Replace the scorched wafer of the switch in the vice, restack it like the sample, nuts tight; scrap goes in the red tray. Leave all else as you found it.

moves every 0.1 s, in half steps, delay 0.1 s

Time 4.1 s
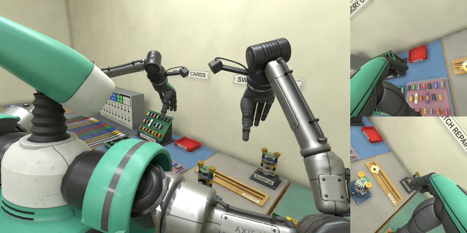C518 R549548376500600501535499594096t515488623i521606624m504606625r487607622l472604602e554561297 L494556439500600500465500406096t515512623i521394624m504394625r487393622l472396602e403531427

hold
R500494498 L500494498e504506502
R498480498e502488504 L498480498e510510505
R498462496e505476509 L498462496e516508503
R498452498502500500500e507466511 L498450496502500500500e518502500
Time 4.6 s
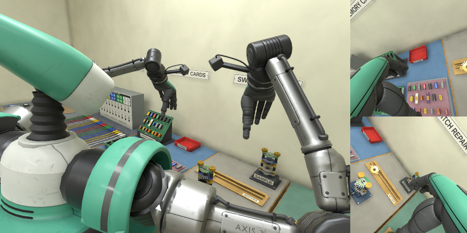C518 R549546376500600501535499594096t515488623i521606624m504606625r487607622l472604602e554560297 L494554439501600500465500406096t515512623i521394624m504394625r487393622l472396602e404532427

R498452498e501462506 L500452498e516494498
R498462498e500464500 L500462498e512488497
R500464500e498462498 L500466500e509486495
R500468502e498464496 L500468502e506482497
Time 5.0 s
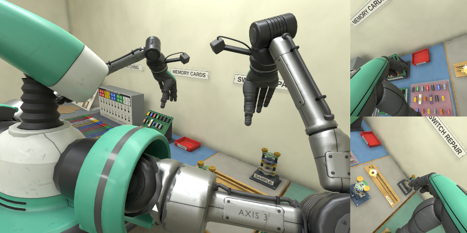C518 R549537375500600502535499594096t515488623i521606624m504606625r487607622l472604602e555553299 L494544438500600501465501406096t515512623i521394624m504394625r487393622l472396602e407531426

R500466502e498462496 L500468502e507484495
R500466500e498464496 L500466500e507482495
R500468500e498464496 L500468498e509484495
R500468500e500464498 L500468500e509486495
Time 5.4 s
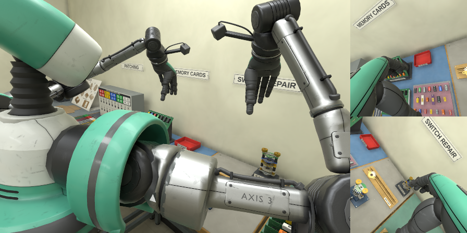C518 R549530376500600501535499594096t515488623i521606624m504606625r487607622l472604602e555546298 L494538438500600501465501406096t515512623i521394624m504394625r487393622l472396602e409528425

R500470500e500466498 L500470502e509488495
R500472502e500470500 L500474502e511492495
R500480502e502476500 L500482500e509500495
R500482502498500500500e502480500 L500486502498500500500e513508493
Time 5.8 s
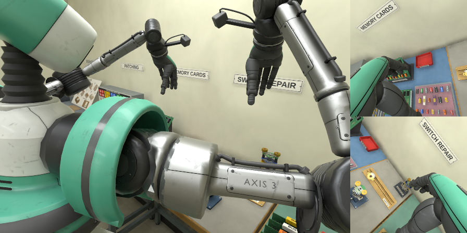C518 R549524376500600501535499594096t515488623i521606624m504606625r487607622l472604602e555539297 L494532439501600501465501406096t515512623i521394624m504394625r487393622l472396602e410525424

R502490502 L500492502e511510495
Re500496500 Le509506495
R500500500
hold
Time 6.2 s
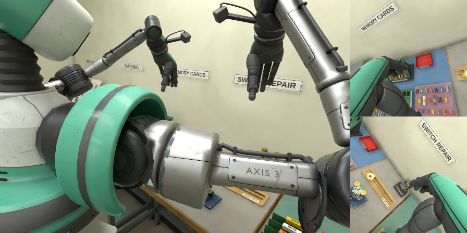C518 R549522376500600501535500594096t515488623i521606624m504606625r487607622l472604602e554536297 L494530439501600500465500406096t515512623i521394624m504394625r487393622l472396602e412526423

hold
hold
L494498501
L481498506e481492508
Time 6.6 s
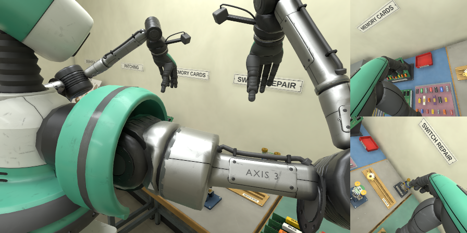C518 R549523376500600500535500594096t515488623i521606624m504606625r487607622l472604602e555537298 L494531439501600500465500406096t515512623i521394624m504394625r487393622l472396602e412527423

L456498516e450486519
L433498526e419478527
L412500534e401474529
L402496537e384466519
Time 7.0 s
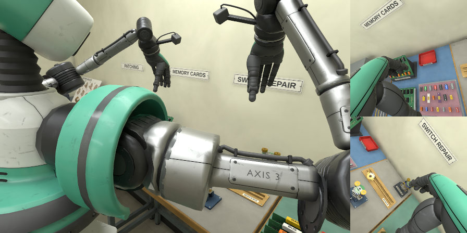C518 R549523376500600501535500594096t515488623i521606624m504606625r487607622l472604602e555537298 L485531442501600501465501406096t515512623i521394624m504394625r487393622l472396602e403525426

L398496537e380468511
L398498537e389482504
L398498537
L400498537
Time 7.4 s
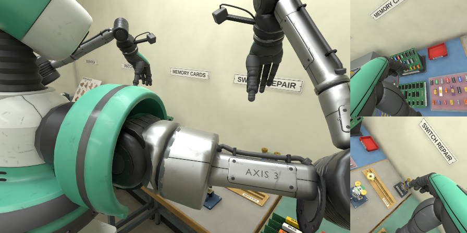C518 R549523376500600501535500594096t515488623i521606624m504606625r487607622l472604602e555537298 L465531450501600501465501406096t515512623i521394624m504394625r487393622l472396602e381519429

L400500537
L400500537
L406498535
L419498531
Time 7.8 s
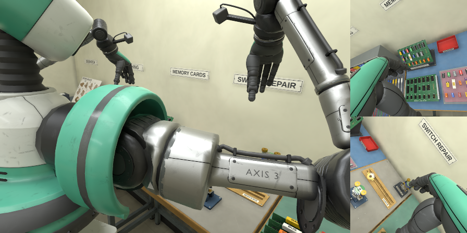C518 R549523376500600501535500594096t515488623i521606624m504606625r487607622l472604602e555537298 L445531457501600501465501406096t515512623i521394624m504394625r487393622l472396602e363523427

L444498521e457506486
L469500511e473500489
L489498505
hold
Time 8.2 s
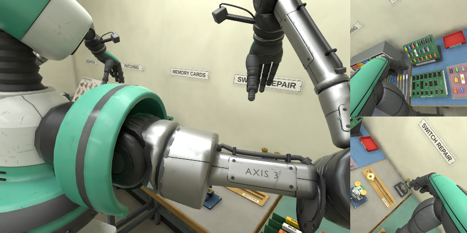C518 R549522376500600501535499594096t515488623i521606624m504606625r487607622l472604602e555536298 L435531461501600500465501406096t515512623i521394624m504394625r487393622l472396602e353525424

hold
hold
hold
B501502498
B506508494
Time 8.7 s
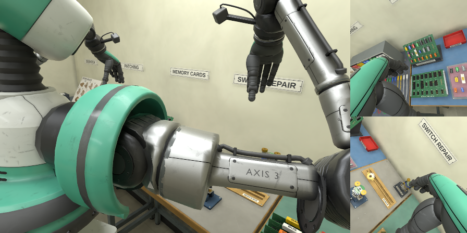C518 R549523376500600500535500594096t515488623i521606624m504606625r487607622l472604602e555536298 L435531461501600500465501406096t515512623i521394624m504394625r487393622l472396602e353525424

B512516487
B520526479
B526534472
B532542466
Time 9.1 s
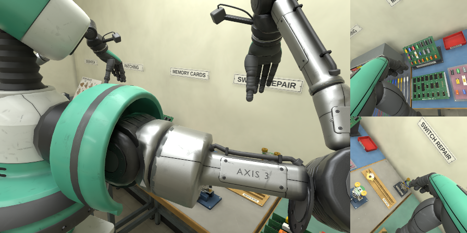C518 R548523377500600501538499593096t515488623i521606624m504606625r487607622l472604602e550536299 L436530465500600501462501407096t515512623i521394624m504394625r487393622l472396602e352525432

B536547462
B541552457
L500500500 B544555454
B545557452
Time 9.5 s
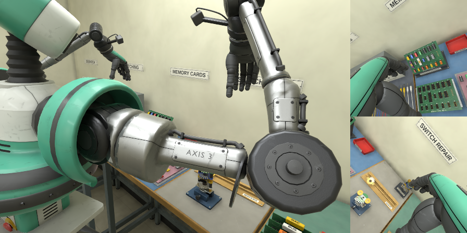C518 R539522385500600501547499588096t515488623i521606624m504606625r487607622l472604602e534536307 L437531485501600501453501412096t515512623i521394624m504394625r487393622l472396602e351525460

B545558452
B545557453
B544555455
B540551458
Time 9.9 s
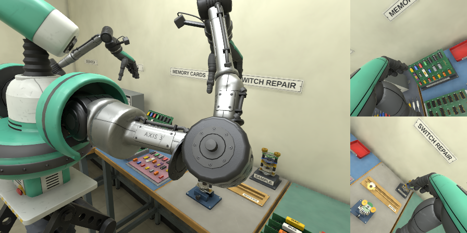C518 R530522396500600501558499581096t515488623i521606624m504606625r487607622l472604602e515536319 L442531508501600500442501419096t515512623i521394624m504394625r487393622l472396602e354525494

B536546462
B530540467
B525532474
B518524480
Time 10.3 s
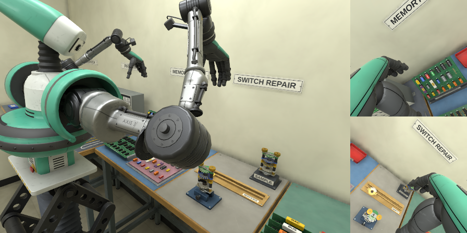C518 R524522406500600500567500575096t515488623i521606624m504606625r487607622l472604602e501536330 L449531527501600500433500426096t515512623i521394624m504394625r487393622l472396602e359525522

B511515488
hold
hold
hold
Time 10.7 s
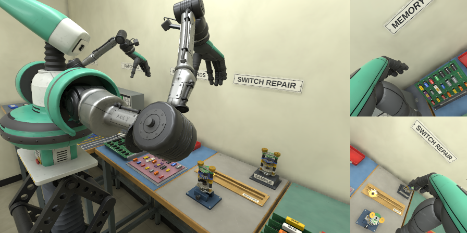C518 R522522410500600500569500572096t515488623i521606624m504606625r487607622l472604602e496536335 L452531534501600500430500428096t515512623i521394624m504394625r487393622l472396602e362525532

hold
hold
hold
hold
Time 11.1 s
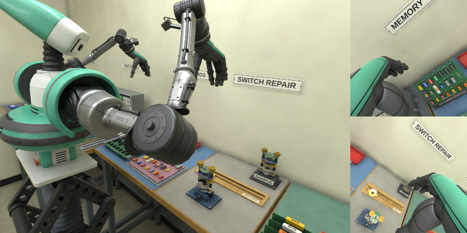C518 R522523408500600501569499572096t515488623i521606624m504606625r487607622l472604602e496536335 L452531532501600500430501428096t515512623i521394624m504394625r487393622l472396602e362525532

hold
hold
hold
Rr500498500
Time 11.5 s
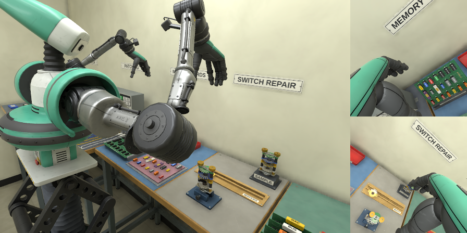C518 R522522409500600500569499572096t515488623i521606624m504606625r487607622l472604602e496536335 L452531532501600500430501428096t515512623i521394624m504394625r487393622l472396602e362525532

Ri501500500m501500500r500475500l501490505
Ri502500500m502500500r501445484l504460505
Ri502500500r502442458l507438483
Rr502463447l506449456
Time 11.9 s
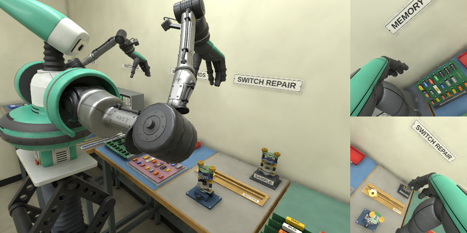C518 R522522409500600500569500572096t515488623i522605624m505606625r488577620l473589609e496536335 L452531533501600500430501428096t515512623i521394624m504394625r487393622l472396602e362525532

Rl503477457
Rl500498477
Rr500501497l500501494
Rr500500498l501500498
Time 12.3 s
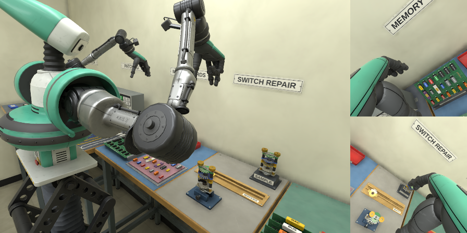C518 R522522409500600500569499572096t515488623i523606624m506606625r490540568l479538564e496536335 L452531532501600500430501428096t515512623i521394624m504394625r487393622l472396602e362525532

R500500500l501500498
R500502502500502500500
R502506504500504502500l500500498
R501510508498506502500
R503512510498506502500
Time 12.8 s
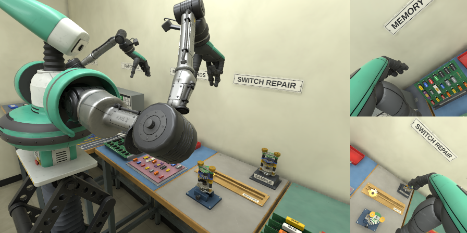C518 R523523409499600500571500571096t515488623i523606624m506606625r490540566l479538561e496536335 L452531532501600500430501428096t515512623i521394624m504394625r487393622l472396602e362525532

R503514512498508502500l500501499
R503518512498510502500e505498507 Le500500502
R503520514496512502500e507498507 Le500500502
R502524516496514502500e507498507
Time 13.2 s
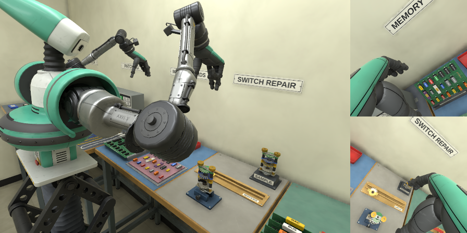C518 R523527412498600498575502566096t515488623i523606624m506606625r490540566l478539560e496536335 L452531532501600500430501428096t515512623i521394624m504394625r487393622l472396602e362525532

R504524516496514502500e506492505
R504532516496516502500e504496504
R505530514496518502500e504494504
R505534514496520502500e504494504 Le496494498
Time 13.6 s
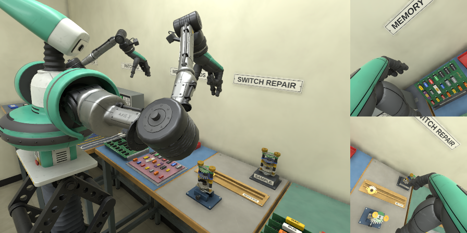C518 R524532415497600496581505558096t515488623i523606624m506606625r490540566l478539560e497535336 L452531532501600500430501428096t515512623i521394624m504394625r487393622l472396602e362525532

R507536513496520500500e502494502 Le500504500
R507540513496522500500
R507540511496522500500e498488498
R507538507496522498500
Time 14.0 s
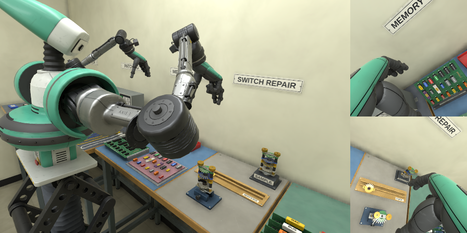C518 R525540417495600493589507545096t515488623i523606624m506606625r490540566l478539560e497533337 L452531532501600500430501428096t515512623i521394624m504394625r487393622l472396602e362525532

R506542505496524498500e498490498
R504544500496524498500e500496500
R506542499498524496500e504506504
R506540499498524496500e502512502
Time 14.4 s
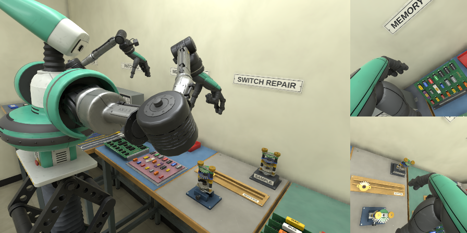C518 R526548418495600491595507530096t515488623i523606624m506606625r490540566l478539560e497531336 L452531532501600500430501428096t515512623i521394624m504394625r487393622l472396602e362526532

R506546497500524496500e496488496
R505544494500522496500e493486489
R505542490502524496500
R501546488500522496500e493496489
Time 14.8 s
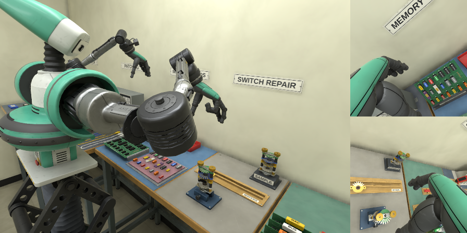C518 R528557418497600492599504515096t515488623i523606624m506606625r490540566l478539560e497531336 L452531533501600500430501428096t515512623i521394624m504394625r487393622l472396602e362525532

R501544490500520496500
R501540490502520496500e497504494
R499538490502518498500e499506494
R497534492504516498500e499512494
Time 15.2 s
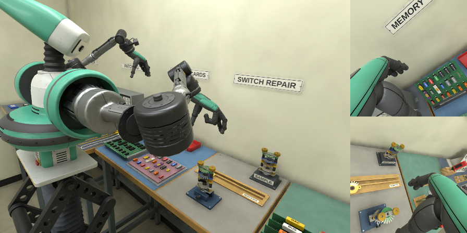C518 R528565416498600494600502500096t515488623i523606624m506606625r490540566l478539560e495531334 L452531532501600500430501428096t515512623i521394624m504394625r487393622l472396602e362526532

R497532494504514498500
R495534491502514498500
R495530491502512498500e498504496
R496526496504510498500
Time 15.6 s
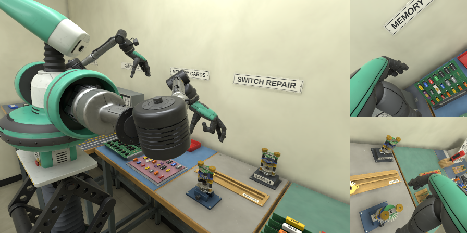C518 R528572414499600497600501490096t515488623i523606624m506606625r490540566l478539560e494532333 L452531532501600500430501428096t515512623i521394624m504394625r487393622l472396602e362526532

R496520498504510498500e500508496
R496518496502508498500
R494514497502506498500
R496514498502504500500
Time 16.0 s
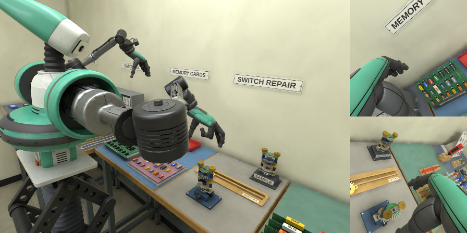C518 R527576414500600499599500484096t515488623i523606624m506606625r490540566l478539560e494533333 L452531532501600500430501428096t515512623i521394624m504394625r487393622l472396602e362526532

R496508498502504500500e502506498
R498504498
Re504510502
R500502500
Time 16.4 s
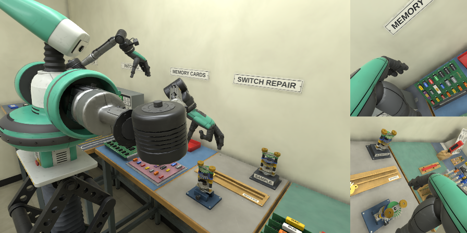C518 R526577414500600500598500482096t515488623i523606624m506606625r490540566l478539560e493534332 L452531532501600500430501428096t515512623i521394624m504394625r487393622l472396602e362526532

hold
hold
hold
R498504500t500505501i500492501m500495500
R496510502t500510501i500486501m500489500
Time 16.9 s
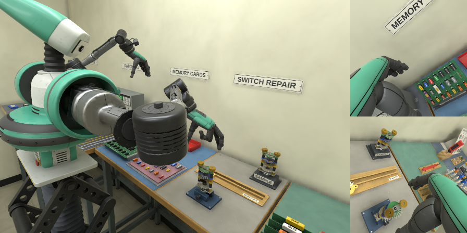C518 R527578414500600500598500482096t515488623i523605624m506606625r490540566l478539560e494534332 L452531532501600500430501428096t515512623i521394624m504394625r487393622l472396602e362526532

R496526500t500511501i501486501m500488500
R498540500t500513500i501489500m500488500
R500548500t500512500i500489500m500488500
R500548500t500512500i500489500m500488500
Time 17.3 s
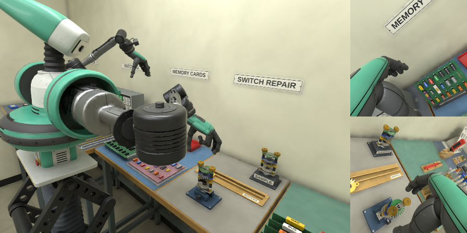C518 R526584414500600500598500482072t515503624i524587626m506591625r490540566l478539560e493534332 L452531532501600500430501428096t515512623i521394624m504394625r487393622l472396602e362526532

R500534500t500513500i500489500m501488500
R500520498t500511500i500489500m501488500
Rt500510500i500494500m500490500
R500502500t500502500i500496500m500495500
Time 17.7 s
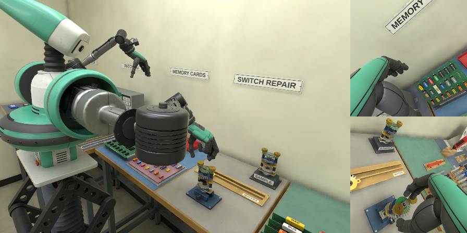C518 R526590414500600500598500482042t515518624i524573626m507575625r490540566l478539560e494535333 L452531532501600500430501428096t515512623i521394624m504394625r487393622l472396602e362526532

Rt500502500m500497500
Rt500502499i500497499
Rt501513497i499493498m500493498r500501498l501500498
R498502500t500501500i500499500m500499500r500501500l501500500
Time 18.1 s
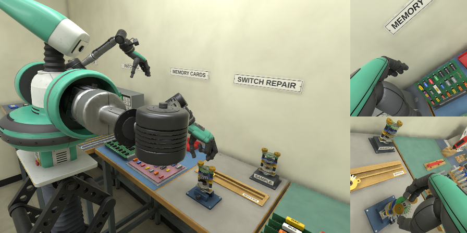C518 R526590414500600500598500482034t515522624i524570625m507571625r490540566l478539560e494535333 L452531532501600500430501428096t515512623i521394624m504394625r487393622l472396602e362526532

R500506500t500508499i500497500m500496499r500500499l501500499
R500516500t499496502i500504501m500503501r500500502l500500501
R500528498r500500501
R500530498
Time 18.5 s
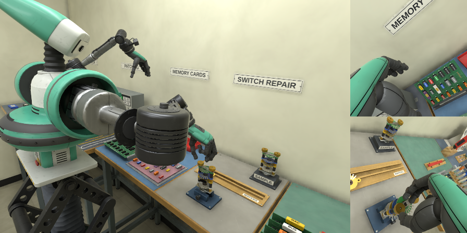C518 R526592414500600500598500482028t515526624i523569625m507569625r490540565l479539559e494535333 L452531532501600500430501428096t515512623i521394624m504394625r487393622l472396602e362526532

R500522500t500498500
R500512500t500507500i500495500m500495500
Rt500507500
Ri500495500m500495500
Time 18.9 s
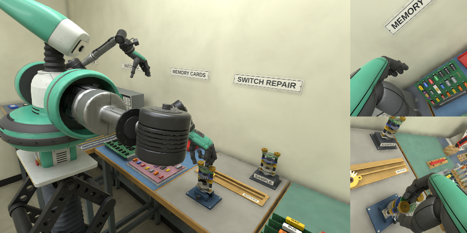C518 R526596414500600500598500482027t515527625i523568625m507568625r490540566l478539560e494536333 L452531532501600500430501428096t515512623i521394624m504394625r487393622l472396602e362526532

Rt500500499i500495500m500495500
Ri500495500m500495500
Ri500494500m500495500
Ri500500499m500495500
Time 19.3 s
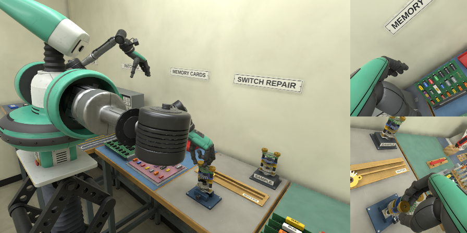C518 R526596414500600500598500482020t515527624i524563626m507562625r490540566l478539560e494536333 L452531532501600500430501428096t515512623i521394624m504394625r487393622l472396602e362526532

Rm500495500
Ri500497499m500499499
Rt501507499i499493499m500497498r500500499l500500499
Rt501510498m499496498r500500497l501500497
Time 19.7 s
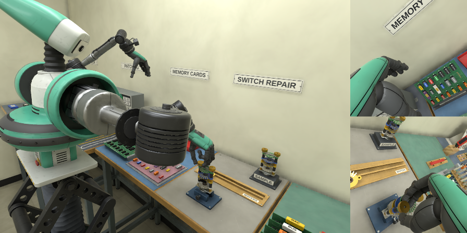C518 R526596414500600500598500482019t515527624i524562625m507559626r490540566l478539560e494535333 L452531532501600500430501428096t515512623i521394624m504394625r487393622l472396602e362526532

Rt501508498
R498500502498492500500t501510497i499494498r500500497l501501497
R498500500500478500500t501511497i499492498m500496498r500500497l501500498
R500500500500460500500l500500498
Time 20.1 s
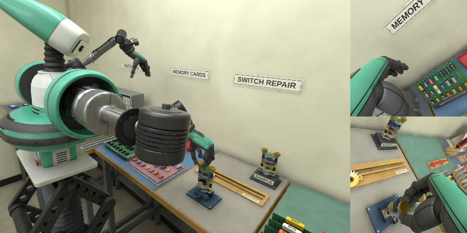C518 R526596414500600500599500486016t515529624i524562626m506558625r490540562l479540556e494535333 L452531532501600500430501428096t515512623i521394624m504394625r487393622l472396602e362526532

R500498500500444500500r500500497l500500498
R500498500500428500500t501512497i499491497l500500498
R498500502502412502500t501511498r500501497l500501498e436468454
R498500502502404502500i498490497m500497499l500501498
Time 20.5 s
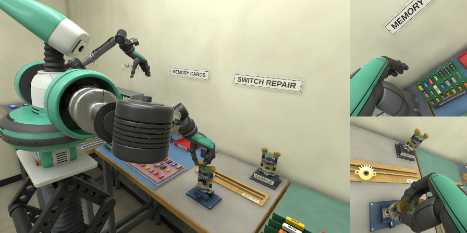C518 R527596413500600499596500526014t515530624i524562626m506557624r490540559l479540554e486531326 L452531532501600500430501428096t515512623i521394624m504394625r487393622l472396602e362526532

R498500502502404502500t501512497i498488497m500496499r500501498l500501498
R498500500502420500500t501514496i497487496m500494498r500501499e475466490
R498500500502454500500l500501499
R496500500502484500500t502515495i497485495m500493497r500501499
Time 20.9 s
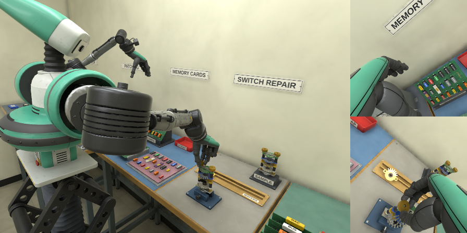C518 R527596414501600500565500576013t515531624i524562626m506557625r490541557l478541551e478525321 L452531532501600500430501428096t515512623i521394624m504394625r487393622l472396602e362526532

Rr500501499
R496500500
hold
hold
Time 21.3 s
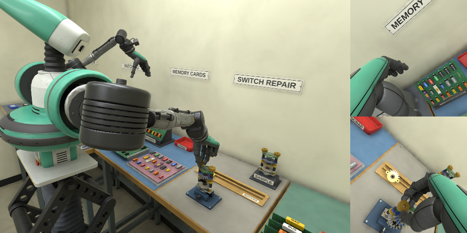C518 R527596414501600500563499578013t515531624i524562626m506556625r490542556l478542551e477523321 L452531532501600500430501428096t515512623i521394624m504394625r487393622l472396602e362526532

hold
hold
R496500500500482502500
R494500499500464502500
R494500499498444502500
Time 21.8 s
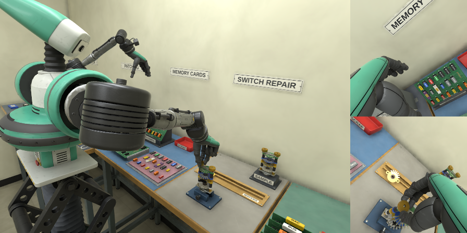C518 R527596414501600500560499580013t515531624i524561626m506556625r490542556l478542551e477523321 L452531532501600500430501428096t515512623i521394624m504394625r487393622l472396602e362526532

R494500499498432502500
R494500499500424502500
R494500499500412502500t501515496i497484494m500495498r499501500
R494502499500396502500
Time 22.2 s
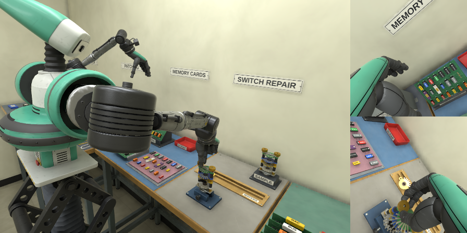C518 R527596414501600500521500598013t515531624i524562626m506556625r490542556l478542551e480525322 L452531533501600500430501428096t515512623i521394624m504394625r487393622l472396602e362526532

R494502499500382504500
R494500497500374504500
R494500495498368504500
R494500495498366502500
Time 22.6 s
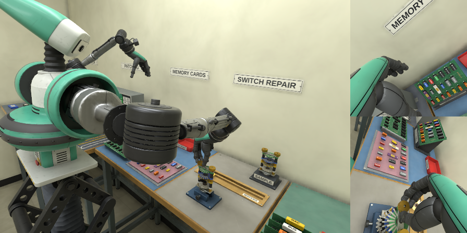C518 R527596415501600501449500586013t513531624i524561626m506557625r489543556l478542551e492534331 L452531533501600500430501428096t515512623i521394624m504394625r487393622l472396602e362526532

R496500496498366502500t504515496
R497500494498368502500e554532589
R499500494496378502500
R501500494496398500500
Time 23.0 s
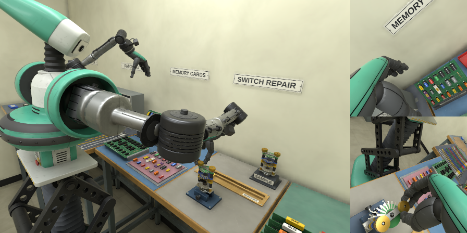C518 R526596415500600502401500512013t513531624i524561626m506557625r489543556l478542551e504542348 L452531533501600500430501428096t515512623i521394624m504394625r487393622l472396602e362526532

R501500494498416500500e518504542
R503500494498424500500t504513496i497488496m500496498e517478536
R503500494498418500500t502505499i499495499m500498500e517454536
R503500494498410500500t500499500i500501500m500501500e513444531
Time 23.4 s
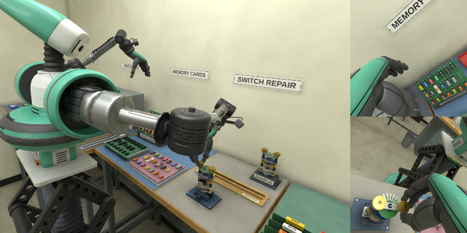C518 R525596415500600501413500452013t513530624i524561626m506556625r489543556l478542551e509542357 L452531533501600500430501428096t515512623i521394624m504394625r487393622l472396602e362526532

R505500494498426500500i500501500m500501500e506454519
R504500496498488500500t500498500i500501500m500502500
R504500496498556500500t500498500i500502500m500503500
R504502496498604500500t501495500i500506499m500506500r500500501l500500501
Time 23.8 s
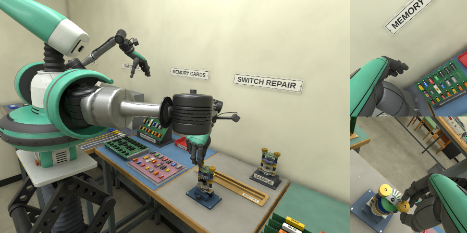C518 R525596415500600501440500420018t513528624i524563626m506559626r489543556l478542551e510534361 L451531533501600500430501428096t515512623i521394624m504394625r487393622l472396602e362526532

R504502496498624500500t502494500i500507499m500511499r500498503l501498503e486504458
R502500498498630500500t502497500i500504499m500511499r501497504l500499503
R500496500500632498500t501501500m500505500r500498506l501498505
R498498500500632500500m500500501r500500504
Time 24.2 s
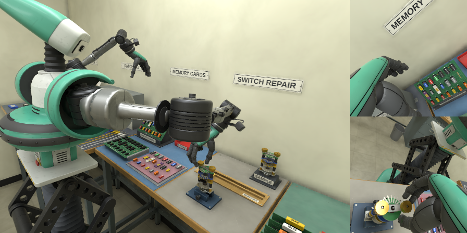C518 R527597414500600500401500484031t514523624i524569625m506569625r490541559l478540554e508535354 L452531532501600500430501428096t515512623i521394624m504394625r487393622l472396602e362526532

R498498498500632500500r500500503l500500503
R498498498500632500500r500500502l500500502
R498498498500634500500r500500502e418516408
R498498498500634500500r500500502
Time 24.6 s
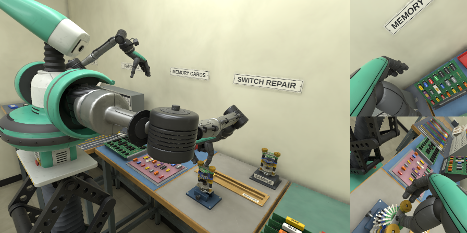C518 R527597414501600500425501566029t513525624i524569625m506569626r490540564l478540558e497538336 L452531532501600500430501428096t515512623i521394624m504394625r487393622l472396602e362526532

R496500496500630502500t507499501l501500501e412516428 Le502502502
R492498495502618502500t511498501r500500501
R494496497502608498500t505499500
R498496500502600498500t500499500e456496472
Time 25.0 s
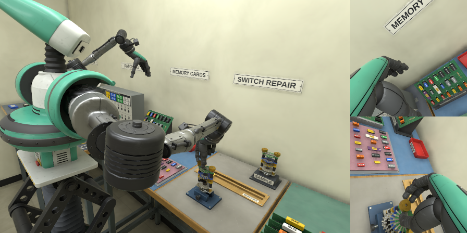C518 R527597414500600499502501600029t515525624i524569625m506569626r490540566l479539559e481540322 L452531533501600500430501428096t515512623i521394624m504394625r487393622l472396602e362526532

R500498502500596498500t499500500
R500498504500594500500e492506495 Le498498502
R498502502500596500500t499500500
R500500502500602498500
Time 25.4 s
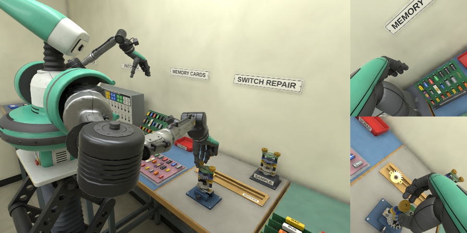C518 R526596414500600499563501577029t516525624i524569625m506569626r490540566l479539559e475539318 L452531532501600500430501428096t515512623i521394624m504394625r487393622l472396602e362525532

R500498500498608498500
R500500500498618500500
R500500500498626500500
R502500500496630500500
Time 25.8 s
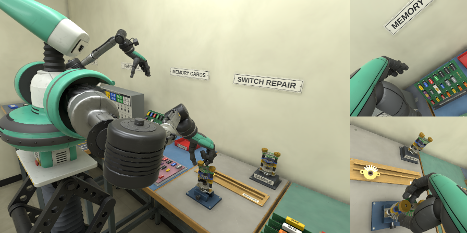C518 R526596414499600501599500515029t515525624i524569625m506569626r490540566l479539559e486539325 L452531532501600500430501428096t515512623i521394624m504394625r487393622l472396602e362525532

R500500500496632500500t500504500i499497500m500499499
R498502496496632502500t500505500i499496500e576488614
R494502495496620500500i500496500m499498499
R498498498496590500500t500504500i500496500e534482565
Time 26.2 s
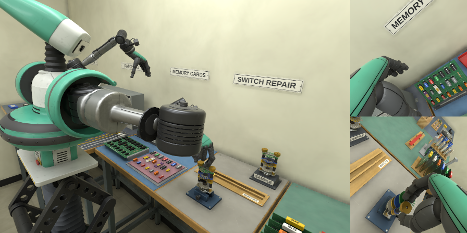C518 R526596415500600501574501433025t515528624i524567625m506569625r490540566l479539559e504537346 L452531533501600500430501428096t515512623i521394624m504394625r487393622l472396602e362526532

R498498500498550502500t500499500i500496500e517480536
R500498500500504502500i500496500
R500500498500460502500i500496500
R500500498500416502500t501503499i500499500
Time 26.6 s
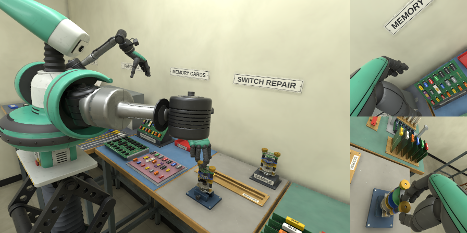C518 R526596414500600500543500410024t514527625i524562625m506569625r490540566l479539559e508534355 L452531533501600500430501428096t515512623i521394624m504394625r487393622l472396602e362526532

R500500498502388502500t501509498i499497499m500497499r500500499l500500499
R498500500502376500500t501513497i499495498m500495499r500500497l500500497
R498500498502374500500t500516496i499493498m500494499
R500500498500372500500t499515495i499492497m500496498r500500497l501500497e394536388
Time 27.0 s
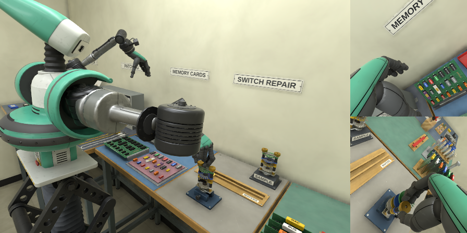C518 R526596414499600500590501456019t516530624i524562625m506566624r490540565l479539558e500537340 L452531533501600500430501428096t515512623i521394624m504394625r487393622l472396602e362526532

R500500496502374500500t500513496m500497499r500500497
R502500498502380500500t500515496i498489497m500496499l501501498
R502498496504386500500r500500497l500500498
R502498498504394500500t500514496l500500498
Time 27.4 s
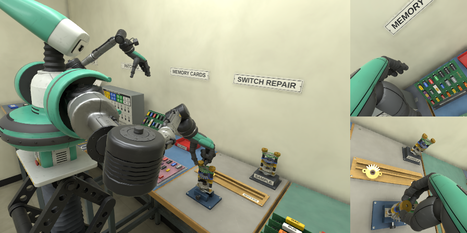C518 R526596414499600499592501539016t516532624i524562625m506564624r490540561l479540555e481543322 L452531532501600500430501428096t515512623i521394624m504394625r487393622l472396602e362526532

R502500498504400500500r500501497l500500498
R504500498502402500500e502498500
R504500498502400500500
R504500500502398500500r500501498l500501499
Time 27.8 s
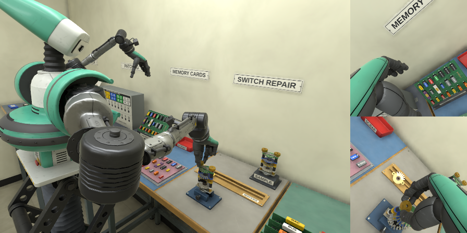C518 R526596414500600499545501589016t515533624i524562626m506564624r490541558l479540552e476542319 L452531533501600500430501428096t515512623i521394624m504394625r487393622l472396602e362526532

R504500500502390502500
R502500500502380502500
R502500502502372502500r499502499l500501499
R502500502502372502500
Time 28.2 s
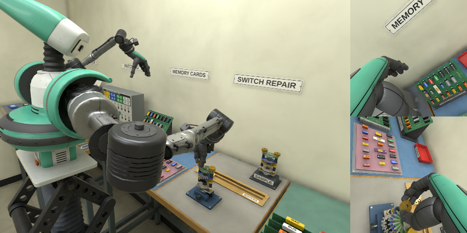C518 R526596414501600499473501596015t515533624i524562626m506564624r490542556l478541551e486541326 L452531532501600500430501428096t515512623i521394624m504394625r487393622l472396602e362526532

R500500502500372504500
R500500502500372502500
R500500502500372502500e564478594
R498498502500372502500
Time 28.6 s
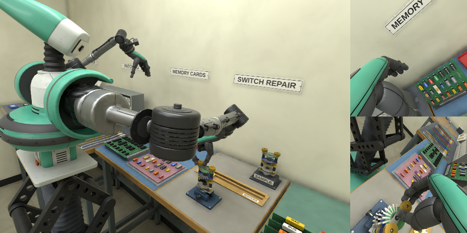C518 R526596414501600501409501541015t514532624i524561626m506564624r490543556l478542551e501537342 L452531532501600500430501428096t515512623i521394624m504394625r487393622l472396602e362526532

R498498502498372502500
R498500502498372502500t501512496i499492497e528482567
R496500500498372502500t501505499i500497499m500499500
R496498500498378502500t500501500i500501500m500501500
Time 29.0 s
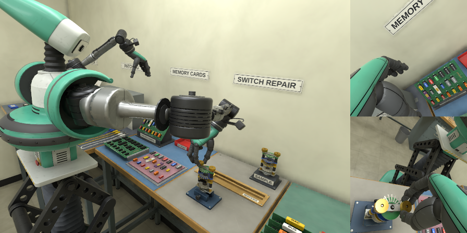C518 R526596414500600501410501456016t514532624i524560625m506564624r490543556l478542551e509533357 L452531533501600500430501428096t515512623i521394624m504394625r487393622l472396602e362526532

R496498500498416502500t500499500i500502500m500502500
R498500500500462502500t499500499i500503500m500503500
R498500500500490500500t499499499i500503500m500503500
Rt499497499i500504500m500504500
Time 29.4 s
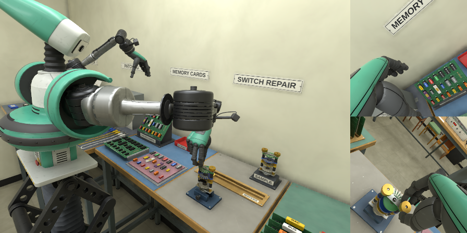C518 R526596414500600500449500414021t515529625i524563625m506565624r490543556l478542551e510532362 L452531533501600500430501428096t515512623i521394624m504394625r487393622l472396602e362526532

Rm500502500
R500498500500516500500t499498500m500499500
R500498500500550500500i500503500r500499502l500499501
R500498500500584500500m500500501r501496504l501497503e496502484
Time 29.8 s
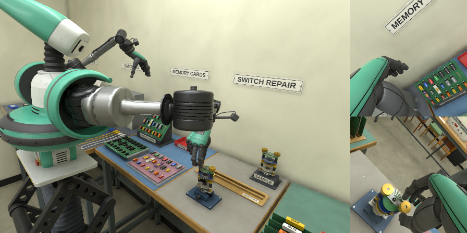C518 R526596414500600500448500415027t515526624i524566625m506568624r490543556l478542551e510532362 L452531532501600500430501428096t515512623i521394624m504394625r487393622l472396602e362526532

R500500500500610500500r500499505l500499504
R502500500500624500500t501500500r500499503l501499503
R500500498500630500500i499500500r500501505l501499506
R500498498500630500500
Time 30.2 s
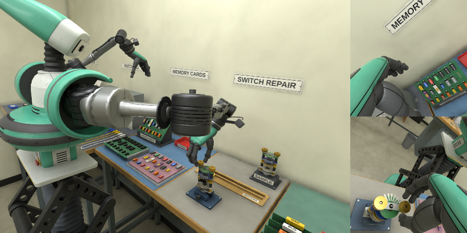C518 R526596415500600500406500467028t514525624i524569625m506568625r490541560l478540554e509534356 L452531533501600500430501428096t515512623i521394624m504394625r487393622l472396602e362526532

R500498498500630500500
R500500498500630498500r500500502
R500500498500630498500
R498498498500630498500r500499501e414528410
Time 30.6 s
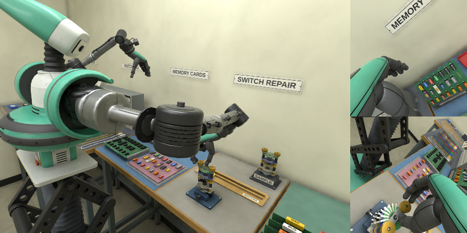C518 R526596414500600499415500553028t515525624i523569625m506568625r490541565l479539559e500537340 L452531532501600500430501428096t515512623i521394624m504394625r487393622l472396602e362526532

R498498498500630498500r500499501
R498500500502626498500e412526432
R500498500502616498500
R498498502502608498500e439502462
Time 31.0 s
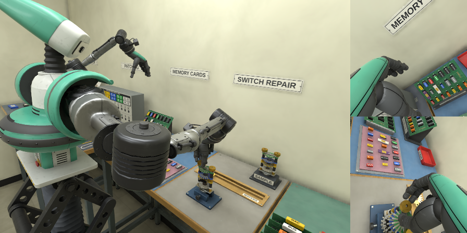C518 R526596414499600499487501599028t515525624i523569625m506568625r490540566l479539559e484542324 L452531532501600500430501428096t515512623i521394624m504394625r487393622l472396602e362526532

R498498500500600498500
R498498502500598498500e477504488 Le500500502
R498500500498598498500
R500498502498602498500e521510514
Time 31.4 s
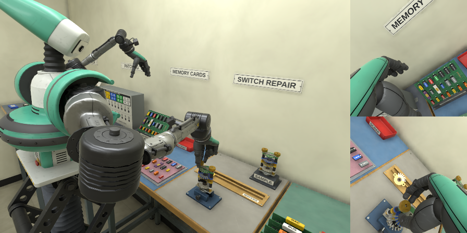C518 R526596414499600500555500584028t515525624i523569625m506568625r490540566l479539559e475542318 L452531532501600500430501428096t515512623i521394624m504394625r487393622l472396602e362526532

R500498502498606498500
R500498502498616500500
R500500500498624500500
R500500500498630498500
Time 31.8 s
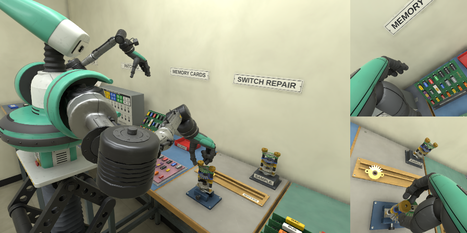C518 R526596414499600500597501526028t515525624i523569625m506568625r490540566l479539559e483542324 L452531532501600500430501428096t515512623i521394624m504394625r487393622l472396602e362526532

R500500500496630498500i500498500m500499500
R500498500496632500500t500504500i500495500m500496500e589470621
R498498500496630502500
R498496500496606502500i500495500m500496500
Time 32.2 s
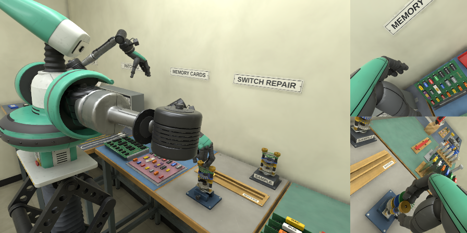C518 R526596414500600502581501442026t515526624i523567625m506567625r490540566l479539559e502537344 L452531532501600500430501428096t515512623i521394624m504394625r487393622l472396602e362526532

R496500500496572502500t500503500i500495500m500496500e525488553
R498498500496524502500t500498500i500495500m500496500
R500498498498482502500i500499499m500496500
R500500498500436502500t501500500i500498499m500501500
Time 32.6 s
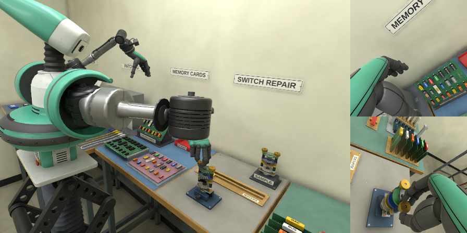C518 R526596414500600500541500409019t515528624i524562626m506562625r490540566l479539559e508534355 L452531533501600500430501428096t515512623i521394624m504394625r487393622l472396602e362526532

R500500500502400502500t501507499i500495499m500498499r500500499
R498500500502380500500t501514497i499492498m500496498r500500497l500501498
R498500500502374500500t501517495i498490497m500493497l501500497
R498500500502372500500i498490497r500500497l501500497e400536386
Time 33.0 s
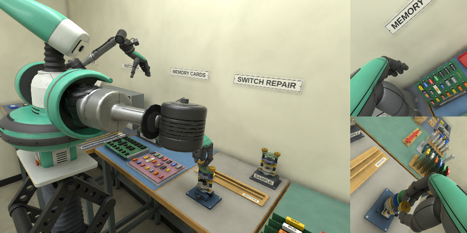C518 R526596414499600500585501447016t516530624i524561626m506561625r490540565l479539559e502536343 L452531533501600500430501428096t515512623i521394624m504394625r487393622l472396602e362526532

R498498500502372500500i498489497m499492497r500500497l501500497
R498498500502376500500r500500497
R498500500502382500500i498489496r500500497l500500498
R498500500502390500500t500514496r500500497l500500498
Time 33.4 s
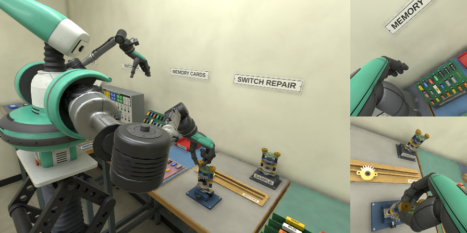C518 R526596414499600499596501529015t516531624i524561626m505560625r490540561l479539555e483543323 L452531532501600500430501428096t515512623i521394624m504394625r487393622l472396602e362526532

R498500498504398500500
R500500498504402500500r500501498l500501498e488502495
R500500498502402502500
R500500500502400502500
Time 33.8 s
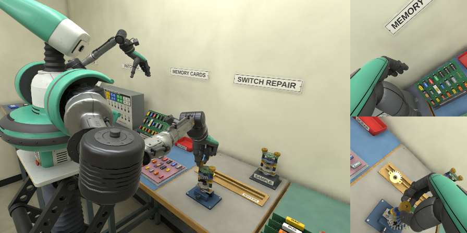C518 R526596414501600499552500585014t515531624i524561626m505560625r491540558l479539553e475542319 L452531533501600500430501428096t515512623i521394624m504394625r487393622l472396602e362526532

R500500500502394502500r499501499l500501499
R500500500502384502500
R500500500502376502500
R500500500500372502500m501493497r500501499l500501499
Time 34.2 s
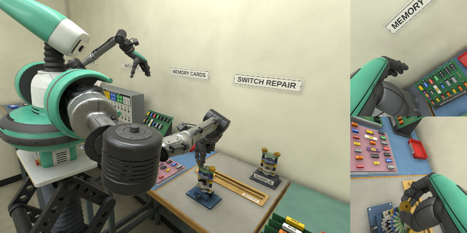C518 R526596414501600500483500599014t515531624i524560625m505560625r490541557l479541551e484541324 L452531532501600500430501428096t515512623i521394624m504394625r487393622l472396602e362526532

R500500500500372504500
R500498500500372504500
R500498500500372502500e568476593
R498500500500374500500
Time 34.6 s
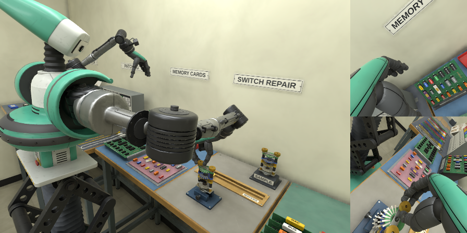C518 R526596415500600500413500550015t515531624i524560625m506560625r490542556l478542551e500537340 L452531533501600500430501428096t515512623i521394624m504394625r487393622l472396602e362526532

R498498498500374500500
R498500498500374502500e533480573
R500500500500372502500t500509498i499495499m500496499
R500498500500374500500t500501500i500499500m500499500
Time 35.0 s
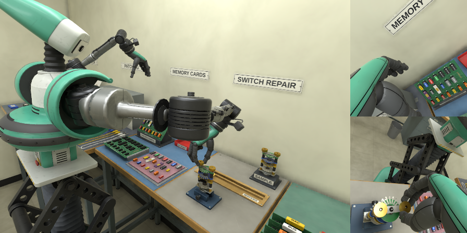C518 R526596414500600501406500466015t515530624i524560625m506560625r490542556l478542551e509533356 L452531533501600500430501428096t515512623i521394624m504394625r487393622l472396602e362526532

R498498500500412500500t500499500i500501500m500501500
R500500500498490500500t500499500i500501500m500502500
R500500500498564500500t500499500i500502500m500502500
R502500500500608500500t500498500i500503500m500503500e491506469
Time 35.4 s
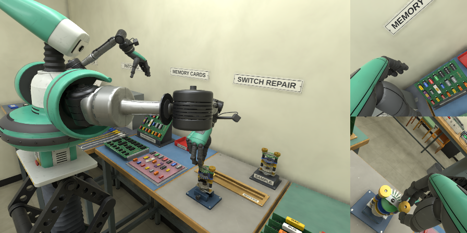C518 R526596415500600500438500421019t515528624i525562626m506561625r490542556l478542551e510532362 L452531533501600500430501428096t515512623i521394624m504394625r487393622l472396602e362526532

R500500500500624498500t500495500i499507499m500506500r500498502l500499501
R500500498500630498500r500498506l501498505
R500500498500632500500t500499500i499504500r500499506l500498504
R500500498502632500500i500501500r500500504l500500504
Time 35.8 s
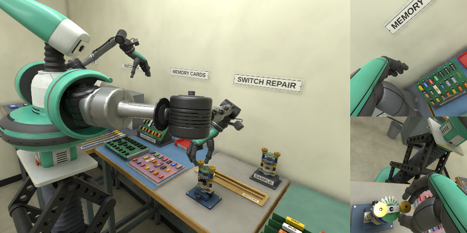C518 R526596415501600499401500488029t515524624i524568625m506567625r490540558l478541552e507534353 L452531533501600500430501428096t515512623i521394624m504394625r487393622l472396602e362526532

R500498500502630498500r500500502l500499504
R500498500502630498500r500500502l501499504
R500498500500630498500r500500502e414528410
R498500498500632498500r500500502
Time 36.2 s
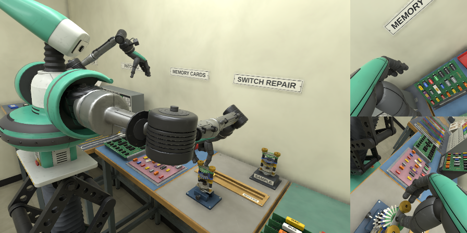C518 R526596415500600499428501570029t515525624i524569625m506568625r490540563l478539558e496538335 L452531532501600500430501428096t515512623i521394624m504394625r487393622l472396602e362526532

R498498500502628498500r500500502l500500501e410528429
R498498500502618498500
R500496502502608498500
R498498502502602498500e458496476
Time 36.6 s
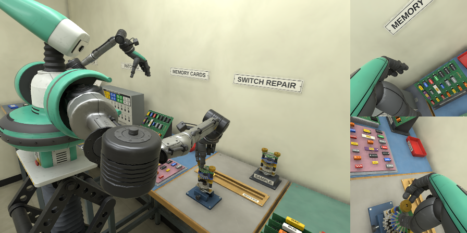C518 R526596414500600499507501600029t515525624i524569625m506568625r490540566l479539560e480543322 L452531532501600500430501428096t515512623i521394624m504394625r487393622l472396602e362525532

R498498502500598498500e475504486 Le500502502
R498498502500598498500e496510500
R500496502500602498500
R500500500500606498500
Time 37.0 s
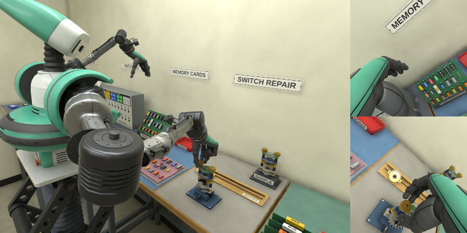C518 R526596414500600499568501573029t515525624i524569625m506568625r490540566l479539560e475543319 L452531533501600500430501428096t515512623i521394624m504394625r487393622l472396602e362526532

R500500500498614500500
R500500500498624500500
R500500502498630500500
R500500502496632500500t500502500i500499500m500498500
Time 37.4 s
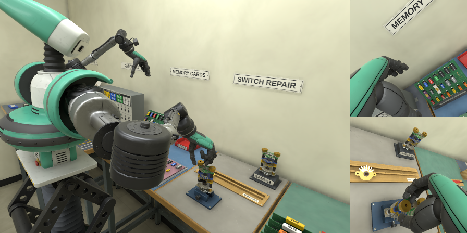C518 R526596414499600501600501505029t515525624i524569625m506568625r490540566l479539560e488540327 L452531532501600500430501428096t515512623i521394624m504394625r487393622l472396602e362526532

R500498500496632500500t500505500i500496500m500495500e591468621
R498498500494628499500t500505500m500495500
R500496500496604500500t500505500i500496500m500495500
R498498500496572502500t500499500i500496500m500495500
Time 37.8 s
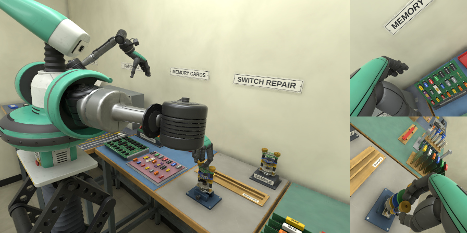C518 R526596414501600501566500425022t515528624i524566625m506564625r490540566l479539560e505535349 L452531533501600500430501428096t515512623i521394624m504394625r487393622l472396602e362526532

R498498498498540502500t501499500i500496500m500495500
Ri500495500m500500499
Ri500495500
Rt501505499i499500500m500497499
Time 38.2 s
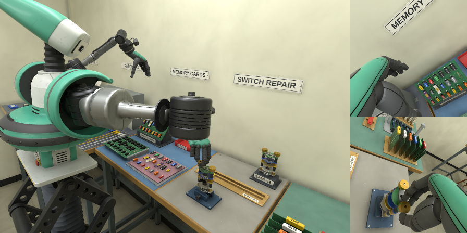C518 R526596414501600500537500407019t515527625i524561625m507561626r490540566l479539560e508534356 L452531532501600500430501428096t515512623i521394624m504394625r487393622l472396602e362526532

Rt501512497i499497498m499493498r500500498l500501498
Rt501513497r500500497l501500497
Rt501512497i499494498m500493498r500500497l501501497
R500500500500486500500t502512497r500500497l501501497
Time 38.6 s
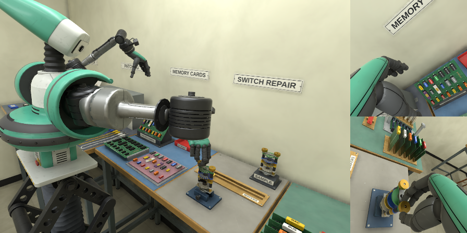C518 R526596414500600500538500407017t514529624i524561625m506560625r490540564l479539558e508534356 L452531533501600500430501428096t515512623i521394624m504394625r487393622l472396602e362526532

R500500500500468500500r500500497
R500500500502434500500r500500497l500500498
R500500500502400502500t501513496r500500497l500500498
R500500502502380502500t500514496i499493498m499493497l500500498
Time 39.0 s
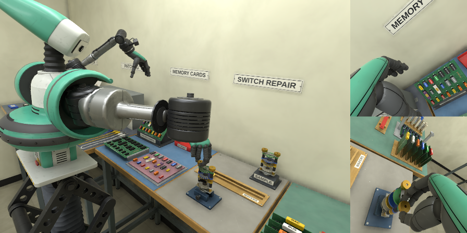C518 R526596414500600500557500418016t516529624i524561625m507559625r490540560l479540555e507535352 L452531532501600500430501428096t515512623i521394624m504394625r487393622l472396602e362526532

R500500502500374500500t500516495i499492497m499492496r500501497l500501498
R498502502502372500500i498491497l500501498e402532388
R498500502502372500500
R498500502502378500500r499501499l500501499e393532416
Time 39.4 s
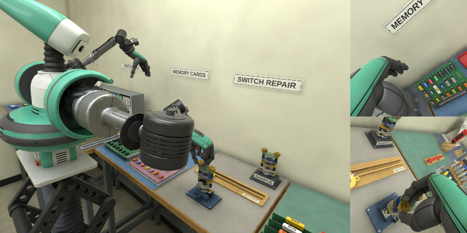C518 R526596414500600499599500487015t516530624i524561625m506559625r490541557l479541552e493539332 L452531532501600500430501428096t515512623i521394624m504394625r487393622l472396602e362526532

R496500502502384500500
R498500502502390502500
R498502502502396502500t499515495r500502499
R498500502504400502500e491496493
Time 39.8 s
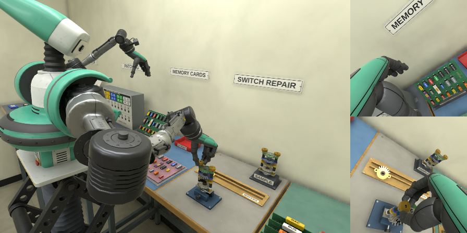C518 R526596414501600499578500563015t515531624i523562625m506559625r490542556l478542551e477543319 L452531532501600500430501428096t515512623i521394624m504394625r487393622l472396602e362526532

R496500502504402502500
R498500500502400502500
R498502500500394502500e551500533
R496502500500384504500
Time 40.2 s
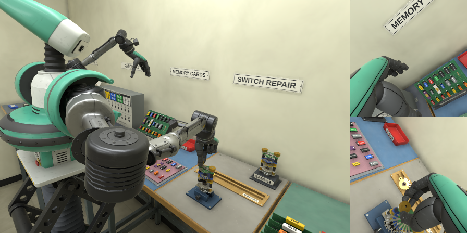C518 R527596414501600500521500598015t514531624i523562625m506559625r490543556l478542551e478542320 L452531533501600500430501428096t515512623i521394624m504394625r487393622l472396602e362526532

R496500500500376504500
R496500500500372504500
R498500500500372504500
R498500500500372502500
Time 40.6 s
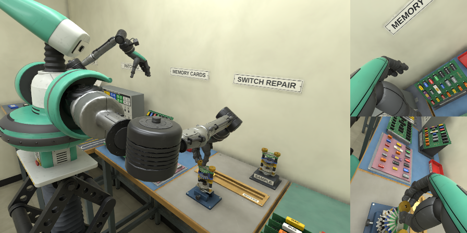C518 R526596415501600500443500582015t514531624i523561625m506559625r490543556l478542551e492539331 L452531533501600500430501428096t515512623i521394624m504394625r487393622l472396602e362526532

R498500498500372502500e566476593
R498500498500374500500
R498500498500374500500t501514496i500493498e543476582
R498500498500374500500t501510498i500494499m500494498
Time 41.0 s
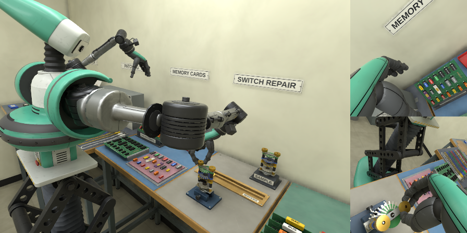C518 R526596415500600501400500509015t513530624i523561625m506559625r490543556l478542551e505535349 L452531533501600500430501428096t515512623i521394624m504394625r487393622l472396602e362526532

R500500498500374500500t500506499i500497499m500497499
R500500498500374500500t500501500i499500500m500499500
R500500500498410500500t500500499i499501500m500501500e510488527
R500500500498488500500t500499500i499502500m500502500
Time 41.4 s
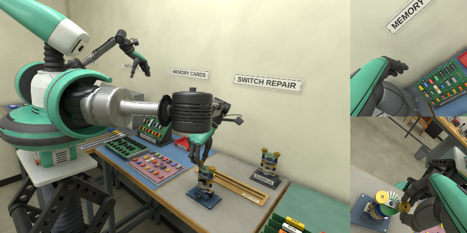C518 R526596415500600501429501429016t513529624i524561625m506559625r490543556l478542551e510532360 L452531533501600500430501428096t515512623i521394624m504394625r487393622l472396602e362526532

R502500500500564500500t500498500i500502500m500503500
R502500498500610500500t500498500i500503500m500503500
R502500500500626500500t500496500i500504500m500504500
R500500500500630500500t500498500
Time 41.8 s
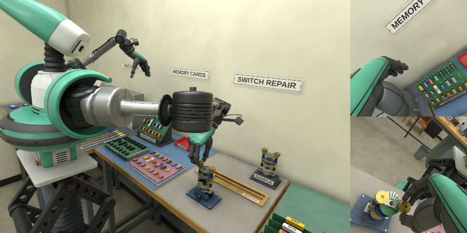C518 R526596415500600500415500447022t513527624i523564625m506562625r490543556l478542551e510533359 L452531533501600500430501428096t515512623i521394624m504394625r487393622l472396602e362526532

R500500500500630500500t501500500m500504500r500499502l500499501
R500498500502630498500t501500500i500501500m500504500r500496504l500500503
R500498498502632498500t501500500r500499505l500499504
R498498498502632498500i501501500r500499503l501497504
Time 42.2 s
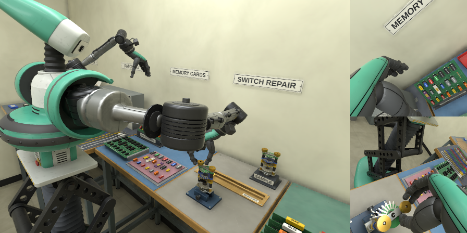C518 R526596415500600499405501532027t514525624i523567625m506567625r490542558l478541552e503536345 L452531533501600500430501428096t515512623i521394624m504394625r487393622l472396602e362526532

R498498498500632500500t501500500r500501504l501498505e414528410
R500498500500632500500
R500498502502626498500r500501503e412528432
R500496502502616496500r500500502l500500501
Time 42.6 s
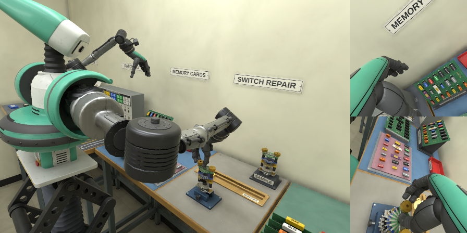C518 R526596414500600498466501594028t515525624i524568625m506569625r490541563l479539558e488541327 L452531532501600500430501428096t515512623i521394624m504394625r487393622l472396602e363526532

R498496502502608496500l500500501
R496500500500602498500r500499501e458496476
R498498502502598498500r500499501e477504488 Le500500502
R500498502500598498500e496510500
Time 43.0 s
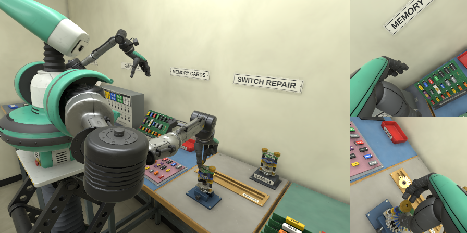C518 R526596414500600499540501591028t515525624i524568625m506569625r490541565l478539559e476542319 L452531532501600500430501428096t515512623i521394624m504394625r487393622l472396602e362526532

R500498502500602498500
R500498502500608498500
R500498502500616500500
R500500500498624500500
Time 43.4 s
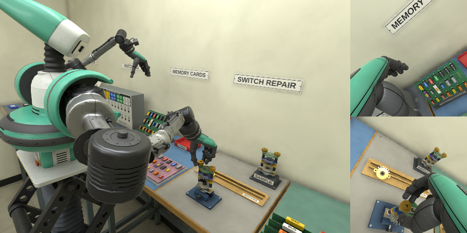C518 R526596414500600500590500545028t515525624i524568625m506569625r490540566l478539559e479542321 L452531532501600500430501428096t515512623i521394624m504394625r487393622l472396602e362526532

R500500500496630500500
R500500500496630500500i500498500m500499500
R500498502496630500500t500504500i500495500m500495500e587468619
R498498500496630500500i500495500
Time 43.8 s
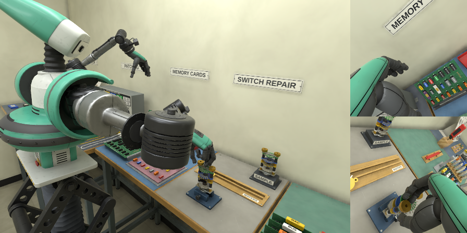C518 R526596414500600501592501461028t515525624i524568625m506568625r490540566l478539559e499538338 L452531532501600500430501428096t515512623i521394624m504394625r487393622l472396602e362526532

R498496500496606500500i500495500m500495500e544478584
R496502500496572502500t500503500i500495500m500495500
R500500500498524502500t500498500i500499500m500495500
R500500500500484502500t500499500i499498499m501500500
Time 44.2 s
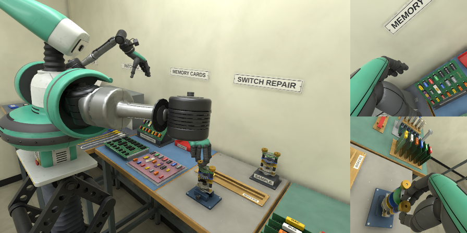C518 R526596414501600500544500410019t515529624i524563626m506562625r490540566l478539559e508534355 L452531533501600500430500428096t515512623i521394624m504394625r487393622l472396602e362526532

R498500498500436502500t501505499i499496499m500498499
R498500500500400502500t501511498i499493499m500496498r500500497l501500497
R498500500500378502500t501511497i499493498
R498500500502374500500t500511497i499492498m500495498r500500497
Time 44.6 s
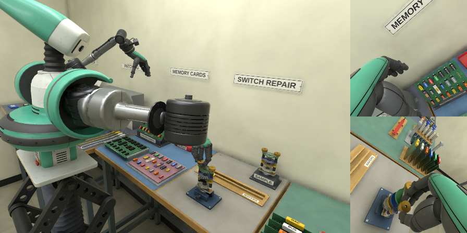C518 R526596414500600500571500430017t516529624i524562626m506561625r490540565l479539559e505535348 L452531532501600500430501428096t515512623i521394624m504394625r487393622l472396602e362526532

R498500500502372500500t500512496i498492497m500493497r500500497l501500498e400536386
R498500500502372500500t500514496i498491497l501501498
R498500502502376500500m500493497r500500497l500500498
R498500500502382500500r500500497l500500498
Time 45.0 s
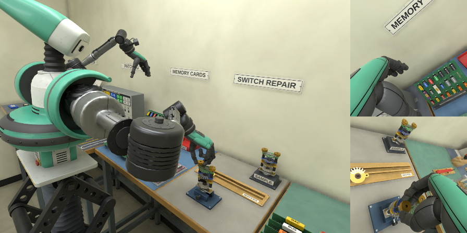C518 R526596414500600499600500509016t515531624i524561626m506561625r490540561l479540555e488541327 L452531532501600500430501428096t515512623i521394624m504394625r487393622l472396602e362526532

R498500500502390500500l500500498
R498500500504398502500e464500479
R500500500504402502500r500501498l500501498
R500500500504400502500
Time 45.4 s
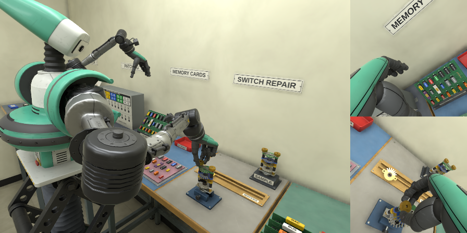C518 R526596414500600499566501575016t515531624i524561626m506562625r490540558l479540553e475543319 L452531532501600500430501428096t515512623i521394624m504394625r487393622l472396602e362526532

R500500500502398500500e532500519
R500500500502394500500r499501499l500501499
R498500500500384502500
R498500500500376502500
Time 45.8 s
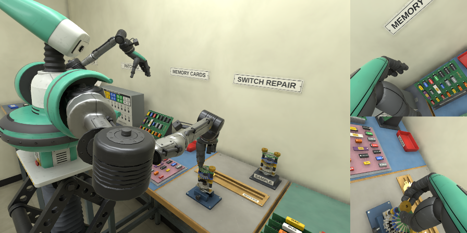C518 R526596414500600500503500600016t515531624i524561626m506561625r490541557l478541551e481542322 L452531532501600500430501428096t515512623i521394624m504394625r487393622l472396602e362526532

R498500502502372502500r500502499
R498500500502374500500
R498500500502374500500
R498500500500372500500e568472593
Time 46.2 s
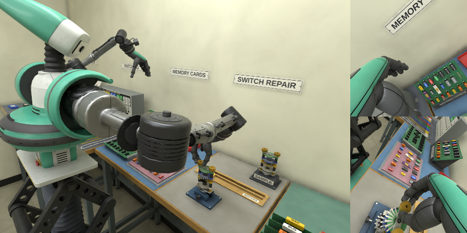C518 R526596415500600500426500568016t515530624i524561625m506561625r490543556l478542551e496538336 L452531532501600500430501428096t515512623i521394624m504394625r487393622l472396602e362526532

R498500500500372500500t502513496
R500498500500372500500t502516495
R498500500500374500500e533484573
R498500500498374500500t501509498i499495499m500496499
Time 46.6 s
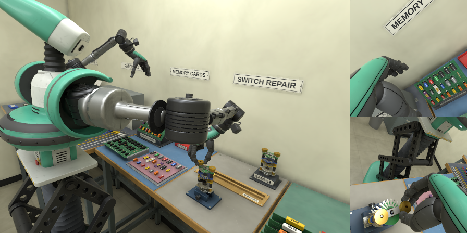C518 R526596415500600501401500487016t515530624i524560625m506561625r490543555l478542551e507534353 L452531533501600500430501428096t515512623i521394624m504394625r487393622l472396602e362525532

R498498500500372500500t500501500i500499500m500499500
R498498500500394500500t499499500i500501500m500501500
R498500500500440498500t499499500i500501500m500502500
R500500500t499498500i500502500m500503500
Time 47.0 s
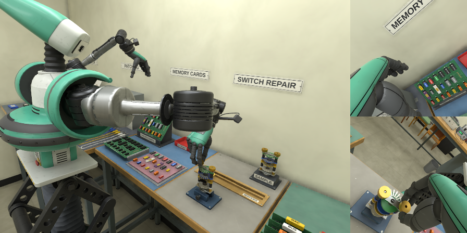C518 R526596415499600500443499418019t516528624i524562626m506561625r490543555l478542551e510532362 L452531533501600500430501428096t515512623i521394624m504394625r487393622l472396602e362526532

Rt499498500i500502500m500503500
R502500500500500500500t500496500i500506500m500505500r500499502l500499501
R500500500t500497500r500498506l501498506
Rt500499500m500503500r500498504l500499504
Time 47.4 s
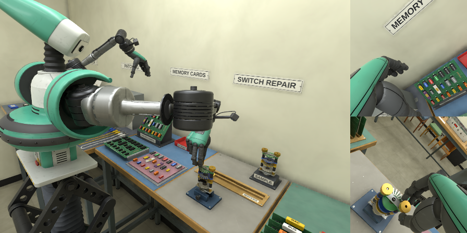C518 R526596415500600500450500413025t515526624i524565626m507565625r490543556l478541551e510532362 L452531532501600500430501428096t515512623i521394624m504394625r487393622l472396602e362526532

R498498500500504500500i500501499r500498506l500499503
R500498498500530500500t500501500m500501500r500499505l500500502e500494498
R502498498500562498500
R502498498500592498500r500500502l501500502
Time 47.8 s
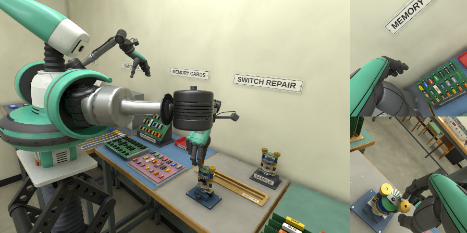C518 R526596415499600500445500417029t515525624i524568625m507568625r490540563l478539556e510532362 L452531532501600500430501428096t515512623i521394624m504394625r487393622l472396602e362526532

R500500500500608500500r500500501
R500500500500618500500r500500501l500500502
R502500500500620500500
R500500498500620500500
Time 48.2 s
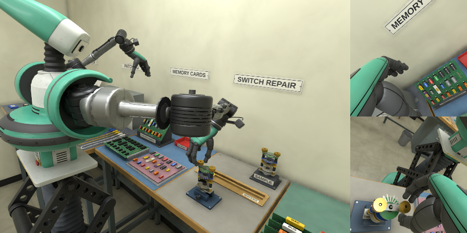C518 R526596415500600500404500472029t515525624i524569625m507569625r490540565l479539558e508534356 L452531533501600500430501428096t515512623i521394624m504394625r487393622l472396602e362526532

R500500498500620500500
R500500498500620498500
R500500498500620498500
R500498498500620498500e422526414
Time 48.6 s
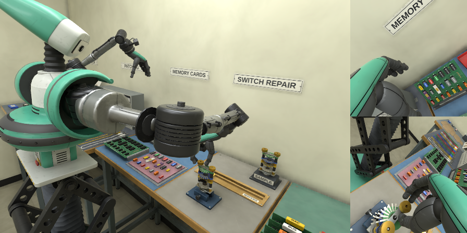C518 R526596415500600499414500552029t515525624i524569625m507569625r490540566l478540559e500537340 L452531532501600500430501428096t515512623i521394624m504394625r487393622l472396602e362526532

R498498498502620498500
R498500500502620498500e414530432
R498498500500620498500
R498496502500612498500
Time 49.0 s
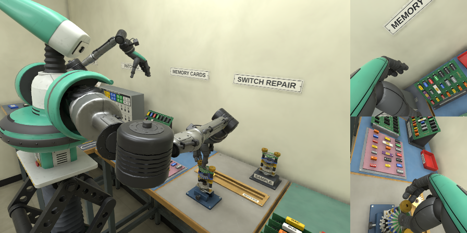C518 R526596414500600499480501598029t515525624i524569625m507569625r490540566l478540559e485542325 L452531532501600500430501428096t515512623i521394624m504394625r487393622l472396602e362526532

R498500500500602498500e452498471
R498498502500596498500
R498500502498596498500e490510495 Le500500502
R498500502498598498500
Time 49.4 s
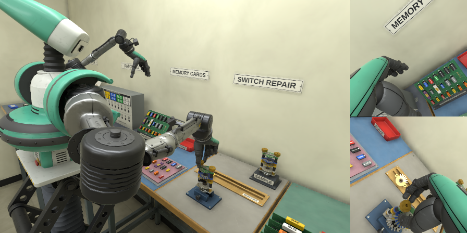C518 R526596414500600500550500587029t515525624i524569625m507569625r490540566l478540559e475542319 L452531532501600500430501428096t515512623i521394624m504394625r487393622l472396602e362526532

R500498500500604498500
R500498500500610498500
R500500502498616500500
R500500502498618500500t500502500m500498500
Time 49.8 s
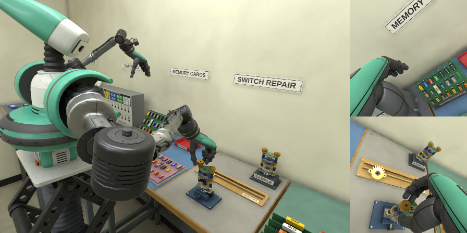C518 R526596414500600501594500534029t515525624i524569625m507569625r490540566l478540559e481542322 L452531532501600500430501428096t515512623i521394624m504394625r487393622l472396602e362526532

R500500500496620500500t500505500i500496500m500495500
R500500500496620500500t500505500m500495500
R498498500496598500500t500505500i500496500m500495500e570474593
R498498500496566500500t500499500i500496500m500495500
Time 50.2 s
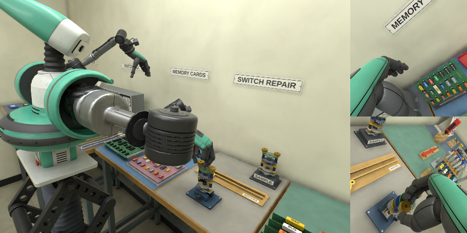C518 R526596414500600501589501455022t515528624i524566625m507565625r490540566l478540559e500537340 L452531532501600500430501428096t515512623i521394624m504394625r487393622l472396602e362526532

R500498498496522502500t500499500i500496500m500497500
R498500498498484502500i500496500m500500499
R498500498500440502500i500496500
R498500500500404502500t500504499i499500500m500497499
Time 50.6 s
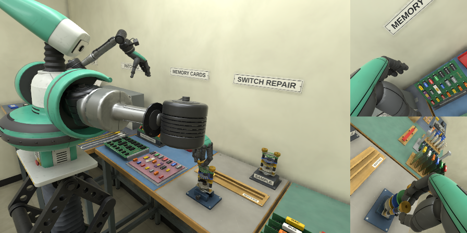C518 R526596414500600500577500436020t515528625i524562625m507562626r490540566l478540559e504535346 L452531533501600500430501428096t515512623i521394624m504394625r487393622l472396602e362525532

R498500500500382502500t501510498i499497499m499494499r500500498l501500499
R498500500502376500500t501515496i498494498m499492498r500500497l501500497e395536396
R498500498502376500500t501517495i498490497m499492497r500500497
R498500500502380500500t501515495r500500497l501500498
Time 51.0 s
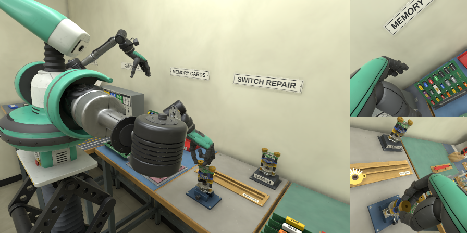C518 R526596414499600499600501502016t516531624i524563626m506560625r490540564l479540558e490540329 L452531532501600500430501428096t515512623i521394624m504394625r487393622l472396602e362526532

R500498500502386500500t500515495i499488496m500492496r500500497l500500498e434488454
R500498500504396500500r500500497l500500498
R500498500504402500500r500500497l500500498
R500498500502406500500
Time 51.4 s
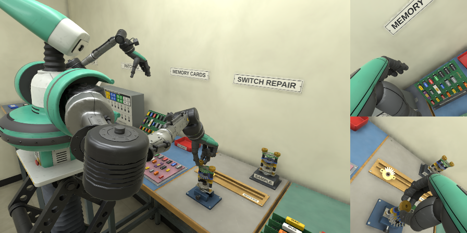C518 R526596414500600499570501572014t516531624i525562625m505560625r490540561l479540555e476540319 L452530532501600500430501428096t515512623i521394624m504394625r487393622l472396602e362525532

R500498500502406500500i497490497m500492497r500501497l500501498
R500498500502400502500
R500498500502392502500
R500500500502384502500t499515496r499501499l500501499
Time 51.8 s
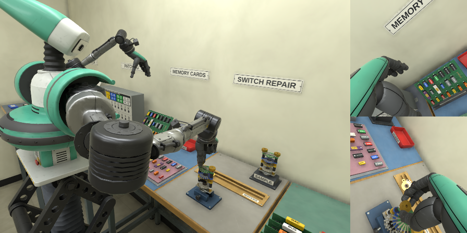C518 R526596414501600499512501599014t516532624i524562626m506560625r490541557l479541552e480539321 L452531533501600500430501428096t515512623i521394624m504394625r487393622l472396602e362525532

R500500500502380502500
R500500502502378502500
R500498502500376500500r500502499
R500498500500376500500
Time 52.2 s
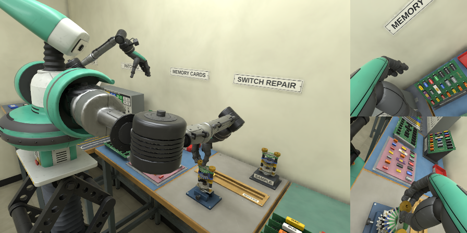C518 R526596414500600500436500577015t514531624i524561626m506560625r490541557l478542552e494538333 L452531532501600500430501428096t515512623i521394624m504394625r487393622l472396602e362525532

R498500500500376500500
R498500500500378500500
R498500500500378500500
R500498500498382500500e528490563
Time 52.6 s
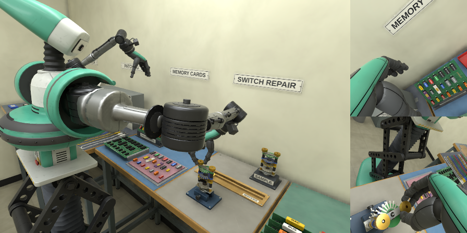C518 R526596414500600501400500503015t514531624i524561625m506559625r490543556l478542551e506536350 L452531533501600500430501428096t515512623i521394624m504394625r487393622l472396602e362525532

R500496500498392500500
R500492500498408498500
R498490500500424500500e506486519
R498488500500442500500e505472514
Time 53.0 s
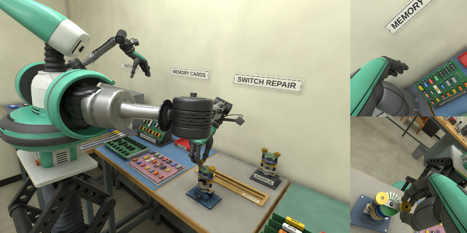C518 R526595415499600500424500435015t514530624i524561625m506559625r490543556l478542551e510535360 L452531533501600500430501428096t515512623i521394624m504394625r487393622l472396602e362526532

R500484498500458500500e503470510
R500482500500474500500e502476504
R500484500t501511497i499494498m501495498l500500499
R498486500e498484502 Le498498498
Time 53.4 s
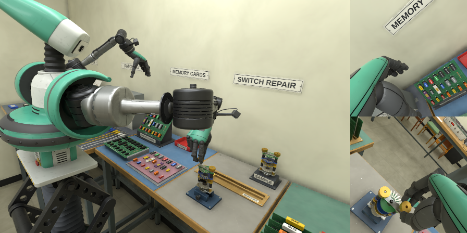C518 R526592414499600500449500414015t514530624i524561625m506559625r490543556l478542551e510530362 L452531532501600500430501428096t515512623i521394624m504394625r487393622l472396602e362525532

R500490500e498488500
R500492500500500498500e498492498
R500496500e500500500
Re500496502
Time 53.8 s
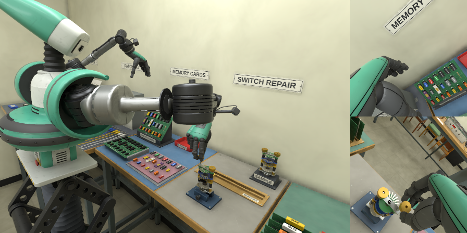C518 R526590414500600500450500414016t514530625i524561625m507560625r490543556l478542551e510528362 L452531532501600500430501428096t515512623i521394624m504394625r487393622l472396602e362526532

hold
hold
R502494504500508500500
R505488511500518500500
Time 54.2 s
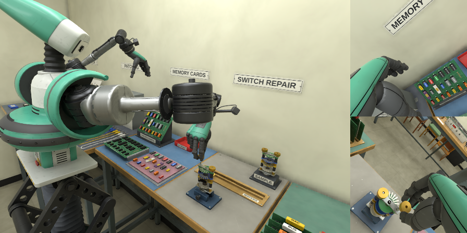C518 R526590414500600500450500414016t514530625i524561625m507560625r490543556l478542550e510528362 L452531532501600500430501428096t515512623i521394624m504394625r487393622l472396602e362526532

R514490525500546500500
R520494540500572500500
R527498553500594500500t501513496m499494497e507498533
R531500559500602500500t502515496i498493498m499493497e507500531
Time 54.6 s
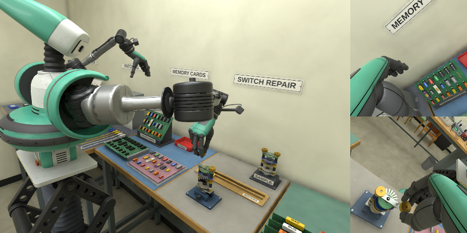C518 R528588419500600500427500431016t514530625i524561625m507560625r490543556l478542550e511528366 L452531532501600500430501428096t515512623i521394624m504394625r487393622l472396602e362526532

R532500561500608498500t502516495i498492497m499492497e504502518
R530502561500610498500t502517495i498491497e502508504
R530506561500610498500e499508490
R531516559502610498500m500492496e498510478
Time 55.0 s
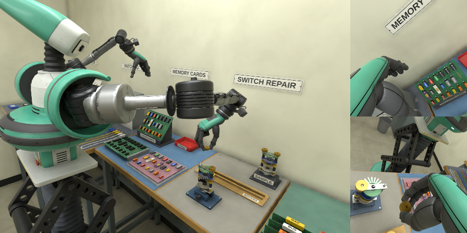C518 R534588431500600499400500496015t514530624i524561625m506559625r490543556l478542550e512528370 L452531533501600500430501428096t515512623i521394624m504394625r487393622l472396602e362525532

R533534559502610498500e495510469
R531554559500610498500e495514471
R530570561500610498500e493518469
R530576561502610496500e494520473
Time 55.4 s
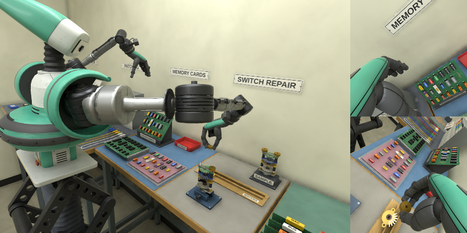C518 R540595443499600499425500566015t515530624i524561625m506559625r490543556l478542550e512530367 L452531532501600500430501428096t515512623i521394624m504394625r487393622l472396602e362526532

R531582559502612496500e498520484
R529576559502608496500
R521564550502588496500
R516548540502568496500
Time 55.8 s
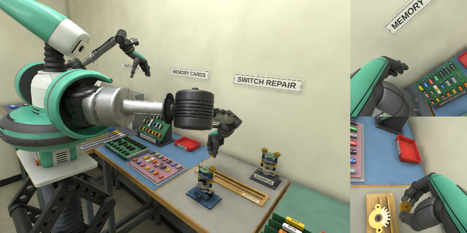C518 R547610455499600499491501600015t515530624i524561625m506559625r490543556l478542550e511533365 L452531532501600500430501428096t515512623i521394624m504394625r487393622l472396602e362526532

R513540533500558496500
R513538531500554496500
R513536529500552498500e506470565
R514534527500550498500e503490557 Le500498500
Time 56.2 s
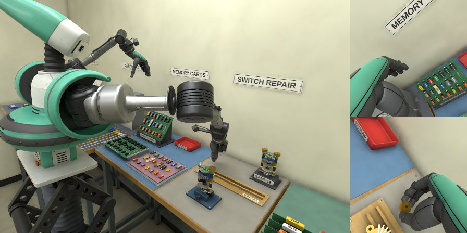C518 R550619463500600499534501594015t515530624i524561625m506559625r490543556l478542550e513529374 L452531532501600500430501428096t515512623i521394624m504394625r487393622l472396602e362526532

R512534527500548498500t500517495e502518540
R510532525500542498500e504538526 Le498502498
R510520519502534498500
R505520511500522498500t500514496i499493498m500494498
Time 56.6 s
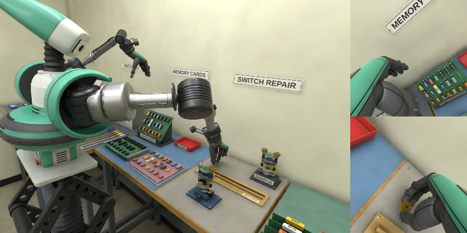C518 R553626468500600500562501578015t514530624i524561625m506559625r490543556l478542550e513531382 L452530533501600500430501428096t515512623i521394624m504394625r487393622l472396602e362525532

R503510506t500512496e500516502
R500510502t500511497i499494498m501495498e500520496
R500510498e501520494
R498510498m500494497e500514496
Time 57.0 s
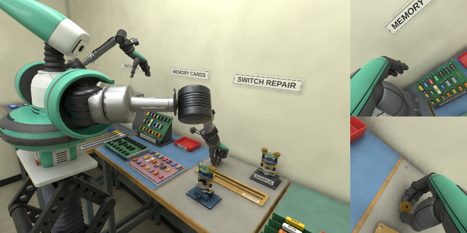C518 R553629470500600500570500572015t514530624i524561625m506560625r490543556l478542550e514536384 L452531533501600500430501428096t515512623i521394624m504394625r487393622l472396602e362525532

Rt501513496
Rt501515496i498493498m499493497
R500506498t502516495i498492497m500492496
Rt502517495
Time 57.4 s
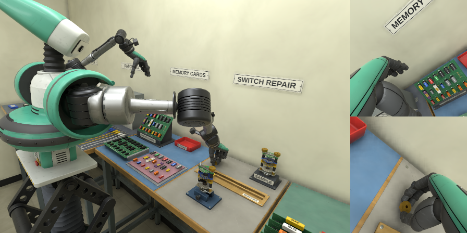C518 R553629470501600500570500572015t513530624i524561625m506560625r490543556l478542550e514537383 L452531532501600500430501428096t515512623i521394624m504394625r487393622l472396602e362526532

Rt502513496i499493498m500493497
Rt500505499i500498500m500498500
Rt499500500i500501500m499501500
Rt499499500i500502500m500501500
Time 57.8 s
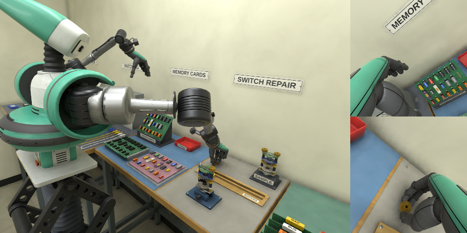C518 R553629470500600500570500572015t514530624i524561625m506560625r490543556l478542550e514537383 L452531532501600500430501428096t515512623i521394624m504394625r487393622l472396602e362526532

Rt499498500i500502500m500502500
Rt500497500i500503500m500502500
Rt500494500i500506500m500506500r500499501l500500501
Rt500493500i499507500m500508500r500498504l501499503
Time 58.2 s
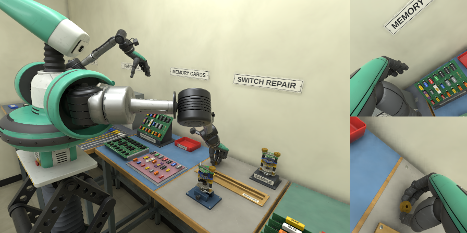C518 R553629470501600500570500572019t514529624i524563625m506562625r490543556l478542550e514537383 L452531532501600500430501428096t515512623i521394624m504394625r487393622l472396602e362526532

Rt501492501i499507501m500507500r500499503l501497504
Ri500506501m500505500r500499506l500499504
Ri500505501l500499503
R498502498t502495500m500499500
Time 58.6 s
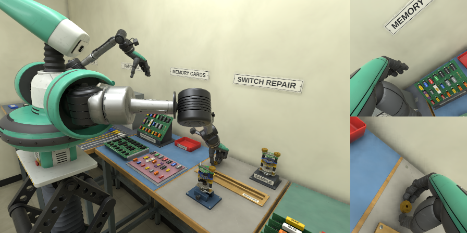C518 R553629470501600500570500572029t514525624i523568625m506570625r490541560l478539554e514537383 L452531532501600500430501428096t515512623i521394624m504394625r487393622l472396602e362526532

R498496498r500500502l501500502e501506494
R498480500t501500500i500502500m501500500r500499503l501500504e499504484
R498460498t500510499i500496499m500498499r500499502l501500502
R497444488500506500500t500517497i500491498m500495498r500500498l500501498
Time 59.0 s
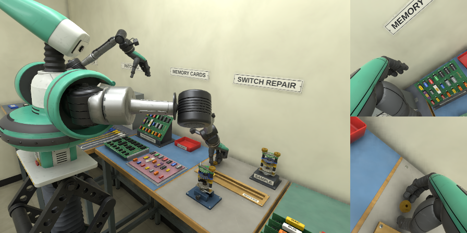C518 R553628470500600500570500572035t516521624i523571626m506570625r490541564l479539558e514538382 L452531533501600500430501428096t515512623i521394624m504394625r487393622l472396602e362526532

R491436471500514500500t499501500i500499500m500499500r500500501l500500501
R481432440500530500500m500501501
R474432409500544500500t499490502i500506501m500504502r500500502l500500502
R468434387500556500500m500503501
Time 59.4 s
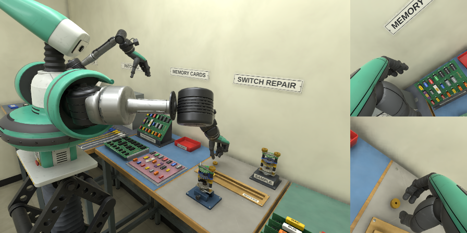C518 R552616464501600500576500565025t515528624i523568625m506568625r490540566l479539559e513534372 L452531533501600500430501428096t515512623i521394624m504394625r487393622l472396602e362525532

R465434376500560502500
R464432372500562502500
R462434370498562502500
R462436372498562502500
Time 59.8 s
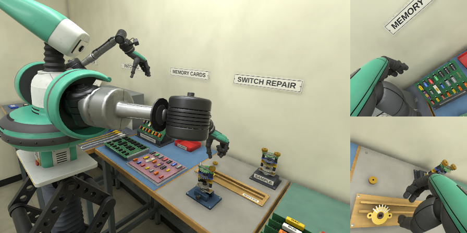C518 R546603440501600501595499530033t515523625i523571625m506571626r490540566l478540559e506534350 L452531532501600500430501428096t515512623i521394624m504394625r487393622l472396602e362526532

R464442374498562502500
R467458380498558502500
R470474395496552502500e451528449
R477488426496538502500
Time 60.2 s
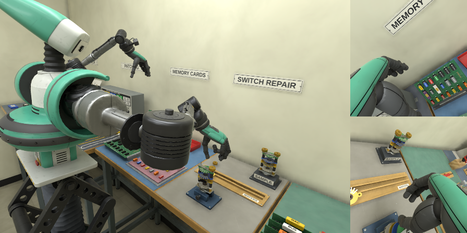C518 R539591416501600501599499489034t515523625i523571625m506571626r490540566l478540559e495539334 L452531532501600500430501428096t515512623i521394624m504394625r487393622l472396602e362526532

R488496459498522502500
R496500482
hold
hold
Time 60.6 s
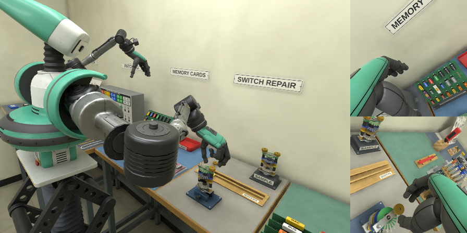C518 R536590405500600500596500471034t515523625i523571625m506571626r490540566l478540559e489542329 L452531532501600500430501428096t515512623i521394624m504394625r487393622l472396602e362526532

hold
R500504500
R500510500
R500522500
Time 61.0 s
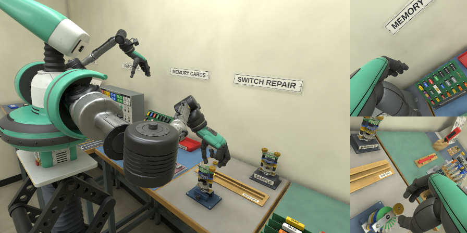C518 R536591405500600500596500471034t515523625i523571625m506571626r490540566l478540559e489542329 L452531532501600500430501428096t515512623i521394624m504394625r487393622l472396602e362525532

R500528500500502500500
R500526500
R500518500t500505500i500498500m500497500
Rt500507500i500495500m500494500
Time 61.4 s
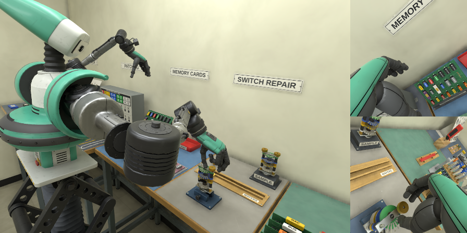C518 R536595405500600500596500471033t515523625i523571625m506571626r490540566l478540559e490542329 L452531532501600500430501428096t515512623i521394624m504394625r487393622l472396602e362526532

Rt500507500
Rt500506500i500495500m500494500
Rt500500499i500495500m500494500
Ri500495500m500494499
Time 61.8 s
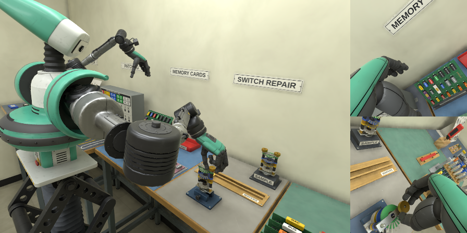C518 R536596405500600500596500471021t515529625i523565625m506563626r490540566l478540559e490542329 L452531532501600500430501428096t515512623i521394624m504394625r487393622l472396602e362526532

Ri500495500m500494500
Ri500501500m500495500
Ri500499500m500499500
Rt501507499i500496499m500498498r500500499
Rt501513497i499493498m500496497r500500497l501500497
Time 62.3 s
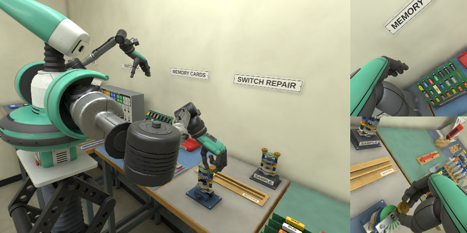C518 R536596405500600500596500470019t515527624i524563626m506558626r490540566l478540559e490542329 L452531532501600500430501428096t515512623i521394624m504394625r487393622l472396602e362526532

Rt501511498
R500500502500496500500t501511497i499493498m500495498r500500497
R500498500500486500500r500500497l500500498
R500498500500472500500t501511497l500500498
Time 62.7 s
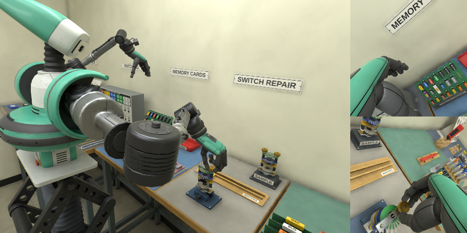C518 R536596405500600500596500472016t515529624i524562626m506557625r490540562l479540557e490542329 L452531532501600500430501428096t515512623i521394624m504394625r487393622l472396602e362526532

R500498500500452500500r500500497l500500498e457520468
R500500502500436500500t500512497r500500497l501501498
R500500502502418500500i499492498l500501498e431530459
R498500500502406500500r500501498l500501498
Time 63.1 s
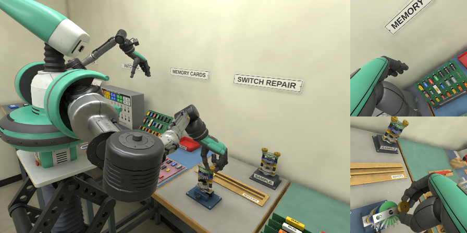C518 R536596405500600499600500507016t515529624i524562626m507557625r490540559l479540554e482545323 L452531532501600500430501428096t515512623i521394624m504394625r487393622l472396602e362526532

R498500500502400500500t501513496i498492497m499494497r500501498l500501498e442516473
R498500500502406500500t501515496i498491497m499493497
R500498500502438500500i498490497r499501499
R500498500502472500500i498490497
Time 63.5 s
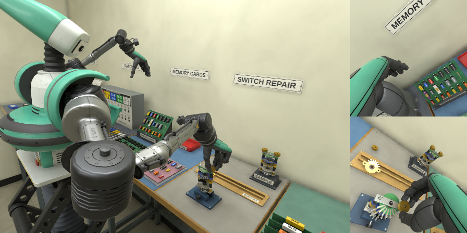C518 R536596405501600500576500565015t515530624i524562626m506558625r490541557l479541552e472548318 L452531532501600500430501428096t515512623i521394624m504394625r487393622l472396602e362525532

Rr500501499
hold
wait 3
R496500498
hold
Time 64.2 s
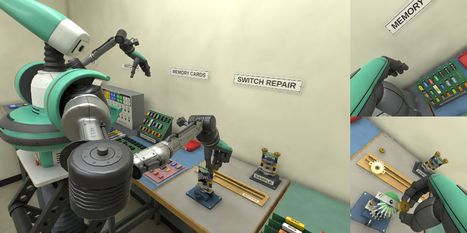C518 R536596405500600501572499570015t515530624i524562626m506557625r490542556l479542551e471548317 L452531533501600500430501428096t515512623i521394624m504394625r487393622l472396602e362525532

hold
hold
R496498502498484500500
R494500501500466500500e502504502
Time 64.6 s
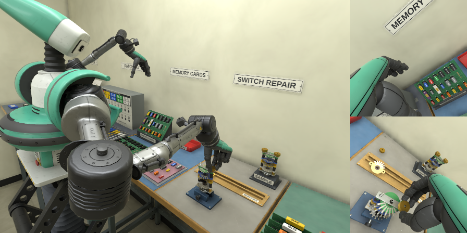C518 R536596405501600501572499570015t515530624i524562626m506558625r490542556l479542551e471548317 L452531533501600500430501428096t515512623i521394624m504394625r487393622l472396602e362525532

R494500501500436502500
R496500502500412502500e527506515
R496500502500394502500
R496500502502386502500
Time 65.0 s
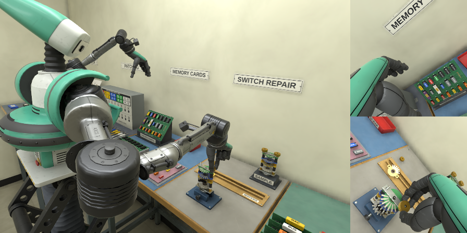C518 R536596405501600500533500595015t515531624i524562626m506558625r490542556l479542551e473548318 L452531532501600500430501428096t515512623i521394624m504394625r487393622l472396602e362526532

R496500500502384502500
R494500499500382502500
R494500499500382502500
R496500498500384502500
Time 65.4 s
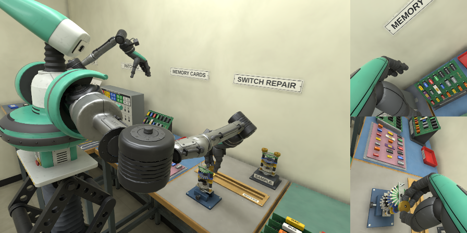C518 R536596406501600500456500590015t514530624i524562626m506558625r490542556l479542551e487544327 L452531533501600500430501428096t515512623i521394624m504394625r487393622l472396602e362525532

R496500498500384502500
R496500498500384502500
R496500498500384502500e553464581
R496500498500384500500
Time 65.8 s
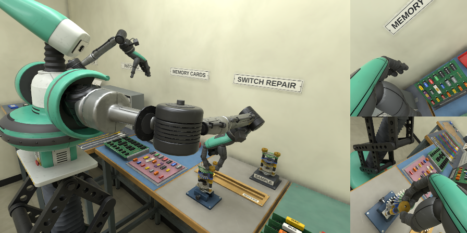C518 R535596406500600501405500532015t514530624i524562626m506558625r490542556l479542551e501536342 L452531533501600500430501428096t515512623i521394624m504394625r487393622l472396602e362525532

R496498496500384500500
R498500496498384500500t501512496i499492497m500494497r499501500
R498498498498386502500t501506499i500497499m500498499r500501500
R500498498500390502500t501500500i500501500m500501500r500499500
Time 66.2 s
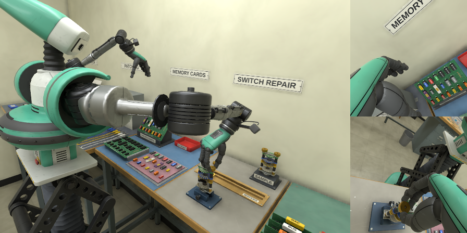C518 R535596406500600500411500454015t513529624i524561625m506558625r490542556l479542551e508532355 L452531533501600500430501428096t515512623i521394624m504394625r487393622l472396602e362525532

R500498498500448500500t501500500i500502500m500502500r500499500
R500500498500526498500t500499500i500502500m500502500
R500500498500590498500t500499500i500503500m500503500
R502500498500618500500t500496500i500505500m500505500
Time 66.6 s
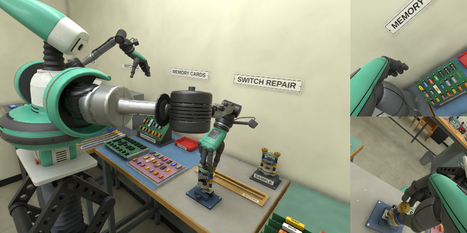C518 R535596405500600500421500439020t514527624i524563625m505560625r490542556l479542551e509532357 L452531533501600500430501428096t515512623i521394624m504394625r487393622l472396602e362525532

R502500500500628500500t501495500i500505500m500508500r500500502l500499504
R500500500500632500500t501496500r500499506l500499503
R500498500500632500500t501500500m501504500r500499505l501497504
R500498500502632500500t500502500l501499504e440526410
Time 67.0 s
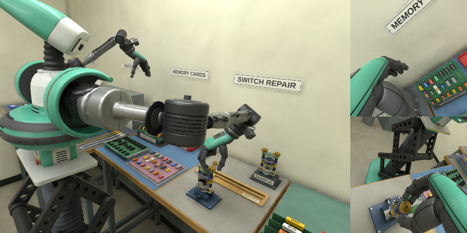C518 R535596405500600499402501520031t515523624i524569626m506568625r490541560l478540554e505535348 L452531533501600500430501428096t515512623i521394624m504394625r487393622l472396602e362525532

R500498500502632498500t500502500r500500502l500499504
R498500500502632498500r500500502
R500496502502632498500r500500502l500500502e405560417 Le500498502
R504496504502632498500i498500500r500500502
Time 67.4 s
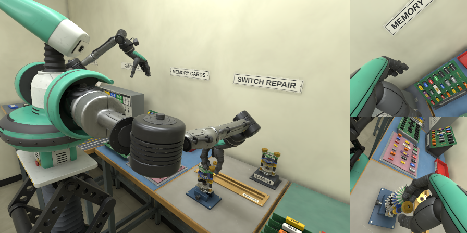C518 R535597404500600498453501588029t515525624i526568625m506569625r490540563l478539559e492539331 L452530532501600500430501428096t515512623i521394624m504394625r487393622l472396602e362526532

R507496511504632498500r500500502e411554445
R502496504502622498500e422524457
R498496502502612498500
R496500500500608498500e465502483
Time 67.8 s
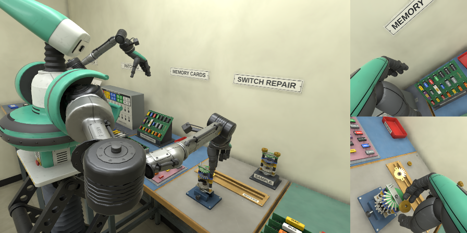C518 R536596405500600499534501594029t515525624i523568625m507569625r490540566l478539560e476548320 L452531533501600500430501428096t515512623i521394624m504394625r487393622l472396602e362525532

R498498502500606498500e485510493
R500498502500604498500
R502496502500606498500e535496517
R500500502498612498500
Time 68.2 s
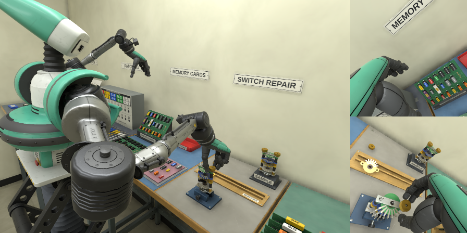C518 R535596405500600500588500547029t515525624i523568625m507569625r490540566l478539560e472549318 L452531532501600500430501428096t515512623i521394624m504394625r487393622l472396602e362525532

R500498502498622498500
R500500502498628500500
R500500502498632500500
R500500502496632500500t500505500i500495500m500495500
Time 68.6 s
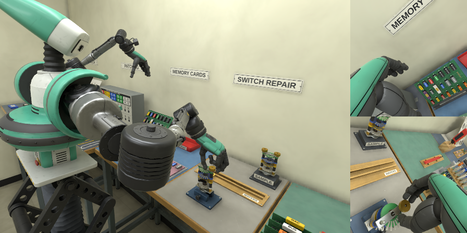C518 R535596405500600501594501467029t515525624i523568625m507569625r490540566l478539560e488543327 L452531532501600500430501428096t515512623i521394624m504394625r487393622l472396602e362525532

R500498500496632500500
R498496500496614500500t500505500i500495500m500495500e558462588
R500498502498582500500t504506500i500495500m500495500 Le506504501
R500500500498538502500t502505500i500495500m500495500
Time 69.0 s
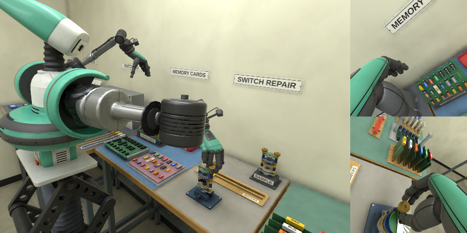C518 R535596405501600500539500408019t514529625i523563626m506563625r490540566l478539560e504534346 L452531533501600500430501428096t515512623i521394624m504394625r487393622l472396602e362525532

R498500500498496502500t501500500i500499500m500495500
R498498500500450502500t502505499i500497499m500498499
R500500500502410502500t502512497i499494498m499496498r500500498l500500498
R500500500502384502500t502518494i498490496m499494496r500500497l501500497
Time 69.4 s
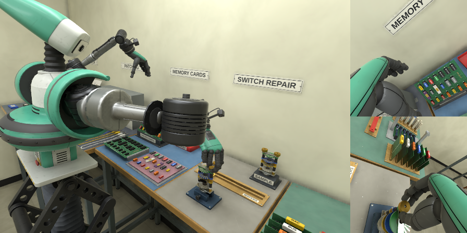C518 R535596405500600500550500413017t515530625i524563626m507560626r490540566l478539560e505534348 L452531533501600500430501428096t515512623i521394624m504394625r487393622l472396602e362526532

R500500500502374500500t501518494i498489497m500494497e419548400
R498500500502372500500t501518494i498488496m500493497r500500497l501501497e399558398
R500500502500372500500r500500497
R498498502500374500500l500500498e392546428
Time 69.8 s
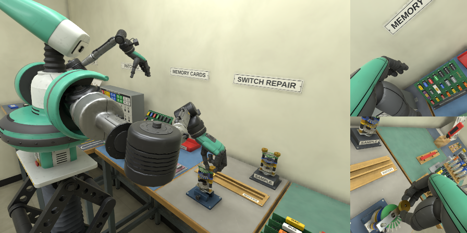C518 R535596405499600500598501480014t514532624i524563626m506560625r490540562l479540556e490542329 L452531532501600500430501428096t515512623i521394624m504394625r487393622l472396602e362526532

R498500502502376500500t502517495r500500497l500500498e409518445
R498500502504382500500e437474460
R498500500502392500500m500492497r500501497l500501498
R498500502502402500500
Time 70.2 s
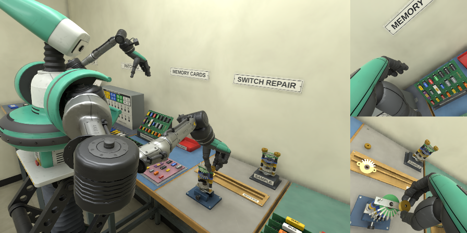C518 R536596405501600499581500559014t513532624i524562626m506560625r490540559l479540553e473545318 L452531532501600500430501428096t515512623i521394624m504394625r487393622l472396602e362525532

R498500502502406502500
R498500502502404504500r499501499l500501499
R496500502500400502500
R496500502500390502500
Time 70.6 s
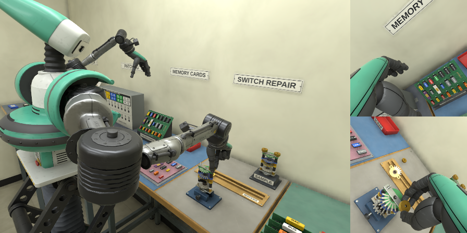C518 R536596405500600500528500596014t513532624i524562626m506560625r490541557l478541552e475542318 L452531532501600500430501428096t515512623i521394624m504394625r487393622l472396602e362526532

R496500502500378502500r500502499
R496500500500372504500
R496500500500372502500
R496500500500372502500
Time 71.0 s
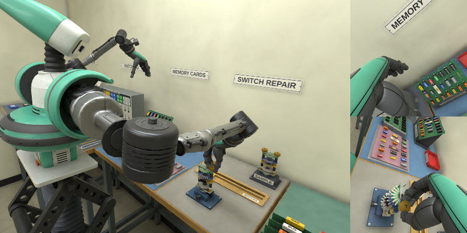C518 R536596406500600500449500586014t513532624i523562626m506560625r490543556l478542551e489540328 L452531533501600500430501428096t515512623i521394624m504394625r487393622l472396602e362526532

R496500500500372502500
R496500500500372502500e562484588
R496500498500372500500
R496498498500372500500e538482570
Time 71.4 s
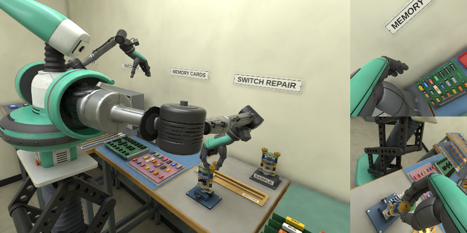C518 R535596406500600501401500516014t513531625i523561625m506559625r490543556l478542551e503537345 L452531533501600500430501428096t515512623i521394624m504394625r487393622l472396602e362526532

R496500498498374500500t503513496i499493498m500496498
R498498498498374500500t501504499i500498499m500499499
R498500496498384500500t499500500i500501500m500501500e510488523
R500498498500426500500t499499500i500502500m500502500
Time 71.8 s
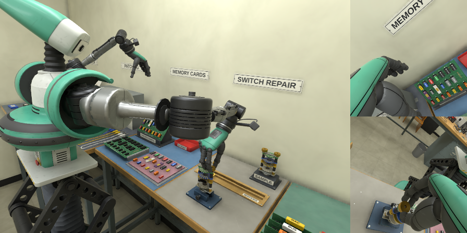C518 R535596406500600500424500435016t513529625i524561625m506559625r490543556l478542551e508534356 L452531533501600500430501428096t515512623i521394624m504394625r487393622l472396602e362525532

R500498498500470500500t499499500i500502500m500503500
Rt500499499i500503500m500503500
Rt500495499i500506500m500507500r500499502l500499501
Rt502496499i500505500r500498503
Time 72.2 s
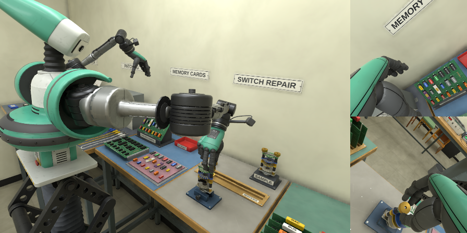C518 R535596405500600500440500420022t513527625i524565625m506563625r490543556l478542551e509533357 L452531532501600500430501428096t515512623i521394624m504394625r487393622l472396602e362526532

Rt502498500r500498507l501498505
Rr500500505l500500504
R500500502t501501500r500499503l500499503
Rr500500502l500500502
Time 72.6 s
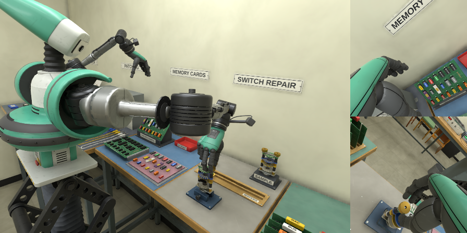C518 R535596405500600500440500420030t514524624i524569625m506568625r490541562l478540556e509533357 L452531532501600500430501428096t515512623i521394624m504394625r487393622l472396602e362526532

Rr500500502
Rr500500502l501500502
Rr500500502
R500498500
R500498500500522500500r500499501l500500501
R502498500500556500500
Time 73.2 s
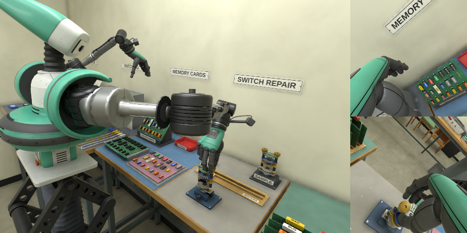C518 R535596406500600500440500420029t515525624i524569625m506568625r490541565l479539559e509533357 L452531532501600500430501428096t515512623i521394624m504394625r487393622l472396602e362526532

R502500498500590500500
R500500498500612500500
R500500498500626500500e480508452
R500500498500630500500
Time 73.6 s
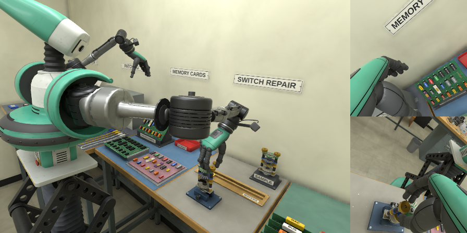C518 R535596406500600500408500462029t515525624i524569625m506568625r490540566l478539559e508534355 L452531533501600500430501428096t515512623i521394624m504394625r487393622l472396602e362526532

R500498498500630498500
R500498498500630498500
R500498498500630498500
R498500500502630500500e418528412
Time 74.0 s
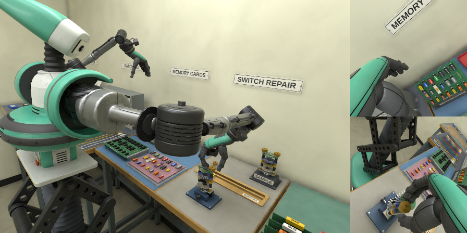C518 R536596405500600499412501548029t515525624i524569625m506568625r490540566l478539559e500537341 L452531532501600500430501428096t515512623i521394624m504394625r487393622l472396602e362526532

R498500500502630498500
R498500500500630498500
R498498498500624498500e413518440
R498498500500614498500
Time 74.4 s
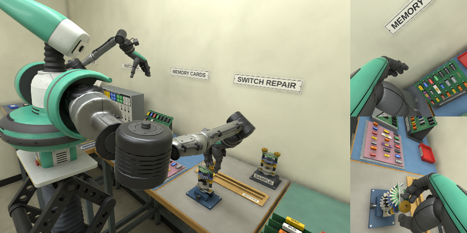C518 R536596405500600499482501598029t515525624i524569625m506568625r490540566l478539559e484542324 L452531532501600500430501428096t515512623i521394624m504394625r487393622l472396602e362526532

R498498502502606496500
R498500502500600498500e466492479
R498498502500598498500e481502490 Le500502502
R500498502500598498500
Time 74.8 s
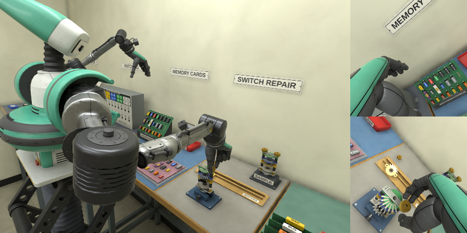C518 R535596405500600500554500584029t515525624i524569625m506568625r490540566l478539559e473541317 L452531532501600500430501428096t515512623i521394624m504394625r487393622l472396602e362526532

R500498502500604498500e523506512 Le500500502
R498500500498608500500
R500498502498618500500
R500500502498626500500
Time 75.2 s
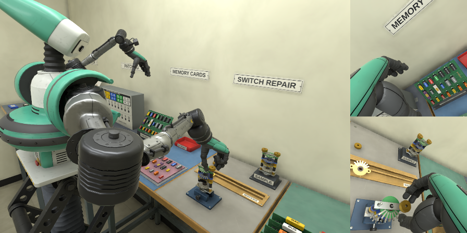C518 R535596405500600500595500530029t515525624i524569625m506568625r490540566l478539559e476542319 L452531532501600500430501428096t515512623i521394624m504394625r487393622l472396602e362526532

R502500502498630498500
R500500500496630500500t500502500i500497500m500498500
R500498500496630502500t500504500i500495500m500496500
R498498500496626502500i500495500
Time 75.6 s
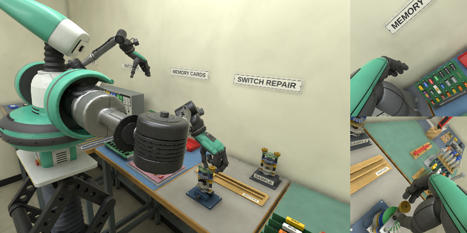C518 R535596405500600502585500447028t515525624i524568625m506568625r490540566l478539559e496538335 L452531532501600500430501428096t515512623i521394624m504394625r487393622l472396602e362526532

R498498500496600502500t500504500i500494500m500496500e547484573
R496500500496564502500t500504500i500494500m500496500
R498498500498516502500i500497500m500496500
R498500500500474502500t501500500m500499500
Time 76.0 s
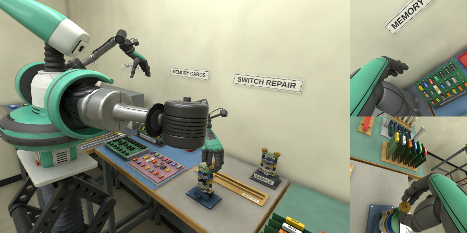C518 R535596405500600500532500405019t515529624i524562626m506563625r490540566l478539559e505535349 L452531533501600500430501428096t515512623i521394624m504394625r487393622l472396602e362526532

R498500498500428502500t501506498i499495498m500498499r500500499l500500499
R498500498502394502500t501512497i499492498m500496498r500500497l501500497
R498500500502378500500t500513497i499493498m500495498
R498500500502374500500t499513496i498492497r500500497l501501497e411530401
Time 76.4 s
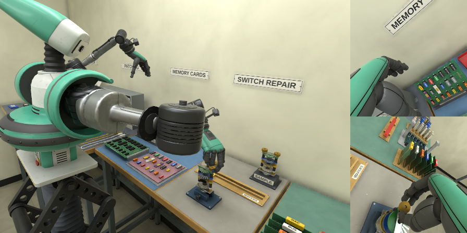C518 R535596405499600500566500425017t516530624i524561626m506562625r490540565l479539558e501537342 L452531533501600500430501428096t515512623i521394624m504394625r487393622l472396602e362526532

R498500500500372500500t499514496i498491497m500494498r500500497
R498500500502372500500t500515495m499493497r500500497l500500498
R498500498502378500500r500500497l500500498e400526434
R498500498502384500500r500500497l500500498
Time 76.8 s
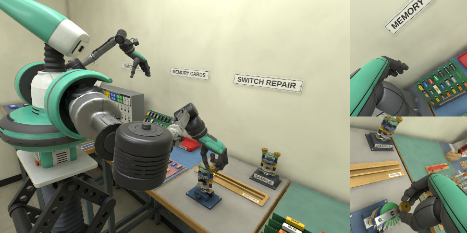C518 R535596405499600499600501501016t515531624i524561626m506562625r490540561l479540555e483542324 L452531532501600500430501428096t515512623i521394624m504394625r487393622l472396602e362526532

R500500500502390500500
R500500500504396500500t500513496r500501498l500501498
R500500500504402500500
R502500500504402500500e515502507
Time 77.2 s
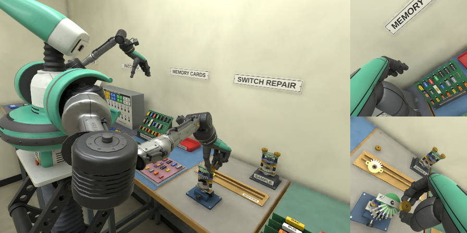C518 R535596405500600499572501570015t515532624i524561626m505562625r490540558l479540553e473543317 L452531532501600500430501428096t515512623i521394624m504394625r487393622l472396602e362526532

R502500500502400500500r499501499l500501499
R500500500500392500500
R500500500500382502500
R500500500502374502500i498491497r500502499
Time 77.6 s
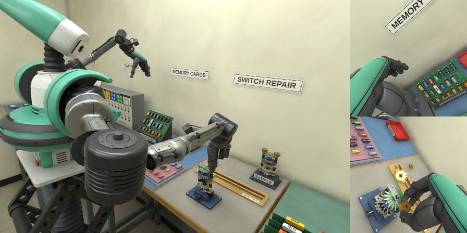C518 R535596405501600500511500599015t515531624i524561626m505562625r490541557l478542551e478543320 L452531532501600500430501428096t515512623i521394624m504394625r487393622l472396602e362526532

R500500500502372502500
R500500502502372500500
R500500502500372500500
R500498502500372500500e568474589
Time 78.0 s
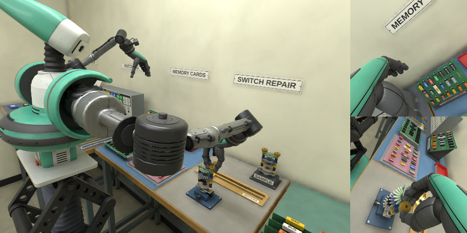C518 R535596405500600500432500573015t515531624i524561626m505561625r490543556l478542551e495539334 L452531532501600500430501428096t515512623i521394624m504394625r487393622l472396602e362526532

R500498502500372500500
R498498500500374500500
R498500500500374500500m501494498e532484563
R498500500500372500500t500507498i499496499m500497499
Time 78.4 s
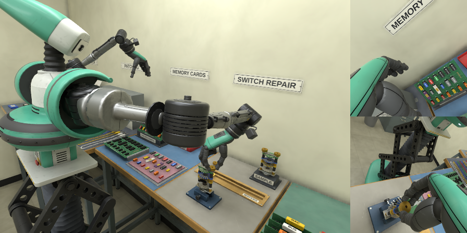C518 R535596405499600501400500495015t515531624i524560626m505561625r490543556l478542551e506535350 L452531532501600500430501428096t515512623i521394624m504394625r487393622l472396602e362526532

R498498500498372498500t500501500i500501500m500501500
R498498500498424498500t500499500i500501500
R498500502498504498500t500499500i500502500m500502500
R500500500500576498500t499499500i500502500m500503500e497500488
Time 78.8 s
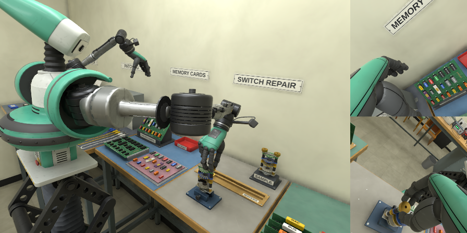C518 R535596406499600500432500427019t516529624i524562626m506562625r490543556l478542551e509533357 L452531533501600500430501428096t515512623i521394624m504394625r487393622l472396602e362526532

R500502500500612498500t499498500i500503500m500504500
R502500498500626498500t499496499i500507499m500504500r500499502l500499501
R500500498500630500500t500497500i500505500r500498506l501498505
R502500498500632500500t500499500i500503500m500502500r500499504l500498504
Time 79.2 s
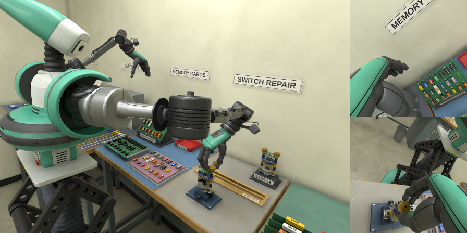C518 R535596406500600500402500482025t515526624i524566626m506566625r490543556l478542551e507534352 L452531533501600500430501428096t515512623i521394624m504394625r487393622l472396602e362526532

R500500498500632498500r500497504l501498506
R500500498500632498500m501501500r500498504
R500498498500630498500l501500504e416532408
R500500498500630498500
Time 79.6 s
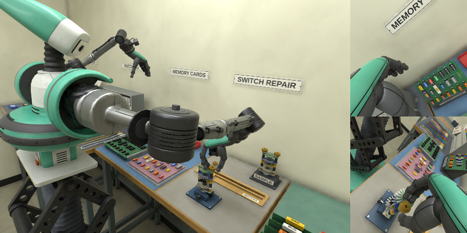C518 R536596406500600499425500566029t515525624i524569626m506568625r490539563l479539558e497538336 L452531532501600500430501428096t515512623i521394624m504394625r487393622l472396602e362526532

R498500500500630498500r500501502l500500501e407534425
R498498500500626498500
R498496502502616496500
R498498500500606496500e441498466
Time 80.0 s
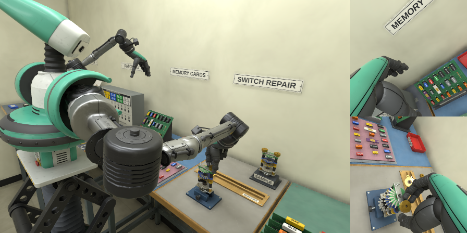C518 R536596405499600499503501600029t515525624i524569626m507568625r490540565l479539560e480543322 L452530532501600500430501428096t515512623i521394624m504394625r487393622l472396602e362526532

R498498500500600496500
R500498502500598498500e479502490 Le500500502
R500500502500598498500
R500498502500602498500e523508514
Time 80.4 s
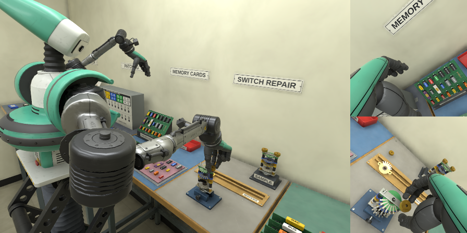C518 R535596405500600499567501574029t515525624i524569626m507568625r490540566l479539560e472542317 L452531532501600500430501428096t515512623i521394624m504394625r487393622l472396602e362526532

R498500500498608500500
R500498502498618500500
R500498502498626498500
R500500502498630498500
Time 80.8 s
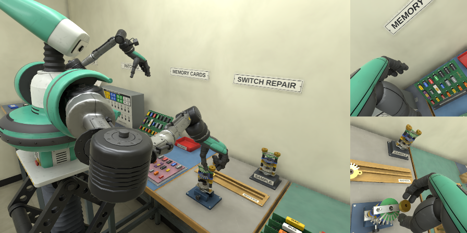C518 R535596405499600500600501510029t515525624i524569626m507568625r490540566l479539560e481542322 L452531532501600500430501428096t515512623i521394624m504394625r487393622l472396602e362526532

R500500500496630500500t500502500i500497500m500498500
R500498500496632502500t500504500i500494500m500496500
R498498500496626502500t500504500
R498498502496598500500t500504500i500494499m500496500e547482573
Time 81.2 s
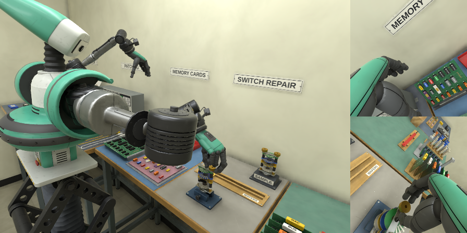C518 R535596405500600501570501429025t515527624i524566626m507567625r490540566l479539560e500537340 L452531532501600500430501428096t515512623i521394624m504394625r487393622l472396602e362526532

R498498500496566502500t500504500i500494500m500496500
R498498500498534502500t500499500i500499500m500496500
Rm500496501
Rm500495500
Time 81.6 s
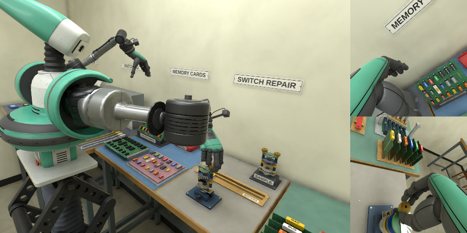C518 R535596405500600500527500404018t514529625i524562626m507562625r490540566l479539560e506535350 L452531533501600500430501428096t515512623i521394624m504394625r487393622l472396602e362526532

Rt501507499i499494499m500498499
Rt501513497i499492498m499497497r500500497l501500497
R500500502500490500500t501513497i499492498m499497497
R500500502500474500500m499496498r500500497
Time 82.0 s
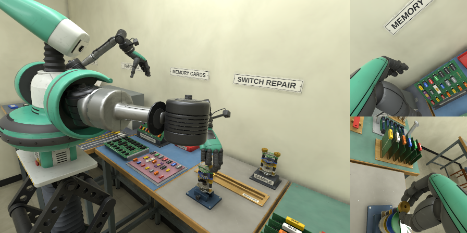C518 R535596405500600500526500403016t515529624i524561626m506560625r490540565l479539559e506535350 L452531532501600500430501428096t515512623i521394624m504394625r487393622l472396602e362526532

R500498500502444500500i498492497r500500497l501500497
R500500500502410502500t502513496i498491497m500495498
R500500500502384502500t502514496i498490497m500494498r500500497l500500498
R500500500502374500500t502516495i498489496r500500497l500500498
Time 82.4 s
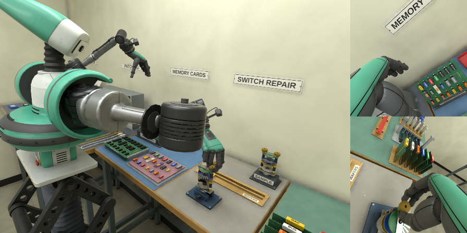C518 R535596405500600500558500418015t514531624i524562626m506560625r490540561l480539555e502536344 L452531532501600500430501428096t515512623i521394624m504394625r487393622l472396602e362526532

R500500502502372500500l500500498e403532399
R500500502502374500500r500501498l500501498
R498500502502376500500
R498500502502382500500
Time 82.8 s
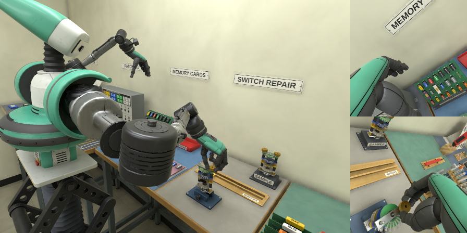C518 R536596405499600500600501491015t514531624i523561625m506560625r491540558l479539553e486542325 L452531532501600500430501428096t515512623i521394624m504394625r487393622l472396602e362526532

R498500502502388500500r499501499l500501499
R498500502502396500500e464500481
R500500502502400500500
R500500502502402502500r500501499l500501499e510504505
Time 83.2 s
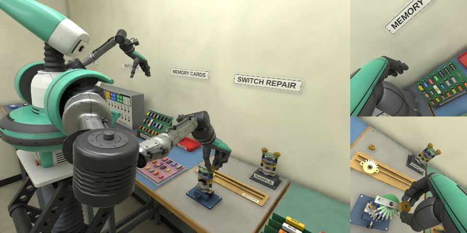C518 R536596405500600499578500563015t514531624i523562625m506560625r490541557l478541552e473542317 L452531532501600500430501428096t515512623i521394624m504394625r487393622l472396602e362526532

R500500502502400502500
R500500502502396502500
R498500502502386502500
R498500502500378500500
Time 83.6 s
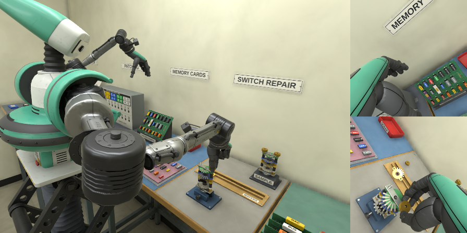C518 R536596405500600500520500598015t514531624i523561625m506560625r490542556l478542551e477543320 L452531532501600500430501428096t515512623i521394624m504394625r487393622l472396602e362526532

R498500502502372500500
R498500502502372500500
R498500500500372502500
R498500500500374500500
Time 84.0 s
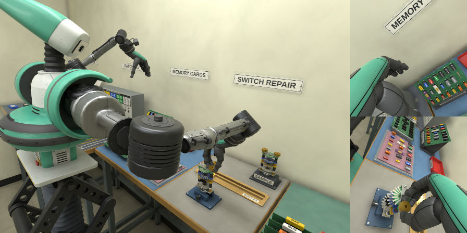C518 R536596406500600501440500580015t514531624i523561625m506559625r490542556l478542551e493539332 L452531532501600500430501428096t515512623i521394624m504394625r487393622l472396602e362526532

R498500500500374500500
R498500500500372500500t502514496i499489497m500497499r500501500
R498500500498372500500t502516495m500496498e539476572
R498500498498372500500t501511497i499492498m500497499
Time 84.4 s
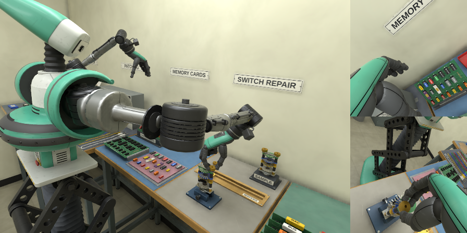C518 R535596406500600501400500506015t514531624i524561625m506559625r490542556l478542551e505536349 L452531533501600500430501428096t515512623i521394624m504394625r487393622l472396602e362526532

R500498498500374500500t500503499i499498499m500499500
R500500498500392500500t500499500i499501500m500501500r500499500e510490523
R500500500500464500500t500499500i499502500
R500500500498542500500t500498500i500502500m500502500
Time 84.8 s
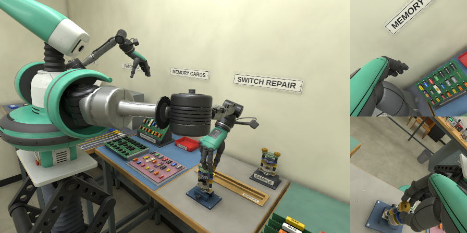C518 R535596406500600500429500430017t515529624i524563626m506560625r490543556l478542551e509533357 L452531533501600500430501428096t515512623i521394624m504394625r487393622l472396602e362526532

R502502498498600500500t500498500i500502500m500502500
R502500498500622498500t500495500i500505500m500506500r500499502l500499501
R502500498500630498500t501495500m500506500r500499504l500499503
R500498498500632500500t501498500r500499503l501498506
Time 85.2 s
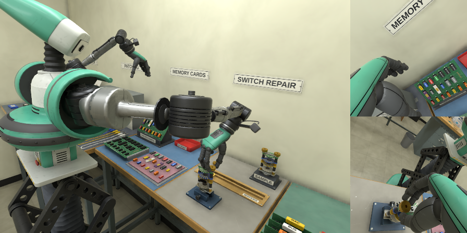C518 R535596406500600500404500472023t514527624i524566626m506564625r490541556l478541551e508534354 L452531533501600500430501428096t515512623i521394624m504394625r487393622l472396602e362526532

R500498500500632500500r500499506
R498498500502632498500l500500502
R500500500502632498500t500501500r500500504l500500502e422526406
R500498498502632498500r500500502
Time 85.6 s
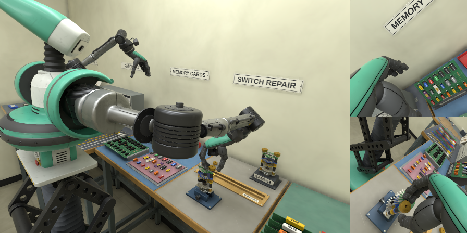C518 R536596406500600499418501557029t515524624i523569626m506568625r490540563l479540556e499537339 L452531532501600500430501428096t515512623i521394624m504394625r487393622l472396602e362526532

R500498500500632498500m501501500r500500502e407536419 Le502502502
R498496500500628498500l500500502
R498498502502620498500
R498498500502612498500e433502462
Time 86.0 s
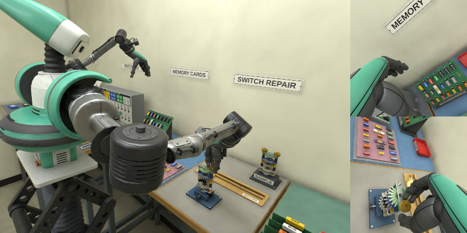C518 R536596405500600498492502600029t515525624i523569626m506569625r490540565l478539558e483543323 L452531532501600500430501428096t515512623i521394624m504394625r487393622l472396602e363526532

R498498502502604498500
R498496502502600498500e469496487
R498500500500596498500e488506495 Le500502502
R500498502500600498500
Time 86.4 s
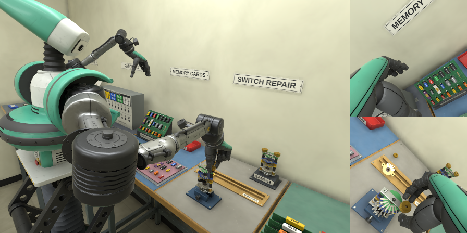C518 R535596405499600499561501579029t515525624i523569626m507569625r490540566l478540559e473542317 L452531532501600500430501428096t515512623i521394624m504394625r487393622l472396602e362526532

R500498502498606498500
R500498502498614498500
R500498500498622500500
R500500500498628500500
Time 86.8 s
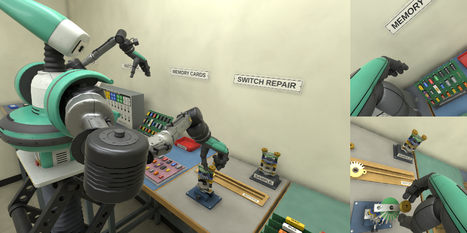C518 R535596405500600500598500520029t515525624i523569626m507569625r490540566l478540559e479542321 L452531532501600500430501428096t515512623i521394624m504394625r487393622l472396602e362526532

R500500500498630500500
R500500502496630500500t500504500i500493499m500495500
R498498502496632500500e582476606
R498498502496614502500t500504500i500494500m500495500
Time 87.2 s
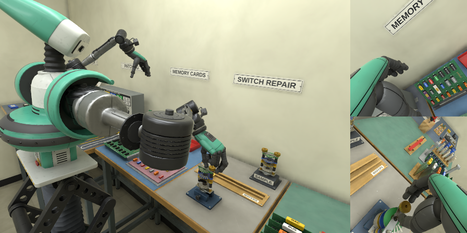C518 R535596405500600502578501438027t515526624i523567626m507568625r490540566l478540559e498538337 L452531532501600500430501428096t515512623i521394624m504394625r487393622l472396602e362526532

R498496500496582502500t500504500i500496500m500495500
Rt500504500i500501500m500495500e516492526
R498498500500496502500t500501499i500498499m499499499
R498500500500452500500t501508498i499494499m499497498r500501499l501500499
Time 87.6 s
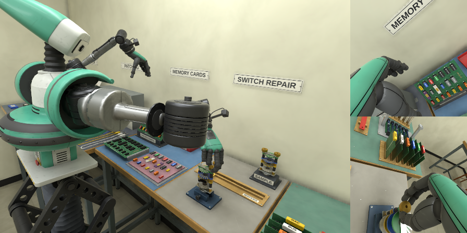C518 R535596405500600500531500405018t515530625i524562626m507563626r490540566l478540559e506535350 L452531533501600500430501428096t515512623i521394624m504394625r487393622l472396602e362526532

R498500498500410500500t501511497i499492498m499495497r500500497l501500497
R498500498502384502500t500511497
R498500498502374502500t500512496i499492497m500494498r500500497l501500497
R498500500502372500500t500514496m500494498r500500497l500500498e405532403
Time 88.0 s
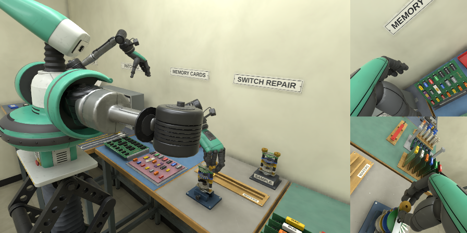C518 R535596406500600500573500432016t516531624i524561625m506562625r490540563l479540557e500537340 L452531533501600500430501428096t515512623i521394624m504394625r487393622l472396602e362526532

R498498500502372500500t500515495i498492497m500493497l500500498
R498498500502374500500r500500497l500500498
R500500500502380498500l500501498
R500500500502388498500i499491497r500501497l500501498
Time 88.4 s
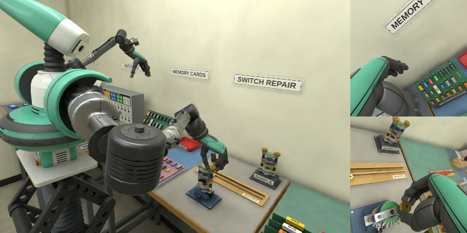C518 R535596405499600499599501511015t516532624i524561625m506562625r491540560l479540554e481542322 L452531532501600500430501428096t515512623i521394624m504394625r487393622l472396602e362526532

R500498500502394500500e462500478
R502498500502400500500t500514496m500493498r499501498l500501498
R502500500504402500500e506508505
R502498500504400500500
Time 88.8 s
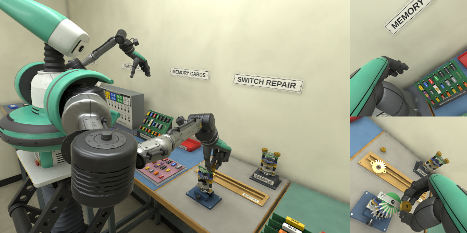C518 R535596405500600499566501575015t515531624i524561625m506562625r490541557l479541552e473542317 L452531532501600500430501428096t515512623i521394624m504394625r487393622l472396602e362526532

R502500500502396502500r500502499
R502500500500388502500
R500500502500378500500
R500500502502372500500
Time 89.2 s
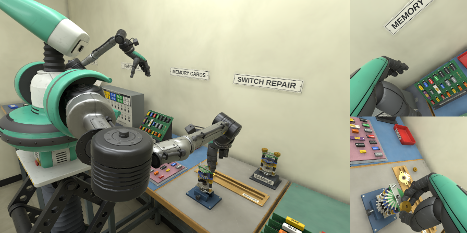C518 R535596405500600499501501600015t515531624i524560625m506562625r490542556l478542551e481542322 L452531532501600500430501428096t515512623i521394624m504394625r487393622l472396602e362526532

R500500502502372502500
R500500502500372502500
R500500502498372500500
R500498502498372500500e564476590
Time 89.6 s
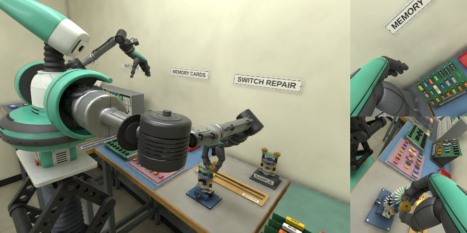C518 R535596405500600501425500566015t515531624i524560625m506561625r490543556l478542551e497538336 L452531532501600500430501428096t515512623i521394624m504394625r487393622l472396602e362526532

R500498502498372502500
R500498502498372502500
R498500502498370500500t499511497i498495498m500496498e529486559
R498498502498370500500t500503499i499498499m500499499
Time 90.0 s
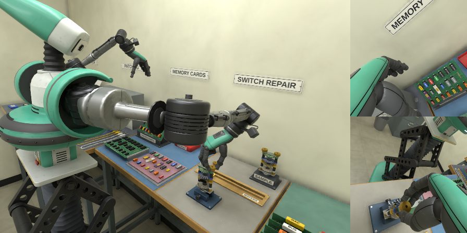C518 R535596406500600501401500485015t516531624i524560625m506561625r490543556l478542551e507534352 L452531532501600500430501428096t515512623i521394624m504394625r487393622l472396602e362525532

R498498500498382500500t500499500i500501500m500501500
R498498500498426500500t499499500m500501500
R498498500498468500500t499498500i500501500m500502500
Rt499498500i500502500m500503500
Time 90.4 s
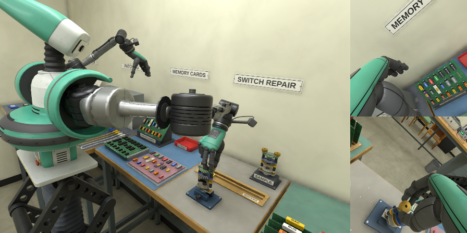C518 R535596406499600501438500422019t517529624i524563625m506563625r490543556l478542551e509533357 L452531533501600500430501428096t515512623i521394624m504394625r487393622l472396602e362526532

Rt499496500i500504500m500504500
R502500500i500503500
Rt499499500i500503500m500503500r500498502l500499502
R500500500500508498500i500502500r500498506l501497503
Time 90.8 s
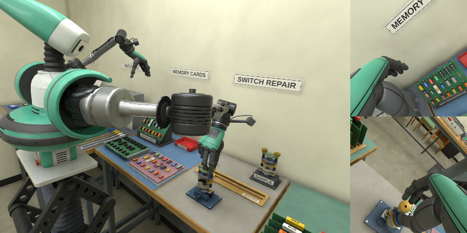C518 R535596406499600500440500420026t516525624i524566625m506566625r490543556l478542551e509533358 L452531532501600500430501428096t515512623i521394624m504394625r487393622l472396602e362526532

R500498498500536498500r500500505l500498505e500498498
R502498498500568500500r500499503l500499503
R502498498500596500500r500500502l500500502
R500500498500612500500r500500503l501500502
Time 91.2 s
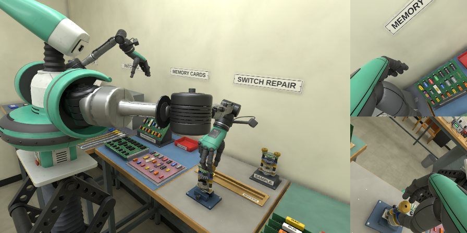C518 R535595406500600500424500435028t515525624i524568625m506568625r490541561l478539556e509533357 L452531533501600500430501428096t515512623i521394624m504394625r487393622l472396602e362526532

R500500498500618500500i499501500r500501503
R502500498500620500500r500500502l500500502
R500500498500620498500r500500502l500500502
R500498500500620498500r500499501
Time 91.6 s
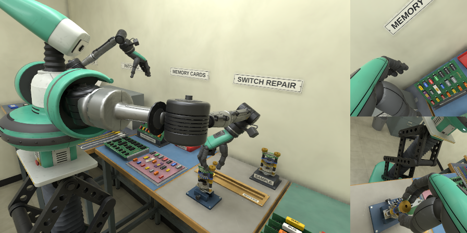C518 R536596406500600500400500508028t515525624i524569625m506568625r490541564l479539558e505535349 L452531533501600500430501428096t515512623i521394624m504394625r487393622l472396602e362526532

R498498500500620498500r500499501
R498500498500620500500
R500500498500620498500
R500500498500620498500
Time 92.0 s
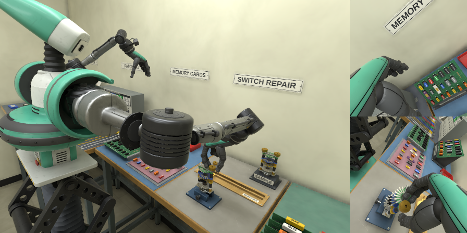C518 R536596406500600499438501579029t515525624i523569625m506568625r490540566l479539559e494538333 L452531532501600500430501428096t515512623i521394624m504394625r487393622l472396602e362526532

R498498500500620498500e412538436 Le500500502
R498498500502618498500
R498498502502610496500e433520464
R498496500500602498500
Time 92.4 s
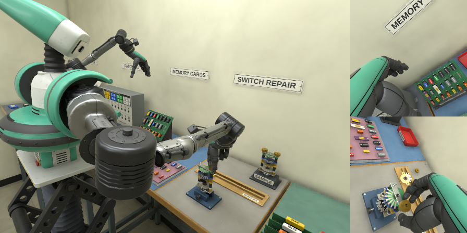C518 R536596405499600499516501599029t515525624i523569625m506568625r490540566l479539559e478543320 L452531532501600500430501428096t515512623i521394624m504394625r487393622l472396602e362526532

R498498502500596498500e479492488
R496502502498596500500e494506497 Le502506502
R498500502498598500500
R502496502500604498500
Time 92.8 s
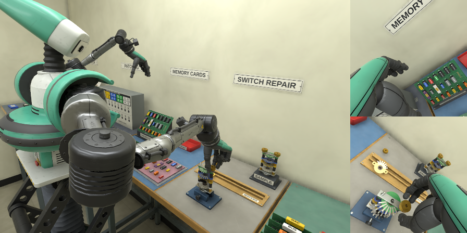C518 R535596405499600499574501567029t515525624i523569625m506568625r490540566l479539559e472543317 L452531532501600500430501428096t515512623i521394624m504394625r487393622l472396602e362526532

R500500500498612498500
R500500500498618498500
R500498500498620500500t500503500i500498500m500498500
R502500500498620500500t500505500i500496500m500496500
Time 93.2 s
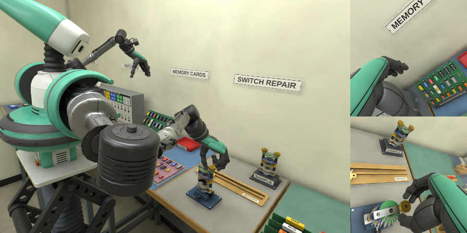C518 R535595405500600501600500499029t515525624i523569625m506568625r490540566l479539559e483541324 L452531532501600500430501428096t515512623i521394624m504394625r487393622l472396602e362526532

R500500500496616500500i500496500
R498500500496592500500t500504500i500496500m500496500
R498498500496560502500t500499500i500496500m500496500e541486552
R500498498498516502500i500495500m500496500
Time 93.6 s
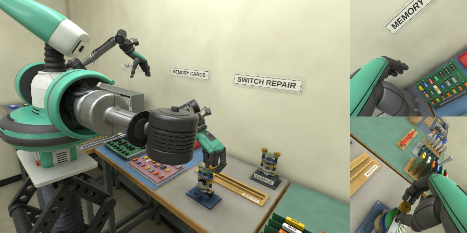C518 R536596405501600501572500431021t514529625i523565625m506564625r490540566l479539559e499538339 L452531533501600500430501428096t515512623i521394624m504394625r487393622l472396602e362526532

R500498498498474502500i500498500m500501500
R498502498500430502500t501507498i500499499m500498499
R498500500500398502500t501513497i500497498m500496498r500500497l501500498e429522421
R498498498502382502500
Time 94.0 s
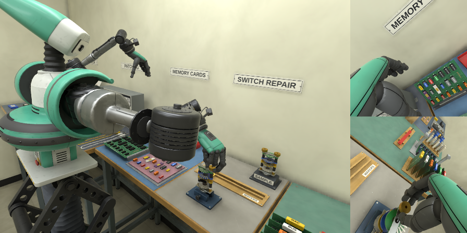C518 R536596405500600500579500439019t515528624i524562625m506563625r490540566l479539559e498537338 L452531532501600500430501428096t515512623i521394624m504394625r487393622l472396602e362525532

R500498498502376500500t500512497i499495498r500500497l501500497e396530414
R500498498502378500500t500512497i499493498m500495498r500500497
R500498500502380498500t500515496i498492498m500494498r500500497l500500497
R502498500502390498500i499491498r500500497
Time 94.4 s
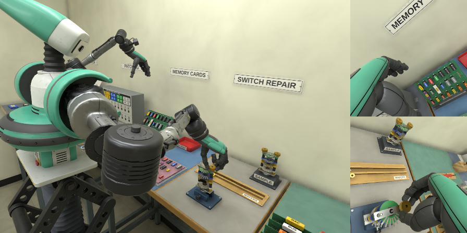C518 R535596405499600499599501516016t516531624i524563625m506561624r490540562l479539556e480542321 L452531532501600500430501428096t515512623i521394624m504394625r487393622l472396602e362525532

R502498500504400500500m500494497r500500497l500501498
R502498500504408500500t500515495i499491497r500501497l500501498
R502498500502410500500t501515495l500501498
R502500500502410500500
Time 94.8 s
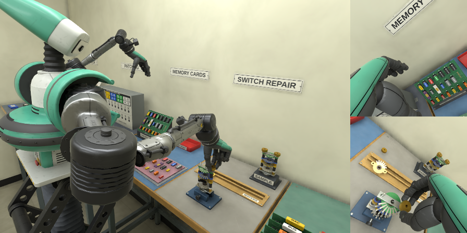C518 R535596405500600499565501576016t515531624i524562625m506561624r491540559l479540553e473541317 L452531532501600500430501428096t515512623i521394624m504394625r487393622l472396602e362525532

R502500500502402500500r499501499l500501499
R502498500502394500500e561488534
R502498502502384500500
R502498502500380502500r500501499l500501499
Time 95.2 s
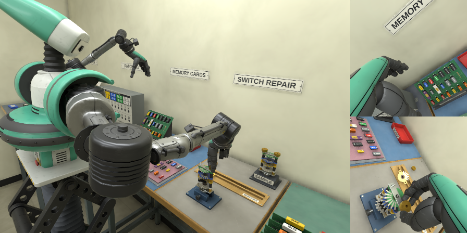C518 R536596405500600500504500600016t515531624i524562625m506561624r490541557l478541552e480540321 L452531532501600500430501428096t515512623i521394624m504394625r487393622l472396602e362525532

R500500502500376502500
R500500502500376502500
R500500502500376502500
R498500500500376500500
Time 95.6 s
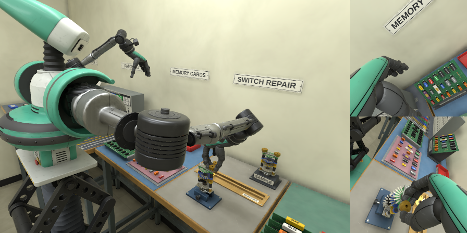C518 R536595406500600501429500571016t515531624i524562625m506561624r490542556l478542551e496537335 L452531532501600500430501428096t515512623i521394624m504394625r487393622l472396602e362525532

R498500500500376500500
R498500500498376500500
R498498500496382500500
R498496500498392500500e520488542
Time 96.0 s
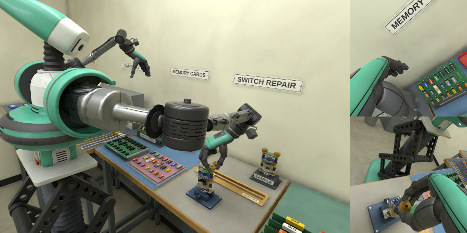C518 R536596406500600502400500494016t515531624i524562625m506561624r490542556l478542551e506536350 L452531532501600500430501428096t515512623i521394624m504394625r487393622l472396602e362525532

R498492498498408500500
R500488498498424500500
R500486500498440500500
R500484500498456500500
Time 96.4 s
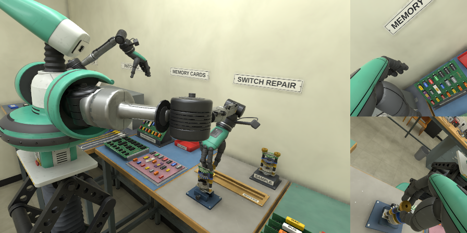C518 R535594406499600501424500435016t515531624i524562625m506561624r490542556l478542551e509535356 L452531533501600500430501428096t515512623i521394624m504394625r487393622l472396602e362525532

R500482500498472500500t502512496i498493498m500495498r500501499
R500482498t501510497i498494498m500496499e497470506
R500486498e496474500
R500488500i499494498e498480502
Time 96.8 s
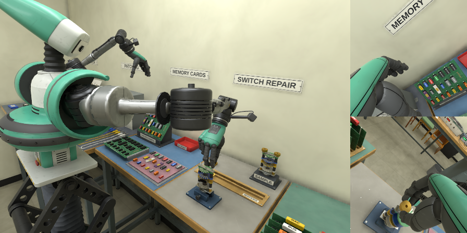C518 R535591406499600500440499420016t515531624i523562625m506561624r490543556l478542551e509529358 L452531532501600500430501428096t515512623i521394624m504394625r487393622l472396602e362525532

hold
R500496500
hold
R500498500
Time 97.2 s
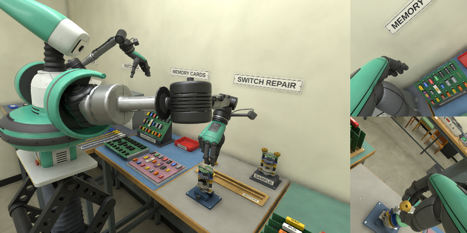C518 R535590406499600500440499420016t515531624i523562625m507562625r490543555l478542551e509527358 L452531532501600500430501428096t515512623i521394624m504394625r487393622l472396602e362525532

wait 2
R502494502500506498500
R505490509500516498500
R512488523500540500500
R518492540500566500500
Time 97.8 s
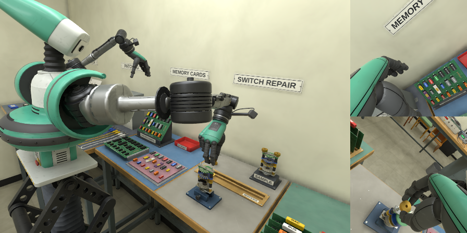C518 R536589406500600500436500423016t515531624i523562625m507562625r490543555l478542551e509526359 L452531532501600500430501428096t515512623i521394624m504394625r487393622l472396602e362525532

R525496553500588500500t501511497m499495498e512494543
R529500559500600498500t501513497i499493498m499494498e509498535
R530500561500604498500t501514496i499492498m500494497e508504527
R530502561500606498500t501515495m500494497e501510508
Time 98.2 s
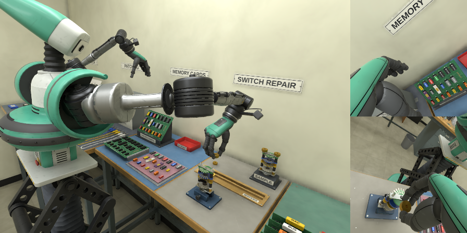C518 R540588416500600500406500467016t515531624i523562625m506561625r490543555l478542551e511526366 L452531533501600500430501428096t515512623i521394624m504394625r487393622l472396602e362525532

R530508561500606498500i499491497e501518494
R530518561502608498500e498520482
R529540559502608498500e495528471
R530558561502608498500e493528467
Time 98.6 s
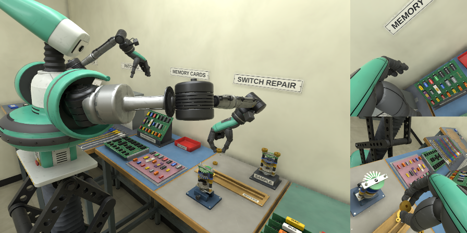C518 R546590428500600499408500538016t515531624i524562625m506561624r490543555l478542551e511529367 L452531532501600500430501428096t515512623i521394624m504394625r487393622l472396602e362525532

R530572561500608498500
R530574561502606498500
R528578561502606496500
R526576561500606496500
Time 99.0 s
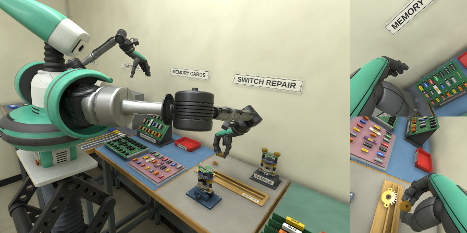C518 R552603440499600499457501590016t515531624i524562625m506561624r490543555l478542551e511534363 L452531532501600500430501428096t515512623i521394624m504394625r487393622l472396602e362525532

R523566554502594496500
R520556546502580496500
R518550542500572496500
R517544538500564496500
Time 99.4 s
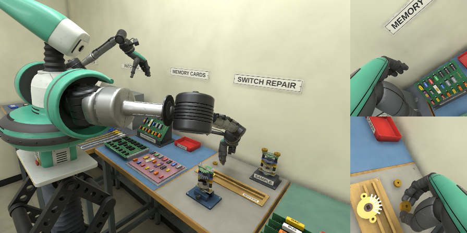C518 R558616451499600499521501598016t515531624i524562625m506561624r490543555l478542551e511535364 L452531532501600500430501428096t515512623i521394624m504394625r487393622l472396602e362525532

R515538534500556496500e508472561
R513534531500550498500e507488559
R512530527500542498500e504508543
R508522519500532498500e504518526
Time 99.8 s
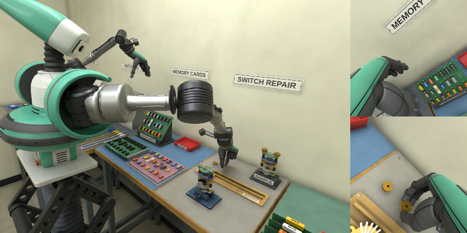C518 R561624458499600499558501582016t515531624i524562625m506561624r490543555l478542551e513531376 L452531533501600500430501428096t515512623i521394624m504394625r487393622l472396602e362525532

R505514511500520498500e501514512
R502512504t501512497i499493498m500495498e502518504
R500508500t501510498i499494499m500496499
R500512498
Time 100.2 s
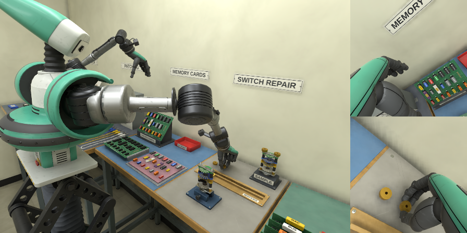C518 R562628461500600500570500572016t515531624i524562625m506561624r490543555l478542551e513534380 L452531532501600500430501428096t515512623i521394624m504394625r487393622l472396602e362525532

R500508500i499494498
hold
Rt502513496m500496498
Rt502515496i498493498m500495498
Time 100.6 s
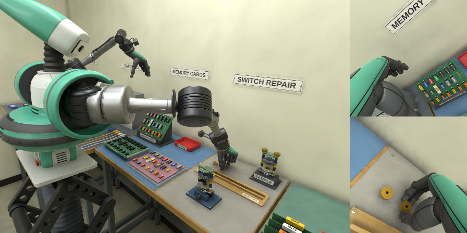C518 R562629461500600500570500572016t514530624i524561625m506561624r490543555l478542551e514535380 L452531532501600500430501428096t515512623i521394624m504394625r487393622l472396602e362525532

Rt502516495m500494498
Rt502512496i499494498m500496498
Rt501504499i500498499m500499499
Rt500499500i501500500m500501500
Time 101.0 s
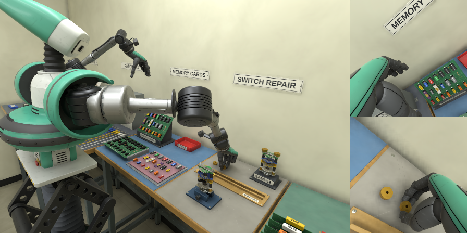C518 R562629461500600500570500572016t514530624i524561625m506561624r490543555l478542551e514535380 L452531532501600500430501428096t515512623i521394624m504394625r487393622l472396602e362525532

Rt500499500i500501500m500501500
Rt500498500i500502500m500502500
Rt500498500i500503500m500503500
Rt500495500i500505500m500504500
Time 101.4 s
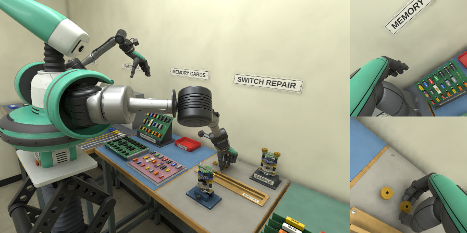C518 R562629461500600500570500572020t514528624i524563625m506563624r490543555l478542551e514535380 L452531532501600500430501428096t515512623i521394624m504394625r487393622l472396602e362525532

Ri500505500
Rt500494500i500505500
Rt500495501
Ri501503501e499508492
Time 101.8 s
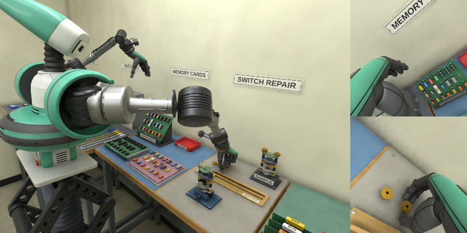C518 R562630461500600500570500572027t514525624i524567624m506566624r490543555l478542551e514535380 L452531532501600500430501428096t515512623i521394624m504394625r487393622l472396602e362525532

R498498498t501496501
R498492498i500501501
R500478500t500498500e498502482
R500466500t500502500i500499500m500501501r500498502l500499502e498506476
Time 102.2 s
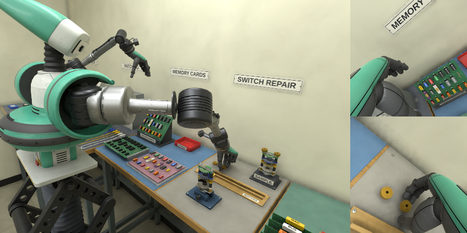C518 R562629461500600500570500572031t515522625i524569625m506566624r490543555l478542551e513536378 L452531532501600500430501428096t515512623i521394624m504394625r487393622l472396602e362525532

R500468498t500503500i500499500r500499503l500499503e498504478
R498478500m500502501r500498507l501498506e499502488
Rl500499504e499504492
Rt500501500l500500503
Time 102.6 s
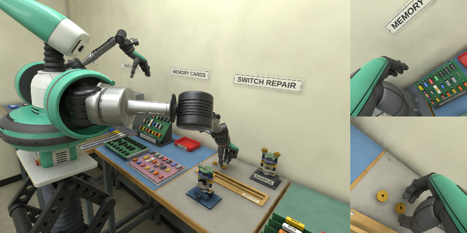C518 R562623461500600500570500572029t515524625i524568626m506568625r490541561l478540555e513537375 L452531532501600500430501428096t515512623i521394624m504394625r487393622l472396602e362525532

R500500500r500500502l500500502
Rr500500502
Rr500500502
Rr500500502l501500501
hold
Rt500496501i499506501m500496498
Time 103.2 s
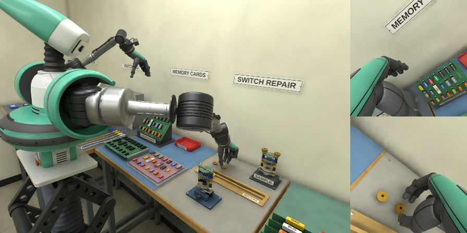C518 R562623461500600500570500572029t515525625i524568626m506568625r490540565l479540558e513537374 L452531532501600500430501428096t515512623i521394624m504394625r487393622l472396602e362525532

Rt500485502i497518502m499484486
Rt500473500i495529500m499475467
Rt500469498i493529497m500482462l500499501
Rt500477497i494519496m501493467
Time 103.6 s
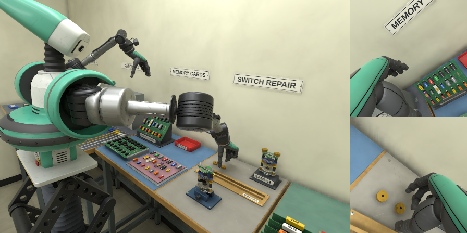C518 R562623461500600500570500572050t515505626i520593627m505546600r490540566l479540559e513537374 L452531532501600500430501428096t515512623i521394624m504394625r487393622l472396602e362525532

Rm501498484
Rm500499494
Rm500500496
Rm500501497
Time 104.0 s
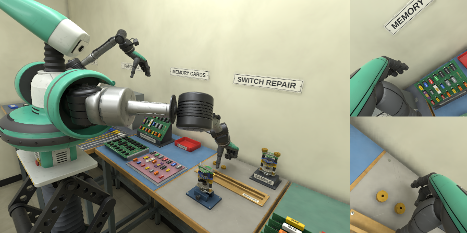C518 R562623461500600500570500572071t515488623i515606624m506543577r490540566l479539560e513537374 L452531532501600500430501428096t515512623i521394624m504394625r487393622l472396602e362525532

hold
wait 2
R500494500
R500486500
R500468500
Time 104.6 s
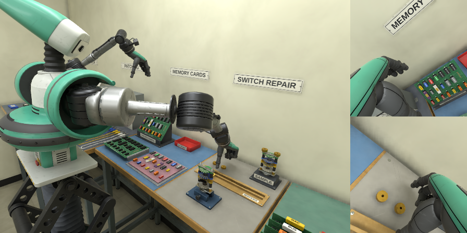C518 R562623461500600500570500572072t515488623i515606624m506544574r490540566l479539560e513537374 L452531532501600500430501428096t515512623i521394624m504394625r487393622l472396602e362525532

R498452498t500508502i500492502
R495438491t500513502i500486502
R486432479t500515500i500484498
R469430449t500511496i500488493
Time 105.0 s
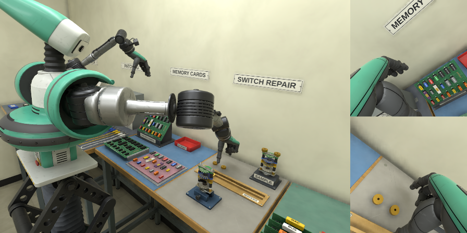C518 R562614460500600500570500572061t515495625i515598625m506544574r490540566l479539560e513535370 L452531533501600500430501428096t515512623i521394624m504394625r487393622l472396602e362525532

R451428419t500509491i500489486
R436430394t501511483i501489485
R429432383t501510486i501490490
R425442378t500511491i501490496
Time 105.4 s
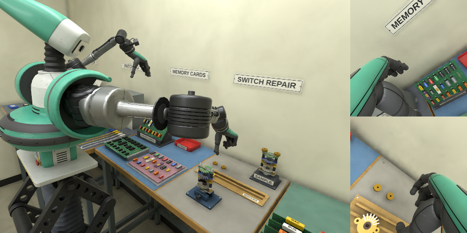C518 R553600446501600500570500572036t516511615i516579612m506544574r490540566l479539560e506534351 L452531533501600500430500428096t515512623i521394624m504394625r487393622l472396602e362525532

R425456380500500502500t500511497i500494499e398556384
R427474383t500505499i500495500
R432492393
R448510417t501500500i500498500
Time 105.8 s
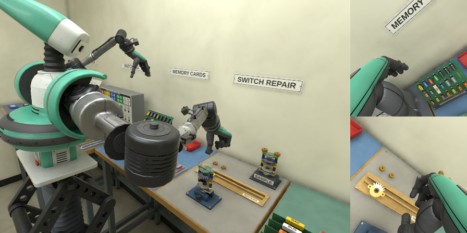C518 R539591422501600501570498571019t516523606i517570608m506544574r490540566l479539560e487544327 L452531532501600500430501428096t515512623i521394624m504394625r487393622l472396602e362525532

R467520447
R486524475t500502500
R497522492t500501499i501498499
R500514498t500504499i501495498m500500498r500500499l500500498
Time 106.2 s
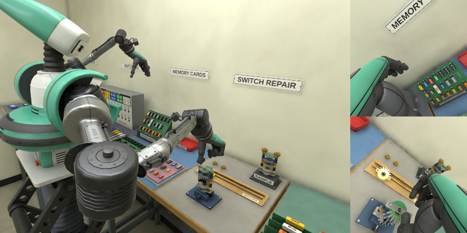C518 R531594410501600500570499572017t517524606i517568608m506544574r490540566l479539560e473549318 L452531532501600500430501428096t515512623i521394624m504394625r487393622l472396602e362525532

Rt500501500i500499500m500500499r500500501l501500500
Rt500501501i499502501m500500501r500500501l500500501
Rm500500501l500500501
Rm500500501
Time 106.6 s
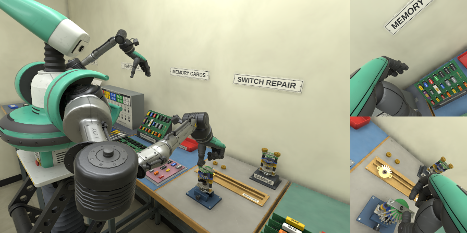C518 R531596410500600500570500572014t517526606i517566607m506543573r490540566l479539559e473549318 L452531532501600500430501428096t515512623i521394624m504394625r487393622l472396602e362525532

R500502502
R500506500500498500500
R500516500e498506500
R500528498500498500500e498504500
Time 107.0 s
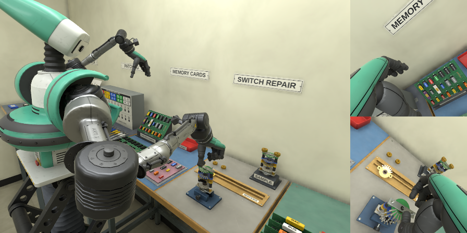C518 R531597410500600500569500572015t517526607i517568608m506543574r490540566l479539560e473549318 L452531532501600500430501428096t515512623i521394624m504394625r487393622l472396602e362525532

R500530500500498500500e500502500
R500524500
R500512500
hold
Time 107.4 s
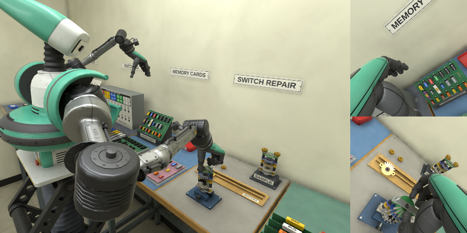C518 R532602410500600500569500573015t517526607i517568608m506543574r490540566l479539560e473549318 L452531532501600500430501428096t515512623i521394624m504394625r487393622l472396602e362525532

hold
Rt500503500i500497500
Rt501505500i501495500
Ri501495500
Ri500495500
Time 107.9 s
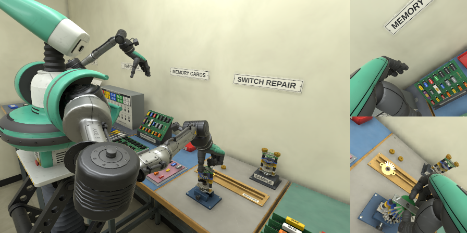C518 R531602410500600500569500573011t517528607i517566608m506543574r490540566l479539560e473549318 L452531532501600500430501428096t515512623i521394624m504394625r487393622l472396602e362525532

Ri500495500
R500500500t500501500i501495500
Rt500502500i501495500
Rt500504500i501495500
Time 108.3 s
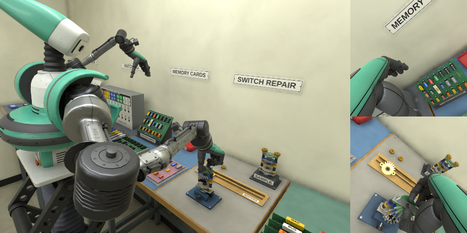C518 R531602410500600500569500573005t518531607i518560608m506543574r490540566l479539560e473549318 L452531532501600500430501428096t515512623i521394624m504394625r487393622l472396602e362525532

Ri500495500
Rt500500499i500498499
Rt500504497i501495497m500500498r500500498l500500498
Ri501495496m500500497r500500497
Rt500507497i501493496m500500497l501500497
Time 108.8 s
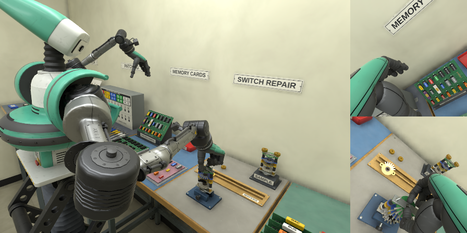C518 R532602410500600500569500573003t518532607i519557609m506543574r490540566l479539559e473549318 L452531533501600500430501428096t515512623i521394624m504394625r487393622l472396602e362525532

Rm500500497r500500497
Rt501507496i502492495m500500497r500500497l501501497
Rt501508496i502491495m500500497r500500497
hold
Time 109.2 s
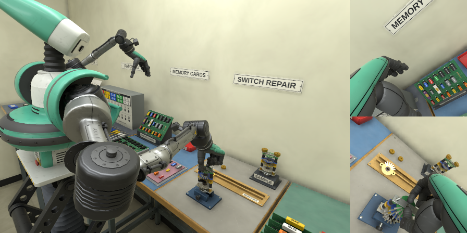C518 R532602410500600500569500573003t518533607i518557609m506544570r490540562l479539556e473549318 L452531533501600500430501428096t515512623i521394624m504394625r487393622l472396602e362525532

Rt500509495i501490494m500500497r500500497l500500498
hold
R500498500t501510495i502489494m500500497l500501498
R502496500m500500497r499501498
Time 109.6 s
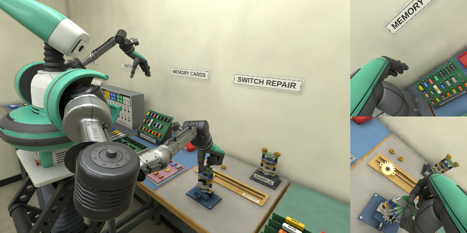C518 R531602410500600500569500573003t518533607i518557609m506544566r491540559l479540553e473549318 L452531532501600500430501428096t515512623i521394624m504394625r487393622l472396602e362525532

R502494500
R500492500m500501498l500501499
R500492500r500501499
R500490500
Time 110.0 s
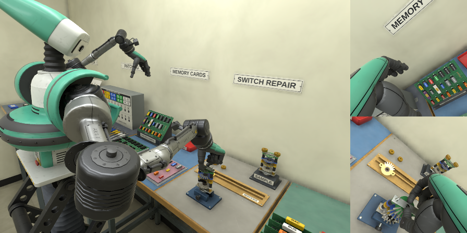C518 R532601410500600500569500573003t518533607i518557609m506544563r490541557l478541552e473549318 L452531532501600500430501428096t515512623i521394624m504394625r487393622l472396602e362525532

R500490500
R500490500r500501499
R500490500
R500490500
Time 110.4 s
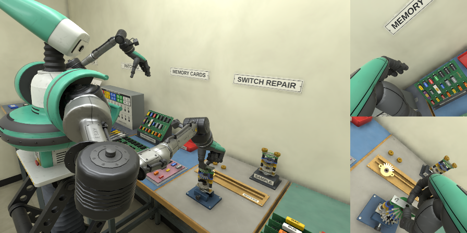C518 R532599410500600500569500573003t518533607i518557609m506545563r490542556l478542551e473549318 L452531532501600500430501428096t515512623i521394624m504394625r487393622l472396602e362525532

R500490500
R500488500
R500486500
R500476500
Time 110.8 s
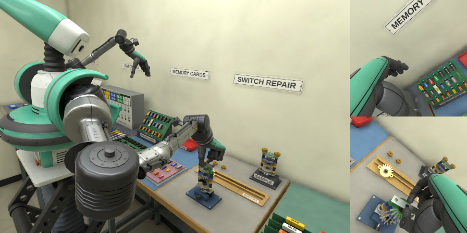C518 R532597410500600500569500573003t518533607i518557609m506545563r490542556l478542551e473549318 L452531532501600500430501428096t515512623i521394624m504394625r487393622l472396602e362525532

R500464500e502504502
R503458494500496500500e496506498
R506464482500492500500e490510497
R512486455500478500500e471514489
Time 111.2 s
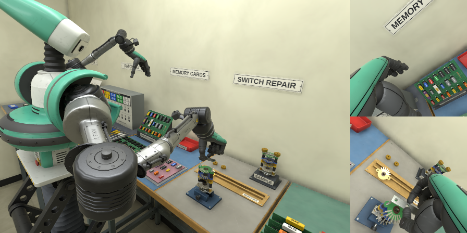C518 R532590409501600500567500574003t518533607i518557609m506545563r490542556l478542551e473550318 L452531532501600500430501428096t515512623i521394624m504394625r487393622l472396602e362525532

R521512422500460502500e459518486
R532538393502446502500e455520486
R536560377502438500500e469520493
R533572385500440500500e488522501
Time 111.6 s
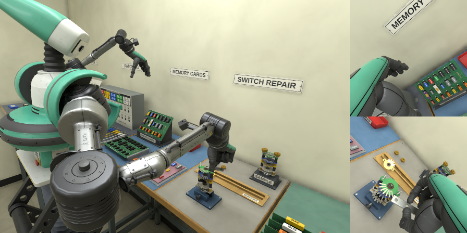C518 R537594393500600500544500590003t518533607i518557609m506545563r490542556l478542551e466553316 L452531532501600500430501428096t515512623i521394624m504394625r487393622l472396602e362525532

R524578410500452500500
R515578445500470500500
R506578474498486498500
R501578492498494498500
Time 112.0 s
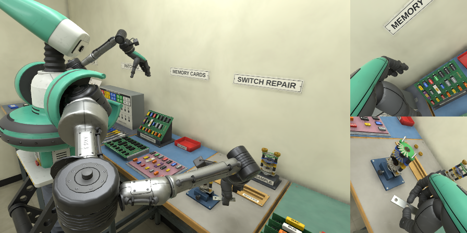C518 R541610377499600501517499598003t518533607i518557609m506545563r490542556l478542551e465556317 L452531532501600500430501428096t515512623i521394624m504394625r487393622l472396602e362525532

R500578498
R500576500e509516509
R500570500
R498554500
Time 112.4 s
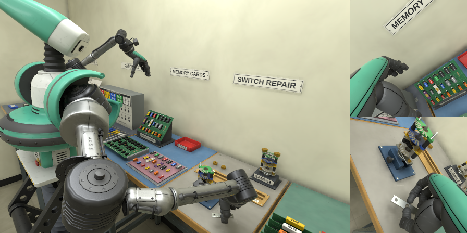C518 R542625377500600500516500599003t518533607i518557609m506545563r490542556l478542551e467558318 L452531532501600500430501428096t515512623i521394624m504394625r487393622l472396602e362525532

R498534500
R498518502
R500512502
R500510500
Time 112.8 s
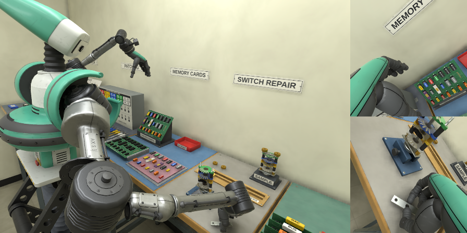C518 R541632377500600500516500599003t518533607i518557609m506545563r490542556l478542551e468559319 L452531532501600500430501428096t515512623i521394624m504394625r487393622l472396602e362525532

R500510498
R500508500
R500504500t499511494r500501500
hold
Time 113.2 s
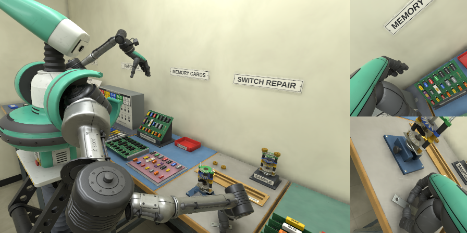C518 R542634377500600500516500599003t518533607i518557609m506545563r490542556l478542551e469560319 L452531532501600500430501428096t515512623i521394624m504394625r487393622l472396602e362525532

hold
Rt500508496i502492496
Rt500503499i501497499
Rt500499500i500501500
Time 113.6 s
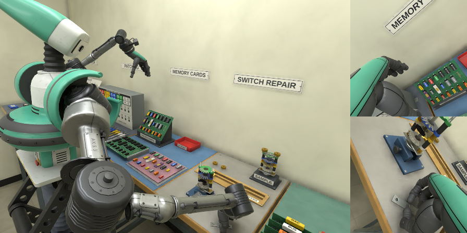C518 R542634377500600500516500599003t518533607i519557609m506545563r490543556l478542551e469560319 L452531532501600500430501428096t515512623i521394624m504394625r487393622l472396602e362525532

Rt500498500i499502500
Rt500497500i499503500
Rt500497500i499503500
Rt500495500i499508500m500500502r500499501l500499501
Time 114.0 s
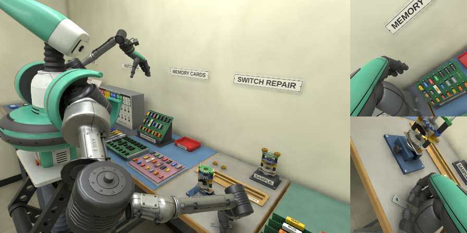C518 R542634377500600500516500599006t518530607i518559608m506545563r490543556l478542551e469560319 L452531532501600500430501428096t515512623i521394624m504394625r487393622l472396602e362525532

Rt499493499i498513499m500499506r500500503l500498504
Rt499496500i498512499r500499504l500499503
Ri499504500m500500506l501498503
R500498500i500499500m500500506r500497504l501499504
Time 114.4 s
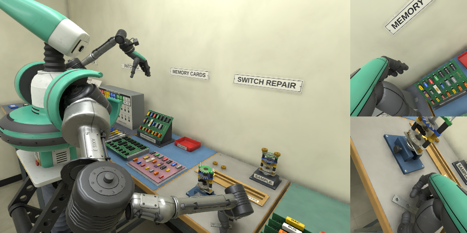C518 R542634377500600500516500599019t517524607i517572608m506544568r490542560l478540554e469560319 L452531532501600500430501428096t515512623i521394624m504394625r487393622l472396602e362525532

R500494500i500497500r500498504
R500488500m500500503r500498503l500501503
R500472500i500499500r500500502l500500502
R500456500r500500502
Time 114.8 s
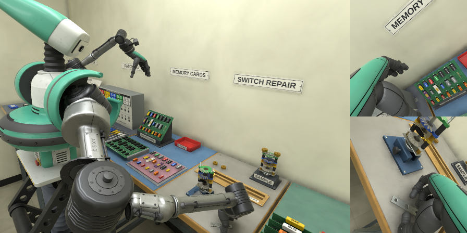C518 R542632377500600500516500599017t517525607i517569608m506544574r490539564l479539559e469559319 L452531532501600500430501428096t515512623i521394624m504394625r487393622l472396602e362525532

R500442500
R500436502
R500432500r500501501e490496495
R500432500
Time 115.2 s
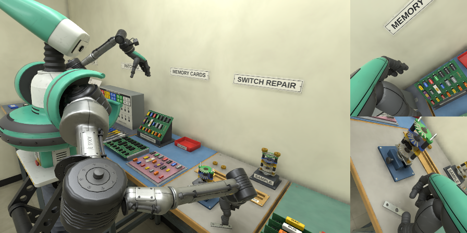C518 R542621377501600500516500599017t517525607i517569608m506544574r490540566l479539560e467557318 L452531532501600500430501428096t515512623i521394624m504394625r487393622l472396602e362525532

R500432500
R500434502
R499432506
R497432516500494500500
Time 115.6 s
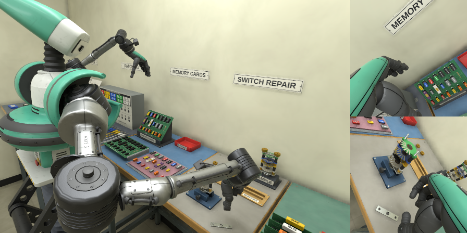C518 R541608377500600500516500599017t517525607i517569608m506544574r490540566l479539560e465556317 L452531532501600500430501428096t515512623i521394624m504394625r487393622l472396602e362525532

R488434541500484502500e522492506
R479436570500472502500t500497500i500503500e539490514
R470448602500462500500t499492500i499508500
R465460617500456500500t498487506i498513506
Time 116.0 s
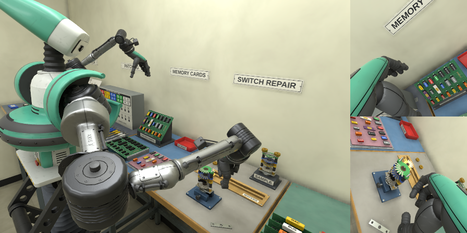C518 R538594386500600500503500600019t517523607i517571608m506544574r490540566l479539560e469554318 L452531532501600500430501428096t515512623i521394624m504394625r487393622l472396602e362525532

R465480615500458500500
R469494596502464502500t499494504
R480512562502476502500
R489524531502488500500
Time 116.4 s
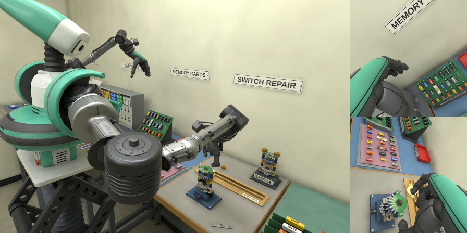C518 R532591407500600500476500597037t515511613i515583614m506544574r490540566l479539560e482547324 L452531533501600500430501428096t515512623i521394624m504394625r487393622l472396602e362525532

R497528510
R498522500
hold
R500504498
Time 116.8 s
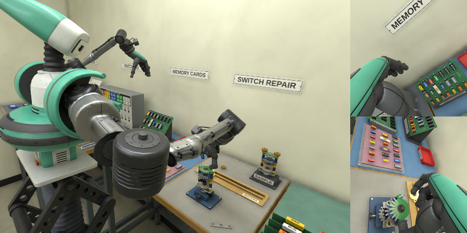C518 R531596410500600500473500596037t515511613i515583614m506544574r490540566l479539560e485545326 L452531532501600500430501428096t515512623i521394624m504394625r487393622l472396602e362525532

hold
R500500500
hold
R500500500
R502504500
R502510500
R504520498e502506502
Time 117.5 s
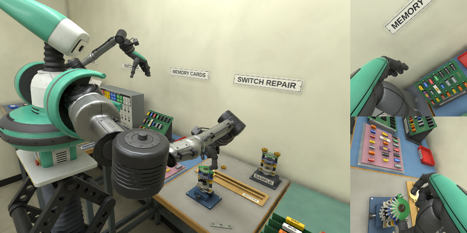C518 R531596410500600500473500596037t515511613i515583614m506544574r490540566l479539560e485545325 L452531532501600500430501428096t515512623i521394624m504394625r487393622l472396602e362525532

R502526498
R502528500
R500522500
R500514500
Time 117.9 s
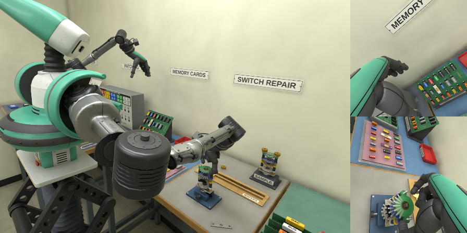C518 R532601410500600500473500596037t515511613i515583614m506544574r490540566l479539560e486546326 L452531532501600500430501428096t515512623i521394624m504394625r487393622l472396602e362526532

R498508500
R500502500
hold
hold
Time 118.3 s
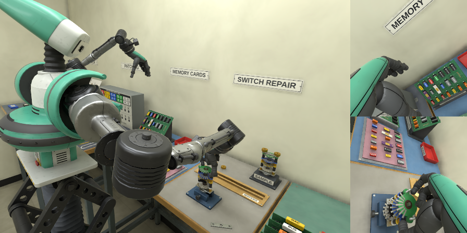C518 R532603410500600500473500596037t515511613i515583614m506544574r490540566l479539560e486546326 L452531532501600500430501428096t515512623i521394624m504394625r487393622l472396602e362526532

Rt501506494i501494494
Rt502512494i502489494
Rt501510496i501493497
Rt499500500i499500500r500500499
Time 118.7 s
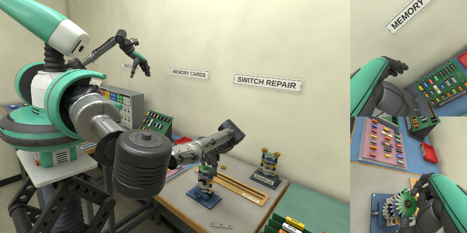C518 R532603410500600500473500596026t516519607i516576609m506544574r490540566l479539560e486546326 L452531532501600500430501428096t515512623i521394624m504394625r487393622l472396602e362526532

Rt500499501i500499500m500500497r500500497l500501498
Rl501500497
Rt501502498i501497497m500500497r500500497l501500497
Rt501504498i501495497m500500497r500500497l500500498
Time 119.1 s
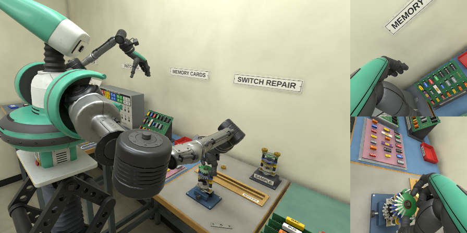C518 R532603410500600500473500596026t515519608i516575609m506544571r491540564l479539557e486546326 L452531532501600500430501428096t515512623i521394624m504394625r487393622l472396602e362526532

Rt501505498m500500497l500501498
Rm500500497r499501498
Rt501505499i501495499r499501498l500501498
Rt501506499m500500497r500501498
Ri501494499r500501497l500501498
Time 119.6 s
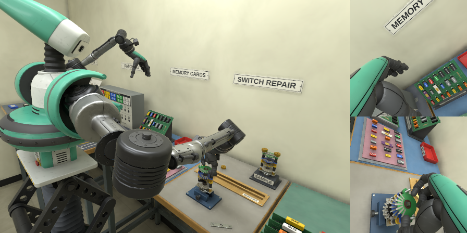C518 R532603410500600500473500596025t516519606i516574607m506544567r490541560l479540555e486546326 L452531532501600500430501428096t515512623i521394624m504394625r487393622l472396602e362526532

R498496500
R498488500t501507498m500501498r500501498l500501498
R498472500
R500454500
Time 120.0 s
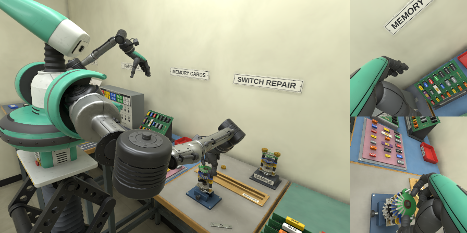C518 R532602410500600500473500596025t516520607i516575608m506544565r490542558l478541552e486546326 L452531532501600500430501428096t515512623i521394624m504394625r487393622l472396602e362526532

R500442500i501493498m500500499r499501499l500500499
R502442500
R519458494
R542478486
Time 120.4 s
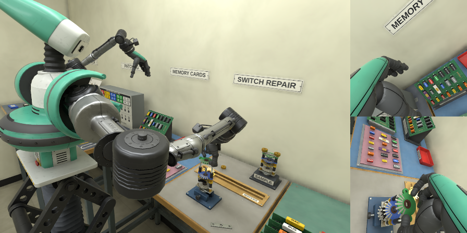C518 R532592410500600500473500596025t516520606i516575608m506545563r490543556l478542551e485546326 L452531532501600500430501428096t515512623i521394624m504394625r487393622l472396602e362526532

R575506475
R602530463
R617556457
R617570455498502500500
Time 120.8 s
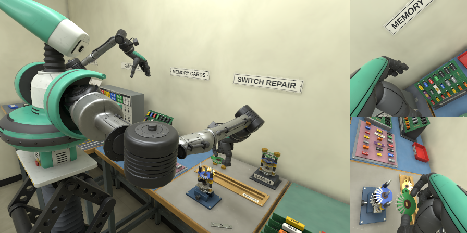C518 R545592405500600501473499596025t516520606i516575608m506545563r489543556l478542551e491542330 L452531532501600500430501428096t515512623i521394624m504394625r487393622l472396602e362526532

R596576465
R567578474
R533578487
R513578493
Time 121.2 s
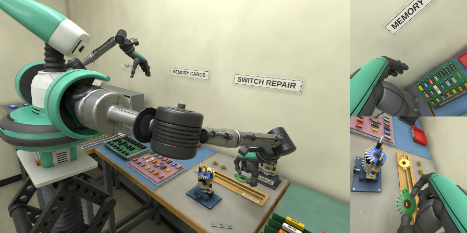C518 R564606398499600500474499596025t516520606i516575608m506545563r489543556l478542551e502537343 L452531532501600500430501428096t515512623i521394624m504394625r487393622l472396602e362526532

R502578498e512522525
R500578498500500498500
R498572498
R500560500
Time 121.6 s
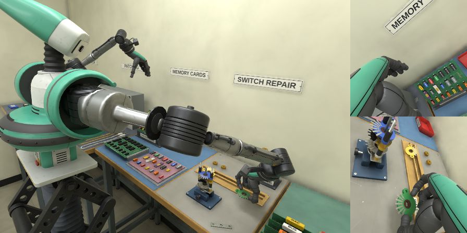C518 R566622398499600500474500596025t516520606i516575608m506545563r489543556l478542551e505541349 L452531532501600500430501428096t515512623i521394624m504394625r487393622l472396602e362525532

R498542500
R500524500e501518506
R500514500
R498512498
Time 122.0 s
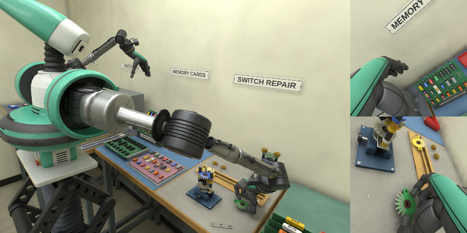C518 R566631398500600500474500596025t516520606i516575608m506545563r489543556l478542551e507544352 L452531533501600500430501428096t515512623i521394624m504394625r487393622l472396602e362525532

R500510500
R500508500
hold
R500504500
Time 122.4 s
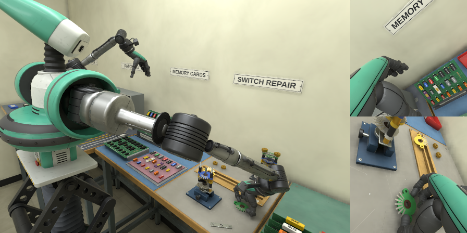C518 R566634398500600500474500596025t517520606i516574608m506545563r489543556l478542551e507546353 L452531532501600500430501428096t515512623i521394624m504394625r487393622l472396602e362525532

hold
hold
R500502500t500505500i501495499l500500501
Rt500500505i500500505m500499505r501498503
R500500500t498493508i499508509m500500506r501498507l501499504
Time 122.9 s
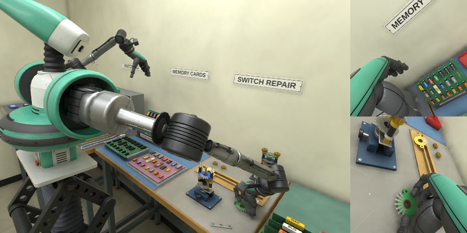C518 R566634398500600500474500597025t517520607i516574608m506545563r489543556l478542551e507546353 L452531532501600500430501428096t515512623i521394624m504394625r487393622l472396602e362526532

R498500500t497490508i498511509m500498508r500498508l501498505
R500502498t496488507i498511506m500500507
R500502500t499492504i499513505r500499503
R500504500t499492503i499514504r500500502l500500502
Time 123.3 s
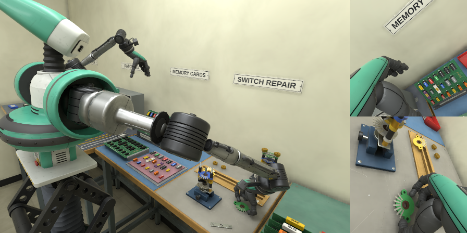C518 R566632398500600501474499597032t514513615i516577616m506543573r490540565l478540556e506545352 L451531532501600500430501428096t515512623i521394624m504394625r487393622l472396602e362526532

R500504502t499493501i499514502
Ri499513501
R500506502t500496500i499513500l501500501
R500502502
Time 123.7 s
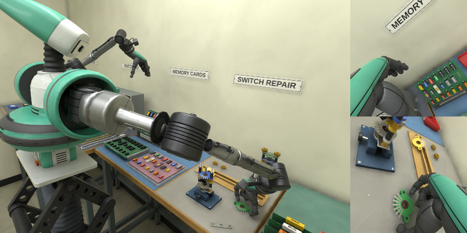C518 R566631397500600501474499597043t513506617i515584618m506544574r490541566l478540558e506545352 L452531532501600500430501428096t515512623i521394624m504394625r487393622l472396602e362526532

R498494502t501499500
R500476502t502500500l500499501
R500456502t501503500i500497500
R500440500i501492499
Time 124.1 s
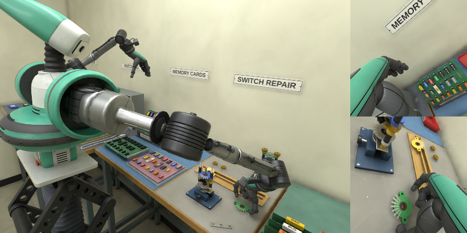C518 R566629398500600500474500596049t515505617i514594618m506544574r490540566l479539559e506544351 L452531533501600500430501428096t515512623i521394624m504394625r487393622l472396602e362526532

R498434500t500503499i500492499
R500432500i500495499
R500432500i500498500
R496432504500502500500
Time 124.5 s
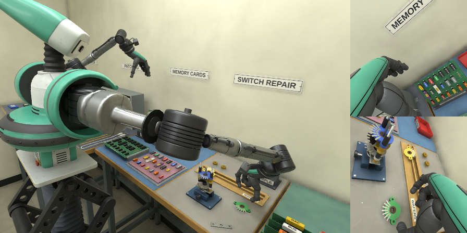C518 R566616398500600500474500596041t515509616i515586617m506544574r490540566l478539559e504541346 L452531532501600500430501428096t515512623i521394624m504394625r487393622l472396602e362525532

R485432507500506500500
R458432520500516500500
R427434531500528502500t500502497i500497496
R399434545500538500500t501508490i501492490
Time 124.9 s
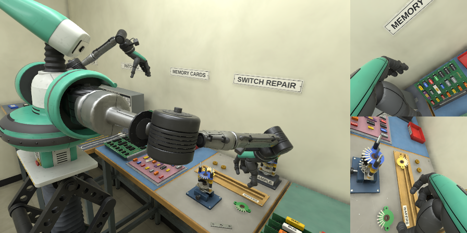C518 R561602400501600500481500598040t515509616i515585617m506544574r490540566l478539559e499539339 L452531533501600500430501428096t515512623i521394624m504394625r487393622l472396602e362526532

R385440552500544500500t502512491i502489491
R378454555502546500500t502511494i502489495
R385474553502544502500t501509498i501491499e440500454
R408494544502534502500t501507500i500495500
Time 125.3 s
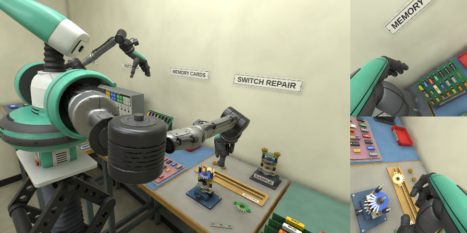C518 R538592409501600500511500599021t517522607i517572608m506544574r490540566l478539559e484538324 L452531532501600500430501428096t515512623i521394624m504394625r487393622l472396602e362525532

R437508530502524502500t500503500i500499500
R467530513t500497499i501498499m500500499r500500499l500500499
R487542505t500497500i500498500m500499500l501500500
R498538500t500502500i500498500
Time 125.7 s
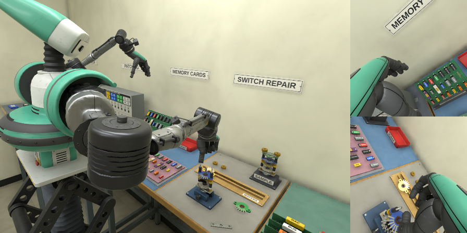C518 R527595415501600500525500597017t517524606i518568607m506544574r490540566l478539559e478537320 L452531532501600500430501428096t515512623i521394624m504394625r487393622l472396602e362525532

R502524500m500500501l500500501
R500510500500500500500t500500499i500499500
R500504500t500502499i500496499m500500499r500500499l500500499
Rt500499500i500499500m499500500r500500501l501500500
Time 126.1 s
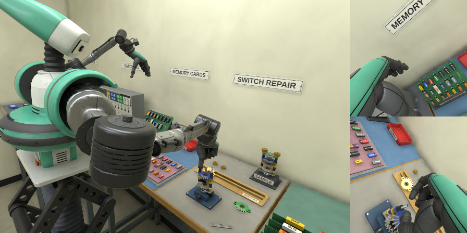C518 R527599415500600500525500597014t517526606i517566608m506543574r490540566l478539560e479537321 L452531532501600500430501428096t515512623i521394624m504394625r487393622l472396602e362525532

Rt500502500i500498499m500500499r500500499l501500499
Ri500501501m500500501r500500501l500500501
R500500500
R498504500
R498512500i500501500
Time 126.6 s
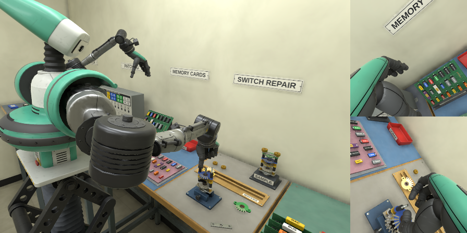C518 R527599415500600500525500597011t517528606i518565608m506543574r490540566l479539560e479537321 L452531532501600500430501428096t515512623i521394624m504394625r487393622l472396602e362525532

R498522500t501500501
R498528500
R500530500
R500526500
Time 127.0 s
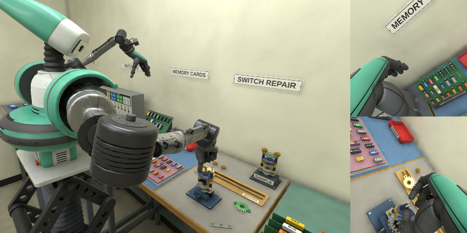C518 R527604415500600500525500597012t518528607i518566608m506543575r490540566l478539560e480537321 L452531532501600500430501428096t515512623i521394624m504394625r487393622l472396602e362525532

R500518500
R500508500
hold
hold
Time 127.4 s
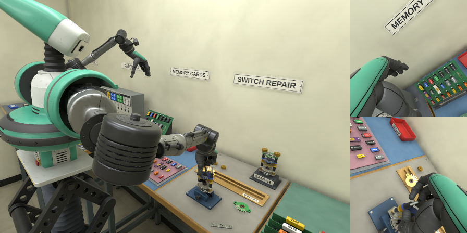C518 R527607415500600500525500597012t518528607i518566608m506543575r490540566l478539560e481537322 L452531532501600500430501428096t515512623i521394624m504394625r487393622l472396602e362525532

Rt500503500i500497500
Rt500505500i501495500
Ri501495500
Ri501495500
Ri500495500
Rt500501500i500495500
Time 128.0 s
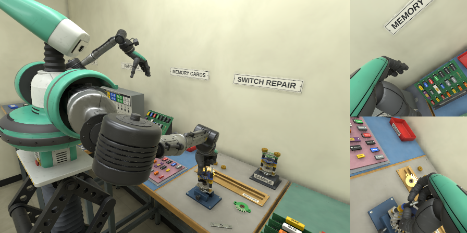C518 R527607415500600500525500597004t518533607i519561608m506543575r490540566l478539560e481537322 L452531532501600500430501428096t515512623i521394624m504394625r487393622l472396602e362525532

Rt500502500i500495500
Rt500503500i501495500
Rt500501499i500498499m500500499r500500499l500500499
Rt500503497i500497497m500500497r500500497l501500498
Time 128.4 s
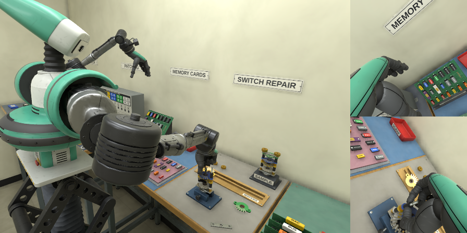C518 R527607415500600500525500597001t518534607i519556609m506543575r490540566l478539560e481537322 L452531532501600500430501428096t515512623i521394624m504394625r487393622l472396602e362525532

Rl501500497
Rt501505498i501495498m500500497r500500497
Rm500500497r500500497l501500497
Rm500500497r500500497
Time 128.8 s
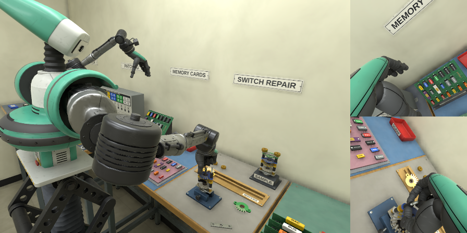C518 R527607415500600500525500597000t518535606i519556608m506543571r490540563l479539557e481537322 L452531532501600500430501428096t515512623i521394624m504394625r487393622l472396602e362525532

Rm500500497r500500497l500501498
hold
Rm500500497r500501498l500501498
hold
R500500498
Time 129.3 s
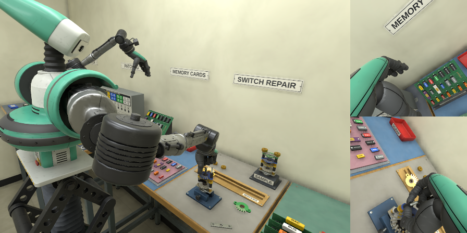C518 R527607415500600500525500597000t518535606i519555608m506543566r490541559l479540553e481537322 L452531532501600500430501428096t515512623i521394624m504394625r487393622l472396602e362525532

Rm500501498r500501499l500501499
hold
hold
R498494498
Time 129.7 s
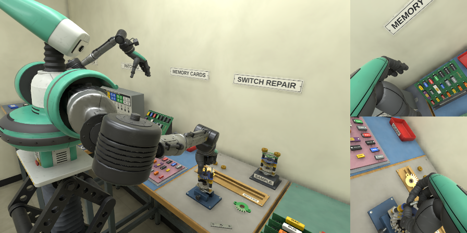C518 R527607415500600500525500597000t518535606i519555608m506544564r490542558l478541552e481537322 L452531533501600500430501428096t515512623i521394624m504394625r487393622l472396602e362525532

R498488498
R500470498
R500452498e489506493
R500436500
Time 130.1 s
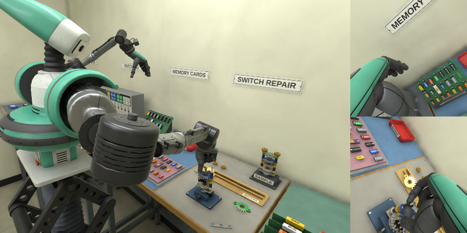C518 R527603415500600500525500597000t518535606i519556609m506544564r490542558l478541552e480537321 L452531533501600500430501428096t515512623i521394624m504394625r487393622l472396602e362525532

R500434500
R500440504500502500500
R497454512500506500500
R492484539500520502500
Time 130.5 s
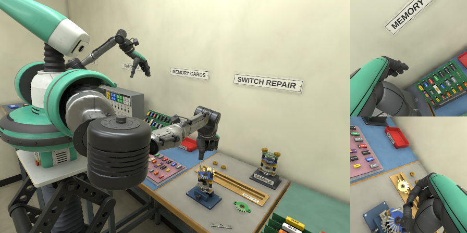C518 R527591415501600500526500597000t518535606i519555609m506544564r490542558l478541552e478537320 L452531532501600500430501428096t515512623i521394624m504394625r487393622l472396602e362525532

R486514569498534502500
R479540596498546500500
R476556610500554498500
R478568604502552498500
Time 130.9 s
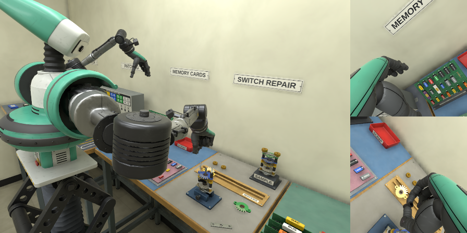C518 R524595429500600499549501587000t518535606i519555609m506544564r490542558l478541552e486536326 L452531532501600500430501428096t515512623i521394624m504394625r487393622l472396602e362525532

R482574587502544498500
R487580555500528498500
R492582525
R497582506500504498500t500503499i501495497r499501499
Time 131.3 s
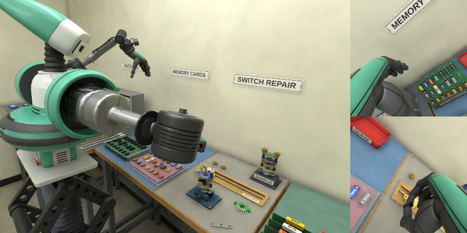C518 R521610444500600500570500572000t518535606i519555609m506544564r490542558l478541552e501540342 L452531533501600500430501428096t515512623i521394624m504394625r487393622l472396602e362525532

R500580498e514512525
R498576498
R500568498
R498554498
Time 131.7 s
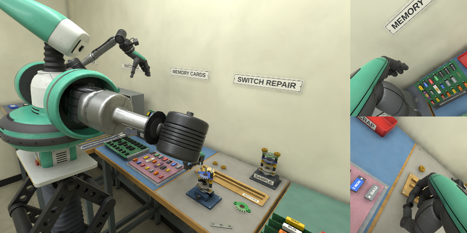C518 R521625444500600500570500571001t518534607i519555608m506544564r490542557l478541552e504543347 L452531532501600500430501428096t515512623i521394624m504394625r487393622l472396602e362525532

R500532500
R500516500
R500510500
R498510500
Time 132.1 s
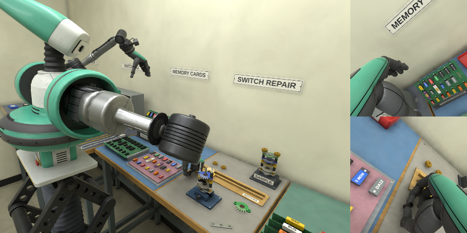C518 R521632444500600500570500571001t518534607i519555608m506544564r490542557l478541552e505545350 L452531532501600500430501428096t515512623i521394624m504394625r487393622l472396602e362525532

R500510500
R500508500
hold
hold
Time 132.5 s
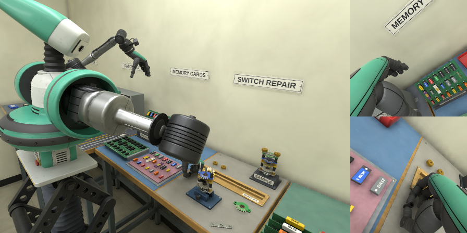C518 R521633445501600500570500571001t518534606i519555608m506544564r490542557l478541552e505546351 L452531532501600500430501428096t515512623i521394624m504394625r487393622l472396602e362525532

hold
Rt500501500i500498499
Rt500499500i500501500
R500502498
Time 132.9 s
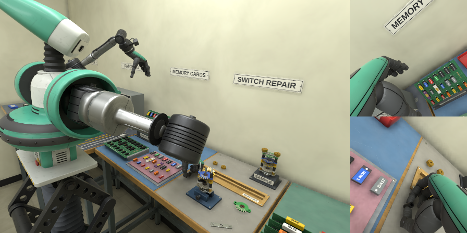C518 R521633445501600500570499571001t518534607i519555608m506544564r490542557l478541552e505546351 L452531532501600500430501428096t515512623i521394624m504394625r487393622l472396602e362525532

Rt500498500i500502500
Rt500497500i500502500
Rt500495501i499504500
Rt500495500i499508500m500499505r500500502l500498502
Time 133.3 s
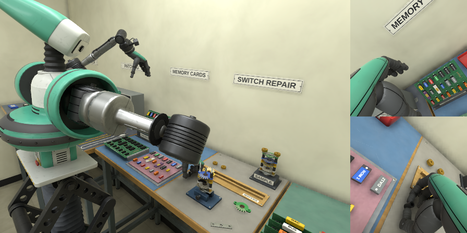C518 R521634444500600500570500571005t518531606i519558608m506544564r490542557l478541552e505546351 L452531532501600500430501428096t515512623i521394624m504394625r487393622l472396602e362525532

Rt500498500m500499507r501497504l501498503
Rt500501500m500499507r501497504l501499505
Rm500500505r500498504l500500504
R500496500t500501500l500500503
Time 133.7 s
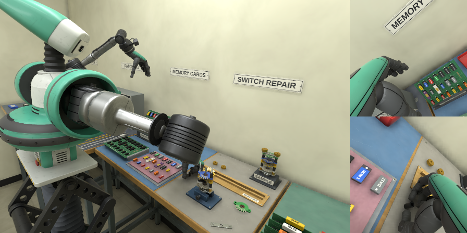C518 R521633444500600500570500571011t518528607i518565608m506543571r491540562l479539556e505546351 L452531532501600500430501428096t515512623i521394624m504394625r487393622l472396602e362525532

R500490500m500501502r500500502
R500474500r500500502l500500502
R500456500m500500501
R500442500r500500502
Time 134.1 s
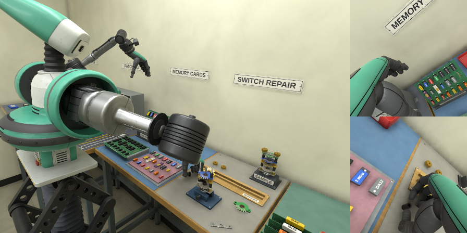C518 R521630444501600500570500571011t518529607i518565608m506544574r490539564l478539559e505545350 L452531532501600500430501428096t515512623i521394624m504394625r487393622l472396602e362525532

R500434500r500501501l501500500
R500430500
R500428502
R500428500
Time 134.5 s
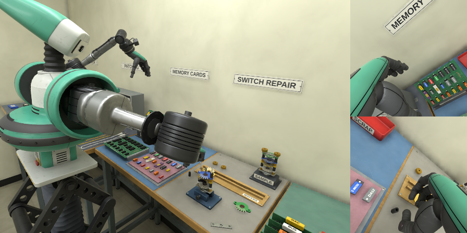C518 R521617444501600500570499571011t518529607i518565608m506543574r490540566l479539559e503542346 L452531532501600500430501428096t515512623i521394624m504394625r487393622l472396602e362525532

R502428496500498500500
R511428473500490502500
R521430444500478502500t500499500i500501500
R536432411500466500500
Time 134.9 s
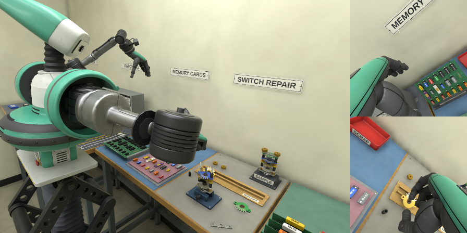C518 R522603441500600500567500574011t518529607i518565608m506543574r490540566l479539559e500539340 L452531533501600500430501428096t515512623i521394624m504394625r487393622l472396602e362525532

R547436386500456500500e410490409
R552450372500452500500e411498425
R550470374502450502500e425506445
R542490395502458502500
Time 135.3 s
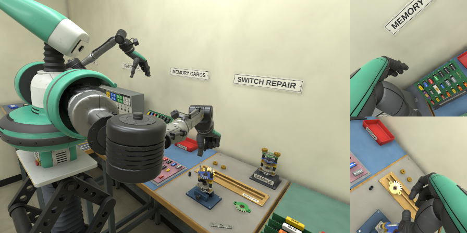C518 R531592419501600500543500590012t518528607i518566608m506543574r490540566l479539559e484537324 L452531532501600500430501428096t515512623i521394624m504394625r487393622l472396602e362525532

R531506425500470500500
R518524457498482500500
R506540482
R500542496
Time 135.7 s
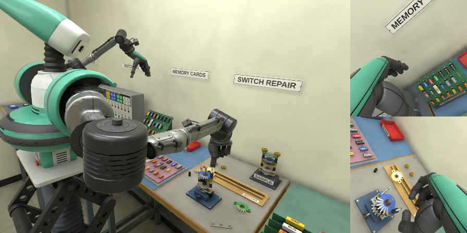C518 R536594405500600500525500597012t518528607i518566608m506543574r490540566l479539559e477538319 L452531532501600500430501428096t515512623i521394624m504394625r487393622l472396602e362525532

R500530500
R500516500
hold
hold
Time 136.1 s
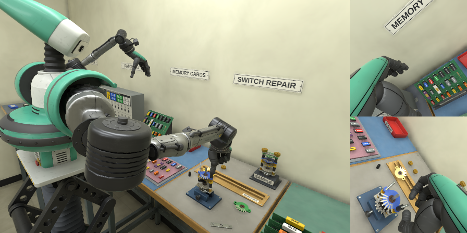C518 R536599405500600500525500597012t518528607i518566608m506543574r490540566l479539559e478538320 L452531532501600500430501428096t515512623i521394624m504394625r487393622l472396602e362525532

hold
R500504500
R500508500
R500518500
R500526500
R500532500
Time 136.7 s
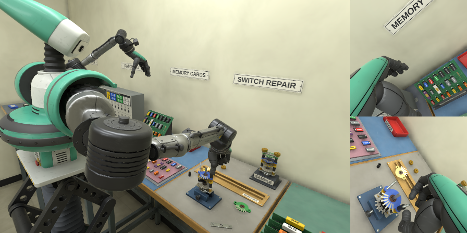C518 R536601405500600500525500597012t518528607i518566608m506543574r490540566l479539559e478537320 L452531532501600500430501428096t515512623i521394624m504394625r487393622l472396602e362525532

R500530500
R498522500
R500512500
R500506500
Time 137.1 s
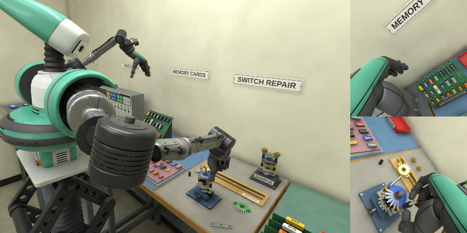C518 R536607405500600500525500597012t518528607i518566608m506543574r490540566l479539559e479537321 L452531532501600500430501428096t515512623i521394624m504394625r487393622l472396602e362525532

hold
hold
Rt500503500i500497500
Rt500505500i500495500
Ri500495500
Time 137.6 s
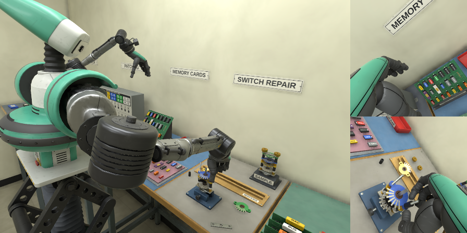C518 R536608405500600500525500597011t518529607i518566608m506543574r490540566l479539559e479537321 L452531532501600500430501428096t515512623i521394624m504394625r487393622l472396602e362525532

Ri501495500
Ri501495500
Rt500501500i501495500
Rt500502500i500495500
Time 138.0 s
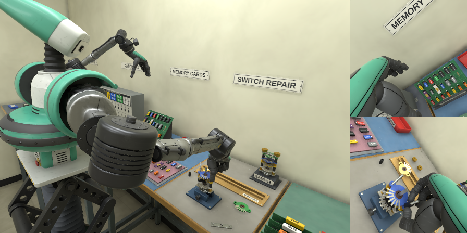C518 R536608405500600500525500597003t518533607i519559608m506543574r490540566l479539559e479537321 L452531532501600500430501428096t515512623i521394624m504394625r487393622l472396602e362525532

Rt500503500
Rt500500499i500498499
Rt500502497i501496497m500500498r500500499l500500499
Rm500500497r500500497l500500497
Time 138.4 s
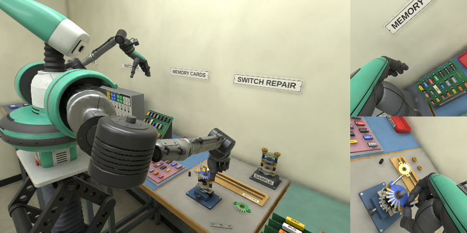C518 R536607406500600500525500597001t517534607i518556609m506543574r490540566l479539559e479537321 L452531532501600500430501428096t515512623i521394624m504394625r487393622l472396602e362525532

Rt501504498i501495497m500500497
Ri501495498m500500497r500500497l501500497
Rm500500497r500500497l501501498
Rt500503499m500500497l500501498
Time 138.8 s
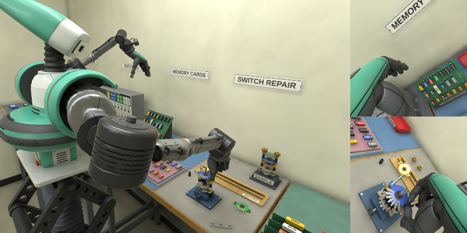C518 R537608406500600500525500597000t518535606i519556608m507543571r490540563l479539556e480537321 L452531533501600500430501428096t515512623i521394624m504394625r487393622l472396602e362525532

Rm500500497r500500497l500500498
R498496500m500500497r500501498l500500498
R498492500
R500480498m500501498r499501499l500501499
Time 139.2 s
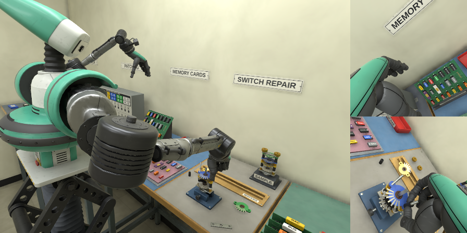C518 R536607406500600500525500597000t518535606i519556608m507544567r490540559l479540554e479537321 L452531533501600500430501428096t515512623i521394624m504394625r487393622l472396602e362525532

R500464498
R500448500r500501499l500501499
R498438500e489506493
R500438500
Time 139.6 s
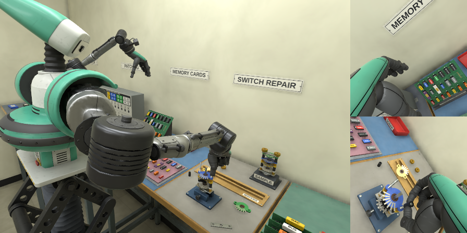C518 R536601406500600500525500597001t518535606i519556608m507544565r490541558l478541553e478537320 L452531533501600500430501428096t515512623i521394624m504394625r487393622l472396602e362525532

R500442502
R496458518500506500500
R490476539500518500500
R479502570500530500500
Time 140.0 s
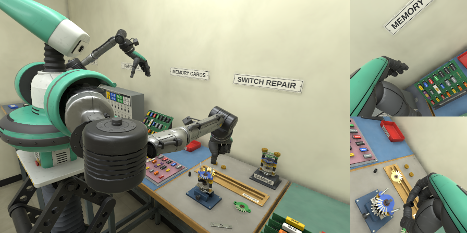C518 R536590406501600500526500597000t517535606i519555608m507544565r490542558l478541552e477538319 L452531532501600500430501428096t515512623i521394624m504394625r487393622l472396602e362526532

R471524600500544500500
R463548615500550500500
R463564619500552500500
R468572602500546498500
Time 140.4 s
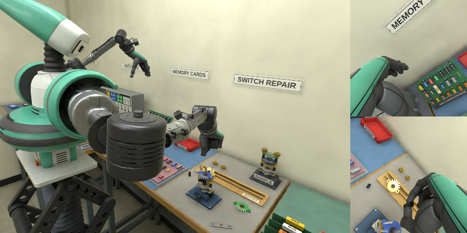C518 R531594424500600499551501586000t517535606i519555608m507544565r490542558l478541552e486536325 L452531532501600500430501428096t515512623i521394624m504394625r487393622l472396602e362526532

R477576572502532498500
R489576537502518498500
R495578514500508500500
R498578502
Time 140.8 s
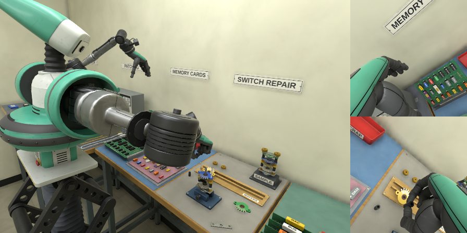C518 R526608439500600500569500572000t517535606i519555608m507544565r490542558l478541552e499540339 L452531533501600500430501428096t515512623i521394624m504394625r487393622l472396602e362526532

R498578498
R498572498e512512519
R500566498e512508519
R502550500
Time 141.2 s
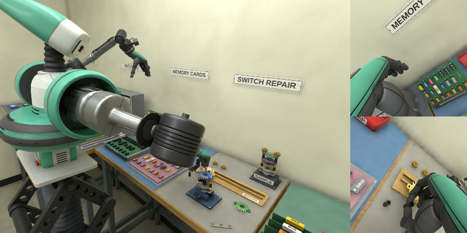C518 R526624439500600500570501571000t517535606i519555608m507544565r490542558l478541552e502543343 L452531532501600500430501428096t515512623i521394624m504394625r487393622l472396602e362526532

R500532498
R500516500
R498512500
R498512500
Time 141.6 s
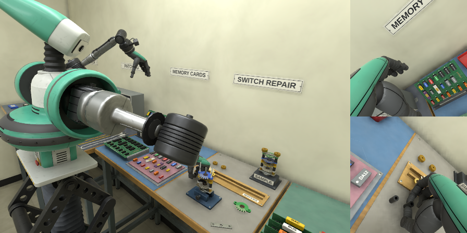C518 R526631439500600500570500571000t517535606i519555608m507544565r490542558l478541552e503544346 L452531532501600500430501428096t515512623i521394624m504394625r487393622l472396602e362525532

R500510500
R500506500
hold
R500502498
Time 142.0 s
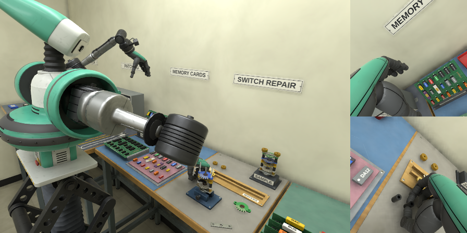C518 R526633440500600500570500571000t517534606i519555608m507544565r490542558l478541552e504545347 L452531532501600500430501428096t515512623i521394624m504394625r487393622l472396602e362525532

hold
hold
Rt500501500i500498499
Rt500500501i500499500
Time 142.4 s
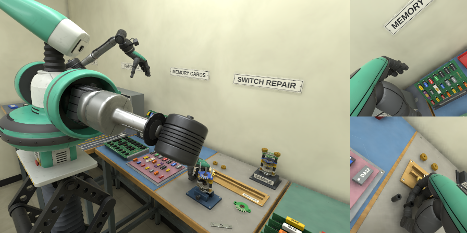C518 R526633440500600500570500571000t517535606i519555608m507544565r490542558l478541552e504545347 L452531532501600500430501428096t515512623i521394624m504394625r487393622l472396602e362525532

Rt500499500i500501500
Rt500498500i500502500
Rt500497500i500503500
Rt500497500i500503500
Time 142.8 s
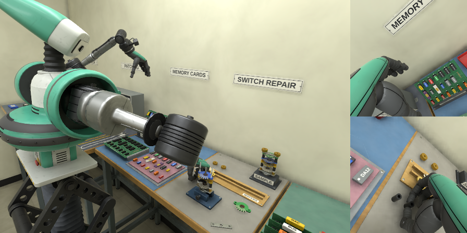C518 R526634439500600500570500571003t517533606i519557608m507544565r490542558l478541552e504545347 L452531532501600500430501428096t515512623i521394624m504394625r487393622l472396602e362525532

Rt500495500i499508500m500499504r500500502l500499502
Rt500497500m500500506l500498503
Rt500499500m500500506r500499506l501498503
Rm500500505l501498503
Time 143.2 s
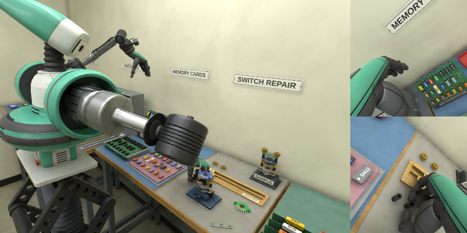C518 R526634439500600500570500571011t517528606i518564608m507544568r490542559l478540554e504545347 L452531532501600500430501428096t515512623i521394624m504394625r487393622l472396602e362525532

R500496500r500499505l501499503
R500492500m500500502l500500502
R500480500
R500462502l500500501
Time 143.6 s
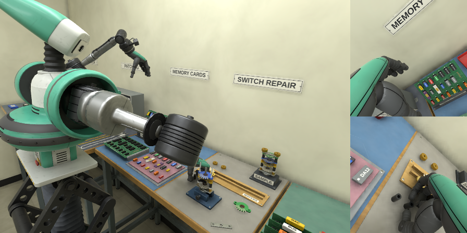C518 R526633439500600500570500571011t517528606i518565608m507544573r490540565l479538558e503544346 L452531532501600500430501428096t515512623i521394624m504394625r487393622l472396602e362525532

R500446502l500500501
R500436500l500500501
R500432500l500501501
R500430502
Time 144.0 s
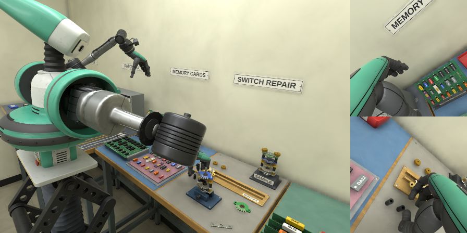C518 R526624439500600500570500571011t517528606i518565608m507544574r490540566l479539559e502542343 L452531532501600500430501428096t515512623i521394624m504394625r487393622l472396602e362525532

R500432502
R500432500
R502430496500496500500
R503430490500490500500
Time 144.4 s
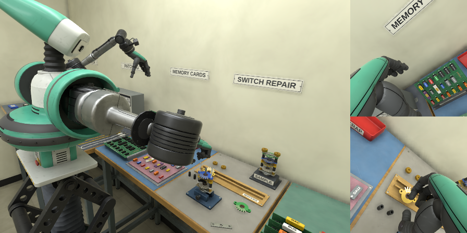C518 R526610440500600500570500571011t517528606i518565608m507544574r490540566l479539559e499540340 L452531532501600500430501428096t515512623i521394624m504394625r487393622l472396602e362525532

R505434472500474500500
R509442451500452502500
R512450433500434502500t499497500i499503499e447494443
R515462427502426502500t499491501i499508500e450502453
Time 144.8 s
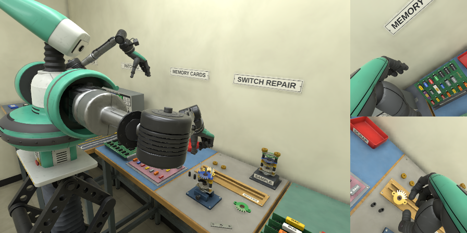C518 R527597434500600499557501582011t517528606i518565608m507544574r490540566l479539559e493537332 L452531533501600500430501428096t515512623i521394624m504394625r487393622l472396602e362525532

R515474427502424500500t498486503i498513501
R515484427502424500500t498486506i498513506
R515492425500424502500
R512502431500430502500i499504503
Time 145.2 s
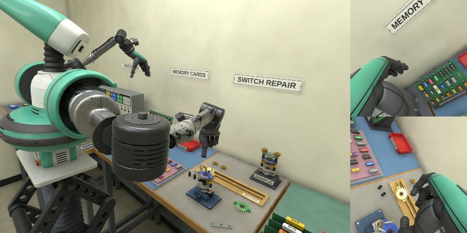C518 R530591420501600500509500600031t516515610i516578610m507544574r490540566l479539559e485537325 L452531532501600500430501428096t515512623i521394624m504394625r487393622l472396602e362525532

R508520453500450502500
R504536474500474502500
R501550490
R498552496498498500500
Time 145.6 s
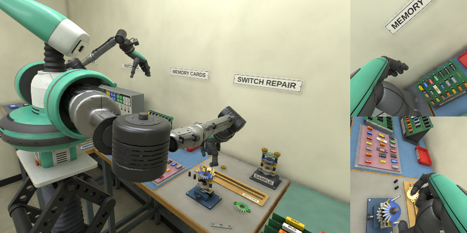C518 R532594410500600501474499597037t515511613i515582613m507544574r490540566l479539559e486537325 L452531532501600500430501428096t515512623i521394624m504394625r487393622l472396602e362525532

R498540500
R500522500
R500508500
hold
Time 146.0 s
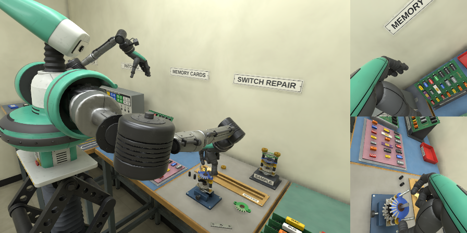C518 R532602410500600500473500596037t515511613i515582613m507544574r490540566l479539559e487537326 L452531532501600500430501428096t515512623i521394624m504394625r487393622l472396602e362525532

hold
R500504500
R500512500
R500524500
R500532500
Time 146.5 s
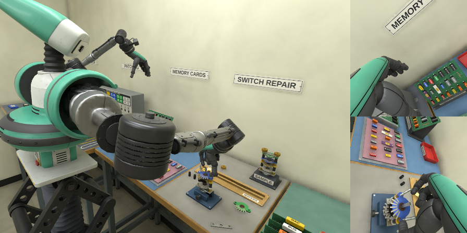C518 R532603410500600500473500596037t515511613i515582613m507544574r490540566l479539559e487538326 L452531532501600500430501428096t515512623i521394624m504394625r487393622l472396602e362525532

R500530500
R500520500
hold
R500502500
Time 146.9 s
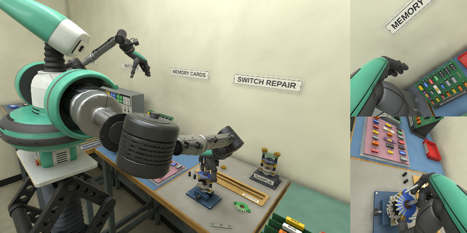C518 R532609410500600500473500596037t515511613i515582613m507544574r490540566l479539559e488538327 L452531532501600500430501428096t515512623i521394624m504394625r487393622l472396602e362525532

hold
Rt501506494i501495494
Rt502512494i502489494
Rt501507497i500500501
Rt500501500i500499500r500500499l500500499
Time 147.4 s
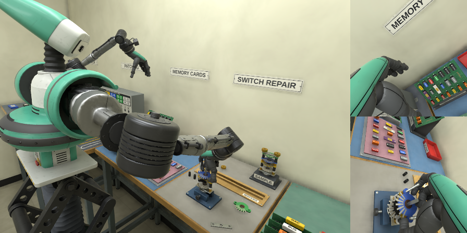C518 R532609410500600500473500596029t516517608i516577609m507544574r490540566l479539559e488538327 L452531532501600500430501428096t515512623i521394624m504394625r487393622l472396602e362525532

R498500500t500500501i500498499m500500497r500500497l500500498
Rt501502499i501495496l501500497
Rt501503498i501496497m500500497r500500497
Rt501506497i501493497m500500497r500500497l501501498
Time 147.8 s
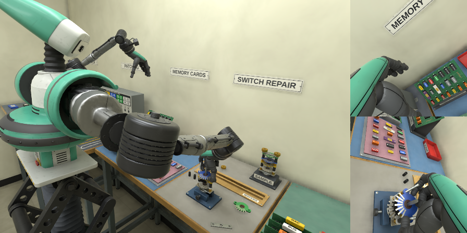C518 R532609410500600500473500596027t515518608i516576609m507544571r491540563l479539557e488538327 L452531532501600500430501428096t515512623i521394624m504394625r487393622l472396602e362525532

Rt501507498m500500497l500500498
Rm500500497r499500497l500500498
Rm500500497l500500498
Rm500500497r500501497l500501498
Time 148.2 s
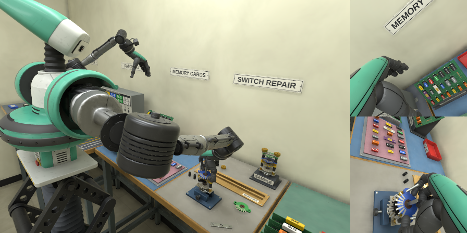C518 R532609410500600500473500596026t515519607i516575607m507544568r490540560l479540555e488538327 L452531533501600500430501428096t515512623i521394624m504394625r487393622l472396602e362525532

R498494500m500500497l500501498
R498488500
R498470500m500501498r500501499l500501498
R500454500
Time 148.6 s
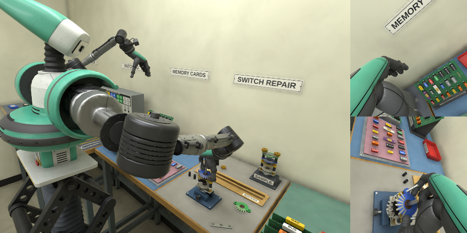C518 R532608410500600500473500596025t515520607i516575607m507544564r490541557l478541552e488538327 L452531533501600500430501428096t515512623i521394624m504394625r487393622l472396602e362525532

R500438500
R500434500r499501499e493504491
R500434500
R502442496
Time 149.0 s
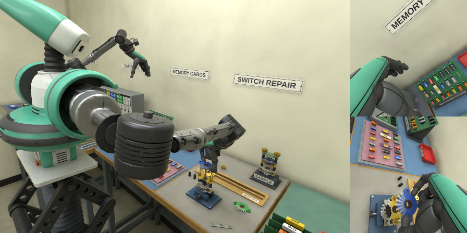C518 R532598410500600500473500596025t515520607i516574607m507545563r490542557l478542551e486537326 L452531532501600500430501428096t515512623i521394624m504394625r487393622l472396602e362525532

R516460483
R533482465
R560510439
R578534417
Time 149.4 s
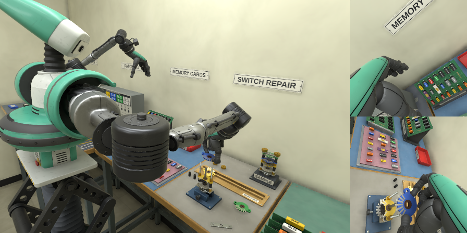C518 R534589407500600500473500596025t516520607i516574607m507545563r490542556l478542551e486538325 L452531533501600500430501428096t515512623i521394624m504394625r487393622l472396602e362526532

R583558409
R576570419
R554578443
R529578467
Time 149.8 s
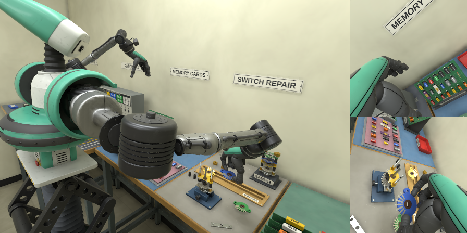C518 R550599390500600500473499596024t516520607i516574607m507545563r490542556l478542551e489538328 L452531532501600500430501428096t515512623i521394624m504394625r487393622l472396602e362526532

R511578487
R502576496
R500576500
R498576498
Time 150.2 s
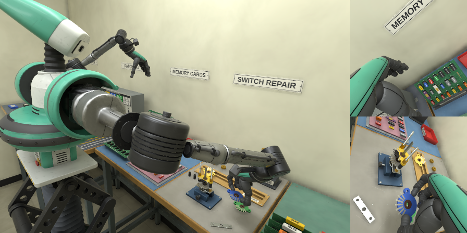C518 R554615386500600500473500596024t516520607i516574607m507545563r490542556l478542551e493539332 L452531532501600500430501428096t515512623i521394624m504394625r487393622l472396602e362526532

R500572498
R498562500
R500542500
R498524500t500503499i500497500
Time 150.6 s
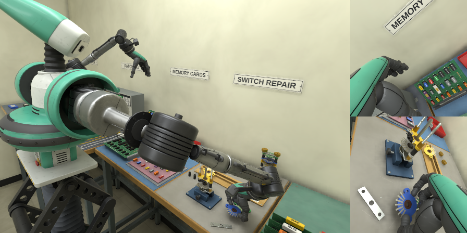C518 R554629386500600500473500596024t516520607i516574607m507545563r490542556l478542551e497541337 L452531532501600500430501428096t515512623i521394624m504394625r487393622l472396602e362526532

R500514500t500502499i500498500m500499502r500500501l501500501
R498512500r500500502l501499502
R500510500m500499503
R500508500r500499502l500499502
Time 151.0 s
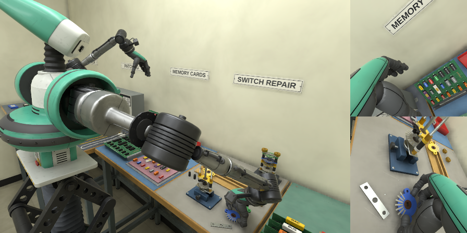C518 R554633386500600500473500596025t516520607i516574607m507544564r490542557l479541552e498542338 L452531532501600500430501428096t515512623i521394624m504394625r487393622l472396602e362526532

Ri500497499
R500506502t500504500i500496499m500501500r500500499
Ri501495499m500501498l500501499
Rt501505500r500501498l500501498
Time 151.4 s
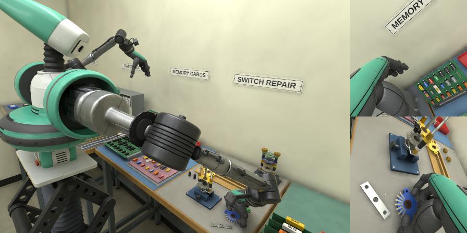C518 R554634386501600500474500596024t516520606i516575608m507544566r490542559l478540554e499542339 L452531532501600500430501428096t515512623i521394624m504394625r487393622l472396602e362526532

Rt500503500i500497499m500500499l501501499
Rt500502501i500498500m500500501r500500501l501500500
R500504500t499498506i499503505m500499504r500499504l500500502
R500502500t498492509i499507508m500498508l501498505
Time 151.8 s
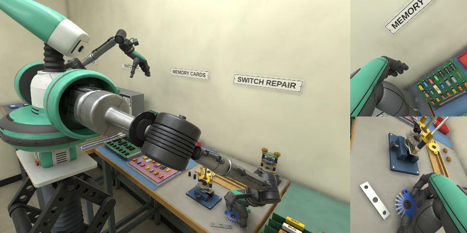C518 R554634386501600500474500596024t516520606i516574608m507545565r490542558l479541552e499542339 L451531532501600500430501428096t515512623i521394624m504394625r487393622l472396602e362526532

R500502500t497490509i499511509m500499508r500498507l500499503
R500504500t497488507i499511507r500499505
R502508496t496487505i499512505r500499503l500500502
R502508496t496485504i499513503r500500502
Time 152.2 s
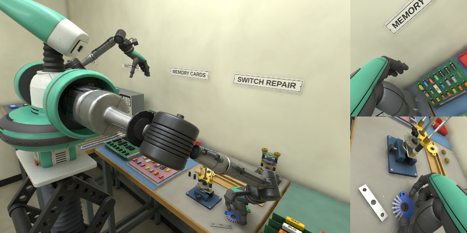C518 R554632387501600500474500596029t515517614i516578617m507543574r490540565l478540556e498541338 L451531533501600500430501428096t515512623i521394624m504394625r487393622l472396602e362526532

R500508498t496486503i499513502r500500501
R500508500t500495501i499513502l500500502
R500508500i499512501
R500506498t502497500i499511500
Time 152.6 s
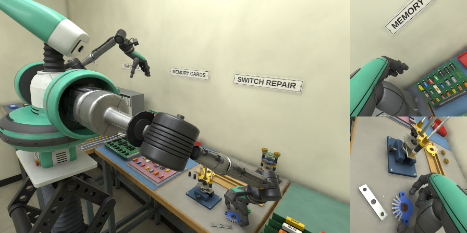C518 R554631386500600501473499596042t513507617i516584618m507543574r490540566l478540559e498541338 L451531532501600500430501428096t515512623i521394624m504394625r487393622l472396602e362526532

R500502500l501499501
R500488500t503499499
R500466500
R500444500t501502499i500496499
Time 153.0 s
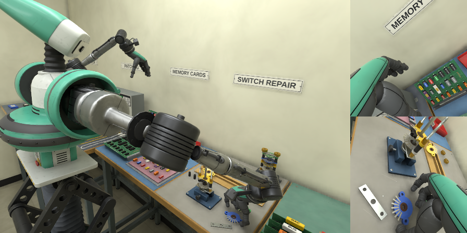C518 R554630386500600500473500596048t515506617i515594618m507543574r490540566l479539560e498541337 L452531532501600500430501428096t515512623i521394624m504394625r487393622l472396602e362526532

R500434502t500503500i500492499
R500430502i500492499
R500430500
R500430500
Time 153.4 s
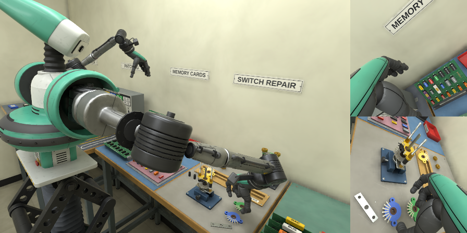C518 R554617386501600500473500596041t515508617i515586617m507543574r490540566l479539560e494539333 L452531532501600500430501428096t515512623i521394624m504394625r487393622l472396602e362526532

R500430500
R493430507500504500500
R482430520500510500500
R460434544500522502500e463508468 Le500500502
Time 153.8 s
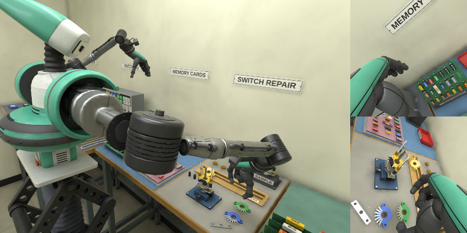C518 R553603387501600500475500597041t515509617i515585617m507543574r490540566l479539560e491537329 L452531532501600500430501428096t515512623i521394624m504394625r487393622l472396602e362526532

R437438570500536502500e453510461
R417452591500546500500t500506492i501494492e447506461
R408466598500550500500t501511490i502489491e457492470
R411488590502548500500t502511492i502489493e470492481
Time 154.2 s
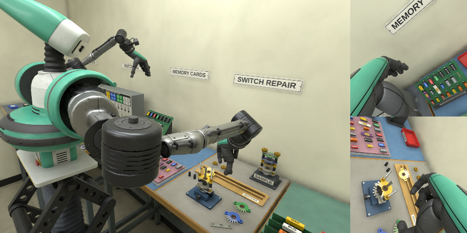C518 R541592401501600499500501600034t515513612i515580612m507543574r490540566l479539560e482538323 L452530532501600500430501428096t515512623i521394624m504394625r487393622l472396602e362525532

R427500576502540500500t501509496i501490497
R451516552502528502500t501509499
R477534528502514502500i501495500
R491552509t499497500i500499500l500500499
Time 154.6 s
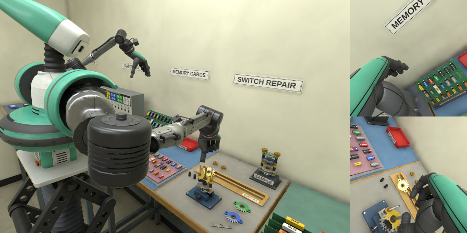C518 R528593414500600500524500597016t517525607i517569608m507543574r490540566l479539560e478536320 L452531533501600500430501428096t515512623i521394624m504394625r487393622l472396602e362525532

R498560500t500499499i501496499m500500498r500500498l500500498
R498554498t501500500i500498500m499500500r500501500l500501500
R500536498t501503500i500499500r500500501l500500501
R500516500t500501500i500499500m500500501r500500501l500500501
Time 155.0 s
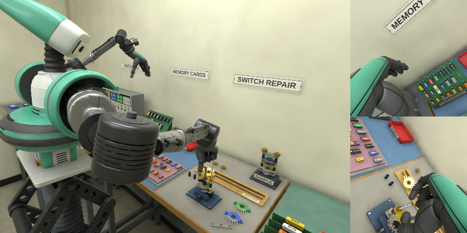C518 R527604415500600500525500597014t517525606i518566607m506543573r490540566l479539559e480536321 L452531532501600500430501428096t515512623i521394624m504394625r487393622l472396602e362525532

Rt500503499i501497499m500500499r500500499l500500499
Rt500501500i500499500m500500501r500500499l501500500
Rt500501500i499501500l501500500
Rr500500501l500500501
R500500500
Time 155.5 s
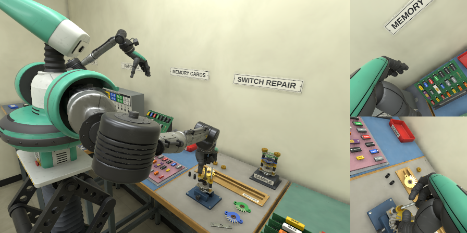C518 R527605415500600500525500597012t517528606i517565607m506543574r490540566l479539559e481536322 L452531532501600500430501428096t515512623i521394624m504394625r487393622l472396602e362525532

R500502500
R500506500
R500516498
R500524498
R500528500
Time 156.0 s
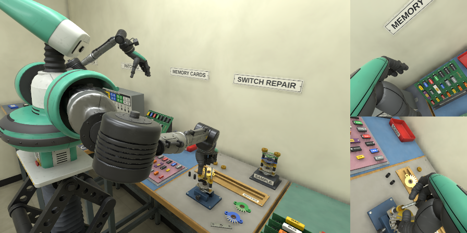C518 R527606415500600500525500597012t517528606i517566607m506543575r490540566l479539560e481536322 L452531532501600500430501428096t515512623i521394624m504394625r487393622l472396602e362525532

R500528500
R500522500
R500512500
R500504500
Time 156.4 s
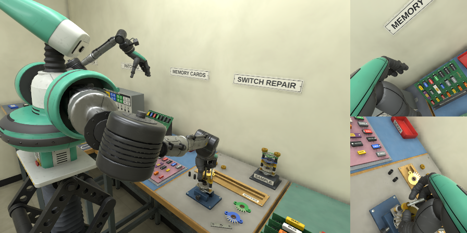C518 R527612415500600500525500597012t517528606i517566607m506543575r490540566l479539560e482536323 L452531532501600500430501428096t515512623i521394624m504394625r487393622l472396602e362525532

hold
hold
Rt500502500i500498500
Rt500505500i500495500
hold
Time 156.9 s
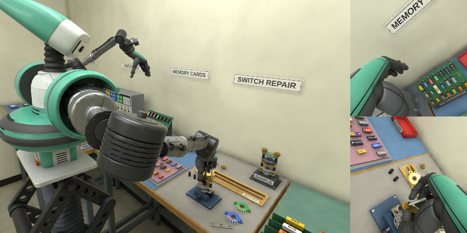C518 R527613415500600500525500597011t517529606i518565608m506543575r490540566l479539560e483536323 L452531532501600500430501428096t515512623i521394624m504394625r487393622l472396602e362525532

Ri500495500
Rt500502500i500495500
Ri500495500
Rt500502500i500495500
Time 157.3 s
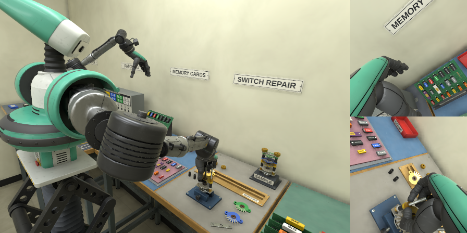C518 R527612415500600500525500597003t517533606i518559608m506543574r490540566l479539560e483536323 L452531532501600500430501428096t515512623i521394624m504394625r487393622l472396602e362525532

Rt500503500i500495500
Rt500499500i500499500
Rt501501499i501498498m500500498r500500498l500500498
Rt501503498i501497497m500500497r500500497
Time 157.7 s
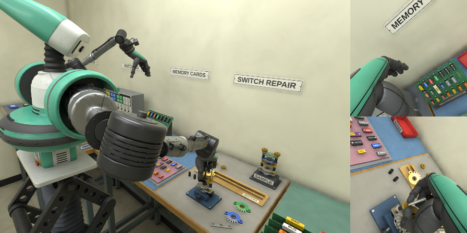C518 R527612415500600500525500597002t517533607i518556609m506543574r490540566l479539560e483536323 L452531532501600500430501428096t515512623i521394624m504394625r487393622l472396602e362525532

Rt501505498i501496498m500500497r500500497l501500497
Rm500500497r500500497
Rm500500497r500500497l501501498
Ri500496498m500500497r500500497l500500498
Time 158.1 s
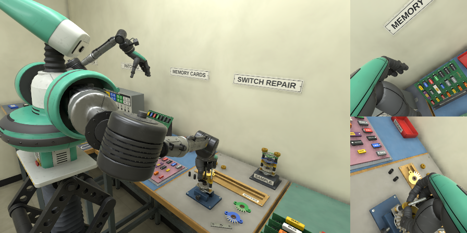C518 R527613415500600500525500597000t518535606i519556608m506543570r490540563l479539557e483536323 L452531532501600500430501428096t515512623i521394624m504394625r487393622l472396602e362525532

Rm500500497r500500497l500500498
R500496500
R500492500m500500497r500501498l500501498
R500480500
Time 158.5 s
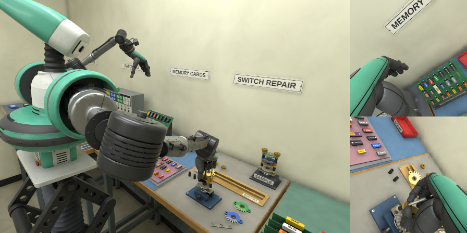C518 R527612415500600500525500597000t518535606i519556608m506543567r490540560l479540554e483536323 L452531532501600500430501428096t515512623i521394624m504394625r487393622l472396602e362525532

R500462500
R500446500m500501499r499501499l500501499e485502489
R498436500e485504491 Le502504500
R500432502e487500491
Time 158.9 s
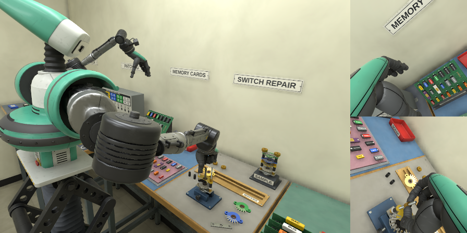C518 R527604415500600500525500597000t518535606i519556608m506544565r490541558l478541553e481536322 L452531533501600500430501428096t515512623i521394624m504394625r487393622l472396602e362525532

R500434500e490502495
R500440504500502500500
R493454509500506500500
R477478526500520500500
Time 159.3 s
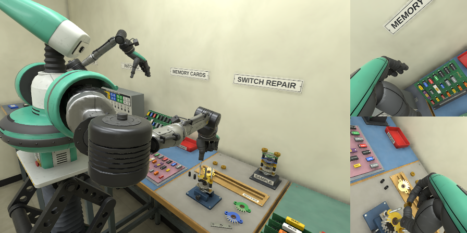C518 R527592415500600500526500597000t518535606i519556608m506544564r490542558l478541553e478536320 L452531533501600500430501428096t515512623i521394624m504394625r487393622l472396602e362526532

R455512550498540500500
R437542568498554500500
R432560578500558500500
R439568571502554500500
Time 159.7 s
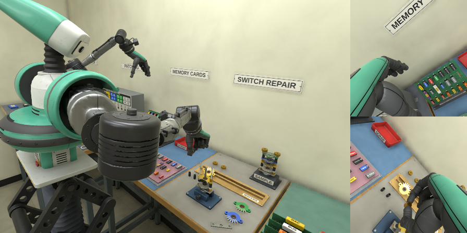C518 R518595425500600499551501586000t518535606i519556608m506544564r490542558l478541553e482535322 L452531532501600500430501428096t515512623i521394624m504394625r487393622l472396602e363526532

R459572550502538498500
R479574526502522498500
R493578507
R498578500
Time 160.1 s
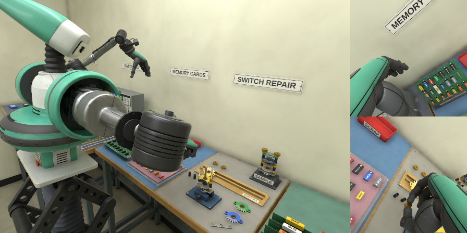C518 R511610434500600500570500572000t518535606i519556608m506544564r490542558l478541553e494538332 L452531533501600500430501428096t515512623i521394624m504394625r487393622l472396602e363526532

R498578498500500500500
R500574500
R500570500e521514528
R500556500
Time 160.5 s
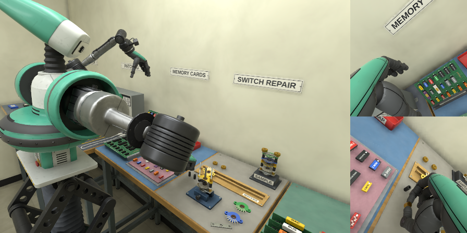C518 R510625434500600500570500572000t518535606i519556608m506544564r490542558l478541553e498542337 L452531532501600500430501428096t515512623i521394624m504394625r487393622l472396602e363526532

R500536500
R498522498
R500512498
R500510500
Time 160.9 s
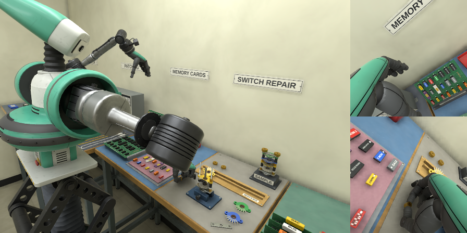C518 R510633434500600500570500572000t518535606i519556608m506544564r490542558l478541553e500543341 L452531532501600500430501428096t515512623i521394624m504394625r487393622l472396602e362526532

R500510500
R500508500
hold
hold
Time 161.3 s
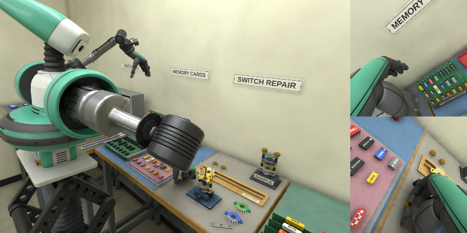C518 R511634434500600500570500572000t518535606i519555607m506544564r490542558l478541553e500544342 L452531532501600500430501428096t515512623i521394624m504394625r487393622l472396602e362526532

hold
Rt500503499i501497499r500501499
Rt500501500i500499500r500501500
Rt500499500i500501500r500499500
Rr500499500
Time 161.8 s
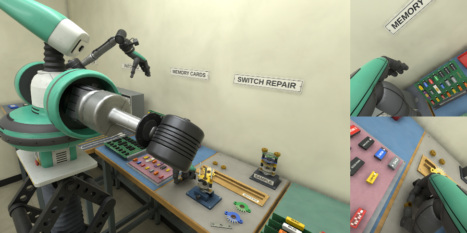C518 R511634434500600500570500572001t518534606i519556608m506544564r490542558l478542552e500544342 L452531532501600500430501428096t515512623i521394624m504394625r487393622l472396602e362526532

Rt500498500i500502500
R500502500t500497500i499503500
Rt500495500i499506500r500500501
Rt500493502i499510501m500499505r500499503l500499503
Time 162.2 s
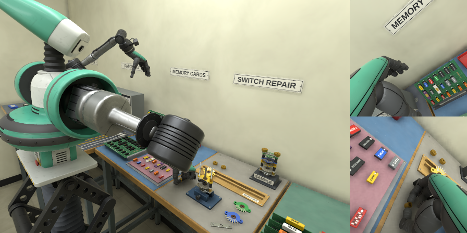C518 R510635434500600500570500572004t518531606i519557606m506544564r490541558l478541552e501544342 L452531532501600500430501428096t515512623i521394624m504394625r487393622l472396602e362526532

Rt500494500i499510501m500500506r500499506
Ri499508501m500500506l500500503
Rt500498500i499504501m500500506r500500505l501498505
R500498500t500501500i500500501m500500504
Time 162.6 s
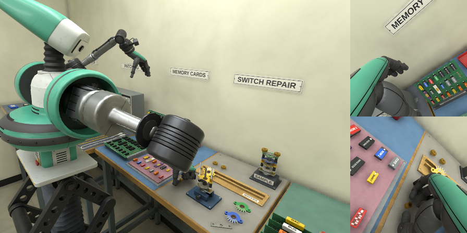C518 R510635434500600500570500572015t518525606i518567607m506544571r490540563l478541556e501544342 L452531532501600500430501428096t515512623i521394624m504394625r487393622l472396602e362526532

R500492500t500505500i500496500m500500499r500501500l501499501
R500474500t500504499m500500497r500500497l501500497
R500456500t500503499m500500497r500500497
R500440500t500502499i500497499m500500497r500500497l501500497
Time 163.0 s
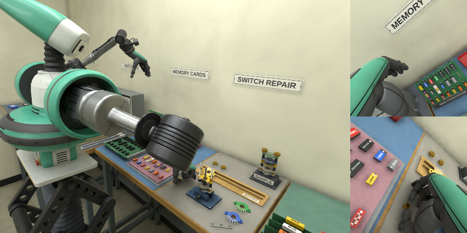C518 R510631434500600500570500572010t518529606i518564607m506543571r490540563l479539557e500544341 L452531533501600500430501428096t515512623i521394624m504394625r487393622l472396602e362526532

R500434502t500499501i500502501m500500502r500500502l500500503
R500430502m500500502r500500502
R502430502
R502430500m500500503r500500502
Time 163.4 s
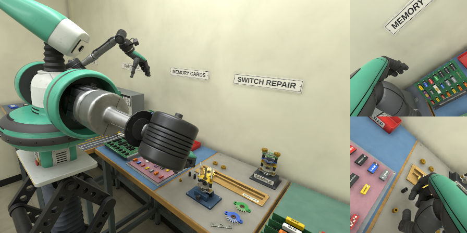C518 R510618434500600500570500572010t518529606i518565608m506543572r490540564l479539559e497540336 L452531532501600500430501428096t515512623i521394624m504394625r487393622l472396602e362526532

R502430498
R509430491500496500500
R522430478500488500500e463488462
R547432450500474502500e437490444
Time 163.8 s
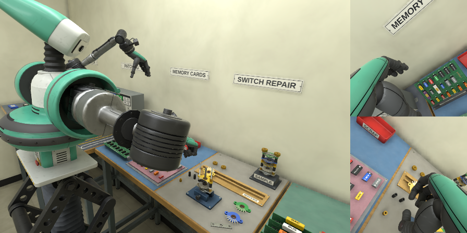C518 R512605433501600500569500573011t518529606i518565608m506543574r490540566l479539559e493537332 L452531533501600500430501428096t515512623i521394624m504394625r487393622l472396602e362526532

R569436424500460502500t500499500e422490436
R583446407500452500500e428492449
R587460404502450500500e451498469
R578480417502454500500
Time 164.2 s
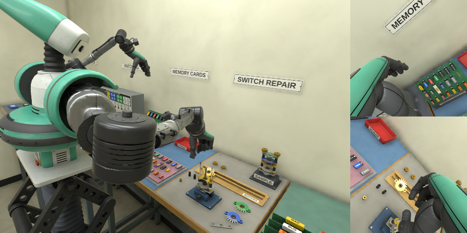C518 R525593418500600500547500588011t518528606i518565608m506543574r490540566l479539559e480535321 L452531532501600500430501428096t515512623i521394624m504394625r487393622l472396602e362526532

R563498432500462500500
R538518457500474500500
R518540478
R505556494500496500500
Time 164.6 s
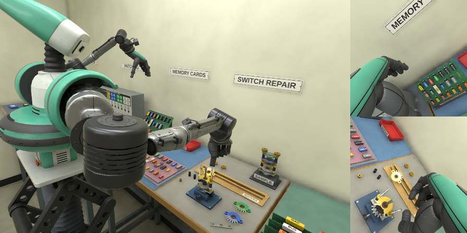C518 R536593406500600501526499597012t518528606i518565608m506543574r490540566l479539559e477536319 L452531532501600500430501428096t515512623i521394624m504394625r487393622l472396602e362526532

R498560500
R498550500
R498532500
R500514500
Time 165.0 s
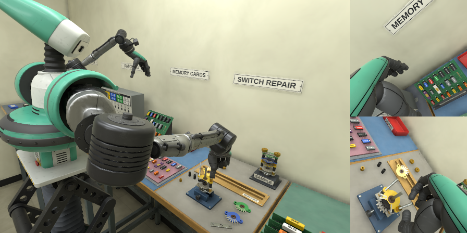C518 R537604406500600500525500597012t518528606i518565608m506543574r490540566l479539559e479536320 L452531532501600500430501428096t515512623i521394624m504394625r487393622l472396602e362526532

hold
hold
R498502500
R498506500
R498516500
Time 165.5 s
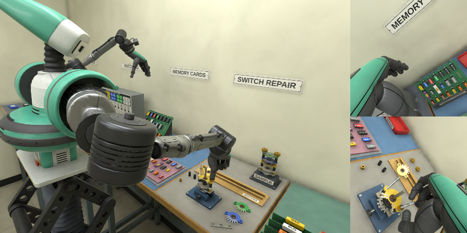C518 R537605406500600501525499597012t518528606i518565608m506543574r490540566l479539559e479536321 L452531532501600500430501428096t515512623i521394624m504394625r487393622l472396602e362526532

R498524500
R500530500
R500528500
R500520500
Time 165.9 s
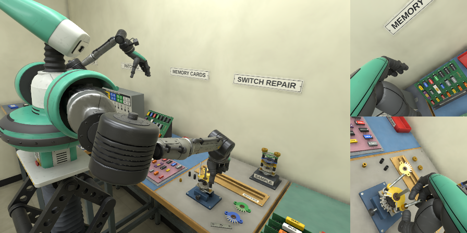C518 R536609406500600500525500597012t518528606i518565608m506543574r490540566l479539559e480536321 L452531532501600500430501428096t515512623i521394624m504394625r487393622l472396602e362526532

R500512500
R500504500
hold
hold
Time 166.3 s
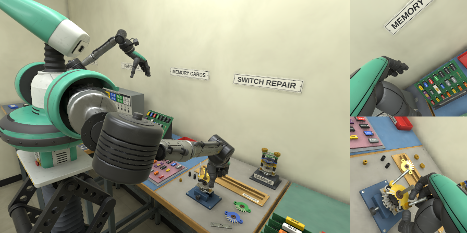C518 R537613406500600500525500597012t518528606i518565608m506543574r490540566l479539559e481536322 L452531532501600500430501428096t515512623i521394624m504394625r487393622l472396602e362526532

Rt500505500i500495500
hold
Ri501495500
Rt500502500i501495500
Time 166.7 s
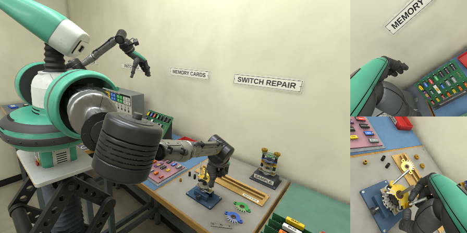C518 R536613406500600500525499597006t518532606i518561608m506543574r490540566l479539559e481536322 L452531532501600500430501428096t515512623i521394624m504394625r487393622l472396602e362526532

Ri501495500
Rt500502500i500495500
Rt500503500i500495500
Rt500500499i500499499
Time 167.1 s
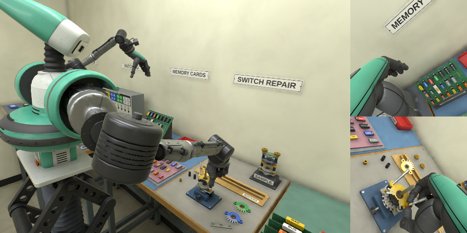C518 R536613406500600501525499597001t518534607i519556608m506543574r490540566l479539559e481536322 L452531532501600500430501428096t515512623i521394624m504394625r487393622l472396602e362526532

Rt501502498i501497497m500500497r500501498l500500498
Rr500500497
Rt500504498i500496498m500500497r500500497l501500497
Rt500503499m500500497r500500497
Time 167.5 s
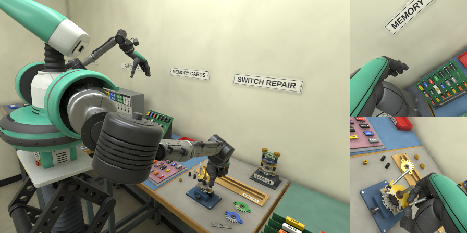C518 R536613406500600500525499597000t518534606i519556607m506543572r490540564l479539558e481536322 L452531532501600500430501428096t515512623i521394624m504394625r487393622l472396602e362526532

Rm500500497r500500497l501501497
Ri501496498m500500497r500500497
Rm500500497r500500497l500500498
Rm500500497r500501498l500501498
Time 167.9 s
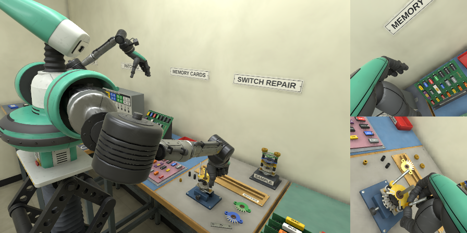C518 R536613406500600500525499597000t518535606i519556608m506543568r490540560l479540554e481536322 L452531532501600500430501428096t515512623i521394624m504394625r487393622l472396602e362526532

R500496500
R500488500m500501498r500501499l500501499
R500470500
R500454500r499501499
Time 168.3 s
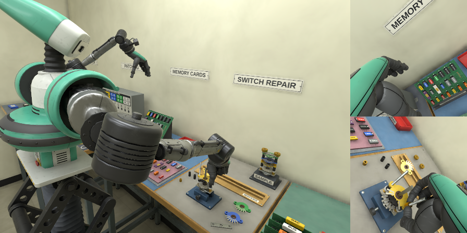C518 R536611406500600500525500597000t518535606i519556608m506544565r490541558l479541553e481536322 L452531532501600500430501428096t515512623i521394624m504394625r487393622l472396602e362526532

R500442500e489504493
R500436500e485506491
R500432500
R498436500
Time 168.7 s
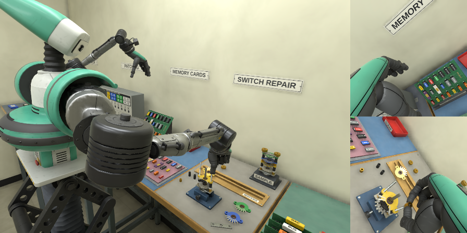C518 R536600406501600501525499597001t518535606i519556608m506544565r490542558l478541553e478536320 L452531532501600500430501428096t515512623i521394624m504394625r487393622l472396602e362525532

R497442506500502500500
R491456513500506500500
R471476533500522500500
R449496555498536502500
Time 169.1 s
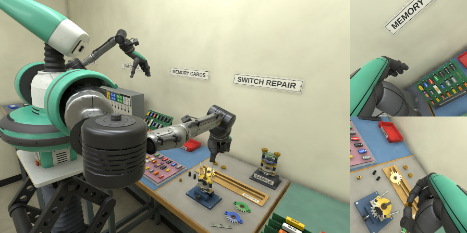C518 R535589407501600500528499596001t518535606i519556608m506544565r490542558l478541553e477536319 L452531532501600500430501428096t515512623i521394624m504394625r487393622l472396602e362526532

R433518576498548502500e517494510
R426534583498552500500
R432550578502550498500
R444562563502542498500
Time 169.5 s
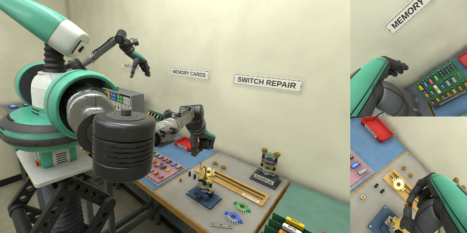C518 R522594422500600499557501582001t518535606i519556608m506544565r490542558l478541553e480535321 L452531532501600500430501428096t515512623i521394624m504394625r487393622l472396602e362526532

R464572539502528500500
R482576518
R498578504
R500578498
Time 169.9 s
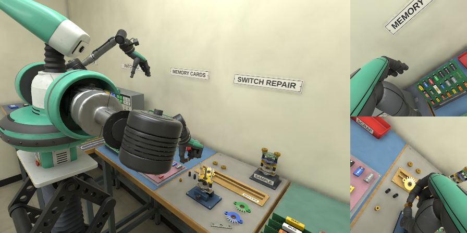C518 R516608429500600500570500572001t518535606i519556608m506544565r490542558l478541553e489537328 L452531533501600500430501428096t515512623i521394624m504394625r487393622l472396602e362526532

R500576498
R500576498
R500572500
R498564500
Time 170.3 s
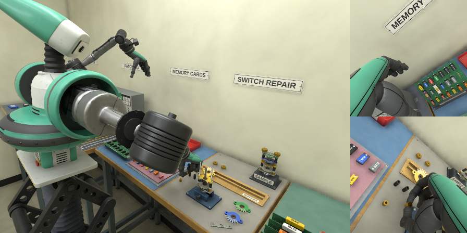C518 R516624429500600500569500572001t518535606i519556608m506544565r490542558l478541553e494539333 L452531532501600500430501428096t515512623i521394624m504394625r487393622l472396602e362526532

R498546500
R500528498
R502516498
R500512500
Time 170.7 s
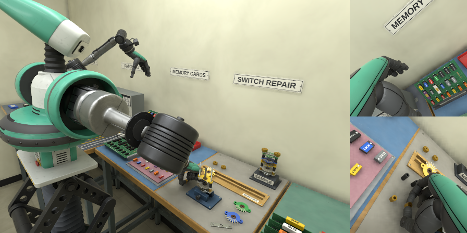C518 R516632429500600500570500572001t518535606i519556608m506544565r490542558l478541553e497542336 L452531532501600500430501428096t515512623i521394624m504394625r487393622l472396602e362526532

R498510500
R500510500
hold
R500502500
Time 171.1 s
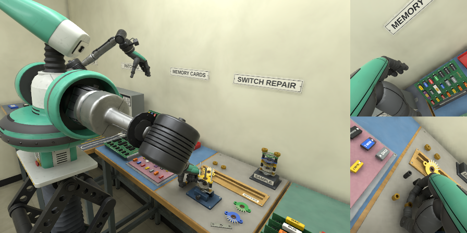C518 R516634429500600500570500572000t518534606i519555607m506544565r490542558l478541553e497542337 L452531532501600500430501428096t515512623i521394624m504394625r487393622l472396602e362526532

hold
hold
Rt500502499i500497499
Rt500501500i500499500
Rt500499500i500501500
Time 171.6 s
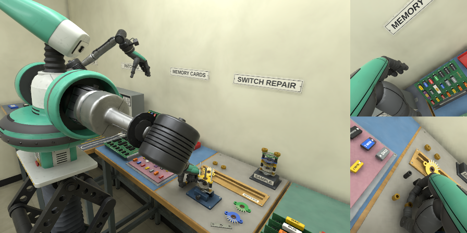C518 R516634429500600500570500572001t518534606i519556607m506544565r490542558l478541553e497542337 L452531532501600500430501428096t515512623i521394624m504394625r487393622l472396602e362526532

Rt500498500i500502500
Rt500497500i500502500
Rt500497500i500503500
Rt500494500i499509501m500500502r500500502l500500502
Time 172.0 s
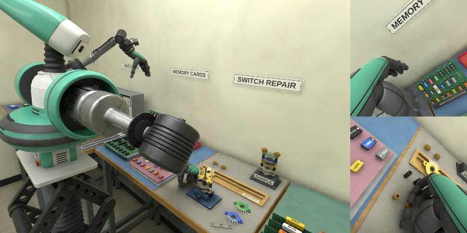C518 R516634429500600500570500572004t518532606i519557607m506544565r490542558l478541553e497542337 L452531532501600500430501428096t515512623i521394624m504394625r487393622l472396602e362526532

Rt499496500i498510501m500499505r500499504l500500503
Rt500499500i498510501m500499507
Rm500500506r500500503
Ri499504501m500500504r500501503l500500502
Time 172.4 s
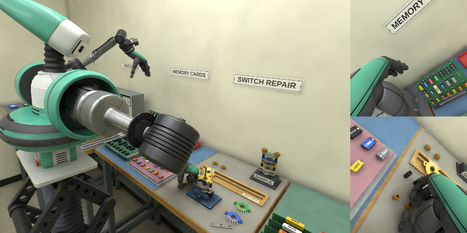C518 R516634429500600500570500572012t518528606i517566607m506543571r490541561l478541555e497542337 L452531532501600500430501428096t515512623i521394624m504394625r487393622l472396602e362526532

R502494500r500500502
R502484500i499502502m500500501r500500502
R500464500i500499501m500500501l500500501
R498448500i500497500r500500502
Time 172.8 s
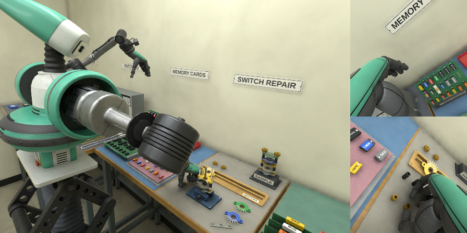C518 R516632429500600500570500572013t518529606i517569608m506544573r490541564l478541557e497542337 L452531532501600500430501428096t515512623i521394624m504394625r487393622l472396602e362526532

R498436502i501496499r500499501
R500430502r500499501l501499501
R502428500
R502428500
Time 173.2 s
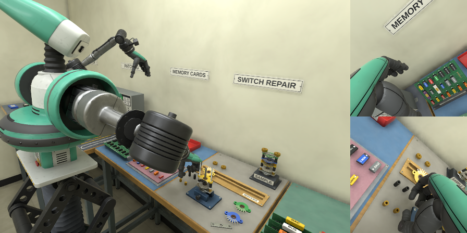C518 R516620429500600500570500572011t518529606i518565608m506543574r490540566l478540558e494539333 L452531532501600500430501428096t515512623i521394624m504394625r487393622l472396602e362526532

R500428500l500499501
R502428500500496500500e480494478
R509428491500486500500e470496475
R516432481500470500500l501500500
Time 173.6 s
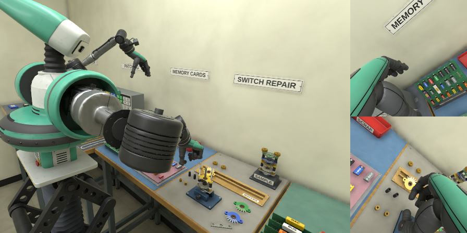C518 R516605428500600500568500573011t518529606i518565608m506543574r490540566l478539559e489536328 L452531532501600500430501428096t515512623i521394624m504394625r487393622l472396602e362526532

R525444468500452502500
R534454459500438502500
R538462455500432500500t499496500i499504500
R538472455502426500500t498490502i498510500
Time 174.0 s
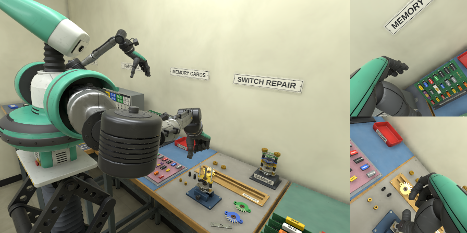C518 R521594422500600499540501592011t518529606i518565608m506543574r490540566l479539559e482534323 L452531532501600500430501428096t515512623i521394624m504394625r487393622l472396602e362526532

R539482453502424500500t498486503i498514503
R538490455502426502500t497487506i498513506
R532500461500434502500t499492505
R523514470500448500500
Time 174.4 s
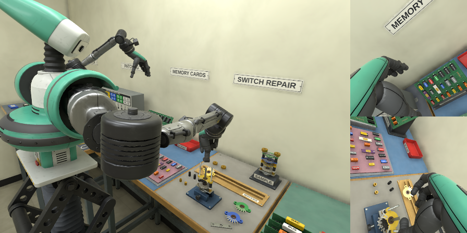C518 R529591413500600500492500600034t515514611i515581612m506543574r490540566l479539559e482535323 L452531532501600500430501428096t515512623i521394624m504394625r487393622l472396602e362526532

R514536483500470500500t500499501
R505556494500488500500
R498566498
R498560500
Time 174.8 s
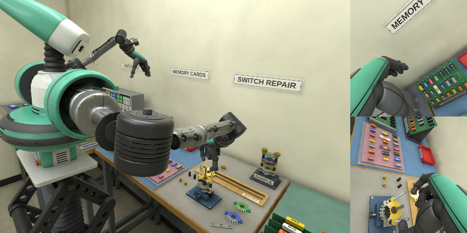C518 R532599410500600500473500596037t515511613i515583614m506543574r490540566l479539559e487536326 L452531532501600500430501428096t515512623i521394624m504394625r487393622l472396602e362526532

R500540500
R500522500
hold
hold
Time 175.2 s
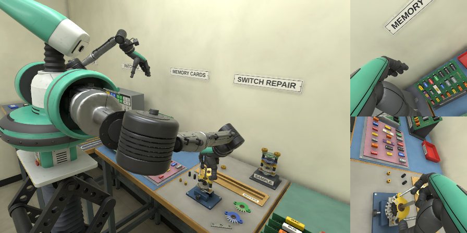C518 R531607410500600500473500596037t515512613i515583614m506543574r490540566l479539559e488536327 L452531532501600500430501428096t515512623i521394624m504394625r487393622l472396602e362526532

hold
R500504500
R500512500
R500524500
R500532500500498500500
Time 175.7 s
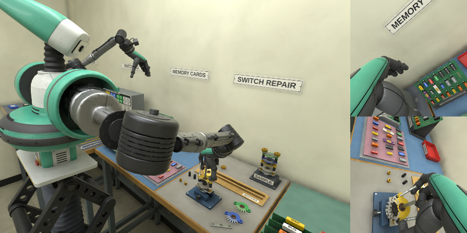C518 R531608410500600500473500596037t515512613i515583614m506543574r490540566l479539559e488536327 L452531532501600500430501428096t515512623i521394624m504394625r487393622l472396602e362526532

R500530500
R500520500
hold
R500502500
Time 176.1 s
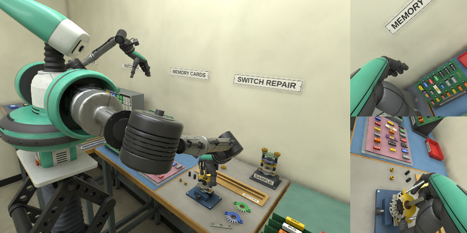C518 R532613410500600500472500596037t515512613i515583614m506543574r490540566l479539559e490537329 L452531532501600500430501428096t515512623i521394624m504394625r487393622l472396602e362526532

hold
Rt501506494i501494494
Rt502511494i502489494
Rt501509496i501493497
Rt500499502i500501502m500500499
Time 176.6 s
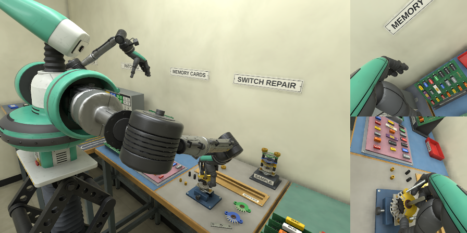C518 R532614410500600500472500596028t516517608i516577609m506543574r490540566l479539559e490537329 L452531532501600500430501428096t515512623i521394624m504394625r487393622l472396602e362526532

Rt500499502i500500501m500500497r500500497l500500498
hold
Rt500501499i500498498m500500497r500500497l500500497
Rm500500497r500500497
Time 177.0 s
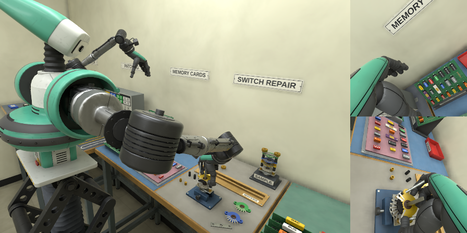C518 R532613410500600500472500596027t515518609i516576610m506544572r490540564l479539558e490537329 L452531532501600500430501428096t515512623i521394624m504394625r487393622l472396602e362526532

Rm500500497l501501498
Rt501502499i500498499m500500497r500501497l501501498
Rt501507497i501493497m500500497l500501498
Rm500500497r500501497l500500498
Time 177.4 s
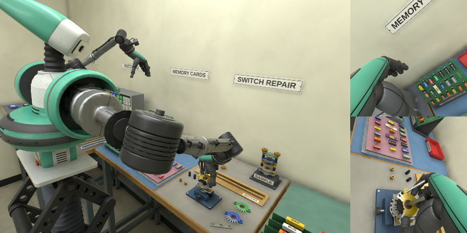C518 R532613410500600500472500596027t515518608i516576608m507544568r490541560l479540555e490537329 L452531532501600500430501428096t515512623i521394624m504394625r487393622l472396602e362526532

R500494500t501507498i501493498m500500497l500501498
R500486500m500501498r500501498l500501498
R500470500m500501498r500501498
R500452500l500501499
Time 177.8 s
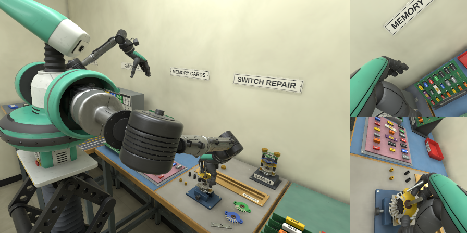C518 R532612410500600500472500596025t516519607i516575607m507544564r490542558l478541552e490537329 L452531533501600500430501428096t515512623i521394624m504394625r487393622l472396602e362526532

R500438500
R500432500t501506498r499501499
R500430500
R500432502
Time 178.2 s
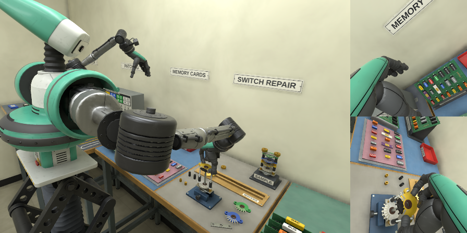C518 R532600410500600500472500596025t516519607i516574607m507545563r490542556l478542551e488536327 L452531532501600500430501428096t515512623i521394624m504394625r487393622l472396602e362526532

R499442508
R498454520
R495472552500498498500
R494488586500496496500
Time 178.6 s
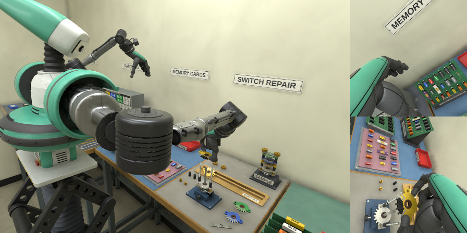C518 R531589412500600500472500596025t516519607i516574607m507545563r489543556l478542551e487535326 L452531532501600500430501428096t515512623i521394624m504394625r487393622l472396602e362526532

R491498616503496494500
R492502632503496492500
R489500640503496492500
R489502640503494492500e564508594
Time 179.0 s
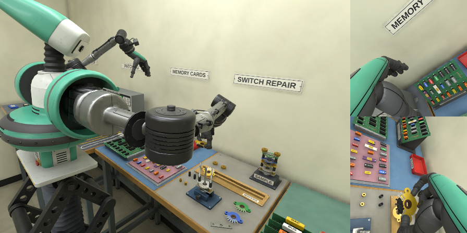C518 R530588435504600501469500595025t516519607i516574607m507545563r489543556l478542551e497537337 L452531532501600500430501428096t515512623i521394624m504394625r487393622l472396602e362526532

R487504639503494492500
R489510640503494490500
R489532640505496490500
R489552640505496490500
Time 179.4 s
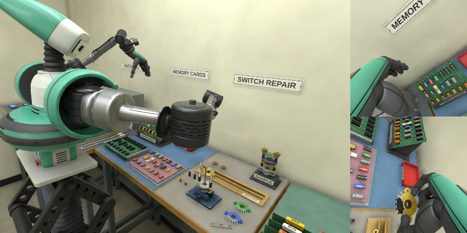C518 R528590463509600503466501594025t517519607i516574607m507545563r489543556l478542551e509539357 L452531532501600500430501428096t515512623i521394624m504394625r487393622l472396602e362526532

R489570638505496492500e520524626
R489576638505494492500
R491580638505494490500
R489582638505494490500
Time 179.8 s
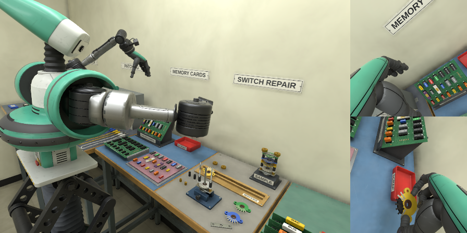C518 R525603491513599506462500593025t517519607i516574607m507545563r489543556l478542551e513544382 L452531532501600500430501428096t515512623i521394624m504394625r487393622l472396602e362526532

R490576628505496490500
R491568614503496490500
R495546580
R498528544
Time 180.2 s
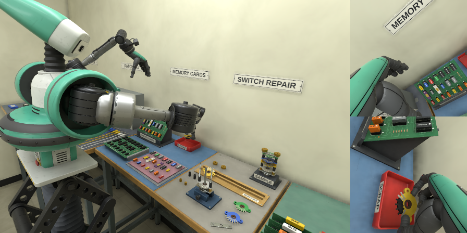C518 R523617516518598507459500591025t517519607i516574607m507545563r489543556l478542551e507552409 L452531533501600500430501428096t515512623i521394624m504394625r487393622l472396602e362526532

R503510514
R502504502502500498500
hold
R502500498502500498500
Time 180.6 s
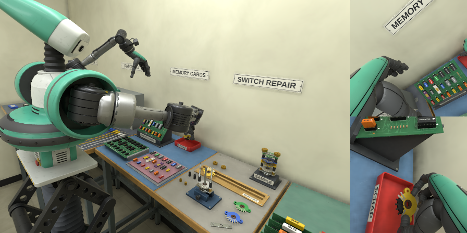C518 R523619519519598508459500591025t517519607i516574607m507545563r489543556l478542551e503555416 L452531532501600500430501428096t515512623i521394624m504394625r487393622l472396602e362526532

R500500500
hold
hold
R500506504500500498500
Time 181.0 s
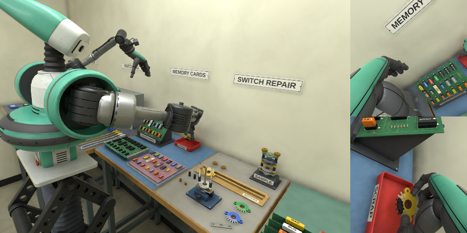C518 R523620519519598509459500591025t517519607i516574607m507545563r489543556l478542551e503555416 L452531533501600500430501428096t515512623i521394624m504394625r487393622l472396602e362526532

R497512510
R495528512502500496500e491506515
R495538512502500496500
R497546506
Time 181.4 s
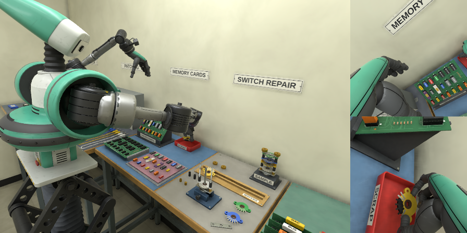C518 R523623521521597510459500591025t517519607i516574607m507545563r489543556l478542551e502556417 L452531533501600500430501428096t515512623i521394624m504394625r487393622l472396602e362526532

R498546504500500498500
R500536500
R500520500
R500508498
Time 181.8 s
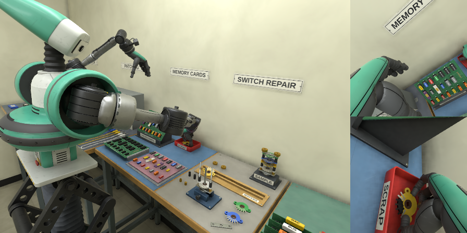C518 R523631522522597510459500591025t517519607i516574607m507545563r489543556l478542551e499560420 L452531533501600500430501428096t515512623i521394624m504394625r487393622l472396602e362526532

hold
R500502500
hold
hold
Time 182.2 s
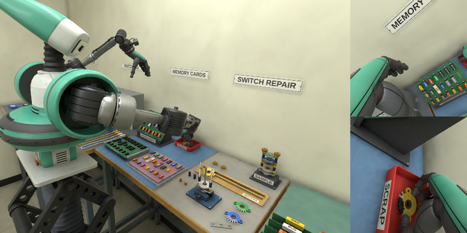C518 R523632522522597510459500591025t517519606i516574607m507545563r489543556l478542551e499560420 L452531532501600500430501428096t515512623i521394624m504394625r487393622l472396602e362526532

R500504500
R500506500
hold
hold
R500506500
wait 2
R500504500t500505501i501495500
Rt499500505i499501504m500499504r500500502l501498502
R500502500t498493509i499508509m500500506r501498507l501497506
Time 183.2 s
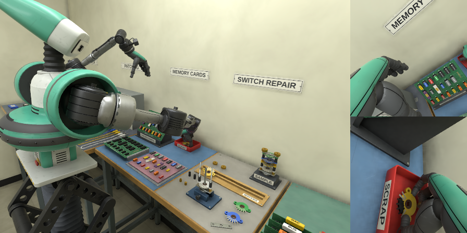C518 R523632522522597510460500591025t517519606i516574608m507545563r489543556l478542551e498560421 L452531532501600500430501428096t515512623i521394624m504394625r487393622l472396602e362526532

R502502498t497490509i499510508m500498508r501498505l501498507
R502504498t498488507i500511506m500499507r500499503l500499505
R504506498t497491503i499510504m500500505r500500502l500499502
R502506500t498493502i499509503l500500502
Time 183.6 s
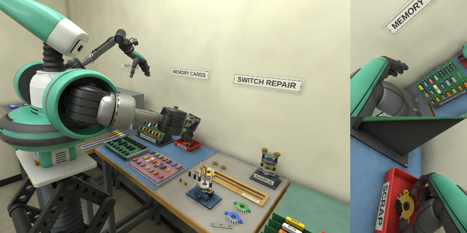C518 R522630522522597510460500591035t514512615i515580616m507543572r490541562l479539558e499560420 L451531532501600500430501428096t515512623i521394624m504394625r487393622l472396602e362526532

R502506498t499495502i500509503r500500502
Rt500497501r500500502
R500506500t501499500r500500502
R498502500t502502499i500504500
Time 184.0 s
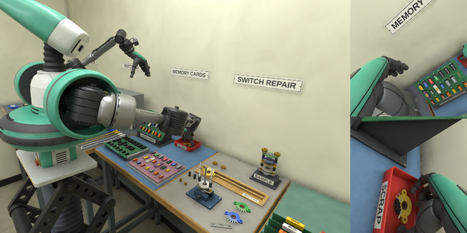C518 R523630522522597511459499591045t513505618i515587619m507544574r490541564l478539560e499560420 L452531532501600500430501428096t515512623i521394624m504394625r487393622l472396602e362526532

R498496500t502504499
R500478500i500502499
R500458500i501498499
R500448498500504500500i500496499
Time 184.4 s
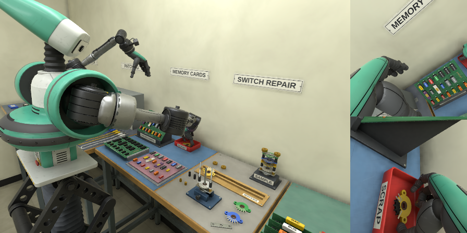C518 R523629522522597510459500591044t515508617i515590619m507544574r490541566l478539560e500559419 L452531533501600500430501428096t515512623i521394624m504394625r487393622l472396602e362526532

R503452490500512502500i500496500
R508468475497534506500i500497500e527460468
R514484457495556508500t500502496i500496496
R515496443493572511500t500503500i500496500l501500499e529464450
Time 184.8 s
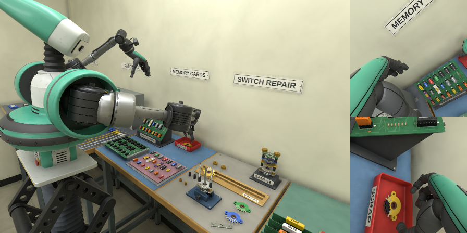C518 R523620520522597507469500595041t515509617i515586618m507544574r490541566l478539560e504553415 L452531532501600500430501428096t515512623i521394624m504394625r487393622l472396602e362526532

R516500439495578514500t501506500i501494500m500500498r500500498l501500498e521496448
R518498435497586516500t500501500i500499500m499500500r500499500l501500500e517510447
R523498430501594516500t500503498i500497498m500500499l500500499
R525498422502602516500t500505498i500495498m500500497r500500498l500500498
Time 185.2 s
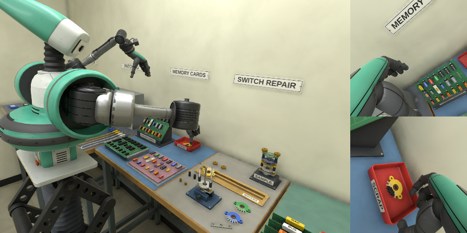C518 R526619507513599494520503598034t515513616i515580617m506544573r490540565l479539559e509549405 L452531532501600500430501428096t515512623i521394624m504394625r487393622l472396602e362526532

R526498418504606516500t501506499i501494499
R526500416507606515500t500497500i500504500m500500502r500500501l500500501e508498463
R524500416509606515500t500494499i500507499
R524500414511604511500
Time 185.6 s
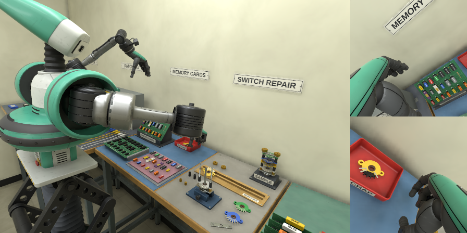C518 R531619492497600495578506562028t516517614i516576615m506544571r490540564l479539557e511550395 L452531532501600500430501428096t515512623i521394624m504394625r487393622l472396602e362526532

R522500414513604509500l500500501
R520502412515604507500
R520500413516606505500e499508466
R518502413516606501500e499504472
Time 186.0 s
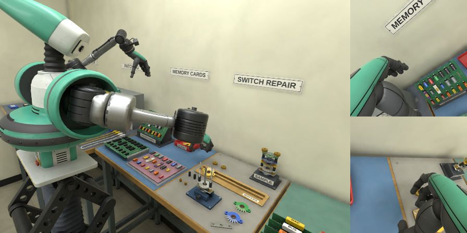C518 R535619475491599510600509497037t515511613i516583614m506544574r490540566l479539559e512552387 L452531532501600500430501428096t515512623i521394624m504394625r487393622l472396602e362526532

R516500415516604498500e498504476
R514502415514602495500e498510476
R514502417513600493500e498512482
R513508429509590493500e497514488
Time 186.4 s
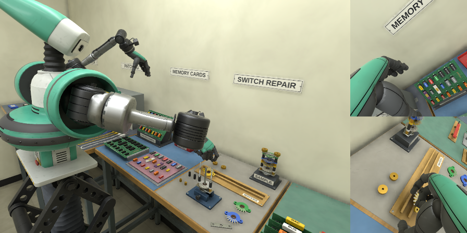C518 R540619459505597525574513434037t515511613i516583614m506544574r490540566l479539559e512553381 L452531532501600500430501428096t515512623i521394624m504394625r487393622l472396602e362526532

R511516447507568493500e496512496
R505524466504544496500
R501522484
R498518496500506500500
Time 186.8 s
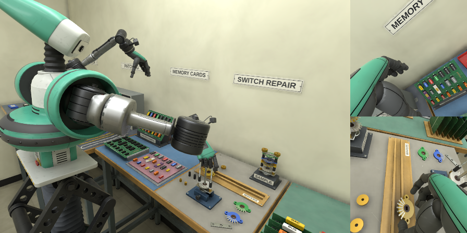C518 R543621447522595524535515408037t515511613i516583614m506544574r490540566l479539559e511555378 L452531532501600500430501428096t515512623i521394624m504394625r487393622l472396602e362526532

hold
hold
hold
R496502500
R494506499502500498500
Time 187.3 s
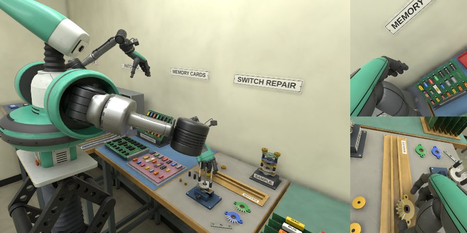C518 R543624447522595523533515407037t515511613i516583614m506544574r490540566l479539559e511556379 L452531533501600500430501428096t515512623i521394624m504394625r487393622l472396602e362526532

R492516499504500496500
R492522499504500496500
R494526499
R498526500t500503496i500497496
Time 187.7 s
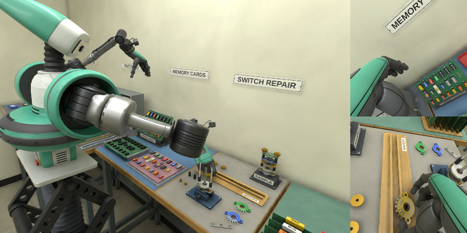C518 R541626447524594525533517407037t515511613i516583614m506544574r490540566l479539559e510557378 L452531532501600500430501428096t515512623i521394624m504394625r487393622l472396602e362526532

R500520500t501508494i501492494
R500512500t501512495i501488495
Rt500501500i500499500m500500499
Rt500501500i500499500m500500497r500501498l500500498
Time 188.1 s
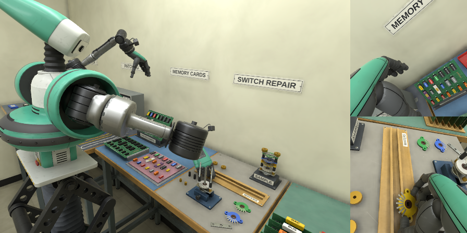C518 R541630447524594526533517407027t516518608i516576609m506544574r490540566l479539559e510559379 L452531533501600500430501428096t515512623i521394624m504394625r487393622l472396602e362526532

Ri500499499r500500497
Rm500500497l501500497
Rt500505498i501495498m500500497r500500497
Rt500506498m500500497l500501498
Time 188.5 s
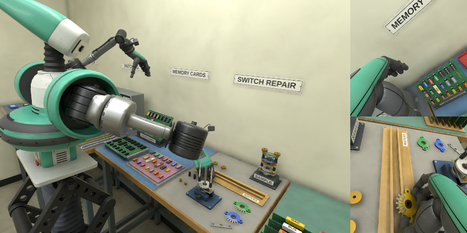C518 R541631447524594526533517407027t516518608i516576608m506544571r491540563l479539557e510559379 L452531532501600500430501428096t515512623i521394624m504394625r487393622l472396602e362526532

Rm500500497l500501498
R500498500r499501498
R500492500
R500478500
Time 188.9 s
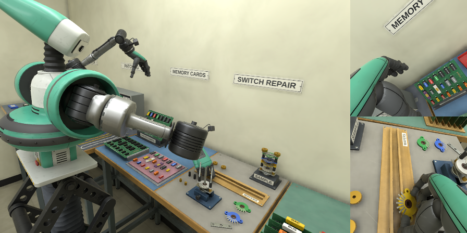C518 R541630447524594526533517407026t516519607i516575608m506544567r490541560l479540555e510559379 L452531532501600500430501428096t515512623i521394624m504394625r487393622l472396602e362526532

R502460500
R500442498500492500500t501505498i501494498m500501498r500501498l500500498
R499432492498480502500t501506498
R498428482496456504500i501493498m500500497r500501498l500501498e503456446
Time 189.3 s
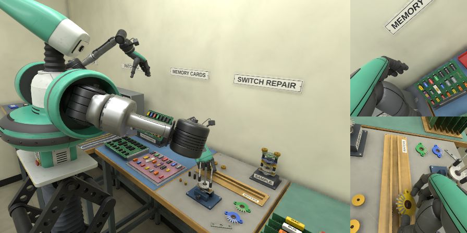C518 R541622447523594527536517408024t517520606i517574608m506544566r490541559l478540553e511557377 L452531533501600500430501428096t515512623i521394624m504394625r487393622l472396602e362526532

R497428468493430505500m500500498r500501498l500501498
R496428459491408505500
R494430455490396503500m500501499
R492428457488392501500r500501499
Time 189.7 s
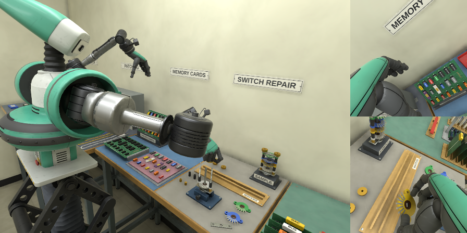C518 R540608441506595529576514436024t517520606i517574608m506545564r490543557l478541551e510548362 L452531533501600500430501428096t515512623i521394624m504394625r487393622l472396602e362526532

R492428457486390501500
R492434459486390499500
R490446457488390495500
R490462457493390493500
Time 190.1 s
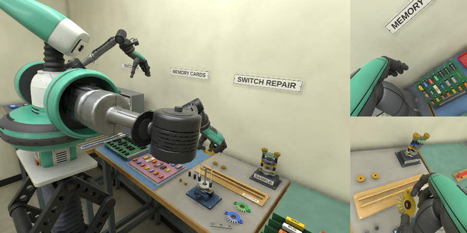C518 R537594432489598518599510504025t517520606i517574608m506545563r490543556l478541551e500539340 L452531532501600500430501428096t515512623i521394624m504394625r487393622l472396602e362526532

R490480459493392491500e443482438
R490492459495396491500
R490500461497400490500
R490500461499402490500
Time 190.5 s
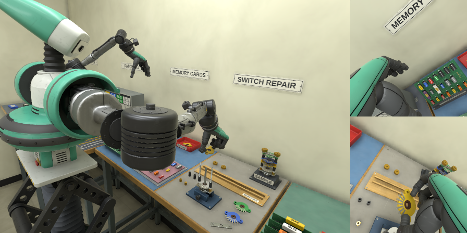C518 R535591423488599503572506569025t517520606i517574608m506545563r490543556l478541551e489534328 L452531532501600500430501428096t515512623i521394624m504394625r487393622l472396602e362526532

R490502461501404490500
R490500461503404490500
R488500461505404490500
R487500463505406492500
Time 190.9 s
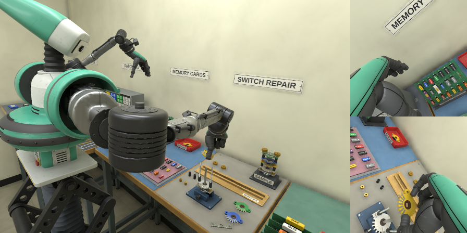C518 R533591415496600499515502599025t517520606i517574608m506545563r490543556l478541551e485533325 L452531532501600500430501428096t515512623i521394624m504394625r487393622l472396602e362526532

R491512471505428494500
R496524484502454496500
R497528492500478498500
R498524496
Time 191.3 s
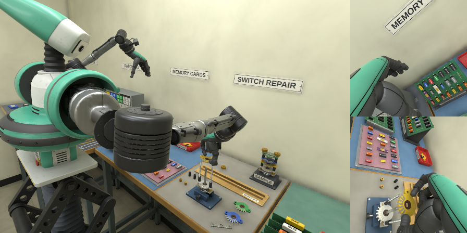C518 R532594410500600501472500596025t517520606i517574608m506545563r490543556l478541551e486534326 L452531532501600500430501428096t515512623i521394624m504394625r487393622l472396602e362526532

R498514500
hold
hold
hold
R498500500502496496500
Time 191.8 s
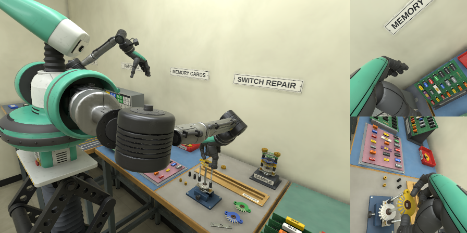C518 R532596410500600500471500596025t517520606i517574608m506545563r490543556l478541551e487534326 L452531532501600500430501428096t515512623i521394624m504394625r487393622l472396602e362526532

R498502500505492490500e493506493
R498502500505490486500
R498502500505490486500
hold
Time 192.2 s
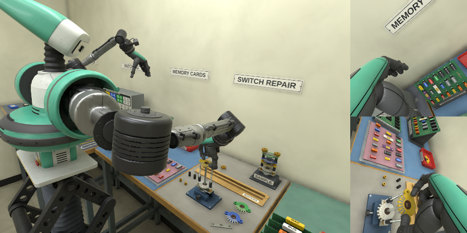C518 R532597410507600503466499594025t517520606i517574608m506545563r490543556l478541551e486535326 L452531532501600500430501428096t515512623i521394624m504394625r487393622l472396602e362526532

hold
hold
R500500500500498500500
R500502500
R500508500
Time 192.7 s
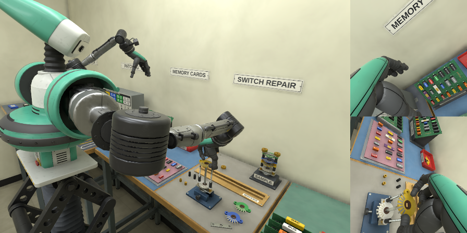C518 R532597410509599504463499593025t517520606i517574608m506545563r490543556l478541551e485535325 L452531532501600500430501428096t515512623i521394624m504394625r487393622l472396602e362526532

R500510500
R500510500
hold
hold
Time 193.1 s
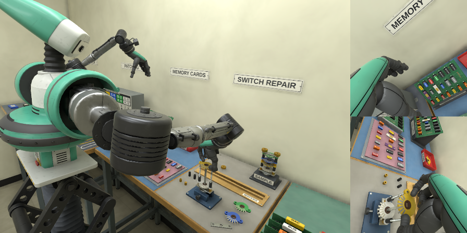C518 R532599410509599504463499593025t517520606i517574608m506545563r490543556l478541551e486535325 L452531532501600500430501428096t515512623i521394624m504394625r487393622l472396602e362526532

hold
R498502500
R500508500500500502500
R500518500498500504500
R500526500497500506500
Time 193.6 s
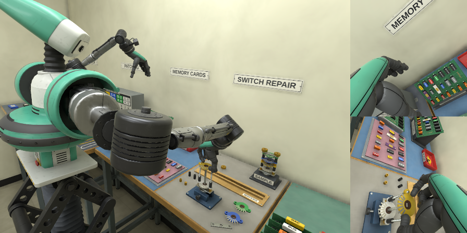C518 R532600410508600504463499593025t517520606i517574608m506545563r490543556l478541551e486535325 L452531532501600500430501428096t515512623i521394624m504394625r487393622l472396602e362526532

R500530500497500506500
R500532500
R500532500498500504500
R500530498498500504500
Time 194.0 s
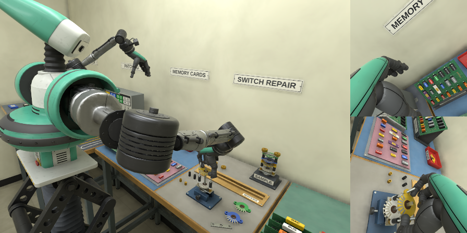C518 R532606410505600503463499593025t517520606i517574608m506545563r490543556l478541551e488536327 L452531532501600500430501428096t515512623i521394624m504394625r487393622l472396602e362526532

R500530500498500504500
R500530500498500504500
R500522500498500504500
R500512500498500504500i501494498
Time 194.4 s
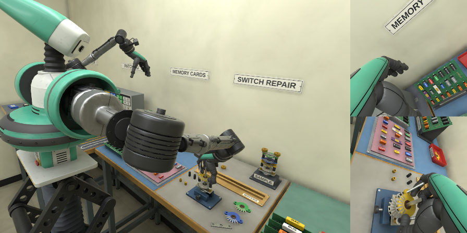C518 R532612410502600501463500593025t517520606i516574608m506545563r490543556l478541551e491537329 L452531532501600500430501428096t515512623i521394624m504394625r487393622l472396602e362526532

Rt499503502i500497501m500499502r500499502l500499501
Rt498497504i499504505m500500506r500499503l500499503
Rt497491507i499509507m500499509r500498508l501497506
Rt497489507i499510506m500499508r500498507l501498507
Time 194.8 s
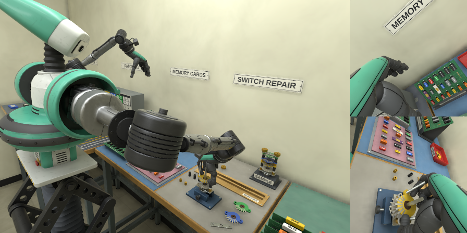C518 R531613410500600500463500593025t516520609i516576611m506545567r490542559l478540553e491537330 L452531532501600500430501428096t515512623i521394624m504394625r487393622l472396602e362526532

Rt498488505
Rt498487504m500500502r500500502
R504508496m500500501r500500502
Rt501500500
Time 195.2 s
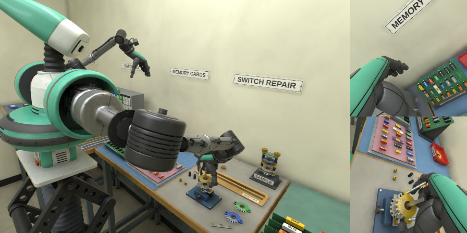C518 R532613410501600500463500593042t514507615i515584616m506544574r490541565l479539559e491537330 L452531533501600500430501428096t515512623i521394624m504394625r487393622l472396602e362526532

Rt501503499i500500499
Rt501504499
hold
hold
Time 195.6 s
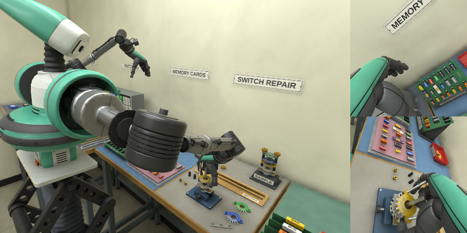C518 R532613410500600500463500593039t515510614i515584615m506544574r490540566l479539559e491537330 L452531532501600500430501428096t515512623i521394624m504394625r487393622l472396602e362526532

R500492500
R500482500
R500464500
R500448500
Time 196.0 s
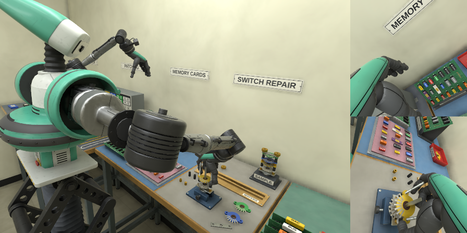C518 R532611410500600500463500593038t515511614i515584615m506544574r490540566l479539559e491537330 L452531532501600500430501428096t515512623i521394624m504394625r487393622l472396602e362526532

R500438500
R500438500
R500438500
R500442500
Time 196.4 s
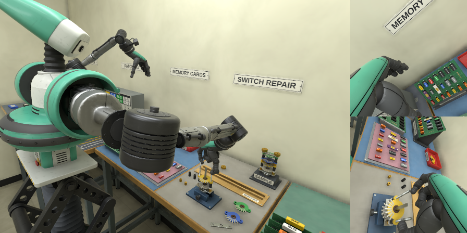C518 R532599410501600500463500593038t515511614i515584615m506544574r490540566l479539559e489536328 L452531532501600500430501428096t515512623i521394624m504394625r487393622l472396602e362526532

R500454502
R500472502
R500486500
R500496500
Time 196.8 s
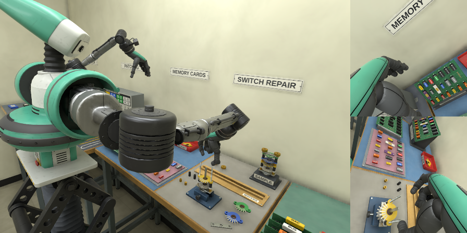C518 R532591410501600500463500593038t515511614i515584615m506544574r490540566l479539559e488535327 L452531532501600500430501428096t515512623i521394624m504394625r487393622l472396602e362526532

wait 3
Ri500500501
Rt500498503i500503504m500500505
Rt501491508i502510509m499502521r500496511l501499504
Rt501484509i504517509m498523542r498511540l501501526
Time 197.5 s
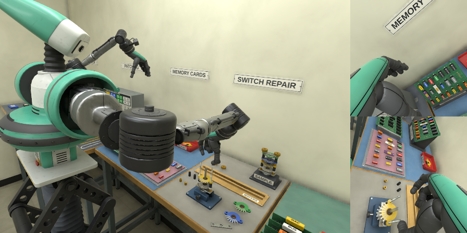C518 R532591410501600500463500593039t515510615i515585616m506543575r490540566l479539559e488535327 L452531532501600500430501428096t515512623i521394624m504394625r487393622l472396602e362526532

Rt498482505i506517504m498555543r496541553l497524546
Rt501488501i504509500m499553527r497568539l492559539
Rt500493499m500536508r500548516l492562515
Rt500497500m500517500r501527500l497536497
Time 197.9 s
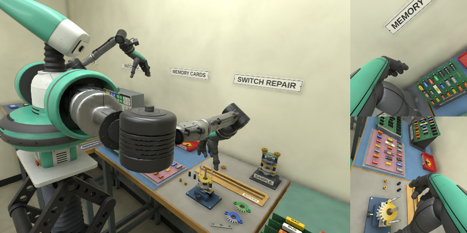C518 R532591410500600500463500593092t515491623i520605624m504590625r487578622l475563608e488535327 L452531532501600500430501428096t515512623i521394624m504394625r487393622l472396602e362526532

Rr500510498l500514494
Rl500506497
Rr500503499
hold
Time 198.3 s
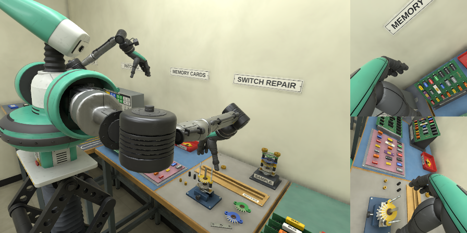C518 R532591410501600500463500593096t515488623i521605624m504606625r487606622l472603603e488535327 L452531532501600500430501428096t515512623i521394624m504394625r487393622l472396602e362526532

hold
R498498504500506500500t500508501i500493501m500497500r500496500l500497501
R491498509500516500500t500513501i500487501m500491500r500491500l500493504
R480498522500538500500t500515501i500485501m500488500r500488500l501490505e480502482
R467502533500560500500t500513500i500488500m500488500r500488500l500489504
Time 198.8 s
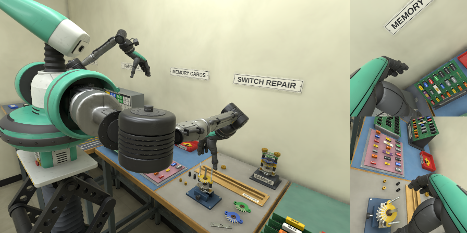C518 R531591411500600500467500595090t515496624i521597625m504603625r488602622l472599605e488535327 L452531532501600500430501428096t515512623i521394624m504394625r487393622l472396602e362526532

R460508542500574500500t500513500i500488500m500488500r500488500l500490503
R458518542500576500500t500513500i500489500m500488500r500488500l500490501
R460524544500574500500t500514500i500488500m500488500r500488500l500488500
R462532543500570498500t500511500i500488500m500488500r500488500l500489500
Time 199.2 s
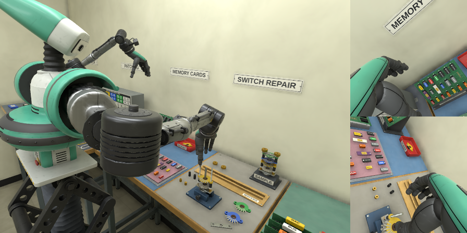C518 R524593418500600499512501599057t515512624i521581625m504587625r488586621l472585609e482533323 L452531532501600500430501428096t515512623i521394624m504394625r487393622l472396602e362526532

R462542541500566500500t500509500i500488500m500488500r500488500l500489500
R466550537502562498500t500509500i500495500m500488500r500488500l500490500
R473560532502554498500t500502500i500495500m500493500r500495500l500495500
R480566522500542498500t500503500m500495500r500495500l500497500
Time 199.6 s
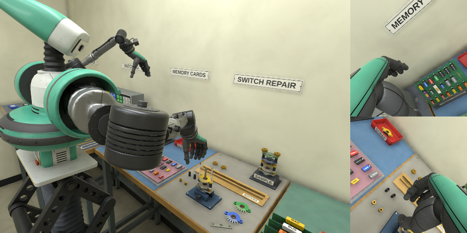C518 R516601426500600499555501584030t515525625i521568626m504571626r488571622l472571609e485533325 L452531532501600500430501428096t515512623i521394624m504394625r487393622l472396602e362526532

R489570511500524500500t500502499m500499499
R498568504t501507498i500496499m500498499
R500564498t500500499i500499500m500499500
R500550498t500502500i500498499m500499500
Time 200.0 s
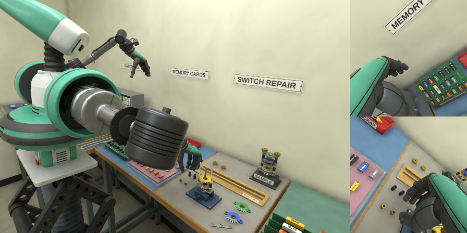C518 R514615429500600500570500571021t515529624i521564625m504567625r488566622l472568609e492537331 L452531533501600500430501428096t515512623i521394624m504394625r487393622l472396602e362526532

R500530500t500505499i500497499m500498500
R502514500t501509498i500495498m500498499
R500504500t500497501i501503501m500499500
Rt499494502
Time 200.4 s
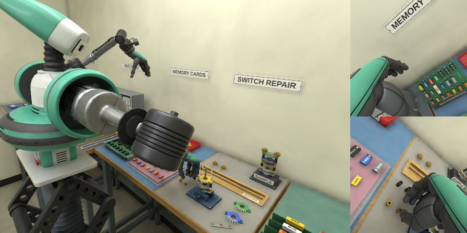C518 R514622429500600500570500572013t516535622i520560624m504565625r488566622l472568609e494538333 L452531532501600500430501428096t515512623i521394624m504394625r487393622l472396602e362526532

hold
hold
R500502498
R500506498
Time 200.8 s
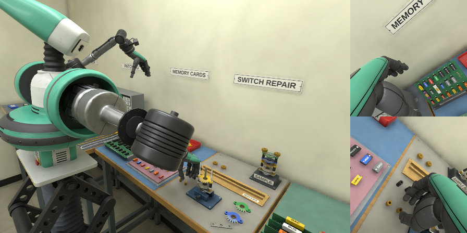C518 R514622429500600500570500572021t515529624i521565625m504565625r488566622l472568609e494538333 L452531532501600500430501428096t515512623i521394624m504394625r487393622l472396602e362526532

R498516496
R498524496
R498528496
R500526498
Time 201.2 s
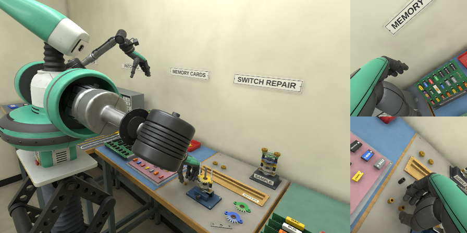C518 R514626429500600500570500572021t515529624i521565625m504565625r488566622l472568609e495539334 L452531532501600500430501428096t515512623i521394624m504394625r487393622l472396602e362526532

R500520500
R500512500
hold
R500500500
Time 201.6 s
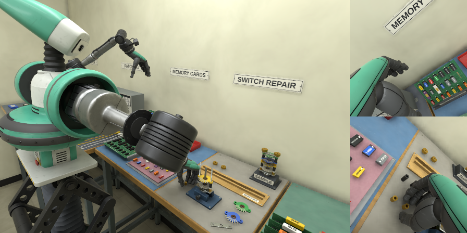C518 R514629428500600500570500571021t515529624i521565625m504565625r488566622l472568609e496540335 L452531532501600500430501428096t515512623i521394624m504394625r487393622l472396602e362526532

Rt500503500i500497500m500498500r500497500l500497500
Rt500505500i500495500m500496500r500495500l500494500
Rt500505500i500495500r500495500
Rt500505500i500494500m500496500r500495500l501494500
Rt500504500i500494500m500496500r500495500l501494500
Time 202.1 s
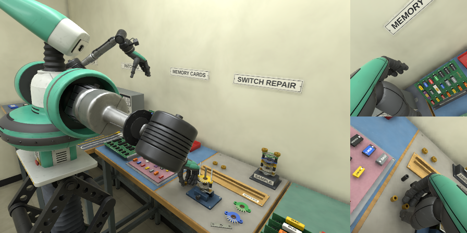C518 R514629429500600500570500571012t515534624i521560626m504561625r488561622l472562609e496540335 L452531532501600500430501428096t515512623i521394624m504394625r487393622l472396602e362526532

Rt500504500i500494500m500496501r500495500l500494500
Rt500505500i499494500m500496501r500495500l500494500
Rt500500499i499499499m500495500r500495500
Rt500499499m500494499r500496500
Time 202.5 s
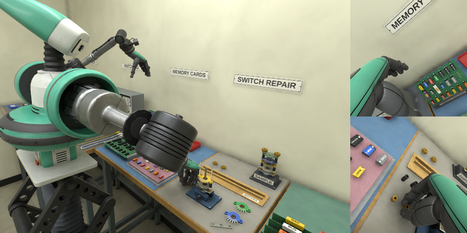C518 R514629429500600500570500572004t515537625i521555627m504556626r488554622l472554610e496540335 L452531532501600500430501428096t515512623i521394624m504394625r487393622l472396602e362526532

Rt501506498i500495498m500499499r500494500l500496500
Rt501512497i500493499
hold
Rm500498499
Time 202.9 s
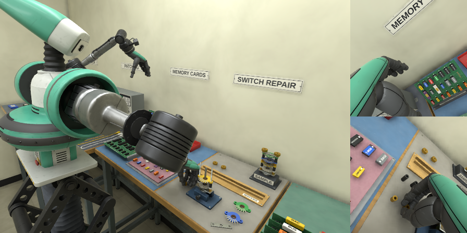C518 R514629429500600500570500572001t515539624i521553626m504556626r487548622l472550610e496540335 L452531532501600500430501428096t515512623i521394624m504394625r487393622l472396602e362526532

Rt500507498m500495498
Rt500506498
hold
hold
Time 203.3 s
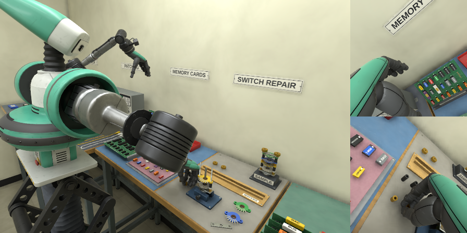C518 R514629429500600500570500571000t515540624i521552626m503556626r488548622l472550610e496540335 L452531532501600500430501428096t515512623i521394624m504394625r487393622l472396602e362526532

R500494500
R500486500
R500468500
R500452500
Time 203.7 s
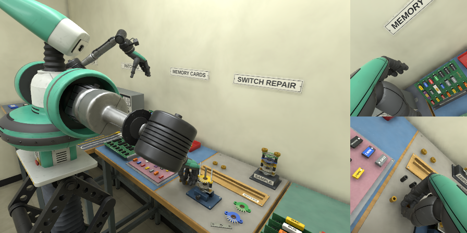C518 R514627428500600500570500572000t515539624i521551626m503556626r488548622l472550610e496540335 L452531532501600500430501428096t515512623i521394624m504394625r487393622l472396602e362526532

R500436500
R500430500
R500428502e480488478
R500428502e480492480
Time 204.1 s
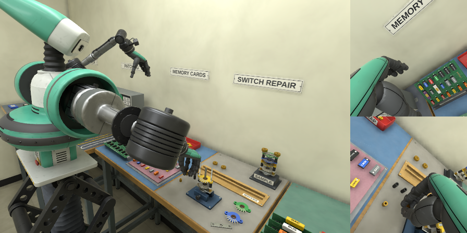C518 R514615428500600500570500572000t515539624i521551626m503556626r488548622l472550610e492536331 L452531532501600500430501428096t515512623i521394624m504394625r487393622l472396602e362526532

R500428502e481494484
R502426498e481490484
R509430489500498500500e476490482
R522430476m501495497
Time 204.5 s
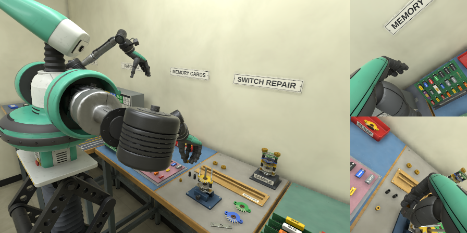C518 R514601428500600500570500572000t515539624i521551626m503556626r488548622l472550610e488535328 L452531532501600500430501428096t515512623i521394624m504394625r487393622l472396602e362526532

R547442448500494500500
R569454424500492500500
R583474409500490500500
R578490413500490500500t500508498i499496498e454492476
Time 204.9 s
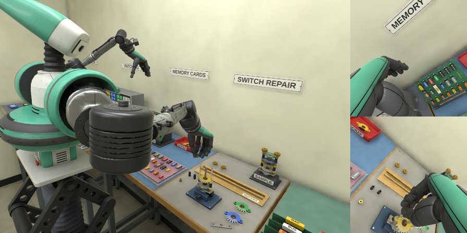C518 R524590417500600500567500574000t515539624i521551626m504556625r488548622l472550610e479531321 L452531533501600500430501428096t515512623i521394624m504394625r487393622l472396602e362526532

R556504435t500509497i499495498m501494498e471498485
R532512463500496500500t500510497e487504493
R513510485
Rt500506498i500497499
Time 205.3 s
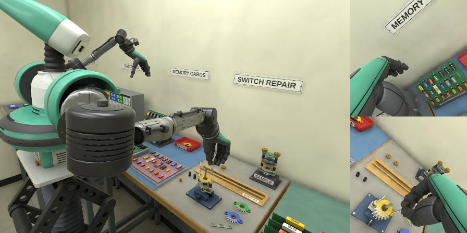C518 R534591406500600500563500577000t514540624i521551625m504557626r488548622l472550610e473530317 L452531532501600500430501428096t515512623i521394624m504394625r487393622l472396602e362526532

hold
hold
Rm500494497
hold
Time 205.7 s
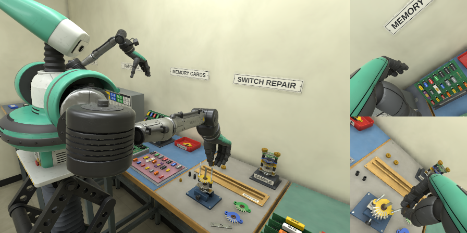C518 R535591406500600500563500577000t514539624i521551625m504556626r488548622l472550610e473531317 L452531532501600500430501428096t515512623i521394624m504394625r487393622l472396602e362526532

hold
R500498502
hold
hold
R500500500
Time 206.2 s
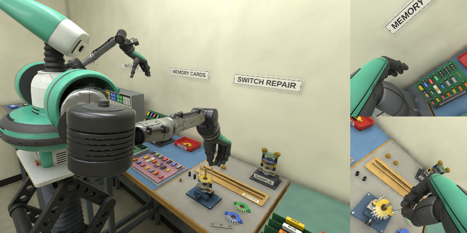C518 R535591406500600500563500577000t514539624i521551625m504556626r488548622l472550610e473531317 L452531532501600500430501428096t515512623i521394624m504394625r487393622l472396602e362526532

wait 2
R498502500
R498504498
R498508498
R500512498
R500514500
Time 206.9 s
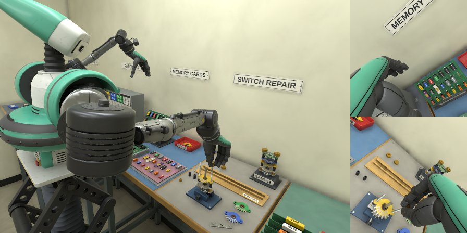C518 R534592406500600500563500577000t514539624i521551625m504556626r488548622l472550610e473531317 L452531532501600500430501428096t515512623i521394624m504394625r487393622l472396602e362526532

R500514500
R500512500
hold
R500502500t501507498i499498499
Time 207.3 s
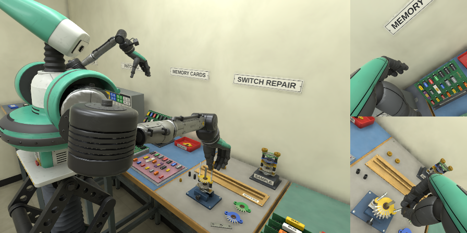C518 R535595406500600500563500577000t514539624i521551625m504556626r488548622l472550610e473530318 L452531532501600500430501428096t515512623i521394624m504394625r487393622l472396602e362526532

hold
hold
R500504500
R498510500
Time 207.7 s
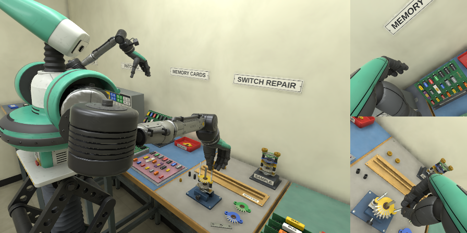C518 R535595406500600500563500577000t515539624i521552625m504556626r488548622l472550610e473530318 L452531532501600500430501428096t515512623i521394624m504394625r487393622l472396602e362526532

R498520500
R500528500
R500534500
R500534500
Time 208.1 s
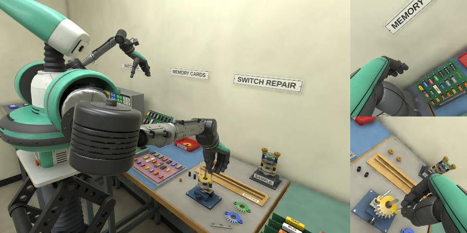C518 R534599406500600500563500577000t515539624i521552625m504556626r488548622l472550610e474530318 L452531532501600500430501428096t515512623i521394624m504394625r487393622l472396602e362526532

R500534498
R500532498
R498524500
R498516500t500505499m501496498
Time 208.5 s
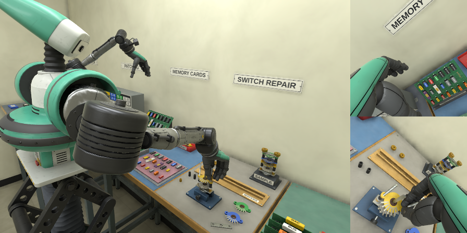C518 R535606406500600500563500577000t515539624i521552625m504556626r488548622l472550610e476531319 L452531532501600500430501428096t515512623i521394624m504394625r487393622l472396602e362526532

Rt500502500i500499500m500498500
Rt500499500i500501500m500501500r500501500l500501500
Ri500502500r500502500l500502500
Rt500498499m500502499r500503500l500503500
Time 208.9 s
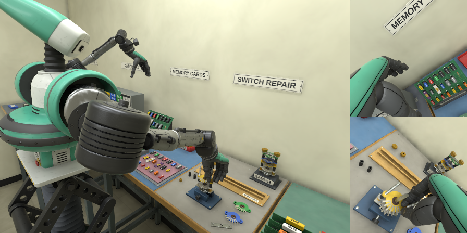C518 R534608406500600500563500577002t514538625i521552626m503558626r488548622l472550610e477531319 L452531532501600500430501428096t515512623i521394624m504394625r487393622l472396602e362526532

Rt500497500i500503500r500503500l500503500
Rt500494500i500508500m500505499r500507500l500506500
Rt500494500i500512499m501507499r500512500l500511500
Ri500509500m501504500r500512500
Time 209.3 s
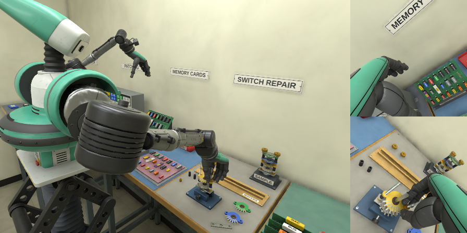C518 R534607406500600500563500577011t514534624i521558625m503562625r488554622l472556609e477531319 L452531532501600500430501428096t515512623i521394624m504394625r487393622l472396602e362526532

Rt501498500i500503500l500507500
Rm500499500r500503500l500504500
Rm500499500
hold
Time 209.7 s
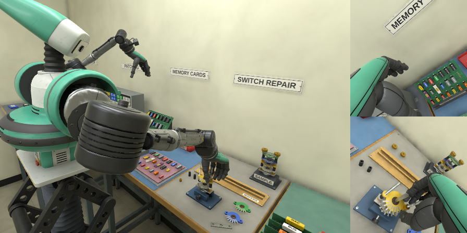C518 R534607406500600500563500577018t515531624i521563625m504564625r488564622l472565610e477531319 L452531532501600500430501428096t515512623i521394624m504394625r487393622l472396602e362526532

hold
R500494500
R500486500
R500470500
R500452500
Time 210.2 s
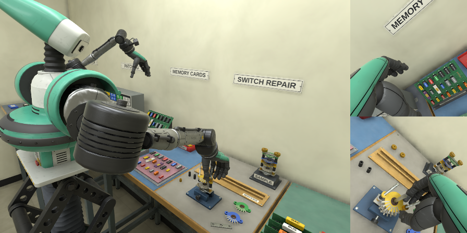C518 R534606406500600500563500577018t515531624i521563625m504564625r488564622l472566610e476530319 L452531532501600500430501428096t515512623i521394624m504394625r487393622l472396602e362526532

R500440500e483502490
R500436502e487504493
R491448511e492504495
R480464524500502500500
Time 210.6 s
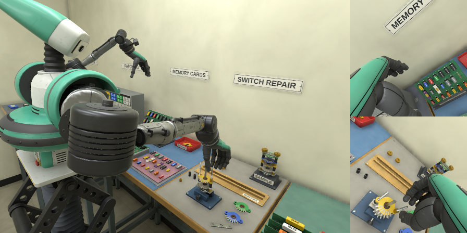C518 R534594406500600500563500577018t515531624i521563625m504564625r488564622l472566610e473530318 L452531532501600500430501428096t515512623i521394624m504394625r487393622l472396602e362526532

R455486552500504500500
R432502578500506500500t500498500i500502500m500501500r500501500l500501500
R415528596500508502500
R412548600500510500500i500501500r500501500
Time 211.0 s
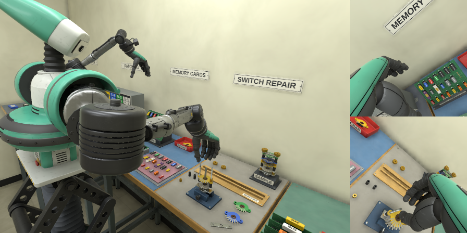C518 R524592417500600500566500575019t515530624i521564625m504564625r488564622l472566610e476531319 L452531532501600500430501428096t515512623i521394624m504394625r487393622l472396602e362526532

R423566591500508500500
R441576573500506500500
R464580541
R481580514
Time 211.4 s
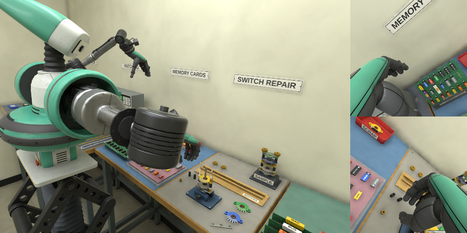C518 R510606434500600499569500572021t515529624i521565625m504565625r487565622l472567610e492536331 L452531533501600500430501428096t515512623i521394624m504394625r487393622l472396602e362526532

R494574499
R496566498
R500546500
R500526500
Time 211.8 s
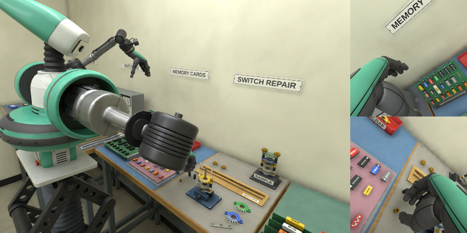C518 R509620434500600500570500572021t515529624i521565625m504565625r487565622l472567610e497540337 L452531532501600500430501428096t515512623i521394624m504394625r487393622l472396602e362526532

hold
hold
hold
hold
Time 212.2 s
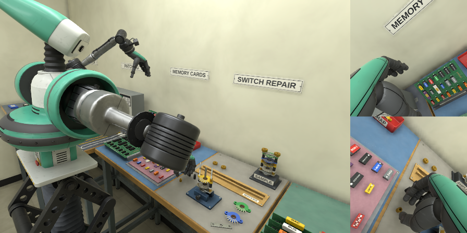C518 R509622435500600500570500572021t515529624i521565625m504565625r487565622l472567610e498541338 L452531532501600500430501428096t515512623i521394624m504394625r487393622l472396602e362526532

R500500500
hold
R500500498
R500498498
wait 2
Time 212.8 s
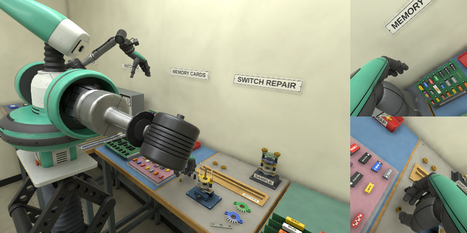C518 R509622434500600500570500572021t515529624i521565625m504565625r487565622l472567610e498541337 L452531532501600500430501428096t515512623i521394624m504394625r487393622l472396602e362526532

hold
R500502500
R500508500
R500518500
R500524498
R500528498
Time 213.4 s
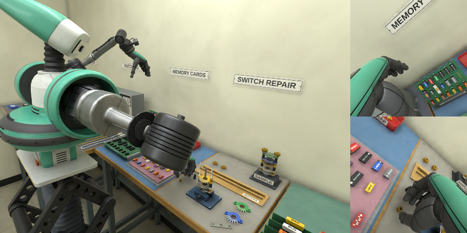C518 R509623434500600500570500572021t515529624i521565625m504565625r487565622l472567610e498542338 L452531532501600500430501428096t515512623i521394624m504394625r487393622l472396602e362526532

R498528500
R498522500
R500512500
R500504500
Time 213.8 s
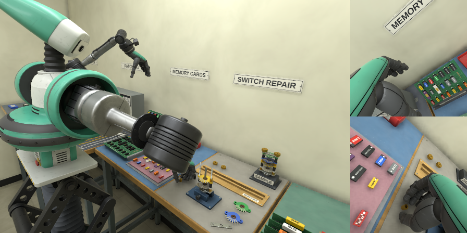C518 R509629434500600500570500572021t515529624i521565625m504565625r487565622l472567610e499543339 L452531532501600500430501428096t515512623i521394624m504394625r487393622l472396602e362526532

hold
R500500500
Rt500505500i500496500m500495500r500495500l500494500
hold
Ri500496500m500495500r500495500l500494500
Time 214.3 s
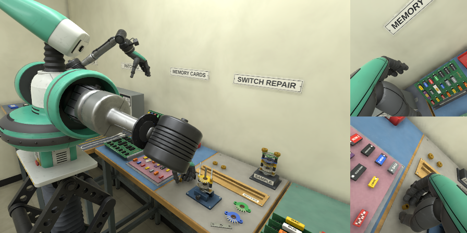C518 R509630434500600500570500572019t515530624i521564625m504564625r487564622l472565610e499544340 L452531532501600500430501428096t515512623i521394624m504394625r487393622l472396602e362526532

Rt500504500i500495500m500495500r500495500l501494500
Rt500504500m500495500r500495500l500494500
Rt500504500i500495500m500495500r500495500l500494500
Rt500504500i500495500m500495500r500495500
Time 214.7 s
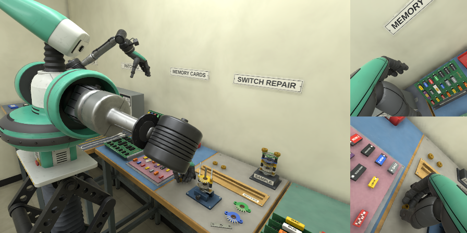C518 R509629434500600500570500572007t515536624i521558625m504557625r487557622l472557610e499544340 L452531532501600500430501428096t515512623i521394624m504394625r487393622l472396602e362526532

Rt500499500i500494500m500495500r500495500
Rt500503499i500498499m500499499r500496500l501498499
Rt500508497i500497498
Rt501514496i500497498m500500499l500499500
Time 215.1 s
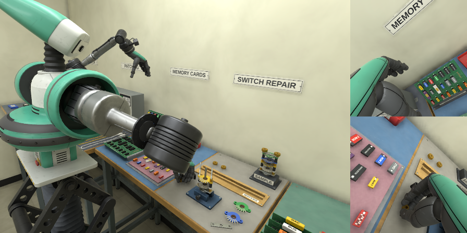C518 R509629434500600500570500572004t515535625i521554626m504553626r487551622l472553609e499544340 L452531532501600500430501428096t515512623i521394624m504394625r487393622l472396602e362526532

Ri499495498m500498499
Rt501510497i499494498m500496498r500499500
Rt501507498l500499500
Rt500505498i500495498
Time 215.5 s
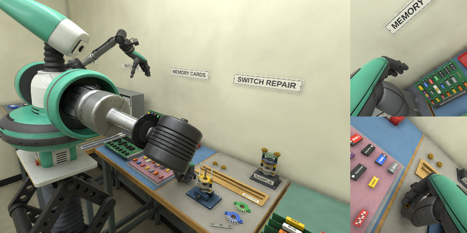C518 R509629434500600500570500572002t515539624i521556626m504555626r487550622l472552609e499544340 L452531532501600500430501428096t515512623i521394624m504394625r487393622l472396602e362526532

hold
Rt500506498
Rm500498499
R500494500
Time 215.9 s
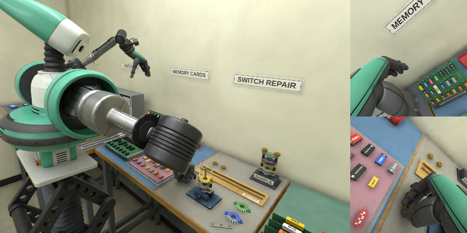C518 R509630434500600500570500572002t515538624i521555625m504554625r487549622l472551609e499544340 L452531532501600500430501428096t515512623i521394624m504394625r487393622l472396602e362526532

R500488500
R500472500
R500456500
R500440500
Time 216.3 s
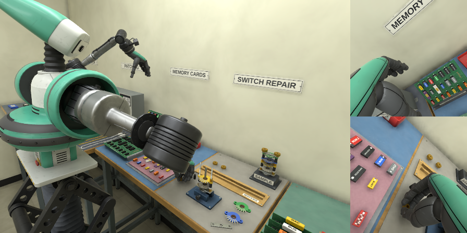C518 R509627434500600500570500572002t515538624i521555625m504554625r487549622l472551609e499543339 L452531532501600500430501428096t515512623i521394624m504394625r487393622l472396602e362526532

R500434502
R500432500
R502432500
R509432495500496500500
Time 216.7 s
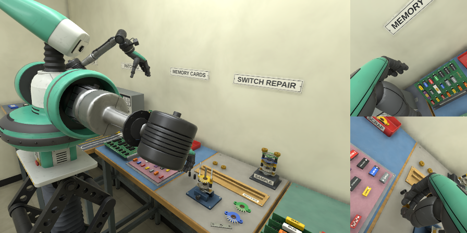C518 R509615434500600500570500572002t515538624i521555625m504554625r487549622l472551609e496539335 L452531532501600500430501428096t515512623i521394624m504394625r487393622l472396602e362526532

R519432486500488500500e469482467
R536434461500472502500e445478447
R548436436500456502500
R559440423502448500500t501508498m501497499
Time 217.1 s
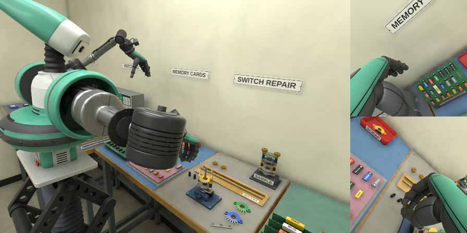C518 R512602431500600499563501578002t515538624i521555625m504554625r487549622l472551609e490535329 L452531533501600500430500428096t515512623i521394624m504394625r487393622l472396602e362526532

R562452421502446500500t501509497i499495498
R552466441502456500500t501510497i499494498m501496498
R533482465502470500500
R513496485
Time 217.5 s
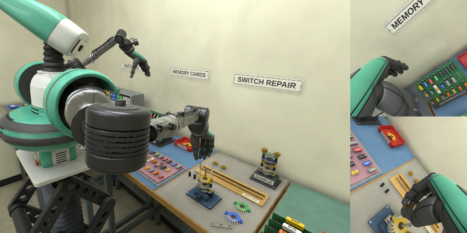C518 R524591416500600500534500594002t515539624i521556625m504554625r487549622l472551609e478531320 L452531532501600500430501428096t515512623i521394624m504394625r487393622l472396602e362526532

R503500494500494500500
hold
hold
hold
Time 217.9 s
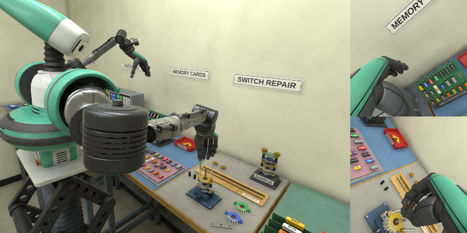C518 R525591414500600501527499596002t515539624i521556625m504554625r487549622l472551609e477531320 L452531533501600500430501428096t515512623i521394624m504394625r487393622l472396602e362526532

hold
hold
R500502500
hold
R500502500
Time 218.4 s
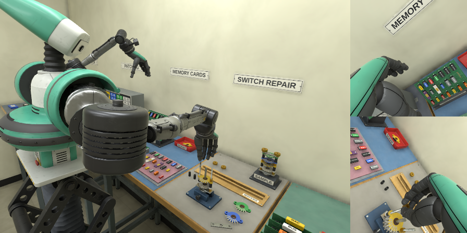C518 R525591414500600501527499596002t515539624i521556625m504554625r487549622l472551609e477531320 L452531532501600500430501428096t515512623i521394624m504394625r487393622l472396602e362526532

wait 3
R498502500
R498504500
R498508500
R500510500
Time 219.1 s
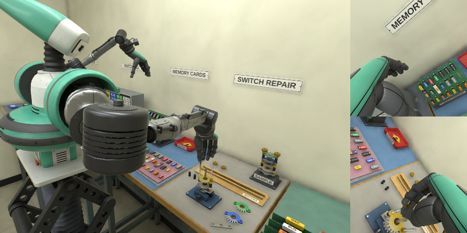C518 R525592414500600501527499596002t515539624i521556625m504554625r487549622l472551609e477531320 L452531532501600500430501428096t515512623i521394624m504394625r487393622l472396602e362526532

R500512500
R500512500
R500510500
R500506500
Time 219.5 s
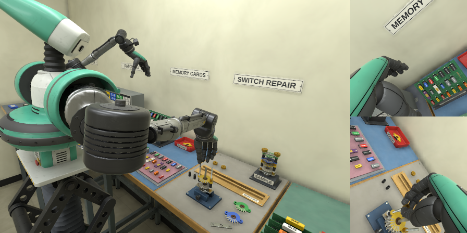C518 R525594414500600500527499596001t515539624i521556625m504554625r487549622l472551609e478531320 L452531532501600500430501428096t515512623i521394624m504394625r487393622l472396602e362526532

hold
hold
R498504500
R498510500
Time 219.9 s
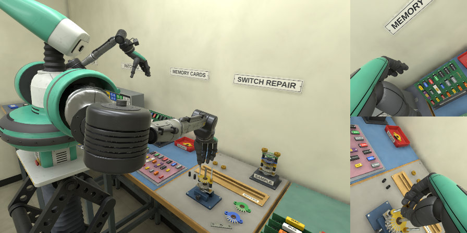C518 R525595414500600501527499596002t515538624i521556625m504554625r487549622l472551609e478531320 L452531532501600500430501428096t515512623i521394624m504394625r487393622l472396602e362526532

R498520500
R500530500
R500534500
R498534500
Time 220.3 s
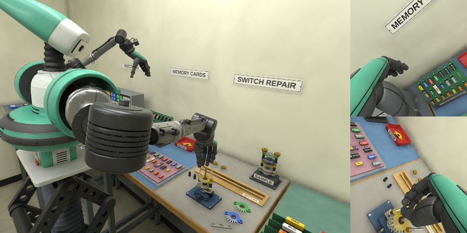C518 R525599414500600501527499596002t515538624i521555625m504554625r487549622l472551609e479531320 L452531532501600500430501428096t515512623i521394624m504394625r487393622l472396602e362526532

R498534500
R498532500
R498524500
R498516500t501507498i500496499m500497499
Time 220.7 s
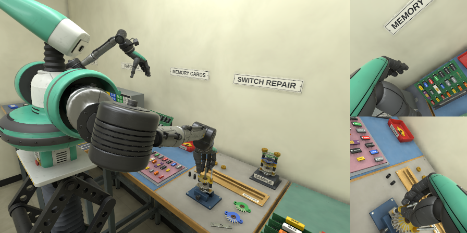C518 R525606414500600501527499596002t515538624i521555625m504554625r487549622l472551609e480531322 L452531532501600500430501428096t515512623i521394624m504394625r487393622l472396602e362526532

R498508500498500500500t500503499i500499499m500499499
Rt500499500i500501500m500501500r500501500l500501500
Rt500499500i500501500m500501500r500502500l500502500
R500498500t500498500i500502500m500502500r500503500l500503500
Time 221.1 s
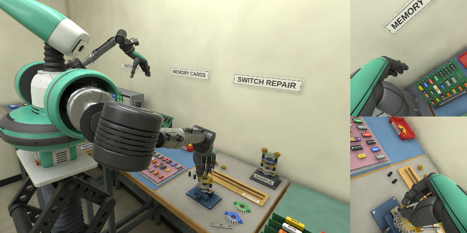C518 R525608414500600500527500596003t515538624i521556625m504555625r487549622l472551609e481531322 L452531532501600500430501428096t515512623i521394624m504394625r487393622l472396602e362526532

R500498500t500498500i500503500m500502500r500503500l500503500
Rt500494500i500506500m500507500r500507500l500506500
Rm500507500r500512500l500510500
Rm500505500
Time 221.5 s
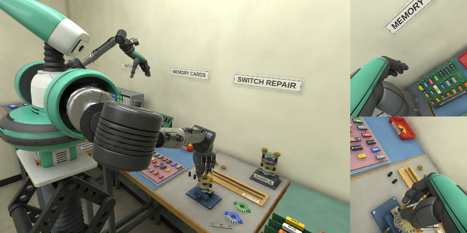C518 R525608414500600500527500596010t515534624i521560625m504559625r487554622l472555609e481531322 L452531532501600500430501428096t515512623i521394624m504394625r487393622l472396602e362526532

Rm500501500l500507500
hold
hold
hold
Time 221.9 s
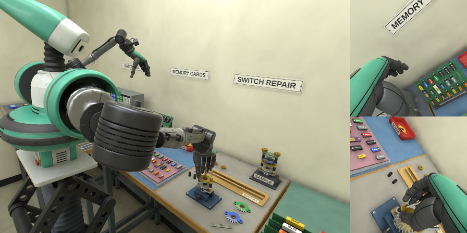C518 R525608414500600500527500596018t515531624i521563625m504563625r487564622l472565609e481531322 L452531532501600500430501428096t515512623i521394624m504394625r487393622l472396602e362526532

hold
R500498500
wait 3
R500492500e494508495
R500480500e492508495
R500462500
R500446500
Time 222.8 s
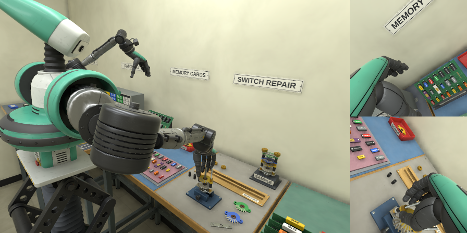C518 R525606414500600500527500596018t515530624i521563625m504563625r487564622l472566609e480532322 L452531532501600500430501428096t515512623i521394624m504394625r487393622l472396602e362526532

R500438500
R500440500
R500454500
R500470502
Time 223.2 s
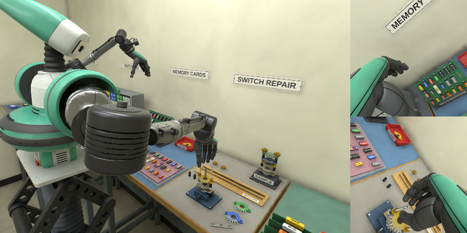C518 R525595414501600500527500596018t515530624i521563625m504563625r487564622l472566609e478531320 L452531532501600500430501428096t515512623i521394624m504394625r487393622l472396602e362526532

hold
R500496500
hold
hold
Rt500499501i500502501
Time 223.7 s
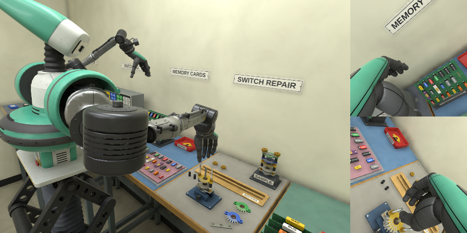C518 R525591414500600500527500596018t515530624i521563625m504563625r487564622l472566609e477531320 L452531532501600500430501428096t515512623i521394624m504394625r487393622l472396602e362526532

Rt500490502i499513503m500493494r500495497l501499500
Rt500475502i497528502m501481476r502482484l504488494
Rt500465499i495535498m502481460r503475463l507476479
Rt500468496i495528495m502490460r502483453l506475461
Rm501499478r501496465l503489461
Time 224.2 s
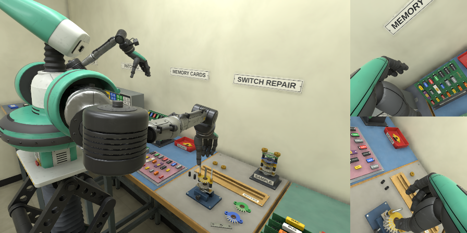C518 R525591414500600500527500596045t515507627i519591628m505544600r489544603l476551601e477531320 L452531532501600500430501428096t515512623i521394624m504394625r487393622l472396602e362526532

Rt500491498m500500492l500499477
Rm500501496r500502495l500501489
Rr500500498l500500496
Rl500499497
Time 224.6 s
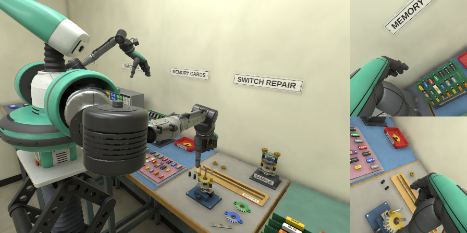C518 R525591414500600500527500596070t515487623i515602625m506543577r490540568l479540563e477531320 L452531532501600500430501428096t515512623i521394624m504394625r487393622l472396602e362526532

Rr500500499l500500499
R502498498t500505501i499495500
R509498493502496500500t500511501i499489500
R524498476500486500500t500513501i500490500
R547498452500474500500t500512499i500494498
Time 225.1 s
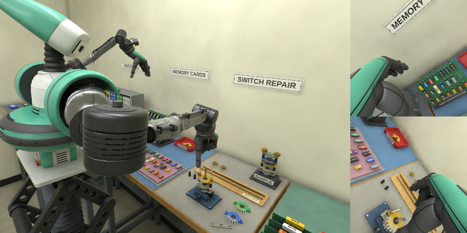C518 R526591414500600500527500596062t515493624i515595627m506544575r490540566l479539560e477531320 L452531532501600500430501428096t515512623i521394624m504394625r487393622l472396602e362526532

R569500430500462500500t500511493i500493490
R584506415500454502500t500508492i500496493
R589520412500450502500t500503494i500497492
R586536414500452500500t500502494i500499496
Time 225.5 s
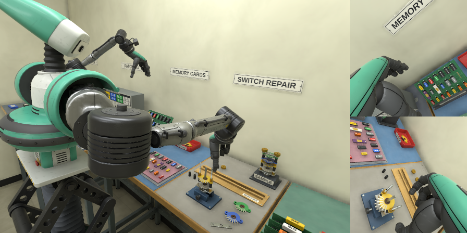C518 R538591402500600500504500600040t515509619i515584619m506544575r490540566l479539560e480533321 L452531532501600500430501428096t515512623i521394624m504394625r487393622l472396602e362526532

R571554428500460498500t500504498i501496499m500500499r500500499l500500499
R549566448498472498500t499502497i500499498r499500500
R527572470498484498500t500500498
R511572487
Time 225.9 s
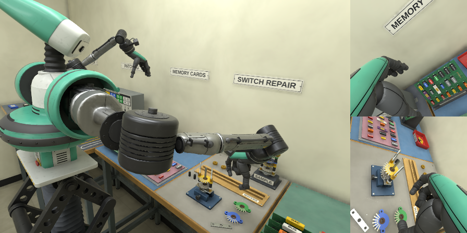C518 R552601388500600501476499597036t515512614i515581615m506544574r490540566l479539559e489536328 L452531532501600500430501428096t515512623i521394624m504394625r487393622l472396602e362526532

R502574496m500500501
R498574498r501500500
R498570498
R500562498
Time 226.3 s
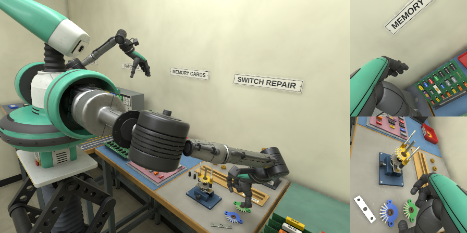C518 R554616386500600500474500596037t515511612i515582614m506544574r490540566l478539559e493538332 L452531532501600500430501428096t515512623i521394624m504394625r487393622l472396602e362526532

R500548500l500500501
R500530500
R500512500
R498504500
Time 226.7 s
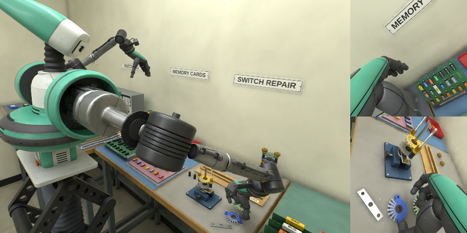C518 R554626386500600500474500596037t515511612i515582614m506544575r490540566l478539560e496540335 L452531532501600500430501428096t515512623i521394624m504394625r487393622l472396602e362526532

R498500500
hold
hold
R500502498500498500500
R500506498500496500500
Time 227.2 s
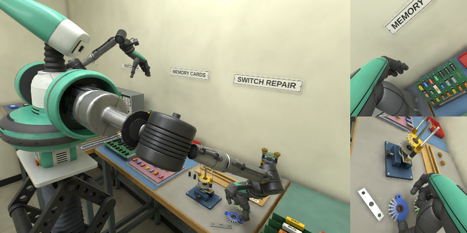C518 R554626386500600500474500596037t515511612i515582614m506544575r490540566l478539560e496540335 L452531532501600500430501428096t515512623i521394624m504394625r487393622l472396602e362526532

R500516496500494500500
R500524496
R500528496500498500500
R500528498t500503496i500498496
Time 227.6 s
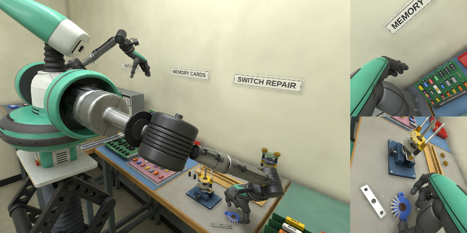C518 R554629385500600500471500596037t515511612i515582614m506544575r490540566l478539560e497541337 L452531532501600500430501428096t515512623i521394624m504394625r487393622l472396602e362526532

R500522500t501509494i501492494
R500512500t502512495i502489495
R500504502t500502499i500498499m500500499l501500499
Rt500501500i500500499m500500497r500500498l501500497
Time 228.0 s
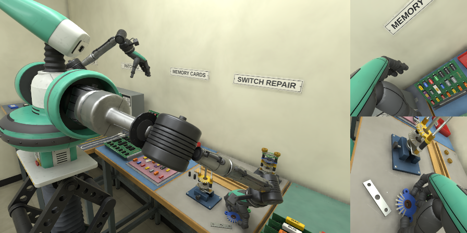C518 R554634385500600500471500596026t516519607i516575608m506544575r490540566l478539560e498542339 L452531532501600500430501428096t515512623i521394624m504394625r487393622l472396602e362526532

Rr500500497
Rt501505498i501495498m500500497l500500497
Rm500500497r500500497l500500498
Rm500500497l500500498
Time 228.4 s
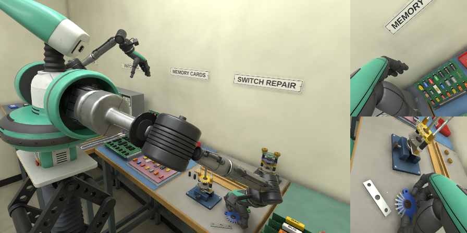C518 R554634385500600500471500596025t516519607i516575607m506544571r491540563l479539557e498542339 L452531532501600500430501428096t515512623i521394624m504394625r487393622l472396602e362526532

Rm500500497r499501498l500501498
R500498500
R500492500r500501499
R500478500
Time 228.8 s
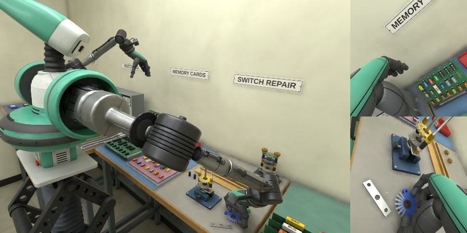C518 R554634385500600500471500596025t517519606i516575607m506544568r490541561l479540555e499542339 L452531532501600500430501428096t515512623i521394624m504394625r487393622l472396602e362526532

R500458500
R500442500t500505499i501495499m500500498r500501498l500501499
R500432500
R500430500t500506499i501494498m500500497r499501497l500501498
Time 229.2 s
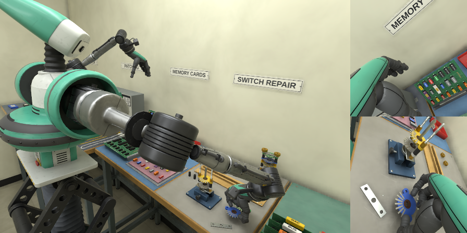C518 R554627385501600500471500596025t517520606i516575607m506544567r490541560l478541554e496540336 L452531532501600500430501428096t515512623i521394624m504394625r487393622l472396602e362526532

R500428502
R500428502
R500428500m500501498r500501499l500500499
R493428507e485498485 Le500500502
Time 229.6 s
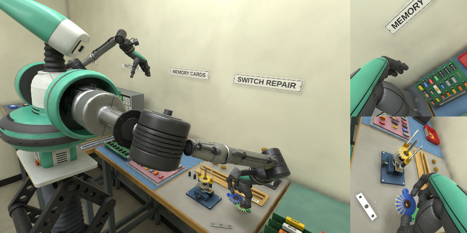C518 R554612385501600500471500596025t517520607i517574607m506544564r490542557l478542552e493537332 L452531532501600500430501428096t515512623i521394624m504394625r487393622l472396602e362526532

R482428522e484498482
R459432548e482500480
R435434576
R419450593
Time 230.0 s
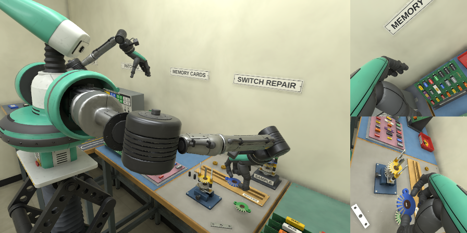C518 R550598389501600500471500596025t517520607i517574607m506545563r490543557l478542551e489537328 L452531532501600500430501428096t515512623i521394624m504394625r487393622l472396602e362525532

R417468597
R432490578
R455510550502498502500
R480522524
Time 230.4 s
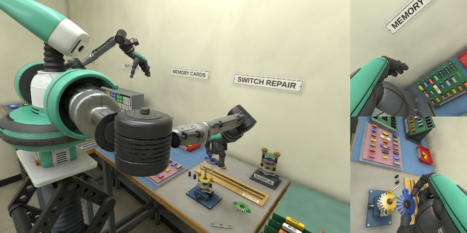C518 R535591407501600499471501596024t517520607i517574607m506545563r490543557l478542551e487536326 L452531533501600500430501428096t515512623i521394624m504394625r487393622l472396602e362525532

R493524507t500504499i501496499r500500499
R500518500t500502499i500498500m500500501r500499500
Rm500499502r500499501l501500501
Rm500499503r500499502l501499502
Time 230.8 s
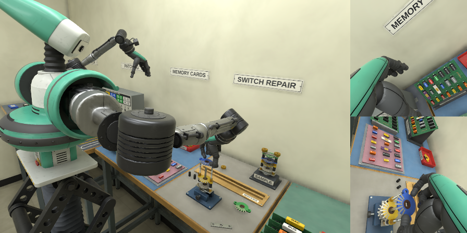C518 R532595410500600500470500595024t517520607i517574607m506545563r490543556l478542551e487536327 L452531532501600500430501428096t515512623i521394624m504394625r487393622l472396602e362525532

Rt500503499i501497499r500500502
R500500500
hold
R498502500503500492500
R496506500505500486500
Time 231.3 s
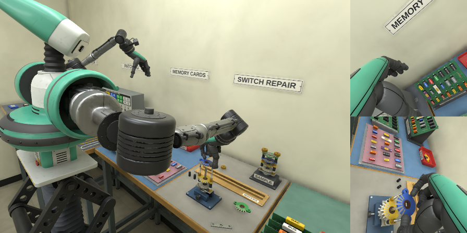C518 R532596410500600500470500595024t517520607i517574608m506544566r490542559l479541553e488536327 L452531532501600500430501428096t515512623i521394624m504394625r487393622l472396602e362525532

R496504500505500488500
hold
hold
hold
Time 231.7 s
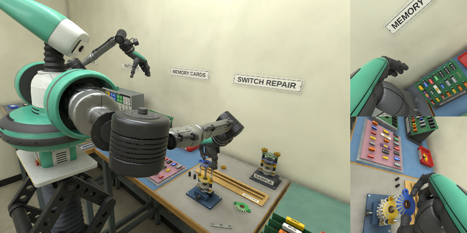C518 R532597410507600503470499595024t517520607i517574608m506544566r490542559l479541553e485535325 L452531532501600500430501428096t515512623i521394624m504394625r487393622l472396602e362525532

R502502500
R500504500
R500508500
R500510500
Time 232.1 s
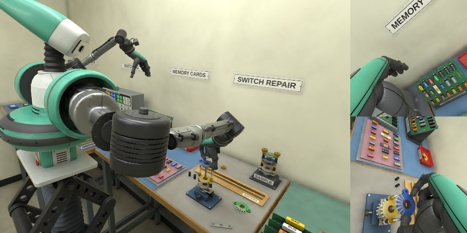C518 R532597410507600503470499595024t517520607i517574608m506544566r490542559l479541553e485535325 L452531532501600500430501428096t515512623i521394624m504394625r487393622l472396602e362525532

R500510500
hold
R500502500
hold
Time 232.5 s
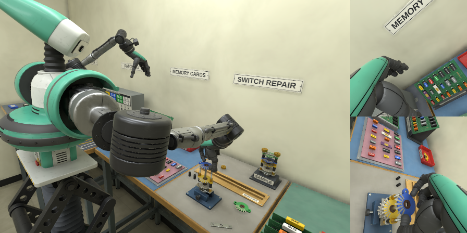C518 R532599410507600503470499595024t517520607i517574608m506544566r490542559l479541553e486535325 L452531532501600500430501428096t515512623i521394624m504394625r487393622l472396602e362525532

hold
R500502500
R500506500
R500516500
R500522500
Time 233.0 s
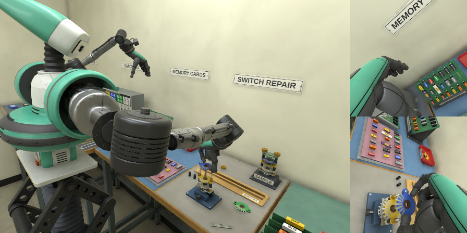C518 R532600410507600503470499595024t517520607i517574608m506544566r490542559l479541553e486535325 L452531532501600500430501428096t515512623i521394624m504394625r487393622l472396602e362525532

R500528500
R500528500
R498530498
R498526500
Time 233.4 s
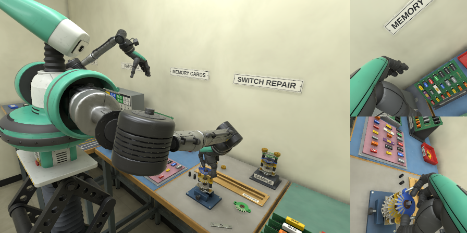C518 R532605410507600503470499595024t517520607i517574608m506544566r490542559l479541553e487536326 L452531532501600500430501428096t515512623i521394624m504394625r487393622l472396602e362525532

R500518500
R500512500m500500501r500499501l500500501
Rt499501502i499499502m500500503r500500502l500500502
Rt499495505i499505505m500500506r500498503l500499504
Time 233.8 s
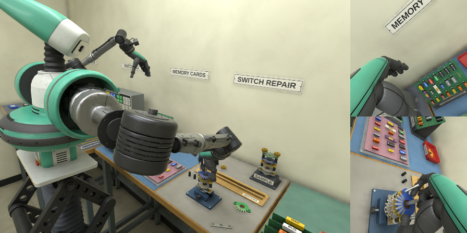C518 R532609410507600503470499595024t517520607i517574608m506544566r490542559l478540554e487536327 L452531532501600500430501428096t515512623i521394624m504394625r487393622l472396602e362525532

Rt497491507i498509507m500500507r500498504l500500503
Rt497490505i499509505r500498504l500500503
Rt497489504m500500503r500500502
Rt496488504r500500502
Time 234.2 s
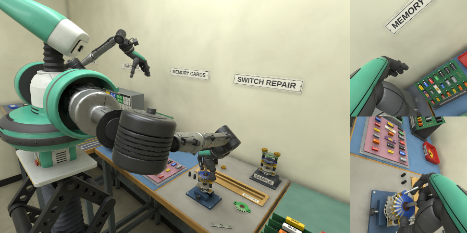C518 R532608411507600503470499595033t516516612i515583615m506544574r490539564l478540558e487536327 L451531533501600500430501428096t515512623i521394624m504394625r487393622l472396602e362525532

Rt499495502
Rt501500500r500500502l501499501
Rt502503499
hold
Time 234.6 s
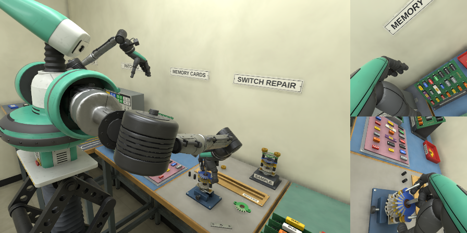C518 R532609410507600503470499595041t514508614i515584615m506544574r490540566l479540559e487536327 L452531532501600500430501428096t515512623i521394624m504394625r487393622l472396602e362525532

hold
R500494500
R500488500
R500472500
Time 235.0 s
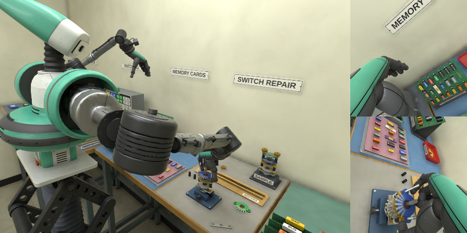C518 R532608410507600503470499595039t515510614i515584615m506544574r490540566l479539559e487536327 L452531532501600500430501428096t515512623i521394624m504394625r487393622l472396602e362525532

R500458500
R500448500
R500448500
R500448500e493504493
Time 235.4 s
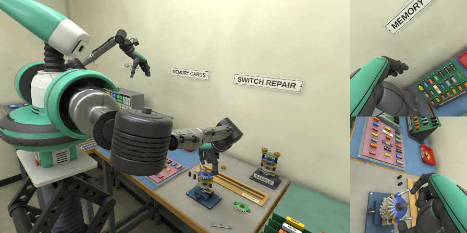C518 R532600410507600503470499595039t515510614i515584615m506544574r490540566l479539559e486535325 L452531532501600500430501428096t515512623i521394624m504394625r487393622l472396602e362525532

R500452502
R500464502
R500480500
R502490500
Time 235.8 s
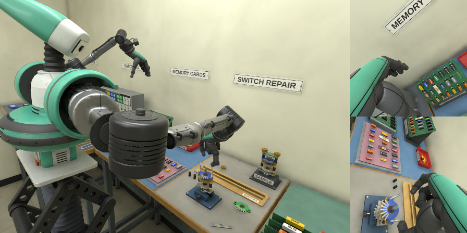C518 R532592410507600503470499595039t515510614i515584615m506544574r490540566l479539559e485536324 L452531532501600500430501428096t515512623i521394624m504394625r487393622l472396602e362525532

hold
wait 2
Rt500499501i500501501
Rt501495505i501506506m499501511r500500504l500499501
Rt503488509i503514509m498514534r499502525l501497513
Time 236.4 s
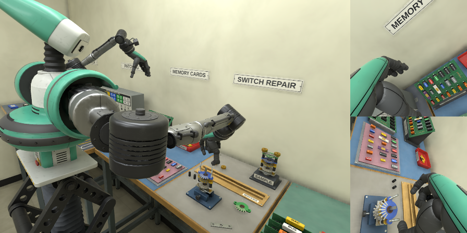C518 R532591410507600503470499595039t515510614i515584615m506544574r490540566l479539559e485536325 L452531532501600500430501428096t515512623i521394624m504394625r487393622l472396602e362525532

Rt498482508i505515508m498543547r497527550l499509538
Rt499485504i505511504m499557536r497556549l495542546
Rt499491500m500542514r499557527l491562529
Rt500496499i501504499m500524501r500540505l492552504
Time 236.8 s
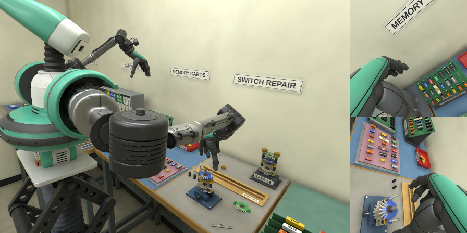C518 R532591410507600503470499595085t515492624i520602625m504582624r488565617l478549600e485536325 L452531532501600500430501428096t515512623i521394624m504394625r487393622l472396602e362525532

Rm500510500r500519498l499524495
Rl501508496
Rl501504498
Rl500503498
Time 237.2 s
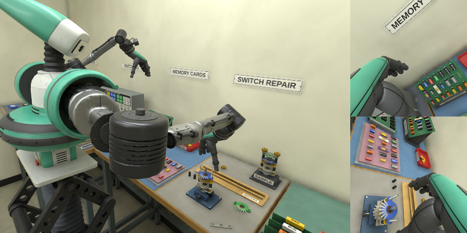C518 R532591410507600503470499595096t515488623i521604625m504606625r487606622l472601604e485536325 L452531532501600500430501428096t515512623i521394624m504394625r487393622l472396602e362525532

hold
Rt500508502i500498501m500498500r500498500l500497501
R497498506500506500500t500514502i500492501m500492500r500492500l500493503
R495496514500516500500t500516501i500489500m500488499r500489500l500490504
R490498537498538502500t500512500i500489500m500489500r500489500l500488502
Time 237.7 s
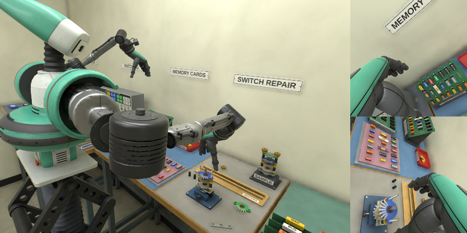C518 R532591411507600503471499596092t515495624i521600626m504603625r487603622l473595607e485536324 L452531532501600500430501428096t515512623i521394624m504394625r487393622l472396602e362525532

R484500559498562504500t500510500i500491500m500488500r500489500l499488501
R481504573500574504500t500512500i500489500m500487500r500489500l499491499
R481508575502576504500t500514500i501490500m500488500r500489500l499490500
R481516573502574504500t500511500i501490500m500488500r500488500l500489500
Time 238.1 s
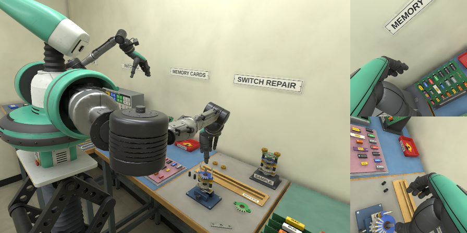C518 R530591420505600499507500600061t515511625i520586626m504587625r487588622l472579609e485534325 L452531532501600500430501428096t515512623i521394624m504394625r487393622l472396602e362525532

R481530573502574504500t500509500i500489500m500488500r500488500l500495500
R481544571502574502500t500509500i500488500m500488500r500488500l500495500
R484558559502562500500t500502500i500494500m500495500r500493500l500501500
R490568541502542500500t501504499i500496499r500493500l500497500
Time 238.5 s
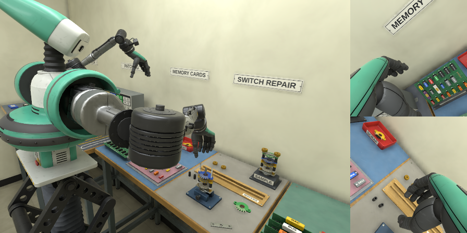C518 R526597434501600499554501584033t515524625i521572626m504572625r487573622l472571609e493536332 L452531532501600500430501428096t515512623i521394624m504394625r487393622l472396602e362525532

R494574522502522500500t500502500i500496500m500497500r500497500
R497574506t500501500i500498500m500499500r500496500
R498570498t500505499i500496499m500498499
R498564498t500502500i500498500m500497500
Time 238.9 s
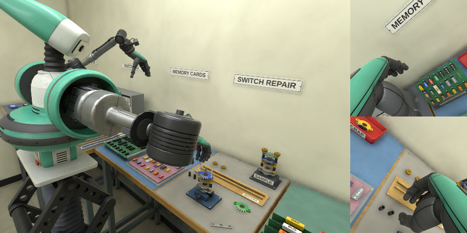C518 R524611440500600500570500571025t515527624i521567626m504568625r487567622l472568609e500540340 L452531533501600500430501428096t515512623i521394624m504394625r487393622l472396602e362525532

R500546500t500502500i500498500m500499500
R500528500t500498500i500501500
Rt500499500m500499500
R498504500i500501500m500498500
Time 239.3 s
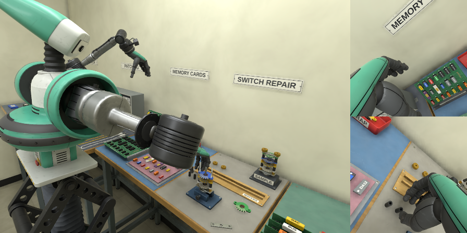C518 R524621440500600500570500571022t515529624i521564625m504567625r487565622l472568609e501543342 L452531532501600500430501428096t515512623i521394624m504394625r487393622l472396602e362525532

hold
Ri500499500
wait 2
R500502498
R500508498
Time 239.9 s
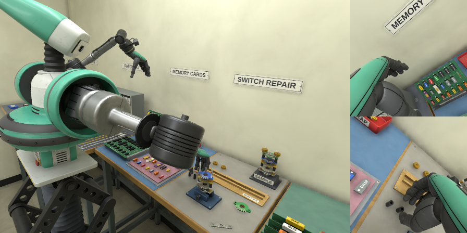C518 R524621440500600500570500571022t515528624i521565625m504565625r487565622l472568609e501543342 L452531532501600500430501428096t515512623i521394624m504394625r487393622l472396602e362525532

R500518496
R500524498
R500528498
R500526498
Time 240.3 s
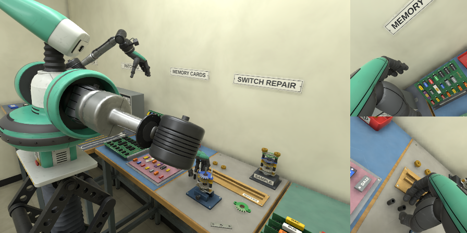C518 R524625440500600500570500572022t515528624i521565625m504565625r487565622l472568609e501544343 L452531532501600500430501428096t515512623i521394624m504394625r487393622l472396602e362525532

R500520498
R500510500
hold
hold
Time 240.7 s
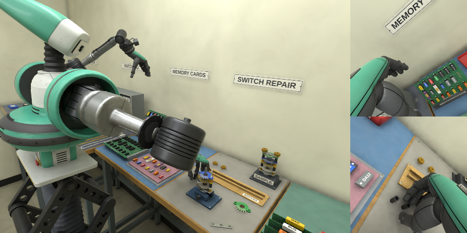C518 R525629439500600500570500572022t515528624i521565625m504565625r487565622l472568609e502545344 L452531532501600500430501428096t515512623i521394624m504394625r487393622l472396602e362525532

R500500500r500498500l501498500
Rt500504500i500496500m500496500r500494500l501494500
hold
Rt500504500i500496500m500495500r500494500l500495500
Rt500504500i500496500m500495500r500494500l500495500
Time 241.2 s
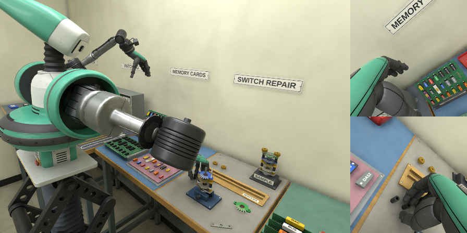C518 R524629439500600500570500571016t515531624i521562625m504562625r487560622l473563609e502545344 L452531532501600500430501428096t515512623i521394624m504394625r487393622l472396602e362525532

Ri500496500m500495500r500494500l500495500
Rt500504500i500496500m500495500r500494500l500495500
Rt500504500i500496500m500495500l500495500
Rt500504500i500496500m500495500
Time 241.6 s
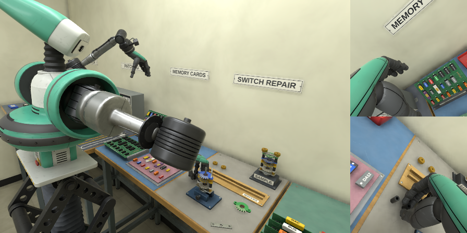C518 R524629439500600500570500571007t515535624i521557625m504556625r487553622l473557609e502545344 L452531532501600500430501428096t515512623i521394624m504394625r487393622l472396602e362525532

Rt500499500i500495500m499500500
Rt500504499i500498499m500499499r500498500l500498500
Rt500509497i499497498
Rt501511497m500498499
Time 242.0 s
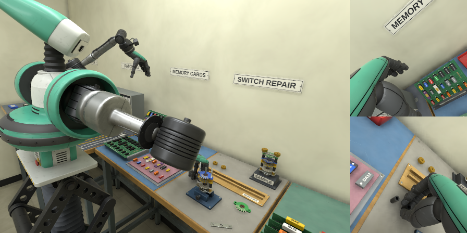C518 R524629439500600500570500571004t515535625i521554626m504554625r487551622l472553609e502545344 L452531532501600500430501428096t515512623i521394624m504394625r487393622l472396602e362525532

Rm500497499l500499500
Rt501507498i500495499l500499500
Rt500506498i500494498
hold
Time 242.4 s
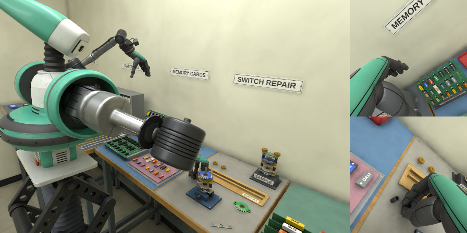C518 R524629439500600500570500571002t516538624i521556626m504554626r487549622l472552610e502545344 L452531532501600500430501428096t515512623i521394624m504394625r487393622l472396602e362525532

hold
R500496500
R500488500
R500472500
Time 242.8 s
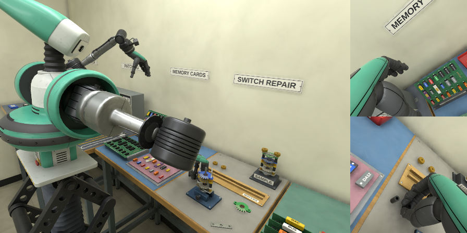C518 R524629439500600500570500571002t515538624i521555625m504554626r487549622l472551609e502545344 L452531532501600500430501428096t515512623i521394624m504394625r487393622l472396602e362525532

R500456500
R500440502
R500434500
R500432500
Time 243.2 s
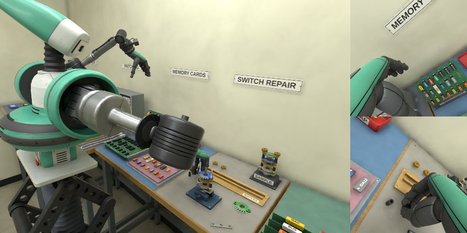C518 R525621439500600500570500571002t515538624i521555625m504554626r487549622l472551609e501543342 L452531532501600500430501428096t515512623i521394624m504394625r487393622l472396602e362525532

R500432500
R502432498
R503432490
R511432463500498500500
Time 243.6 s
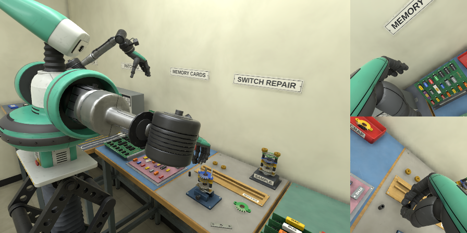C518 R524607439500600500570500571002t515538624i521555625m504554626r487549622l472551609e499539338 L452531532501600500430501428096t515512623i521394624m504394625r487393622l472396602e362525532

R520432434500496500500e447476441
R531438402500492500500e423476426
R535448385500490502500t501509497m501496498e410482427
R537464383500490502500t501510497e412482436
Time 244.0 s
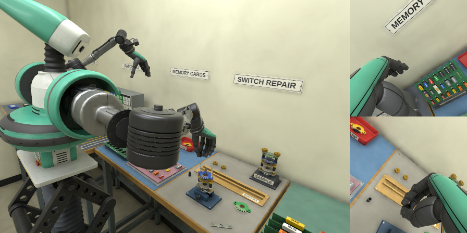C518 R528595428501600500568500573002t515538624i521555625m504554626r487549622l472551609e489535328 L452531533501600500430500428096t515512623i521394624m504394625r487393622l472396602e362526532

R532482397500490500500t501511497i499494498
R523496430
R512508459t500506498i500496499
hold
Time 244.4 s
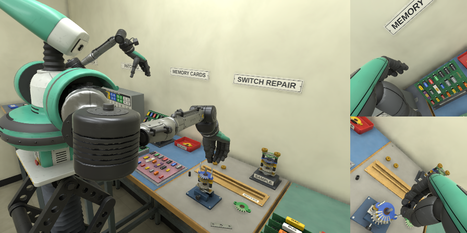C518 R534590407501600500563499577001t516538624i521555625m504554625r487549622l472551609e474532318 L452531532501600500430501428096t515512623i521394624m504394625r487393622l472396602e362525532

R502502496i500495498m500497498
hold
hold
hold
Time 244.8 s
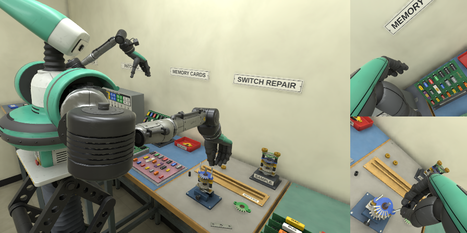C518 R535590406501600500563500577002t516538624i521555625m504554625r487549622l472551609e473532317 L452531533501600500430501428096t515512623i521394624m504394625r487393622l472396602e362525532

R500502502
R500504502
R500510502
R500512500
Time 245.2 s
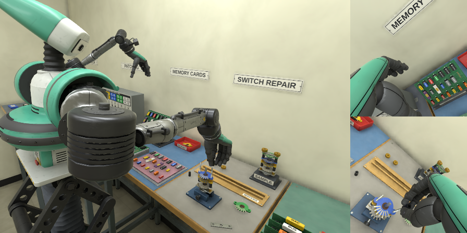C518 R535591406501600500563500577002t516538624i521555625m504554625r487549622l472551609e473532317 L452531532501600500430501428096t515512623i521394624m504394625r487393622l472396602e362525532

R500514500500498500500
R500514500
R498512500
hold
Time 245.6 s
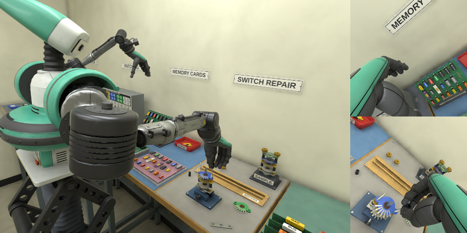C518 R535594406500600500563500578002t516538624i521555625m504554625r487549622l472551609e474532318 L452531532501600500430501428096t515512623i521394624m504394625r487393622l472396602e362525532

R500502500
hold
hold
hold
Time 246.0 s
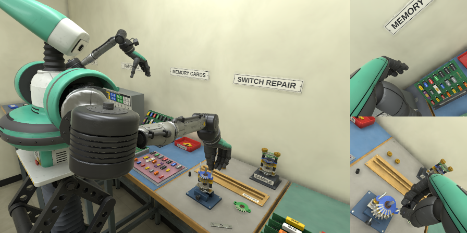C518 R535595406500600500563500578002t516538624i521555625m504554625r487549622l472551609e474531318 L452531532501600500430501428096t515512623i521394624m504394625r487393622l472396602e362525532

R500502500
R500508500
R500518500
R500526500
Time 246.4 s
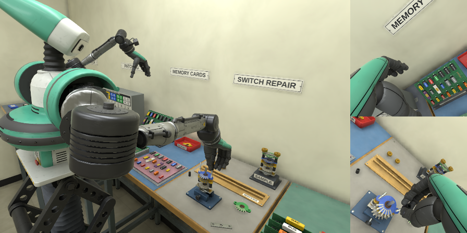C518 R535595406500600500563500578002t516537624i521555625m504554625r487549622l472551609e474531318 L452531532501600500430501428096t515512623i521394624m504394625r487393622l472396602e362525532

R500532500
R500530500
R500522500
R500514500t500506498i500497499m500499500
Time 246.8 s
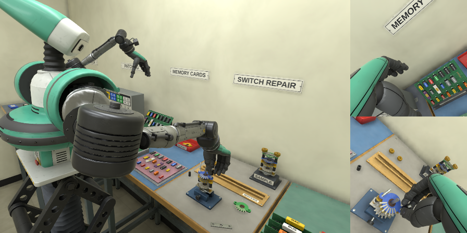C518 R535601406500600500563500578002t516537624i521555625m504554625r487549622l472551609e475531318 L452531532501600500430501428096t515512623i521394624m504394625r487393622l472396602e362525532

Rt500502500i500499500
R500502500t500499500i500501500m500501500r500501500l500501500
Rt500499500i500501500r500502500l500502500
Rt500498500i500502500m500502500r500503500l500503500
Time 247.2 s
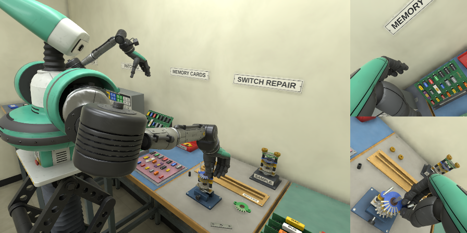C518 R535603406500600500563500578004t516536625i522555625m504554625r487550622l472551609e476531319 L452531532501600500430501428096t515512623i521394624m504394625r487393622l472396602e362525532

Rt500498500i500503500m500503500r500503500l500503500
Rt500495500i500506500m500507500r500507500l500506500
Rm500507500r500509499l500510500
Rr500510500
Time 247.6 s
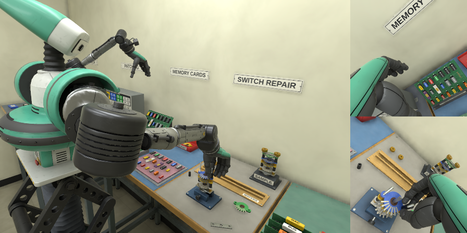C518 R535603406500600500563500578010t515533625i522559625m504558625r487554622l472555609e476531319 L452531532501600500430501428096t515512623i521394624m504394625r487393622l472396602e362525532

Ri499502500l500507500
hold
hold
hold
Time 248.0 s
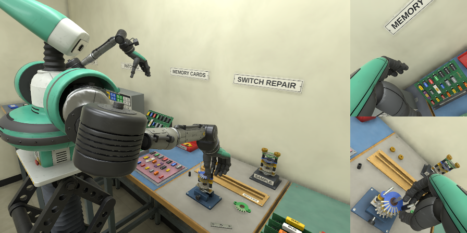C518 R535603406500600500563500578018t516530625i521563625m504563625r487564622l472566609e476531319 L452531532501600500430501428096t515512623i521394624m504394625r487393622l472396602e362525532

R500496500
R500488500
R500472500
R500458500
R498452502e490504495
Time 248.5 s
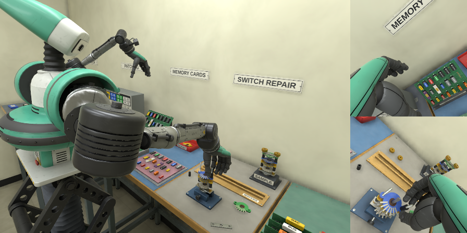C518 R535600406501600500563500578018t516530625i521563625m504563625r487564622l472566609e475531318 L452531532501600500430501428096t515512623i521394624m504394625r487393622l472396602e362525532

R497452506e494506497
R490464525500502500500e508506505
R481482548500504502500e529506517
R468500581500506502500e553510531
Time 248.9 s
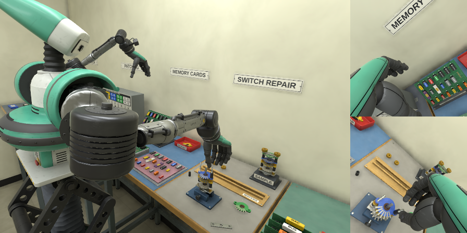C518 R534592407501600500563500578018t516530625i521563625m504563625r487564622l472566609e474532318 L452531532501600500430501428096t515512623i521394624m504394625r487393622l472396602e362525532

R458514603500508500500t499498500i500502500m500502500r500501500l500501500e570514543
R451536616500508500500
R449554618500508500500
R454568606500508500500
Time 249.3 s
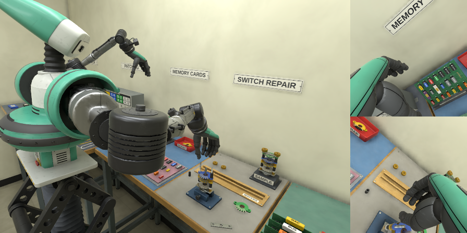C518 R527594426500600500567500575021t515529625i521564625m504565625r487565622l472567609e487534326 L452531532501600500430501428096t515512623i521394624m504394625r487393622l472396602e362525532

R462572589
R477574556502504498500
R487574527
R495568506
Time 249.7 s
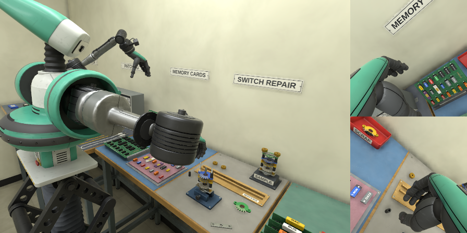C518 R519608444500600500569500572022t515529625i521565625m504565625r487565622l472567609e501541342 L452531533501600500430501428096t515512623i521394624m504394625r487393622l472396602e362525532

R498558500500500500500
R500540500
R500522500
hold
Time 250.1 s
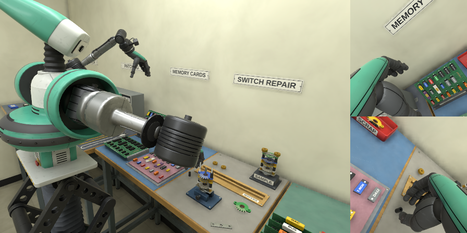C518 R519620445500600500570500572022t515529625i521565625m504565625r487565622l472567609e503545346 L452531532501600500430501428096t515512623i521394624m504394625r487393622l472396602e362525532

hold
hold
R500502498
R500508496
R500518496
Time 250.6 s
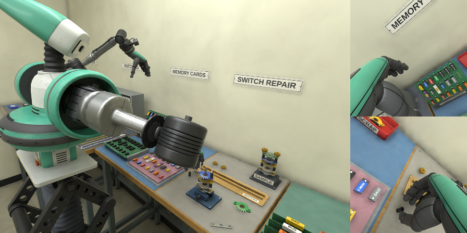C518 R519621445500600500570500572022t515529625i521565625m504565625r487565622l472567609e503545346 L452531532501600500430501428096t515512623i521394624m504394625r487393622l472396602e362525532

R500524496
R500528498
R500528498
R500522498
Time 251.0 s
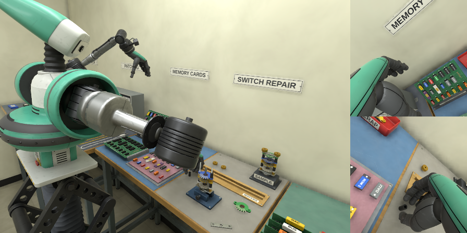C518 R519625444500600500570500572022t515529625i521565625m504565625r487565622l472567609e503546347 L452531532501600500430501428096t515512623i521394624m504394625r487393622l472396602e362525532

R500512500
hold
hold
hold
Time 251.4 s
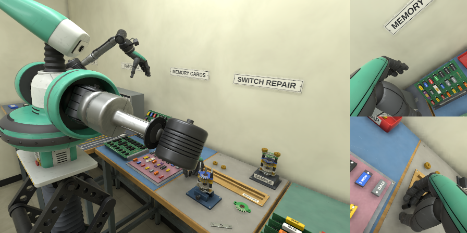C518 R519629444500600500570500572022t515529625i521565625m504565625r487565622l472567609e504547347 L452531532501600500430501428096t515512623i521394624m504394625r487393622l472396602e362525532

Rt500506500i500495500m500495500r500494500l500494500
hold
Rt500506500i500495500m500495500r500494500l501494500
Rt500505500i500495500m500495500r500494500l501494500
Rt500505500i500495500m500495500r500494500l500494500
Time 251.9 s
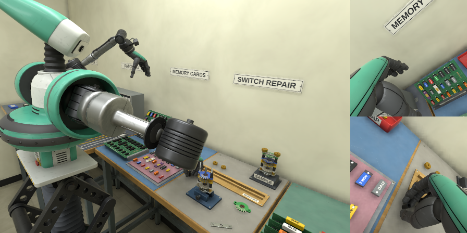C518 R519629444500600500570500572010t515535625i521560625m504560625r487558622l472560610e504547347 L452531532501600500430501428096t515512623i521394624m504394625r487393622l472396602e362525532

Rt500505500i500495500m500495500r500494499l500494500
Rt500502500i500494500m500495500
Rt500504498i500498499m500499499r500497500l500497500
Rt501509497i500497498m500499499
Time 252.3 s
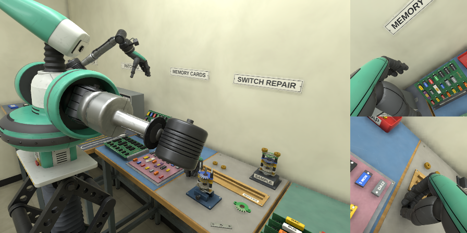C518 R519628444500600500570500572003t515537625i521555626m504555626r487552621l472553610e504547347 L452531532501600500430501428096t515512623i521394624m504394625r487393622l472396602e362525532

Rt501514495i500496497m500499498
Ri500494498m500497499
Rt501510497i499493498m501496498
R498500500t501509497i499494498
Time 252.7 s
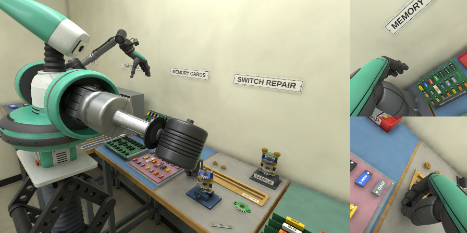C518 R519629444500600500570500572000t516542623i522555625m503557626r487550622l472552610e504547347 L452531532501600500430501428096t515512623i521394624m504394625r487393622l472396602e362525532

hold
hold
R500496500
R500488500
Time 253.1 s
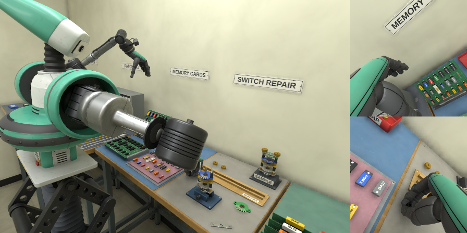C518 R519629444500600500570500572000t516541624i521554625m504557626r487550622l472552610e504547347 L452531532501600500430501428096t515512623i521394624m504394625r487393622l472396602e362525532

R500472500
R500454500
R500440500
R502434500
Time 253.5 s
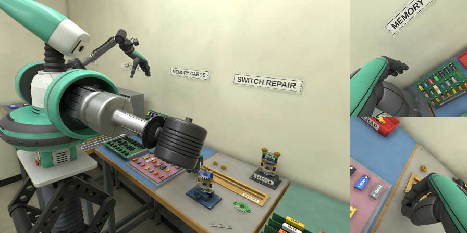C518 R519622444500600500570500572000t516541624i521554625m504557626r487550622l472552610e503545346 L452531532501600500430501428096t515512623i521394624m504394625r487393622l472396602e362525532

R500432500
R500432496500498500500
R504432480500490500500
R510432457500480500500
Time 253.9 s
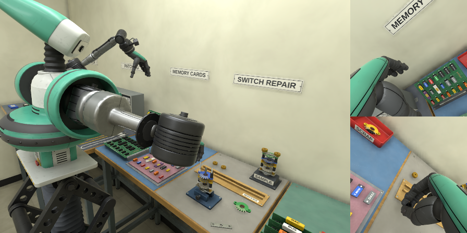C518 R519609444500600500569500572000t516541624i521554625m504557626r487550622l472552610e501542343 L452531533501600500430501428096t515512623i521394624m504394625r487393622l472396602e362525532

R517434423500466502500
R522436398500454502500e412466411
R523440388500448502500
R520448393502450500500
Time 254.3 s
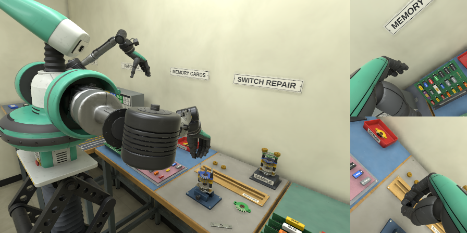C518 R522596428500600499549500587000t516541624i521554625m504557626r487550622l472552610e489535328 L452531532501600500430501428096t515512623i521394624m504394625r487393622l472396602e362525532

R515470423502462500500
R510488457502478500500
R506500482500490502500
hold
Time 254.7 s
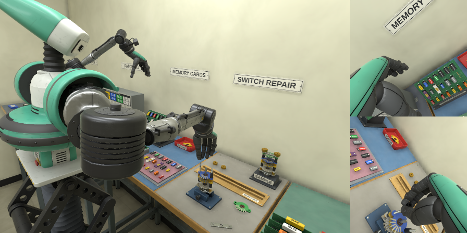C518 R525590414501600501528499596000t516541624i521554625m504557626r487550622l472552610e477532319 L452531532501600500430501428096t515512623i521394624m504394625r487393622l472396602e362525532

hold
hold
hold
hold
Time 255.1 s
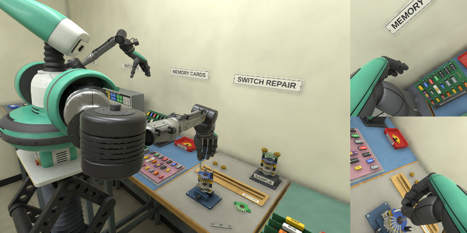C518 R525591414500600501528499596000t516541624i521554625m504557626r487550622l472552610e476532319 L452531532501600500430501428096t515512623i521394624m504394625r487393622l472396602e362525532

R500502502
R500506502
R498510500
R498512500
R498514500
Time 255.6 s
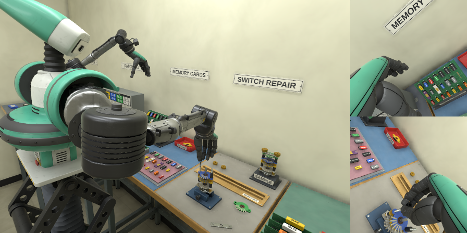C518 R525592414500600501528499596000t516541624i521554625m504557626r487550622l472552610e477532319 L452531532501600500430501428096t515512623i521394624m504394625r487393622l472396602e362525532

R500514500
R500512498
R502512498498500500500
hold
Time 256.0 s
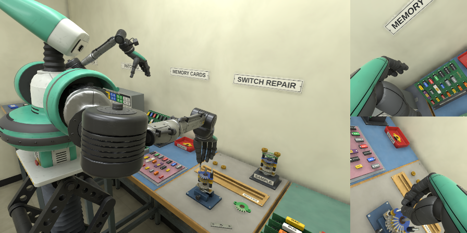C518 R525594414500600501528499596000t516541624i521554625m504557625r487550622l472552610e477532319 L452531532501600500430501428096t515512623i521394624m504394625r487393622l472396602e362525532

hold
hold
hold
hold
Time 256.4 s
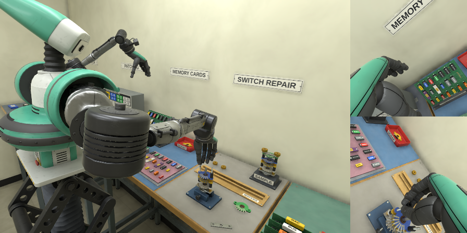C518 R525595414500600500528500596000t516541624i521554625m504557626r487550622l472552610e477532320 L452531532501600500430501428096t515512623i521394624m504394625r487393622l472396602e362525532

R500504500
R498508500
R498518500
R498526500
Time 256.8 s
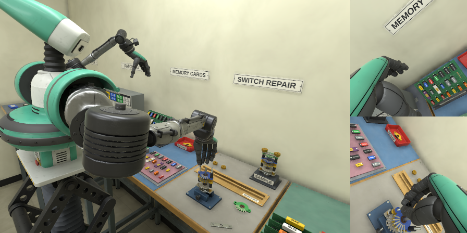C518 R525596414500600500528500596000t516541624i521554625m504557626r487550622l472552610e477532320 L452531532501600500430501428096t515512623i521394624m504394625r487393622l472396602e362525532

R500532500
R500530502
R498524502
R498514500t500507498i500496499m500497499
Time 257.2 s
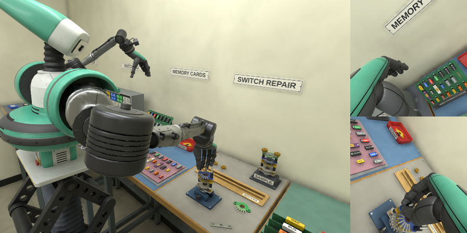C518 R525601414500600500528500596000t516541624i521554625m504557625r487550622l472552610e479532320 L452531532501600500430501428096t515512623i521394624m504394625r487393622l472396602e362525532

R498506500t500503499i500499500m500499500
Rt500499500i500501500m500501500r500501500l500501500
Ri500502500m500501500r500502500l500502500
Rt500499500i500502500m500502500r500503500l500503500
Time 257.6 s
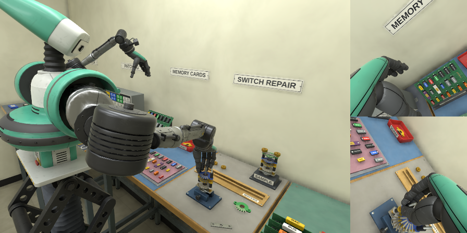C518 R525603414500600500528500596002t516540624i522555625m504557626r487550622l472552610e479532321 L452531532501600500430501428096t515512623i521394624m504394625r487393622l472396602e362525532

Rt500498500i500503500m500503500r500503500l500503500
Rt500493500i500506500m500506500r500507500l500507500
Rt500493500i499507500m501506499r500510500l500511500
Ri500505500m500503499r500509500l500507500
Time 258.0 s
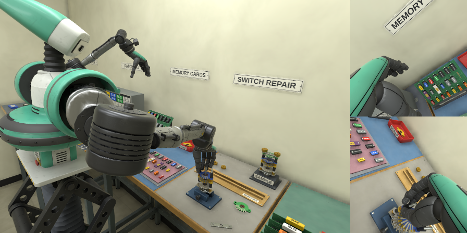C518 R525603414500600500528500596009t515537624i522558625m504561626r487555622l472557610e479532321 L452531532501600500430501428096t515512623i521394624m504394625r487393622l472396602e362525532

Rt500497500i500502500m500499500l500505500
Rm500499500
Rm500499500
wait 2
R500494500
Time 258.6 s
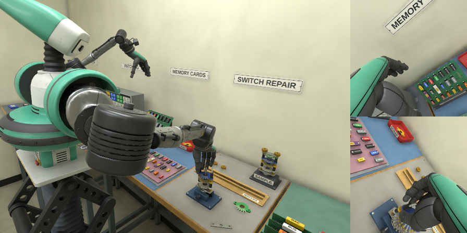C518 R525603414500600500528500596018t515531624i521563625m504563625r487564622l472566610e479532321 L452531532501600500430501428096t515512623i521394624m504394625r487393622l472396602e362525532

R500488500
R500474500
R500460500
R500452500e490506495
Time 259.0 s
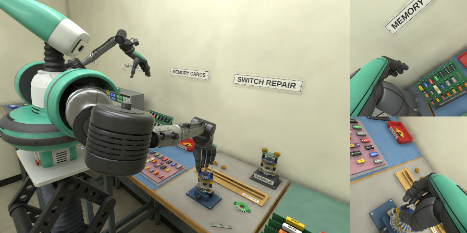C518 R525600414500600500528500596018t515531624i521563625m504563625r487564622l472566610e478532320 L452531532501600500430501428096t515512623i521394624m504394625r487393622l472396602e362525532

R500454500
R500466500
R500480500
R500492500
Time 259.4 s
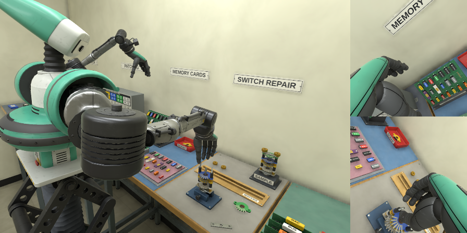C518 R525592414500600500528500596018t515531624i521563625m504563625r487564622l472566610e477533319 L452531532501600500430501428096t515512623i521394624m504394625r487393622l472396602e362525532

hold
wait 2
Rt500498501i500502501m500499500
Rt499490502i499512503m500493496r501495497l501499499
Rt499475502i497527502m501482477r502482484l504488494
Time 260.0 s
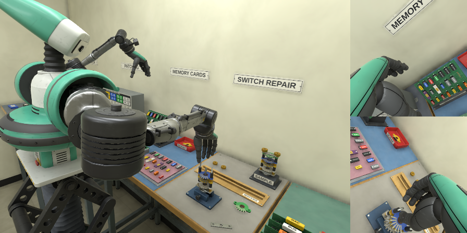C518 R525591414500600500528500596020t515529625i521565626m504563625r487564622l472566610e477533319 L452531532501600500430501428096t515512623i521394624m504394625r487393622l472396602e362525532

Rt500465499i495535498m502483462r502475463l507474477
Rt501468497i495529496m501491461r502483453l506476463
Rm501497476r500496466l502489462
Rr500503484
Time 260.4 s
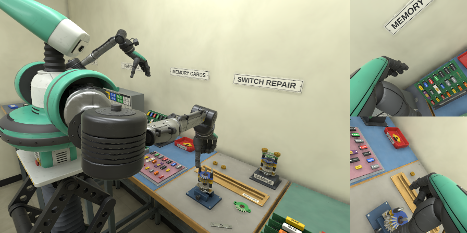C518 R525591414500600500528500596066t515493624i516603625m506544582r490538576l479538578e477533319 L452531532501600500430501428096t515512623i521394624m504394625r487393622l472396602e362525532

Rt500497499m500500495r500502495l500501489
Rr501500498
Rr500500498l500499497
Rl500500498
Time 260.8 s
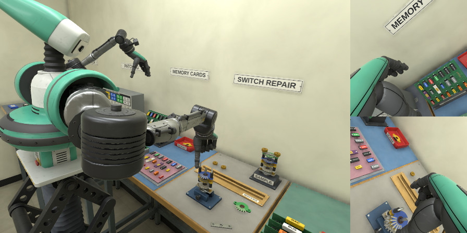C518 R525591414500600500528500596071t515488623i515604624m506544575r490540567l479539561e477533319 L452531532501600500430501428096t515512623i521394624m504394625r487393622l472396602e362525532

hold
Rt500507502i500498501
R506498499500498500500t500512501i500493501
R515498493500494500500t500515501i500488501
R542500484500484500500t500512496i500487496
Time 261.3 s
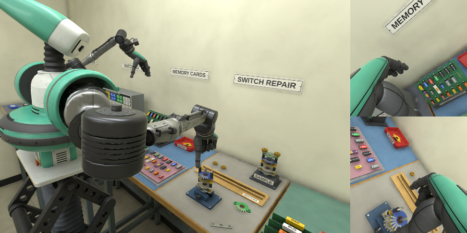C518 R526591414500600500527500596059t516497625i515598626m506544575r490541566l478539560e477533319 L452531532501600500430501428096t515512623i521394624m504394625r487393622l472396602e362525532

R571508470500472500500t499510491i499489492
R598524459500462500500t499505493
R615542452500456500500t500502494i500496492
R619558451500454500500t500502498i500499500m500500499
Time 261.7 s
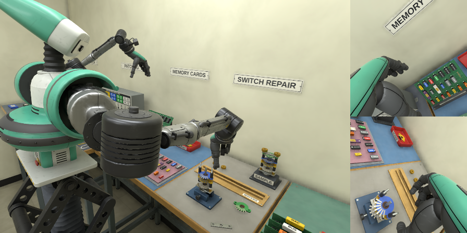C518 R540594408500600500507500600040t515509617i515584618m506544575r490541566l478539560e482534323 L452531532501600500430501428096t515512623i521394624m504394625r487393622l472396602e362525532

R617568451500454500500t500506498i501496500m500500498r500500499l501500499
R596574457500462498500t500502499i500499500m501500500r500499500l501500500
R573574469500472498500t500503499i500496498m500500499r500500499l500500499
R540576480498484498500t500505499i500495498m500500497r500500497l500500498
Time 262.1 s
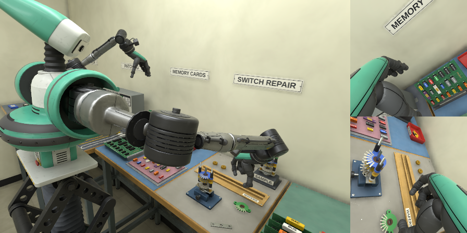C518 R561608399499600501478499598035t515513615i515581616m506544574r490540566l479539559e498538337 L452531532501600500430501428096t515512623i521394624m504394625r487393622l472396602e362525532

R517574490t500507499i501493498l501500497
R505568494i501496499m500500497r500500497l501501497
R502560496t500494499i500506499m500500503r500500502l500500502
R500544498i499508499r500500502
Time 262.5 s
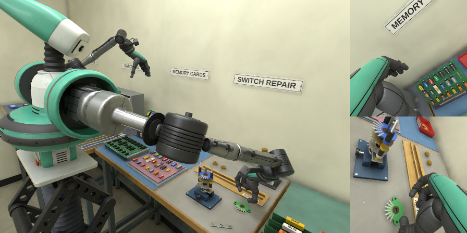C518 R565622398499600501474499596026t515519613i516575614m506544570r490540562l479540556e504543347 L452531532501600500430501428096t515512623i521394624m504394625r487393622l472396602e362525532

R500526498l500500502
Rm500500501r500500502l500500501
R500502500
hold
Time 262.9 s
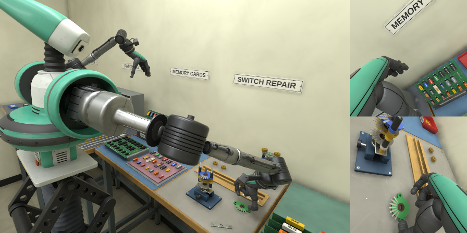C518 R565627398500600500474500597037t515511613i515583613m506544574r490540566l478539559e505545349 L452531532501600500430501428096t515512623i521394624m504394625r487393622l472396602e362525532

hold
R500504500
R500512498
R498524498
R498532498t500503496i500497496
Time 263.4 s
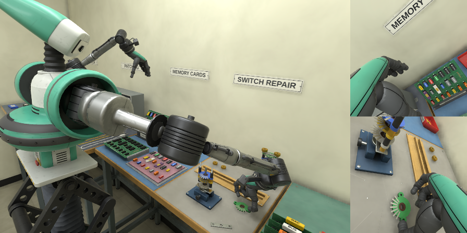C518 R565629398500600500474500597037t515511613i515583613m506544574r490540566l478539559e505546349 L452531532501600500430501428096t515512623i521394624m504394625r487393622l472396602e362525532

R498528500t501509493i501491494
R500518500t501509497i501496499
R500508500t500502500i500498500m500500499r500500499l501500499
Rt501504498i501495497m500500497r500500497l501500498
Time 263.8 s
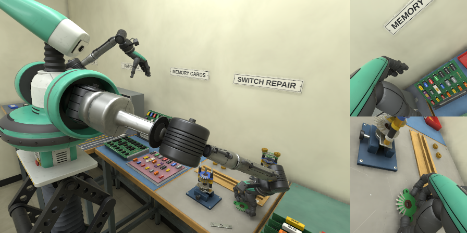C518 R565633397500600500474500597027t516519608i516577610m506544574r490540566l478539559e505548351 L452531532501600500430501428096t515512623i521394624m504394625r487393622l472396602e362525532

Rl501500497
Rt501504498m500500497r500500497
Rt500504499m500500497r500500497l500500498
Rt500505499i501495499m500500497l500501498
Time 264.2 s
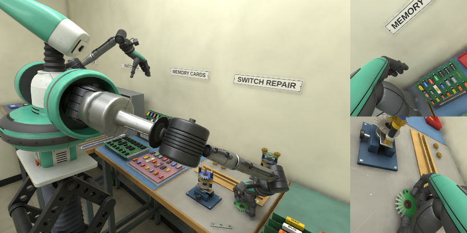C518 R565634397500600500474500597025t516519606i516575607m506544571r490540563l479539556e505548351 L452531532501600500430501428096t515512623i521394624m504394625r487393622l472396602e362525532

Rm500500497r500500497l500501498
R500498500t501506499i501494499m500500497l501501498
R500492500m500500497r500501497l500501498
R500480500
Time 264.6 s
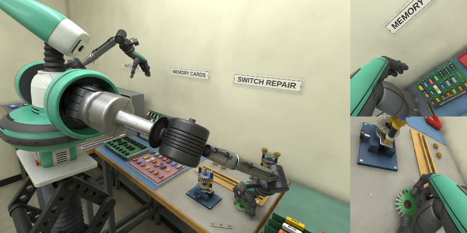C518 R565633397500600500474500597025t516520607i517574607m506544567r490540559l479540554e505548351 L452531532501600500430501428096t515512623i521394624m504394625r487393622l472396602e362525532

R500460500i501494498m500500497r500501498l500501498
R500442500
R500432500
R500430500t500506498i501494498m500501499r500501499
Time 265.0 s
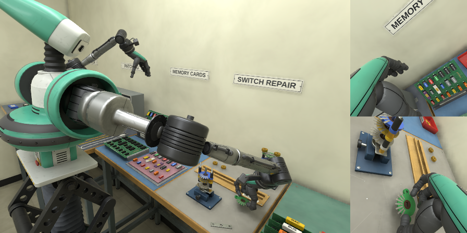C518 R565625397500600500474500597024t517520607i517574607m506544563r490541557l478541552e504545348 L452531532501600500430501428096t515512623i521394624m504394625r487393622l472396602e362525532

R500428502t499504499i500496499
R500428502t499502499i500498499m500500501r499501500
R498430502m500500502r499501501l500500501
R483430506m500500503r500500502l500499502
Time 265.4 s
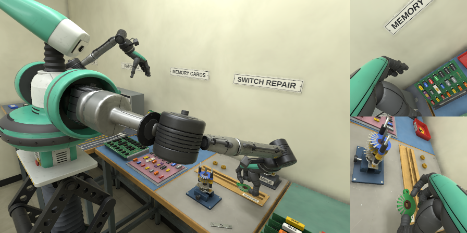C518 R565611398500600500474500597024t517520607i516574607m506545563r490542557l478542552e502541344 L452531532501600500430501428096t515512623i521394624m504394625r487393622l472396602e362525532

R458428516500498500500t500503499i500497499
R425430527500496500500
R396434540500494502500e453488443 Le500500502
R381446545500492502500t500504499i501496499e453494449 Le500500502
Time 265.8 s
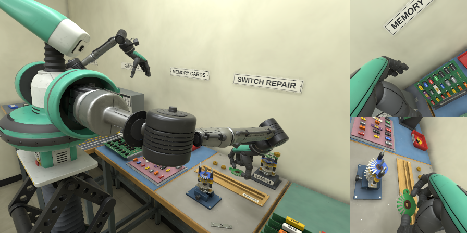C518 R555597401501600500472500596024t517520606i516574607m506545566r490542559l478541553e497538336 L452531532501600500430501428096t515512623i521394624m504394625r487393622l472396602e362525532

R381464545502492502500i501495499e460500456
R404486537502494502500t500505499m500500499r500501499l500501499
R437510524502496502500t500506499i501494499m500500498r500501498l500501498
R471526511i501493498
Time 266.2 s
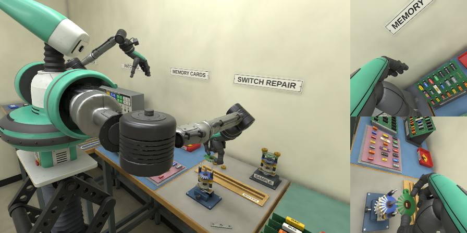C518 R534591409501600500468500595024t517520607i517574608m506545565r490542558l478541553e488537327 L452531532501600500430501428096t515512623i521394624m504394625r487393622l472396602e362525532

R490524503t500504499i500495499m500500498
R498518500t500503499i500497499m501500500l501500500
Rm500500502r500500501l501499501
Rr500499502l501499502
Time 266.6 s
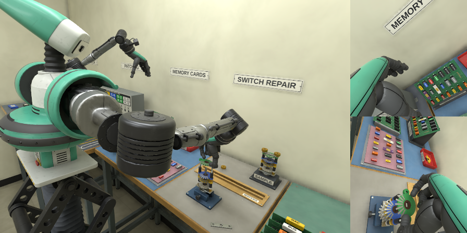C518 R532596410500600500467500595024t517520607i516574608m507545564r490543557l478542552e487537327 L452531532501600500430501428096t515512623i521394624m504394625r487393622l472396602e362525532

Rm500499502
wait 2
R500502502502500496500
R500504502503498490500
R498504502505498486500
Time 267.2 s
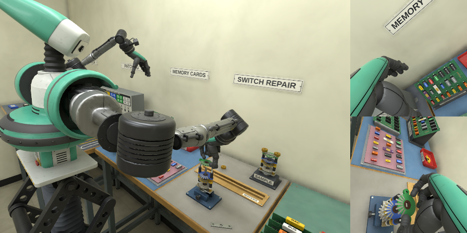C518 R532596410501600501467499595024t517520607i516574608m507544566r490542559l479541553e487537327 L452531532501600500430501428096t515512623i521394624m504394625r487393622l472396602e362525532

R498502502505500488500
R500502500503500492500
hold
hold
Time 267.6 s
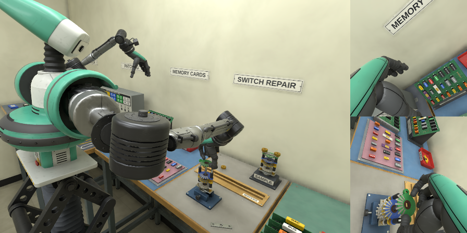C518 R532596410508600504467499594024t517520607i516574608m507544566r490542559l479541553e485536325 L452531532501600500430501428096t515512623i521394624m504394625r487393622l472396602e362525532

hold
R500502500
R498504500
R498508500500502500500
R498510500
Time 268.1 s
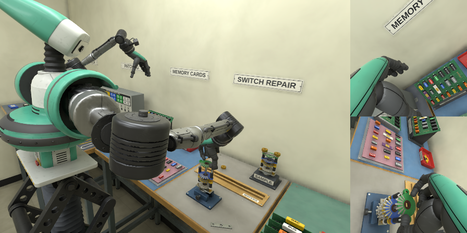C518 R532597410509600504467499594024t517520607i516574608m507544566r490542559l479541553e485536325 L452531532501600500430501428096t515512623i521394624m504394625r487393622l472396602e362525532

R500510500
hold
R500502500
R500500500m500500501
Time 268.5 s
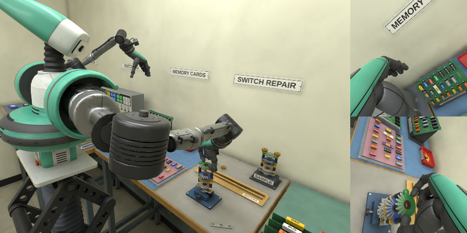C518 R532599410509600504467499595024t517520607i516574608m507544566r490542559l479541553e485536325 L452531532501600500430501428096t515512623i521394624m504394625r487393622l472396602e362525532

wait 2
R500502500
R500506500
R500514500
R500518500
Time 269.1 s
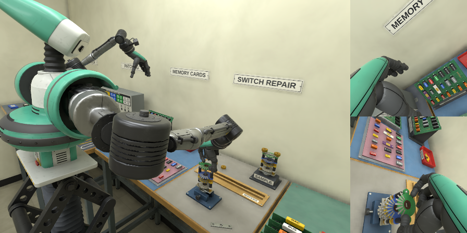C518 R532600410509600504467499595024t517520607i516574608m507544567r490542559l479541553e485536325 L452531532501600500430501428096t515512623i521394624m504394625r487393622l472396602e362525532

R500516500
R500510500r500500501l500500501
R500504500t499501502i500500502m500500502r500500502l500500502
Rt498496504i499505505m500500505l500500503
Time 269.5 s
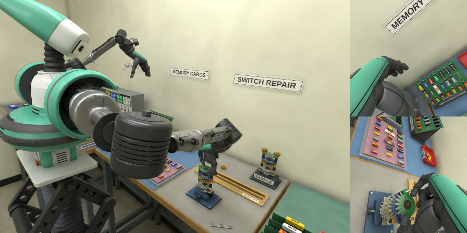C518 R532603410509600504467499595024t517520607i516574608m507544567r490542559l479541554e486536325 L452531532501600500430501428096t515512623i521394624m504394625r487393622l472396602e362525532

Rt498491507i499509507m500500506r500500502l500500503
Rt496490506i499509505m500500505r500500502
Rt496489505l500500502
Rt496489504r499500502
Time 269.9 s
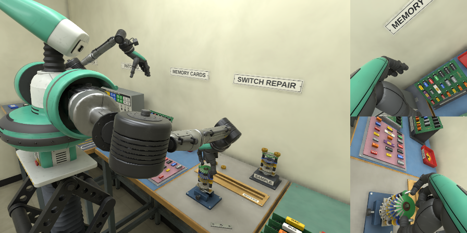C518 R531602411509600504467500595030t516518611i515582615m507544573r490542562l478540557e486536325 L451531533501600500430501428096t515512623i521394624m504394625r487393622l472396602e362525532

Rt495488504
Rt496487503r500500502l500499501
Rt499494501
R500500500t503503499r500499501
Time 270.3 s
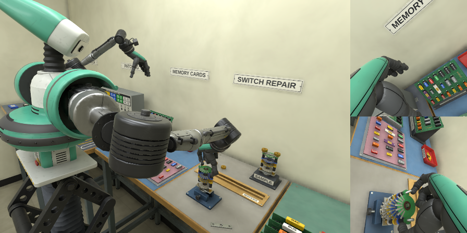C518 R532603410509600503468500595043t512506616i515584615m506544574r490541564l478540558e486536325 L452531532501600500430501428096t515512623i521394624m504394625r487393622l472396602e362525532

Rr500499501l501499501
Rt502504499
hold
R498498500r500500501
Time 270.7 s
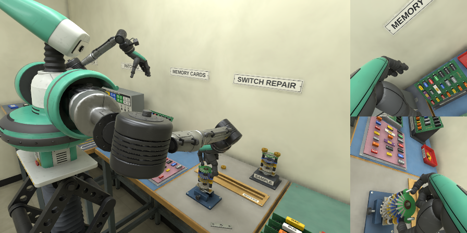C518 R532603410509600504467499595040t515509615i515584615m506544574r490541565l479539560e486536325 L452531533501600500430501428096t515512623i521394624m504394625r487393622l472396602e362525532

hold
hold
hold
R500494502
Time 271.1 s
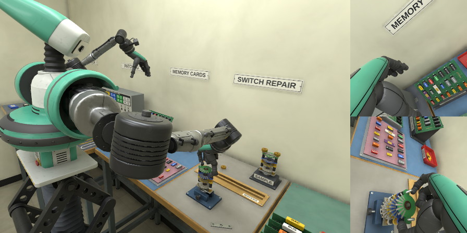C518 R532603410509600504467499595039t515510615i515584615m506544574r490540566l479539560e486536325 L452531532501600500430501428096t515512623i521394624m504394625r487393622l472396602e362525532

R500486500
R500468500
R500454498
R500448496500502500500
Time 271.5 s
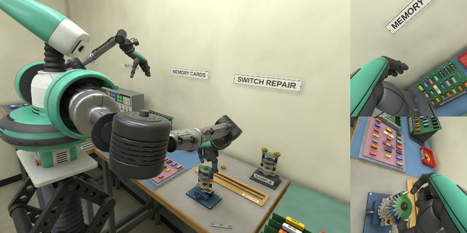C518 R532599410509600504467499595039t515510615i515584615m506544574r490540566l479539560e485536325 L452531532501600500430501428096t515512623i521394624m504394625r487393622l472396602e362525532

R503454486500506502500
R512470457500520504500
R523488424499534506500t500503496i500497496e451502467
R532512393497548508500t501508492i501491493
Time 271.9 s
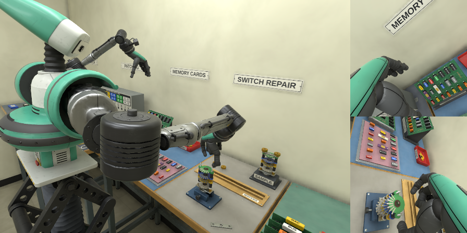C518 R533591405508600503476499597039t515510614i515584615m506544574r490540566l479539560e482535323 L452531533501600500430501428096t515512623i521394624m504394625r487393622l472396602e362525532

R538530377497556510500t502512493i502488494
R533554381497554510500t502510496i502490497
R527568402499544508500t500504499i500498499
R516578441500528504500t500503499i500500499m500500499r500500499l500500499
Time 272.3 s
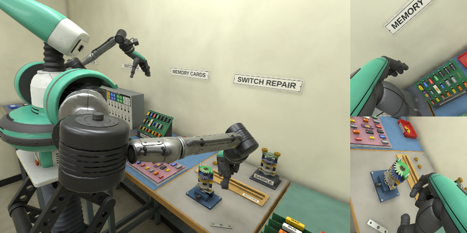C518 R540598382501600500511500599020t517522607i517571608m506544574r490540566l479539560e470535316 L452531532501600500430501428096t515512623i521394624m504394625r487393622l472396602e362525532

R509580473t499497500i500497500m499500500r500499500
R503582494t500501500
R500580498t500499500i500499500
R498576500t501504499i501498499m500500499r500501499
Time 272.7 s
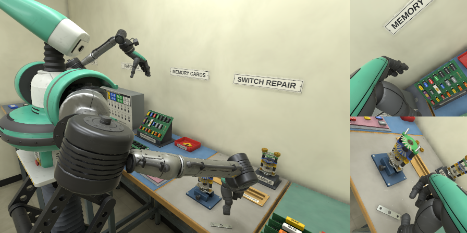C518 R542615377500600500520500598019t516522607i517569608m506544574r490540566l479539559e470536316 L452531532501600500430501428096t515512623i521394624m504394625r487393622l472396602e362525532

R498566500t500501500i500499500m501500500r500501500l500500501
R500546500i500499500
R500526500t500502499i500497499m500500499r500500499l500501499
Rt500501500i500499500m500500501r500499500l500501500
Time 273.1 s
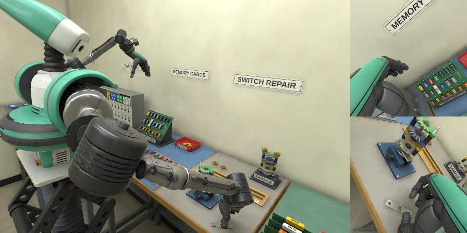C518 R542626377500600500520500598017t517524606i517568608m506543574r490540566l479539560e475538318 L452531532501600500430501428096t515512623i521394624m504394625r487393622l472396602e362525532

Rt501501500i500501500m500500501
R500498500m500500501r500500501
R500500500
hold
R502502500
R506502501500494500500
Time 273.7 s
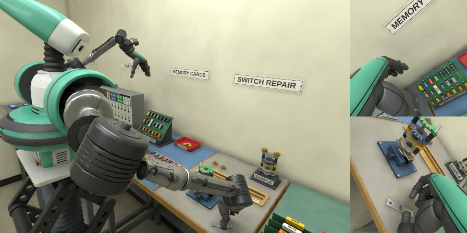C518 R542627377500600500520500598016t518525606i517568607m506543574r490540566l478540560e475538318 L452531532501600500430501428096t515512623i521394624m504394625r487393622l472396602e362525532

R508510499500490500500
R510518499500490500500
R506526499500492500500
R504528498
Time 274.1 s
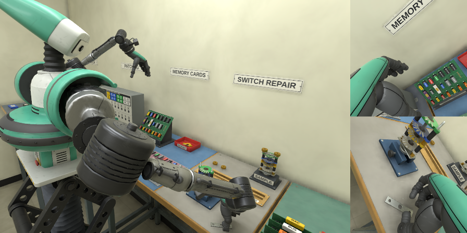C518 R543629377500600500515500599016t518525606i517568607m506543574r490540566l478540560e478539320 L452531532501600500430501428096t515512623i521394624m504394625r487393622l472396602e362525532

R500524500
R498516500
hold
R500502500
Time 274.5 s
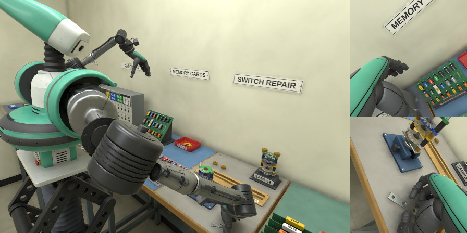C518 R543634377500600500513500599016t518525606i517568607m506543574r490540566l478540560e480540322 L452531532501600500430501428096t515512623i521394624m504394625r487393622l472396602e362525532

hold
Rt500505500i500495500
hold
Ri501495500
Rt500502500i501495500
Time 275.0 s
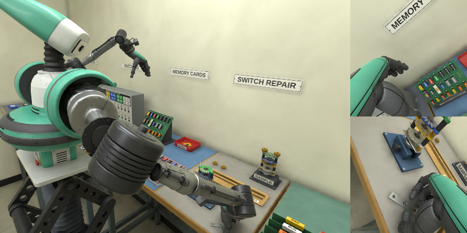C518 R544634377501600500513500599011t518529606i517565608m506543574r490540566l478540560e481541322 L452531532501600500430501428096t515512623i521394624m504394625r487393622l472396602e362525532

Ri501495500
Rt500502500i500495500
Rt500503500i500495500
Rt500504500i500495500
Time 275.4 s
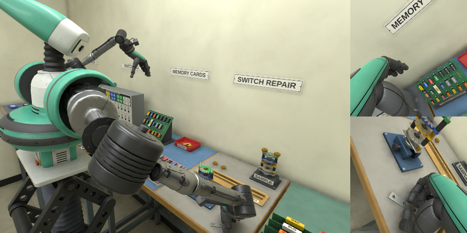C518 R544634377501600500513500599005t518531606i518559608m506543574r490540566l478540560e481541322 L452531532501600500430501428096t515512623i521394624m504394625r487393622l472396602e362525532

Rt500501500i500499500
Rt501503498i501497498m500500499r500500499l501500499
Rt501504497i501496497m500500497r500500497l501500498
Ri501495498l500500497
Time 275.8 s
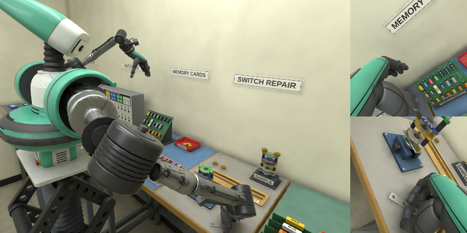C518 R543634377501600500513500599003t518533607i518558608m506543574r490540566l479540560e480541322 L452531532501600500430501428096t515512623i521394624m504394625r487393622l472396602e362525532

Rt500505498i501494497m500500497r500500497
Ri501493497m500500497r500500497l500500498
Rt500506497m500500497l500500498
Ri501492496m500500497r500501498l501501498
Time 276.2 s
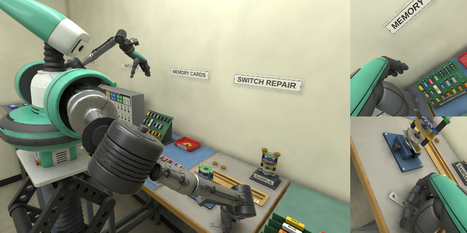C518 R543634377501600500513500599003t518533607i519558608m506543570r490540562l478540556e480541322 L452531532501600500430501428096t515512623i521394624m504394625r487393622l472396602e362525532

Rt500507496m500500497r500501498l500501498
Rt500508496i502491495r500501498l500501498
Ri502490495m500501498r500501498l500500498
R500498500t501509495i502490494m500501498r500501498l500501498
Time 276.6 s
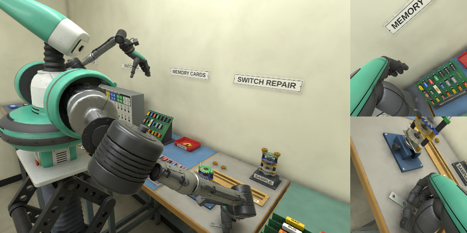C518 R543634377501600500513500599003t518533607i518558608m506544566r490541560l478541554e480540322 L452531532501600500430501428096t515512623i521394624m504394625r487393622l472396602e362525532

R500496500
R500492500t501510495m500501498r499501498l500501499
R500488500
R500486500e492506497
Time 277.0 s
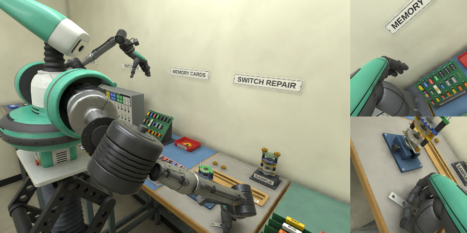C518 R544633377500600500513500599003t518533607i518557608m506545564r490542557l478542552e480540321 L452531532501600500430501428096t515512623i521394624m504394625r487393622l472396602e362525532

R500486500
R500484500
R500472500
R500458500
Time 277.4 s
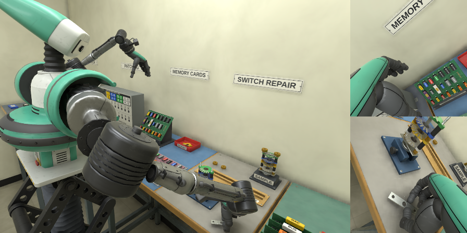C518 R544631376501600500513500599004t518533607i518557608m506545563r490542557l478542552e479541320 L452531532501600500430501428096t515512623i521394624m504394625r487393622l472396602e362525532

R500444500
R500436500
R500432502500500502500
R500432502
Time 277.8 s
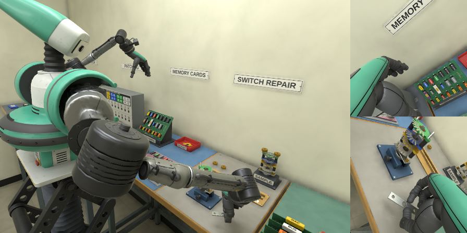C518 R544621376501600500513500599004t518533607i518557608m506545563r490542557l478542552e475539318 L452531532501600500430501428096t515512623i521394624m504394625r487393622l472396602e362525532

R500432504500502502500
R497434510500506500500
R491434533500518500500
R482434561500532500500
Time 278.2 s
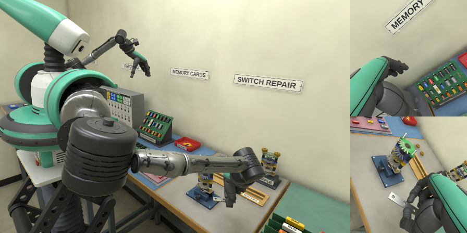C518 R543607377500600500515500599004t518533607i518557608m506545563r490542557l478542552e471537316 L452531532501600500430501428096t515512623i521394624m504394625r487393622l472396602e362525532

R472438590500546500500e488476497
R468442605500554500500e496458500
R466456609500556500500e517452512
R468472602500554500500e532464519
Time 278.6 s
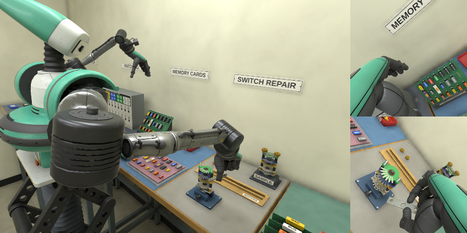C518 R539595392501600499542500591004t518533607i518557608m506545563r490542557l478542552e469531315 L452531532501600500430501428096t515512623i521394624m504394625r487393622l472396602e362525532

R477496576502540500500
R488514543502524500500
R497522516502512500500
R498520504
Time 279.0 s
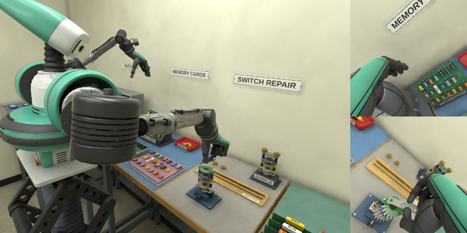C518 R534593408500600499565500576004t518533607i518557608m506545563r490542557l478542552e475527319 L452531533501600500430501428096t515512623i521394624m504394625r487393622l472396602e362525532

R496514500
Rt501505498i501495499m500500499r500501499l500500499
Rt499496503i499503504m500499505r500499504l501498503
Rt499500503i499500503m500498511r500498510l501497508
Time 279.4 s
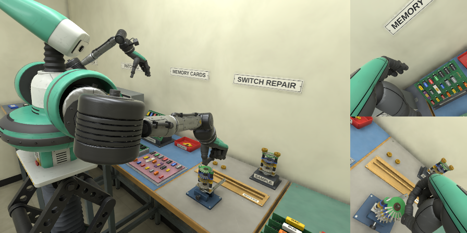C518 R533596409500600500566500575000t518540604i520551605m506545563r490543556l478542551e476527319 L452531532501600500430501428096t515512623i521394624m504394625r487393622l472396602e362525532

Rt499503502
Rt500505500
Rt500502499i500498499r500500501
Rt501502498i501496498m500501499r500500498l500500499
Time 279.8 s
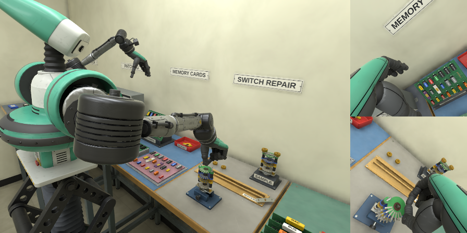C518 R533596408500600500566500575000t517540607i519552608m507543573r490540566l479539559e475527319 L452531532501600500430501428096t515512623i521394624m504394625r487393622l472396602e362525532

Rm500500497r500500497l500500497
Rm500500497r500500497
Rm500500497r500500497l501501498
Rr500501498l501501498
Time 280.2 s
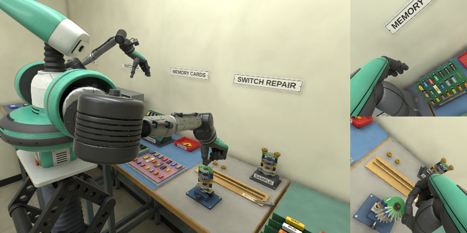C518 R533596408500600500566500575000t518540606i520551608m507543571r490540563l478539557e475527319 L452531532501600500430501428096t515512623i521394624m504394625r487393622l472396602e362525532

Rm500500498r500501498
R500494500l500500499
R500486500i500498499m500500499
R508476501500498500500
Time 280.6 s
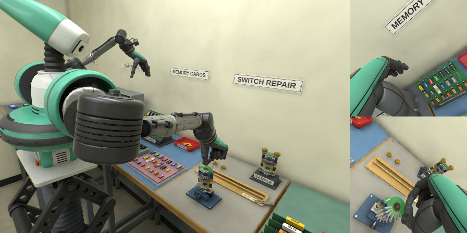C518 R533595408500600500566500575000t518540606i520551608m507543569r490541561l479540555e475527319 L452531532501600500430501428096t515512623i521394624m504394625r487393622l472396602e362525532

R520474500500494500500t500502499i500499499
R554490499500484500500
R591514494500474500500
R623544493500466500500t500499499i500502499m500500501r500500501l500500501
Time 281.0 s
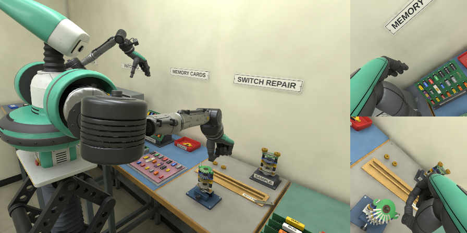C518 R540592408500600500561500579000t518540606i519551608m507544568r490541561l479540555e477528320 L451531532501600500430501428096t515512623i521394624m504394625r487393622l472396602e362525532

R637564493500462500500t500493500i499509500m500500502r500499503l500500502
R635574495500462500500t500489500i499514500r500499505
R627572494500464498500t500489502i498512501m500500502r500499503l500500502
R613570494500468498500t500494500m500500504r500500502l500500502
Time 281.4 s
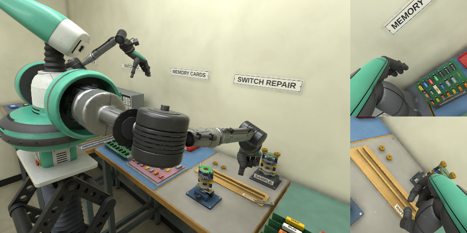C518 R566604407499600500539500592007t517532606i518562608m507544570r490540565l478540557e493536332 L452531532501600500430501428096t515512623i521394624m504394625r487393622l472396602e362525532

R595570495500472498500r500500501
R575570497500478498500
R545572496498486498500i500499500l501500501
R520566498t500501500
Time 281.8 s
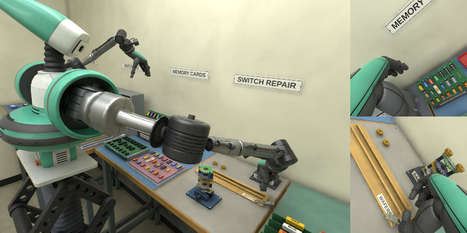C518 R584618407499600501522499597012t518528606i517566608m507543574r490540566l478540559e506546352 L452531532501600500430501428096t515512623i521394624m504394625r487393622l472396602e362525532

R504546496l501499501
R500524498
hold
hold
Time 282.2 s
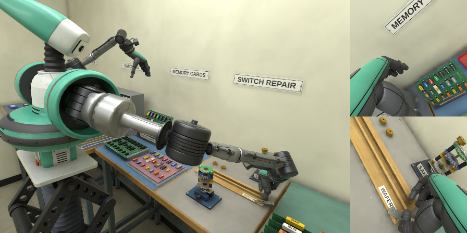C518 R585626407500600500521500598011t518529606i517565608m507543574r490540566l479539560e508552360 L452531532501600500430501428096t515512623i521394624m504394625r487393622l472396602e362525532

hold
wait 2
R500500498
R502500498
hold
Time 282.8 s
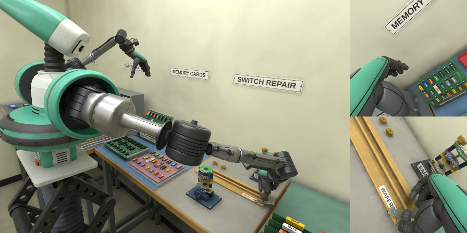C518 R586626407500600500521500598011t518529606i517565608m507543574r490540566l479539560e508552360 L452531532501600500430501428096t515512623i521394624m504394625r487393622l472396602e362525532

hold
hold
hold
B500496500
B500487500
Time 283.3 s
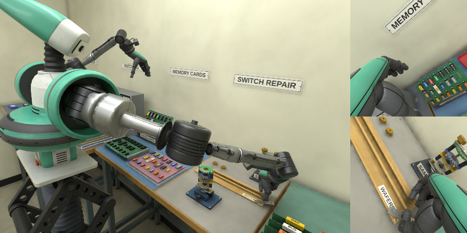C518 R586626406500600500521500598011t518529606i517565608m507543574r490540566l479539560e508552360 L452531532501600500430501428096t515512623i521394624m504394625r487393622l472396602e362525532

B500480500
B500481500
hold
hold
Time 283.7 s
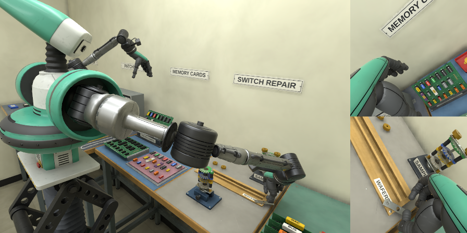C518 R590626402500600500521500598011t518529606i517565608m507543574r490540566l479539560e513552356 L456531528501600500430501428096t515512623i521394624m504394625r487393622l472396602e366525528

hold
hold
hold
hold
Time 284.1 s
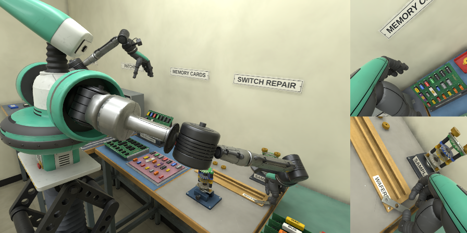C518 R590626403500600500521500598011t518529606i517565608m507543574r490540566l479539560e513552356 L456531529501600500430501428096t515512623i521394624m504394625r487393622l472396602e366525527

hold
hold
hold
hold
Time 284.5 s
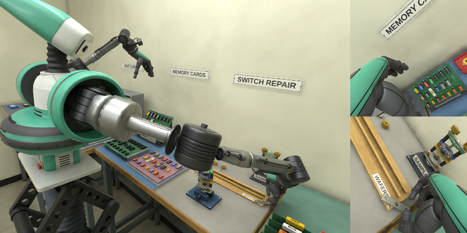C518 R591627401500600500521500598011t518529606i517565608m507543574r490540566l479539560e513552356 L457531527501600500430501428096t515512623i521394624m504394625r487393622l472396602e367525527

R498502502500504500500
R500510500500508500500
R500522498500510500500
R498528498500510498500
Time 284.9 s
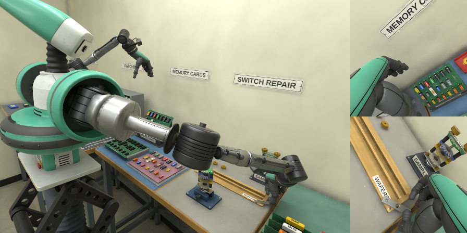C518 R590627402500600500524500597011t518529606i517565608m507543574r490540566l479539560e513552355 L456531528501600500430501428096t515512623i521394624m504394625r487393622l472396602e366525527

R498524500
R498514502
hold
hold
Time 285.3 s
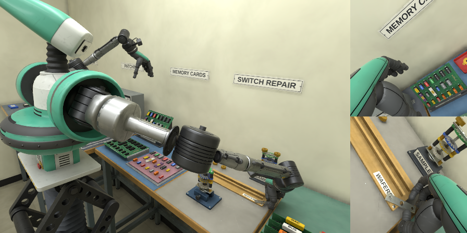C518 R590632402500600500528500596011t518529606i517565608m507543574r490540566l479539560e512554355 L457531528501600500430501428096t515512623i521394624m504394625r487393622l472396602e367525527

Ri500501500
Rt500504500i501495500
hold
Rt500504500i501495500
R498502500i501495500
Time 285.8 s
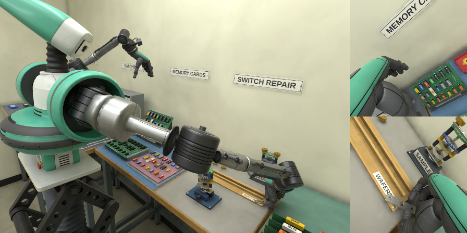C518 R590632402501600500528499596006t518531606i518562608m507543574r490540566l479539560e512554355 L457531528501600500430501428096t515512623i521394624m504394625r487393622l472396602e367525527

Rt500502500i501495500
Rt500502500i500495500
Rt500503500i500495500
Rt500503500i500495500
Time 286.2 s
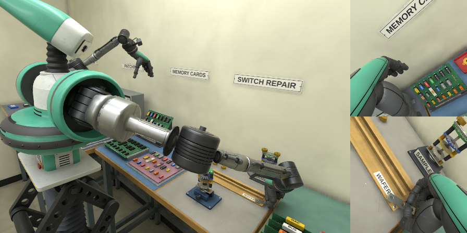C518 R590632402500600500528500596000t518534606i519556608m507543574r490540566l479539560e512554355 L457531528501600500430501428096t515512623i521394624m504394625r487393622l472396602e367525527

Rt500503500
Rt500503500
Rt500504500
Rt500504500
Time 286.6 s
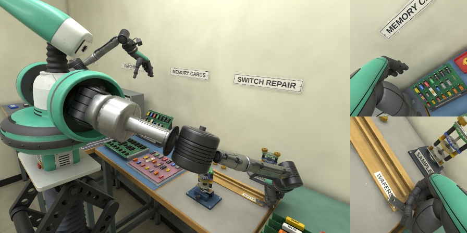C518 R590632402500600500528500596000t518538607i519552608m507543574r490540566l479539560e512554355 L457531528501600500430501428096t515512623i521394624m504394625r487393622l472396602e367525527

Rt500505500
Rt500503498i501496498r500500499l500500499
Rt501506496i502492495m500500497r500500497l500500498
Rt501509494i502490493l501500497
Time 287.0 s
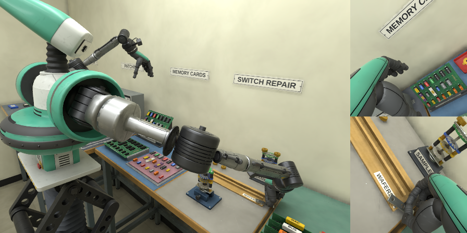C518 R590632402501600500528500596000t517541607i519552609m507543574r490540566l479539559e512554355 L456531528501600500430501428096t515512623i521394624m504394625r487393622l472396602e367525527

R500498500m500500497r500500497
R500496500m500500498l501500498
R500494500t501504497i500496496m500500499l500501500
Rt501495500i499506498m500500502r500500502l500500502
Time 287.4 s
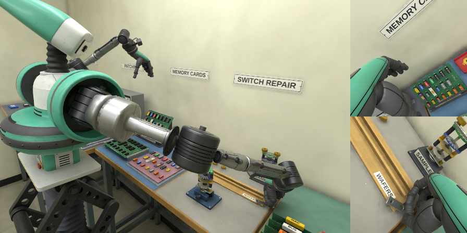C518 R590632402500600500528500596000t517541606i520551608m507544570r490540562l479539556e512554355 L457531528501600500430501428096t515512623i521394624m504394625r487393622l472396602e367525527

Rt501488500i498513500m499500504
R500500500t500488501i498513501r500500502l500500502
Ri498509501m500500502r500500502l500500502
hold
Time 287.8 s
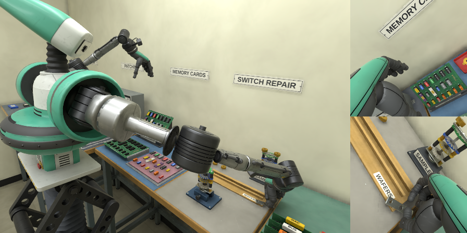C518 R590631402501600500528500596007t518531606i518562607m506543573r490540564l479539558e512553355 L457531528501600500430501428096t515512623i521394624m504394625r487393622l472396602e367525527

hold
hold
hold
R498500498508498501500
R496500496518494502500
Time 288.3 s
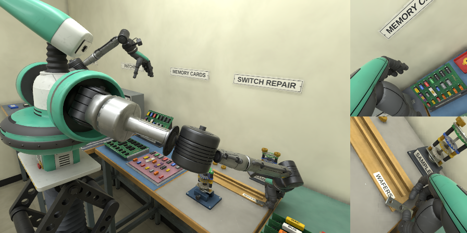C518 R590631402500600500528500596011t517528606i517566608m506543574r490540566l479539560e512553355 L457531528501600500430501428096t515512623i521394624m504394625r487393622l472396602e367525527

R497500492522490500500
R497498494522490500500
R497498494522490500500
R496500496522492502500
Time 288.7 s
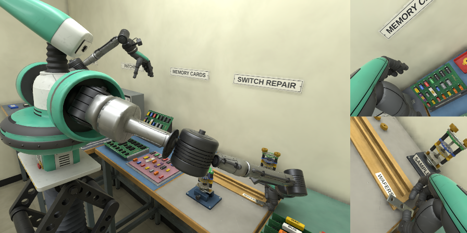C518 R590631401500599513523488597011t517528606i517566608m506543574r490540566l479539560e512557356 L457531528501600500430501428096t515512623i521394624m504394625r487393622l472396602e367525527

R496504496514494501500
R498508500
R498510500
R498510500e499514514
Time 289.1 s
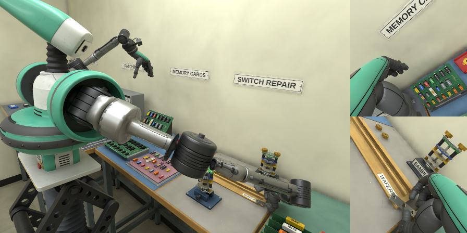C518 R589632401498597523519478596011t517528606i517566608m506543574r490540566l479539560e512560361 L457531528501600500430501428096t515512623i521394624m504394625r487393622l472396602e367525527

Re497512508
hold
hold
hold
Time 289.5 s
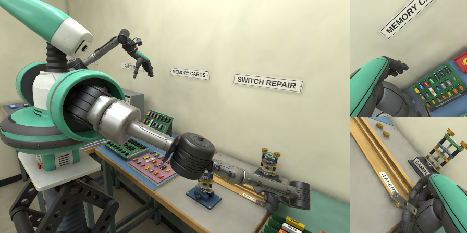C518 R589633401498597523519478596011t517529606i517566608m506543574r490540566l479539560e512562363 L456531528501600500430501428096t515512623i521394624m504394625r487393622l472396602e366525527

R500500498
R500502498t500503500i500497500
R500502498t500505500i500495500
hold
Ri501495500
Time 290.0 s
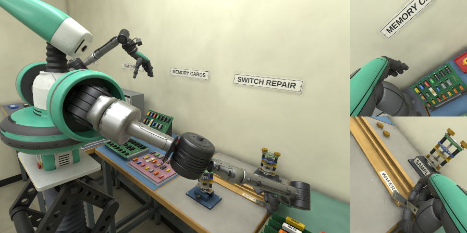C518 R589633401498597523519478596006t517532606i518563608m507543574r490540566l479539560e512562363 L456531528501600500430501428096t515512623i521394624m504394625r487393622l472396602e366525527

Ri500495500
Rt500501500
Rt501500500i500500501
R500502498t501501498i501498498m500500499r500501499l500500499
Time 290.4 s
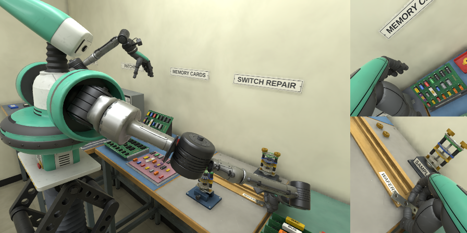C518 R589633401498597523519478596003t517533607i518559608m507543574r490540566l479539560e512562363 L456531528501600500430501428096t515512623i521394624m504394625r487393622l472396602e366525527

Rt501502498i501497498m500500498r500501498l500500498
Rt500503498i501496498m500500497r500500497l500500497
Ri500496499m500500497r500500497
Rt500504499i500495499m500500497r500500497l500501498
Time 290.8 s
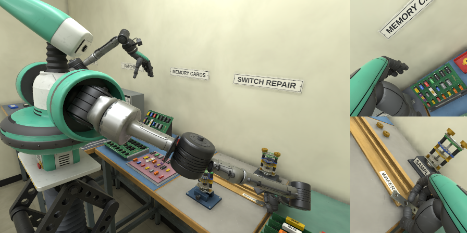C518 R589633401498597523519478596003t518534606i519559607m507543571r490540563l479539557e512563363 L457531528501600500430501428096t515512623i521394624m504394625r487393622l472396602e366525527

Rm500500497l501501498
Rt500505498i501494498m500500497r500501498l501501498
Rt500507497i501493497r500501498l500501498
R500498498m500501498r500501498
R500496498t501508496i502492496m500501498r499501498l500501498
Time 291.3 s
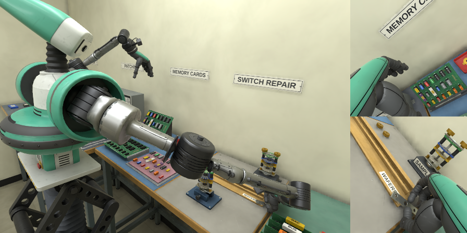C518 R589633401498597523519478596003t518534606i518558608m507544567r490541560l479541554e512563363 L456531528501600500430501428096t515512623i521394624m504394625r487393622l472396602e366525527

R500492500
R500488500496500498500t501510495i502491495m500500498r500501498l500500498
R494486499491500491500
R490484497485500487500
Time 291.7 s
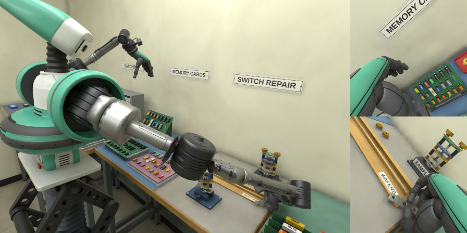C518 R589632401499598522518479596003t518534606i519558608m507545565r490542558l478541552e511561360 L457531528501600500430501428096t515512623i521394624m504394625r487393622l472396602e366525527

R486476497485500485500i501491495m500501498r500501498l500501499
R488468499485500485500
R488466499483500484500
R488472501483502486500
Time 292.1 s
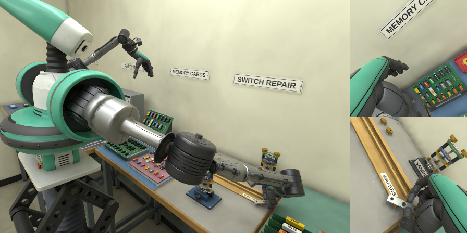C518 R588628400509599512517487598003t517534607i519558608m507545563r490543556l478542551e509554346 L457531528501600500430501428096t515512623i521394624m504394625r487393622l472396602e366525527

R488480501485502487500
R490488499489500489500
R496494500495500493500
hold
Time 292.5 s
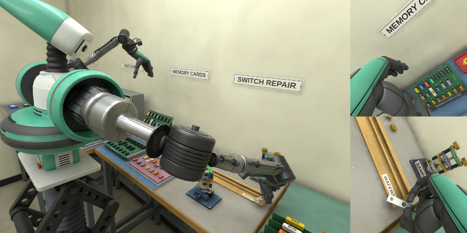C518 R586624399518598501517496598003t517534607i519558608m507545563r490543556l478542551e506547339 L456531528501600500430501428096t515512623i521394624m504394625r487393622l472396602e366525527

R500500500
hold
hold
R496498500500502502500
R490500497498506504500
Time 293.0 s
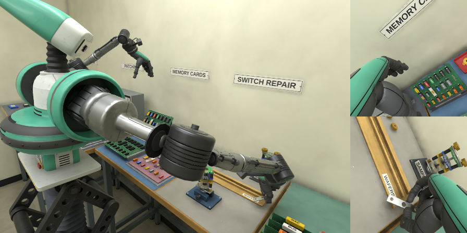C518 R586623399519598501517496598003t517534607i519558608m507545563r490543556l478542551e506547339 L457531528501600500430501428096t515512623i521394624m504394625r487393622l472396602e366525527

R477500492497514512500
R463500489498522518500
R451502485500528524500
R445502483499530528500
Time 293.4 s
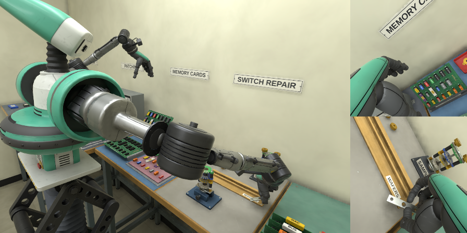C518 R581624398512599498526499597003t517534607i519558608m507545563r490543556l478542551e505544337 L457531528501600500430501428096t515512623i521394624m504394625r487393622l472396602e366525527

R444502481499532530500
R444502481501530528500
R449502483504528526500
R455502484504526524500
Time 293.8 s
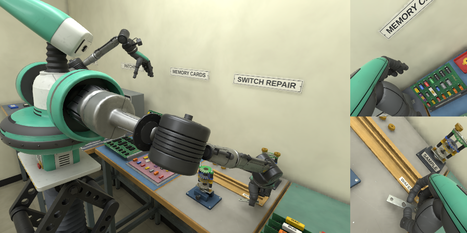C518 R570624394492600497545506589003t517534607i519558608m507545563r490543556l478542551e501539332 L457531528501600500430501428096t515512623i521394624m504394625r487393622l472396602e366525527

R467502489502518516500
R480500494503510510500
hold
hold
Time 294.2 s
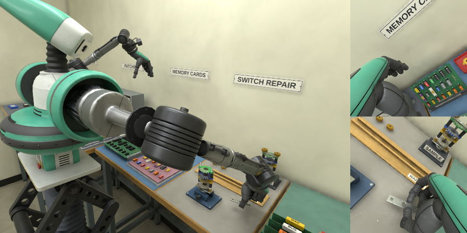C518 R562625392480598502555510583003t517534607i519558608m507545563r490543556l478542551e499535329 L456531528501600500430501428096t515512623i521394624m504394625r487393622l472396602e366525527

hold
R500494500
R500488500
R500470500
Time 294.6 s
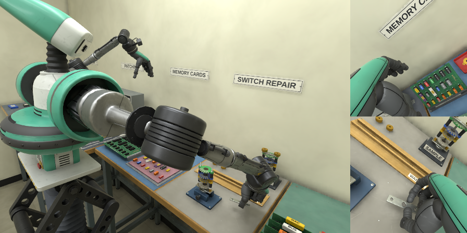C518 R562624392479598502556510582003t517534607i519558608m507545563r490543556l478542551e499535329 L457531528501600500430501428096t515512623i521394624m504394625r487393622l472396602e366525527

R500456500t503510495
R500440500
R500434500
R496430502
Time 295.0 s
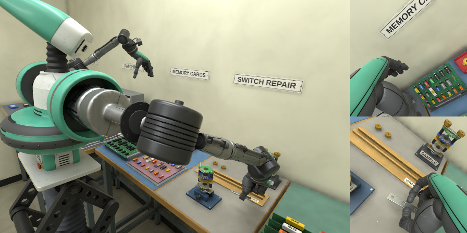C518 R562615392479598502556510582003t519533607i519558608m507545563r490543556l478542551e498532327 L457531528501600500430501428096t515512623i521394624m504394625r487393622l472396602e366525527

R487432507500502500500e478480482
R464432521500508500500e472472479
R436434538502516500500e462456476
R409434554502520500500
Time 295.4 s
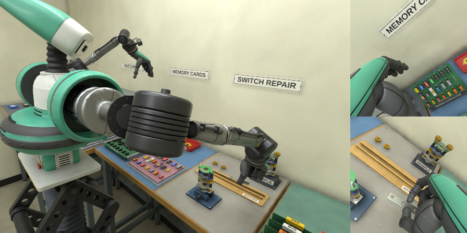C518 R557602394480598503559510580003t519533607i519558608m507545563r490543556l478542551e493527324 L457531528501600500430501428096t515512623i521394624m504394625r487393622l472396602e367525527

R394440560504522500500
R400456557504522502500
R417476549504518502500
R449504531502512502500
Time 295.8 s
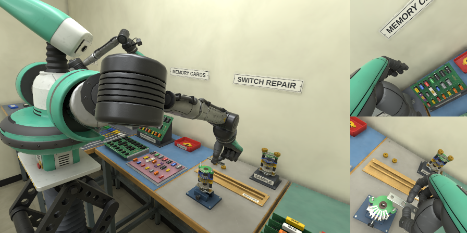C518 R538591405481598507570508571003t519533607i519558608m507545563r490543556l478542551e484515320 L456531528501600500430501428096t515512623i521394624m504394625r487393622l472396602e367525527

R474524516
R494528503
R498522500
hold
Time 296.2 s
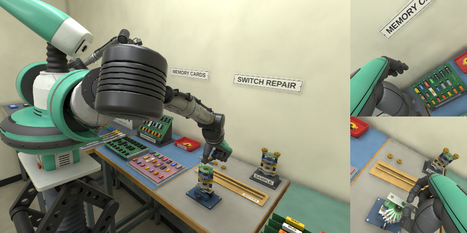C518 R533595408480598509572509569003t519533607i519558608m507545563r490543556l478542551e484512321 L457531528501600500430501428096t515512623i521394624m504394625r487393622l472396602e366525527

R500504500t500511494
hold
hold
hold
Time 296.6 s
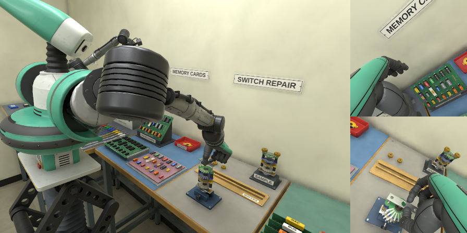C518 R533596408480598509572508569003t519533607i519558608m507545563r490543556l478542551e485513321 L456531528501600500430501428096t515512623i521394624m504394625r487393622l472396602e366525527

hold
R498500500500498500500
R498502500500494500500
R498504502500492500500
R498506500500492500500
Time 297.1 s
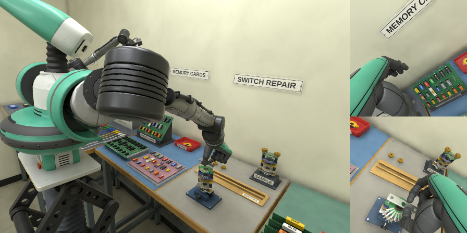C518 R533596408480598508571509570003t519533607i519558608m507545563r490543556l478542551e485513321 L456531528501600500430501428096t515512623i521394624m504394625r487393622l472396602e366525527

hold
R500500500500498500500
hold
hold
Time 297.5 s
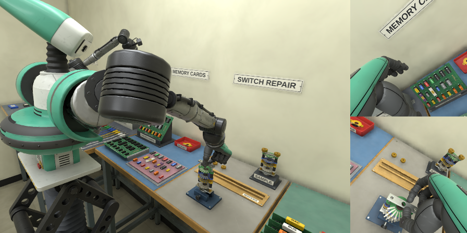C518 R533597408480598508568509572003t519533607i519558608m507545563r490543556l478542551e485514321 L457531528501600500430501428096t515512623i521394624m504394625r487393622l472396602e366525527

hold
R500502500500498500500
R500504500500496500500
R500506500
R500510500
R498510500
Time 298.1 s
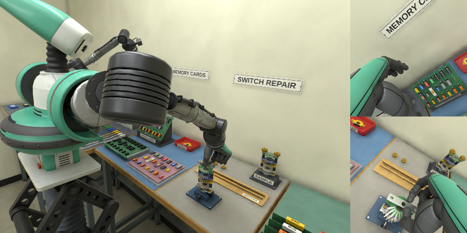C518 R533598409480598507567509574003t519533607i519558608m507545563r490543556l478542551e486514321 L457531528501600500430501428096t515512623i521394624m504394625r487393622l472396602e366525527

hold
R500502500
hold
R500500500
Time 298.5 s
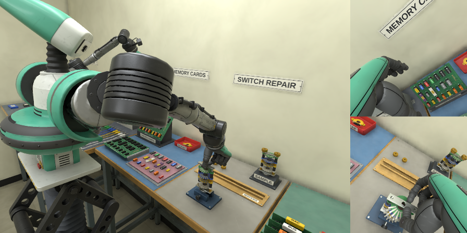C518 R533599409480598507567509574003t519533607i519558608m507545563r490543556l478542551e486515322 L457531528501600500430501428096t515512623i521394624m504394625r487393622l472396602e366525527

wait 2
R500504500
R500508500
R500512500
R500512500t500508496i501493497
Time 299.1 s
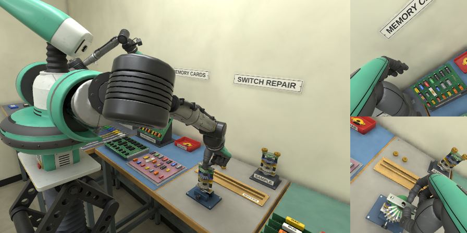C518 R533600409480598507567509574003t519533607i519558608m507545563r490543556l478542551e487515322 L456531528501600500430501428096t515512623i521394624m504394625r487393622l472396602e366525527

Rt500503499i500498499
Rt500499500i500501500
Rt500498500
Rt500497500i500503500
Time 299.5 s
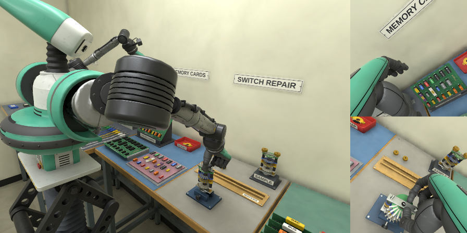C518 R533602409480598507567509574004t519533607i519558608m507545563r490543556l478542551e487516322 L457531528501600500430501428096t515512623i521394624m504394625r487393622l472396602e366525527

Rt500495500i499506500m500499503r500499502l500499501
Rt499492500i498510500m500499506r500497503l501498505
Rt498494500r500499505l500499503
Rt499497500m500500506r500499503l501499506
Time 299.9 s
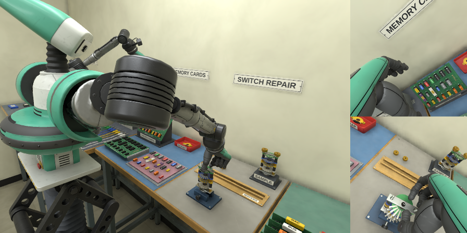C518 R533602409480598507567509574014t518526607i518566608m507544567r490541558l478540554e487516322 L457531528501600500430501428096t515512623i521394624m504394625r487393622l472396602e366525527

Rm500500505r500500502l501499504
Rm500499505r500499505
Rl500500502
Rr500500504l500500501
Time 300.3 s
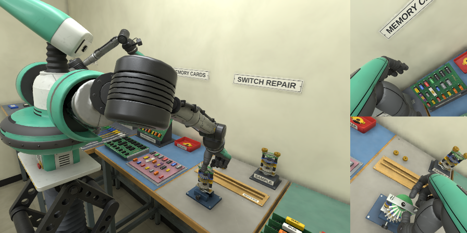C518 R533602409480598507567509574017t518525607i517569608m507544573r490540563l479539558e487516322 L457531528501600500430501428096t515512623i521394624m504394625r487393622l472396602e366525527

Rl500500501
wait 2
R500496500
R500490500
R500476500
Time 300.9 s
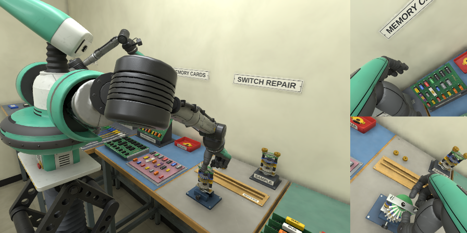C518 R533601409480598507567509574017t518525607i517569608m507543574r490541566l479539559e487516322 L457531528501600500430501428096t515512623i521394624m504394625r487393622l472396602e366525527

R498464500
R498458500
R500458500
R500468500
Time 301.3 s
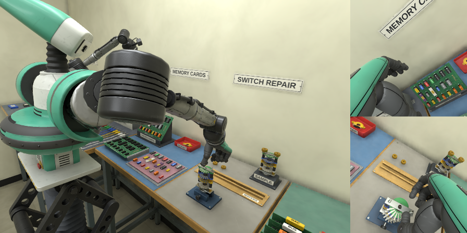C518 R533594409480598507567508574017t518525607i517569608m507543574r490541566l479539559e485514321 L456531528501600500430501428096t515512623i521394624m504394625r487393622l472396602e366525527

R500482500
R500492500
hold
hold
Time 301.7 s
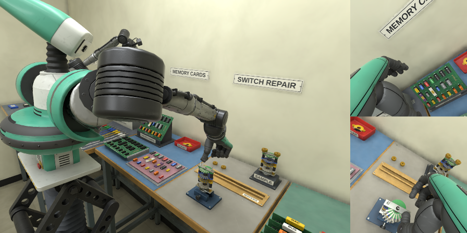C518 R533591409480598507567509574017t518525607i517569608m507543574r490541566l479539559e483513320 L457531528501600500430501428096t515512623i521394624m504394625r487393622l472396602e366525527

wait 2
Rt500498504i499504506m499500505
Rt500488513i500515515m498504522
Rt499475517i503528516m498527543
Rt498468511i504529508m501552543
Rt499477503i505516502m501555526
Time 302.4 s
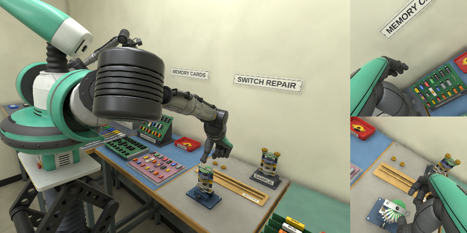C518 R533591409480598507567509574041t518512620i518587623m505548599r490541566l479539559e483513320 L457531528501600500430501428096t515512623i521394624m504394625r487393622l472396602e366525527

Rt499489499i504508499m501535506
Rt499495499m501517500
hold
hold
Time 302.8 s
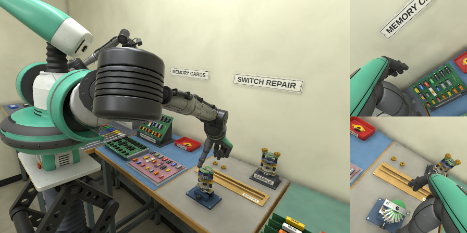C518 R533591409480598507567509574096t516489623i523606624m506603625r490541566l479539559e483513320 L457531528501600500430501428096t515512623i521394624m504394625r487393622l472396602e366525527

R503494508t500502501i500497501m500496500
R510490521500500498500t500508501i500492501m500490500
R526494547499500494500t500511501i500489501m500488500
R541500574497500492500t500514501i500488500m500488500
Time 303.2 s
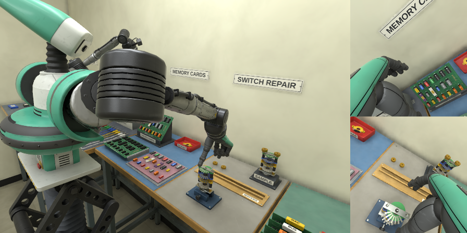C518 R533590410480598507567508574096t515490623i523602625m507601625r490541566l479539559e485514321 L456531528501600500430501428096t515512623i521394624m504394625r487393622l472396602e366525527

R555514600495502489500i500489500m500488500
R564528612495502487500i500489500m500488500
R567548617495502486500t500503498i501489500m500488500
R565564617495502486500t500508499i501489500m500488500
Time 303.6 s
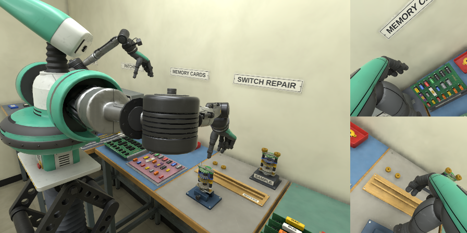C518 R543592428486599504568506573067t515504625i523586626m506586625r490541566l479539559e500532330 L456531528501600500430501428096t515512623i521394624m504394625r487393622l472396602e366525527

R563572616496502484500t500511500i500488500m500489500e543636621
R560576614496502484500t500512500i500495500m500495500e529602623
R551576597495500486500t500511500i500495500m500497500
R539576576497500490500t500502500m500497500
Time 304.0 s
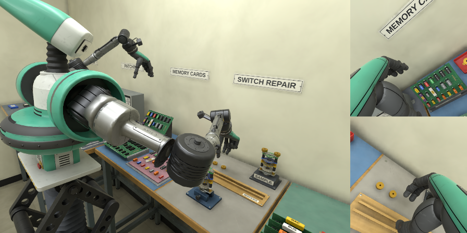C518 R557605450495600502570502572043t515515624i524573626m506572625r490541566l479539559e510560353 L457531528501600500430501428096t515512623i521394624m504394625r487393622l472396602e367525527

R524570542499500492500t500505499i499494499m500494499r500500498l500500498
R510562519t500503500i500499500m500499500r499500500l500499500
R504542502t500505499i500498499m500499499
R502522500t500501500i500502500m500503500r500500501
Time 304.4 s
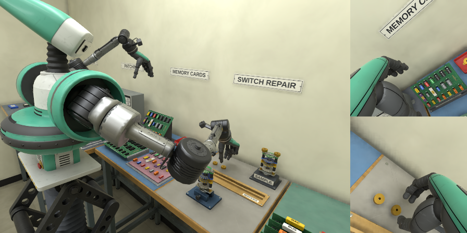C518 R562620461499600500570501572032t515522624i523569625m506568625r490540565l478539558e510569366 L457531528501600500430501428096t515512623i521394624m504394625r487393622l472396602e366525527

R500508500
hold
hold
hold
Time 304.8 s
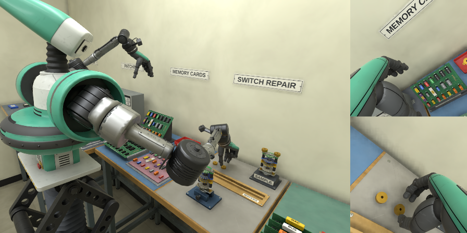C518 R563623461500600500570500572033t515523624i523570625m506571625r490540566l478539559e509570366 L457531528501600500430501428096t515512623i521394624m504394625r487393622l472396602e366525527

hold
hold
R500498498
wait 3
Re506488499
Re512472497
Re518460496
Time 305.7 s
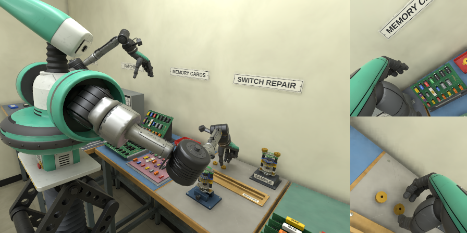C518 R563623461500600500570500572033t515523624i523571625m506571625r490540566l478539559e510569366 L457531528501600500430501428096t515512623i521394624m504394625r487393622l472396602e367525527

Re518456498
Re516456498
R502498500e514456501
Re514458503
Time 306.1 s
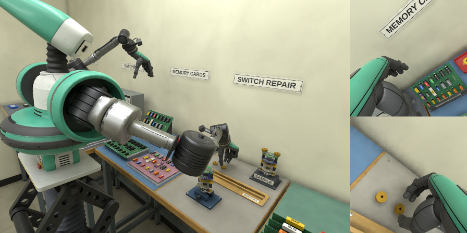C518 R563623461500600500570500572033t515523624i523571625m506571625r490540566l478539559e513561365 L457531528501600500430501428096t515512623i521394624m504394625r487393622l472396602e367525527

Re512460505
Re511462507
Re509460507
R500500498e509462509
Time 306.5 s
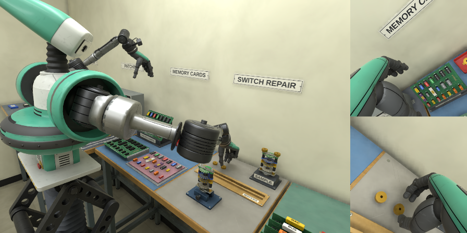C518 R563623461500600500570500572033t515523624i523571625m506571625r490540566l478539559e516553366 L457531528501600500430501428096t515512623i521394624m504394625r487393622l472396602e366525527

Re507462509
Re507462513
Re507460515
Re505468513
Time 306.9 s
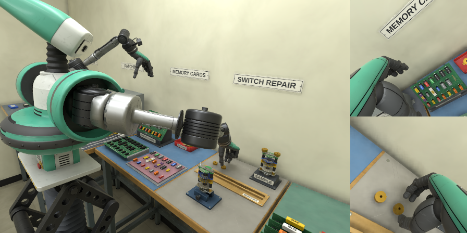C518 R563623461500600500570500572033t515523624i523571625m506571625r490540566l478539559e517545368 L457531528501600500430501428096t515512623i521394624m504394625r487393622l472396602e366525527

hold
hold
hold
R500502498
R500506500
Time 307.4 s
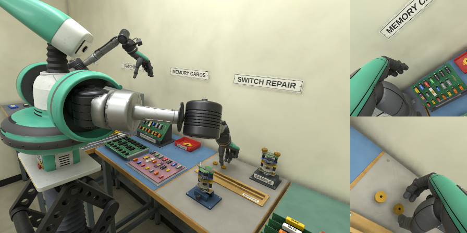C518 R563623461500600500570500572033t515523624i523571625m506571625r490540566l478539559e518541370 L457531528501600500430501428096t515512623i521394624m504394625r487393622l472396602e367525527

R502514500
R502522500
R500528500
R498528500
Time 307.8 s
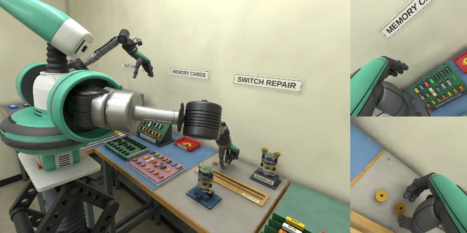C518 R563625461500600500570500572033t515523624i523571625m506571625r490540566l478539559e518542371 L457531528501600500430501428096t515512623i521394624m504394625r487393622l472396602e367525527

R500520500
R500512500
hold
hold
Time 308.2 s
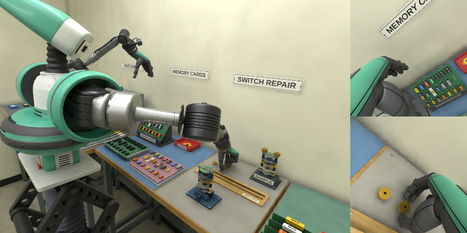C518 R563629461500600500570500572033t515523624i523570625m506571625r490540566l478539559e518544372 L456531528501600500430501428096t515512623i521394624m504394625r487393622l472396602e367525527

Rt500500501i501502501
Rt500504501i500497501m500496501
hold
Rt500506500i500495500m500495500
Rt500508499i500493499m500494499
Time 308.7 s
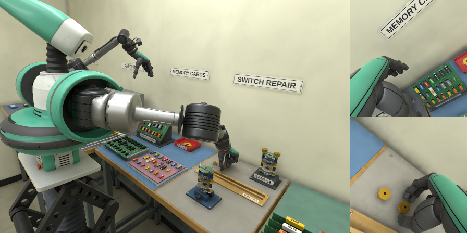C518 R563629461500600501570500572030t515523625i523569626m506568626r490540566l478539559e518544372 L456531528501600500430501428096t515512623i521394624m504394625r487393622l472396602e367525527

Rt500507499i500492499m500494499
Rt500507499i500494499m500495500
Ri500495500m500496500
Rt500502499i500501500m500496500
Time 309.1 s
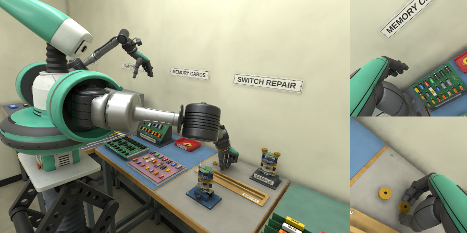C518 R563629461500600500570500572020t515527625i523562625m506561625r490540566l478539559e518544372 L456531528501600500430501428096t515512623i521394624m504394625r487393622l472396602e367525527

Ri500501500m500495500
Rm500495500
Rt501506499i500498500m500500499
Rt501514497i499495499m500498498r500500498l501501498
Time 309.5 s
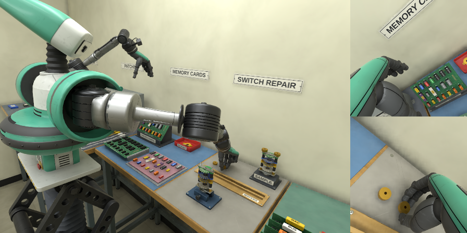C518 R563629461500600500570500572018t514526624i524562625m507557625r490540566l478539559e518544372 L456531528501600500430501428096t515512623i521394624m504394625r487393622l472396602e367525527

Rt502520495i499492498m499495497r500500497
Ri499491497m499493497r500500497l501501497
Rm499492496r500500497
Ri498490497m500492497r500500497l500500498
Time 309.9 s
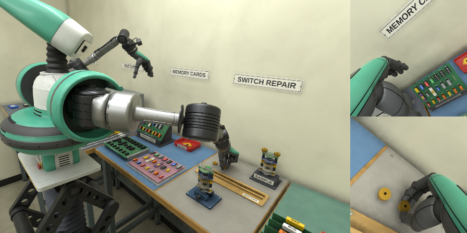C518 R563629461500600501570500572014t515530624i524561625m506558625r490540563l479540557e518544372 L456531528501600500430501428096t515512623i521394624m504394625r487393622l472396602e367525527

Rm500493497r500500497l500500498
Rr500500497l500500498
hold
Rr500501497l500501498
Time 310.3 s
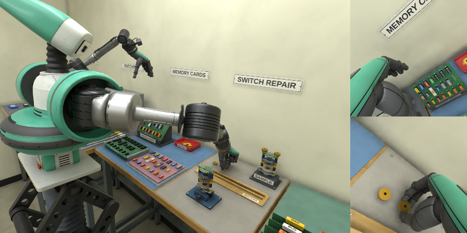C518 R563629461500600501570500572014t514530624i523561625m506557625r490540559l479540554e518544372 L456531528501600500430501428096t515512623i521394624m504394625r487393622l472396602e367525527

R498500498
R498494496
R498476496498496500500r499501499l500501498
R497454492500490500500
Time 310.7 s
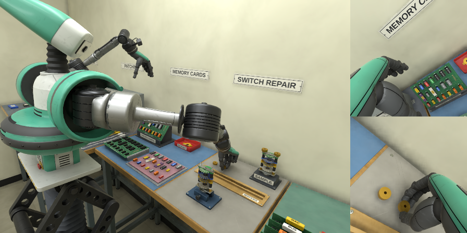C518 R563629461500600500569500572014t515530624i523561625m506557625r490541557l478541552e518544372 L457531528501600500430501428096t515512623i521394624m504394625r487393622l472396602e367525527

R486438473500470500500
R475434449500448500500r500501499
R468440435500432502500
R466448433500426502500
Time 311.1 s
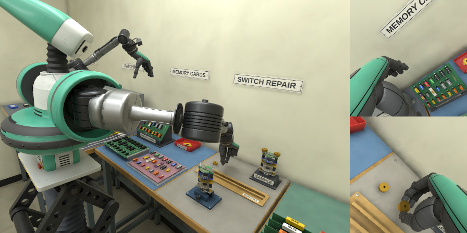C518 R560617454501600500550500587014t515530624i523561625m506557625r490542556l478542551e517540363 L457531528501600500430501428096t515512623i521394624m504394625r487393622l472396602e367525527

R464450432500422502500
R461446428502416502500
R459440422502410502500e480488454
R454438411500402502500
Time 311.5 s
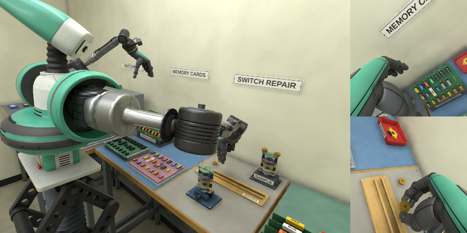C518 R553607440501600500498500600014t515530624i523561625m506557625r490543556l478542551e512539349 L457531528501600500430501428096t515512623i521394624m504394625r487393622l472396602e367525527

R452432407500396504500
R449438403500392504500
R449444403500390504500
R452460407498396504500
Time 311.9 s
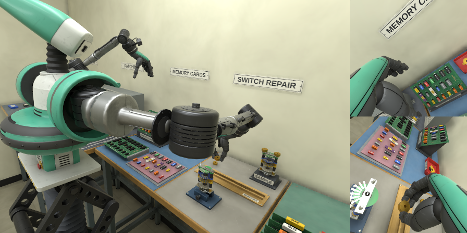C518 R543595422501600501434500575014t515530624i523561625m506557625r490543556l478542551e509537343 L457531528501600500430501428096t515512623i521394624m504394625r487393622l472396602e367525527

R459476418498408504500
R470494439498434502500
R481504462498460502500
R492506483498480502500
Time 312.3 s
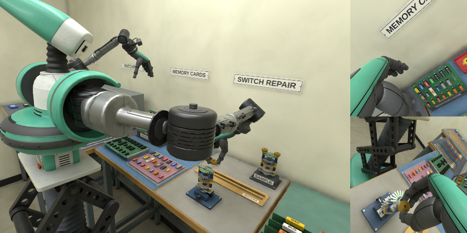C518 R536591407501600501404501529014t515530624i523561625m506557625r490543556l478542551e508537341 L456531528501600500430501428096t515512623i521394624m504394625r487393622l472396602e367525527

hold
hold
hold
Rt501516495m500494497
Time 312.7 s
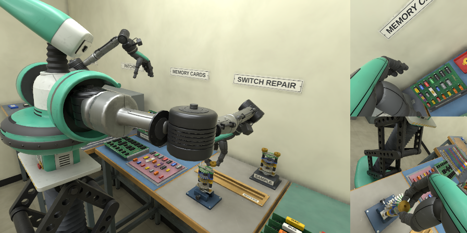C518 R535592406500600500403500523014t515530624i523561625m506557625r490543556l478542551e508537341 L457531528501600500430501428096t515512623i521394624m504394625r487393622l472396602e367525527

hold
R500502502
R500504504
R500508504
R500510502
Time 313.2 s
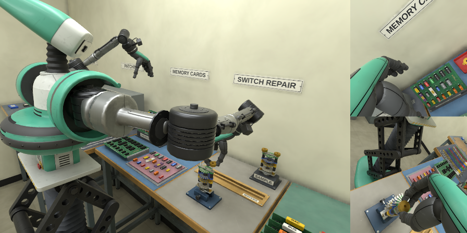C518 R535592406500600500403500523014t515530624i523561625m507557625r490543556l478542551e508537341 L457531528501600500430501428096t515512623i521394624m504394625r487393622l472396602e367525527

R500512500
R498512498
R498508498
R500506500
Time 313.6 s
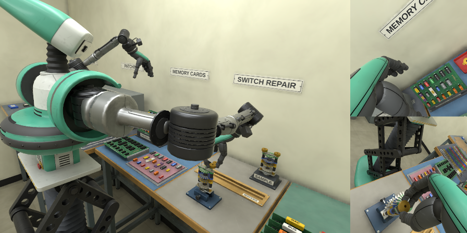C518 R535594407500600500403500524014t515530624i523561625m507557625r490543556l478542551e508537341 L457531528501600500430501428096t515512623i521394624m504394625r487393622l472396602e367525527

hold
hold
hold
R500502500
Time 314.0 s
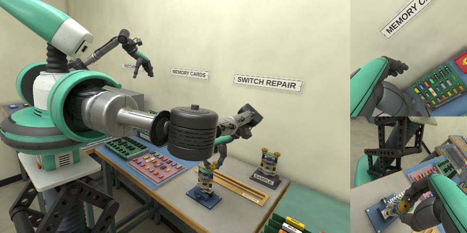C518 R535595407500600500403500524014t515530624i523561626m507557625r490543556l478542551e508538342 L457531528501600500430501428096t515512623i521394624m504394625r487393622l472396602e367525527

R500506500500504500500
R500506500500518500500
R500502500500538500500
R502500498500574500500
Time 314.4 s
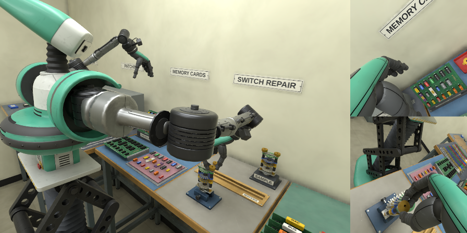C518 R535596407500600500404500528014t514530624i523561626m507557625r490543556l478542551e508538341 L456531528501600500430501428096t515512623i521394624m504394625r487393622l472396602e367525527

R502500498500606498500t501513496m499496498
R502500498500626498500t501512497i499492497m499496499
R502500498500628498500t502513497i499491497e419506418 Le500500502
R502500498500626500500t503516496i499491497m500494498
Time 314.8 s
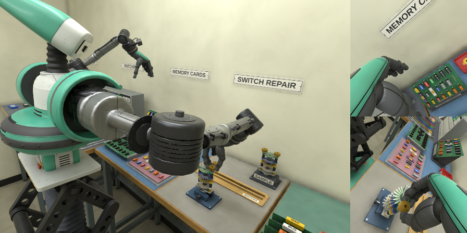C518 R536596406501600500440501580014t513530624i524560625m506557625r490543556l478542551e498538328 L457531528501600500430501428096t515512623i521394624m504394625r487393622l472396602e367525527

R502500498500620500500t504516495
R500500498500610498500t504517495i498491497e434492454
R500500498500600498500
R498500498500594498500
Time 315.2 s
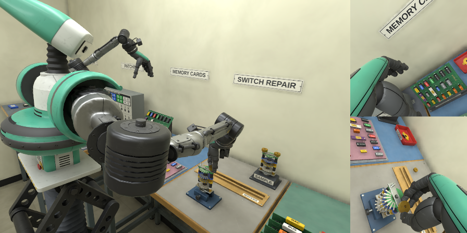C518 R536596406500600499517501598014t513530624i524560625m506557625r490543556l478542551e484537316 L457531528501600500430501428096t515512623i521394624m504394625r487393622l472396602e367525527

R498500500500592500500e483494490
R498500500498592498500
R498500500498596498500e517510508
R496500500498604498500t506516495m499493497
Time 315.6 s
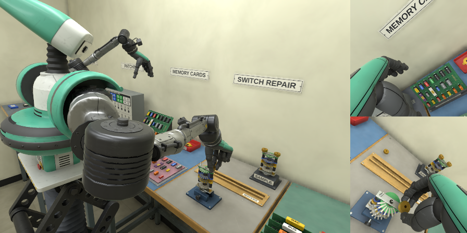C518 R536596405499600500573501569014t512530624i524560625m506558625r490543556l478542551e480536314 L457531528501600500430501428096t515512623i521394624m504394625r487393622l472396602e367525527

R496500500498614500500
R496500502498622500500
R498500502496626500500i498489496
R498500502496630500500
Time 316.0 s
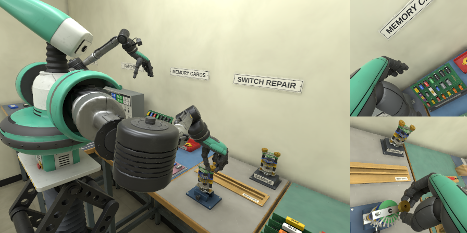C518 R536596405499600501600501500013t513531624i524561625m505557625r490543556l478542551e491537321 L456531528501600500430501428096t515512623i521394624m504394625r487393622l472396602e366525527

R498500504496628500500t505512497i498492497m500495498
R498498504496612500500t502504499i499498499m500499499e568498593
R498498504496596500500t501500500i500501500m500501500
R500498504496578500500t500499500i500501500m500501500e534474561 Le500500498
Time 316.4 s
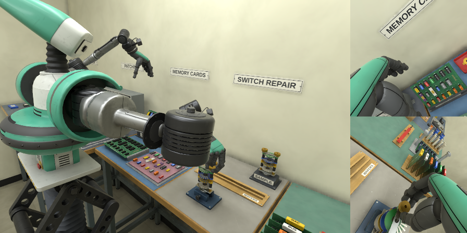C518 R535596405500600502566501425014t513530624i524561625m505557625r490543556l478542551e507538339 L456531528501600500430501428096t515512623i521394624m504394625r487393622l472396602e366525527

R500500502496524502500t501498500i500502500m500502500
R502496500498460502500t501498500i500502500m500502500
R500498500500406502500t501495500i500505500m500506499r500499501l500499501
R502494502500382500500t501496500i500505500m501509499r500497503
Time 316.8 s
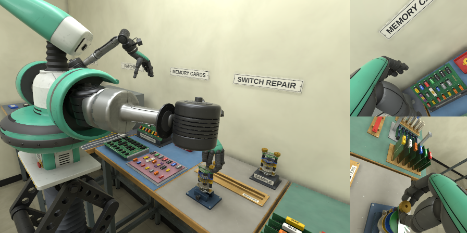C518 R535596405500600500551501414020t513528624i524563625m505561626r490543556l478542551e510535344 L457531528501600500430501428096t515512623i521394624m504394625r487393622l472396602e366525527

R500494502500372500500t501498500m501507500r500498506l500499504e421528398
R500496500500370500500t501500500m501503500e400542392
R500500500502370500500t501501500r500500503l501499506
R500496502502374500500r500500502l501500503
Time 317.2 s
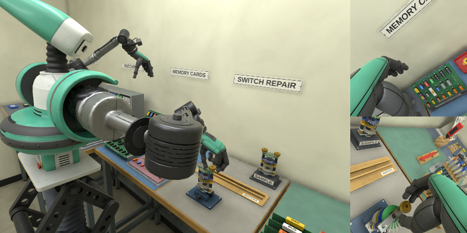C518 R535596405499600499598501480030t514524624i524568625m506569625r490540561l478540554e497540326 L456531528501600500430500428096t515512623i521394624m504394625r487393622l472396602e367526528

R500500496502382500500r500500502l500500503
R502498498502392498500r500500502l500500502
R504500498504398500500r500500502
R504500500502400500500r500500502
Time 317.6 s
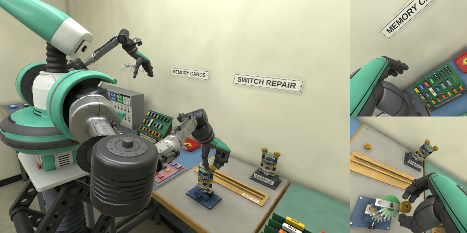C518 R535595405500600499582501557029t514525624i524568625m506569625r490540564l478540558e480544314 L456531528501600500430501428096t515512623i521394624m504394625r487393622l472396602e367525527

R504500500502400500500e513500507
R502498500502396500500l501499501
R502498500502392502500
R502498502502386502500
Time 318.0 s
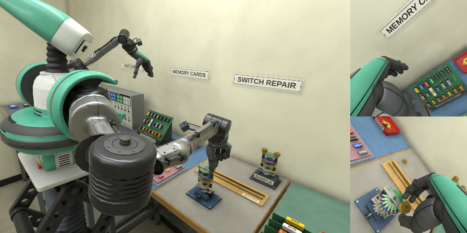C518 R536596405501600499526501596029t514525624i524568625m506569625r490540566l478539559e481543315 L456531528501600500430501428096t515512623i521394624m504394625r487393622l472396602e367525527

R500500502502378502500
R500500502502372502500
R500498502500370502500
R500500502500370500500
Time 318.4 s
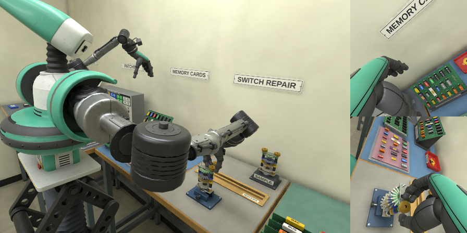C518 R536596406500600500448500585029t514525624i524568625m506569625r490540566l479539560e496540326 L457531528501600500430501428096t515512623i521394624m504394625r487393622l472396602e367525527

R498500500500368500500e570474593
R498500500500368500500
R498498500498370500500
R498500500498370500500t501504500i499496500m500496500e534484571
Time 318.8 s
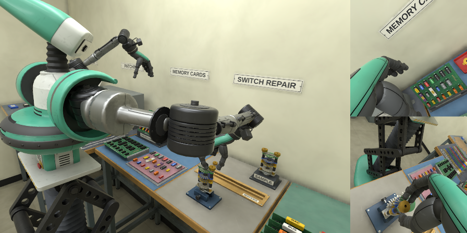C518 R536595406500600502401500513029t514525624i524568625m506569625r490540566l479539560e509535343 L457531528501600500430501428096t515512623i521394624m504394625r487393622l472396602e367525527

R500500498498368500500i499495500
R500498498498380500500t500504500i500495500m500496500
R498500498496410500500t500504500i500495500m500496500e508492521
R500500500498452498500i500500499m500496500
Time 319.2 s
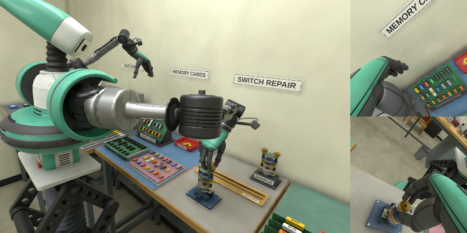C518 R535595406499600501426500432021t515529624i524564626m506565625r490540566l479539560e514533354 L457531528501600500430501428096t515512623i521394624m504394625r487393622l472396602e366525527

R502500500498496498500t500499500i500500499m500496500
R502500500498540500500m500496500
R502500498500584500500t500505499i499497500m500499499l500500499
R502500500500612498500t501511497i499494499m500496498r500501498l500500498
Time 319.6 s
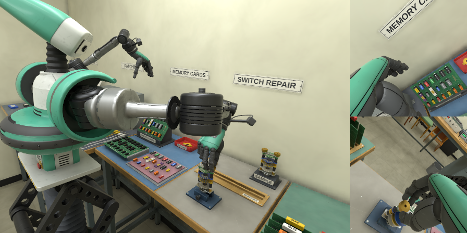C518 R535595406500600500434500425019t515529624i524565625m506562626r490540566l479539560e514532355 L456531528501600500430501428096t515512623i521394624m504394625r487393622l472396602e367525527

R502500500500626498500t502516495i499492498m499494497r500500497l501500497e483508450
R500500498500628500500t503516495i499492497m499492496r500500497
R500500498500628500500i499492498r500500497l501501497
R500500498500626500500r500500497
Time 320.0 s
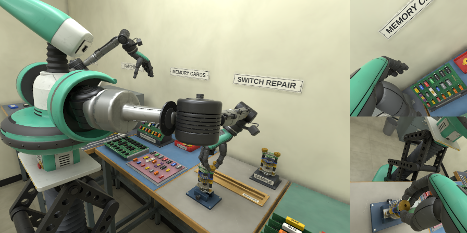C518 R536596406500600500400500496015t514532624i524563625m506561625r490540563l479539557e511534347 L457531528501600500430501428096t515512623i521394624m504394625r487393622l472396602e367525527

R498498498500628498500m500494498r500500497l500500498
R498498498500628498500r500500497l500500498
R498500500500628498500e414528412
R498500500500626498500r500501497l500501498
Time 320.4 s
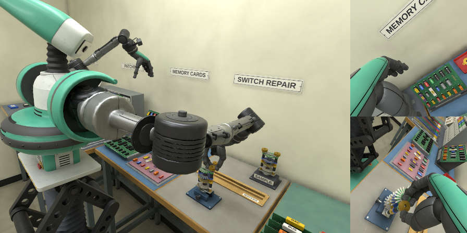C518 R536595406500600499433501574015t514532624i524563625m506560624r490540560l479539554e500539330 L457531528501600500430501428096t515512623i521394624m504394625r487393622l472396602e367525527

R496500500502624498500e412528434
R496500500502620498500
R498498502500610498500t503516495r499501499l500501499
R496498502500602498500e460496476 Le500500502
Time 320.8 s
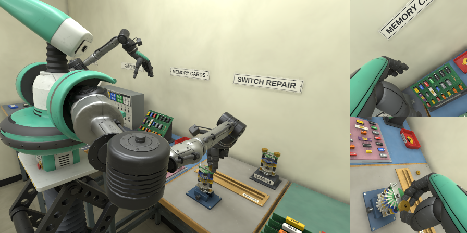C518 R536596405500600500511500599015t514532624i524562625m506560624r490541557l479540552e484543316 L457531528501600500430501428096t515512623i521394624m504394625r487393622l472396602e367525527

R496500504500598498500
R498500504500598498500t504516495i498492497r500502499l500501499e496510498 Le500500502
R498498504498598498500
R498498504498606498500
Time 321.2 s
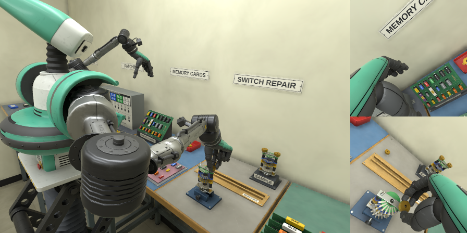C518 R536596405499600500572501570015t513532624i524562625m506560624r490542556l478542551e478543313 L456531528501600500430501428096t515512623i521394624m504394625r487393622l472396602e367525527

R498500504498616498500
R498500504498622498500
R500498504498626498500
R500498504496628498500
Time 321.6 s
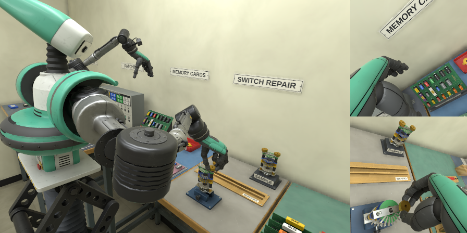C518 R535596405499600501600501500015t514532624i523562625m506560624r490543556l478542551e491541321 L456531528501600500430501428096t515512623i521394624m504394625r487393622l472396602e367525527

R502498504496628500500t504513496i499494498m500496498e594470613
R502498504496628500500t501505499i500498500m500498500
R502496504496622498500t500499500i500501500m500501500e554472593 Le498498498
R502498502496584498500i500501500m500501500
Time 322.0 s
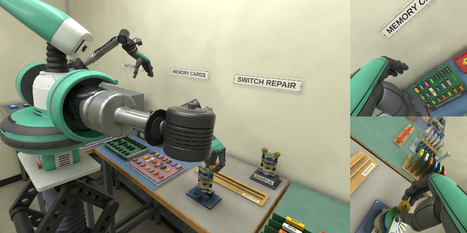C518 R535596405499600501564501424016t513531624i523563625m506561625r490543556l478542551e508536341 L456530528501600500430501428096t515512623i521394624m504394625r487393622l472396602e366525527

R502496502498538500500t501498500i500502500m500501500
Rt501498500i500502500m500501499
Rt501497500i500504500m500503499
Ri500502500m500503499
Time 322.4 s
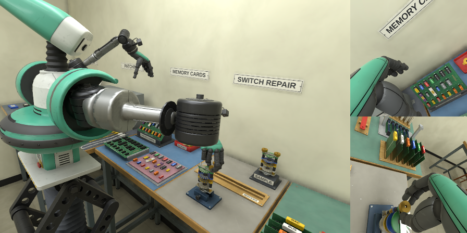C518 R535595406500600500532500405021t513529624i524565625m506564625r490543556l478542551e512534348 L457531528501600500430501428096t515512623i521394624m504394625r487393622l472396602e366525527

R500500500m500503500r500499501l500499501
R500502500500484500500t501499500i500501500m500502501r500500503
R500502500500452500500t501499500m500502501r500499505l501498505
R500502498500416500500r500497505l501499503
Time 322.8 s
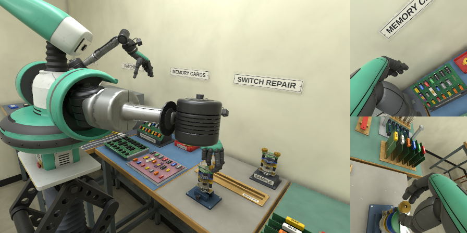C518 R535595406500600500535500406026t514526624i524567625m506567625r490543557l478541551e512534348 L457531528501600500430501428096t515512623i521394624m504394625r487393622l472396602e366525527

R500500498502390500500r500498505l501499506
R498500498502376500500r500499504e431528399
R498498498502370500500l500499504e408536391
R500500498500370500500r500500502e393546396
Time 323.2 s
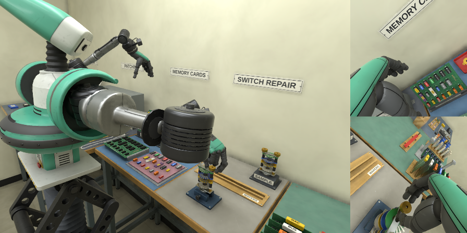C518 R536596406499600500586501449028t515526624i524568625m506568625r490540564l479540558e504537334 L457531528501600500430501428096t515512623i521394624m504394625r487393622l472396602e367525527

R502498500502372500500
R500498502504378500500r500500501
R500500498504388500500e430490453
R502498500504396498500
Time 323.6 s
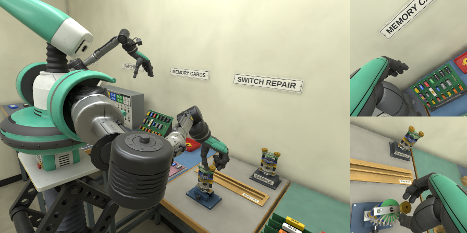C518 R536596406499600499594501533028t515526624i524568625m506568625r490540566l478539559e484544317 L457531528501600500430501428096t515512623i521394624m504394625r487393622l472396602e367525527

R502498500504400500500
R504498500504404500500
R504498498502404500500e519504512
R502498500502398500500
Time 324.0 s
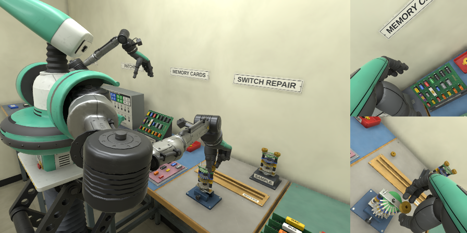C518 R536596406500600499551501586028t515526624i524568625m506568625r490540566l478539560e479541314 L456531528501600500430501428096t515512623i521394624m504394625r487393622l472396602e367526527

R502498502502390502500
R502500502502382502500
R500500502502376502500
R500500502502372500500
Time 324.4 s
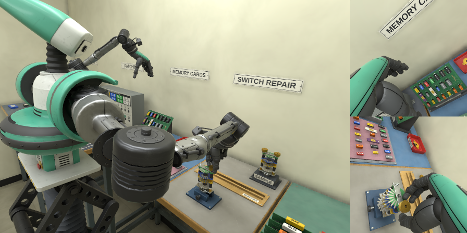C518 R536596405500600499480501598028t515526624i524568625m506568625r490540566l478539560e489541320 L456531528501600500430501428096t515512623i521394624m504394625r487393622l472396602e367526527

R500498502500370500500
R500498502500368500500
R498498502498368502500e566478593
R498502500498368502500
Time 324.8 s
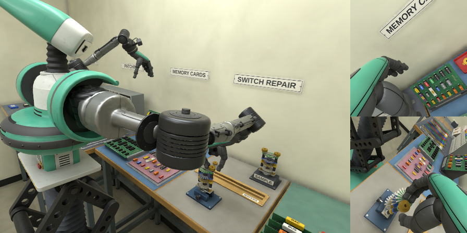C518 R536596406501600501412500547028t515526624i524568625m506568625r490540566l478539560e505537336 L457531528501600500430501428096t515512623i521394624m504394625r487393622l472396602e367526527

R500498500498370500500m500499500
R498502498498370500500t500504500i500496500m500495500
R498500498498370500500e518488546
R498500498498392500500t500504500i500496500m500495500
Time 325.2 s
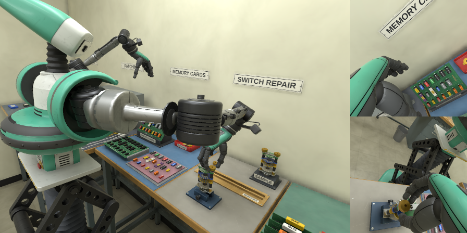C518 R536596406500600501408500461026t515526624i524567625m506567625r490540566l478539560e513534351 L457531528501600500430501428096t515512623i521394624m504394625r487393622l472396602e367525527

R500498500498424500500t500504500i500496500m500495500
R500502500498470498500i500501500m500495500
R502500500500512498500t500501500i500499500m500499500
R502502500500560498500t501506498i499496499m500498498r500500499l501500499
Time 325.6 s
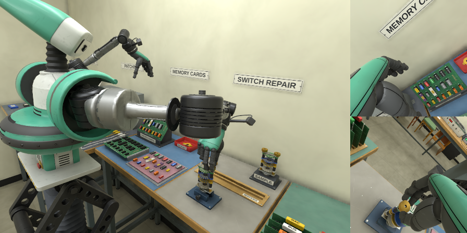C518 R535596406499600500442500419018t515530624i524564626m506561626r490540566l478539560e514533355 L456531528501600500430501428096t515512623i521394624m504394625r487393622l472396602e367525527

R502502500500598500500t501507498m500497498r500500497l501501497e494502479
R502500500500620500500m500496498
R502498498500626500500t502508498i499495498m500496498r500500497l501500497
R500500498500628500500t502509497i499494498m500495498r500500497l501500498
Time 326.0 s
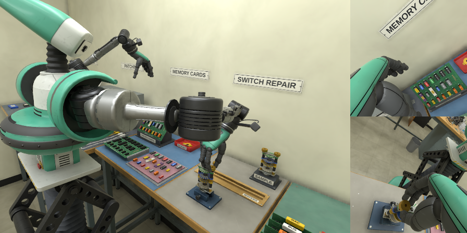C518 R536596406500600500407500462016t514532624i524564625m506561625r490540563l479540557e513534352 L457531528501600500430501428096t515512623i521394624m504394625r487393622l472396602e367526528

R500500498500628498500t502511497i499493498l500500498
R500498498500628498500t502513496i499492498m500494498r500500497l500500498
R500498498500628500500t502514496l500500498
R500500500500628500500r500501497l500501498
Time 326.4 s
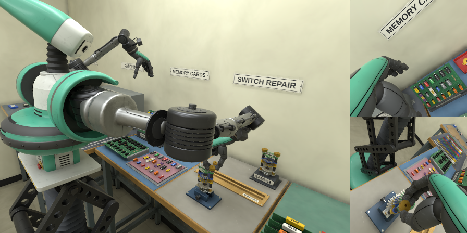C518 R536596406501600500412501547015t514532624i524563625m506561625r490540560l479540554e505537337 L457531528501600500430501428096t515512623i521394624m504394625r487393622l472396602e367526527

R500500500500626498500t503515495i499491497m499493497l500501498e413522418
R498500500500624498500
R498500500502624498500r500501499l500501499e415516438
R498498500500616498500
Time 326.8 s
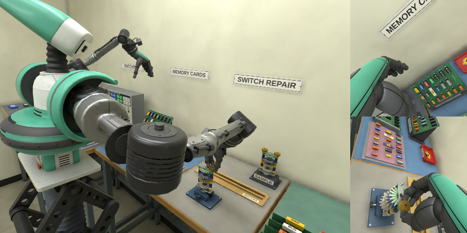C518 R536596405500600499478501598014t514532624i524562625m506560624r490541557l478541552e490541321 L456531528501600500430501428096t515512623i521394624m504394625r487393622l472396602e367526527

R498498502500606498500e449498467
R498498502500600498500t505516495m500494498r499501499l500501499
R498498502500598498500e485504491
R498498502500598498500 Le496494500
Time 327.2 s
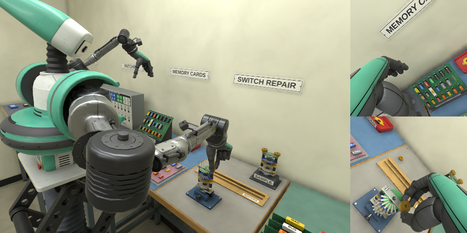C518 R536596405500600500551500586014t513532624i524562625m506559624r490542557l478542551e479541314 L457531528501600500430501428096t515512623i521394624m504394625r487393622l472396602e367526527

R498498504498602500500e531508517 Le496492500
R498498504498610500500
R500500504498618500500
R500498504496624498500
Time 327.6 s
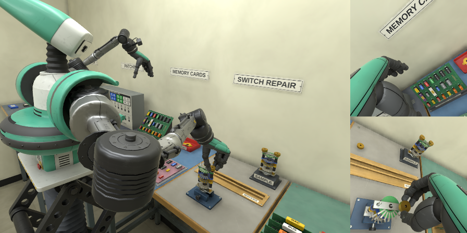C518 R536596405499600500594501533014t513532624i524562625m506560625r490542556l478542551e484541316 L457531528501600500430501428096t515512623i521394624m504394625r487393622l472396602e366525527

R500498504496626498500
R502498504496628500500
R502498504496628500500t504510498i499496499m500496499e586476610
R502498504496628500500t501502500i500499500m500499500
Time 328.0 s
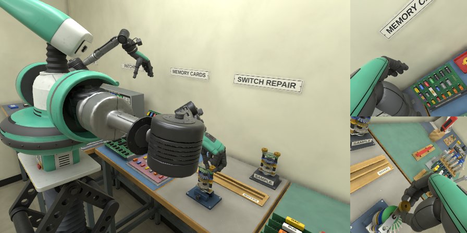C518 R535596405500600502587501450014t513532624i524562625m506560625r490542556l478542551e502538333 L456531528501600500430501428096t515512623i521394624m504394625r487393622l472396602e366525527

R502496504494596499500t500499500i500501500m500501500e543478574
R502498502496520502500t501499500i500501500m500501500
R502498500498444502500t501498500i500502500m500501500
R500500498500396502500t501498500i500503500m500501499
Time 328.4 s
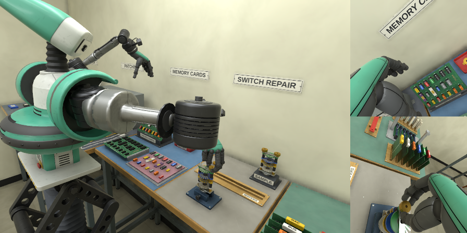C518 R536596406500600500545500411019t512530624i524563625m506563626r490542556l478542551e511535346 L457531528501600500430501428096t515512623i521394624m504394625r487393622l472396602e366524527

R498498498500378500500t500496500i500503500m500503499
R498498498502372500500t500498500e412532393
R500500500502370500500m500503500r500500501l500499501e393542394
R500500500502372500500t501499500i500501500m500503500r500500503l501498503
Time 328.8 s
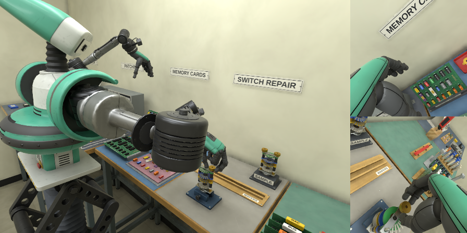C518 R536596406499600500594501467025t513526624i524567625m506565625r490542556l478542551e500538329 L456531528501600500430501428096t515512623i521394624m504394625r487393622l472396602e366525527

R500498500502378500500r500499503l501498506
R500500498502388500500t501499500i499501500r500498507l500499503
R502500498502396500500t501499500i499501500m501501500l500500502
R504498500504400500500r500500504l500500502
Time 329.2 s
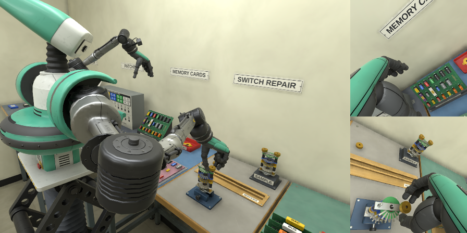C518 R535596405499600499587501548027t514526624i524567625m506568625r490541560l478540555e481543315 L456531528501600500430501428096t515512623i521394624m504394625r487393622l472396602e366525527

R504500500504400500500r500500502e500498500
R504500500502400502500r500500502
R502500500502396502500l501500502
R500498500502390502500e555502535
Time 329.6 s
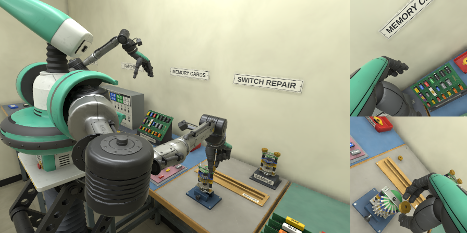C518 R536596405501600499537501593029t515525624i524568625m507569625r490540565l478540557e480543314 L456531528501600500430501428096t515512623i521394624m504394625r487393622l472396602e366525527

R500500502502382502500
R500498502502374502500l500499501
R500500502500370502500
R500500502500370500500
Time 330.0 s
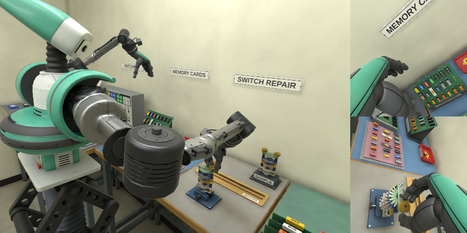C518 R536596406500600500460500592029t515525624i524568625m507569625r490540566l478540559e493541323 L456531528501600500430501428096t515512623i521394624m504394625r487393622l472396602e366525527

R500500502500370500500
R498498500500368502500
R498498500498368502500e554476589
R498500500498368500500
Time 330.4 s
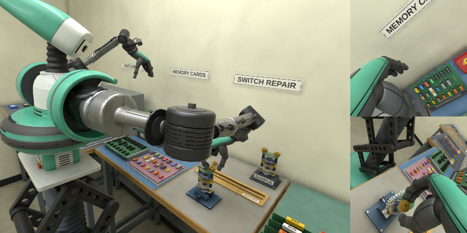C518 R536596406500600501403500526029t515525624i524568625m507569625r490540566l478539560e508536341 L457531528501600500430501428096t515512623i521394624m504394625r487393622l472396602e366525527

R500500500498370500500t500504500i500496500m500496500
R498500498498370500500e520486548
R498500498498392500500i500496500m500496500
R500498498498424498500t500503500m500496500
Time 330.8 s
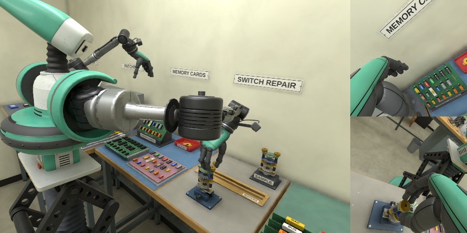C518 R536596406499600502419500442023t515528624i524565625m507566625r490540566l478539560e514533353 L457531528501600500430501428096t515512623i521394624m504394625r487393622l472396602e366525527

R500500500498458500500t500503500i500501500m500496500
Rt500503500m500498500
R500500500498496500500i500498499
Rt501508498i499494499m499496498r500500498l501500498
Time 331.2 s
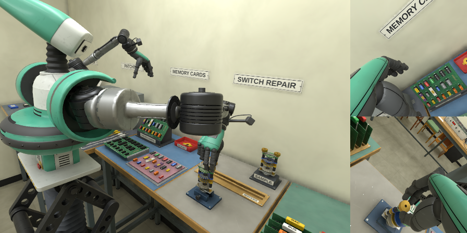C518 R535596406499600501445500416020t515530624i524566625m507563625r490540566l478539560e514532355 L456531528501600500430501428096t515512623i521394624m504394625r487393622l472396602e366525527

Rt501514495i499491498m499492496r500500497
R500500498500506500500i499493498r500500497l501501497
R500500498500520500500t500510497i499495499m500494498r500500497
R500500498500544498500r500500497l501501498
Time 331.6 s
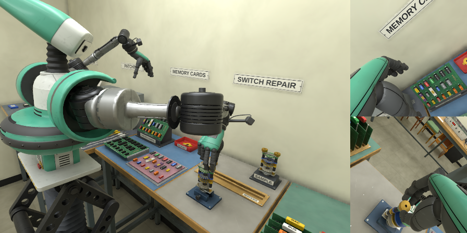C518 R535596406499600500444500417016t515532624i524563625m506562624r490540563l479539557e515532356 L457531528501600500430501428096t515512623i521394624m504394625r487393622l472396602e366525527

R500500500500580498500m500495499r500500497l500500498
R500500500500610498500r500500497l500500498e491506471
R502500500500624500500t502510497l500500498
R502500500500626500500t502512497i499494498m500495498r500501497l500501498
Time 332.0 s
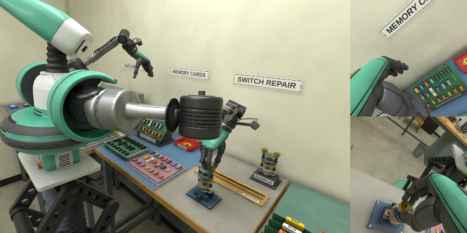C518 R536596406500600500412500453016t514531624i523563625m506561625r490540560l479540554e514533353 L457531528501600500430501428096t515512623i521394624m504394625r487393622l472396602e366525527

R500500500500626500500t502514496i499492498m500493497l500501498
R500500500500626498500t502515496l500501498
R500500500500626498500t502511497i499494498m500495498r500501499
R500500500500628498500t502510497m500496498r500501499l500501499
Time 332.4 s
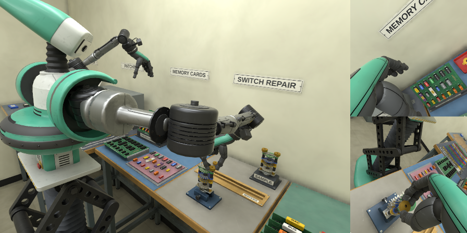C518 R536596406500600500407500537015t514532624i524563625m506561625r490541557l478541552e507536339 L457531528501600500430501428096t515512623i521394624m504394625r487393622l472396602e366525527

R500500500500628500500t502511497r500501499e418532414
R500500500500626500500t501510497i499495499m500497499r500501499
R500500500500624498500t502512497m500496499e416528436
R500500500500620498500t502514496i499494499m500495499
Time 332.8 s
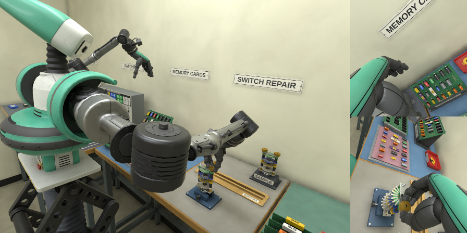C518 R536596405500600499469501595016t514531624i524562625m506561624r490542556l478542551e492541322 L456531528501600500430501428096t515512623i521394624m504394625r487393622l472396602e367525527

R500500502502610498500t502515495i498492498m500494498e439504464
R500500502502602500500
R502500502500598500500e477500488 Le500498500
R502500502498598500500t503516495e494510499
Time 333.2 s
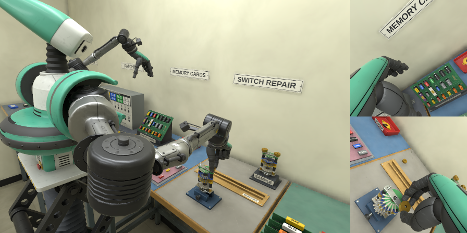C518 R536596405500600500543500590015t514531624i524562625m506561625r490543556l478542551e479543314 L456531528501600500430501428096t515512623i521394624m504394625r487393622l472396602e366525527

R502500502498600500500
R502500500498606500500
R500500500498614500500
R502500500496622500500
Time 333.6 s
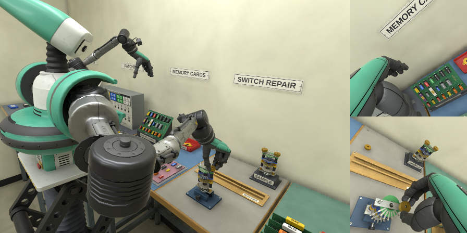C518 R536596405499600501591500542015t513531624i524562625m506561625r490543556l478542551e481543315 L456531528501600500430501428096t515512623i521394624m504394625r487393622l472396602e366524527

R502500502496628500500
R502500500496630500500
R502500500496630500500t504513496i499494498m500495498
R502500500494628499500t502506499i500498499m500498499e577472606
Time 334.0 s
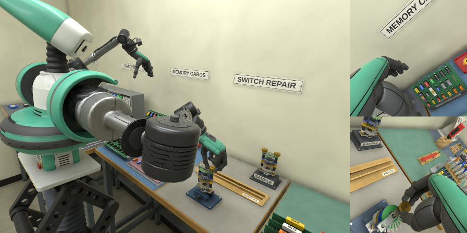C518 R535596405500600502592501460015t513531624i524562625m506561625r490543556l478542551e500538330 L456531528501600500430501428096t515512623i521394624m504394625r487393622l472396602e366525527

R502498500494622501500t500499500i500501500m500501500
R502498500496562502500i500501500m500501500
R500500500498482502500t501499500i500502500m500502500
R498500498500414502500t501498500i500503500m500502500
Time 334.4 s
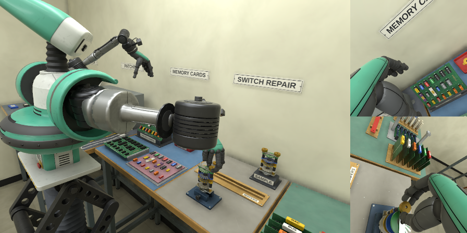C518 R536596406501600501542500409018t513530624i524563625m506563625r490543556l478542551e511535346 L457531528501600500430501428096t515512623i521394624m504394625r487393622l472396602e366524527

R498498496500384502500t501496500i500505500m500505500
R498498498500372502500t501495500m500505500r500498503l500500503e421526396
R500500498500370500500t501497500m500503500r500498506l501498505e403534395
R500500500500372500500t501499500l501497506
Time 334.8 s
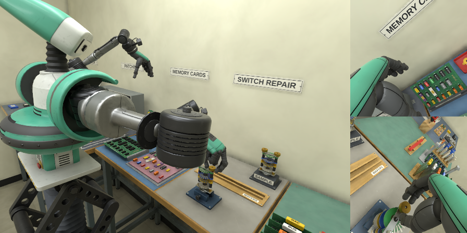C518 R536596405499600500590501457027t514526624i524567625m506568625r490542557l478542552e502538332 L456531528501600500430501428096t515512623i521394624m504394625r487393622l472396602e366524527

R500498500502374500500l500499503e391532416
R500498498502380500500r500500502l500500502
R502500498504390500500r500500502l501499502
R504500498502398500500r500500502l501499503
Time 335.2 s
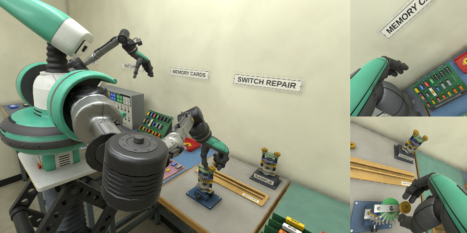C518 R535596405499600499592501540029t515525624i524568625m506569625r490540562l478540557e483544316 L456531528501600500430501428096t515512623i521394624m504394625r487393622l472396602e366525527

R504500500502402500500r500500502l500500502
R504500500502402500500r500500502l500500501e510500505
R502500500504398502500
R502500500502392502500
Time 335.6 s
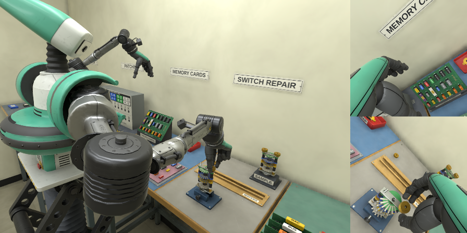C518 R536596405501600499545501589029t515525624i524568625m506569625r490540565l479539560e479543314 L456531528501600500430501428096t515512623i521394624m504394625r487393622l472396602e366525527

R500500500502386502500
R500498502502378502500
R502498502502372502500
R502498502500370500500
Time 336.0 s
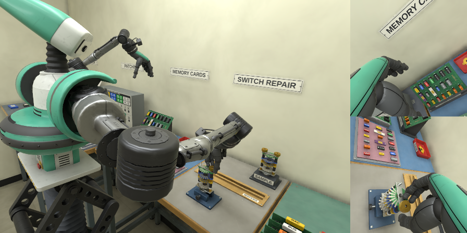C518 R536596405500600500470500595029t515525624i524568625m506569625r490540566l479539560e491541321 L456531528501600500430501428096t515512623i521394624m504394625r487393622l472396602e366524527

R500500502500370500500
R498500502500368502500
R498500500498368502500e560476594
R498500500498368500500 Le506504501
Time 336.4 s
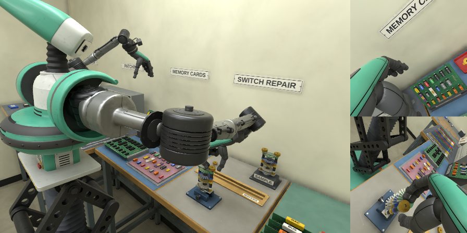C518 R536596406500600501407500537029t515525624i524568625m506569625r490540566l479539560e507536338 L457531528501600500430501428096t515512623i521394624m504394625r487393622l472396602e366524527

R500498500498370500500t500503500i500497500m501496500e535478574
R498502498498370500500t500504500i500496500m501495500
R500496500498378500500t500504500i500496500m500495500
R498500498498406500500t500504500m500495500
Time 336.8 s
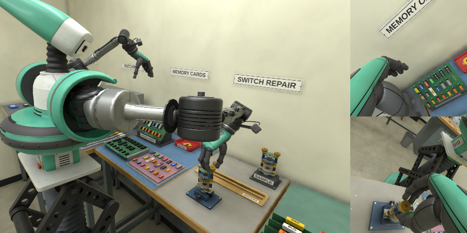C518 R536596406499600502413500451024t515527624i524566625m507565625r490540566l479539560e514533353 L457531528501600500430501428096t515512623i521394624m504394625r487393622l472396602e367525527

R500500498498446498500t500504500i500501500m499500500
R502500498498494498500t500499500i499500500m500499500
R502500500498536498500t501506498i499497499m500496498r500500499l500500499e500496498
R500500500500580500500t501512496i499493498m500493497r500500497l501500497
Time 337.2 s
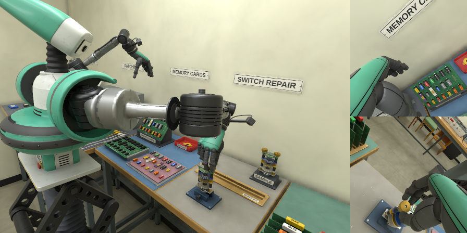C518 R536596406500600500441500420020t515529624i524565625m506563626r490540566l479539560e514533355 L456531528501600500430501428096t515512623i521394624m504394625r487393622l472396602e367525527

R502500500500610500500t502516495i499492498m500491496
R502500500500624500500t501513496r500500497l501500497
R500498500500626498500r500500497l501500497
R500498498500626498500t501513497i499492498
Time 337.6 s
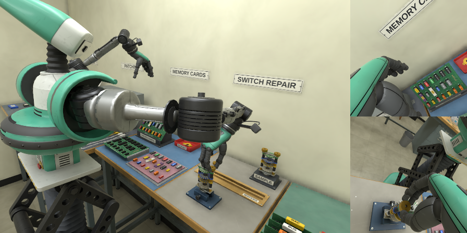C518 R536596406500600500404500473016t515532623i524563625m507563625r490540562l479539557e513534350 L457531528501600500430501428096t515512623i521394624m504394625r487393622l472396602e367525527

R500498500500626500500t501512497i499493498r500500497l500500498
R502500500500628500500t501509498i499496499m499494498l500500498
R500500500500628498500r499501497
R500500500500626498500l500501498e416528414
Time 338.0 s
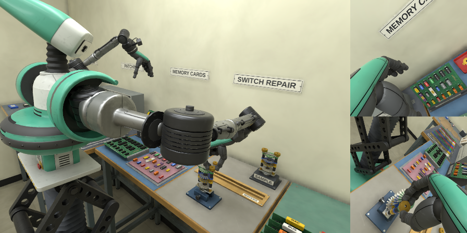C518 R536596406500600500417500556016t515531624i524562625m506562625r491540559l479539554e504537334 L457531528501600500430501428096t515512623i521394624m504394625r487393622l472396602e367525527

R500500500500626498500
R502500500500624500500r500501499l500501499e416528436
R502498500500620500500t501511496i499495498l500501499
R500500500502610498500t501513496i499493498m500494498r500501499
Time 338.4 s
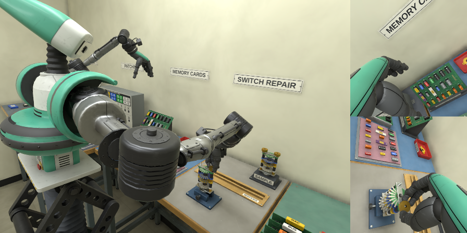C518 R536596405500600499489501599016t515531624i524563625m506561625r490541557l479540552e488542319 L456531528501600500430501428096t515512623i521394624m504394625r487393622l472396602e367525527

R500500500502602498500t501515495r500501499l500501499e454498476
R500498502500598500500r500502499
R502500502500598500500e496508500 Le500498500
R502500502498600500500t503514496
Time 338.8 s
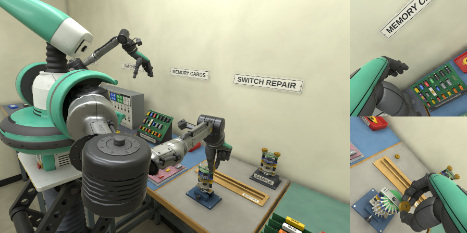C518 R536596405500600500558500582015t514531624i524562625m506561625r490542556l478541551e478542313 L456531528501600500430501428096t515512623i521394624m504394625r487393622l472396602e367525527

R502500500498608500500
R502500500498616500500
R502500500498622498500
R502500500496626500500
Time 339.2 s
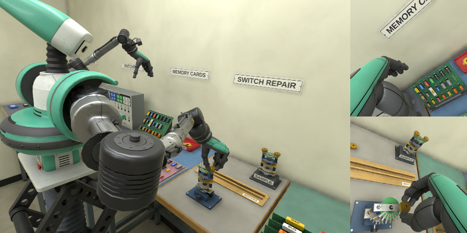C518 R535596405499600501597501523015t514531624i524562625m506561625r490543556l478542551e485542317 L456531528501600500430501428096t515512623i521394624m504394625r487393622l472396602e366525527

R502498500496628500500
R502498500496630500500t503512496e596472613
R502498500496628500500t501505499i499498499m500498499
R502498500496626502500t501500500i500501500m500501500e557474596
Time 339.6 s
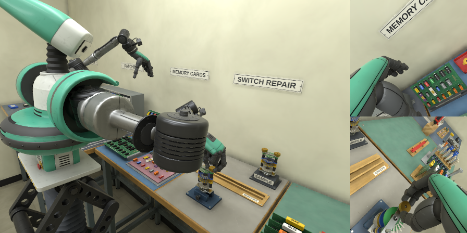C518 R535596405500600502581501441015t514531624i524561625m506561625r490543556l478542551e504538335 L456531528501600500430501428096t515512623i521394624m504394625r487393622l472396602e366525527

R500498500496590502500t501499500i500502500
R500496500496544502500t501499500i500502500m500502500
Rt500498500i500502500m500502500
Rt500497500i500504500m500504500
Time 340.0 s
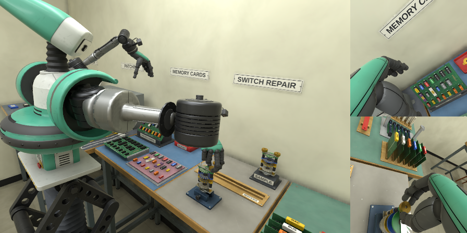C518 R536596406501600500532500405020t514529624i524563625m506563625r490543556l478542551e512534348 L457531528501600500430501428096t515512623i521394624m504394625r487393622l472396602e366524527

Rt500497500m500503500
R500500500t501498500m500503500r500499502l500499501
R500500500500486500500i500501500m500502500r500496504l501498505
R500502500500454502500i500501500r500499505l500499504
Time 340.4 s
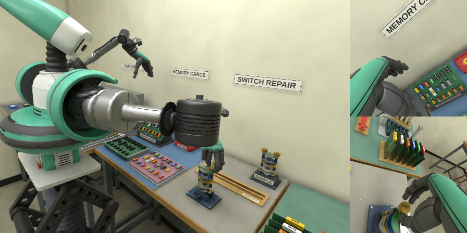C518 R536596405500600500532500405026t514526624i524567625m506567625r490543556l478541551e512534348 L456531528501600500430501428096t515512623i521394624m504394625r487393622l472396602e366524527

R498502500500420502500r500499503l500499503
R498502498502392500500r500501504l501499504
R498500498502378500500l501499504
R498498498502372500500r500501503e410532391
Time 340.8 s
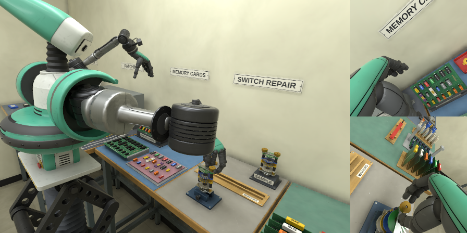C518 R536596406499600500572500430028t514526624i524568625m506568625r490541561l478539556e507536340 L457531528501600500430501428096t515512623i521394624m504394625r487393622l472396602e366524527

R500498500502370500500r500500502
R500500500502372500500l500500501e390540409
R500498500502376498500
R500500500504386498500r500499501
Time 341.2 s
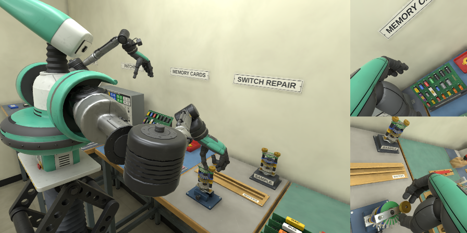C518 R535596405499600499599501511028t514526624i524568625m506568625r490541565l479539559e489542320 L456531528501600500430501428096t515512623i521394624m504394625r487393622l472396602e366525527

R502498498504396500500
R504498498504400500500
R504498500504400500500e500498500
R504500500502400500500
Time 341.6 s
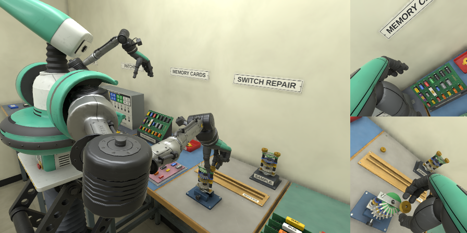C518 R535596405500600499566501575028t514526624i524568625m506568625r490540566l479539559e479543313 L456531528501600500430501428096t515512623i521394624m504394625r487393622l472396602e366525527

R502498502502396502500
R502498502502390502500
R502498502502382502500
R500500502502376500500
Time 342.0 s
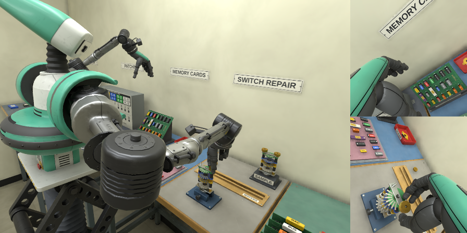C518 R536596405500600499501501600028t514526624i524568625m506568625r490540566l479539559e486542317 L456531528501600500430501428096t515512623i521394624m504394625r487393622l472396602e366525527

R500500502502370500500
R500500502500370502500
R500498500500370502500
R498498500500370500500e566474593
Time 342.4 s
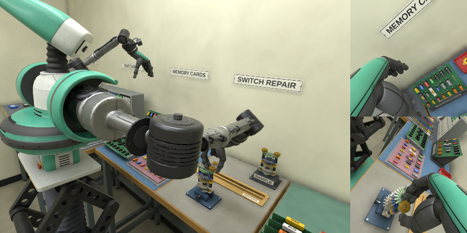C518 R536596406500600501424500565028t514526624i524568625m506568625r490540566l479539559e502538332 L457531528501600500430501428096t515512623i521394624m504394625r487393622l472396602e366525527

R498500500498368500500
R500498500498368500500m500499500
R498502498498370500500t501504500i500497500m500495500e530486565
R498500498498370500500
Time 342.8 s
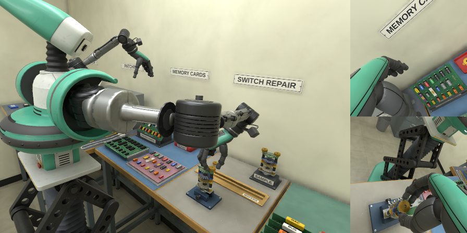C518 R536596406500600501402500482028t514526624i524568625m506568625r490540566l479539559e512534349 L457531528501600500430501428096t515512623i521394624m504394625r487393622l472396602e366524527

R500500498498392498500i500497501m500495500
R500500500498424500500t500503501i500497501m500495500
R500500498498470500500t500498500i500495500m501495500
R500500500498512498500i500493500m501500500
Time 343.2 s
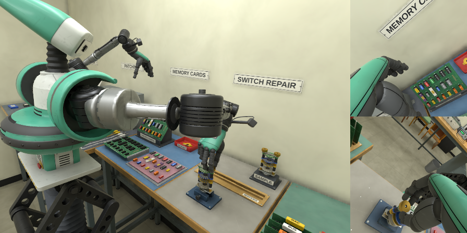C518 R535596406499600501439500421020t515529624i524565626m506562626r490540566l479539559e514532355 L457531528501600500430501428096t515512623i521394624m504394625r487393622l472396602e366525527

R502500500498560498500t500504499i499498499m500498499e497496490
R502500500500598498500t501511498i499496498m499495498r500500499l500501499
R502500500500622500500t501517496i498493497m499492497r500500497l501500497
R502500500500628500500i499492497m500491496l501500497
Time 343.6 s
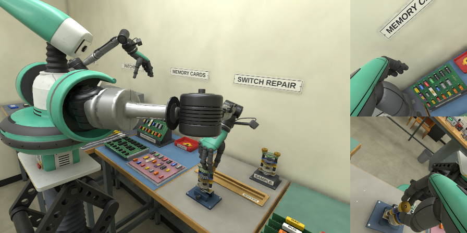C518 R535596406500600500417500444018t515530624i524562625m506562626r490540565l479539559e514532354 L456531528501600500430501428096t515512623i521394624m504394625r487393622l472396602e366525527

R500500500500628500500t502516495i498491497m500491496r500500497l501501497
R500500500500628498500r500500497l501500497
R500498500500628498500t502513496i498492498m500492497l500500498
R500498500500626500500t501511497i499494498m500494497r499500497l500500498
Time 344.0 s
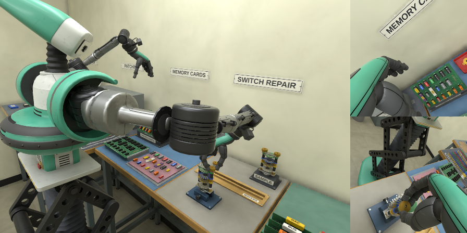C518 R536596406500600500404500528015t515531624i524562625m506561625r491540561l479540555e508536341 L457531528501600500430501428096t515512623i521394624m504394625r487393622l472396602e366525527

R500500500500626500500l500500498e420528414
R500500500500628500500t502513496i498493498m500493497r500501497l500501498
R500500500500626498500t502512497r500501498l500501498
R500500500500620498500t502514496e419518442
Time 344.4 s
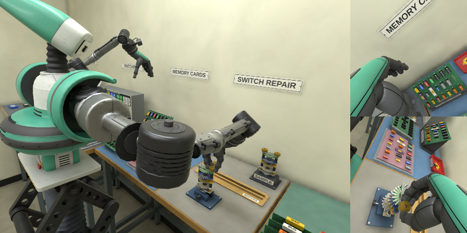C518 R536596406500600499460501592016t514531624i524561625m506561625r490540558l479540553e494541323 L457531528501600500430501428096t515512623i521394624m504394625r487393622l472396602e366525527

R500500500500612498500t502516495i498492497m499492496r500501499l500501499
R500498500500606500500t503517495
R500498500500602500500r500501499l500501499e467496483 Le500498500
R500500500500600500500m500492497r499501499e484508495
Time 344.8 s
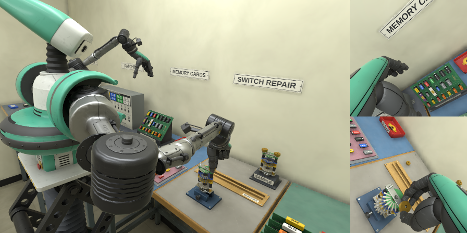C518 R536596405500600499536501593015t514531624i524561625m506560625r490542557l478541551e480542314 L456531528501600500430501428096t515512623i521394624m504394625r487393622l472396602e366525527

R500498500500598498500
R500498500500602500500
R500500502498612500500
R500500502498620500500t502511497i499494499m500494498
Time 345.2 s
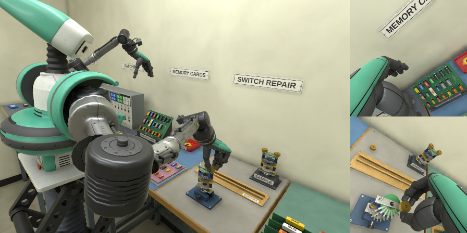C518 R535596405500600500587500550015t514531624i524561625m506561625r490542556l478542551e480543314 L456531528501600500430501428096t515512623i521394624m504394625r487393622l472396602e366525527

R500500502496626500500t501502500i500499500m500499500
R500498500496604498500t500499500i500501500m500501500
R500498500496532500500t501499500i500501500
R500500500498458502500t501498500i500502500m500501500e465512469
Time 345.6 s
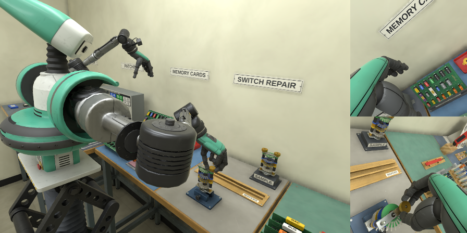C518 R535596406500600501596500473017t513530624i524562625m506562626r490542556l478542551e498539327 L457531528501600500430501428096t515512623i521394624m504394625r487393622l472396602e366525527

R500500496500406502500t501498500i500503500m500502500
R498500496500386500500t500496500i500505500m500506500r500499502l500499501e406528433
R500500496500382500500m500506499r501497503l501497503
R500500500502384500500t501498500m500503499r500499506l500499504
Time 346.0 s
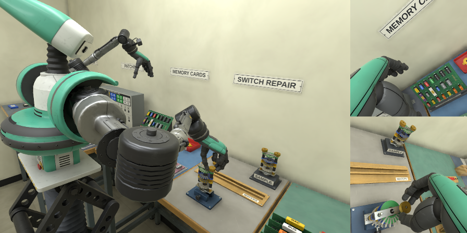C518 R535596405499600499598501521024t514527624i524566625m506566626r490542556l478542551e486542318 L456531528501600500430501428096t515512623i521394624m504394625r487393622l472396602e366525527

R502502500502392502500i500501500r500499504l501499503
R504500500502402500500r500500503l501500505
R504498500502406500500r500500502
R502498498502404500500r500500502l500500504
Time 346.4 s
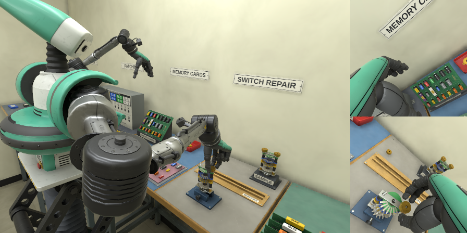C518 R535596406500600499558501581029t515525624i524568625m506569625r490540562l479539556e479542313 L456531528501600500430501428096t515512623i521394624m504394625r487393622l472396602e366525527

R502500500502402502500t500503500i500497500m500498500r500500504
R502500502502394502500t500505500i500495500m500496500r500500503
R500500502502390502500t500505500i500495500m500496500e574478551 Le500500498
R500498502502408500500t500505500i500495500m500496500
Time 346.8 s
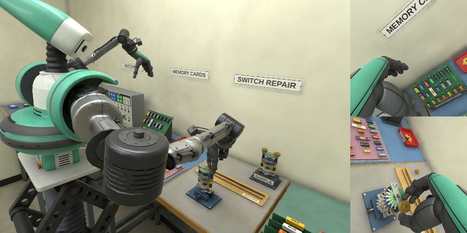C518 R536596405500600499495501600024t515527624i524565625m506567625r490540566l478539560e487541318 L456531528501600500430501428096t515512623i521394624m504394625r487393622l472396602e366525527

R500500502502440500500t500505500m500496500
R498500500500480500500t500499500i499500500m500496501
R498500498498516500500t500499499m500496500
R498500498498552500500m500495500
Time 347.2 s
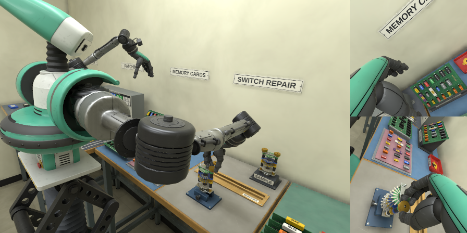C518 R536596406500600501452499588019t515529625i524563626m506562625r490540566l478539560e495538325 L457531528501600500430501428096t515512623i521394624m504394625r487393622l472396602e366525527

R500500498500576500500m500497500
R500498498500588498500t500507499i500496499m500498499r500500499
R498498498500590498500t501514497i499493498m500495497r500500497l500500498
R498498500500586498500t502519495i499490497m500491495l501500497e454494472
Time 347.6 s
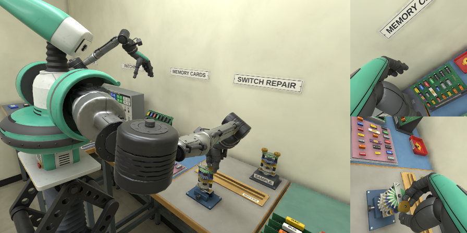C518 R536596406500600500494500600018t515529624i523563626m506560626r490540566l478539560e487538318 L457531528501600500430501428096t515512623i521394624m504394625r487393622l472396602e366525527

R498498500500580500500r500500497
R498498502500578500500t504516495r500500497l501501497
R496498502500576500500r500500497
R496498502500576498500t505516495r500500497l500500498e496498498
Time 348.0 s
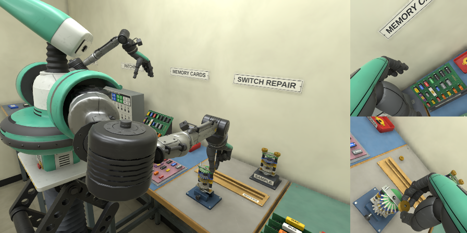C518 R536596405499600499549501587015t513531624i524562625m506559625r490540562l479540556e480536314 L457531528501600500430501428096t515512623i521394624m504394625r487393622l472396602e366525527

R496498502500576498500r500500497l500500498
R498498504500578498500
R498498504500578498500r500501498l500501498
R498498504498578498500
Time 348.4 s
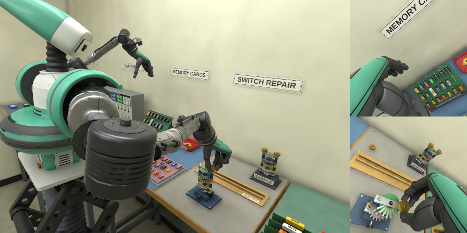C518 R536596405500600500586500552014t514531624i524562625m506559625r490540559l479540554e481536314 L457531528501600500430501428096t515512623i521394624m504394625r487393622l472396602e366525527

R498498504498576500500
R500498504498576500500t505516495i498490497r500501499l500501498
R500496504500572498500
R500496504498548498500
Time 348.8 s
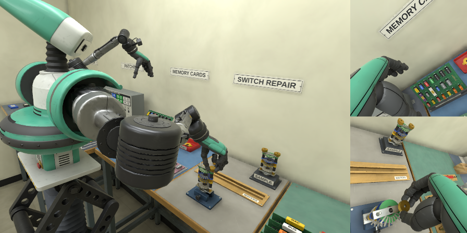C518 R536596405499600500600501502014t514531624i524562625m506559625r490541557l478541552e491536321 L457531528501600500430501428096t515512623i521394624m504394625r487393622l472396602e366525527

Rt505517495m500494497r499501499
R502496504500504500500
hold
hold
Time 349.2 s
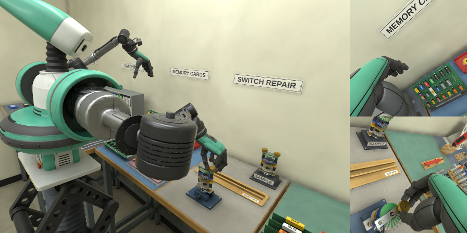C518 R535596405500600500598500481015t514531624i524562626m506559625r490542556l478542551e496537326 L457531528501600500430501428096t515512623i521394624m504394625r487393622l472396602e366525527

R501498506500530498500
R499498506498558498500
R501498506498576500500
R501498506500576500500
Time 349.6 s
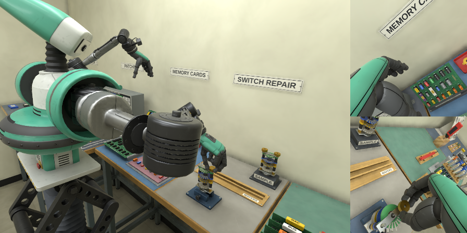C518 R535596405500600500593500463015t515531624i524562626m506559625r490542556l478542551e500537330 L456531528501600500430501428096t515512623i521394624m504394625r487393622l472396602e366525527

R502496504500578498500t506517494r500501500
R502498502498572498500
R500498502498548500500
Rt508517495m499490496
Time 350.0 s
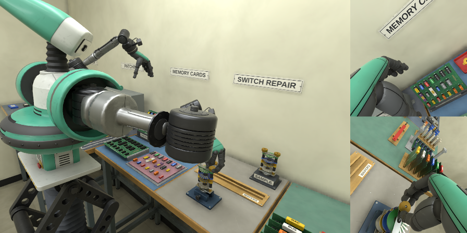C518 R535596405500600500563500422015t514531624i524561625m507561625r490543556l478542551e508538342 L457531528501600500430501428096t515512623i521394624m504394625r487393622l472396602e366525527

hold
R498498498500502500500
hold
hold
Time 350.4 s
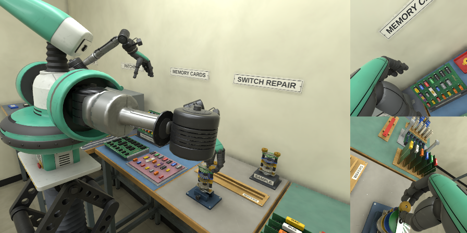C518 R536596406500600500556500417015t513531624i524561625m506561625r490543556l478542551e510539344 L457531528501600500430501428096t515512623i521394624m504394625r487393622l472396602e366525527

R500498500500506500500t510517495
R500498500500512500500t507513496i498493497m500493497
R500498500500522500500t502505499i499498499m500498499e510486517
R500498502500524500500t499500500i500501500m500501500e510478517
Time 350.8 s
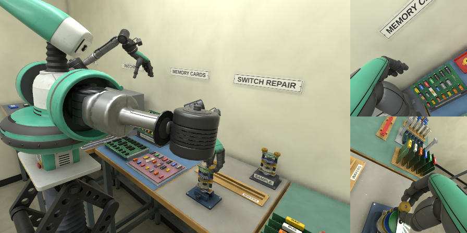C518 R535596405500600500553500415015t514531624i524561625m506560625r490543556l478542551e510539344 L457531528501600500430501428096t515512623i521394624m504394625r487393622l472396602e366525527

R502498502500492500500t500499500m500502500
R500500500500448500500t501498500i500502500m500502500
R500500498500408500500t501497500i500502500m500502500
R498498498502390502500t501494500i500506500m500506500r500499501l500499501
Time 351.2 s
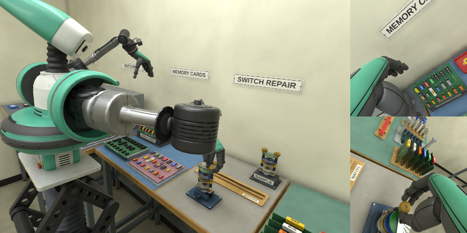C518 R536596406500600500558500418019t513529624i524563626m506563625r490543556l478542551e509536343 L457531528501600500430501428096t515512623i521394624m504394625r487393622l472396602e366525527

R500498498502382502500t501496500i500505500m500507500r500500503
R500500500502380500500t501498500m500504500r500499504l501498505e405522403
R500500500502378498500r500497505l501499504
R500498500502380500500r500497504l501499506
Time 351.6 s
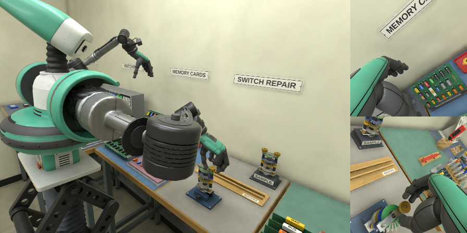C518 R536596405499600499598501483030t514524624i524569625m506569626r490542559l478540553e496539326 L456531528501600500430501428096t515512623i521394624m504394625r487393622l472396602e366525527

R500498498502384500500r500498504
R500500498504388500500i499500500r500500502l500499504
R502500498504396500500t501501500r500500502l500500502e471456485
R504498498504404500500
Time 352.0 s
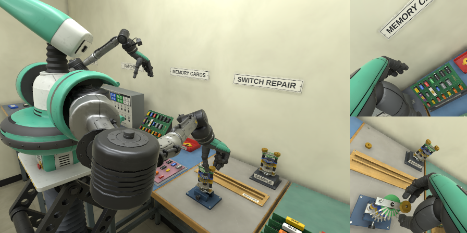C518 R535596405499600498581501559030t514524624i524569625m506569625r490539564l479539559e480540314 L456531528501600500430501428096t515512623i521394624m504394625r487393622l472396602e366525527

R504498502502406500500r500501501
R504496502504404500500r500501501
R502498502502400502500
R502500500502394502500
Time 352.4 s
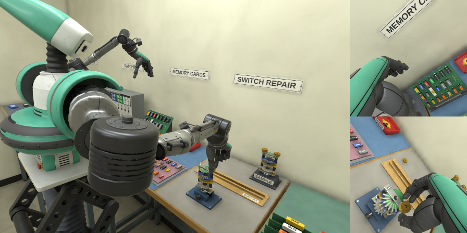C518 R536596405500600499528501596029t515525624i523569625m506569625r490540565l478539560e482536315 L456531528501600500430501428096t515512623i521394624m504394625r487393622l472396602e366525527

R500500502502386500500
R500498502502382500500
R500500502500380500500t500501500i500498500m500498500
R500500502500378502500t500504500i500495500m500495500
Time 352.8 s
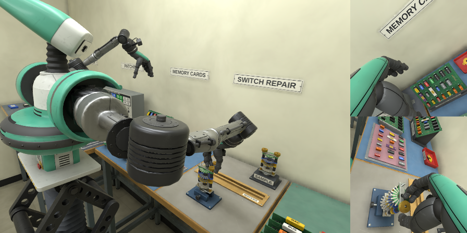C518 R536596405501600500454500589029t515525624i523569625m506569625r490540566l478539560e495537324 L457531528501600500430501428096t515512623i521394624m504394625r487393622l472396602e366525527

R498500502500380502500t500504500i500495500m500495500
R498500502500404502500t500504500i500495500m500494500
R500500500498434500500t500501500i500495500m500494500e530496545
R500500498498474500500t500499500i500495500m500494500
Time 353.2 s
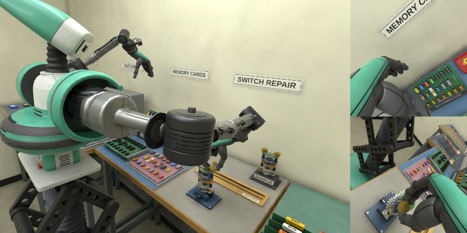C518 R536596406499600501405499531020t515528624i523564626m506564626r490540566l478539560e507538340 L457531528501600500430501428096t515512623i521394624m504394625r487393622l472396602e366525527

R500498498498508498500i500499500m500494500
R500502496498546500500t500505499i500496499m500498499
R502502496498572498500t501512497i499493498m500495497r500500497l500500498
R502502496498588500500t502518495i499491497m499492495l501500497
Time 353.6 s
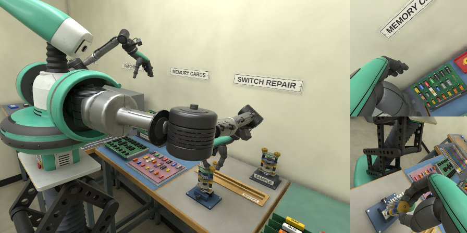C518 R535596406500600500405500530018t515528624i524562626m506559626r490540566l478539560e507538340 L456531528501600500430501428096t515512623i521394624m504394625r487393622l472396602e366525527

R502500498500592500500r500500497
R500500498500590500500t506515496i498491497r500500497l501501497
R500500498500584498500t508515496r500500497
R502500500500580498500t509515496r500500497l500500498e447504447
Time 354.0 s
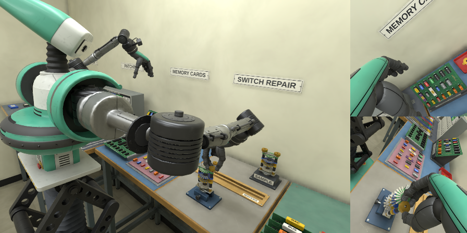C518 R536596406499600500438500578014t510531623i525561626m506559625r490540562l479540556e499537328 L457531528501600500430501428096t515512623i521394624m504394625r487393622l472396602e366525527

R500500498500578498500r500501497l500500498
R498500498500578500500
R496498498500576500500t511514496i497490496m500497499r500501498l500501498
R496498498500554500500
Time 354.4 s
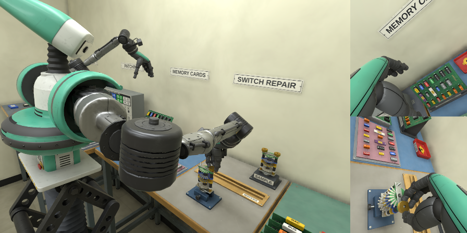C518 R536596406500600500486500599011t509533623i525561626m505556624r490541559l479540554e489538319 L457531528501600500430500428096t515512623i521394624m504394625r487393622l472396602e367525527

R494498497500526500500t513513496i498489496r500501498l500501498
hold
R490498499500502500500
R490498499t514512496i497488496m500499500r499501499
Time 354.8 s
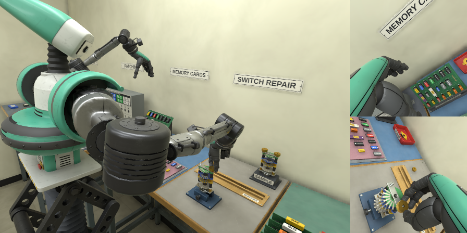C518 R537596406500600500510500599008t509535623i524561625m505554623r490542556l478541551e485536317 L457531528501600500430501428096t515512623i521394624m504394625r487393622l472396602e367525527

hold
Rt509507499i498492498r500501500
Rt501501500i501498500m500500499r501500500
Rt500499500i501500500m500501500
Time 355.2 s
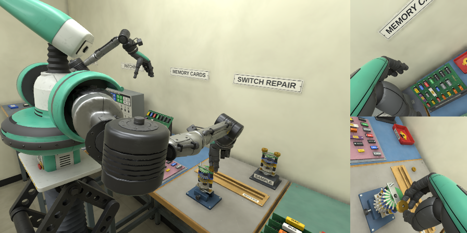C518 R537596406500600500511500599009t509534623i523562626m505555624r490543556l478542551e485536317 L457531528501600500430501428096t515512623i521394624m504394625r487393622l472396602e367525527

Rt501499500i501501500m500502500r500499500
Rt502498500i500502499m500502500
Rt502498500i500503499m500502499
Rt504493500i500506499m500509500r500499502l500499502
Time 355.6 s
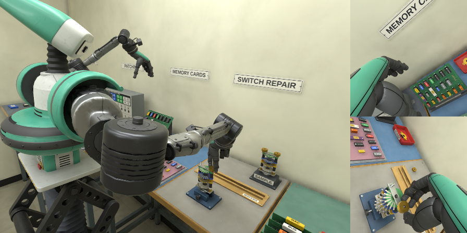C518 R536596406500600500511500599014t507532623i525563625m505558624r490542556l478542551e484536316 L457531528501600500430501428096t515512623i521394624m504394625r487393622l472396602e367525527

Rt507492501i499505500m501511501r500499506l500499503
Rt508492501m501511501l501497504
Rt504498501m501504501l501499505
R500498500t501501501m500500501r500500502
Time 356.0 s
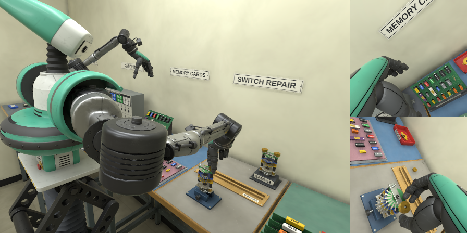C518 R536596406500600500511500599031t515523624i524569625m506570625r491541561l479539555e484536316 L456531528501600500430501428096t515512623i521394624m504394625r487393622l472396602e367525527

R500494500r500500502l500500503
R500486502
R501474506500502500500r500500502l500500502
R506472519500506500500r499500502
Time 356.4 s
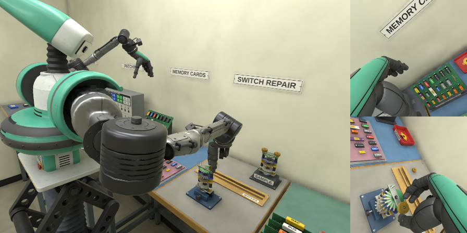C518 R536594406500600500511500599029t515525625i524569625m506569625r491541564l479539559e484536316 L457531528501600500430501428096t515512623i521394624m504394625r487393622l472396602e367525527

R514480545500514500500
R523496576500522500500t500498500i500502500m500502500r500500501
R528514605500530500500
R533532620500536500500m500502500
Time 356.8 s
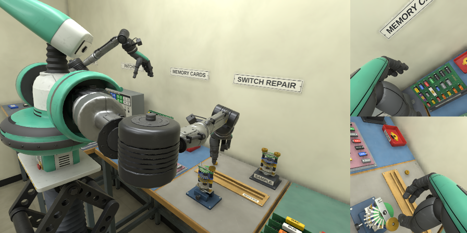C518 R539591416500600500522500598031t515524625i524570625m506570625r490541566l478539560e490536320 L456531528501600500430501428096t515512623i521394624m504394625r487393622l472396602e367525527

R534552626500538498500
R536566626500538498500e581518604
R534572626500538498500e573520617
R534572626500536496500e563520624
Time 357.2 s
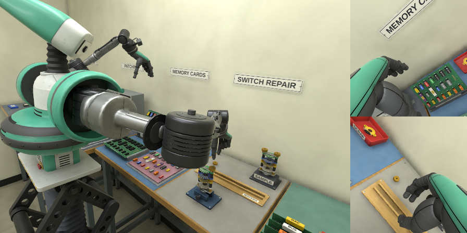C518 R546602441499600500546501589033t515523625i524571625m506571625r490541566l478539560e506539338 L457531528501600500430501428096t515512623i521394624m504394625r487393622l472396602e367525527

R533576622500536496500
R532574611500534496500
R524568587500528498500
R517554556500518498500
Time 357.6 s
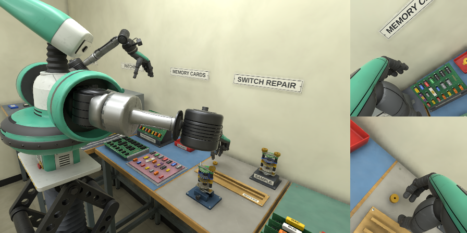C518 R552616464499600500565501576033t515523625i524571625m506571625r490541566l478539560e516544363 L457531528501600500430501428096t515512623i521394624m504394625r487393622l472396602e366525527

R510534525
R503516506
hold
R500502498
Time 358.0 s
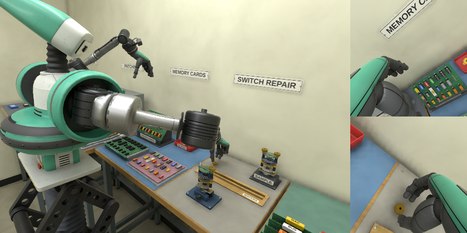C518 R553622470500600500569500572033t515523625i524571625m506571625r490541566l478539560e517549373 L457531528501600500430501428096t515512623i521394624m504394625r487393622l472396602e366525527

hold
hold
R502502500
R504506500
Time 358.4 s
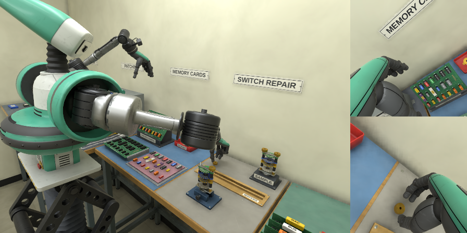C518 R554623470500600500569500572033t515523625i524571625m506571625r490541566l478539560e517549373 L457531528501600500430501428096t515512623i521394624m504394625r487393622l472396602e366525527

R504514500
R504522500
R504528500
R502528500
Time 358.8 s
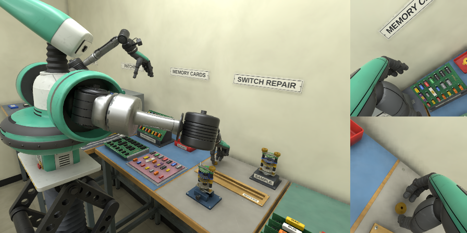C518 R555626470500600500569500572033t515523625i524571625m506571625r490541566l478539560e517550374 L457531528501600500430501428096t515512623i521394624m504394625r487393622l472396602e366525527

R498520500
R500510500
R500506500
hold
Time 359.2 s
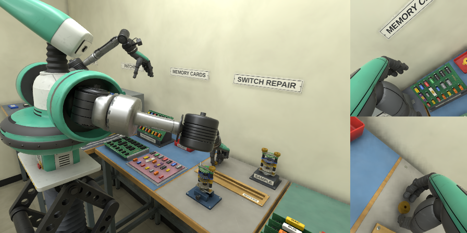C518 R555629470500600500569500572033t515522625i524571625m506571625r490541566l478539560e517551375 L456531528501600500430501428096t515512623i521394624m504394625r487393622l472396602e366525527

hold
Rt500504500i500498500m500497500
Rt500506500i500496500m500495500
hold
Rt501507499i500496500m500495500
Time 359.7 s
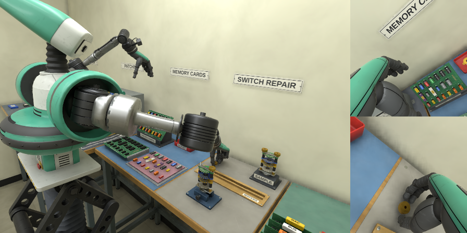C518 R554629470500600500569500572030t514523625i523568625m506567625r490541566l478539560e517552375 L456531528501600500430501428096t515512623i521394624m504394625r487393622l472396602e366525527

Rt501508499i500496500m500495500
Ri500496500m500495500
Ri500496500m500495500
Rt501508499i500496500m500495500
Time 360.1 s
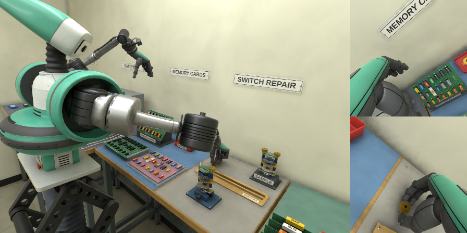C518 R554629470500600500569500572023t514524625i523563625m506561625r490541566l478539560e517552375 L456531528501600500430501428096t515512623i521394624m504394625r487393622l472396602e366525527

Rt501509499i500496500m500495500
Ri500496500m500495500
Rt501510499i500495500m500495500
Rt501505499i500495500m500499500
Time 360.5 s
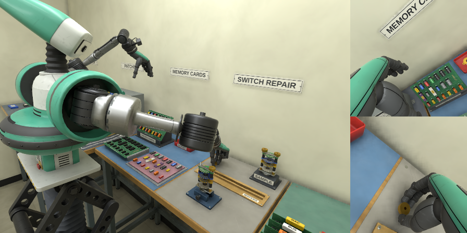C518 R554629470500600500569501572018t514525625i524559625m506556626r490541566l478539560e517552375 L456531528501600500430501428096t515512623i521394624m504394625r487393622l472396602e366525527

Rt501512497i499498499m500497498l500500499
Rt502519495i499496498m500495497r500500497l500500497
Rt503525493i499494497m500492496l501500497
Rt503524493m499493496r500500497
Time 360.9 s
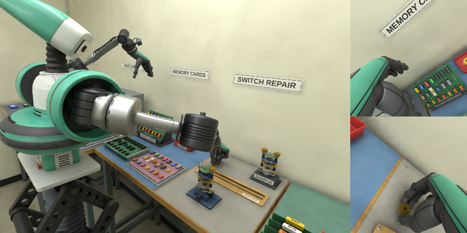C518 R554629470500600500569500572015t514526625i524558625m506555625r490541564l478539558e517552375 L456531528501600500430501428096t515512623i521394624m504394625r487393622l472396602e366525527

Ri498492497m499492496r500500497l501501498
Rl501500498
Rr500500497l500500498
Rt503521494r500500497l500500498
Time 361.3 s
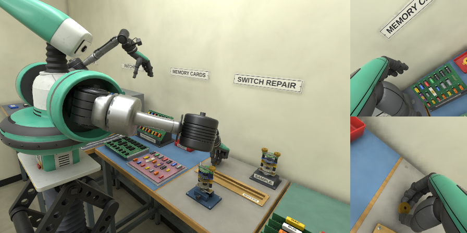C518 R554629470500600500569500572014t514527625i523558625m506554625r490540561l479540555e517552375 L456531528501600500430501428096t515512623i521394624m504394625r487393622l472396602e366525527

R502502498
R502498498r500501497l500501498
R500484498500498498500
R499462494500494498500
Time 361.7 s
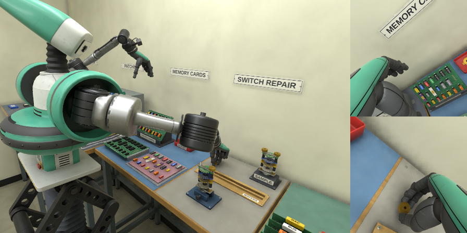C518 R554629470500600500569500572014t514527625i523558625m506554625r491541558l479540553e517551375 L456531528501600500430501428096t515512623i521394624m504394625r487393622l472396602e366525527

R488442479500474500500t501516496i499493498m500495498r499501499l500501499
R474434453500446502500e496460431
R466434435502426502500m500494497r499501499l500501499
R465438428502420502500t502517495i498491496m499492496r500501499
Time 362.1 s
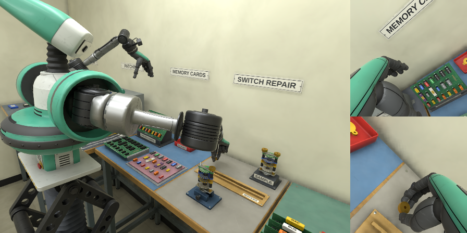C518 R551618464500600499550500587015t514528625i524559626m506555626r490542556l478542552e517547367 L457531528501600500430501428096t515512623i521394624m504394625r487393622l472396602e366525527

R462444430500418502500t502520494i498490496m499491495
R459444428500410502500
R455440421500404502500m500491496
R452434415502396504500
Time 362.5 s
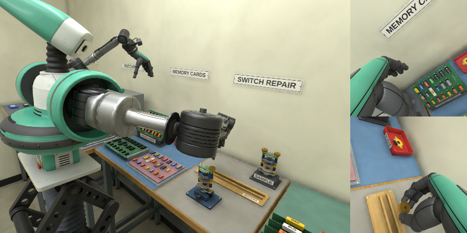C518 R544607449501600500494501600014t514528625i523559625m506555625r490543556l478542551e513542352 L457531528501600500430501428096t515512623i521394624m504394625r487393622l472396602e366525527

R450430411500392504500
R448436407500388504500
R448444407500388504500
R450462411500392504500e500488498
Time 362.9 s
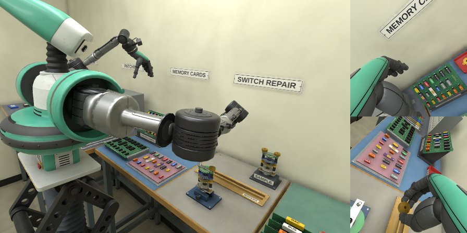C518 R534595431501600501429501570014t514528625i524559625m507555625r490543556l478542551e511540346 L456531528501600500430501428096t515512623i521394624m504394625r487393622l472396602e366525527

R453478417498400504500
R464492434498422504500
R478502458498450502500
R490506481498476502500
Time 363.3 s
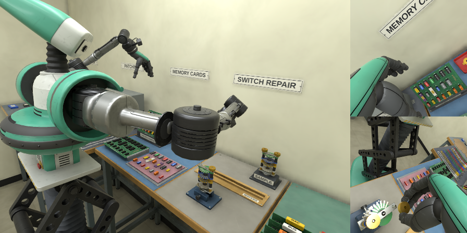C518 R526591417500600501402500517014t514528625i524559625m507555625r490543556l478542551e510539345 L456531528501600500430501428096t515512623i521394624m504394625r487393622l472396602e366525527

R497504494t502517495i499491497m499492496
R498502498t501514497i499493498m499493497
hold
hold
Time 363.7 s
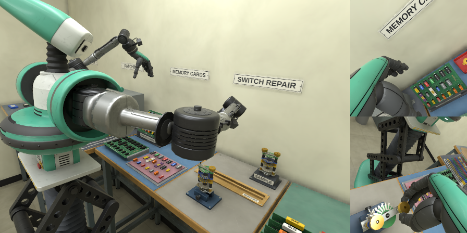C518 R525592415500600500401500511015t514528625i524559625m507555626r490543556l478542551e510539345 L457531528501600500430501428096t515512623i521394624m504394625r487393622l472396602e366525527

Rt502515496
R498502500
R500508500
R500512500
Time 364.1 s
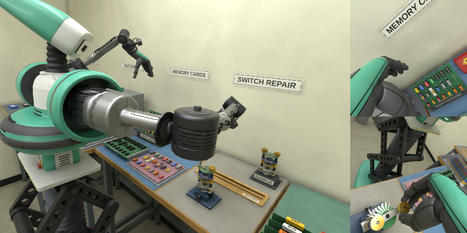C518 R525592415500600500401500511015t514528625i524559626m506555626r490543556l478542551e510539345 L457531528501600500430501428096t515512623i521394624m504394625r487393622l472396602e366525527

R500512500
R498512500
R500508500
R500504500
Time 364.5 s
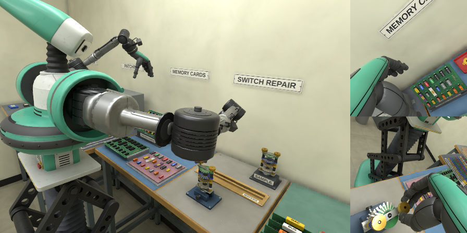C518 R525595415500600500401500511015t514528625i524559626m506555626r490543556l478542551e510540345 L457531528501600500430501428096t515512623i521394624m504394625r487393622l472396602e366525527

R500502500
hold
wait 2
R500502500
R500506500500502500500
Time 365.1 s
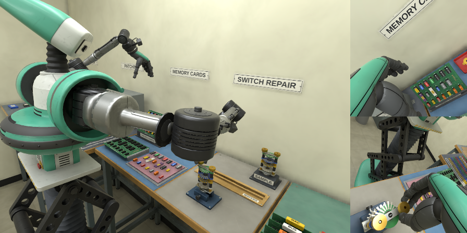C518 R525595415500600500401500511015t514528625i524559626m506555626r490543556l478542551e510540345 L457531528501600500430501428096t515512623i521394624m504394625r487393622l472396602e366525527

R500506500500516500500
R500502500500538500500
R502500500500576498500i498492497
R504500500500608498500t502517495i498491496m499492496
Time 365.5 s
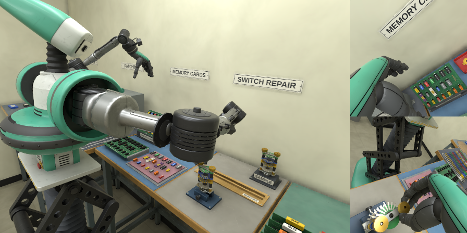C518 R525596415500600500403500522014t514528625i524559626m506555626r490543556l478542551e509540343 L457531528501600500430501428096t515512623i521394624m504394625r487393622l472396602e366525527

R504500498500626498500t502519495
R504500498500628500500t502520494i498490496m499491495
R504500496500626500500m500491496e425484423
R504500496500622498500
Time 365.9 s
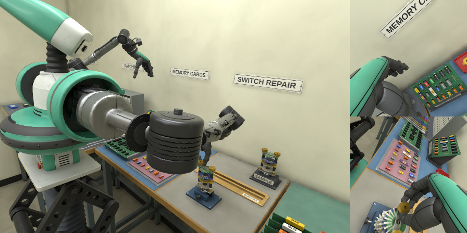C518 R526596416500600499447501585014t513528625i524559625m506555625r490543556l478542551e498536328 L456531528501600500430501428096t515512623i521394624m504394625r487393622l472396602e366525527

R502500496502610498500
R500500496502596498500
R500500496500588498500
R498500496498588500500
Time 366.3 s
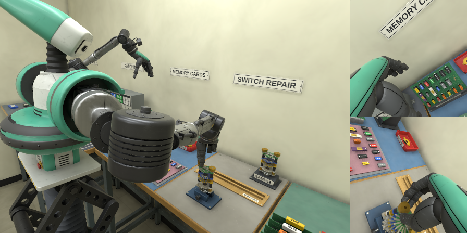C518 R527596415500600500520500598014t513528625i524559625m507556626r490543556l478542551e486532318 L456531528501600500430501428096t515512623i521394624m504394625r487393622l472396602e366525527

R498500496498588500500t504519495m499490495e496506498
R498500496500590500500
R498500496500598498500
R496500496498608498500
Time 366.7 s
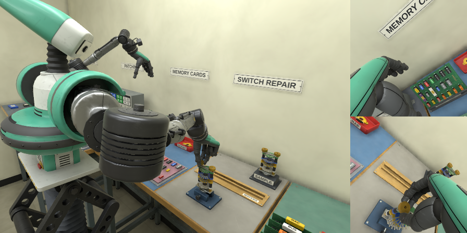C518 R527596415499600500572501570014t514529625i524559625m507556626r490543556l478542551e485532317 L457531528501600500430500428096t515512623i521394624m504394625r487393622l472396602e367525527

R496500496498616498500
R496500498498624500500
R494500497498628500500
R494500497496630500500t503518495e587526619
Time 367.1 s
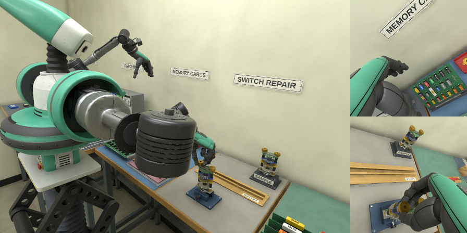C518 R527596414499600501600501500014t514529625i524559625m507555626r490543556l478542551e498536328 L457531528501600500430501428096t515512623i521394624m504394625r487393622l472396602e367525527

R494500499494614499500t501509498i499495499m499495498
R494498501494588499500t499500500i500501500m500500501e545492579
R494500501496570500500t500499500m500501500e531468559
R496498500498562500500t500498500i500501500m500501500e522458548
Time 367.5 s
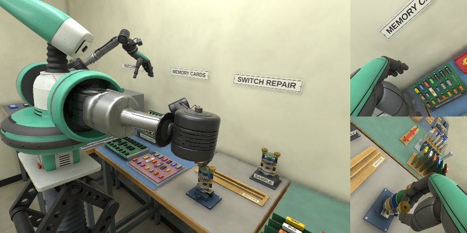C518 R526596413500600501572501431015t514528625i524560626m506556626r490543556l478542551e511540347 L457531528501600500430501428096t515512623i521394624m504394625r487393622l472396602e366525527

R500498498498540500500t500497500i500501500m500501499e513464533
R502498500498486500500t500496500i500503500m500503499
R502498500500432500500t501495500i500507500m500512499r500498503l500500502
R500496502502394500500t501497500i500506500r500498506l501498505
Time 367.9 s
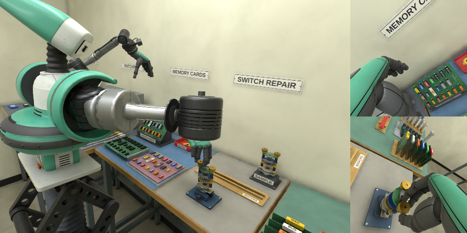C518 R526596414500600500554500416021t514525625i524563626m506559626r490543556l478542551e513533352 L457531528501600500430501428096t515512623i521394624m504394625r487393622l472396602e366525527

R498494504502376500500t501501499m500507500r500499504l500499503
R498496502500370500500r500501505l501498505
R500498502500370500500r500500505
R502498500502372500500t500501500e388538389
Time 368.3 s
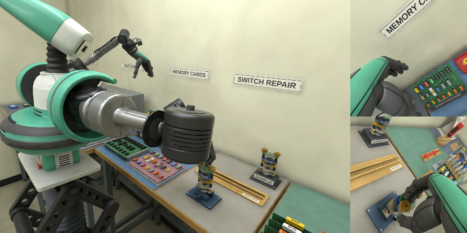C518 R526596414499600500598501479030t515524624i524569626m506569625r490541561l478540556e504538334 L456531528501600500430501428096t515512623i521394624m504394625r487393622l472396602e366525527

R502498500504376500500l500500502
R500498500504386498500
R502498498504396498500l500500501
R504498500502400500500
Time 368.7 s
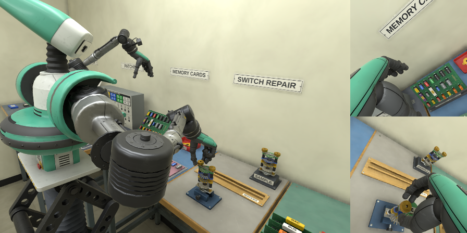C518 R526596414499600499581501559029t515525624i524569626m506569625r490541565l479539559e485543317 L456531528501600500430501428096t515512623i521394624m504394625r487393622l472396602e366525527

R504498500502400500500r500500501e498502500
R504500500502398502500
R502500500504396502500
R500500500502390502500
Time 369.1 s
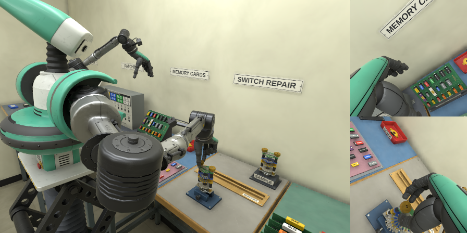C518 R526596414500600499525501597029t515525624i524569626m506569625r490541566l479539559e484543316 L456531528501600500430501428096t515512623i521394624m504394625r487393622l472396602e366525527

R500498502502382500500
R502498502502374500500
R502498502502372502500
R500500502500370502500
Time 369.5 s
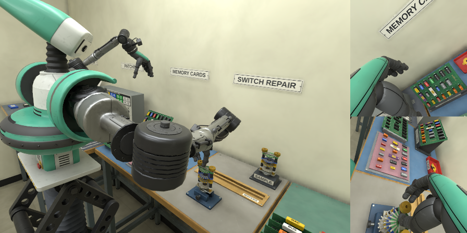C518 R526596414501600500448500586029t515525624i524569626m506569625r490541566l479539560e496540326 L456531528501600500430501428096t515512623i521394624m504394625r487393622l472396602e366525527

R498500502500370500500
R498500500500368500500e559476598
R498498500498368500500
R498498500498368500500t500501500i500498500m500499500e536476584
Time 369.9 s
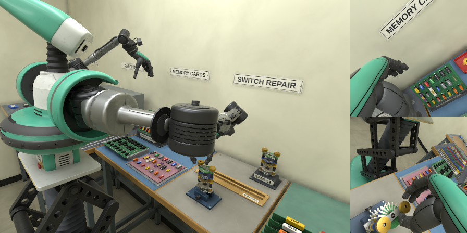C518 R526596415500600501401500514029t515525624i524569626m506569625r490541566l479539560e510535344 L457531528501600500430501428096t515512623i521394624m504394625r487393622l472396602e366525527

R498502498498370500500t500505500i500494500m500495500
R500500498498370500500
R500498498498392498500t500504500i500494500m500495500e511488537
R500498498498424498500t500499500i500494500m500495500
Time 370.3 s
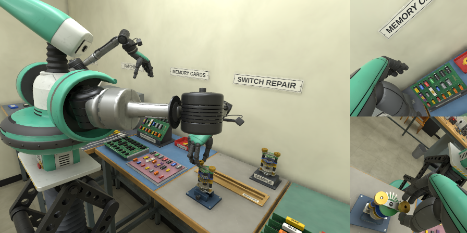C518 R526596415499600501427500432022t515528624i524564626m506565625r490541566l479539560e515532358 L457531528501600500430501428096t515512623i521394624m504394625r487393622l472396602e366525527

R500498498498470498500i500499500m500495500
R500500500498512500500i499500499m500495500
R502500500500560500500m500497500
R502502500500598498500t500507499i499494499m500498499r500500499
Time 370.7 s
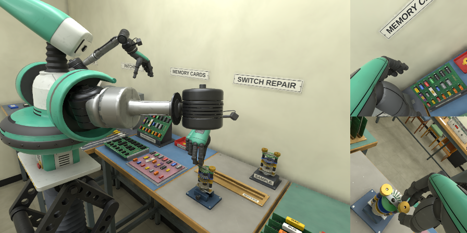C518 R525595414500600500449500414020t515527625i524562626m506560626r490541566l479539560e516531361 L456531528501600500430501428096t515512623i521394624m504394625r487393622l472396602e366525527

R502500500500620498500t500513497i499490498m500495497r500500497l500500497e488508455
R500500500500626500500t501517495i499488497m499492496l501500497
R502500500500628500500t503517495m499492496r500500497
R502500500500628500500r500500497l501501498
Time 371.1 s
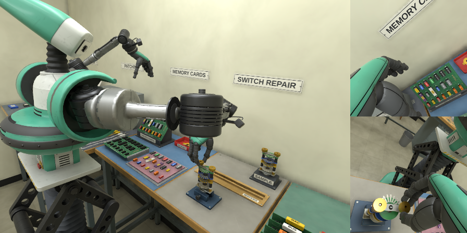C518 R526596415500600500404500471015t514529624i524560626m506560625r490541564l479539557e514533353 L457531528501600500430501428096t515512623i521394624m504394625r487393622l472396602e366525527

R502500498500626498500l501500498
R500500498500626498500r500500497l500500498
R500500498500628498500t505516496r500500497l500500498
R500500498500628500500e416528410
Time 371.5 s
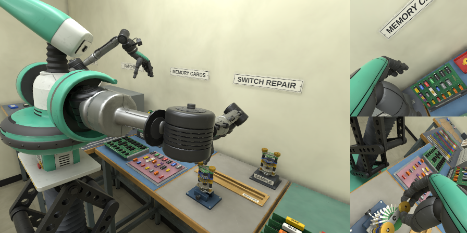C518 R526596415500600499416501554015t513530624i525560626m506559625r490540561l479540555e505537336 L456531528501600500430501428096t515512623i521394624m504394625r487393622l472396602e366525527

R500500496500626498500t505516495i497490496r500501497l500501498
R498500496500624498500
R496500496500616498500e427516447
R496498498500606498500i498488496m500493497r499501499l500501499
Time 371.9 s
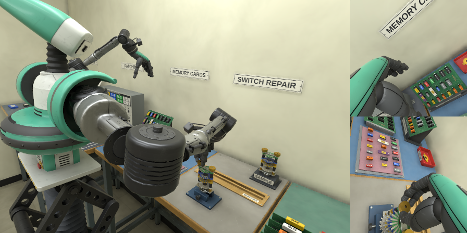C518 R526596415500600499487501599015t514530624i524561626m506559625r490541557l479541552e490541320 L457531528501600500430501428096t515512623i521394624m504394625r487393622l472396602e366525527

R496498498500600498500
R496500498500598498500e481502490
R494500499500598498500r500501499e502510504
R494498499498600498500
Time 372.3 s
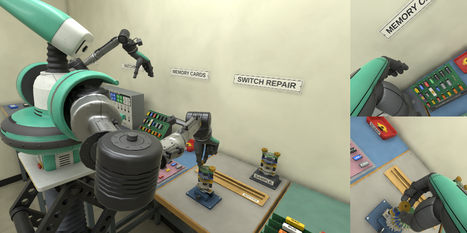C518 R527596414499600500554501584015t515531624i525561626m506560625r490542557l478541551e482542315 L457531528501600500430501428096t515512623i521394624m504394625r487393622l472396602e367525527

R494498499498608498500
R494500499498614498500
R494498501498620498500
R496498502496626500500e612466615
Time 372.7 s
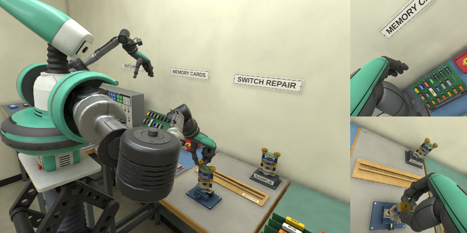C518 R526596414499600501596500527015t515531624i525561626m506560625r490543556l478542551e491541322 L457531528501600500430501428096t515512623i521394624m504394625r487393622l472396602e367525527

R496498502496628500500e601462628
R496498502496628500500t503510497i498491497m500495498e581456626
R498498502496626498500t501502500i499498500m500499500
R498496502496612500500t500499500i500501500m500501500
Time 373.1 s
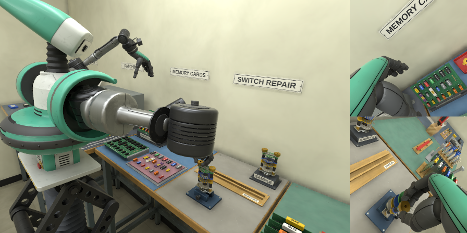C518 R526596414499600501583501444015t515530624i525561626m506560625r490543556l478542551e510535344 L457531528501600500430501428096t515512623i521394624m504394625r487393622l472396602e366525527

R498498502496570500500t500499500i500502500m500502500
Rt500499500i500502500m500502500
Rt500498500i500502500m500502500
Rt500495500i500507500m500507500r500499502l500499502
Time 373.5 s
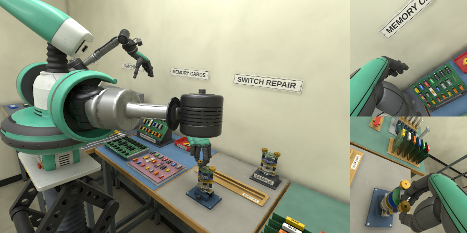C518 R526596414500600500544500410020t514528624i525563626m506563626r490543556l478542551e514532355 L457531528501600500430501428096t515512623i521394624m504394625r487393622l472396602e366525527

Ri499505499m500506499r500497503l500499504
Rt501498500r500498506l500499503
Rt501501500m500501500r500499504l501499505
R500500500500476500500l501499504
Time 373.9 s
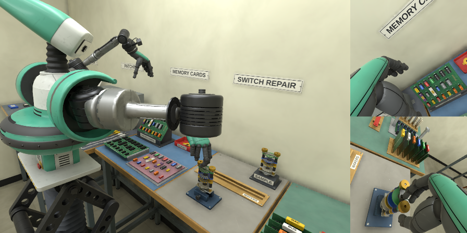C518 R526596414500600500544500410030t515524624i524569625m506569625r490540560l478540554e514532355 L456531528501600500430501428096t515512623i521394624m504394625r487393622l472396602e366525527

R500500500500442500500r500500502l501499503
R498500498502406500500r500500502l500500502
R498500498502384502500r500500502
R498498498502374502500r500500502l500500501
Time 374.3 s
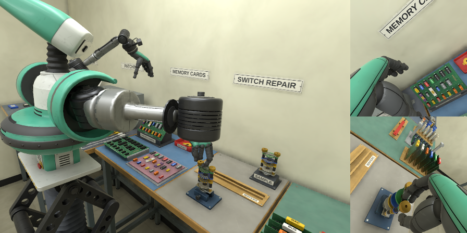C518 R526596414500600500572500430029t515525624i524569625m506569625r490540563l479539559e512534349 L457531528501600500430501428096t515512623i521394624m504394625r487393622l472396602e366525527

R500498498502370500500r500500502
R500498498502372500500e391544377
R500500500502376498500
R500498502504384498500
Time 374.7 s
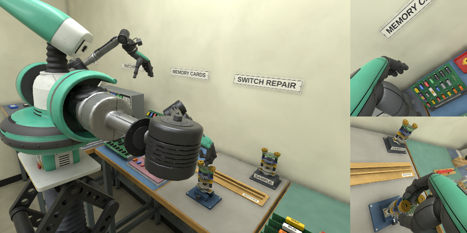C518 R526596414499600499600501510029t515525624i524569625m506569625r490540566l478539560e496540326 L457531528501600500430501428096t515512623i521394624m504394625r487393622l472396602e366525527

R502498500504392500500
R502498500504398500500
R502500500504400500500e481502490
R504500500504400500500
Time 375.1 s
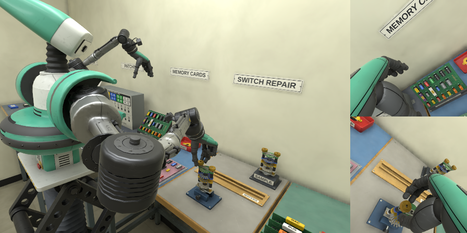C518 R526596414500600499565501576029t515525624i524569625m506569625r490540566l478539560e482543316 L456531528501600500430501428096t515512623i521394624m504394625r487393622l472396602e366525527

R504498500502398502500
R502498500502394502500
R500498502502388502500
R500500502502380502500
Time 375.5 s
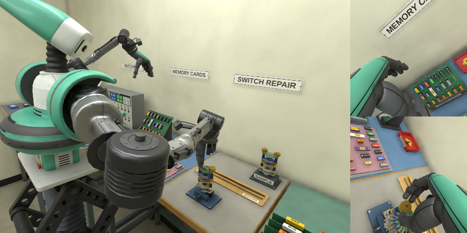C518 R526596414500600499501501600029t515525624i524569625m506569625r490540566l478539560e487542318 L456531528501600500430501428096t515512623i521394624m504394625r487393622l472396602e366525527

R500500502502374500500
R500500502502370500500
R500498502500370500500
R500498502500370502500e569472601
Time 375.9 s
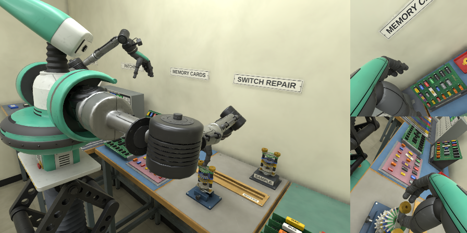C518 R526596414501600501426500567029t515525624i524569625m506569625r490540566l478539560e501538331 L457531528501600500430501428096t515512623i521394624m504394625r487393622l472396602e366525527

R498500500498370502500
R500500500498370500500e544474590
R498502498498368500500t500502500i500498500m500497500
R500498498500368500500t500504500i500496500m500495500e524480567
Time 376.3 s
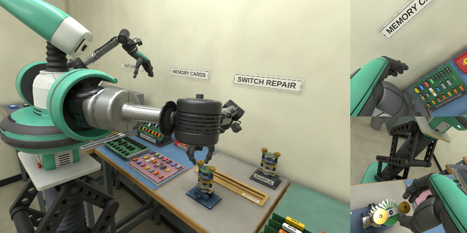C518 R526596415500600501401500485029t515525624i524569625m506569625r490540566l478539560e513533350 L457531528501600500430501428096t515512623i521394624m504394625r487393622l472396602e366525527

R498500498498374500500t500504500i500496500m500495500
R500500498498402498500t500504500i500496500m500495500
R500500498498438498500t500499500i500496500m500495500
R500500498500484498500i500496500m500495500
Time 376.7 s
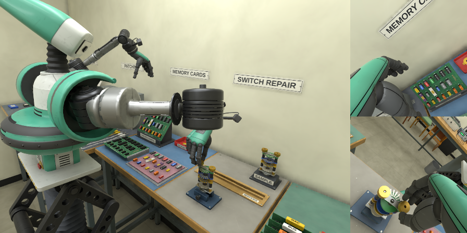C518 R526596415499600500443500417021t516528624i524564625m506563625r490540566l478539560e516530360 L457531528501600500430501428096t515512623i521394624m504394625r487393622l472396602e366525527

R500500500500524498500i500495500m500499500
R500500500498572498500t500504499i500499500m500499499
R502500500498606500500t500511498i499497499m500496498r500500498l501500498e493504469
R502500500500624500500t501513497i499495498m500494497r500500497
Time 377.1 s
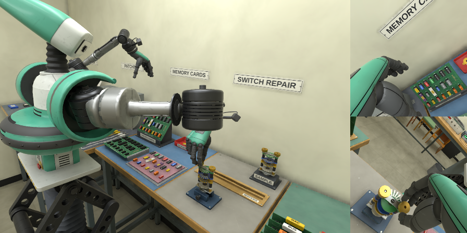C518 R525596414500600500435500424019t515527624i524562626m506561625r490540566l478539560e516531359 L456531528501600500430501428096t515512623i521394624m504394625r487393622l472396602e366525527

R502500500500626500500t502513497i499494498m500494498r500500497l501500497
R500500498500626498500t503513496i499493497m499493497r500500497
R500500496500628498500t503515496i498492497m499492497r500500497l501500497
R500500498500628498500r500500497
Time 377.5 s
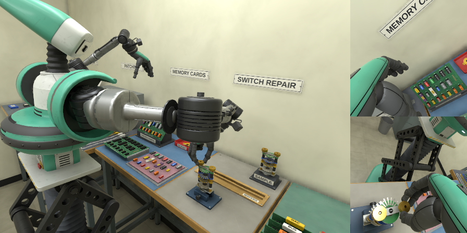C518 R526596415500600500400500499015t514530624i524561625m507559625r490540562l479539557e512534348 L457531528501600500430501428096t515512623i521394624m504394625r487393622l472396602e366525527

R500500498500628500500t504515496r500500497l500500498
R498500496500628500500r500501497l500500498
R498500496502626498500e414534412
R498500496500624498500l500501498
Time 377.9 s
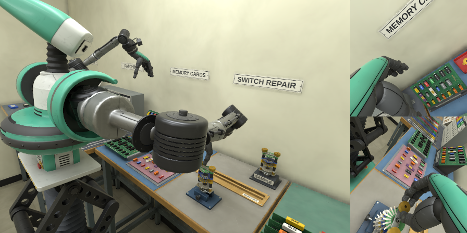C518 R526596415500600499435501576015t514530624i523561625m506559625r490540559l479539554e500538330 L457531528501600500430501428096t515512623i521394624m504394625r487393622l472396602e366525527

R496500498500622498500e419526438
R496498498500616498500t504515495r499501499
R496498498500608498500e449508467
R494500497500602498500m500492496r500501499l500501499
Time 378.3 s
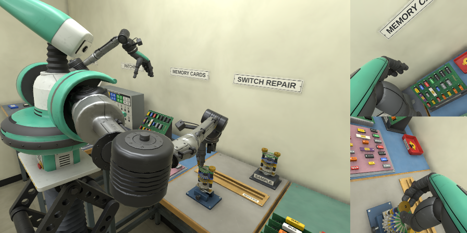C518 R526596414500600499512501599015t514531624i523562625m506559625r490541557l479540552e485543317 L457531528501600500430501428096t515512623i521394624m504394625r487393622l472396602e366525527

R494500499500600498500e488510495
R494498499498602498500
R494498499498606498500t504513496r499501499l500501500
R494498501498612498500
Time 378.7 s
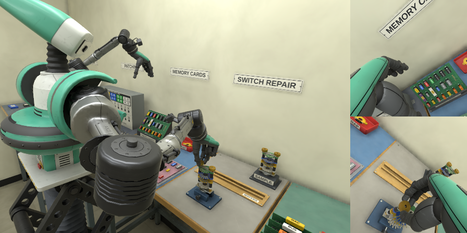C518 R526596414499600500573501568015t515532624i524562625m506560625r490542556l478541551e483544316 L457531528501600500430501428096t515512623i521394624m504394625r487393622l472396602e366525527

R494498501498618498500
R496498502498624498500
R496498502496626498500
R496498504496626498500t502512497m499493497r500501500
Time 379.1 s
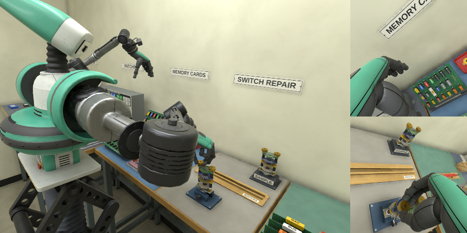C518 R526596414499600501600501495015t516531624i524563625m506559625r489542556l478542551e499539329 L457531528501600500430501428096t515512623i521394624m504394625r487393622l472396602e367525527

R498498502496626500500t501506499i500496499m500497499e569462619
R498498502496624500500t499500500i500501500m500501500r500499500
R498496502496568500500t500499500r500499500
R498498502498488500500t501499500i500502500m500502500
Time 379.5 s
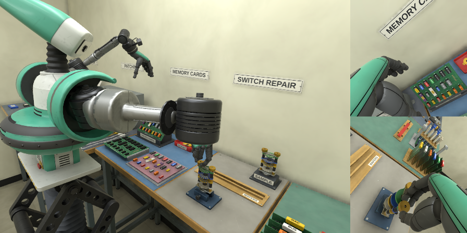C518 R526596414500600501561501421017t515530624i524563625m506560625r490543556l478542551e513533351 L457531528501600500430501428096t515512623i521394624m504394625r487393622l472396602e366525527

R500498498500418500500t501498500i500502500m500502500
R500498496502386500500t501496500i500504500m500503500
R498500498502374500500t500498500m500503500
R498500500502370500500i500502500
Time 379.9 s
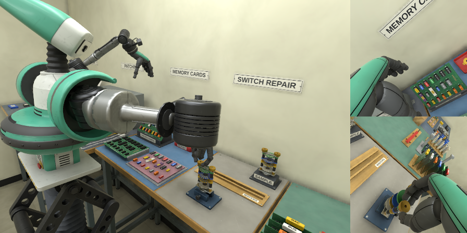C518 R526596414499600500585501447022t516528624i524566625m506563625r490542556l478542551e510535344 L457531528501600500430501428096t515512623i521394624m504394625r487393622l472396602e366525527

R500500500500370500500t500499500m500504500r500500503l501498502e392548383
R500498500502372500500r500499504l500499503
R500498502504380500500r500498507l500499504e405520425
R502498500504390498500t499499500
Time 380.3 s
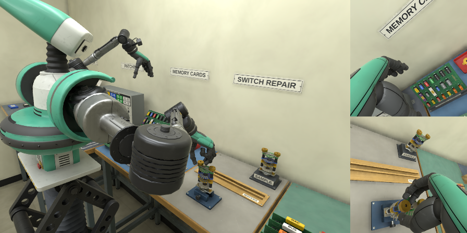C518 R526596414499600499595502531027t516526624i524568625m506568625r490541559l478541553e491543322 L456531528501600500430501428096t515512623i521394624m504394625r487393622l472396602e366525527

R502498500504398498500r500500504l501498504
R502500500504400500500r500500502
R502500500502400502500r500500502l501499503e508502505
R504500500502398502500
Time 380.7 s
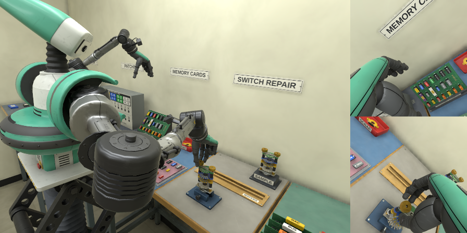C518 R526596414500600499550501587028t515525624i524568625m506568625r490540564l478539558e482542315 L456531528501600500430501428096t515512623i521394624m504394625r487393622l472396602e366525527

R502498502502394502500
R502498502502388502500l500500501
R500498502502380500500
R500500502502372500500
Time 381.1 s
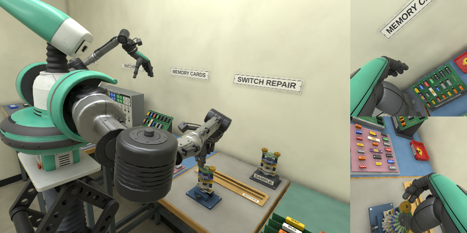C518 R526596414500600499480501598028t515525624i524568625m506568625r490540566l479539559e490541321 L457531528501600500430501428096t515512623i521394624m504394625r487393622l472396602e366525527

R500500502502370502500
R500500502500368502500
R498500502500370500500e569474599
R498500500498370500500
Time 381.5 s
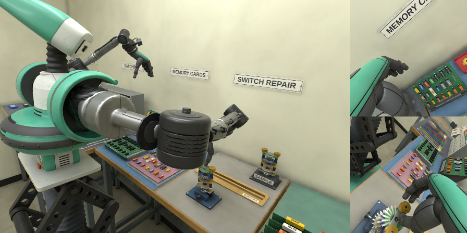C518 R526596414500600501412500548028t515525624i524568625m506568625r490540566l478539560e505537337 L457531528501600500430501428096t515512623i521394624m504394625r487393622l472396602e366525527

R498498498498370500500
R498500498498368500500t500503500i500497500m500497500
R498500500498368500500t500504500i500495500m500495500e522484564
R500500500498376500500t500504500i500495500m500495500
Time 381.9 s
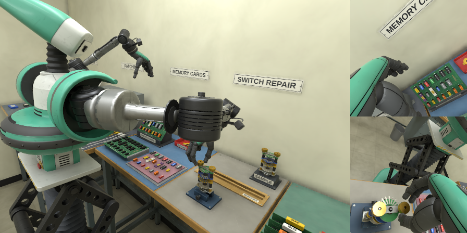C518 R526595415500600501408500462027t515526624i524568625m506568625r490540566l478539560e514533354 L457531528501600500430501428096t515512623i521394624m504394625r487393622l472396602e366525527

R500500498498404500500t500501500i500495500m500495500
R498500498498438498500t500498500i500495500m500495500
R498500498500470498500i500499500m500495500
Rm500495500
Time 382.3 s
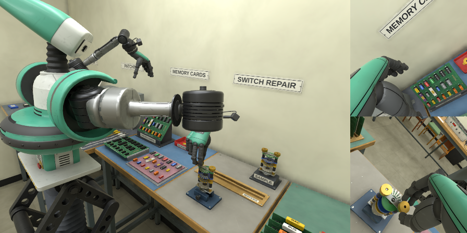C518 R525595414499600500452500412020t515527624i524562626m506561625r490540566l478539560e516532360 L457531528501600500430501428096t515512623i521394624m504394625r487393622l472396602e366525527

R502500500t500502500i499498500m500499500
Rt501508498i499494498m500497498r500500499l500500499
Rt501510498r500500497l501500497
R502500500500510500500i499494498m500496497
R502500500500526500500t501509498m499495498r500500497l501501497
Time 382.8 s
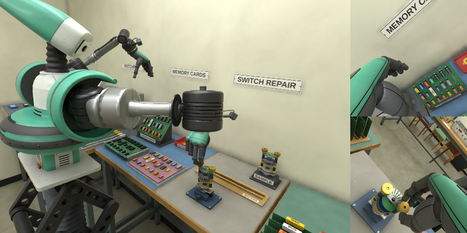C518 R525596414500600500456500410017t515528624i524561625m507559625r490540565l479539558e516532360 L456531528501600500430501428096t515512623i521394624m504394625r487393622l472396602e366525527

R502500500500560500500t501511497i499493498m499494497r500500497l501501497e499500492
R502500500500594500500t502512497i499492498m499493497
R502500500498618500500m500495498r500500497l500500498
R502500500500626500500t503513497m500494498l500500498
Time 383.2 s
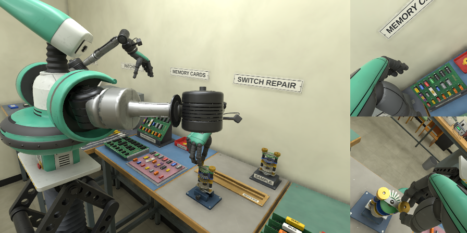C518 R526596415500600500427500432016t514529624i524560625m506558624r490540561l479540555e515532358 L456531528501600500430501428096t515512623i521394624m504394625r487393622l472396602e366525527

R502500498500628498500t503514496i498491497m500493497r500501497l500500498
R502500498500628498500t504515496i498490497l500501498
R500500498500628500500
R500500498500628500500r500501499l500501499
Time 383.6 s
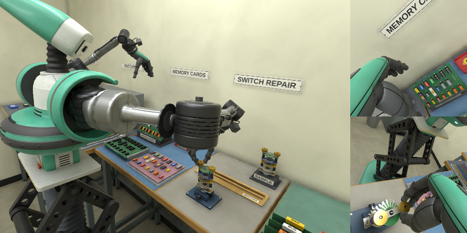C518 R526596415501600500401501512015t514530624i525560626m506559625r490541558l479540552e510535345 L456531528501600500430501428096t515512623i521394624m504394625r487393622l472396602e366525527

R500500496500628500500
R500500496500628498500e418526408 Le500500502
R498500496500626498500r500501499l500501499
R498500496500624498500e416522432
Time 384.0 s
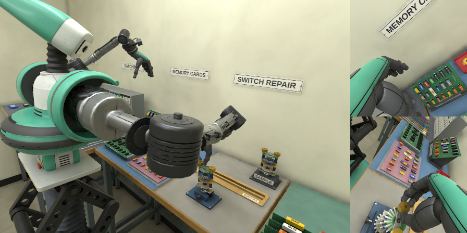C518 R526596415500600499445501584015t514530624i525560626m506559625r490541557l478541551e498539327 L457531528501600500430501428096t515512623i521394624m504394625r487393622l472396602e366525527

R498500496500616500500
R496500498500608498500e443506463
R496500498500600498500t505514496i497489496r499501500
R494500497500598498500
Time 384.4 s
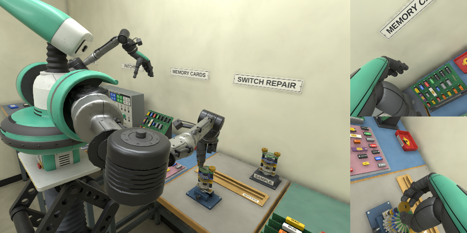C518 R527596414500600499522501598015t514530624i525560626m506559625r490542556l478542551e484542317 L457531528501600500430501428096t515512623i521394624m504394625r487393622l472396602e366525527

R494500497500598500500e502506502 Le500500502
R494500499498600500500
R494500499498606500500
R494500499498614498500
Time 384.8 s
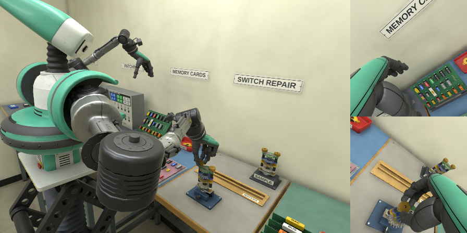C518 R527596414499600500578501562015t514530624i524561626m506559625r490543556l478542551e484542316 L457531528501600500430501428096t515512623i521394624m504394625r487393622l472396602e366525527

R494500501498620498500
R496500502496626500500
R496500502496628500500e601468626
R496498502496628500500t503510497i498492497m500495498
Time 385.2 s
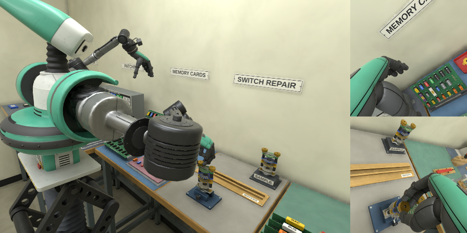C518 R526596414499600501599501487015t515530624i524561626m506559625r489543556l478542551e501538331 L457531528501600500430501428096t515512623i521394624m504394625r487393622l472396602e366525527

R496498502496626498500t501503499i499498499m500499499e558470610 Le500498498
R496498502496608500500t500499500i500501500m500501500
R498498502498536500500t500499500i500501500m500502500
R498500500500458502500t500498500i500502500m500502500
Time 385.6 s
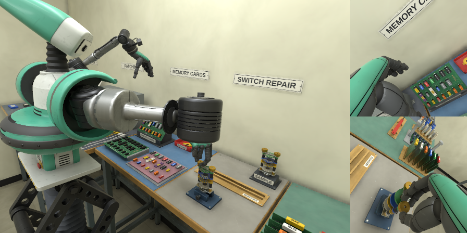C518 R526596414500600500557500418017t515529624i524562626m506560625r489543556l478542551e513533352 L457531528501600500430501428096t515512623i521394624m504394625r487393622l472396602e366524527

R498498498500402500500t500497500i500502500m500502500
R498498498502380500500t500495500i500507500m500507500r500499502l500499501
R500500500502370500500t500497500m500508500r501497503l500498504
R500500500502370500500t500499500i499503499m501505500r500498506l501497504e401538378
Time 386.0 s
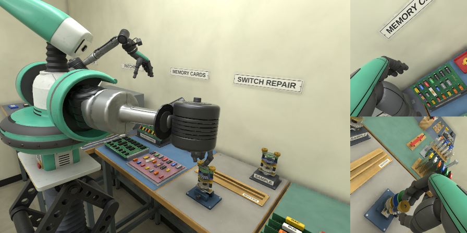C518 R526596414499600500589501454024t515526624i524566626m506564625r490543556l478542551e508535342 L456531528501600500430501428096t515512623i521394624m504394625r487393622l472396602e366524527

R500498500502372500500r500500504l501499505
R500498500502376500500r500500503
R500498498502384498500r500500502l500500503e412518436
R502498500504392498500r500500502
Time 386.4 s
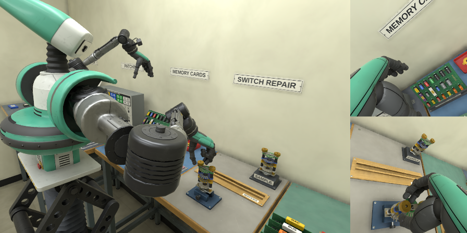C518 R526596414499600499592502539029t515525624i523569625m506569625r490541562l478540556e490542320 L457531528501600500430501428096t515512623i521394624m504394625r487393622l472396602e366525527

R502498500504398500500r500500502l500500502e468504481
R504500500504400502500r500500502
R502500500502400502500r500500502l501500501e513504507
R502498502502396502500
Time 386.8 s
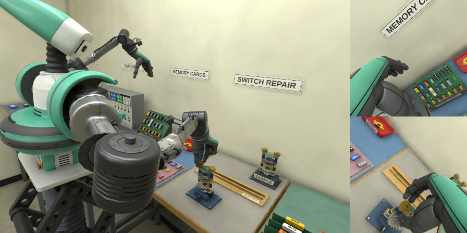C518 R526596414500600499544501590029t515525624i523569625m507569625r490541565l478539559e482543315 L456531528501600500430501428096t515512623i521394624m504394625r487393622l472396602e366525527

R500498502502392502500
R500500502502384502500
R500500502502376502500
R502500502502372502500
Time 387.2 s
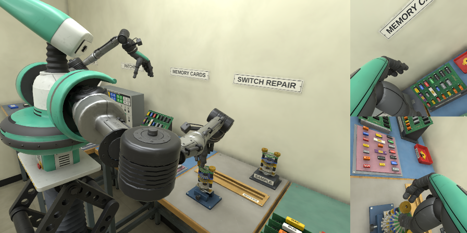C518 R526596414500600499472501596029t515525624i523569625m507569625r490541566l479539559e491541322 L456531528501600500430501428096t515512623i521394624m504394625r487393622l472396602e366525527

R500500502500370500500
R500498502500370500500
R498498500500368500500e563472598
R498500500500368502500
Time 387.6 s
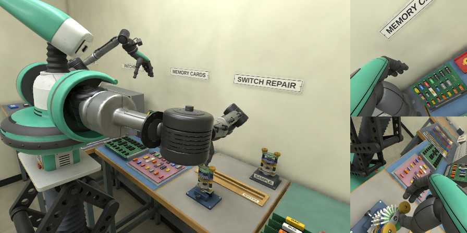C518 R526596415501600501408500540029t515525624i523569625m507569625r490541566l479539559e507536339 L457531528501600500430501428096t515512623i521394624m504394625r487393622l472396602e366525527

R500498500498370500500
R498500500498370500500t500504500i500496500m500496500e529480575
R498500498498368498500
R500500498498386500500i500496500m500495500
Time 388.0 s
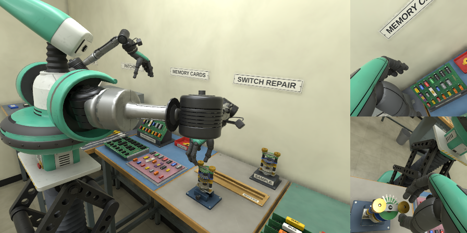C518 R526595415499600501411500454028t515525624i523568625m507568625r490541566l479539559e514532355 L457531528501600500430501428096t515512623i521394624m504394625r487393622l472396602e366525527

R500500498498418500500t500500501i500496500m500495500
Rt500498500i500496500m500495500
R500500498498504498500t500498500i500496500m500495500
R500500500498550498500i500501500m500495500
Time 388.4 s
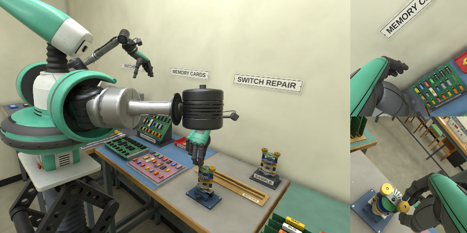C518 R525596415499600500452500412020t515527624i524563625m507562625r490541566l479539559e516531361 L456531528501600500430501428096t515512623i521394624m504394625r487393622l472396602e366525527

R502500500500590498500m500495500e494504475
R502500500500616498500t501506499i500497499m500498499
R502500500500626498500t501513497i499493498m499495497r500500497l500500498
R502500498500628500500t502517495i499491497m499492495
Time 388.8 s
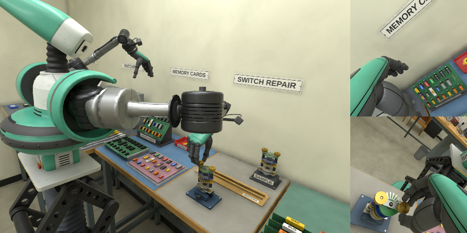C518 R526595415500600500415500447019t515527624i524563625m507559626r490541566l479539559e515532357 L456531528501600500430501428096t515512623i521394624m504394625r487393622l472396602e366525527

R502500498500628500500i499493498r500500497l501500497
R502500498500628500500t503515496i499492498r500500497
R500500498500628498500l501501498
R500498496500628498500r500500497l500500498
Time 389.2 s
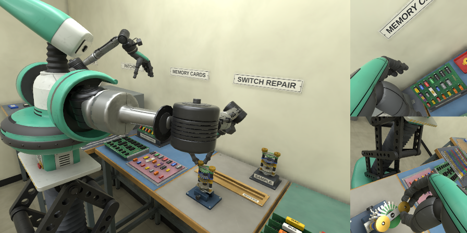C518 R526596415500600499405500531015t514530623i524561625m506559625r490541562l479539556e508536341 L457531528501600500430501428096t515512623i521394624m504394625r487393622l472396602e366525527

R500500496502628498500t504515496l500500498e416530408
R500500496502626498500r500501497l500500498
R498500496502624498500e414528430
R496500496500618500500t505514496i498491497r500501498l500501498
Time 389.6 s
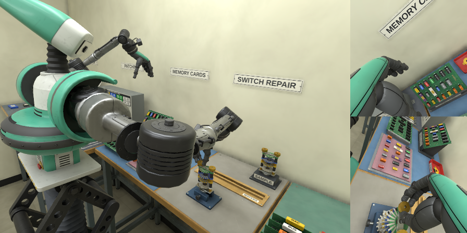C518 R526596415500600499462501593015t513530623i524561625m506559625r490541559l479540554e494541324 L457531528501600500430500428096t515512623i521394624m504394625r487393622l472396602e366525527

R496500498500610498500e443512465
R496500498500602498500r500501498
R496500498500598498500
R494500497500598500500i498490497r499501499l500501499e498506502
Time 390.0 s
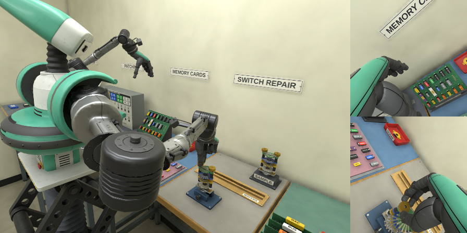C518 R526596414500600499537501593015t514531623i524561625m506560625r490542557l478541552e483543316 L457531528501600500430501428096t515512623i521394624m504394625r487393622l472396602e366525527

R494500499498600498500
R494500499498606498500
R494500499498614498500
R494500499498620500500
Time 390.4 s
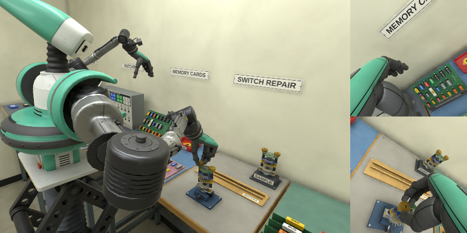C518 R526596414499600500587501549015t514531623i524562626m506560625r490542556l478542551e486543318 L457531528501600500430501428096t515512623i521394624m504394625r487393622l472396602e366525527

R496500502498624498500
R496500502496628498500
R496498502496628498500t503510497i499491497m500494498e585462626
R496498502496628500500t501504499i500497499m500498499
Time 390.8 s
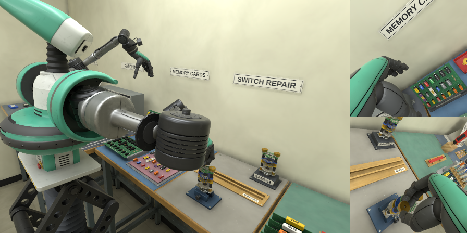C518 R526596414500600501595501468015t515531624i524562626m506559625r490542556l478542551e505537337 L457531528501600500430501428096t515512623i521394624m504394625r487393622l472396602e366525527

R498498502496620500500t500499500i500501500m500501500e542474592
R498498502498580500500t500499500i499502500m500502500
R498498502498534500500t500499500i499502500m500502500
Rt501498500i500502500m500502500
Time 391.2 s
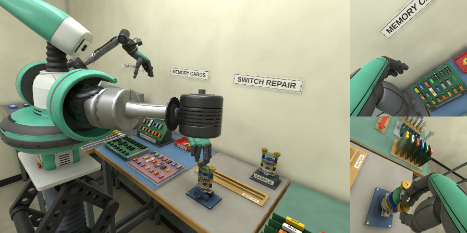C518 R526596414500600500546500411018t514529624i524563626m506561625r490542556l478542551e514532354 L457531528501600500430501428096t515512623i521394624m504394625r487393622l472396602e366524527

Rt501496500i500506500m500505500r500499501l500499501
Ri500505500m500506500r501497503l500500503
Ri500503500r500498506l500499503
R502500500500482500500t500499501l501498505
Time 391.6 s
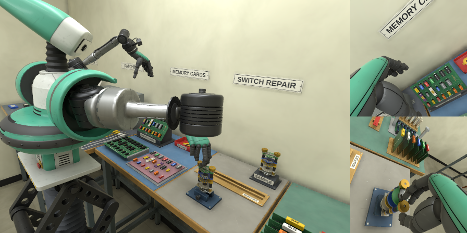C518 R525596414500600500544500410027t515526624i524569626m506566625r490541557l478541552e514532355 L456531528501600500430501428096t515512623i521394624m504394625r487393622l472396602e366524527

R504502498500450500500i500499500r500500503l501498504
R502502496502416500500r500500502l500500503
R500502498502390500500r500500502l500500502
R498500498502378500500r500500502
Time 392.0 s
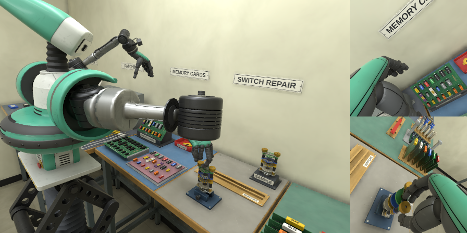C518 R526596414500600500568500427029t515525625i524569626m506569625r490540563l478539557e512533350 L457531528501600500430501428096t515512623i521394624m504394625r487393622l472396602e366524527

R500498500502374500500r500500502l501500501
R500498500502374500500r500500502l501500501e399544380
R500498500502376500500
R500500500502380500500
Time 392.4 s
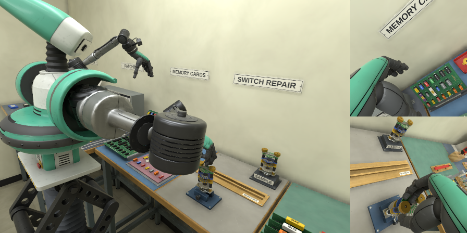C518 R526596414499600499600501502029t515525625i524568626m506569625r490540565l479539559e498539328 L456531528501600500430501428096t515512623i521394624m504394625r487393622l472396602e366524527

R500498500502388500500
R502498500504396500500
R502498500504400500500
R504498500504402500500
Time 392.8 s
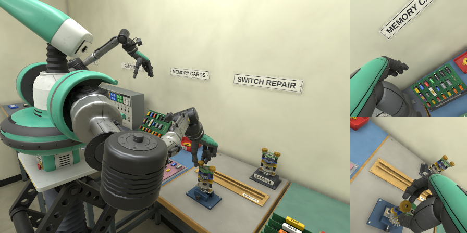C518 R526596414500600498569502572029t515525625i524568626m506569625r490540566l479539559e483543316 L456531528501600500430501428096t515512623i521394624m504394625r487393622l472396602e366525527

R504500500504402502500
R502500502504398502500
R500498502502392502500
R500498502502382500500
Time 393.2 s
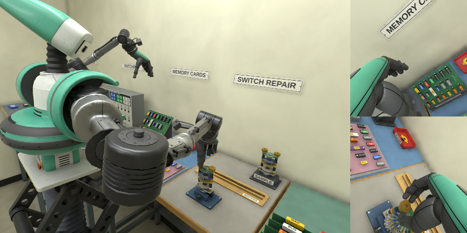C518 R526596414500600499509501600029t515525625i524568626m506569625r490540566l479539559e486541318 L456531528501600500430501428096t515512623i521394624m504394625r487393622l472396602e366525527

R500498502502376500500
R500500502502372502500
R500500502500372502500
R500500502500372500500e571476597
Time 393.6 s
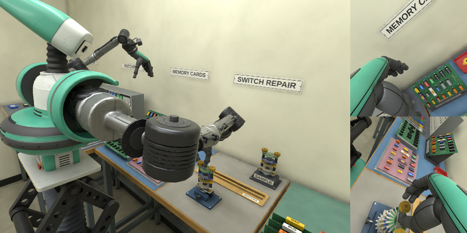C518 R526596414500600501433500574029t515525625i524568626m506569625r490540566l479539559e500538330 L457531528501600500430501428096t515512623i521394624m504394625r487393622l472396602e366525527

R500500500500374500500 Le504502500
R500498500498374500500e548476591
R498502498498372500500t500504500i500496500m500497500
R500496500498372498500t500506500i500494500m500495500
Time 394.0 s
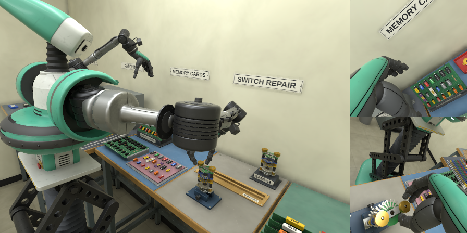C518 R526596415499600501400500497029t515525625i524568626m506569625r490540566l479539559e512535348 L457531528501600500430501428096t515512623i521394624m504394625r487393622l472396602e367525527

R498500498498378500500t500506500i500494500m500495500e519486558
R498500498498404500500t500505500i500494500m500495500
R500500498498438500500t500501500i500499500m500495500
R500500498498484498500m500495500
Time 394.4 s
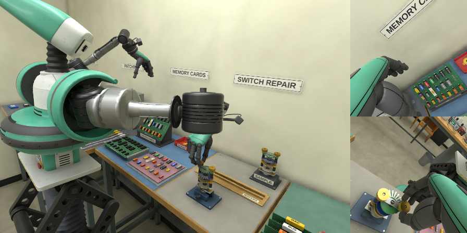C518 R526596415499600501433500426019t515530625i524563626m506563625r490540566l479539559e516532359 L457531528501600500430501428096t515512623i521394624m504394625r487393622l472396602e366525527

R500500500498524498500t500507498i499495499m500499499
R502500500500568498500t500514496i499492498m500497498r500501498l500500498
R502500500500600498500t501516495i499492497m500496497r500500497
R500500500500616500500r500500497l501500497
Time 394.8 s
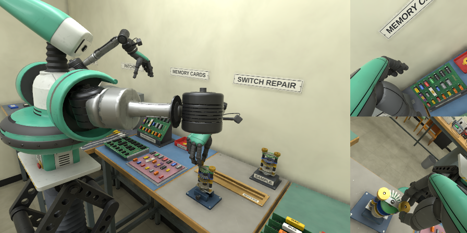C518 R526596415500600500426500433016t515530625i524562626m506561625r490540565l479539559e515533359 L456531528501600500430501428096t515512623i521394624m504394625r487393622l472396602e366525527

R500500500500620500500m500495498r500500497
R500500498500620500500t503515496i498491498m499494498r500500497l501501498
R500498498500620498500r500500497l500500498
R500498500500620498500i498490497r500500497l500500498
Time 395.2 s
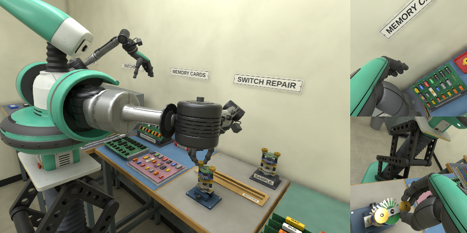C518 R526596415500600500400500508015t514532624i525562626m506561625r490540561l479540556e511536346 L457531528501600500430501428096t515512623i521394624m504394625r487393622l472396602e366525527

R500500500500620498500t503517494i498489496m500493497l500500498
R500500500500620500500t503518494r500501497l500501498e428522413 Le500500502
R500500498500620500500t503513496i498492497m500496498l500501498
R500500500500620498500t503514496i497491497m500495498e418524430
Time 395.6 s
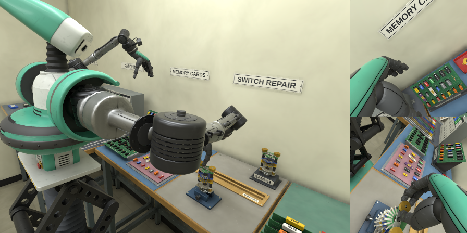C518 R526596414500600499438501578014t514532624i525561626m506561625r490540558l479540553e499538329 L457531528501600500430501428096t515512623i521394624m504394625r487393622l472396602e366525527

R500498500500616498500t503516495i497490497m500494498r500501499l500501499
R500498500502602498500t503518494i497489496l500501499e439508460
R500500500502588500500r500501499
R500500500500578500500r499502499
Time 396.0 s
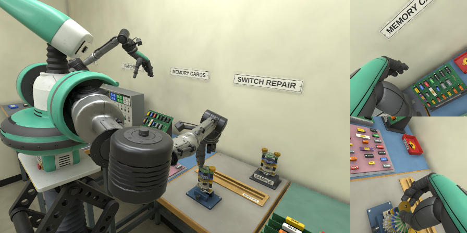C518 R526596414500600500511500599015t515532624i524562626m506561625r490541557l478541551e485541317 L456531528501600500430501428096t515512623i521394624m504394625r487393622l472396602e366525527

R500498500498576500500e487500493 Le500500502
R500500500498576500500
R500498500500578500500
R500500498500578498500
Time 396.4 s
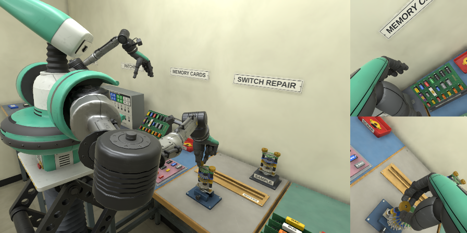C518 R526596414500600500560500580015t514532624i524562625m506561625r490543556l478542551e482541315 L457531528501600500430501428096t515512623i521394624m504394625r487393622l472396602e366525527

R500498500498578498500
R500498500498576500500t506517495m500493497
R500500498500576500500
R500500498500578500500
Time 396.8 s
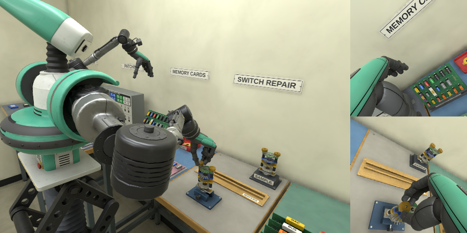C518 R526596414500600500592500539015t512532624i524562625m506561625r490543556l478542551e489540320 L456531528501600500430501428096t515512623i521394624m504394625r487393622l472396602e366525527

R500498500498572500500
R500498500498548500500t508518495
hold
Rt511518494i498489497
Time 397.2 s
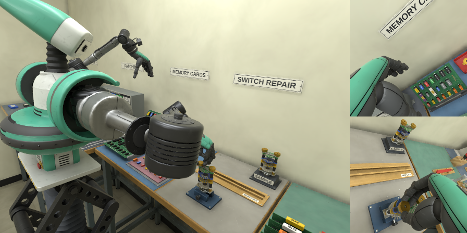C518 R526596414500600500600500495014t511532624i524561625m506561625r490543556l478542551e500538330 L457531528501600500430501428096t515512623i521394624m504394625r487393622l472396602e366525527

hold
hold
R500498502500502500500
hold
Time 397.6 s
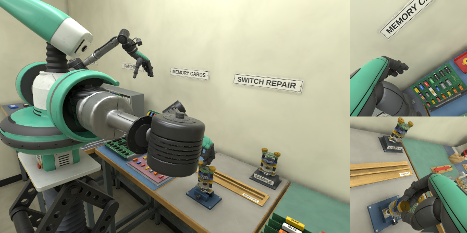C518 R526596414500600500600500494014t512532624i524562626m506560625r490543556l478542551e500538330 L456531528501600500430501428096t515512623i521394624m504394625r487393622l472396602e366525527

hold
R500500502500530500500t511518494i498488496
R500500502500558500500
R500500504498576500500
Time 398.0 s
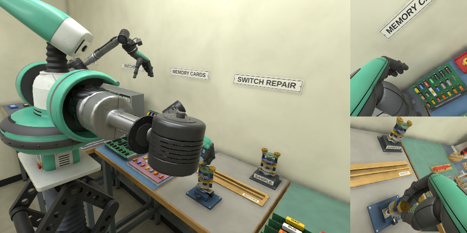C518 R526596414500600500599500487013t512532624i524562626m506559624r490543556l478542551e502538332 L456531528501600500430501428096t515512623i521394624m504394625r487393622l472396602e366525527

R502498504498578500500t512518494i496487495m500496498e549486575
R502498502498578500500
R502498502500572500500
R500498502500550500500
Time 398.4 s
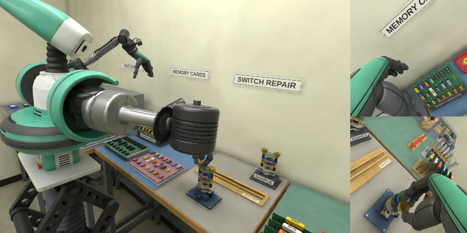C518 R526596414500600500580500441013t510532624i524561626m506559624r490543556l478542551e510536345 L456531528501600500430501428096t515512623i521394624m504394625r487393622l472396602e367525527

hold
hold
hold
R502498500500530500500e508492521
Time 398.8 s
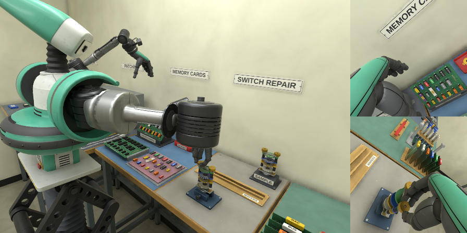C518 R526596414500600500566500425013t510532624i524562626m506559624r490543556l478542551e513536350 L457531528501600500430501428096t515512623i521394624m504394625r487393622l472396602e367525527

R502498500500556500500e513484533
R502498502498548500500
R504498504500522500500
Rm500499500
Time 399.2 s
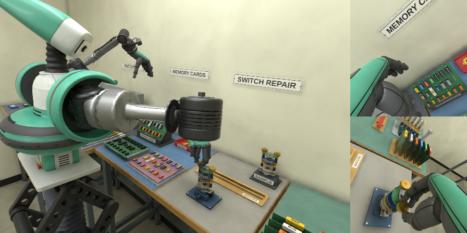C518 R525596414500600500546500411012t510533624i523562626m506557623r490543556l478542551e514534354 L456530528501600500430501428096t515512623i521394624m504394625r487393622l472396602e367525527

R506498503
hold
hold
Rt507509498i499493498
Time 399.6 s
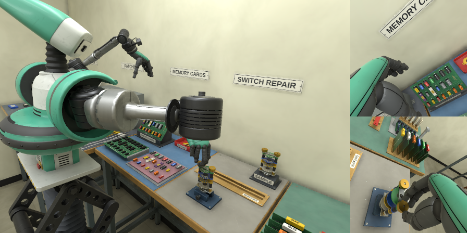C518 R525596414499600500544500410012t510533624i523562626m506557624r490543556l478542551e514534355 L456531528501600500430501428096t515512623i521394624m504394625r487393622l472396602e366525527

Rt500499500i500499500m500500499
Ri500501500m500501500
Rt501499500i500502500m500502500
Rt502499500i500502500m500503501
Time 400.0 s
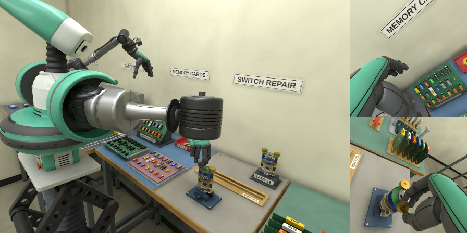C518 R526596414500600500544500410014t508531624i523563626m506558623r490543556l478542551e514534355 L456531528501600500430501428096t515512623i521394624m504394625r487393622l472396602e366525527

Rt502498500i500503500m500503500
Rt504494500i500505500m500508501r500498504l501498502
Rt506494500m500509501r500499503l501497503
Rt504497500r500498507l500498505
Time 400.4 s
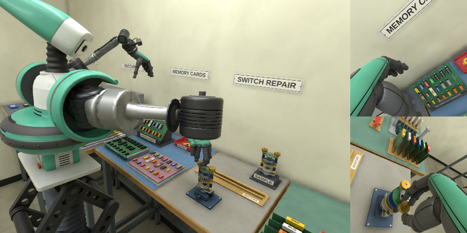C518 R526596414500600500544500410022t510528624i523566626m506563624r490542557l478541551e514534355 L456531528501600500430501428096t515512623i521394624m504394625r487393622l472396602e366525527

Rm500502500l500499504
R500500500500482500500t501501500r500500504
R500500500500450500500m500499500r500500502l501500502
R500500498500416500500r500500502l501500502
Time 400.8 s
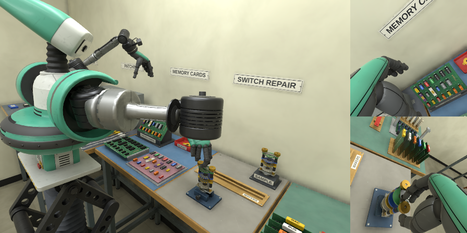C518 R526596414500600500547500412029t514525624i523569626m506569625r490541563l478539557e514534354 L457531528501600500430501428096t515512623i521394624m504394625r487393622l472396602e366525527

R498500498502390500500
R498500498502378502500r500500502l500500502
R498500498502372500500
R500498498502374500500e397536380
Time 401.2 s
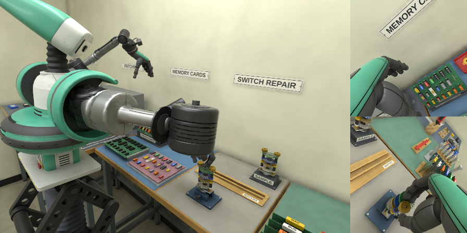C518 R526596414499600500592501461029t515525624i523569626m506568625r490541565l479539559e507536340 L457531528501600500430501428096t515512623i521394624m504394625r487393622l472396602e367525527

R500498500502376500500
R500498502504380500500
R500500500504386500500
R502498498504392500500
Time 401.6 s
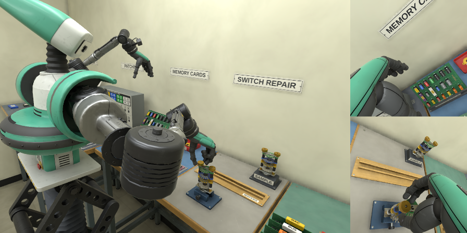C518 R526596414499600499590501544029t515525624i523569626m506568625r490541566l478539560e489542320 L456531528501600500430501428096t515512623i521394624m504394625r487393622l472396602e367525527

R504498500504400500500
R504498500504406500500
R502500500504408500500
R502500500502402502500
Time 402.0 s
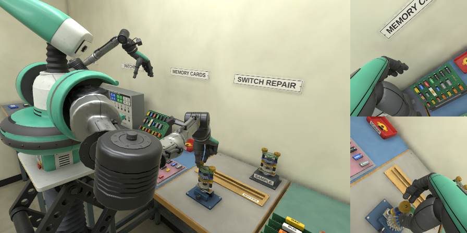C518 R526596414500600499540501591029t515525624i523569626m506568625r490541566l478539560e483541315 L456531528501600500430501428096t515512623i521394624m504394625r487393622l472396602e367525527

R502500502502396502500
R502498502502386500500
R500500502502378500500
R500500502500374500500
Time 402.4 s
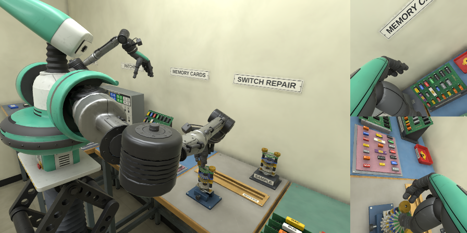C518 R526596414500600500472500596029t515525624i523569626m506568625r490541566l478539560e492540322 L456531528501600500430501428096t515512623i521394624m504394625r487393622l472396602e367525527

R498500502500372502500i501497499m500499500
R498498502500372502500t500504500i501493499m500496500
R498498500500374500500i500494500
R498500500498398500500t500504500i500496500m500496500
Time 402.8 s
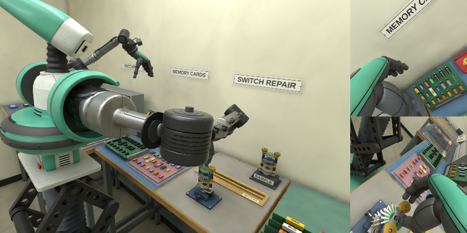C518 R526596415500600501408500540026t515526624i524566625m506567625r490541566l478539560e507537339 L457531528501600500430501428096t515512623i521394624m504394625r487393622l472396602e367525527

R500500500498430500500t500503500i499500500m500496500
R500500498498474500500t500499500i500501500m500496500
R500500498498512500500m500496500
R500500498498556498500t500503500i500498500m500500499
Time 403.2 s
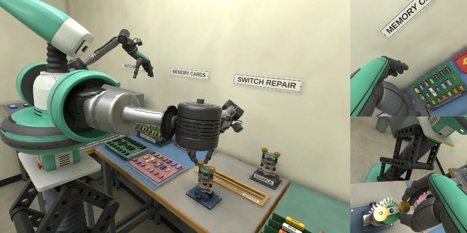C518 R526596415500600501400500490020t515528624i523564625m506562625r490541566l478539560e512537349 L457531528501600500430501428096t515512623i521394624m504394625r487393622l472396602e367525527

R500500498500588498500t501509498i499495499m500497499r500500498l501501498
R502500498500608498500t501514497i499493498m500495498r500500497
R500500498500612500500t502515496i499492498m500494498r500500497l501501497
R500500498500602500500t504515495i499492497m500494497r500500497
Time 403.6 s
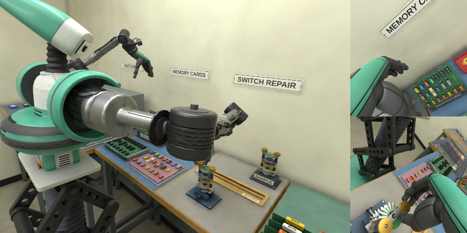C518 R526596415500600500408500540016t513531624i524563625m506561625r490541565l479539558e507537339 L457531528501600500430501428096t515512623i521394624m504394625r487393622l472396602e367525527

R500498498500588500500m500493497r500500497l501500498
R500498500500580500500t508514496r500500497l500500498
R500498500500578498500r500500497l500500498
R498498498500578498500t510513496i498492498l500500498
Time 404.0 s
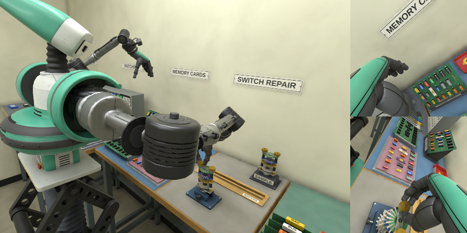C518 R527596415500600499450500587014t510533623i524562625m507561625r490541561l479540555e497538326 L457531528501600500430501428096t515512623i521394624m504394625r487393622l472396602e367525527

R496498498502576498500t511513496r500501497l500501498
R496498498502554500500
R494498499t513513496i498490496m499496498r500501498l500501498
R494498499500506500500
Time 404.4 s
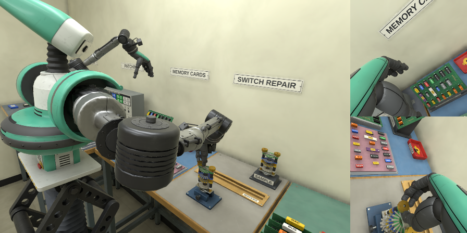C518 R527596414500600501496499600013t509533623i524562625m507559624r490541558l478541553e488537319 L457531528501600500430501428096t515512623i521394624m504394625r487393622l472396602e367525527

Rt513513496r500501498
hold
hold
hold
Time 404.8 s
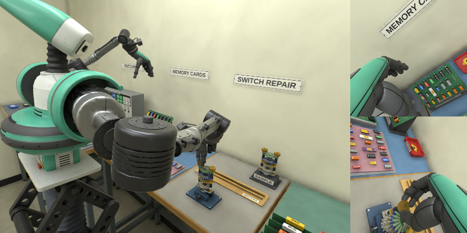C518 R527596414500600501498499600014t515532624i524563625m506559624r490542556l478541551e488537319 L457531528501600500430501428096t515512623i521394624m504394625r487393622l472396602e367525527

hold
R494498499498528500500
R494498499498558500500e474498481
R494498499500576500500
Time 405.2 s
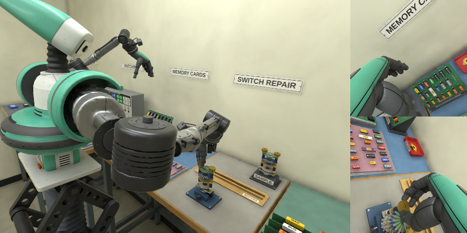C518 R527596414500600500504500600014t515532624i524562625m506559624r490542556l478541551e487536318 L457531528501600500430501428096t515512623i521394624m504394625r487393622l472396602e367525527

R494498499500576498500
R494500501498576500500i497490497m500497499r500501500
R496498502498572500500
R498498502500550498500e506506505
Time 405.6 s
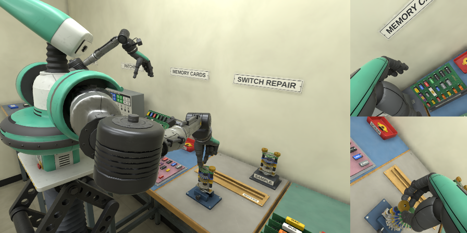C518 R527596414500600500552500585014t512532623i525562625m505559624r490543556l478541551e483535316 L457531528501600500430501428096t515512623i521394624m504394625r487393622l472396602e367525527

hold
hold
hold
hold
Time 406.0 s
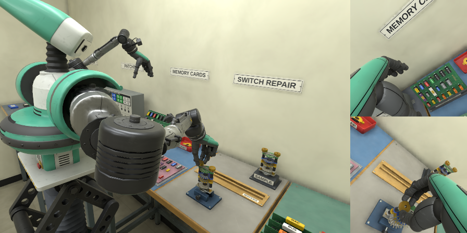C518 R526596414501600500569500572015t517531624i524562625m506561624r490543556l478541551e483536316 L456531528501600500430501428096t515512623i521394624m504394625r487393622l472396602e366525527

hold
hold
Rt504515495l500501499
R500500500500512500500
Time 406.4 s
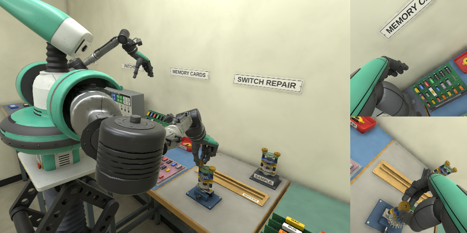C518 R526596414501600500569500572015t517531624i523562625m506560624r490543556l478541551e483536316 L456531528501600500430501428096t515512623i521394624m504394625r487393622l472396602e366525527

R498500500500538502500
R498500500500562500500
R500500500498576500500
R500500500498578498500
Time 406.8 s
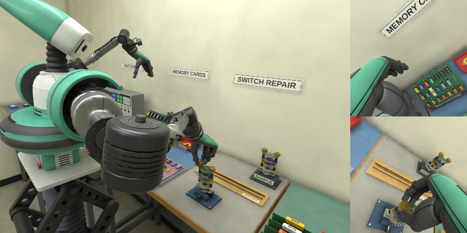C518 R526596414500600500583500556015t515531624i523562625m506561625r490543556l478542550e486536317 L456531528501600500430501428096t515512623i521394624m504394625r487393622l472396602e366525527

R500500502498578500500
R500498502500566498500
R500498498498540500500
Rt505514496i498493498m500493497
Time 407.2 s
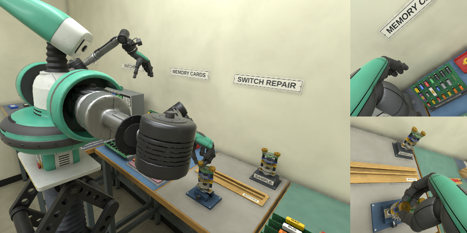C518 R526596415500600500600500509015t516532623i524561625m505561625r490543556l478542550e497537327 L456531528501600500430501428096t515512623i521394624m504394625r487393622l472396602e366525527

hold
hold
hold
hold
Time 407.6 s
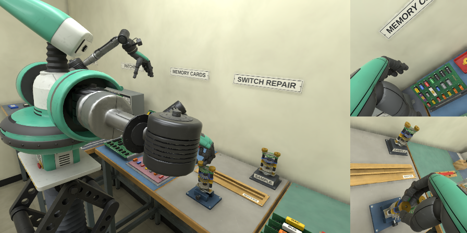C518 R526596415500600500600500502015t515532624i524561625m506562625r490543556l478542550e499537328 L456531528501600500430501428096t515512623i521394624m504394625r487393622l472396602e366525527

hold
hold
R500500496500530500500
R500500496500560500500
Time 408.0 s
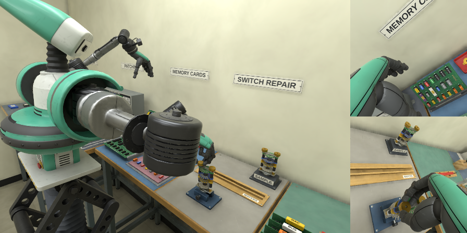C518 R526596415500600500600500502015t515532624i524561625m506562625r490543556l478542550e499537328 L456531528501600500430501428096t515512623i521394624m504394625r487393622l472396602e366525527

R500500496498576500500
R500500500498576500500
R500500502498576500500
R500500502500572500500i499490496m500498499e534500565
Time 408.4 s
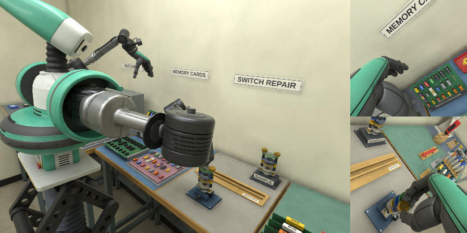C518 R526596414500600500591500459014t514531624i523562625m506558623r490543556l478542550e507539339 L457531528501600500430501428096t515512623i521394624m504394625r487393622l472396602e366525527

R500500500500548500500
R500500500500522500500
hold
hold
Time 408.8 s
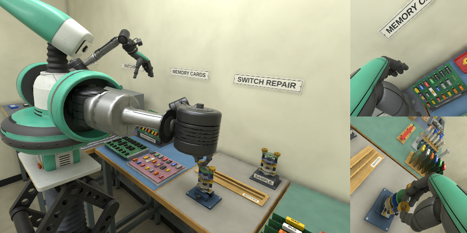C518 R526596414500600500572500431015t515531624i524562625m506560624r490543556l478542550e512539348 L457531528501600500430501428096t515512623i521394624m504394625r487393622l472396602e367525527

hold
hold
hold
hold
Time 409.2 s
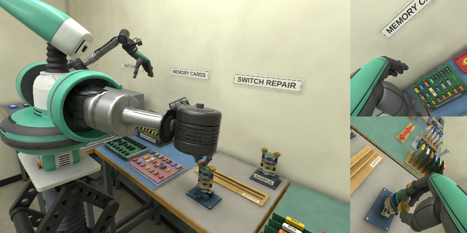C518 R526596414500600500572500431015t515531624i524562625m506560624r490543556l478542550e512539348 L457531528501600500430501428096t515512623i521394624m504394625r487393622l472396602e367525527

hold
R500500500500506500500
R500500500500512500500t505511497i498493498m500497499
R500502500500522500500t502504499i499498499m500499499e508488521
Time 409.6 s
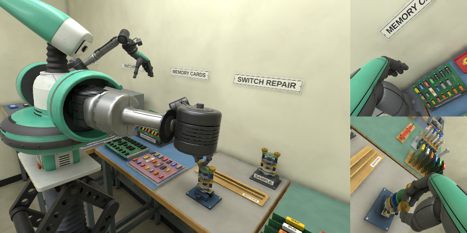C518 R526596414500600500571500430015t515531624i524562625m506560624r490543556l478542550e512539348 L457531528501600500430501428096t515512623i521394624m504394625r487393622l472396602e367525527

R500500500500524500500t500499500i500501500m500501500e508478519
R502500500500488500500i500501500
R502500500500442500500t501498500i500502500m500502500
R500500498500400500500t501498500i500502500m500502500
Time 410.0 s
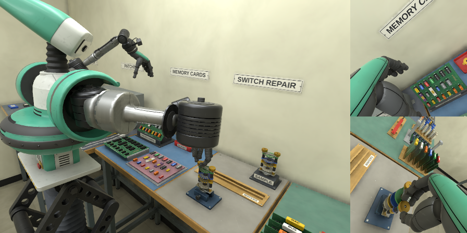C518 R526596414500600500566500425018t514530624i524564625m506561624r490543556l478542550e513536350 L456531528501600500430501428096t515512623i521394624m504394625r487393622l472396602e366525527

R500500498502380500500t500497500i500503500m500504500
R498500498502372502500
R500498498502370500500e392518383
R500496500502374500500t500499500i500501500m500502501r500500503l500499501
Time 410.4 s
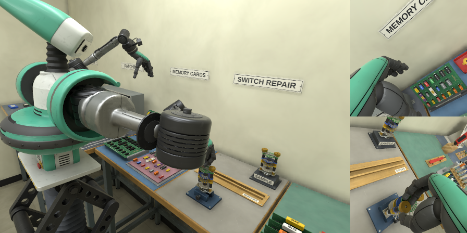C518 R526596414499600499600501490024t515527624i524567625m506565624r490543556l478542550e501538331 L457531528501600500430501428096t515512623i521394624m504394625r487393622l472396602e366525527

R500498500504378500500i500501500m500502501r500498506l501498505
R502496500504388500500m501502501r500499504l501497505
R502498500504400500500r500498505l501498505e468448479
R504498500504408500500i499501500m500501500r500498503l500500503
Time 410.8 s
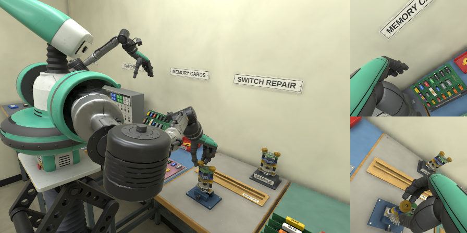C518 R526596414499600498574502567027t515526624i524568625m506567625r490542561l479540555e484539316 L456531528501600500430501428096t515512623i521394624m504394625r487393622l472396602e367525527

R504498500504412500500m500501500r500498503l500500503
R504500502504412500500r500500502
R502498502502408500500t500499500r500500502l500500502
R502498502502396502500
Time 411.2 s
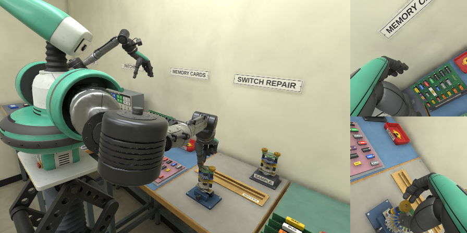C518 R526596414500600499521501598028t515526624i523569625m506568625r490540565l478539558e485533317 L456531528501600500430501428096t515512623i521394624m504394625r487393622l472396602e366525527

R500500502502384502500
R500500502502374502500
R498498502500370500500t501501500i500499500m500498500
R498498502500370500500t501504500i500496500m500495500
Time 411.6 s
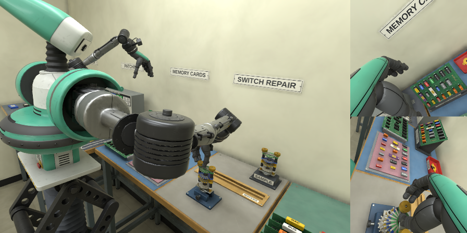C518 R526596414500600500448500585029t514525624i523569625m506568625r490540566l478539559e497536327 L457531528501600500430501428096t515512623i521394624m504394625r487393622l472396602e366525527

R498500502500372500500
R500500500500398502500i500496500m500495500
R500500500498432500500t500500501i500496500m500495500
R500500498498476500500t500498500i500496500m500495500
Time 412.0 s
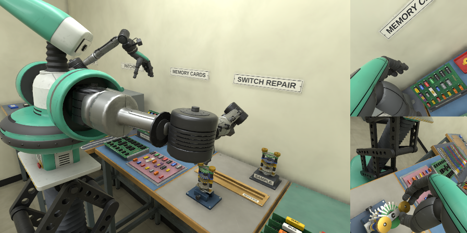C518 R526596415500600501402499519021t515528624i523565625m506563625r490540566l478539560e509539343 L457531528501600500430501428096t515512623i521394624m504394625r487393622l472396602e366525527

R498500498498510500500i500501500m500495500
R500500498498548500500t500506499i500498499m500498499
R502500498498574498500t501513497i499495498m500496497r500500498l501500498
R502500498498588498500t502518495i499492498m499493496r500500497
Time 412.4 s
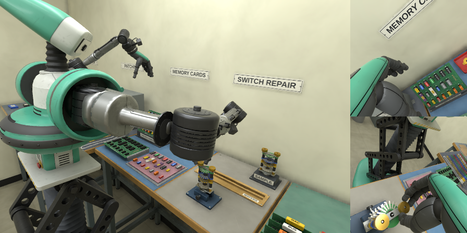C518 R526596415500600500402500520019t515527624i523563625m506560626r490540566l478539560e509539343 L456531528501600500430501428096t515512623i521394624m504394625r487393622l472396602e366525527

R500500498500592500500m499491496l501500497
R500500498500588500500m499490496r500500497e450492435
R500498498500582498500t506514496r500500497l501500498
R502500500500578498500r500500497l500500498e451498447 Le502504502
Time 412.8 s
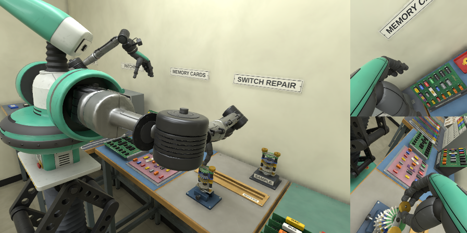C518 R526596414500600500430500572015t512531623i524561625m506560625r491540563l479539557e501537331 L457531528501600500430501428096t515512623i521394624m504394625r487393622l472396602e366525527

R502498500500576500500t508514497i498493498r500500497l500500498
R498500498502576500500
R496500496502574498500t509513496i498492497m500496498r499501497l500501498
R496498498500552498500
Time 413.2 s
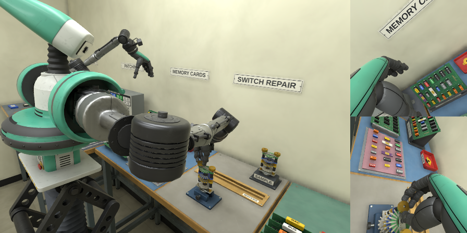C518 R527596415500600500476500597012t510532623i524562625m505557624r491540559l479539554e492536322 L457531528501600500430500428096t515512623i521394624m504394625r487393622l472396602e367525527

Rt512512496i498490496l500501498
hold
R492500499t512511497i498489497r500502499l500501499
hold
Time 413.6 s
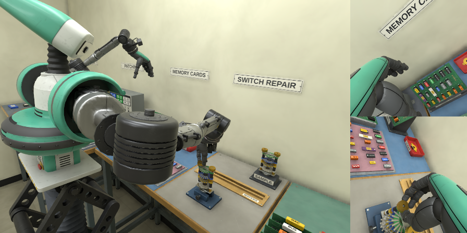C518 R527596415501600500498500600010t510534622i523562625m505556623r490540557l478541552e488534319 L457531528501600500430501428096t515512623i521394624m504394625r487393622l472396602e367525527

Rt513511497m501498500l500501499
hold
hold
R490500497500528502500e483500486
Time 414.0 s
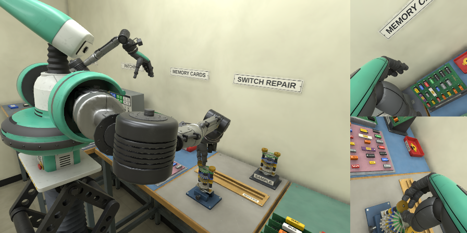C518 R527596415501600500498500600010t510534623i523562625m506556624r490542556l478542551e488534319 L457531528501600500430501428096t515512623i521394624m504394625r487393622l472396602e367525527

R490500497500552502500
R488498497500546500500
R488502499t506514496i499490497m499495498r500501499
hold
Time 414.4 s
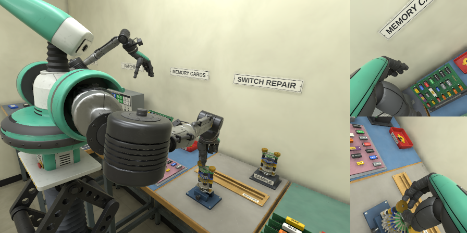C518 R528596414501600501522499597009t510535623i523562626m506555624r490542556l478542551e485533317 L457531528501600500430500428096t515512623i521394624m504394625r487393622l472396602e366525527

hold
hold
hold
Rt504506498i499494498m500498499
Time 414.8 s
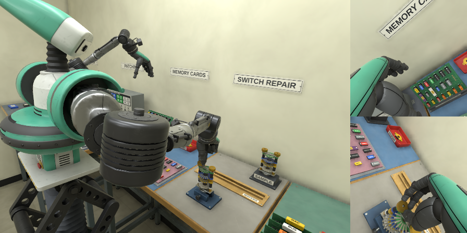C518 R527595414501600501524499597008t509536622i524562626m505554624r490543556l478542551e485533317 L457531528501600500430501428096t515512623i521394624m504394625r487393622l472396602e366525527

Rt500499500i500499500m500501500
Ri500501500
Rt501499500i500502500m500502500
Rt501499500i500502500m500503500
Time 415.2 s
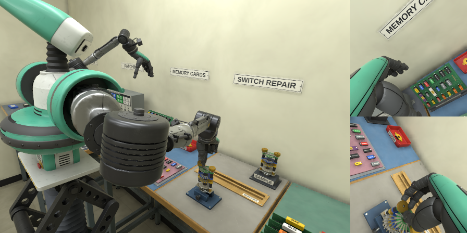C518 R527596414501600501524499597010t508534622i524563626m505555623r490543556l478542551e485533317 L457531528501600500430501428096t515512623i521394624m504394625r487393622l472396602e366525527

Rt501498500i500503500m500504501
Rt504492501i500505499m500513501r500498504l500499503
Rt506490501i500503499m501516502r500499503
Rt505493502m502515502r500498507l501498506
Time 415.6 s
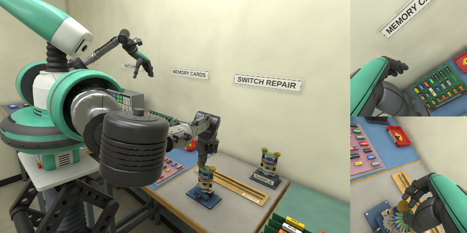C518 R527596414501600501524499597018t509531623i524567626m505559623r490542556l478542551e485533317 L457531528501600500430501428096t515512623i521394624m504394625r487393622l472396602e366525527

Rt503498501m501504501r500500504l500499503
R500498500m500498501r500500502l500500503
R500494500m500496500r500500502l500500502
R500480498
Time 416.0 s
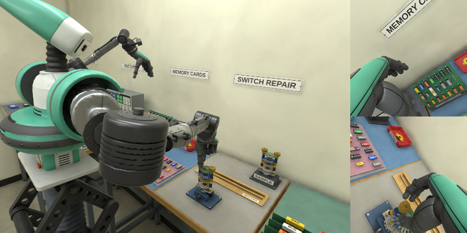C518 R526596414500600500524500597031t514524624i524569625m506571625r490541562l478540556e485533317 L456531528501600500430501428096t515512623i521394624m504394625r487393622l472396602e366525527

R503462494r500500502
R514446479r500500502l501500501
R531438453
R549434428t501494500i499507500m500506500
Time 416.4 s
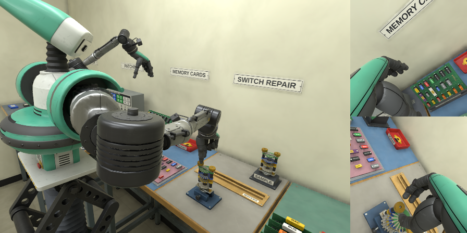C518 R527589413501600500524500597029t514525624i524569625m506569625r490541564l478540558e483533316 L457531528501600500430501428096t515512623i521394624m504394625r487393622l472396602e366525527

R558432413t501488500i499512500m500512500r500499501l500499501e471508485
R554436421t500484500i500516500m500516500
R537442443t500482500i500517500m500517500
R521452470t500482500i500517500m500518500
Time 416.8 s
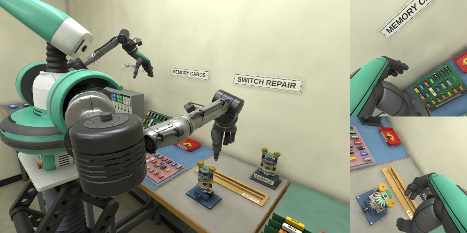C518 R537576398501600501524499597052t515514624i524580625m507580625r490540566l479539559e477534312 L456531528501600500430501428096t515512623i521394624m504394625r487393622l472396602e366525527

R507470489t500482500i500514501m500518500
R500486498t500485499i500513499m500515500
Ri500508498
hold
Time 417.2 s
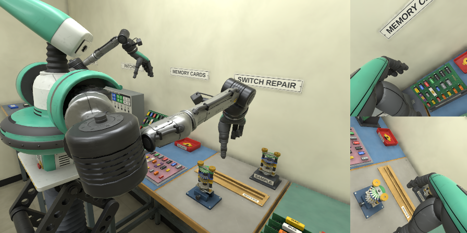C518 R540570394501600500524499597096t515491624i524602626m507603626r490540566l478539560e477534312 L456531528501600500430501428096t515512623i521394624m504394625r487393622l472396602e366525527

hold
hold
hold
R500500502
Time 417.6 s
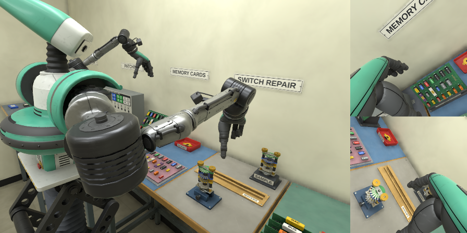C518 R540570394500600500524500597096t515488623i523601626m507606626r490540566l478539560e477534312 L457531528501600500430501428096t515512623i521394624m504394625r487393622l472396602e366525527

hold
hold
hold
hold
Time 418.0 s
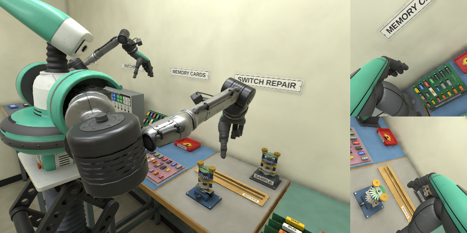C518 R540570394500600500524500597096t515488623i523601626m507606626r490540566l478539560e477534312 L457531528501600500430501428096t515512623i521394624m504394625r487393622l472396602e366525527

hold
hold
hold
hold
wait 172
done
